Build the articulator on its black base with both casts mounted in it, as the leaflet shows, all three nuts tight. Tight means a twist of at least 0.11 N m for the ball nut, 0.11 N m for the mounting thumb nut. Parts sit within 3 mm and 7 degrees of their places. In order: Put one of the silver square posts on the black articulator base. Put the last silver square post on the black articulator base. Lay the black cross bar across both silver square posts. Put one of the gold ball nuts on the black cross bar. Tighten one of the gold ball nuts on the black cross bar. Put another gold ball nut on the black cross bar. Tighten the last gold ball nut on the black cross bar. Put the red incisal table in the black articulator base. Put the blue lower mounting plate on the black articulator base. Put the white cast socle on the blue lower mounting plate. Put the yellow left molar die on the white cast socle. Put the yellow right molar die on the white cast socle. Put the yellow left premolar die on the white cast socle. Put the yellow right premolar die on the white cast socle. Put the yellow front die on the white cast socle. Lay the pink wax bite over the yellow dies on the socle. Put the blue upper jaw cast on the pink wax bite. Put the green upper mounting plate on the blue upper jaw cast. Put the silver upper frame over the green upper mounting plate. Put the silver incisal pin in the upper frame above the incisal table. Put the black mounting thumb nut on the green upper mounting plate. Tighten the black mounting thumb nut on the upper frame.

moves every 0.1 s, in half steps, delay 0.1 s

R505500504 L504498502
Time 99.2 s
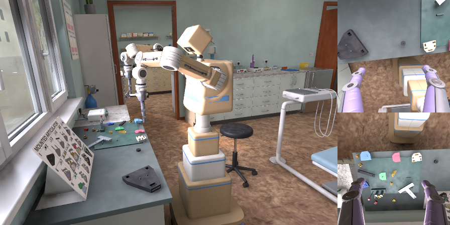C517 R428570618500600500518500402126t500426646i500574647e478505643 L460588530500600500482500598126t500575646i500426647e503511499

R505494504e500496500 L504492502
R507478503e501478502 L503476501e498482504
R507462503e501464502 L502460503e497466507
R505454504e502458499 L502454503e497458507
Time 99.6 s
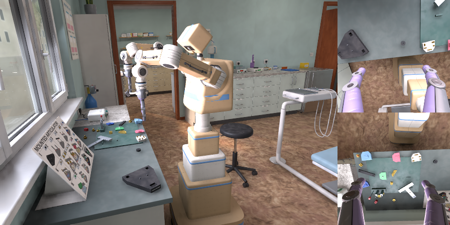C517 R429565618500600500518500402126t500426646i500574647e479500644 L460584530500600500482500598126t500575646i500426647e503507499

R505458504e502460499 L504458502e497460507
R504470502e500470500 L503468501e496470505
R504484502 L501482502
hold
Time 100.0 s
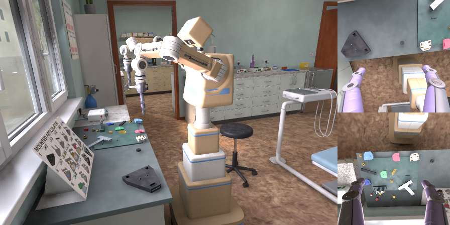C517 R428559618500600500518500402126t500426646i500574647e479492644 L460577530500600500482500598126t500575646i500426647e503500500

hold
R505498504
hold
hold
hold
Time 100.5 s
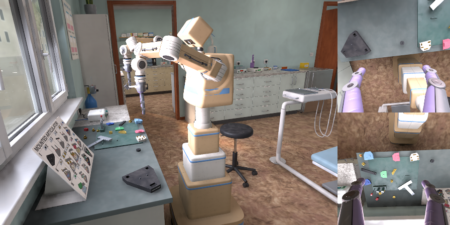C517 R428559619500600500518500402126t500426646i500574647e480492644 L460577530500600500482500598126t500575646i500426647e503500500

hold
L504498502
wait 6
B500499506
B501496516
B502493528
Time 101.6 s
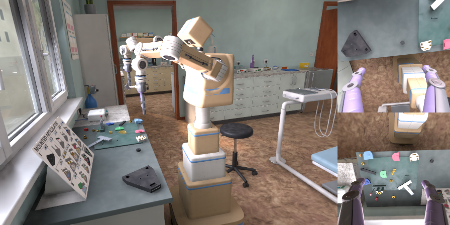C517 R428559617500600500519500402126t500426646i500574647e479492644 L461577529500600500481500598126t500575646i500426647e504500499

B502491539
B503489550
B504486559
B505484567
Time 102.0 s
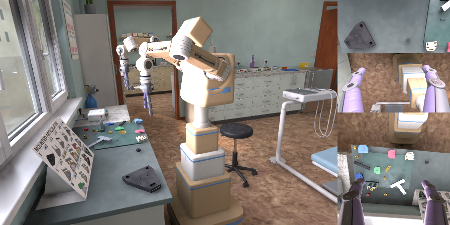C517 R425559602500600500534500406126t500426646i500574647e471492636 L471577520500600500466500594126t500575646i500426647e519500498

B505484571
B505483575
B505483575
B505483575
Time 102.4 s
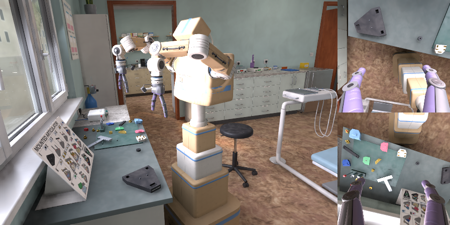C517 R424559583500600500552500415126t500426646i500574647e464492627 L486577512500600500448500585126t500575646i500426647e534500498

B505484570
B505484567
B504486559
B503489550
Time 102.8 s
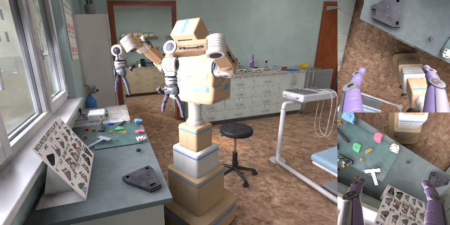C517 R428559560500600501570500429126t500426646i500574647e456492610 L504577506500600500430500571126t500575646i500426647e557500505

B502491539
B501493528
B501496516
hold
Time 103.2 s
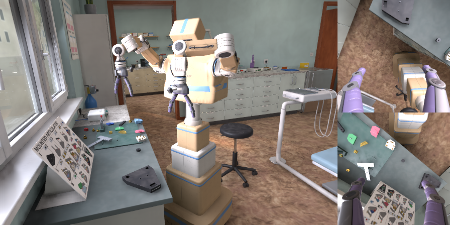C517 R431559552500600500576500436126t500426646i500574647e454492605 L512577505500600500424500565126t500575646i500426647e565500508

hold
hold
hold
R484512527500494500500t500504500i500496500e469494522
R467528549500486500500t500512500i500488500e437484550
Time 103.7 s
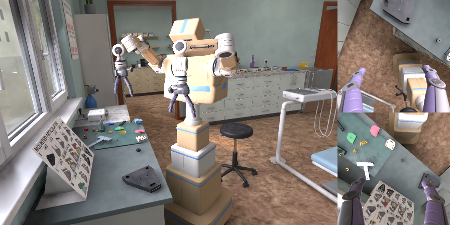C517 R431559552500600501577501436126t500426646i500574647e451491607 L512577504500600500424500564126t500575646i500426647e565500508

R453540568499480498500e420490565
R442548580499476498500t500510500i500489500
R436552586500474500500t500507500i500490500
R438552585500474500500t500506500i500489500
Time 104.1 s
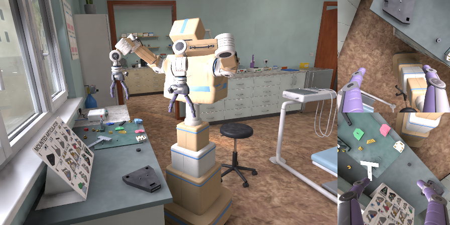C517 R421568565500600500585500447107t500438646i500561647e437490619 L512577504500600500424500564126t500575646i500426647e565500508

R438554585500474500500t500505500i500489500e436528564
R437554583500474500500t500506500i500489500e443534560
R437552583501474502500t500507500i500489500e449540558
R437552583499474503500t500508500i500489500e455544557
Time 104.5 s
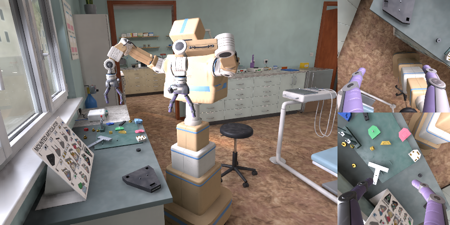C517 R405582585501600500595499468084t500446647i500547647e420497638 L512577505500600500424500564126t500575646i500426647e565500508

R438552582500474500500t500508500i500489500e463544554
R440550581501476502500t500508500i500488500e469544548
R438552582501476502500t500508500i500488500e472550549
R438552582501474502500t500507500i500487500e477548543
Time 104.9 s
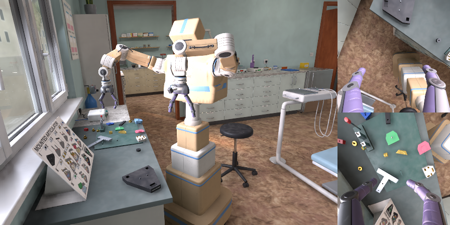C517 R390594603500600500599500487061t500456647i500534647e412507651 L512577505500600500424500564126t500575646i500426647e565500508

R438552582501474502500t500511500i500488500e481550538
R439550579499474503500t500512500i500494500e484552531
R439552579498474501500t500512499i500495499e488550526
R441548578499474503500t500513499e492546517
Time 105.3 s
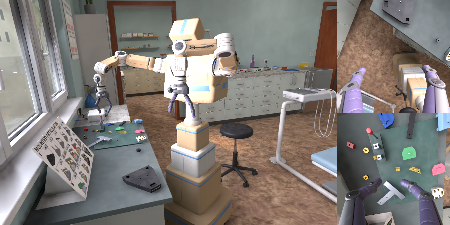C517 R376606621501600500600499507037t500469647i500522647e409518660 L512577505500600500424500564126t500575646i500426647e565500508

R446544572499476503500t500506498i500488496e494546506
R454538562501480502500t500504500i500499500e492544495
R467526545501484502500t500505499i500492498e498536485
R477518531499488503500t500514496i500484494
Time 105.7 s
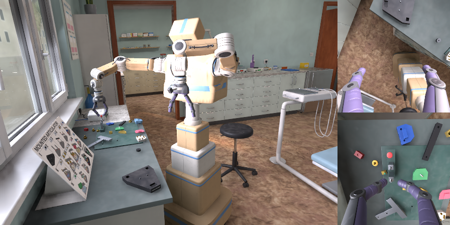C517 R364616636501600500597499523022t500478645i500516645e408527661 L512577505500600500424500564126t500575646i500426647e565500508

R489506516t500501500i500499500
Rt500497502i500508503
R504496500t500493503
hold
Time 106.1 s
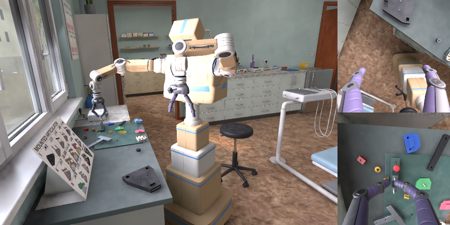C517 R361618639500600499596500527017t500481645i500515645e408528661 L512577505500600500424500564126t500575646i500426647e565500508

hold
hold
R504494500i500501500
R509492499
hold
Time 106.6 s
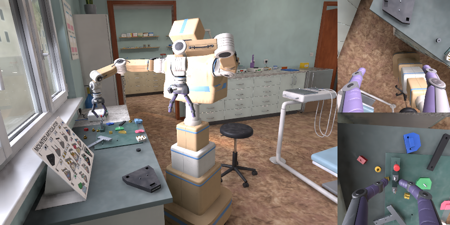C517 R361618639500600500596500527023t500480646i500519647e408528661 L512577505500600500424500564126t500575646i500426647e565500508

hold
hold
R507524500502502499500
R511550498
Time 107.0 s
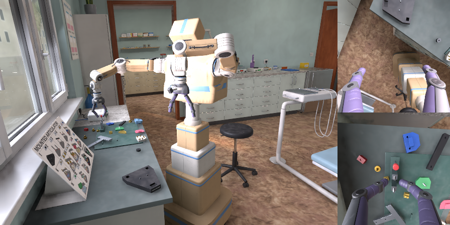C517 R362619638500600500596500526024t500479646i500520647e408529661 L512577505500600500424500564126t500575646i500426647e565500508

R508550497501502502500
R504538500
R506520501
hold
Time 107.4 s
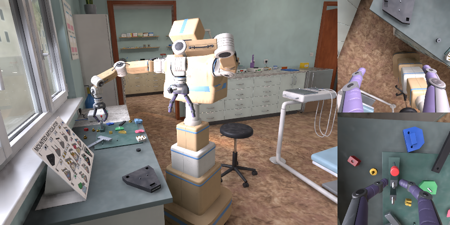C517 R363629638500600501597500525024t500479646i500520647e408534659 L512577505500600500424500564126t500575646i500426647e565500508

hold
R503496501
hold
hold
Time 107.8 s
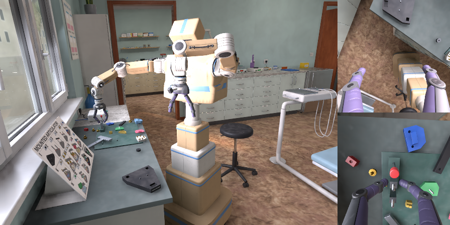C517 R363630638500600500597500525024t500479646i500520647e408534659 L512577505500600500424500564126t500575646i500426647e565500508

Rt500505500i500494500
hold
Rt500505500
Rt500505500i500494500
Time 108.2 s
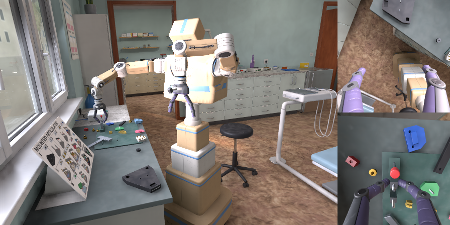C517 R362630638500600501597500525015t500484646i500515647e408534659 L512577505500600500424500564126t500575646i500426647e565500508

Rt500505500i500497500
Rt500505498i500491497
Rt500514493i500477488
Rt500522488i500465479
Rt500524487i500464478
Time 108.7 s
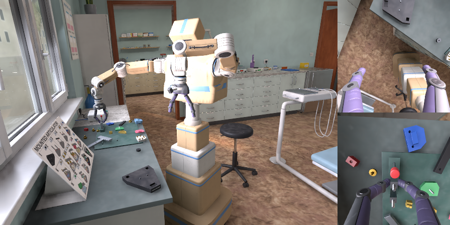C517 R362630638500600501597500525010t500486646i500513647e408534659 L512577505500600500424500564126t500575646i500426647e565500508

Rt500524487i500464478
hold
hold
R506482501
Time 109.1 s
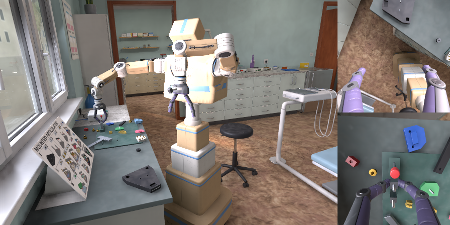C517 R362630638500600501597500525009t500487645i500513646e408534659 L512577505500600500424500564126t500575646i500426647e565500508

R506470501
R503464501
R503464501
R506460501
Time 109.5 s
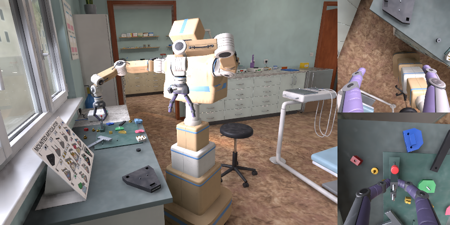C517 R362623638500600500597500525009t500487645i500513646e408531661 L512577505500600500424500564126t500575646i500426647e565500508

R510460501
R530466507
R554474511499500498500
R567484512
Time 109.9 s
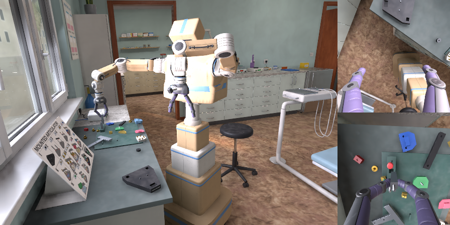C517 R368617639500600500597500525009t500487645i500513646e408526670 L512577505500600500424500564126t500575646i500426647e565500508

R567492512
R553498509
R538500507
R521500503
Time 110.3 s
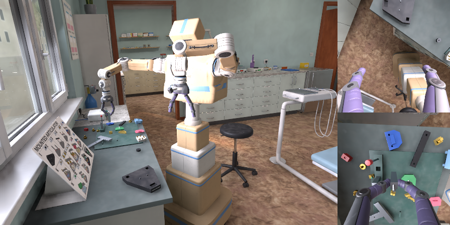C517 R379617641500600500597500525009t500487645i500513646e410527680 L512577505500600500424500564126t500575646i500426647e565500508

R508498502
hold
hold
hold
hold
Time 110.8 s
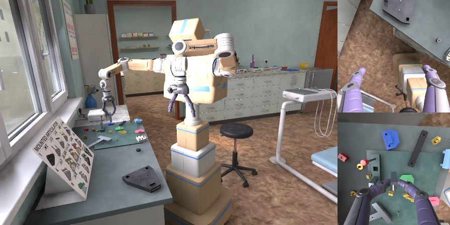C517 R380617641500600500597500525009t500487645i500513646e411527680 L512577505500600500424500564126t500575646i500426647e565500508

hold
R503496501
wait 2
R503496501 B501502501
B504507502
B508514504
B511521506
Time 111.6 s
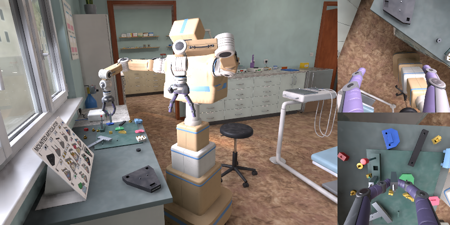C517 R380617640501600500597500526009t500487645i500513646e411527678 L512577504500600500423500564126t500575646i500426647e566500507

B515528507
B519535509
B522542511
B525548512
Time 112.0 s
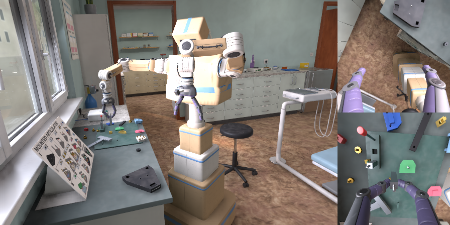C517 R386617620501600500596500528009t500487645i500513646e416527657 L522577488500600500422500562126t500575646i500426647e577501490

B527551513
B530556515
B530558515
B531560515
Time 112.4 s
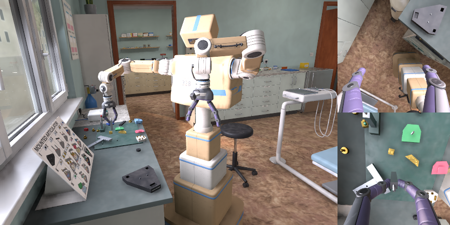C517 R395617594500600500595500532009t500487645i500513646e423527634 L535577466500600500419500559126t500575646i500426647e588501473

B533562516
B533562517
B532561516
B531559515
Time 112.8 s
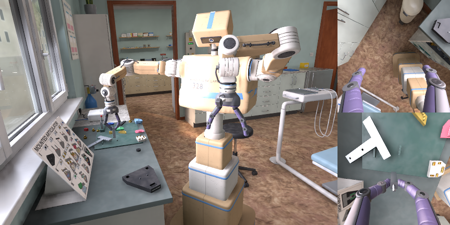C517 R409617555500600500593500537009t500487645i500513646e437527593 L557577434500600500416500555126t500575646i500426647e611500442

B530557515
B527553514
B525549512
B523542511
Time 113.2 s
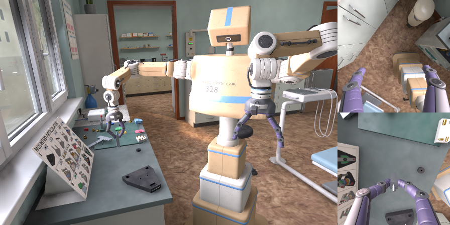C517 R423617524500600500591500541009t500487645i500513646e449527565 L576577411500600500414500551126t500575646i500426647e629500420

B519535510
B515530508
B512523505
B509515503
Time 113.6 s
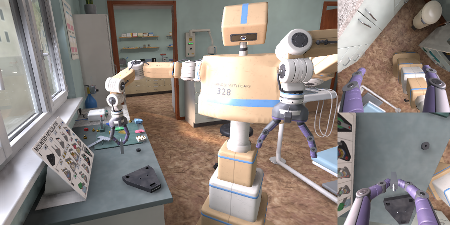C517 R432617505500600500590500543009t500487645i500513646e456527549 L588577396500600500413500549126t500575646i500426647e640500409

B504508502
hold
hold
hold
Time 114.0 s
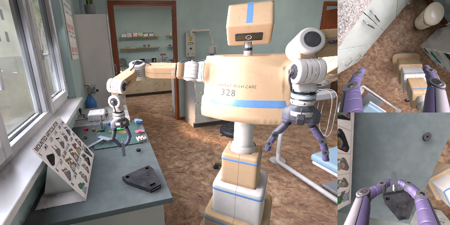C517 R434617502500600500590500544009t500487645i500513646e457527546 L590577393500600500412500548126t500575646i500426647e641500407

hold
hold
hold
hold
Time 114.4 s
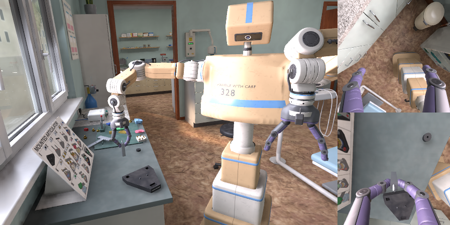C517 R434617502501600500590500544009t500487645i500513646e457527546 L590577393500600500413500548126t500575646i500426647e641500407

R505496497
R512502471500494500500
R520508442500488500500
R529514415501482502500
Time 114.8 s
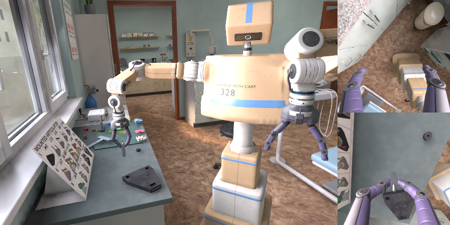C517 R435618497501600500589499546009t500487645i500513646e456527540 L590577394500600500412500548126t500575646i500426647e641500407

R535516395499478503500
R534516398498480501500
R531514411500482500500
R524510437500486500500
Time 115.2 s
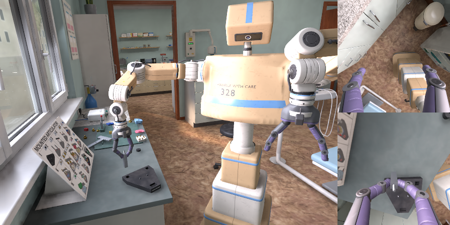C517 R442622476500600501581499559009t500487645i500513646e459529519 L590577393500600500412500548126t500575646i500426647e641500407

R515508457498490501500
R509502480
hold
hold
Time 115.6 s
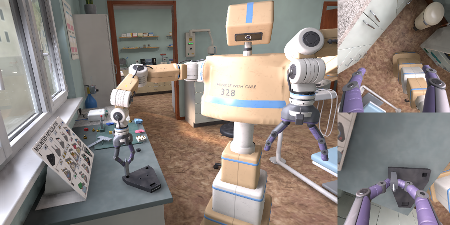C517 R444624468500600500577500564009t500487645i500513646e461530513 L590577393500600500413500548126t500575646i500426647e641500407

hold
hold
hold
R503498501
R503500498502502499500
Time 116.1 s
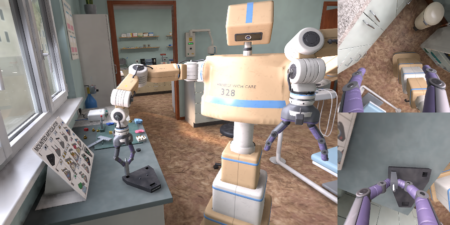C517 R444624468500600500577500564009t500487645i500513646e461530514 L590577393500600500412500548126t500575646i500426647e641500407

R503502498503502498500
R503504501
R504506502
R504506502
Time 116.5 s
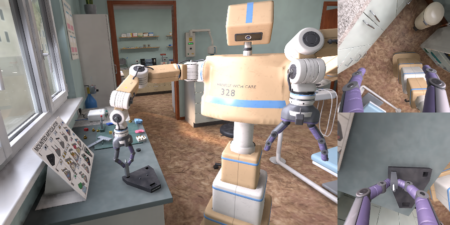C517 R444626467501600502578498563009t500487645i500513646e462531511 L590577393500600500413500548126t500575646i500426647e641500407

R503506501
R503506501
R504506502
R502506503
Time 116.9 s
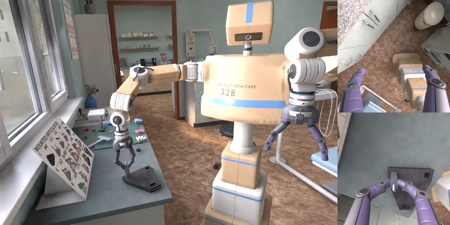C517 R444628467501600502578498563009t500487645i500513646e462532511 L590577393500600500412500548126t500575646i500426647e641500407

R501506502
R503506501
R504506502
R504506502
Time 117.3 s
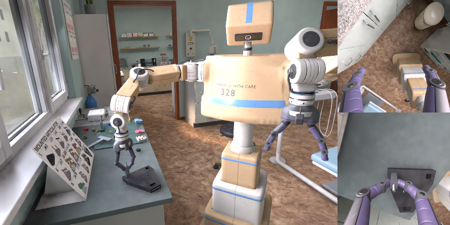C517 R444630467501600502578498563009t500487645i500513646e463534510 L590577393500600500413500548126t500575646i500426647e641500407

R503504501
R503504501
hold
hold
R501496502
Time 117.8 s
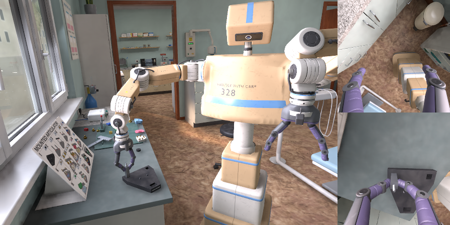C517 R444630467501600502578498563009t500488645i500513646e463534510 L590577393500600500413500548126t500575646i500426647e641500407

hold
hold
hold
R504496502
hold
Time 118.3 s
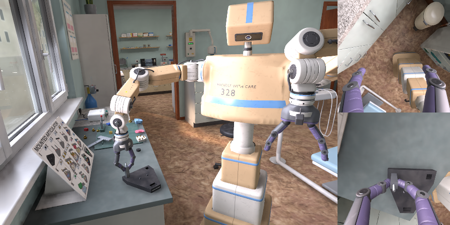C517 R444630467501600502578498563009t500488645i500513646e463534510 L590577393500600500412500548126t500575646i500426647e641500407

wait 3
Rt500512495i500480491
Rt500501500i500499500
Rt500498500i500502500
Rt500496500i500504500
hold
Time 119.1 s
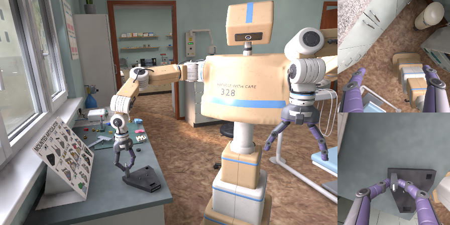C517 R444630467501600502578498563014t500485646i500516647e463534510 L590577393500600500413500548126t500575646i500426647e641500407

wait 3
Rt500499500
hold
hold
Rt500499500
hold
R502496503
hold
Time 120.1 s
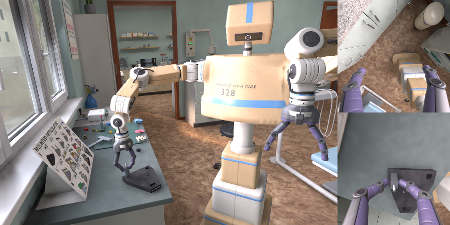C517 R444630467501600502578498563020t500481646i500518647e463534510 L590577393500600500412500548126t500575646i500426647e641500407

hold
hold
R506478501t500498500i500502500
R506460501
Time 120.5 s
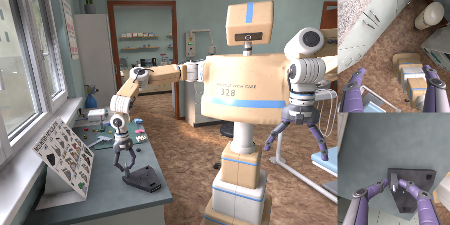C517 R444629467501600502578498563021t500481646i500518647e462533511 L590577393500600500413500548126t500575646i500426647e641500407

R504448502
R502450506
R485474529500508500500
R470500550498518501500
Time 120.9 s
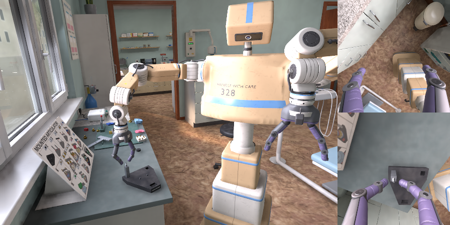C517 R443620470501600501579499561024t500479646i500520647e461528515 L590577393500600500413500548126t500575646i500426647e641500407

R468514551498518501500
R476516541498512501500
R490508521
R500500507500502500500
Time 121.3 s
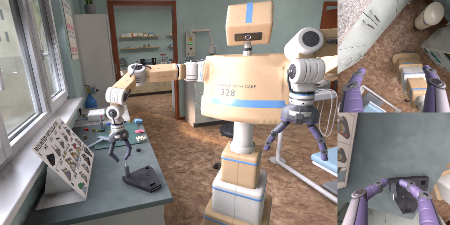C517 R437624478500600500584500554024t500479646i500520647e459530522 L590577393500600500413500548126t500575646i500426647e641500407

hold
hold
R503496501
B498498500
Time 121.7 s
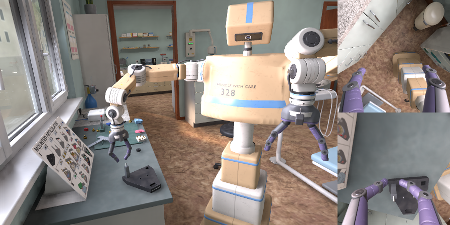C517 R437624478501600500585499553024t500479646i500520647e459530522 L590577393500600500412500548126t500575646i500426647e641500407

B495493500
B492488500
B489484500
B485479500
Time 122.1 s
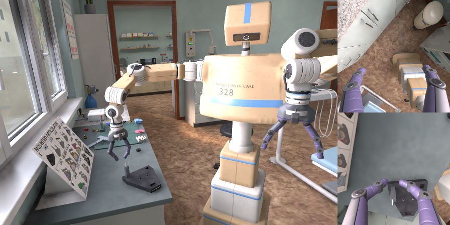C517 R435624482500600500585500553024t500479646i500520647e457530525 L588577397500600500413500548126t500575646i500426647e640500410

B483475500
B479470500
B477467499
B474462499
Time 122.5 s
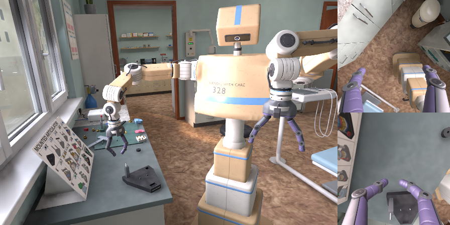C517 R429624495500600500585499553024t500479646i500520647e451530537 L582577410500600500413500548126t500575646i500426647e634500422

B471459500
B469456500
B469455499
B468453499
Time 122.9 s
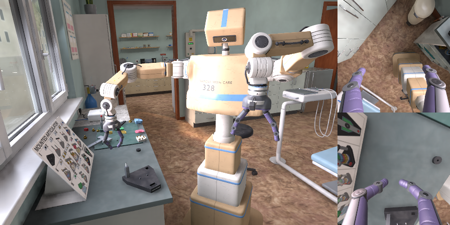C517 R417624518500600500585500553024t500479646i500520647e439530562 L570577433500600500413500549126t500575646i500426647e622500446

B466451500
B466451500
B465451499
B464450499
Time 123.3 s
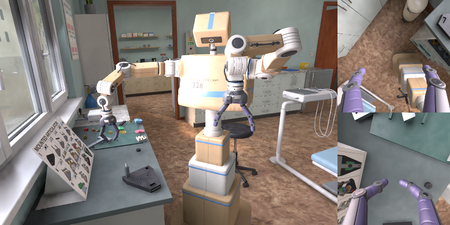C517 R406624542501600500585499553024t500479646i500520647e428530586 L558577456500600500413500549126t500575646i500426647e610500470

B465450500
B466451500
B468453499
B469455499
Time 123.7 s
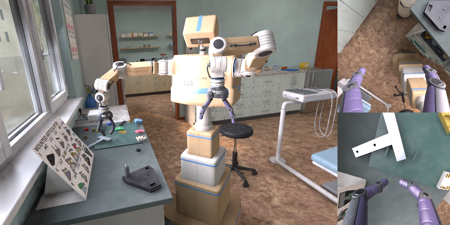C517 R394624566501600500585499553024t500479646i500520647e416530609 L547577480500600500413500549126t500575646i500426647e598500494

B470458500
B472460500
B475463500
B477467500
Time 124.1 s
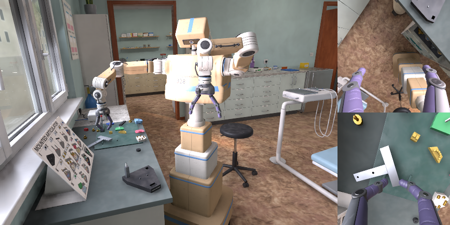C517 R385624585500600500585500553024t500479646i500520647e407530629 L537577500500600500413500549126t500575646i500426647e589500513

B480471499
B483475499
B486479500
B488484500
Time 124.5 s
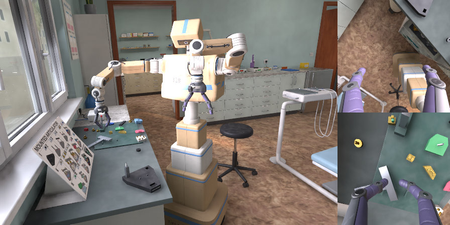C517 R379624597501600500585499553024t500479646i500520647e401530641 L531577512500600500413500549126t500575646i500426647e583500525

B492488500
B496493500
hold
hold
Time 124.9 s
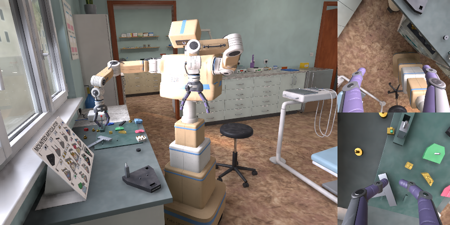C517 R377624601501600500585499553024t500479646i500520647e399530645 L529577516500600500413500549126t500575646i500426647e581500529

hold
hold
hold
hold
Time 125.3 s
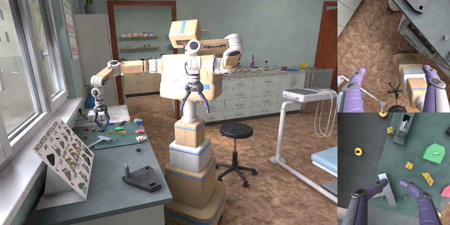C517 R377624601500600500585499553024t500479646i500520647e399530645 L529577516500600500413500549126t500575646i500426647e581500529

hold
R493490523500508500500
R482484550500514500500
R472478572498520501500
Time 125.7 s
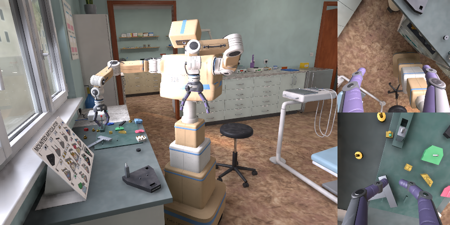C517 R375622606501600500588499548024t500479646i500520647e398530650 L529577515500600500413500549126t500575646i500426647e581500529

R466474588500528500500
R468478584500526500500
R472482572501522502500
R481488552501516502500
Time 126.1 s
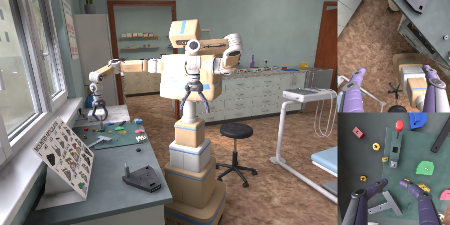C517 R367618624500600499595500531024t500479646i500520647e397529664 L529577516500600500413500549126t500575646i500426647e581500529

R489494535502512499500
R496496519
R502496506501502502500
hold
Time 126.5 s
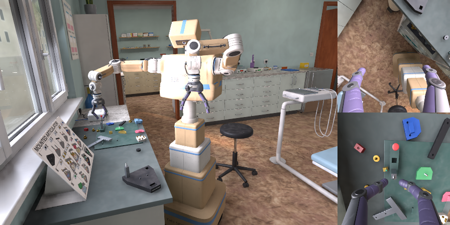C517 R365618628500600500597500525024t500479646i500520647e397529667 L529577515500600500413500549126t500575646i500426647e581500529

hold
R503516501
R503534501500498500500
R503538501
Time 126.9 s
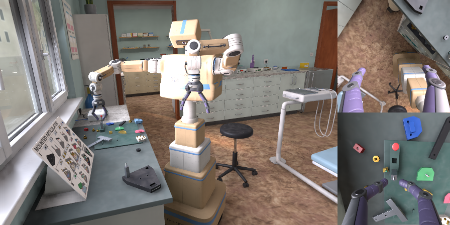C517 R365621628500600500597500525024t500479646i500520647e397529667 L529577516500600500413500549126t500575646i500426647e581500529

R504534500
R504528500
R504522502
R504510502
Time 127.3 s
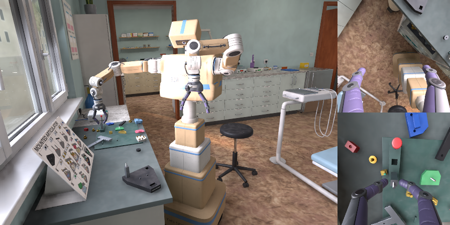C517 R365629628500600500597500526024t500479646i500520647e397533664 L529577516500600500413500549126t500575646i500426647e581500529

R503500501
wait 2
Rt500504501i500495500
hold
Rt500504500i500495500
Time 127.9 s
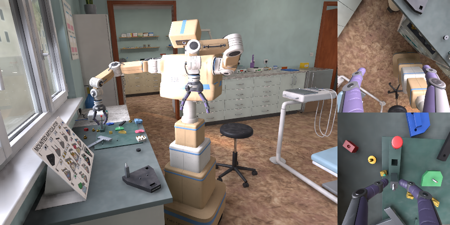C517 R365630628500600500597500526018t500482646i500517647e397534664 L529577516500600500413500549126t500575646i500426647e581500529

Rt500506500i500495500
Rt500506500i500495500
Rt500501500i500499500
Rt500508496i500484493
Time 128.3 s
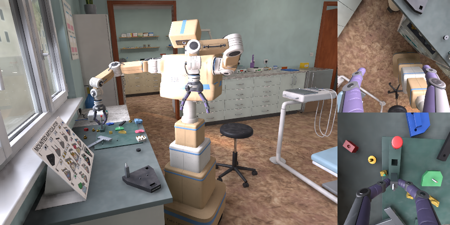C517 R365630628500600500597500526013t500485647i500515648e397534664 L529577516500600500413500549126t500575646i500426647e581500529

Rt500518490i500471484
Rt500525486i500463477
Ri500465479
hold
Ri500465478
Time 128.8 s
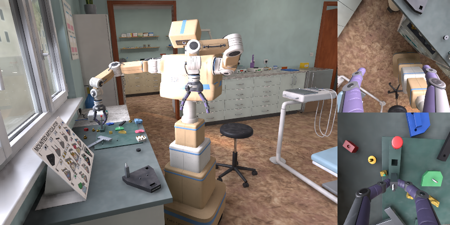C517 R365630628500600500597500526009t500487645i500513646e397534664 L529577516500600500413500549126t500575646i500426647e581500529

hold
R503494501
R503484501
R503472501
R503466501
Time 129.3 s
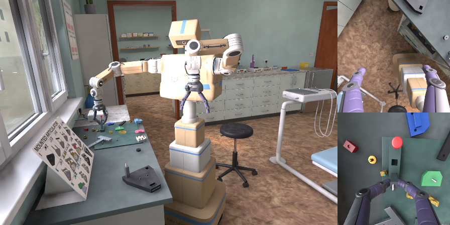C517 R365628628500600500597500526009t500487645i500513646e397533665 L529577516500600500413500549126t500575646i500426647e581500529

R504464502
R503462501
R503460501
R504468502
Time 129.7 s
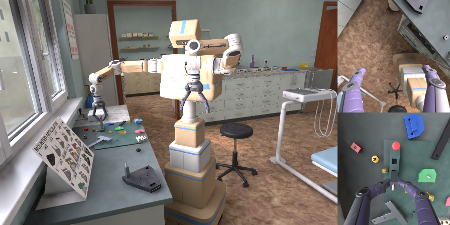C517 R365621628500600500597500526009t500487645i500513646e397530667 L529577516500600500413500549126t500575646i500426647e581500529

R504478502
hold
R503494501
hold
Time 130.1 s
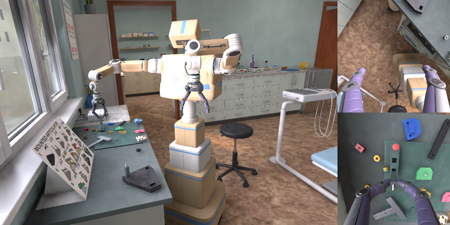C517 R365617628500600500597500526009t500487645i500513646e397529667 L529577516500600500413500549126t500575646i500426647e581500529

hold
B501502500
B506507502
B512515505
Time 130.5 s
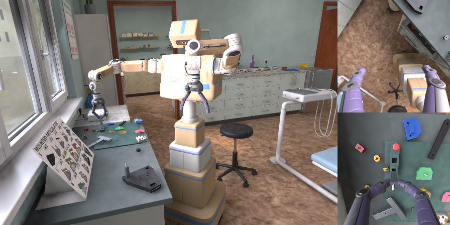C517 R365618628500600500597500526009t500487645i500513646e397529665 L530577515500600500413500549126t500575646i500426647e582500527

B518524507
B523531509
B529538511
B532543513
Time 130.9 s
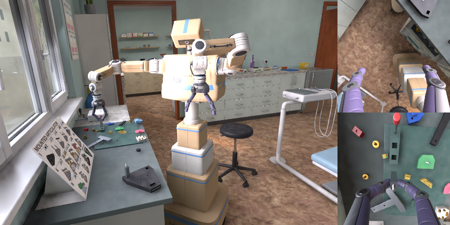C517 R371617610500600500596500529009t500487645i500513646e403529646 L539577501500600500412500547126t500575646i500426647e591501513

B536548514
B539551515
B540553516
B540554516
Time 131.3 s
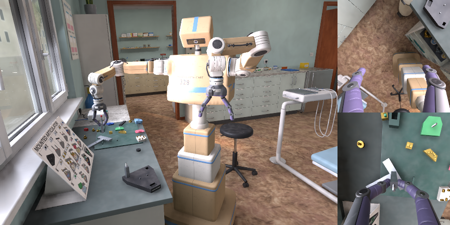C517 R383617578500600500595500533009t500487645i500513646e414529615 L555577477500600500410500543126t500575646i500426647e608500491

B540554516
B538550515
B535546514
B532544513
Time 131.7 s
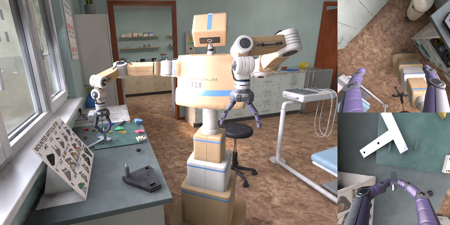C517 R398617545500600500593500537009t500487645i500513646e426529585 L574577453500600500408500539126t500575646i500426647e626500469

B527537511
B523530509
B517522507
B511514504
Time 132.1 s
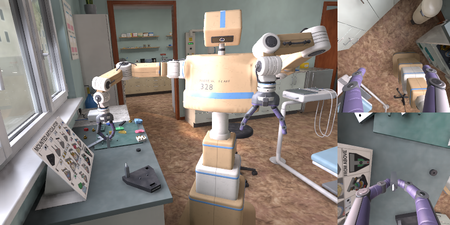C517 R408617525500600500592500540009t500487645i500513646e433529569 L587577438500600500407500536126t500575646i500426647e636500459

hold
hold
hold
hold
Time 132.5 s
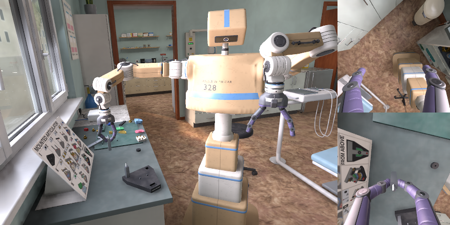C517 R410617521500600500591500540009t500487645i500513646e436529564 L590577435500600500406500535126t500575646i500426647e639500455

hold
hold
hold
hold
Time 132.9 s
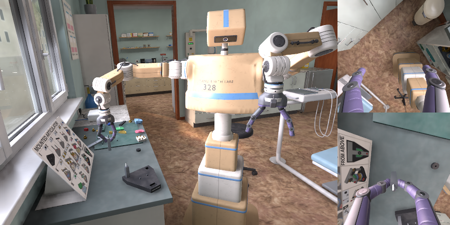C517 R410617520500600500591500540009t500487645i500513646e436529564 L590577434500600500406500535126t500575646i500426647e638500455

R525498487500496500500
R551502468500494500500
R574504453500492500500
R589506443500488500500
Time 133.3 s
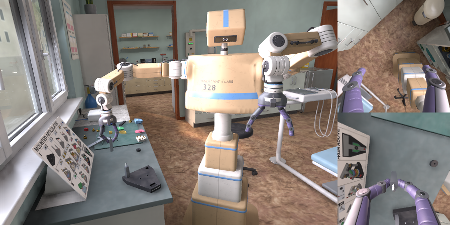C517 R415618517500600500590500543009t500487645i500513646e436529563 L590577434500600500406500535126t500575646i500426647e638500455

R596506439500486500500
R597506436500488500500
R593508438499488498500
R595508440499486498500e523502428 Le494504499
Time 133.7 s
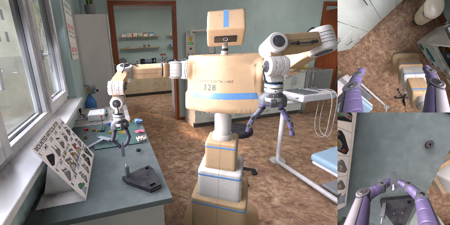C517 R437621502499600500586501552009t500487645i500513646e439531549 L590577434500600500406500535126t500575646i500426647e638500455

R596506439499486498500e528498421
R592504439499488498500e537494420 Le494502499
R584506446500490500500e539498423
R574504453500490500500e540502432
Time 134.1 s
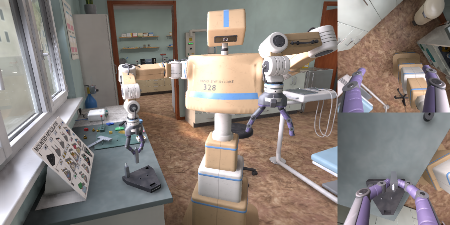C517 R458623488500600500580500560009t500487645i500513646e446530533 L590577434500600500406500535126t500575646i500426647e638501455

R552504467e532504454
R534502479497496499500
R516500492
hold
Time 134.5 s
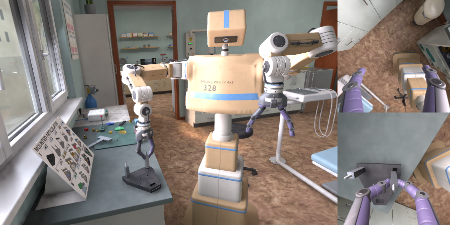C517 R468624482499600500577500563009t500487645i500513646e451530526 L590577434500600500406500535126t500575646i500426647e638501455

hold
R501496502
hold
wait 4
R493498511502500499500
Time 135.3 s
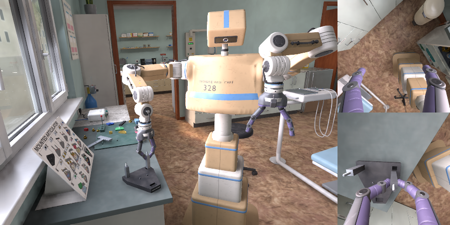C517 R468624481500600500577500563009t500487645i500513646e450530526 L590577434500600500406500535126t500575646i500426647e638501455

R488500522503500498500
R490500518
R498498508502498499500
hold
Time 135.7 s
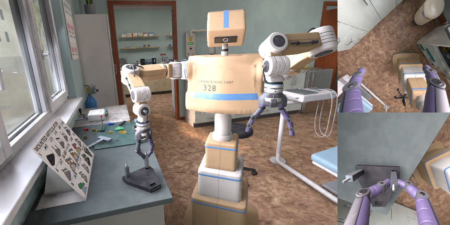C517 R466625484501600501577499564009t500487645i500513646e449530528 L590577434500600500406500535126t500575646i500426647e638501455

hold
hold
R504498502
R505502504
R504506502
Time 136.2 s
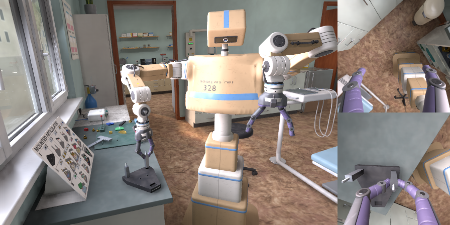C517 R466625484501600502577498564009t500487645i500513646e449531528 L590577434500600500406500535126t500575646i500426647e638501455

R503506501
R501506502
R502508503
R502508503
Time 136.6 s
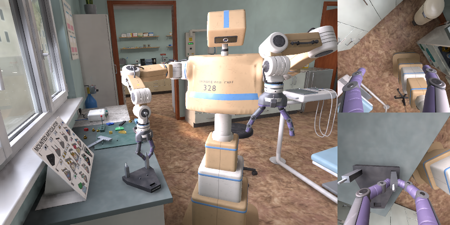C517 R466627484501600502577498564009t500487645i500513646e449532528 L590577434500600500406500535126t500575646i500426647e638501455

R501508502
R501508502
R501508502
R502508503
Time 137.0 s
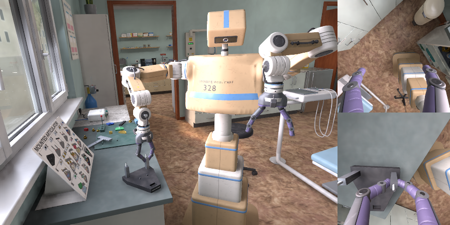C517 R466630484501600502577498564009t500487645i500513646e450534527 L590577434500600500406500535126t500575646i500426647e638501455

R504506502
R504504502
hold
hold
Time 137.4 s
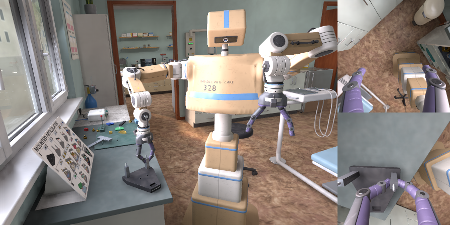C517 R466631484501600502577498564009t500487645i500513646e450534527 L590577434500600500406500535126t500575646i500426647e638501455

R501498502
hold
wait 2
R501496502
hold
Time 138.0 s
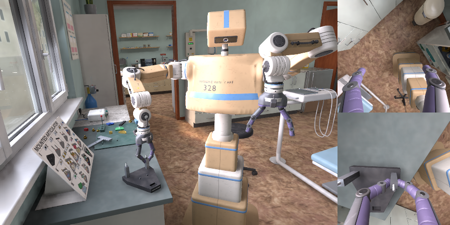C517 R466630484501600502577498564009t500487645i500513646e450534527 L590577434500600500406500535126t500575646i500426647e638501455

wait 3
Rt500512495i500480491
Rt500501500i500499500
Rt500498500i500502500
Rt500497500i500503500
hold
hold
Ri500501500
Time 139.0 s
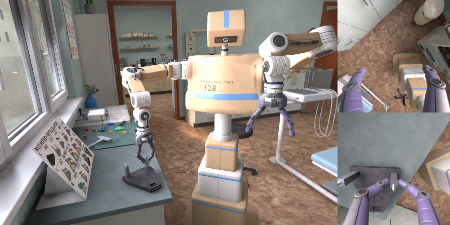C517 R466630484501600502577498564016t500483645i500516646e450534527 L590577434500600500406500535126t500575646i500426647e638501455

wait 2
Rt500499500i500501500
Rt500498500
Ri500502500
hold
R502488503t500495500i500505500
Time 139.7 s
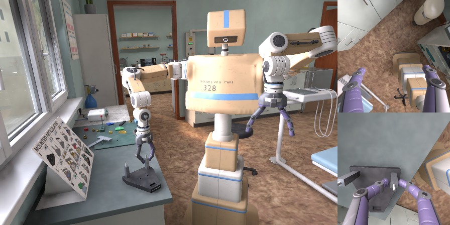C517 R466630484501600502577498564020t500481646i500518646e450534527 L590577434500600500406500535126t500575646i500426647e638501455

R504470502
R504456502
R502450503
R501450502
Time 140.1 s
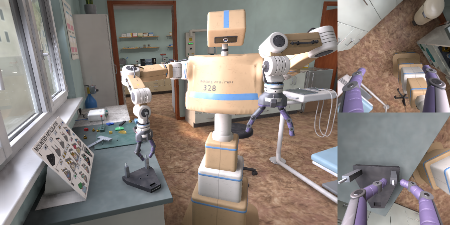C517 R466624484501600502577498564029t500477646i500522646e449530529 L590577434500600500406500535126t500575646i500426647e638501455

R503454501e505466497
R503466501e507466496
hold
hold
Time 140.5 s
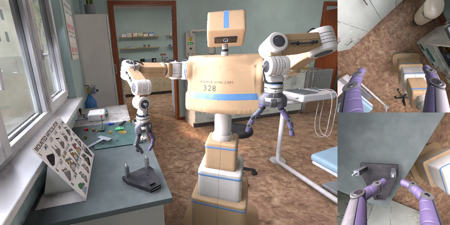C517 R466616484501600501577498564029t500477646i500523646e449524529 L590577434500600500406500535126t500575646i500426647e638501455

hold
hold
hold
hold
B498498500
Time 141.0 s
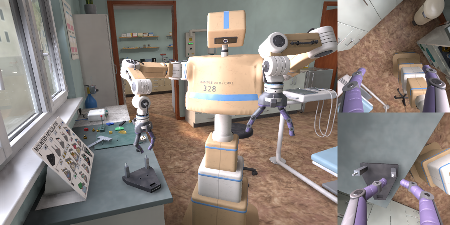C517 R466616484501600502577498564029t500477646i500523646e449524529 L590577434500600500406500535126t500575646i500426647e638501455

B494495500
R500496504 B490492500
B487488500
B483484500
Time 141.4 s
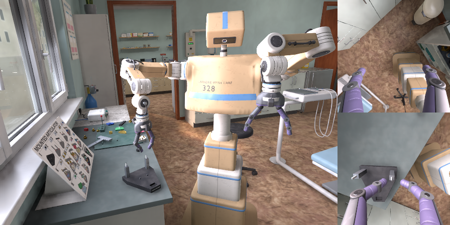C517 R465616489501600502577498564029t500477646i500523646e447524534 L588577439500600500406500535126t500575646i500426647e637501460

B478481500
B475478500
B472475500
B468472500
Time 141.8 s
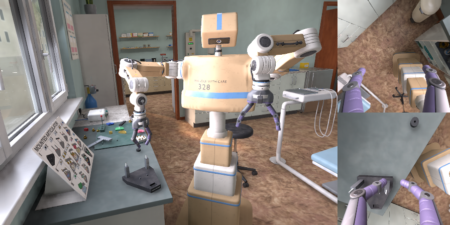C517 R460616500501600502577498564029t500477646i500523646e444524543 L584577450500600500406500535126t500575646i500426647e633501470

B465469500
B462466500
B460465500
B457463500
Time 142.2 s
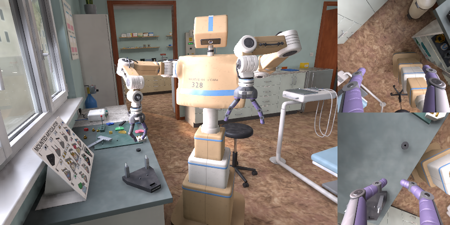C517 R452616523501600502577498564029t500477646i500523646e434524568 L575577473500600500406500535126t500575646i500426647e624501494

B455460500
B453458500
B452458500
B451457500
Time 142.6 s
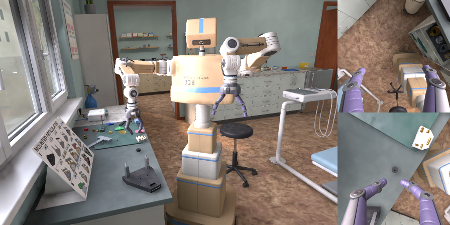C517 R442616549501600502577498564029t500477646i500523646e425524593 L565577499500600500406500535126t500575646i500426647e614501520

B451456500
B451456500
B448454500
B449455500
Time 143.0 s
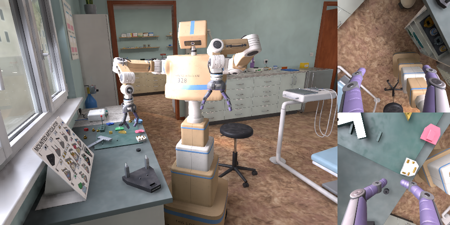C517 R431616576501600502577498564029t500477646i500523646e414524621 L555578526500600500406500535126t500575646i500426647e603501548

B451457500
B451457500
B452457500
B453458500
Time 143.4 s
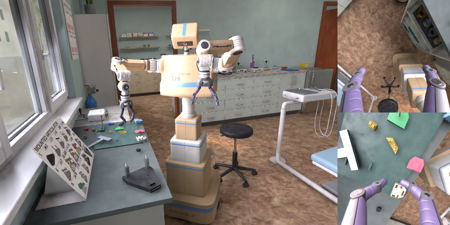C517 R421616603501600502577498564029t500477646i500523646e404524648 L545577553500600500406500535126t500575646i500426647e593501574

B456461500
B458463499
B461465500
B463467500
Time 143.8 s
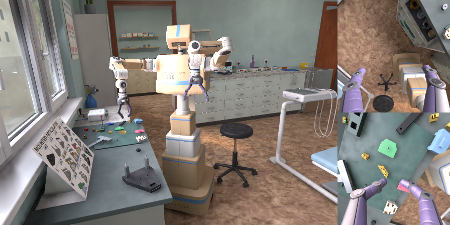C517 R412616626501600502577498564029t500477646i500523646e395524671 L535577576500600500406500535126t500575646i500426647e584501597

B465469500
B468472500
B472475500
B475478500
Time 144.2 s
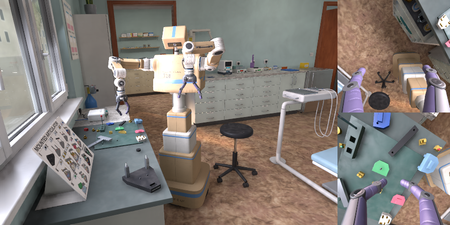C517 R406616642501600502577498564029t500477646i500523646e390524685 L529577593500600500406500535126t500575646i500426647e579501611

B479481500
B484485500
B486488500
B490492500
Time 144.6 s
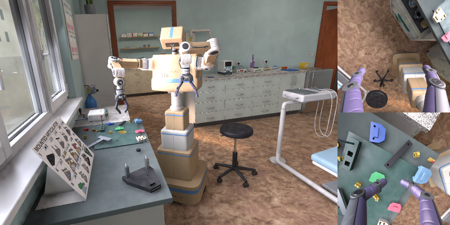C517 R401616654501600502577498564029t500477646i500523646e384524698 L525577604500600500406500535126t500575646i500426647e573501625

B495496500
hold
hold
hold
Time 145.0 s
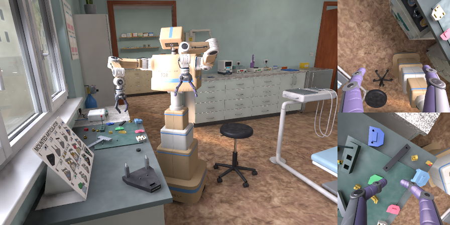C517 R401616655501600502577498564029t500477646i500523646e384524700 L524577605500600500406500535126t500575646i500426647e573501627

hold
R497512514497518499500
R492532524494538499500
R485550533491556496500
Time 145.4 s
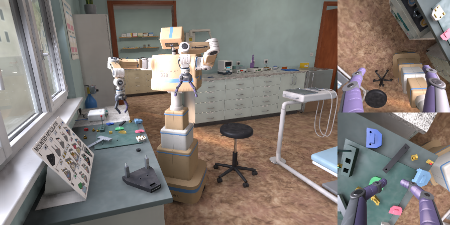C517 R400620658501600500585499553029t500477646i500523646e382526703 L525577605500600500406500535126t500575646i500426647e573501627

R481562538490568495500
R483558537490564495500
R487548532491556494500
R490534525494542494500
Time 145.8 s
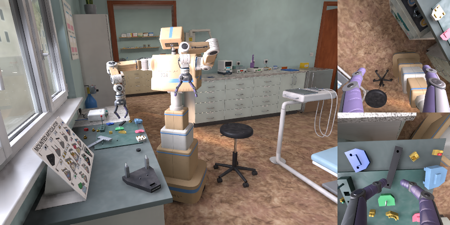C517 R396633665504600492600497508029t500477646i500523646e376536714 L524577606500600500406500535126t500575646i500426647e573501627

R495522518495528496500
R498508508497514499500
hold
hold
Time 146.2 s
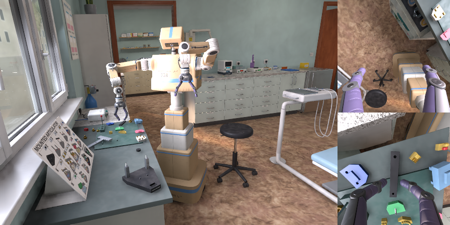C517 R395636667504599489600495495029t500477646i500523646e374538717 L524577605500600500406500535126t500575646i500426647e573501627

R504514500e506502487 Le495494496
R503530498
R503530498
R504524502
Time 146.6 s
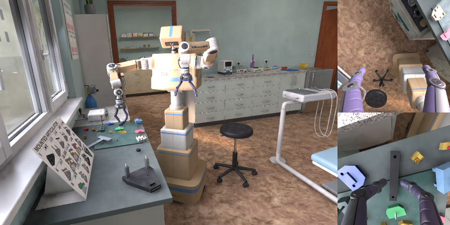C517 R395641666504599490600495495029t500477646i500523646e376540715 L524578605500600500406500535126t500575646i500426647e573500626

R502510503
hold
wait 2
Rt500504501i500496501
hold
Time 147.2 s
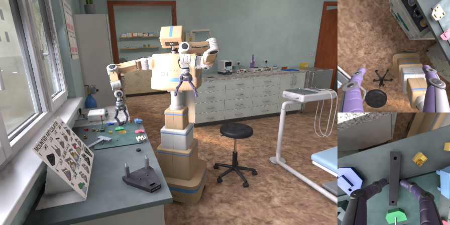C517 R395643666504599489600495495029t500477646i500523646e376541715 L524577605500600500406500535126t500575646i500426647e573500626

Rt500504500i500496500
Rt500506500i500494500
Rt500506500
Rt500501500i500494500
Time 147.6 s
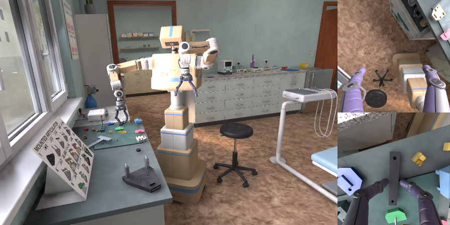C517 R395643666504599489600495495022t500483646i500521647e376541715 L525577605500600500406500535126t500575646i500426647e573500626

Rt500498499i500493499
Rt500507497i500490496
Rt500517493i500476489
Rt500525488i500465481
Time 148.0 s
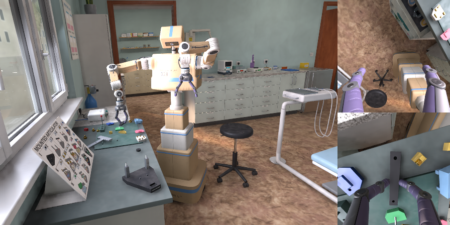C517 R395643666504599489600495495017t500485645i500519646e376541715 L524577605500600500406500535126t500575646i500426647e573500626

Rt500525487i500463479
Ri500463480
Rt500524488
hold
Ri500464480
R503486501
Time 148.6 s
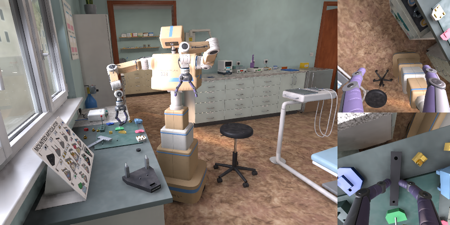C517 R395643666504599489600495495015t500486645i500518646e376541715 L524577605500600500406500535126t500575646i500426647e573500626

R503466501
R508452505503510501500
R518448517508526502500
R525454524513536501500
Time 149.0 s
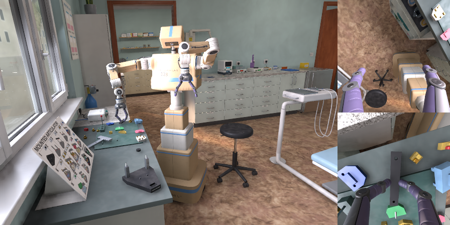C517 R396637667504599490600496492015t500487645i500518646e375538716 L524577605500600500406500535126t500575646i500426647e573500626

R526462526513540501500
R524472523511536502500
R519484519508526502500
R513492513506516501500
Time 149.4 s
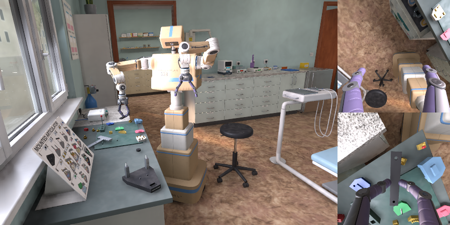C517 R401629673500600498593499463015t500487645i500518646e376535714 L524577605500600500406500535126t500575646i500426647e573500626

R506496506503508501500
hold
hold
hold
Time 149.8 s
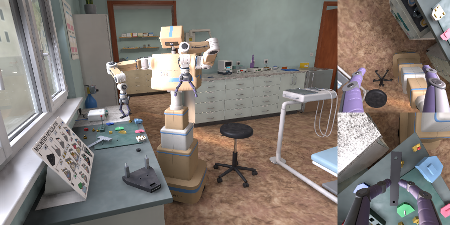C517 R402629674500600500591500458015t500487645i500518646e376535713 L524577605500600500406500535126t500575646i500426647e573500626

hold
hold
R502496503
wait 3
B501500501
B506502503
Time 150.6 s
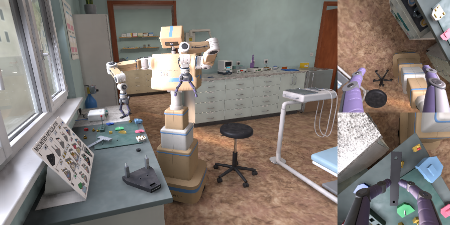C517 R402629674500600500591500458015t500487645i500518646e376535713 L524577605500600500406500535126t500575646i500426647e573500626

R503498501 B512506507
B518509510
B524511513
B529513516
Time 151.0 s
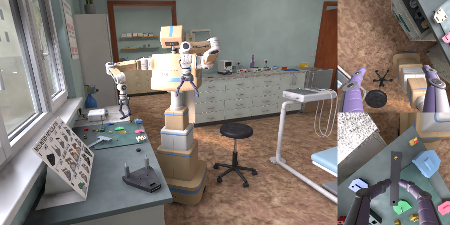C517 R404629664500600500592500460015t500487645i500518646e377535700 L528577599500600500406500533126t500575646i500426647e576501619

B533515519
B537518521
B539519522
B541519523
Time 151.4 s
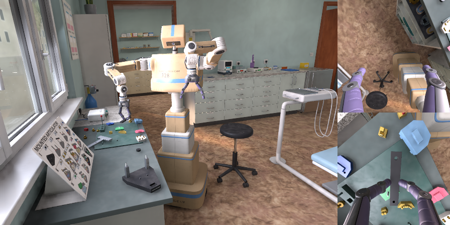C517 R408629642500600500594500465015t500487645i500518646e380535675 L536577584500600500404500527126t500575646i500426647e585500606

B540519522
B540519522
B538518521
B536517520
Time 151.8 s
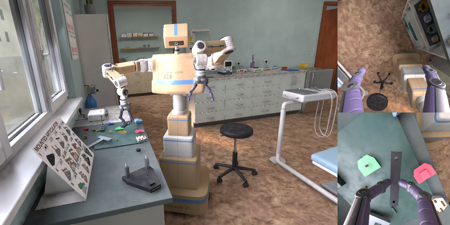C517 R416629615500600500596500472015t500487645i500518646e386535647 L548577566500600500402500521126t500575646i500426647e594500593

B531514518
B526512515
B521510512
B516507508
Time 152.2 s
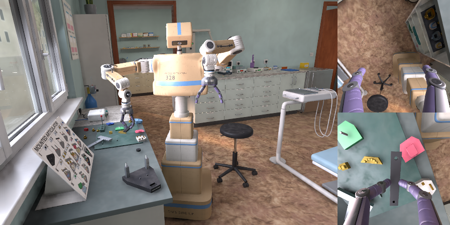C517 R423629596500600500597500477015t500487645i500518646e390535629 L557577554500600500401500516126t500575646i500426647e601500584

B509504504
B504502502
B504501503
B509502505
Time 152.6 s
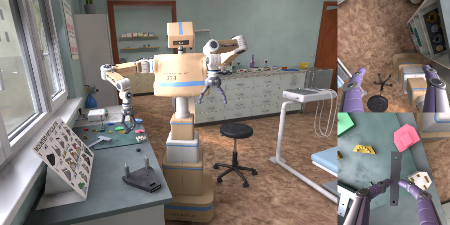C517 R425629591500600500598500478015t500487645i500518646e391535624 L560577551500600500401500514126t500575646i500426647e603500581

B516503508
B522504511
B527506514
B531507516
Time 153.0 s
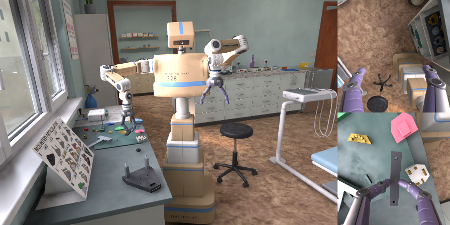C517 R428629580500600500598500481015t500487645i500518646e394536610 L563577544500600500401500512126t500575646i500426647e606501574

B535507518
B538508520
B540509521
B541509521
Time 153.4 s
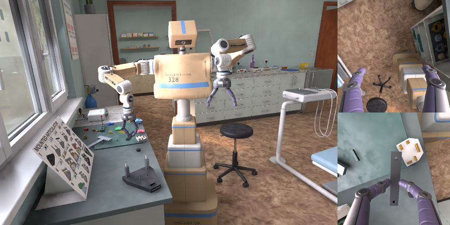C517 R434629559500600500599500486015t500487645i500518646e398535586 L571577531500600500400500506126t500575646i500426647e612500563

B541509521
B540509520
B539508520
B537508519
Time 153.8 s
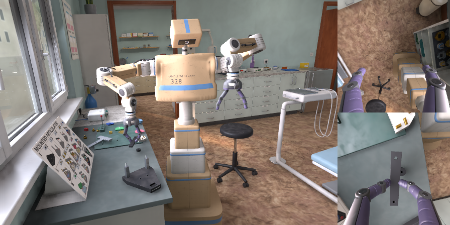C517 R442629536500600500600500493015t500487645i500518646e405535560 L581577516500600500400500499126t500575646i500426647e620500551

B532507516
B527506514
R500496504500500500500 B522505512
B518503509
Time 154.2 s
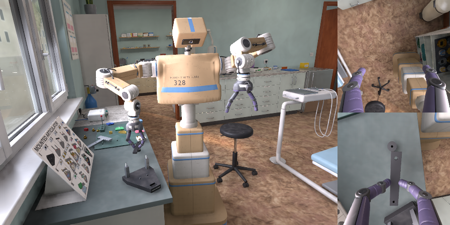C517 R449629518500600500600500498015t500487645i500518646e410535543 L589577505500600500400500495126t500575646i500426647e626500543

R501496502 B512502506
hold
hold
hold
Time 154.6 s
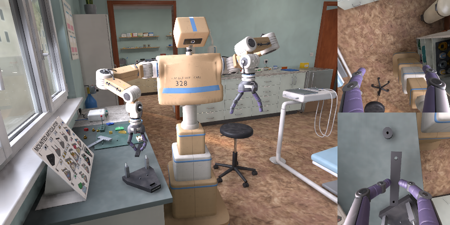C517 R452629513500600500600500499015t500487645i500518646e412535539 L592577502500600500400500493126t500575646i500426647e627500541

hold
hold
hold
hold
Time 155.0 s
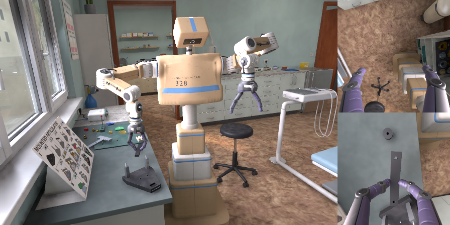C517 R452629513500600500600500499015t500487645i500518646e412535539 L592577502500600500400500493126t500575646i500426647e627500541

hold
R503482472500520500500
R508466438500544500500e531480473
R511452410500564500500e550462459 Le496502498
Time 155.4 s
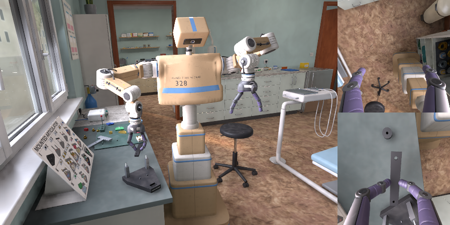C517 R452627509500600500599500488015t500487645i500518646e415533536 L591577502500600500400500493126t500575646i500426647e627500541

R511448394498574501500e564456452
R512458393497574499500e574472456
R512476403497568499500e579490457
R507492425498554501500e576502463
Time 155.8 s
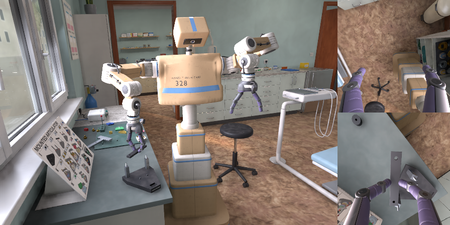C517 R454619489500600500583500445015t500487645i500518646e425527529 L592577502500600500400500493126t500575646i500426647e627500541

R504504455498534501500e556512476
R503504482
R500500500498504501500
R499496503
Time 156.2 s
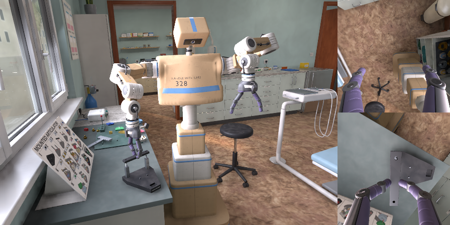C517 R455619477500600500564500423015t500487645i500518646e436528524 L592577502500600500400500493126t500575646i500426647e627500541

hold
hold
R502498503
R501500502497500499500
R500502500t500524487i500464481
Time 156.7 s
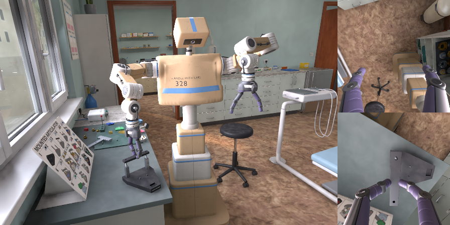C517 R455619476500600500564500423015t500487645i500518646e436529524 L592577502500600500400500493126t500575646i500426647e627501541

R501504502499500498500
R502506503
R500506504
R500506504
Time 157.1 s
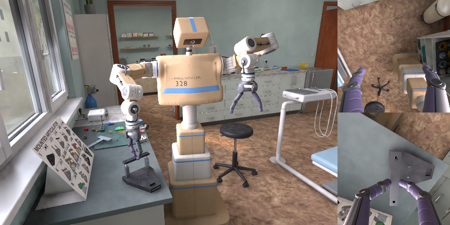C517 R455621476501600499563498423015t500487645i500518646e436530524 L592577502500600500400500493126t500575646i500426647e627501541

R500506504
R501506502
R501504502
R500506504
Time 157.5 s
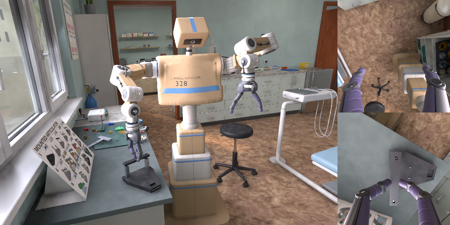C517 R455623476501600499563498423015t500487645i500518646e437531524 L592577502500600500400500493126t500575646i500426647e627501541

R500506504
R500506504
R500506504
R500504504
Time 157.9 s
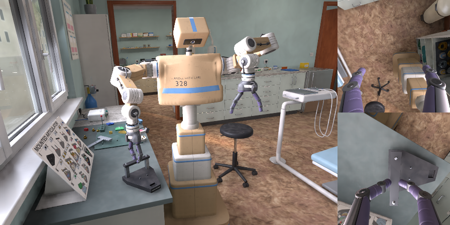C517 R455625476501600499564499423015t500487645i500518646e437532524 L592577502500600500400500493126t500575646i500426647e627501541

R500502504
hold
hold
R499496503
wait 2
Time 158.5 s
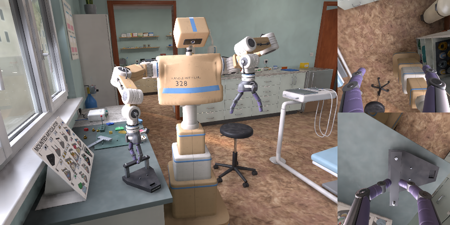C517 R455625476501600499564498423015t500487645i500519646e437533524 L592577502500600500400500493126t500575646i500426647e627501541

R500498504
Rt500522489i500467484
Rt500510496i500484495
Rt500499500i500500501
Rt500497500i500502500
Rt500497500i500503500
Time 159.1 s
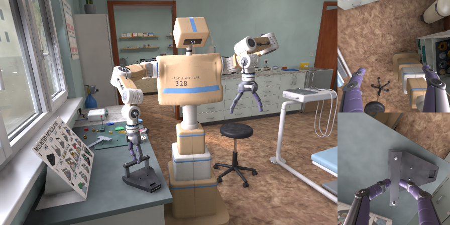C517 R455625476501600499563498423018t500485645i500520647e437532524 L592577502500600500400500493126t500575646i500426647e627501541

hold
Rt500499500
Rt500497500i500500499
Rt500496501
hold
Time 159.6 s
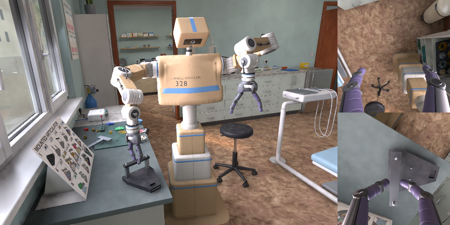C517 R455626476501600499564498423024t500481645i500522646e437533524 L592577502500600500400500493126t500575646i500426647e627501541

hold
R502478503t500496500i500502500
R502460503
R500456504
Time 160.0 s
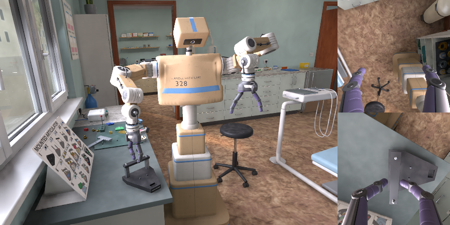C517 R455621476501600499563498423029t500477646i500523646e436530524 L592577502500600500400500493126t500575646i500426647e627501541

R500466504
R502480503
hold
hold
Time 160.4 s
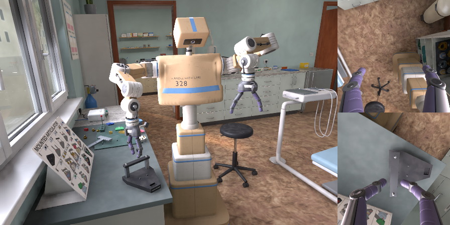C517 R455617476501600499563498423031t500476646i500523646e436528524 L592577502500600500400500493126t500575646i500426647e627501541

hold
R500496504
B494499500
B484497500
B473495501
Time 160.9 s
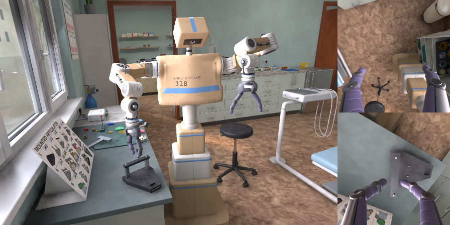C517 R455617479501600499564499423031t500476646i500523646e434528527 L591578504500600501400500493126t500575646i500426647e627500545

B462494501
B453493501
B446491502
B439489502
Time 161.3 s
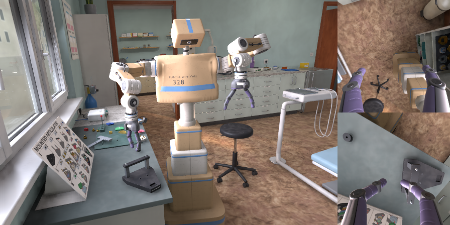C517 R450617498501600499564499423031t500476646i500523646e430528547 L587577525500600500400500493126t500575646i500426647e622500565

B438489502
B437490502
B438490501
B441490501
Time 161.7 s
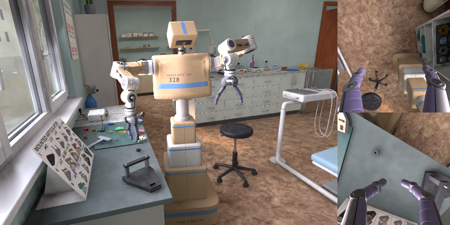C517 R445617522501600499564498423031t500476646i500523646e426528566 L581577549500600500400500492126t500575646i500426647e617500585

B446491502
B455492501
B463494501
B473496501
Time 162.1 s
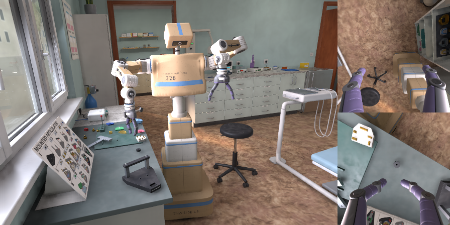C517 R440617545501600499565498424031t500476646i500523646e420528592 L576577573500600500400500492126t500575646i500426647e611501612

B486497500
hold
hold
hold
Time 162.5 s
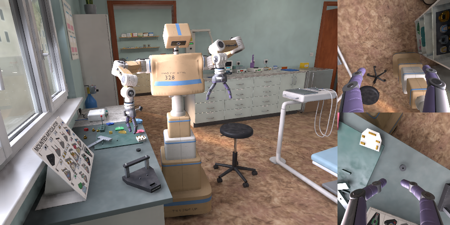C517 R439618548501600499565499424031t500476646i500523646e419528596 L575578576500600500400500492126t500575646i500426647e609501616

hold
hold
hold
hold
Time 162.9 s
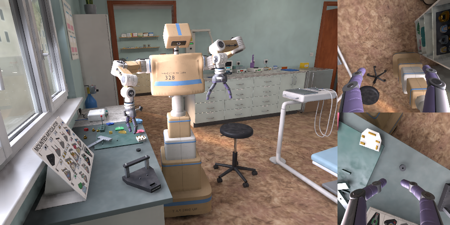C517 R439617549501600499565498424031t500476646i500523646e418528596 L575577577500600500400500492126t500575646i500426647e610500616

hold
hold
hold
R472502520500486500500
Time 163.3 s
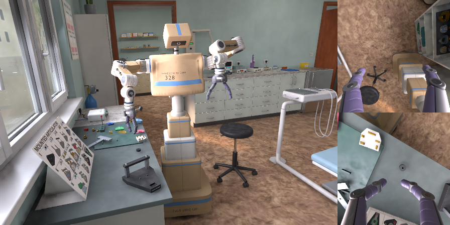C517 R439617548501600499565498424031t500476646i500523646e419528596 L575577576500600500400500492126t500575646i500426647e610501616

R438506537500472500500
R412512551500460500500
R395516559500452500500
R390516562500450500500
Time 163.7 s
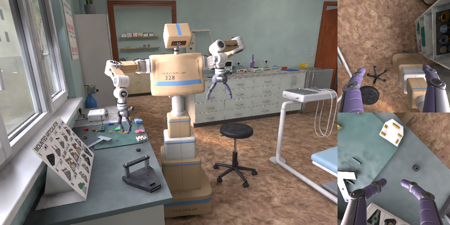C517 R421620558501600499583498445031t500476646i500523646e402527605 L575577576500600500400500492126t500575646i500426647e610501616

R389516564499448503500
R390516565499446503500
R390516565501446502500
R390514562501448502500
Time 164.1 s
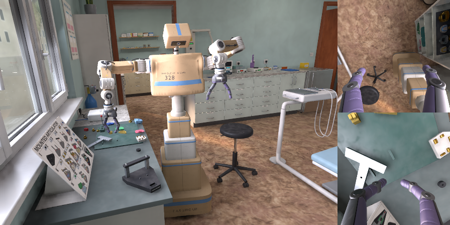C517 R396625571501600499598499482031t500476646i500523646e386528619 L575577576500600500400500492126t500575646i500426647e610501616

R389516564501448502500e457520556
R392516561501448502500e467522552
R392516561499448503500e475518547
R390518562499448503500e481520541
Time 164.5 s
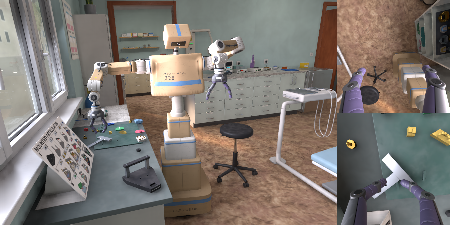C517 R375629583501600500599499516031t500476646i500523646e379531629 L575578576500600500400500492126t500575646i500426647e610501616

R391520564499448503500
R398522560501450502500
R410518552499456503500
R434512537499468503500
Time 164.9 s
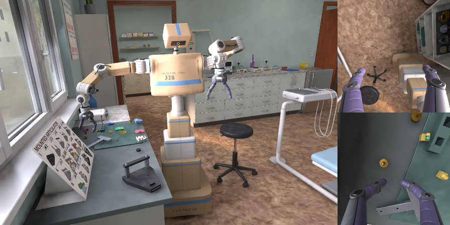C517 R351634596501600500586499551031t500476646i500523646e376535636 L575577576500600500400500492126t500575646i500426647e610501616

R457508525499478503500
R480502513499488503500
hold
hold
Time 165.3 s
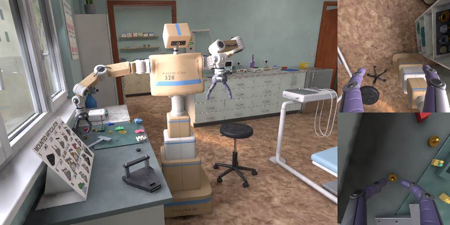C517 R342636600500600500578500563031t500476646i500523646e376537636 L575577576500600500400500492126t500575646i500426647e610501616

R504496502
R504496502
R505496497500504500500
R505496492500508500500
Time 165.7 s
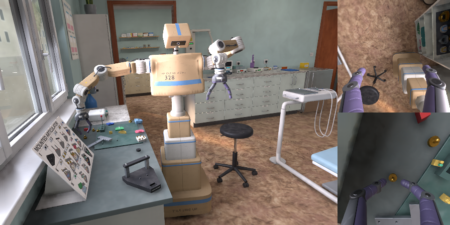C517 R343636600500600500578500562031t500476646i500523646e376537636 L575577576500600500400500492126t500575646i500426647e610501616

hold
R503496501500502500500
hold
hold
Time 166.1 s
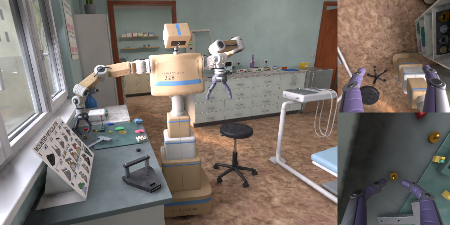C517 R343636599500600500580500560031t500476646i500523646e377537634 L575577576500600500400500492126t500575646i500426647e610501616

hold
hold
R504494502
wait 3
R502516503500498500500
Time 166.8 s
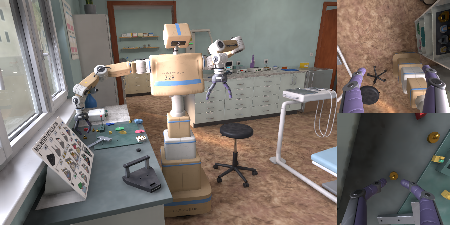C517 R343636599500600500580500560031t500476646i500523646e377537634 L575577576500600500400500492126t500575646i500426647e610501616

R502536503500496500500
R502538503
R502530503
R502514503
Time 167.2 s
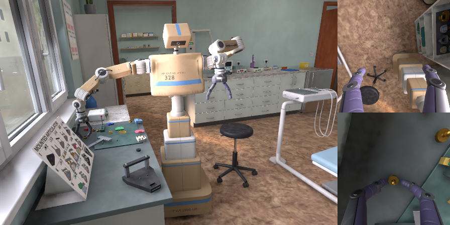C517 R343644599500600501579499561031t500476646i500523646e379543631 L575577576500600500400500492126t500575646i500426647e610501616

hold
R502496503
hold
Rt500505500i500496500
hold
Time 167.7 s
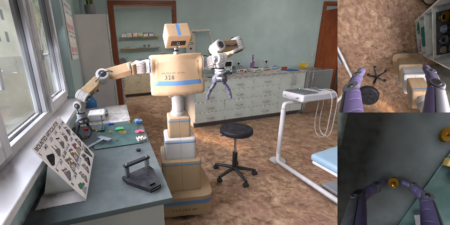C517 R343645599500600500579500561031t500476646i500523646e379543632 L575577576500600500400500492126t500575646i500426647e610501616

hold
Rt500505500i500496500
Ri500496500
Rt500501500i500501500
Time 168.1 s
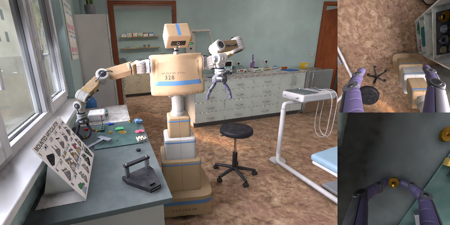C517 R343645599500600500579500561023t500480646i500520646e379543632 L575577576500600500400500492126t500575646i500426647e610501616

Rt500503498i500494498
Rt500507497i500488496
Rt500510496i500483494
Ri500485494
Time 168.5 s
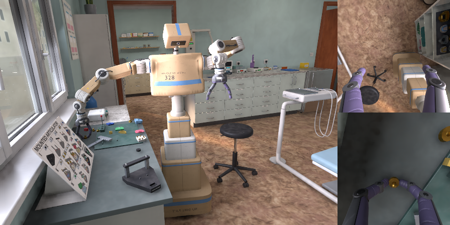C517 R343645599500600500579500561020t500482645i500519646e379543632 L575577576500600500400500492126t500575646i500426647e610501616

Rt500511496
Ri500486495
hold
R504492502
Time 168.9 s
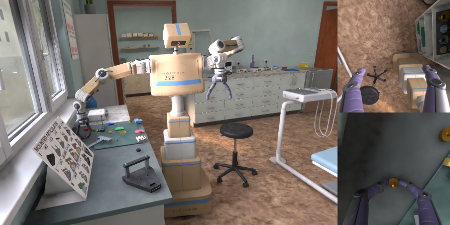C517 R343645599500600500579500561018t500482645i500517646e379543632 L575577576500600500400500492126t500575646i500426647e610501616

R501474502
R507456500500496500500
R533450493500476500500e487474520
R561452485500454500500
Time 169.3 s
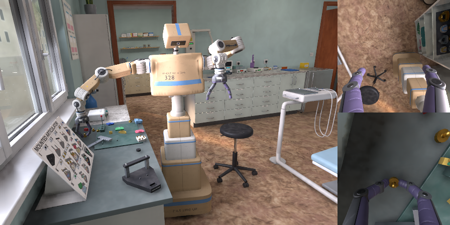C517 R343640599500600500578500562018t500482645i500517646e378540633 L575577576500600500400500492126t500575646i500426647e610501616

R587456476500434500500
R601464469499422498500
R606476466502418499500
R606488466502418499500
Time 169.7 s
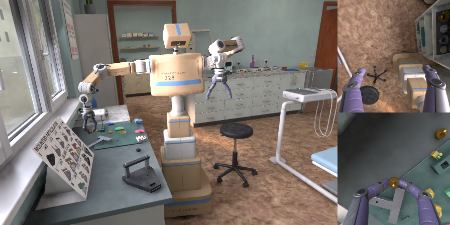C517 R363631592499600499535501594018t500482645i500518646e375534638 L575577576500600500400500492126t500575646i500426647e610501616

R606492466502418499500
R609492466501416497500
R606494469499418498500e525490446
R603496468499420498500
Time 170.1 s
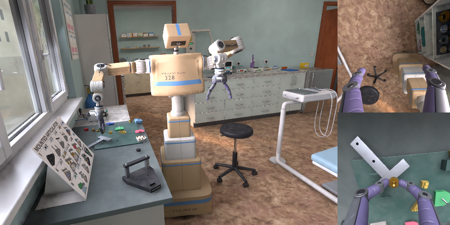C517 R383630585500600500480500598018t500482645i500518646e378533632 L575577576500600500400500492126t500575646i500426647e610501616

R597496469500426500500
R584496475500438500500
R562496482499452498500
R540496489499468498500
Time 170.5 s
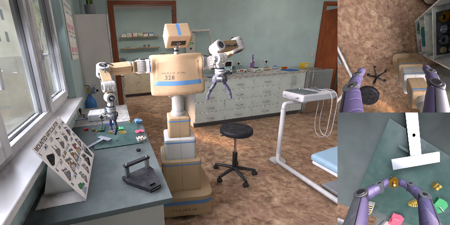C517 R404630578499600500431500573018t500482645i500518646e385531621 L575577576500600500400500492126t500575646i500426647e610501616

R521496496500484500500
hold
hold
hold
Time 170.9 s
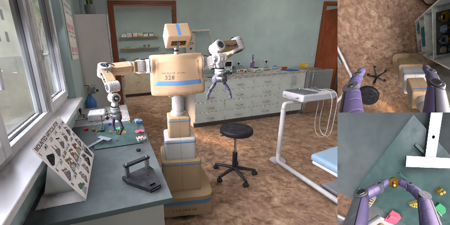C517 R409630577500600500421500561018t500482645i500518646e387531617 L575577576500600500400500492126t500575646i500426647e610501616

hold
hold
R501498502
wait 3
B501500500
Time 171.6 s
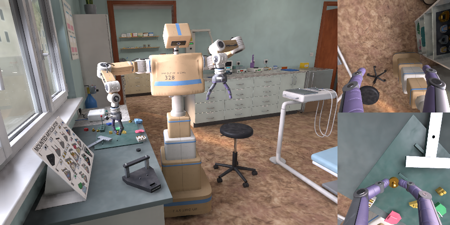C517 R409630576500600500421500561018t500482645i500518646e388531617 L575577576500600500400500492126t500575646i500426647e610501616

B505501500
R501496502 B510502500
B515502500
B519503500
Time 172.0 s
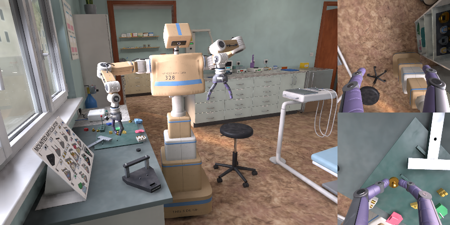C517 R410630574500600500421500562018t500482645i500518646e388531615 L576577574500600500400500492126t500575646i500426647e610501614

B524504500
B528504500
B533505500
B536506499
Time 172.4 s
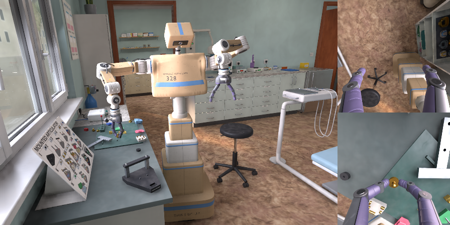C517 R413630561500600500421500562018t500482645i500518646e391531601 L579577560500600500400500492126t500575646i500426647e614501600

B539506499
B540506500
B542507500
B543507500
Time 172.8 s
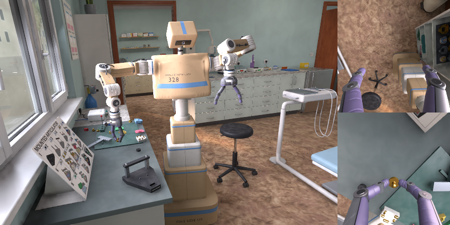C517 R417630543500600500421500562018t500482645i500518646e396531584 L583577543500600500400500492126t500575646i500426647e618501582

B543507500
B543507500
B542507499
B539506499
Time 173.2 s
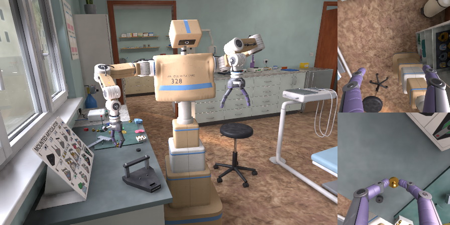C517 R421630527500600500421500562018t500482645i500518646e399531570 L587577526500600500400500492126t500575646i500426647e621501568

B538506500
B534506500
B531505500
B526504500
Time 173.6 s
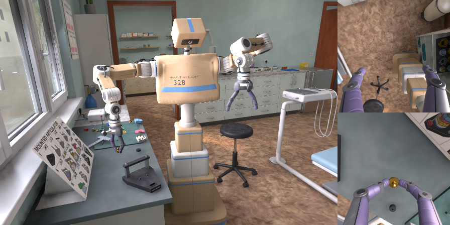C517 R424630512500600500421500562018t500482645i500518646e403531554 L590577511500600500400500492126t500575646i500426647e625500552

B522504500
B518503500
B513502500
B507501500
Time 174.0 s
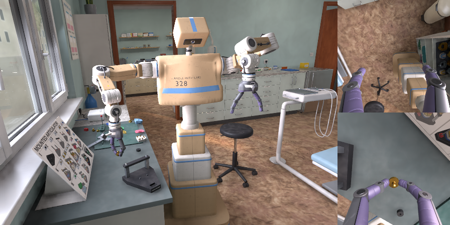C517 R427630502500600500421500562018t500482645i500518646e405531543 L593577501500600500400500492126t500575646i500426647e628500541

hold
hold
hold
hold
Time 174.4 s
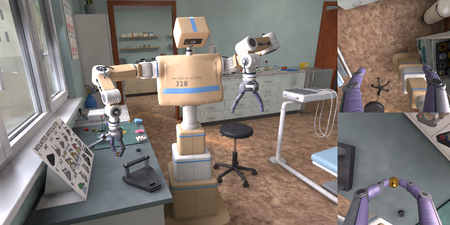C517 R427630502500600500421500562018t500482645i500518646e405531543 L593577501500600500400500492126t500575646i500426647e628500540

R527488490500478500500
R553476478500454500500
R577466468500434500500
R592460463500422500500
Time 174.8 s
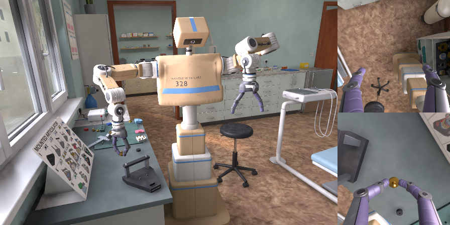C517 R437626497500600500406500534018t500483645i500518646e411529537 L593577501500600500400500492126t500575646i500426647e628501540

R597462462501416502500
R597462459500414500500
R588472463500422500500
R578482470500432500500
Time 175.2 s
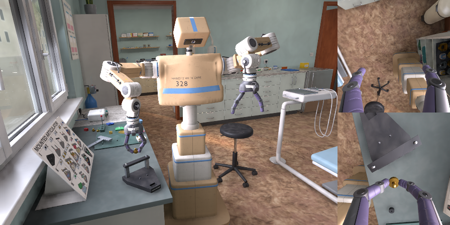C517 R457619488499600500404499473018t500483645i500518646e427524526 L593577501500600500400500492126t500575646i500426647e628501540

R557494478500450500500
R538502485499468498500
R518502495499484498500
hold
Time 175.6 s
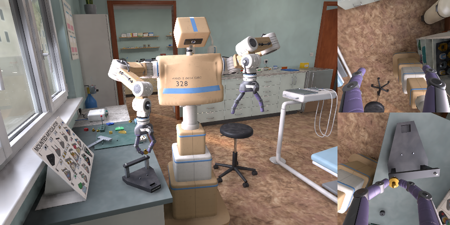C517 R466619484500600500415500448018t500483645i500518646e436524522 L593577501500600500400500492126t500575646i500426647e628500541

hold
hold
hold
R499498503
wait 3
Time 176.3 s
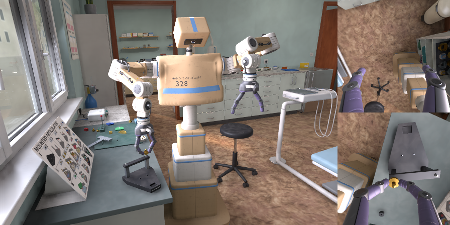C517 R466619484500600500415500448018t500483645i500518646e436524522 L593577501500600500400500492126t500575646i500426647e628501541

R499498503
R499500503499500503500
R499502503
R499504503498500501500
R499506503
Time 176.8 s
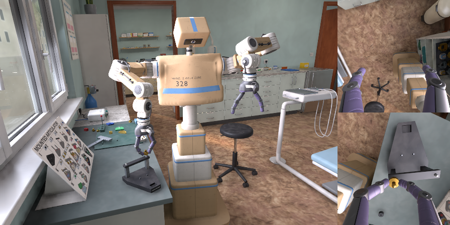C517 R466621484499600499415498448018t500483645i500518646e436524522 L593577501500600500400500492126t500575646i500426647e628501541

R500506504t500510497i500485494
R502506503
R501506502
R499506503
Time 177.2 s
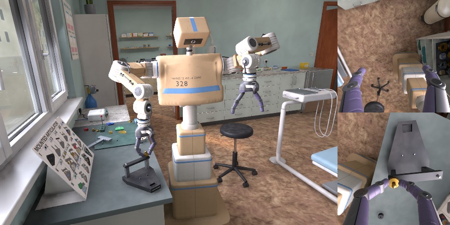C517 R466622484499600499415498448018t500482646i500517646e437525522 L593577501500600500400500492126t500575646i500426647e628500541

R499496503
hold
hold
hold
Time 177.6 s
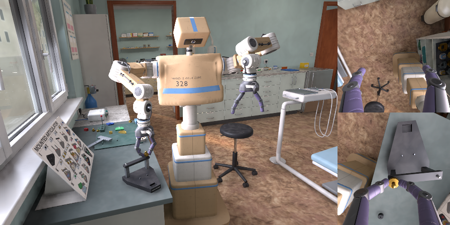C517 R466622484499600499415498448018t500482646i500517645e437525522 L593577501500600500400500492126t500575646i500426647e628501541

hold
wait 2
R499498503500506500500
R499498503500542500500i500487495
R499498503497582499500
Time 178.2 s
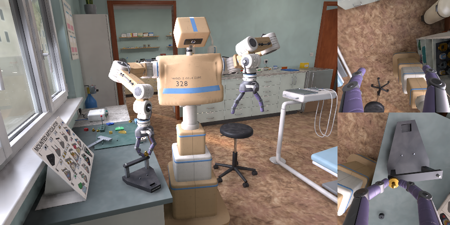C517 R466622484499600499412499453018t500482646i500517645e436525522 L593577501500600500400500492126t500575646i500426647e628501541

R499496503497600499500
R499498503499602498500
R501498502499600498500
R502498503500600500500e510506496
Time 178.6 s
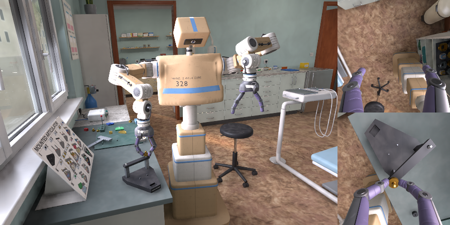C517 R466622484499600499406500533018t500482646i500517645e435530522 L593577501500600500400500492126t500575646i500426647e628501541

R500496504498602501500
R499496503497602499500e505498497
R501498502499600498500
R501498502499602498500e508498495
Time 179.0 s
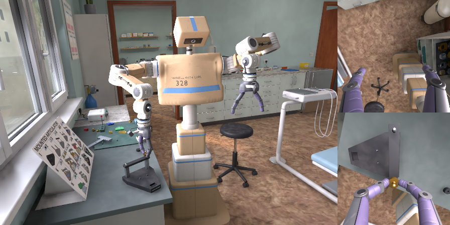C517 R466622484499600499455500589018t500482646i500517645e435530522 L593577501500600500400500492126t500575646i500426647e628500540

R500498504497604499500
R500496504497602499500e503500498
R499496503499602498500
R501498502499600498500e508498497
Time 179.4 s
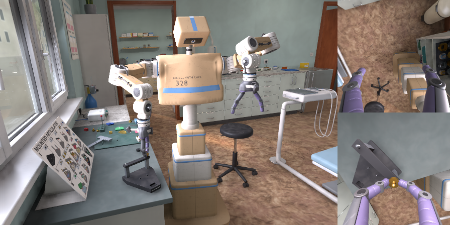C517 R466622484499600499531502595018t500482646i500517645e435530522 L593577501500600500400500492126t500575646i500426647e628500540

R501498502500602500500
R499496503500602500500e510500496
R499496503499600498500
R499496503497602499500e505496497
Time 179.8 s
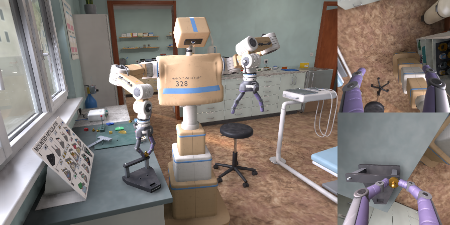C517 R466622484499600499589501546018t500482646i500517645e435530522 L593577501500600500400500492126t500575646i500426647e628500540

R500498504497600499500
R502496503499602498500e506498498
R499496503499602498500i500488496
R499496503499600498500e503504498
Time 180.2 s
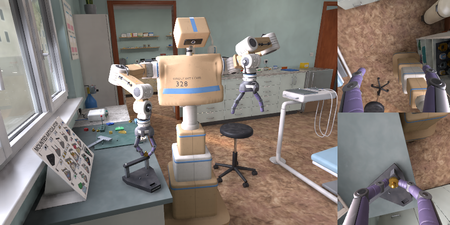C517 R466622484499600499598501481018t500482646i500517645e435529522 L593577501500600500400500492126t500575646i500426647e628501541

R499498503499600498500e506498498
R501498502499596498500
R501496502500558500500
hold
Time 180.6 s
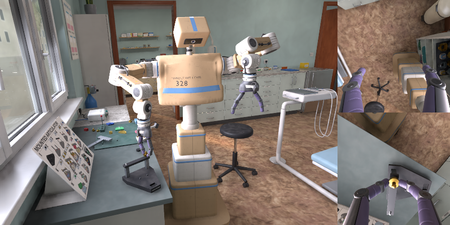C517 R466622484499600499561500420018t500483646i500518646e435530522 L593577501500600500400500492126t500575646i500426647e628500540

hold
R500496504498500501500
hold
hold
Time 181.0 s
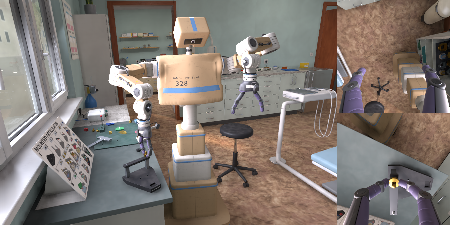C517 R466622484498600499560500420018t500483646i500518646e435530522 L593577501500600500400500492126t500575646i500426647e628500540

R501496502501500497500t500507497i500490497
R501496502502498496500t500502499i500497499
R502496503501482497500t500499500i500501500
R500496504500458500500t500497500i500503500e507490496
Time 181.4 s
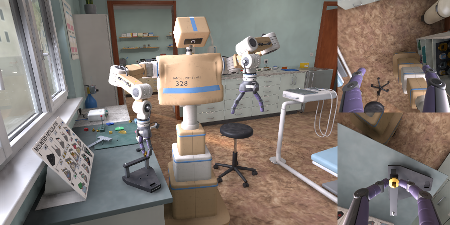C517 R466622484500600500564500423021t500482646i500519646e434530522 L593577501500600500400500492126t500575646i500426647e628500540

R499496503500430500500t500495500i500505500
R501494502500406500500t500496500
R499496503500396500500t500496500i500502500e514480496
R500498504500394500500t500498500
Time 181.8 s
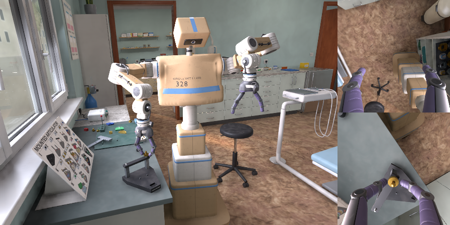C517 R466622484500600500597500477030t500477646i500523646e436526522 L593577501500600500400500492126t500575646i500426647e628500541

R502498503500394500500i500501500
R501496502500396500500
R499496503498394501500
R499496503497394499500e504500500
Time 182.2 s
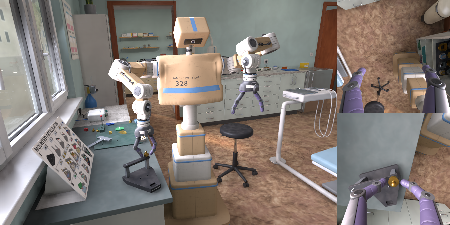C517 R466622484500600500589500546032t500476646i500524646e437524521 L593577501500600500400500492126t500575646i500426647e628500540

R499496503500394500500
R499498503500392500500e503508498
R501496502500392500500
R500498504500394500500e501504497
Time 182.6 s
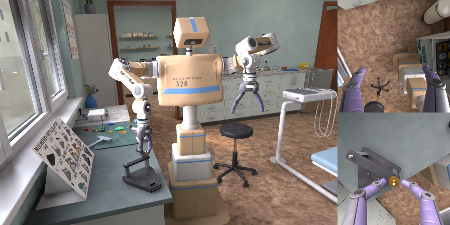C517 R466622484500600501519499598032t500476646i500524646e437523522 L593577501500600500400500492126t500575646i500426647e628501541

R502496503498394501500
R499498503498394501500e503504498
R499498503500394500500
R499498503500392500500e503504498
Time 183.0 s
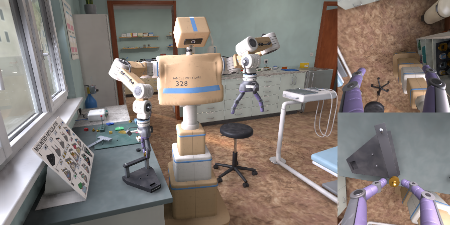C517 R466622484500600500442500582032t500476646i500524646e437523521 L593577501500600500400500492126t500575646i500426647e628500541

R501496502499394498500e502508499
R499496503500394500500
R499496503498394501500e503502498
R499496503497396499500
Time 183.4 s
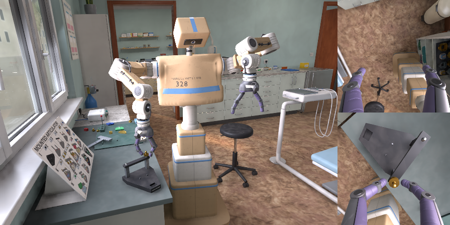C517 R466621484500600500401500515032t500476646i500524646e437523522 L593577501500600500400500492126t500575646i500426647e628500541

R499498503500396500500e503504498
R502498503500402500500
R502498503500438500500
R499496503
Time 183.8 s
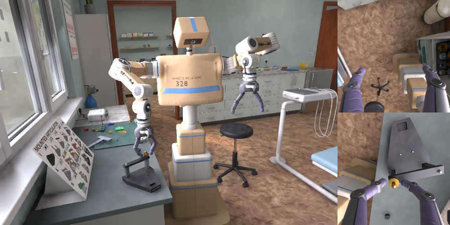C517 R466622484500600500411500454032t500476646i500524646e437523522 L593577501500600500400500492126t500575646i500426647e628500541

hold
R499496503500500500500
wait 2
Rt500505500i500496500
hold
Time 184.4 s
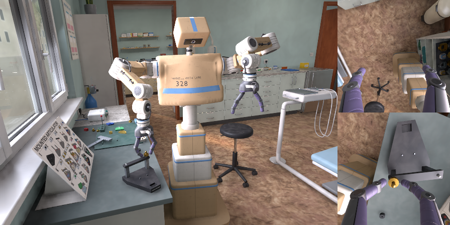C517 R466622484500600500413500450031t500476646i500524646e437522522 L593577501500600500400500492126t500575646i500426647e628500541

Rt500505500i500496500
Rt500505500i500496500
Rt500505500i500496500
Rt500501500i500496500
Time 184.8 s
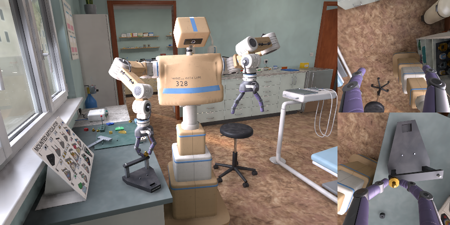C517 R466622484500600500413500450021t500482646i500519646e437522522 L593577501500600500400500492126t500575646i500426647e628500541

Rt500502499i500497499
Rt500506497i500491497
Rt500511496i500487495
Ri500486495
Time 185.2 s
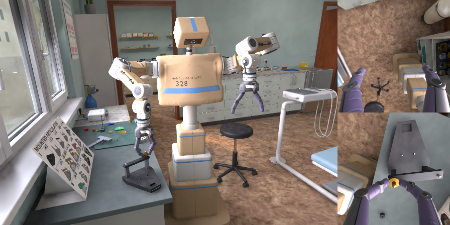C517 R466622484500600500413500450019t500483646i500518646e437522522 L593577501500600500400500492126t500575646i500426647e628500541

R502498503500508500500
R502498503500546500500i500486495
R499496503500588500500
R499496503500606500500
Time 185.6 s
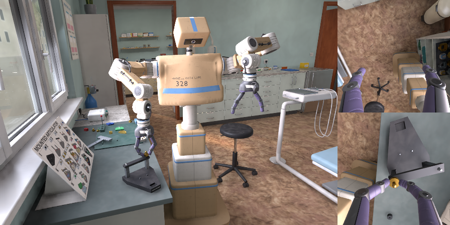C517 R466622484500600500402500482018t500483646i500518646e437524522 L593577501500600500400500492126t500575646i500426647e628500541

R499498503500608500500
R499498503500608500500
R499496503500608500500
R502496503500608500500
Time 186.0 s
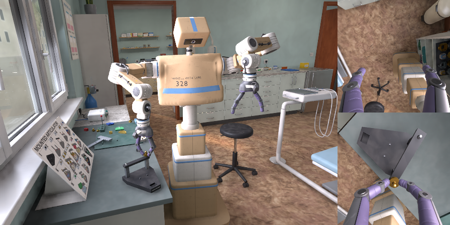C517 R466622484501600500420501560018t500483646i500518646e435528522 L593577501500600500400500492126t500575646i500426647e628500541

R502498503500610500500e505508497
R499496503500612500500
R499496503500608500500e505502497
R501498502502608499500e510496496
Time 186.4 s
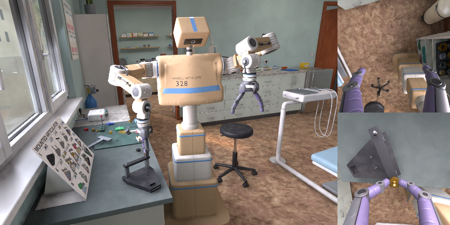C517 R466622484500600500492501600018t500483646i500518646e434530522 L593577501500600500400500492126t500575646i500426647e628500541

R502496503502608499500e508496495
R502496503500608500500
R501496502500610500500e506502498
R499496503501608502500
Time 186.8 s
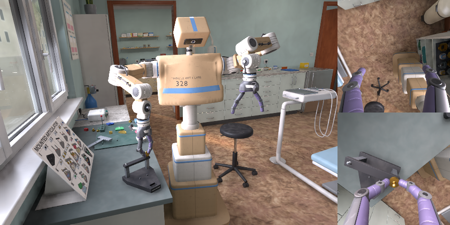C517 R466622484501600500567500574018t500483646i500518646e434530522 L593577501500600500400500492126t500575646i500426647e628500541

R500496504501610502500e510500496
R500498504500612500500e505502497
R501496502500610500500e508500497
R501496502500610500500e508502497
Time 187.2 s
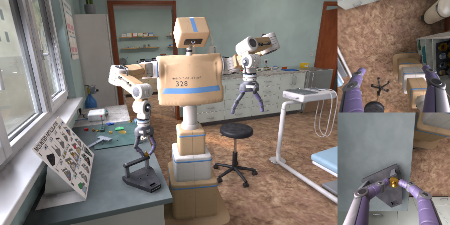C517 R466622484500600500599500511018t500483646i500518646e435530522 L593577501500600500400500492126t500575646i500426647e628501541

R501496502500610500500e504500495
R500496504499610498500e503502498 Le495502496
R500496504500602500500e505502497
R499498503500564500500
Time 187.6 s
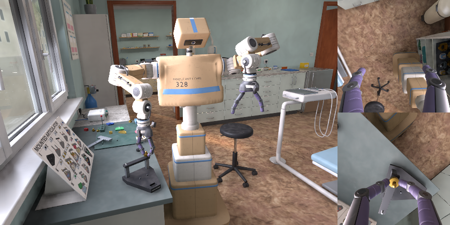C517 R466621484500600500569500427018t500483646i500518646e435529522 L593577501500600500400500492126t500575646i500426647e628500541

R499500503500522500500
hold
hold
Rt500507497i500489496
R502496503t500502499i500496499
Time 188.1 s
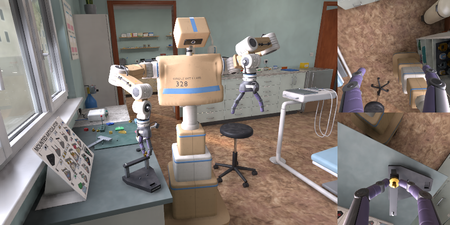C517 R466622484500600500561500421018t500483646i500518646e435530522 L593577501500600500400500492126t500575646i500426647e628501541

Rt500499500i500501500
R500496504t500497500i500503500
Rt500495500i500505500
Rt500493500i500506500
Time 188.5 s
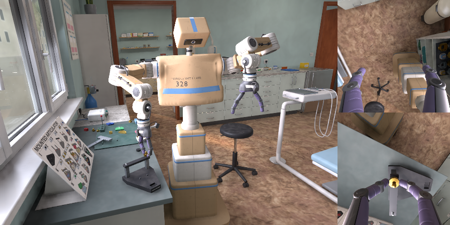C517 R466622484500600500561500421023t500481646i500520646e434530522 L593577501500600500400500492126t500575646i500426647e628501541

Rt500495500i500503500
Rt500498500
R501496502500496500500
R501496502500480500500
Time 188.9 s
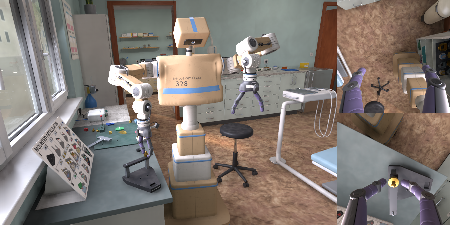C517 R466622484500600500562500421032t500475646i500524646e435530522 L593577501500600500400500492126t500575646i500426647e628501541

R500498504500460500500
R500498504500432500500e508486495
R499498503500410500500
R501496502500400500500
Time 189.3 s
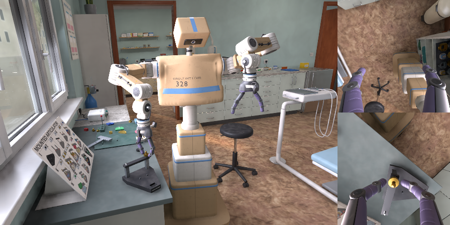C517 R466622484500600500587500451032t500475646i500524646e435527522 L593577501500600500400500492126t500575646i500426647e628501541

R502496503500400500500
R500496504499398498500
R500498504500396500500e512478497
R499498503498398501500e512488497
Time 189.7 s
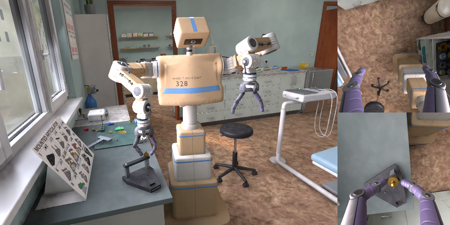C517 R466622485501600500597499525032t500475646i500524646e437523522 L593577501500600500400500492126t500575646i500426647e628501541

R501496502498398501500
R499496503500400500500e503506498
R499496503500400500500
R498498504500398500500e503504498
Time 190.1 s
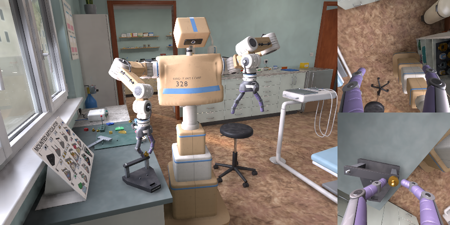C517 R466621484500600500552500586032t500475646i500524646e437523522 L593577501500600500400500492126t500575646i500426647e628501541

R501498502500398500500
R501498502498400501500e503502498
R499496503498398501500e497508499
R500496504500398500500
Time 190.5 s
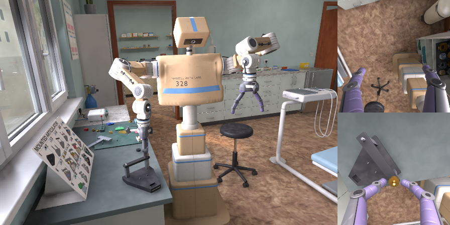C517 R466622484500600500487500599032t500475646i500524646e437523522 L593577501500600500400500492126t500575646i500426647e628501541

R502496503500398500500e503502498
R501496502500398500500
R499498503500398500500e503502498
R501498502499398498500
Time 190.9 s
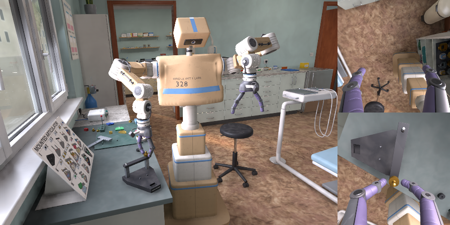C517 R466621484500600500416500554032t500475646i500524646e437523522 L593577501500600500400500492126t500575646i500426647e628501541

R499498503500406500500e501504497
R499496503498442501500
R499498503500478500500
hold
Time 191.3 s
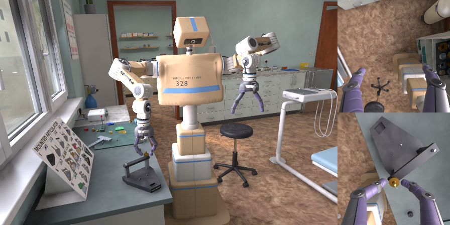C517 R466622484500600500400500502032t500475646i500524646e437523522 L593577501500600500400500492126t500575646i500426647e628500540

hold
Rt500505500i500496500
hold
Rt500505500i500496500
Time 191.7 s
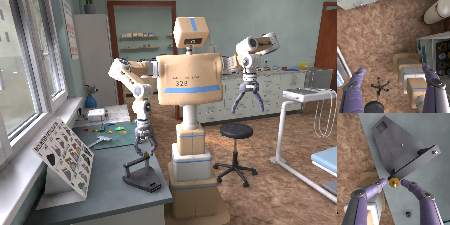C517 R466622484500600500400500501026t500479646i500522646e437523522 L593577501500600500400500492126t500575646i500426647e628500541

Rt500505500i500496500
Rt500505500i500496500
Rt500505500i500495500
Rt500502499i500496499
Rt500506497i500490496
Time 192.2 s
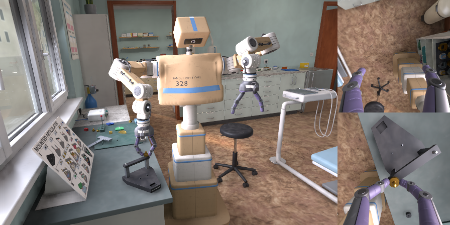C517 R466622484500600500400500502020t500483646i500519647e437523522 L593577501500600500400500492126t500575646i500426647e628500541

Rt500509496i500485494
hold
R500496504498508501500t500510496i500486495
R500496504500544500500
R499496503500584500500
R499496503500604500500
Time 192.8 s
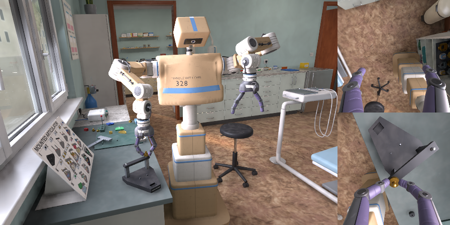C517 R466622485500600500403500524018t500483646i500518646e436525522 L593577501500600500400500492126t500575646i500426647e628500541

R501496502500608500500
R501496502500606500500
R500496504500608500500
R500496504500606500500
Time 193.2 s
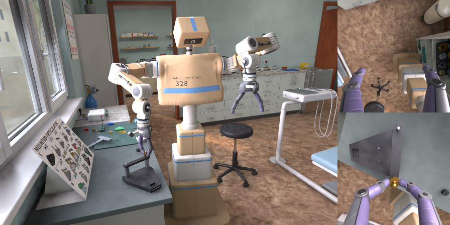C517 R466622484501600500451500587018t500483646i500518646e434529522 L593577501500600500400500492126t500575646i500426647e628500541

R502496503500606500500e507500496
R502496503500606500500
R501496502500606500500e508498497
R499496503502606499500e508494497
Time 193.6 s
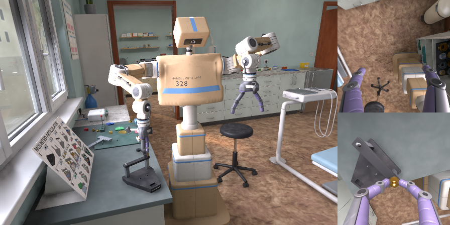C517 R466622484500600499529500596018t500483646i500518646e434530522 L593577501500600500400500492126t500575646i500426647e628500541

R499496503502606499500
R502496503500608500500e507502496
R500496504501610502500
R501496502500606500500e507502496
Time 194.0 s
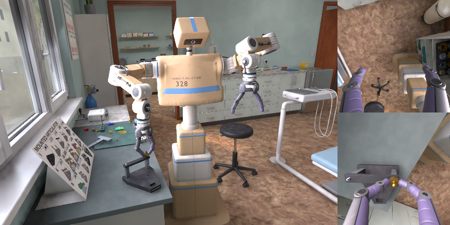C517 R466622484500600500590500544018t500483646i500518646e434530522 L593577501500600500400500492126t500575646i500426647e628500540

R501498502500606500500e507502500
R500496504500606500500e505500497
R500496504500606500500e506498498
R499496503500606500500e506502498
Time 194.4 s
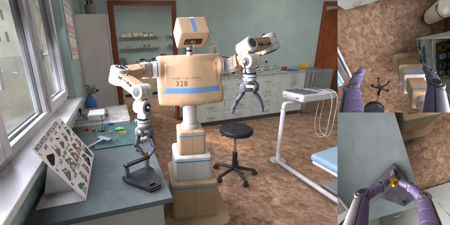C517 R466622485500600500594500466018t500484646i500518646e435529522 L593577501500600500400500492126t500575646i500426647e628501541

R501496502500600500500e508502497
R501496502500564500500
hold
hold
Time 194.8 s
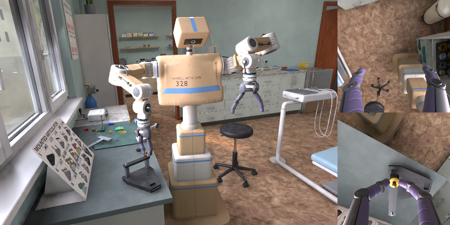C517 R466622484500600500561500421018t500484646i500518646e435530522 L593577501500600500400500492126t500575646i500426647e628500541

R500496504499500498500
hold
hold
hold
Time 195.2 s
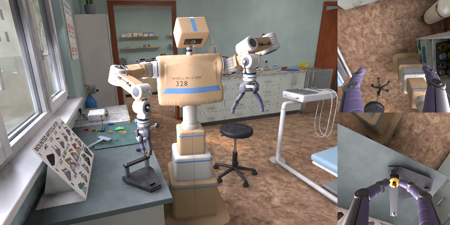C517 R466622485501600500560499420018t500484646i500518646e434530522 L593577501500600500400500492126t500575646i500426647e628500541

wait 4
R501492502501500502500t500505499i500492498
R501490502501496502500t500500499i500499500
R501492502500480500500t500498500i500502500
R502496503500460500500t500496500i500504500
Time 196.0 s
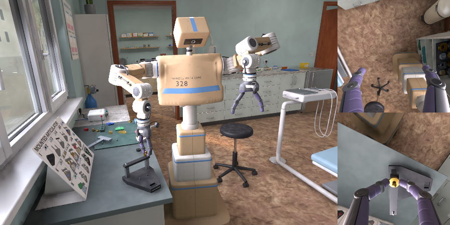C517 R466621484500600500565500424021t500482646i500519647e435529522 L593577501500600500400500492126t500575646i500426647e628500541

R502496503500432500500t500494500i500505500
R499496503500406500500t500494500i500504500
R501498502500394500500e511480495
R501498502500392500500t500499500
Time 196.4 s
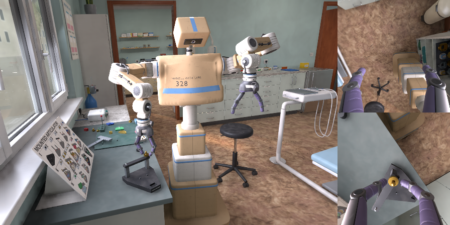C517 R466621484500600500598500479032t500476646i500524647e436526522 L593577501500600500400500492126t500575646i500426647e628501541

R499496503500394500500
R500496504500394500500
R500496504500394500500
R499496503500392500500e508496497
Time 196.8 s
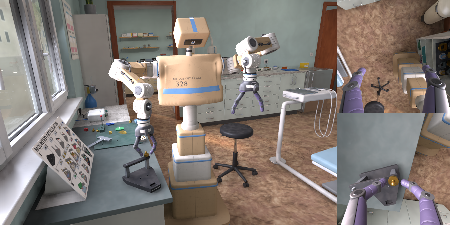C517 R466621484500600500583500556032t500476646i500524647e438522522 L593577501500600500400500492126t500575646i500426647e628501541

R501498502500394500500
R499498503500394500500e503504498
R499496503500394500500
R500498504500392500500e503508498
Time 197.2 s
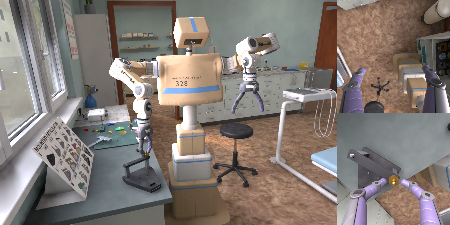C517 R466621484500600500528500596032t500476646i500524647e438522521 L593577501500600500400500492126t500575646i500426647e628501541

R502498503500392500500
R499498503500396500500e503506498
R501496502499392498500
R499496503499394498500e506502498
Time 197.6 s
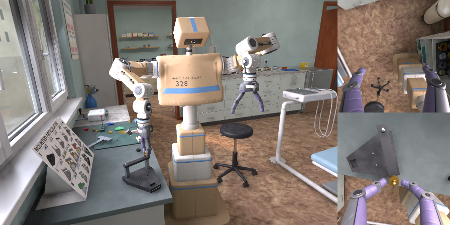C517 R466621484500600500440500580032t500476646i500524647e438522522 L593577501500600500400500492126t500575646i500426647e628500541

R499496503500394500500e503504498
R499498503500394500500
R501498502500394500500e503502498
R499496503500392500500
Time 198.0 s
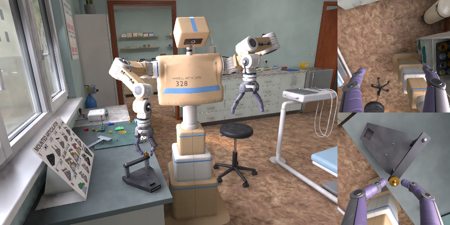C517 R467621484500600500401500512032t500476646i500524647e438522521 L593577501500600500400500492126t500575646i500426647e628500541

R500498504500394500500e503504498
R502496503500400500500
R499500503500440500500
R499502503500480500500
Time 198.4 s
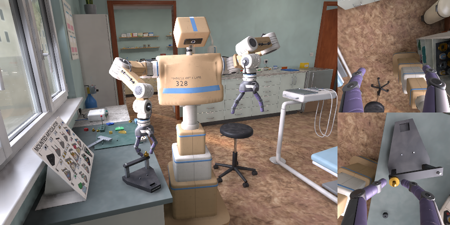C517 R466621484500600500413500450032t500476646i500524647e438522521 L593577501500600500400500492126t500575646i500426647e628500541

hold
hold
hold
Rt500504500i500495500
hold
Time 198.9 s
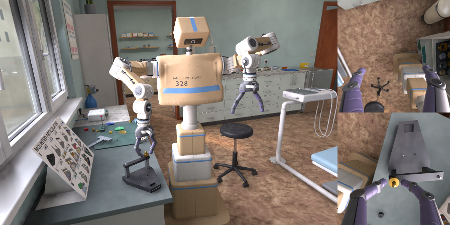C517 R466622484500600500415500447032t500476646i500524647e438522521 L593577501500600500400500492126t500575646i500426647e628500541

Rt500504500i500495500
Rt500504500i500495500
Rt500504500i500495500
Rt500504500i500499500
Rt500502499i500495498
Rt500505498i500490496
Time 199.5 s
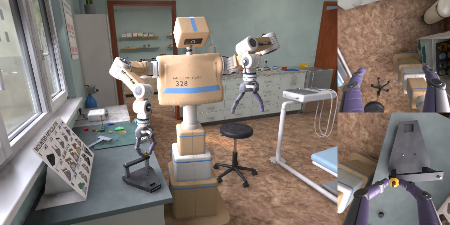C517 R466622484500600500415500447020t500482646i500519647e438522521 L593577501500600500400500492126t500575646i500426647e628500541

Rt500508496i500484493
Rt500509496i500485494
R501496502500524500500t500509497
R501496502500568500500i500486495
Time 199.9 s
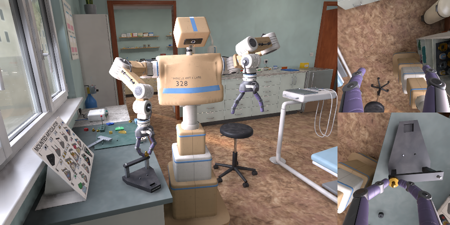C517 R466622484500600501412500453018t500482645i500517646e438522521 L593577501500600500400500492126t500575646i500426647e628500541

R501496502498600501500
R499496503498610501500
R499496503500610500500
R500496504500610500500
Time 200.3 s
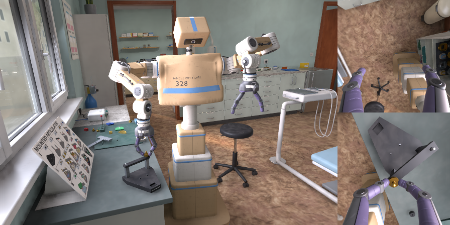C517 R466622484500600501405500530018t500482646i500517646e436527522 L593577501500600500400500492126t500575646i500426647e628500541

R502496503498610501500
R501496502498612501500
R499496503500608500500e505504497
R500496504500610500500
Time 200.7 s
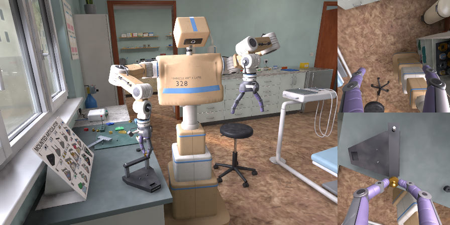C517 R466622484500600500458500591018t500482646i500517646e435529522 L593577501500600500400500492126t500575646i500426647e628500541

R502496503500612500500e507500496
R501498502500610500500e508498495
R501496502500608500500
R500496504500610500500e505500497
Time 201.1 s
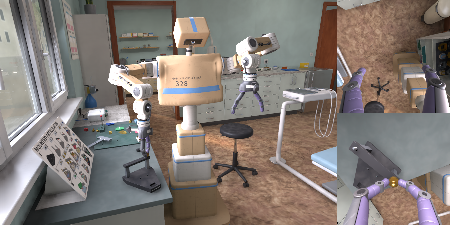C517 R466622484500600500530500595018t500482646i500517646e435529522 L593577501500600500400500492126t500575646i500426647e628501541

R500496504500610500500
R501496502500612500500e508500497
R499496503500610500500e507498496
R502496503500610500500e508496497
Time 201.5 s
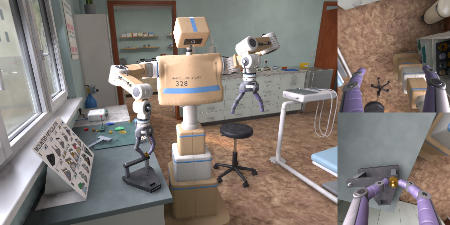C517 R466622484500600500594500533018t500482646i500517646e435529522 L593577501500600500400500492126t500575646i500426647e628500541

R500496504500612500500
R499496503500608500500e505502497
R499496503500610500500e507496496
R502496503500612500500e507500496
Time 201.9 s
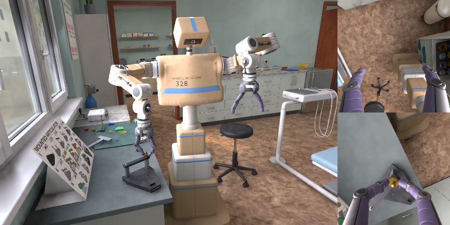C517 R466622484500600500587500451018t500482646i500517646e435529522 L593577501500600500400500492126t500575646i500426647e628500541

R502496503500586500500
R501496502500540500500
hold
hold
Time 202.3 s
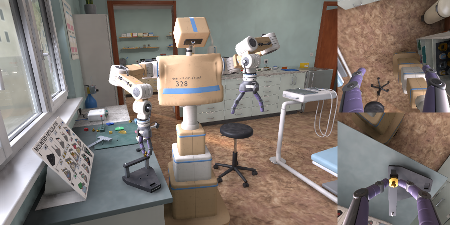C517 R466622484500600500562501422018t500482646i500517646e435530522 L593577501500600500400500492126t500575646i500426647e628501541

R500494504t500508497i500490497
R500494504497496499500t500503499i500497499
R502494503497480499500t500499500i500501500
R499494503500460500500t500496500i500503500
R499496503500432500500t500495500i500504500
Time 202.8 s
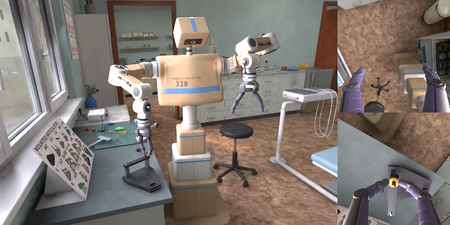C517 R467621485500600499570499429021t500481646i500519647e434529522 L593577501500600500400500492126t500575646i500426647e628501541

R499498503500410500500t500496500e511480495
R502498503500398500500i500503500
R501496502498396501500t500499500i500502500
R500498504498398501500t500499500i500502500
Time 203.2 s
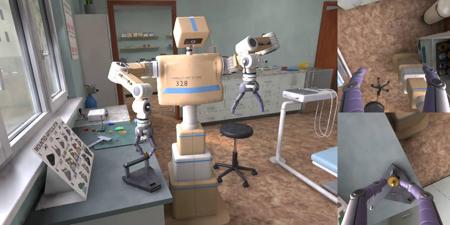C517 R467621484500600500599500490029t500477646i500522647e436525522 L593577501500600500400500492126t500575646i500426647e628500540

R499496503500398500500
R499496503501398502500
R499496503498398501500
R502498503500398500500e503504498
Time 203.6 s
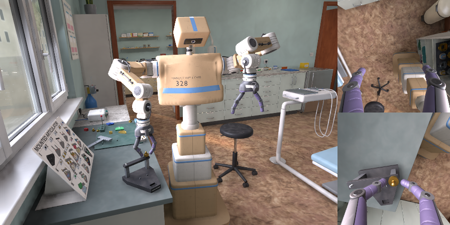C517 R466621484500600500578500563031t500476646i500524647e437522522 L593577501500600500400500492126t500575646i500426647e628500541

R499496503500398500500
R499498503500396500500e503506498
R501496502498398501500
R499496503498400501500e506502498
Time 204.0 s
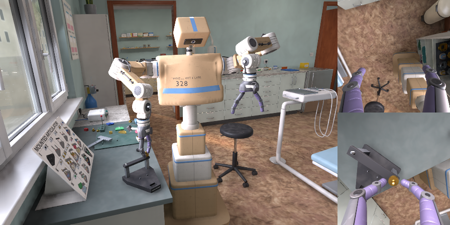C517 R466621484501600500511500599031t500476646i500524647e437522522 L593577501500600500400500492126t500575646i500426647e628500541

R500496504498398501500e502508499
R500498504500398500500
R501498502500396500500e510502496
R501498502498396501500
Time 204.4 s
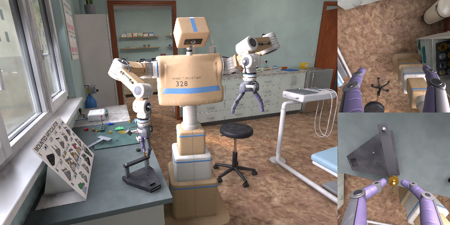C517 R466621485500600500438500579032t500476646i500524647e437522522 L593577501500600500400500492126t500575646i500426647e628500541

R499496503498396501500e502504499
R499496503500396500500e503506498
R499498503501406502500e505508497
R501500502500440500500
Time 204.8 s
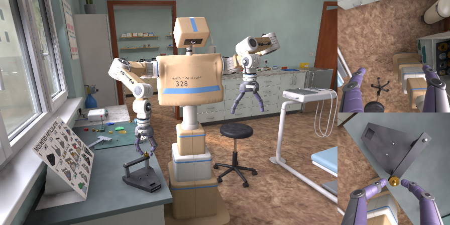C517 R466621484500600500401500513032t500476646i500524647e437523522 L593577501500600500400500492126t500575646i500426647e628500541

R502502503500480500500
hold
hold
R499498503
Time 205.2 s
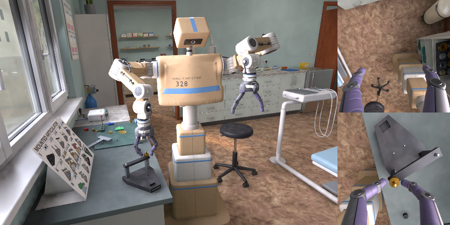C517 R467622484500600500400500495032t500476646i500524647e437523522 L593577501500600500400500492126t500575646i500426647e628501541

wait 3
Rt500505500i500495500
hold
Ri500495500
Rt500505500i500495500
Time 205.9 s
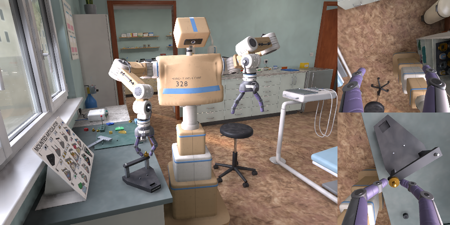C517 R466622484500600500400500495024t500480646i500520647e437523522 L593577501500600500400500492126t500575646i500426647e628501541

Rt500505500i500495500
Rt500502500i500499500
Rt500502499i500494498
Rt500506497i500488495
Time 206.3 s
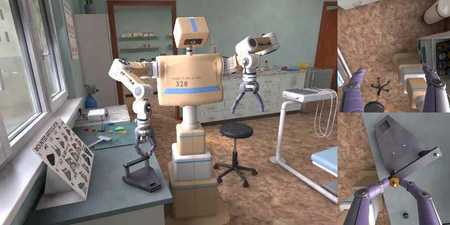C517 R466622484500600500400500495020t500482646i500519647e437523522 L593577501500600500400500492126t500575646i500426647e628501541

Rt500509496i500484493
Ri500485494
R500496504500524500500t500510497
R500496504500568500500
R499496503500598500500
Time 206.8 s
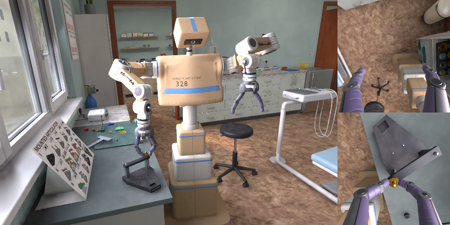C517 R466622485500600500400500503018t500482646i500517646e437524522 L593577501500600500400500492126t500575646i500426647e628501541

R501496502500606500500
R501498502500608500500
R499496503500606500500
R500496504500608500500
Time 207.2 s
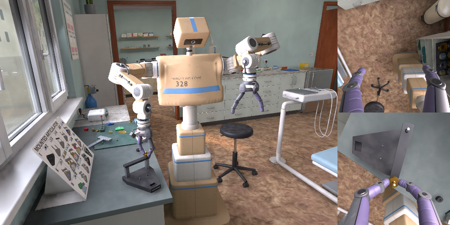C517 R466622484500600500438500579018t500483646i500517646e435529522 L593577501500600500400500492126t500575646i500426647e628501541

R500496504500608500500e503506498
R499496503500610500500
R501496502500610500500e508496495
R502498503500608500500
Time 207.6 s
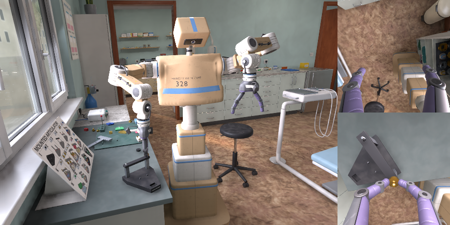C517 R466622484500600500514500599018t500483646i500517646e434530522 L593577501500600500400500492126t500575646i500426647e628500541

R502496503500610500500e508498497
R499496503500608500500
R499496503500608500500e507502496
R500496504502610499500e508498497
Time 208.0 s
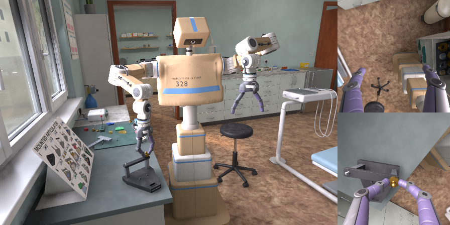C517 R466622484500600499582501557018t500483646i500517646e434530522 L593577501500600500400500492126t500575646i500426647e628500541

R502496503502608499500e510498496
R501496502500608500500e508502497
R501496502500610500500e506502498
R500496504499610498500e501502497
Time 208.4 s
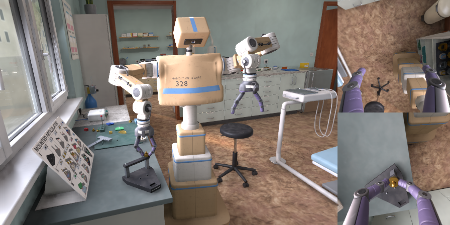C517 R466622484500600500598500479018t500483646i500517646e435530522 L593577501500600500400500492126t500575646i500426647e628501541

R500496504500610500500e505502497
R501496502500584500500
R501498502500540500500
hold
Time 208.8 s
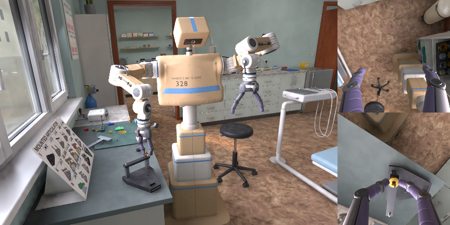C517 R466622484500600500562500422018t500483646i500517646e435530522 L593577501500600500400500492126t500575646i500426647e628501541

hold
R500494504t500508497i500489497
R499492503499498498500t500503499i500496499
R499492503497482499500t500499500i500501500
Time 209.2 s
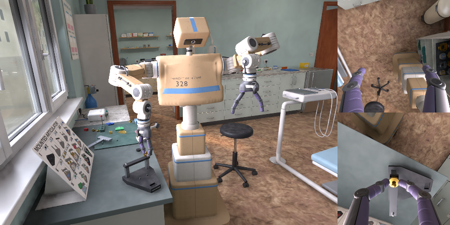C517 R466622484500600500562500422019t500483646i500518647e434530522 L593577501500600500400500492126t500575646i500426647e628500541

R499494503498460501500t500496500i500503499
R499496503500432500500t500495500i500505499
R502496503500410500500t500493500i500506500
R502498503501402502500t500496500i500504500e515482493
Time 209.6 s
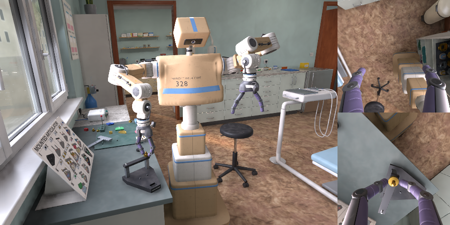C517 R466621484501600499591499459029t500477646i500522646e434528522 L593577501500600500400500492126t500575646i500426647e628500541

R499498503501400502500
R499496503500398500500
R499496503498400501500
R500496504498400501500
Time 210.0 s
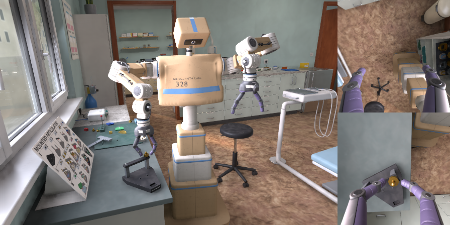C517 R466621484500600500594500533032t500475646i500524646e436524522 L593577501500600500400500492126t500575646i500426647e628501541

R502496503500400500500
R501498502500400500500
R501496502500400500500e503500498
R499496503498400501500e499510498
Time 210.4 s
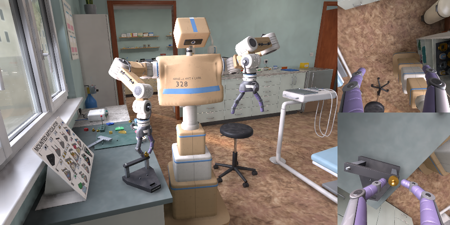C517 R466621484500600500545500589032t500475646i500524646e437522522 L593577501500600500400500492126t500575646i500426647e628501541

R499498503498400501500
R501498502500400500500e510502496
R502498503500398500500
R500498504498400501500e502506499
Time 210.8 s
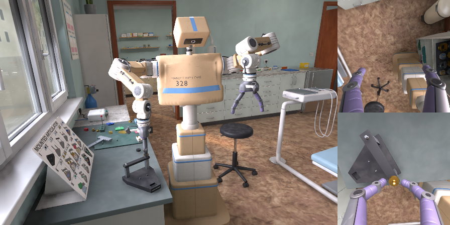C517 R466621484501600500470500596032t500475646i500524646e437522522 L593577501500600500400500492126t500575646i500426647e628500540

R499496503498400501500
R499496503500400500500e503506498
R501496502500402500500
R499498503498400501500e503504498
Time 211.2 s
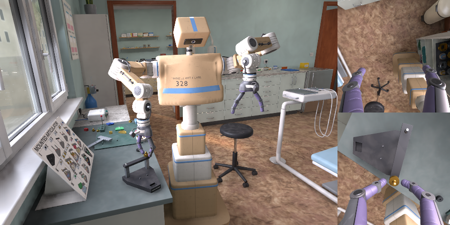C517 R466621484501600500418501557032t500475646i500524646e437523522 L593577501500600500400500492126t500575646i500426647e628500541

R500498504498406501500
R500500504500440500500
R501500502500478500500
hold
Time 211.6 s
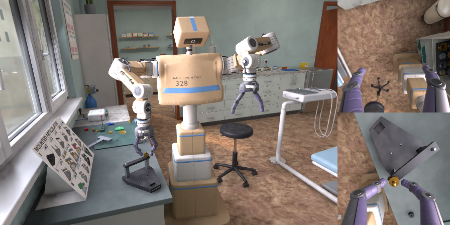C517 R466622484500600499400500505032t500475646i500524646e437522522 L593577501500600500400500492126t500575646i500426647e628500540

R499498503
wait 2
Rt500505500i500496501
hold
Rt500505500i500496500
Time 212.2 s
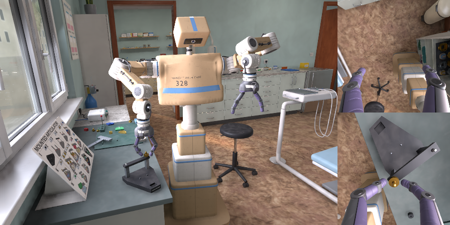C517 R466622484500600499400500506029t500477646i500523647e437522522 L593577501500600500400500492126t500575646i500426647e628500540

Rt500505500i500494500
Rt500505500i500494500
Rt500505500
Rt500503499i500496498
Rt500506497i500490496
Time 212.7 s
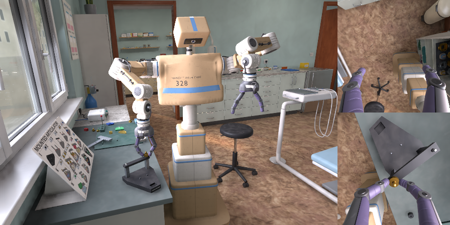C517 R466622484500600499400500506019t500483646i500518647e437522522 L593577501500600500400500492126t500575646i500426647e628500540

Rt500510495i500485493
hold
R499498503500508500500t500511496i500485494
R502496503500542500500
R502496503500578500500i500485495
R499496503500594500500
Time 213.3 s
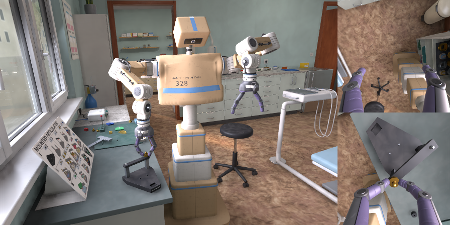C517 R466622485500600499404501528018t500483646i500518646e436524522 L593577501500600500400500492126t500575646i500426647e628500540

R499496503500598500500
R499498503500600500500
R501496502500600500500
R502496503500600500500
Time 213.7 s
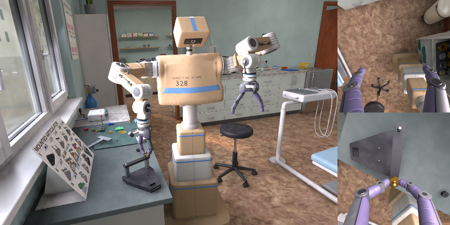C517 R466622484500600499448501586018t500483646i500518647e435528522 L593577501500600500400500492126t500575646i500426647e628500540

R500498504500600500500
R499496503500598500500e505506497
R500496504500598500500
R502496503500598500500e508500497
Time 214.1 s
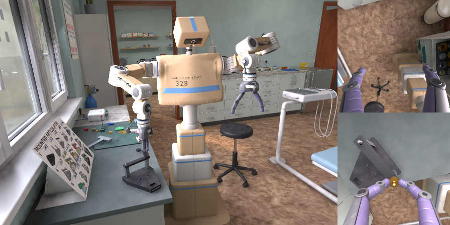C517 R466622484500600500521501598018t500483646i500518647e434531522 L593577501500600500400500492126t500575646i500426647e628500541

R501496502499600498500
R501496502499600498500e504496500
R500498504502600499500
R500496504502600499500e507500496
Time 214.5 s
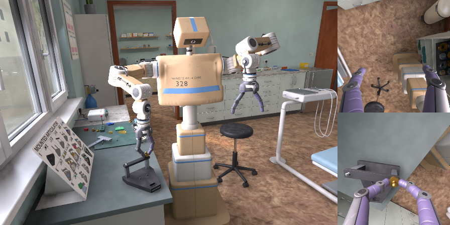C517 R466622484500600499582500557018t500483646i500518647e434530522 L593577501500600500400500492126t500575646i500426647e628501541

R499496503500600500500e506500498
R501496502500600500500e508500497
R502496503500592500500e509496499
R502496503500556500500
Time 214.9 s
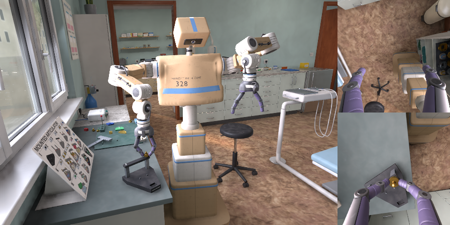C517 R466622484500600500599500486018t500483646i500518647e434530522 L593577501500600500400500492126t500575646i500426647e628500541

R501496502500520500500
R501496502500504500500
hold
R500496504t500507498i500488496
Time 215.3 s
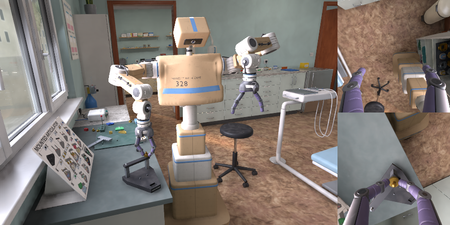C517 R466622484500600500595500469018t500483646i500518647e435530522 L593577501500600500400500492126t500575646i500426647e628500541

R500494504t500502499i500496499
R499492503500496500500t500499500i500501500
R499494503500480500500t500497500i500503500
R502496503500460500500t500496500i500505500
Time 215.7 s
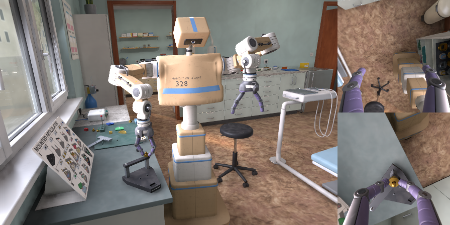C517 R466622484500600500596500472021t500481646i500519647e434529522 L593577501500600500400500492126t500575646i500426647e628500541

R502496503500434500500t500494500i500506500
R501496502500410500500i500504500
R499498503500402500500
R500498504499400498500
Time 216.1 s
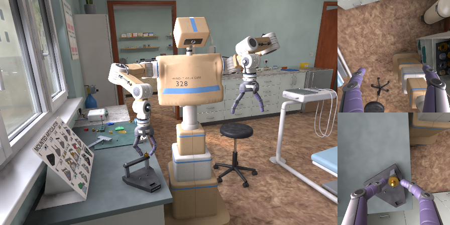C517 R466622484500600500596500528032t500476646i500524647e435527522 L593577501500600500400500492126t500575646i500426647e628500541

R500496504498400501500e512478497
R499496503498400501500
R499496503500400500500
R501498502500398500500e508498497
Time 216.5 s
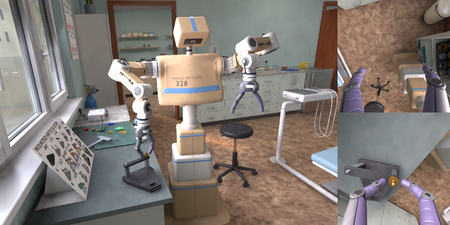C517 R466622485500600500551500586033t500475646i500524647e437523522 L593577501500600500400500492126t500575646i500426647e628500541

R501496502498398501500e503506498
R499496503498398501500
R500496504500398500500e503506498
R500498504500404500500
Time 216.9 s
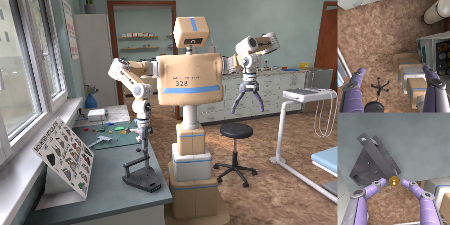C517 R466621484500600500477500597033t500475646i500524647e437523522 L593577501500600500400500492126t500575646i500426647e628500541

R499500503500440500500
R501502502
hold
hold
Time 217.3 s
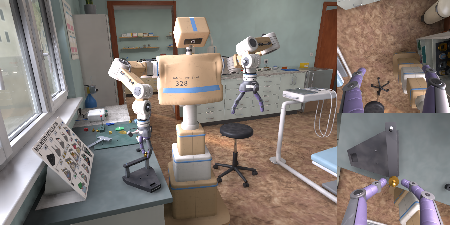C517 R466622484500600500444500583033t500475646i500524647e437523522 L593577501500600500400500492126t500575646i500426647e628500541

hold
R499498503
R499498503498500501500
hold
hold
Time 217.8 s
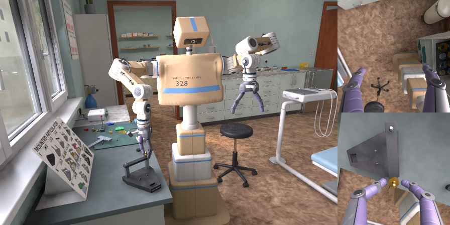C517 R466622484500600499444501583033t500475646i500524647e437523522 L593577501500600500400500492126t500575646i500426647e628500541

Rt500506500i500494500
hold
Rt500506500
Rt500506500i500494500
Rt500506500i500494500
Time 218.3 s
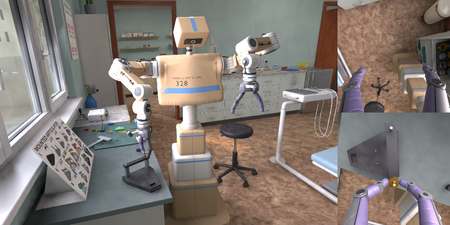C517 R466622484500600499444501583022t500481646i500520647e437523522 L593577501500600500400500492126t500575646i500426647e628500541

Rt500504499i500494498
Rt500511495i500482492
Rt500518491i500472486
R501498502500502500500t500521490i500470485
R501498502500514500500t500521490i500470485
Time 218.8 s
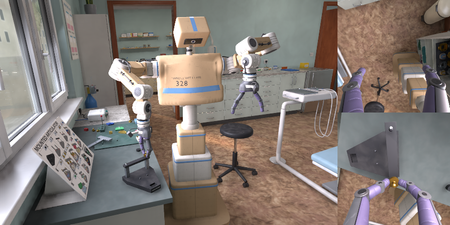C517 R466622484500600499444501583017t500483646i500517646e437523522 L593577501500600500400500492126t500575646i500426647e628500541

R499496503500528500500
R499496503500536500500
R499496503500538500500
R501496502500538500500
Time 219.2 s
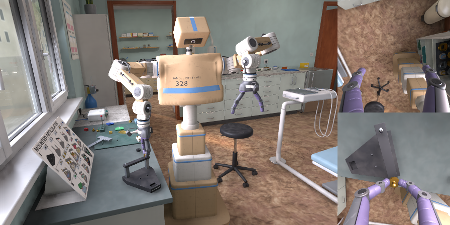C517 R466622484500600500466500594017t500484646i500517646e436525522 L593577501500600500400500492126t500575646i500426647e628500541

R501496502500536500500
R500496504500536500500
R500496504500536500500
R499496503500536500500
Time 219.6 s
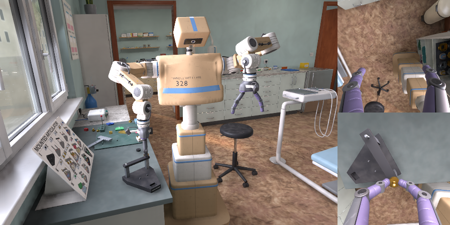C517 R466622484500600500494500600017t500484646i500517646e436526522 L593577501500600500400500492126t500575646i500426647e628500541

R501496502500536500500
R502496503500538500500
R502496503500538500500
R499496503500536500500
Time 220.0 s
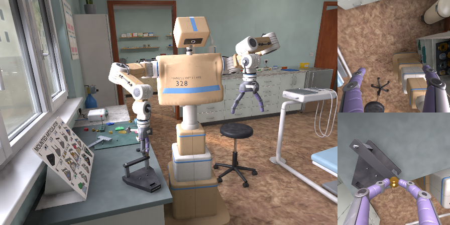C517 R466623484500600500519500598017t500484646i500517646e436527522 L593577501500600500400500492126t500575646i500426647e628500541

R499496503498536501500
R502496503498536501500
R502496503500536500500
R499496503500536500500
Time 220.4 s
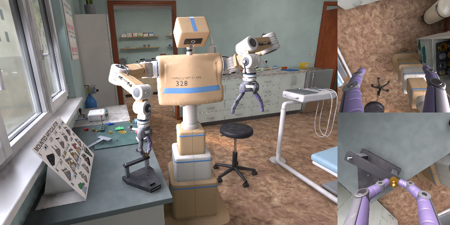C517 R466623484500600500548500588017t500484646i500517646e435529522 L593577501500600500400500492126t500575646i500426647e628500541

R501496502500536500500
R501496502500538500500
R502496503500536500500
R500496504499526498500
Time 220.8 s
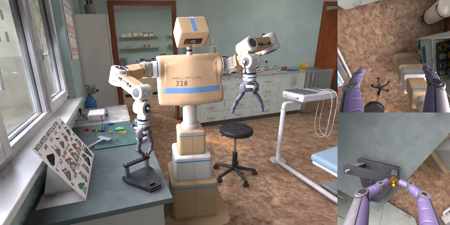C517 R466622484500600500570500572017t500484646i500517646e435531522 L593577501500600500400500492126t500575646i500426647e628500541

R499496503499518498500e502496499
R501496502500498500500e508502495
hold
R500496504
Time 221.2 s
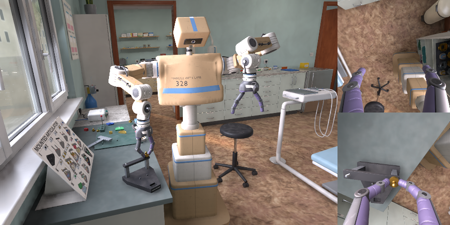C517 R466622484500600500571500570017t500484646i500517646e435531522 L593577501500600500400500492126t500575646i500426647e628500541

hold
hold
R501496502500508500500
R501496502500512500500
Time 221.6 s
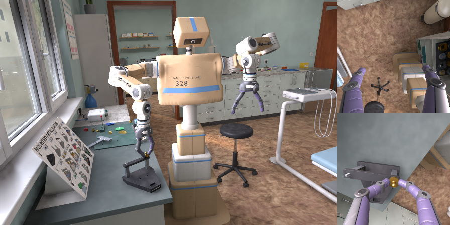C517 R466622484500600500573500568017t500484646i500517646e434531522 L593577501500600500400500492126t500575646i500426647e628500541

R500496504500508500500e506496498
Re506494498
hold
hold
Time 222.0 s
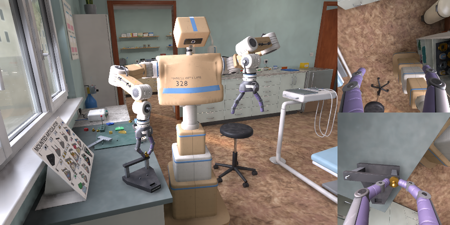C517 R466622484500600500575500566017t500484646i500517647e434530522 L593577501500600500400500492126t500575646i500426647e628500541

hold
Rt500511496i500484494
Rt500501500i500499500
Rt500498500i500502500
Rt500496500i500504500
R501498502t500493499i500506499
Rt500493499
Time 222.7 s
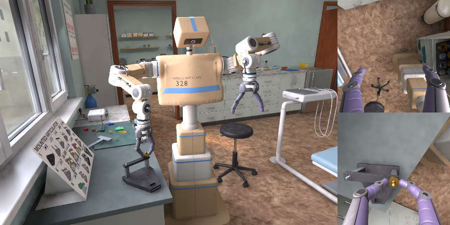C517 R466622484500600500575500566026t500479646i500521647e435530522 L593577501500600500400500492126t500575646i500426647e628500541

Rt500496500i500503500
hold
hold
Rt500501500
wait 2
R500466504e502472499
R500438504e501452502
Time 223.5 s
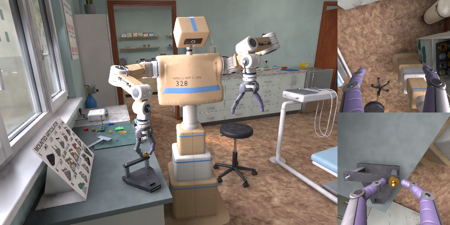C517 R466622484500600500575500566032t500475646i500524647e434528522 L593577501500600500400500492126t500575646i500426647e628500541

R500438504e502450503
R501456502e510462501
R499474503
hold
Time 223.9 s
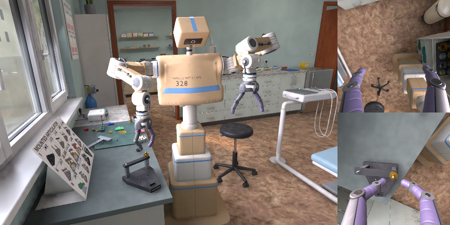C517 R466611484500600500575500566032t500476646i500524647e434519523 L593577501500600500400500492126t500575646i500426647e628500541

hold
hold
B497500495
B488500481
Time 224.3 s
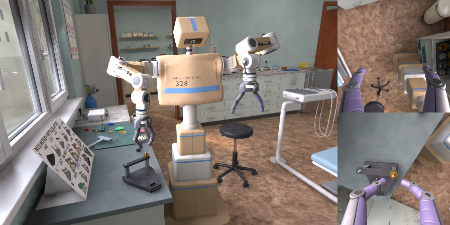C517 R466610485500600500575500566032t500476646i500524647e434519523 L593577501500600500400500492126t500575646i500426647e628500540

B477500464
B468500450
B464500444
B467500449
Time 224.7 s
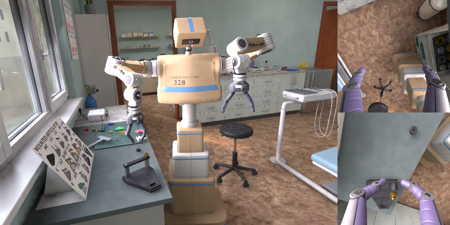C517 R450610508500600500584500555032t500476646i500524647e423519551 L577577507500600500400500506126t500575646i500426647e618500541

B473500458
B486500477
R504500495 B492499487
B486497478
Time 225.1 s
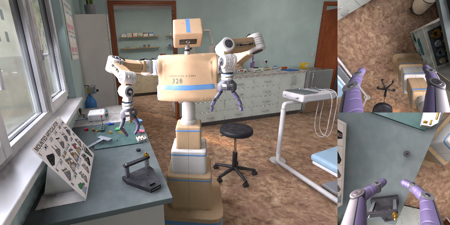C517 R441611523500600500588500547032t500476646i500524647e420520567 L568578510500600500401500515126t500575646i500426647e611500541

B475495463
B467493451
B465493447
B468493452
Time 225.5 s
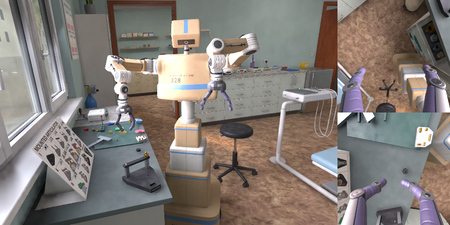C517 R428610550500600500594500535032t500476646i500524647e412519597 L553577520500600500404500528126t500575646i500426647e600500544

B477495465
B489498482
hold
hold
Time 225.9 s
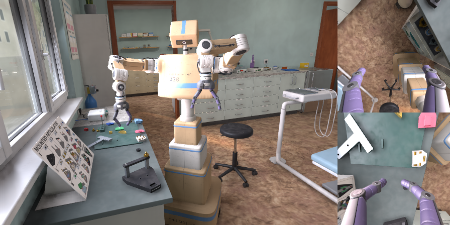C517 R423610562500600500596500528032t500476646i500524647e411520610 L545577525500600500406500535126t500575646i500426647e593500546

hold
hold
hold
hold
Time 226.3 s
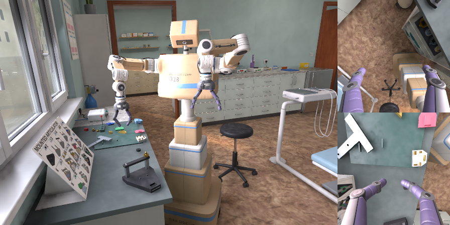C517 R423610562500600500596500528032t500476646i500524647e410520610 L545577525500600500406500534126t500575646i500426647e594500546

hold
hold
hold
R476504515500494500500
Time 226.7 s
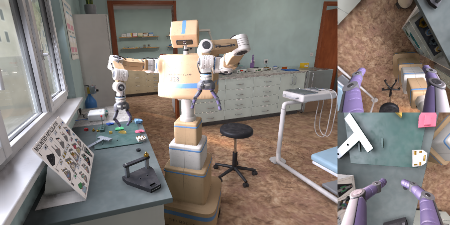C517 R423611562500600500596500528032t500476646i500524647e411520610 L546577524500600500406500534126t500575646i500426647e594500546

R447510529500486500500
R421518543500480500500
R406520550500476500500
R402522555500474500500
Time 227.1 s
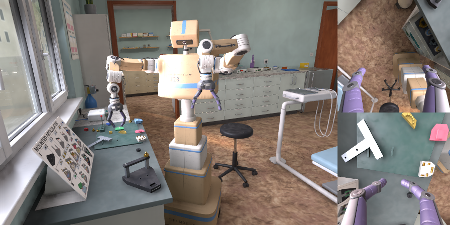C517 R410614568500600500592499539032t500476646i500524647e405521616 L546577524500600500406500534126t500575646i500426647e594500546

R404524558498474501500
R407524566498474501500
R409522570499472503500e473526550
R415522571499472503500e474528549
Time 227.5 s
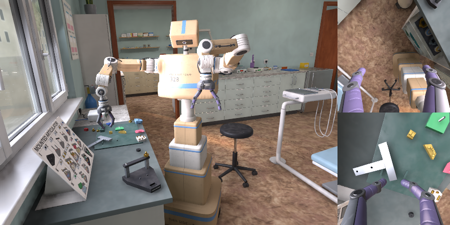C517 R386620583500600500580500559032t500476646i500524647e396525631 L545577524500600500406500534126t500575646i500426647e594500546

R419524578501472502500e483524544
R422522583500472500500e481524545
R423522584498472501500e485528547
R430522587499474503500
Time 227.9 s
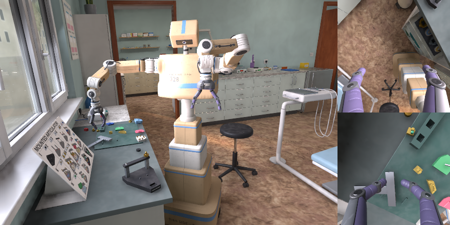C517 R370625598501600500568499573032t500476646i500524647e393529640 L545577524500600500406500534126t500575646i500426647e594500546

R434522594501472502500
R440522595501472502500
R444522595499474503500e496522535
R449520592499476503500e498528530
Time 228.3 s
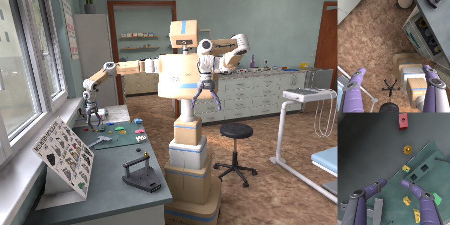C517 R353632621500600500550500587032t500476646i500524647e390534652 L545577524500600500406500534126t500575646i500426647e594500546

R459516581501480502500
R471510559500484500500
R481506538498490501500
R493500519499496503500
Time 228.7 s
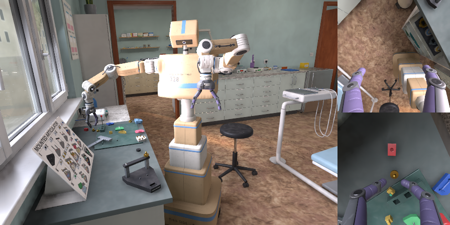C517 R346635634501600500539500592032t500476646i500524647e390538655 L545577524500600500406500534126t500575646i500426647e594500545

R501498509501498502500
hold
hold
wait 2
R504496500
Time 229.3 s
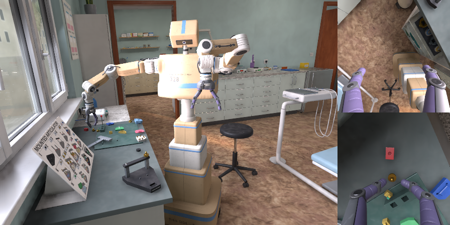C517 R345636635500600500538500593032t500476646i500524647e390538655 L545577524500600500406500534126t500575646i500426647e594500545

R506496498
hold
hold
hold
R503516498500510500500
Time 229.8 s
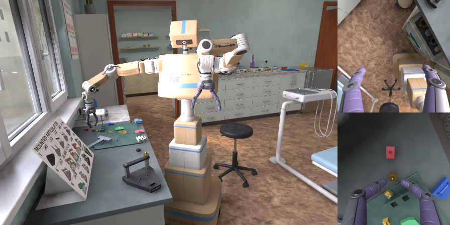C517 R346636635500600500538500593032t500476646i500524647e390538655 L545577524500600500406500534126t500575646i500426647e594500545

R504534495500520500500
R507536496500514500500
R506528498
R504514502
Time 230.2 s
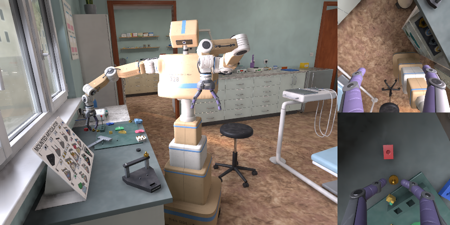C517 R346643634501600500546500589032t500476646i500524647e392544651 L545577524500600500406500534126t500575646i500426647e594500545

hold
hold
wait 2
Rt500505500i500495500
hold
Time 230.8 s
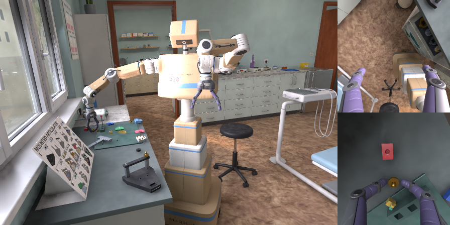C517 R346645634500600500546500589032t500476646i500524647e392544651 L545577524500600500406500534126t500575646i500426647e594500545

Rt500505500i500495500
Rt500505500i500495500
Rt500505500i500495500
Rt500501500i500499500
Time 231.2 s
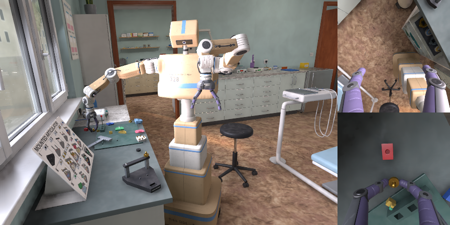C517 R346644634500600500546500589021t500482646i500519647e392544651 L545577524500600500406500534126t500575646i500426647e594500545

Rt500504498i500493497
Rt500508497i500487495
Rt500511495i500483493
hold
Rt500511496
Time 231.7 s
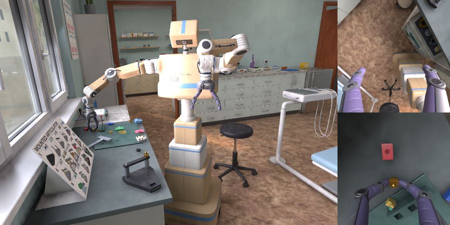C517 R346645634500600500546500589018t500483646i500517646e392544651 L545577524500600500406500534126t500575646i500426647e594500545

Ri500484494
hold
hold
R503460501
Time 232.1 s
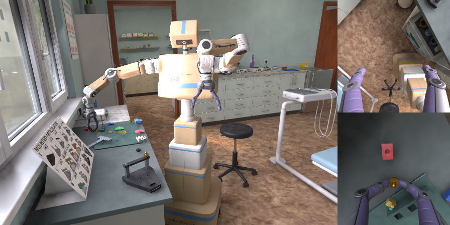C517 R346645634500600500546500589018t500483646i500517646e392544651 L545577524500600500406500534126t500575646i500426647e594500545

R503426501
R506412501
R510416501500498500500
R532432487500484500500
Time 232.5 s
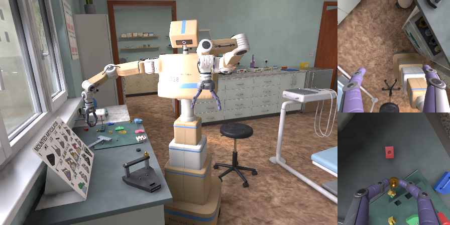C517 R346630634500600500546501589018t500483646i500517646e390534658 L545577524500600500406500534126t500575646i500426647e594500545

R556452469502464499500
R577472453502448499500
R592486444500438500500
R597498441499434498500
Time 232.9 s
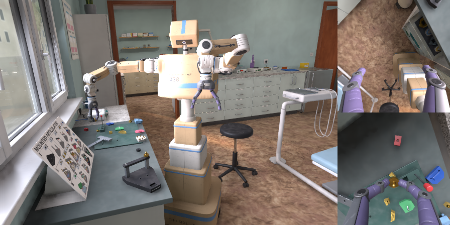C517 R358622626499600500518500598018t500483646i500517646e390531665 L545577524500600500406500534126t500575646i500426647e594500545

R598506442501434497500
R590508448501440497500
R575504455499448498500
R558500465499460498500
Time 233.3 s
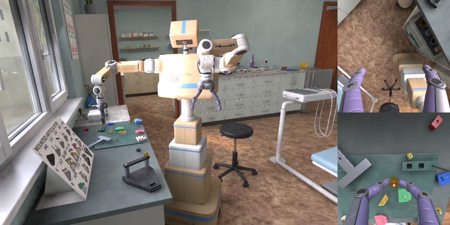C517 R378624614499600500471500596018t500483646i500517646e390530660 L545577524500600500406500534126t500575646i500426647e594500545

R539498480499476498500e500492474 Le496500500
R522498491499488498500
hold
hold
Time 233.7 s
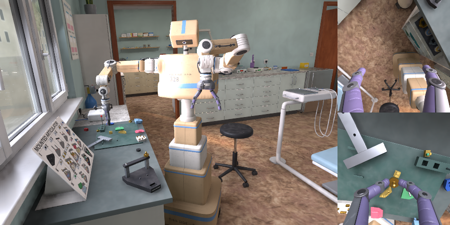C517 R385624610500600500456500590018t500483646i500517646e390529657 L545577524500600500406500534126t500575646i500426647e594500546

R501496502
hold
hold
R501496502
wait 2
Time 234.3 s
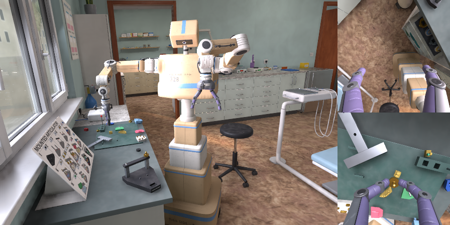C517 R384624610500600500456500590018t500483646i500517646e390529657 L545577524500600500406500534126t500575646i500426647e594500546

hold
B502502500
B506506500
B511511500
R503496498 B516515500
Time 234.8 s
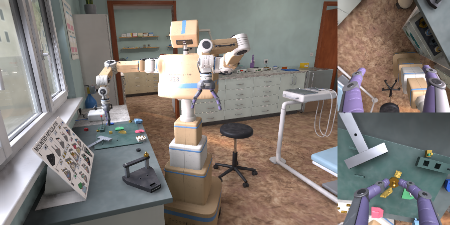C517 R385624608500600499456501590018t500483646i500517646e391529654 L546577522500600500406500534126t500575646i500426647e595500542

B520519499
B524523499
B527527500
B532531500
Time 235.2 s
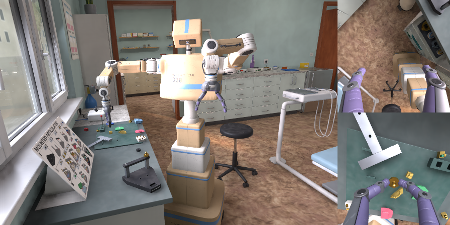C517 R391624596500600500456500590018t500483646i500517646e397529641 L551577510500600500406500534126t500575646i500426647e601500529

B535533500
B538536500
B539538499
B542540499
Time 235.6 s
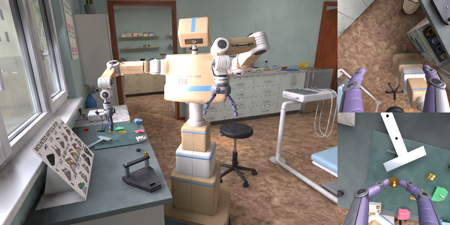C517 R399624575500600500456500590018t500483646i500517646e406529620 L560577490500600500406500535126t500575646i500426647e610500508

B543541500
B545544500
B544543499
B545543499
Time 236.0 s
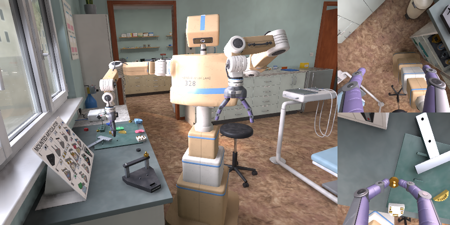C517 R410624551500600500457500590018t500483646i500517646e417529596 L571577465500600500406500535126t500575646i500426647e621500483

B544542499
B543541500
B543541500
B540539499
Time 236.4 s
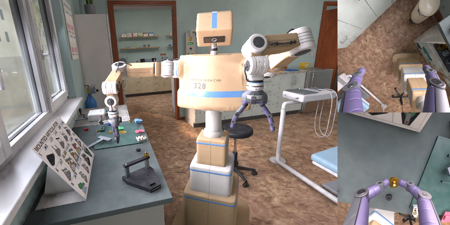C517 R419624530500600500457500590018t500483646i500517646e425529578 L580577444500600500406500535126t500575646i500426647e628500465

B539538499
B535534500
B533532500
B529528499
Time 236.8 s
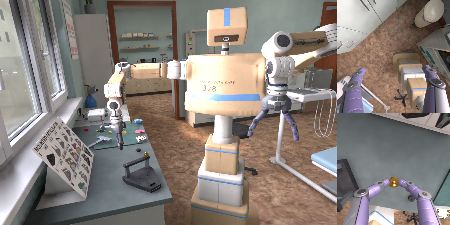C517 R430624506500600500457500590018t500483646i500517646e437529552 L590577420500600500406500535126t500575646i500426647e640500439

B525524499
B522521500
B516516500
B512512500
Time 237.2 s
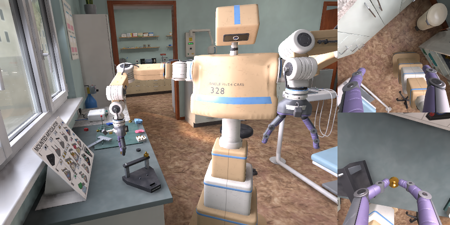C517 R436624493500600500457500590018t500483646i500517646e442529540 L596577406500600500406500535126t500575646i500426647e645500427

B508508500
hold
hold
hold
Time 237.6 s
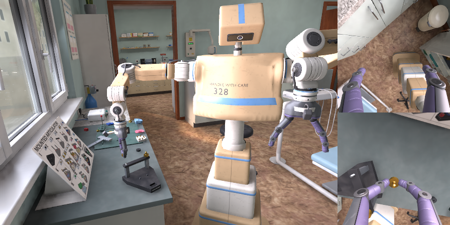C517 R437624490500600500457500590018t500483646i500517646e443529538 L598577403500600500406500535126t500575646i500426647e646500424

hold
hold
hold
hold
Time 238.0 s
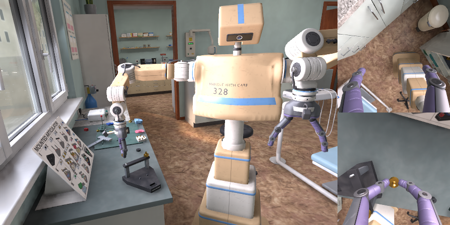C517 R437624490500600500457500590018t500483646i500517646e443529537 L597577403500600500406500535126t500575646i500426647e646500424

hold
R512480471500476500500
R522466438500450500500
R532466416501434502500
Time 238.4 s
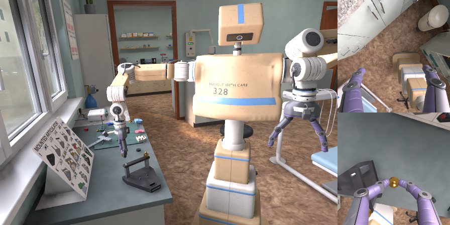C517 R439622485500600500446501584018t500483646i500517646e444528532 L597577403500600500406500535126t500575646i500426647e646500424

R535476409501428502500
R529490430500442500500
R518502458500462500500
R510502479500480500500
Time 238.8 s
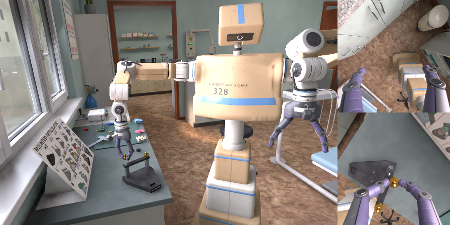C517 R444619469500600501414500551018t500483646i500517646e447526516 L597577403500600500406500535126t500575646i500426647e646500424

hold
R501496502498500501500
hold
hold
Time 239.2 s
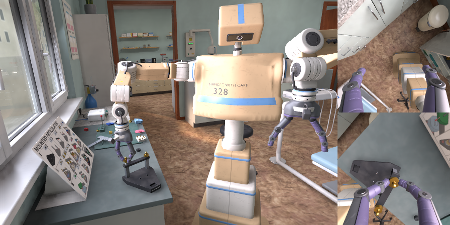C517 R445619467500600500411500546018t500483646i500517646e447526515 L597577403500600500406500535126t500575646i500426647e646500424

hold
R503498501502500499500
R503502501
R504504502
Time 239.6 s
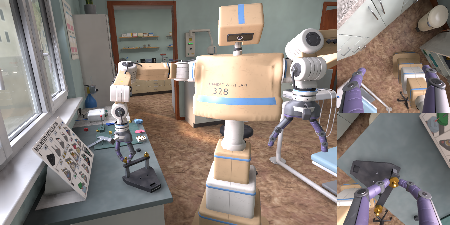C517 R445620467500600501411500546018t500483646i500517646e448526514 L597577403500600500406500535126t500575646i500426647e646500424

R502504503
R502506503
R503506501
R503504501
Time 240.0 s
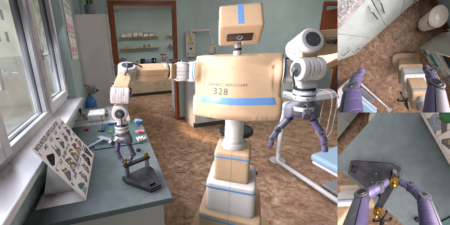C517 R445622467500600501411500547018t500483646i500517646e448527514 L597577403500600500406500535126t500575646i500426647e646500424

R503504501
hold
R504496502
hold
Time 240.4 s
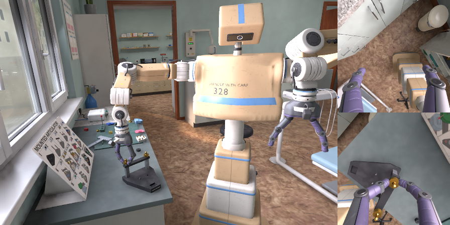C517 R445622467500600501411500546018t500483646i500517646e448527514 L598577403500600500406500535126t500575646i500426647e646500424

hold
hold
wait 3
R503496501500508500500
R503496501500544500500t500510496i500485495
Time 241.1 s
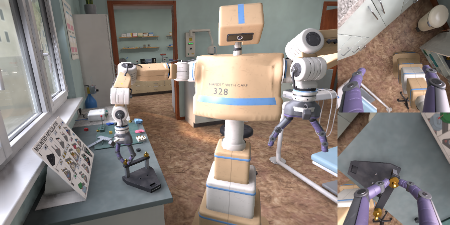C517 R445622467500600501412500547018t500483646i500517646e448527514 L597577403500600500406500535126t500575646i500426647e646500424

R503498501501584502500
R502498503501602502500
R502498503501604502500
R504498502501606502500
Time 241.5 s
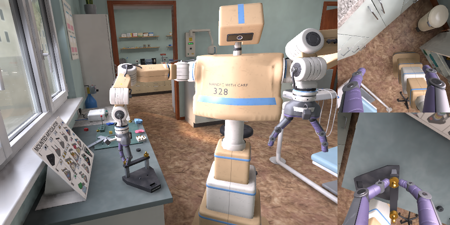C517 R445622467500600501456499590018t500483645i500518646e447530515 L597577403500600500406500535126t500575646i500426647e646500424

R503498501499604503500e500502493
R503496501499604503500
R503496501499606503500
R502498503501606502500e505494492
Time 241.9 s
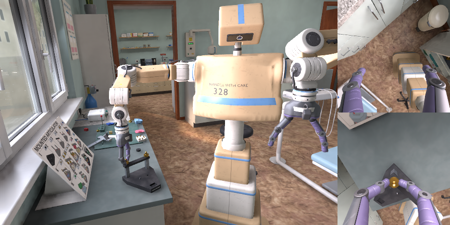C517 R445622467500600501533499594018t500483645i500518646e447531515 L597577403500600500406500535126t500575646i500426647e646500424

R503498501500606500500
R503496501498606501500
R504496502499604503500e501498494
R502498503501608502500
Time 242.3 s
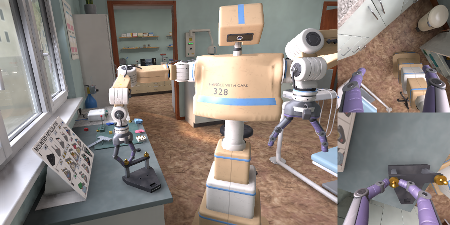C517 R445622467500600501591499541018t500483645i500518646e447530515 L597577403500600500406500535126t500575646i500426647e646500424

R503498501500606500500e502500492
R503496501501606502500
R503496501501606502500e502506492
R501498502499608503500e500498493
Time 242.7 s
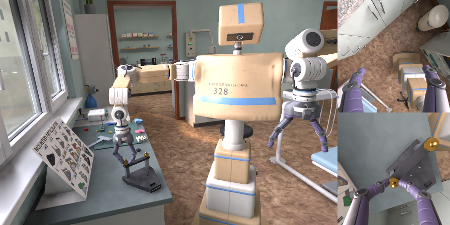C517 R445622467500600502596500473018t500483645i500518646e447530515 L597577403500600500406500535126t500575646i500426647e646500424

R501496502499606503500
R504496502500604500500e501502494
R504498502500604500500e504496495
R501496502499606503500
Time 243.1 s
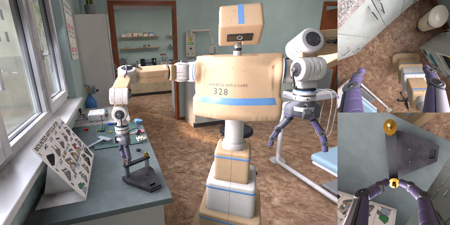C517 R445622467501600501538501407018t500483645i500518646e447530515 L597577403500600500406500535126t500575646i500426647e646500424

R503496501499598503500e502502496
R503496501500562500500
R503496501
hold
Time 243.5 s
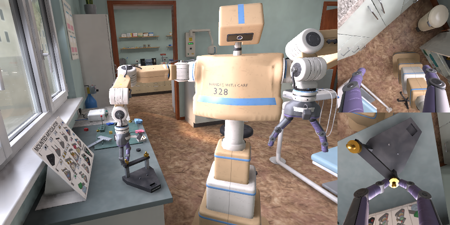C517 R445622467501600501482501402018t500483645i500517646e447530515 L597577403500600500406500535126t500575646i500426647e646500424

hold
R501496502498500501500t500505499i500492498
R499494503497498502500t500499500i500499500
R501494502498480501500t500498500i500502500
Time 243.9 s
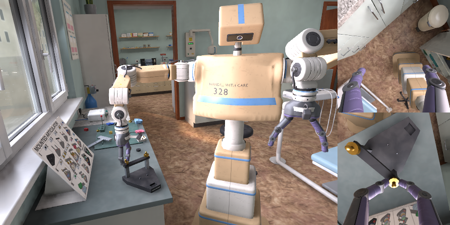C517 R445622467500600500482500402019t500482646i500518647e447530516 L597577403500600500406500535126t500575646i500426647e646500424

R503496501500458500500t500497500i500504500
R503498501500430500500t500495500i500506500
R504498502500404500500t500495500
R504496502500394500500e504488491
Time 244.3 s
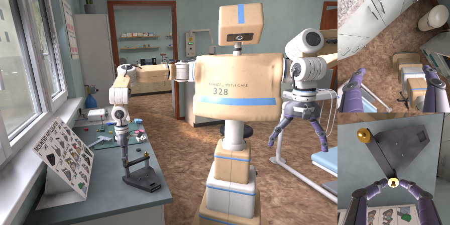C517 R445622467500600500532500405030t500476646i500523647e447529515 L597577403500600500406500535126t500575646i500426647e646500424

R502496503500392500500t500499500
R503496501500392500500
R503496501499394503500e505486490
R504496502499392503500
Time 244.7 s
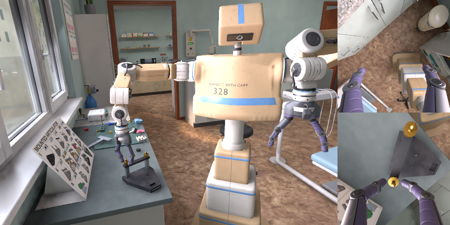C517 R445622467500600500591500458032t500475646i500524647e448526515 L597577403500600500406500535126t500575646i500426647e646500424

R504496502500392500500
R501496502502392499500
R501496502500390500500e501500494
R504496502500394500500e499506498
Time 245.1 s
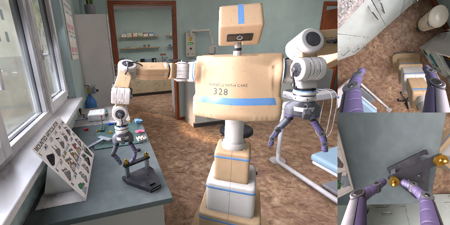C517 R445622467500600500592500538032t500475646i500524647e448525514 L597577403500600500406500535126t500575646i500426647e646500424

R504498502501394502500
R503498501501390502500e502502492
R503494501500390500500
R502496503500392500500e501504497
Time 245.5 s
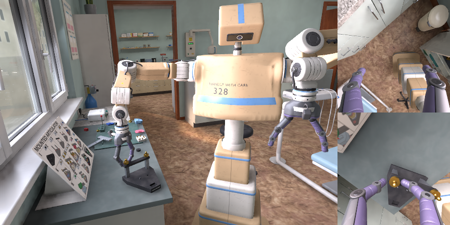C517 R445622467500600500546500589032t500475646i500524647e448525514 L597577403500600500406500535126t500575646i500426647e646500424

R503496501500392500500
R503498501500390500500
R503496501500392500500e501504494
R502496503500394500500
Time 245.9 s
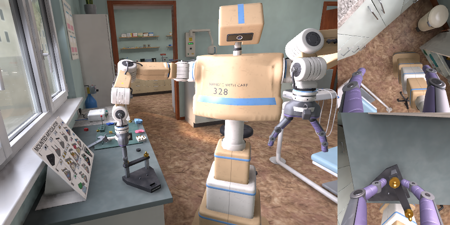C517 R445622467500600500456500590032t500475646i500524647e448525514 L597577403500600500406500535126t500575646i500426647e646500424

R502496503500392500500e501504497
R503496501500392500500
R504496502500400500500
R503496501500436500500
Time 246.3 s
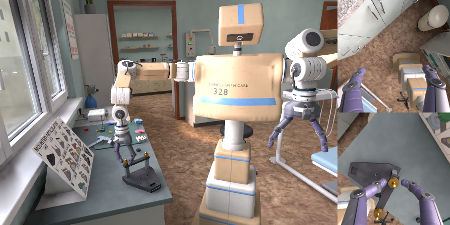C517 R445622467500600500408500540032t500475646i500524647e448525514 L597577403500600500406500535126t500575646i500426647e646500424

hold
hold
hold
R505496504
R505496504498500501500
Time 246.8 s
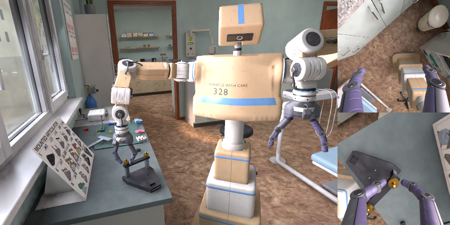C517 R445622467500600500403500523032t500475646i500524647e448524514 L597577403500600500406500535126t500575646i500426647e646500424

hold
hold
R504496502t500505500i500494500
hold
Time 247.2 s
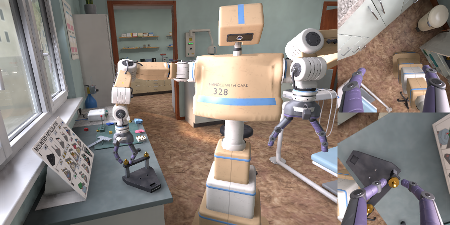C517 R445622467500600500403500523032t500476646i500524647e448524515 L597577403500600500406500535126t500575646i500426647e646500424

Rt500505500
Rt500505500i500494500
Rt500505500i500494500
Rt500501500i500497499
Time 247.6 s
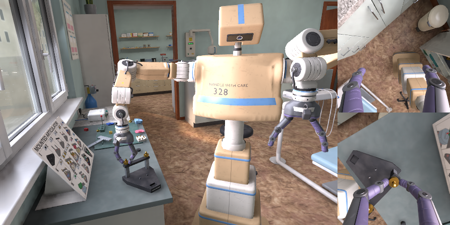C517 R445621467500600500403500523020t500482647i500518648e448524515 L597577403500600500406500535126t500575646i500426647e646500424

Rt500504498i500492497
Rt500508496i500487494
R501498502500506500500t500511496i500485494
R501496502500542500500t500510496
R504496502500582500500t500510496i500485494
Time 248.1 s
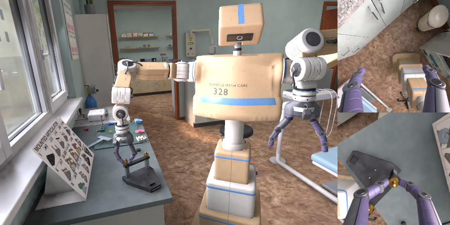C517 R445622467500600500404500528018t500482646i500517647e448525515 L597577403500600500406500535126t500575646i500426647e646500424

R504496502500600500500
R503496501500602500500
R503496501500602500500
R504496502500600500500
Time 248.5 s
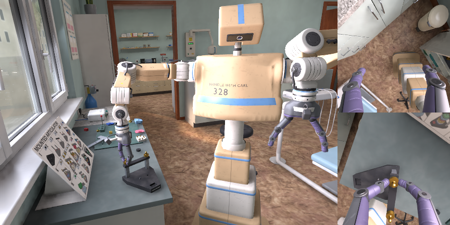C517 R445622467500600500449500586018t500482646i500517647e447528515 L597577403500600500406500535126t500575646i500426647e646500424

R504496502500600500500
R503496501500602500500
R503496501500602500500e500508493
R503494501498600501500
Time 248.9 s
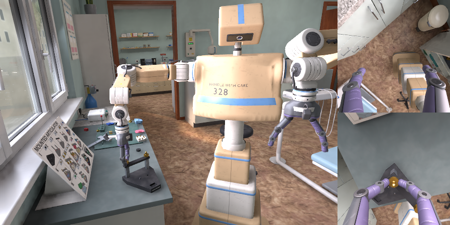C517 R445622467500600500513500599018t500482646i500517647e447530516 L597577403500600500406500535126t500575646i500426647e646500424

R504496502498600501500
R504496502500604500500e503496493
R501496502500604500500
R501494502500600500500
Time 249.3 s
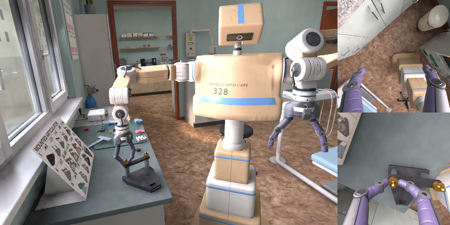C517 R445622467500600500584500554018t500482646i500517647e447530516 L597577403500600500406500535126t500575646i500426647e646500424

R504496502500602500500e502498492
R503496501500602500500
R503494501500602500500
R504496502500604500500e502496492
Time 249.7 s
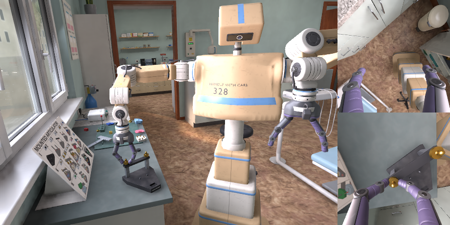C517 R445622467500600500598500480018t500482646i500517647e447531516 L597577403500600500406500535126t500575646i500426647e646500424

R502496503500600500500
R503494501500600500500
R503496501500602500500e502498492
R503496501498602501500
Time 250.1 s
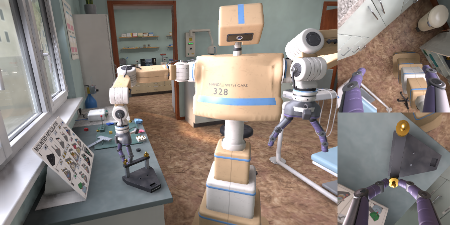C517 R445622467500600500557500417018t500482646i500517647e447530516 L597577403500600500406500535126t500575646i500426647e646501424

R502494503498600501500
R502496503499594498500e501494494
R504496502499558498500
R503496501500522500500
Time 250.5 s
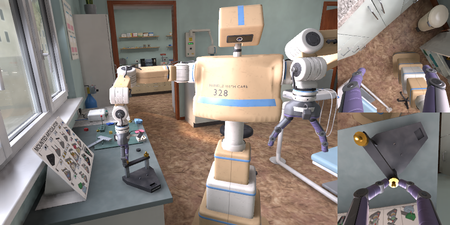C517 R445621467500600500490500401018t500482646i500517647e447529516 L597577403500600500406500535126t500575646i500426647e646500424

hold
hold
Rt500508497i500489496
R504494502500496500500t500503499i500496499
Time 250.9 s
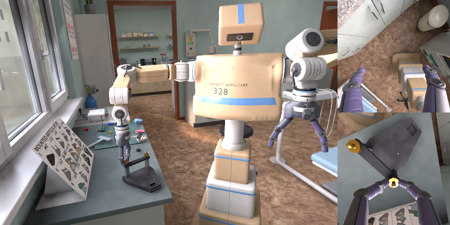C517 R445622467500600500486500401018t500482646i500517647e447530516 L597577403500600500406500535126t500575646i500426647e646500424

R504496502500480500500t500499500i500501500
R503496501501460502500t500497500i500503500
R503496501501432502500t500495500i500505500
R503496501500410500500t500494500i500506500
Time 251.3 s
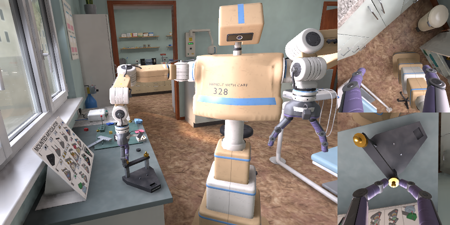C517 R445622467500600500516500401024t500479646i500520647e447529516 L597577403500600500406500535126t500575646i500426647e646500424

R503496501500400500500t500496500i500504500
R504496502500400500500
R504496502500400500500e505484490
R503496501500398500500
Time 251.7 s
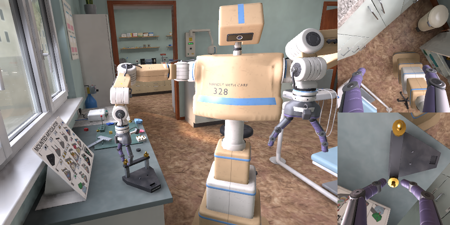C517 R445622467500600500580500440032t500475646i500524647e447527515 L597577403500600500406500535126t500575646i500426647e646500424

R501496502500398500500
R504496502500398500500
R504496502500396500500
R501496502501400502500
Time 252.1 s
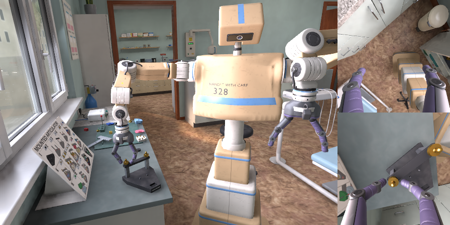C517 R445622467500600500599500514032t500475646i500524647e448525514 L597577403500600500406500535126t500575646i500426647e646500424

R501496502500400500500e501504494
R504496502500398500500
R504498502498400501500
R503496501498398501500e501504497
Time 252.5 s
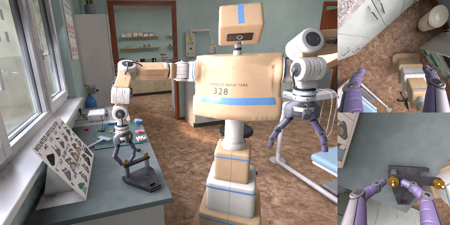C517 R445622467500600500562500579032t500475646i500524647e448524514 L597577403500600500406500535126t500575646i500426647e646500424

R501496502500396500500
R501496502501398502500e501504494
R503496501501396502500
R504496502500396500500
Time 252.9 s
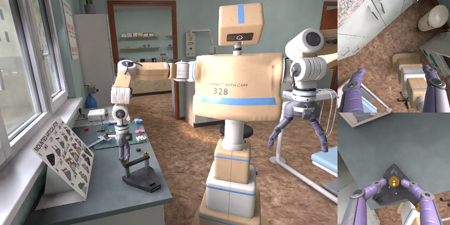C517 R445622467500600500488500599032t500475646i500524647e448525514 L597577403500600500406500535126t500575646i500426647e646500424

R503496501500400500500e501504494
R502496503500404500500
R502498503500440500500
hold
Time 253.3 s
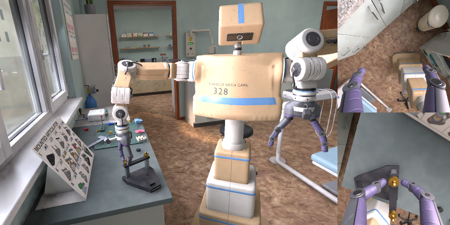C517 R445622467500600500432500573032t500475646i500524647e448525514 L597577403500600500406500535126t500575646i500426647e646500424

hold
hold
R503496501t500505500i500494500
hold
hold
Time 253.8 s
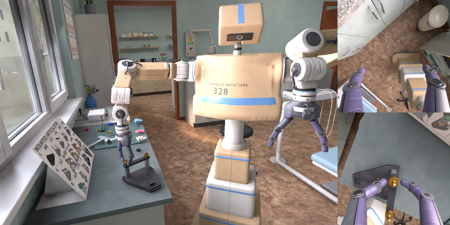C517 R445622467500600500431500572025t500479646i500520647e448525514 L597577403500600500406500535126t500575646i500426647e646500424

Rt500505500i500494500
Rt500505500i500494500
Rt500501500i500498499
Rt500503499i500493497
Rt500506497i500487495
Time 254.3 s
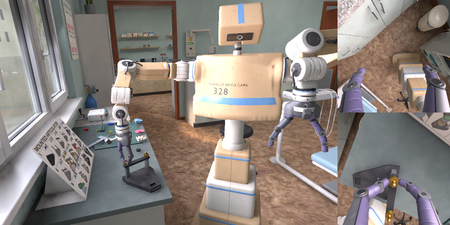C517 R445622467500600500431500572020t500481646i500518647e448525514 L597577403500600500406500535126t500575646i500426647e646500424

Rt500510496i500484494
Ri500485494
R504496502500524500500t500510496
R503496501500566500500
R503496501500598500500
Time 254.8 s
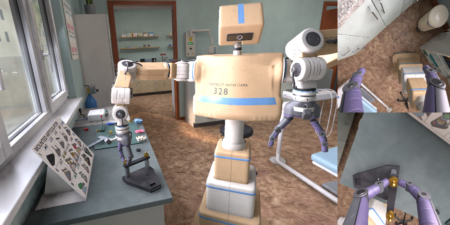C517 R445622467500600500442500581018t500482646i500516646e448526515 L597577403500600500406500535126t500575646i500426647e646500424

R504496502498608501500
R504496502498606501500
R503496501500604500500
R503494501500608500500
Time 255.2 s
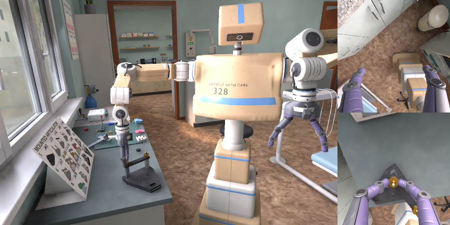C517 R445622467500600500518500598018t500482646i500516646e447529516 L597577403500600500406500535126t500575646i500426647e646500424

R503496501500606500500
R502496503500608500500e498506494
R504496502500608500500
R503494501500606500500e502500492
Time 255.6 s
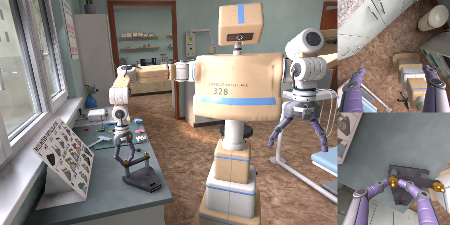C517 R445622467500600500578500563018t500482646i500516646e447530516 L597577403500600500406500535126t500575646i500426647e646500424

R503494501500608500500
R503496501500606500500e502500492
R502496503500608500500e504494495
R504496502500608500500
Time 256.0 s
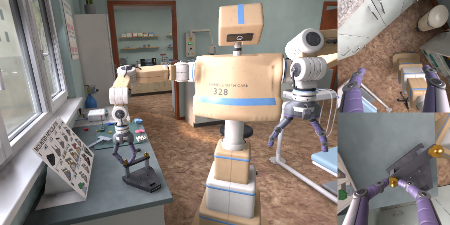C517 R445622467500600500597500477018t500482646i500516646e447530516 L597577403500600500406500535126t500575646i500426647e646500424

R503496501500606500500e502502492
R503496501500608500500
R503496501498606501500e498502494
R502496503498606501500e500494496
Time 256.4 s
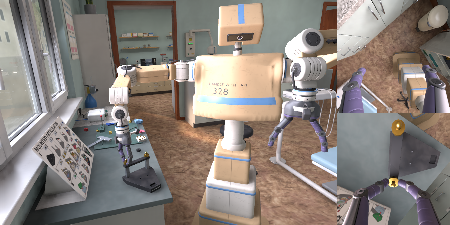C517 R445622467500600500549500413018t500482646i500516646e447531516 L597577403500600500406500535126t500575646i500426647e646500424

R502494503500604500500
R503494501500582500500
R503496501500542500500
hold
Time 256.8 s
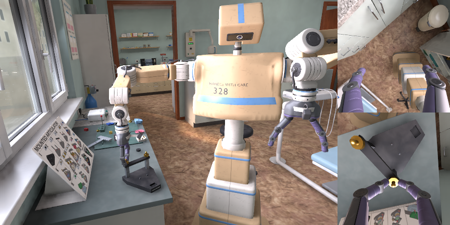C517 R445622467500600500486500401018t500482646i500516646e447531516 L597577403500600500406500535126t500575646i500426647e646500424

hold
R504494502t500508497i500489496
R504492502500496500500t500503499i500496499
R503492501500480500500t500499500i500501500
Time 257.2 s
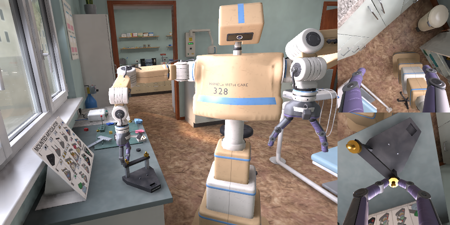C517 R445621467500600500485500401019t500482646i500517647e447531516 L597577403500600500406500535126t500575646i500426647e646500424

R501494502500460500500t500497500i500503500
R502496503500432500500t500495500i500505500e502488492
R504496502500410500500t500494500i500507500
R503496501500402500500t500497500i500505500
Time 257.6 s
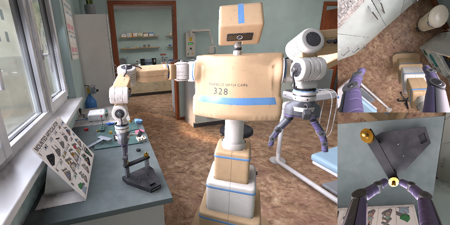C517 R445621467500600500532500405028t500477646i500522647e447529516 L597577403500600500406500535126t500575646i500426647e646500424

R503496501500398500500
R504496502500398500500
R504496502498400501500
R503496501498400501500e507484489
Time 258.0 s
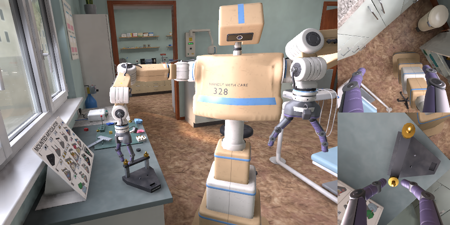C517 R445621467500600500584500446032t500476646i500524647e447528516 L597577403500600500406500535126t500575646i500426647e646500424

R502498503501398502500
R501496502501400502500
R504496502500400500500
R504496502500398500500e501502497
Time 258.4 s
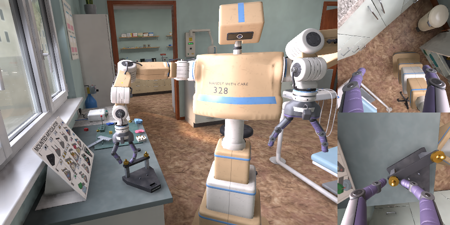C517 R445621467500600500596500529032t500476646i500524647e448524515 L597577403500600500406500535126t500575646i500426647e646500424

R501496502500400500500
R501496502500402500500e501502494
R503496501498398501500
R504498502498400501500e501502497
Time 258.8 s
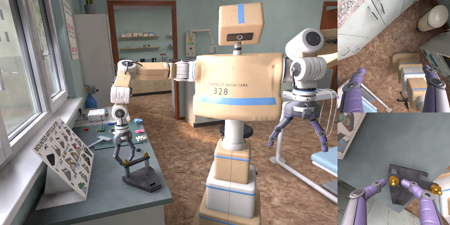C517 R445621467500600500548500587032t500476646i500524647e448524515 L597577403500600500406500535126t500575646i500426647e646500424

R503496501500400500500
R503496501501400502500
R503496501500398500500e501508494
R502496503500400500500
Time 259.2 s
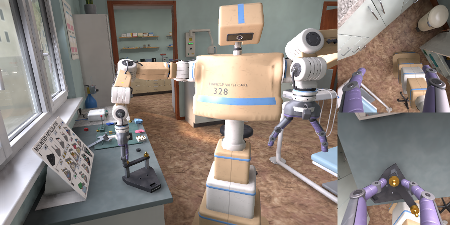C517 R445621467500600500474500597032t500476646i500524647e448525514 L597577403500600500406500535126t500575646i500426647e646500424

R502498503498406501500
R503498501498442501500
R503500501500480500500e500510496
hold
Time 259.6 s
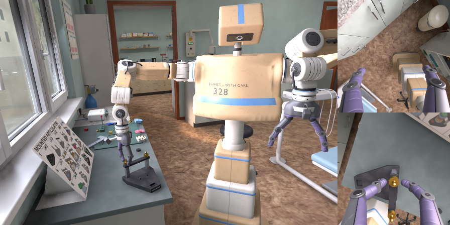C517 R445621467500600500434500575032t500476646i500524647e448525515 L597577403500600500406500535126t500575646i500426647e646500424

hold
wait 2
Rt500504500i500494500
hold
Rt500504500
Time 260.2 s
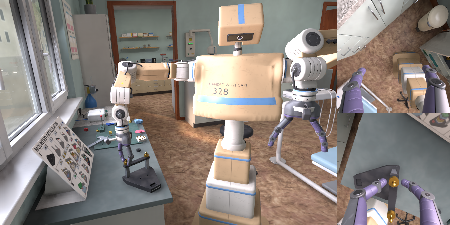C517 R445622467500600500435500576028t500477646i500522647e447526515 L597577403500600500406500535126t500575646i500426647e646500424

Rt500504500i500494499
Rt500504500i500494499
Rt500504500i500499500
Rt500502499i500495498
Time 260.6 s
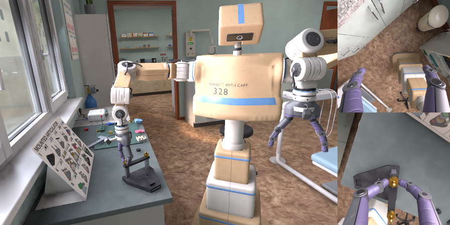C517 R445622467500600500435500576020t500481646i500518647e447526515 L597577403500600500406500535126t500575646i500426647e646500424

Rt500506498i500489496
Rt500508496i500484493
Ri500485494
R503496501500524500500t500510497
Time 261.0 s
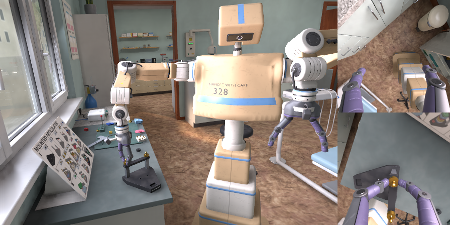C517 R445622467500600500435500576018t500482645i500516646e447526515 L597577403500600500406500535126t500575646i500426647e646500424

R503496501500568500500t500510497i500486495
R504496502500596500500
R504496502500604500500
R504496502500606500500
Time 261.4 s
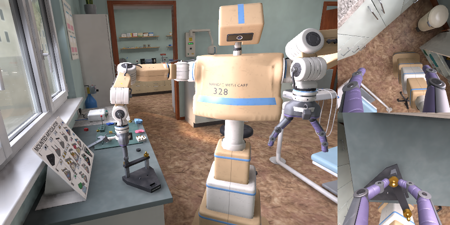C517 R445622467500600500491500600018t500482646i500517646e447528516 L597577403500600500406500535126t500575646i500426647e646500424

R503496501500608500500
R503496501500606500500
R504496502500604500500
R503496501500606500500e502502492
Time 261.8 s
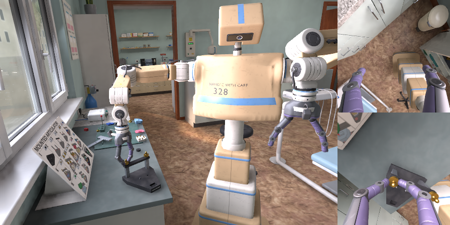C517 R445622467500600499567500575018t500482646i500517646e447531517 L597577403500600500406500535126t500575646i500426647e646500424

R501496502500606500500e501496490
R503496501500606500500
R504496502500604500500e499500491
R502496503500608500500
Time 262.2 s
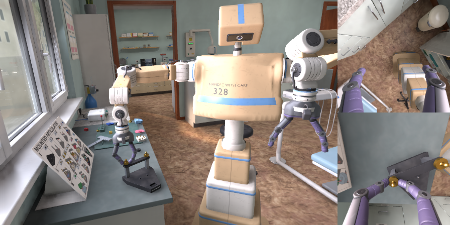C517 R445622467500600500600500504018t500482646i500517646e447531516 L597577403500600500406500535126t500575646i500426647e646500424

R504496502500606500500e502498492
R504496502500608500500
R503496501500606500500e504496491
R501496502500608500500
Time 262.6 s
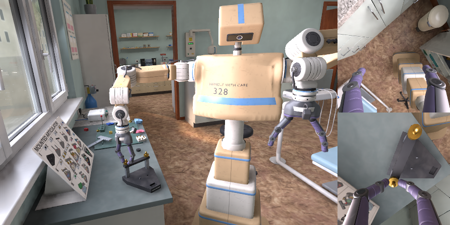C517 R445622467500600500572500431018t500482646i500517646e447530516 L597577403500600500406500535126t500575646i500426647e646500424

R503496501499606498500e501500494
R504496502499606498500
R504496502500606500500
R502496503500584500500
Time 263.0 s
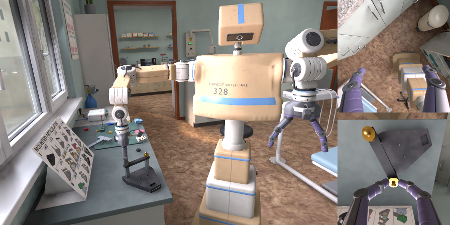C517 R445622467500600500501500400018t500482646i500517646e447531516 L597577403500600500406500535126t500575646i500426647e646500424

R503496501500540500500
R503496501500510500500
Re503494493
hold
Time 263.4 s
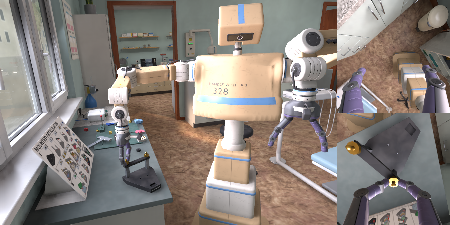C517 R445622467500600500482500402018t500482646i500517646e447532516 L597577403500600500406500535126t500575646i500426647e646500424

hold
hold
R502494503t500505498i500493498
R501492502500496500500t500501500i500499500e502492492
R503492501500480500500t500498500i500502500e505482490
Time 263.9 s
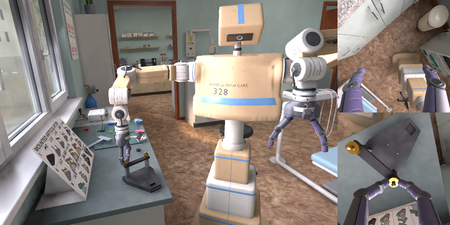C517 R445622467500600500483500401019t500482646i500517647e447531516 L597577403500600500406500535126t500575646i500426647e646500424

R503494501499460503500t500496500i500504500
R504496502499430503500t500494500i500506500
R502496503500406500500i500505500
R503496501500394500500
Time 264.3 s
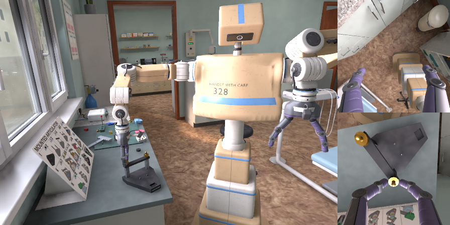C517 R445621467499600500523500403028t500477646i500522647e447528516 L597577403500600500406500535126t500575646i500426647e646500424

R503496501500392500500
R504496502501392502500
R504498502501392502500
R503496501500392500500
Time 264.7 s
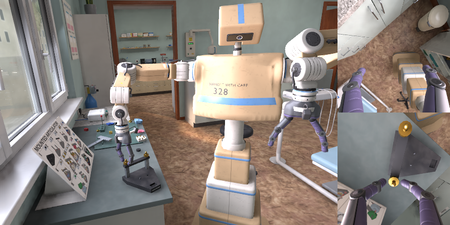C517 R445621467500600500586500450032t500475646i500524647e447527515 L597577403500600500406500535126t500575646i500426647e646500424

R501496502500392500500
R502496503501392502500
R503496501501392502500
R503496501500392500500
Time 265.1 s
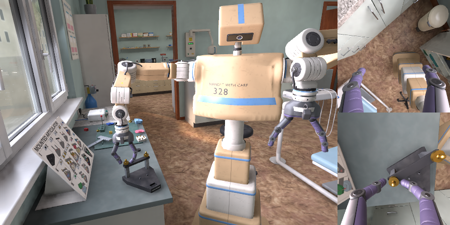C517 R445621467500600500596500528032t500475646i500524647e448525515 L597577403500600500406500535126t500575646i500426647e646500424

R504496502500392500500e503502493
R504496502500394500500
R501498502500394500500
R503496501500394500500e501506494
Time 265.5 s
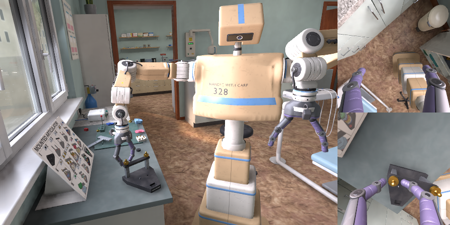C517 R445621467500600500544500590032t500475646i500524647e448524514 L597577403500600500406500535126t500575646i500426647e646500424

R504496502498394501500
R502496503498392501500e502504496
R501496502501394502500
R503496501501394502500
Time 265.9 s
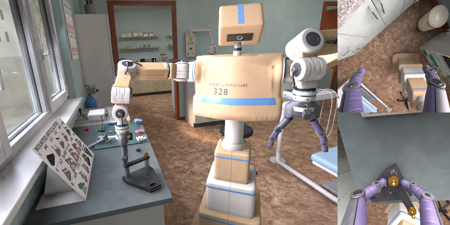C517 R445621467500600500466500594032t500475646i500524647e448524515 L597577403500600500406500535126t500575646i500426647e646500424

R503496501500392500500e501504494
R504496502500394500500
R502498503500400500500
R503500501500438500500
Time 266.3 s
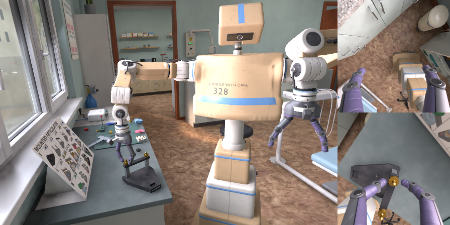C517 R445621467500600500408500540032t500475646i500524647e448524514 L597577403500600500406500535126t500575646i500426647e646500424

R503500501500478500500
hold
R502498503
hold
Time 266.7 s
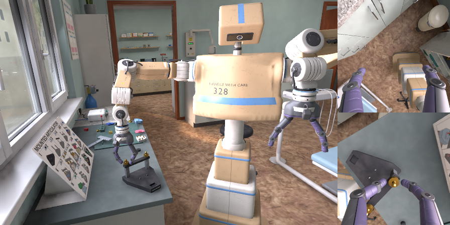C517 R445622467500600500403500523032t500475646i500524647e448524514 L597577403500600500406500535126t500575646i500426647e646500424

hold
R503496501t500505500i500495500
hold
Rt500505500i500495500
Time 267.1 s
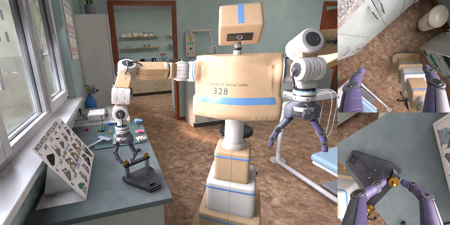C517 R445622467500600500403500523026t500479646i500521647e448524514 L597577403500600500406500535126t500575646i500426647e646500424

Rt500505500i500495500
Rt500505500i500495500
Rt500501500i500498500
Rt500504498i500493497
Rt500508497i500487495
R503498501500506500500t500510496i500485494
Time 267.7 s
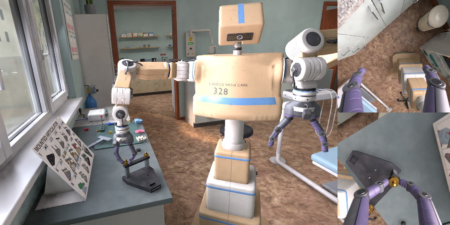C517 R445622467500600500403500523020t500481646i500518647e448524514 L597577403500600500406500535126t500575646i500426647e646500424

R503496501500542500500
R504496502500582500500t500511496i500485494
R502496503498598501500
R503496501498600501500t500510496
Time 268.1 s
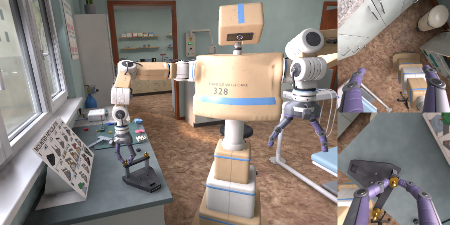C517 R445622467500600500420500560018t500482646i500517646e447526515 L597577403500600500406500535126t500575646i500426647e646500424

R503496501500604500500
R503496501500602500500
R504496502500600500500
R504496502500604500500
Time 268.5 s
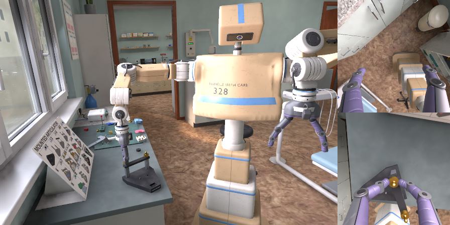C517 R445622467500600500485500599018t500482646i500517646e447529516 L597577403500600500406500535126t500575646i500426647e646500424

R503496501500600500500
R503496501500600500500
R503496501500602500500e503502493
R502496503500602500500
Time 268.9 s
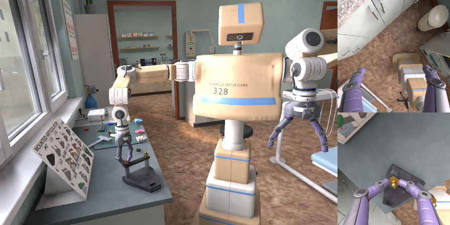C517 R445622467500600500558500581018t500482646i500517646e447531516 L597577403500600500406500535126t500575646i500426647e646500424

R503494501500600500500e503498493
R503496501500602500500
R503496501500600500500e503500493
R502496503500600500500
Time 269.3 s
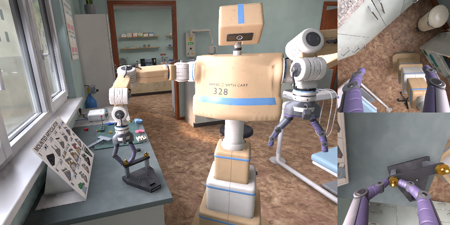C517 R445622467500600500598500518018t500482646i500517646e447531516 L597577403500600500406500535126t500575646i500426647e646500424

R504494502500600500500e501502494
R504496502500602500500e503496493
R503496501500602500500
R503494501500604500500e503500493
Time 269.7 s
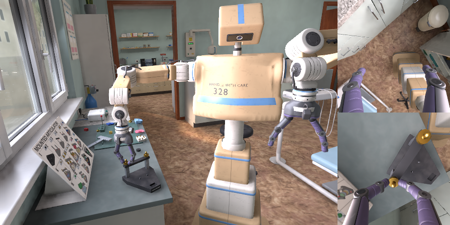C517 R445622467500600500583500444018t500482646i500517646e447531516 L597577403500600500406500535126t500575646i500426647e646500424

R503494501500600500500e502496492
R503496501498600501500
R504496502500600500500e502504496
R502496503500594500500e503496493
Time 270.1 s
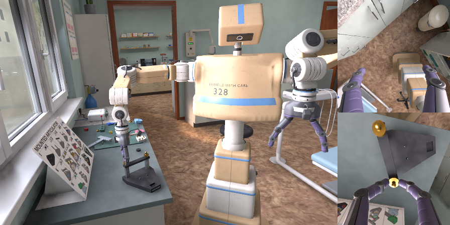C517 R445622467500600500521500402018t500482646i500517646e447531516 L597577403500600500406500535126t500575646i500426647e646500424

R503496501500558500500
hold
hold
hold
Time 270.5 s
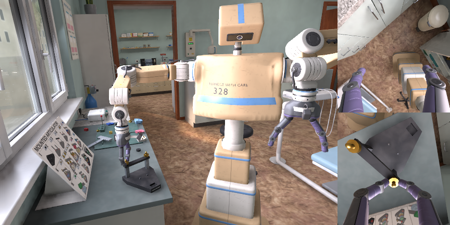C517 R445622467500600500485500401018t500482646i500517646e447531516 L597577403500600500406500535126t500575646i500426647e646500424

R502492503498500501500t500505499i500492498
R502490503498498501500t500499500i500499500
R504492502500482500500t500498500i500502500
R503494501500460500500t500496500i500504500
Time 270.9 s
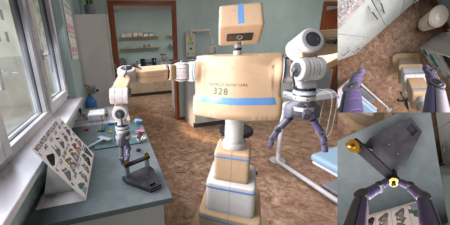C517 R445622467500600499488499401021t500481646i500518647e447530517 L597577403500600500406500535126t500575646i500426647e646500424

R501496502500430500500t500495499i500506499e501488490
R502496503501408502500i500505500
R504496502501400502500t500498500
R503496501500394500500
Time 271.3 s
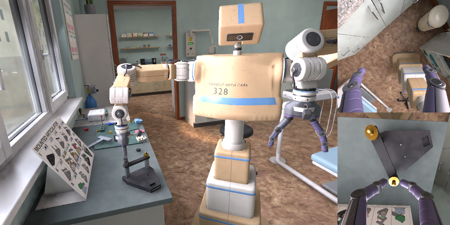C517 R445621467500600500544500410031t500476645i500523646e447528516 L597577403500600500406500535126t500575646i500426647e646500424

R503496501500396500500
R504496502500394500500e504486491
R504498502500396500500
R501496502501398502500
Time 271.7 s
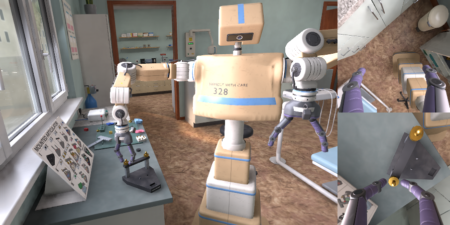C517 R445621467500600500595500468031t500476646i500524647e447526515 L597577403500600500406500535126t500575646i500426647e646500424

R501496502499396503500
R503496501498396501500
R503496501500396500500e501504494
R504496502501396502500
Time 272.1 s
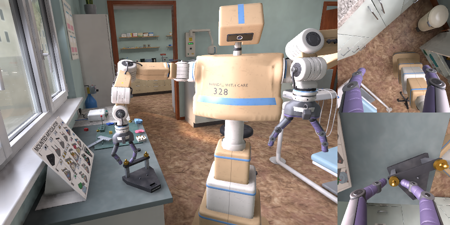C517 R445621467500600499589500545031t500476646i500524647e448525515 L597577403500600500406500535126t500575646i500426647e646500424

R502498503501396502500
R503496501500394500500e501504494
R503496501500396500500
R502496503500396500500e499504498
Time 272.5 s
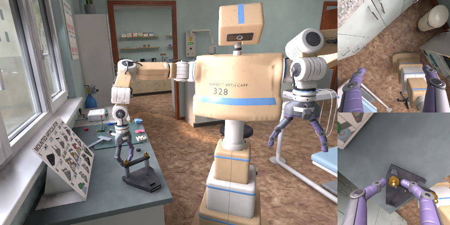C517 R445621467500600500531500595031t500476646i500524647e448525515 L597577403500600500406500535126t500575646i500426647e646500424

R504496502500394500500
R503498501498394501500
R503496501498394501500e501502497
R502496503501404502500
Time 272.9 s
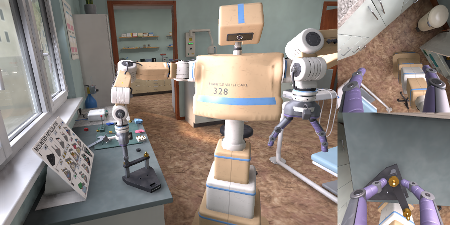C517 R445621467500600499454501589031t500476646i500524647e448525515 L597577403500600500406500535126t500575646i500426647e646500424

R502500503501438502500
R503500501
R503500501
R503498501500500500500
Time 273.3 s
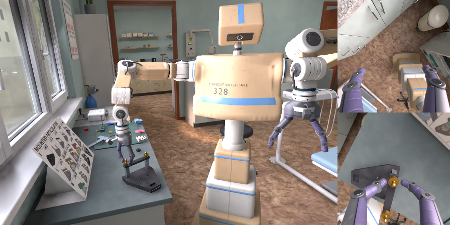C517 R445622467500600500425500566031t500476646i500524647e448525514 L597577403500600500406500535126t500575646i500426647e646500424

hold
hold
Rt500505500i500495500
hold
Rt500505500i500495500
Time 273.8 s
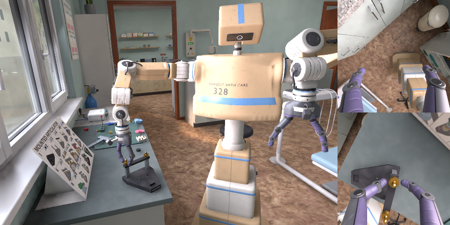C517 R445622467500600500425500566027t500478646i500522647e448525514 L597577403500600500406500535126t500575646i500426647e646500424

Rt500505500i500495500
Rt500505500i500495500
Rt500501499i500497499
Rt500504498i500492497
Rt500508496i500486494
R502496503500508500500t500510496i500486494
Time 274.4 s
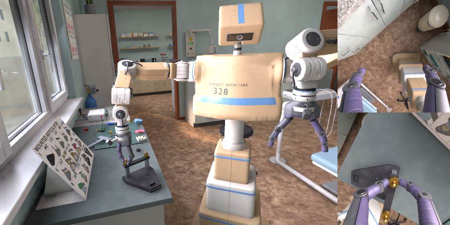C517 R445622467500600500425500566019t500482646i500517646e448525514 L597577403500600500406500535126t500575646i500426647e646500424

R504496502500542500500i500486495
R503496501500580500500t500510497
R503496501498598501500
R504496502498600501500
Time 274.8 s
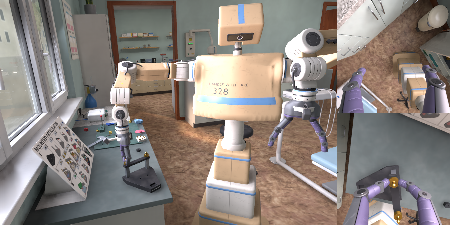C517 R445622467500600500466500594018t500483646i500517646e447527515 L597577403500600500406500535126t500575646i500426647e646500424

R504496502500600500500
R504496502499600498500
R503496501500602500500
R503496501500602500500
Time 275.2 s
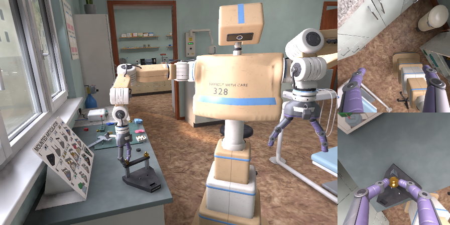C517 R445622467500600500541501591018t500483646i500517646e447530516 L597577403500600500406500535126t500575646i500426647e646500424

R503496501500600500500e502504492
R503496501500602500500
R503496501500600500500
R504496502500604500500e503498493
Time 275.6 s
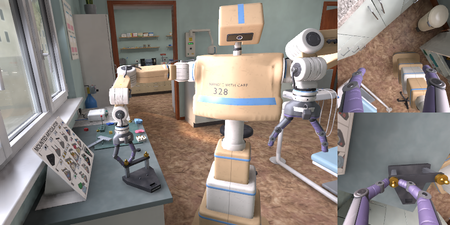C517 R445622467500600500593500537018t500483646i500517646e447531516 L597577403500600500406500535126t500575646i500426647e646500424

R502496503500600500500
R503496501500602500500
R503496501500602500500e503500493
R503494501498602501500
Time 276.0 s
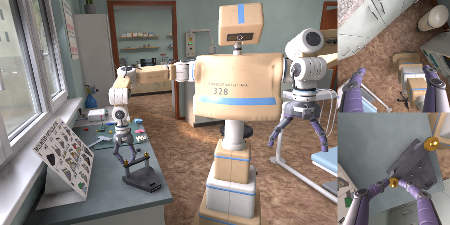C517 R445622467500600500596500471018t500483646i500517646e447531516 L597577403500600500406500535126t500575646i500426647e646500424

R504494502498602501500e500502496
R504496502499594498500e500494493
R503496501499560498500
R501496502500522500500
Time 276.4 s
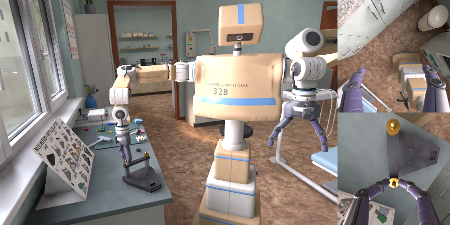C517 R445622467500600500552500414018t500483646i500518646e447530516 L597577403500600500406500535126t500575646i500426647e646500424

hold
hold
R503494501t500507497i500489496
R504492500500496500500t500502499i500496499
R504492500500480500500t500499500i500501500
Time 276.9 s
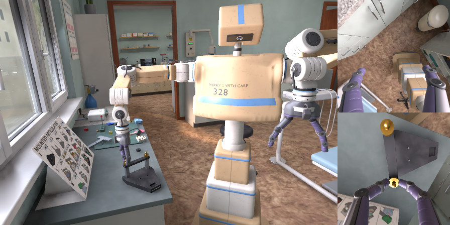C517 R445622467500600500551500414018t500483646i500518646e447530516 L597577403500600500406500535126t500575646i500426647e646500424

R504492502500460500500t500497500i500503500
R504494502500436500500t500495500i500505500
R504496502500416500500t500494500i500506500
R503496501500406500500t500496500i500504500
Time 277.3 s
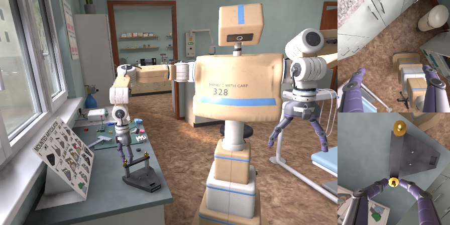C517 R445621467500600500579500439026t500478646i500521647e447529516 L597577403500600500406500535126t500575646i500426647e646500424

R501498502500404500500e502488489
R502498503498404501500
R504496502498406501500
R504496502501404502500
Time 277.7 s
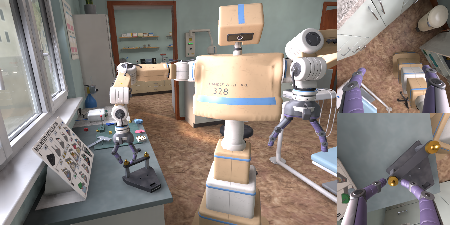C517 R445622467500600499600500506032t500475646i500524647e447527516 L597577403500600500406500535126t500575646i500426647e646500424

R503496501501404502500
R501496502500406500500e504486491
R502496503500406500500
R503496501498406501500e503498493
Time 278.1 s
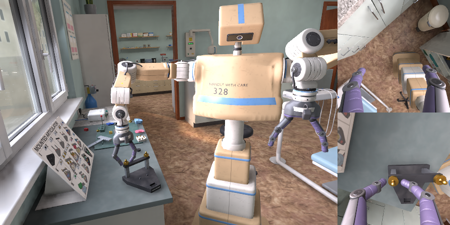C517 R445622467500600500576500565032t500475646i500524647e448525515 L597577403500600500406500535126t500575646i500426647e646500424

R503496501498412501500
R502500503500446500500
R504502502500482500500
hold
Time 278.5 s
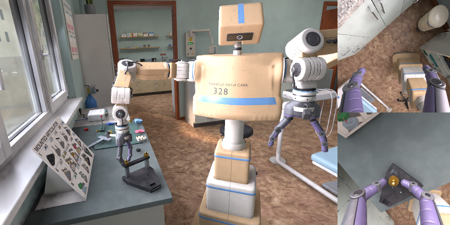C517 R445622467500600500527500596032t500475646i500524647e448525514 L597577403500600500406500535126t500575646i500426647e646500424

hold
hold
R500496500
R498498501501500502500
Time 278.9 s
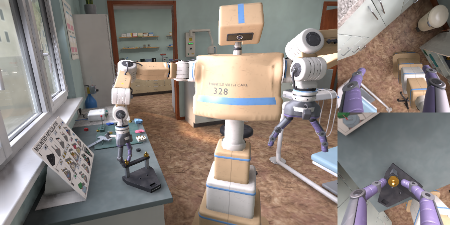C517 R445622467500600500527500596032t500475646i500524647e448525514 L597577403500600500406500535126t500575646i500426647e646500424

hold
R501496502
hold
hold
Rt500505500i500495500
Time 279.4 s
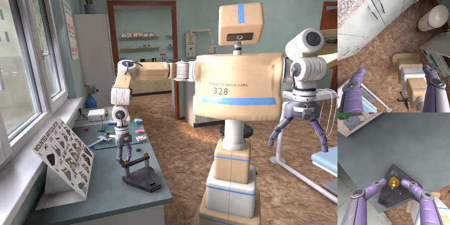C517 R444622467500600500526500596032t500475646i500524647e448525514 L597577403500600500406500535126t500575646i500426647e646500424

hold
Rt500505500i500495500
Rt500505500i500495500
Rt500505500i500495500
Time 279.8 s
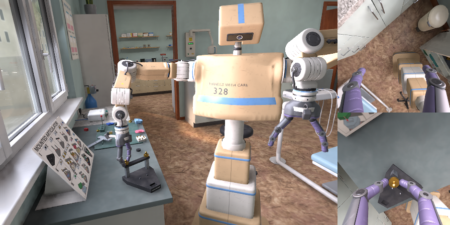C517 R444622467500600500526500596022t500481646i500519647e448525514 L597577403500600500406500535126t500575646i500426647e646500424

Rt500505500i500499500
Rt500507497i500489496
Rt500514494i500477490
R504498502500502500500t500520490i500468484
R504496502500516500500i500470485
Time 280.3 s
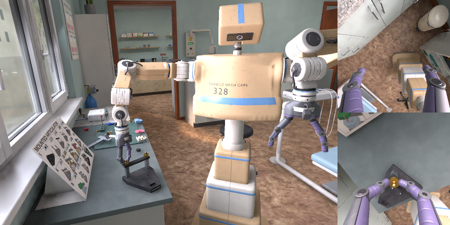C517 R444622467500600500527500596017t500484646i500517646e448525514 L597577403500600500406500535126t500575646i500426647e646500424

R503496501500530500500t500520491i500470485
R503496501500536500500
R503496501498536501500
R503496501498536501500
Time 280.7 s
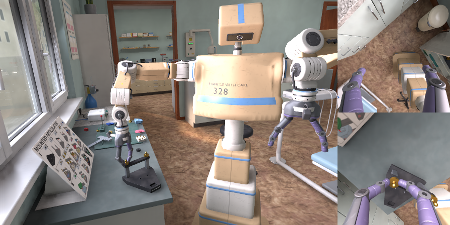C517 R445622467500600500547500588017t500484646i500517646e448525514 L597577403500600500406500535126t500575646i500426647e646500424

R503496501500536500500
R503496501500536500500
R503496501500536500500
R503496501500536500500
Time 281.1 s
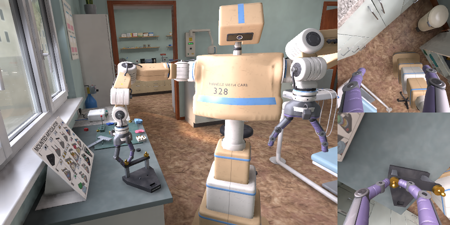C517 R445622467500600500572500569017t500484646i500517646e448527515 L597577403500600500406500535126t500575646i500426647e646500424

R503496501500536500500
R503496501500536500500
R501496502498536501500
R501496502498536501500
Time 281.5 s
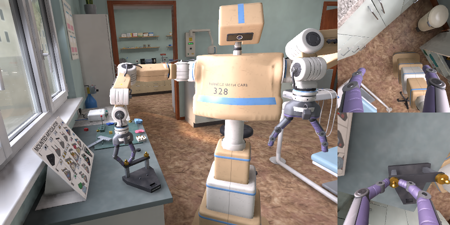C517 R445622467500600500588500547017t500484646i500517646e447528515 L597577403500600500406500535126t500575646i500426647e646500424

R503496501500538500500
R503496501500538500500
R503496501500536500500
R501496502500536500500
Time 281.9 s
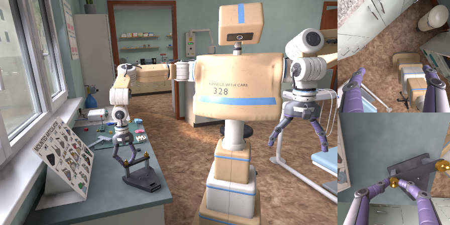C517 R445622467500600500597500524017t500484646i500517646e447529515 L597577403500600500406500535126t500575646i500426647e646500424

R503496501500536500500
R503496501500536500500
R503496501500536500500
R503496501498526501500
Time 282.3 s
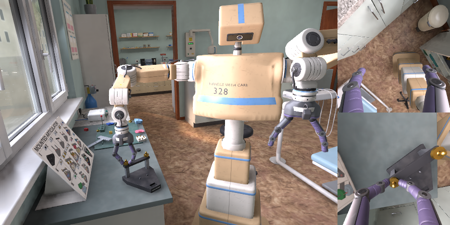C517 R445622467500600500600500493017t500484646i500517646e447530516 L597577403500600500406500535126t500575646i500426647e646500424

R503496501498516501500e501492494
R503496501500498500500e502500492
hold
hold
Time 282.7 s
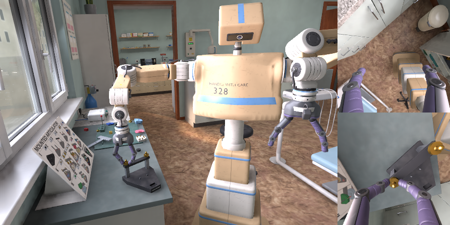C517 R445622467500600500600500490017t500484646i500517646e447530516 L597577403500600500406500535126t500575646i500426647e646500424

hold
hold
R503496501500504500500
R503496501500508500500
hold
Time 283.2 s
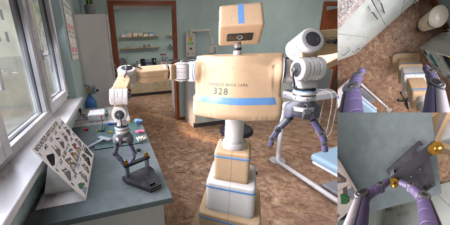C517 R445622467500600500599500488017t500484646i500517646e447530516 L597577403500600500406500535126t500575646i500426647e646500424

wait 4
Rt500510496i500484494
Rt500501500i500499500
Rt500498500i500502500
Rt500496500i500504500
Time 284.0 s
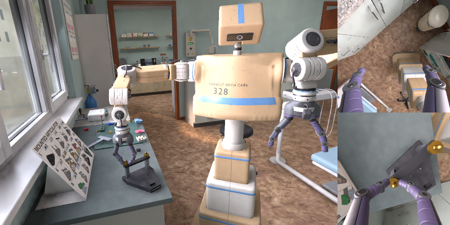C517 R445622467500600500599500487019t500483646i500519647e447530516 L597577403500600500406500535126t500575646i500426647e646500424

Rt500493500i500505500
Rt500493500i500506500
Rt500496500i500503500
hold
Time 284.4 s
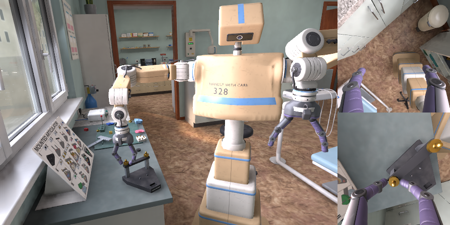C517 R445622467500600500599500487032t500476646i500524647e447530516 L597577403500600500406500535126t500575646i500426647e646500424

Ri500499500
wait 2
R502464503t500498500i500502500
R499436506500502500500
R478442526500508500500
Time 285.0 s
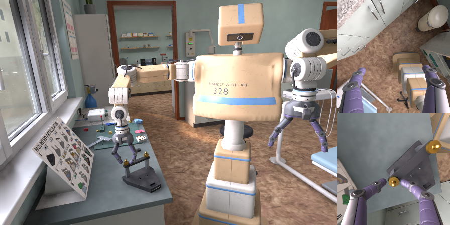C517 R444618467500600500599500487034t500474646i500525647e446527518 L597577403500600500406500535126t500575646i500426647e646500424

R453470549500514500500e490484540
R432498565500518500500
R418520573501522502500
R414534578501524502500
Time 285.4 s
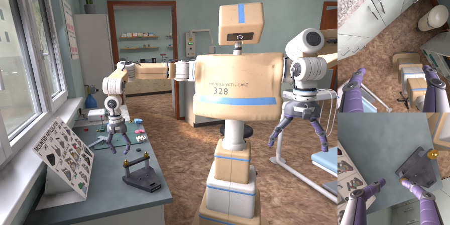C517 R432614478500600499597499476036t500473646i500526647e444527528 L597577403500600500406500535126t500575646i500426647e646500424

R421540576501522502500
R430536568501520502500
R436528560499518503500
R452518544499514503500
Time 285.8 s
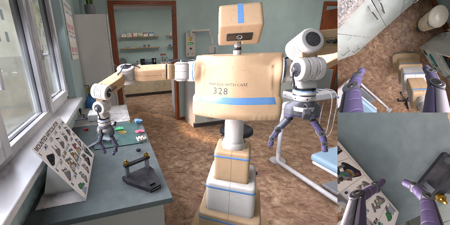C517 R415623493501600500592500460036t500473646i500526647e443531534 L597577403500600500406500535126t500575646i500426647e646500424

R472512530501508502500
R488504515501504502500
R499498506
hold
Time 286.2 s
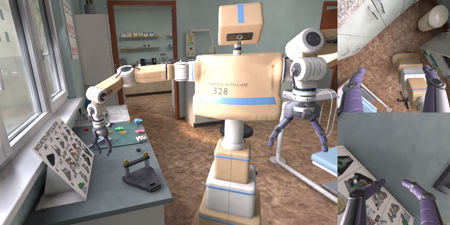C517 R409625499500600500589500455036t500473646i500526647e443532534 L597577403500600500406500535126t500575646i500426647e646500424

R503496501498500501500
hold
hold
B498498501
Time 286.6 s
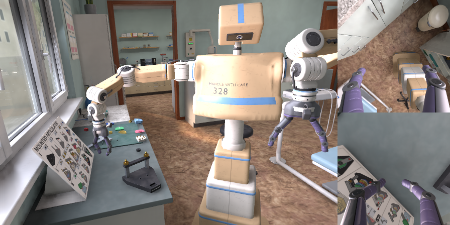C517 R409625499500600500589500455036t500473646i500526647e443532534 L597577403500600500406500535126t500575646i500426647e646500424

B494496502
B490493502
B486490503
B482487505
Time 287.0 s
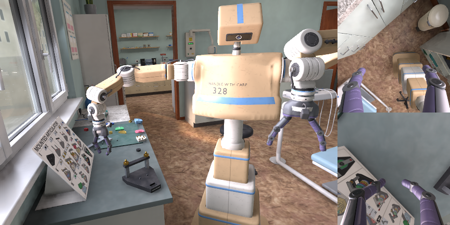C517 R408625501500600500590500456036t500473646i500526647e442532539 L597577407500600500406500535126t500575646i500426647e646500429

B478484506
B474481507
B471478508
B467475509
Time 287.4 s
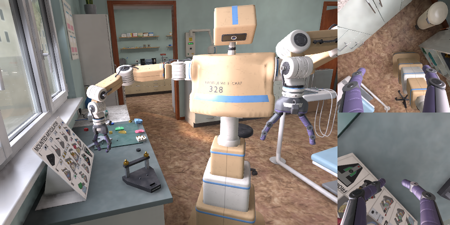C517 R405625510500600500590500457036t500473646i500526647e438532549 L596577419500600500406500533126t500575646i500426647e644500444

B464474510
B460471511
B458469511
B456467512
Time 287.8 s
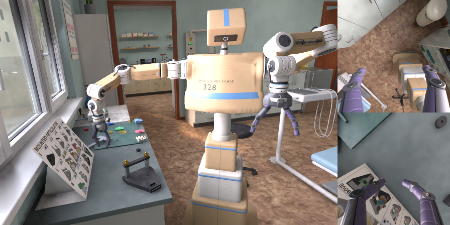C517 R400625524500600500592500460036t500473646i500526647e431532564 L593577439500600500405500530126t500575646i500426647e640500466

B454466512
B452464513
B450463513
B450463513
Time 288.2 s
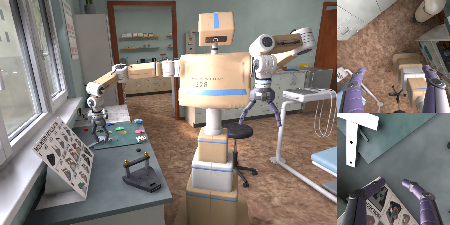C517 R392625541500600500593500464036t500473646i500526647e422532583 L589577464500600500403500526126t500575646i500426647e635500493

B448461514
B449461514
B447460514
B447461514
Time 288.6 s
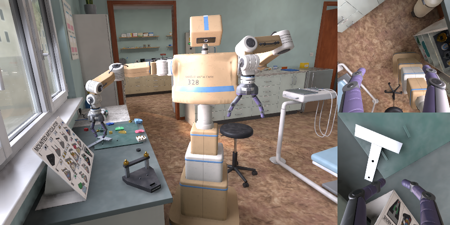C517 R383625560500600500595500468036t500473646i500526647e411532603 L583577491500600500402500522126t500575646i500426647e628500522

B448461514
B450462514
B451463514
B451464513
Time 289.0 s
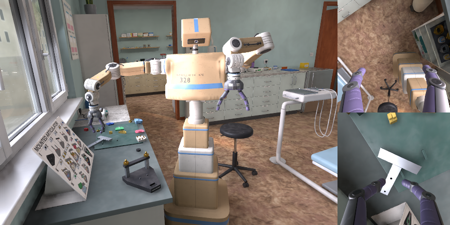C517 R374625579500600500596500472036t500473646i500526647e400532622 L576577519500600500402500518126t500575646i500426647e619500552

B454466512
B454466512
B458469511
B460471511
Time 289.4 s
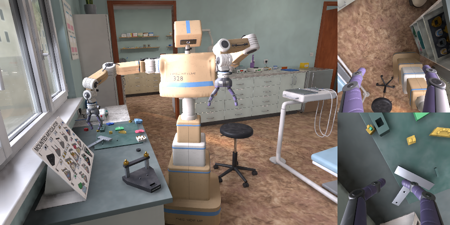C517 R364625595500600500597500475036t500473646i500526647e389532639 L569577543500600500401500514126t500575646i500426647e611500576

B463472510
B466475509
B469477509
B473480507
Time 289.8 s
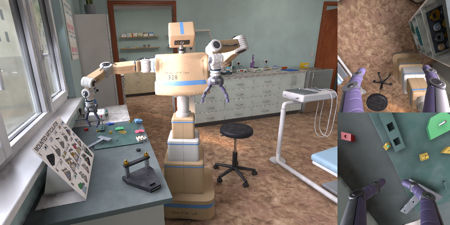C517 R358625606500600500598500478036t500473646i500526647e382532649 L564577559500600500401500511126t500575646i500426647e606500591

B477483506
B481486505
B484488504
B488491504
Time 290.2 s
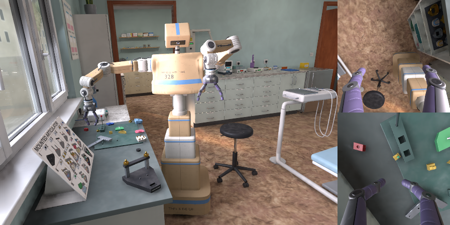C517 R352625615500600500598500480036t500473646i500526647e375532659 L559577572500600500400500509126t500575646i500426647e600500606

B493495502
hold
hold
hold
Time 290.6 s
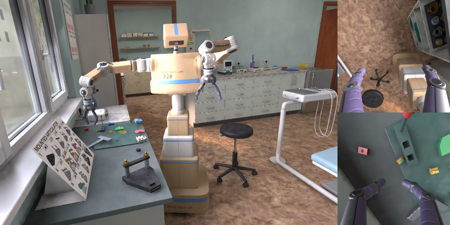C517 R350625617500600500598500481036t500473646i500526647e374532661 L558577576500600500400500509126t500575646i500426647e599500609

hold
hold
R485504521500504500500
R465514541500510500500
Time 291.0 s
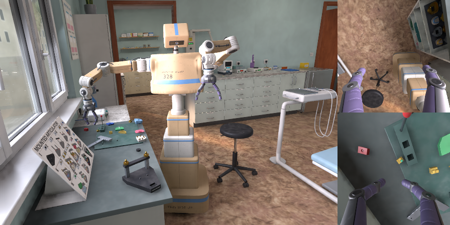C517 R350625617500600500598500480036t500473646i500526647e374533661 L558577576500600500400500509126t500575646i500426647e599500609

R446524560500516500500
R436528571500518500500
R437526569500518500500
R446522560498516501500
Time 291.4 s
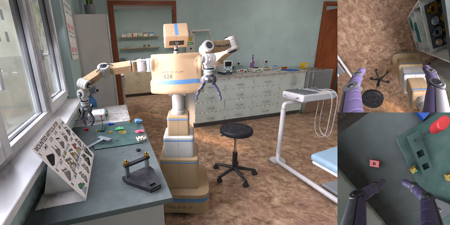C517 R337632631501600500595499469036t500473646i500526647e374537664 L558577576500600500400500509126t500575646i500426647e599500609

R463514542499512503500
R475508532501508502500
R489502516
hold
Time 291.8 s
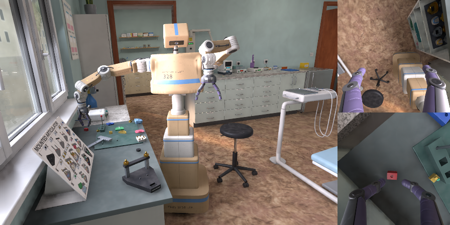C517 R329635639500600500592500461036t500473646i500526647e374541662 L558577576500600500400500509126t500575646i500426647e599500609

hold
hold
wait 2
R507496503
hold
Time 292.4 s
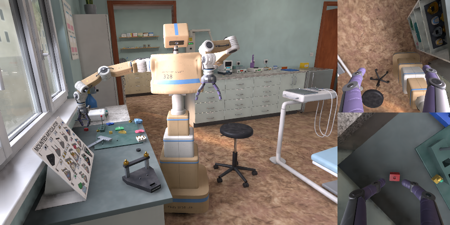C517 R329635639500600500592500461036t500473646i500526647e374541663 L558577576500600500400500509126t500575646i500426647e599500609

hold
hold
R506512501498502501500
R506528501
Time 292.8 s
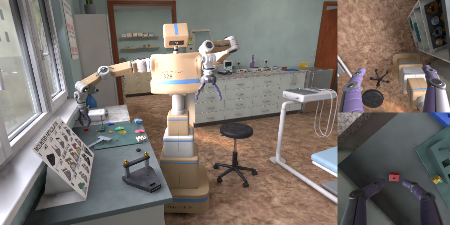C517 R329636639500600500592500461036t500473646i500526647e374542663 L558577576500600500400500509126t500575646i500426647e599500609

R506530501
R506522501
R504510502
hold
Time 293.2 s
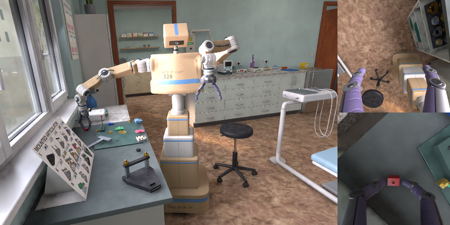C517 R330643639500600500592500461036t500473646i500526647e376546661 L558577576500600500400500509126t500575646i500426647e599500609

hold
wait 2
Rt500505500i500494500
hold
Rt500505500i500494500
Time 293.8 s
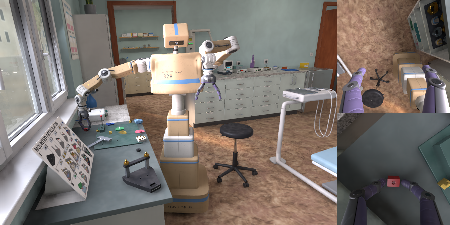C517 R329643639500600500592500461029t500477646i500523647e376546661 L558577576500600500400500509126t500575646i500426647e599500609

Rt500505500i500494500
Rt500505500i500494500
Rt500505498i500491497
Rt500515494i500477490
Rt500523489i500465481
Rt500525488i500464480
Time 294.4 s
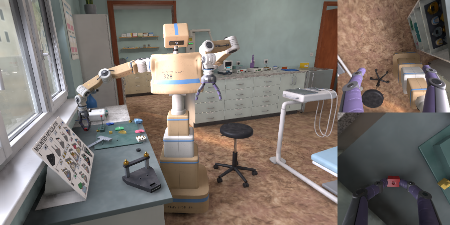C517 R329643639500600500592500461022t500480646i500518647e376546661 L558577576500600500400500509126t500575646i500426647e599500609

Rt500526488i500464480
hold
hold
R504474502
R507454500
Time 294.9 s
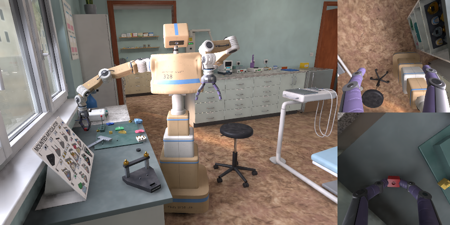C517 R329642639500600500592500461021t500481646i500518646e375544662 L558577576500600500400500509126t500575646i500426647e599500609

R529454482500494500500
R552462462502486499500
R571468443502480499500
R579474434500476500500
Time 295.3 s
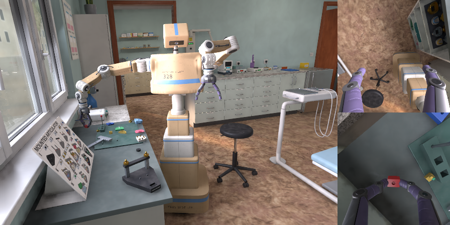C517 R336633633500600500594500467021t500481646i500518646e373537666 L558577576500600500400500509126t500575646i500426647e599500609

R586476426500474500500
R585478429502476499500
R586474426501476497500e517488449
R586472426499474498500e518484443
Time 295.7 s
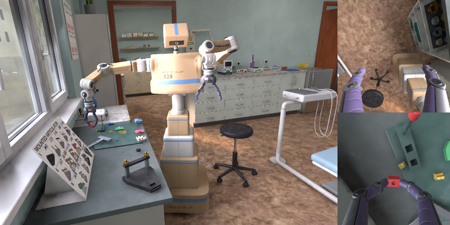C517 R355629616499600500599501486021t500481646i500518646e375534659 L558577576500600500400500509126t500575646i500426647e599500609

R584470430500474500500
R584470428500474500500
R584470428502476499500
R582470431501476497500
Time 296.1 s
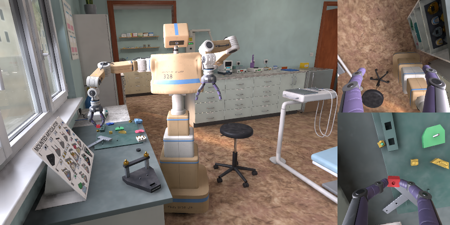C517 R372623600499600500600501505021t500481646i500518646e381531647 L558577576500600500400500509126t500575646i500426647e599500609

R575474438499478498500
R564478448500482500500
R550482459500486500500
R533486474500490500500
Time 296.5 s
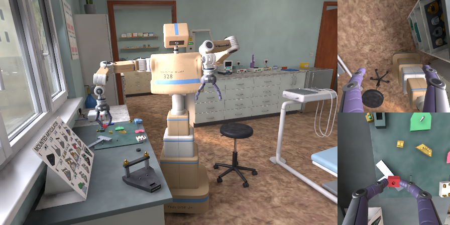C517 R388618586500600501598500521021t500481646i500518646e390529635 L558577576500600500400500509126t500575646i500426647e599500609

R517490489
L502498503
hold
hold
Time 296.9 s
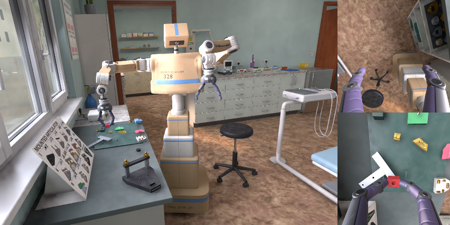C517 R390617584500600501597500523021t500481646i500518646e391529634 L558577576500600500400500509126t500575646i500426647e599500609

hold
hold
R500498504
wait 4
B503501500
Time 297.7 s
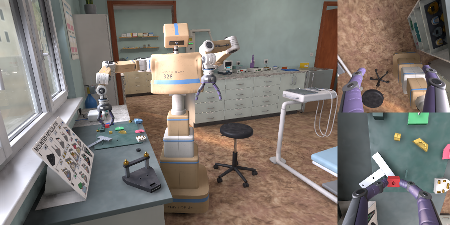C517 R390618584500600501597500523021t500481646i500518646e391529634 L558577576500600500400500509126t500575646i500426647e599500609

B506502500
B509503500
B513504501
B517506501
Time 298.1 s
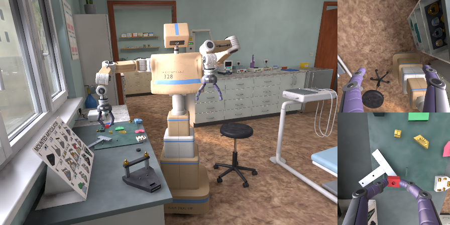C517 R391618581500600501597500523021t500481646i500518646e392529631 L559577572500600500400500509126t500575646i500426647e600500606

B519507500
B522508500
B525509501
B528510501
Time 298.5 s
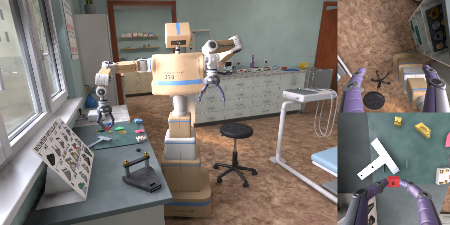C517 R394617570500600501597500524021t500481646i500518646e395529620 L562577562500600500400500509126t500575646i500426647e603500595

B530510501
B534511501
B535513502
B537513502
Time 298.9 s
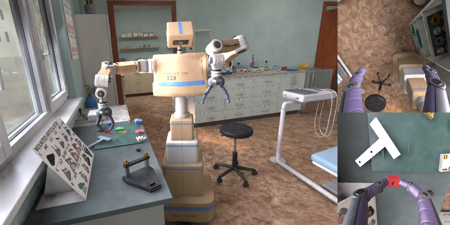C517 R397618557500600501597500524021t500481646i500518646e398529609 L565577549500600500400500508126t500575646i500426647e606500585

B539513501
B540514501
B541515501
B542515501
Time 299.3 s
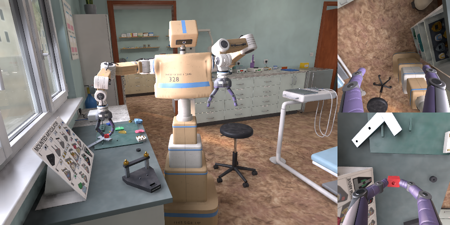C517 R403618536500600501597500524021t500481646i500518646e404529586 L571577530500600500400500508126t500575646i500426647e612500563

B544515502
B544515502
B543516501
B543515501
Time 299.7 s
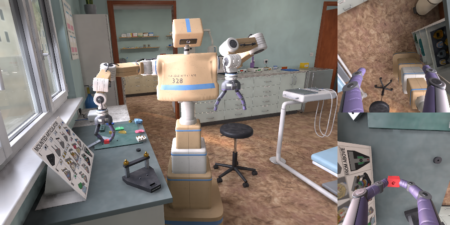C517 R409618516500600501597500525021t500481646i500518646e409529566 L577578510500600500400500507126t500575646i500426647e617500544

R503494505 B543515502
B544516502
B543515501
B542514501
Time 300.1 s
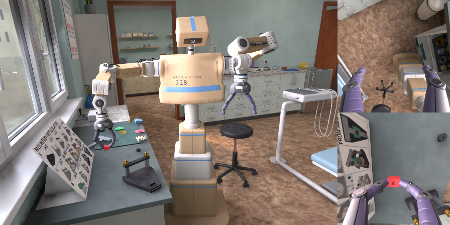C517 R415617496500600501597500525021t500481646i500518646e415529546 L582577491500600500400500507126t500575646i500426647e623500525

B540514501
B538514501
B537513501
B534512501
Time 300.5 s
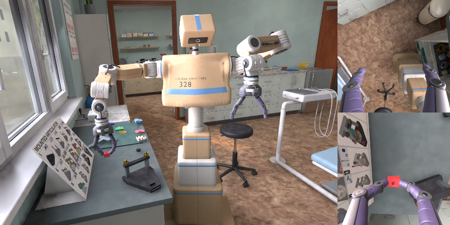C517 R420617478500600501597500526021t500481646i500518646e419529529 L588577474500600500400500507126t500575646i500426647e628500508

B533511502
B531511501
B527510501
B524508501
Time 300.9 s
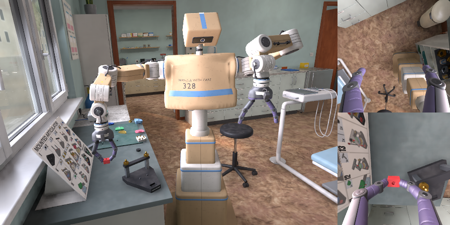C517 R424618464500600501597500526021t500481646i500518646e423529514 L592578460500600500400500506126t500575646i500426647e632500495

B522508501
B519507501
B517506500
B513504500
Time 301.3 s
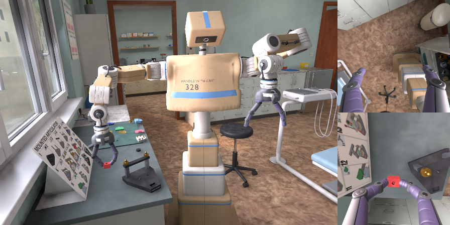C517 R427617455500600501597500526021t500481646i500518646e426529505 L595577451500600500400500506126t500575646i500426647e635500486

B510503500
B506502500
B503501500
hold
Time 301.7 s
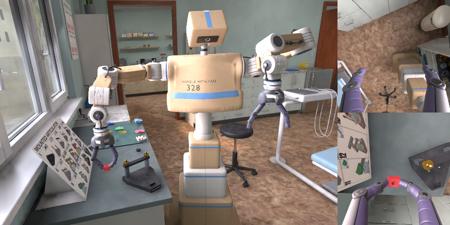C517 R427617452500600501597500526021t500481646i500518646e427529502 L595577448500600500400500506126t500575646i500426647e636500483

hold
R533508500500492500500e515500486
R568520499500484500500e521504482
R596528498500478500500e529514475
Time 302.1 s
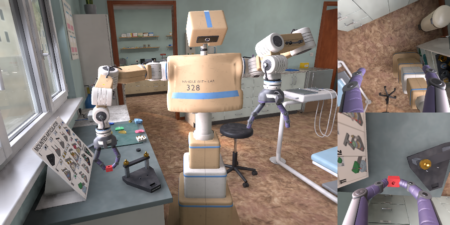C517 R434620451500600501595500532021t500481646i500518646e428529501 L595577448500600500400500506126t500575646i500426647e636500483

R613534499497472499500e535518469
R620538499497470499500
R619536498499472498500
R612538500500474500500
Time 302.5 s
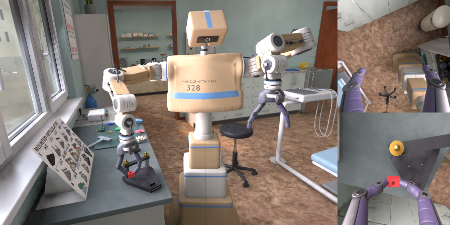C517 R459629451500600500586500551021t500481646i500518646e438534494 L595577448500600500400500506126t500575646i500426647e636500483

R596530498500476500500
R574522501499482498500
R546516502499488498500
R524508501
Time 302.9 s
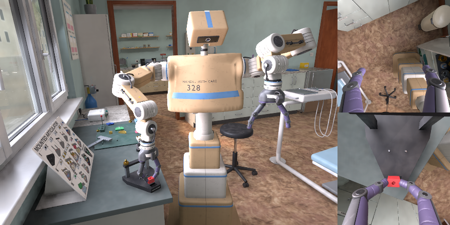C517 R476635450500600500578500563021t500481646i500518646e448538488 L595577448500600500400500506126t500575646i500426647e636500483

hold
hold
hold
hold
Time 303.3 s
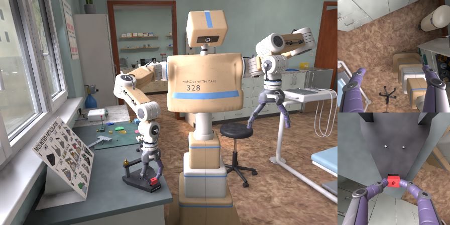C517 R477635450500600500577500563021t500481646i500518646e449539488 L595577448500600500400500506126t500575646i500426647e636500483

hold
R498496501
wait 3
R500498504
R499500506498500501500
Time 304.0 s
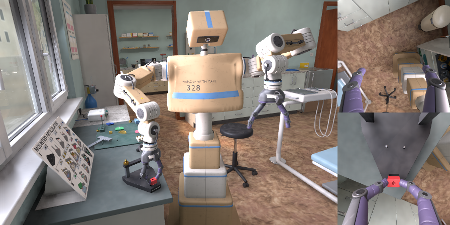C517 R476635450500600500577500563021t500481646i500518646e449538488 L595577448500600500400500506126t500575646i500426647e636500483

R498504504
R499506503
R502506503
R502506503
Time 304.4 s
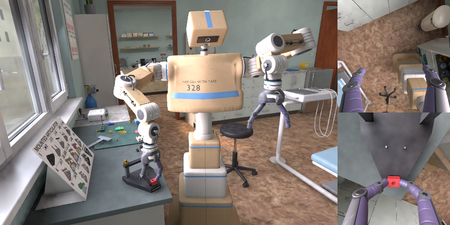C517 R476637450500600499577500563021t500481646i500518646e449540488 L595577448500600500400500506126t500575646i500426647e636500483

R499506503
R499506503
R499506503
R499506503
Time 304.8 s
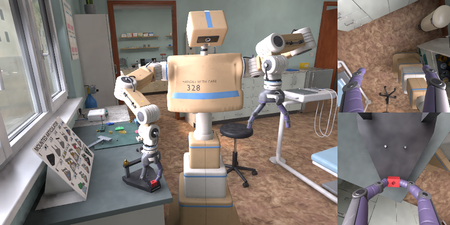C517 R476639450500600499577500563021t500481646i500519646e449540488 L595577448500600500400500506126t500575646i500426647e636500483

R499504503
hold
hold
R499498503
hold
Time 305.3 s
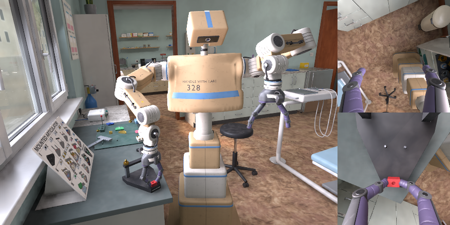C517 R476639450500600499577500563021t500481646i500518646e449541488 L596577448500600500400500506126t500575646i500426647e636500483

hold
hold
R499496503
hold
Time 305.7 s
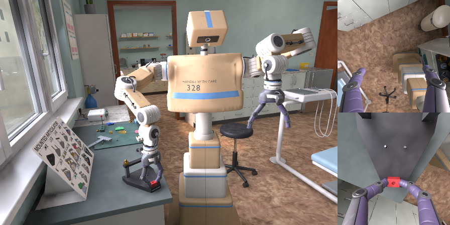C517 R476639450500600499577500563021t500481646i500518646e449541488 L595577448500600500400500506126t500575646i500426647e636500483

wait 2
Rt500519492i500473488
Rt500506498i500492497
Rt500499500i500501500
Rt500496500i500503500
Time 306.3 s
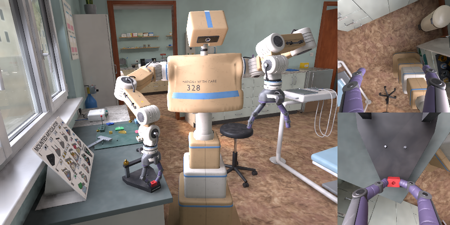C517 R476639450500600499577500563023t500480646i500520647e449541488 L595577448500600500400500506126t500575646i500426647e636500483

Ri500503500
Ri500502500
hold
R502498503
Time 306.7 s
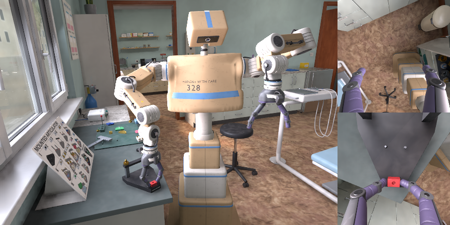C517 R476639450500600499577500563029t500476646i500522646e449541488 L595577448500600500400500506126t500575646i500426647e636500483

hold
Ri500501500
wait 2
R499498503
R498500501
hold
Ri500501500
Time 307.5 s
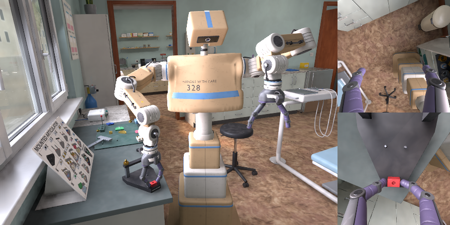C517 R476639450500600499577500563030t500477646i500523646e449541488 L595577448500600500400500506126t500575646i500426647e636500483

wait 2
R499484503i500500501
R500470504
R502468503
R501474502
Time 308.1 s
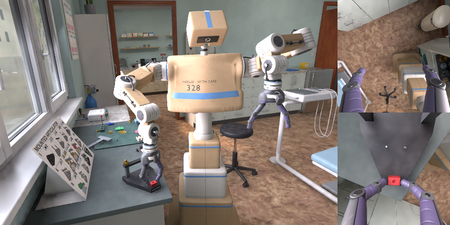C517 R476635450500600499577501563030t500477646i500524647e448538489 L595577448500600500400500506126t500575646i500426647e636500483

R501484502
Rt500499501i500501500
hold
Rt500499500
hold
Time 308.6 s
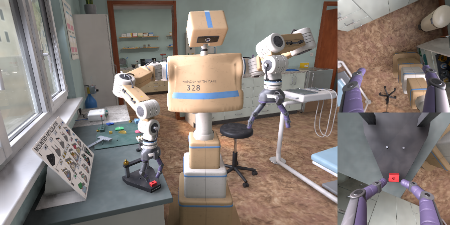C517 R476633450500600499577501563032t500476646i500524647e448537489 L595577448500600500400500506126t500575646i500426647e636500483

Rt500493502i500507502
Rt500481504i500523504
Rt500461503i500539502
Rt500458498i500541498
Rt500471497i500530496
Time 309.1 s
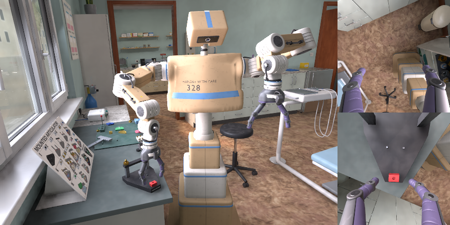C517 R476633450500600499577500563101t500440650i500558650e448537488 L595577448500600500400500506126t500575646i500426647e636500483

Rt500485496i500516496
Rt500493498
hold
R499492503t500505500i500495500
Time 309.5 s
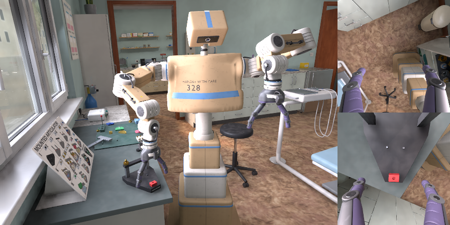C517 R476633450500600499577500563126t500424646i500574647e448537488 L595577448500600500400500506126t500575646i500426647e636500483

R499466503t500513500i500488500
R502438503
R502416503t500510499i500490499e496440498
R501412502t500507500i500490500e503428501
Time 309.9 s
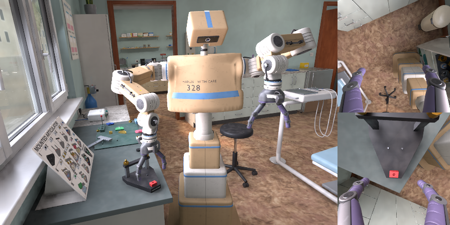C517 R476624450500600499577501563109t500436646i500562647e446533489 L595577448500600500400500506126t500575646i500426647e636500483

R499426503t500506500i500489500e504438502
R499450503t500506500i500488500e504462502
R499474503t500506500i500489499e504486500
Rt500507500i500489494e508494497
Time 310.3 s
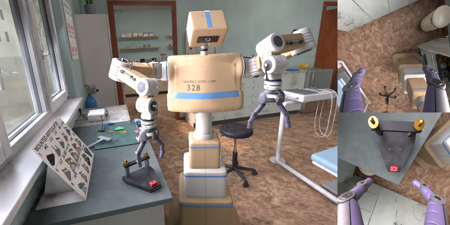C517 R476610450500600499577501563086t500446646i500548647e445520490 L595577448500600500400500506126t500575646i500426647e636500483

Rt500508500i500488489
Rt500508499i500487485
Rt500508496i500489489
Rt500508493i500491494
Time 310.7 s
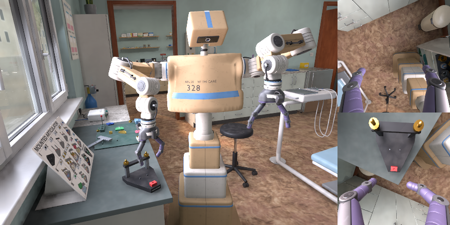C517 R476610450500600499577500563060t500455645i500532632e446519490 L595577448500600500400500506126t500575646i500426647e636500483

Rt500508490i500497498
R502498503t500512487i500497499
Rt500510491i500498500
Rt500508495
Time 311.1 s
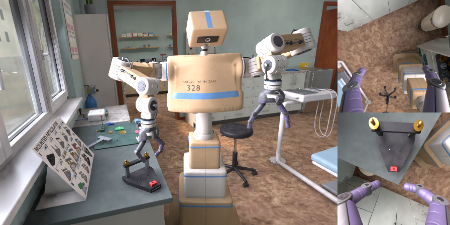C517 R476611450500600499577500563042t500469632i500527630e446520490 L595577448500600500400500506126t500575646i500426647e636500483

Rt500500503i500496499
Rt500501503i500488495
Rt500499499i500501500
Rt500501496i500503501 B495498494
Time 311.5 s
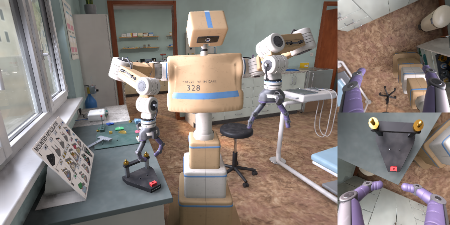C517 R476611450500600499577500563033t500471633i500520628e446520490 L595577448500600500400500506126t500575646i500426647e636500483

Rt500501497 B484494480
Rt500503499 B471491464
Rt500502500 B460488452
B451485441
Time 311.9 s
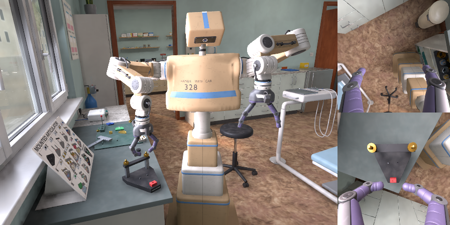C517 R463610470500600499583501555036t500473630i500526630e436519513 L582577456500600500401500516126t500575646i500426647e626500487

B446484434
B443483431
B445483434
B451485440
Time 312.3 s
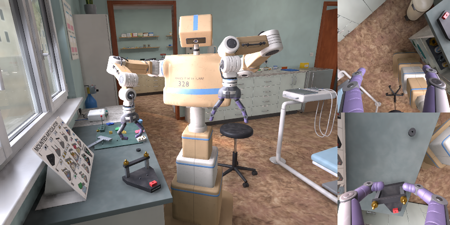C517 R444610508500600499592500539036t500473630i500526630e427519549 L559577474500600500406500533126t500575646i500426647e610500494

B459487450
B469490463
B482494478
B493496490
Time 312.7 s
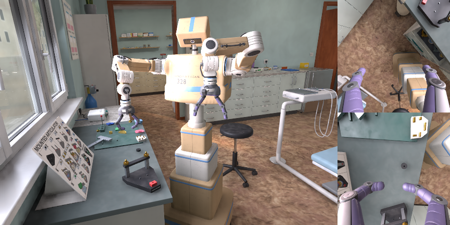C517 R435610540500600499596500526036t500473630i500526630e424520588 L543577490500600500411500546126t500575646i500426647e594500504

B495491487
B490482475
B484473462
B479465451
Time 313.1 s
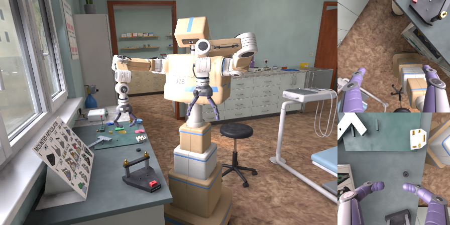C517 R426611555499600500598501519036t500473630i500526630e418520606 L530578496500600501415500553126t500575646i500426647e582500509

B475459442
B472455435
B471454433
B472455435
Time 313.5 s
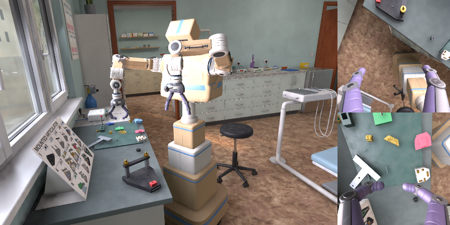C517 R410611592500600499600501503036t500473630i500526630e410519636 L503577518500600500425500566126t500575646i500426647e560500518

B475459442
B479465450
B483473462
B489482476
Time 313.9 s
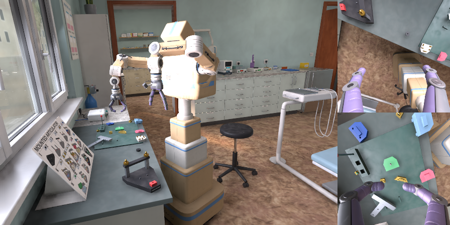C517 R399611635500600499599500485036t500473630i500526630e408520683 L477577546500600500437500578126t500575646i500426647e530500538

B496492489
hold
hold
hold
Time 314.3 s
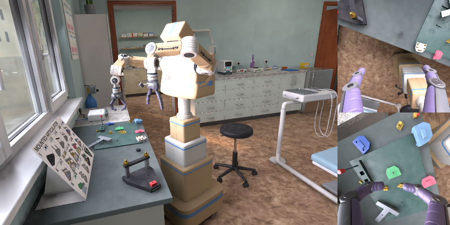C517 R398611638499600500599500483036t500473630i500526630e408520688 L475578547500600500439500579126t500575646i500426647e528500540

hold
hold
hold
hold
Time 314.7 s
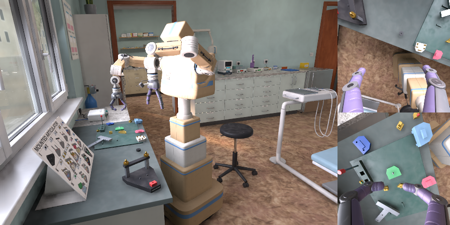C517 R398610639499600499599500483036t500473630i500526630e408520688 L475577548500600500439500579126t500575646i500426647e528500540

hold
hold
R484514520497514499500
R462532541496532500500
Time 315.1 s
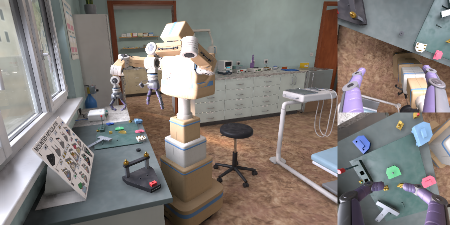C517 R397612640500600499598500479036t500473630i500526630e408521689 L475577548500600500439500579126t500575646i500426647e528500540

R443548560494546499500
R435558572493556497500
R430562576493560497500
R430562576493558497500
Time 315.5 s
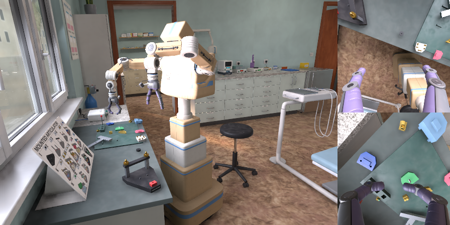C517 R385623652501600495585497448036t500473630i500526630e405527698 L475577548500600500439500579126t500575646i500426647e528500540

R435556570493554497500
R443548560493548497500
R460534542494534499500
R475522528497522499500
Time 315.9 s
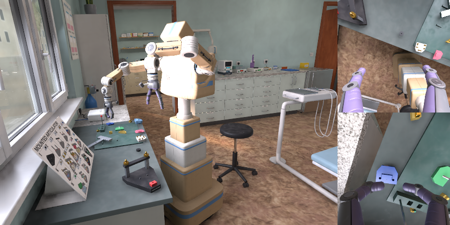C517 R370636667502599490558491419036t500473630i500526630e405539706 L475577548500600500439500579126t500575646i500426647e528500540

R488508515498512501500
hold
hold
hold
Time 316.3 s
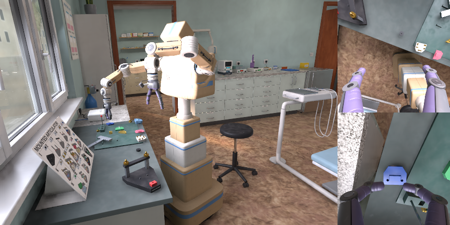C517 R368637669501599489553491416036t500473630i500526630e405540706 L475577548500600500439500579126t500575646i500426647e528500540

hold
hold
R504496500
R506496498
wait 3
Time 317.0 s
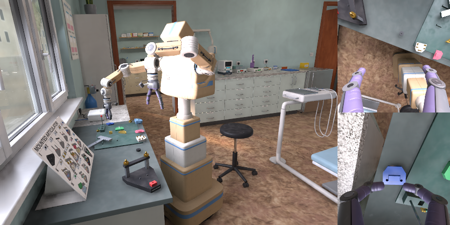C517 R368637668501599489553491416036t500473630i500526630e405540706 L475577548500600500439500579126t500575646i500426647e528500540

R505514497
R506534494501498502500
R506536494
R506526498
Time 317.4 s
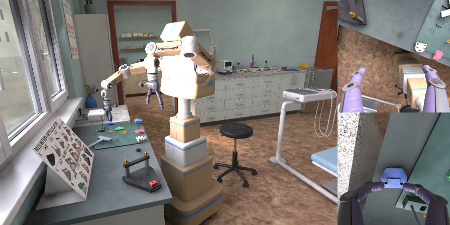C517 R368643667500599490554491416036t500473630i500526630e406544703 L475577548500600500439500579126t500575646i500426647e528500540

R504512500
hold
hold
hold
Rt500505500i500495500
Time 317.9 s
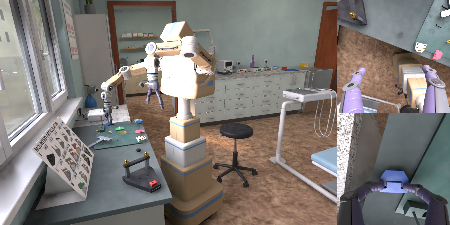C517 R368645667500599490554491416036t500473630i500526630e406545702 L475577548500600500439500579126t500575646i500426647e528500540

hold
hold
Rt500503500i500495500
Ri500495500
Rt500499500i500501500
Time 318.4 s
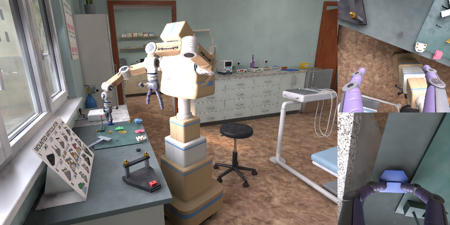C517 R368645667500599490554491416026t500478630i500521631e406545702 L475577548500600500439500579126t500575646i500426647e528500540

Rt500501499i500495498
Rt500503498i500493497
Rt500504498i500492497
Rt500504499i500493498
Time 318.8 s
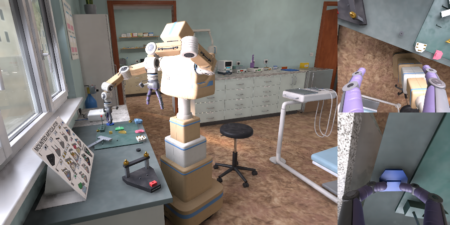C517 R368645667500599490554491416020t500480629i500516629e406545702 L475577548500600500439500579126t500575646i500426647e528500540

Ri500497500
Rt500502500
Rt500503500i500498500
Rt500503500i500497500
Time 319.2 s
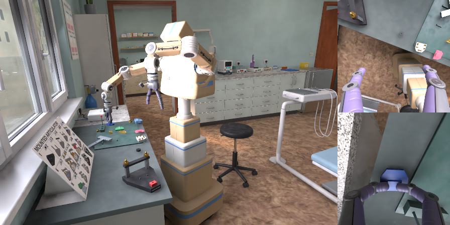C517 R368645667500599490554491416012t500483628i500512628e406545702 L475577548500600500439500579126t500575646i500426647e528500540

Rt500501500i500499500
Rt500494502i500507502
Rt500489502i500515502
Rt500489502i500515502
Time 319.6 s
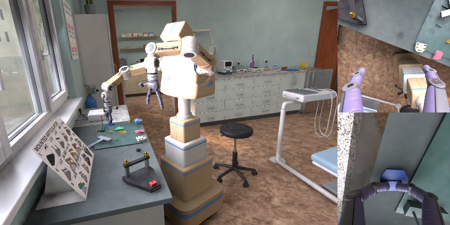C517 R368645667500599490554491416018t500481629i500516629e406545702 L475577548500600500439500579126t500575646i500426647e528500540

Rt500490502
Rt500496500
Rt500499500
hold
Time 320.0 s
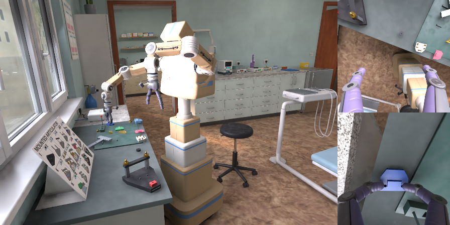C517 R368645667500599490554491416037t500472630i500526630e406545702 L475577548500600500439500579126t500575646i500426647e528500540

Rt500501500
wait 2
R506472501
R506452501503500501500
R504462500512504500500
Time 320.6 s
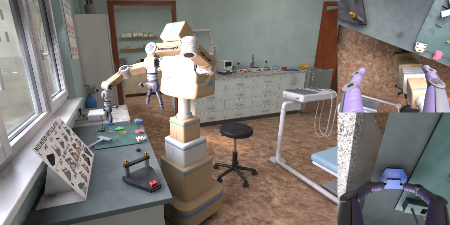C517 R369641667500600490554492416036t500473630i500526630e406542704 L475577548500600500439500579126t500575646i500426647e528500540

R506482498521508499500
R506492498516506499500
R503494498
hold
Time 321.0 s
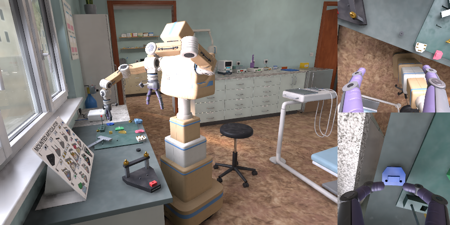C517 R369639667500600500551500414036t500473630i500526630e406541697 L475578548500600500439500579126t500575646i500426647e528500540

hold
hold
hold
R506516501
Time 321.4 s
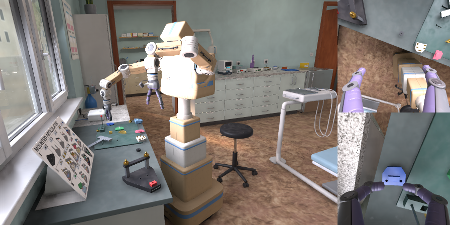C517 R369639667500600500551500414036t500473630i500526630e406541697 L475577548500600500439500579126t500575646i500426647e528500540

R506532501
R504534502
R503526501
R504512500
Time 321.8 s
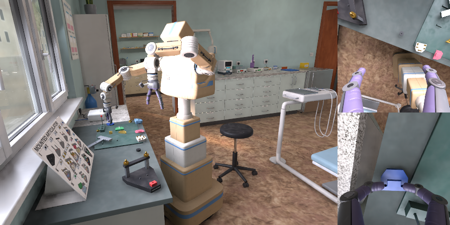C517 R369646667501600500551500414036t500473630i500526630e408547694 L475577548500600500439500579126t500575646i500426647e528500540

hold
hold
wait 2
R505498504
hold
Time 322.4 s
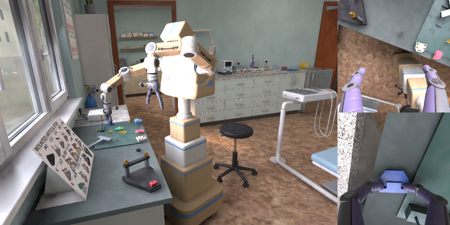C517 R369646667500600500551500414036t500473630i500526630e408547694 L475577548500600500439500579126t500575646i500426647e528500540

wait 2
Rt500505500i500496500
hold
Ri500496500
Rt500502500i500496500
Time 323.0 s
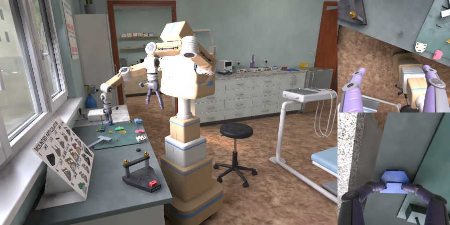C517 R369647667500600500551500414029t500477630i500523630e408547694 L475577548500600500439500579126t500575646i500426647e528500540

Rt500502500i500501500
hold
Rt500499500i500497500
Rt500500499i500494498
hold
Rt500503499i500495499
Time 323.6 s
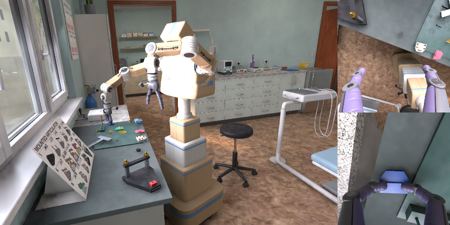C517 R369647667500600500551500414026t500478629i500521630e408547694 L475577548500600500439500579126t500575646i500426647e528500540

hold
hold
R506474501i500495499
R506454498500502500500t500504498i500494498e493464511
R517442482500516500500
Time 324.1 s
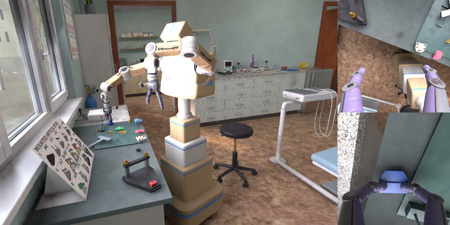C517 R369643667500600500551500414026t500478630i500521630e407546695 L475577548500600500439500579126t500575646i500426647e528500540

R530436465500534500500t500506498i500492497
R538432448500548500500
R543430437500558500500i500490496
R546432435500560500500t500507497i500489495e502464463
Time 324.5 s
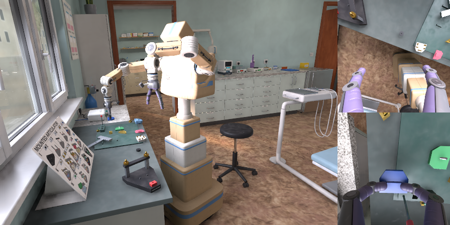C517 R375630658499600500524500403026t500479630i500521631e406537697 L475577548500600500439500579126t500575646i500426647e528500540

R546434435499560498500t500508496i500488494e505456456
R541440441499554498500e509456454
R537446450499548498500t500509495i500486493e512460455
R528458466502534499500e511468465 Le497500502
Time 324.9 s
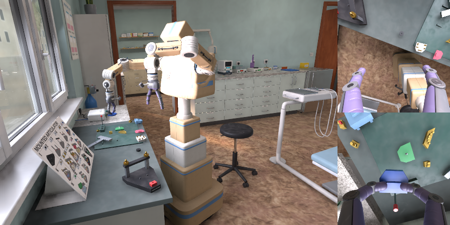C517 R384615644499600500478500403026t500479630i500521631e407526689 L475577548500600500439500579126t500575646i500426647e527499540

R518472479500522500500t500510495i500485492e512476471
R511484491500512500500
hold
R503498501499500498500
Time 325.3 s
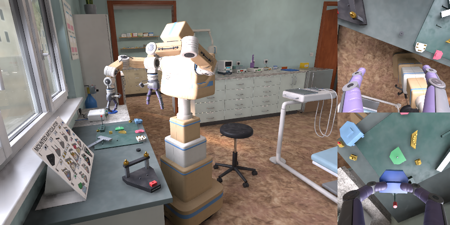C517 R386612640499600500468500405025t500479630i500521631e408522686 L475577548500600500439500579126t500575646i500426647e528500540

hold
hold
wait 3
R502498503
hold
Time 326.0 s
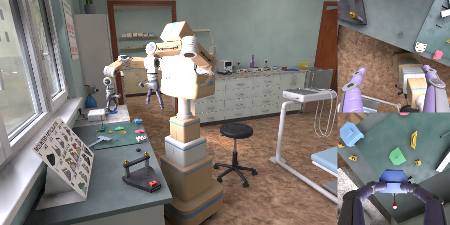C517 R386612640500600500468500405025t500479630i500521631e408523686 L475577548500600500439500579126t500575646i500426647e528500540

hold
hold
B500501500
B502505500
B504512500
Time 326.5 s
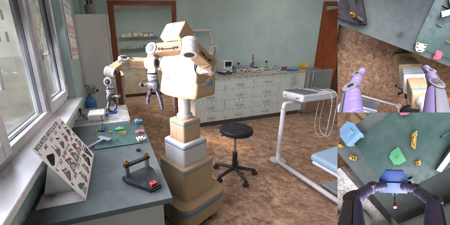C517 R386612640500600499468499405025t500479630i500521631e408523686 L476577547500600500439500579126t500575646i500426647e528500539

B505518500
B507524500
B509530500
B511536501
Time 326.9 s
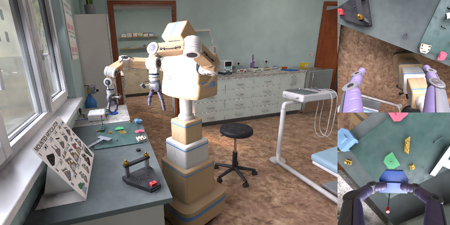C517 R390612630500600500468500405025t500479630i500521631e412523675 L479577537500600500439500579126t500575646i500426647e532500529

B512541501
B513545500
B515550500
B516554501
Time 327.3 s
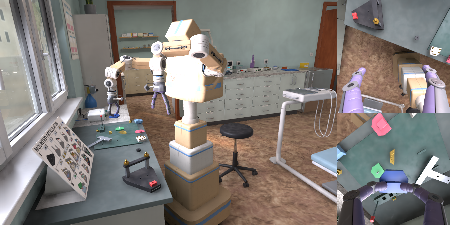C517 R398612610500600500468499405025t500479630i500521631e420523656 L487577518500600500439500579126t500575646i500426647e540500510

B517558501
B519562501
B519565501
B520566500
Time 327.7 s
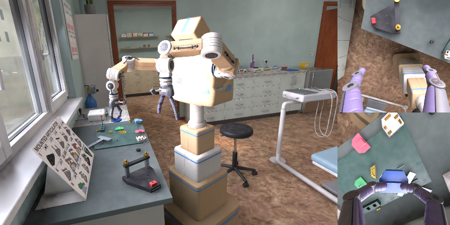C517 R408612584500600500468500405025t500479630i500521631e430523630 L497577491500600500439500579126t500575646i500426647e550500484

B521569500
B520568501
B520568501
B521570501
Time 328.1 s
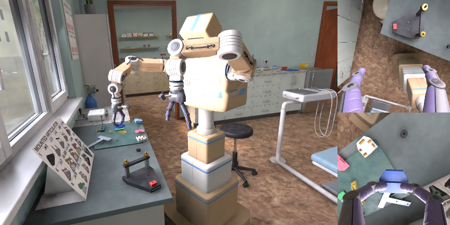C517 R419612554500600500468500405025t500479630i500521631e441523600 L509577462500600500439500579126t500575646i500426647e562500455

B520569501
B519567501
B519565501
B519562500
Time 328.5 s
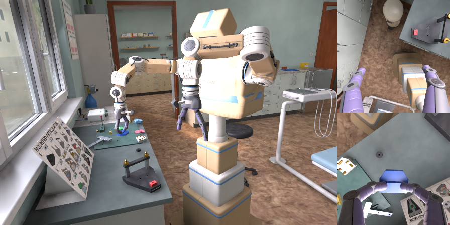C517 R430612528500600500469500405025t500479630i500521631e450523578 L520578436500600500438500579126t500575646i500426647e571500433

B518561500
B517556501
B516552501
B514547500
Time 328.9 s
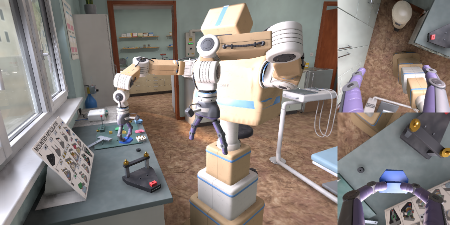C517 R441612500500600500469500405025t500479630i500521631e462523547 L531578408500600500438500579126t500575646i500426647e583500401

B512542500
B511538501
B510533501
B508527500
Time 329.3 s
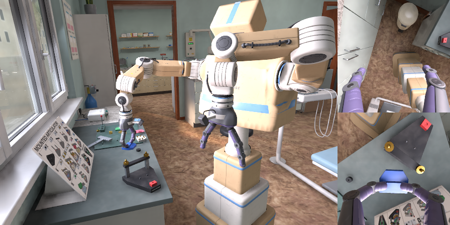C517 R447612483500600500469500405025t500479630i500521631e468523530 L538577392500600500438500578126t500575646i500426647e590500385

B506521500
B504514500
B503508500
hold
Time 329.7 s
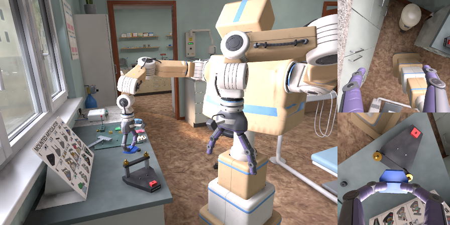C517 R450612477500600500469500405025t500479630i500521631e471523524 L540577385500600500438500579126t500575646i500426647e592500379

hold
hold
hold
hold
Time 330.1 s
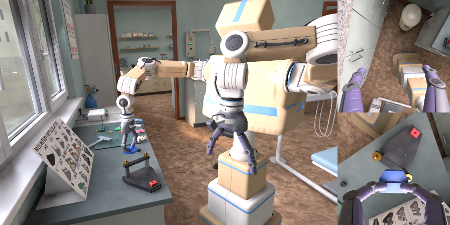C517 R450612477500600500469500405025t500479630i500521631e471523523 L540577385500600500438500578126t500575646i500426647e592500378

R524502482500522500500
R547514463500546500500e511514465
R560540453500558500500e513530454
R563566450500562500500e518550446
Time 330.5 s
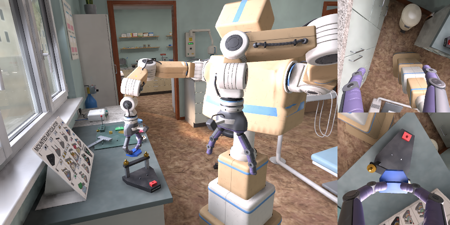C517 R458617470500600500443500418025t500479630i500521631e473526518 L540577386500600500438500578126t500575646i500426647e592500378

R547580463500548500500e522562456
R533586477497532499500e517566463
R520568487497518499500e516556476
R511544495498510501500
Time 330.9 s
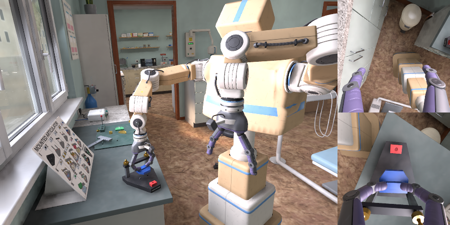C517 R465634464501600500423500436025t500479630i500521631e476539510 L540577385500600500438500579126t500575646i500426647e592500378

R506522501
hold
hold
R501496502
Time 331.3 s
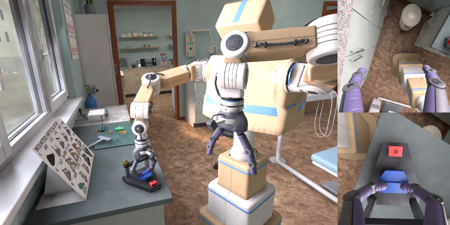C517 R466637463500600500422500437025t500479630i500521631e477541510 L540577385500600500438500578126t500575646i500426647e592500378

hold
hold
R501500502501498502500
R501502502502498503500
R503504501
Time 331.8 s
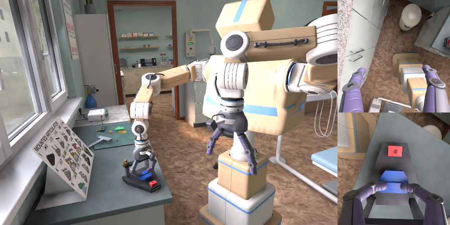C517 R465638463499600500423499437025t500479630i500521631e478541509 L540577385500600500438500578126t500575646i500426647e592500378

R503506501
R502506503
R502506503
R501508502
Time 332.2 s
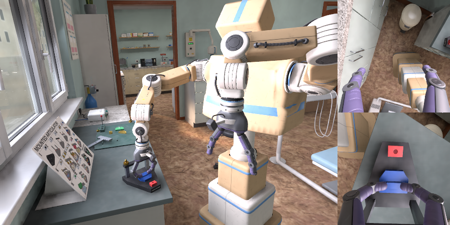C517 R466640463499600501423499437025t500479630i500521631e478543508 L540577385500600500438500578126t500575646i500426647e592500378

R501508502
hold
hold
hold
R501498502
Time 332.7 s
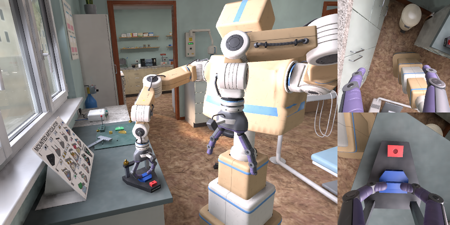C517 R465641463499600501423499437026t500478630i500521630e478543508 L540577385500600500438500578126t500575646i500426647e592500379

hold
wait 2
R502496503
hold
hold
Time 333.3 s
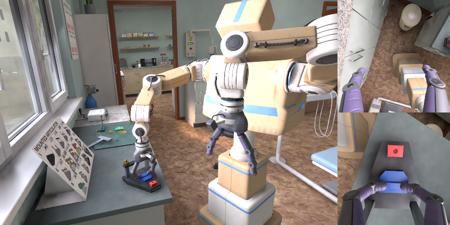C517 R465641463499600501423499437026t500478630i500521630e478543508 L540577385500600500438500578126t500575646i500426647e592500379

hold
Rt500507497i500489495
Rt500502499i500497499
Rt500499500i500501500
Rt500496500i500504500
Rt500495500i500504500
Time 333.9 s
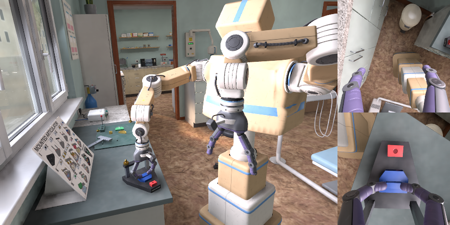C517 R465640463499600501423499437026t500478630i500521631e478543508 L540577385500600500438500578126t500575646i500426647e592500378

hold
Rt500499500i500502500
hold
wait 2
R503484501
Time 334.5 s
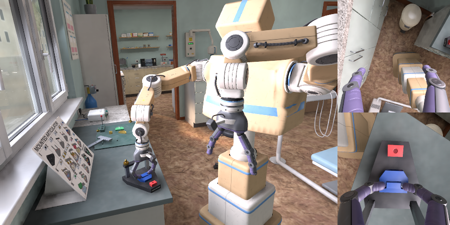C517 R465640463499600501423499437034t500474630i500525631e478543508 L540577385500600500438500578126t500575646i500426647e592500378

R503470501
R502468503
R502472503
R504482502
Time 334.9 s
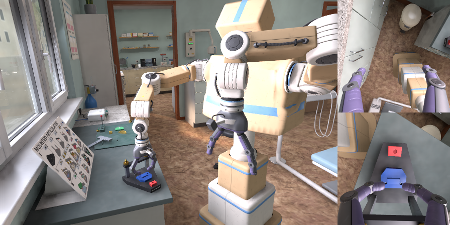C517 R465635463498600500423499437034t500474630i500525631e477540510 L540577385500600500438500578126t500575646i500426647e592500378

hold
R501496502
hold
hold
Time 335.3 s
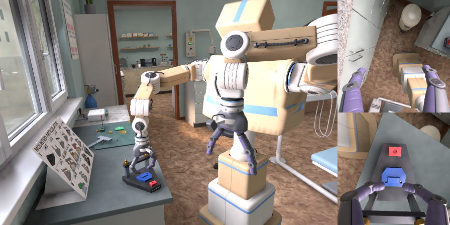C517 R465634463499600501423499437034t500474630i500525631e477539510 L540577385500600500438500578126t500575646i500426647e592500378

Rt500494506i500506506
Rt500484513i500521514
Rt500463516i500538516
Rt500463511i500541510
Rt500469503
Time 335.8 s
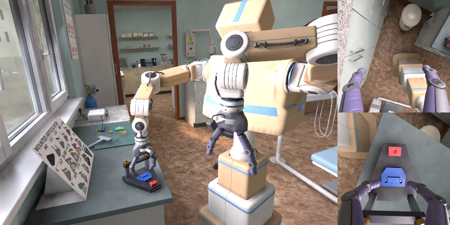C517 R465634463499600501423499437087t500449646i500553647e477539510 L540577385500600500438500578126t500575646i500426647e592500378

Rt500484499i500514499
hold
hold
R500468514500496500500t500505500i500494500
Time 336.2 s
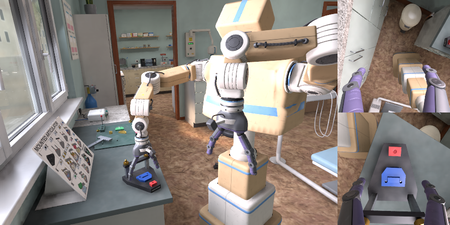C517 R465634463499600501423499437126t500425646i500574647e477539510 L540577385500600500438500578126t500575646i500426647e592500378

R498436530500490500500t500512500i500488500
R493412549500486500500i500489500e476432551
R491404565500482500500t500510499i500489499e477418564
R486424590502474499500t500507499i500489499e481422578
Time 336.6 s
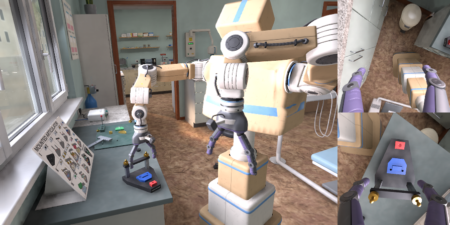C517 R464617472498600499430498429106t500438646i500561647e471526522 L540577385500600500438500578126t500575646i500426647e592500379

R481456612503466498500t500506500i500489500
R477486621501462497500t500505500i500490500
R478512625501462497500t500506500i500494500
R479522624503462498500t500507500i500496500
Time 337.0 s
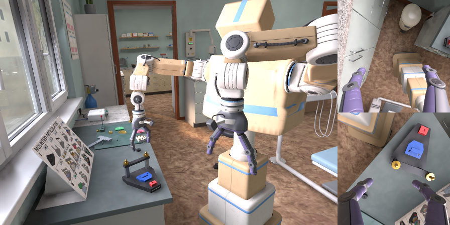C517 R459614497499600499451499413087t500445646i500549647e468520546 L540577386500600500438500578126t500575646i500426647e592500378

R479526620503462501500t500503500
R479528620502462499500i500491500
R481528619502464499500t500501500i500499500
R480528617501464502500t500504500
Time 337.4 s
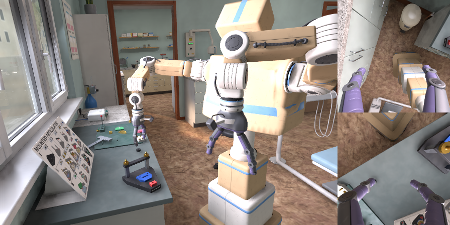C517 R454620524499600500477500403078t500449646i500543647e472524568 L540577386500600500438500578126t500575646i500426647e592500379

R479530620501462502500e532530584
R481528619502462499500e533534571
R481528619502462499500e538528559
R480528617501462502500
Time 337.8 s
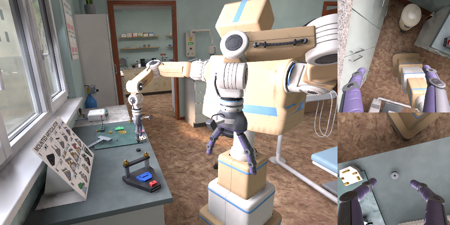C517 R448628550500600499506499400077t500453646i500546646e480531585 L540577386500600500438500578126t500575646i500426647e592500379

R480526614501462502500
R482524606501466502500
R485522595501470502500
R487514570501476502500
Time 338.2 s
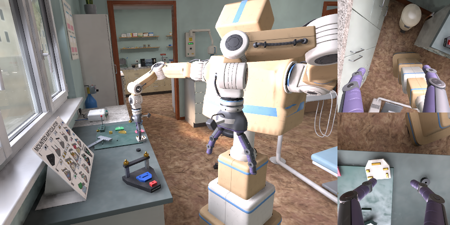C517 R444634574500600499531499405077t500453646i500546646e486534593 L540577386500600500438500578126t500575646i500426647e592500379

R492508548501484502500
R499504524501492502500
hold
R502496499
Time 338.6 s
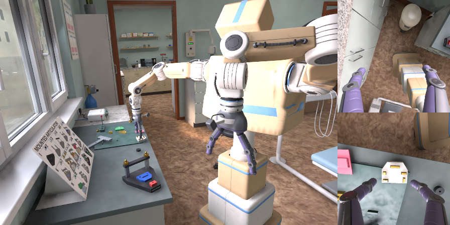C517 R443636580500600499538499408077t500453646i500546646e486534593 L540577386500600500438500578126t500575646i500426647e592500379

hold
R502498499
R502512496503500501500
R503526493
R502528496
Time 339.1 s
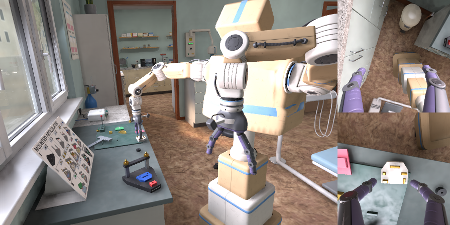C517 R442639580500600501538501408077t500453646i500546646e484535591 L540577386500600500438500578126t500575646i500426647e592500379

R503520501
R503510501
hold
R504496500
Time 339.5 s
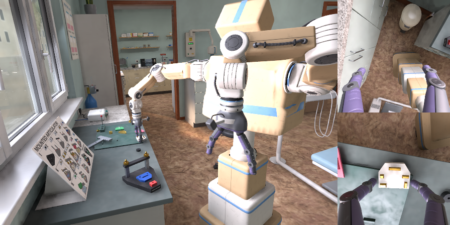C517 R442643580500600501538501408077t500453646i500546646e483536590 L540577386500600500438500578126t500575646i500426647e592500379

hold
Rt500503500i500495500
hold
Ri500495500
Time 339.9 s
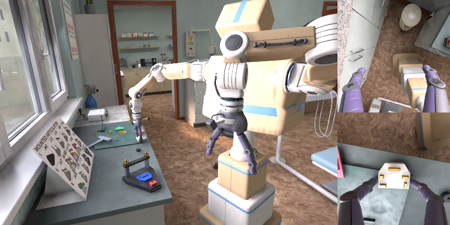C517 R442643580500600501538501408072t500455646i500544646e483536590 L540577386500600500438500578126t500575646i500426647e592500379

Rt500503500i500499500
Rt500504500i500501500
Rt500504500
Rt500505500
Ri500493500
Rt500514498i500477497
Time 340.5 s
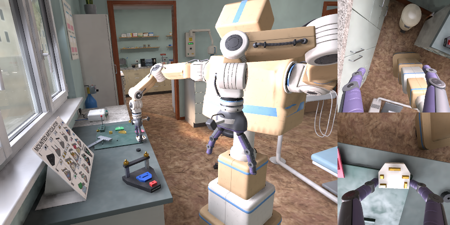C517 R442643580500600500538501408066t500460646i500542647e484536590 L540577386500600500438500579126t500575646i500426647e592500379

Rt500524495i500462491
Rt500527493i500459488
Rt500529492i500459487
Rt500529492i500459487
hold
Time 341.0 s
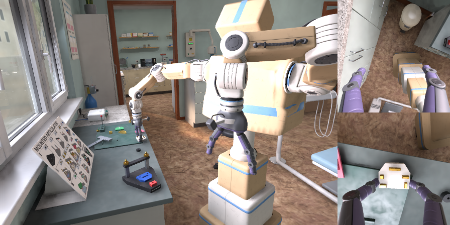C517 R442643580500600500538501408062t500461646i500540646e484536590 L540577386500600500438500578126t500575646i500426647e592500379

hold
hold
hold
R502496496
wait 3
R502474499
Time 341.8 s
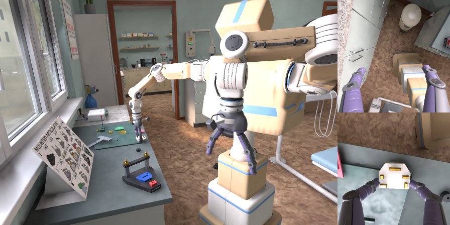C517 R442643579500600500538501408062t500461646i500540646e483536590 L540577386500600500438500578126t500575646i500426647e592500379

R503454493
R510450467500510500500
R516454435500522500500
R520460409502530499500
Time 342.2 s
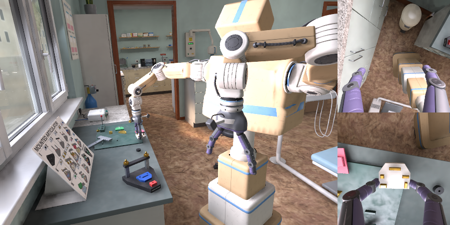C517 R443634574499600500533500406062t500461646i500540647e485534592 L540577386500600500438500578126t500575646i500426647e592500379

R521464394502534499500
R524466388499536498500
R525468387499536498500
R524466388499536498500
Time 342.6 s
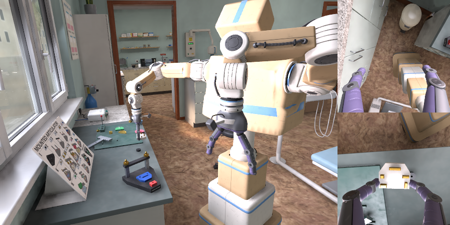C517 R448627551500600501508501400062t500461646i500540647e479532584 L540577386500600500438500578126t500575646i500426647e592500379

R525462390499536498500
R524458385500538500500
R525460390500538500500e467474414
R524460388499536498500e470458405
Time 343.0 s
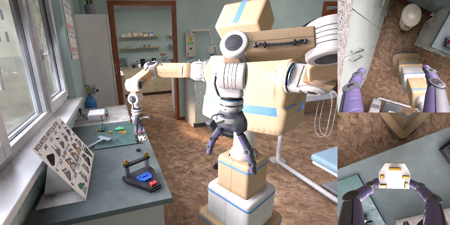C517 R452620527500600502481501402062t500461646i500540647e471528568 L540577386500600500438500578126t500575646i500426647e592500379

R524460385497536499500e479456400
R524464385500538500500e486464395
R525468390500538500500e495472392
R524476385500538500500e504476386
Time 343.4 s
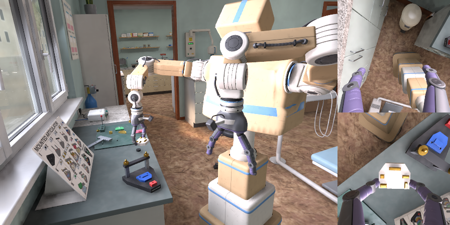C517 R456613505500600501457501410062t500461646i500540647e468522551 L540578386500600500438500578126t500575646i500426647e592500379

R524490385498538501500e511494387
R524506388498538501500
R523522398498534501500
R520540419498526501500
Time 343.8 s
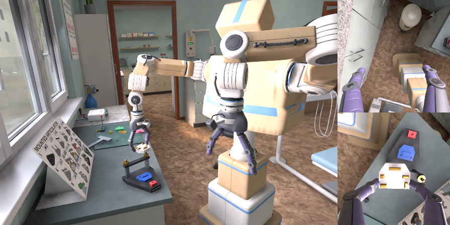C517 R462612476500600502431501428062t500461646i500540647e472522521 L540577385500600500438500579126t500575646i500426647e592500379

R512558445498518501500
R506572472498510501500
R504576495
R500560504
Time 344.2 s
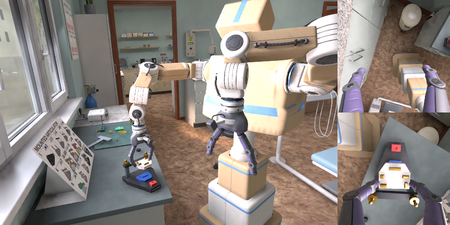C517 R464626465501600502423502437062t500461646i500540647e476533511 L540577385500600500438500579126t500575646i500426647e592500379

R499538506
R500516504
hold
hold
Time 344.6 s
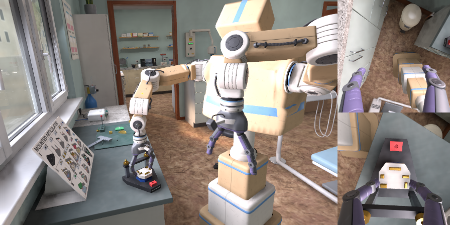C517 R464633466500600501423501436062t500461646i500540647e476536511 L540577385500600500438500578126t500575646i500426647e592500379

hold
hold
hold
R500496504
hold
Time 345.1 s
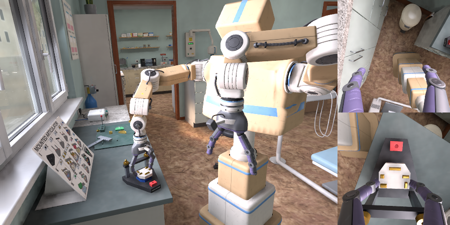C517 R464634466500600501423501436062t500461646i500540647e476536511 L540577385500600500438500578126t500575646i500426647e592500379

hold
hold
R502500503497500499500
R502502503492502495500
R501504502491502496500
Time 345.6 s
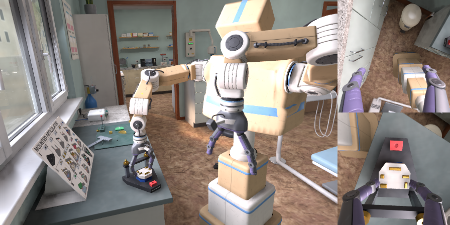C517 R464634466501600499423500437062t500461646i500540647e475537513 L540577385500600500438500578126t500575646i500426647e592500379

R502504503
R502506503
R501506502499500498500
R501504502
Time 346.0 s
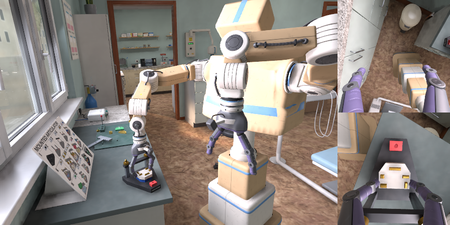C517 R464635466502600496422499437062t500461646i500540647e474538514 L540577386500600500438500578126t500575646i500426647e592500379

R502504503500500500500
R502504503
hold
hold
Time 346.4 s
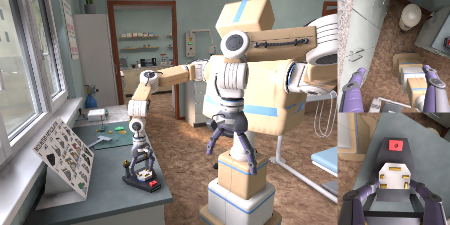C517 R464637466503600496422500437062t500462646i500541646e474539514 L540577385500600500438500578126t500575646i500426647e592500379

R501498502
hold
hold
hold
R501496502
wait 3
Rt500526494i500460488
Rt500513498i500480497
Rt500499500i500500501
Rt500498500i500502500
R504498502t500496500i500504500
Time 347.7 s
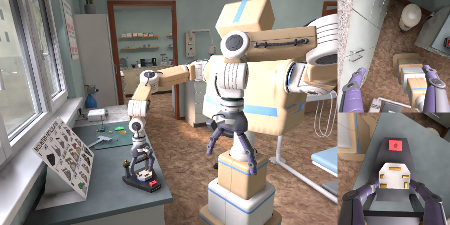C517 R463636466503600496422500437064t500460646i500541647e474539514 L540577385500600500438500578126t500575646i500426647e592500379

Rt500492500i500508500
Rt500491500i500508500
Rt500495500i500504500
hold
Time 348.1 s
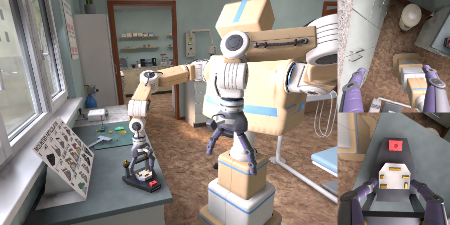C517 R464636466503600496422500437081t500451646i500549647e474539514 L540577385500600500438500578126t500575646i500426647e592500379

hold
R502472503t500509500i500494499
R506450506500496500500t500514500i500489499
R526452522501476502500i500488500
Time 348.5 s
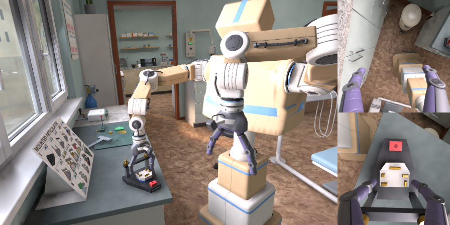C517 R464631466503600496423499436070t500458646i500544646e473535516 L540577385500600500438500578126t500575646i500426647e592500379

R548470538501454502500t500511500i500488500
R562480553499436503500t500511500i500488500
R566488562499424503500t500511500i500488500e486474542
R557494568501418502500t500505500i500488500
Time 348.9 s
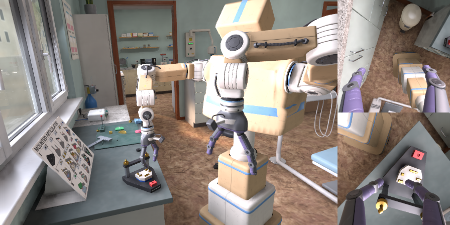C517 R476627477501600496459497409042t500472646i500530646e470529526 L540577386500600500438500578126t500575646i500426647e592500379

R541500571504418502500t500505500i500495500
R518504574504418502500i500495500
R499504574501418502500t500507498i500493498
R484504579503416501500t500501500i500499500
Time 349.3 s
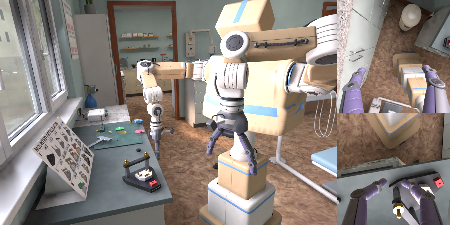C517 R480628493500600498521498402028t500478646i500523646e468527537 L540577385500600500438500578126t500575646i500426647e592500379

R473504577503422501500i500500501
R467504571503430501500i500502501e500508567
R463504561501438502500e503518564
R468504546501452502500e504516547
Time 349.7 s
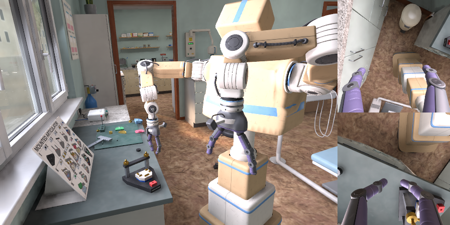C517 R473629508500600499568499427029t500477646i500523647e468529553 L540577386500600500438500578126t500575646i500426647e592500379

R480500532501468502500
R492498517501484502500
R499498506501494502500
hold
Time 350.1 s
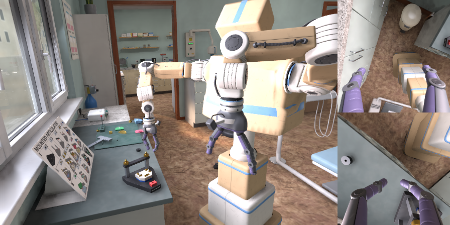C517 R469630512500600499579500438029t500477646i500523647e469529557 L540577386500600500438500578126t500575646i500426647e592500379

R503496498
hold
B499498500
B497494500
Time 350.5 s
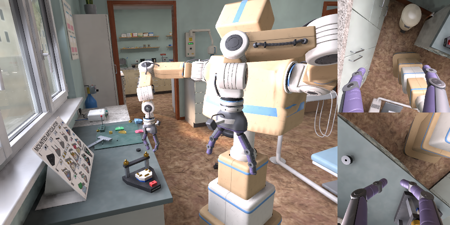C517 R470629512500600500579500438029t500477646i500523647e468529557 L540577386500600500438500579126t500575646i500426647e592500379

B496490500
B494485500
B492481500
B490477500
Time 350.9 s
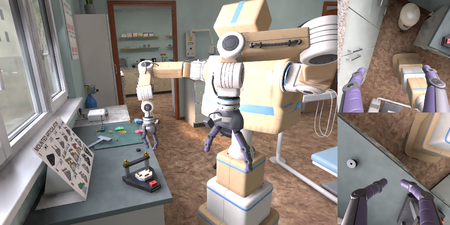C517 R468629519500600500579500438029t500477646i500523647e467529564 L538577392500600500438500578126t500575646i500426647e590500385

B488474500
B486470500
B485466499
B484462499
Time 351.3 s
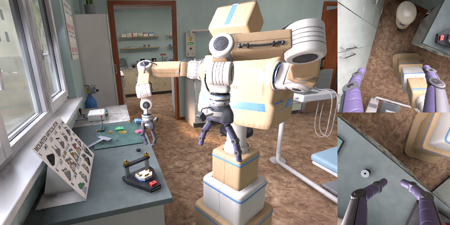C517 R465629531500600500579500438029t500477646i500523647e464529574 L535577404500600500438500579126t500575646i500426647e588500395

B482458500
B481456500
B480455500
B479452500
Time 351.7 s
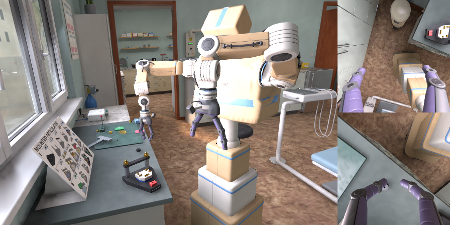C517 R459630553500600500578500438029t500477646i500523647e458529598 L529577427500600500438500579126t500575646i500426647e581500419

B478449499
B477447499
B476445500
B476444500
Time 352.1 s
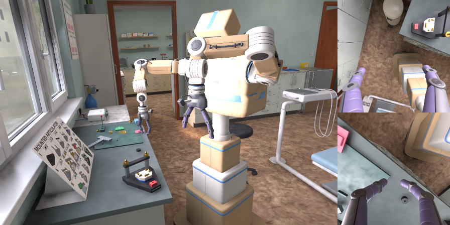C517 R453629574500600500578500438029t500477646i500523647e453529616 L523577448500600500438500579126t500575646i500426647e576500437

B475443499
B474441499
B475442500
B475443500
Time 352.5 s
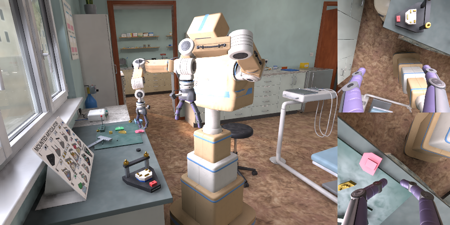C517 R446630605500600500578500438029t500477646i500523647e445529650 L515577478500600500438500579126t500575646i500426647e568500471

B475443499
B475442499
B475443500
B476445500
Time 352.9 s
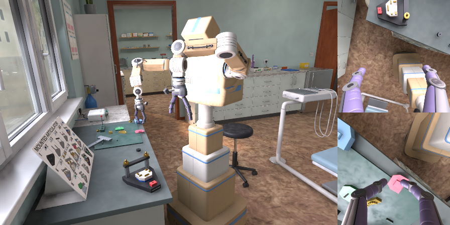C517 R439630631500600500578500438029t500477646i500523647e438529676 L508577505500600500438500579126t500575646i500426647e561500497

B477447500
B478449500
B479451499
B480454499
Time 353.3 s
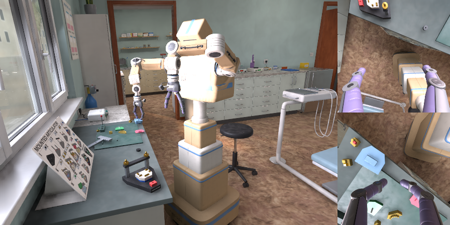C517 R432630656500600500578500438029t500477646i500523647e432529700 L502577529500600500439500579126t500575646i500426647e554500521

B481456500
B482459500
B483462500
B485466500
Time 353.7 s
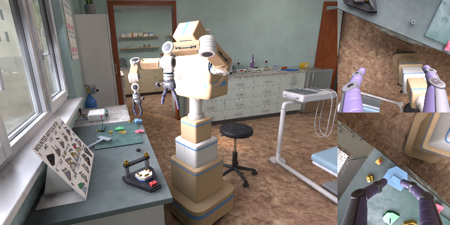C517 R427630675500600500578500438029t500477646i500523647e427529720 L497577548500600500439500579126t500575646i500426647e549500540

B487469500
B489473500
B490476500
B491480499
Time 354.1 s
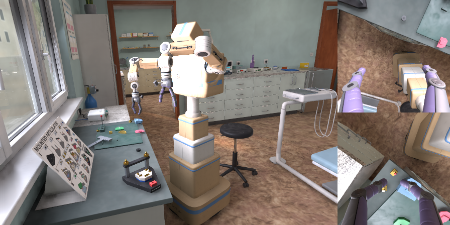C517 R424630688500600500578500438029t500477646i500523647e423529732 L493577561500600500439500579126t500575646i500426647e546500553

B493485499
B495489500
B498494500
hold
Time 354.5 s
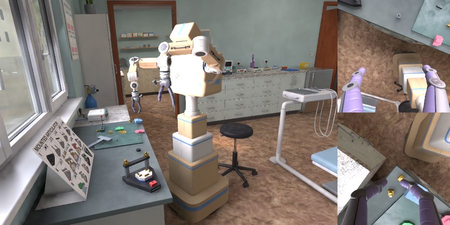C517 R423630693500600500578500437029t500477646i500523647e422529737 L492577566500600500439500579126t500575646i500426647e545500558

hold
hold
hold
hold
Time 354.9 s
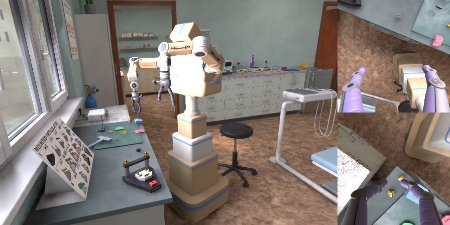C517 R423630693500600500578500437029t500477646i500523647e422529738 L492577566500600500439500579126t500575646i500426647e544500559

hold
hold
R488496484
R472496468
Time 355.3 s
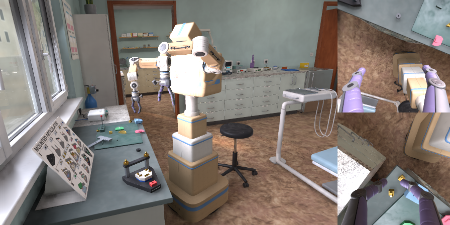C517 R421629692500600500578500437029t500477646i500523647e422529737 L492577566500600500439500579126t500575646i500426647e544500559

R461500454
R451504446
R453510449
R465516460
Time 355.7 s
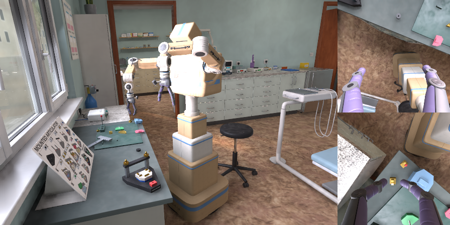C517 R411631681500600500578500437029t500477646i500523647e421531725 L492577566500600500439500579126t500575646i500426647e544500559

R482526479
R496532493
R501520502
R503506501
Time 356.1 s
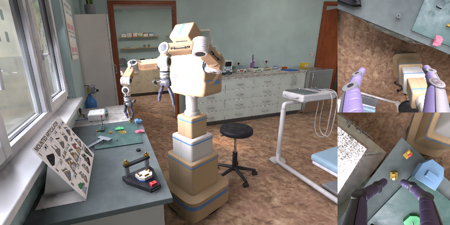C517 R409637678500600500578500437029t500477646i500523647e421535721 L492577566500600500439500579126t500575646i500426647e544500559

hold
R503496501
R503498501
R503512501500498500500
R504528502
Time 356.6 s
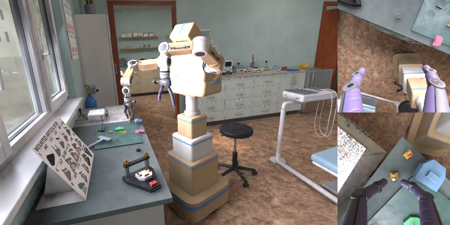C517 R409637678500600500578500437029t500477646i500523647e421535721 L492577566500600500439500579126t500575646i500426647e544500559

R504530502
R503522501
R503512501
hold
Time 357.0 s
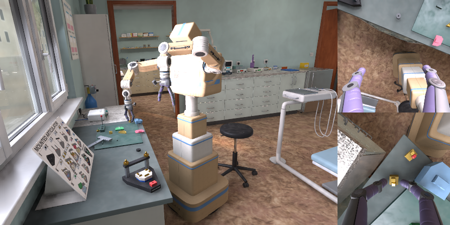C517 R409644679500600500579500438029t500477646i500523647e422539719 L492577566500600500439500579126t500575646i500426647e544500559

hold
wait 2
Rt500505500i500495500
hold
Rt500505500i500495500
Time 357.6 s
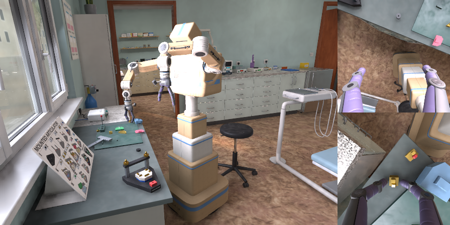C517 R409644678500600500579500438027t500478646i500522647e422539719 L492577566500600500439500579126t500575646i500426647e544500559

Rt500505500i500495500
Rt500505500i500495500
Rt500504498i500493497
Rt500513494i500479491
Rt500522489i500467482
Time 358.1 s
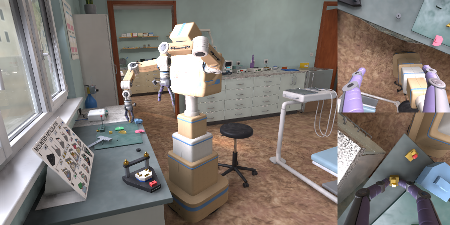C517 R409644678500600500579500438017t500483646i500517647e422539719 L492577566500600500439500579126t500575646i500426647e544500559

Rt500524487i500465480
Rt500525487i500465480
hold
Rt500524488
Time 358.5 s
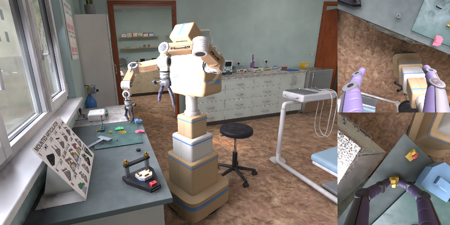C517 R409644678500600500579500438014t500485645i500516646e422539719 L492577566500600500439500579126t500575646i500426647e544500559

hold
R503490501
R503458501e496472498
R502430499
R503432501
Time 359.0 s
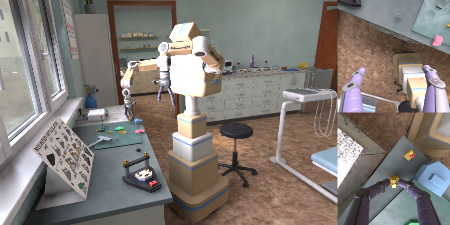C517 R409637678500600500579500438014t500485645i500516646e421534721 L492577566500600500439500579126t500575646i500426647e544500559

R503454501502500499500
R500468500
R501478502
R503486501
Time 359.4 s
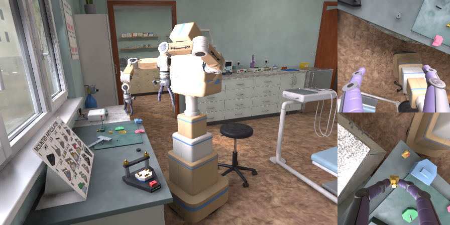C517 R409630678500600500579500438014t500485645i500516646e421530722 L492577566500600500439500579126t500575646i500426647e544500559

hold
R503496501
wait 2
B502502501
B506506504
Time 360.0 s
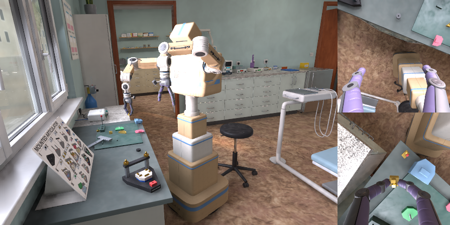C517 R409629678500600500579500438014t500485645i500516646e421529722 L492577566500600500439500579126t500575646i500426647e544500559

B511511506
B515516509
B519521512
B523524514
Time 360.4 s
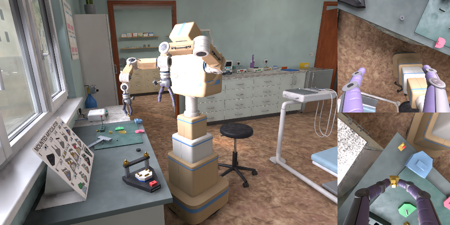C517 R408629668500600500580500440014t500485645i500516646e419529709 L493577557500600500437500578126t500575646i500426647e547500549

B527528516
B529532517
B532535519
B536538522
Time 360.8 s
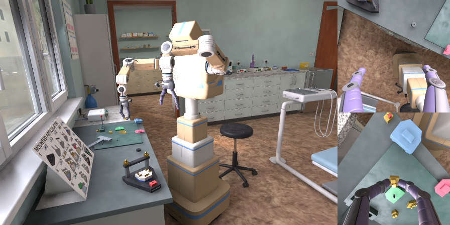C517 R407629644500600500583500444014t500485645i500516646e416529684 L498577538500600500433500574126t500575646i500426647e552500531

B538541523
B539543524
B541544525
B541544525
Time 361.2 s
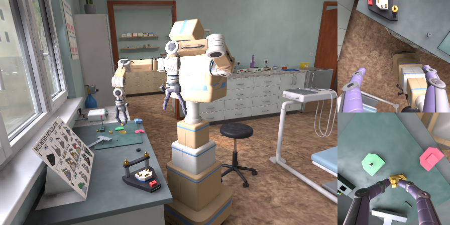C517 R408629609500600500587500450014t500485645i500516646e413529650 L506577510500600500428500569126t500575646i500426647e560500507

B541545525
B541545525
B541544525
B540544524
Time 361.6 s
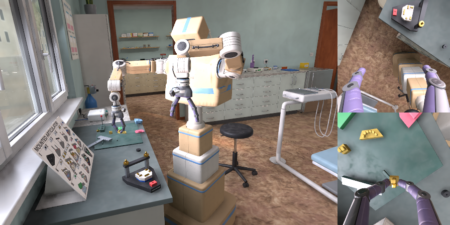C517 R411629577500600500590500456014t500485645i500516646e413529622 L515577484500600500424500564126t500575646i500426647e568500488

B539542523
B537540522
B535538521
B532535520
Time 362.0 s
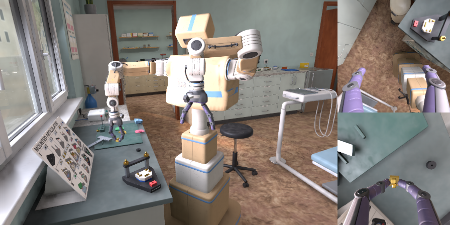C517 R417629539500600500593500463014t500485645i500516646e416529581 L529577455500600500419500558126t500575646i500426647e583500461

B529531518
B525527515
B522524513
B518519511
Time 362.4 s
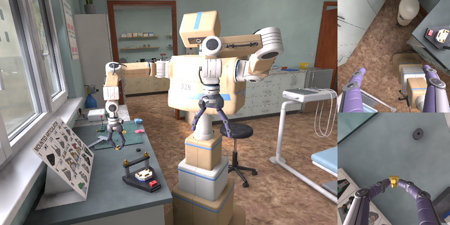C517 R423629515500600500595500468014t500485645i500516646e420529558 L539577437500600500416500554126t500575646i500426647e592500446

B514514508
B510510506
B505506503
hold
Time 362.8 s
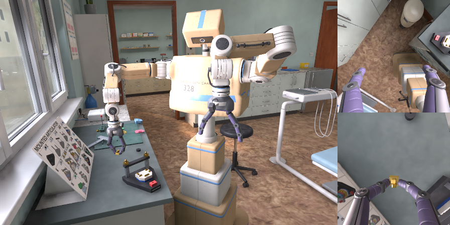C517 R426629504500600500596500471014t500485645i500516646e421529549 L543577429500600500414500552126t500575646i500426647e595500441

hold
hold
hold
hold
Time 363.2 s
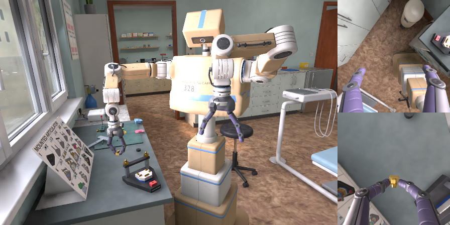C517 R426629504500600500596500470014t500485645i500516646e421529549 L543577429500600500415500552126t500575646i500426647e595500441

hold
hold
R520482480500484500500
R541464453500468500500
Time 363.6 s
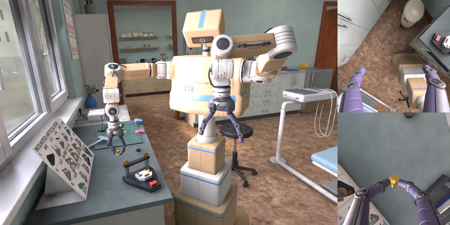C517 R426629504500600500596500472014t500485645i500516646e422529548 L543577429500600500415500552126t500575646i500426647e595500441

R558452430500454500500
R569444418500444500500
R574442411500440500500
R574450411500438500500
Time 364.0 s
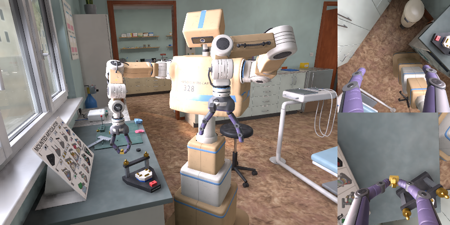C517 R439618487500600500600500509014t500485645i500516646e432522532 L543577429500600500415500552126t500575646i500426647e595500441

R575478412498438501500
R573506413498440501500e595508418
R558544430500452500500e590534429
R538570455497466499500
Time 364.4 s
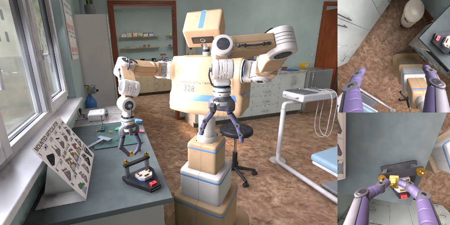C517 R453615470500600501588500548014t500485645i500516646e447521519 L543577429500600500415500552126t500575646i500426647e595500441

R522566474497480499500
R511546488498490501500
R505524497498496501500
hold
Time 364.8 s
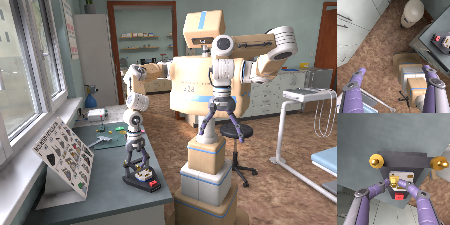C517 R459629462500600501577499564014t500485645i500516646e459532511 L543577429500600500415500552126t500575646i500426647e595500441

hold
R499498506498500501500
hold
hold
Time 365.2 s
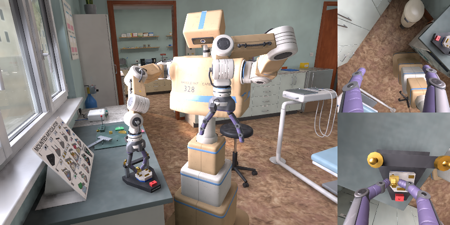C517 R459629462500600500577500564014t500485645i500516646e458532511 L544577429500600500415500552126t500575646i500426647e595500441

hold
hold
hold
R499498506
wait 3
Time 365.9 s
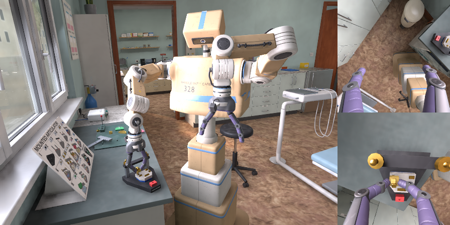C517 R459629462500600500577500564014t500485645i500516646e458532512 L544577429500600500415500552126t500575646i500426647e595500441

R500500504502500499500
R502502503504502500500
R502502503504502500500e526526493
R502504503
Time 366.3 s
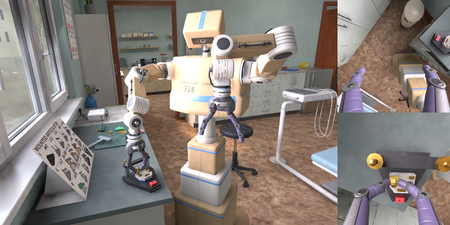C517 R459630462500600502577498563014t500485645i500516646e460535511 L544577429500600500415500552126t500575646i500426647e595500441

R499508506
R500510504
R500508504
R500508504
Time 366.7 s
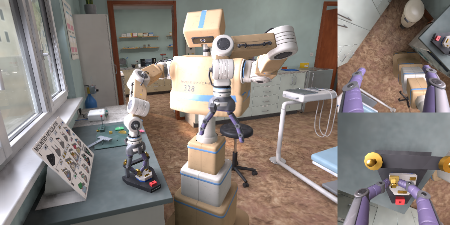C517 R459633462500600503578498563014t500485645i500516646e462537510 L544577429500600500415500552126t500575646i500426647e595500441

R502504506
R502502506
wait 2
R500496504
hold
R500498504
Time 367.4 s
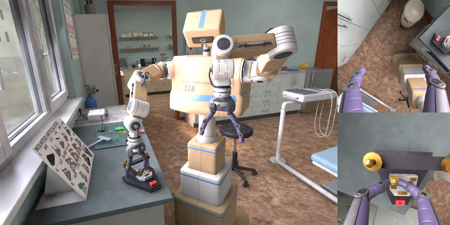C517 R459633462500600502578498563014t500485645i500516646e462538510 L543578429500600500415500552126t500575646i500426647e595500441

hold
Rt500514494i500477490
Rt500503499i500496499
Rt500498500i500502500
Rt500497500i500504500
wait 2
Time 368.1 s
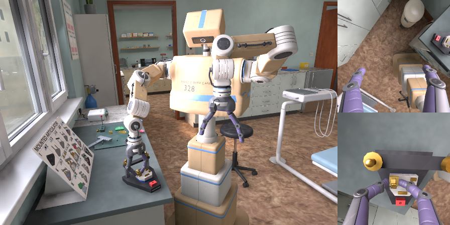C517 R459633462500600502578498563019t500482645i500518646e462538510 L544577429500600500415500552126t500575646i500426647e595500441

Rt500499500
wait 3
R502498506
Ri500502501
hold
hold
R500470504t500499500i500504501
R500438507500502500500
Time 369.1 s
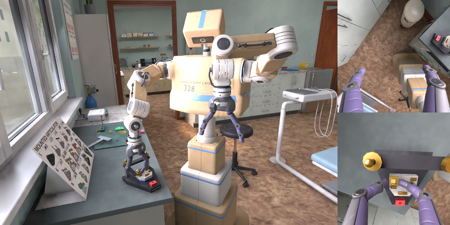C517 R459633462500600502578498563022t500481645i500519646e462538510 L544577429500600500415500552126t500575646i500426647e595500441

R493418523500508500500t500498500i500502500
R484414546500514500500t500498501
R473428574502526499500t500498501
R464452596502536499500
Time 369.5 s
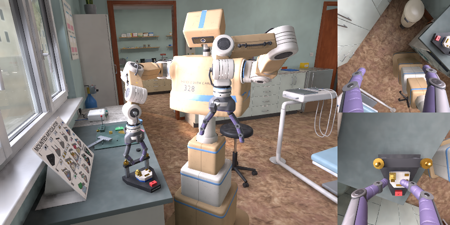C517 R457617466500600502581499559027t500479646i500522647e452525515 L544577429500600500415500552126t500575646i500426647e595500441

R456482613502542499500t500499500
R452508618502544499500e418504588
R450520622502546499500
R451520621502546499500
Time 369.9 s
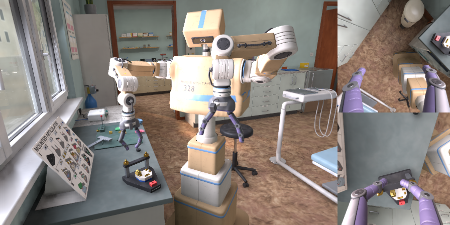C517 R447613491500600501596500528028t500477646i500522647e427522539 L543577429500600500415500552126t500575646i500426647e595500441

R452518618502546499500
R450518619503546501500
R451518614501544502500
R451518614501544502500
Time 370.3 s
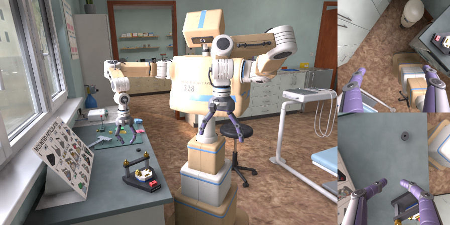C517 R435618517500600501600500494028t500477646i500522647e417526564 L543577429500600500415500552126t500575646i500426647e595500441

R450518615502544499500e490512615
R449518613500544500500
R448516611501544502500
R448516611501544502500
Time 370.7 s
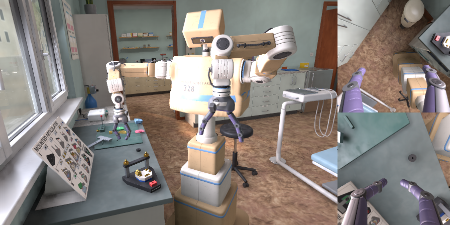C517 R424623542501600500592500461028t500477646i500522647e417530592 L543577429500600500415500552126t500575646i500426647e595500441

R447516610501544502500
R445516611501544502500
R445516611501544502500
R444516609501546502500
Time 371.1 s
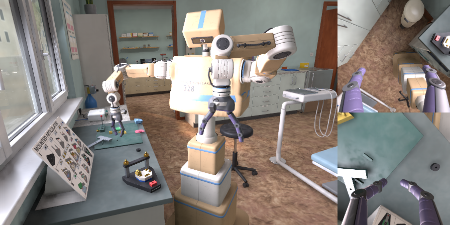C517 R412626563501600500577500436028t500477646i500522647e422534610 L543577429500600500415500552126t500575646i500426647e595500441

R442516610501546502500
R445516608501544502500
R445516608501544502500e521510525
R444516609499544503500
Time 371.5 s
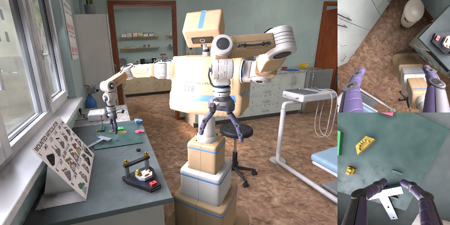C517 R398631590501600500546500411028t500477646i500522647e432536624 L543577429500600500415500552126t500575646i500426647e595500441

R448514597499540503500
R456512587501536502500
R465508565501526502500
R476504544502518503500
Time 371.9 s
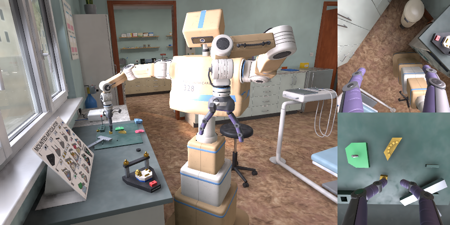C517 R387635611501600499519499402028t500477646i500522647e431536623 L543577429500600500415500552126t500575646i500426647e595500441

R490500521
R499498506501502502500
R502496499
hold
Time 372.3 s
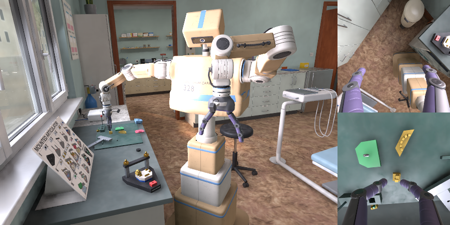C517 R384636615500600500513500401028t500477646i500522647e430536622 L543577429500600500415500552126t500575646i500426647e595500441

hold
hold
R503496498
R505494497
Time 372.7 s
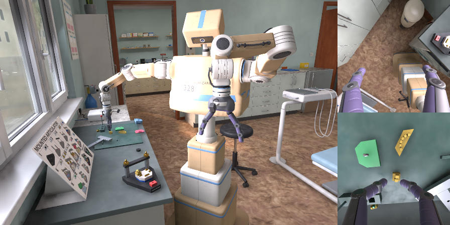C517 R384636615500600500513500401028t500477646i500522647e430536622 L543577429500600500415500552126t500575646i500426647e595500441

hold
hold
R506512494
R508528490
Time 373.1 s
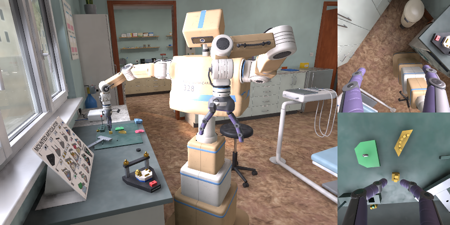C517 R385637614500600500513500401028t500477646i500522647e430537622 L543577429500600500415500552126t500575646i500426647e595500441

R506528494500502500500
R504522500
R503510501
hold
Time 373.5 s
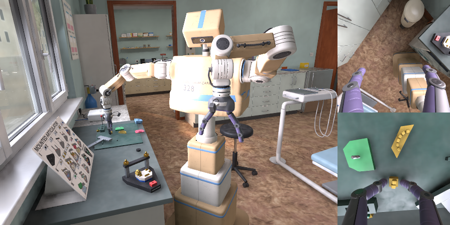C517 R385643613501600500512500401028t500477646i500522646e428537619 L543577429500600500415500552126t500575646i500426647e595500441

hold
Rt500505500i500495500
hold
Rt500505500
Rt500505500i500495500
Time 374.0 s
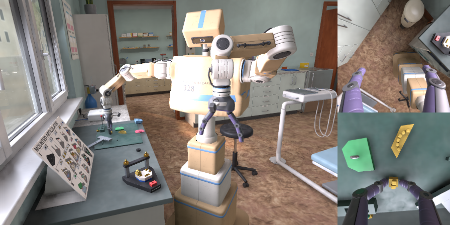C517 R385643613500600500512500401021t500481646i500518646e428537619 L543577429500600500415500552126t500575646i500426647e595500441

Rt500505500i500495500
R504496500t500505498i500493498
Rt500514494i500479491
Rt500523488i500467482
Rt500524487i500465479
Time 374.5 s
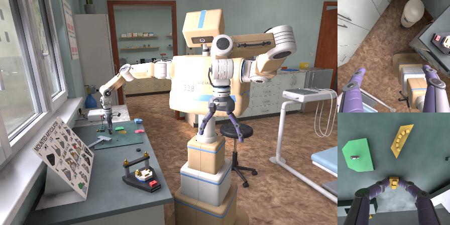C517 R385643613500600500512500401016t500484646i500516647e428537619 L543577429500600500415500552126t500575646i500426647e595500441

Rt500525487i500464479
hold
Rt500524488
hold
R503492501
R503474501e502490506
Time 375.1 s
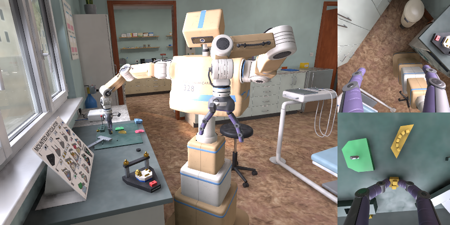C517 R385642613500600500512500401014t500485645i500516646e428537619 L543577429500600500415500552126t500575646i500426647e595500441

R507458496500498500500e509484514
R521456470500486500500
R536460437500472500500
R549468412500464500500
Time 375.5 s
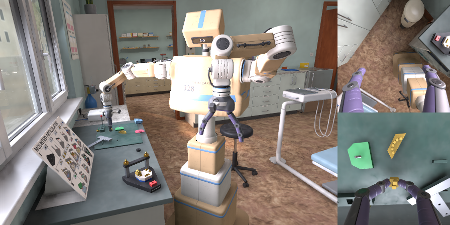C517 R389634606500600500523500403014t500485645i500516646e431534624 L543577429500600500415500552126t500575646i500426647e595500441

R556474398500458500500
R561478390500454500500
R562482392499454498500
R563480391499454498500
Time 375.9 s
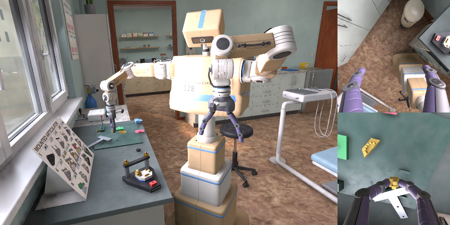C517 R402629583499600500554501416014t500485645i500516646e429533621 L543577429500600500415500552126t500575646i500426647e595500441

R561476395499454498500
R562476392499454498500
R562476392499454498500
R563476391499454498500e459494403 Le496502500
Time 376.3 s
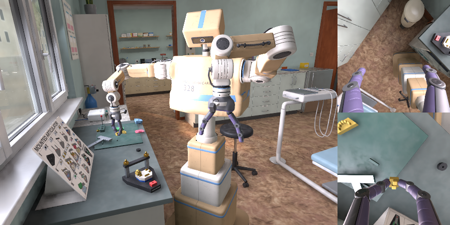C517 R415625559499600500580501440014t500485645i500516646e421534607 L543577429500600500415500552126t500575646i500426647e595500441

R563476394499456498500
R561474395500456500500
R566478394502454499500e482478371
R566478394501454497500e496466367
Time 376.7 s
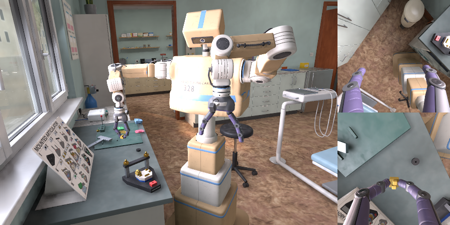C517 R428620536499600501596501471014t500485645i500516646e415530581 L543577429500600500415500552126t500575646i500426647e595500441

R563474394499454498500
R565474397500454500500e522468375
R567476393498454501500e537466372
R566476394498454501500e546474383
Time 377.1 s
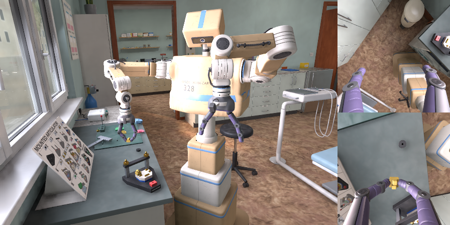C517 R442616512499600501600501505014t500485645i500516646e420522553 L543577429500600500415500552126t500575646i500426647e595500441

R566476394499454498500e555482392
R565476397499454498500
R567478396499454498500
R564494400500456500500
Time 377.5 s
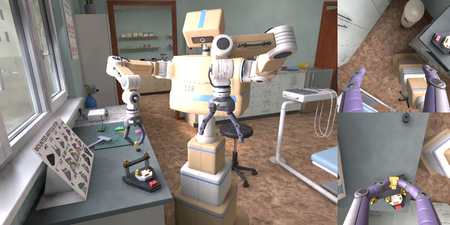C517 R456611488500600501592500540014t500485645i500516646e434519531 L543577429500600500415500552126t500575646i500426647e595500441

R562514404498458501500
R551540423498466501500
R532556449497476499500
R516556476496488500500
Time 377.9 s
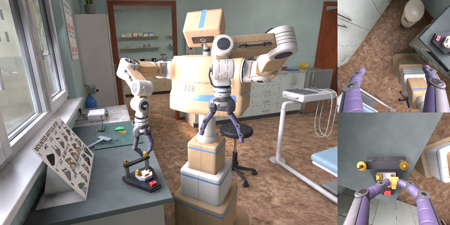C517 R468619471500600502578499562014t500485645i500516646e451525516 L544578428500600500415500552126t500575646i500426647e595500441

R502552496
R496542505498500501500
R499532506
R499516503
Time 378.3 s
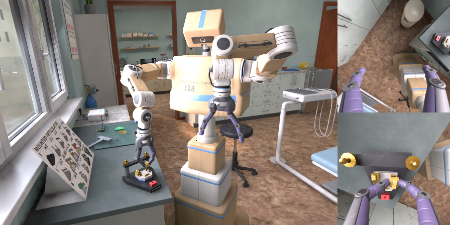C517 R468629470500600501577500564014t500485645i500516646e453532514 L543577429500600500415500552126t500575646i500426647e595500441

hold
hold
hold
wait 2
R497498507
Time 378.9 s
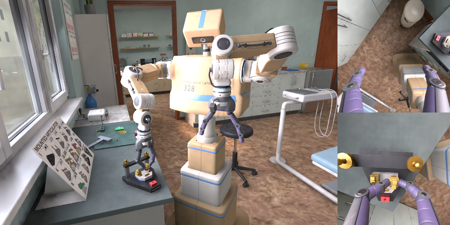C517 R468630470499600501577500564014t500485645i500516646e453532514 L544577429500600500415500552126t500575646i500426647e595500441

hold
hold
hold
hold
R501500502502502499500
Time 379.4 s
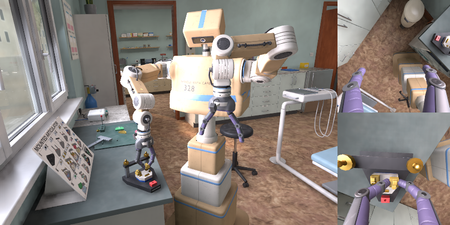C517 R467630470499600501577500564014t500485645i500516646e452532515 L544577429500600500415500552126t500575646i500426647e595500441

R500504500
R498506501502500499500
R499506503
R502506503
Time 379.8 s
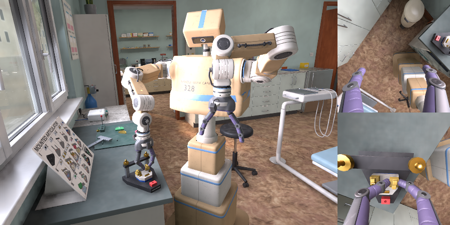C517 R467631470500600502578498563014t500485645i500516646e454534514 L544577429500600500415500552126t500575646i500426647e595500441

R502506503
R499508503
R499506503
hold
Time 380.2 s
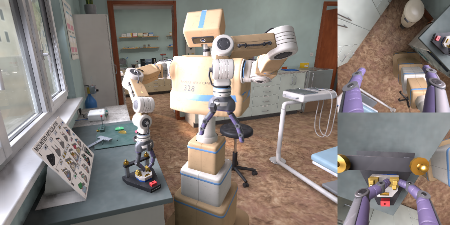C517 R467633470500600502578499563014t500485645i500516646e454535514 L544577429500600500415500552126t500575646i500426647e595500441

hold
R499498503
hold
Rt500523489i500463478
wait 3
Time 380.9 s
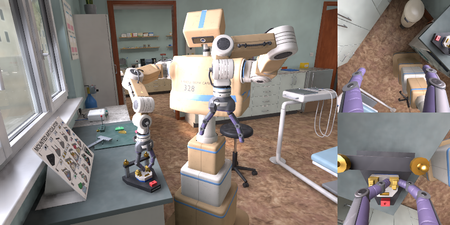C517 R467633470500600502578499563014t500485645i500516646e454535514 L544577429500600500415500552126t500575646i500426647e595500441

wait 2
Rt500519492i500469484
Rt500507497i500487495
Rt500499500i500501500
R499498503t500497500i500503500
Rt500497500i500503500
hold
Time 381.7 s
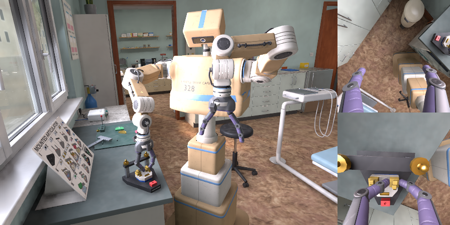C517 R467633470500600502578499563020t500483645i500519647e454535514 L544577429500600500415500552126t500575646i500426647e595500441

Rt500498500
hold
Rt500498500
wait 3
R500498504
Rt500499501
hold
R502498503
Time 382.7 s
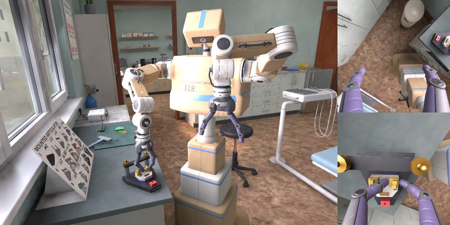C517 R467633470500600502578499563023t500480646i500520647e454535514 L544577429500600500415500552126t500575646i500426647e595500441

hold
hold
R500472504
R499442506500502500500
R486424516500508500500
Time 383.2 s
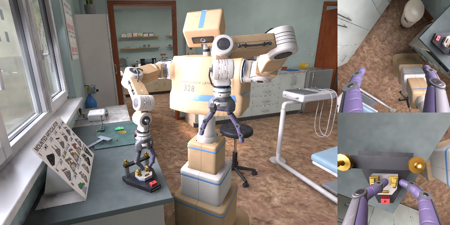C517 R467627470500600502578499563024t500480646i500520647e452531514 L543577429500600500415500552126t500575646i500426647e595500441

R472418527500514500500
R451430546500524500500
R431448563500534500500t500499500i500501500
R420484575502542499500
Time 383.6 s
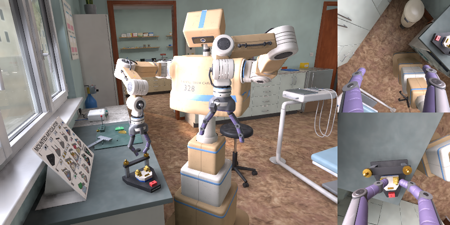C517 R457613479500600501588500548024t500480646i500520647e439522525 L544577429500600500415500552126t500575646i500426647e595500441

R413512579502546499500
R414526578500544500500e442516572
R416528577500544500500e448514575
R416526577501544502500
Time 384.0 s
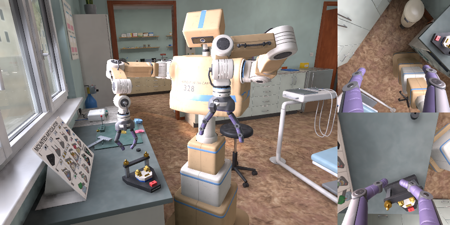C517 R438618495501600500599499515025t500479646i500521647e425524542 L543577429500600500415500552126t500575646i500426647e595500441

R415526575501544502500
R414526578500544500500
R416528577500544500500
R424524570499540503500
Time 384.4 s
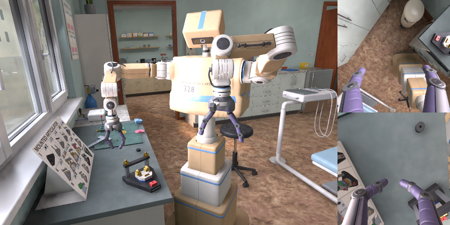C517 R419624512501600500598499482025t500479646i500521647e418529559 L543577429500600500415500552126t500575646i500426647e595500441

R438520559499534503500
R452514544500526500500e494508528
R471508528500516500500e499502513
R486502516
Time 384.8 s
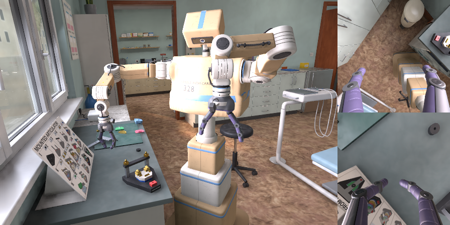C517 R407628522501600500593499462025t500479646i500521647e416531568 L543577429500600500415500552126t500575646i500426647e595500441

R499498506499502503500
hold
hold
hold
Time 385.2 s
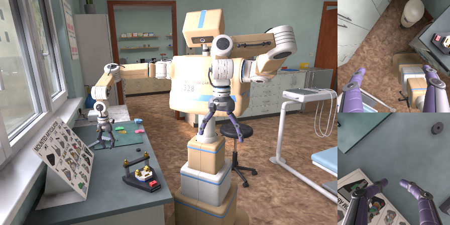C517 R407628522500600500592500461025t500479646i500521647e416531569 L543577429500600500415500552126t500575646i500426647e595500440

hold
R504496500
R506496498
hold
R504496500
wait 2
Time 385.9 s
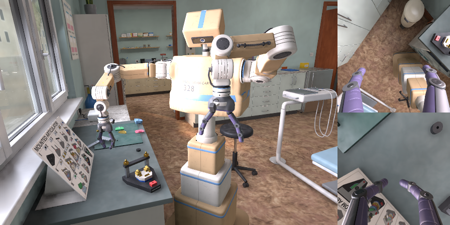C517 R407628522500600500592500462025t500479646i500521647e416531568 L543577429500600500415500552126t500575646i500426647e595500441

B498499500
B493494501
B486488501
B478481501
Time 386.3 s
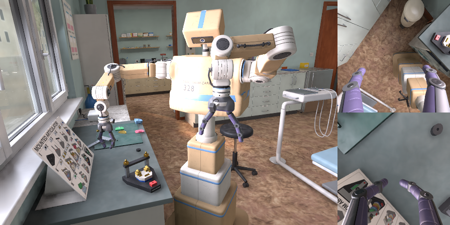C517 R407628525500600500592500462025t500479646i500521647e415531572 L543578432500600500414500552126t500575646i500426647e595500445

B471475502
B465470503
R499498503 B460466503
B458464503
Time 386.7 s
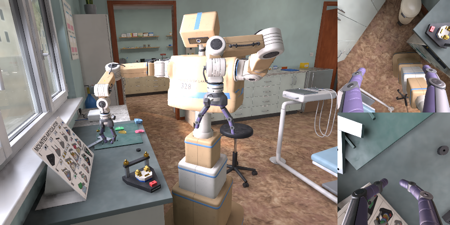C517 R404628544500600500593500462025t500479646i500521647e412531591 L541577452500600500414500551126t500575646i500426647e592500464

B457463503
B457463503
B458463503
B461466503
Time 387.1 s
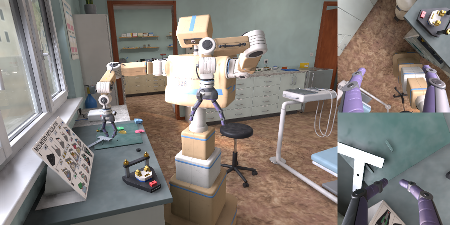C517 R400628564500600500593500463025t500479646i500521647e408531608 L537577474500600500414500550126t500575646i500426647e589500483

B465471503
B471475502
B479481501
B486488501
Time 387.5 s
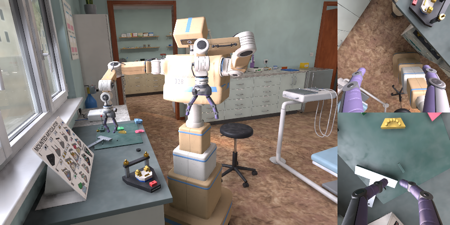C517 R396628583500600499593500464025t500479646i500521647e404531629 L535577494500600500413500550126t500575646i500426647e586500506

B494495501
hold
hold
hold
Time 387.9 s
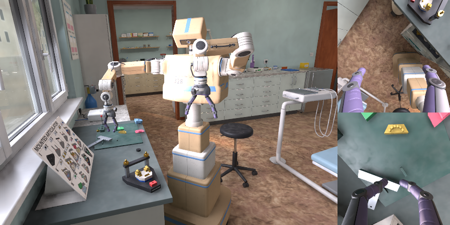C517 R396628584500600500593500464025t500479646i500521647e404531631 L535578495500600500413500549126t500575646i500426647e586500508

hold
hold
hold
hold
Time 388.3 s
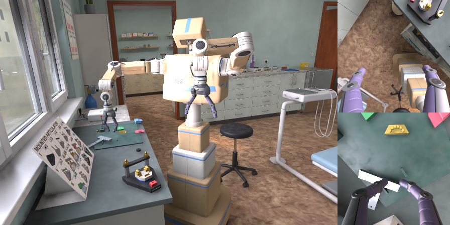C517 R396628585500600500593500464025t500479646i500521647e404531631 L534577495500600500413500550126t500575646i500426647e586500508

R485500521500510500500
R464504544500520500500
R444506564500530500500
R431508577500536500500
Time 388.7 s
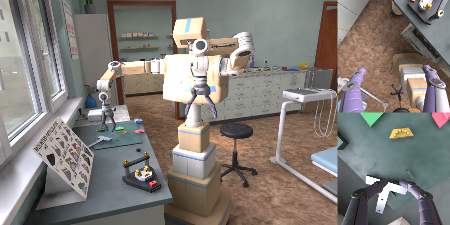C517 R388629593500600500587500451025t500479646i500521647e403532638 L535577495500600500413500550126t500575646i500426647e586500508

R428510584500540500500
R428510584501540502500
R427510582501538502500
R427510582501538502500
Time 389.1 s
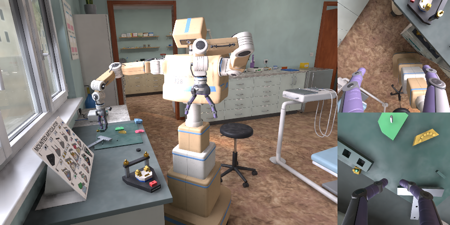C517 R371633611501600500569499428025t500479646i500521647e403535646 L535577495500600500413500550126t500575646i500426647e586500508

R436508574501536502500
R445506563501532502500
R459504547501522502500
R474500530499514503500
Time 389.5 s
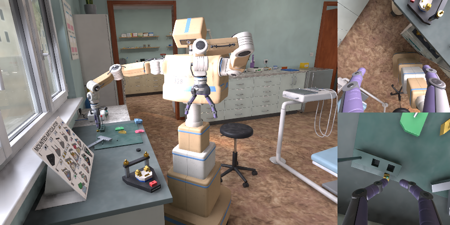C517 R358635625501600500551499414025t500479646i500521647e403539644 L534577495500600500413500550126t500575646i500426647e586500508

R489498516
R499496506501502502500
hold
hold
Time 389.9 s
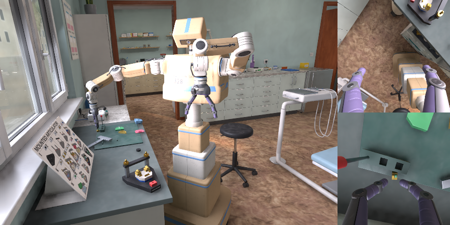C517 R356635627500600500548500412025t500479646i500521647e403539644 L535577495500600500413500550126t500575646i500426647e586500508

hold
hold
R507496503
hold
hold
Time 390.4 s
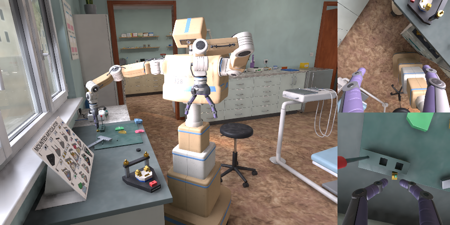C517 R357635627500600500548500412025t500479646i500521647e403539644 L535577495500600500413500550126t500575646i500426647e586500508

hold
R507514500500502500500
R510530501
R508530502
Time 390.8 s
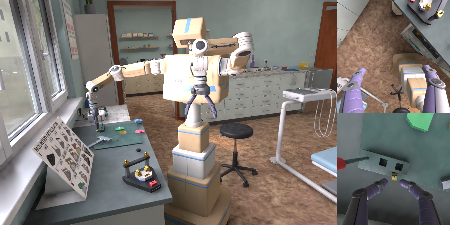C517 R357637627500600500548500412025t500479646i500521647e403540643 L535577495500600500413500550126t500575646i500426647e586500508

R506522501
R504510500
hold
hold
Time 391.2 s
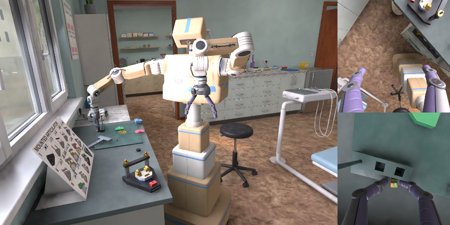C517 R357643627500600500547500412025t500479646i500521646e404544642 L535577495500600500413500550126t500575646i500426647e586500508

R504496502
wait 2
Rt500505500i500495500
hold
Rt500505500
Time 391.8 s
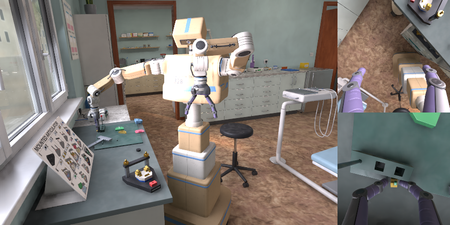C517 R357643627500600500547500412020t500482646i500519647e404544642 L535577495500600500413500550126t500575646i500426647e586500508

Rt500505500i500495500
Rt500505500i500495500
Rt500505500i500495500
Rt500502499i500496498
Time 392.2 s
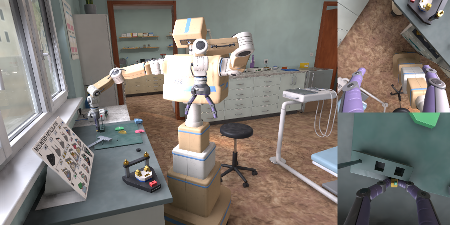C517 R357642627500600500547500412013t500487646i500516647e404544642 L535577495500600500413500550126t500575646i500426647e586500508

Rt500507497i500488495
Rt500512494i500480491
Rt500515493i500478490
hold
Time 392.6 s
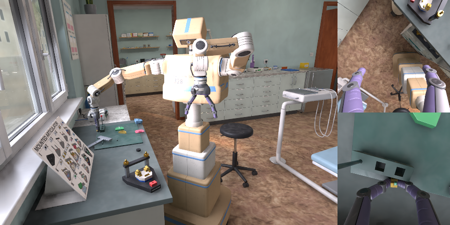C517 R357643627500600500547500412010t500488646i500514646e404544642 L534577495500600500413500550126t500575646i500426647e586500508

R504496500
hold
hold
R504468502
R508444497e495458518
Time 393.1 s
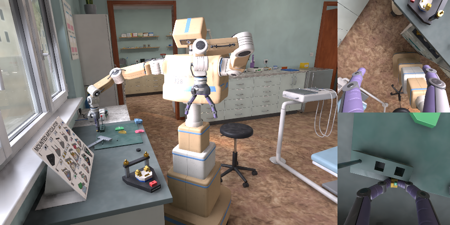C517 R357640627500600500547500412010t500488645i500514646e403542643 L534577495500600500413500550126t500575646i500426647e586500508

R529448482500502500500
R553466464
R571484448500500500500
R580500440
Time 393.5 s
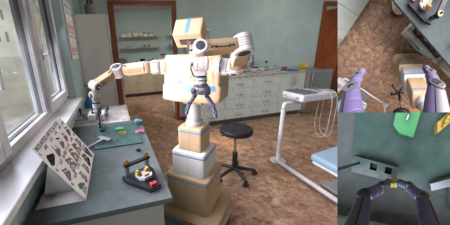C517 R367633619499600500547500412010t500488645i500514646e403535650 L535577495500600500413500550126t500575646i500426647e586500508

R575518443
R563528450
R547522466
R533512477
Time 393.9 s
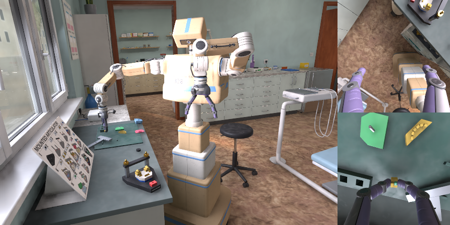C517 R379638609499600501547501412010t500488645i500514646e403537648 L535577495500600500413500550126t500575646i500426647e586500508

R519504488
R508498497499498498500
hold
hold
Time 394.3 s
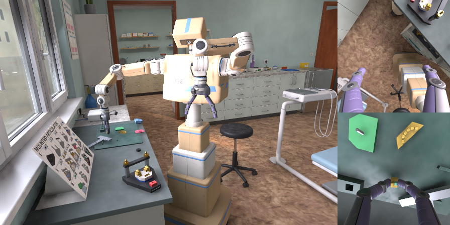C517 R382639607500600500547500412010t500488645i500514646e403538646 L535577495500600500413500550126t500575646i500426647e586500508

hold
hold
R501496502
R499496503
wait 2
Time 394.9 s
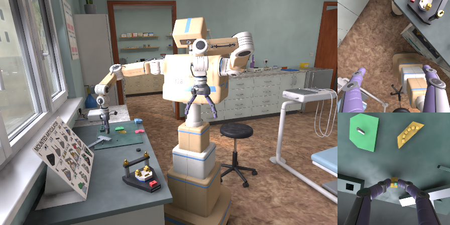C517 R382639607500600500547500412010t500488645i500514646e403538647 L535577495500600500413500550126t500575646i500426647e586500508

hold
R503498501
R503500501501500502500
R503502501
R503506501
R503506501
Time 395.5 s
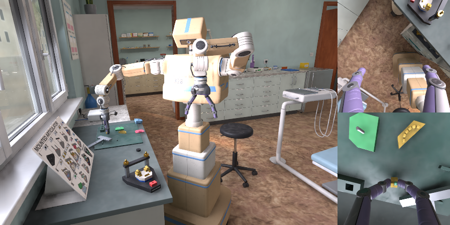C517 R382640607500600500547500412010t500488645i500514646e403538646 L535577495500600500413500550126t500575646i500426647e586500508

R503506501
R504508502
R504506502
R503504501
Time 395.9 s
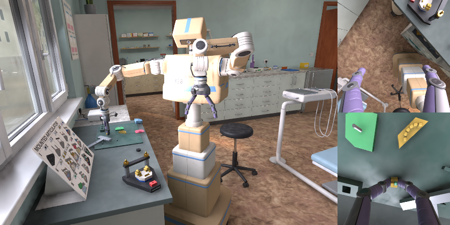C517 R382643607500600500547500412010t500488645i500514646e403539645 L535577495500600500413500550126t500575646i500426647e586500508

R503496501
hold
hold
hold
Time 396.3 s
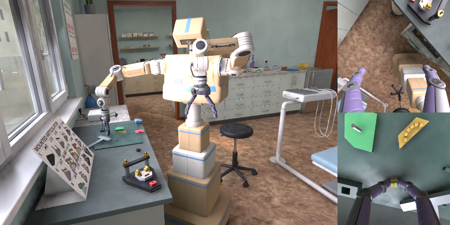C517 R382643607500600500547500412009t500488645i500514646e403539645 L534577495500600500413500550126t500575646i500426647e586500508

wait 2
Rt500512495i500483493
Rt500504498i500493498
Rt500499500i500501500
Rt500497500i500503500
Rt500497500i500504500
hold
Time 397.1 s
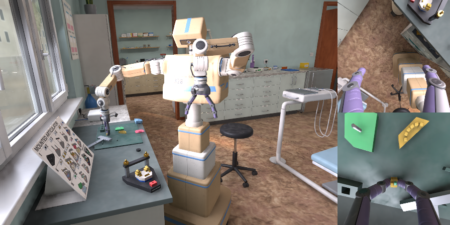C517 R382643607500600500547500412014t500485646i500516646e403539645 L535577495500600500413500550126t500575646i500426647e586500508

hold
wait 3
R503494501
Ri500501500
Rt500498500
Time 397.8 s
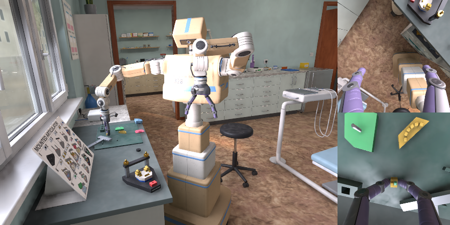C517 R382642607500600500547500412018t500483646i500518646e403539645 L535577495500600500413500550126t500575646i500426647e586500508

hold
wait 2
R503472501t500495500i500504500
R503450501500496500500
R504456502500476500500
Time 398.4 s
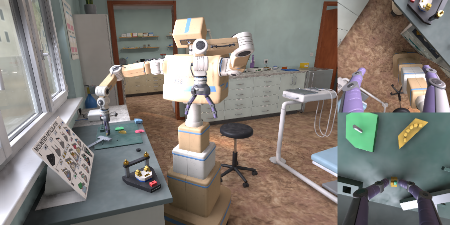C517 R382639607500600500548500412024t500479646i500520646e403537647 L534577495500600500413500550126t500575646i500426647e586500508

R503476501500452500500
R501488502500432500500
R503496501502420499500
R503502501502412499500
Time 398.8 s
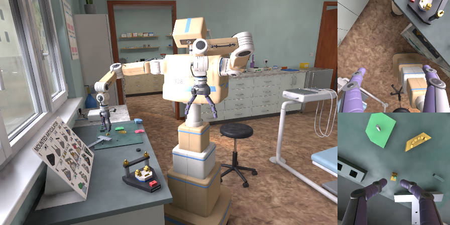C517 R382634607500600500578500438029t500477646i500522646e403535648 L535577495500600500413500550126t500575646i500426647e586500508

R502504499500414500500
R503500501498416501500e498490489
R504496502500414500500
R503494501500422500500
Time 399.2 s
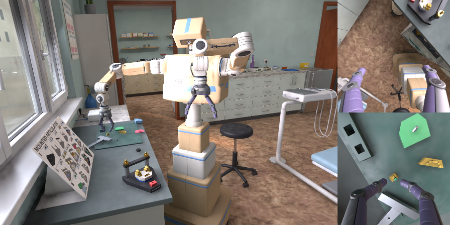C517 R382636607500600500600500498029t500477646i500522646e403534647 L534577495500600500413500550126t500575646i500426647e586500508

R503496501500432500500
R503496501500448500500
R503494501500466500500
R503494501498484501500
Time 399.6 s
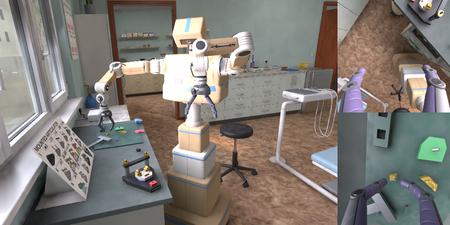C517 R382635607500600500590500543029t500477646i500522646e403533646 L535577495500600500413500550126t500575646i500426647e586500508

R503496501498494501500
hold
hold
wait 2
R503514501501500502500
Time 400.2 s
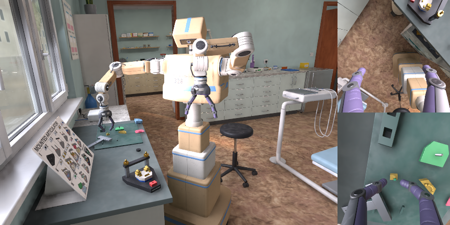C517 R382635607500600500588500547029t500477646i500522646e403533647 L535577495500600500413500550126t500575646i500426647e586500508

R503530501
R501530502
R503522501500500500500
R504510502
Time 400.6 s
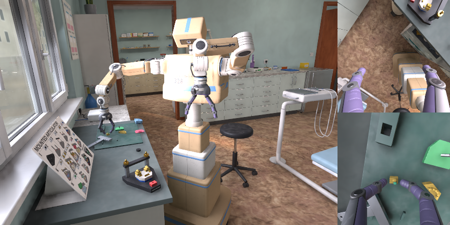C517 R381641607500600500588500547029t500477646i500522646e403536644 L534577495500600500413500550126t500575646i500426647e586500508

hold
R503496501
hold
Rt500504500i500496500
hold
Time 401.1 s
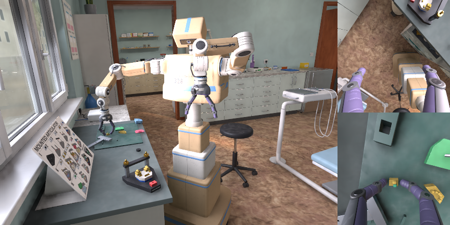C517 R382642607500600500588500547029t500477646i500522646e403537643 L535577495500600500413500550126t500575646i500426647e586500508

Rt500504500
Rt500504500i500496500
Rt500504500i500496500
Rt500504500i500496500
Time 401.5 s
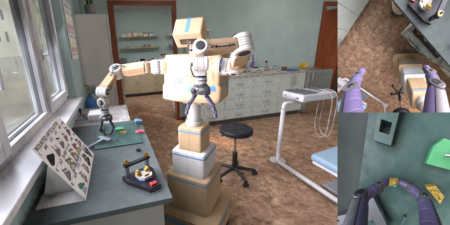C517 R382642607500600500588500547019t500482646i500518646e403537643 L535577495500600500413500550126t500575646i500426647e586500508

Rt500504499i500494498
Rt500513494i500480491
Rt500522489i500468483
Rt500524487i500466480
Rt500523488i500465480
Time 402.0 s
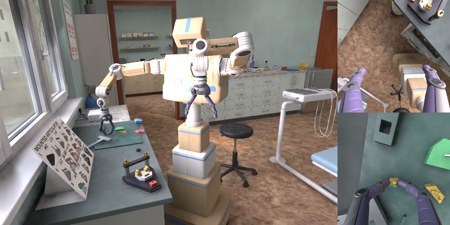C517 R382642607500600500588500547015t500485645i500516646e403537643 L535577495500600500413500550126t500575646i500426647e586500508

hold
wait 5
R503474501
R503454501
R503450501
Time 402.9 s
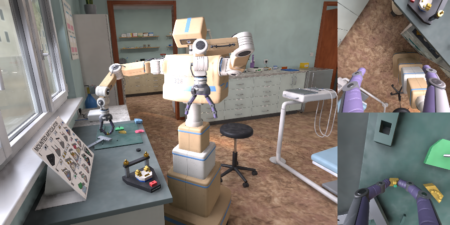C517 R382639607500600500588500547014t500485645i500516646e403534646 L534577495500600500413500550126t500575646i500426647e586500508

R503456501
R503464501
R503472501
R503482501
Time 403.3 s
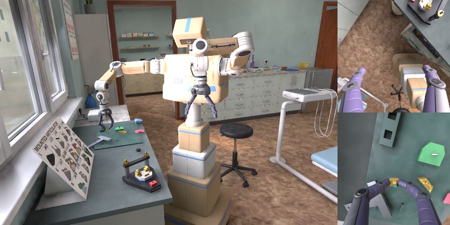C517 R382631607500600500588500547014t500485645i500516646e403532648 L535577495500600500413500550126t500575646i500426647e586500508

hold
hold
hold
B501501500
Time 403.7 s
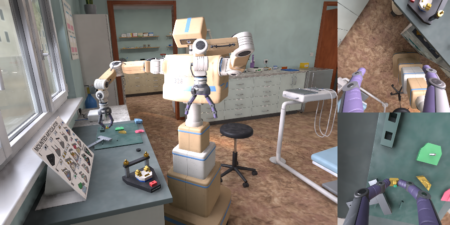C517 R382630607500600500588500547014t500485645i500516646e403531648 L534577495500600500413500550126t500575646i500426647e586500508

B505505500
B511511500
B517516500
B522521501
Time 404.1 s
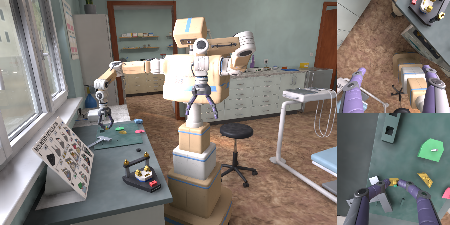C517 R383630601500600500588500547014t500485645i500516646e404531641 L536577489500600500413500550126t500575646i500426647e587500502

B526526501
B531531500
B535535500
B538537501
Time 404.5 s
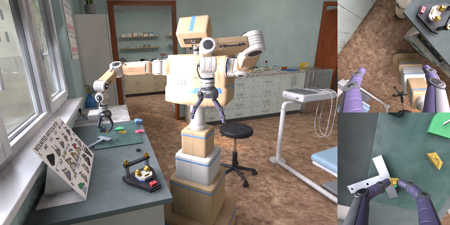C517 R388630582500600500588500547014t500485645i500516646e409531623 L541577471500600500413500549126t500575646i500426647e593500484

B540539501
B542542501
B543542501
B544542501
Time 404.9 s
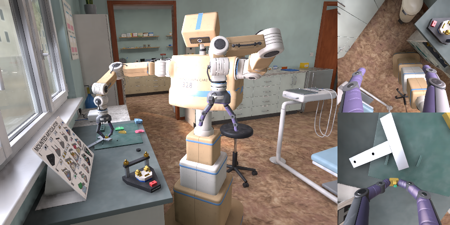C517 R395630557500600500588500548014t500485645i500516646e416531599 L548577446500600500413500549126t500575646i500426647e599500460

B543542501
B540540500
B537537500
B535534501
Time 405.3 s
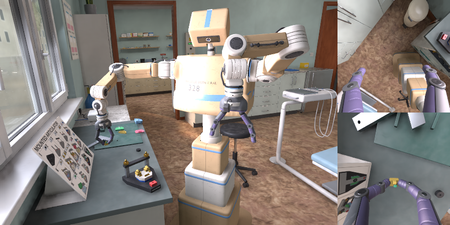C517 R401630533500600500588500548014t500485645i500516646e422531575 L555578422500600500413500549126t500575646i500426647e606500436

B532531501
B527526500
B522521500
B517517501
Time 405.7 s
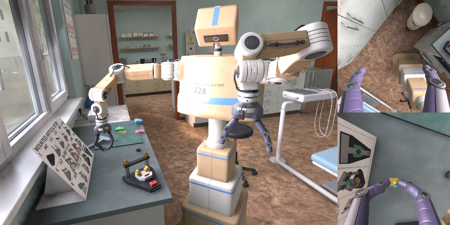C517 R406630516500600500588500548014t500485645i500516646e426531558 L559577406500600500413500549126t500575646i500426647e611500419

B511512500
B506506500
hold
hold
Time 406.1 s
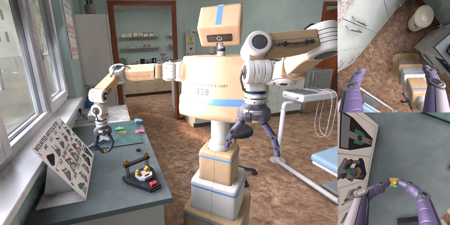C517 R407630512500600500588500548014t500485645i500516646e428531554 L561577401500600500413500549126t500575646i500426647e612500415

hold
hold
hold
R523486481500498500500
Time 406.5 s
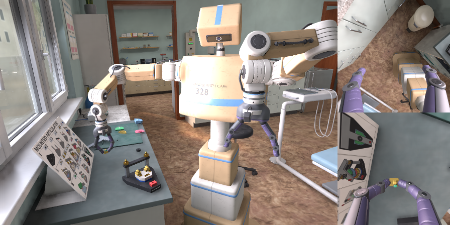C517 R407630512500600500588500548014t500485645i500516646e428531553 L561577402500600500413500549126t500575646i500426647e612500415

R545474459500496500500
R564466440500494500500
R575460428500494500500
R580456425500494500500
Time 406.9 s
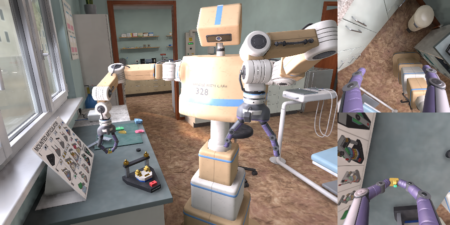C517 R419623500499600500586501551014t500485645i500516646e427529547 L561577402500600500413500549126t500575646i500426647e612500415

R582456424500492500500
R583458421502492499500e513474416
R584460420501492497500e522462408
R584462420499492498500e531464407
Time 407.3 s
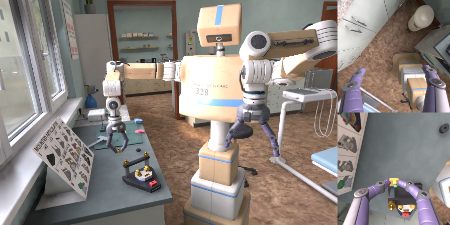C517 R437615482499600500583500556014t500485645i500516646e430523530 L561577402500600500413500549126t500575646i500426647e612500415

R586470419500492500500
R582500424500492500500
R579526426499492498500
R567548438499494498500
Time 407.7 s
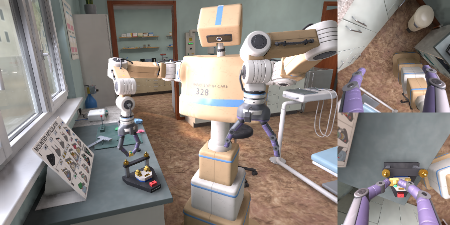C517 R453614467499600501580500561014t500485645i500516646e436521515 L561577402500600500413500549126t500575646i500426647e612500415

R551558453
R533550470497498499500
R519534485
R508516495498498501500
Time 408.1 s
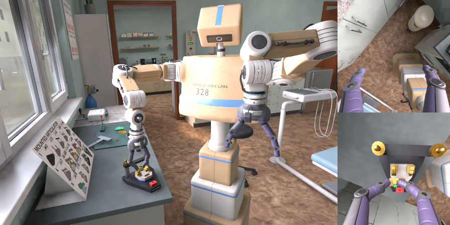C517 R463626457500600500578500563014t500485645i500516646e445530501 L561577402500600500413500549126t500575646i500426647e612500415

hold
hold
hold
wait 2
R499498503
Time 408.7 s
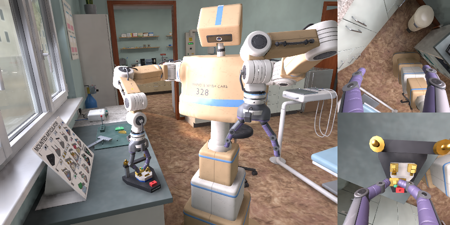C517 R463626457499600500578500563014t500485645i500516646e446530501 L561577402500600500413500549126t500575646i500426647e612500415

hold
R500498504
hold
hold
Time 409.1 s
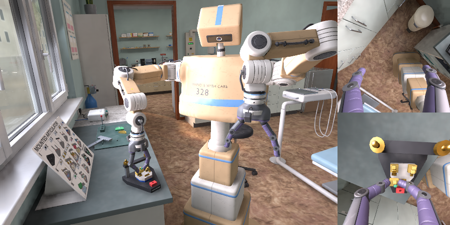C517 R463627457500600500578500563014t500485645i500516646e445530501 L561577402500600500413500549126t500575646i500426647e612500415

hold
R500498504
R497500507502502499500
R495500510
R496500509
R499502506
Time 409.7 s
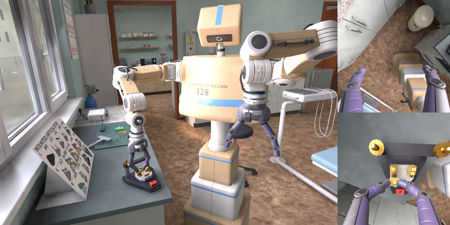C517 R462627458500600501578499562014t500485645i500516646e445531502 L561577402500600500413500549126t500575646i500426647e612500415

R500506504
R502508503
R501506502
R501506502
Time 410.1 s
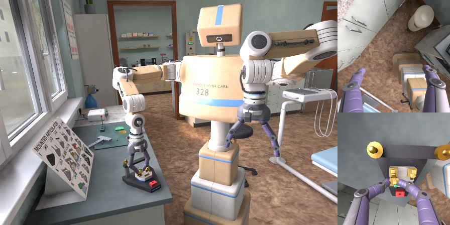C517 R462629459500600501578499562014t500485645i500516646e445532502 L561577402500600500413500549126t500575646i500426647e612500415

R499506503
R499506503
R500508504
R502508503
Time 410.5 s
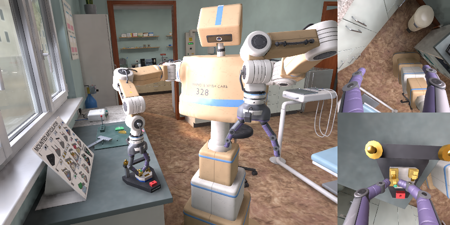C517 R461631459500600501578499562014t500485645i500516646e445533501 L561577402500600500413500549126t500575646i500426647e612500415

R501506502
R501506502
R502506503
hold
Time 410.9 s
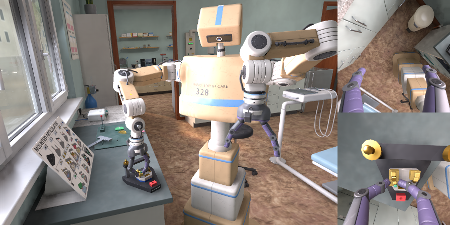C517 R461633459500600501578499562014t500485645i500516646e445535501 L561577402500600500413500549126t500575646i500426647e612500415

hold
R501498502
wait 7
Rt500521490i500466481
Rt500510496i500483493
Rt500499500i500500501
R501498502t500498500i500502500
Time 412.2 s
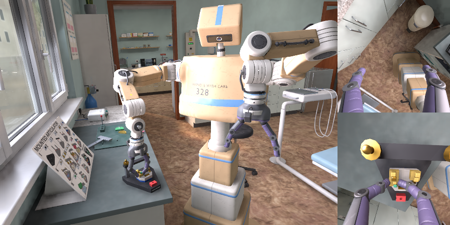C517 R461633459500600501578499562015t500484645i500516646e445535501 L561577402500600500413500549126t500575646i500426647e612500415

Rt500497500i500503500
hold
Ri500502500
hold
Ri500502500
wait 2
Ri500502501
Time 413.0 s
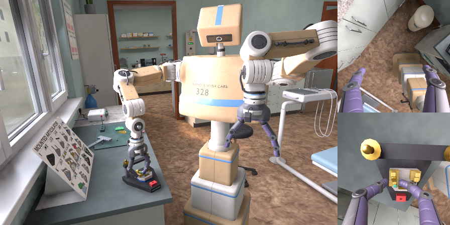C517 R461633459500600501578499562022t500481645i500520646e445535501 L561577402500600500413500549126t500575646i500426647e612500415

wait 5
R502470503
R502442506500504500500
R494428520500526500500t500498500i500501500
R483426537500552500500t500497500i500501500e474454538
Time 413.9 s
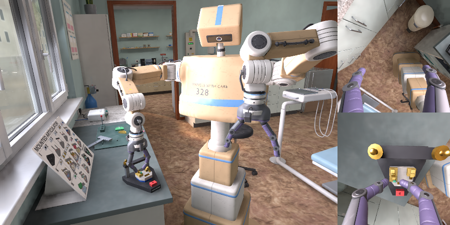C517 R461623461500600501583500556024t500480645i500521646e442529504 L561577402500600500413500549126t500575646i500426647e612500415

R478430552500572500500t500497501e470450550
R475440561500586500500i500501500e472454556
R474472564500588500500e475476554
R474502564502590499500
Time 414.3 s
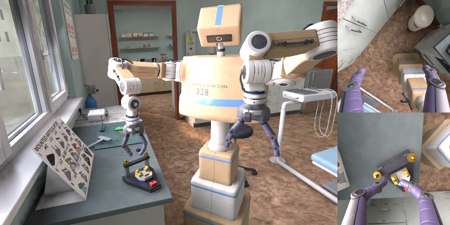C517 R455612473500600499600500499028t500477646i500522646e436520517 L561577402500600500413500549126t500575646i500426647e612500415

R473516562502590499500
R475516561502588499500
R477512557500582500500
R481510552500572500500
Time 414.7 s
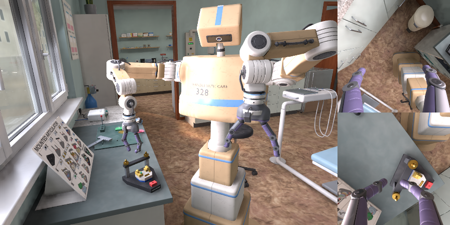C517 R449616485500600500579500438028t500477646i500522646e430524530 L561577402500600500413500549126t500575646i500426647e612500415

R485506540500556500500
R493504526500536500500
R499500513500518500500
hold
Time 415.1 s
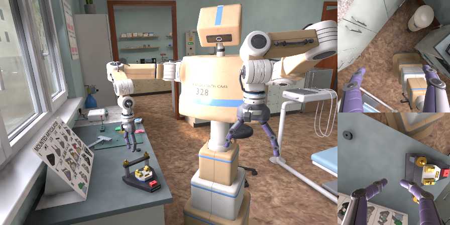C517 R447617492500600499556499417028t500477646i500522646e429526537 L561577402500600500413500549126t500575646i500426647e612500415

hold
hold
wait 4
B498499499
B494494494
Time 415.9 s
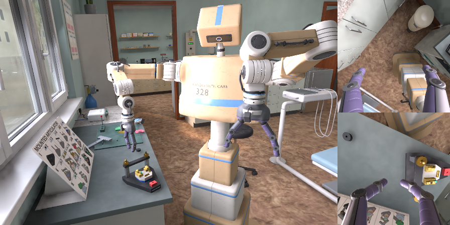C517 R447617492500600499556499417028t500477646i500522646e429526537 L561577402500600500413500549126t500575646i500426647e612500416

B487488488
R502498506500500500500 B480483483
R500498507e504496488 B474478478
Re500494493 B468473472
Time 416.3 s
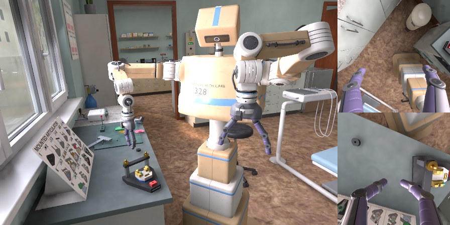C517 R444617505500600500553500415028t500477646i500522646e428526555 L554577411500600500415500552126t500575646i500426647e605500424

B463468467
B460466465
B456463462
B453461460
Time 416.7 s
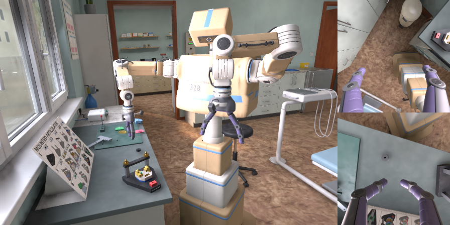C517 R439617539500600500544500410028t500477646i500522646e428526592 L539578434500600500421500561126t500575646i500426647e590500443

B453461460
B454461460
B457464463
B458465464
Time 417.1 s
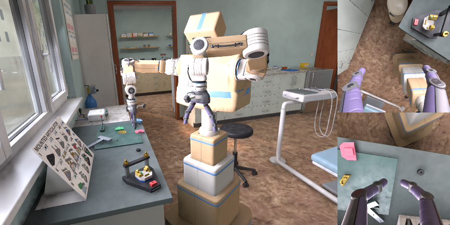C517 R438617580500600499533499406028t500477646i500522646e433526632 L525577464500600500428500570126t500575646i500426647e576500466

L504498500 B463468468
B468472472
B474477477
B480482482
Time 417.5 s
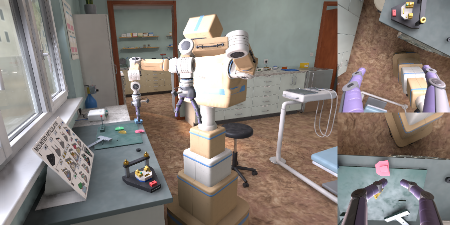C517 R440617608500600499525499403028t500477646i500522646e439526656 L517577485500600500435500576126t500575646i500426647e570500480

B487489489
B494495495
hold
hold
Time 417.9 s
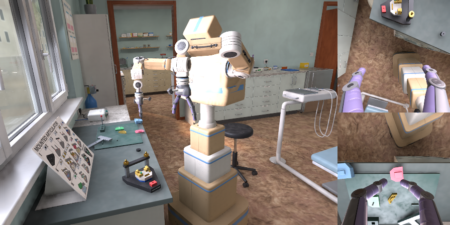C517 R442617621500600500521500402028t500477646i500522646e442526669 L514577495500600500438500578126t500575646i500426647e566500488

hold
hold
hold
hold
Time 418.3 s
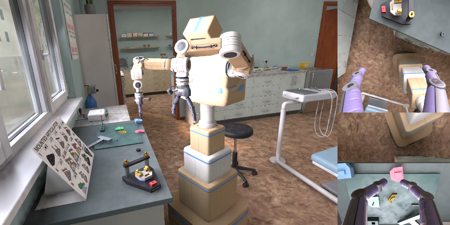C517 R442617621500600500521500402028t500477646i500522646e442526669 L514577495500600500437500578126t500575646i500426647e566500488

hold
R496504527500518500500
R489510557500540500500
R482516583500560500500
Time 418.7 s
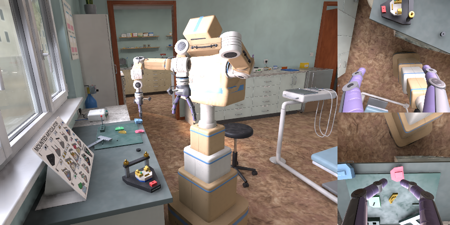C517 R441618625500600500512500401028t500477646i500522646e444527675 L514577494500600500437500578126t500575646i500426647e566500488

R478520599500572500500
R475522606500576500500
R473524610501580502500
R474524609501580502500
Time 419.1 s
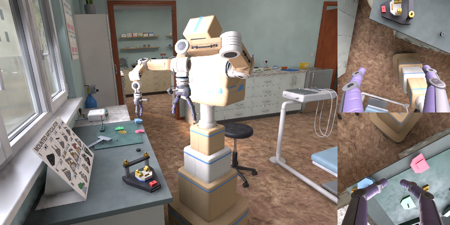C517 R435623646500600499458500409028t500477646i500522646e453531694 L514577495500600500437500578126t500575646i500426647e566500488

R475522606501578502500
R475524606503578501500
R476524603501576502500
R479526594501566502500
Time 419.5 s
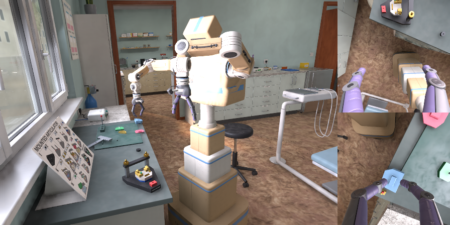C517 R430629667500600500418500443028t500477646i500522646e460533703 L514577495500600500437500578126t500575646i500426647e566500488

R484526579501556502500
R489524554501540502500
R496522531501522502500
R500512514501510502500
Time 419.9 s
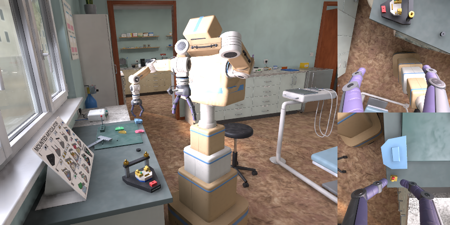C517 R425636685500600500401500484028t500477646i500522646e464534707 L514577495500600500437500578126t500575646i500426647e566500488

hold
hold
hold
R505514497
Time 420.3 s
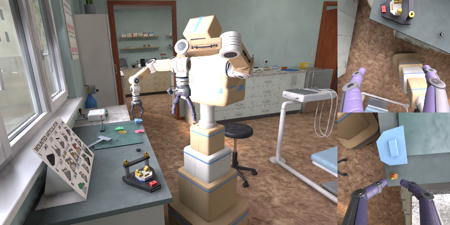C517 R425637686500600500401500487028t500477646i500522646e464534707 L514577495500600500437500578126t500575646i500426647e566500488

R506530494
R504530495
R503522498
R504510500498500501500
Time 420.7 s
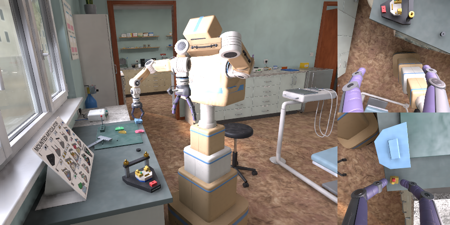C517 R426643685500600501401500487028t500477646i500522646e461536704 L514577495500600500437500578126t500575646i500426647e566500488

hold
hold
R502496499500500500500
hold
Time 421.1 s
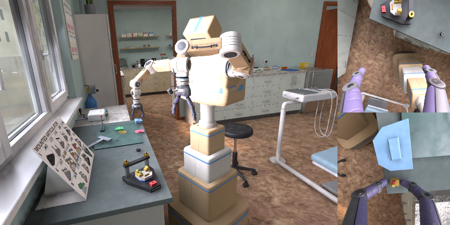C517 R426644685500600500401500487028t500477646i500522646e461536704 L514577495500600500437500578126t500575646i500426647e566500488

Rt500505500i500496500
hold
Rt500505500i500496500
Rt500505500i500496500
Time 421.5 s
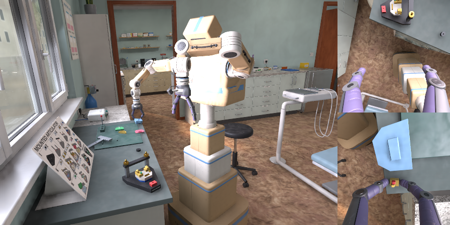C517 R426644685500600500401500487021t500482646i500519646e461536704 L514577495500600500437500578126t500575646i500426647e566500488

Rt500505500i500496500
Rt500504498i500494498
Rt500513494i500480492
Rt500521489i500468483
Rt500524487i500465480
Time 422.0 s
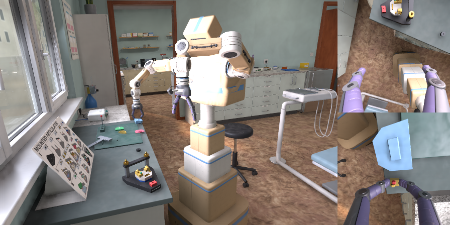C517 R426644685500600500401500487016t500485645i500517646e461536704 L514577495500600500437500578126t500575646i500426647e566500488

Rt500524488i500465480
hold
hold
R502476499
R502454499
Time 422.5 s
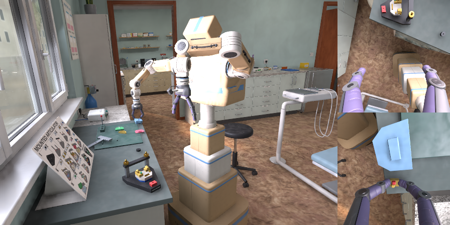C517 R426644685500600500401500487014t500486645i500517646e461536704 L514577495500600500437500578126t500575646i500426647e566500488

R504442500
R504440500
R503448501
R502460499
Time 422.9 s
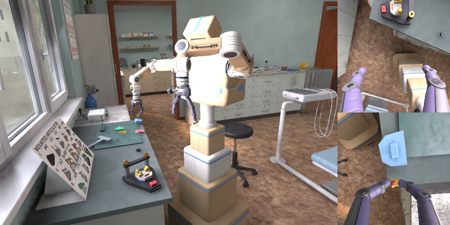C517 R426633685499600500401499487014t500486645i500517646e465534709 L514577495500600500437500578126t500575646i500426647e566500488

R502478499
hold
hold
hold
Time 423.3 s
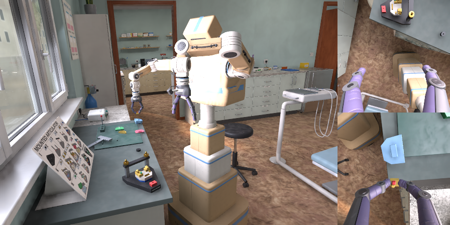C517 R426628685500600500401500487014t500486645i500517646e467533710 L514577495500600500437500578126t500575646i500426647e566500488

B501502500
B503508500
B507516500
B511524499
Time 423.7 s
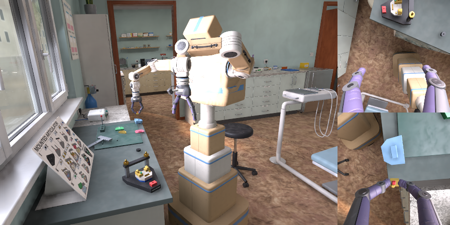C517 R426629683500600500401500487014t500486645i500517646e467533706 L515577493500600500437500578126t500575646i500426647e568500484

B514532499
B518539500
B521546500
B523552499
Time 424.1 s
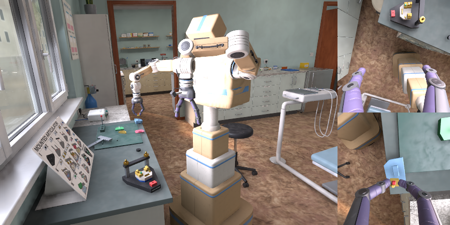C517 R431628667500600500401500487014t500486645i500517646e472533688 L519577476500600500438500578126t500575646i500426647e572500466

B526557499
B527560500
R503496501 B528563500
B528563499
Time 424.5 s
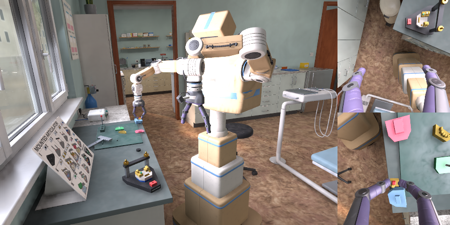C517 R438629640500600500401500487014t500486645i500517646e480533661 L525577450500600500438500578126t500575646i500426647e579500439

B527561499
B527560500
B526558500
B524553499
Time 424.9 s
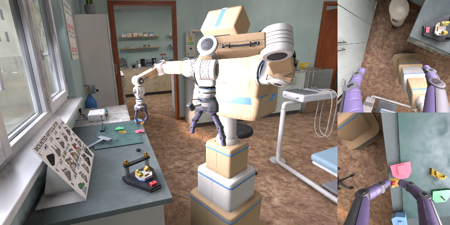C517 R445628612500600500401500487014t500486645i500517646e487533633 L532577421500600500438500578126t500575646i500426647e586500411

B522550499
B519543500
B516535500
B513528500
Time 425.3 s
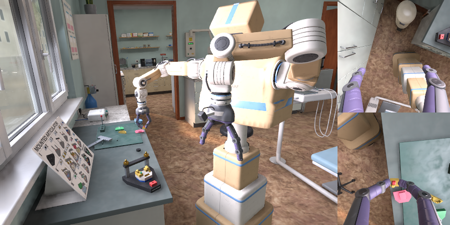C517 R451628590500600500401500487014t500486645i500517646e492533613 L538577399500600500438500578126t500575646i500426647e591500391

B509521500
B505512500
hold
hold
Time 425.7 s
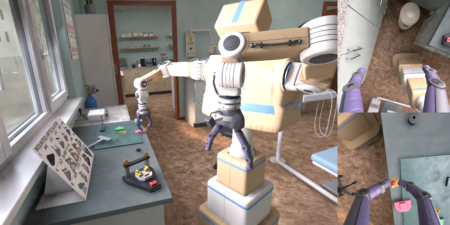C517 R453628582500600500401500487014t500486645i500517646e494533607 L540577391500600500438500578126t500575646i500426647e592500384

hold
hold
hold
hold
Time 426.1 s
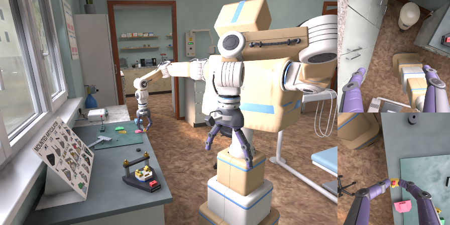C517 R453629583500600500401500487014t500486645i500517646e494533607 L540577392500600500438500578126t500575646i500426647e592500384

hold
hold
R507492474500476500500
R511486443500450500500
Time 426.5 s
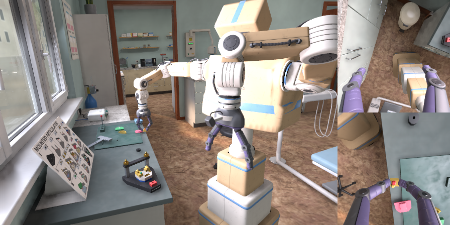C517 R453628582500600500401500485014t500486645i500517646e493533606 L540577392500600500438500578126t500575646i500426647e592500384

R514480418500428500500
R517478407500416500500
R518476401500410500500
R518476398500408500500
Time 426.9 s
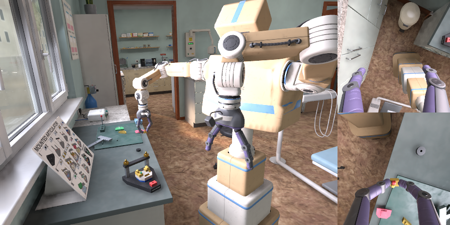C517 R455625567500600500419500441014t500486645i500517646e489533602 L540577392500600500438500578126t500575646i500426647e592500384

R517476399500408500500
R517478399500408500500e449488431
R517478397500406500500e452484421
R517476399500410500500e455476415 Le497500502
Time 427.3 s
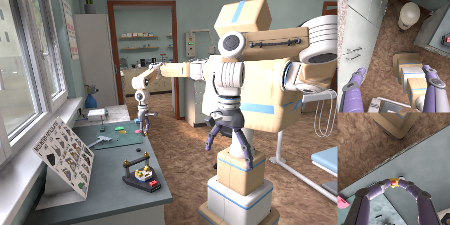C517 R459620542499600500485500401014t500486645i500517646e476531585 L540577392500600500438500578126t500575646i500426647e592500384

R518476398499408498500e462466406
R518476401500408500500e469468403
R517478399500410500500e475476405
R518476398500408500500e484468396
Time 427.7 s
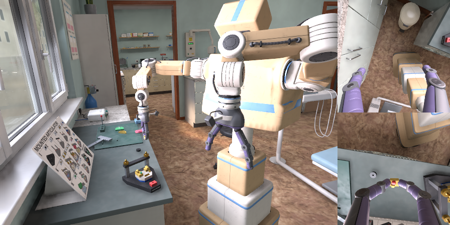C517 R462616522500600500545500411014t500486645i500517646e470525570 L540577392500600500438500578126t500575646i500426647e592500384

R518476398500408500500e492464394
R518480401500408500500e500476396
R518484401500410500500e509482395
R519488400500408500500
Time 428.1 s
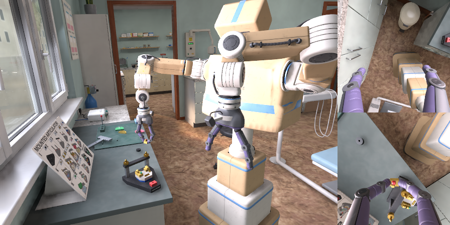C517 R466612497500600501595500469014t500486645i500517646e469518542 L540577391500600500438500578126t500575646i500426647e592500384

R519504400500408500500
R519524403497410499500
R517546415497420499500
R516562428498432501500
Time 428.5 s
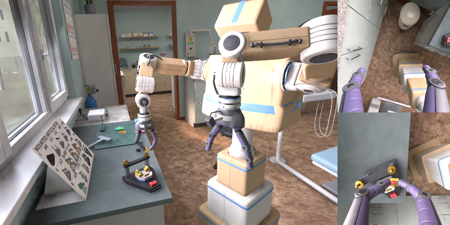C517 R469615475501600501593499536014t500486645i500517646e475520520 L540577391500600500438500578126t500575646i500426647e592500384

R512556452498452501500
R507538474498472501500
R504520491498486501500
R502506499
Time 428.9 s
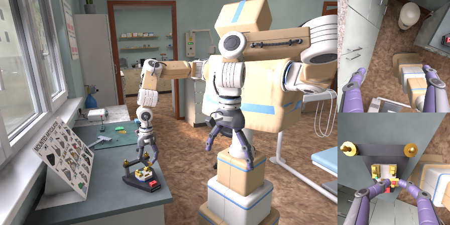C517 R472626465501600501577499564014t500486645i500517646e479527511 L540577391500600500438500578126t500575646i500426647e592500384

hold
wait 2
Rt500523489i500464480
R500498504
hold
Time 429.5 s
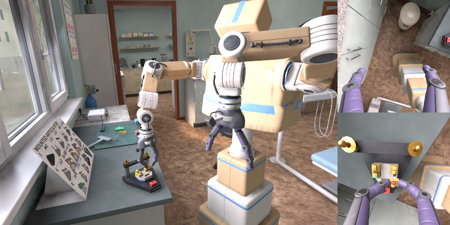C517 R471627465500600500577500564014t500486645i500516646e479527511 L540577391500600500438500578126t500575646i500426647e592500384

R500498504
hold
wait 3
R500498504
R497500507
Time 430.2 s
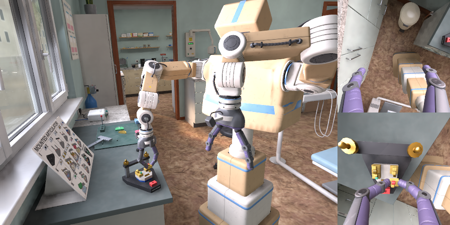C517 R471627466500600500577500564014t500485645i500516646e479527511 L540577391500600500438500578126t500575646i500426647e592500384

R497500507501502497500
R498502504
R499506503
R502508503
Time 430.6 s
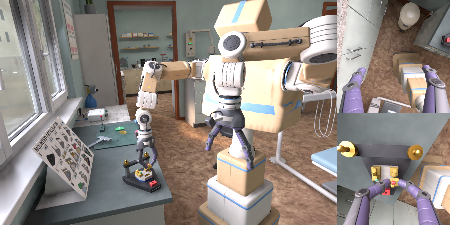C517 R470628466502600501577498563014t500485645i500516646e479528511 L540577391500600500438500578126t500575646i500426647e592500384

R504508502
R501508502
R501508502
R500508504
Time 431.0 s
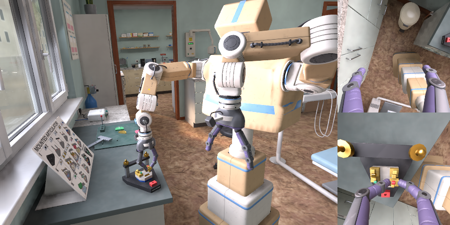C517 R470630466502600501577498564014t500485645i500516646e479530511 L540577391500600500438500578126t500575646i500426647e592500384

R500508504
R500508504
R502508503
R501506502
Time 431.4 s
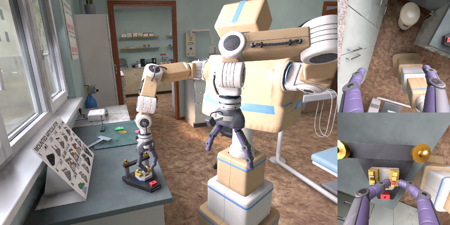C517 R470633466502600501577498564014t500485645i500516646e479531511 L540577391500600500438500578126t500575646i500426647e592500384

R501502502
hold
hold
R501498502
hold
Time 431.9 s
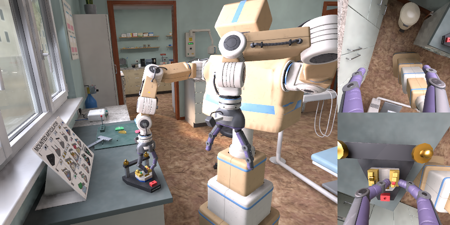C517 R470633466501600501577498564014t500485645i500516646e479532511 L540577391500600500438500578126t500575646i500426647e592500385

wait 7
Rt500512495i500481492
Rt500501500i500499500
Rt500498500i500502500
Rt500496500i500503500
R502498503
hold
hold
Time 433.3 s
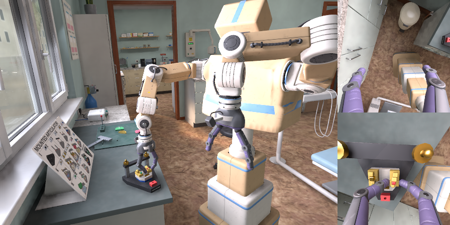C517 R470633466501600501577498564021t500482645i500519646e479531511 L540577391500600500438500578126t500575646i500426647e592500384

Ri500499500
hold
Rt500499500
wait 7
R504472502i500501500
R504446502
R502432503t500498500
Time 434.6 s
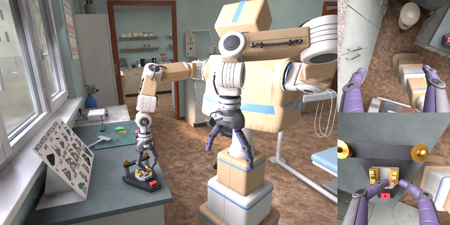C517 R470627466501600500577499563022t500481645i500520646e478528512 L540577391500600500438500578126t500575646i500426647e592500384

R501430502i500501500
R501432502t500498501
R504440502i500501501
R502458503
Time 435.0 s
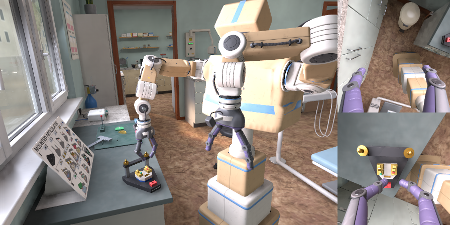C517 R470615466501600500577499564025t500479646i500520646e478520514 L540577391500600500438500578126t500575646i500426647e592500384

R501476502i500501500
R501488502
hold
hold
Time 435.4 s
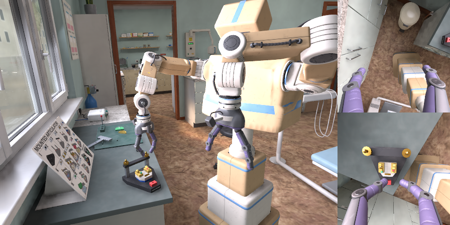C517 R470610466501600501577498564026t500478646i500521646e478517515 L540577391500600500438500578126t500575646i500426647e592500384

hold
B499497500
B498491500
B496485500
B494479500
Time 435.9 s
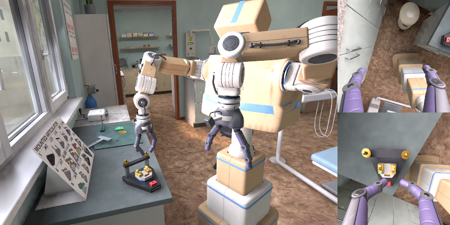C517 R469610469501600501577498564026t500478646i500521646e477517518 L539578394500600500438500578126t500575646i500426647e591500388

B493473500
B492467500
B490462500
B489458500
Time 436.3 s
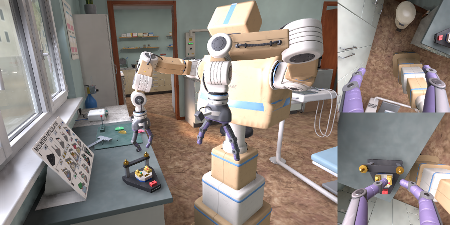C517 R463610483501600501577498564026t500478646i500521646e471517532 L533577408500600500438500578126t500575646i500426647e585500401

B488453500
R502496503 B486448500
B485445499
B484440499
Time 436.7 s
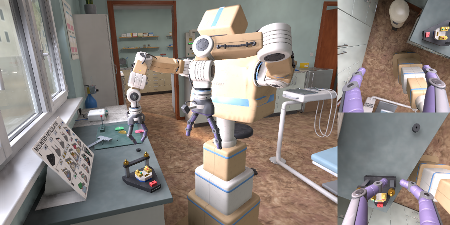C517 R454610504501600501577498564026t500478646i500521646e462516553 L524578429500600500438500578126t500575646i500426647e576500423

B485440500
B484437500
B483435500
B483434500
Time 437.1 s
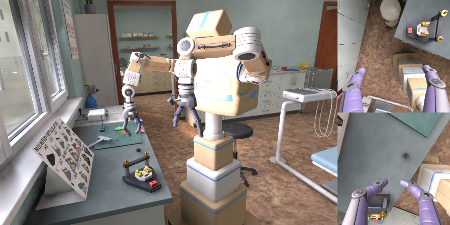C517 R442610530501600501577498563026t500478646i500521646e450517579 L512578455500600500438500578126t500575646i500426647e564500448

B483433500
B483434500
B483436500
B483437499
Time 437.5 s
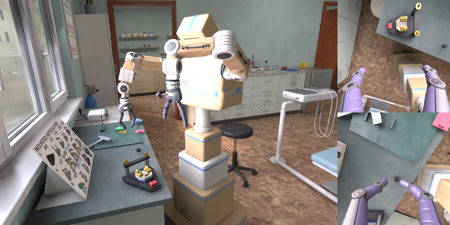C517 R430610558502600501577498564026t500478646i500521646e438517606 L500577483500600500438500578126t500575646i500426647e552500476

B484440499
B485442500
B486447500
B487450500
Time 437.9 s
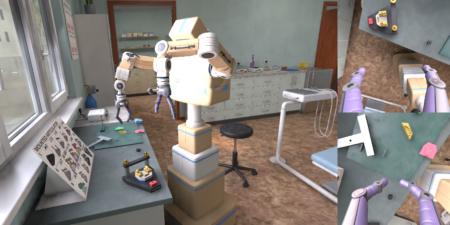C517 R419610582502600501577498563026t500478646i500521646e428517630 L489577507500600500438500579126t500575646i500426647e541500500

B488454500
B489459500
B490463500
B492470500
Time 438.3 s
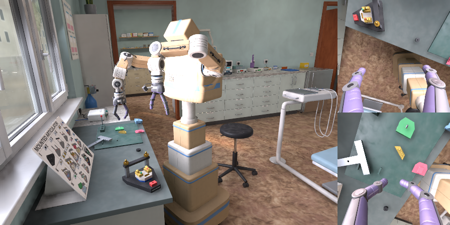C517 R412610600502600501577498563026t500478646i500521646e420517648 L481577525500600500438500579126t500575646i500426647e534500517

B494476500
B495481500
B497488500
B499494500
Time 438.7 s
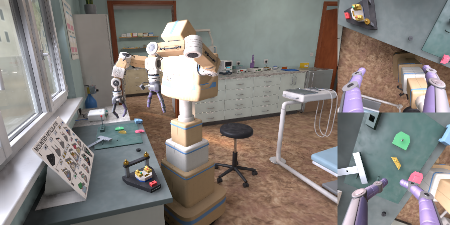C517 R408610608502600501577498563026t500478646i500521646e417517656 L478577533500600500438500579126t500575646i500426647e530500525

hold
hold
hold
hold
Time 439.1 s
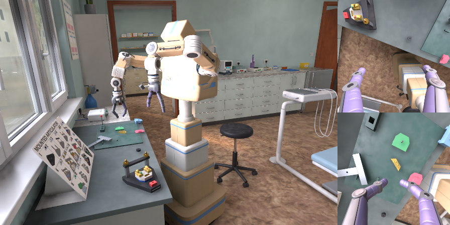C517 R408610608501600501577498563026t500478646i500521646e416517657 L478577533500600500438500579126t500575646i500426647e530500526

hold
R502530511500478500500
R500566519498454501500
R499588524498440501500
R497592525498438501500e493562500
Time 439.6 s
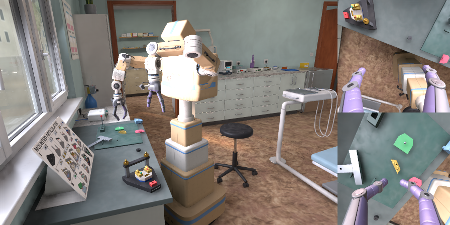C517 R408620610501600501561499579026t500478646i500521646e415523656 L478577533500600500438500579126t500575646i500426647e530500526

R500574522497450502500e493558507
R501550516497464502500e494544506
R503524508498480501500e500526504
hold
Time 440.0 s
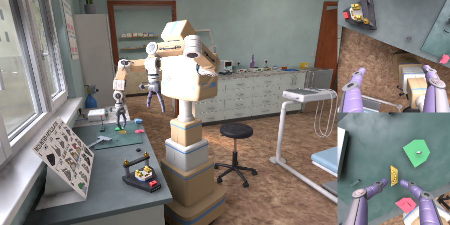C517 R407635614501600500531500595026t500478646i500521646e414532658 L478577533500600500438500579126t500575646i500426647e530500526

hold
R501496502
R501500502
R501514502501498502500
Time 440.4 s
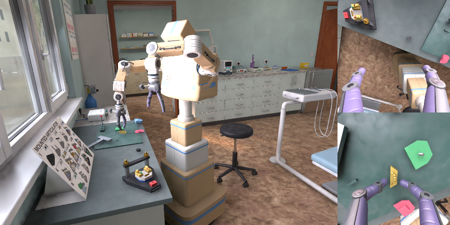C517 R407635614500600500530500595026t500478646i500521646e414532658 L478577533500600500438500579126t500575646i500426647e530500526

R503528501
R504528502
R502522503
R501512502
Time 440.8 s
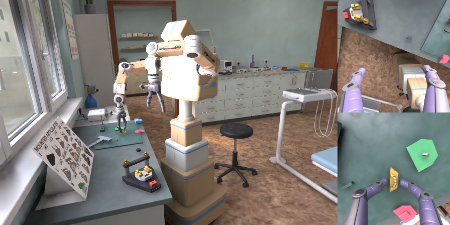C517 R407640614500600501529500596026t500478646i500521646e415536656 L478577533500600500438500579126t500575646i500426647e530500526

hold
hold
hold
Rt500506500i500496500
hold
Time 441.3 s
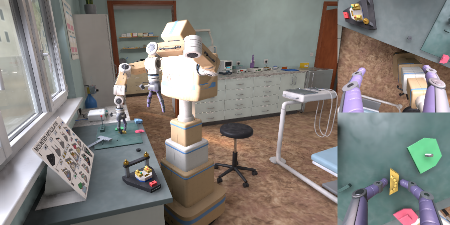C517 R407642614500600500529500596026t500479646i500521646e415537656 L478577533500600500438500579126t500575646i500426647e530500526

Rt500506500i500496500
Rt500506500i500496500
Rt500501500i500496500
Rt500509496i500487495
Rt500518491i500474487
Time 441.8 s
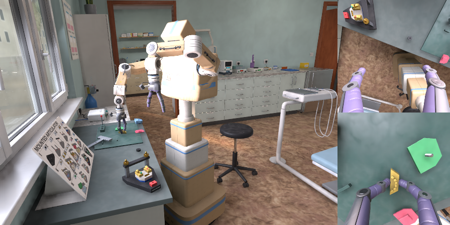C517 R407642614500600500529500596017t500485647i500518647e415537656 L478577533500600500438500579126t500575646i500426647e530500526

Rt500526486i500465480
Rt500524487
Rt500525487i500465481
Rt500524487
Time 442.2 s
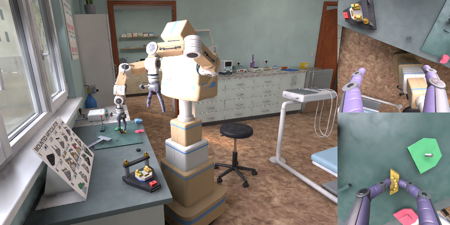C517 R407642614500600500529500596013t500487645i500516646e415537656 L478577533500600500438500579126t500575646i500426647e530500526

hold
hold
R502476503
R504454502500502500500
R502442499498520501500
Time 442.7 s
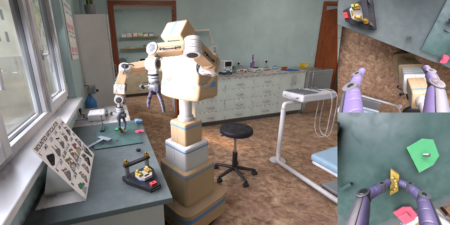C517 R407638614500600500530500596013t500487645i500516646e414534657 L478577533500600500438500579126t500575646i500426647e530500526

R502440496500542500500
R501440494502560499500
R502436492500574500500
R502438492500578500500
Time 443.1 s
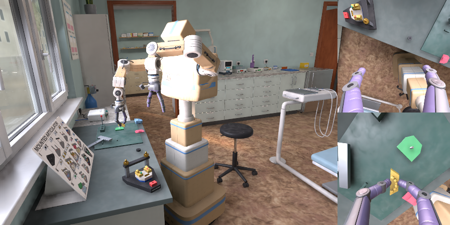C517 R407627612499600500561500580013t500487645i500516646e413529659 L478577533500600500438500579126t500575646i500426647e530500526

R503440493500576500500
R503444493499568498500e505476497
R503450493501556497500e508466490
R502462496502542499500e509474487
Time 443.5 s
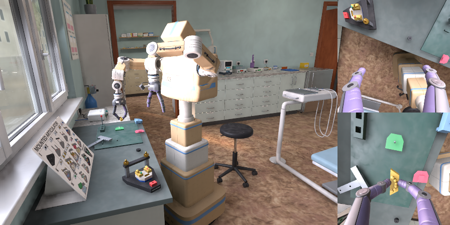C517 R408613610500600500595500533013t500487645i500516646e413522660 L478577533500600500438500579126t500575646i500426647e530500526

R501472497500528500500e509480487
R503488501500514500500
R502494503500504500500
hold
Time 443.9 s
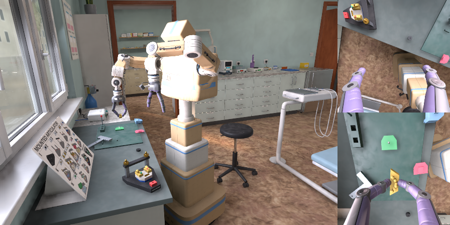C517 R408610610500600500598500520013t500487645i500516646e414519660 L478577533500600500438500579126t500575646i500426647e530500526

hold
hold
B501503500
B502509500
B504517500
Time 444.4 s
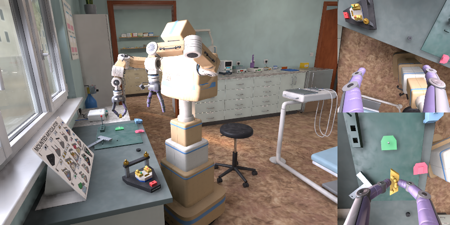C517 R408610609500600500598500520013t500487645i500516646e415520658 L478577532500600500438500579126t500575646i500426647e531500524

R505496497 B506524501
B508529501
B510536501
B512543501
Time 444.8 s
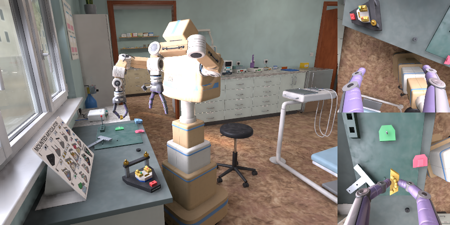C517 R413610598500600500598500520013t500487645i500516646e420520645 L483577521500600500438500578126t500575646i500426647e536500512

B513547502
B514553502
B514556502
B516561502
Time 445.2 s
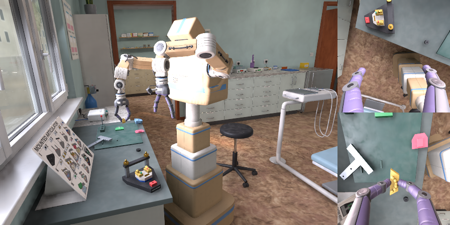C517 R422610577500600500598500520013t500487645i500516646e429520623 L492577500500600500438500578126t500575646i500426647e546500491

B517563502
B518567502
B518568502
B518570502
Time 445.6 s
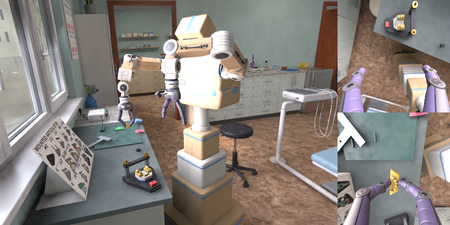C517 R434610549500600500598500521013t500487645i500516646e441520596 L505577473500600500437500578126t500575646i500426647e559500463

B518569502
B518569502
B518567502
B518566502
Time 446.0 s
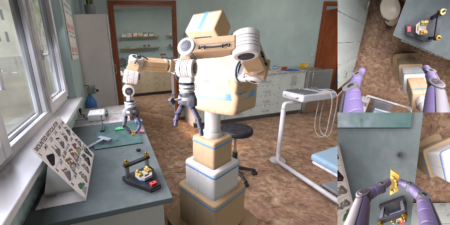C517 R447610520500600500598500522013t500487645i500516646e454519567 L519577444500600500437500577126t500575646i500426647e573500435

B517564502
B515560502
B515556502
B514552501
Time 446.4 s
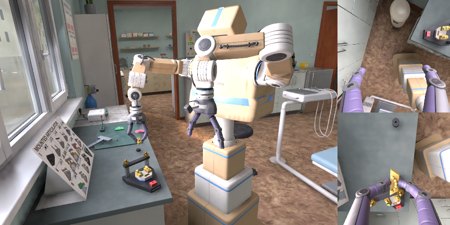C517 R459610493500600500597500522013t500487645i500516646e465519541 L531577418500600500436500577126t500575646i500426647e585500410

B512547501
B511543501
B509536501
B508529501
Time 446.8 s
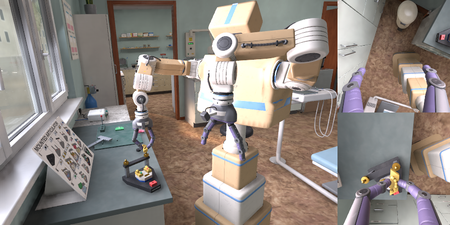C517 R468610474500600500597500523013t500487645i500516646e474519523 L540577399500600500436500577126t500575646i500426647e594500392

B506523501
B504516501
B503509500
hold
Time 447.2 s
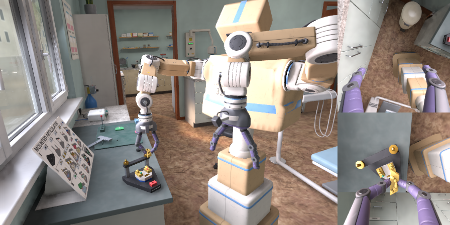C517 R472610465500600500597500523013t500487645i500516646e477519516 L544577391500600500436500577126t500575646i500426647e597500385

hold
hold
Rt500523488i500465480
hold
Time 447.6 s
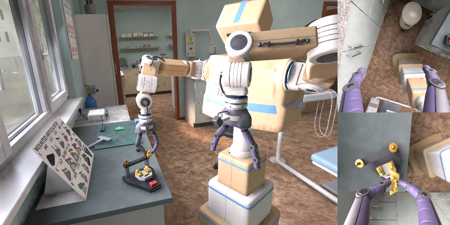C517 R472610465500600500597500523013t500487645i500516646e477519515 L544577391500600500436500577126t500575646i500426647e597500385

hold
hold
R500506500500520500500
R498518494500542500500
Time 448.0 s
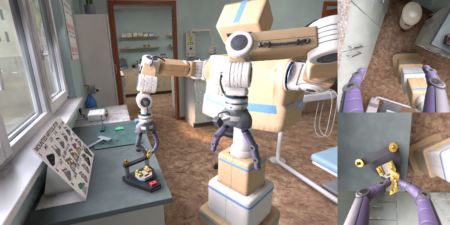C517 R472610465500600500597500523013t500487645i500516646e477519515 L544577391500600500436500577126t500575646i500426647e597500385

R496528490500560500500
R495534489500574500500
R494538487500580500500e512532474
R494538487498580501500e513528475
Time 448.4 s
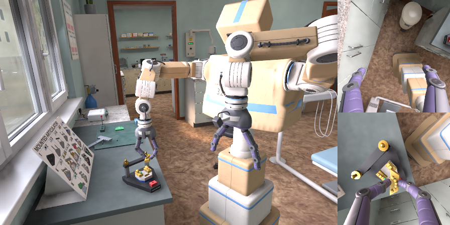C517 R470617463500600500596500472013t500487645i500516646e478527511 L544577391500600500436500577126t500575646i500426647e597500385

R495530489498572501500
R497528492500562500500
R500524496500546500500
R501514497498528501500
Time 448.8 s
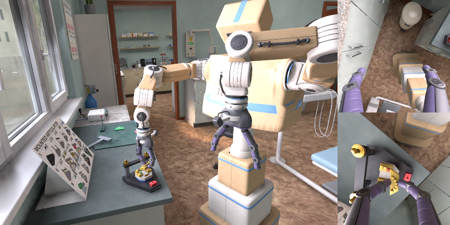C517 R469625460501600501571500429013t500487645i500516646e481534508 L544577391500600500436500577126t500575646i500426647e597500385

R500506500498514501500
hold
hold
hold
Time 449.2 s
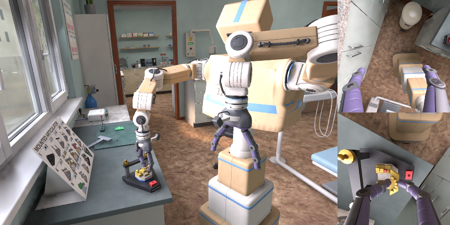C517 R469626459500600500563500423013t500487645i500516646e481535507 L544577391500600500436500577126t500575646i500426647e597500385

R502498503500498500500
R505500504500496500500
R505504504500496500500
R505506504
R504506502
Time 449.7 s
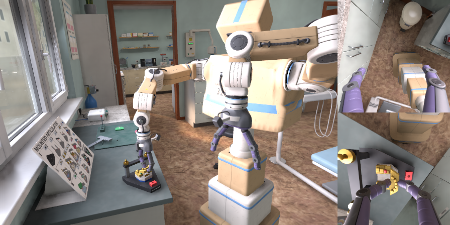C517 R469627460500600500565500424013t500487645i500516646e481535507 L544577391500600500436500577126t500575646i500426647e597500385

R502506503
R502506503
R502508503
R504508502
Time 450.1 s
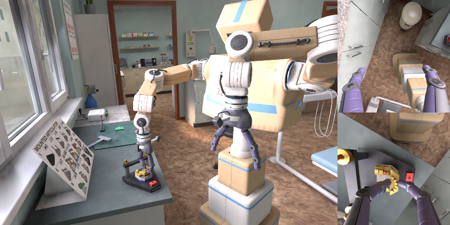C517 R469629459500600500565500424013t500487645i500516646e481537507 L544577391500600500436500577126t500575646i500426647e597500385

R502506503
R502506503
R502506503
R502506503
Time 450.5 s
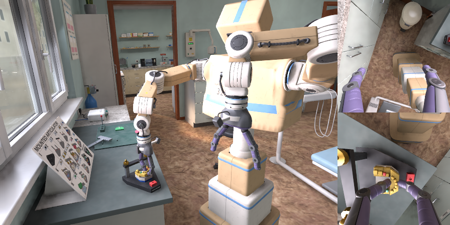C517 R469632460500600500565500424013t500487645i500516646e482538507 L544577391500600500436500577126t500575646i500426647e597500385

R502506503
R504504502
R504502502
hold
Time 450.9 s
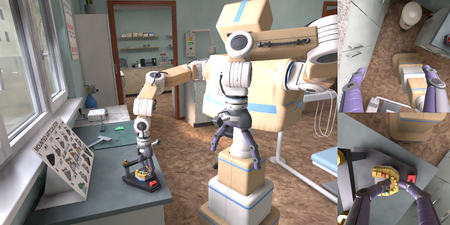C517 R469633459500600500565500424013t500487645i500516646e482539506 L544577391500600500436500577126t500575646i500426647e597500385

R502500503
hold
R502498503
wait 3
R502496503
hold
hold
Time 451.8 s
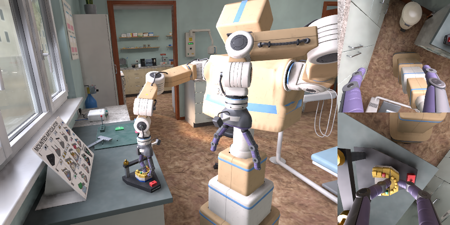C517 R469633459500600500565500424013t500487645i500516646e482539506 L544577391500600500436500577126t500575646i500426647e597500385

hold
Rt500517492i500474487
Rt500505498i500492497
Rt500499500i500501500
Rt500497500i500503500
Rt500497500i500503500
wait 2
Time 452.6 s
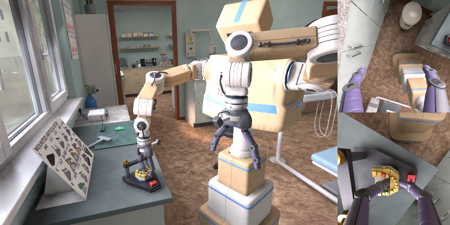C517 R469633459500600500565500424021t500482646i500520646e482539507 L544577391500600500436500577126t500575646i500426647e597500385

Rt500497500i500499500
Ri500500501
hold
Rt500499500
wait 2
R502468503
R504440502
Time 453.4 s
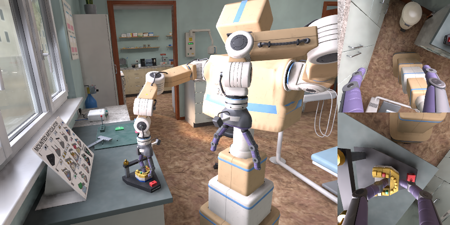C517 R469633459500600500565500424024t500480646i500520647e482539507 L544577391500600500436500577126t500575646i500426647e597500385

R504436502
R502448503e501460497
R502468503
hold
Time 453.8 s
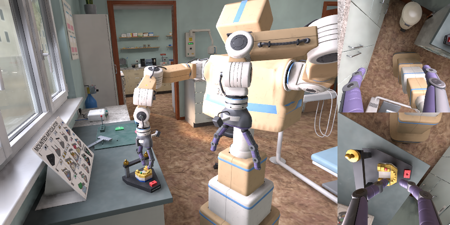C517 R469621459500600500565500424024t500480646i500520647e480531508 L544577391500600500436500577126t500575646i500426647e597500385

hold
hold
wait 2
Rt500497501i500503500
Rt500484505i500516504
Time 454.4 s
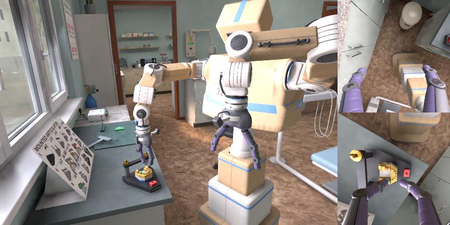C517 R469620459500600500565500424024t500480646i500520647e480529508 L544577391500600500436500577126t500575646i500426647e597500385

Rt500465505i500535504
Rt500457501i500545501
Rt500464496i500540496
Rt500479496i500524495
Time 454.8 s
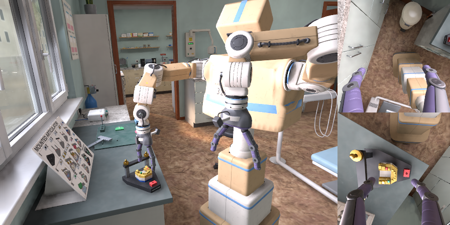C517 R469620459500600500565500424110t500436649i500563650e480529508 L544577391500600500436500577126t500575646i500426647e597500385

Rt500488496
hold
hold
R489490531500510500500t500512500i500489499
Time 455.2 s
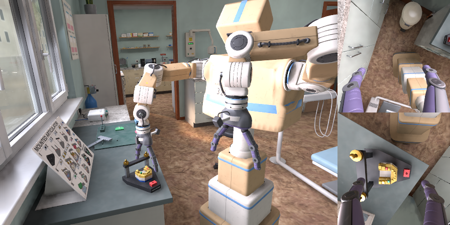C517 R469620459500600500565500424126t500425646i500573647e480529508 L544577391500600500436500577126t500575646i500426647e597500385

R474482564500522500500t500514500e466484555
R461478591500532500500t500513500i500490499e458474579
R454478610500538500500t500508500i500489500e460482597
R452482618500542500500t500506500i500488500e465488605
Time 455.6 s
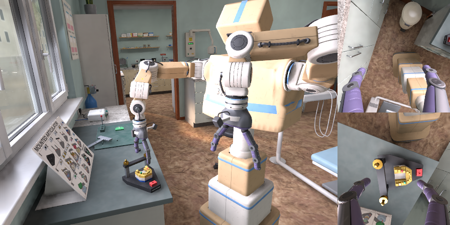C517 R461616477500600500547500411104t500440646i500560647e471525526 L544577391500600500436500577126t500575646i500426647e597500385

R456490618502542499500t500505500i500488500e477488598
R458498621502542499500t500505500i500489500e485490600
R463508621502542499500t500506500i500488495e491504598
R466514621502542499500t500507500i500488491e497510596
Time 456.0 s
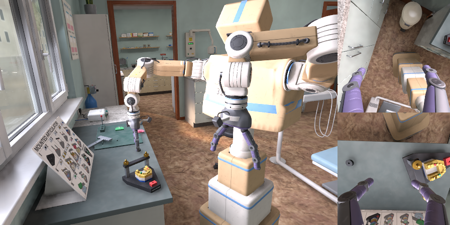C517 R452616500500600500520500402085t500446646i500548647e468523544 L544577391500600500436500577126t500575646i500426647e597500385

R470518621500542500500t500508500i500486485e507512590
R471520623500544500500t500508497i500489488
R475518620502542499500t500508494i500490493
R478518618503542501500t500508491i500491497
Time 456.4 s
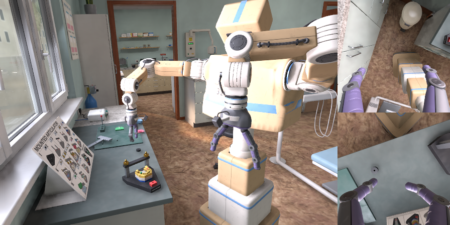C517 R444621530501600499484499401056t500457644i500530631e470527571 L544577391500600500436500577126t500575646i500426647e597500385

R480520622501542502500t500511488i500494499
R483520622501542502500t500511489i500495499
R485520626501544502500t500509493
R489518621500542500500t500507497
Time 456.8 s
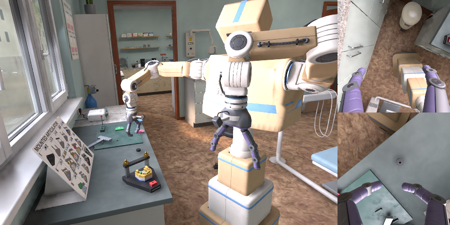C517 R440626557500600499453500412036t500470631i500523630e477531587 L544577391500600500436500577126t500575646i500426647e597500385

R491518624502542499500t500505499
R494520625503542501500t500502501
R496520621501542502500t500503500
R500518623501542502500
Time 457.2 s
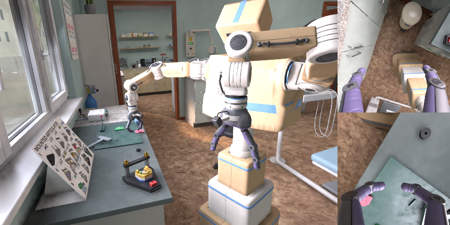C517 R437631585501600499427500432031t500475631i500523630e483534595 L544577391500600500436500577126t500575646i500426647e597500385

R503518621501540502500
R504516614501538502500
R504514599501534502500
R503510576501526502500
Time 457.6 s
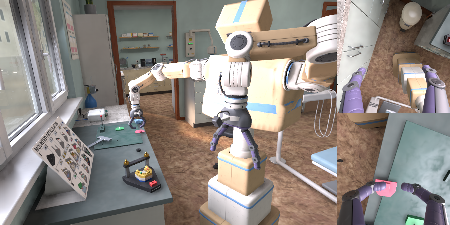C517 R437636610501600499410500456029t500477630i500522630e484537595 L544577391500600500436500577126t500575646i500426647e597500385

R503504550503516501500
R502500522
R503498505501502502500
hold
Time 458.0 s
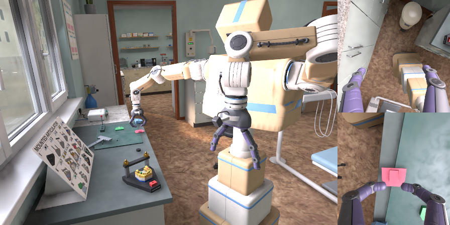C517 R437637616501600500407500462029t500477630i500522630e483540594 L544577391500600500436500577126t500575646i500426647e597500385

hold
hold
hold
R505496497
hold
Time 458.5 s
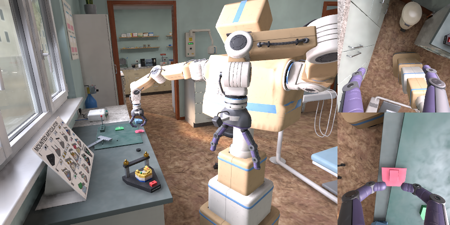C517 R438637616500600500407500462029t500477630i500522630e483539594 L544577391500600500436500577126t500575646i500426647e597500385

R505496497
hold
hold
R504514495
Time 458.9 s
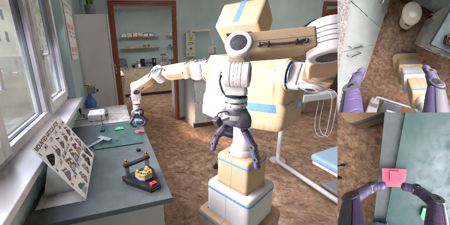C517 R438637616500600500407500462029t500477630i500522630e483539594 L544577391500600500436500577126t500575646i500426647e597500385

R506532491
R507532493
R505524497
R503512498
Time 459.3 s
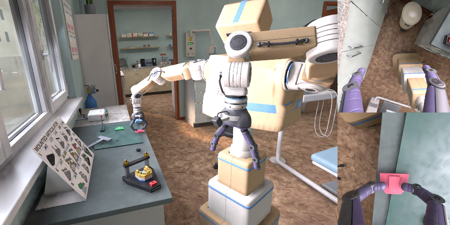C517 R438644615501600500407500462029t500477630i500522630e482543592 L544577391500600500436500577126t500575646i500426647e597500385

hold
hold
Ri500500501
hold
R503496501
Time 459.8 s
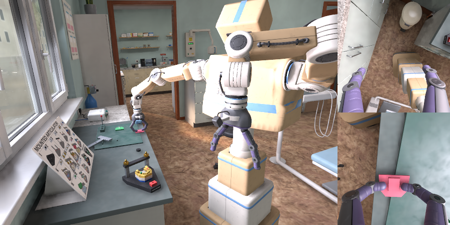C517 R438645615500600500407500462029t500477630i500522630e482543592 L544577391500600500436500577126t500575646i500426647e597500385

hold
R503496501
Ri500501500
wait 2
Rt500505500i500495500
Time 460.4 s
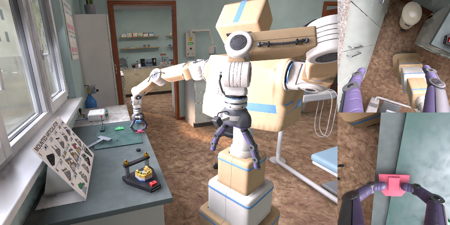C517 R438645615500600500407500462029t500477630i500522630e482544592 L544577391500600500436500577126t500575646i500426647e597500385

hold
hold
Rt500503500i500495500
Ri500495500
Rt500499499i500498499
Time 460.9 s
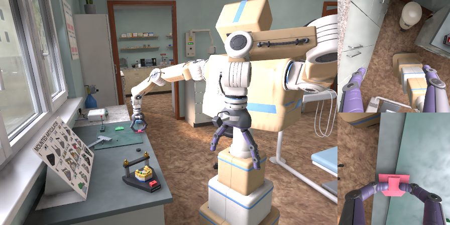C517 R438645615500600500407500462019t500482630i500517631e482544592 L544577391500600500436500577126t500575646i500426647e597500385

Rt500501498i500496497
Ri500496497
Rt500504499i500495498
hold
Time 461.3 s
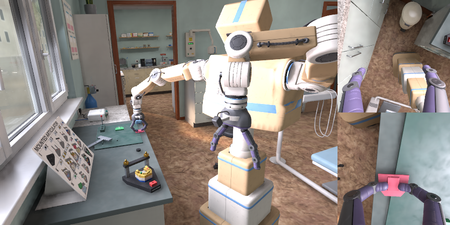C517 R438645615500600500407500462019t500481630i500516630e482544592 L544577391500600500436500577126t500575646i500426647e597500385

Rt500505498i500494498
Ri500492497
Rt500506497
R502484499
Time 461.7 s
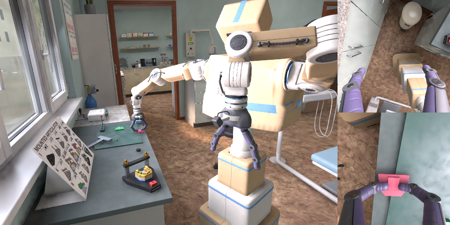C517 R438645615500600500407500462019t500481630i500516630e482544592 L544577391500600500436500577126t500575646i500426647e597500385

R502464499
R509454480501488502500i500491496
R515458445500466500500
R521464413500444500500
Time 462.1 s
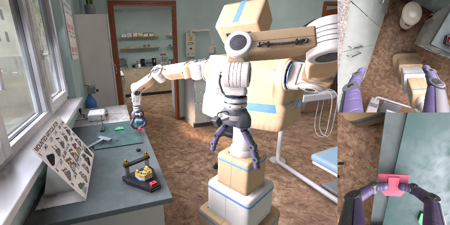C517 R439637610499600500413500452018t500482630i500517631e485537598 L544577391500600500436500577126t500575646i500426647e597500385

R524470392500430500500
R525474380499422498500
R526478377501420497500
R524478378499420498500
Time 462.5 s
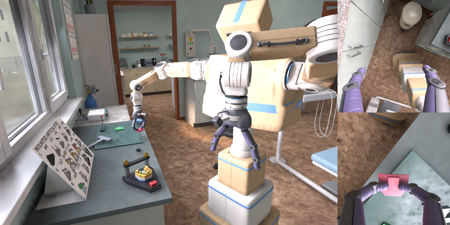C517 R444632585499600501452500412018t500482630i500516631e488534600 L544577391500600500436500577126t500575646i500426647e597500385

R524474381499422498500
R526472377499420498500
R527472379499420498500
R524470381499422498500e455490441
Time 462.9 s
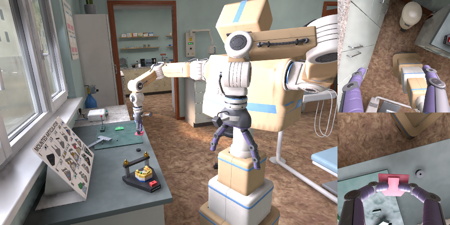C517 R449627559499600500511500401018t500482630i500516631e482533593 L544577391500600500436500577126t500575646i500426647e597500385

R523470376500420500500e454484427
R524470381500422500500
R525470380499422498500
R525470380500422500500
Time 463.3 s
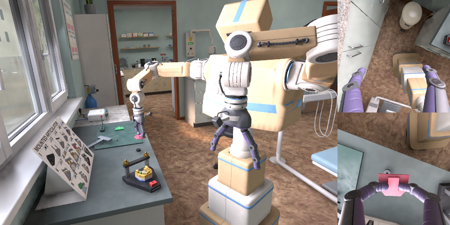C517 R453621532499600500566501425018t500482630i500517631e472530577 L544577391500600500436500577126t500575646i500426647e597500385

R525470380500422500500e470470393
R527472381500422500500e479464385
R524472381500422500500
R525476380500422500500
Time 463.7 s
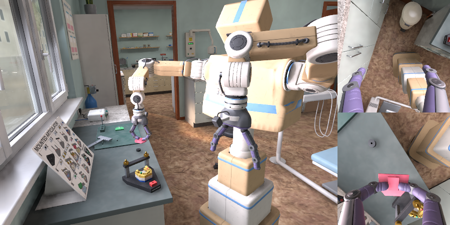C517 R458615505499600500597501476018t500482630i500517631e468524553 L544577391500600500436500577126t500575646i500426647e597500385

R524482381500422500500
R524492381500420500500
R525506382500422500500
R524528392500428500500
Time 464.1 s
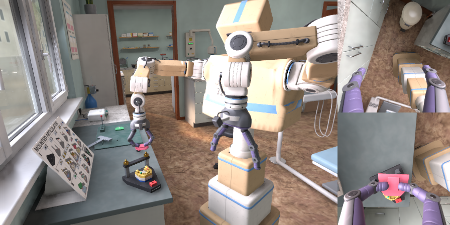C517 R463614479500600501594500535018t500482630i500517631e471522527 L544577391500600500436500577126t500575646i500426647e597500385

R517554415498444501500
R512562445498462501500
R506550468498476501500
R503530486497488502500
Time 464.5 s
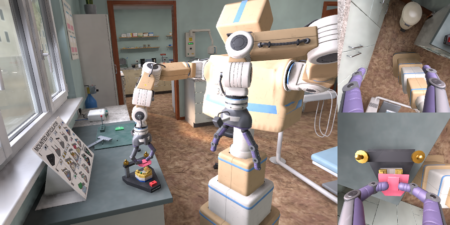C517 R466626464500600501578499563018t500482630i500517631e479530510 L544577391500600500436500577126t500575646i500426647e597500385

R502512496
hold
hold
hold
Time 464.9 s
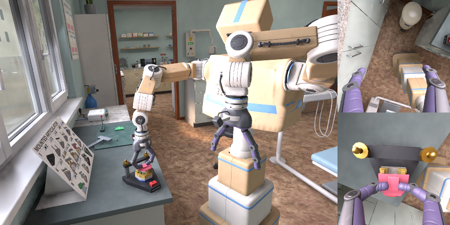C517 R466628463499600500576501564018t500482630i500517631e479531510 L544577391500600500436500577126t500575646i500426647e597500385

hold
hold
R500498504
hold
hold
R502498503
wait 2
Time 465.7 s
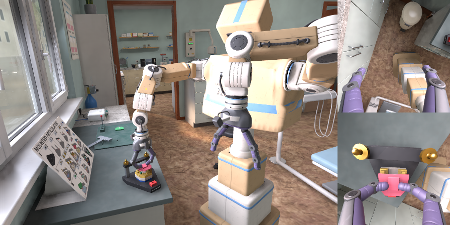C517 R466628464499600500577501564018t500482630i500517631e479531510 L544577391500600500436500577126t500575646i500426647e597500385

R502498503502500499500
R499502503
R499504503502498499500
R502506503
R502508503
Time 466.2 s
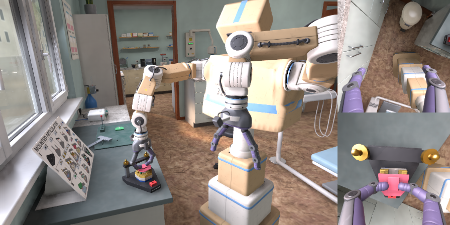C517 R465629464500600501576499565018t500482630i500517631e479532509 L544577391500600500436500577126t500575646i500426647e597500385

R502508503
R504506502
R504504502
R502502503
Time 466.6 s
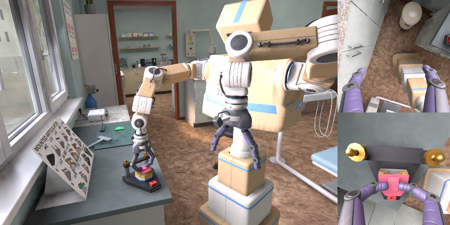C517 R466631464500600501576499565018t500482630i500517631e480534509 L544577391500600500436500577126t500575646i500426647e597500385

hold
hold
hold
R502498503
hold
hold
hold
R502496503
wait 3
Rt500504499i500493497
Rt500501499i500498499
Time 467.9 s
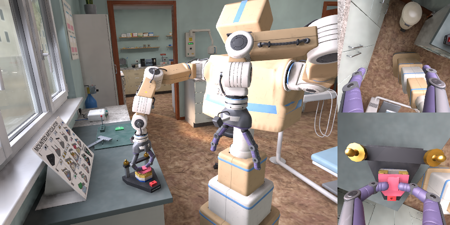C517 R465631464500600501576499565019t500481630i500516631e480534509 L544577391500600500436500577126t500575646i500426647e597500385

Rt500499500i500501500
Rt500496500i500504500
Rt500496500
Ri500504500
Rt500499500
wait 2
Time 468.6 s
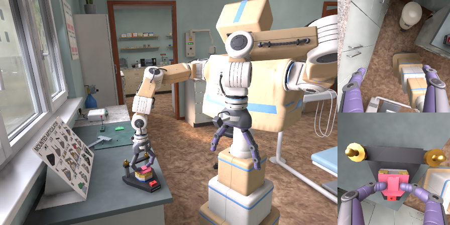C517 R465631464500600501576499565027t500477630i500521631e480534509 L544577391500600500436500577126t500575646i500426647e597500385

hold
R502482503
R504468502
R504466502
R502472503
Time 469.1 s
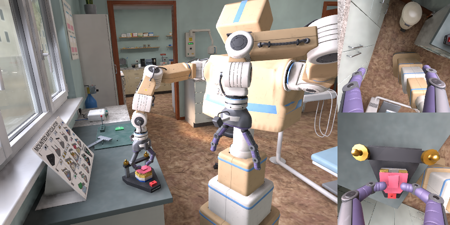C517 R466627464500600501576500565027t500477630i500521631e479531510 L544577391500600500436500577126t500575646i500426647e597500385

R502482503
R501492502
R501496502
hold
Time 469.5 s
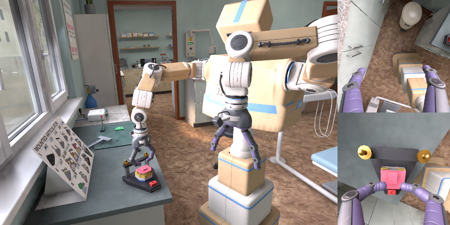C517 R465625464500600501576499565027t500477630i500521631e479529510 L544577391500600500436500577126t500575646i500426647e597500385

hold
Rt500495506i500506506
Rt500480515i500522515
Rt500461517i500541517
Rt500457510i500545510
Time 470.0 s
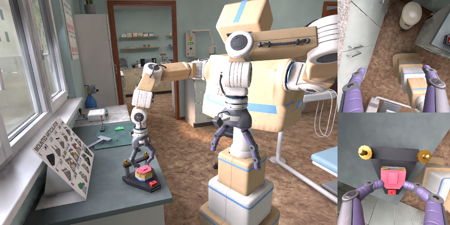C517 R465625464500600501576499565066t500458645i500541645e479529510 L544577391500600500436500577126t500575646i500426647e597500385

Rt500472503
Rt500484498i500516498
hold
hold
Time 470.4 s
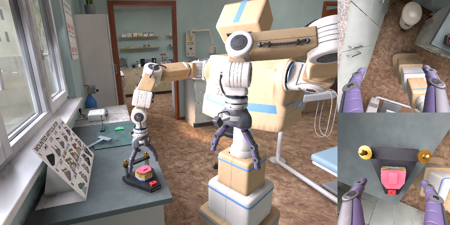C517 R465625464500600501576499565126t500427647i500573647e479529510 L544577391500600500436500577126t500575646i500426647e597500385

R501474523500502500500t500504500i500495500
R499450548500504500500t500512500i500488500
R499438574500506500500t500512500
R498440594499508498500t500510499i500491499
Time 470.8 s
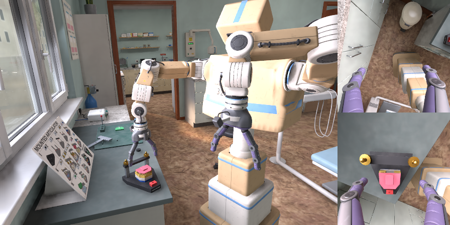C517 R465616473499600501578500563110t500436647i500563647e474523521 L544577391500600500436500577126t500575646i500426647e597500385

R497470611499508498500t500506499i500490499
R495502622502510499500t500505500i500490500
R495522622502510499500t500505500i500489500
R497528623501510497500t500506500i500488500e494512606
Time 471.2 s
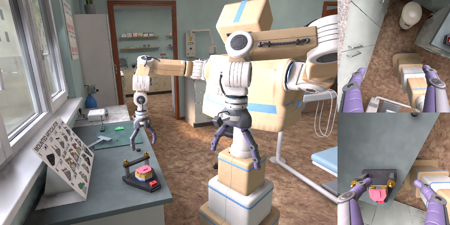C517 R463615497499600500582501557092t500444646i500552647e468522546 L544577391500600500436500577126t500575646i500426647e597500385

R498530620501510497500t500507500i500489500
R499528617502510499500t500508500i500496500
R499526607500508500500t500508500i500496500
R499524595500508500500t500508500
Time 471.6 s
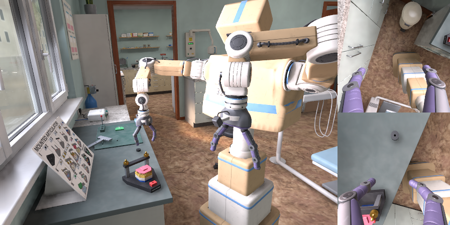C517 R462622523500600499586500551074t500453646i500543647e470526570 L544577391500600500436500577126t500575646i500426647e597500385

R499516569t500497500i500495500
R500508545503504501500t500501500i500490499
R501502521t500499500i500499500
Rt500506500i500496500
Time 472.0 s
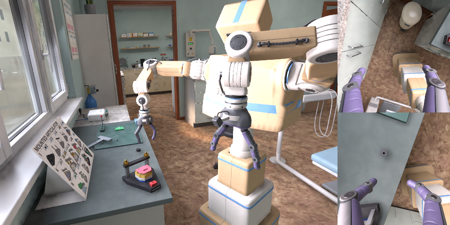C517 R462625534500600500588500548065t500455646i500536646e473528579 L544577391500600500436500577126t500575646i500426647e597500385

Rt500504500i500505500
hold
hold
hold
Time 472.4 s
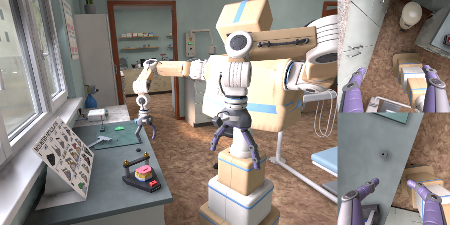C517 R462625534500600500588500548066t500458646i500541646e473528579 L544577391500600500436500577126t500575646i500426647e597500385

hold
R503496498
hold
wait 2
B499498500
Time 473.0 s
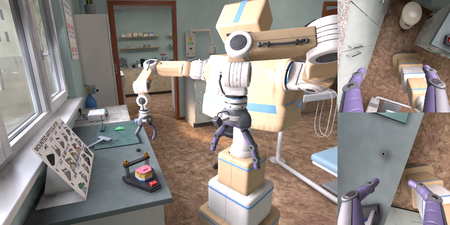C517 R462625533500600500588500548066t500458646i500541646e473528578 L544577391500600500436500577126t500575646i500426647e597500385

B497494500
B495488499
B492481499
B489474499
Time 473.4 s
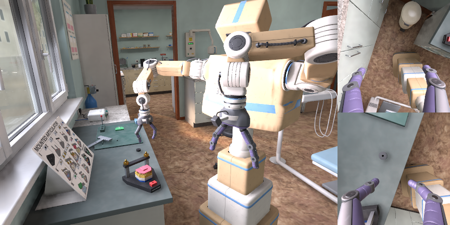C517 R461624537500600500588500548066t500458646i500541646e472528584 L543577394500600500436500577126t500575646i500426647e595500391

B486468498
R501498502 B484463498
B482458498
B480454497
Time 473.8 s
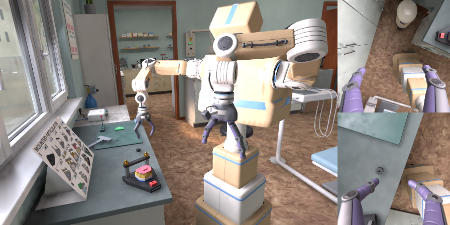C517 R457624551500600500588500548066t500458646i500541646e469528596 L539577408500600500436500577126t500575646i500426647e591500402

B479451497
B478449497
B477447497
B477447497
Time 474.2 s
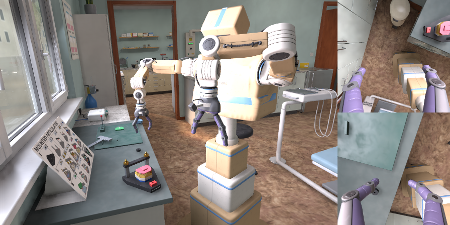C517 R450625577500600500588500547066t500458646i500541646e461528625 L530577434500600500437500578126t500575646i500426647e582500430

B477446497
B477446497
B478450497
B480454497
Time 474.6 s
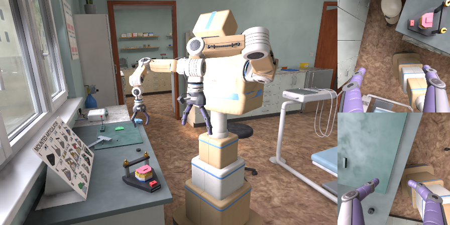C517 R443625603500600500589500546066t500458646i500541646e455528650 L522577459500600500438500578126t500575646i500426647e574500454

B481456497
B483462498
B485465498
B488472498
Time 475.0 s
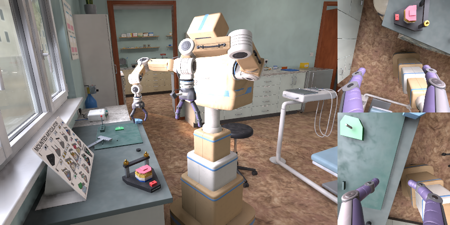C517 R439625623500600500589500545066t500458646i500541646e451528669 L516577478500600500438500579126t500575646i500426647e568500473

B490478499
B493484499
B496490499
hold
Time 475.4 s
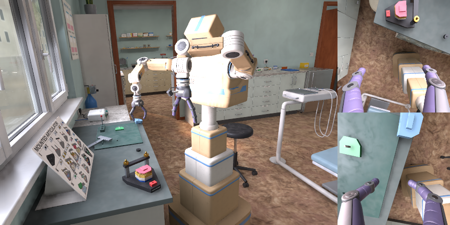C517 R436625633500600500589500545066t500458646i500541646e449528678 L513577488500600500439500579126t500575646i500426647e566500480

hold
hold
hold
hold
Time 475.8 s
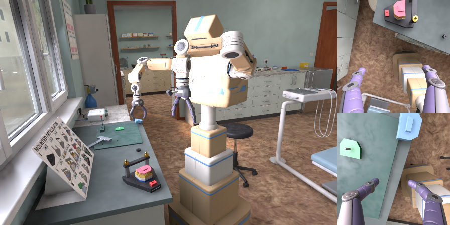C517 R436625633500600500589500545066t500458646i500541646e449528678 L513577488500600500439500579126t500575646i500426647e566500481

R499502532499504506500
R496508564498506511500
R491514594495508515500
R489516609495510518500
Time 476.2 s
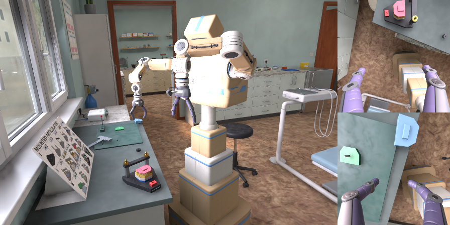C517 R435626643495600499590505542066t500458646i500541646e457531690 L513577488500600500439500579126t500575646i500426647e566500481

R489516613495512518500
R491514598495510515500
R493514571498508511500
R495512541498504508500
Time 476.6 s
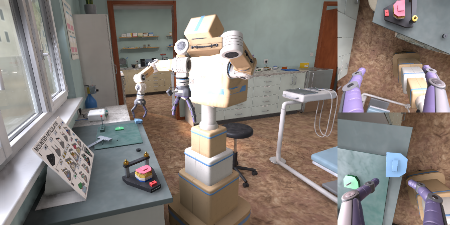C517 R432630665484599495592517535066t500458646i500541646e473535707 L513577488500600500439500579126t500575646i500426647e566500481

R499506517
R502500506
hold
hold
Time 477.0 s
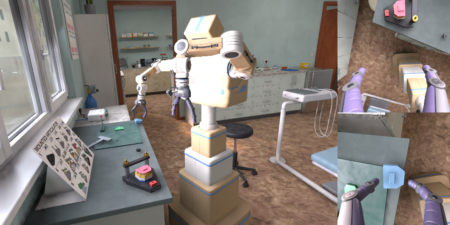C517 R431632669481598495592519534066t500458646i500541646e475536708 L513577488500600500439500579126t500575646i500426647e566500481

R501516497500502504500
R496534498
R494534499
R496528498
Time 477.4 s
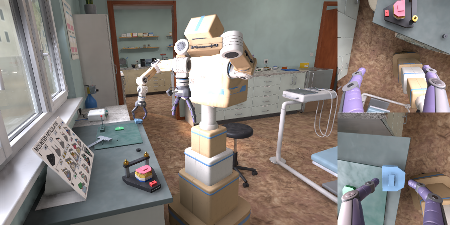C517 R430637669480598495592521533066t500458646i500541646e472535705 L513577488500600500439500579126t500575646i500426647e566500481

R501512497
R502500499 L504498500
hold
hold
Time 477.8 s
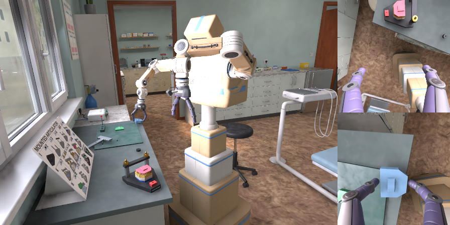C517 R429640669480598495592521533066t500458646i500541646e470535704 L513577488500600500439500579126t500575646i500426647e566500481

R502496499501500502500t500505500i500495500
hold
Rt500505500i500495500
Rt500505500i500495500
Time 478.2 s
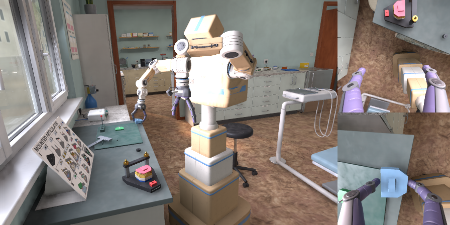C517 R429640668479598496592521533058t500462646i500538646e470535704 L513577488500600500439500579126t500575646i500426647e566500481

Rt500505500i500500501
Rt500501500i500499500
Rt500510498i500485497
Rt500519495i500469491
Rt500527491i500460485
Ri500461486
R503496501t500528491i500460486
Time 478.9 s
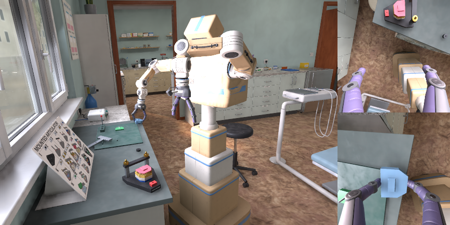C517 R429640668479598496592521533051t500467646i500535646e470535704 L513577488500600500439500579126t500575646i500426647e566500481

hold
hold
hold
R504474500
R504456500
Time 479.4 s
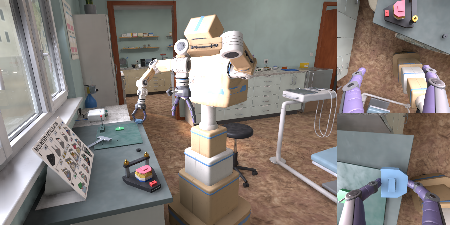C517 R429639669479598496592521533051t500467646i500535646e471535705 L513577488500600500439500579126t500575646i500426647e566500481

R503460501
R502476499
R502486499
hold
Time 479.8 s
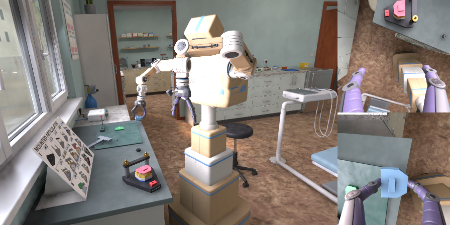C517 R429633668479598496592521533051t500467646i500535646e474535707 L513577488500600500439500579126t500575646i500426647e566500481

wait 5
R503496501
hold
hold
B501502500
B503508500
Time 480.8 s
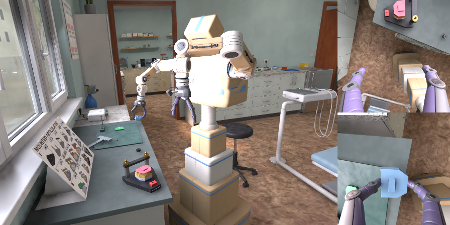C517 R429633669479598496592521533051t500467646i500535646e474535707 L513577488500600500439500579126t500575646i500426647e566500480

B507516500
B512525501
B515533501
B518540501
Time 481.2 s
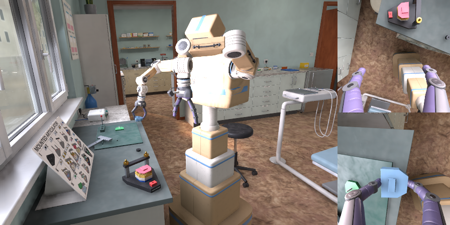C517 R431633659479598496592521533051t500467646i500535646e476535695 L516577479500600500439500579126t500575646i500426647e569500469

B522547501
B524552501
B526558502
B527560502
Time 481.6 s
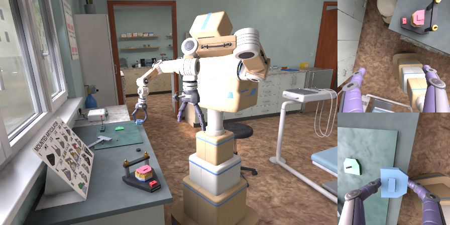C517 R437633636479598496592521533051t500467646i500535646e482535671 L521577456500600500438500579126t500575646i500426647e575500445

B528563501
B528563501
B528562502
B527558502
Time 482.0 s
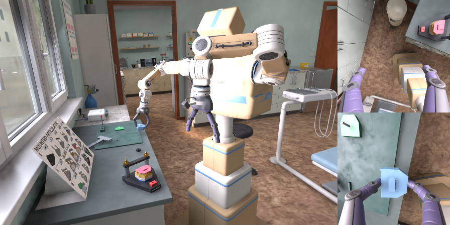C517 R444633606479598496592521534051t500467646i500535646e488535642 L529578427500600500438500578126t500575646i500426647e583500417

B526557502
B524553501
B521546501
B518539501
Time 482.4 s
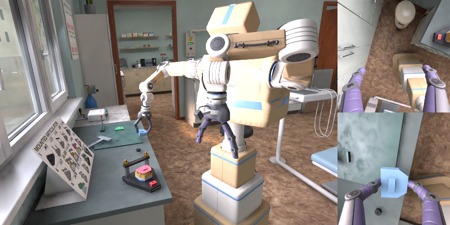C517 R450633580479598496592521534051t500467646i500535646e494535617 L536577401500600500438500578126t500575646i500426647e589500392

B514531501
B511524501
B507515500
B503507500
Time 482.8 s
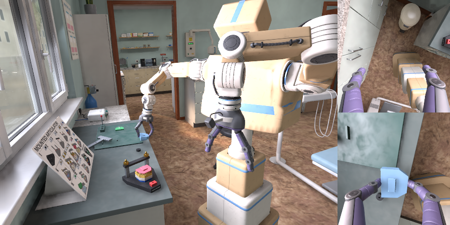C517 R453633566479598496591521534051t500467646i500535646e497535605 L540577387500600500437500578126t500575646i500426647e592500380

hold
hold
hold
hold
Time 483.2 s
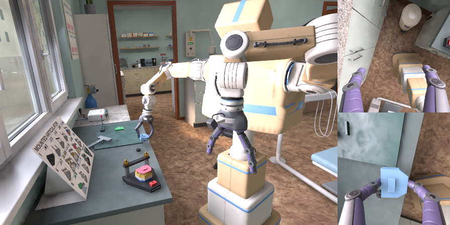C517 R453633566479598495591521534051t500467646i500535646e497535605 L540577387500600500437500578126t500575646i500426647e592500380

hold
hold
hold
R506486472499510498500
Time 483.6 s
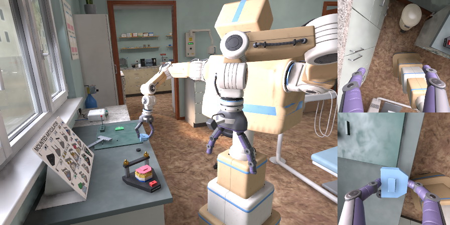C517 R453633565479598495591521534051t500467646i500535646e497535605 L540577386500600500437500578126t500575646i500426647e592500380

R512474440497520495500
R515464412496526493500
R518458394496532493500
R520454386496536493500
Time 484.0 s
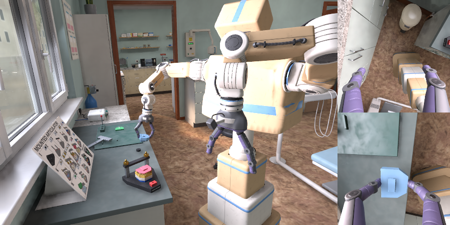C517 R455628551482598496596518519051t500467646i500535646e486533595 L540577386500600500437500578126t500575646i500426647e592500380

R521454387495538492500
R521456387496538490500e434468393 Le497500502
R520456386496538490500e443464384
R518454387497538492500
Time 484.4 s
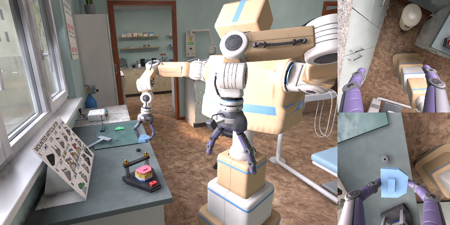C517 R459619526487599498599513491051t500467646i500535646e472527573 L540577386500600500437500578126t500575646i500426647e592500380

R518454387496538490500e470464382
R516456388498538489500e482460381
R515460386500538488500e494454376
R514472384500538488500e504470376
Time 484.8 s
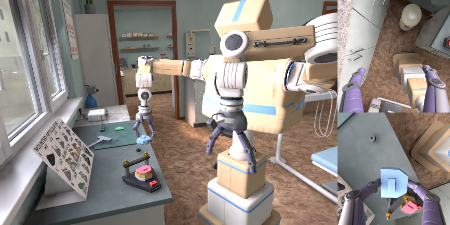C517 R463610501494600500592506462051t500467646i500535646e467518547 L540577386500600500437500578126t500575646i500426647e592500380

R511484384499538491500e512490381
R511500379498540494500
R511516384501538497500
R510538404500532500500
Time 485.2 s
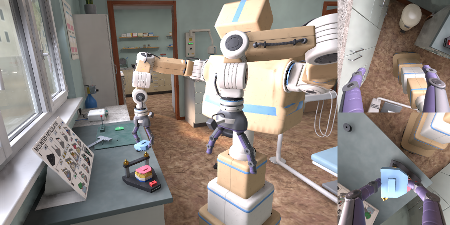C517 R465609475500600501578501437051t500467646i500535646e472519521 L540577386500600500437500578126t500575646i500426647e593500380

R506552427498524501500
R503548456498514501500
R502536477498508501500
R501518494
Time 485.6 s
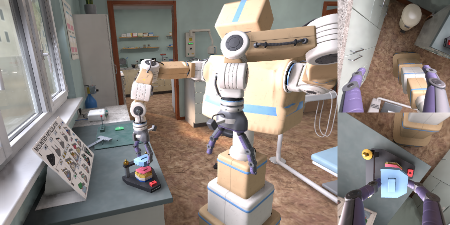C517 R466619461501600502567500426051t500467646i500535646e477527508 L540577386500600500437500578126t500575646i500426647e593500380

hold
hold
R501496502498500501500
hold
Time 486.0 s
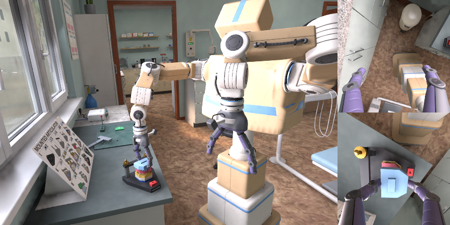C517 R466621460501600501566500425051t500467646i500535646e477528508 L540577386500600500437500578126t500575646i500426647e593500380

R502498506
R502498511
R501498513498500501500
R501498513
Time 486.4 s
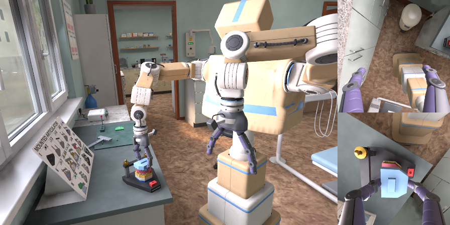C517 R466621461500600500566500425051t500467646i500535646e476528510 L540577386500600500437500578126t500575646i500426647e593500380

R502500511
R502500511
R501502509
R500504504
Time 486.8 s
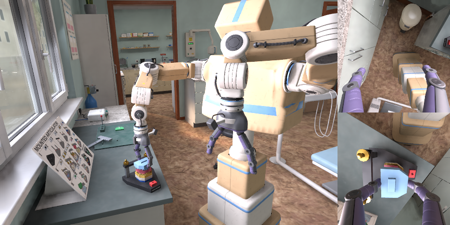C517 R466622463500600500566500425051t500467646i500535646e475528511 L540577386500600500437500578126t500575646i500426647e593500380

R501506502
R504508502
R504508502
R501506502
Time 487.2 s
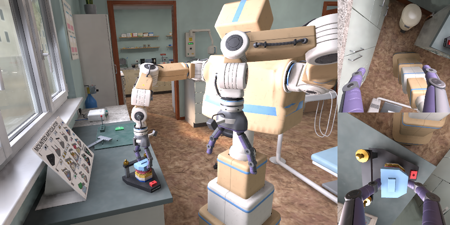C517 R466624463500600500566500425051t500467646i500535646e475530511 L540577386500600500437500578126t500575646i500426647e593500380

hold
R502502503
hold
hold
R501496502
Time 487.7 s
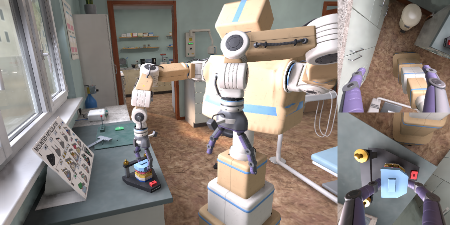C517 R466624463500600500566500425051t500467645i500535646e475530511 L540577386500600500437500578126t500575646i500426647e592500380

hold
hold
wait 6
Rt500514497i500478495
Rt500499500i500499500
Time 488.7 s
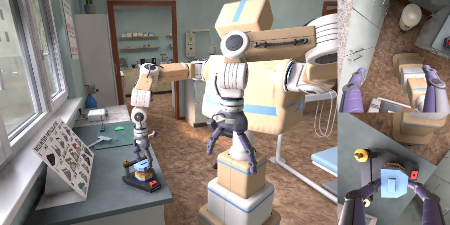C517 R466624463500600500566500425051t500467645i500535646e475530511 L540577386500600500437500578126t500575646i500426647e593500380

Rt500498500i500502500
Rt500496500i500504500
Rt500492500i500507500
Rt500491500i500507500
Rt500494500i500504500
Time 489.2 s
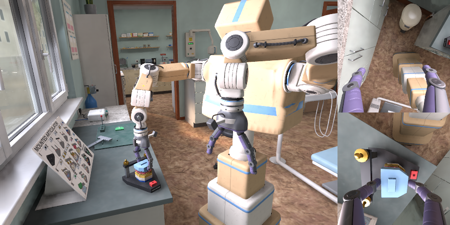C517 R466624463500600500566500425064t500460646i500541646e475530511 L540577386500600500437500578126t500575646i500426647e593500380

Rt500498500i500501500
Ri500499500
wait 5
R502498503
hold
hold
R502496503
R502494503t500504500i500496500
R504478502t500507500i500490499
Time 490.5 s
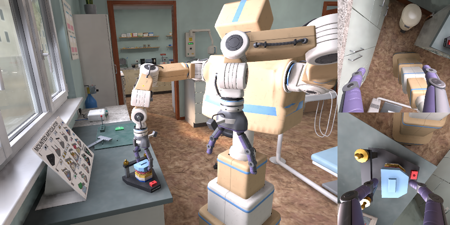C517 R466624463500600500566500425069t500457646i500543646e475530511 L540577386500600500437500578126t500575646i500426647e593500380

R504460502t500504500i500496500
R502450503t500509499i500487498
R504452502t500499500i500502500
R501458502i500503501
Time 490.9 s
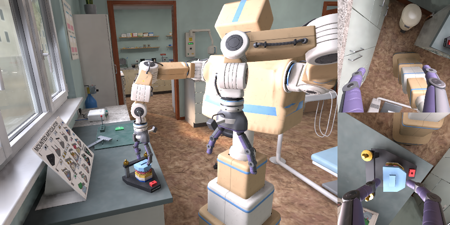C517 R466616463500600500566500425052t500465645i500533646e474524513 L540577386500600500437500578126t500575646i500426647e593500380

R501468502
R504482502
Ri500501500
hold
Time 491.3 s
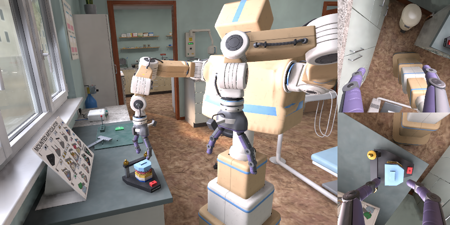C517 R466611463500600500566500425060t500461646i500538647e474522513 L540577386500600500437500578126t500575646i500426647e593500380

hold
B500499500
B499495500
B497490500
B495485500
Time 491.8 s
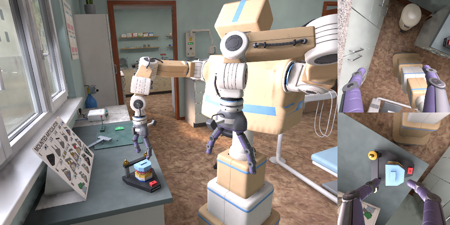C517 R465611465500600500566500425061t500461646i500538647e474522515 L539578388500600500437500578126t500575646i500426647e592500382

B493480500
B492475500
B491470499
B489465499
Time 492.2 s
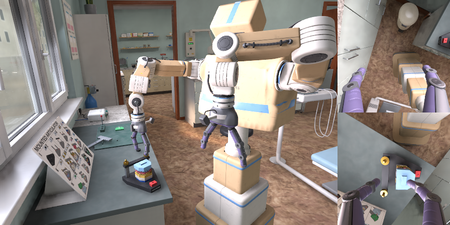C517 R462611474500600500566500425061t500461646i500538647e471522522 L536577397500600500437500578126t500575646i500426647e589500389

B488461500
B487458500
B485453499
B484449499
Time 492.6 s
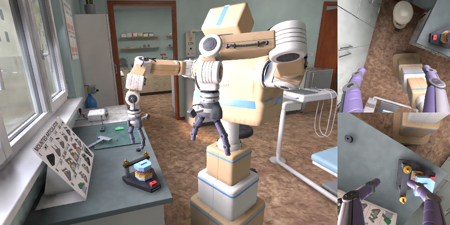C517 R454611494500600500566500425061t500461646i500538647e462522544 L528578417500600500438500578126t500575646i500426647e580500411

B483446499
B482443499
B482441499
B481439499
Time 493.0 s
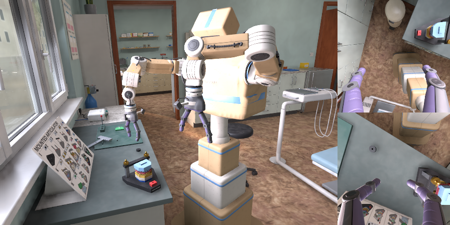C517 R444611519500600500566500425061t500461646i500538647e453522569 L518577442500600500438500578126t500575646i500426647e570500435

B480438499
B480437499
B481437499
B480436500
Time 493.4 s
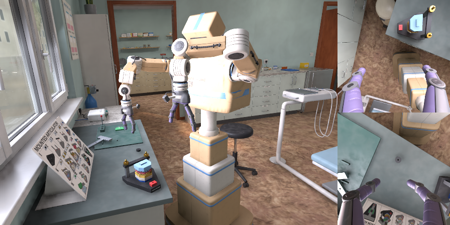C517 R434611546500600500565500424061t500461646i500538647e443522596 L507577469500600500438500578126t500575646i500426647e560500462

B479434500
B480436499
B481439499
B481439499
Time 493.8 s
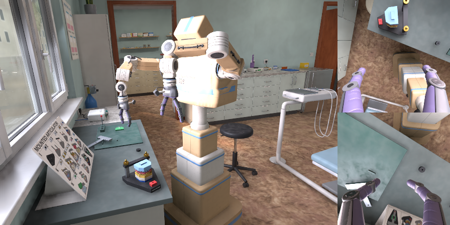C517 R423611574500600500565500424061t500461646i500538647e432522624 L496577497500600500438500579126t500575646i500426647e549500489

B482441499
B482442499
B483445499
B484448499
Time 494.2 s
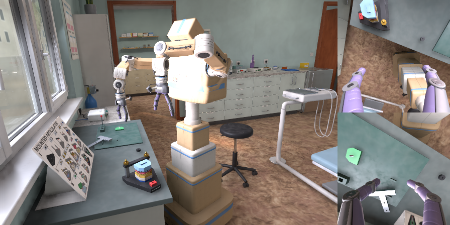C517 R413611599500600500565500424061t500461646i500538647e423522649 L487577521500600500438500579126t500575646i500426647e539500514

B485453500
B486455500
B487460499
B488464499
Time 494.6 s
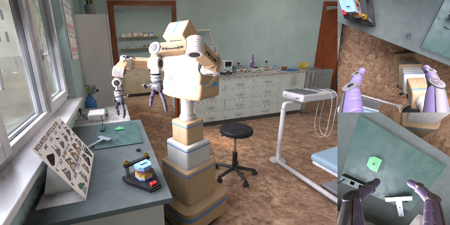C517 R406611619500600500565500424061t500461646i500538647e415522668 L479577541500600500438500579126t500575646i500426647e532500533

B490468500
B492473500
B494479500
B495484500
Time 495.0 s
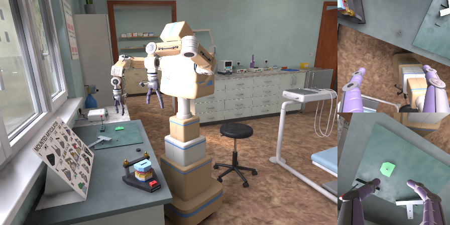C517 R401611631500600500565500424061t500461646i500538647e411522680 L474577553500600500439500579126t500575646i500426647e527500545

B496489500
B498494500
hold
hold
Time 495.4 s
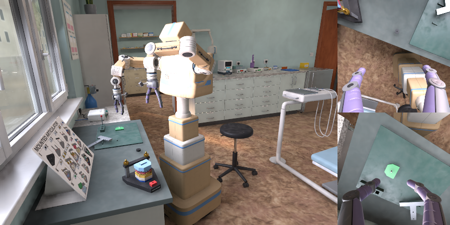C517 R401611634500600500565500424061t500461646i500538647e410522683 L474577556500600500439500579126t500575646i500426647e526500548

hold
hold
hold
hold
R497526502500516500500
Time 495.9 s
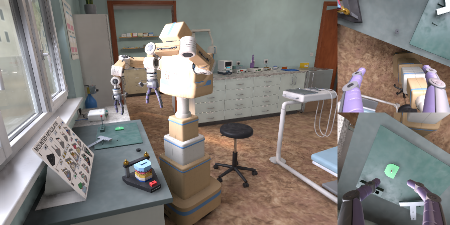C517 R401611634500600500565500424061t500461646i500538647e410522683 L474577555500600500439500579126t500575646i500426647e526500548

R490558504500532500500
R488578503500542500500
R486580504498546501500
R490566504498538501500
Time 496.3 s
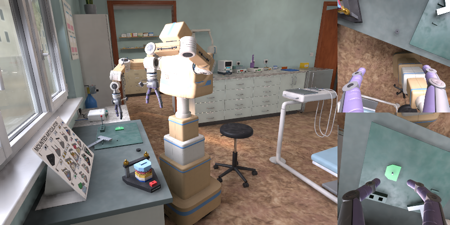C517 R398625634501600500544500410061t500461646i500538647e410534681 L474577555500600500438500579126t500575646i500426647e526500548

R495540503499524503500
R499520503499514503500
hold
hold
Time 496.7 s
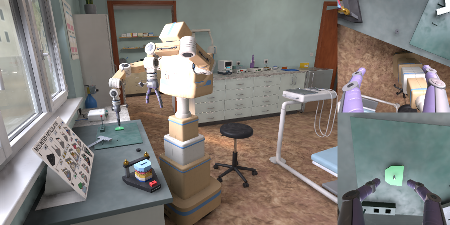C517 R397633634500600500528500404061t500461646i500538647e411538680 L474577555500600500439500579126t500575646i500426647e526500548

hold
R501520502
R501540502499500498500
R504542502
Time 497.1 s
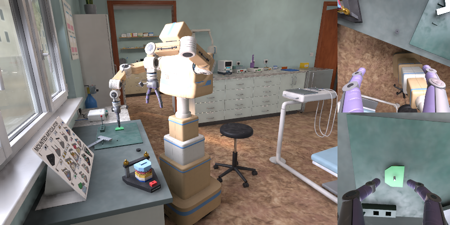C517 R397636634500600500528500404061t500461646i500538647e412539679 L474577555500600500439500579126t500575646i500426647e526500548

R502534503
R501516502
R504502502
hold
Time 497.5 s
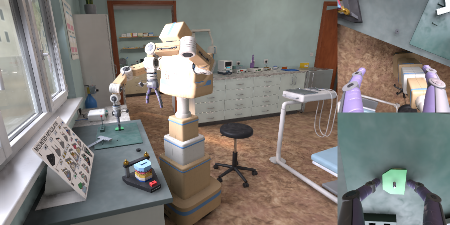C517 R397643634500600500528500404060t500461646i500538647e414545678 L474577555500600500439500579126t500575646i500426647e526500548

hold
Rt500505500i500495500
hold
hold
Rt500505500i500495500
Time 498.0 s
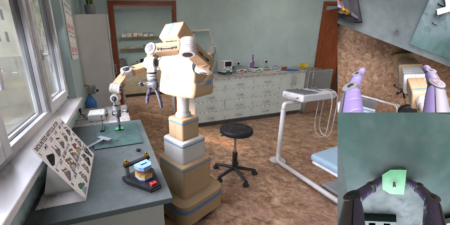C517 R397643634500600499528499404054t500465646i500535647e413545678 L474577555500600500438500579126t500575646i500426647e526500548

Ri500495500
Rt500499500i500495500
Rt500508498i500486497
Rt500519495i500471491
R502498503t500528491i500462485
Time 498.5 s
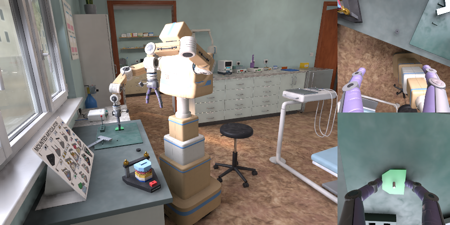C517 R397643634500600500528499404047t500467646i500531646e413545678 L474577555500600500439500579126t500575646i500426647e526500548

hold
Rt500528491i500462485
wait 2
R501476502
R505454504500496500500
R518446517500476500500
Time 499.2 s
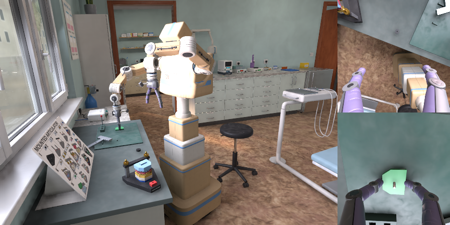C517 R396639634500600499529499404047t500469645i500532646e412542679 L474577555500600500439500579126t500575646i500426647e526500548

R531448530500454500500e476454534
R542450540502434499500e480448536
R548452545502422499500
R552452548502416499500
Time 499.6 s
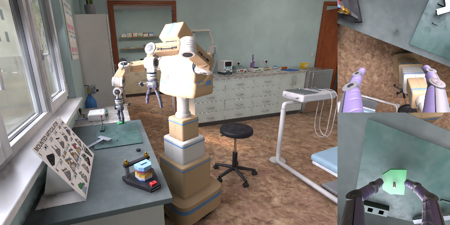C517 R403629640500600499563500423047t500469645i500532646e407531689 L474577555500600500439500579126t500575646i500426647e526500548

R552454548502416499500
R552452548502416499500
R551450546502418499500
R546454542502426499500e501456523
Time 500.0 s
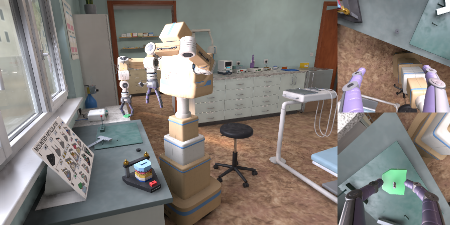C517 R414619650499600499597500475047t500469645i500532646e405522698 L474577555500600500438500579126t500575646i500426647e526500548

R541458538502434499500e504460517
R530468528502450499500e501476516
R522478519502466499500
R511488510502484499500
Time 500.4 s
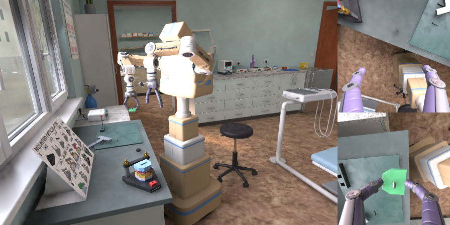C517 R422611657499600499598501519047t500469645i500532646e405515702 L474577555500600500438500579126t500575646i500426647e526500548

R504494502
hold
R503496501502500499500
hold
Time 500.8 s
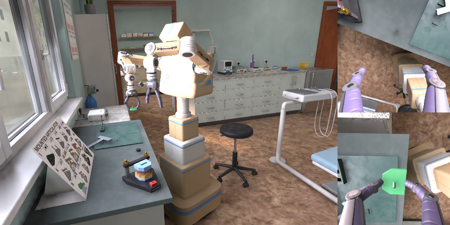C517 R422610658500600500597500523047t500469645i500532646e405515701 L474577555500600500439500579126t500575646i500426647e526500548

hold
hold
B503505502
B508514506
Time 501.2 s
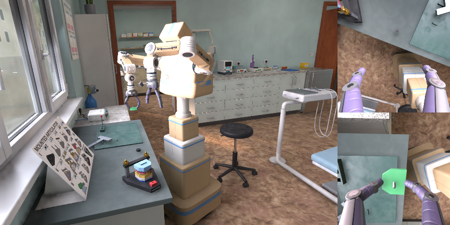C517 R422610657500600500597500523047t500469645i500532646e405515700 L474577555500600500438500579126t500575646i500426647e526500547

B512524511
B517533515
B522541519
R503498501 B525548522
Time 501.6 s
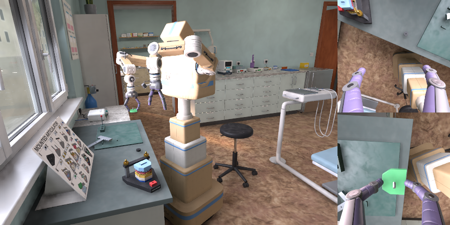C517 R426610637500600501596500528047t500469645i500532646e407515679 L482577537500600500435500576126t500575646i500426647e535500532

B527553524
B529556525
B530559527
B529558526
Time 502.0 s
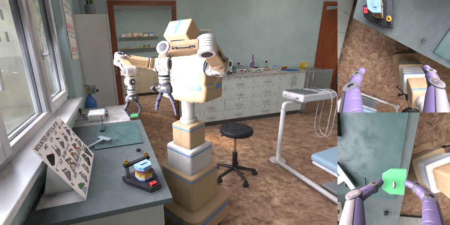C517 R433610603500600501594500535047t500469645i500532646e411515644 L497577507500600500429500571126t500575646i500426647e550500507

B528555525
R502496503498500501500 B526551523
B523545520
B520538517
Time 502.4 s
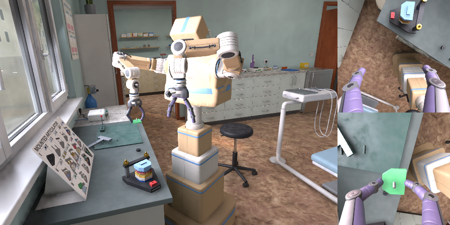C517 R443610572500600500591500541047t500469645i500532646e418515612 L513578481500600500425500566126t500575646i500426647e566500484

B516529514
B510519509
B504508504
B505506508
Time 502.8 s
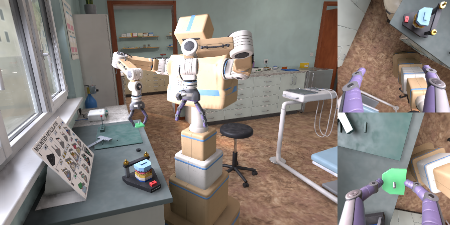C517 R448610560500600500590500544047t500469645i500532646e421515599 L520578471500600500423500563126t500575646i500426647e573500476

B511511521
B518519537
B524527551
B528532560
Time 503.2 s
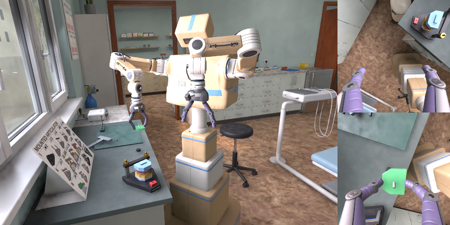C517 R452610540500600500585500553047t500469645i500532646e423515575 L534578459500600500416500555126t500575646i500426647e586500469

B531534565
B530532562
B526529554
B520522542
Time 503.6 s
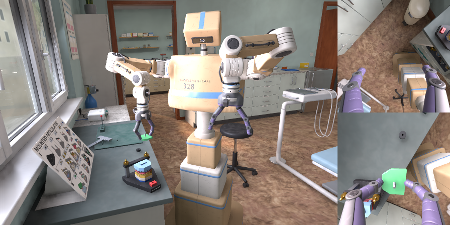C517 R466610505500600500574500567047t500469645i500532646e430515535 L561578440500600500408500539126t500575646i500426647e610500460

B512513526
hold
hold
hold
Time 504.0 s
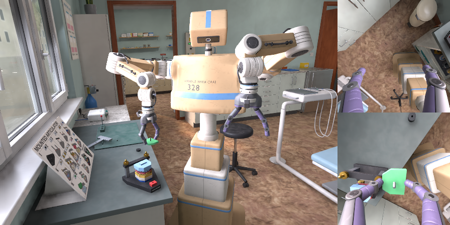C517 R470610498500600500571500571047t500469645i500532646e432515526 L568577438500600500406500535126t500575646i500426647e617499459

hold
hold
hold
hold
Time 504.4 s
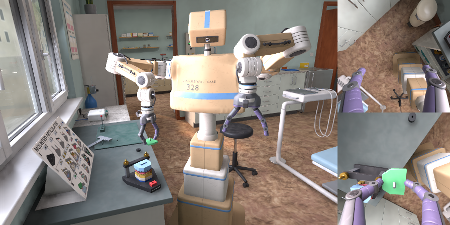C517 R471610497500600500571500571047t500469645i500532646e433515525 L568578437500600500406500535126t500575646i500426647e616500459

hold
hold
hold
R499498484500480500500
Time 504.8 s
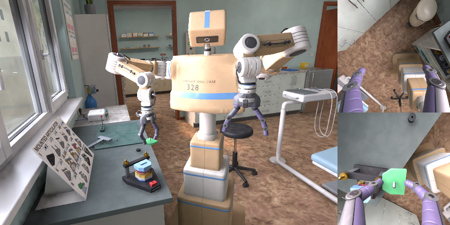C517 R470610497500600500571500571047t500469645i500532646e433515525 L568577437500600500406500535126t500575646i500426647e616500459

R497500466500456500500
R493502452500436500500
R493504440500422500500
R493504436498416501500
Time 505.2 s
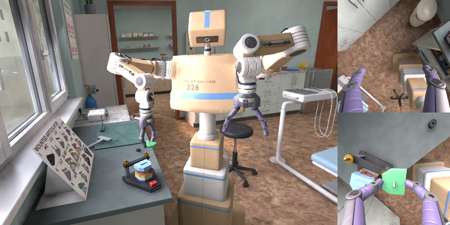C517 R469611487500600501532499595047t500469645i500532646e437515521 L568577437500600500406500535126t500575646i500426647e616500459

R493504436498416501500e542494466
R491506434498414501500e547492466
R491508434498416501500
R491512442498422501500e543516468
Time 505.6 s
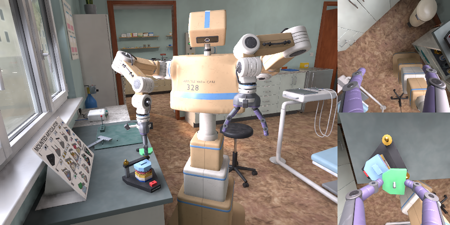C517 R467613472500600501470499595047t500469645i500532646e447514514 L568577437500600500406500535126t500575646i500426647e616500459

R494514449498432501500e537526472
R495512463498450501500e528528477
R498508478498466501500e515526486
R499504491497482499500e507518493
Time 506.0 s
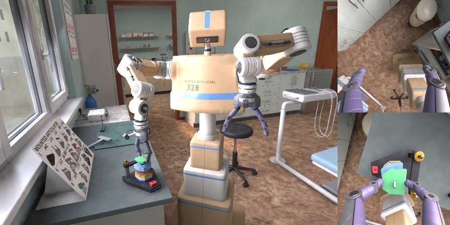C517 R466616463499600501435499576047t500469645i500532646e452520509 L568577437500600500406500535126t500575646i500426647e616500459

hold
hold
hold
hold
R502500503500502500500
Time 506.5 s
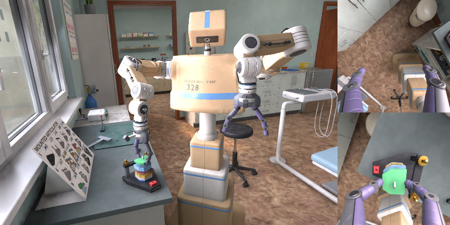C517 R466617462499600500433500574047t500469645i500532646e452520509 L568577437500600500406500535126t500575646i500426647e616500459

R500502504
R500504504500502500500
R499506503
R501508502
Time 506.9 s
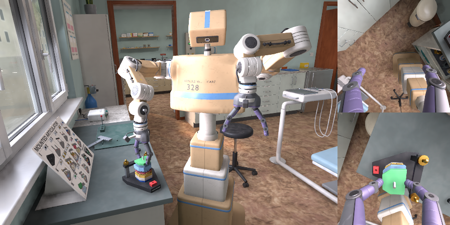C517 R466618463499600500434499575047t500469645i500532646e452521509 L568577437500600500406500535126t500575646i500426647e616500459

R501508502
R499506503
R500506504
hold
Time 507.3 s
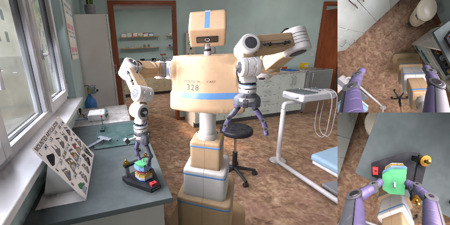C517 R466620462499600500434499575047t500469645i500532646e453522509 L568577437500600500406500535126t500575646i500426647e616500459

hold
hold
R499498503
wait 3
R499496503
hold
hold
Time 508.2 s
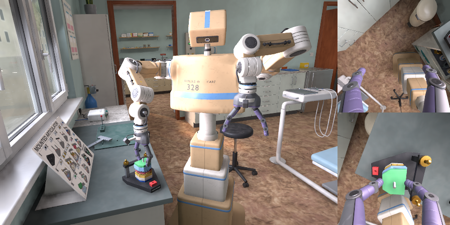C517 R466620462499600500434500575047t500469645i500532646e453522509 L568577437500600500406500535126t500575646i500426647e616500459

R502498503
Rt500520495i500472492
Rt500506499i500491499
Rt500499500i500501500
Rt500497500i500503500
Rt500495500i500505500
Rt500492500i500507500
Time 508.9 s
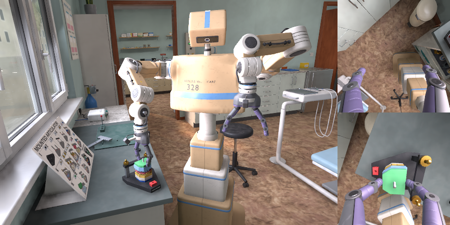C517 R466620462499600500434499575052t500466646i500535647e453522509 L568577437500600500406500535126t500575646i500426647e616500459

hold
Rt500496500i500503500
Rt500499500
hold
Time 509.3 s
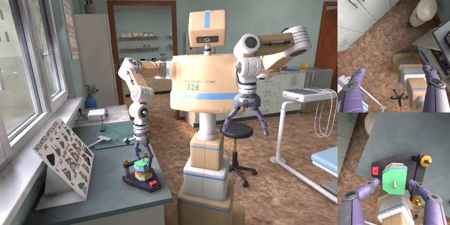C517 R466620462499600500434499575065t500459646i500540647e453522509 L568577437500600500406500535126t500575646i500426647e616500459

hold
R500464504t500507500i500493500
R496432509500504500500t500512500i500488500
R478440533502522499500t500502500i500496500
R456464561501542497500t500511498i500484497
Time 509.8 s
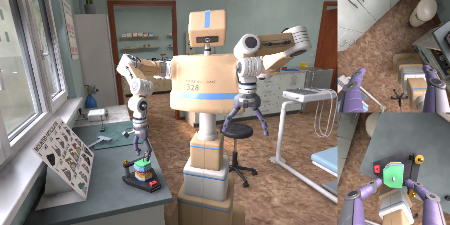C517 R464611465499600500439500580048t500467646i500532647e449516512 L568577437500600500406500535126t500575646i500426647e616500459

R438488585501558497500t500502500i500497499
R428506595502568496500t500513498i500483496
R424518600504572495500t500500501i500502501
R424524600505572497500t500507499i500490498
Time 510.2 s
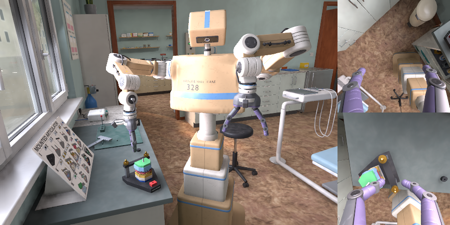C517 R449611484502600500484500599029t500475645i500521644e429517529 L568577437500600500406500535126t500575646i500426647e616500459

R426524599505572497500t500496501i500507502
R427520598505572497500t500497501e449516594
R427520598505572497500
R427520598506570498500
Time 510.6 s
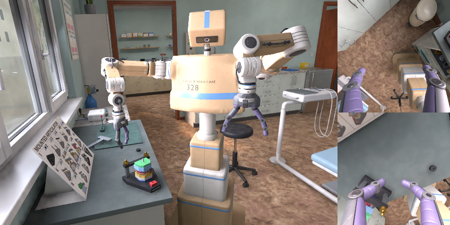C517 R432616506506600501538497592038t500472646i500527646e416522552 L568577437500600500406500535126t500575646i500426647e616500459

R427520598506570498500
R427520598506570498500
R429520597507570500500
R427520598507572500500
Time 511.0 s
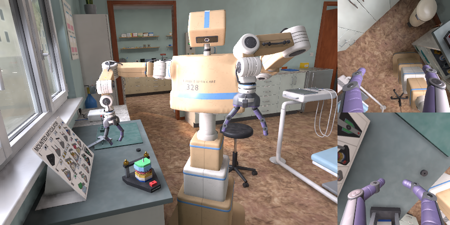C517 R416622527508600502580492560040t500472646i500528646e413528574 L568577437500600500406500535126t500575646i500426647e616500459

R426518599509572499500
R427518598509570499500
R427520598509572499500
R427520598509572499500
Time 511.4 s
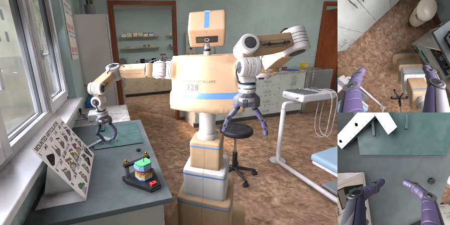C517 R399627548511599503599488508040t500472646i500528646e414532588 L568577437500600500406500535126t500575646i500426647e616500459

R426520597510570501500
R428518595510570501500
R436516586510562501500
R441516578511556502500
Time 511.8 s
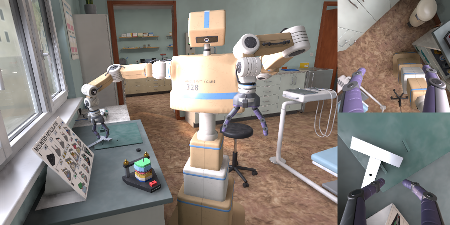C517 R383632569514599503589488457040t500472646i500528646e414534589 L568577437500600500406500535126t500575646i500426647e616500459

R455512557507542503500
R473508536504526502500
R489502516504512502500
hold
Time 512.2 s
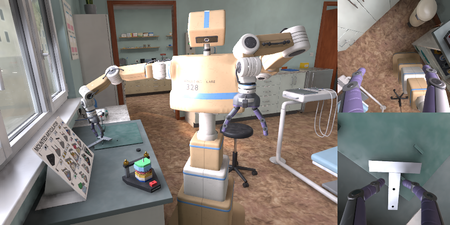C517 R376634578515599504577491437040t500472646i500528646e414536584 L568577437500600500406500535126t500575646i500426647e616500459

R503496501
hold
R506500501
R510514496
R513526494500498500500
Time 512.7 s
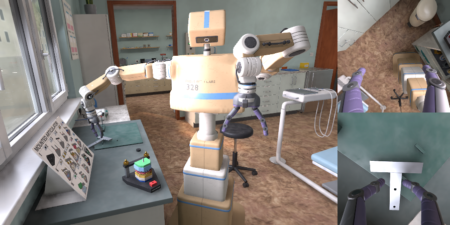C517 R376634578514599504577492437040t500472646i500528646e414536584 L568577437500600500406500535126t500575646i500426647e616500459

R511528495
R506522498
R504512500500500500500
hold
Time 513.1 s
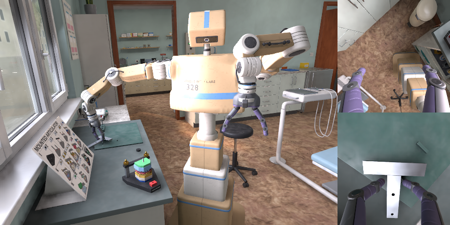C517 R377641577515599505578491438040t500472646i500528646e414539582 L568577437500600500406500535126t500575646i500426647e616500459

hold
Ri500501501
Rt500505500i500497501
hold
Rt500505500i500496501
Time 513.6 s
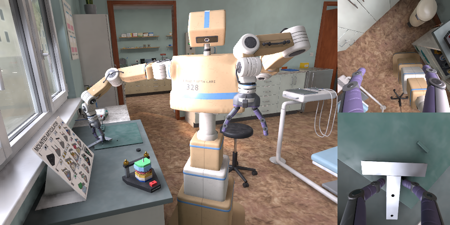C517 R378641577515599504578491438035t500475646i500527646e414539582 L568577437500600500406500535126t500575646i500426647e616500459

Rt500505500i500496500
Rt500500499i500495500
Rt500499500i500495500
hold
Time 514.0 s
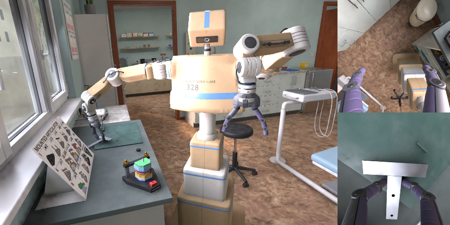C517 R378641577515599504578491438033t500476646i500526647e414539582 L568577437500600500406500535126t500575646i500426647e616500459

Ri500495500
Ri500494500
Rt500503499i500495499
Rt500512496i500483494
Rt500521492i500471488
Rt500525489i500463482
Ri500464483
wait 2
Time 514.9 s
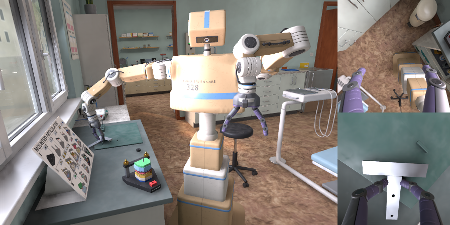C517 R378641577515599504578491438025t500480645i500522645e414539582 L568577437500600500406500535126t500575646i500426647e616500459

R501476502
R506456498
R531448482498492501500t500521491i500468485
R557448464497482499500t500517493i500473489
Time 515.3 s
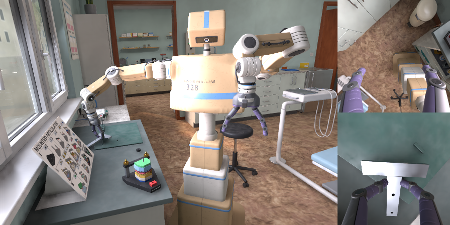C517 R380635575514599504579491440025t500480645i500522646e414535588 L568577437500600500406500535126t500575646i500426647e616500459

R577450446496474500500t500520492i500469487
R587458435496470500500t500522490i500466484
R590468429496468500500t500523489i500464482
R589474424496468500500
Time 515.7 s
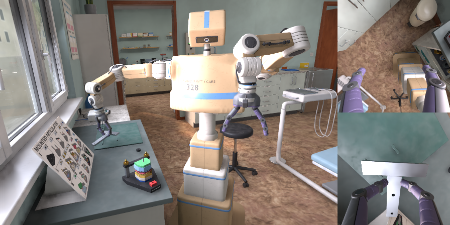C517 R395627563512599504589491456025t500480645i500522646e417534597 L568577437500600500406500535126t500575646i500426647e616500459

R591474419496468500500
R586472419496468500500
R585472418494466499500
R584472416494466499500
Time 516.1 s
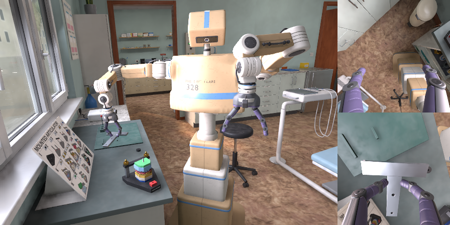C517 R415621544508600504598493483025t500480645i500522646e414532590 L568577437500600500406500535126t500575646i500426647e616500459

R582470410496466500500
R578470410496468500500
R576472407496466500500e500468388 Le497502499
R571472407496468500500e513456383
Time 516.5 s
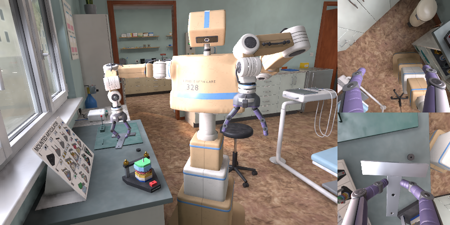C517 R432616523506600503599494509025t500480645i500522646e413528569 L568577437500600500406500535126t500575646i500426647e616500459

R569468404497468502500e526454377
R567470403498466501500e537458379
R563470401497466502500e547464387
R560474400497466502500e554474395
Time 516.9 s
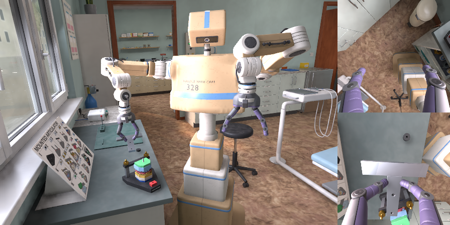C517 R446610502503600502594496533025t500480645i500522646e420519543 L568577437500600500406500535126t500575646i500426647e616500459

R558486397497466502500e562486399
R551498394497468502500
R543504404497472502500
R537508417497474502500
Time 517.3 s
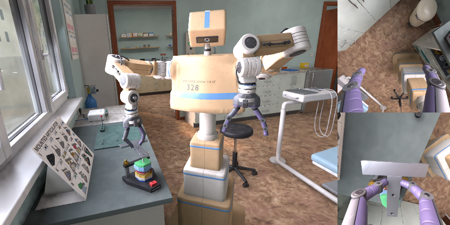C517 R457610479502600502583498555025t500480645i500522646e435517522 L568577437500600500406500535126t500575646i500426647e616500459

R527508442497482502500
R517508463497488502500
R506502484
hold
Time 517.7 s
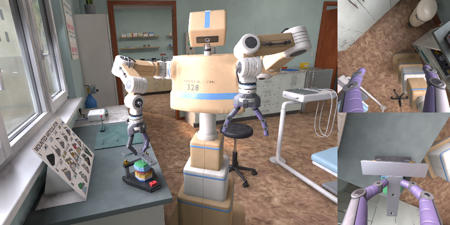C517 R461612469500600501577499563025t500480645i500522646e443519515 L568577437500600500406500535126t500575646i500426647e616500459

hold
hold
R499498503
R495500503495498496500
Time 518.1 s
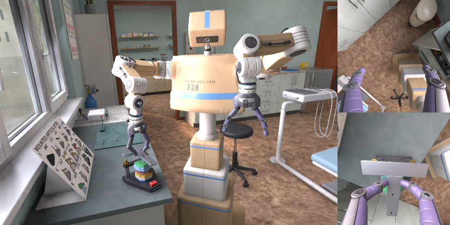C517 R461612469500600501577499563025t500480645i500522646e443519515 L568577437500600500406500535126t500575646i500426647e616500459

R492500505490498492500
R493502507493498493500
R498504504
R501504502
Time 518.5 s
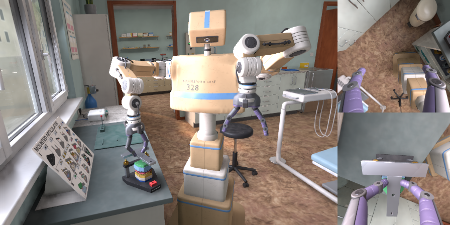C517 R460613469505600496576499564025t500480645i500522646e439520518 L568577437500600500406500535126t500575646i500426647e616500459

R503504501
R502506503
R502506503
R502506503
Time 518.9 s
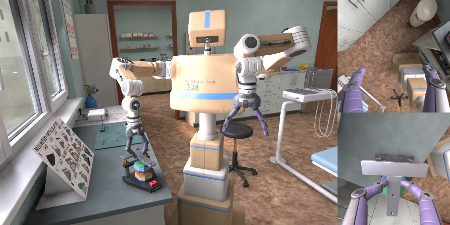C517 R460615469505600497576499564025t500480645i500522646e439522518 L568577437500600500406500535126t500575646i500426647e616500459

R502506503
R502504503
R502504503
R501506502
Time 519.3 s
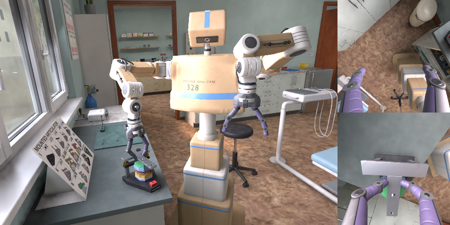C517 R460617470505600497576499564025t500480645i500522646e439523518 L568577437500600500406500535126t500575646i500426647e616500459

R501504502
R499502503
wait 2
R501496502
hold
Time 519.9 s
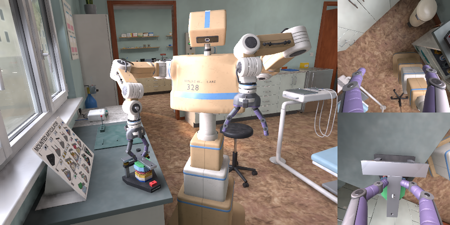C517 R460618469505600496576499564025t500480645i500522646e439524517 L568577437500600500406500535126t500575646i500426647e616500459

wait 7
Rt500513495i500479492
Rt500501500i500498500
Rt500498500i500502500
Rt500496500i500504500
Rt500494500i500505500
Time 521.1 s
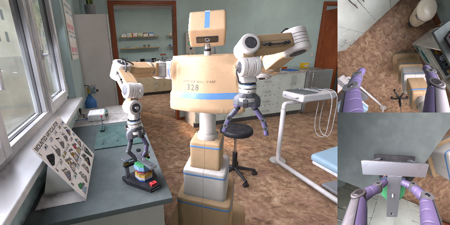C517 R460618469505600496576499564029t500478645i500524646e439523517 L568577437500600500406500535126t500575646i500426647e616500459

Rt500493500i500506500
Rt500495501i500504501
hold
hold
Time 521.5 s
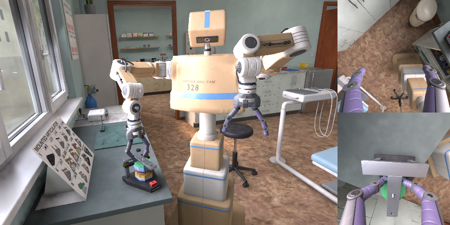C517 R460618469505600496576499564043t500470646i500530647e439523517 L568577437500600500406500535126t500575646i500426647e616500459

hold
R502480503t500504500i500494499
R500462504t500502500i500496499
R500460504t500510497i500484495
R502468503t500505500i500495500
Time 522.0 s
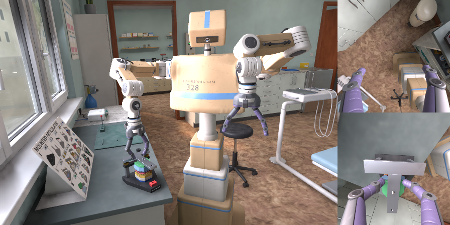C517 R460613470504600496577499564036t500473646i500526646e438520519 L568577437500600500406500535126t500575646i500426647e616500459

R501480502i500497501
Rt500501501i500500502
Rt500504499i500493499
Rt500515495i500478492
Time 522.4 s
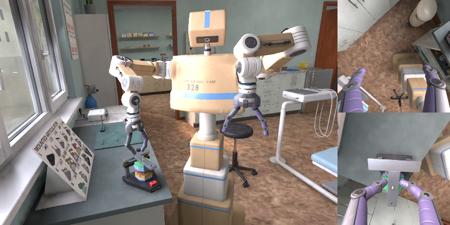C517 R460610469505600496576499564025t500478646i500520646e438519519 L568577437500600500406500535126t500575646i500426647e616500459

Rt500503499i500495498 B499499500
Rt500497502i500504502 B495496497
Ri500512504 B486489491
Ri500508503 B476480485
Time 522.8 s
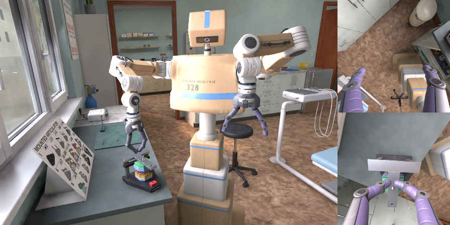C517 R459610472504600497577499564014t500482645i500513645e437519524 L567578438500600500406500535126t500575646i500426647e614500461

B467473481
B461469477
B456466474
B455465473
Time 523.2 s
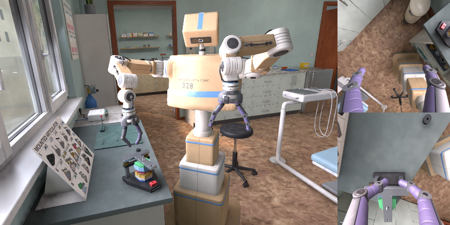C517 R447610497504600496581499559022t500480646i500519646e428519552 L553577458500600500409500541126t500575646i500426647e601500478

B456465474
B459468476
B466473480
B474479484
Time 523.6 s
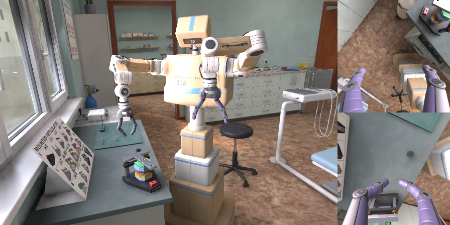C517 R436610528504600496585499553022t500480646i500519646e422519582 L539577480500600500412500548126t500575646i500426647e589500496

B484487490
B493493495
B494493496
B488487492
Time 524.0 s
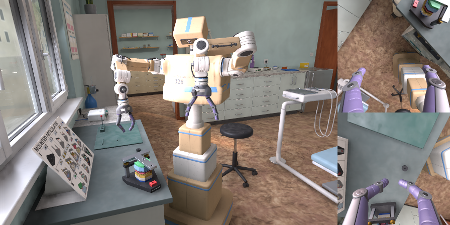C517 R433610538504600496586499550022t500480646i500519646e421519590 L534577488500600500414500550126t500575646i500426647e585500500

B481478487
R500494514 B474470482
B469465479
B465461476
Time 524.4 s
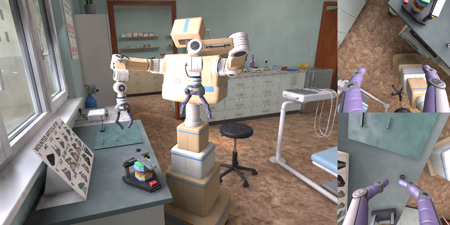C517 R426610557504600495589499546022t500480646i500519646e414519614 L524577502500600500416500554126t500575646i500426647e575500515

B462459475
B463459475
B466461476
B471467480
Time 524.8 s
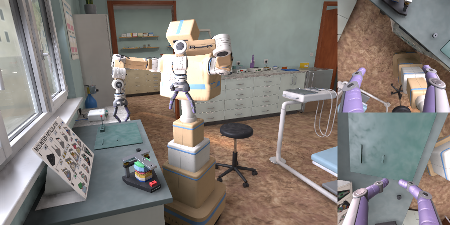C517 R416610589503600495592499540022t500480646i500519646e409519646 L510577526500600500420500560126t500575646i500426647e561500535

B477474485
B484482489
B492491494
hold
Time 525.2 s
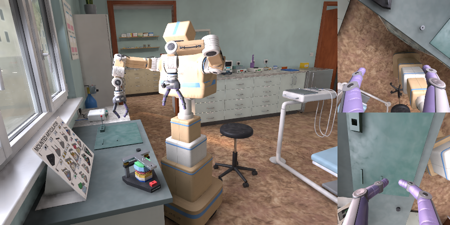C517 R411610607503600495593499536022t500480646i500519646e407519660 L502577541500600500423500564126t500575646i500426647e555500545

hold
hold
hold
hold
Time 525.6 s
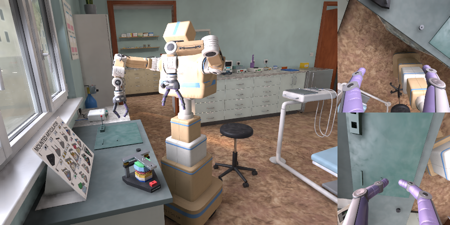C517 R411610607503600495593499535022t500480646i500519646e407519661 L502578540500600500423500564126t500575646i500426647e555500545

hold
hold
R477500524501494502500
R450502548501488502500
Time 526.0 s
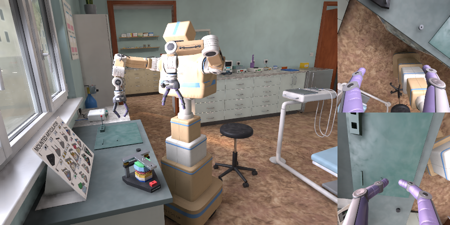C517 R410610607503600495593499536022t500480646i500519646e406519662 L502577540500600500423500564126t500575646i500426647e555500545

R424502567501482502500
R411504580501478502500
R405504586502478503500
R406504583502478503500
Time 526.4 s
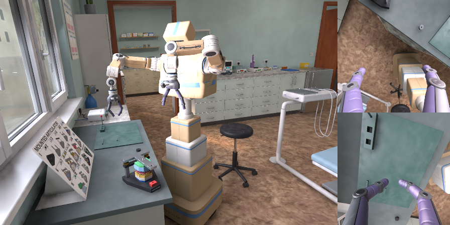C517 R395611620503600496588499547022t500480646i500519646e402519672 L502577541500600500423500564126t500575646i500426647e555500545

R405502582502478503500
R404504584504478502500e490518533
R413504579505478504500e493522519
R425502569502480503500
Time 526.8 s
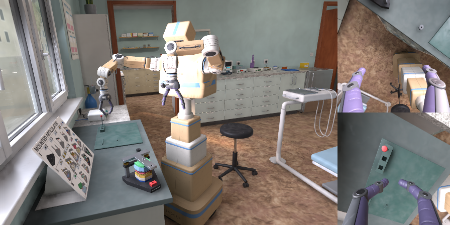C517 R371613641502600499578500563022t500480646i500519646e398521684 L502577541500600500423500564126t500575646i500426647e555500545

R445500551502486503500
R463500535502490503500e501518490
R484498515
R499496506
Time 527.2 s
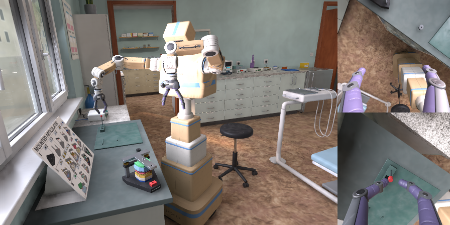C517 R359614651501600500571500570022t500480646i500519646e398524685 L502577541500600500423500564126t500575646i500426647e555500545

hold
hold
hold
hold
hold
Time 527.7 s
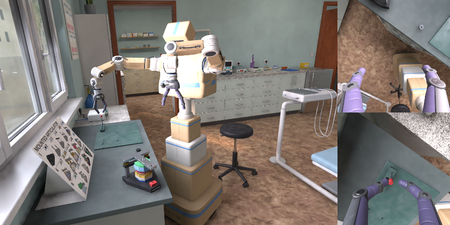C517 R359614651500600500571500570022t500480646i500519646e398524685 L502577541500600500423500564126t500575646i500426647e555500545

R507496500
hold
hold
hold
R506512487500504500500
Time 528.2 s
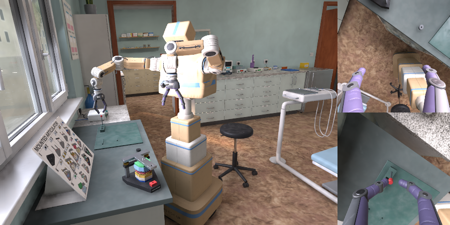C517 R360614651500600500571500570022t500480646i500519646e398524685 L502577541500600500423500564126t500575646i500426647e555500545

R508526476500510500500
R507528481
R506524494
R504512500
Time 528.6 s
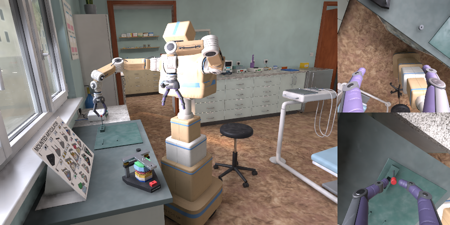C517 R360620647500600500574500567022t500480646i500519646e398528681 L502577541500600500423500564126t500575646i500426647e555500545

R504502502
hold
hold
Rt500505500i500495500
hold
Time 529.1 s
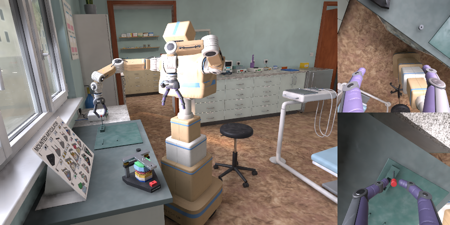C517 R360621647500600500574500567022t500480646i500519646e398528681 L502577541500600500423500564126t500575646i500426647e555500545

Rt500505500
Rt500505500i500495500
Rt500505500i500495500
Rt500501499i500499499
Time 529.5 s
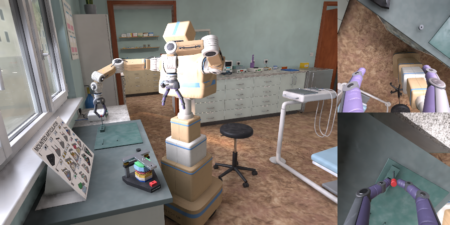C517 R360621647500600500574500567011t500487647i500514647e398528681 L502577541500600500423500564126t500575646i500426647e555500545

Rt500505497i500491496
Rt500510495i500484493
Rt500513494i500481491
Ri500482492
hold
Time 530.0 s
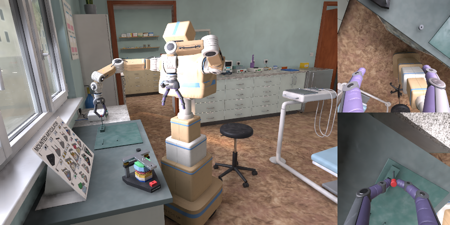C517 R360621647500600500574500567008t500487645i500512646e398528681 L502577541500600500423500564126t500575646i500426647e555500545

hold
R503482501
R503470501
R506466501
R506464501
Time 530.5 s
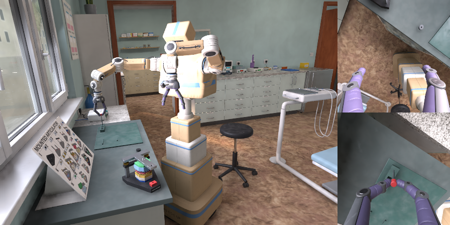C517 R360616647500600500574500567008t500487645i500512646e398526682 L502577541500600500423500564126t500575646i500426647e555500545

R506462501
R506462501
R506474501
hold
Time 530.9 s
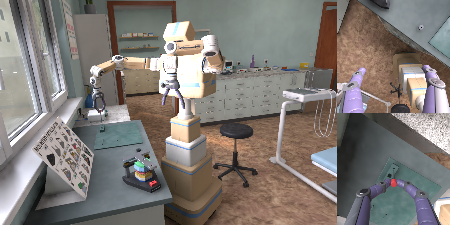C517 R360610647500600500574500567008t500487645i500512646e398522683 L502577541500600500423500564126t500575646i500426647e555500545

hold
R503496501
hold
hold
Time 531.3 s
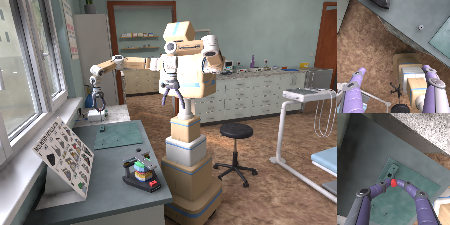C517 R360610647500600500574500567008t500487645i500512646e398522682 L502577541500600500423500564126t500575646i500426647e555500545

hold
B501503500
B504508500
B508514500
B511520500
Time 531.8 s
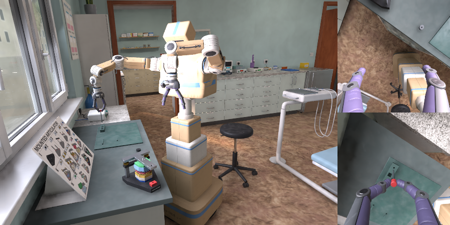C517 R361610645500600500574500567008t500487645i500512646e400522678 L503577539500600500423500564126t500575646i500426647e556500541

B513526501
B516532501
B519537501
B522542501
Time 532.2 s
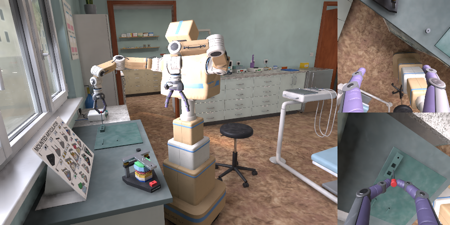C517 R367610631500600500574500567008t500487645i500512646e406522664 L509577526500600500423500564126t500575646i500426647e563500527

B524546501
B526551501
B527553501
B530558501
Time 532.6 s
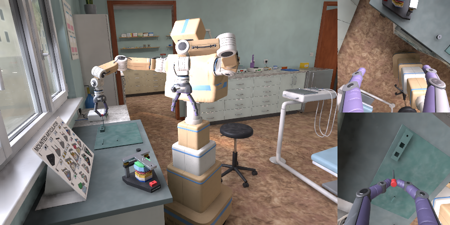C517 R376610609500600500574500567008t500487645i500512646e415522642 L518577504500600500423500563126t500575646i500426647e573500505

B531560501
B532562501
B533564502
B533565502
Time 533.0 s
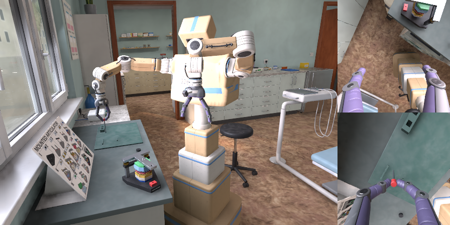C517 R388610581500600500574500568008t500487645i500512646e427522613 L531577476500600500422500563126t500575646i500426647e585500477

B532563501
B533564501
B533564502
B532562502
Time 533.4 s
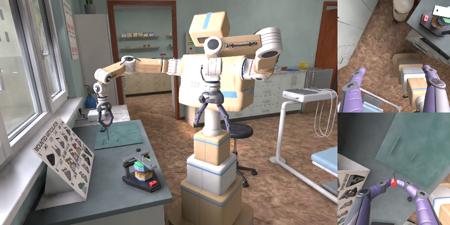C517 R401610552500600500573500568008t500487645i500512646e440522584 L544577448500600500422500563126t500575646i500426647e598500448

B530559501
B530558501
B528553501
B525549501
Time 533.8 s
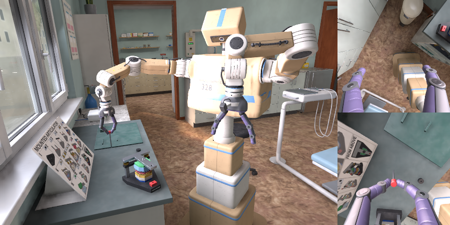C517 R413610524500600500573500568008t500487645i500512646e451522558 L556577420500600500422500563126t500575646i500426647e610500423

B523546501
B521542501
B520538501
B516531501
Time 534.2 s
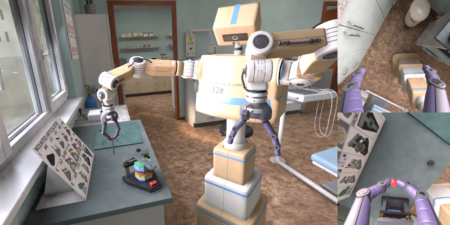C517 R422610504500600500573500568008t500487645i500512646e460522538 L566577400500600500422500562126t500575646i500426647e619500404

B513525500
B510520500
B507514500
B504508500
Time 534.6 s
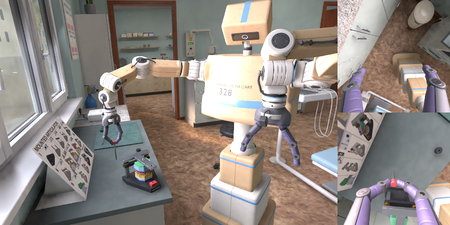C517 R427610493500600500573500569008t500487645i500512646e464522529 L571577390500600500422500562126t500575646i500426647e624500394

hold
hold
hold
hold
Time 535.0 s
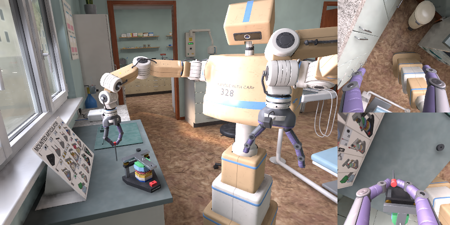C517 R427610492500600500573500569008t500487645i500512646e464522528 L571577389500600500422500562126t500575646i500426647e624500394

hold
R520476487500486500500
R539454473500470500500
R556436457500454500500
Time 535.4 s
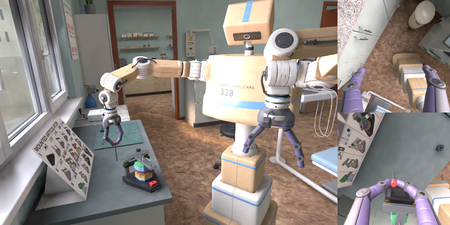C517 R428608491500600500570500571008t500487645i500512646e465521528 L571577389500600500422500562126t500575646i500426647e624500394

R567426448500444500500
R574424441500438500500
R577434439502434499500e530444457
R583450433502428499500e534450445
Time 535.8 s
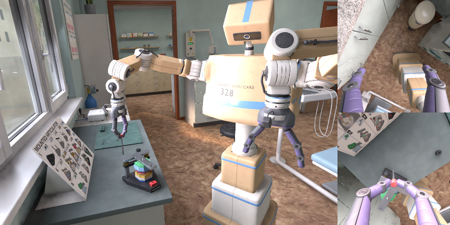C517 R443592478499600499530501595008t500488645i500512646e469507524 L571577389500600500422500562126t500575646i500426647e624500394

R588468430502422499500
R591488428502420499500
R590502429501422497500
R580512435499430498500
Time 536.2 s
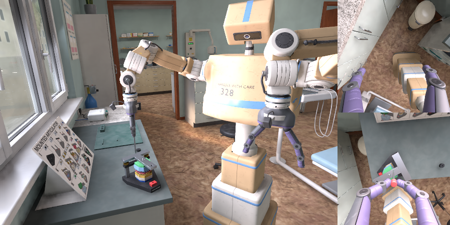C517 R460587464499600501479499598008t500487645i500512646e474502515 L571577389500600500422500562126t500575646i500426647e624500394

R567516445499440498500
R553514460499454498500
R536510475499470498500t500512495i500482491
R517504489500486500500
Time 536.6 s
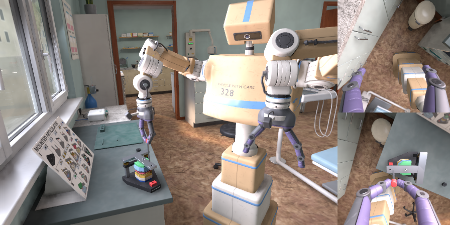C517 R475591451500600501435499576008t500488645i500512646e482503502 L571577388500600500422500562126t500575646i500426647e624500394

R504498500498496501500
hold
hold
hold
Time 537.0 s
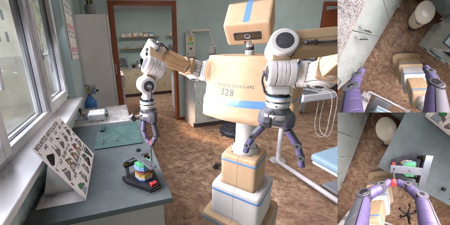C517 R477591450499600501432499573008t500487645i500512646e482503502 L571577388500600500422500562126t500575646i500426647e624500394

hold
hold
R499498503
hold
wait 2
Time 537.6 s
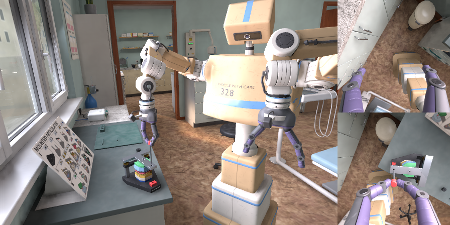C517 R476591450500600501432499574008t500487645i500512646e482503502 L571577388500600500422500562126t500575646i500426647e624500394

R502498503
R502502503
R502504503
R502506503
R502508503
R502508503
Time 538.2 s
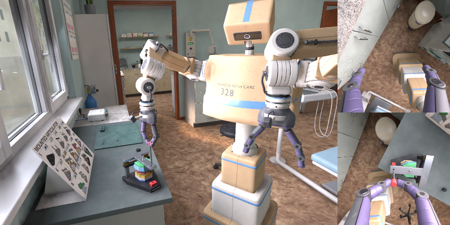C517 R476593450500600501432499574008t500487645i500512646e482504502 L571577388500600500422500562126t500575646i500426647e624500394

R501508502
R501508502
R502506503
hold
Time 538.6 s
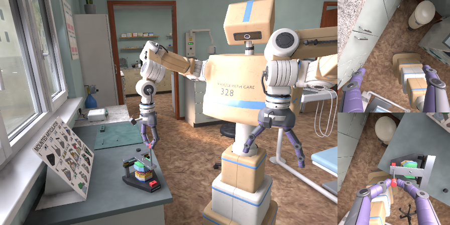C517 R476595450500600501432499574008t500487645i500512646e481505501 L571577388500600500422500562126t500575646i500426647e624500394

hold
hold
R501514502
R501532502
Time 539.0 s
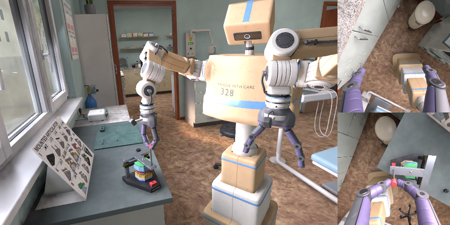C517 R476597450500600501432499574008t500487645i500512646e481506501 L571577388500600500422500562126t500575646i500426647e624500394

R501540502
R502540503
R504540502
R502540503
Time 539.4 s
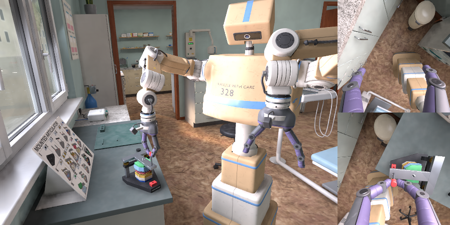C517 R476605450500600501432499574008t500487645i500512646e480510500 L571577388500600500422500562126t500575646i500426647e624500394

R501534502
R501528502
R501518502
R502514503
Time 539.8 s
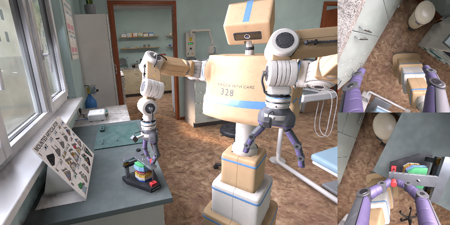C517 R476613450500600501432499574008t500487645i500512646e480516498 L571577388500600500422500562126t500575646i500426647e624500394

R502512503
R502510503
hold
hold
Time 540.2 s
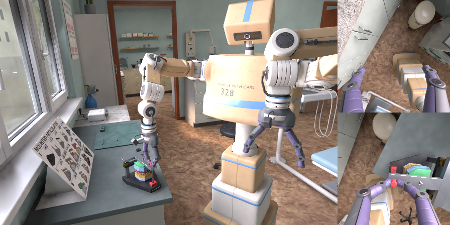C517 R476615450500600501432499574008t500487645i500512646e480518498 L571577388500600500422500562126t500575646i500426647e624500394

hold
Rt500506498i500491496
Rt500499500i500499500
Rt500498500i500502500
Rt500496500i500504500
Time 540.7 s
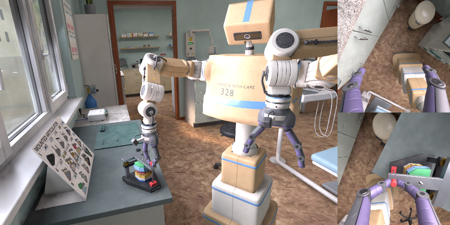C517 R476615450500600501432499574010t500486646i500512646e480518498 L571577388500600500422500562126t500575646i500426647e624500394

hold
hold
Ri500503501
Ri500503501
Ri500504502
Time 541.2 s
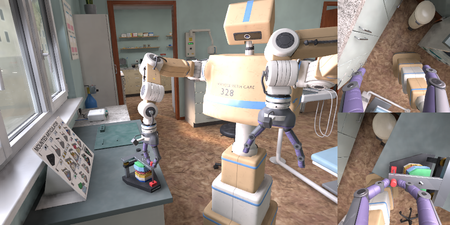C517 R476615450500600501432499574016t500483646i500515645e480518498 L571577388500600500422500562126t500575646i500426647e624500394

hold
hold
Ri500504502
R501496502i500504501
hold
hold
R502498503
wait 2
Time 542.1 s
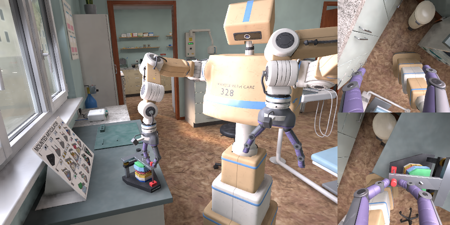C517 R476615450499600501432499574019t500483646i500518646e480518498 L571577388500600500422500562126t500575646i500426647e624500394

hold
R502474503t500498500i500503501
R501452509500502500500t500492500i500510501
R490454537500512500500i500507500
R478468571500522500500t500494500
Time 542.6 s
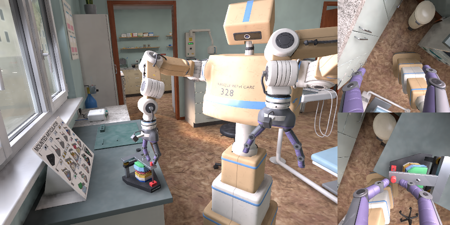C517 R476610450499600500433499574024t500480646i500521647e479514499 L571577388500600500422500562126t500575646i500426647e624500394

R470486595500532500500
R465498610500538500500
R464508615502538499500
R465512620502538499500
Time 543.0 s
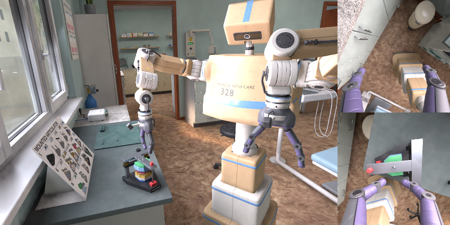C517 R470607469499600500451500587035t500474646i500526646e469512518 L571577389500600500422500562126t500575646i500426647e624500394

R465516617502538499500
R466520614500538500500
R468530613500538500500
R467538609502536499500
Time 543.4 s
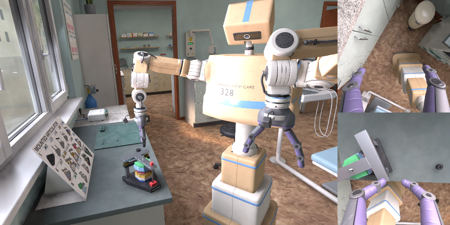C517 R461612498500600500482500598035t500474646i500526646e463518549 L571577389500600500422500562126t500575646i500426647e624500394

R468548606502536499500e507550586
R471556604501536502500e512558587
R472558601501534502500e517552575
R471558599501532502500
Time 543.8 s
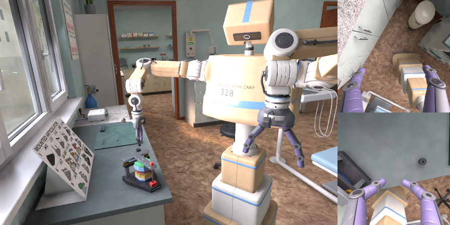C517 R454622518500600500506500600035t500474646i500526646e465527564 L571577389500600500422500562126t500575646i500426647e624500394

R474554590501530502500
R477546579499526503500
R483534558499520503500
R490522540500514500500
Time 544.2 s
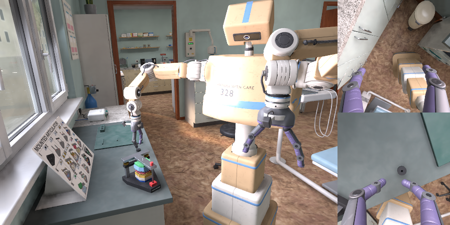C517 R447635539500600500530500595035t500474646i500526646e470534577 L571577389500600500422500562126t500575646i500426647e624500394

R497508518
R502500506
hold
hold
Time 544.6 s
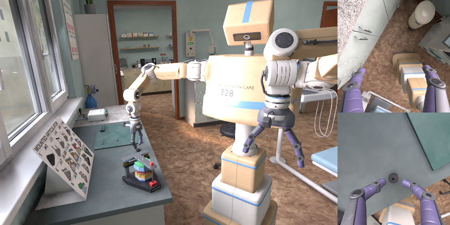C517 R446638543501600500534500594035t500474646i500526646e471534578 L571577389500600500422500562126t500575646i500426647e624500394

hold
hold
R503496498
R504496495
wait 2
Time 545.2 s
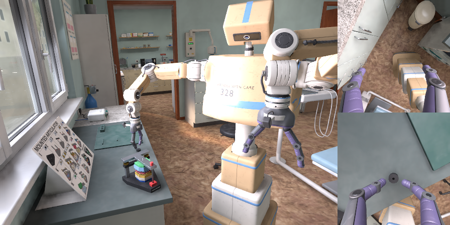C517 R446638542501600500534500594035t500474646i500526646e471534577 L571577389500600500422500562126t500575646i500426647e624500394

hold
R503512501499498503500
R504526500499496503500
R504528500
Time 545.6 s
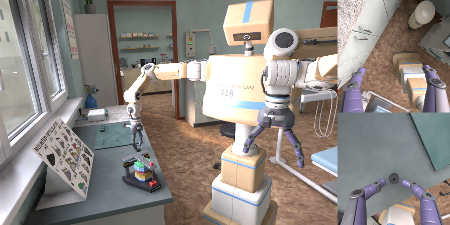C517 R446641542500600500533500595035t500474646i500526646e470535576 L571577389500600500422500562126t500575646i500426647e624500394

R503522501500498500500e496512486
R503510501
R503500501
hold
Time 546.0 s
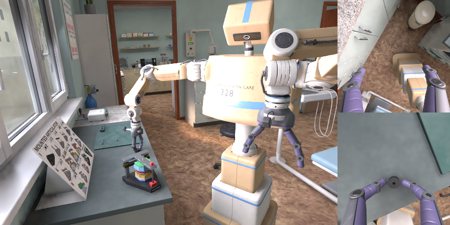C517 R446644542500600500532500595035t500474646i500526646e469536575 L571577389500600500422500562126t500575646i500426647e624500394

hold
Rt500504500i500495500
hold
Rt500504500
Rt500504500i500495500
Rt500504500i500495500
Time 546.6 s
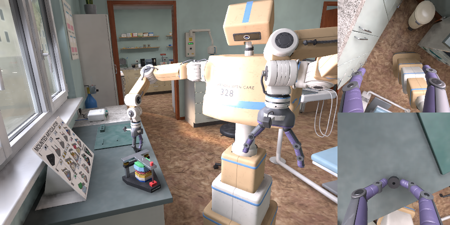C517 R446644542500600500532500595026t500479646i500521647e469536575 L571577389500600500422500562126t500575646i500426647e624500394

Rt500499500i500499500
Rt500503499i500494498
Rt500508497i500488495
Rt500512496i500484494
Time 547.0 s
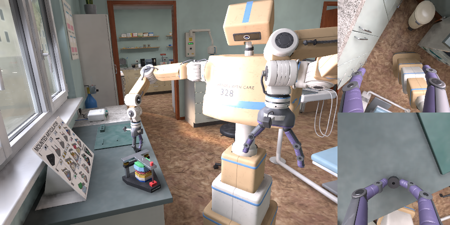C517 R446644542500600500532500595023t500479646i500519646e469536575 L571577389500600500422500562126t500575646i500426647e624500394

Ri500486495
Ri500485495
hold
hold
R503476501
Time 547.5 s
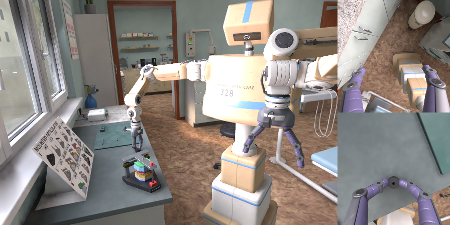C517 R446644542500600500532500595021t500480646i500518646e469536575 L571577389500600500422500562126t500575646i500426647e624500394

R504454495500498500500
R510442470500486500500
R517440444500470500500
R521438421500458500500
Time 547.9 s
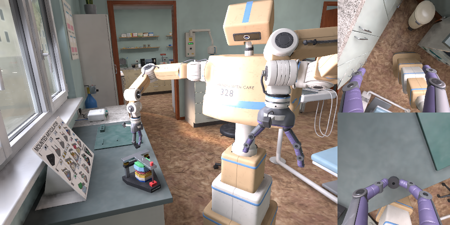C517 R447635538499600500524500597021t500480646i500518646e470535577 L571577389500600500422500562126t500575646i500426647e624500394

R524436404500452500500
R527438400502450499500
R526440403502450499500
R528438399502448499500
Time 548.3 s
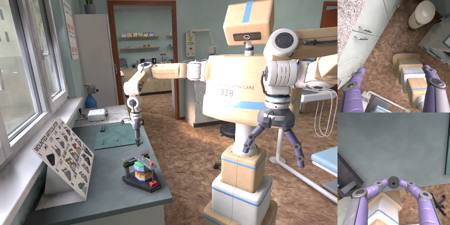C517 R453620515499600500483500599021t500480646i500518646e465530562 L571577389500600500422500562126t500575646i500426647e624500394

R530440398500446500500e485450405
R528450395500444500500e494444393
R527462390500444500500e502456387
R530480386499442498500
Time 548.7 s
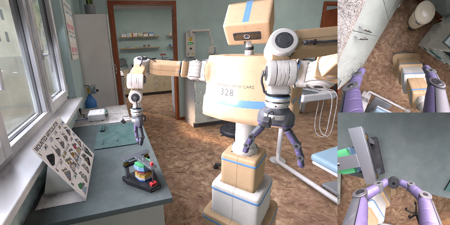C517 R458610492499600500445499583021t500480646i500518646e463520541 L571578389500600500422500562126t500575646i500426647e624500394

R530492386499442498500
R527500397500446500500
R526502407498452501500
R520502435498466501500
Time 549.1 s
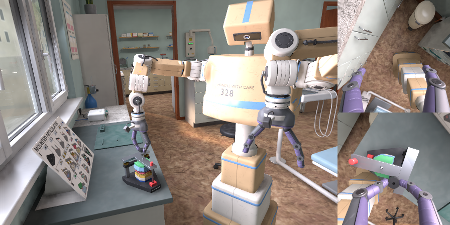C517 R464610469500600501416500554021t500480646i500518646e468518518 L571577388500600500422500562126t500575646i500426647e624500394

R513502456498476501500
R505500482
R503498498
hold
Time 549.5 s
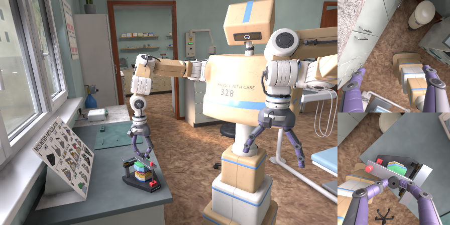C517 R466611462500600500411500545021t500480646i500518646e471519512 L571577389500600500422500562126t500575646i500426647e624500394

hold
hold
hold
R502498503500498500500
R500498504
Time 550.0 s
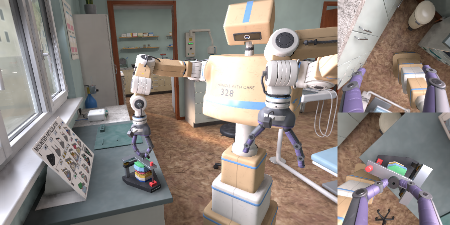C517 R466611462500600500411500545021t500480646i500518646e470519512 L571577388500600500422500562126t500575646i500426647e624500394

R502498503500500500500
hold
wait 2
R501498502
R501500502499500498500
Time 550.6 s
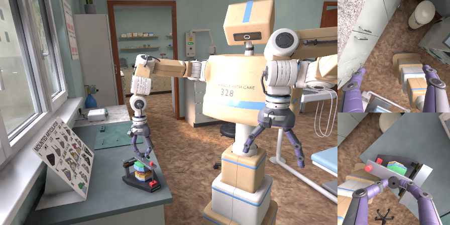C517 R466611463500600500410500545021t500480646i500518646e470519512 L571577389500600500422500562126t500575646i500426647e624500394

R501504502
R503506501
R504506502
R504506502
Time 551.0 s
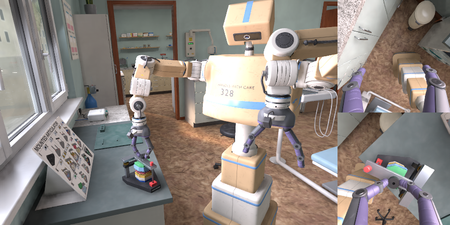C517 R465613463501600500410501545021t500480646i500518646e470520512 L571577389500600500422500562126t500575646i500426647e624500394

R501508502
R501508502
hold
R501496502
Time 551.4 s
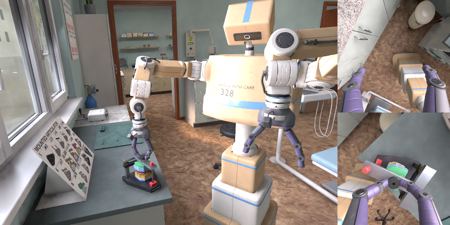C517 R466614463500600499410501545021t500481645i500518646e470521512 L571577389500600500422500562126t500575646i500426647e624500394

R501496502
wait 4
Rt500512496i500484494
Ri500483494
R504500502t500513495
R504502502500508500500
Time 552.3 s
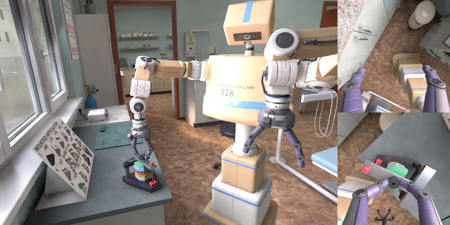C517 R465614463500600499410501545021t500481645i500518646e470521512 L571577389500600500422500562126t500575646i500426647e624500394

R501502502500544500500
R501500502500584500500
R504500502500604500500
R504502502500606500500e499508498
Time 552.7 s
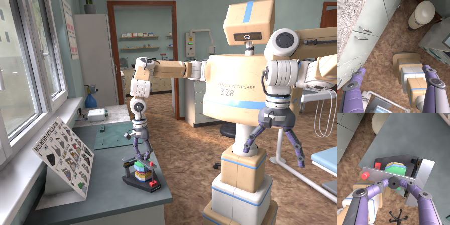C517 R465614462500600499436501577021t500481645i500519646e470524513 L571577389500600500422500562126t500575646i500426647e624500394

R502500503500608500500
R504500502500608500500e503502493
R504502502500606500500
R504500502500606500500e501504494
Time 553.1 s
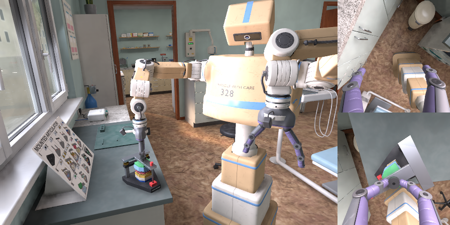C517 R466614463500600499501501600021t500481645i500519646e469524513 L571577389500600500422500562126t500575646i500426647e624500394

R504500502500606500500e501504494
R504502502500608500500e503496493
R504502502500608500500
R504500502500608500500e505500490
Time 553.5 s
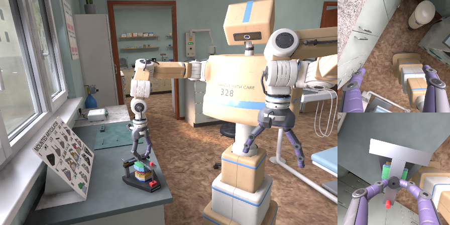C517 R466614463499600500579501562021t500481645i500519646e470524512 L571577389500600500422500562126t500575646i500426647e624500394

R503500501500608500500
R503502501500608500500e505502490
R504502502500608500500
R504500502500606500500e503502493
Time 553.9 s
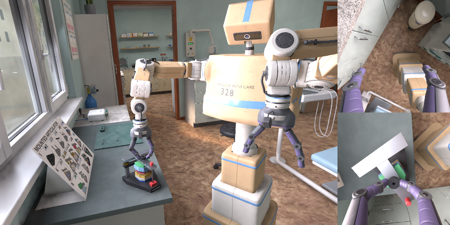C517 R466614463499600501599501486021t500481645i500519646e470524512 L571578389500600500422500562126t500575646i500426647e624500394

R503500501500608500500
R503500501500604500500e501500494
R504502502500608500500
R504502502500606500500e503502493
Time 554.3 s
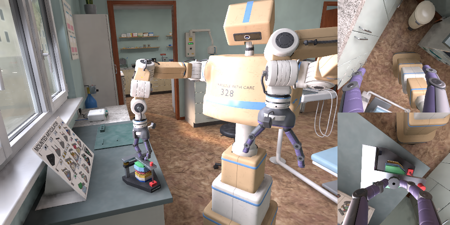C517 R466614463500600501559501419021t500481645i500519646e470524511 L571577389500600500422500562126t500575646i500426647e624500394

R503500501500606500500
R503500501500598500500e503500493
R504502502500564500500
hold
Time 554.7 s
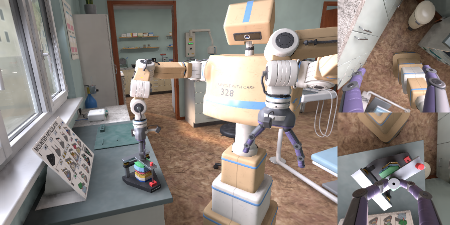C517 R466614462500600501490501401021t500481645i500519646e470523511 L571577389500600500422500562126t500575646i500426647e624500394

hold
hold
R501498502498500501500t500506498i500491497
R499496503498498501500t500499500i500499500
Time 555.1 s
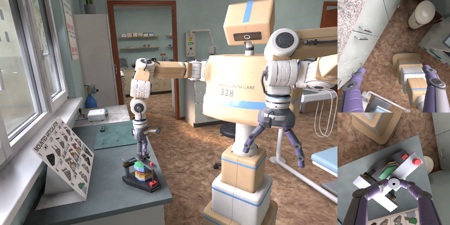C517 R466614462500600501485501401021t500481645i500519646e470523512 L571577388500600500422500562126t500575646i500426647e624500394

R499496503498482501500t500498500i500502500
R502496503500460500500t500496500i500504500
R504496502500430500500i500504500
R503498501500406500500e506484491
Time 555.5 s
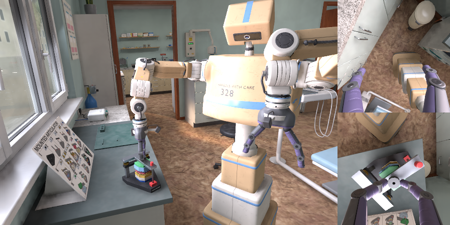C517 R466614463500600500516500401028t500477645i500522646e470522512 L571577389500600500422500562126t500575646i500426647e624500394

R503498501500398500500t500498500i500502500
R503496501500396500500i500502500
R502496503500396500500t500498500
R502496503500394500500
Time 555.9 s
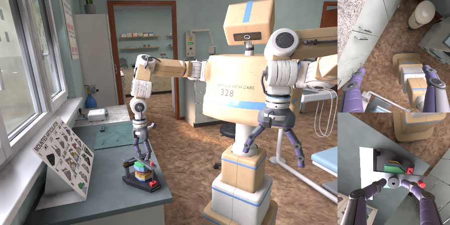C517 R466614463500600500581500442033t500475645i500525646e471518511 L571577388500600500422500562126t500575646i500426647e624500394

R501496502500394500500e501506494
R503498501500396500500
R504498502500396500500e501504497
R502496503498392501500
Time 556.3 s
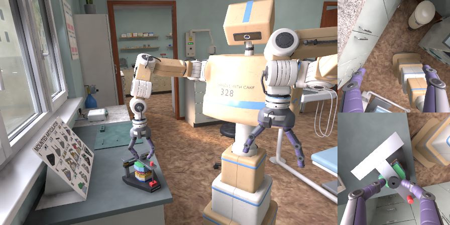C517 R466614463500600500599500517034t500474645i500525646e471518511 L571577389500600500422500562126t500575646i500426647e624500394

R501496502498392501500e503502493
R503496501500396500500e501506494
R504498502501396502500
R501498502501394502500e503502493
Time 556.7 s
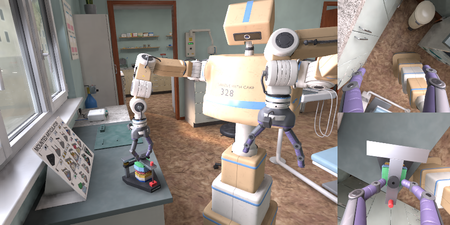C517 R466614463500600500556500583034t500474645i500525646e471518511 L571577389500600500422500562126t500575646i500426647e624500394

R503496501500394500500
R501498502500394500500e501504497
R501498502498396501500
R502498503500394500500e501504497
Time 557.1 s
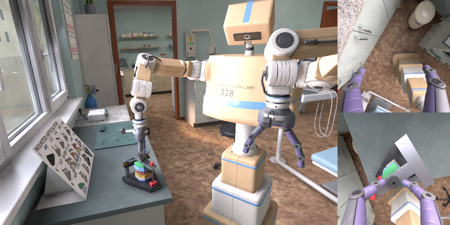C517 R466614463500600500480500598034t500474645i500525646e471518511 L571577389500600500422500562126t500575646i500426647e624500394

R504496502500392500500
R504498502500400500500e501508494
R501496502500440500500
hold
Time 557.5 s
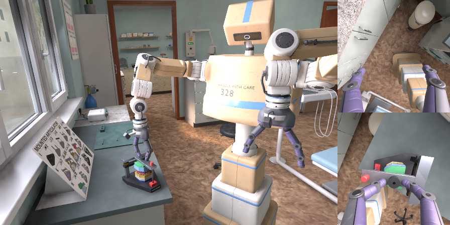C517 R466614463500600500423500564034t500474645i500525646e471518511 L571577388500600500422500562126t500575646i500426647e624500394

hold
hold
R504496500
hold
R503496501
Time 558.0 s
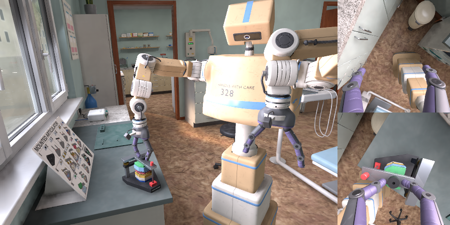C517 R466614462500600500423500564034t500474645i500525646e471518511 L571577389500600500422500562126t500575646i500426647e624500394

hold
R501496502
hold
Rt500504500i500496500
hold
Ri500496500
Rt500503500i500496500
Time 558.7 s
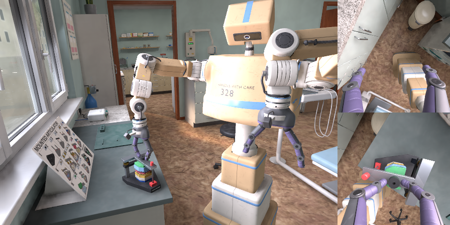C517 R466614462500600500423500564027t500478645i500522646e471518511 L571577389500600500422500562126t500575646i500426647e624500394

Rt500503501i500496501
Rt500503501i500496500
Rt500501501i500501500
Rt500504498i500492497
Rt500509496i500485494
Rt500512495i500479492
hold
R503498501t500512496
R503500501498506501500
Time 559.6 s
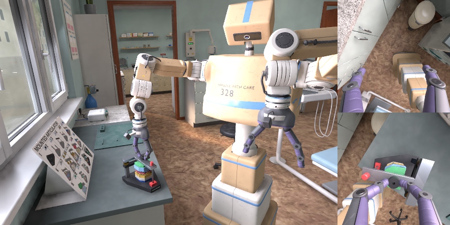C517 R466614462500600500423500564020t500481645i500518646e471518511 L571577389500600500422500562126t500575646i500426647e624500394

R503500501498544501500
R504500502500586500500
R504500502500606500500
R503500501500610500500
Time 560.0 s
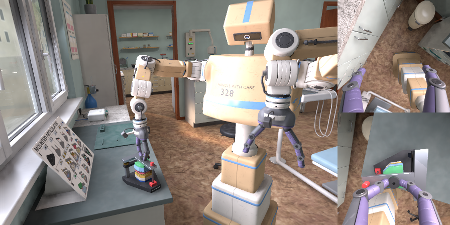C517 R466614462500600499466501594020t500481645i500518646e470521512 L571577389500600500422500562126t500575646i500426647e624500394

R504500502500612500500
R502500503500610500500e503506493
R501500502500610500500
R503498501500610500500e501502494
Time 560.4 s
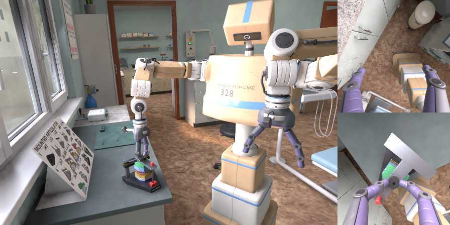C517 R466614462499600500547501588020t500482646i500518646e470523512 L571577389500600500422500562126t500575646i500426647e624500394

R504500502500608500500
R503500501500608500500e501500494
R501500502500608500500
R501500502500610500500e501502494
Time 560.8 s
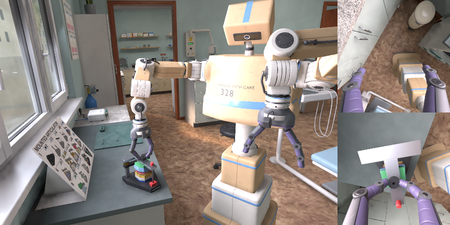C517 R466614462499600500596501527020t500481646i500518646e470524512 L571577389500600500422500562126t500575646i500426647e624500394

R501500502498610501500e505498492
R501500502498610501500e505498492
R501500502499610498500
R501500502499608498500e503506493
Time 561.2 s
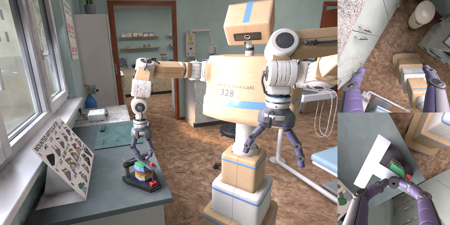C517 R466614462499600500584501447020t500481646i500518646e470524512 L571577389500600500422500562126t500575646i500426647e624500394

R502500503500610500500
R502500503500610500500e505504492
R502500503500608500500e503500493
R502500503500600500500e505496492
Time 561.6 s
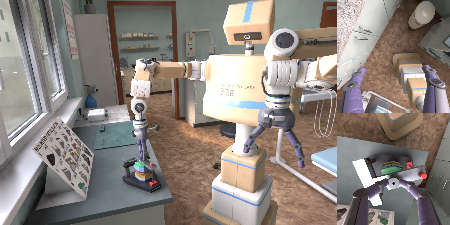C517 R466614462499600500518500402020t500481646i500518646e470523512 L571577388500600500422500562126t500575646i500426647e624500394

R500500504500562500500
R500498504500520500500
hold
hold
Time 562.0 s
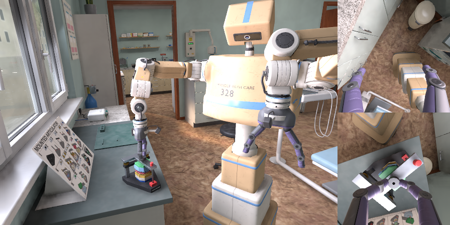C517 R466614462500600500490500401020t500481646i500518646e470523512 L571577388500600500422500562126t500575646i500426647e624500394

R500498504498500501500t500506498i500491497
R498498504498498501500t500499500i500499500
R499498503500480500500t500498500i500502500
R501498502500458500500t500496500i500504500
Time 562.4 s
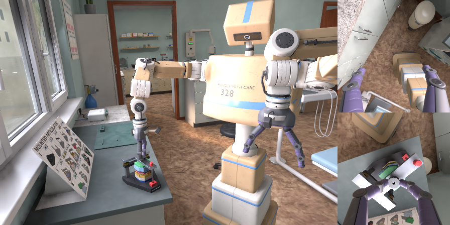C517 R465614463500600500496500400023t500480646i500520646e470523512 L571577389500600500422500562126t500575646i500426647e624500394

R501498502500430500500t500495500i500505500
R501496502500406500500t500495500i500506500
R504496502500396500500i500503500
R504496502500394500500e510480486
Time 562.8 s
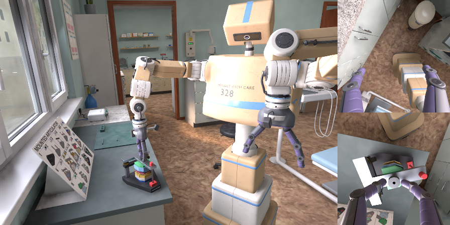C517 R465614463500600500557500418034t500474646i500525646e470520512 L571577389500600500422500562126t500575646i500426647e624500394

R503496501501392502500
R503496501501394502500e505496492
R502498503500392500500e499510498
R502498503500392500500
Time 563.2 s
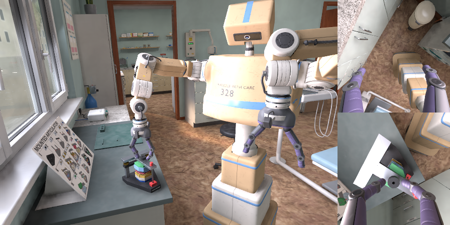C517 R465614463500600500599500485035t500474646i500525646e471518511 L571577388500600500422500562126t500575646i500426647e624500394

R501496502500392500500e501506494
R503496501500394500500
R503498501500392500500e503502493
R503498501501392502500e503504493
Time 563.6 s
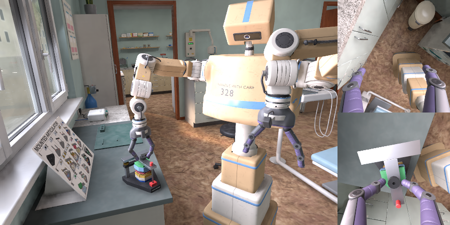C517 R465614463500600500579500562035t500474646i500525646e471518511 L571577389500600500422500562126t500575646i500426647e624500394

R501496502501394502500
R502496503500394500500e501504497
R504496502500394500500
R502498503500394500500e503502493
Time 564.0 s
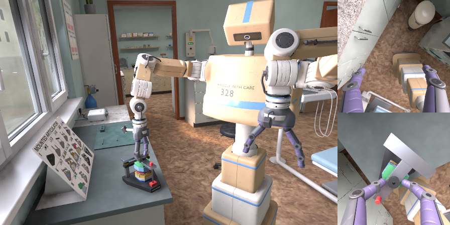C517 R465614463500600500510500600035t500474646i500525646e471518511 L571577389500600500422500562126t500575646i500426647e624500394

R503498501500392500500
R501498502500394500500e501508494
R501496502500392500500
R502498503500394500500e501504497
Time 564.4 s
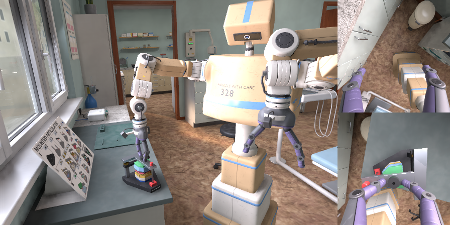C517 R465614463500600500435500576035t500474646i500525646e471518511 L571577388500600500422500562126t500575646i500426647e624500394

R503496501500392500500
R502498503500400500500
R501496502500436500500
hold
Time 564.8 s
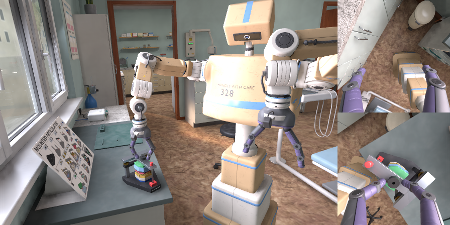C517 R465614463500600500402500518035t500474646i500525646e472516510 L571577389500600500422500562126t500575646i500426647e624500394

hold
R504498502498500501500
hold
hold
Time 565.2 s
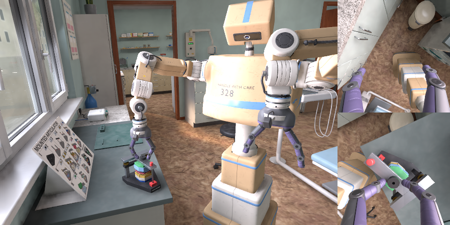C517 R465614463500600500401500517035t500474646i500525646e472516510 L571577388500600500422500562126t500575646i500426647e624500394

R503496501
R504494500502500499500
hold
hold
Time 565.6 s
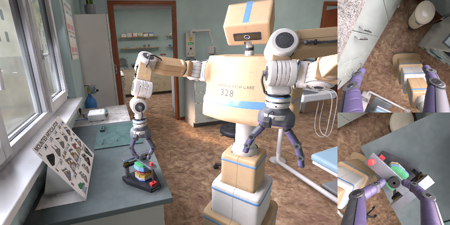C517 R466614462500600500401500517035t500474646i500525646e472516510 L571577388500600500422500562126t500575646i500426647e624500394

hold
Rt500504500i500495500
hold
Rt500504500
Rt500504500i500495500
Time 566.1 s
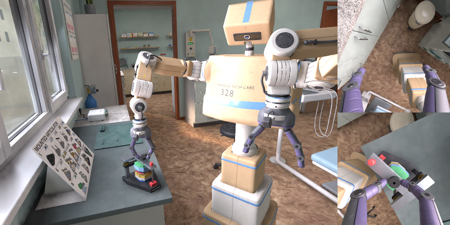C517 R466614462500600500401500517027t500478646i500521646e472516510 L571577389500600500422500562126t500575646i500426647e624500394

Rt500504500i500495500
Rt500504500i500501500
Rt500501500i500497499
Rt500506498i500489496
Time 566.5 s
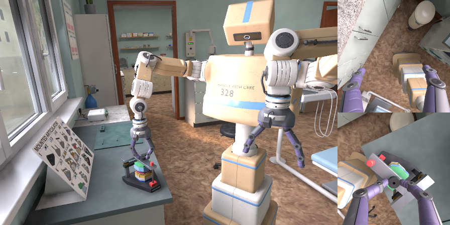C517 R466614462500600500401500517024t500480646i500521647e472516510 L571577389500600500422500562126t500575646i500426647e624500394

R501498502t500510496i500481493
Rt500512495i500480492
Rt500513495
R503500501i500481493
R503500501500524500500
R502500503500564500500
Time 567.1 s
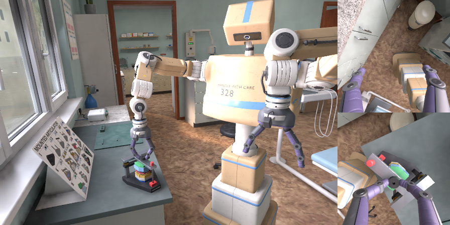C517 R466614462500600500401500517020t500481645i500518646e472516510 L571577389500600500422500562126t500575646i500426647e624500394

R502500503500592500500
R502500503500602500500
R502500503500602500500
R502500503500602500500
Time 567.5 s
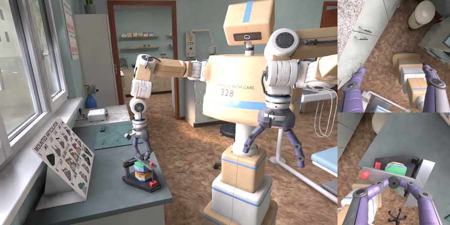C517 R466614462500600500435500576020t500481645i500518646e471521511 L571577388500600500422500562126t500575646i500426647e624500394

R502500503500602500500
R502500503500602500500
R504500502500602500500e503506493
R504500502500600500500
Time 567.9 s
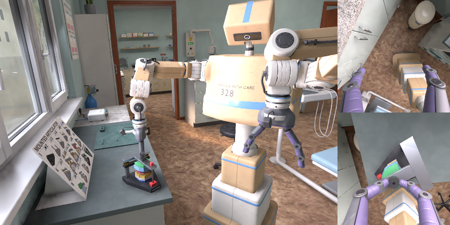C517 R466614462500600499506501600020t500481645i500518646e470523512 L571577389500600500422500562126t500575646i500426647e624500394

R504500502500604500500e505504492
R502500503502602499500
R504500502500600500500e503502493
R504500502500602500500e505498492
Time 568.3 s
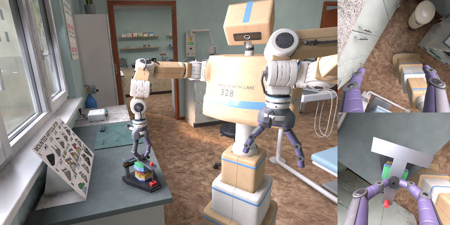C517 R466614462500600500574500568020t500481645i500518646e470524512 L571577389500600500422500562126t500575646i500426647e624500394

R504500502500604500500
R504500502500600500500e503504493
R504500502500600500500e503498493
R504500502500602500500e503500493
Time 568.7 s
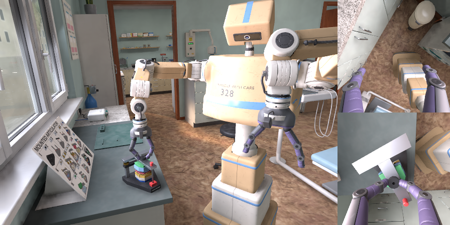C517 R466614462500600500600500506020t500481645i500518646e470524512 L571577389500600500422500562126t500575646i500426647e624500394

R504500502500604500500
R504500502500600500500e503500493
R504500502500602500500
R504500502500600500500e501504494
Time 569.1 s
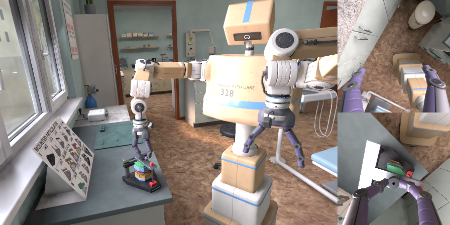C517 R466614462499600500569500428020t500481645i500518646e470524512 L571577389500600500422500562126t500575646i500426647e624500394

R504500502499602498500e505500492
R504500502500600500500e503498493
R504500502500580500500
R504500502500538500500
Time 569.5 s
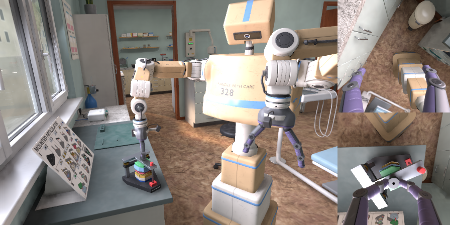C517 R466614462499600500502500400020t500481645i500518646e470523512 L571578389500600500422500562126t500575646i500426647e624500394

hold
hold
R501496502t500509497i500486495
R501492502499494498500t500503499i500495499
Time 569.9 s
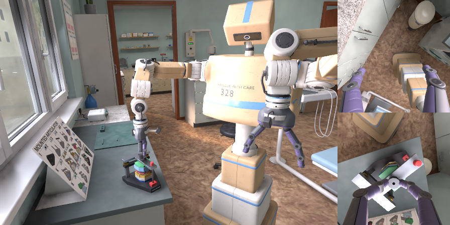C517 R466614462500600500492500400020t500481645i500518646e470524512 L571577389500600500422500562126t500575646i500426647e624500394

R501492502499480498500t500499500i500501500
R501494502500460500500t500497500i500503500
R501494502500430500500t500496500i500505500
R503496501500408500500t500495500i500506500e509482487
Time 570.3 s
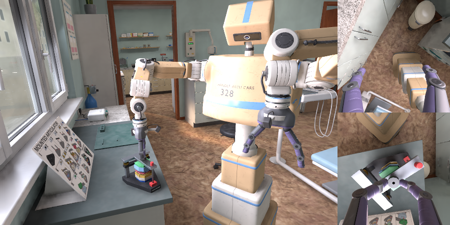C517 R466614462500600500514500401025t500478646i500521646e470522512 L571577389500600500422500562126t500575646i500426647e624500394

R503498501500400500500i500504500
R501496502498400501500
R502496503498398501500
R502496503500398500500
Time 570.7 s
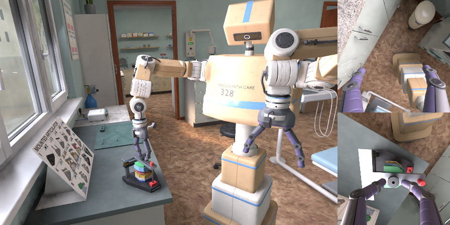C517 R466614462501600500572499430034t500474646i500525646e471519511 L571577388500600500422500562126t500575646i500426647e624500394

R503498501500398500500e505500490
R503498501498400501500
R502498503498398501500e503502493
R502496503501398502500e501506494
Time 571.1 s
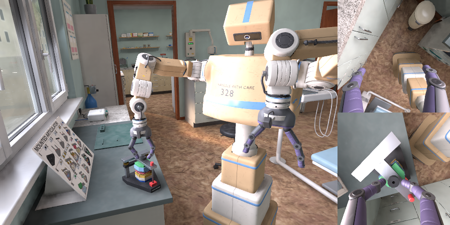C517 R466614462501600500600499509034t500474646i500525646e471517511 L571577388500600500422500562126t500575646i500426647e624500394

R501498502501398502500
R503498501500398500500e503504493
R503496501500400500500e501506497
R502496503500398500500
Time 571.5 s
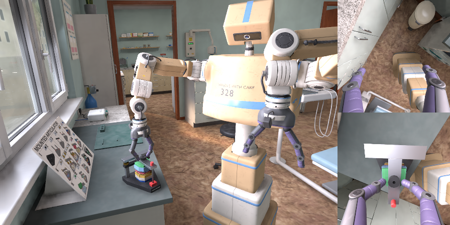C517 R466614462500600500565500576034t500474646i500525646e471518511 L571577388500600500422500562126t500575646i500426647e624500394

R501496502500396500500e503500493
R503498501498398501500
R502498503498398501500e499508498
R502496503500398500500
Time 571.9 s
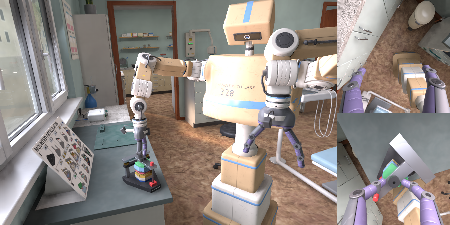C517 R466614462500600500503500600034t500474646i500525646e472517511 L571577389500600500422500562126t500575646i500426647e624500394

R501498502500400500500e501508494
R503496501500404500500
R504500502500444500500
R503502501500482500500
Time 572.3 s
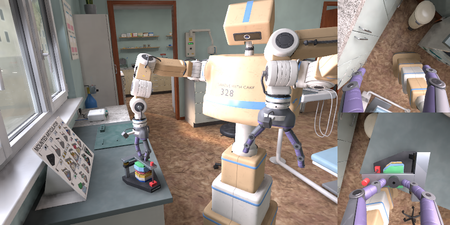C517 R466614462500600500430500571034t500474646i500525646e471517511 L571577389500600500422500562126t500575646i500426647e624500394

hold
R502498503500500500500
hold
hold
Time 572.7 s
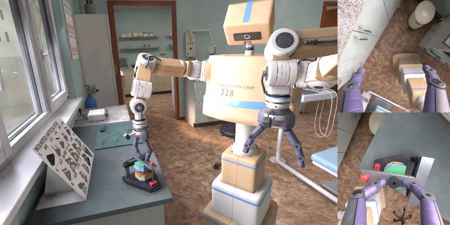C517 R466614462500600500427500568034t500474646i500525646e471518510 L571577388500600500422500562126t500575646i500426647e624500394

Rt500505500i500495500
hold
hold
Rt500505500i500495500
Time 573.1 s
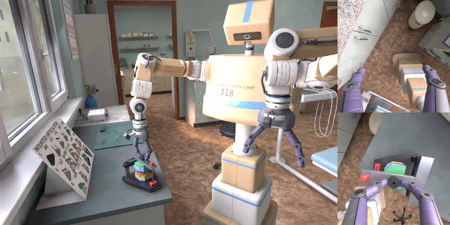C517 R466614462500600500427500569024t500479646i500520647e471518510 L571577389500600500422500562126t500575646i500426647e624500394

Rt500505500i500495500
Rt500500501i500499500
Rt500504498i500493497
Rt500509496i500486494
Rt500513494i500480492
R503498501i500482493
R503500501500508500500t500512495i500481493
R503500501500544500500t500512496
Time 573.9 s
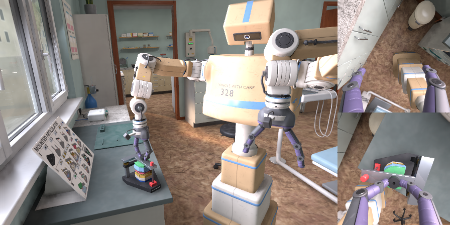C517 R466614462500600500428500569020t500482645i500519646e472518510 L571577389500600500422500562126t500575646i500426647e624500394

R501498502500584500500
R501498502500604500500
R503500501498606501500
R504500502500606500500
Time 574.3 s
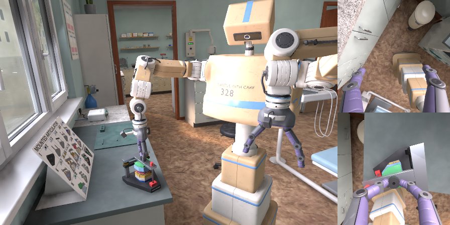C517 R466615462500600500483500599020t500481645i500518646e470522512 L571577389500600500422500562126t500575646i500426647e624500394

R504498502500604500500
R504500502500606500500e501504497
R504500502500606500500
R504498502500608500500e503502493
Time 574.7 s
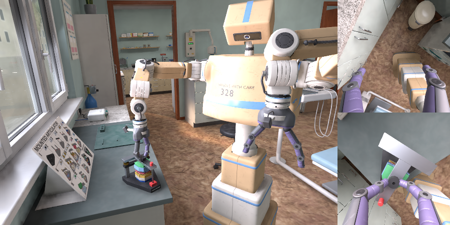C517 R466615462500600499559500581020t500481646i500518646e470524512 L571577389500600500422500562126t500575646i500426647e624500394

R503500501499606498500
R503500501499606498500e505498492
R502498503500608500500
R504500502500606500500e502502496
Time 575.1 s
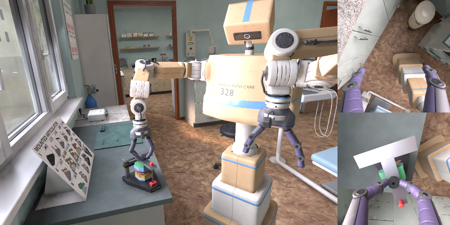C517 R466615462500600499599500513020t500481646i500518646e469524513 L571577389500600500422500562126t500575646i500426647e624499394

R504500502500608500500
R502498503502606499500e505502490
R501500502499608498500
R501500502500606500500e501498494
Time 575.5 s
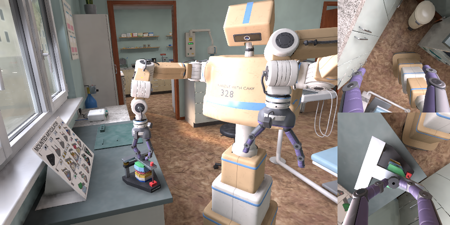C517 R466615462500600499578500437020t500481646i500518646e469524513 L571577388500600500422500562126t500575646i500426647e624500394

R502498503500606500500
R502500503500608500500e503500493
R502500503499602498500
R502498503499560498500
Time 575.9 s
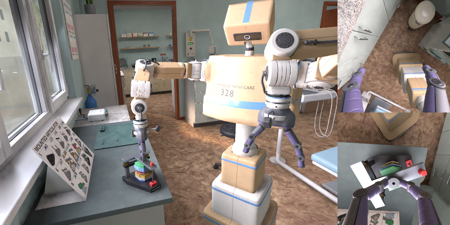C517 R466615462499600500508500400020t500481646i500518646e470524512 L571577388500600500422500562126t500575646i500426647e624500394

R502500503500520500500
hold
R504498502500500500500
hold
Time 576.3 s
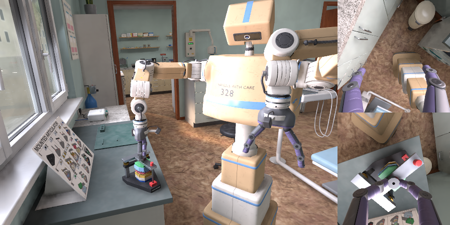C517 R466615462499600499490499401020t500481646i500518646e469525513 L571577389500600500422500562126t500575646i500426647e624500394

hold
R502494503t500510496i500487495
R502490503502496499500t500503499i500495499
R502490503502480499500t500499500i500501500
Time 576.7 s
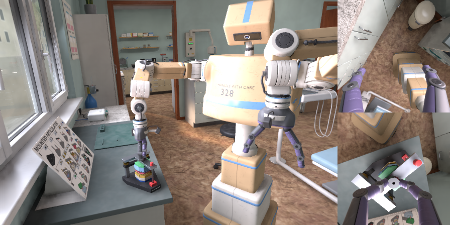C517 R466614463500600500490500400021t500481646i500519646e469525512 L571577389500600500422500562126t500575646i500426647e624500394

R501492502500458500500t500497500i500503500
R503494501500432500500t500495500i500505500e509484487
R503496501500410500500t500495500i500505500
R501496502500402500500
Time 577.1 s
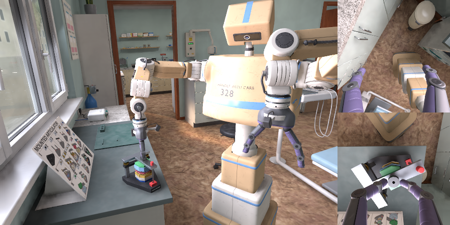C517 R466614462500600500538500408031t500476646i500523646e470521512 L571577389500600500422500562126t500575646i500426647e624500394

R501496502500400500500
R504496502500400500500
R504496502500400500500
R502498503500402500500
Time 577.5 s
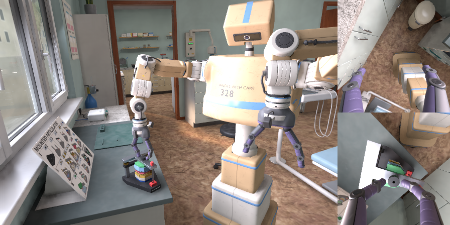C517 R466614463500600501591500459034t500474646i500525647e471519511 L571577389500600500422500562126t500575646i500426647e624500394

R503498501498400501500e503500493
R503496501498400501500
R502498503500398500500e501506494
R501496502500398500500
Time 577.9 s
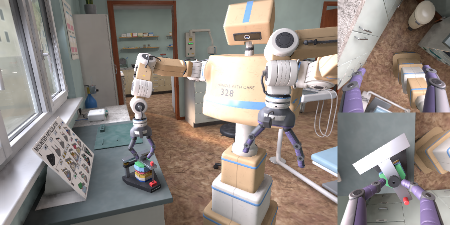C517 R466614463500600500594500534034t500474646i500525647e471518511 L571577389500600500422500562126t500575646i500426647e624500394

R501498502500400500500e503504493
R503496501500398500500
R504496502500400500500e503502493
R503496501500398500500
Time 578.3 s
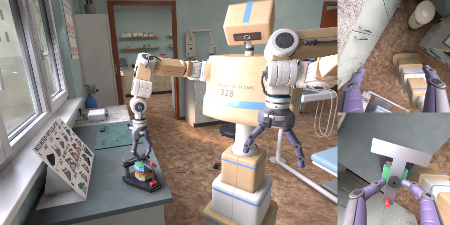C517 R466613462500600500545500589034t500474646i500525647e472517511 L571577388500600500422500562126t500575646i500426647e624500394

R501498502500400500500e499508498
R501498502500400500500
R502498503500400500500e501504497
R504496502500398500500
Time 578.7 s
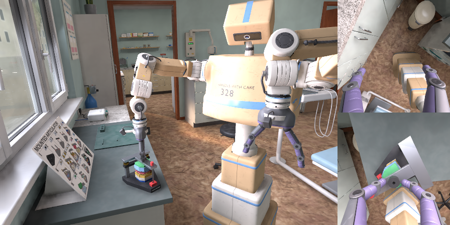C517 R466614462500600500471500596034t500474646i500525647e471518511 L571577389500600500422500562126t500575646i500426647e624500394

R502498503500406500500e501504497
R501500502500442500500
R501502502500480500500
R503500501
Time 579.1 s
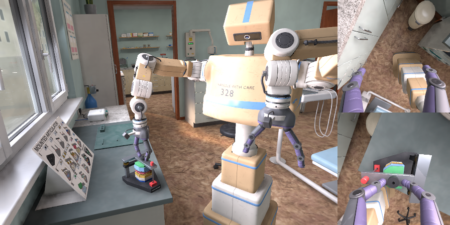C517 R466614463500600501432500573034t500474646i500525647e471518510 L571577389500600500422500562126t500575646i500426647e624500394

hold
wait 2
Rt500505500i500495500
hold
Rt500505500i500495500
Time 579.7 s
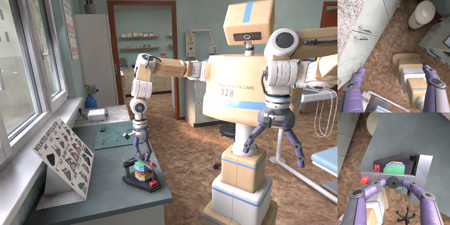C517 R466614463500600501432500573030t500476646i500523647e471518510 L571577389500600500422500562126t500575646i500426647e624500394

Rt500505500i500495500
Rt500505500i500495500
Rt500501500i500499500
Rt500505498i500492497
Rt500510496i500485494
Rt500514495i500480492
Rt500513495
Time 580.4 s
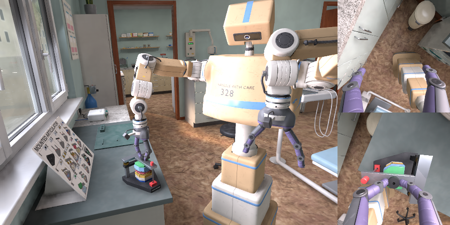C517 R466614463500600501432500573021t500481646i500519646e471518510 L571577388500600500422500562126t500575646i500426647e624500394

Rt500513495
R502500503
R502500503500524500500
R501500502500566500500
R501500502500594500500
R502498503500604500500
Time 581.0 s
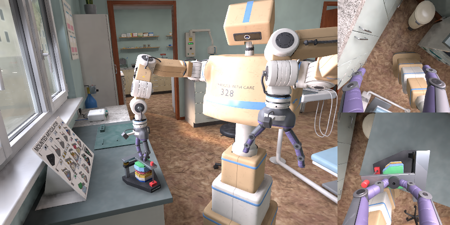C517 R466615462500600500458500591020t500482646i500518646e471521511 L571577389500600500422500562126t500575646i500426647e624500394

R504500502500608500500
R504500502500608500500
R504500502500606500500e499508498
R502500503500604500500
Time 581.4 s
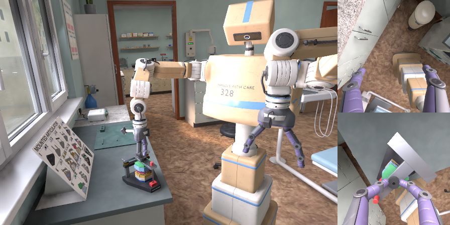C517 R466615463501600500528500596020t500482646i500518646e470524512 L571577389500600500422500562126t500575646i500426647e624500394

R504498502500606500500e501502497
R504500502500604500500
R503500501500604500500e501502494
R503500501499606498500
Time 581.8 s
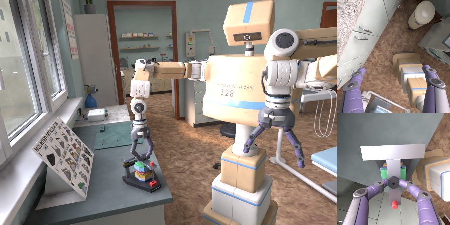C517 R466615463500600499592500539020t500482646i500518646e469524513 L571577389500600500422500562126t500575646i500426647e624500394

R504500502499606498500e502498496
R504498502500604500500
R503498501502606499500e505498490
R504500502499606498500
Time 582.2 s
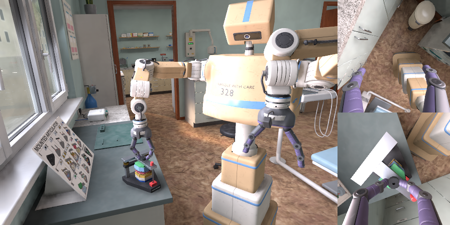C517 R466615463500600499595500470020t500481646i500518646e469524513 L571577389500600500422500562126t500575646i500426647e624500394

R504500502500606500500e501498497
R504500502500604500500
R503498501500606500500e503500493
R501500502499606498500
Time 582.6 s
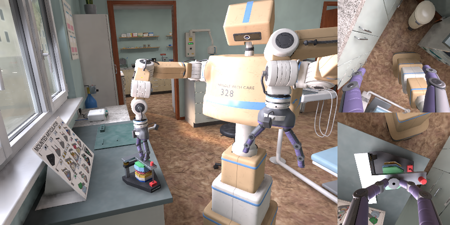C517 R466615463499600499536499407020t500482646i500518646e469524513 L571577389500600500422500562126t500575646i500426647e624500394

R502500503500580500500e501504494
R502498503500538500500
hold
hold
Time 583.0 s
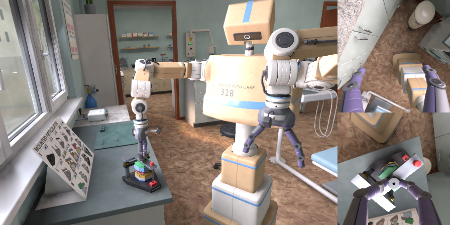C517 R466615463499600499489499401020t500482646i500518646e469524513 L571577388500600500422500562126t500575646i500426647e624500394

hold
R503494501502500499500t500506498i500490497
R503488501503496498500t500500499i500499500
R500490500502480499500t500498500i500502500
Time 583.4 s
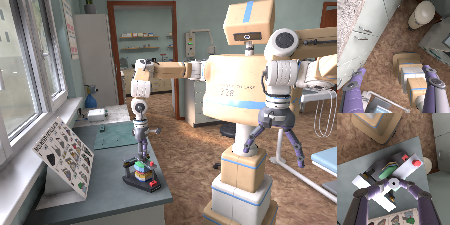C517 R466614463500600500490500400022t500480646i500519646e470524512 L571577389500600500422500562126t500575646i500426647e624500394

R501492502500458500500t500497500i500504500
R504494502500428500500t500495500i500506500
R503496501500406500500t500495500i500506500e509482487
R503498501500396500500i500503500
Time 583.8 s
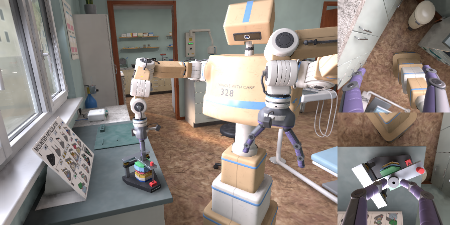C517 R466614462500600500539500408032t500475646i500524647e470521511 L571577389500600500422500562126t500575646i500426647e624500394

R501496502500392500500
R502496503500394500500
R503496501498392501500
R503498501500392500500e503502493
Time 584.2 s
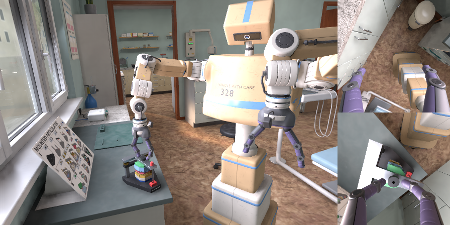C517 R466614462500600500594500465035t500474646i500526647e471518511 L571577389500600500422500562126t500575646i500426647e624500394

R502496503500392500500
R502498503500392500500e501504497
R503496501500394500500
R503498501500392500500e503504493
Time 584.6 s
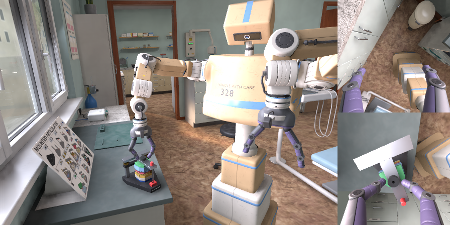C517 R466614462500600501590500544035t500474646i500526647e472518510 L571577389500600500422500562126t500575646i500426647e624500394

R503496501500390500500
R502498503500392500500e501504497
R501496502499392498500
R502498503500396500500e503502493
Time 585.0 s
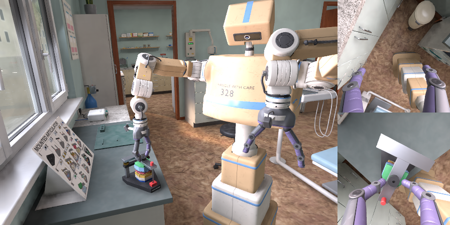C517 R466614462501600500529499596035t500474646i500526647e472517510 L571577389500600500422500562126t500575646i500426647e624500394

R501496502498394501500e501508494
R502498503500390500500
R503498501500392500500e503502493
R503496501500392500500
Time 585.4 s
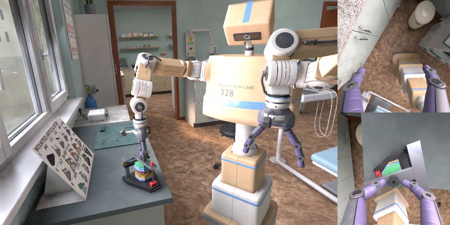C517 R466614462500600500450500586035t500474646i500526647e472517510 L571577389500600500422500562126t500575646i500426647e624500394

R502498503500394500500e501504497
R501496502499394498500
R501498502499402498500
R501500502500438500500
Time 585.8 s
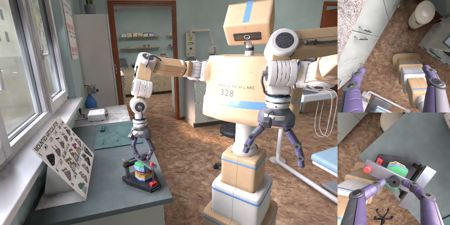C517 R466614462501600500403500525035t500474646i500526647e472516510 L571577389500600500422500562126t500575646i500426647e624500394

R504502502
R504500502500498500500
hold
R501496502
hold
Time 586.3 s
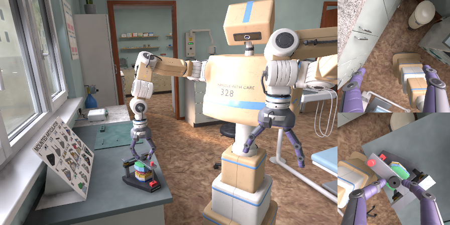C517 R466614462501600501401500516035t500474646i500526647e472516510 L571577389500600500422500562126t500575646i500426647e624500394

Rt500505500i500495500
hold
Ri500495500
Rt500505500i500495500
Ri500495500
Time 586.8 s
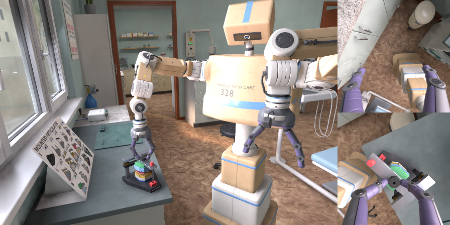C517 R466614462501600501401500517026t500479646i500521647e472516510 L571577389500600500422500562126t500575646i500426647e624500394

Rt500505500i500499500
Rt500502499i500494498
Rt500507497i500487495
Rt500511495i500479492
Rt500512495i500480492
Rt500513495i500480492
R504498502
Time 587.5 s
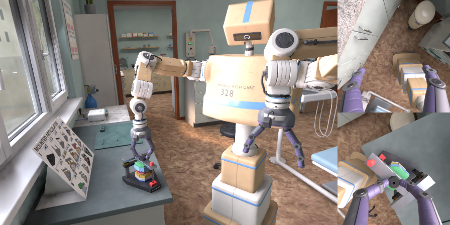C517 R466614462501600501401500517020t500482646i500519646e472516510 L571577389500600500422500562126t500575646i500426647e624500394

R503500501498506501500
R503500501500542500500
R502500503500582500500
R502500503500600500500
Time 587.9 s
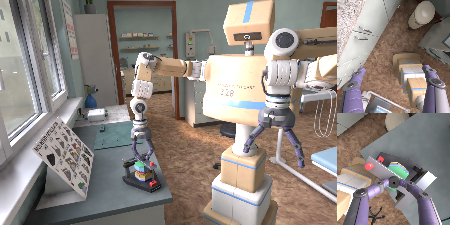C517 R466615462500600500411500546020t500482645i500519646e472518510 L571577389500600500422500562126t500575646i500426647e624500394

R502500503500606500500
R504500502500608500500
R504500502500604500500
R504500502500604500500
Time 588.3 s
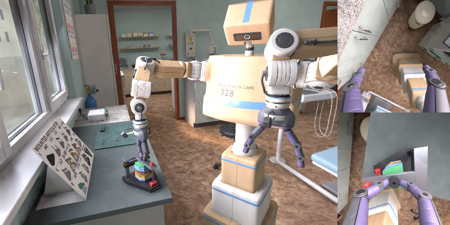C517 R466615462500600500462501592020t500482645i500519646e470521512 L571577389500600500422500562126t500575646i500426647e624500394

R504500502500604500500e497514499
R504500502500604500500e503506493
R504500502500604500500
R503500501500604500500e501506494
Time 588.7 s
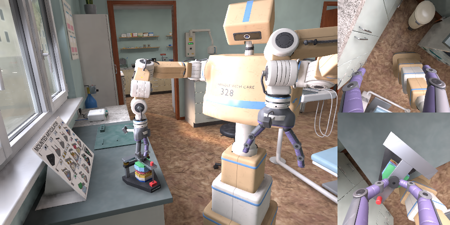C517 R466615462500600499547501588020t500482645i500518646e469524513 L571577389500600500422500562126t500575646i500426647e624500394

R501500502500604500500e503500493
R501500502500602500500e503498493
R501500502500604500500
R501500502500606500500e501500494
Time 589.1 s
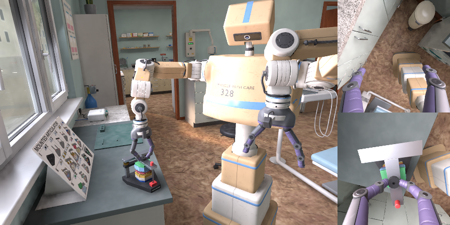C517 R466615462499600499596501529020t500482645i500519646e470524512 L571577389500600500422500562126t500575646i500426647e624500394

R501500502500604500500
R501500502500606500500e501498494
R502500503498604501500
R502500503500604500500e503504493
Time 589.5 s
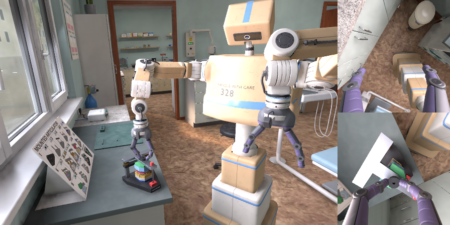C517 R466615462499600499592501461020t500482645i500518646e470524512 L571577388500600500422500562126t500575646i500426647e624500394

R502500503499596498500
R501500502500562500500
R502500503500520500500
hold
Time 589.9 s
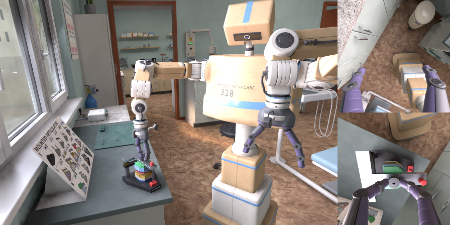C517 R466615462499600500557500418020t500482645i500518646e470525512 L571577389500600500422500562126t500575646i500426647e624500394

hold
R501496502t500510497i500486495e505490492
R501492502501496497500t500503499i500495499e505484492
R501492502501480497500t500499500i500501500
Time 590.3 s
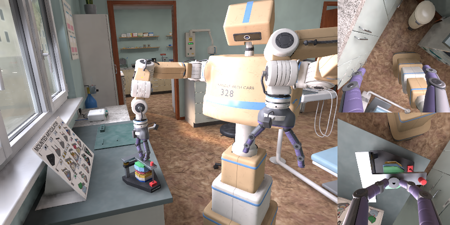C517 R466615462499600500558500418021t500481646i500519646e470524512 L571577389500600500422500562126t500575646i500426647e624500394

R501494502500460500500t500497500i500503500
R503494501500434500500t500495500i500505500
R504494502500410500500t500494500i500505500
R502496503500400500500t500496500
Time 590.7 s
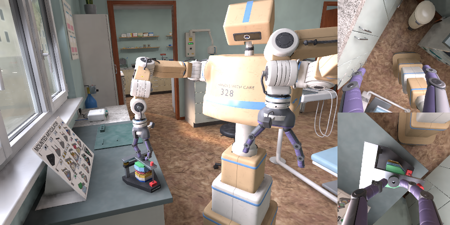C517 R466614462500600500589500454031t500476646i500523647e470521512 L571577389500600500422500562126t500575646i500426647e624500394

R501498502500400500500
R503498501500400500500
R503496501498402501500
R504496502498402501500e502498496
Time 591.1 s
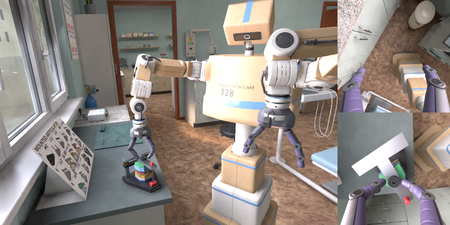C517 R466614462500600500596500527035t500474646i500526647e471518511 L571577388500600500422500562126t500575646i500426647e624500394

R502496503500400500500
R501498502500402500500e503504493
R503498501500402500500e501508494
R502498503500402500500
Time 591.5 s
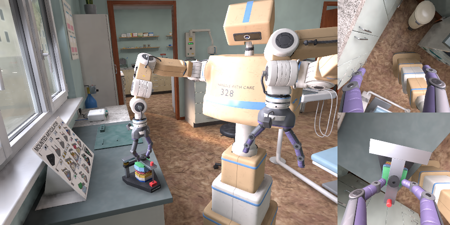C517 R466614462500600500559500581035t500474646i500526647e471518511 L571577389500600500422500562126t500575646i500426647e624500394

R501496502498408501500e503502493
R503500501498442501500
R504502502500480500500e500514496
hold
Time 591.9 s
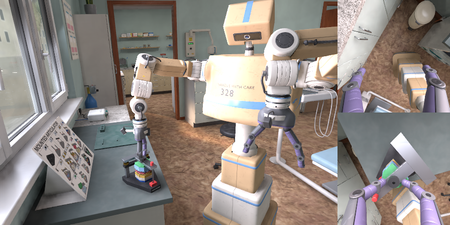C517 R466614462500600500508500600035t500474646i500526647e471519511 L571577389500600500422500562126t500575646i500426647e624500394

hold
R501498502
hold
Rt500505500i500495500
hold
Rt500505500i500495500
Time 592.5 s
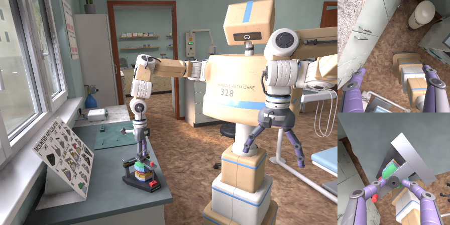C517 R466615462500600500509500600031t500476646i500524647e471519511 L571577389500600500422500562126t500575646i500426647e624500394

Rt500505500i500494500
Rt500505500i500495500
Rt500501500i500499500
Rt500507497i500488495
Rt500515494i500477490
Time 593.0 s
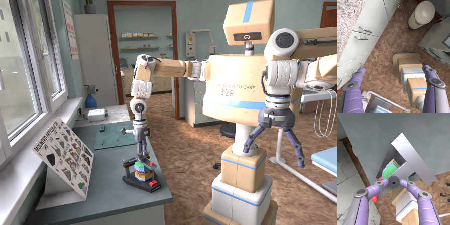C517 R466614462500600500509500600023t500480646i500520647e471519511 L571577389500600500422500562126t500575646i500426647e624500394

Rt500521491i500470485
Rt500520491
R504498502500502500500t500520491i500470486
R504498502500516500500
R501498502500530500500
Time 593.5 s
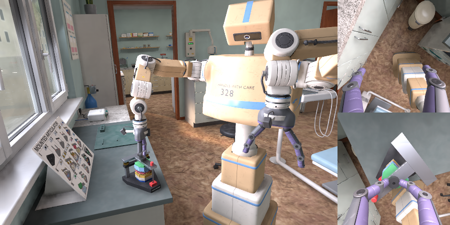C517 R466615462500600500511500599020t500482646i500518646e471520511 L571577389500600500422500562126t500575646i500426647e624500394

R501498502500536500500
R501496502500536500500
R503498501500536500500
R504498502500536500500
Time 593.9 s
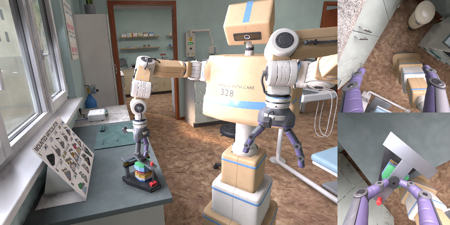C517 R466615462501600500536500593020t500482646i500518646e470521511 L571577389500600500422500562126t500575646i500426647e624500394

R502496503500536500500
R502498503500536500500
R503498501498536501500
R503498501500536500500
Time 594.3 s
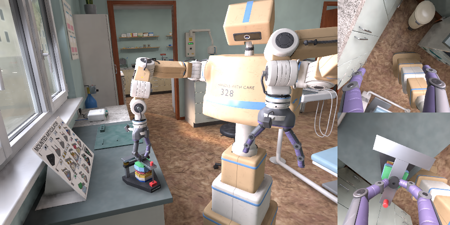C517 R466615462501600500561500579020t500482646i500518646e470523512 L571577389500600500422500562126t500575646i500426647e624500394

R503496501500536500500
R503496501500538500500
R504498502500538500500
R504498502500536500500
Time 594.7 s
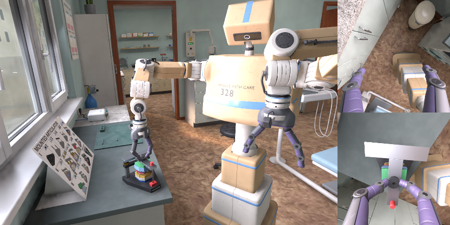C517 R466615462500600500581500559020t500482646i500518646e470524512 L571577389500600500422500562126t500575646i500426647e624500394

R502496503500536500500
R501496502500536500500e505498492
R503498501500536500500e507490489
R503496501500536500500
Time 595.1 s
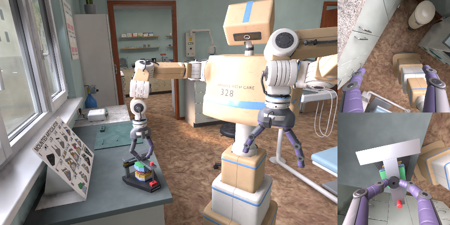C517 R466615462500600500594500535020t500482646i500518646e470524512 L571577389500600500422500562126t500575646i500426647e624500394

R504496502500536500500
R502498503498536501500
R501498502498526501500
R503496501500518500500
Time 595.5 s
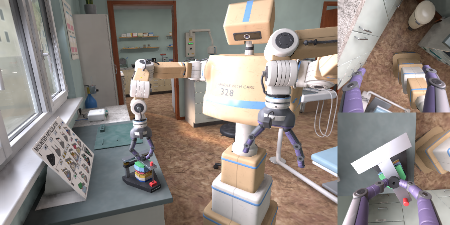C517 R466615462500600499600500509020t500482646i500518646e469525513 L571577388500600500422500562126t500575646i500426647e624500394

R503496501500500500500
hold
hold
hold
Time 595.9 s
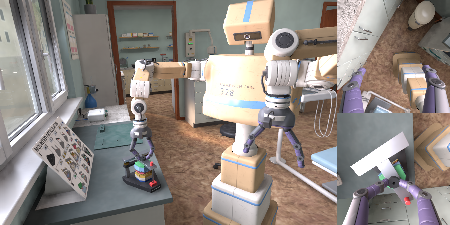C517 R466615462500600499600500508020t500482646i500518646e469525513 L571577389500600500422500562126t500575646i500426647e624500394

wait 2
R502498503500506500500
R502498503500512500500
Re505496492
R501496502500504500500
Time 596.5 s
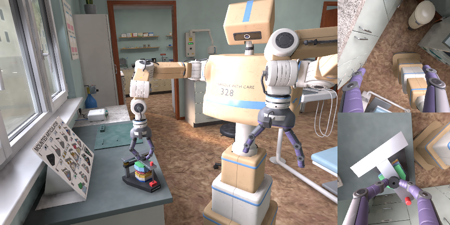C517 R466615462500600499600500504020t500482646i500518646e469524513 L571577389500600500422500562126t500575646i500426647e624500394

R503496501
hold
hold
R502496503500500500500
R502496503500498500500
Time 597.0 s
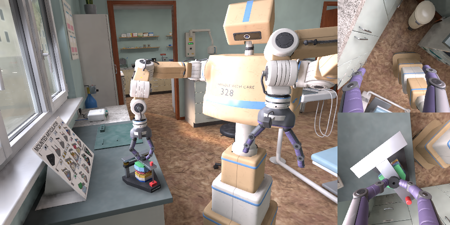C517 R466615462500600499600500503020t500482646i500518646e469524513 L571577389500600500422500562126t500575646i500426647e624500394

R502496503
R502496503
hold
hold
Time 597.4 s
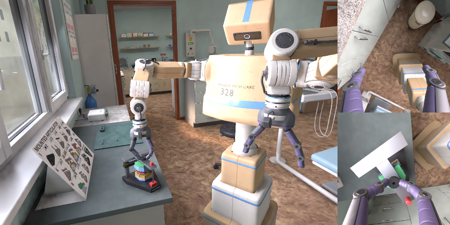C517 R466615463501600499600499505020t500482646i500518646e469524513 L571577389500600500422500562126t500575646i500426647e624500394

Rt500510496i500484494
Rt500501500i500499500
Rt500498500i500502500
Rt500496500i500504500
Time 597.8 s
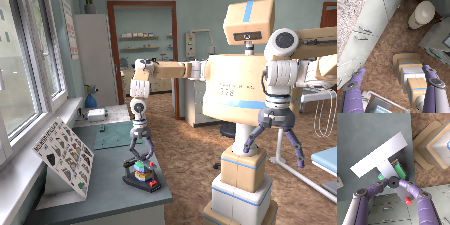C517 R466615463501600499600499504022t500481646i500519647e469524513 L571577389500600500422500562126t500575646i500426647e624500394

Rt500494500i500506500
Rt500494500i500506500
Rt500497500i500504500
Ri500501500
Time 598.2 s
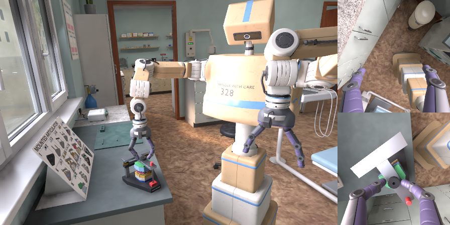C517 R466615463501600499600499504034t500474646i500525647e469524513 L571577389500600500422500562126t500575646i500426647e624500394

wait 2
R504472502t500488500i500512500
R506444506t500487500e506458501
R518424521498498501500i500511500e503436519
R534420538t500496500e501436535
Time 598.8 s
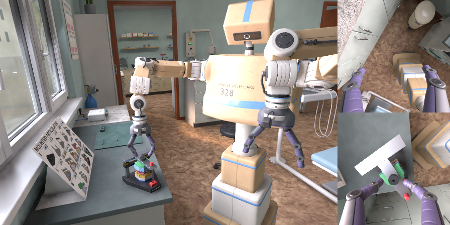C517 R466607463500600499600500504054t500464646i500535647e469516516 L571577388500600500422500562126t500575646i500426647e624500394

R544434550500500500500e500448540
R546454554e501456539
R537470543
R525482529
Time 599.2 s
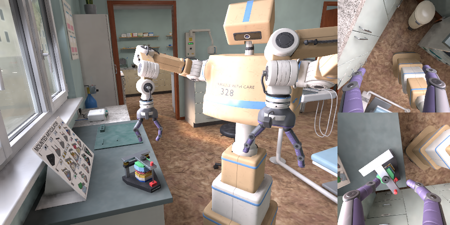C517 R475595474499600498600501505059t500462646i500538647e469506526 L571577389500600500422500562126t500575646i500426647e624500394

R513490513
hold
hold
R504498502
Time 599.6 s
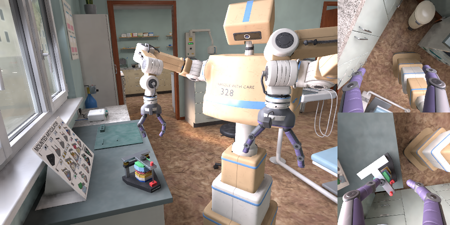C517 R477593476500600498600500505059t500462646i500538647e469505527 L571577389500600500422500562126t500575646i500426647e624500394

hold
hold
hold
hold
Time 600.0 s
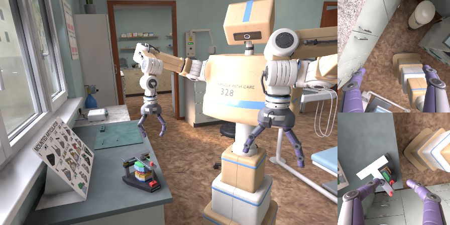C517 R477593476500600498600500505059t500462646i500538647e469505527 L571577389500600500422500562126t500575646i500426647e624500394

hold
hold
hold
hold
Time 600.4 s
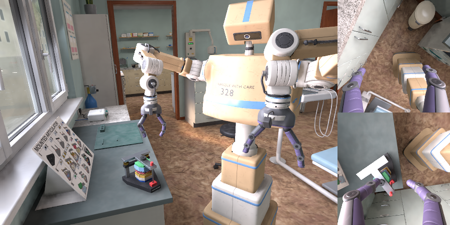C517 R477593476500600499600500505059t500462646i500538647e469505527 L571577389500600500422500562126t500575646i500426647e624500394

done
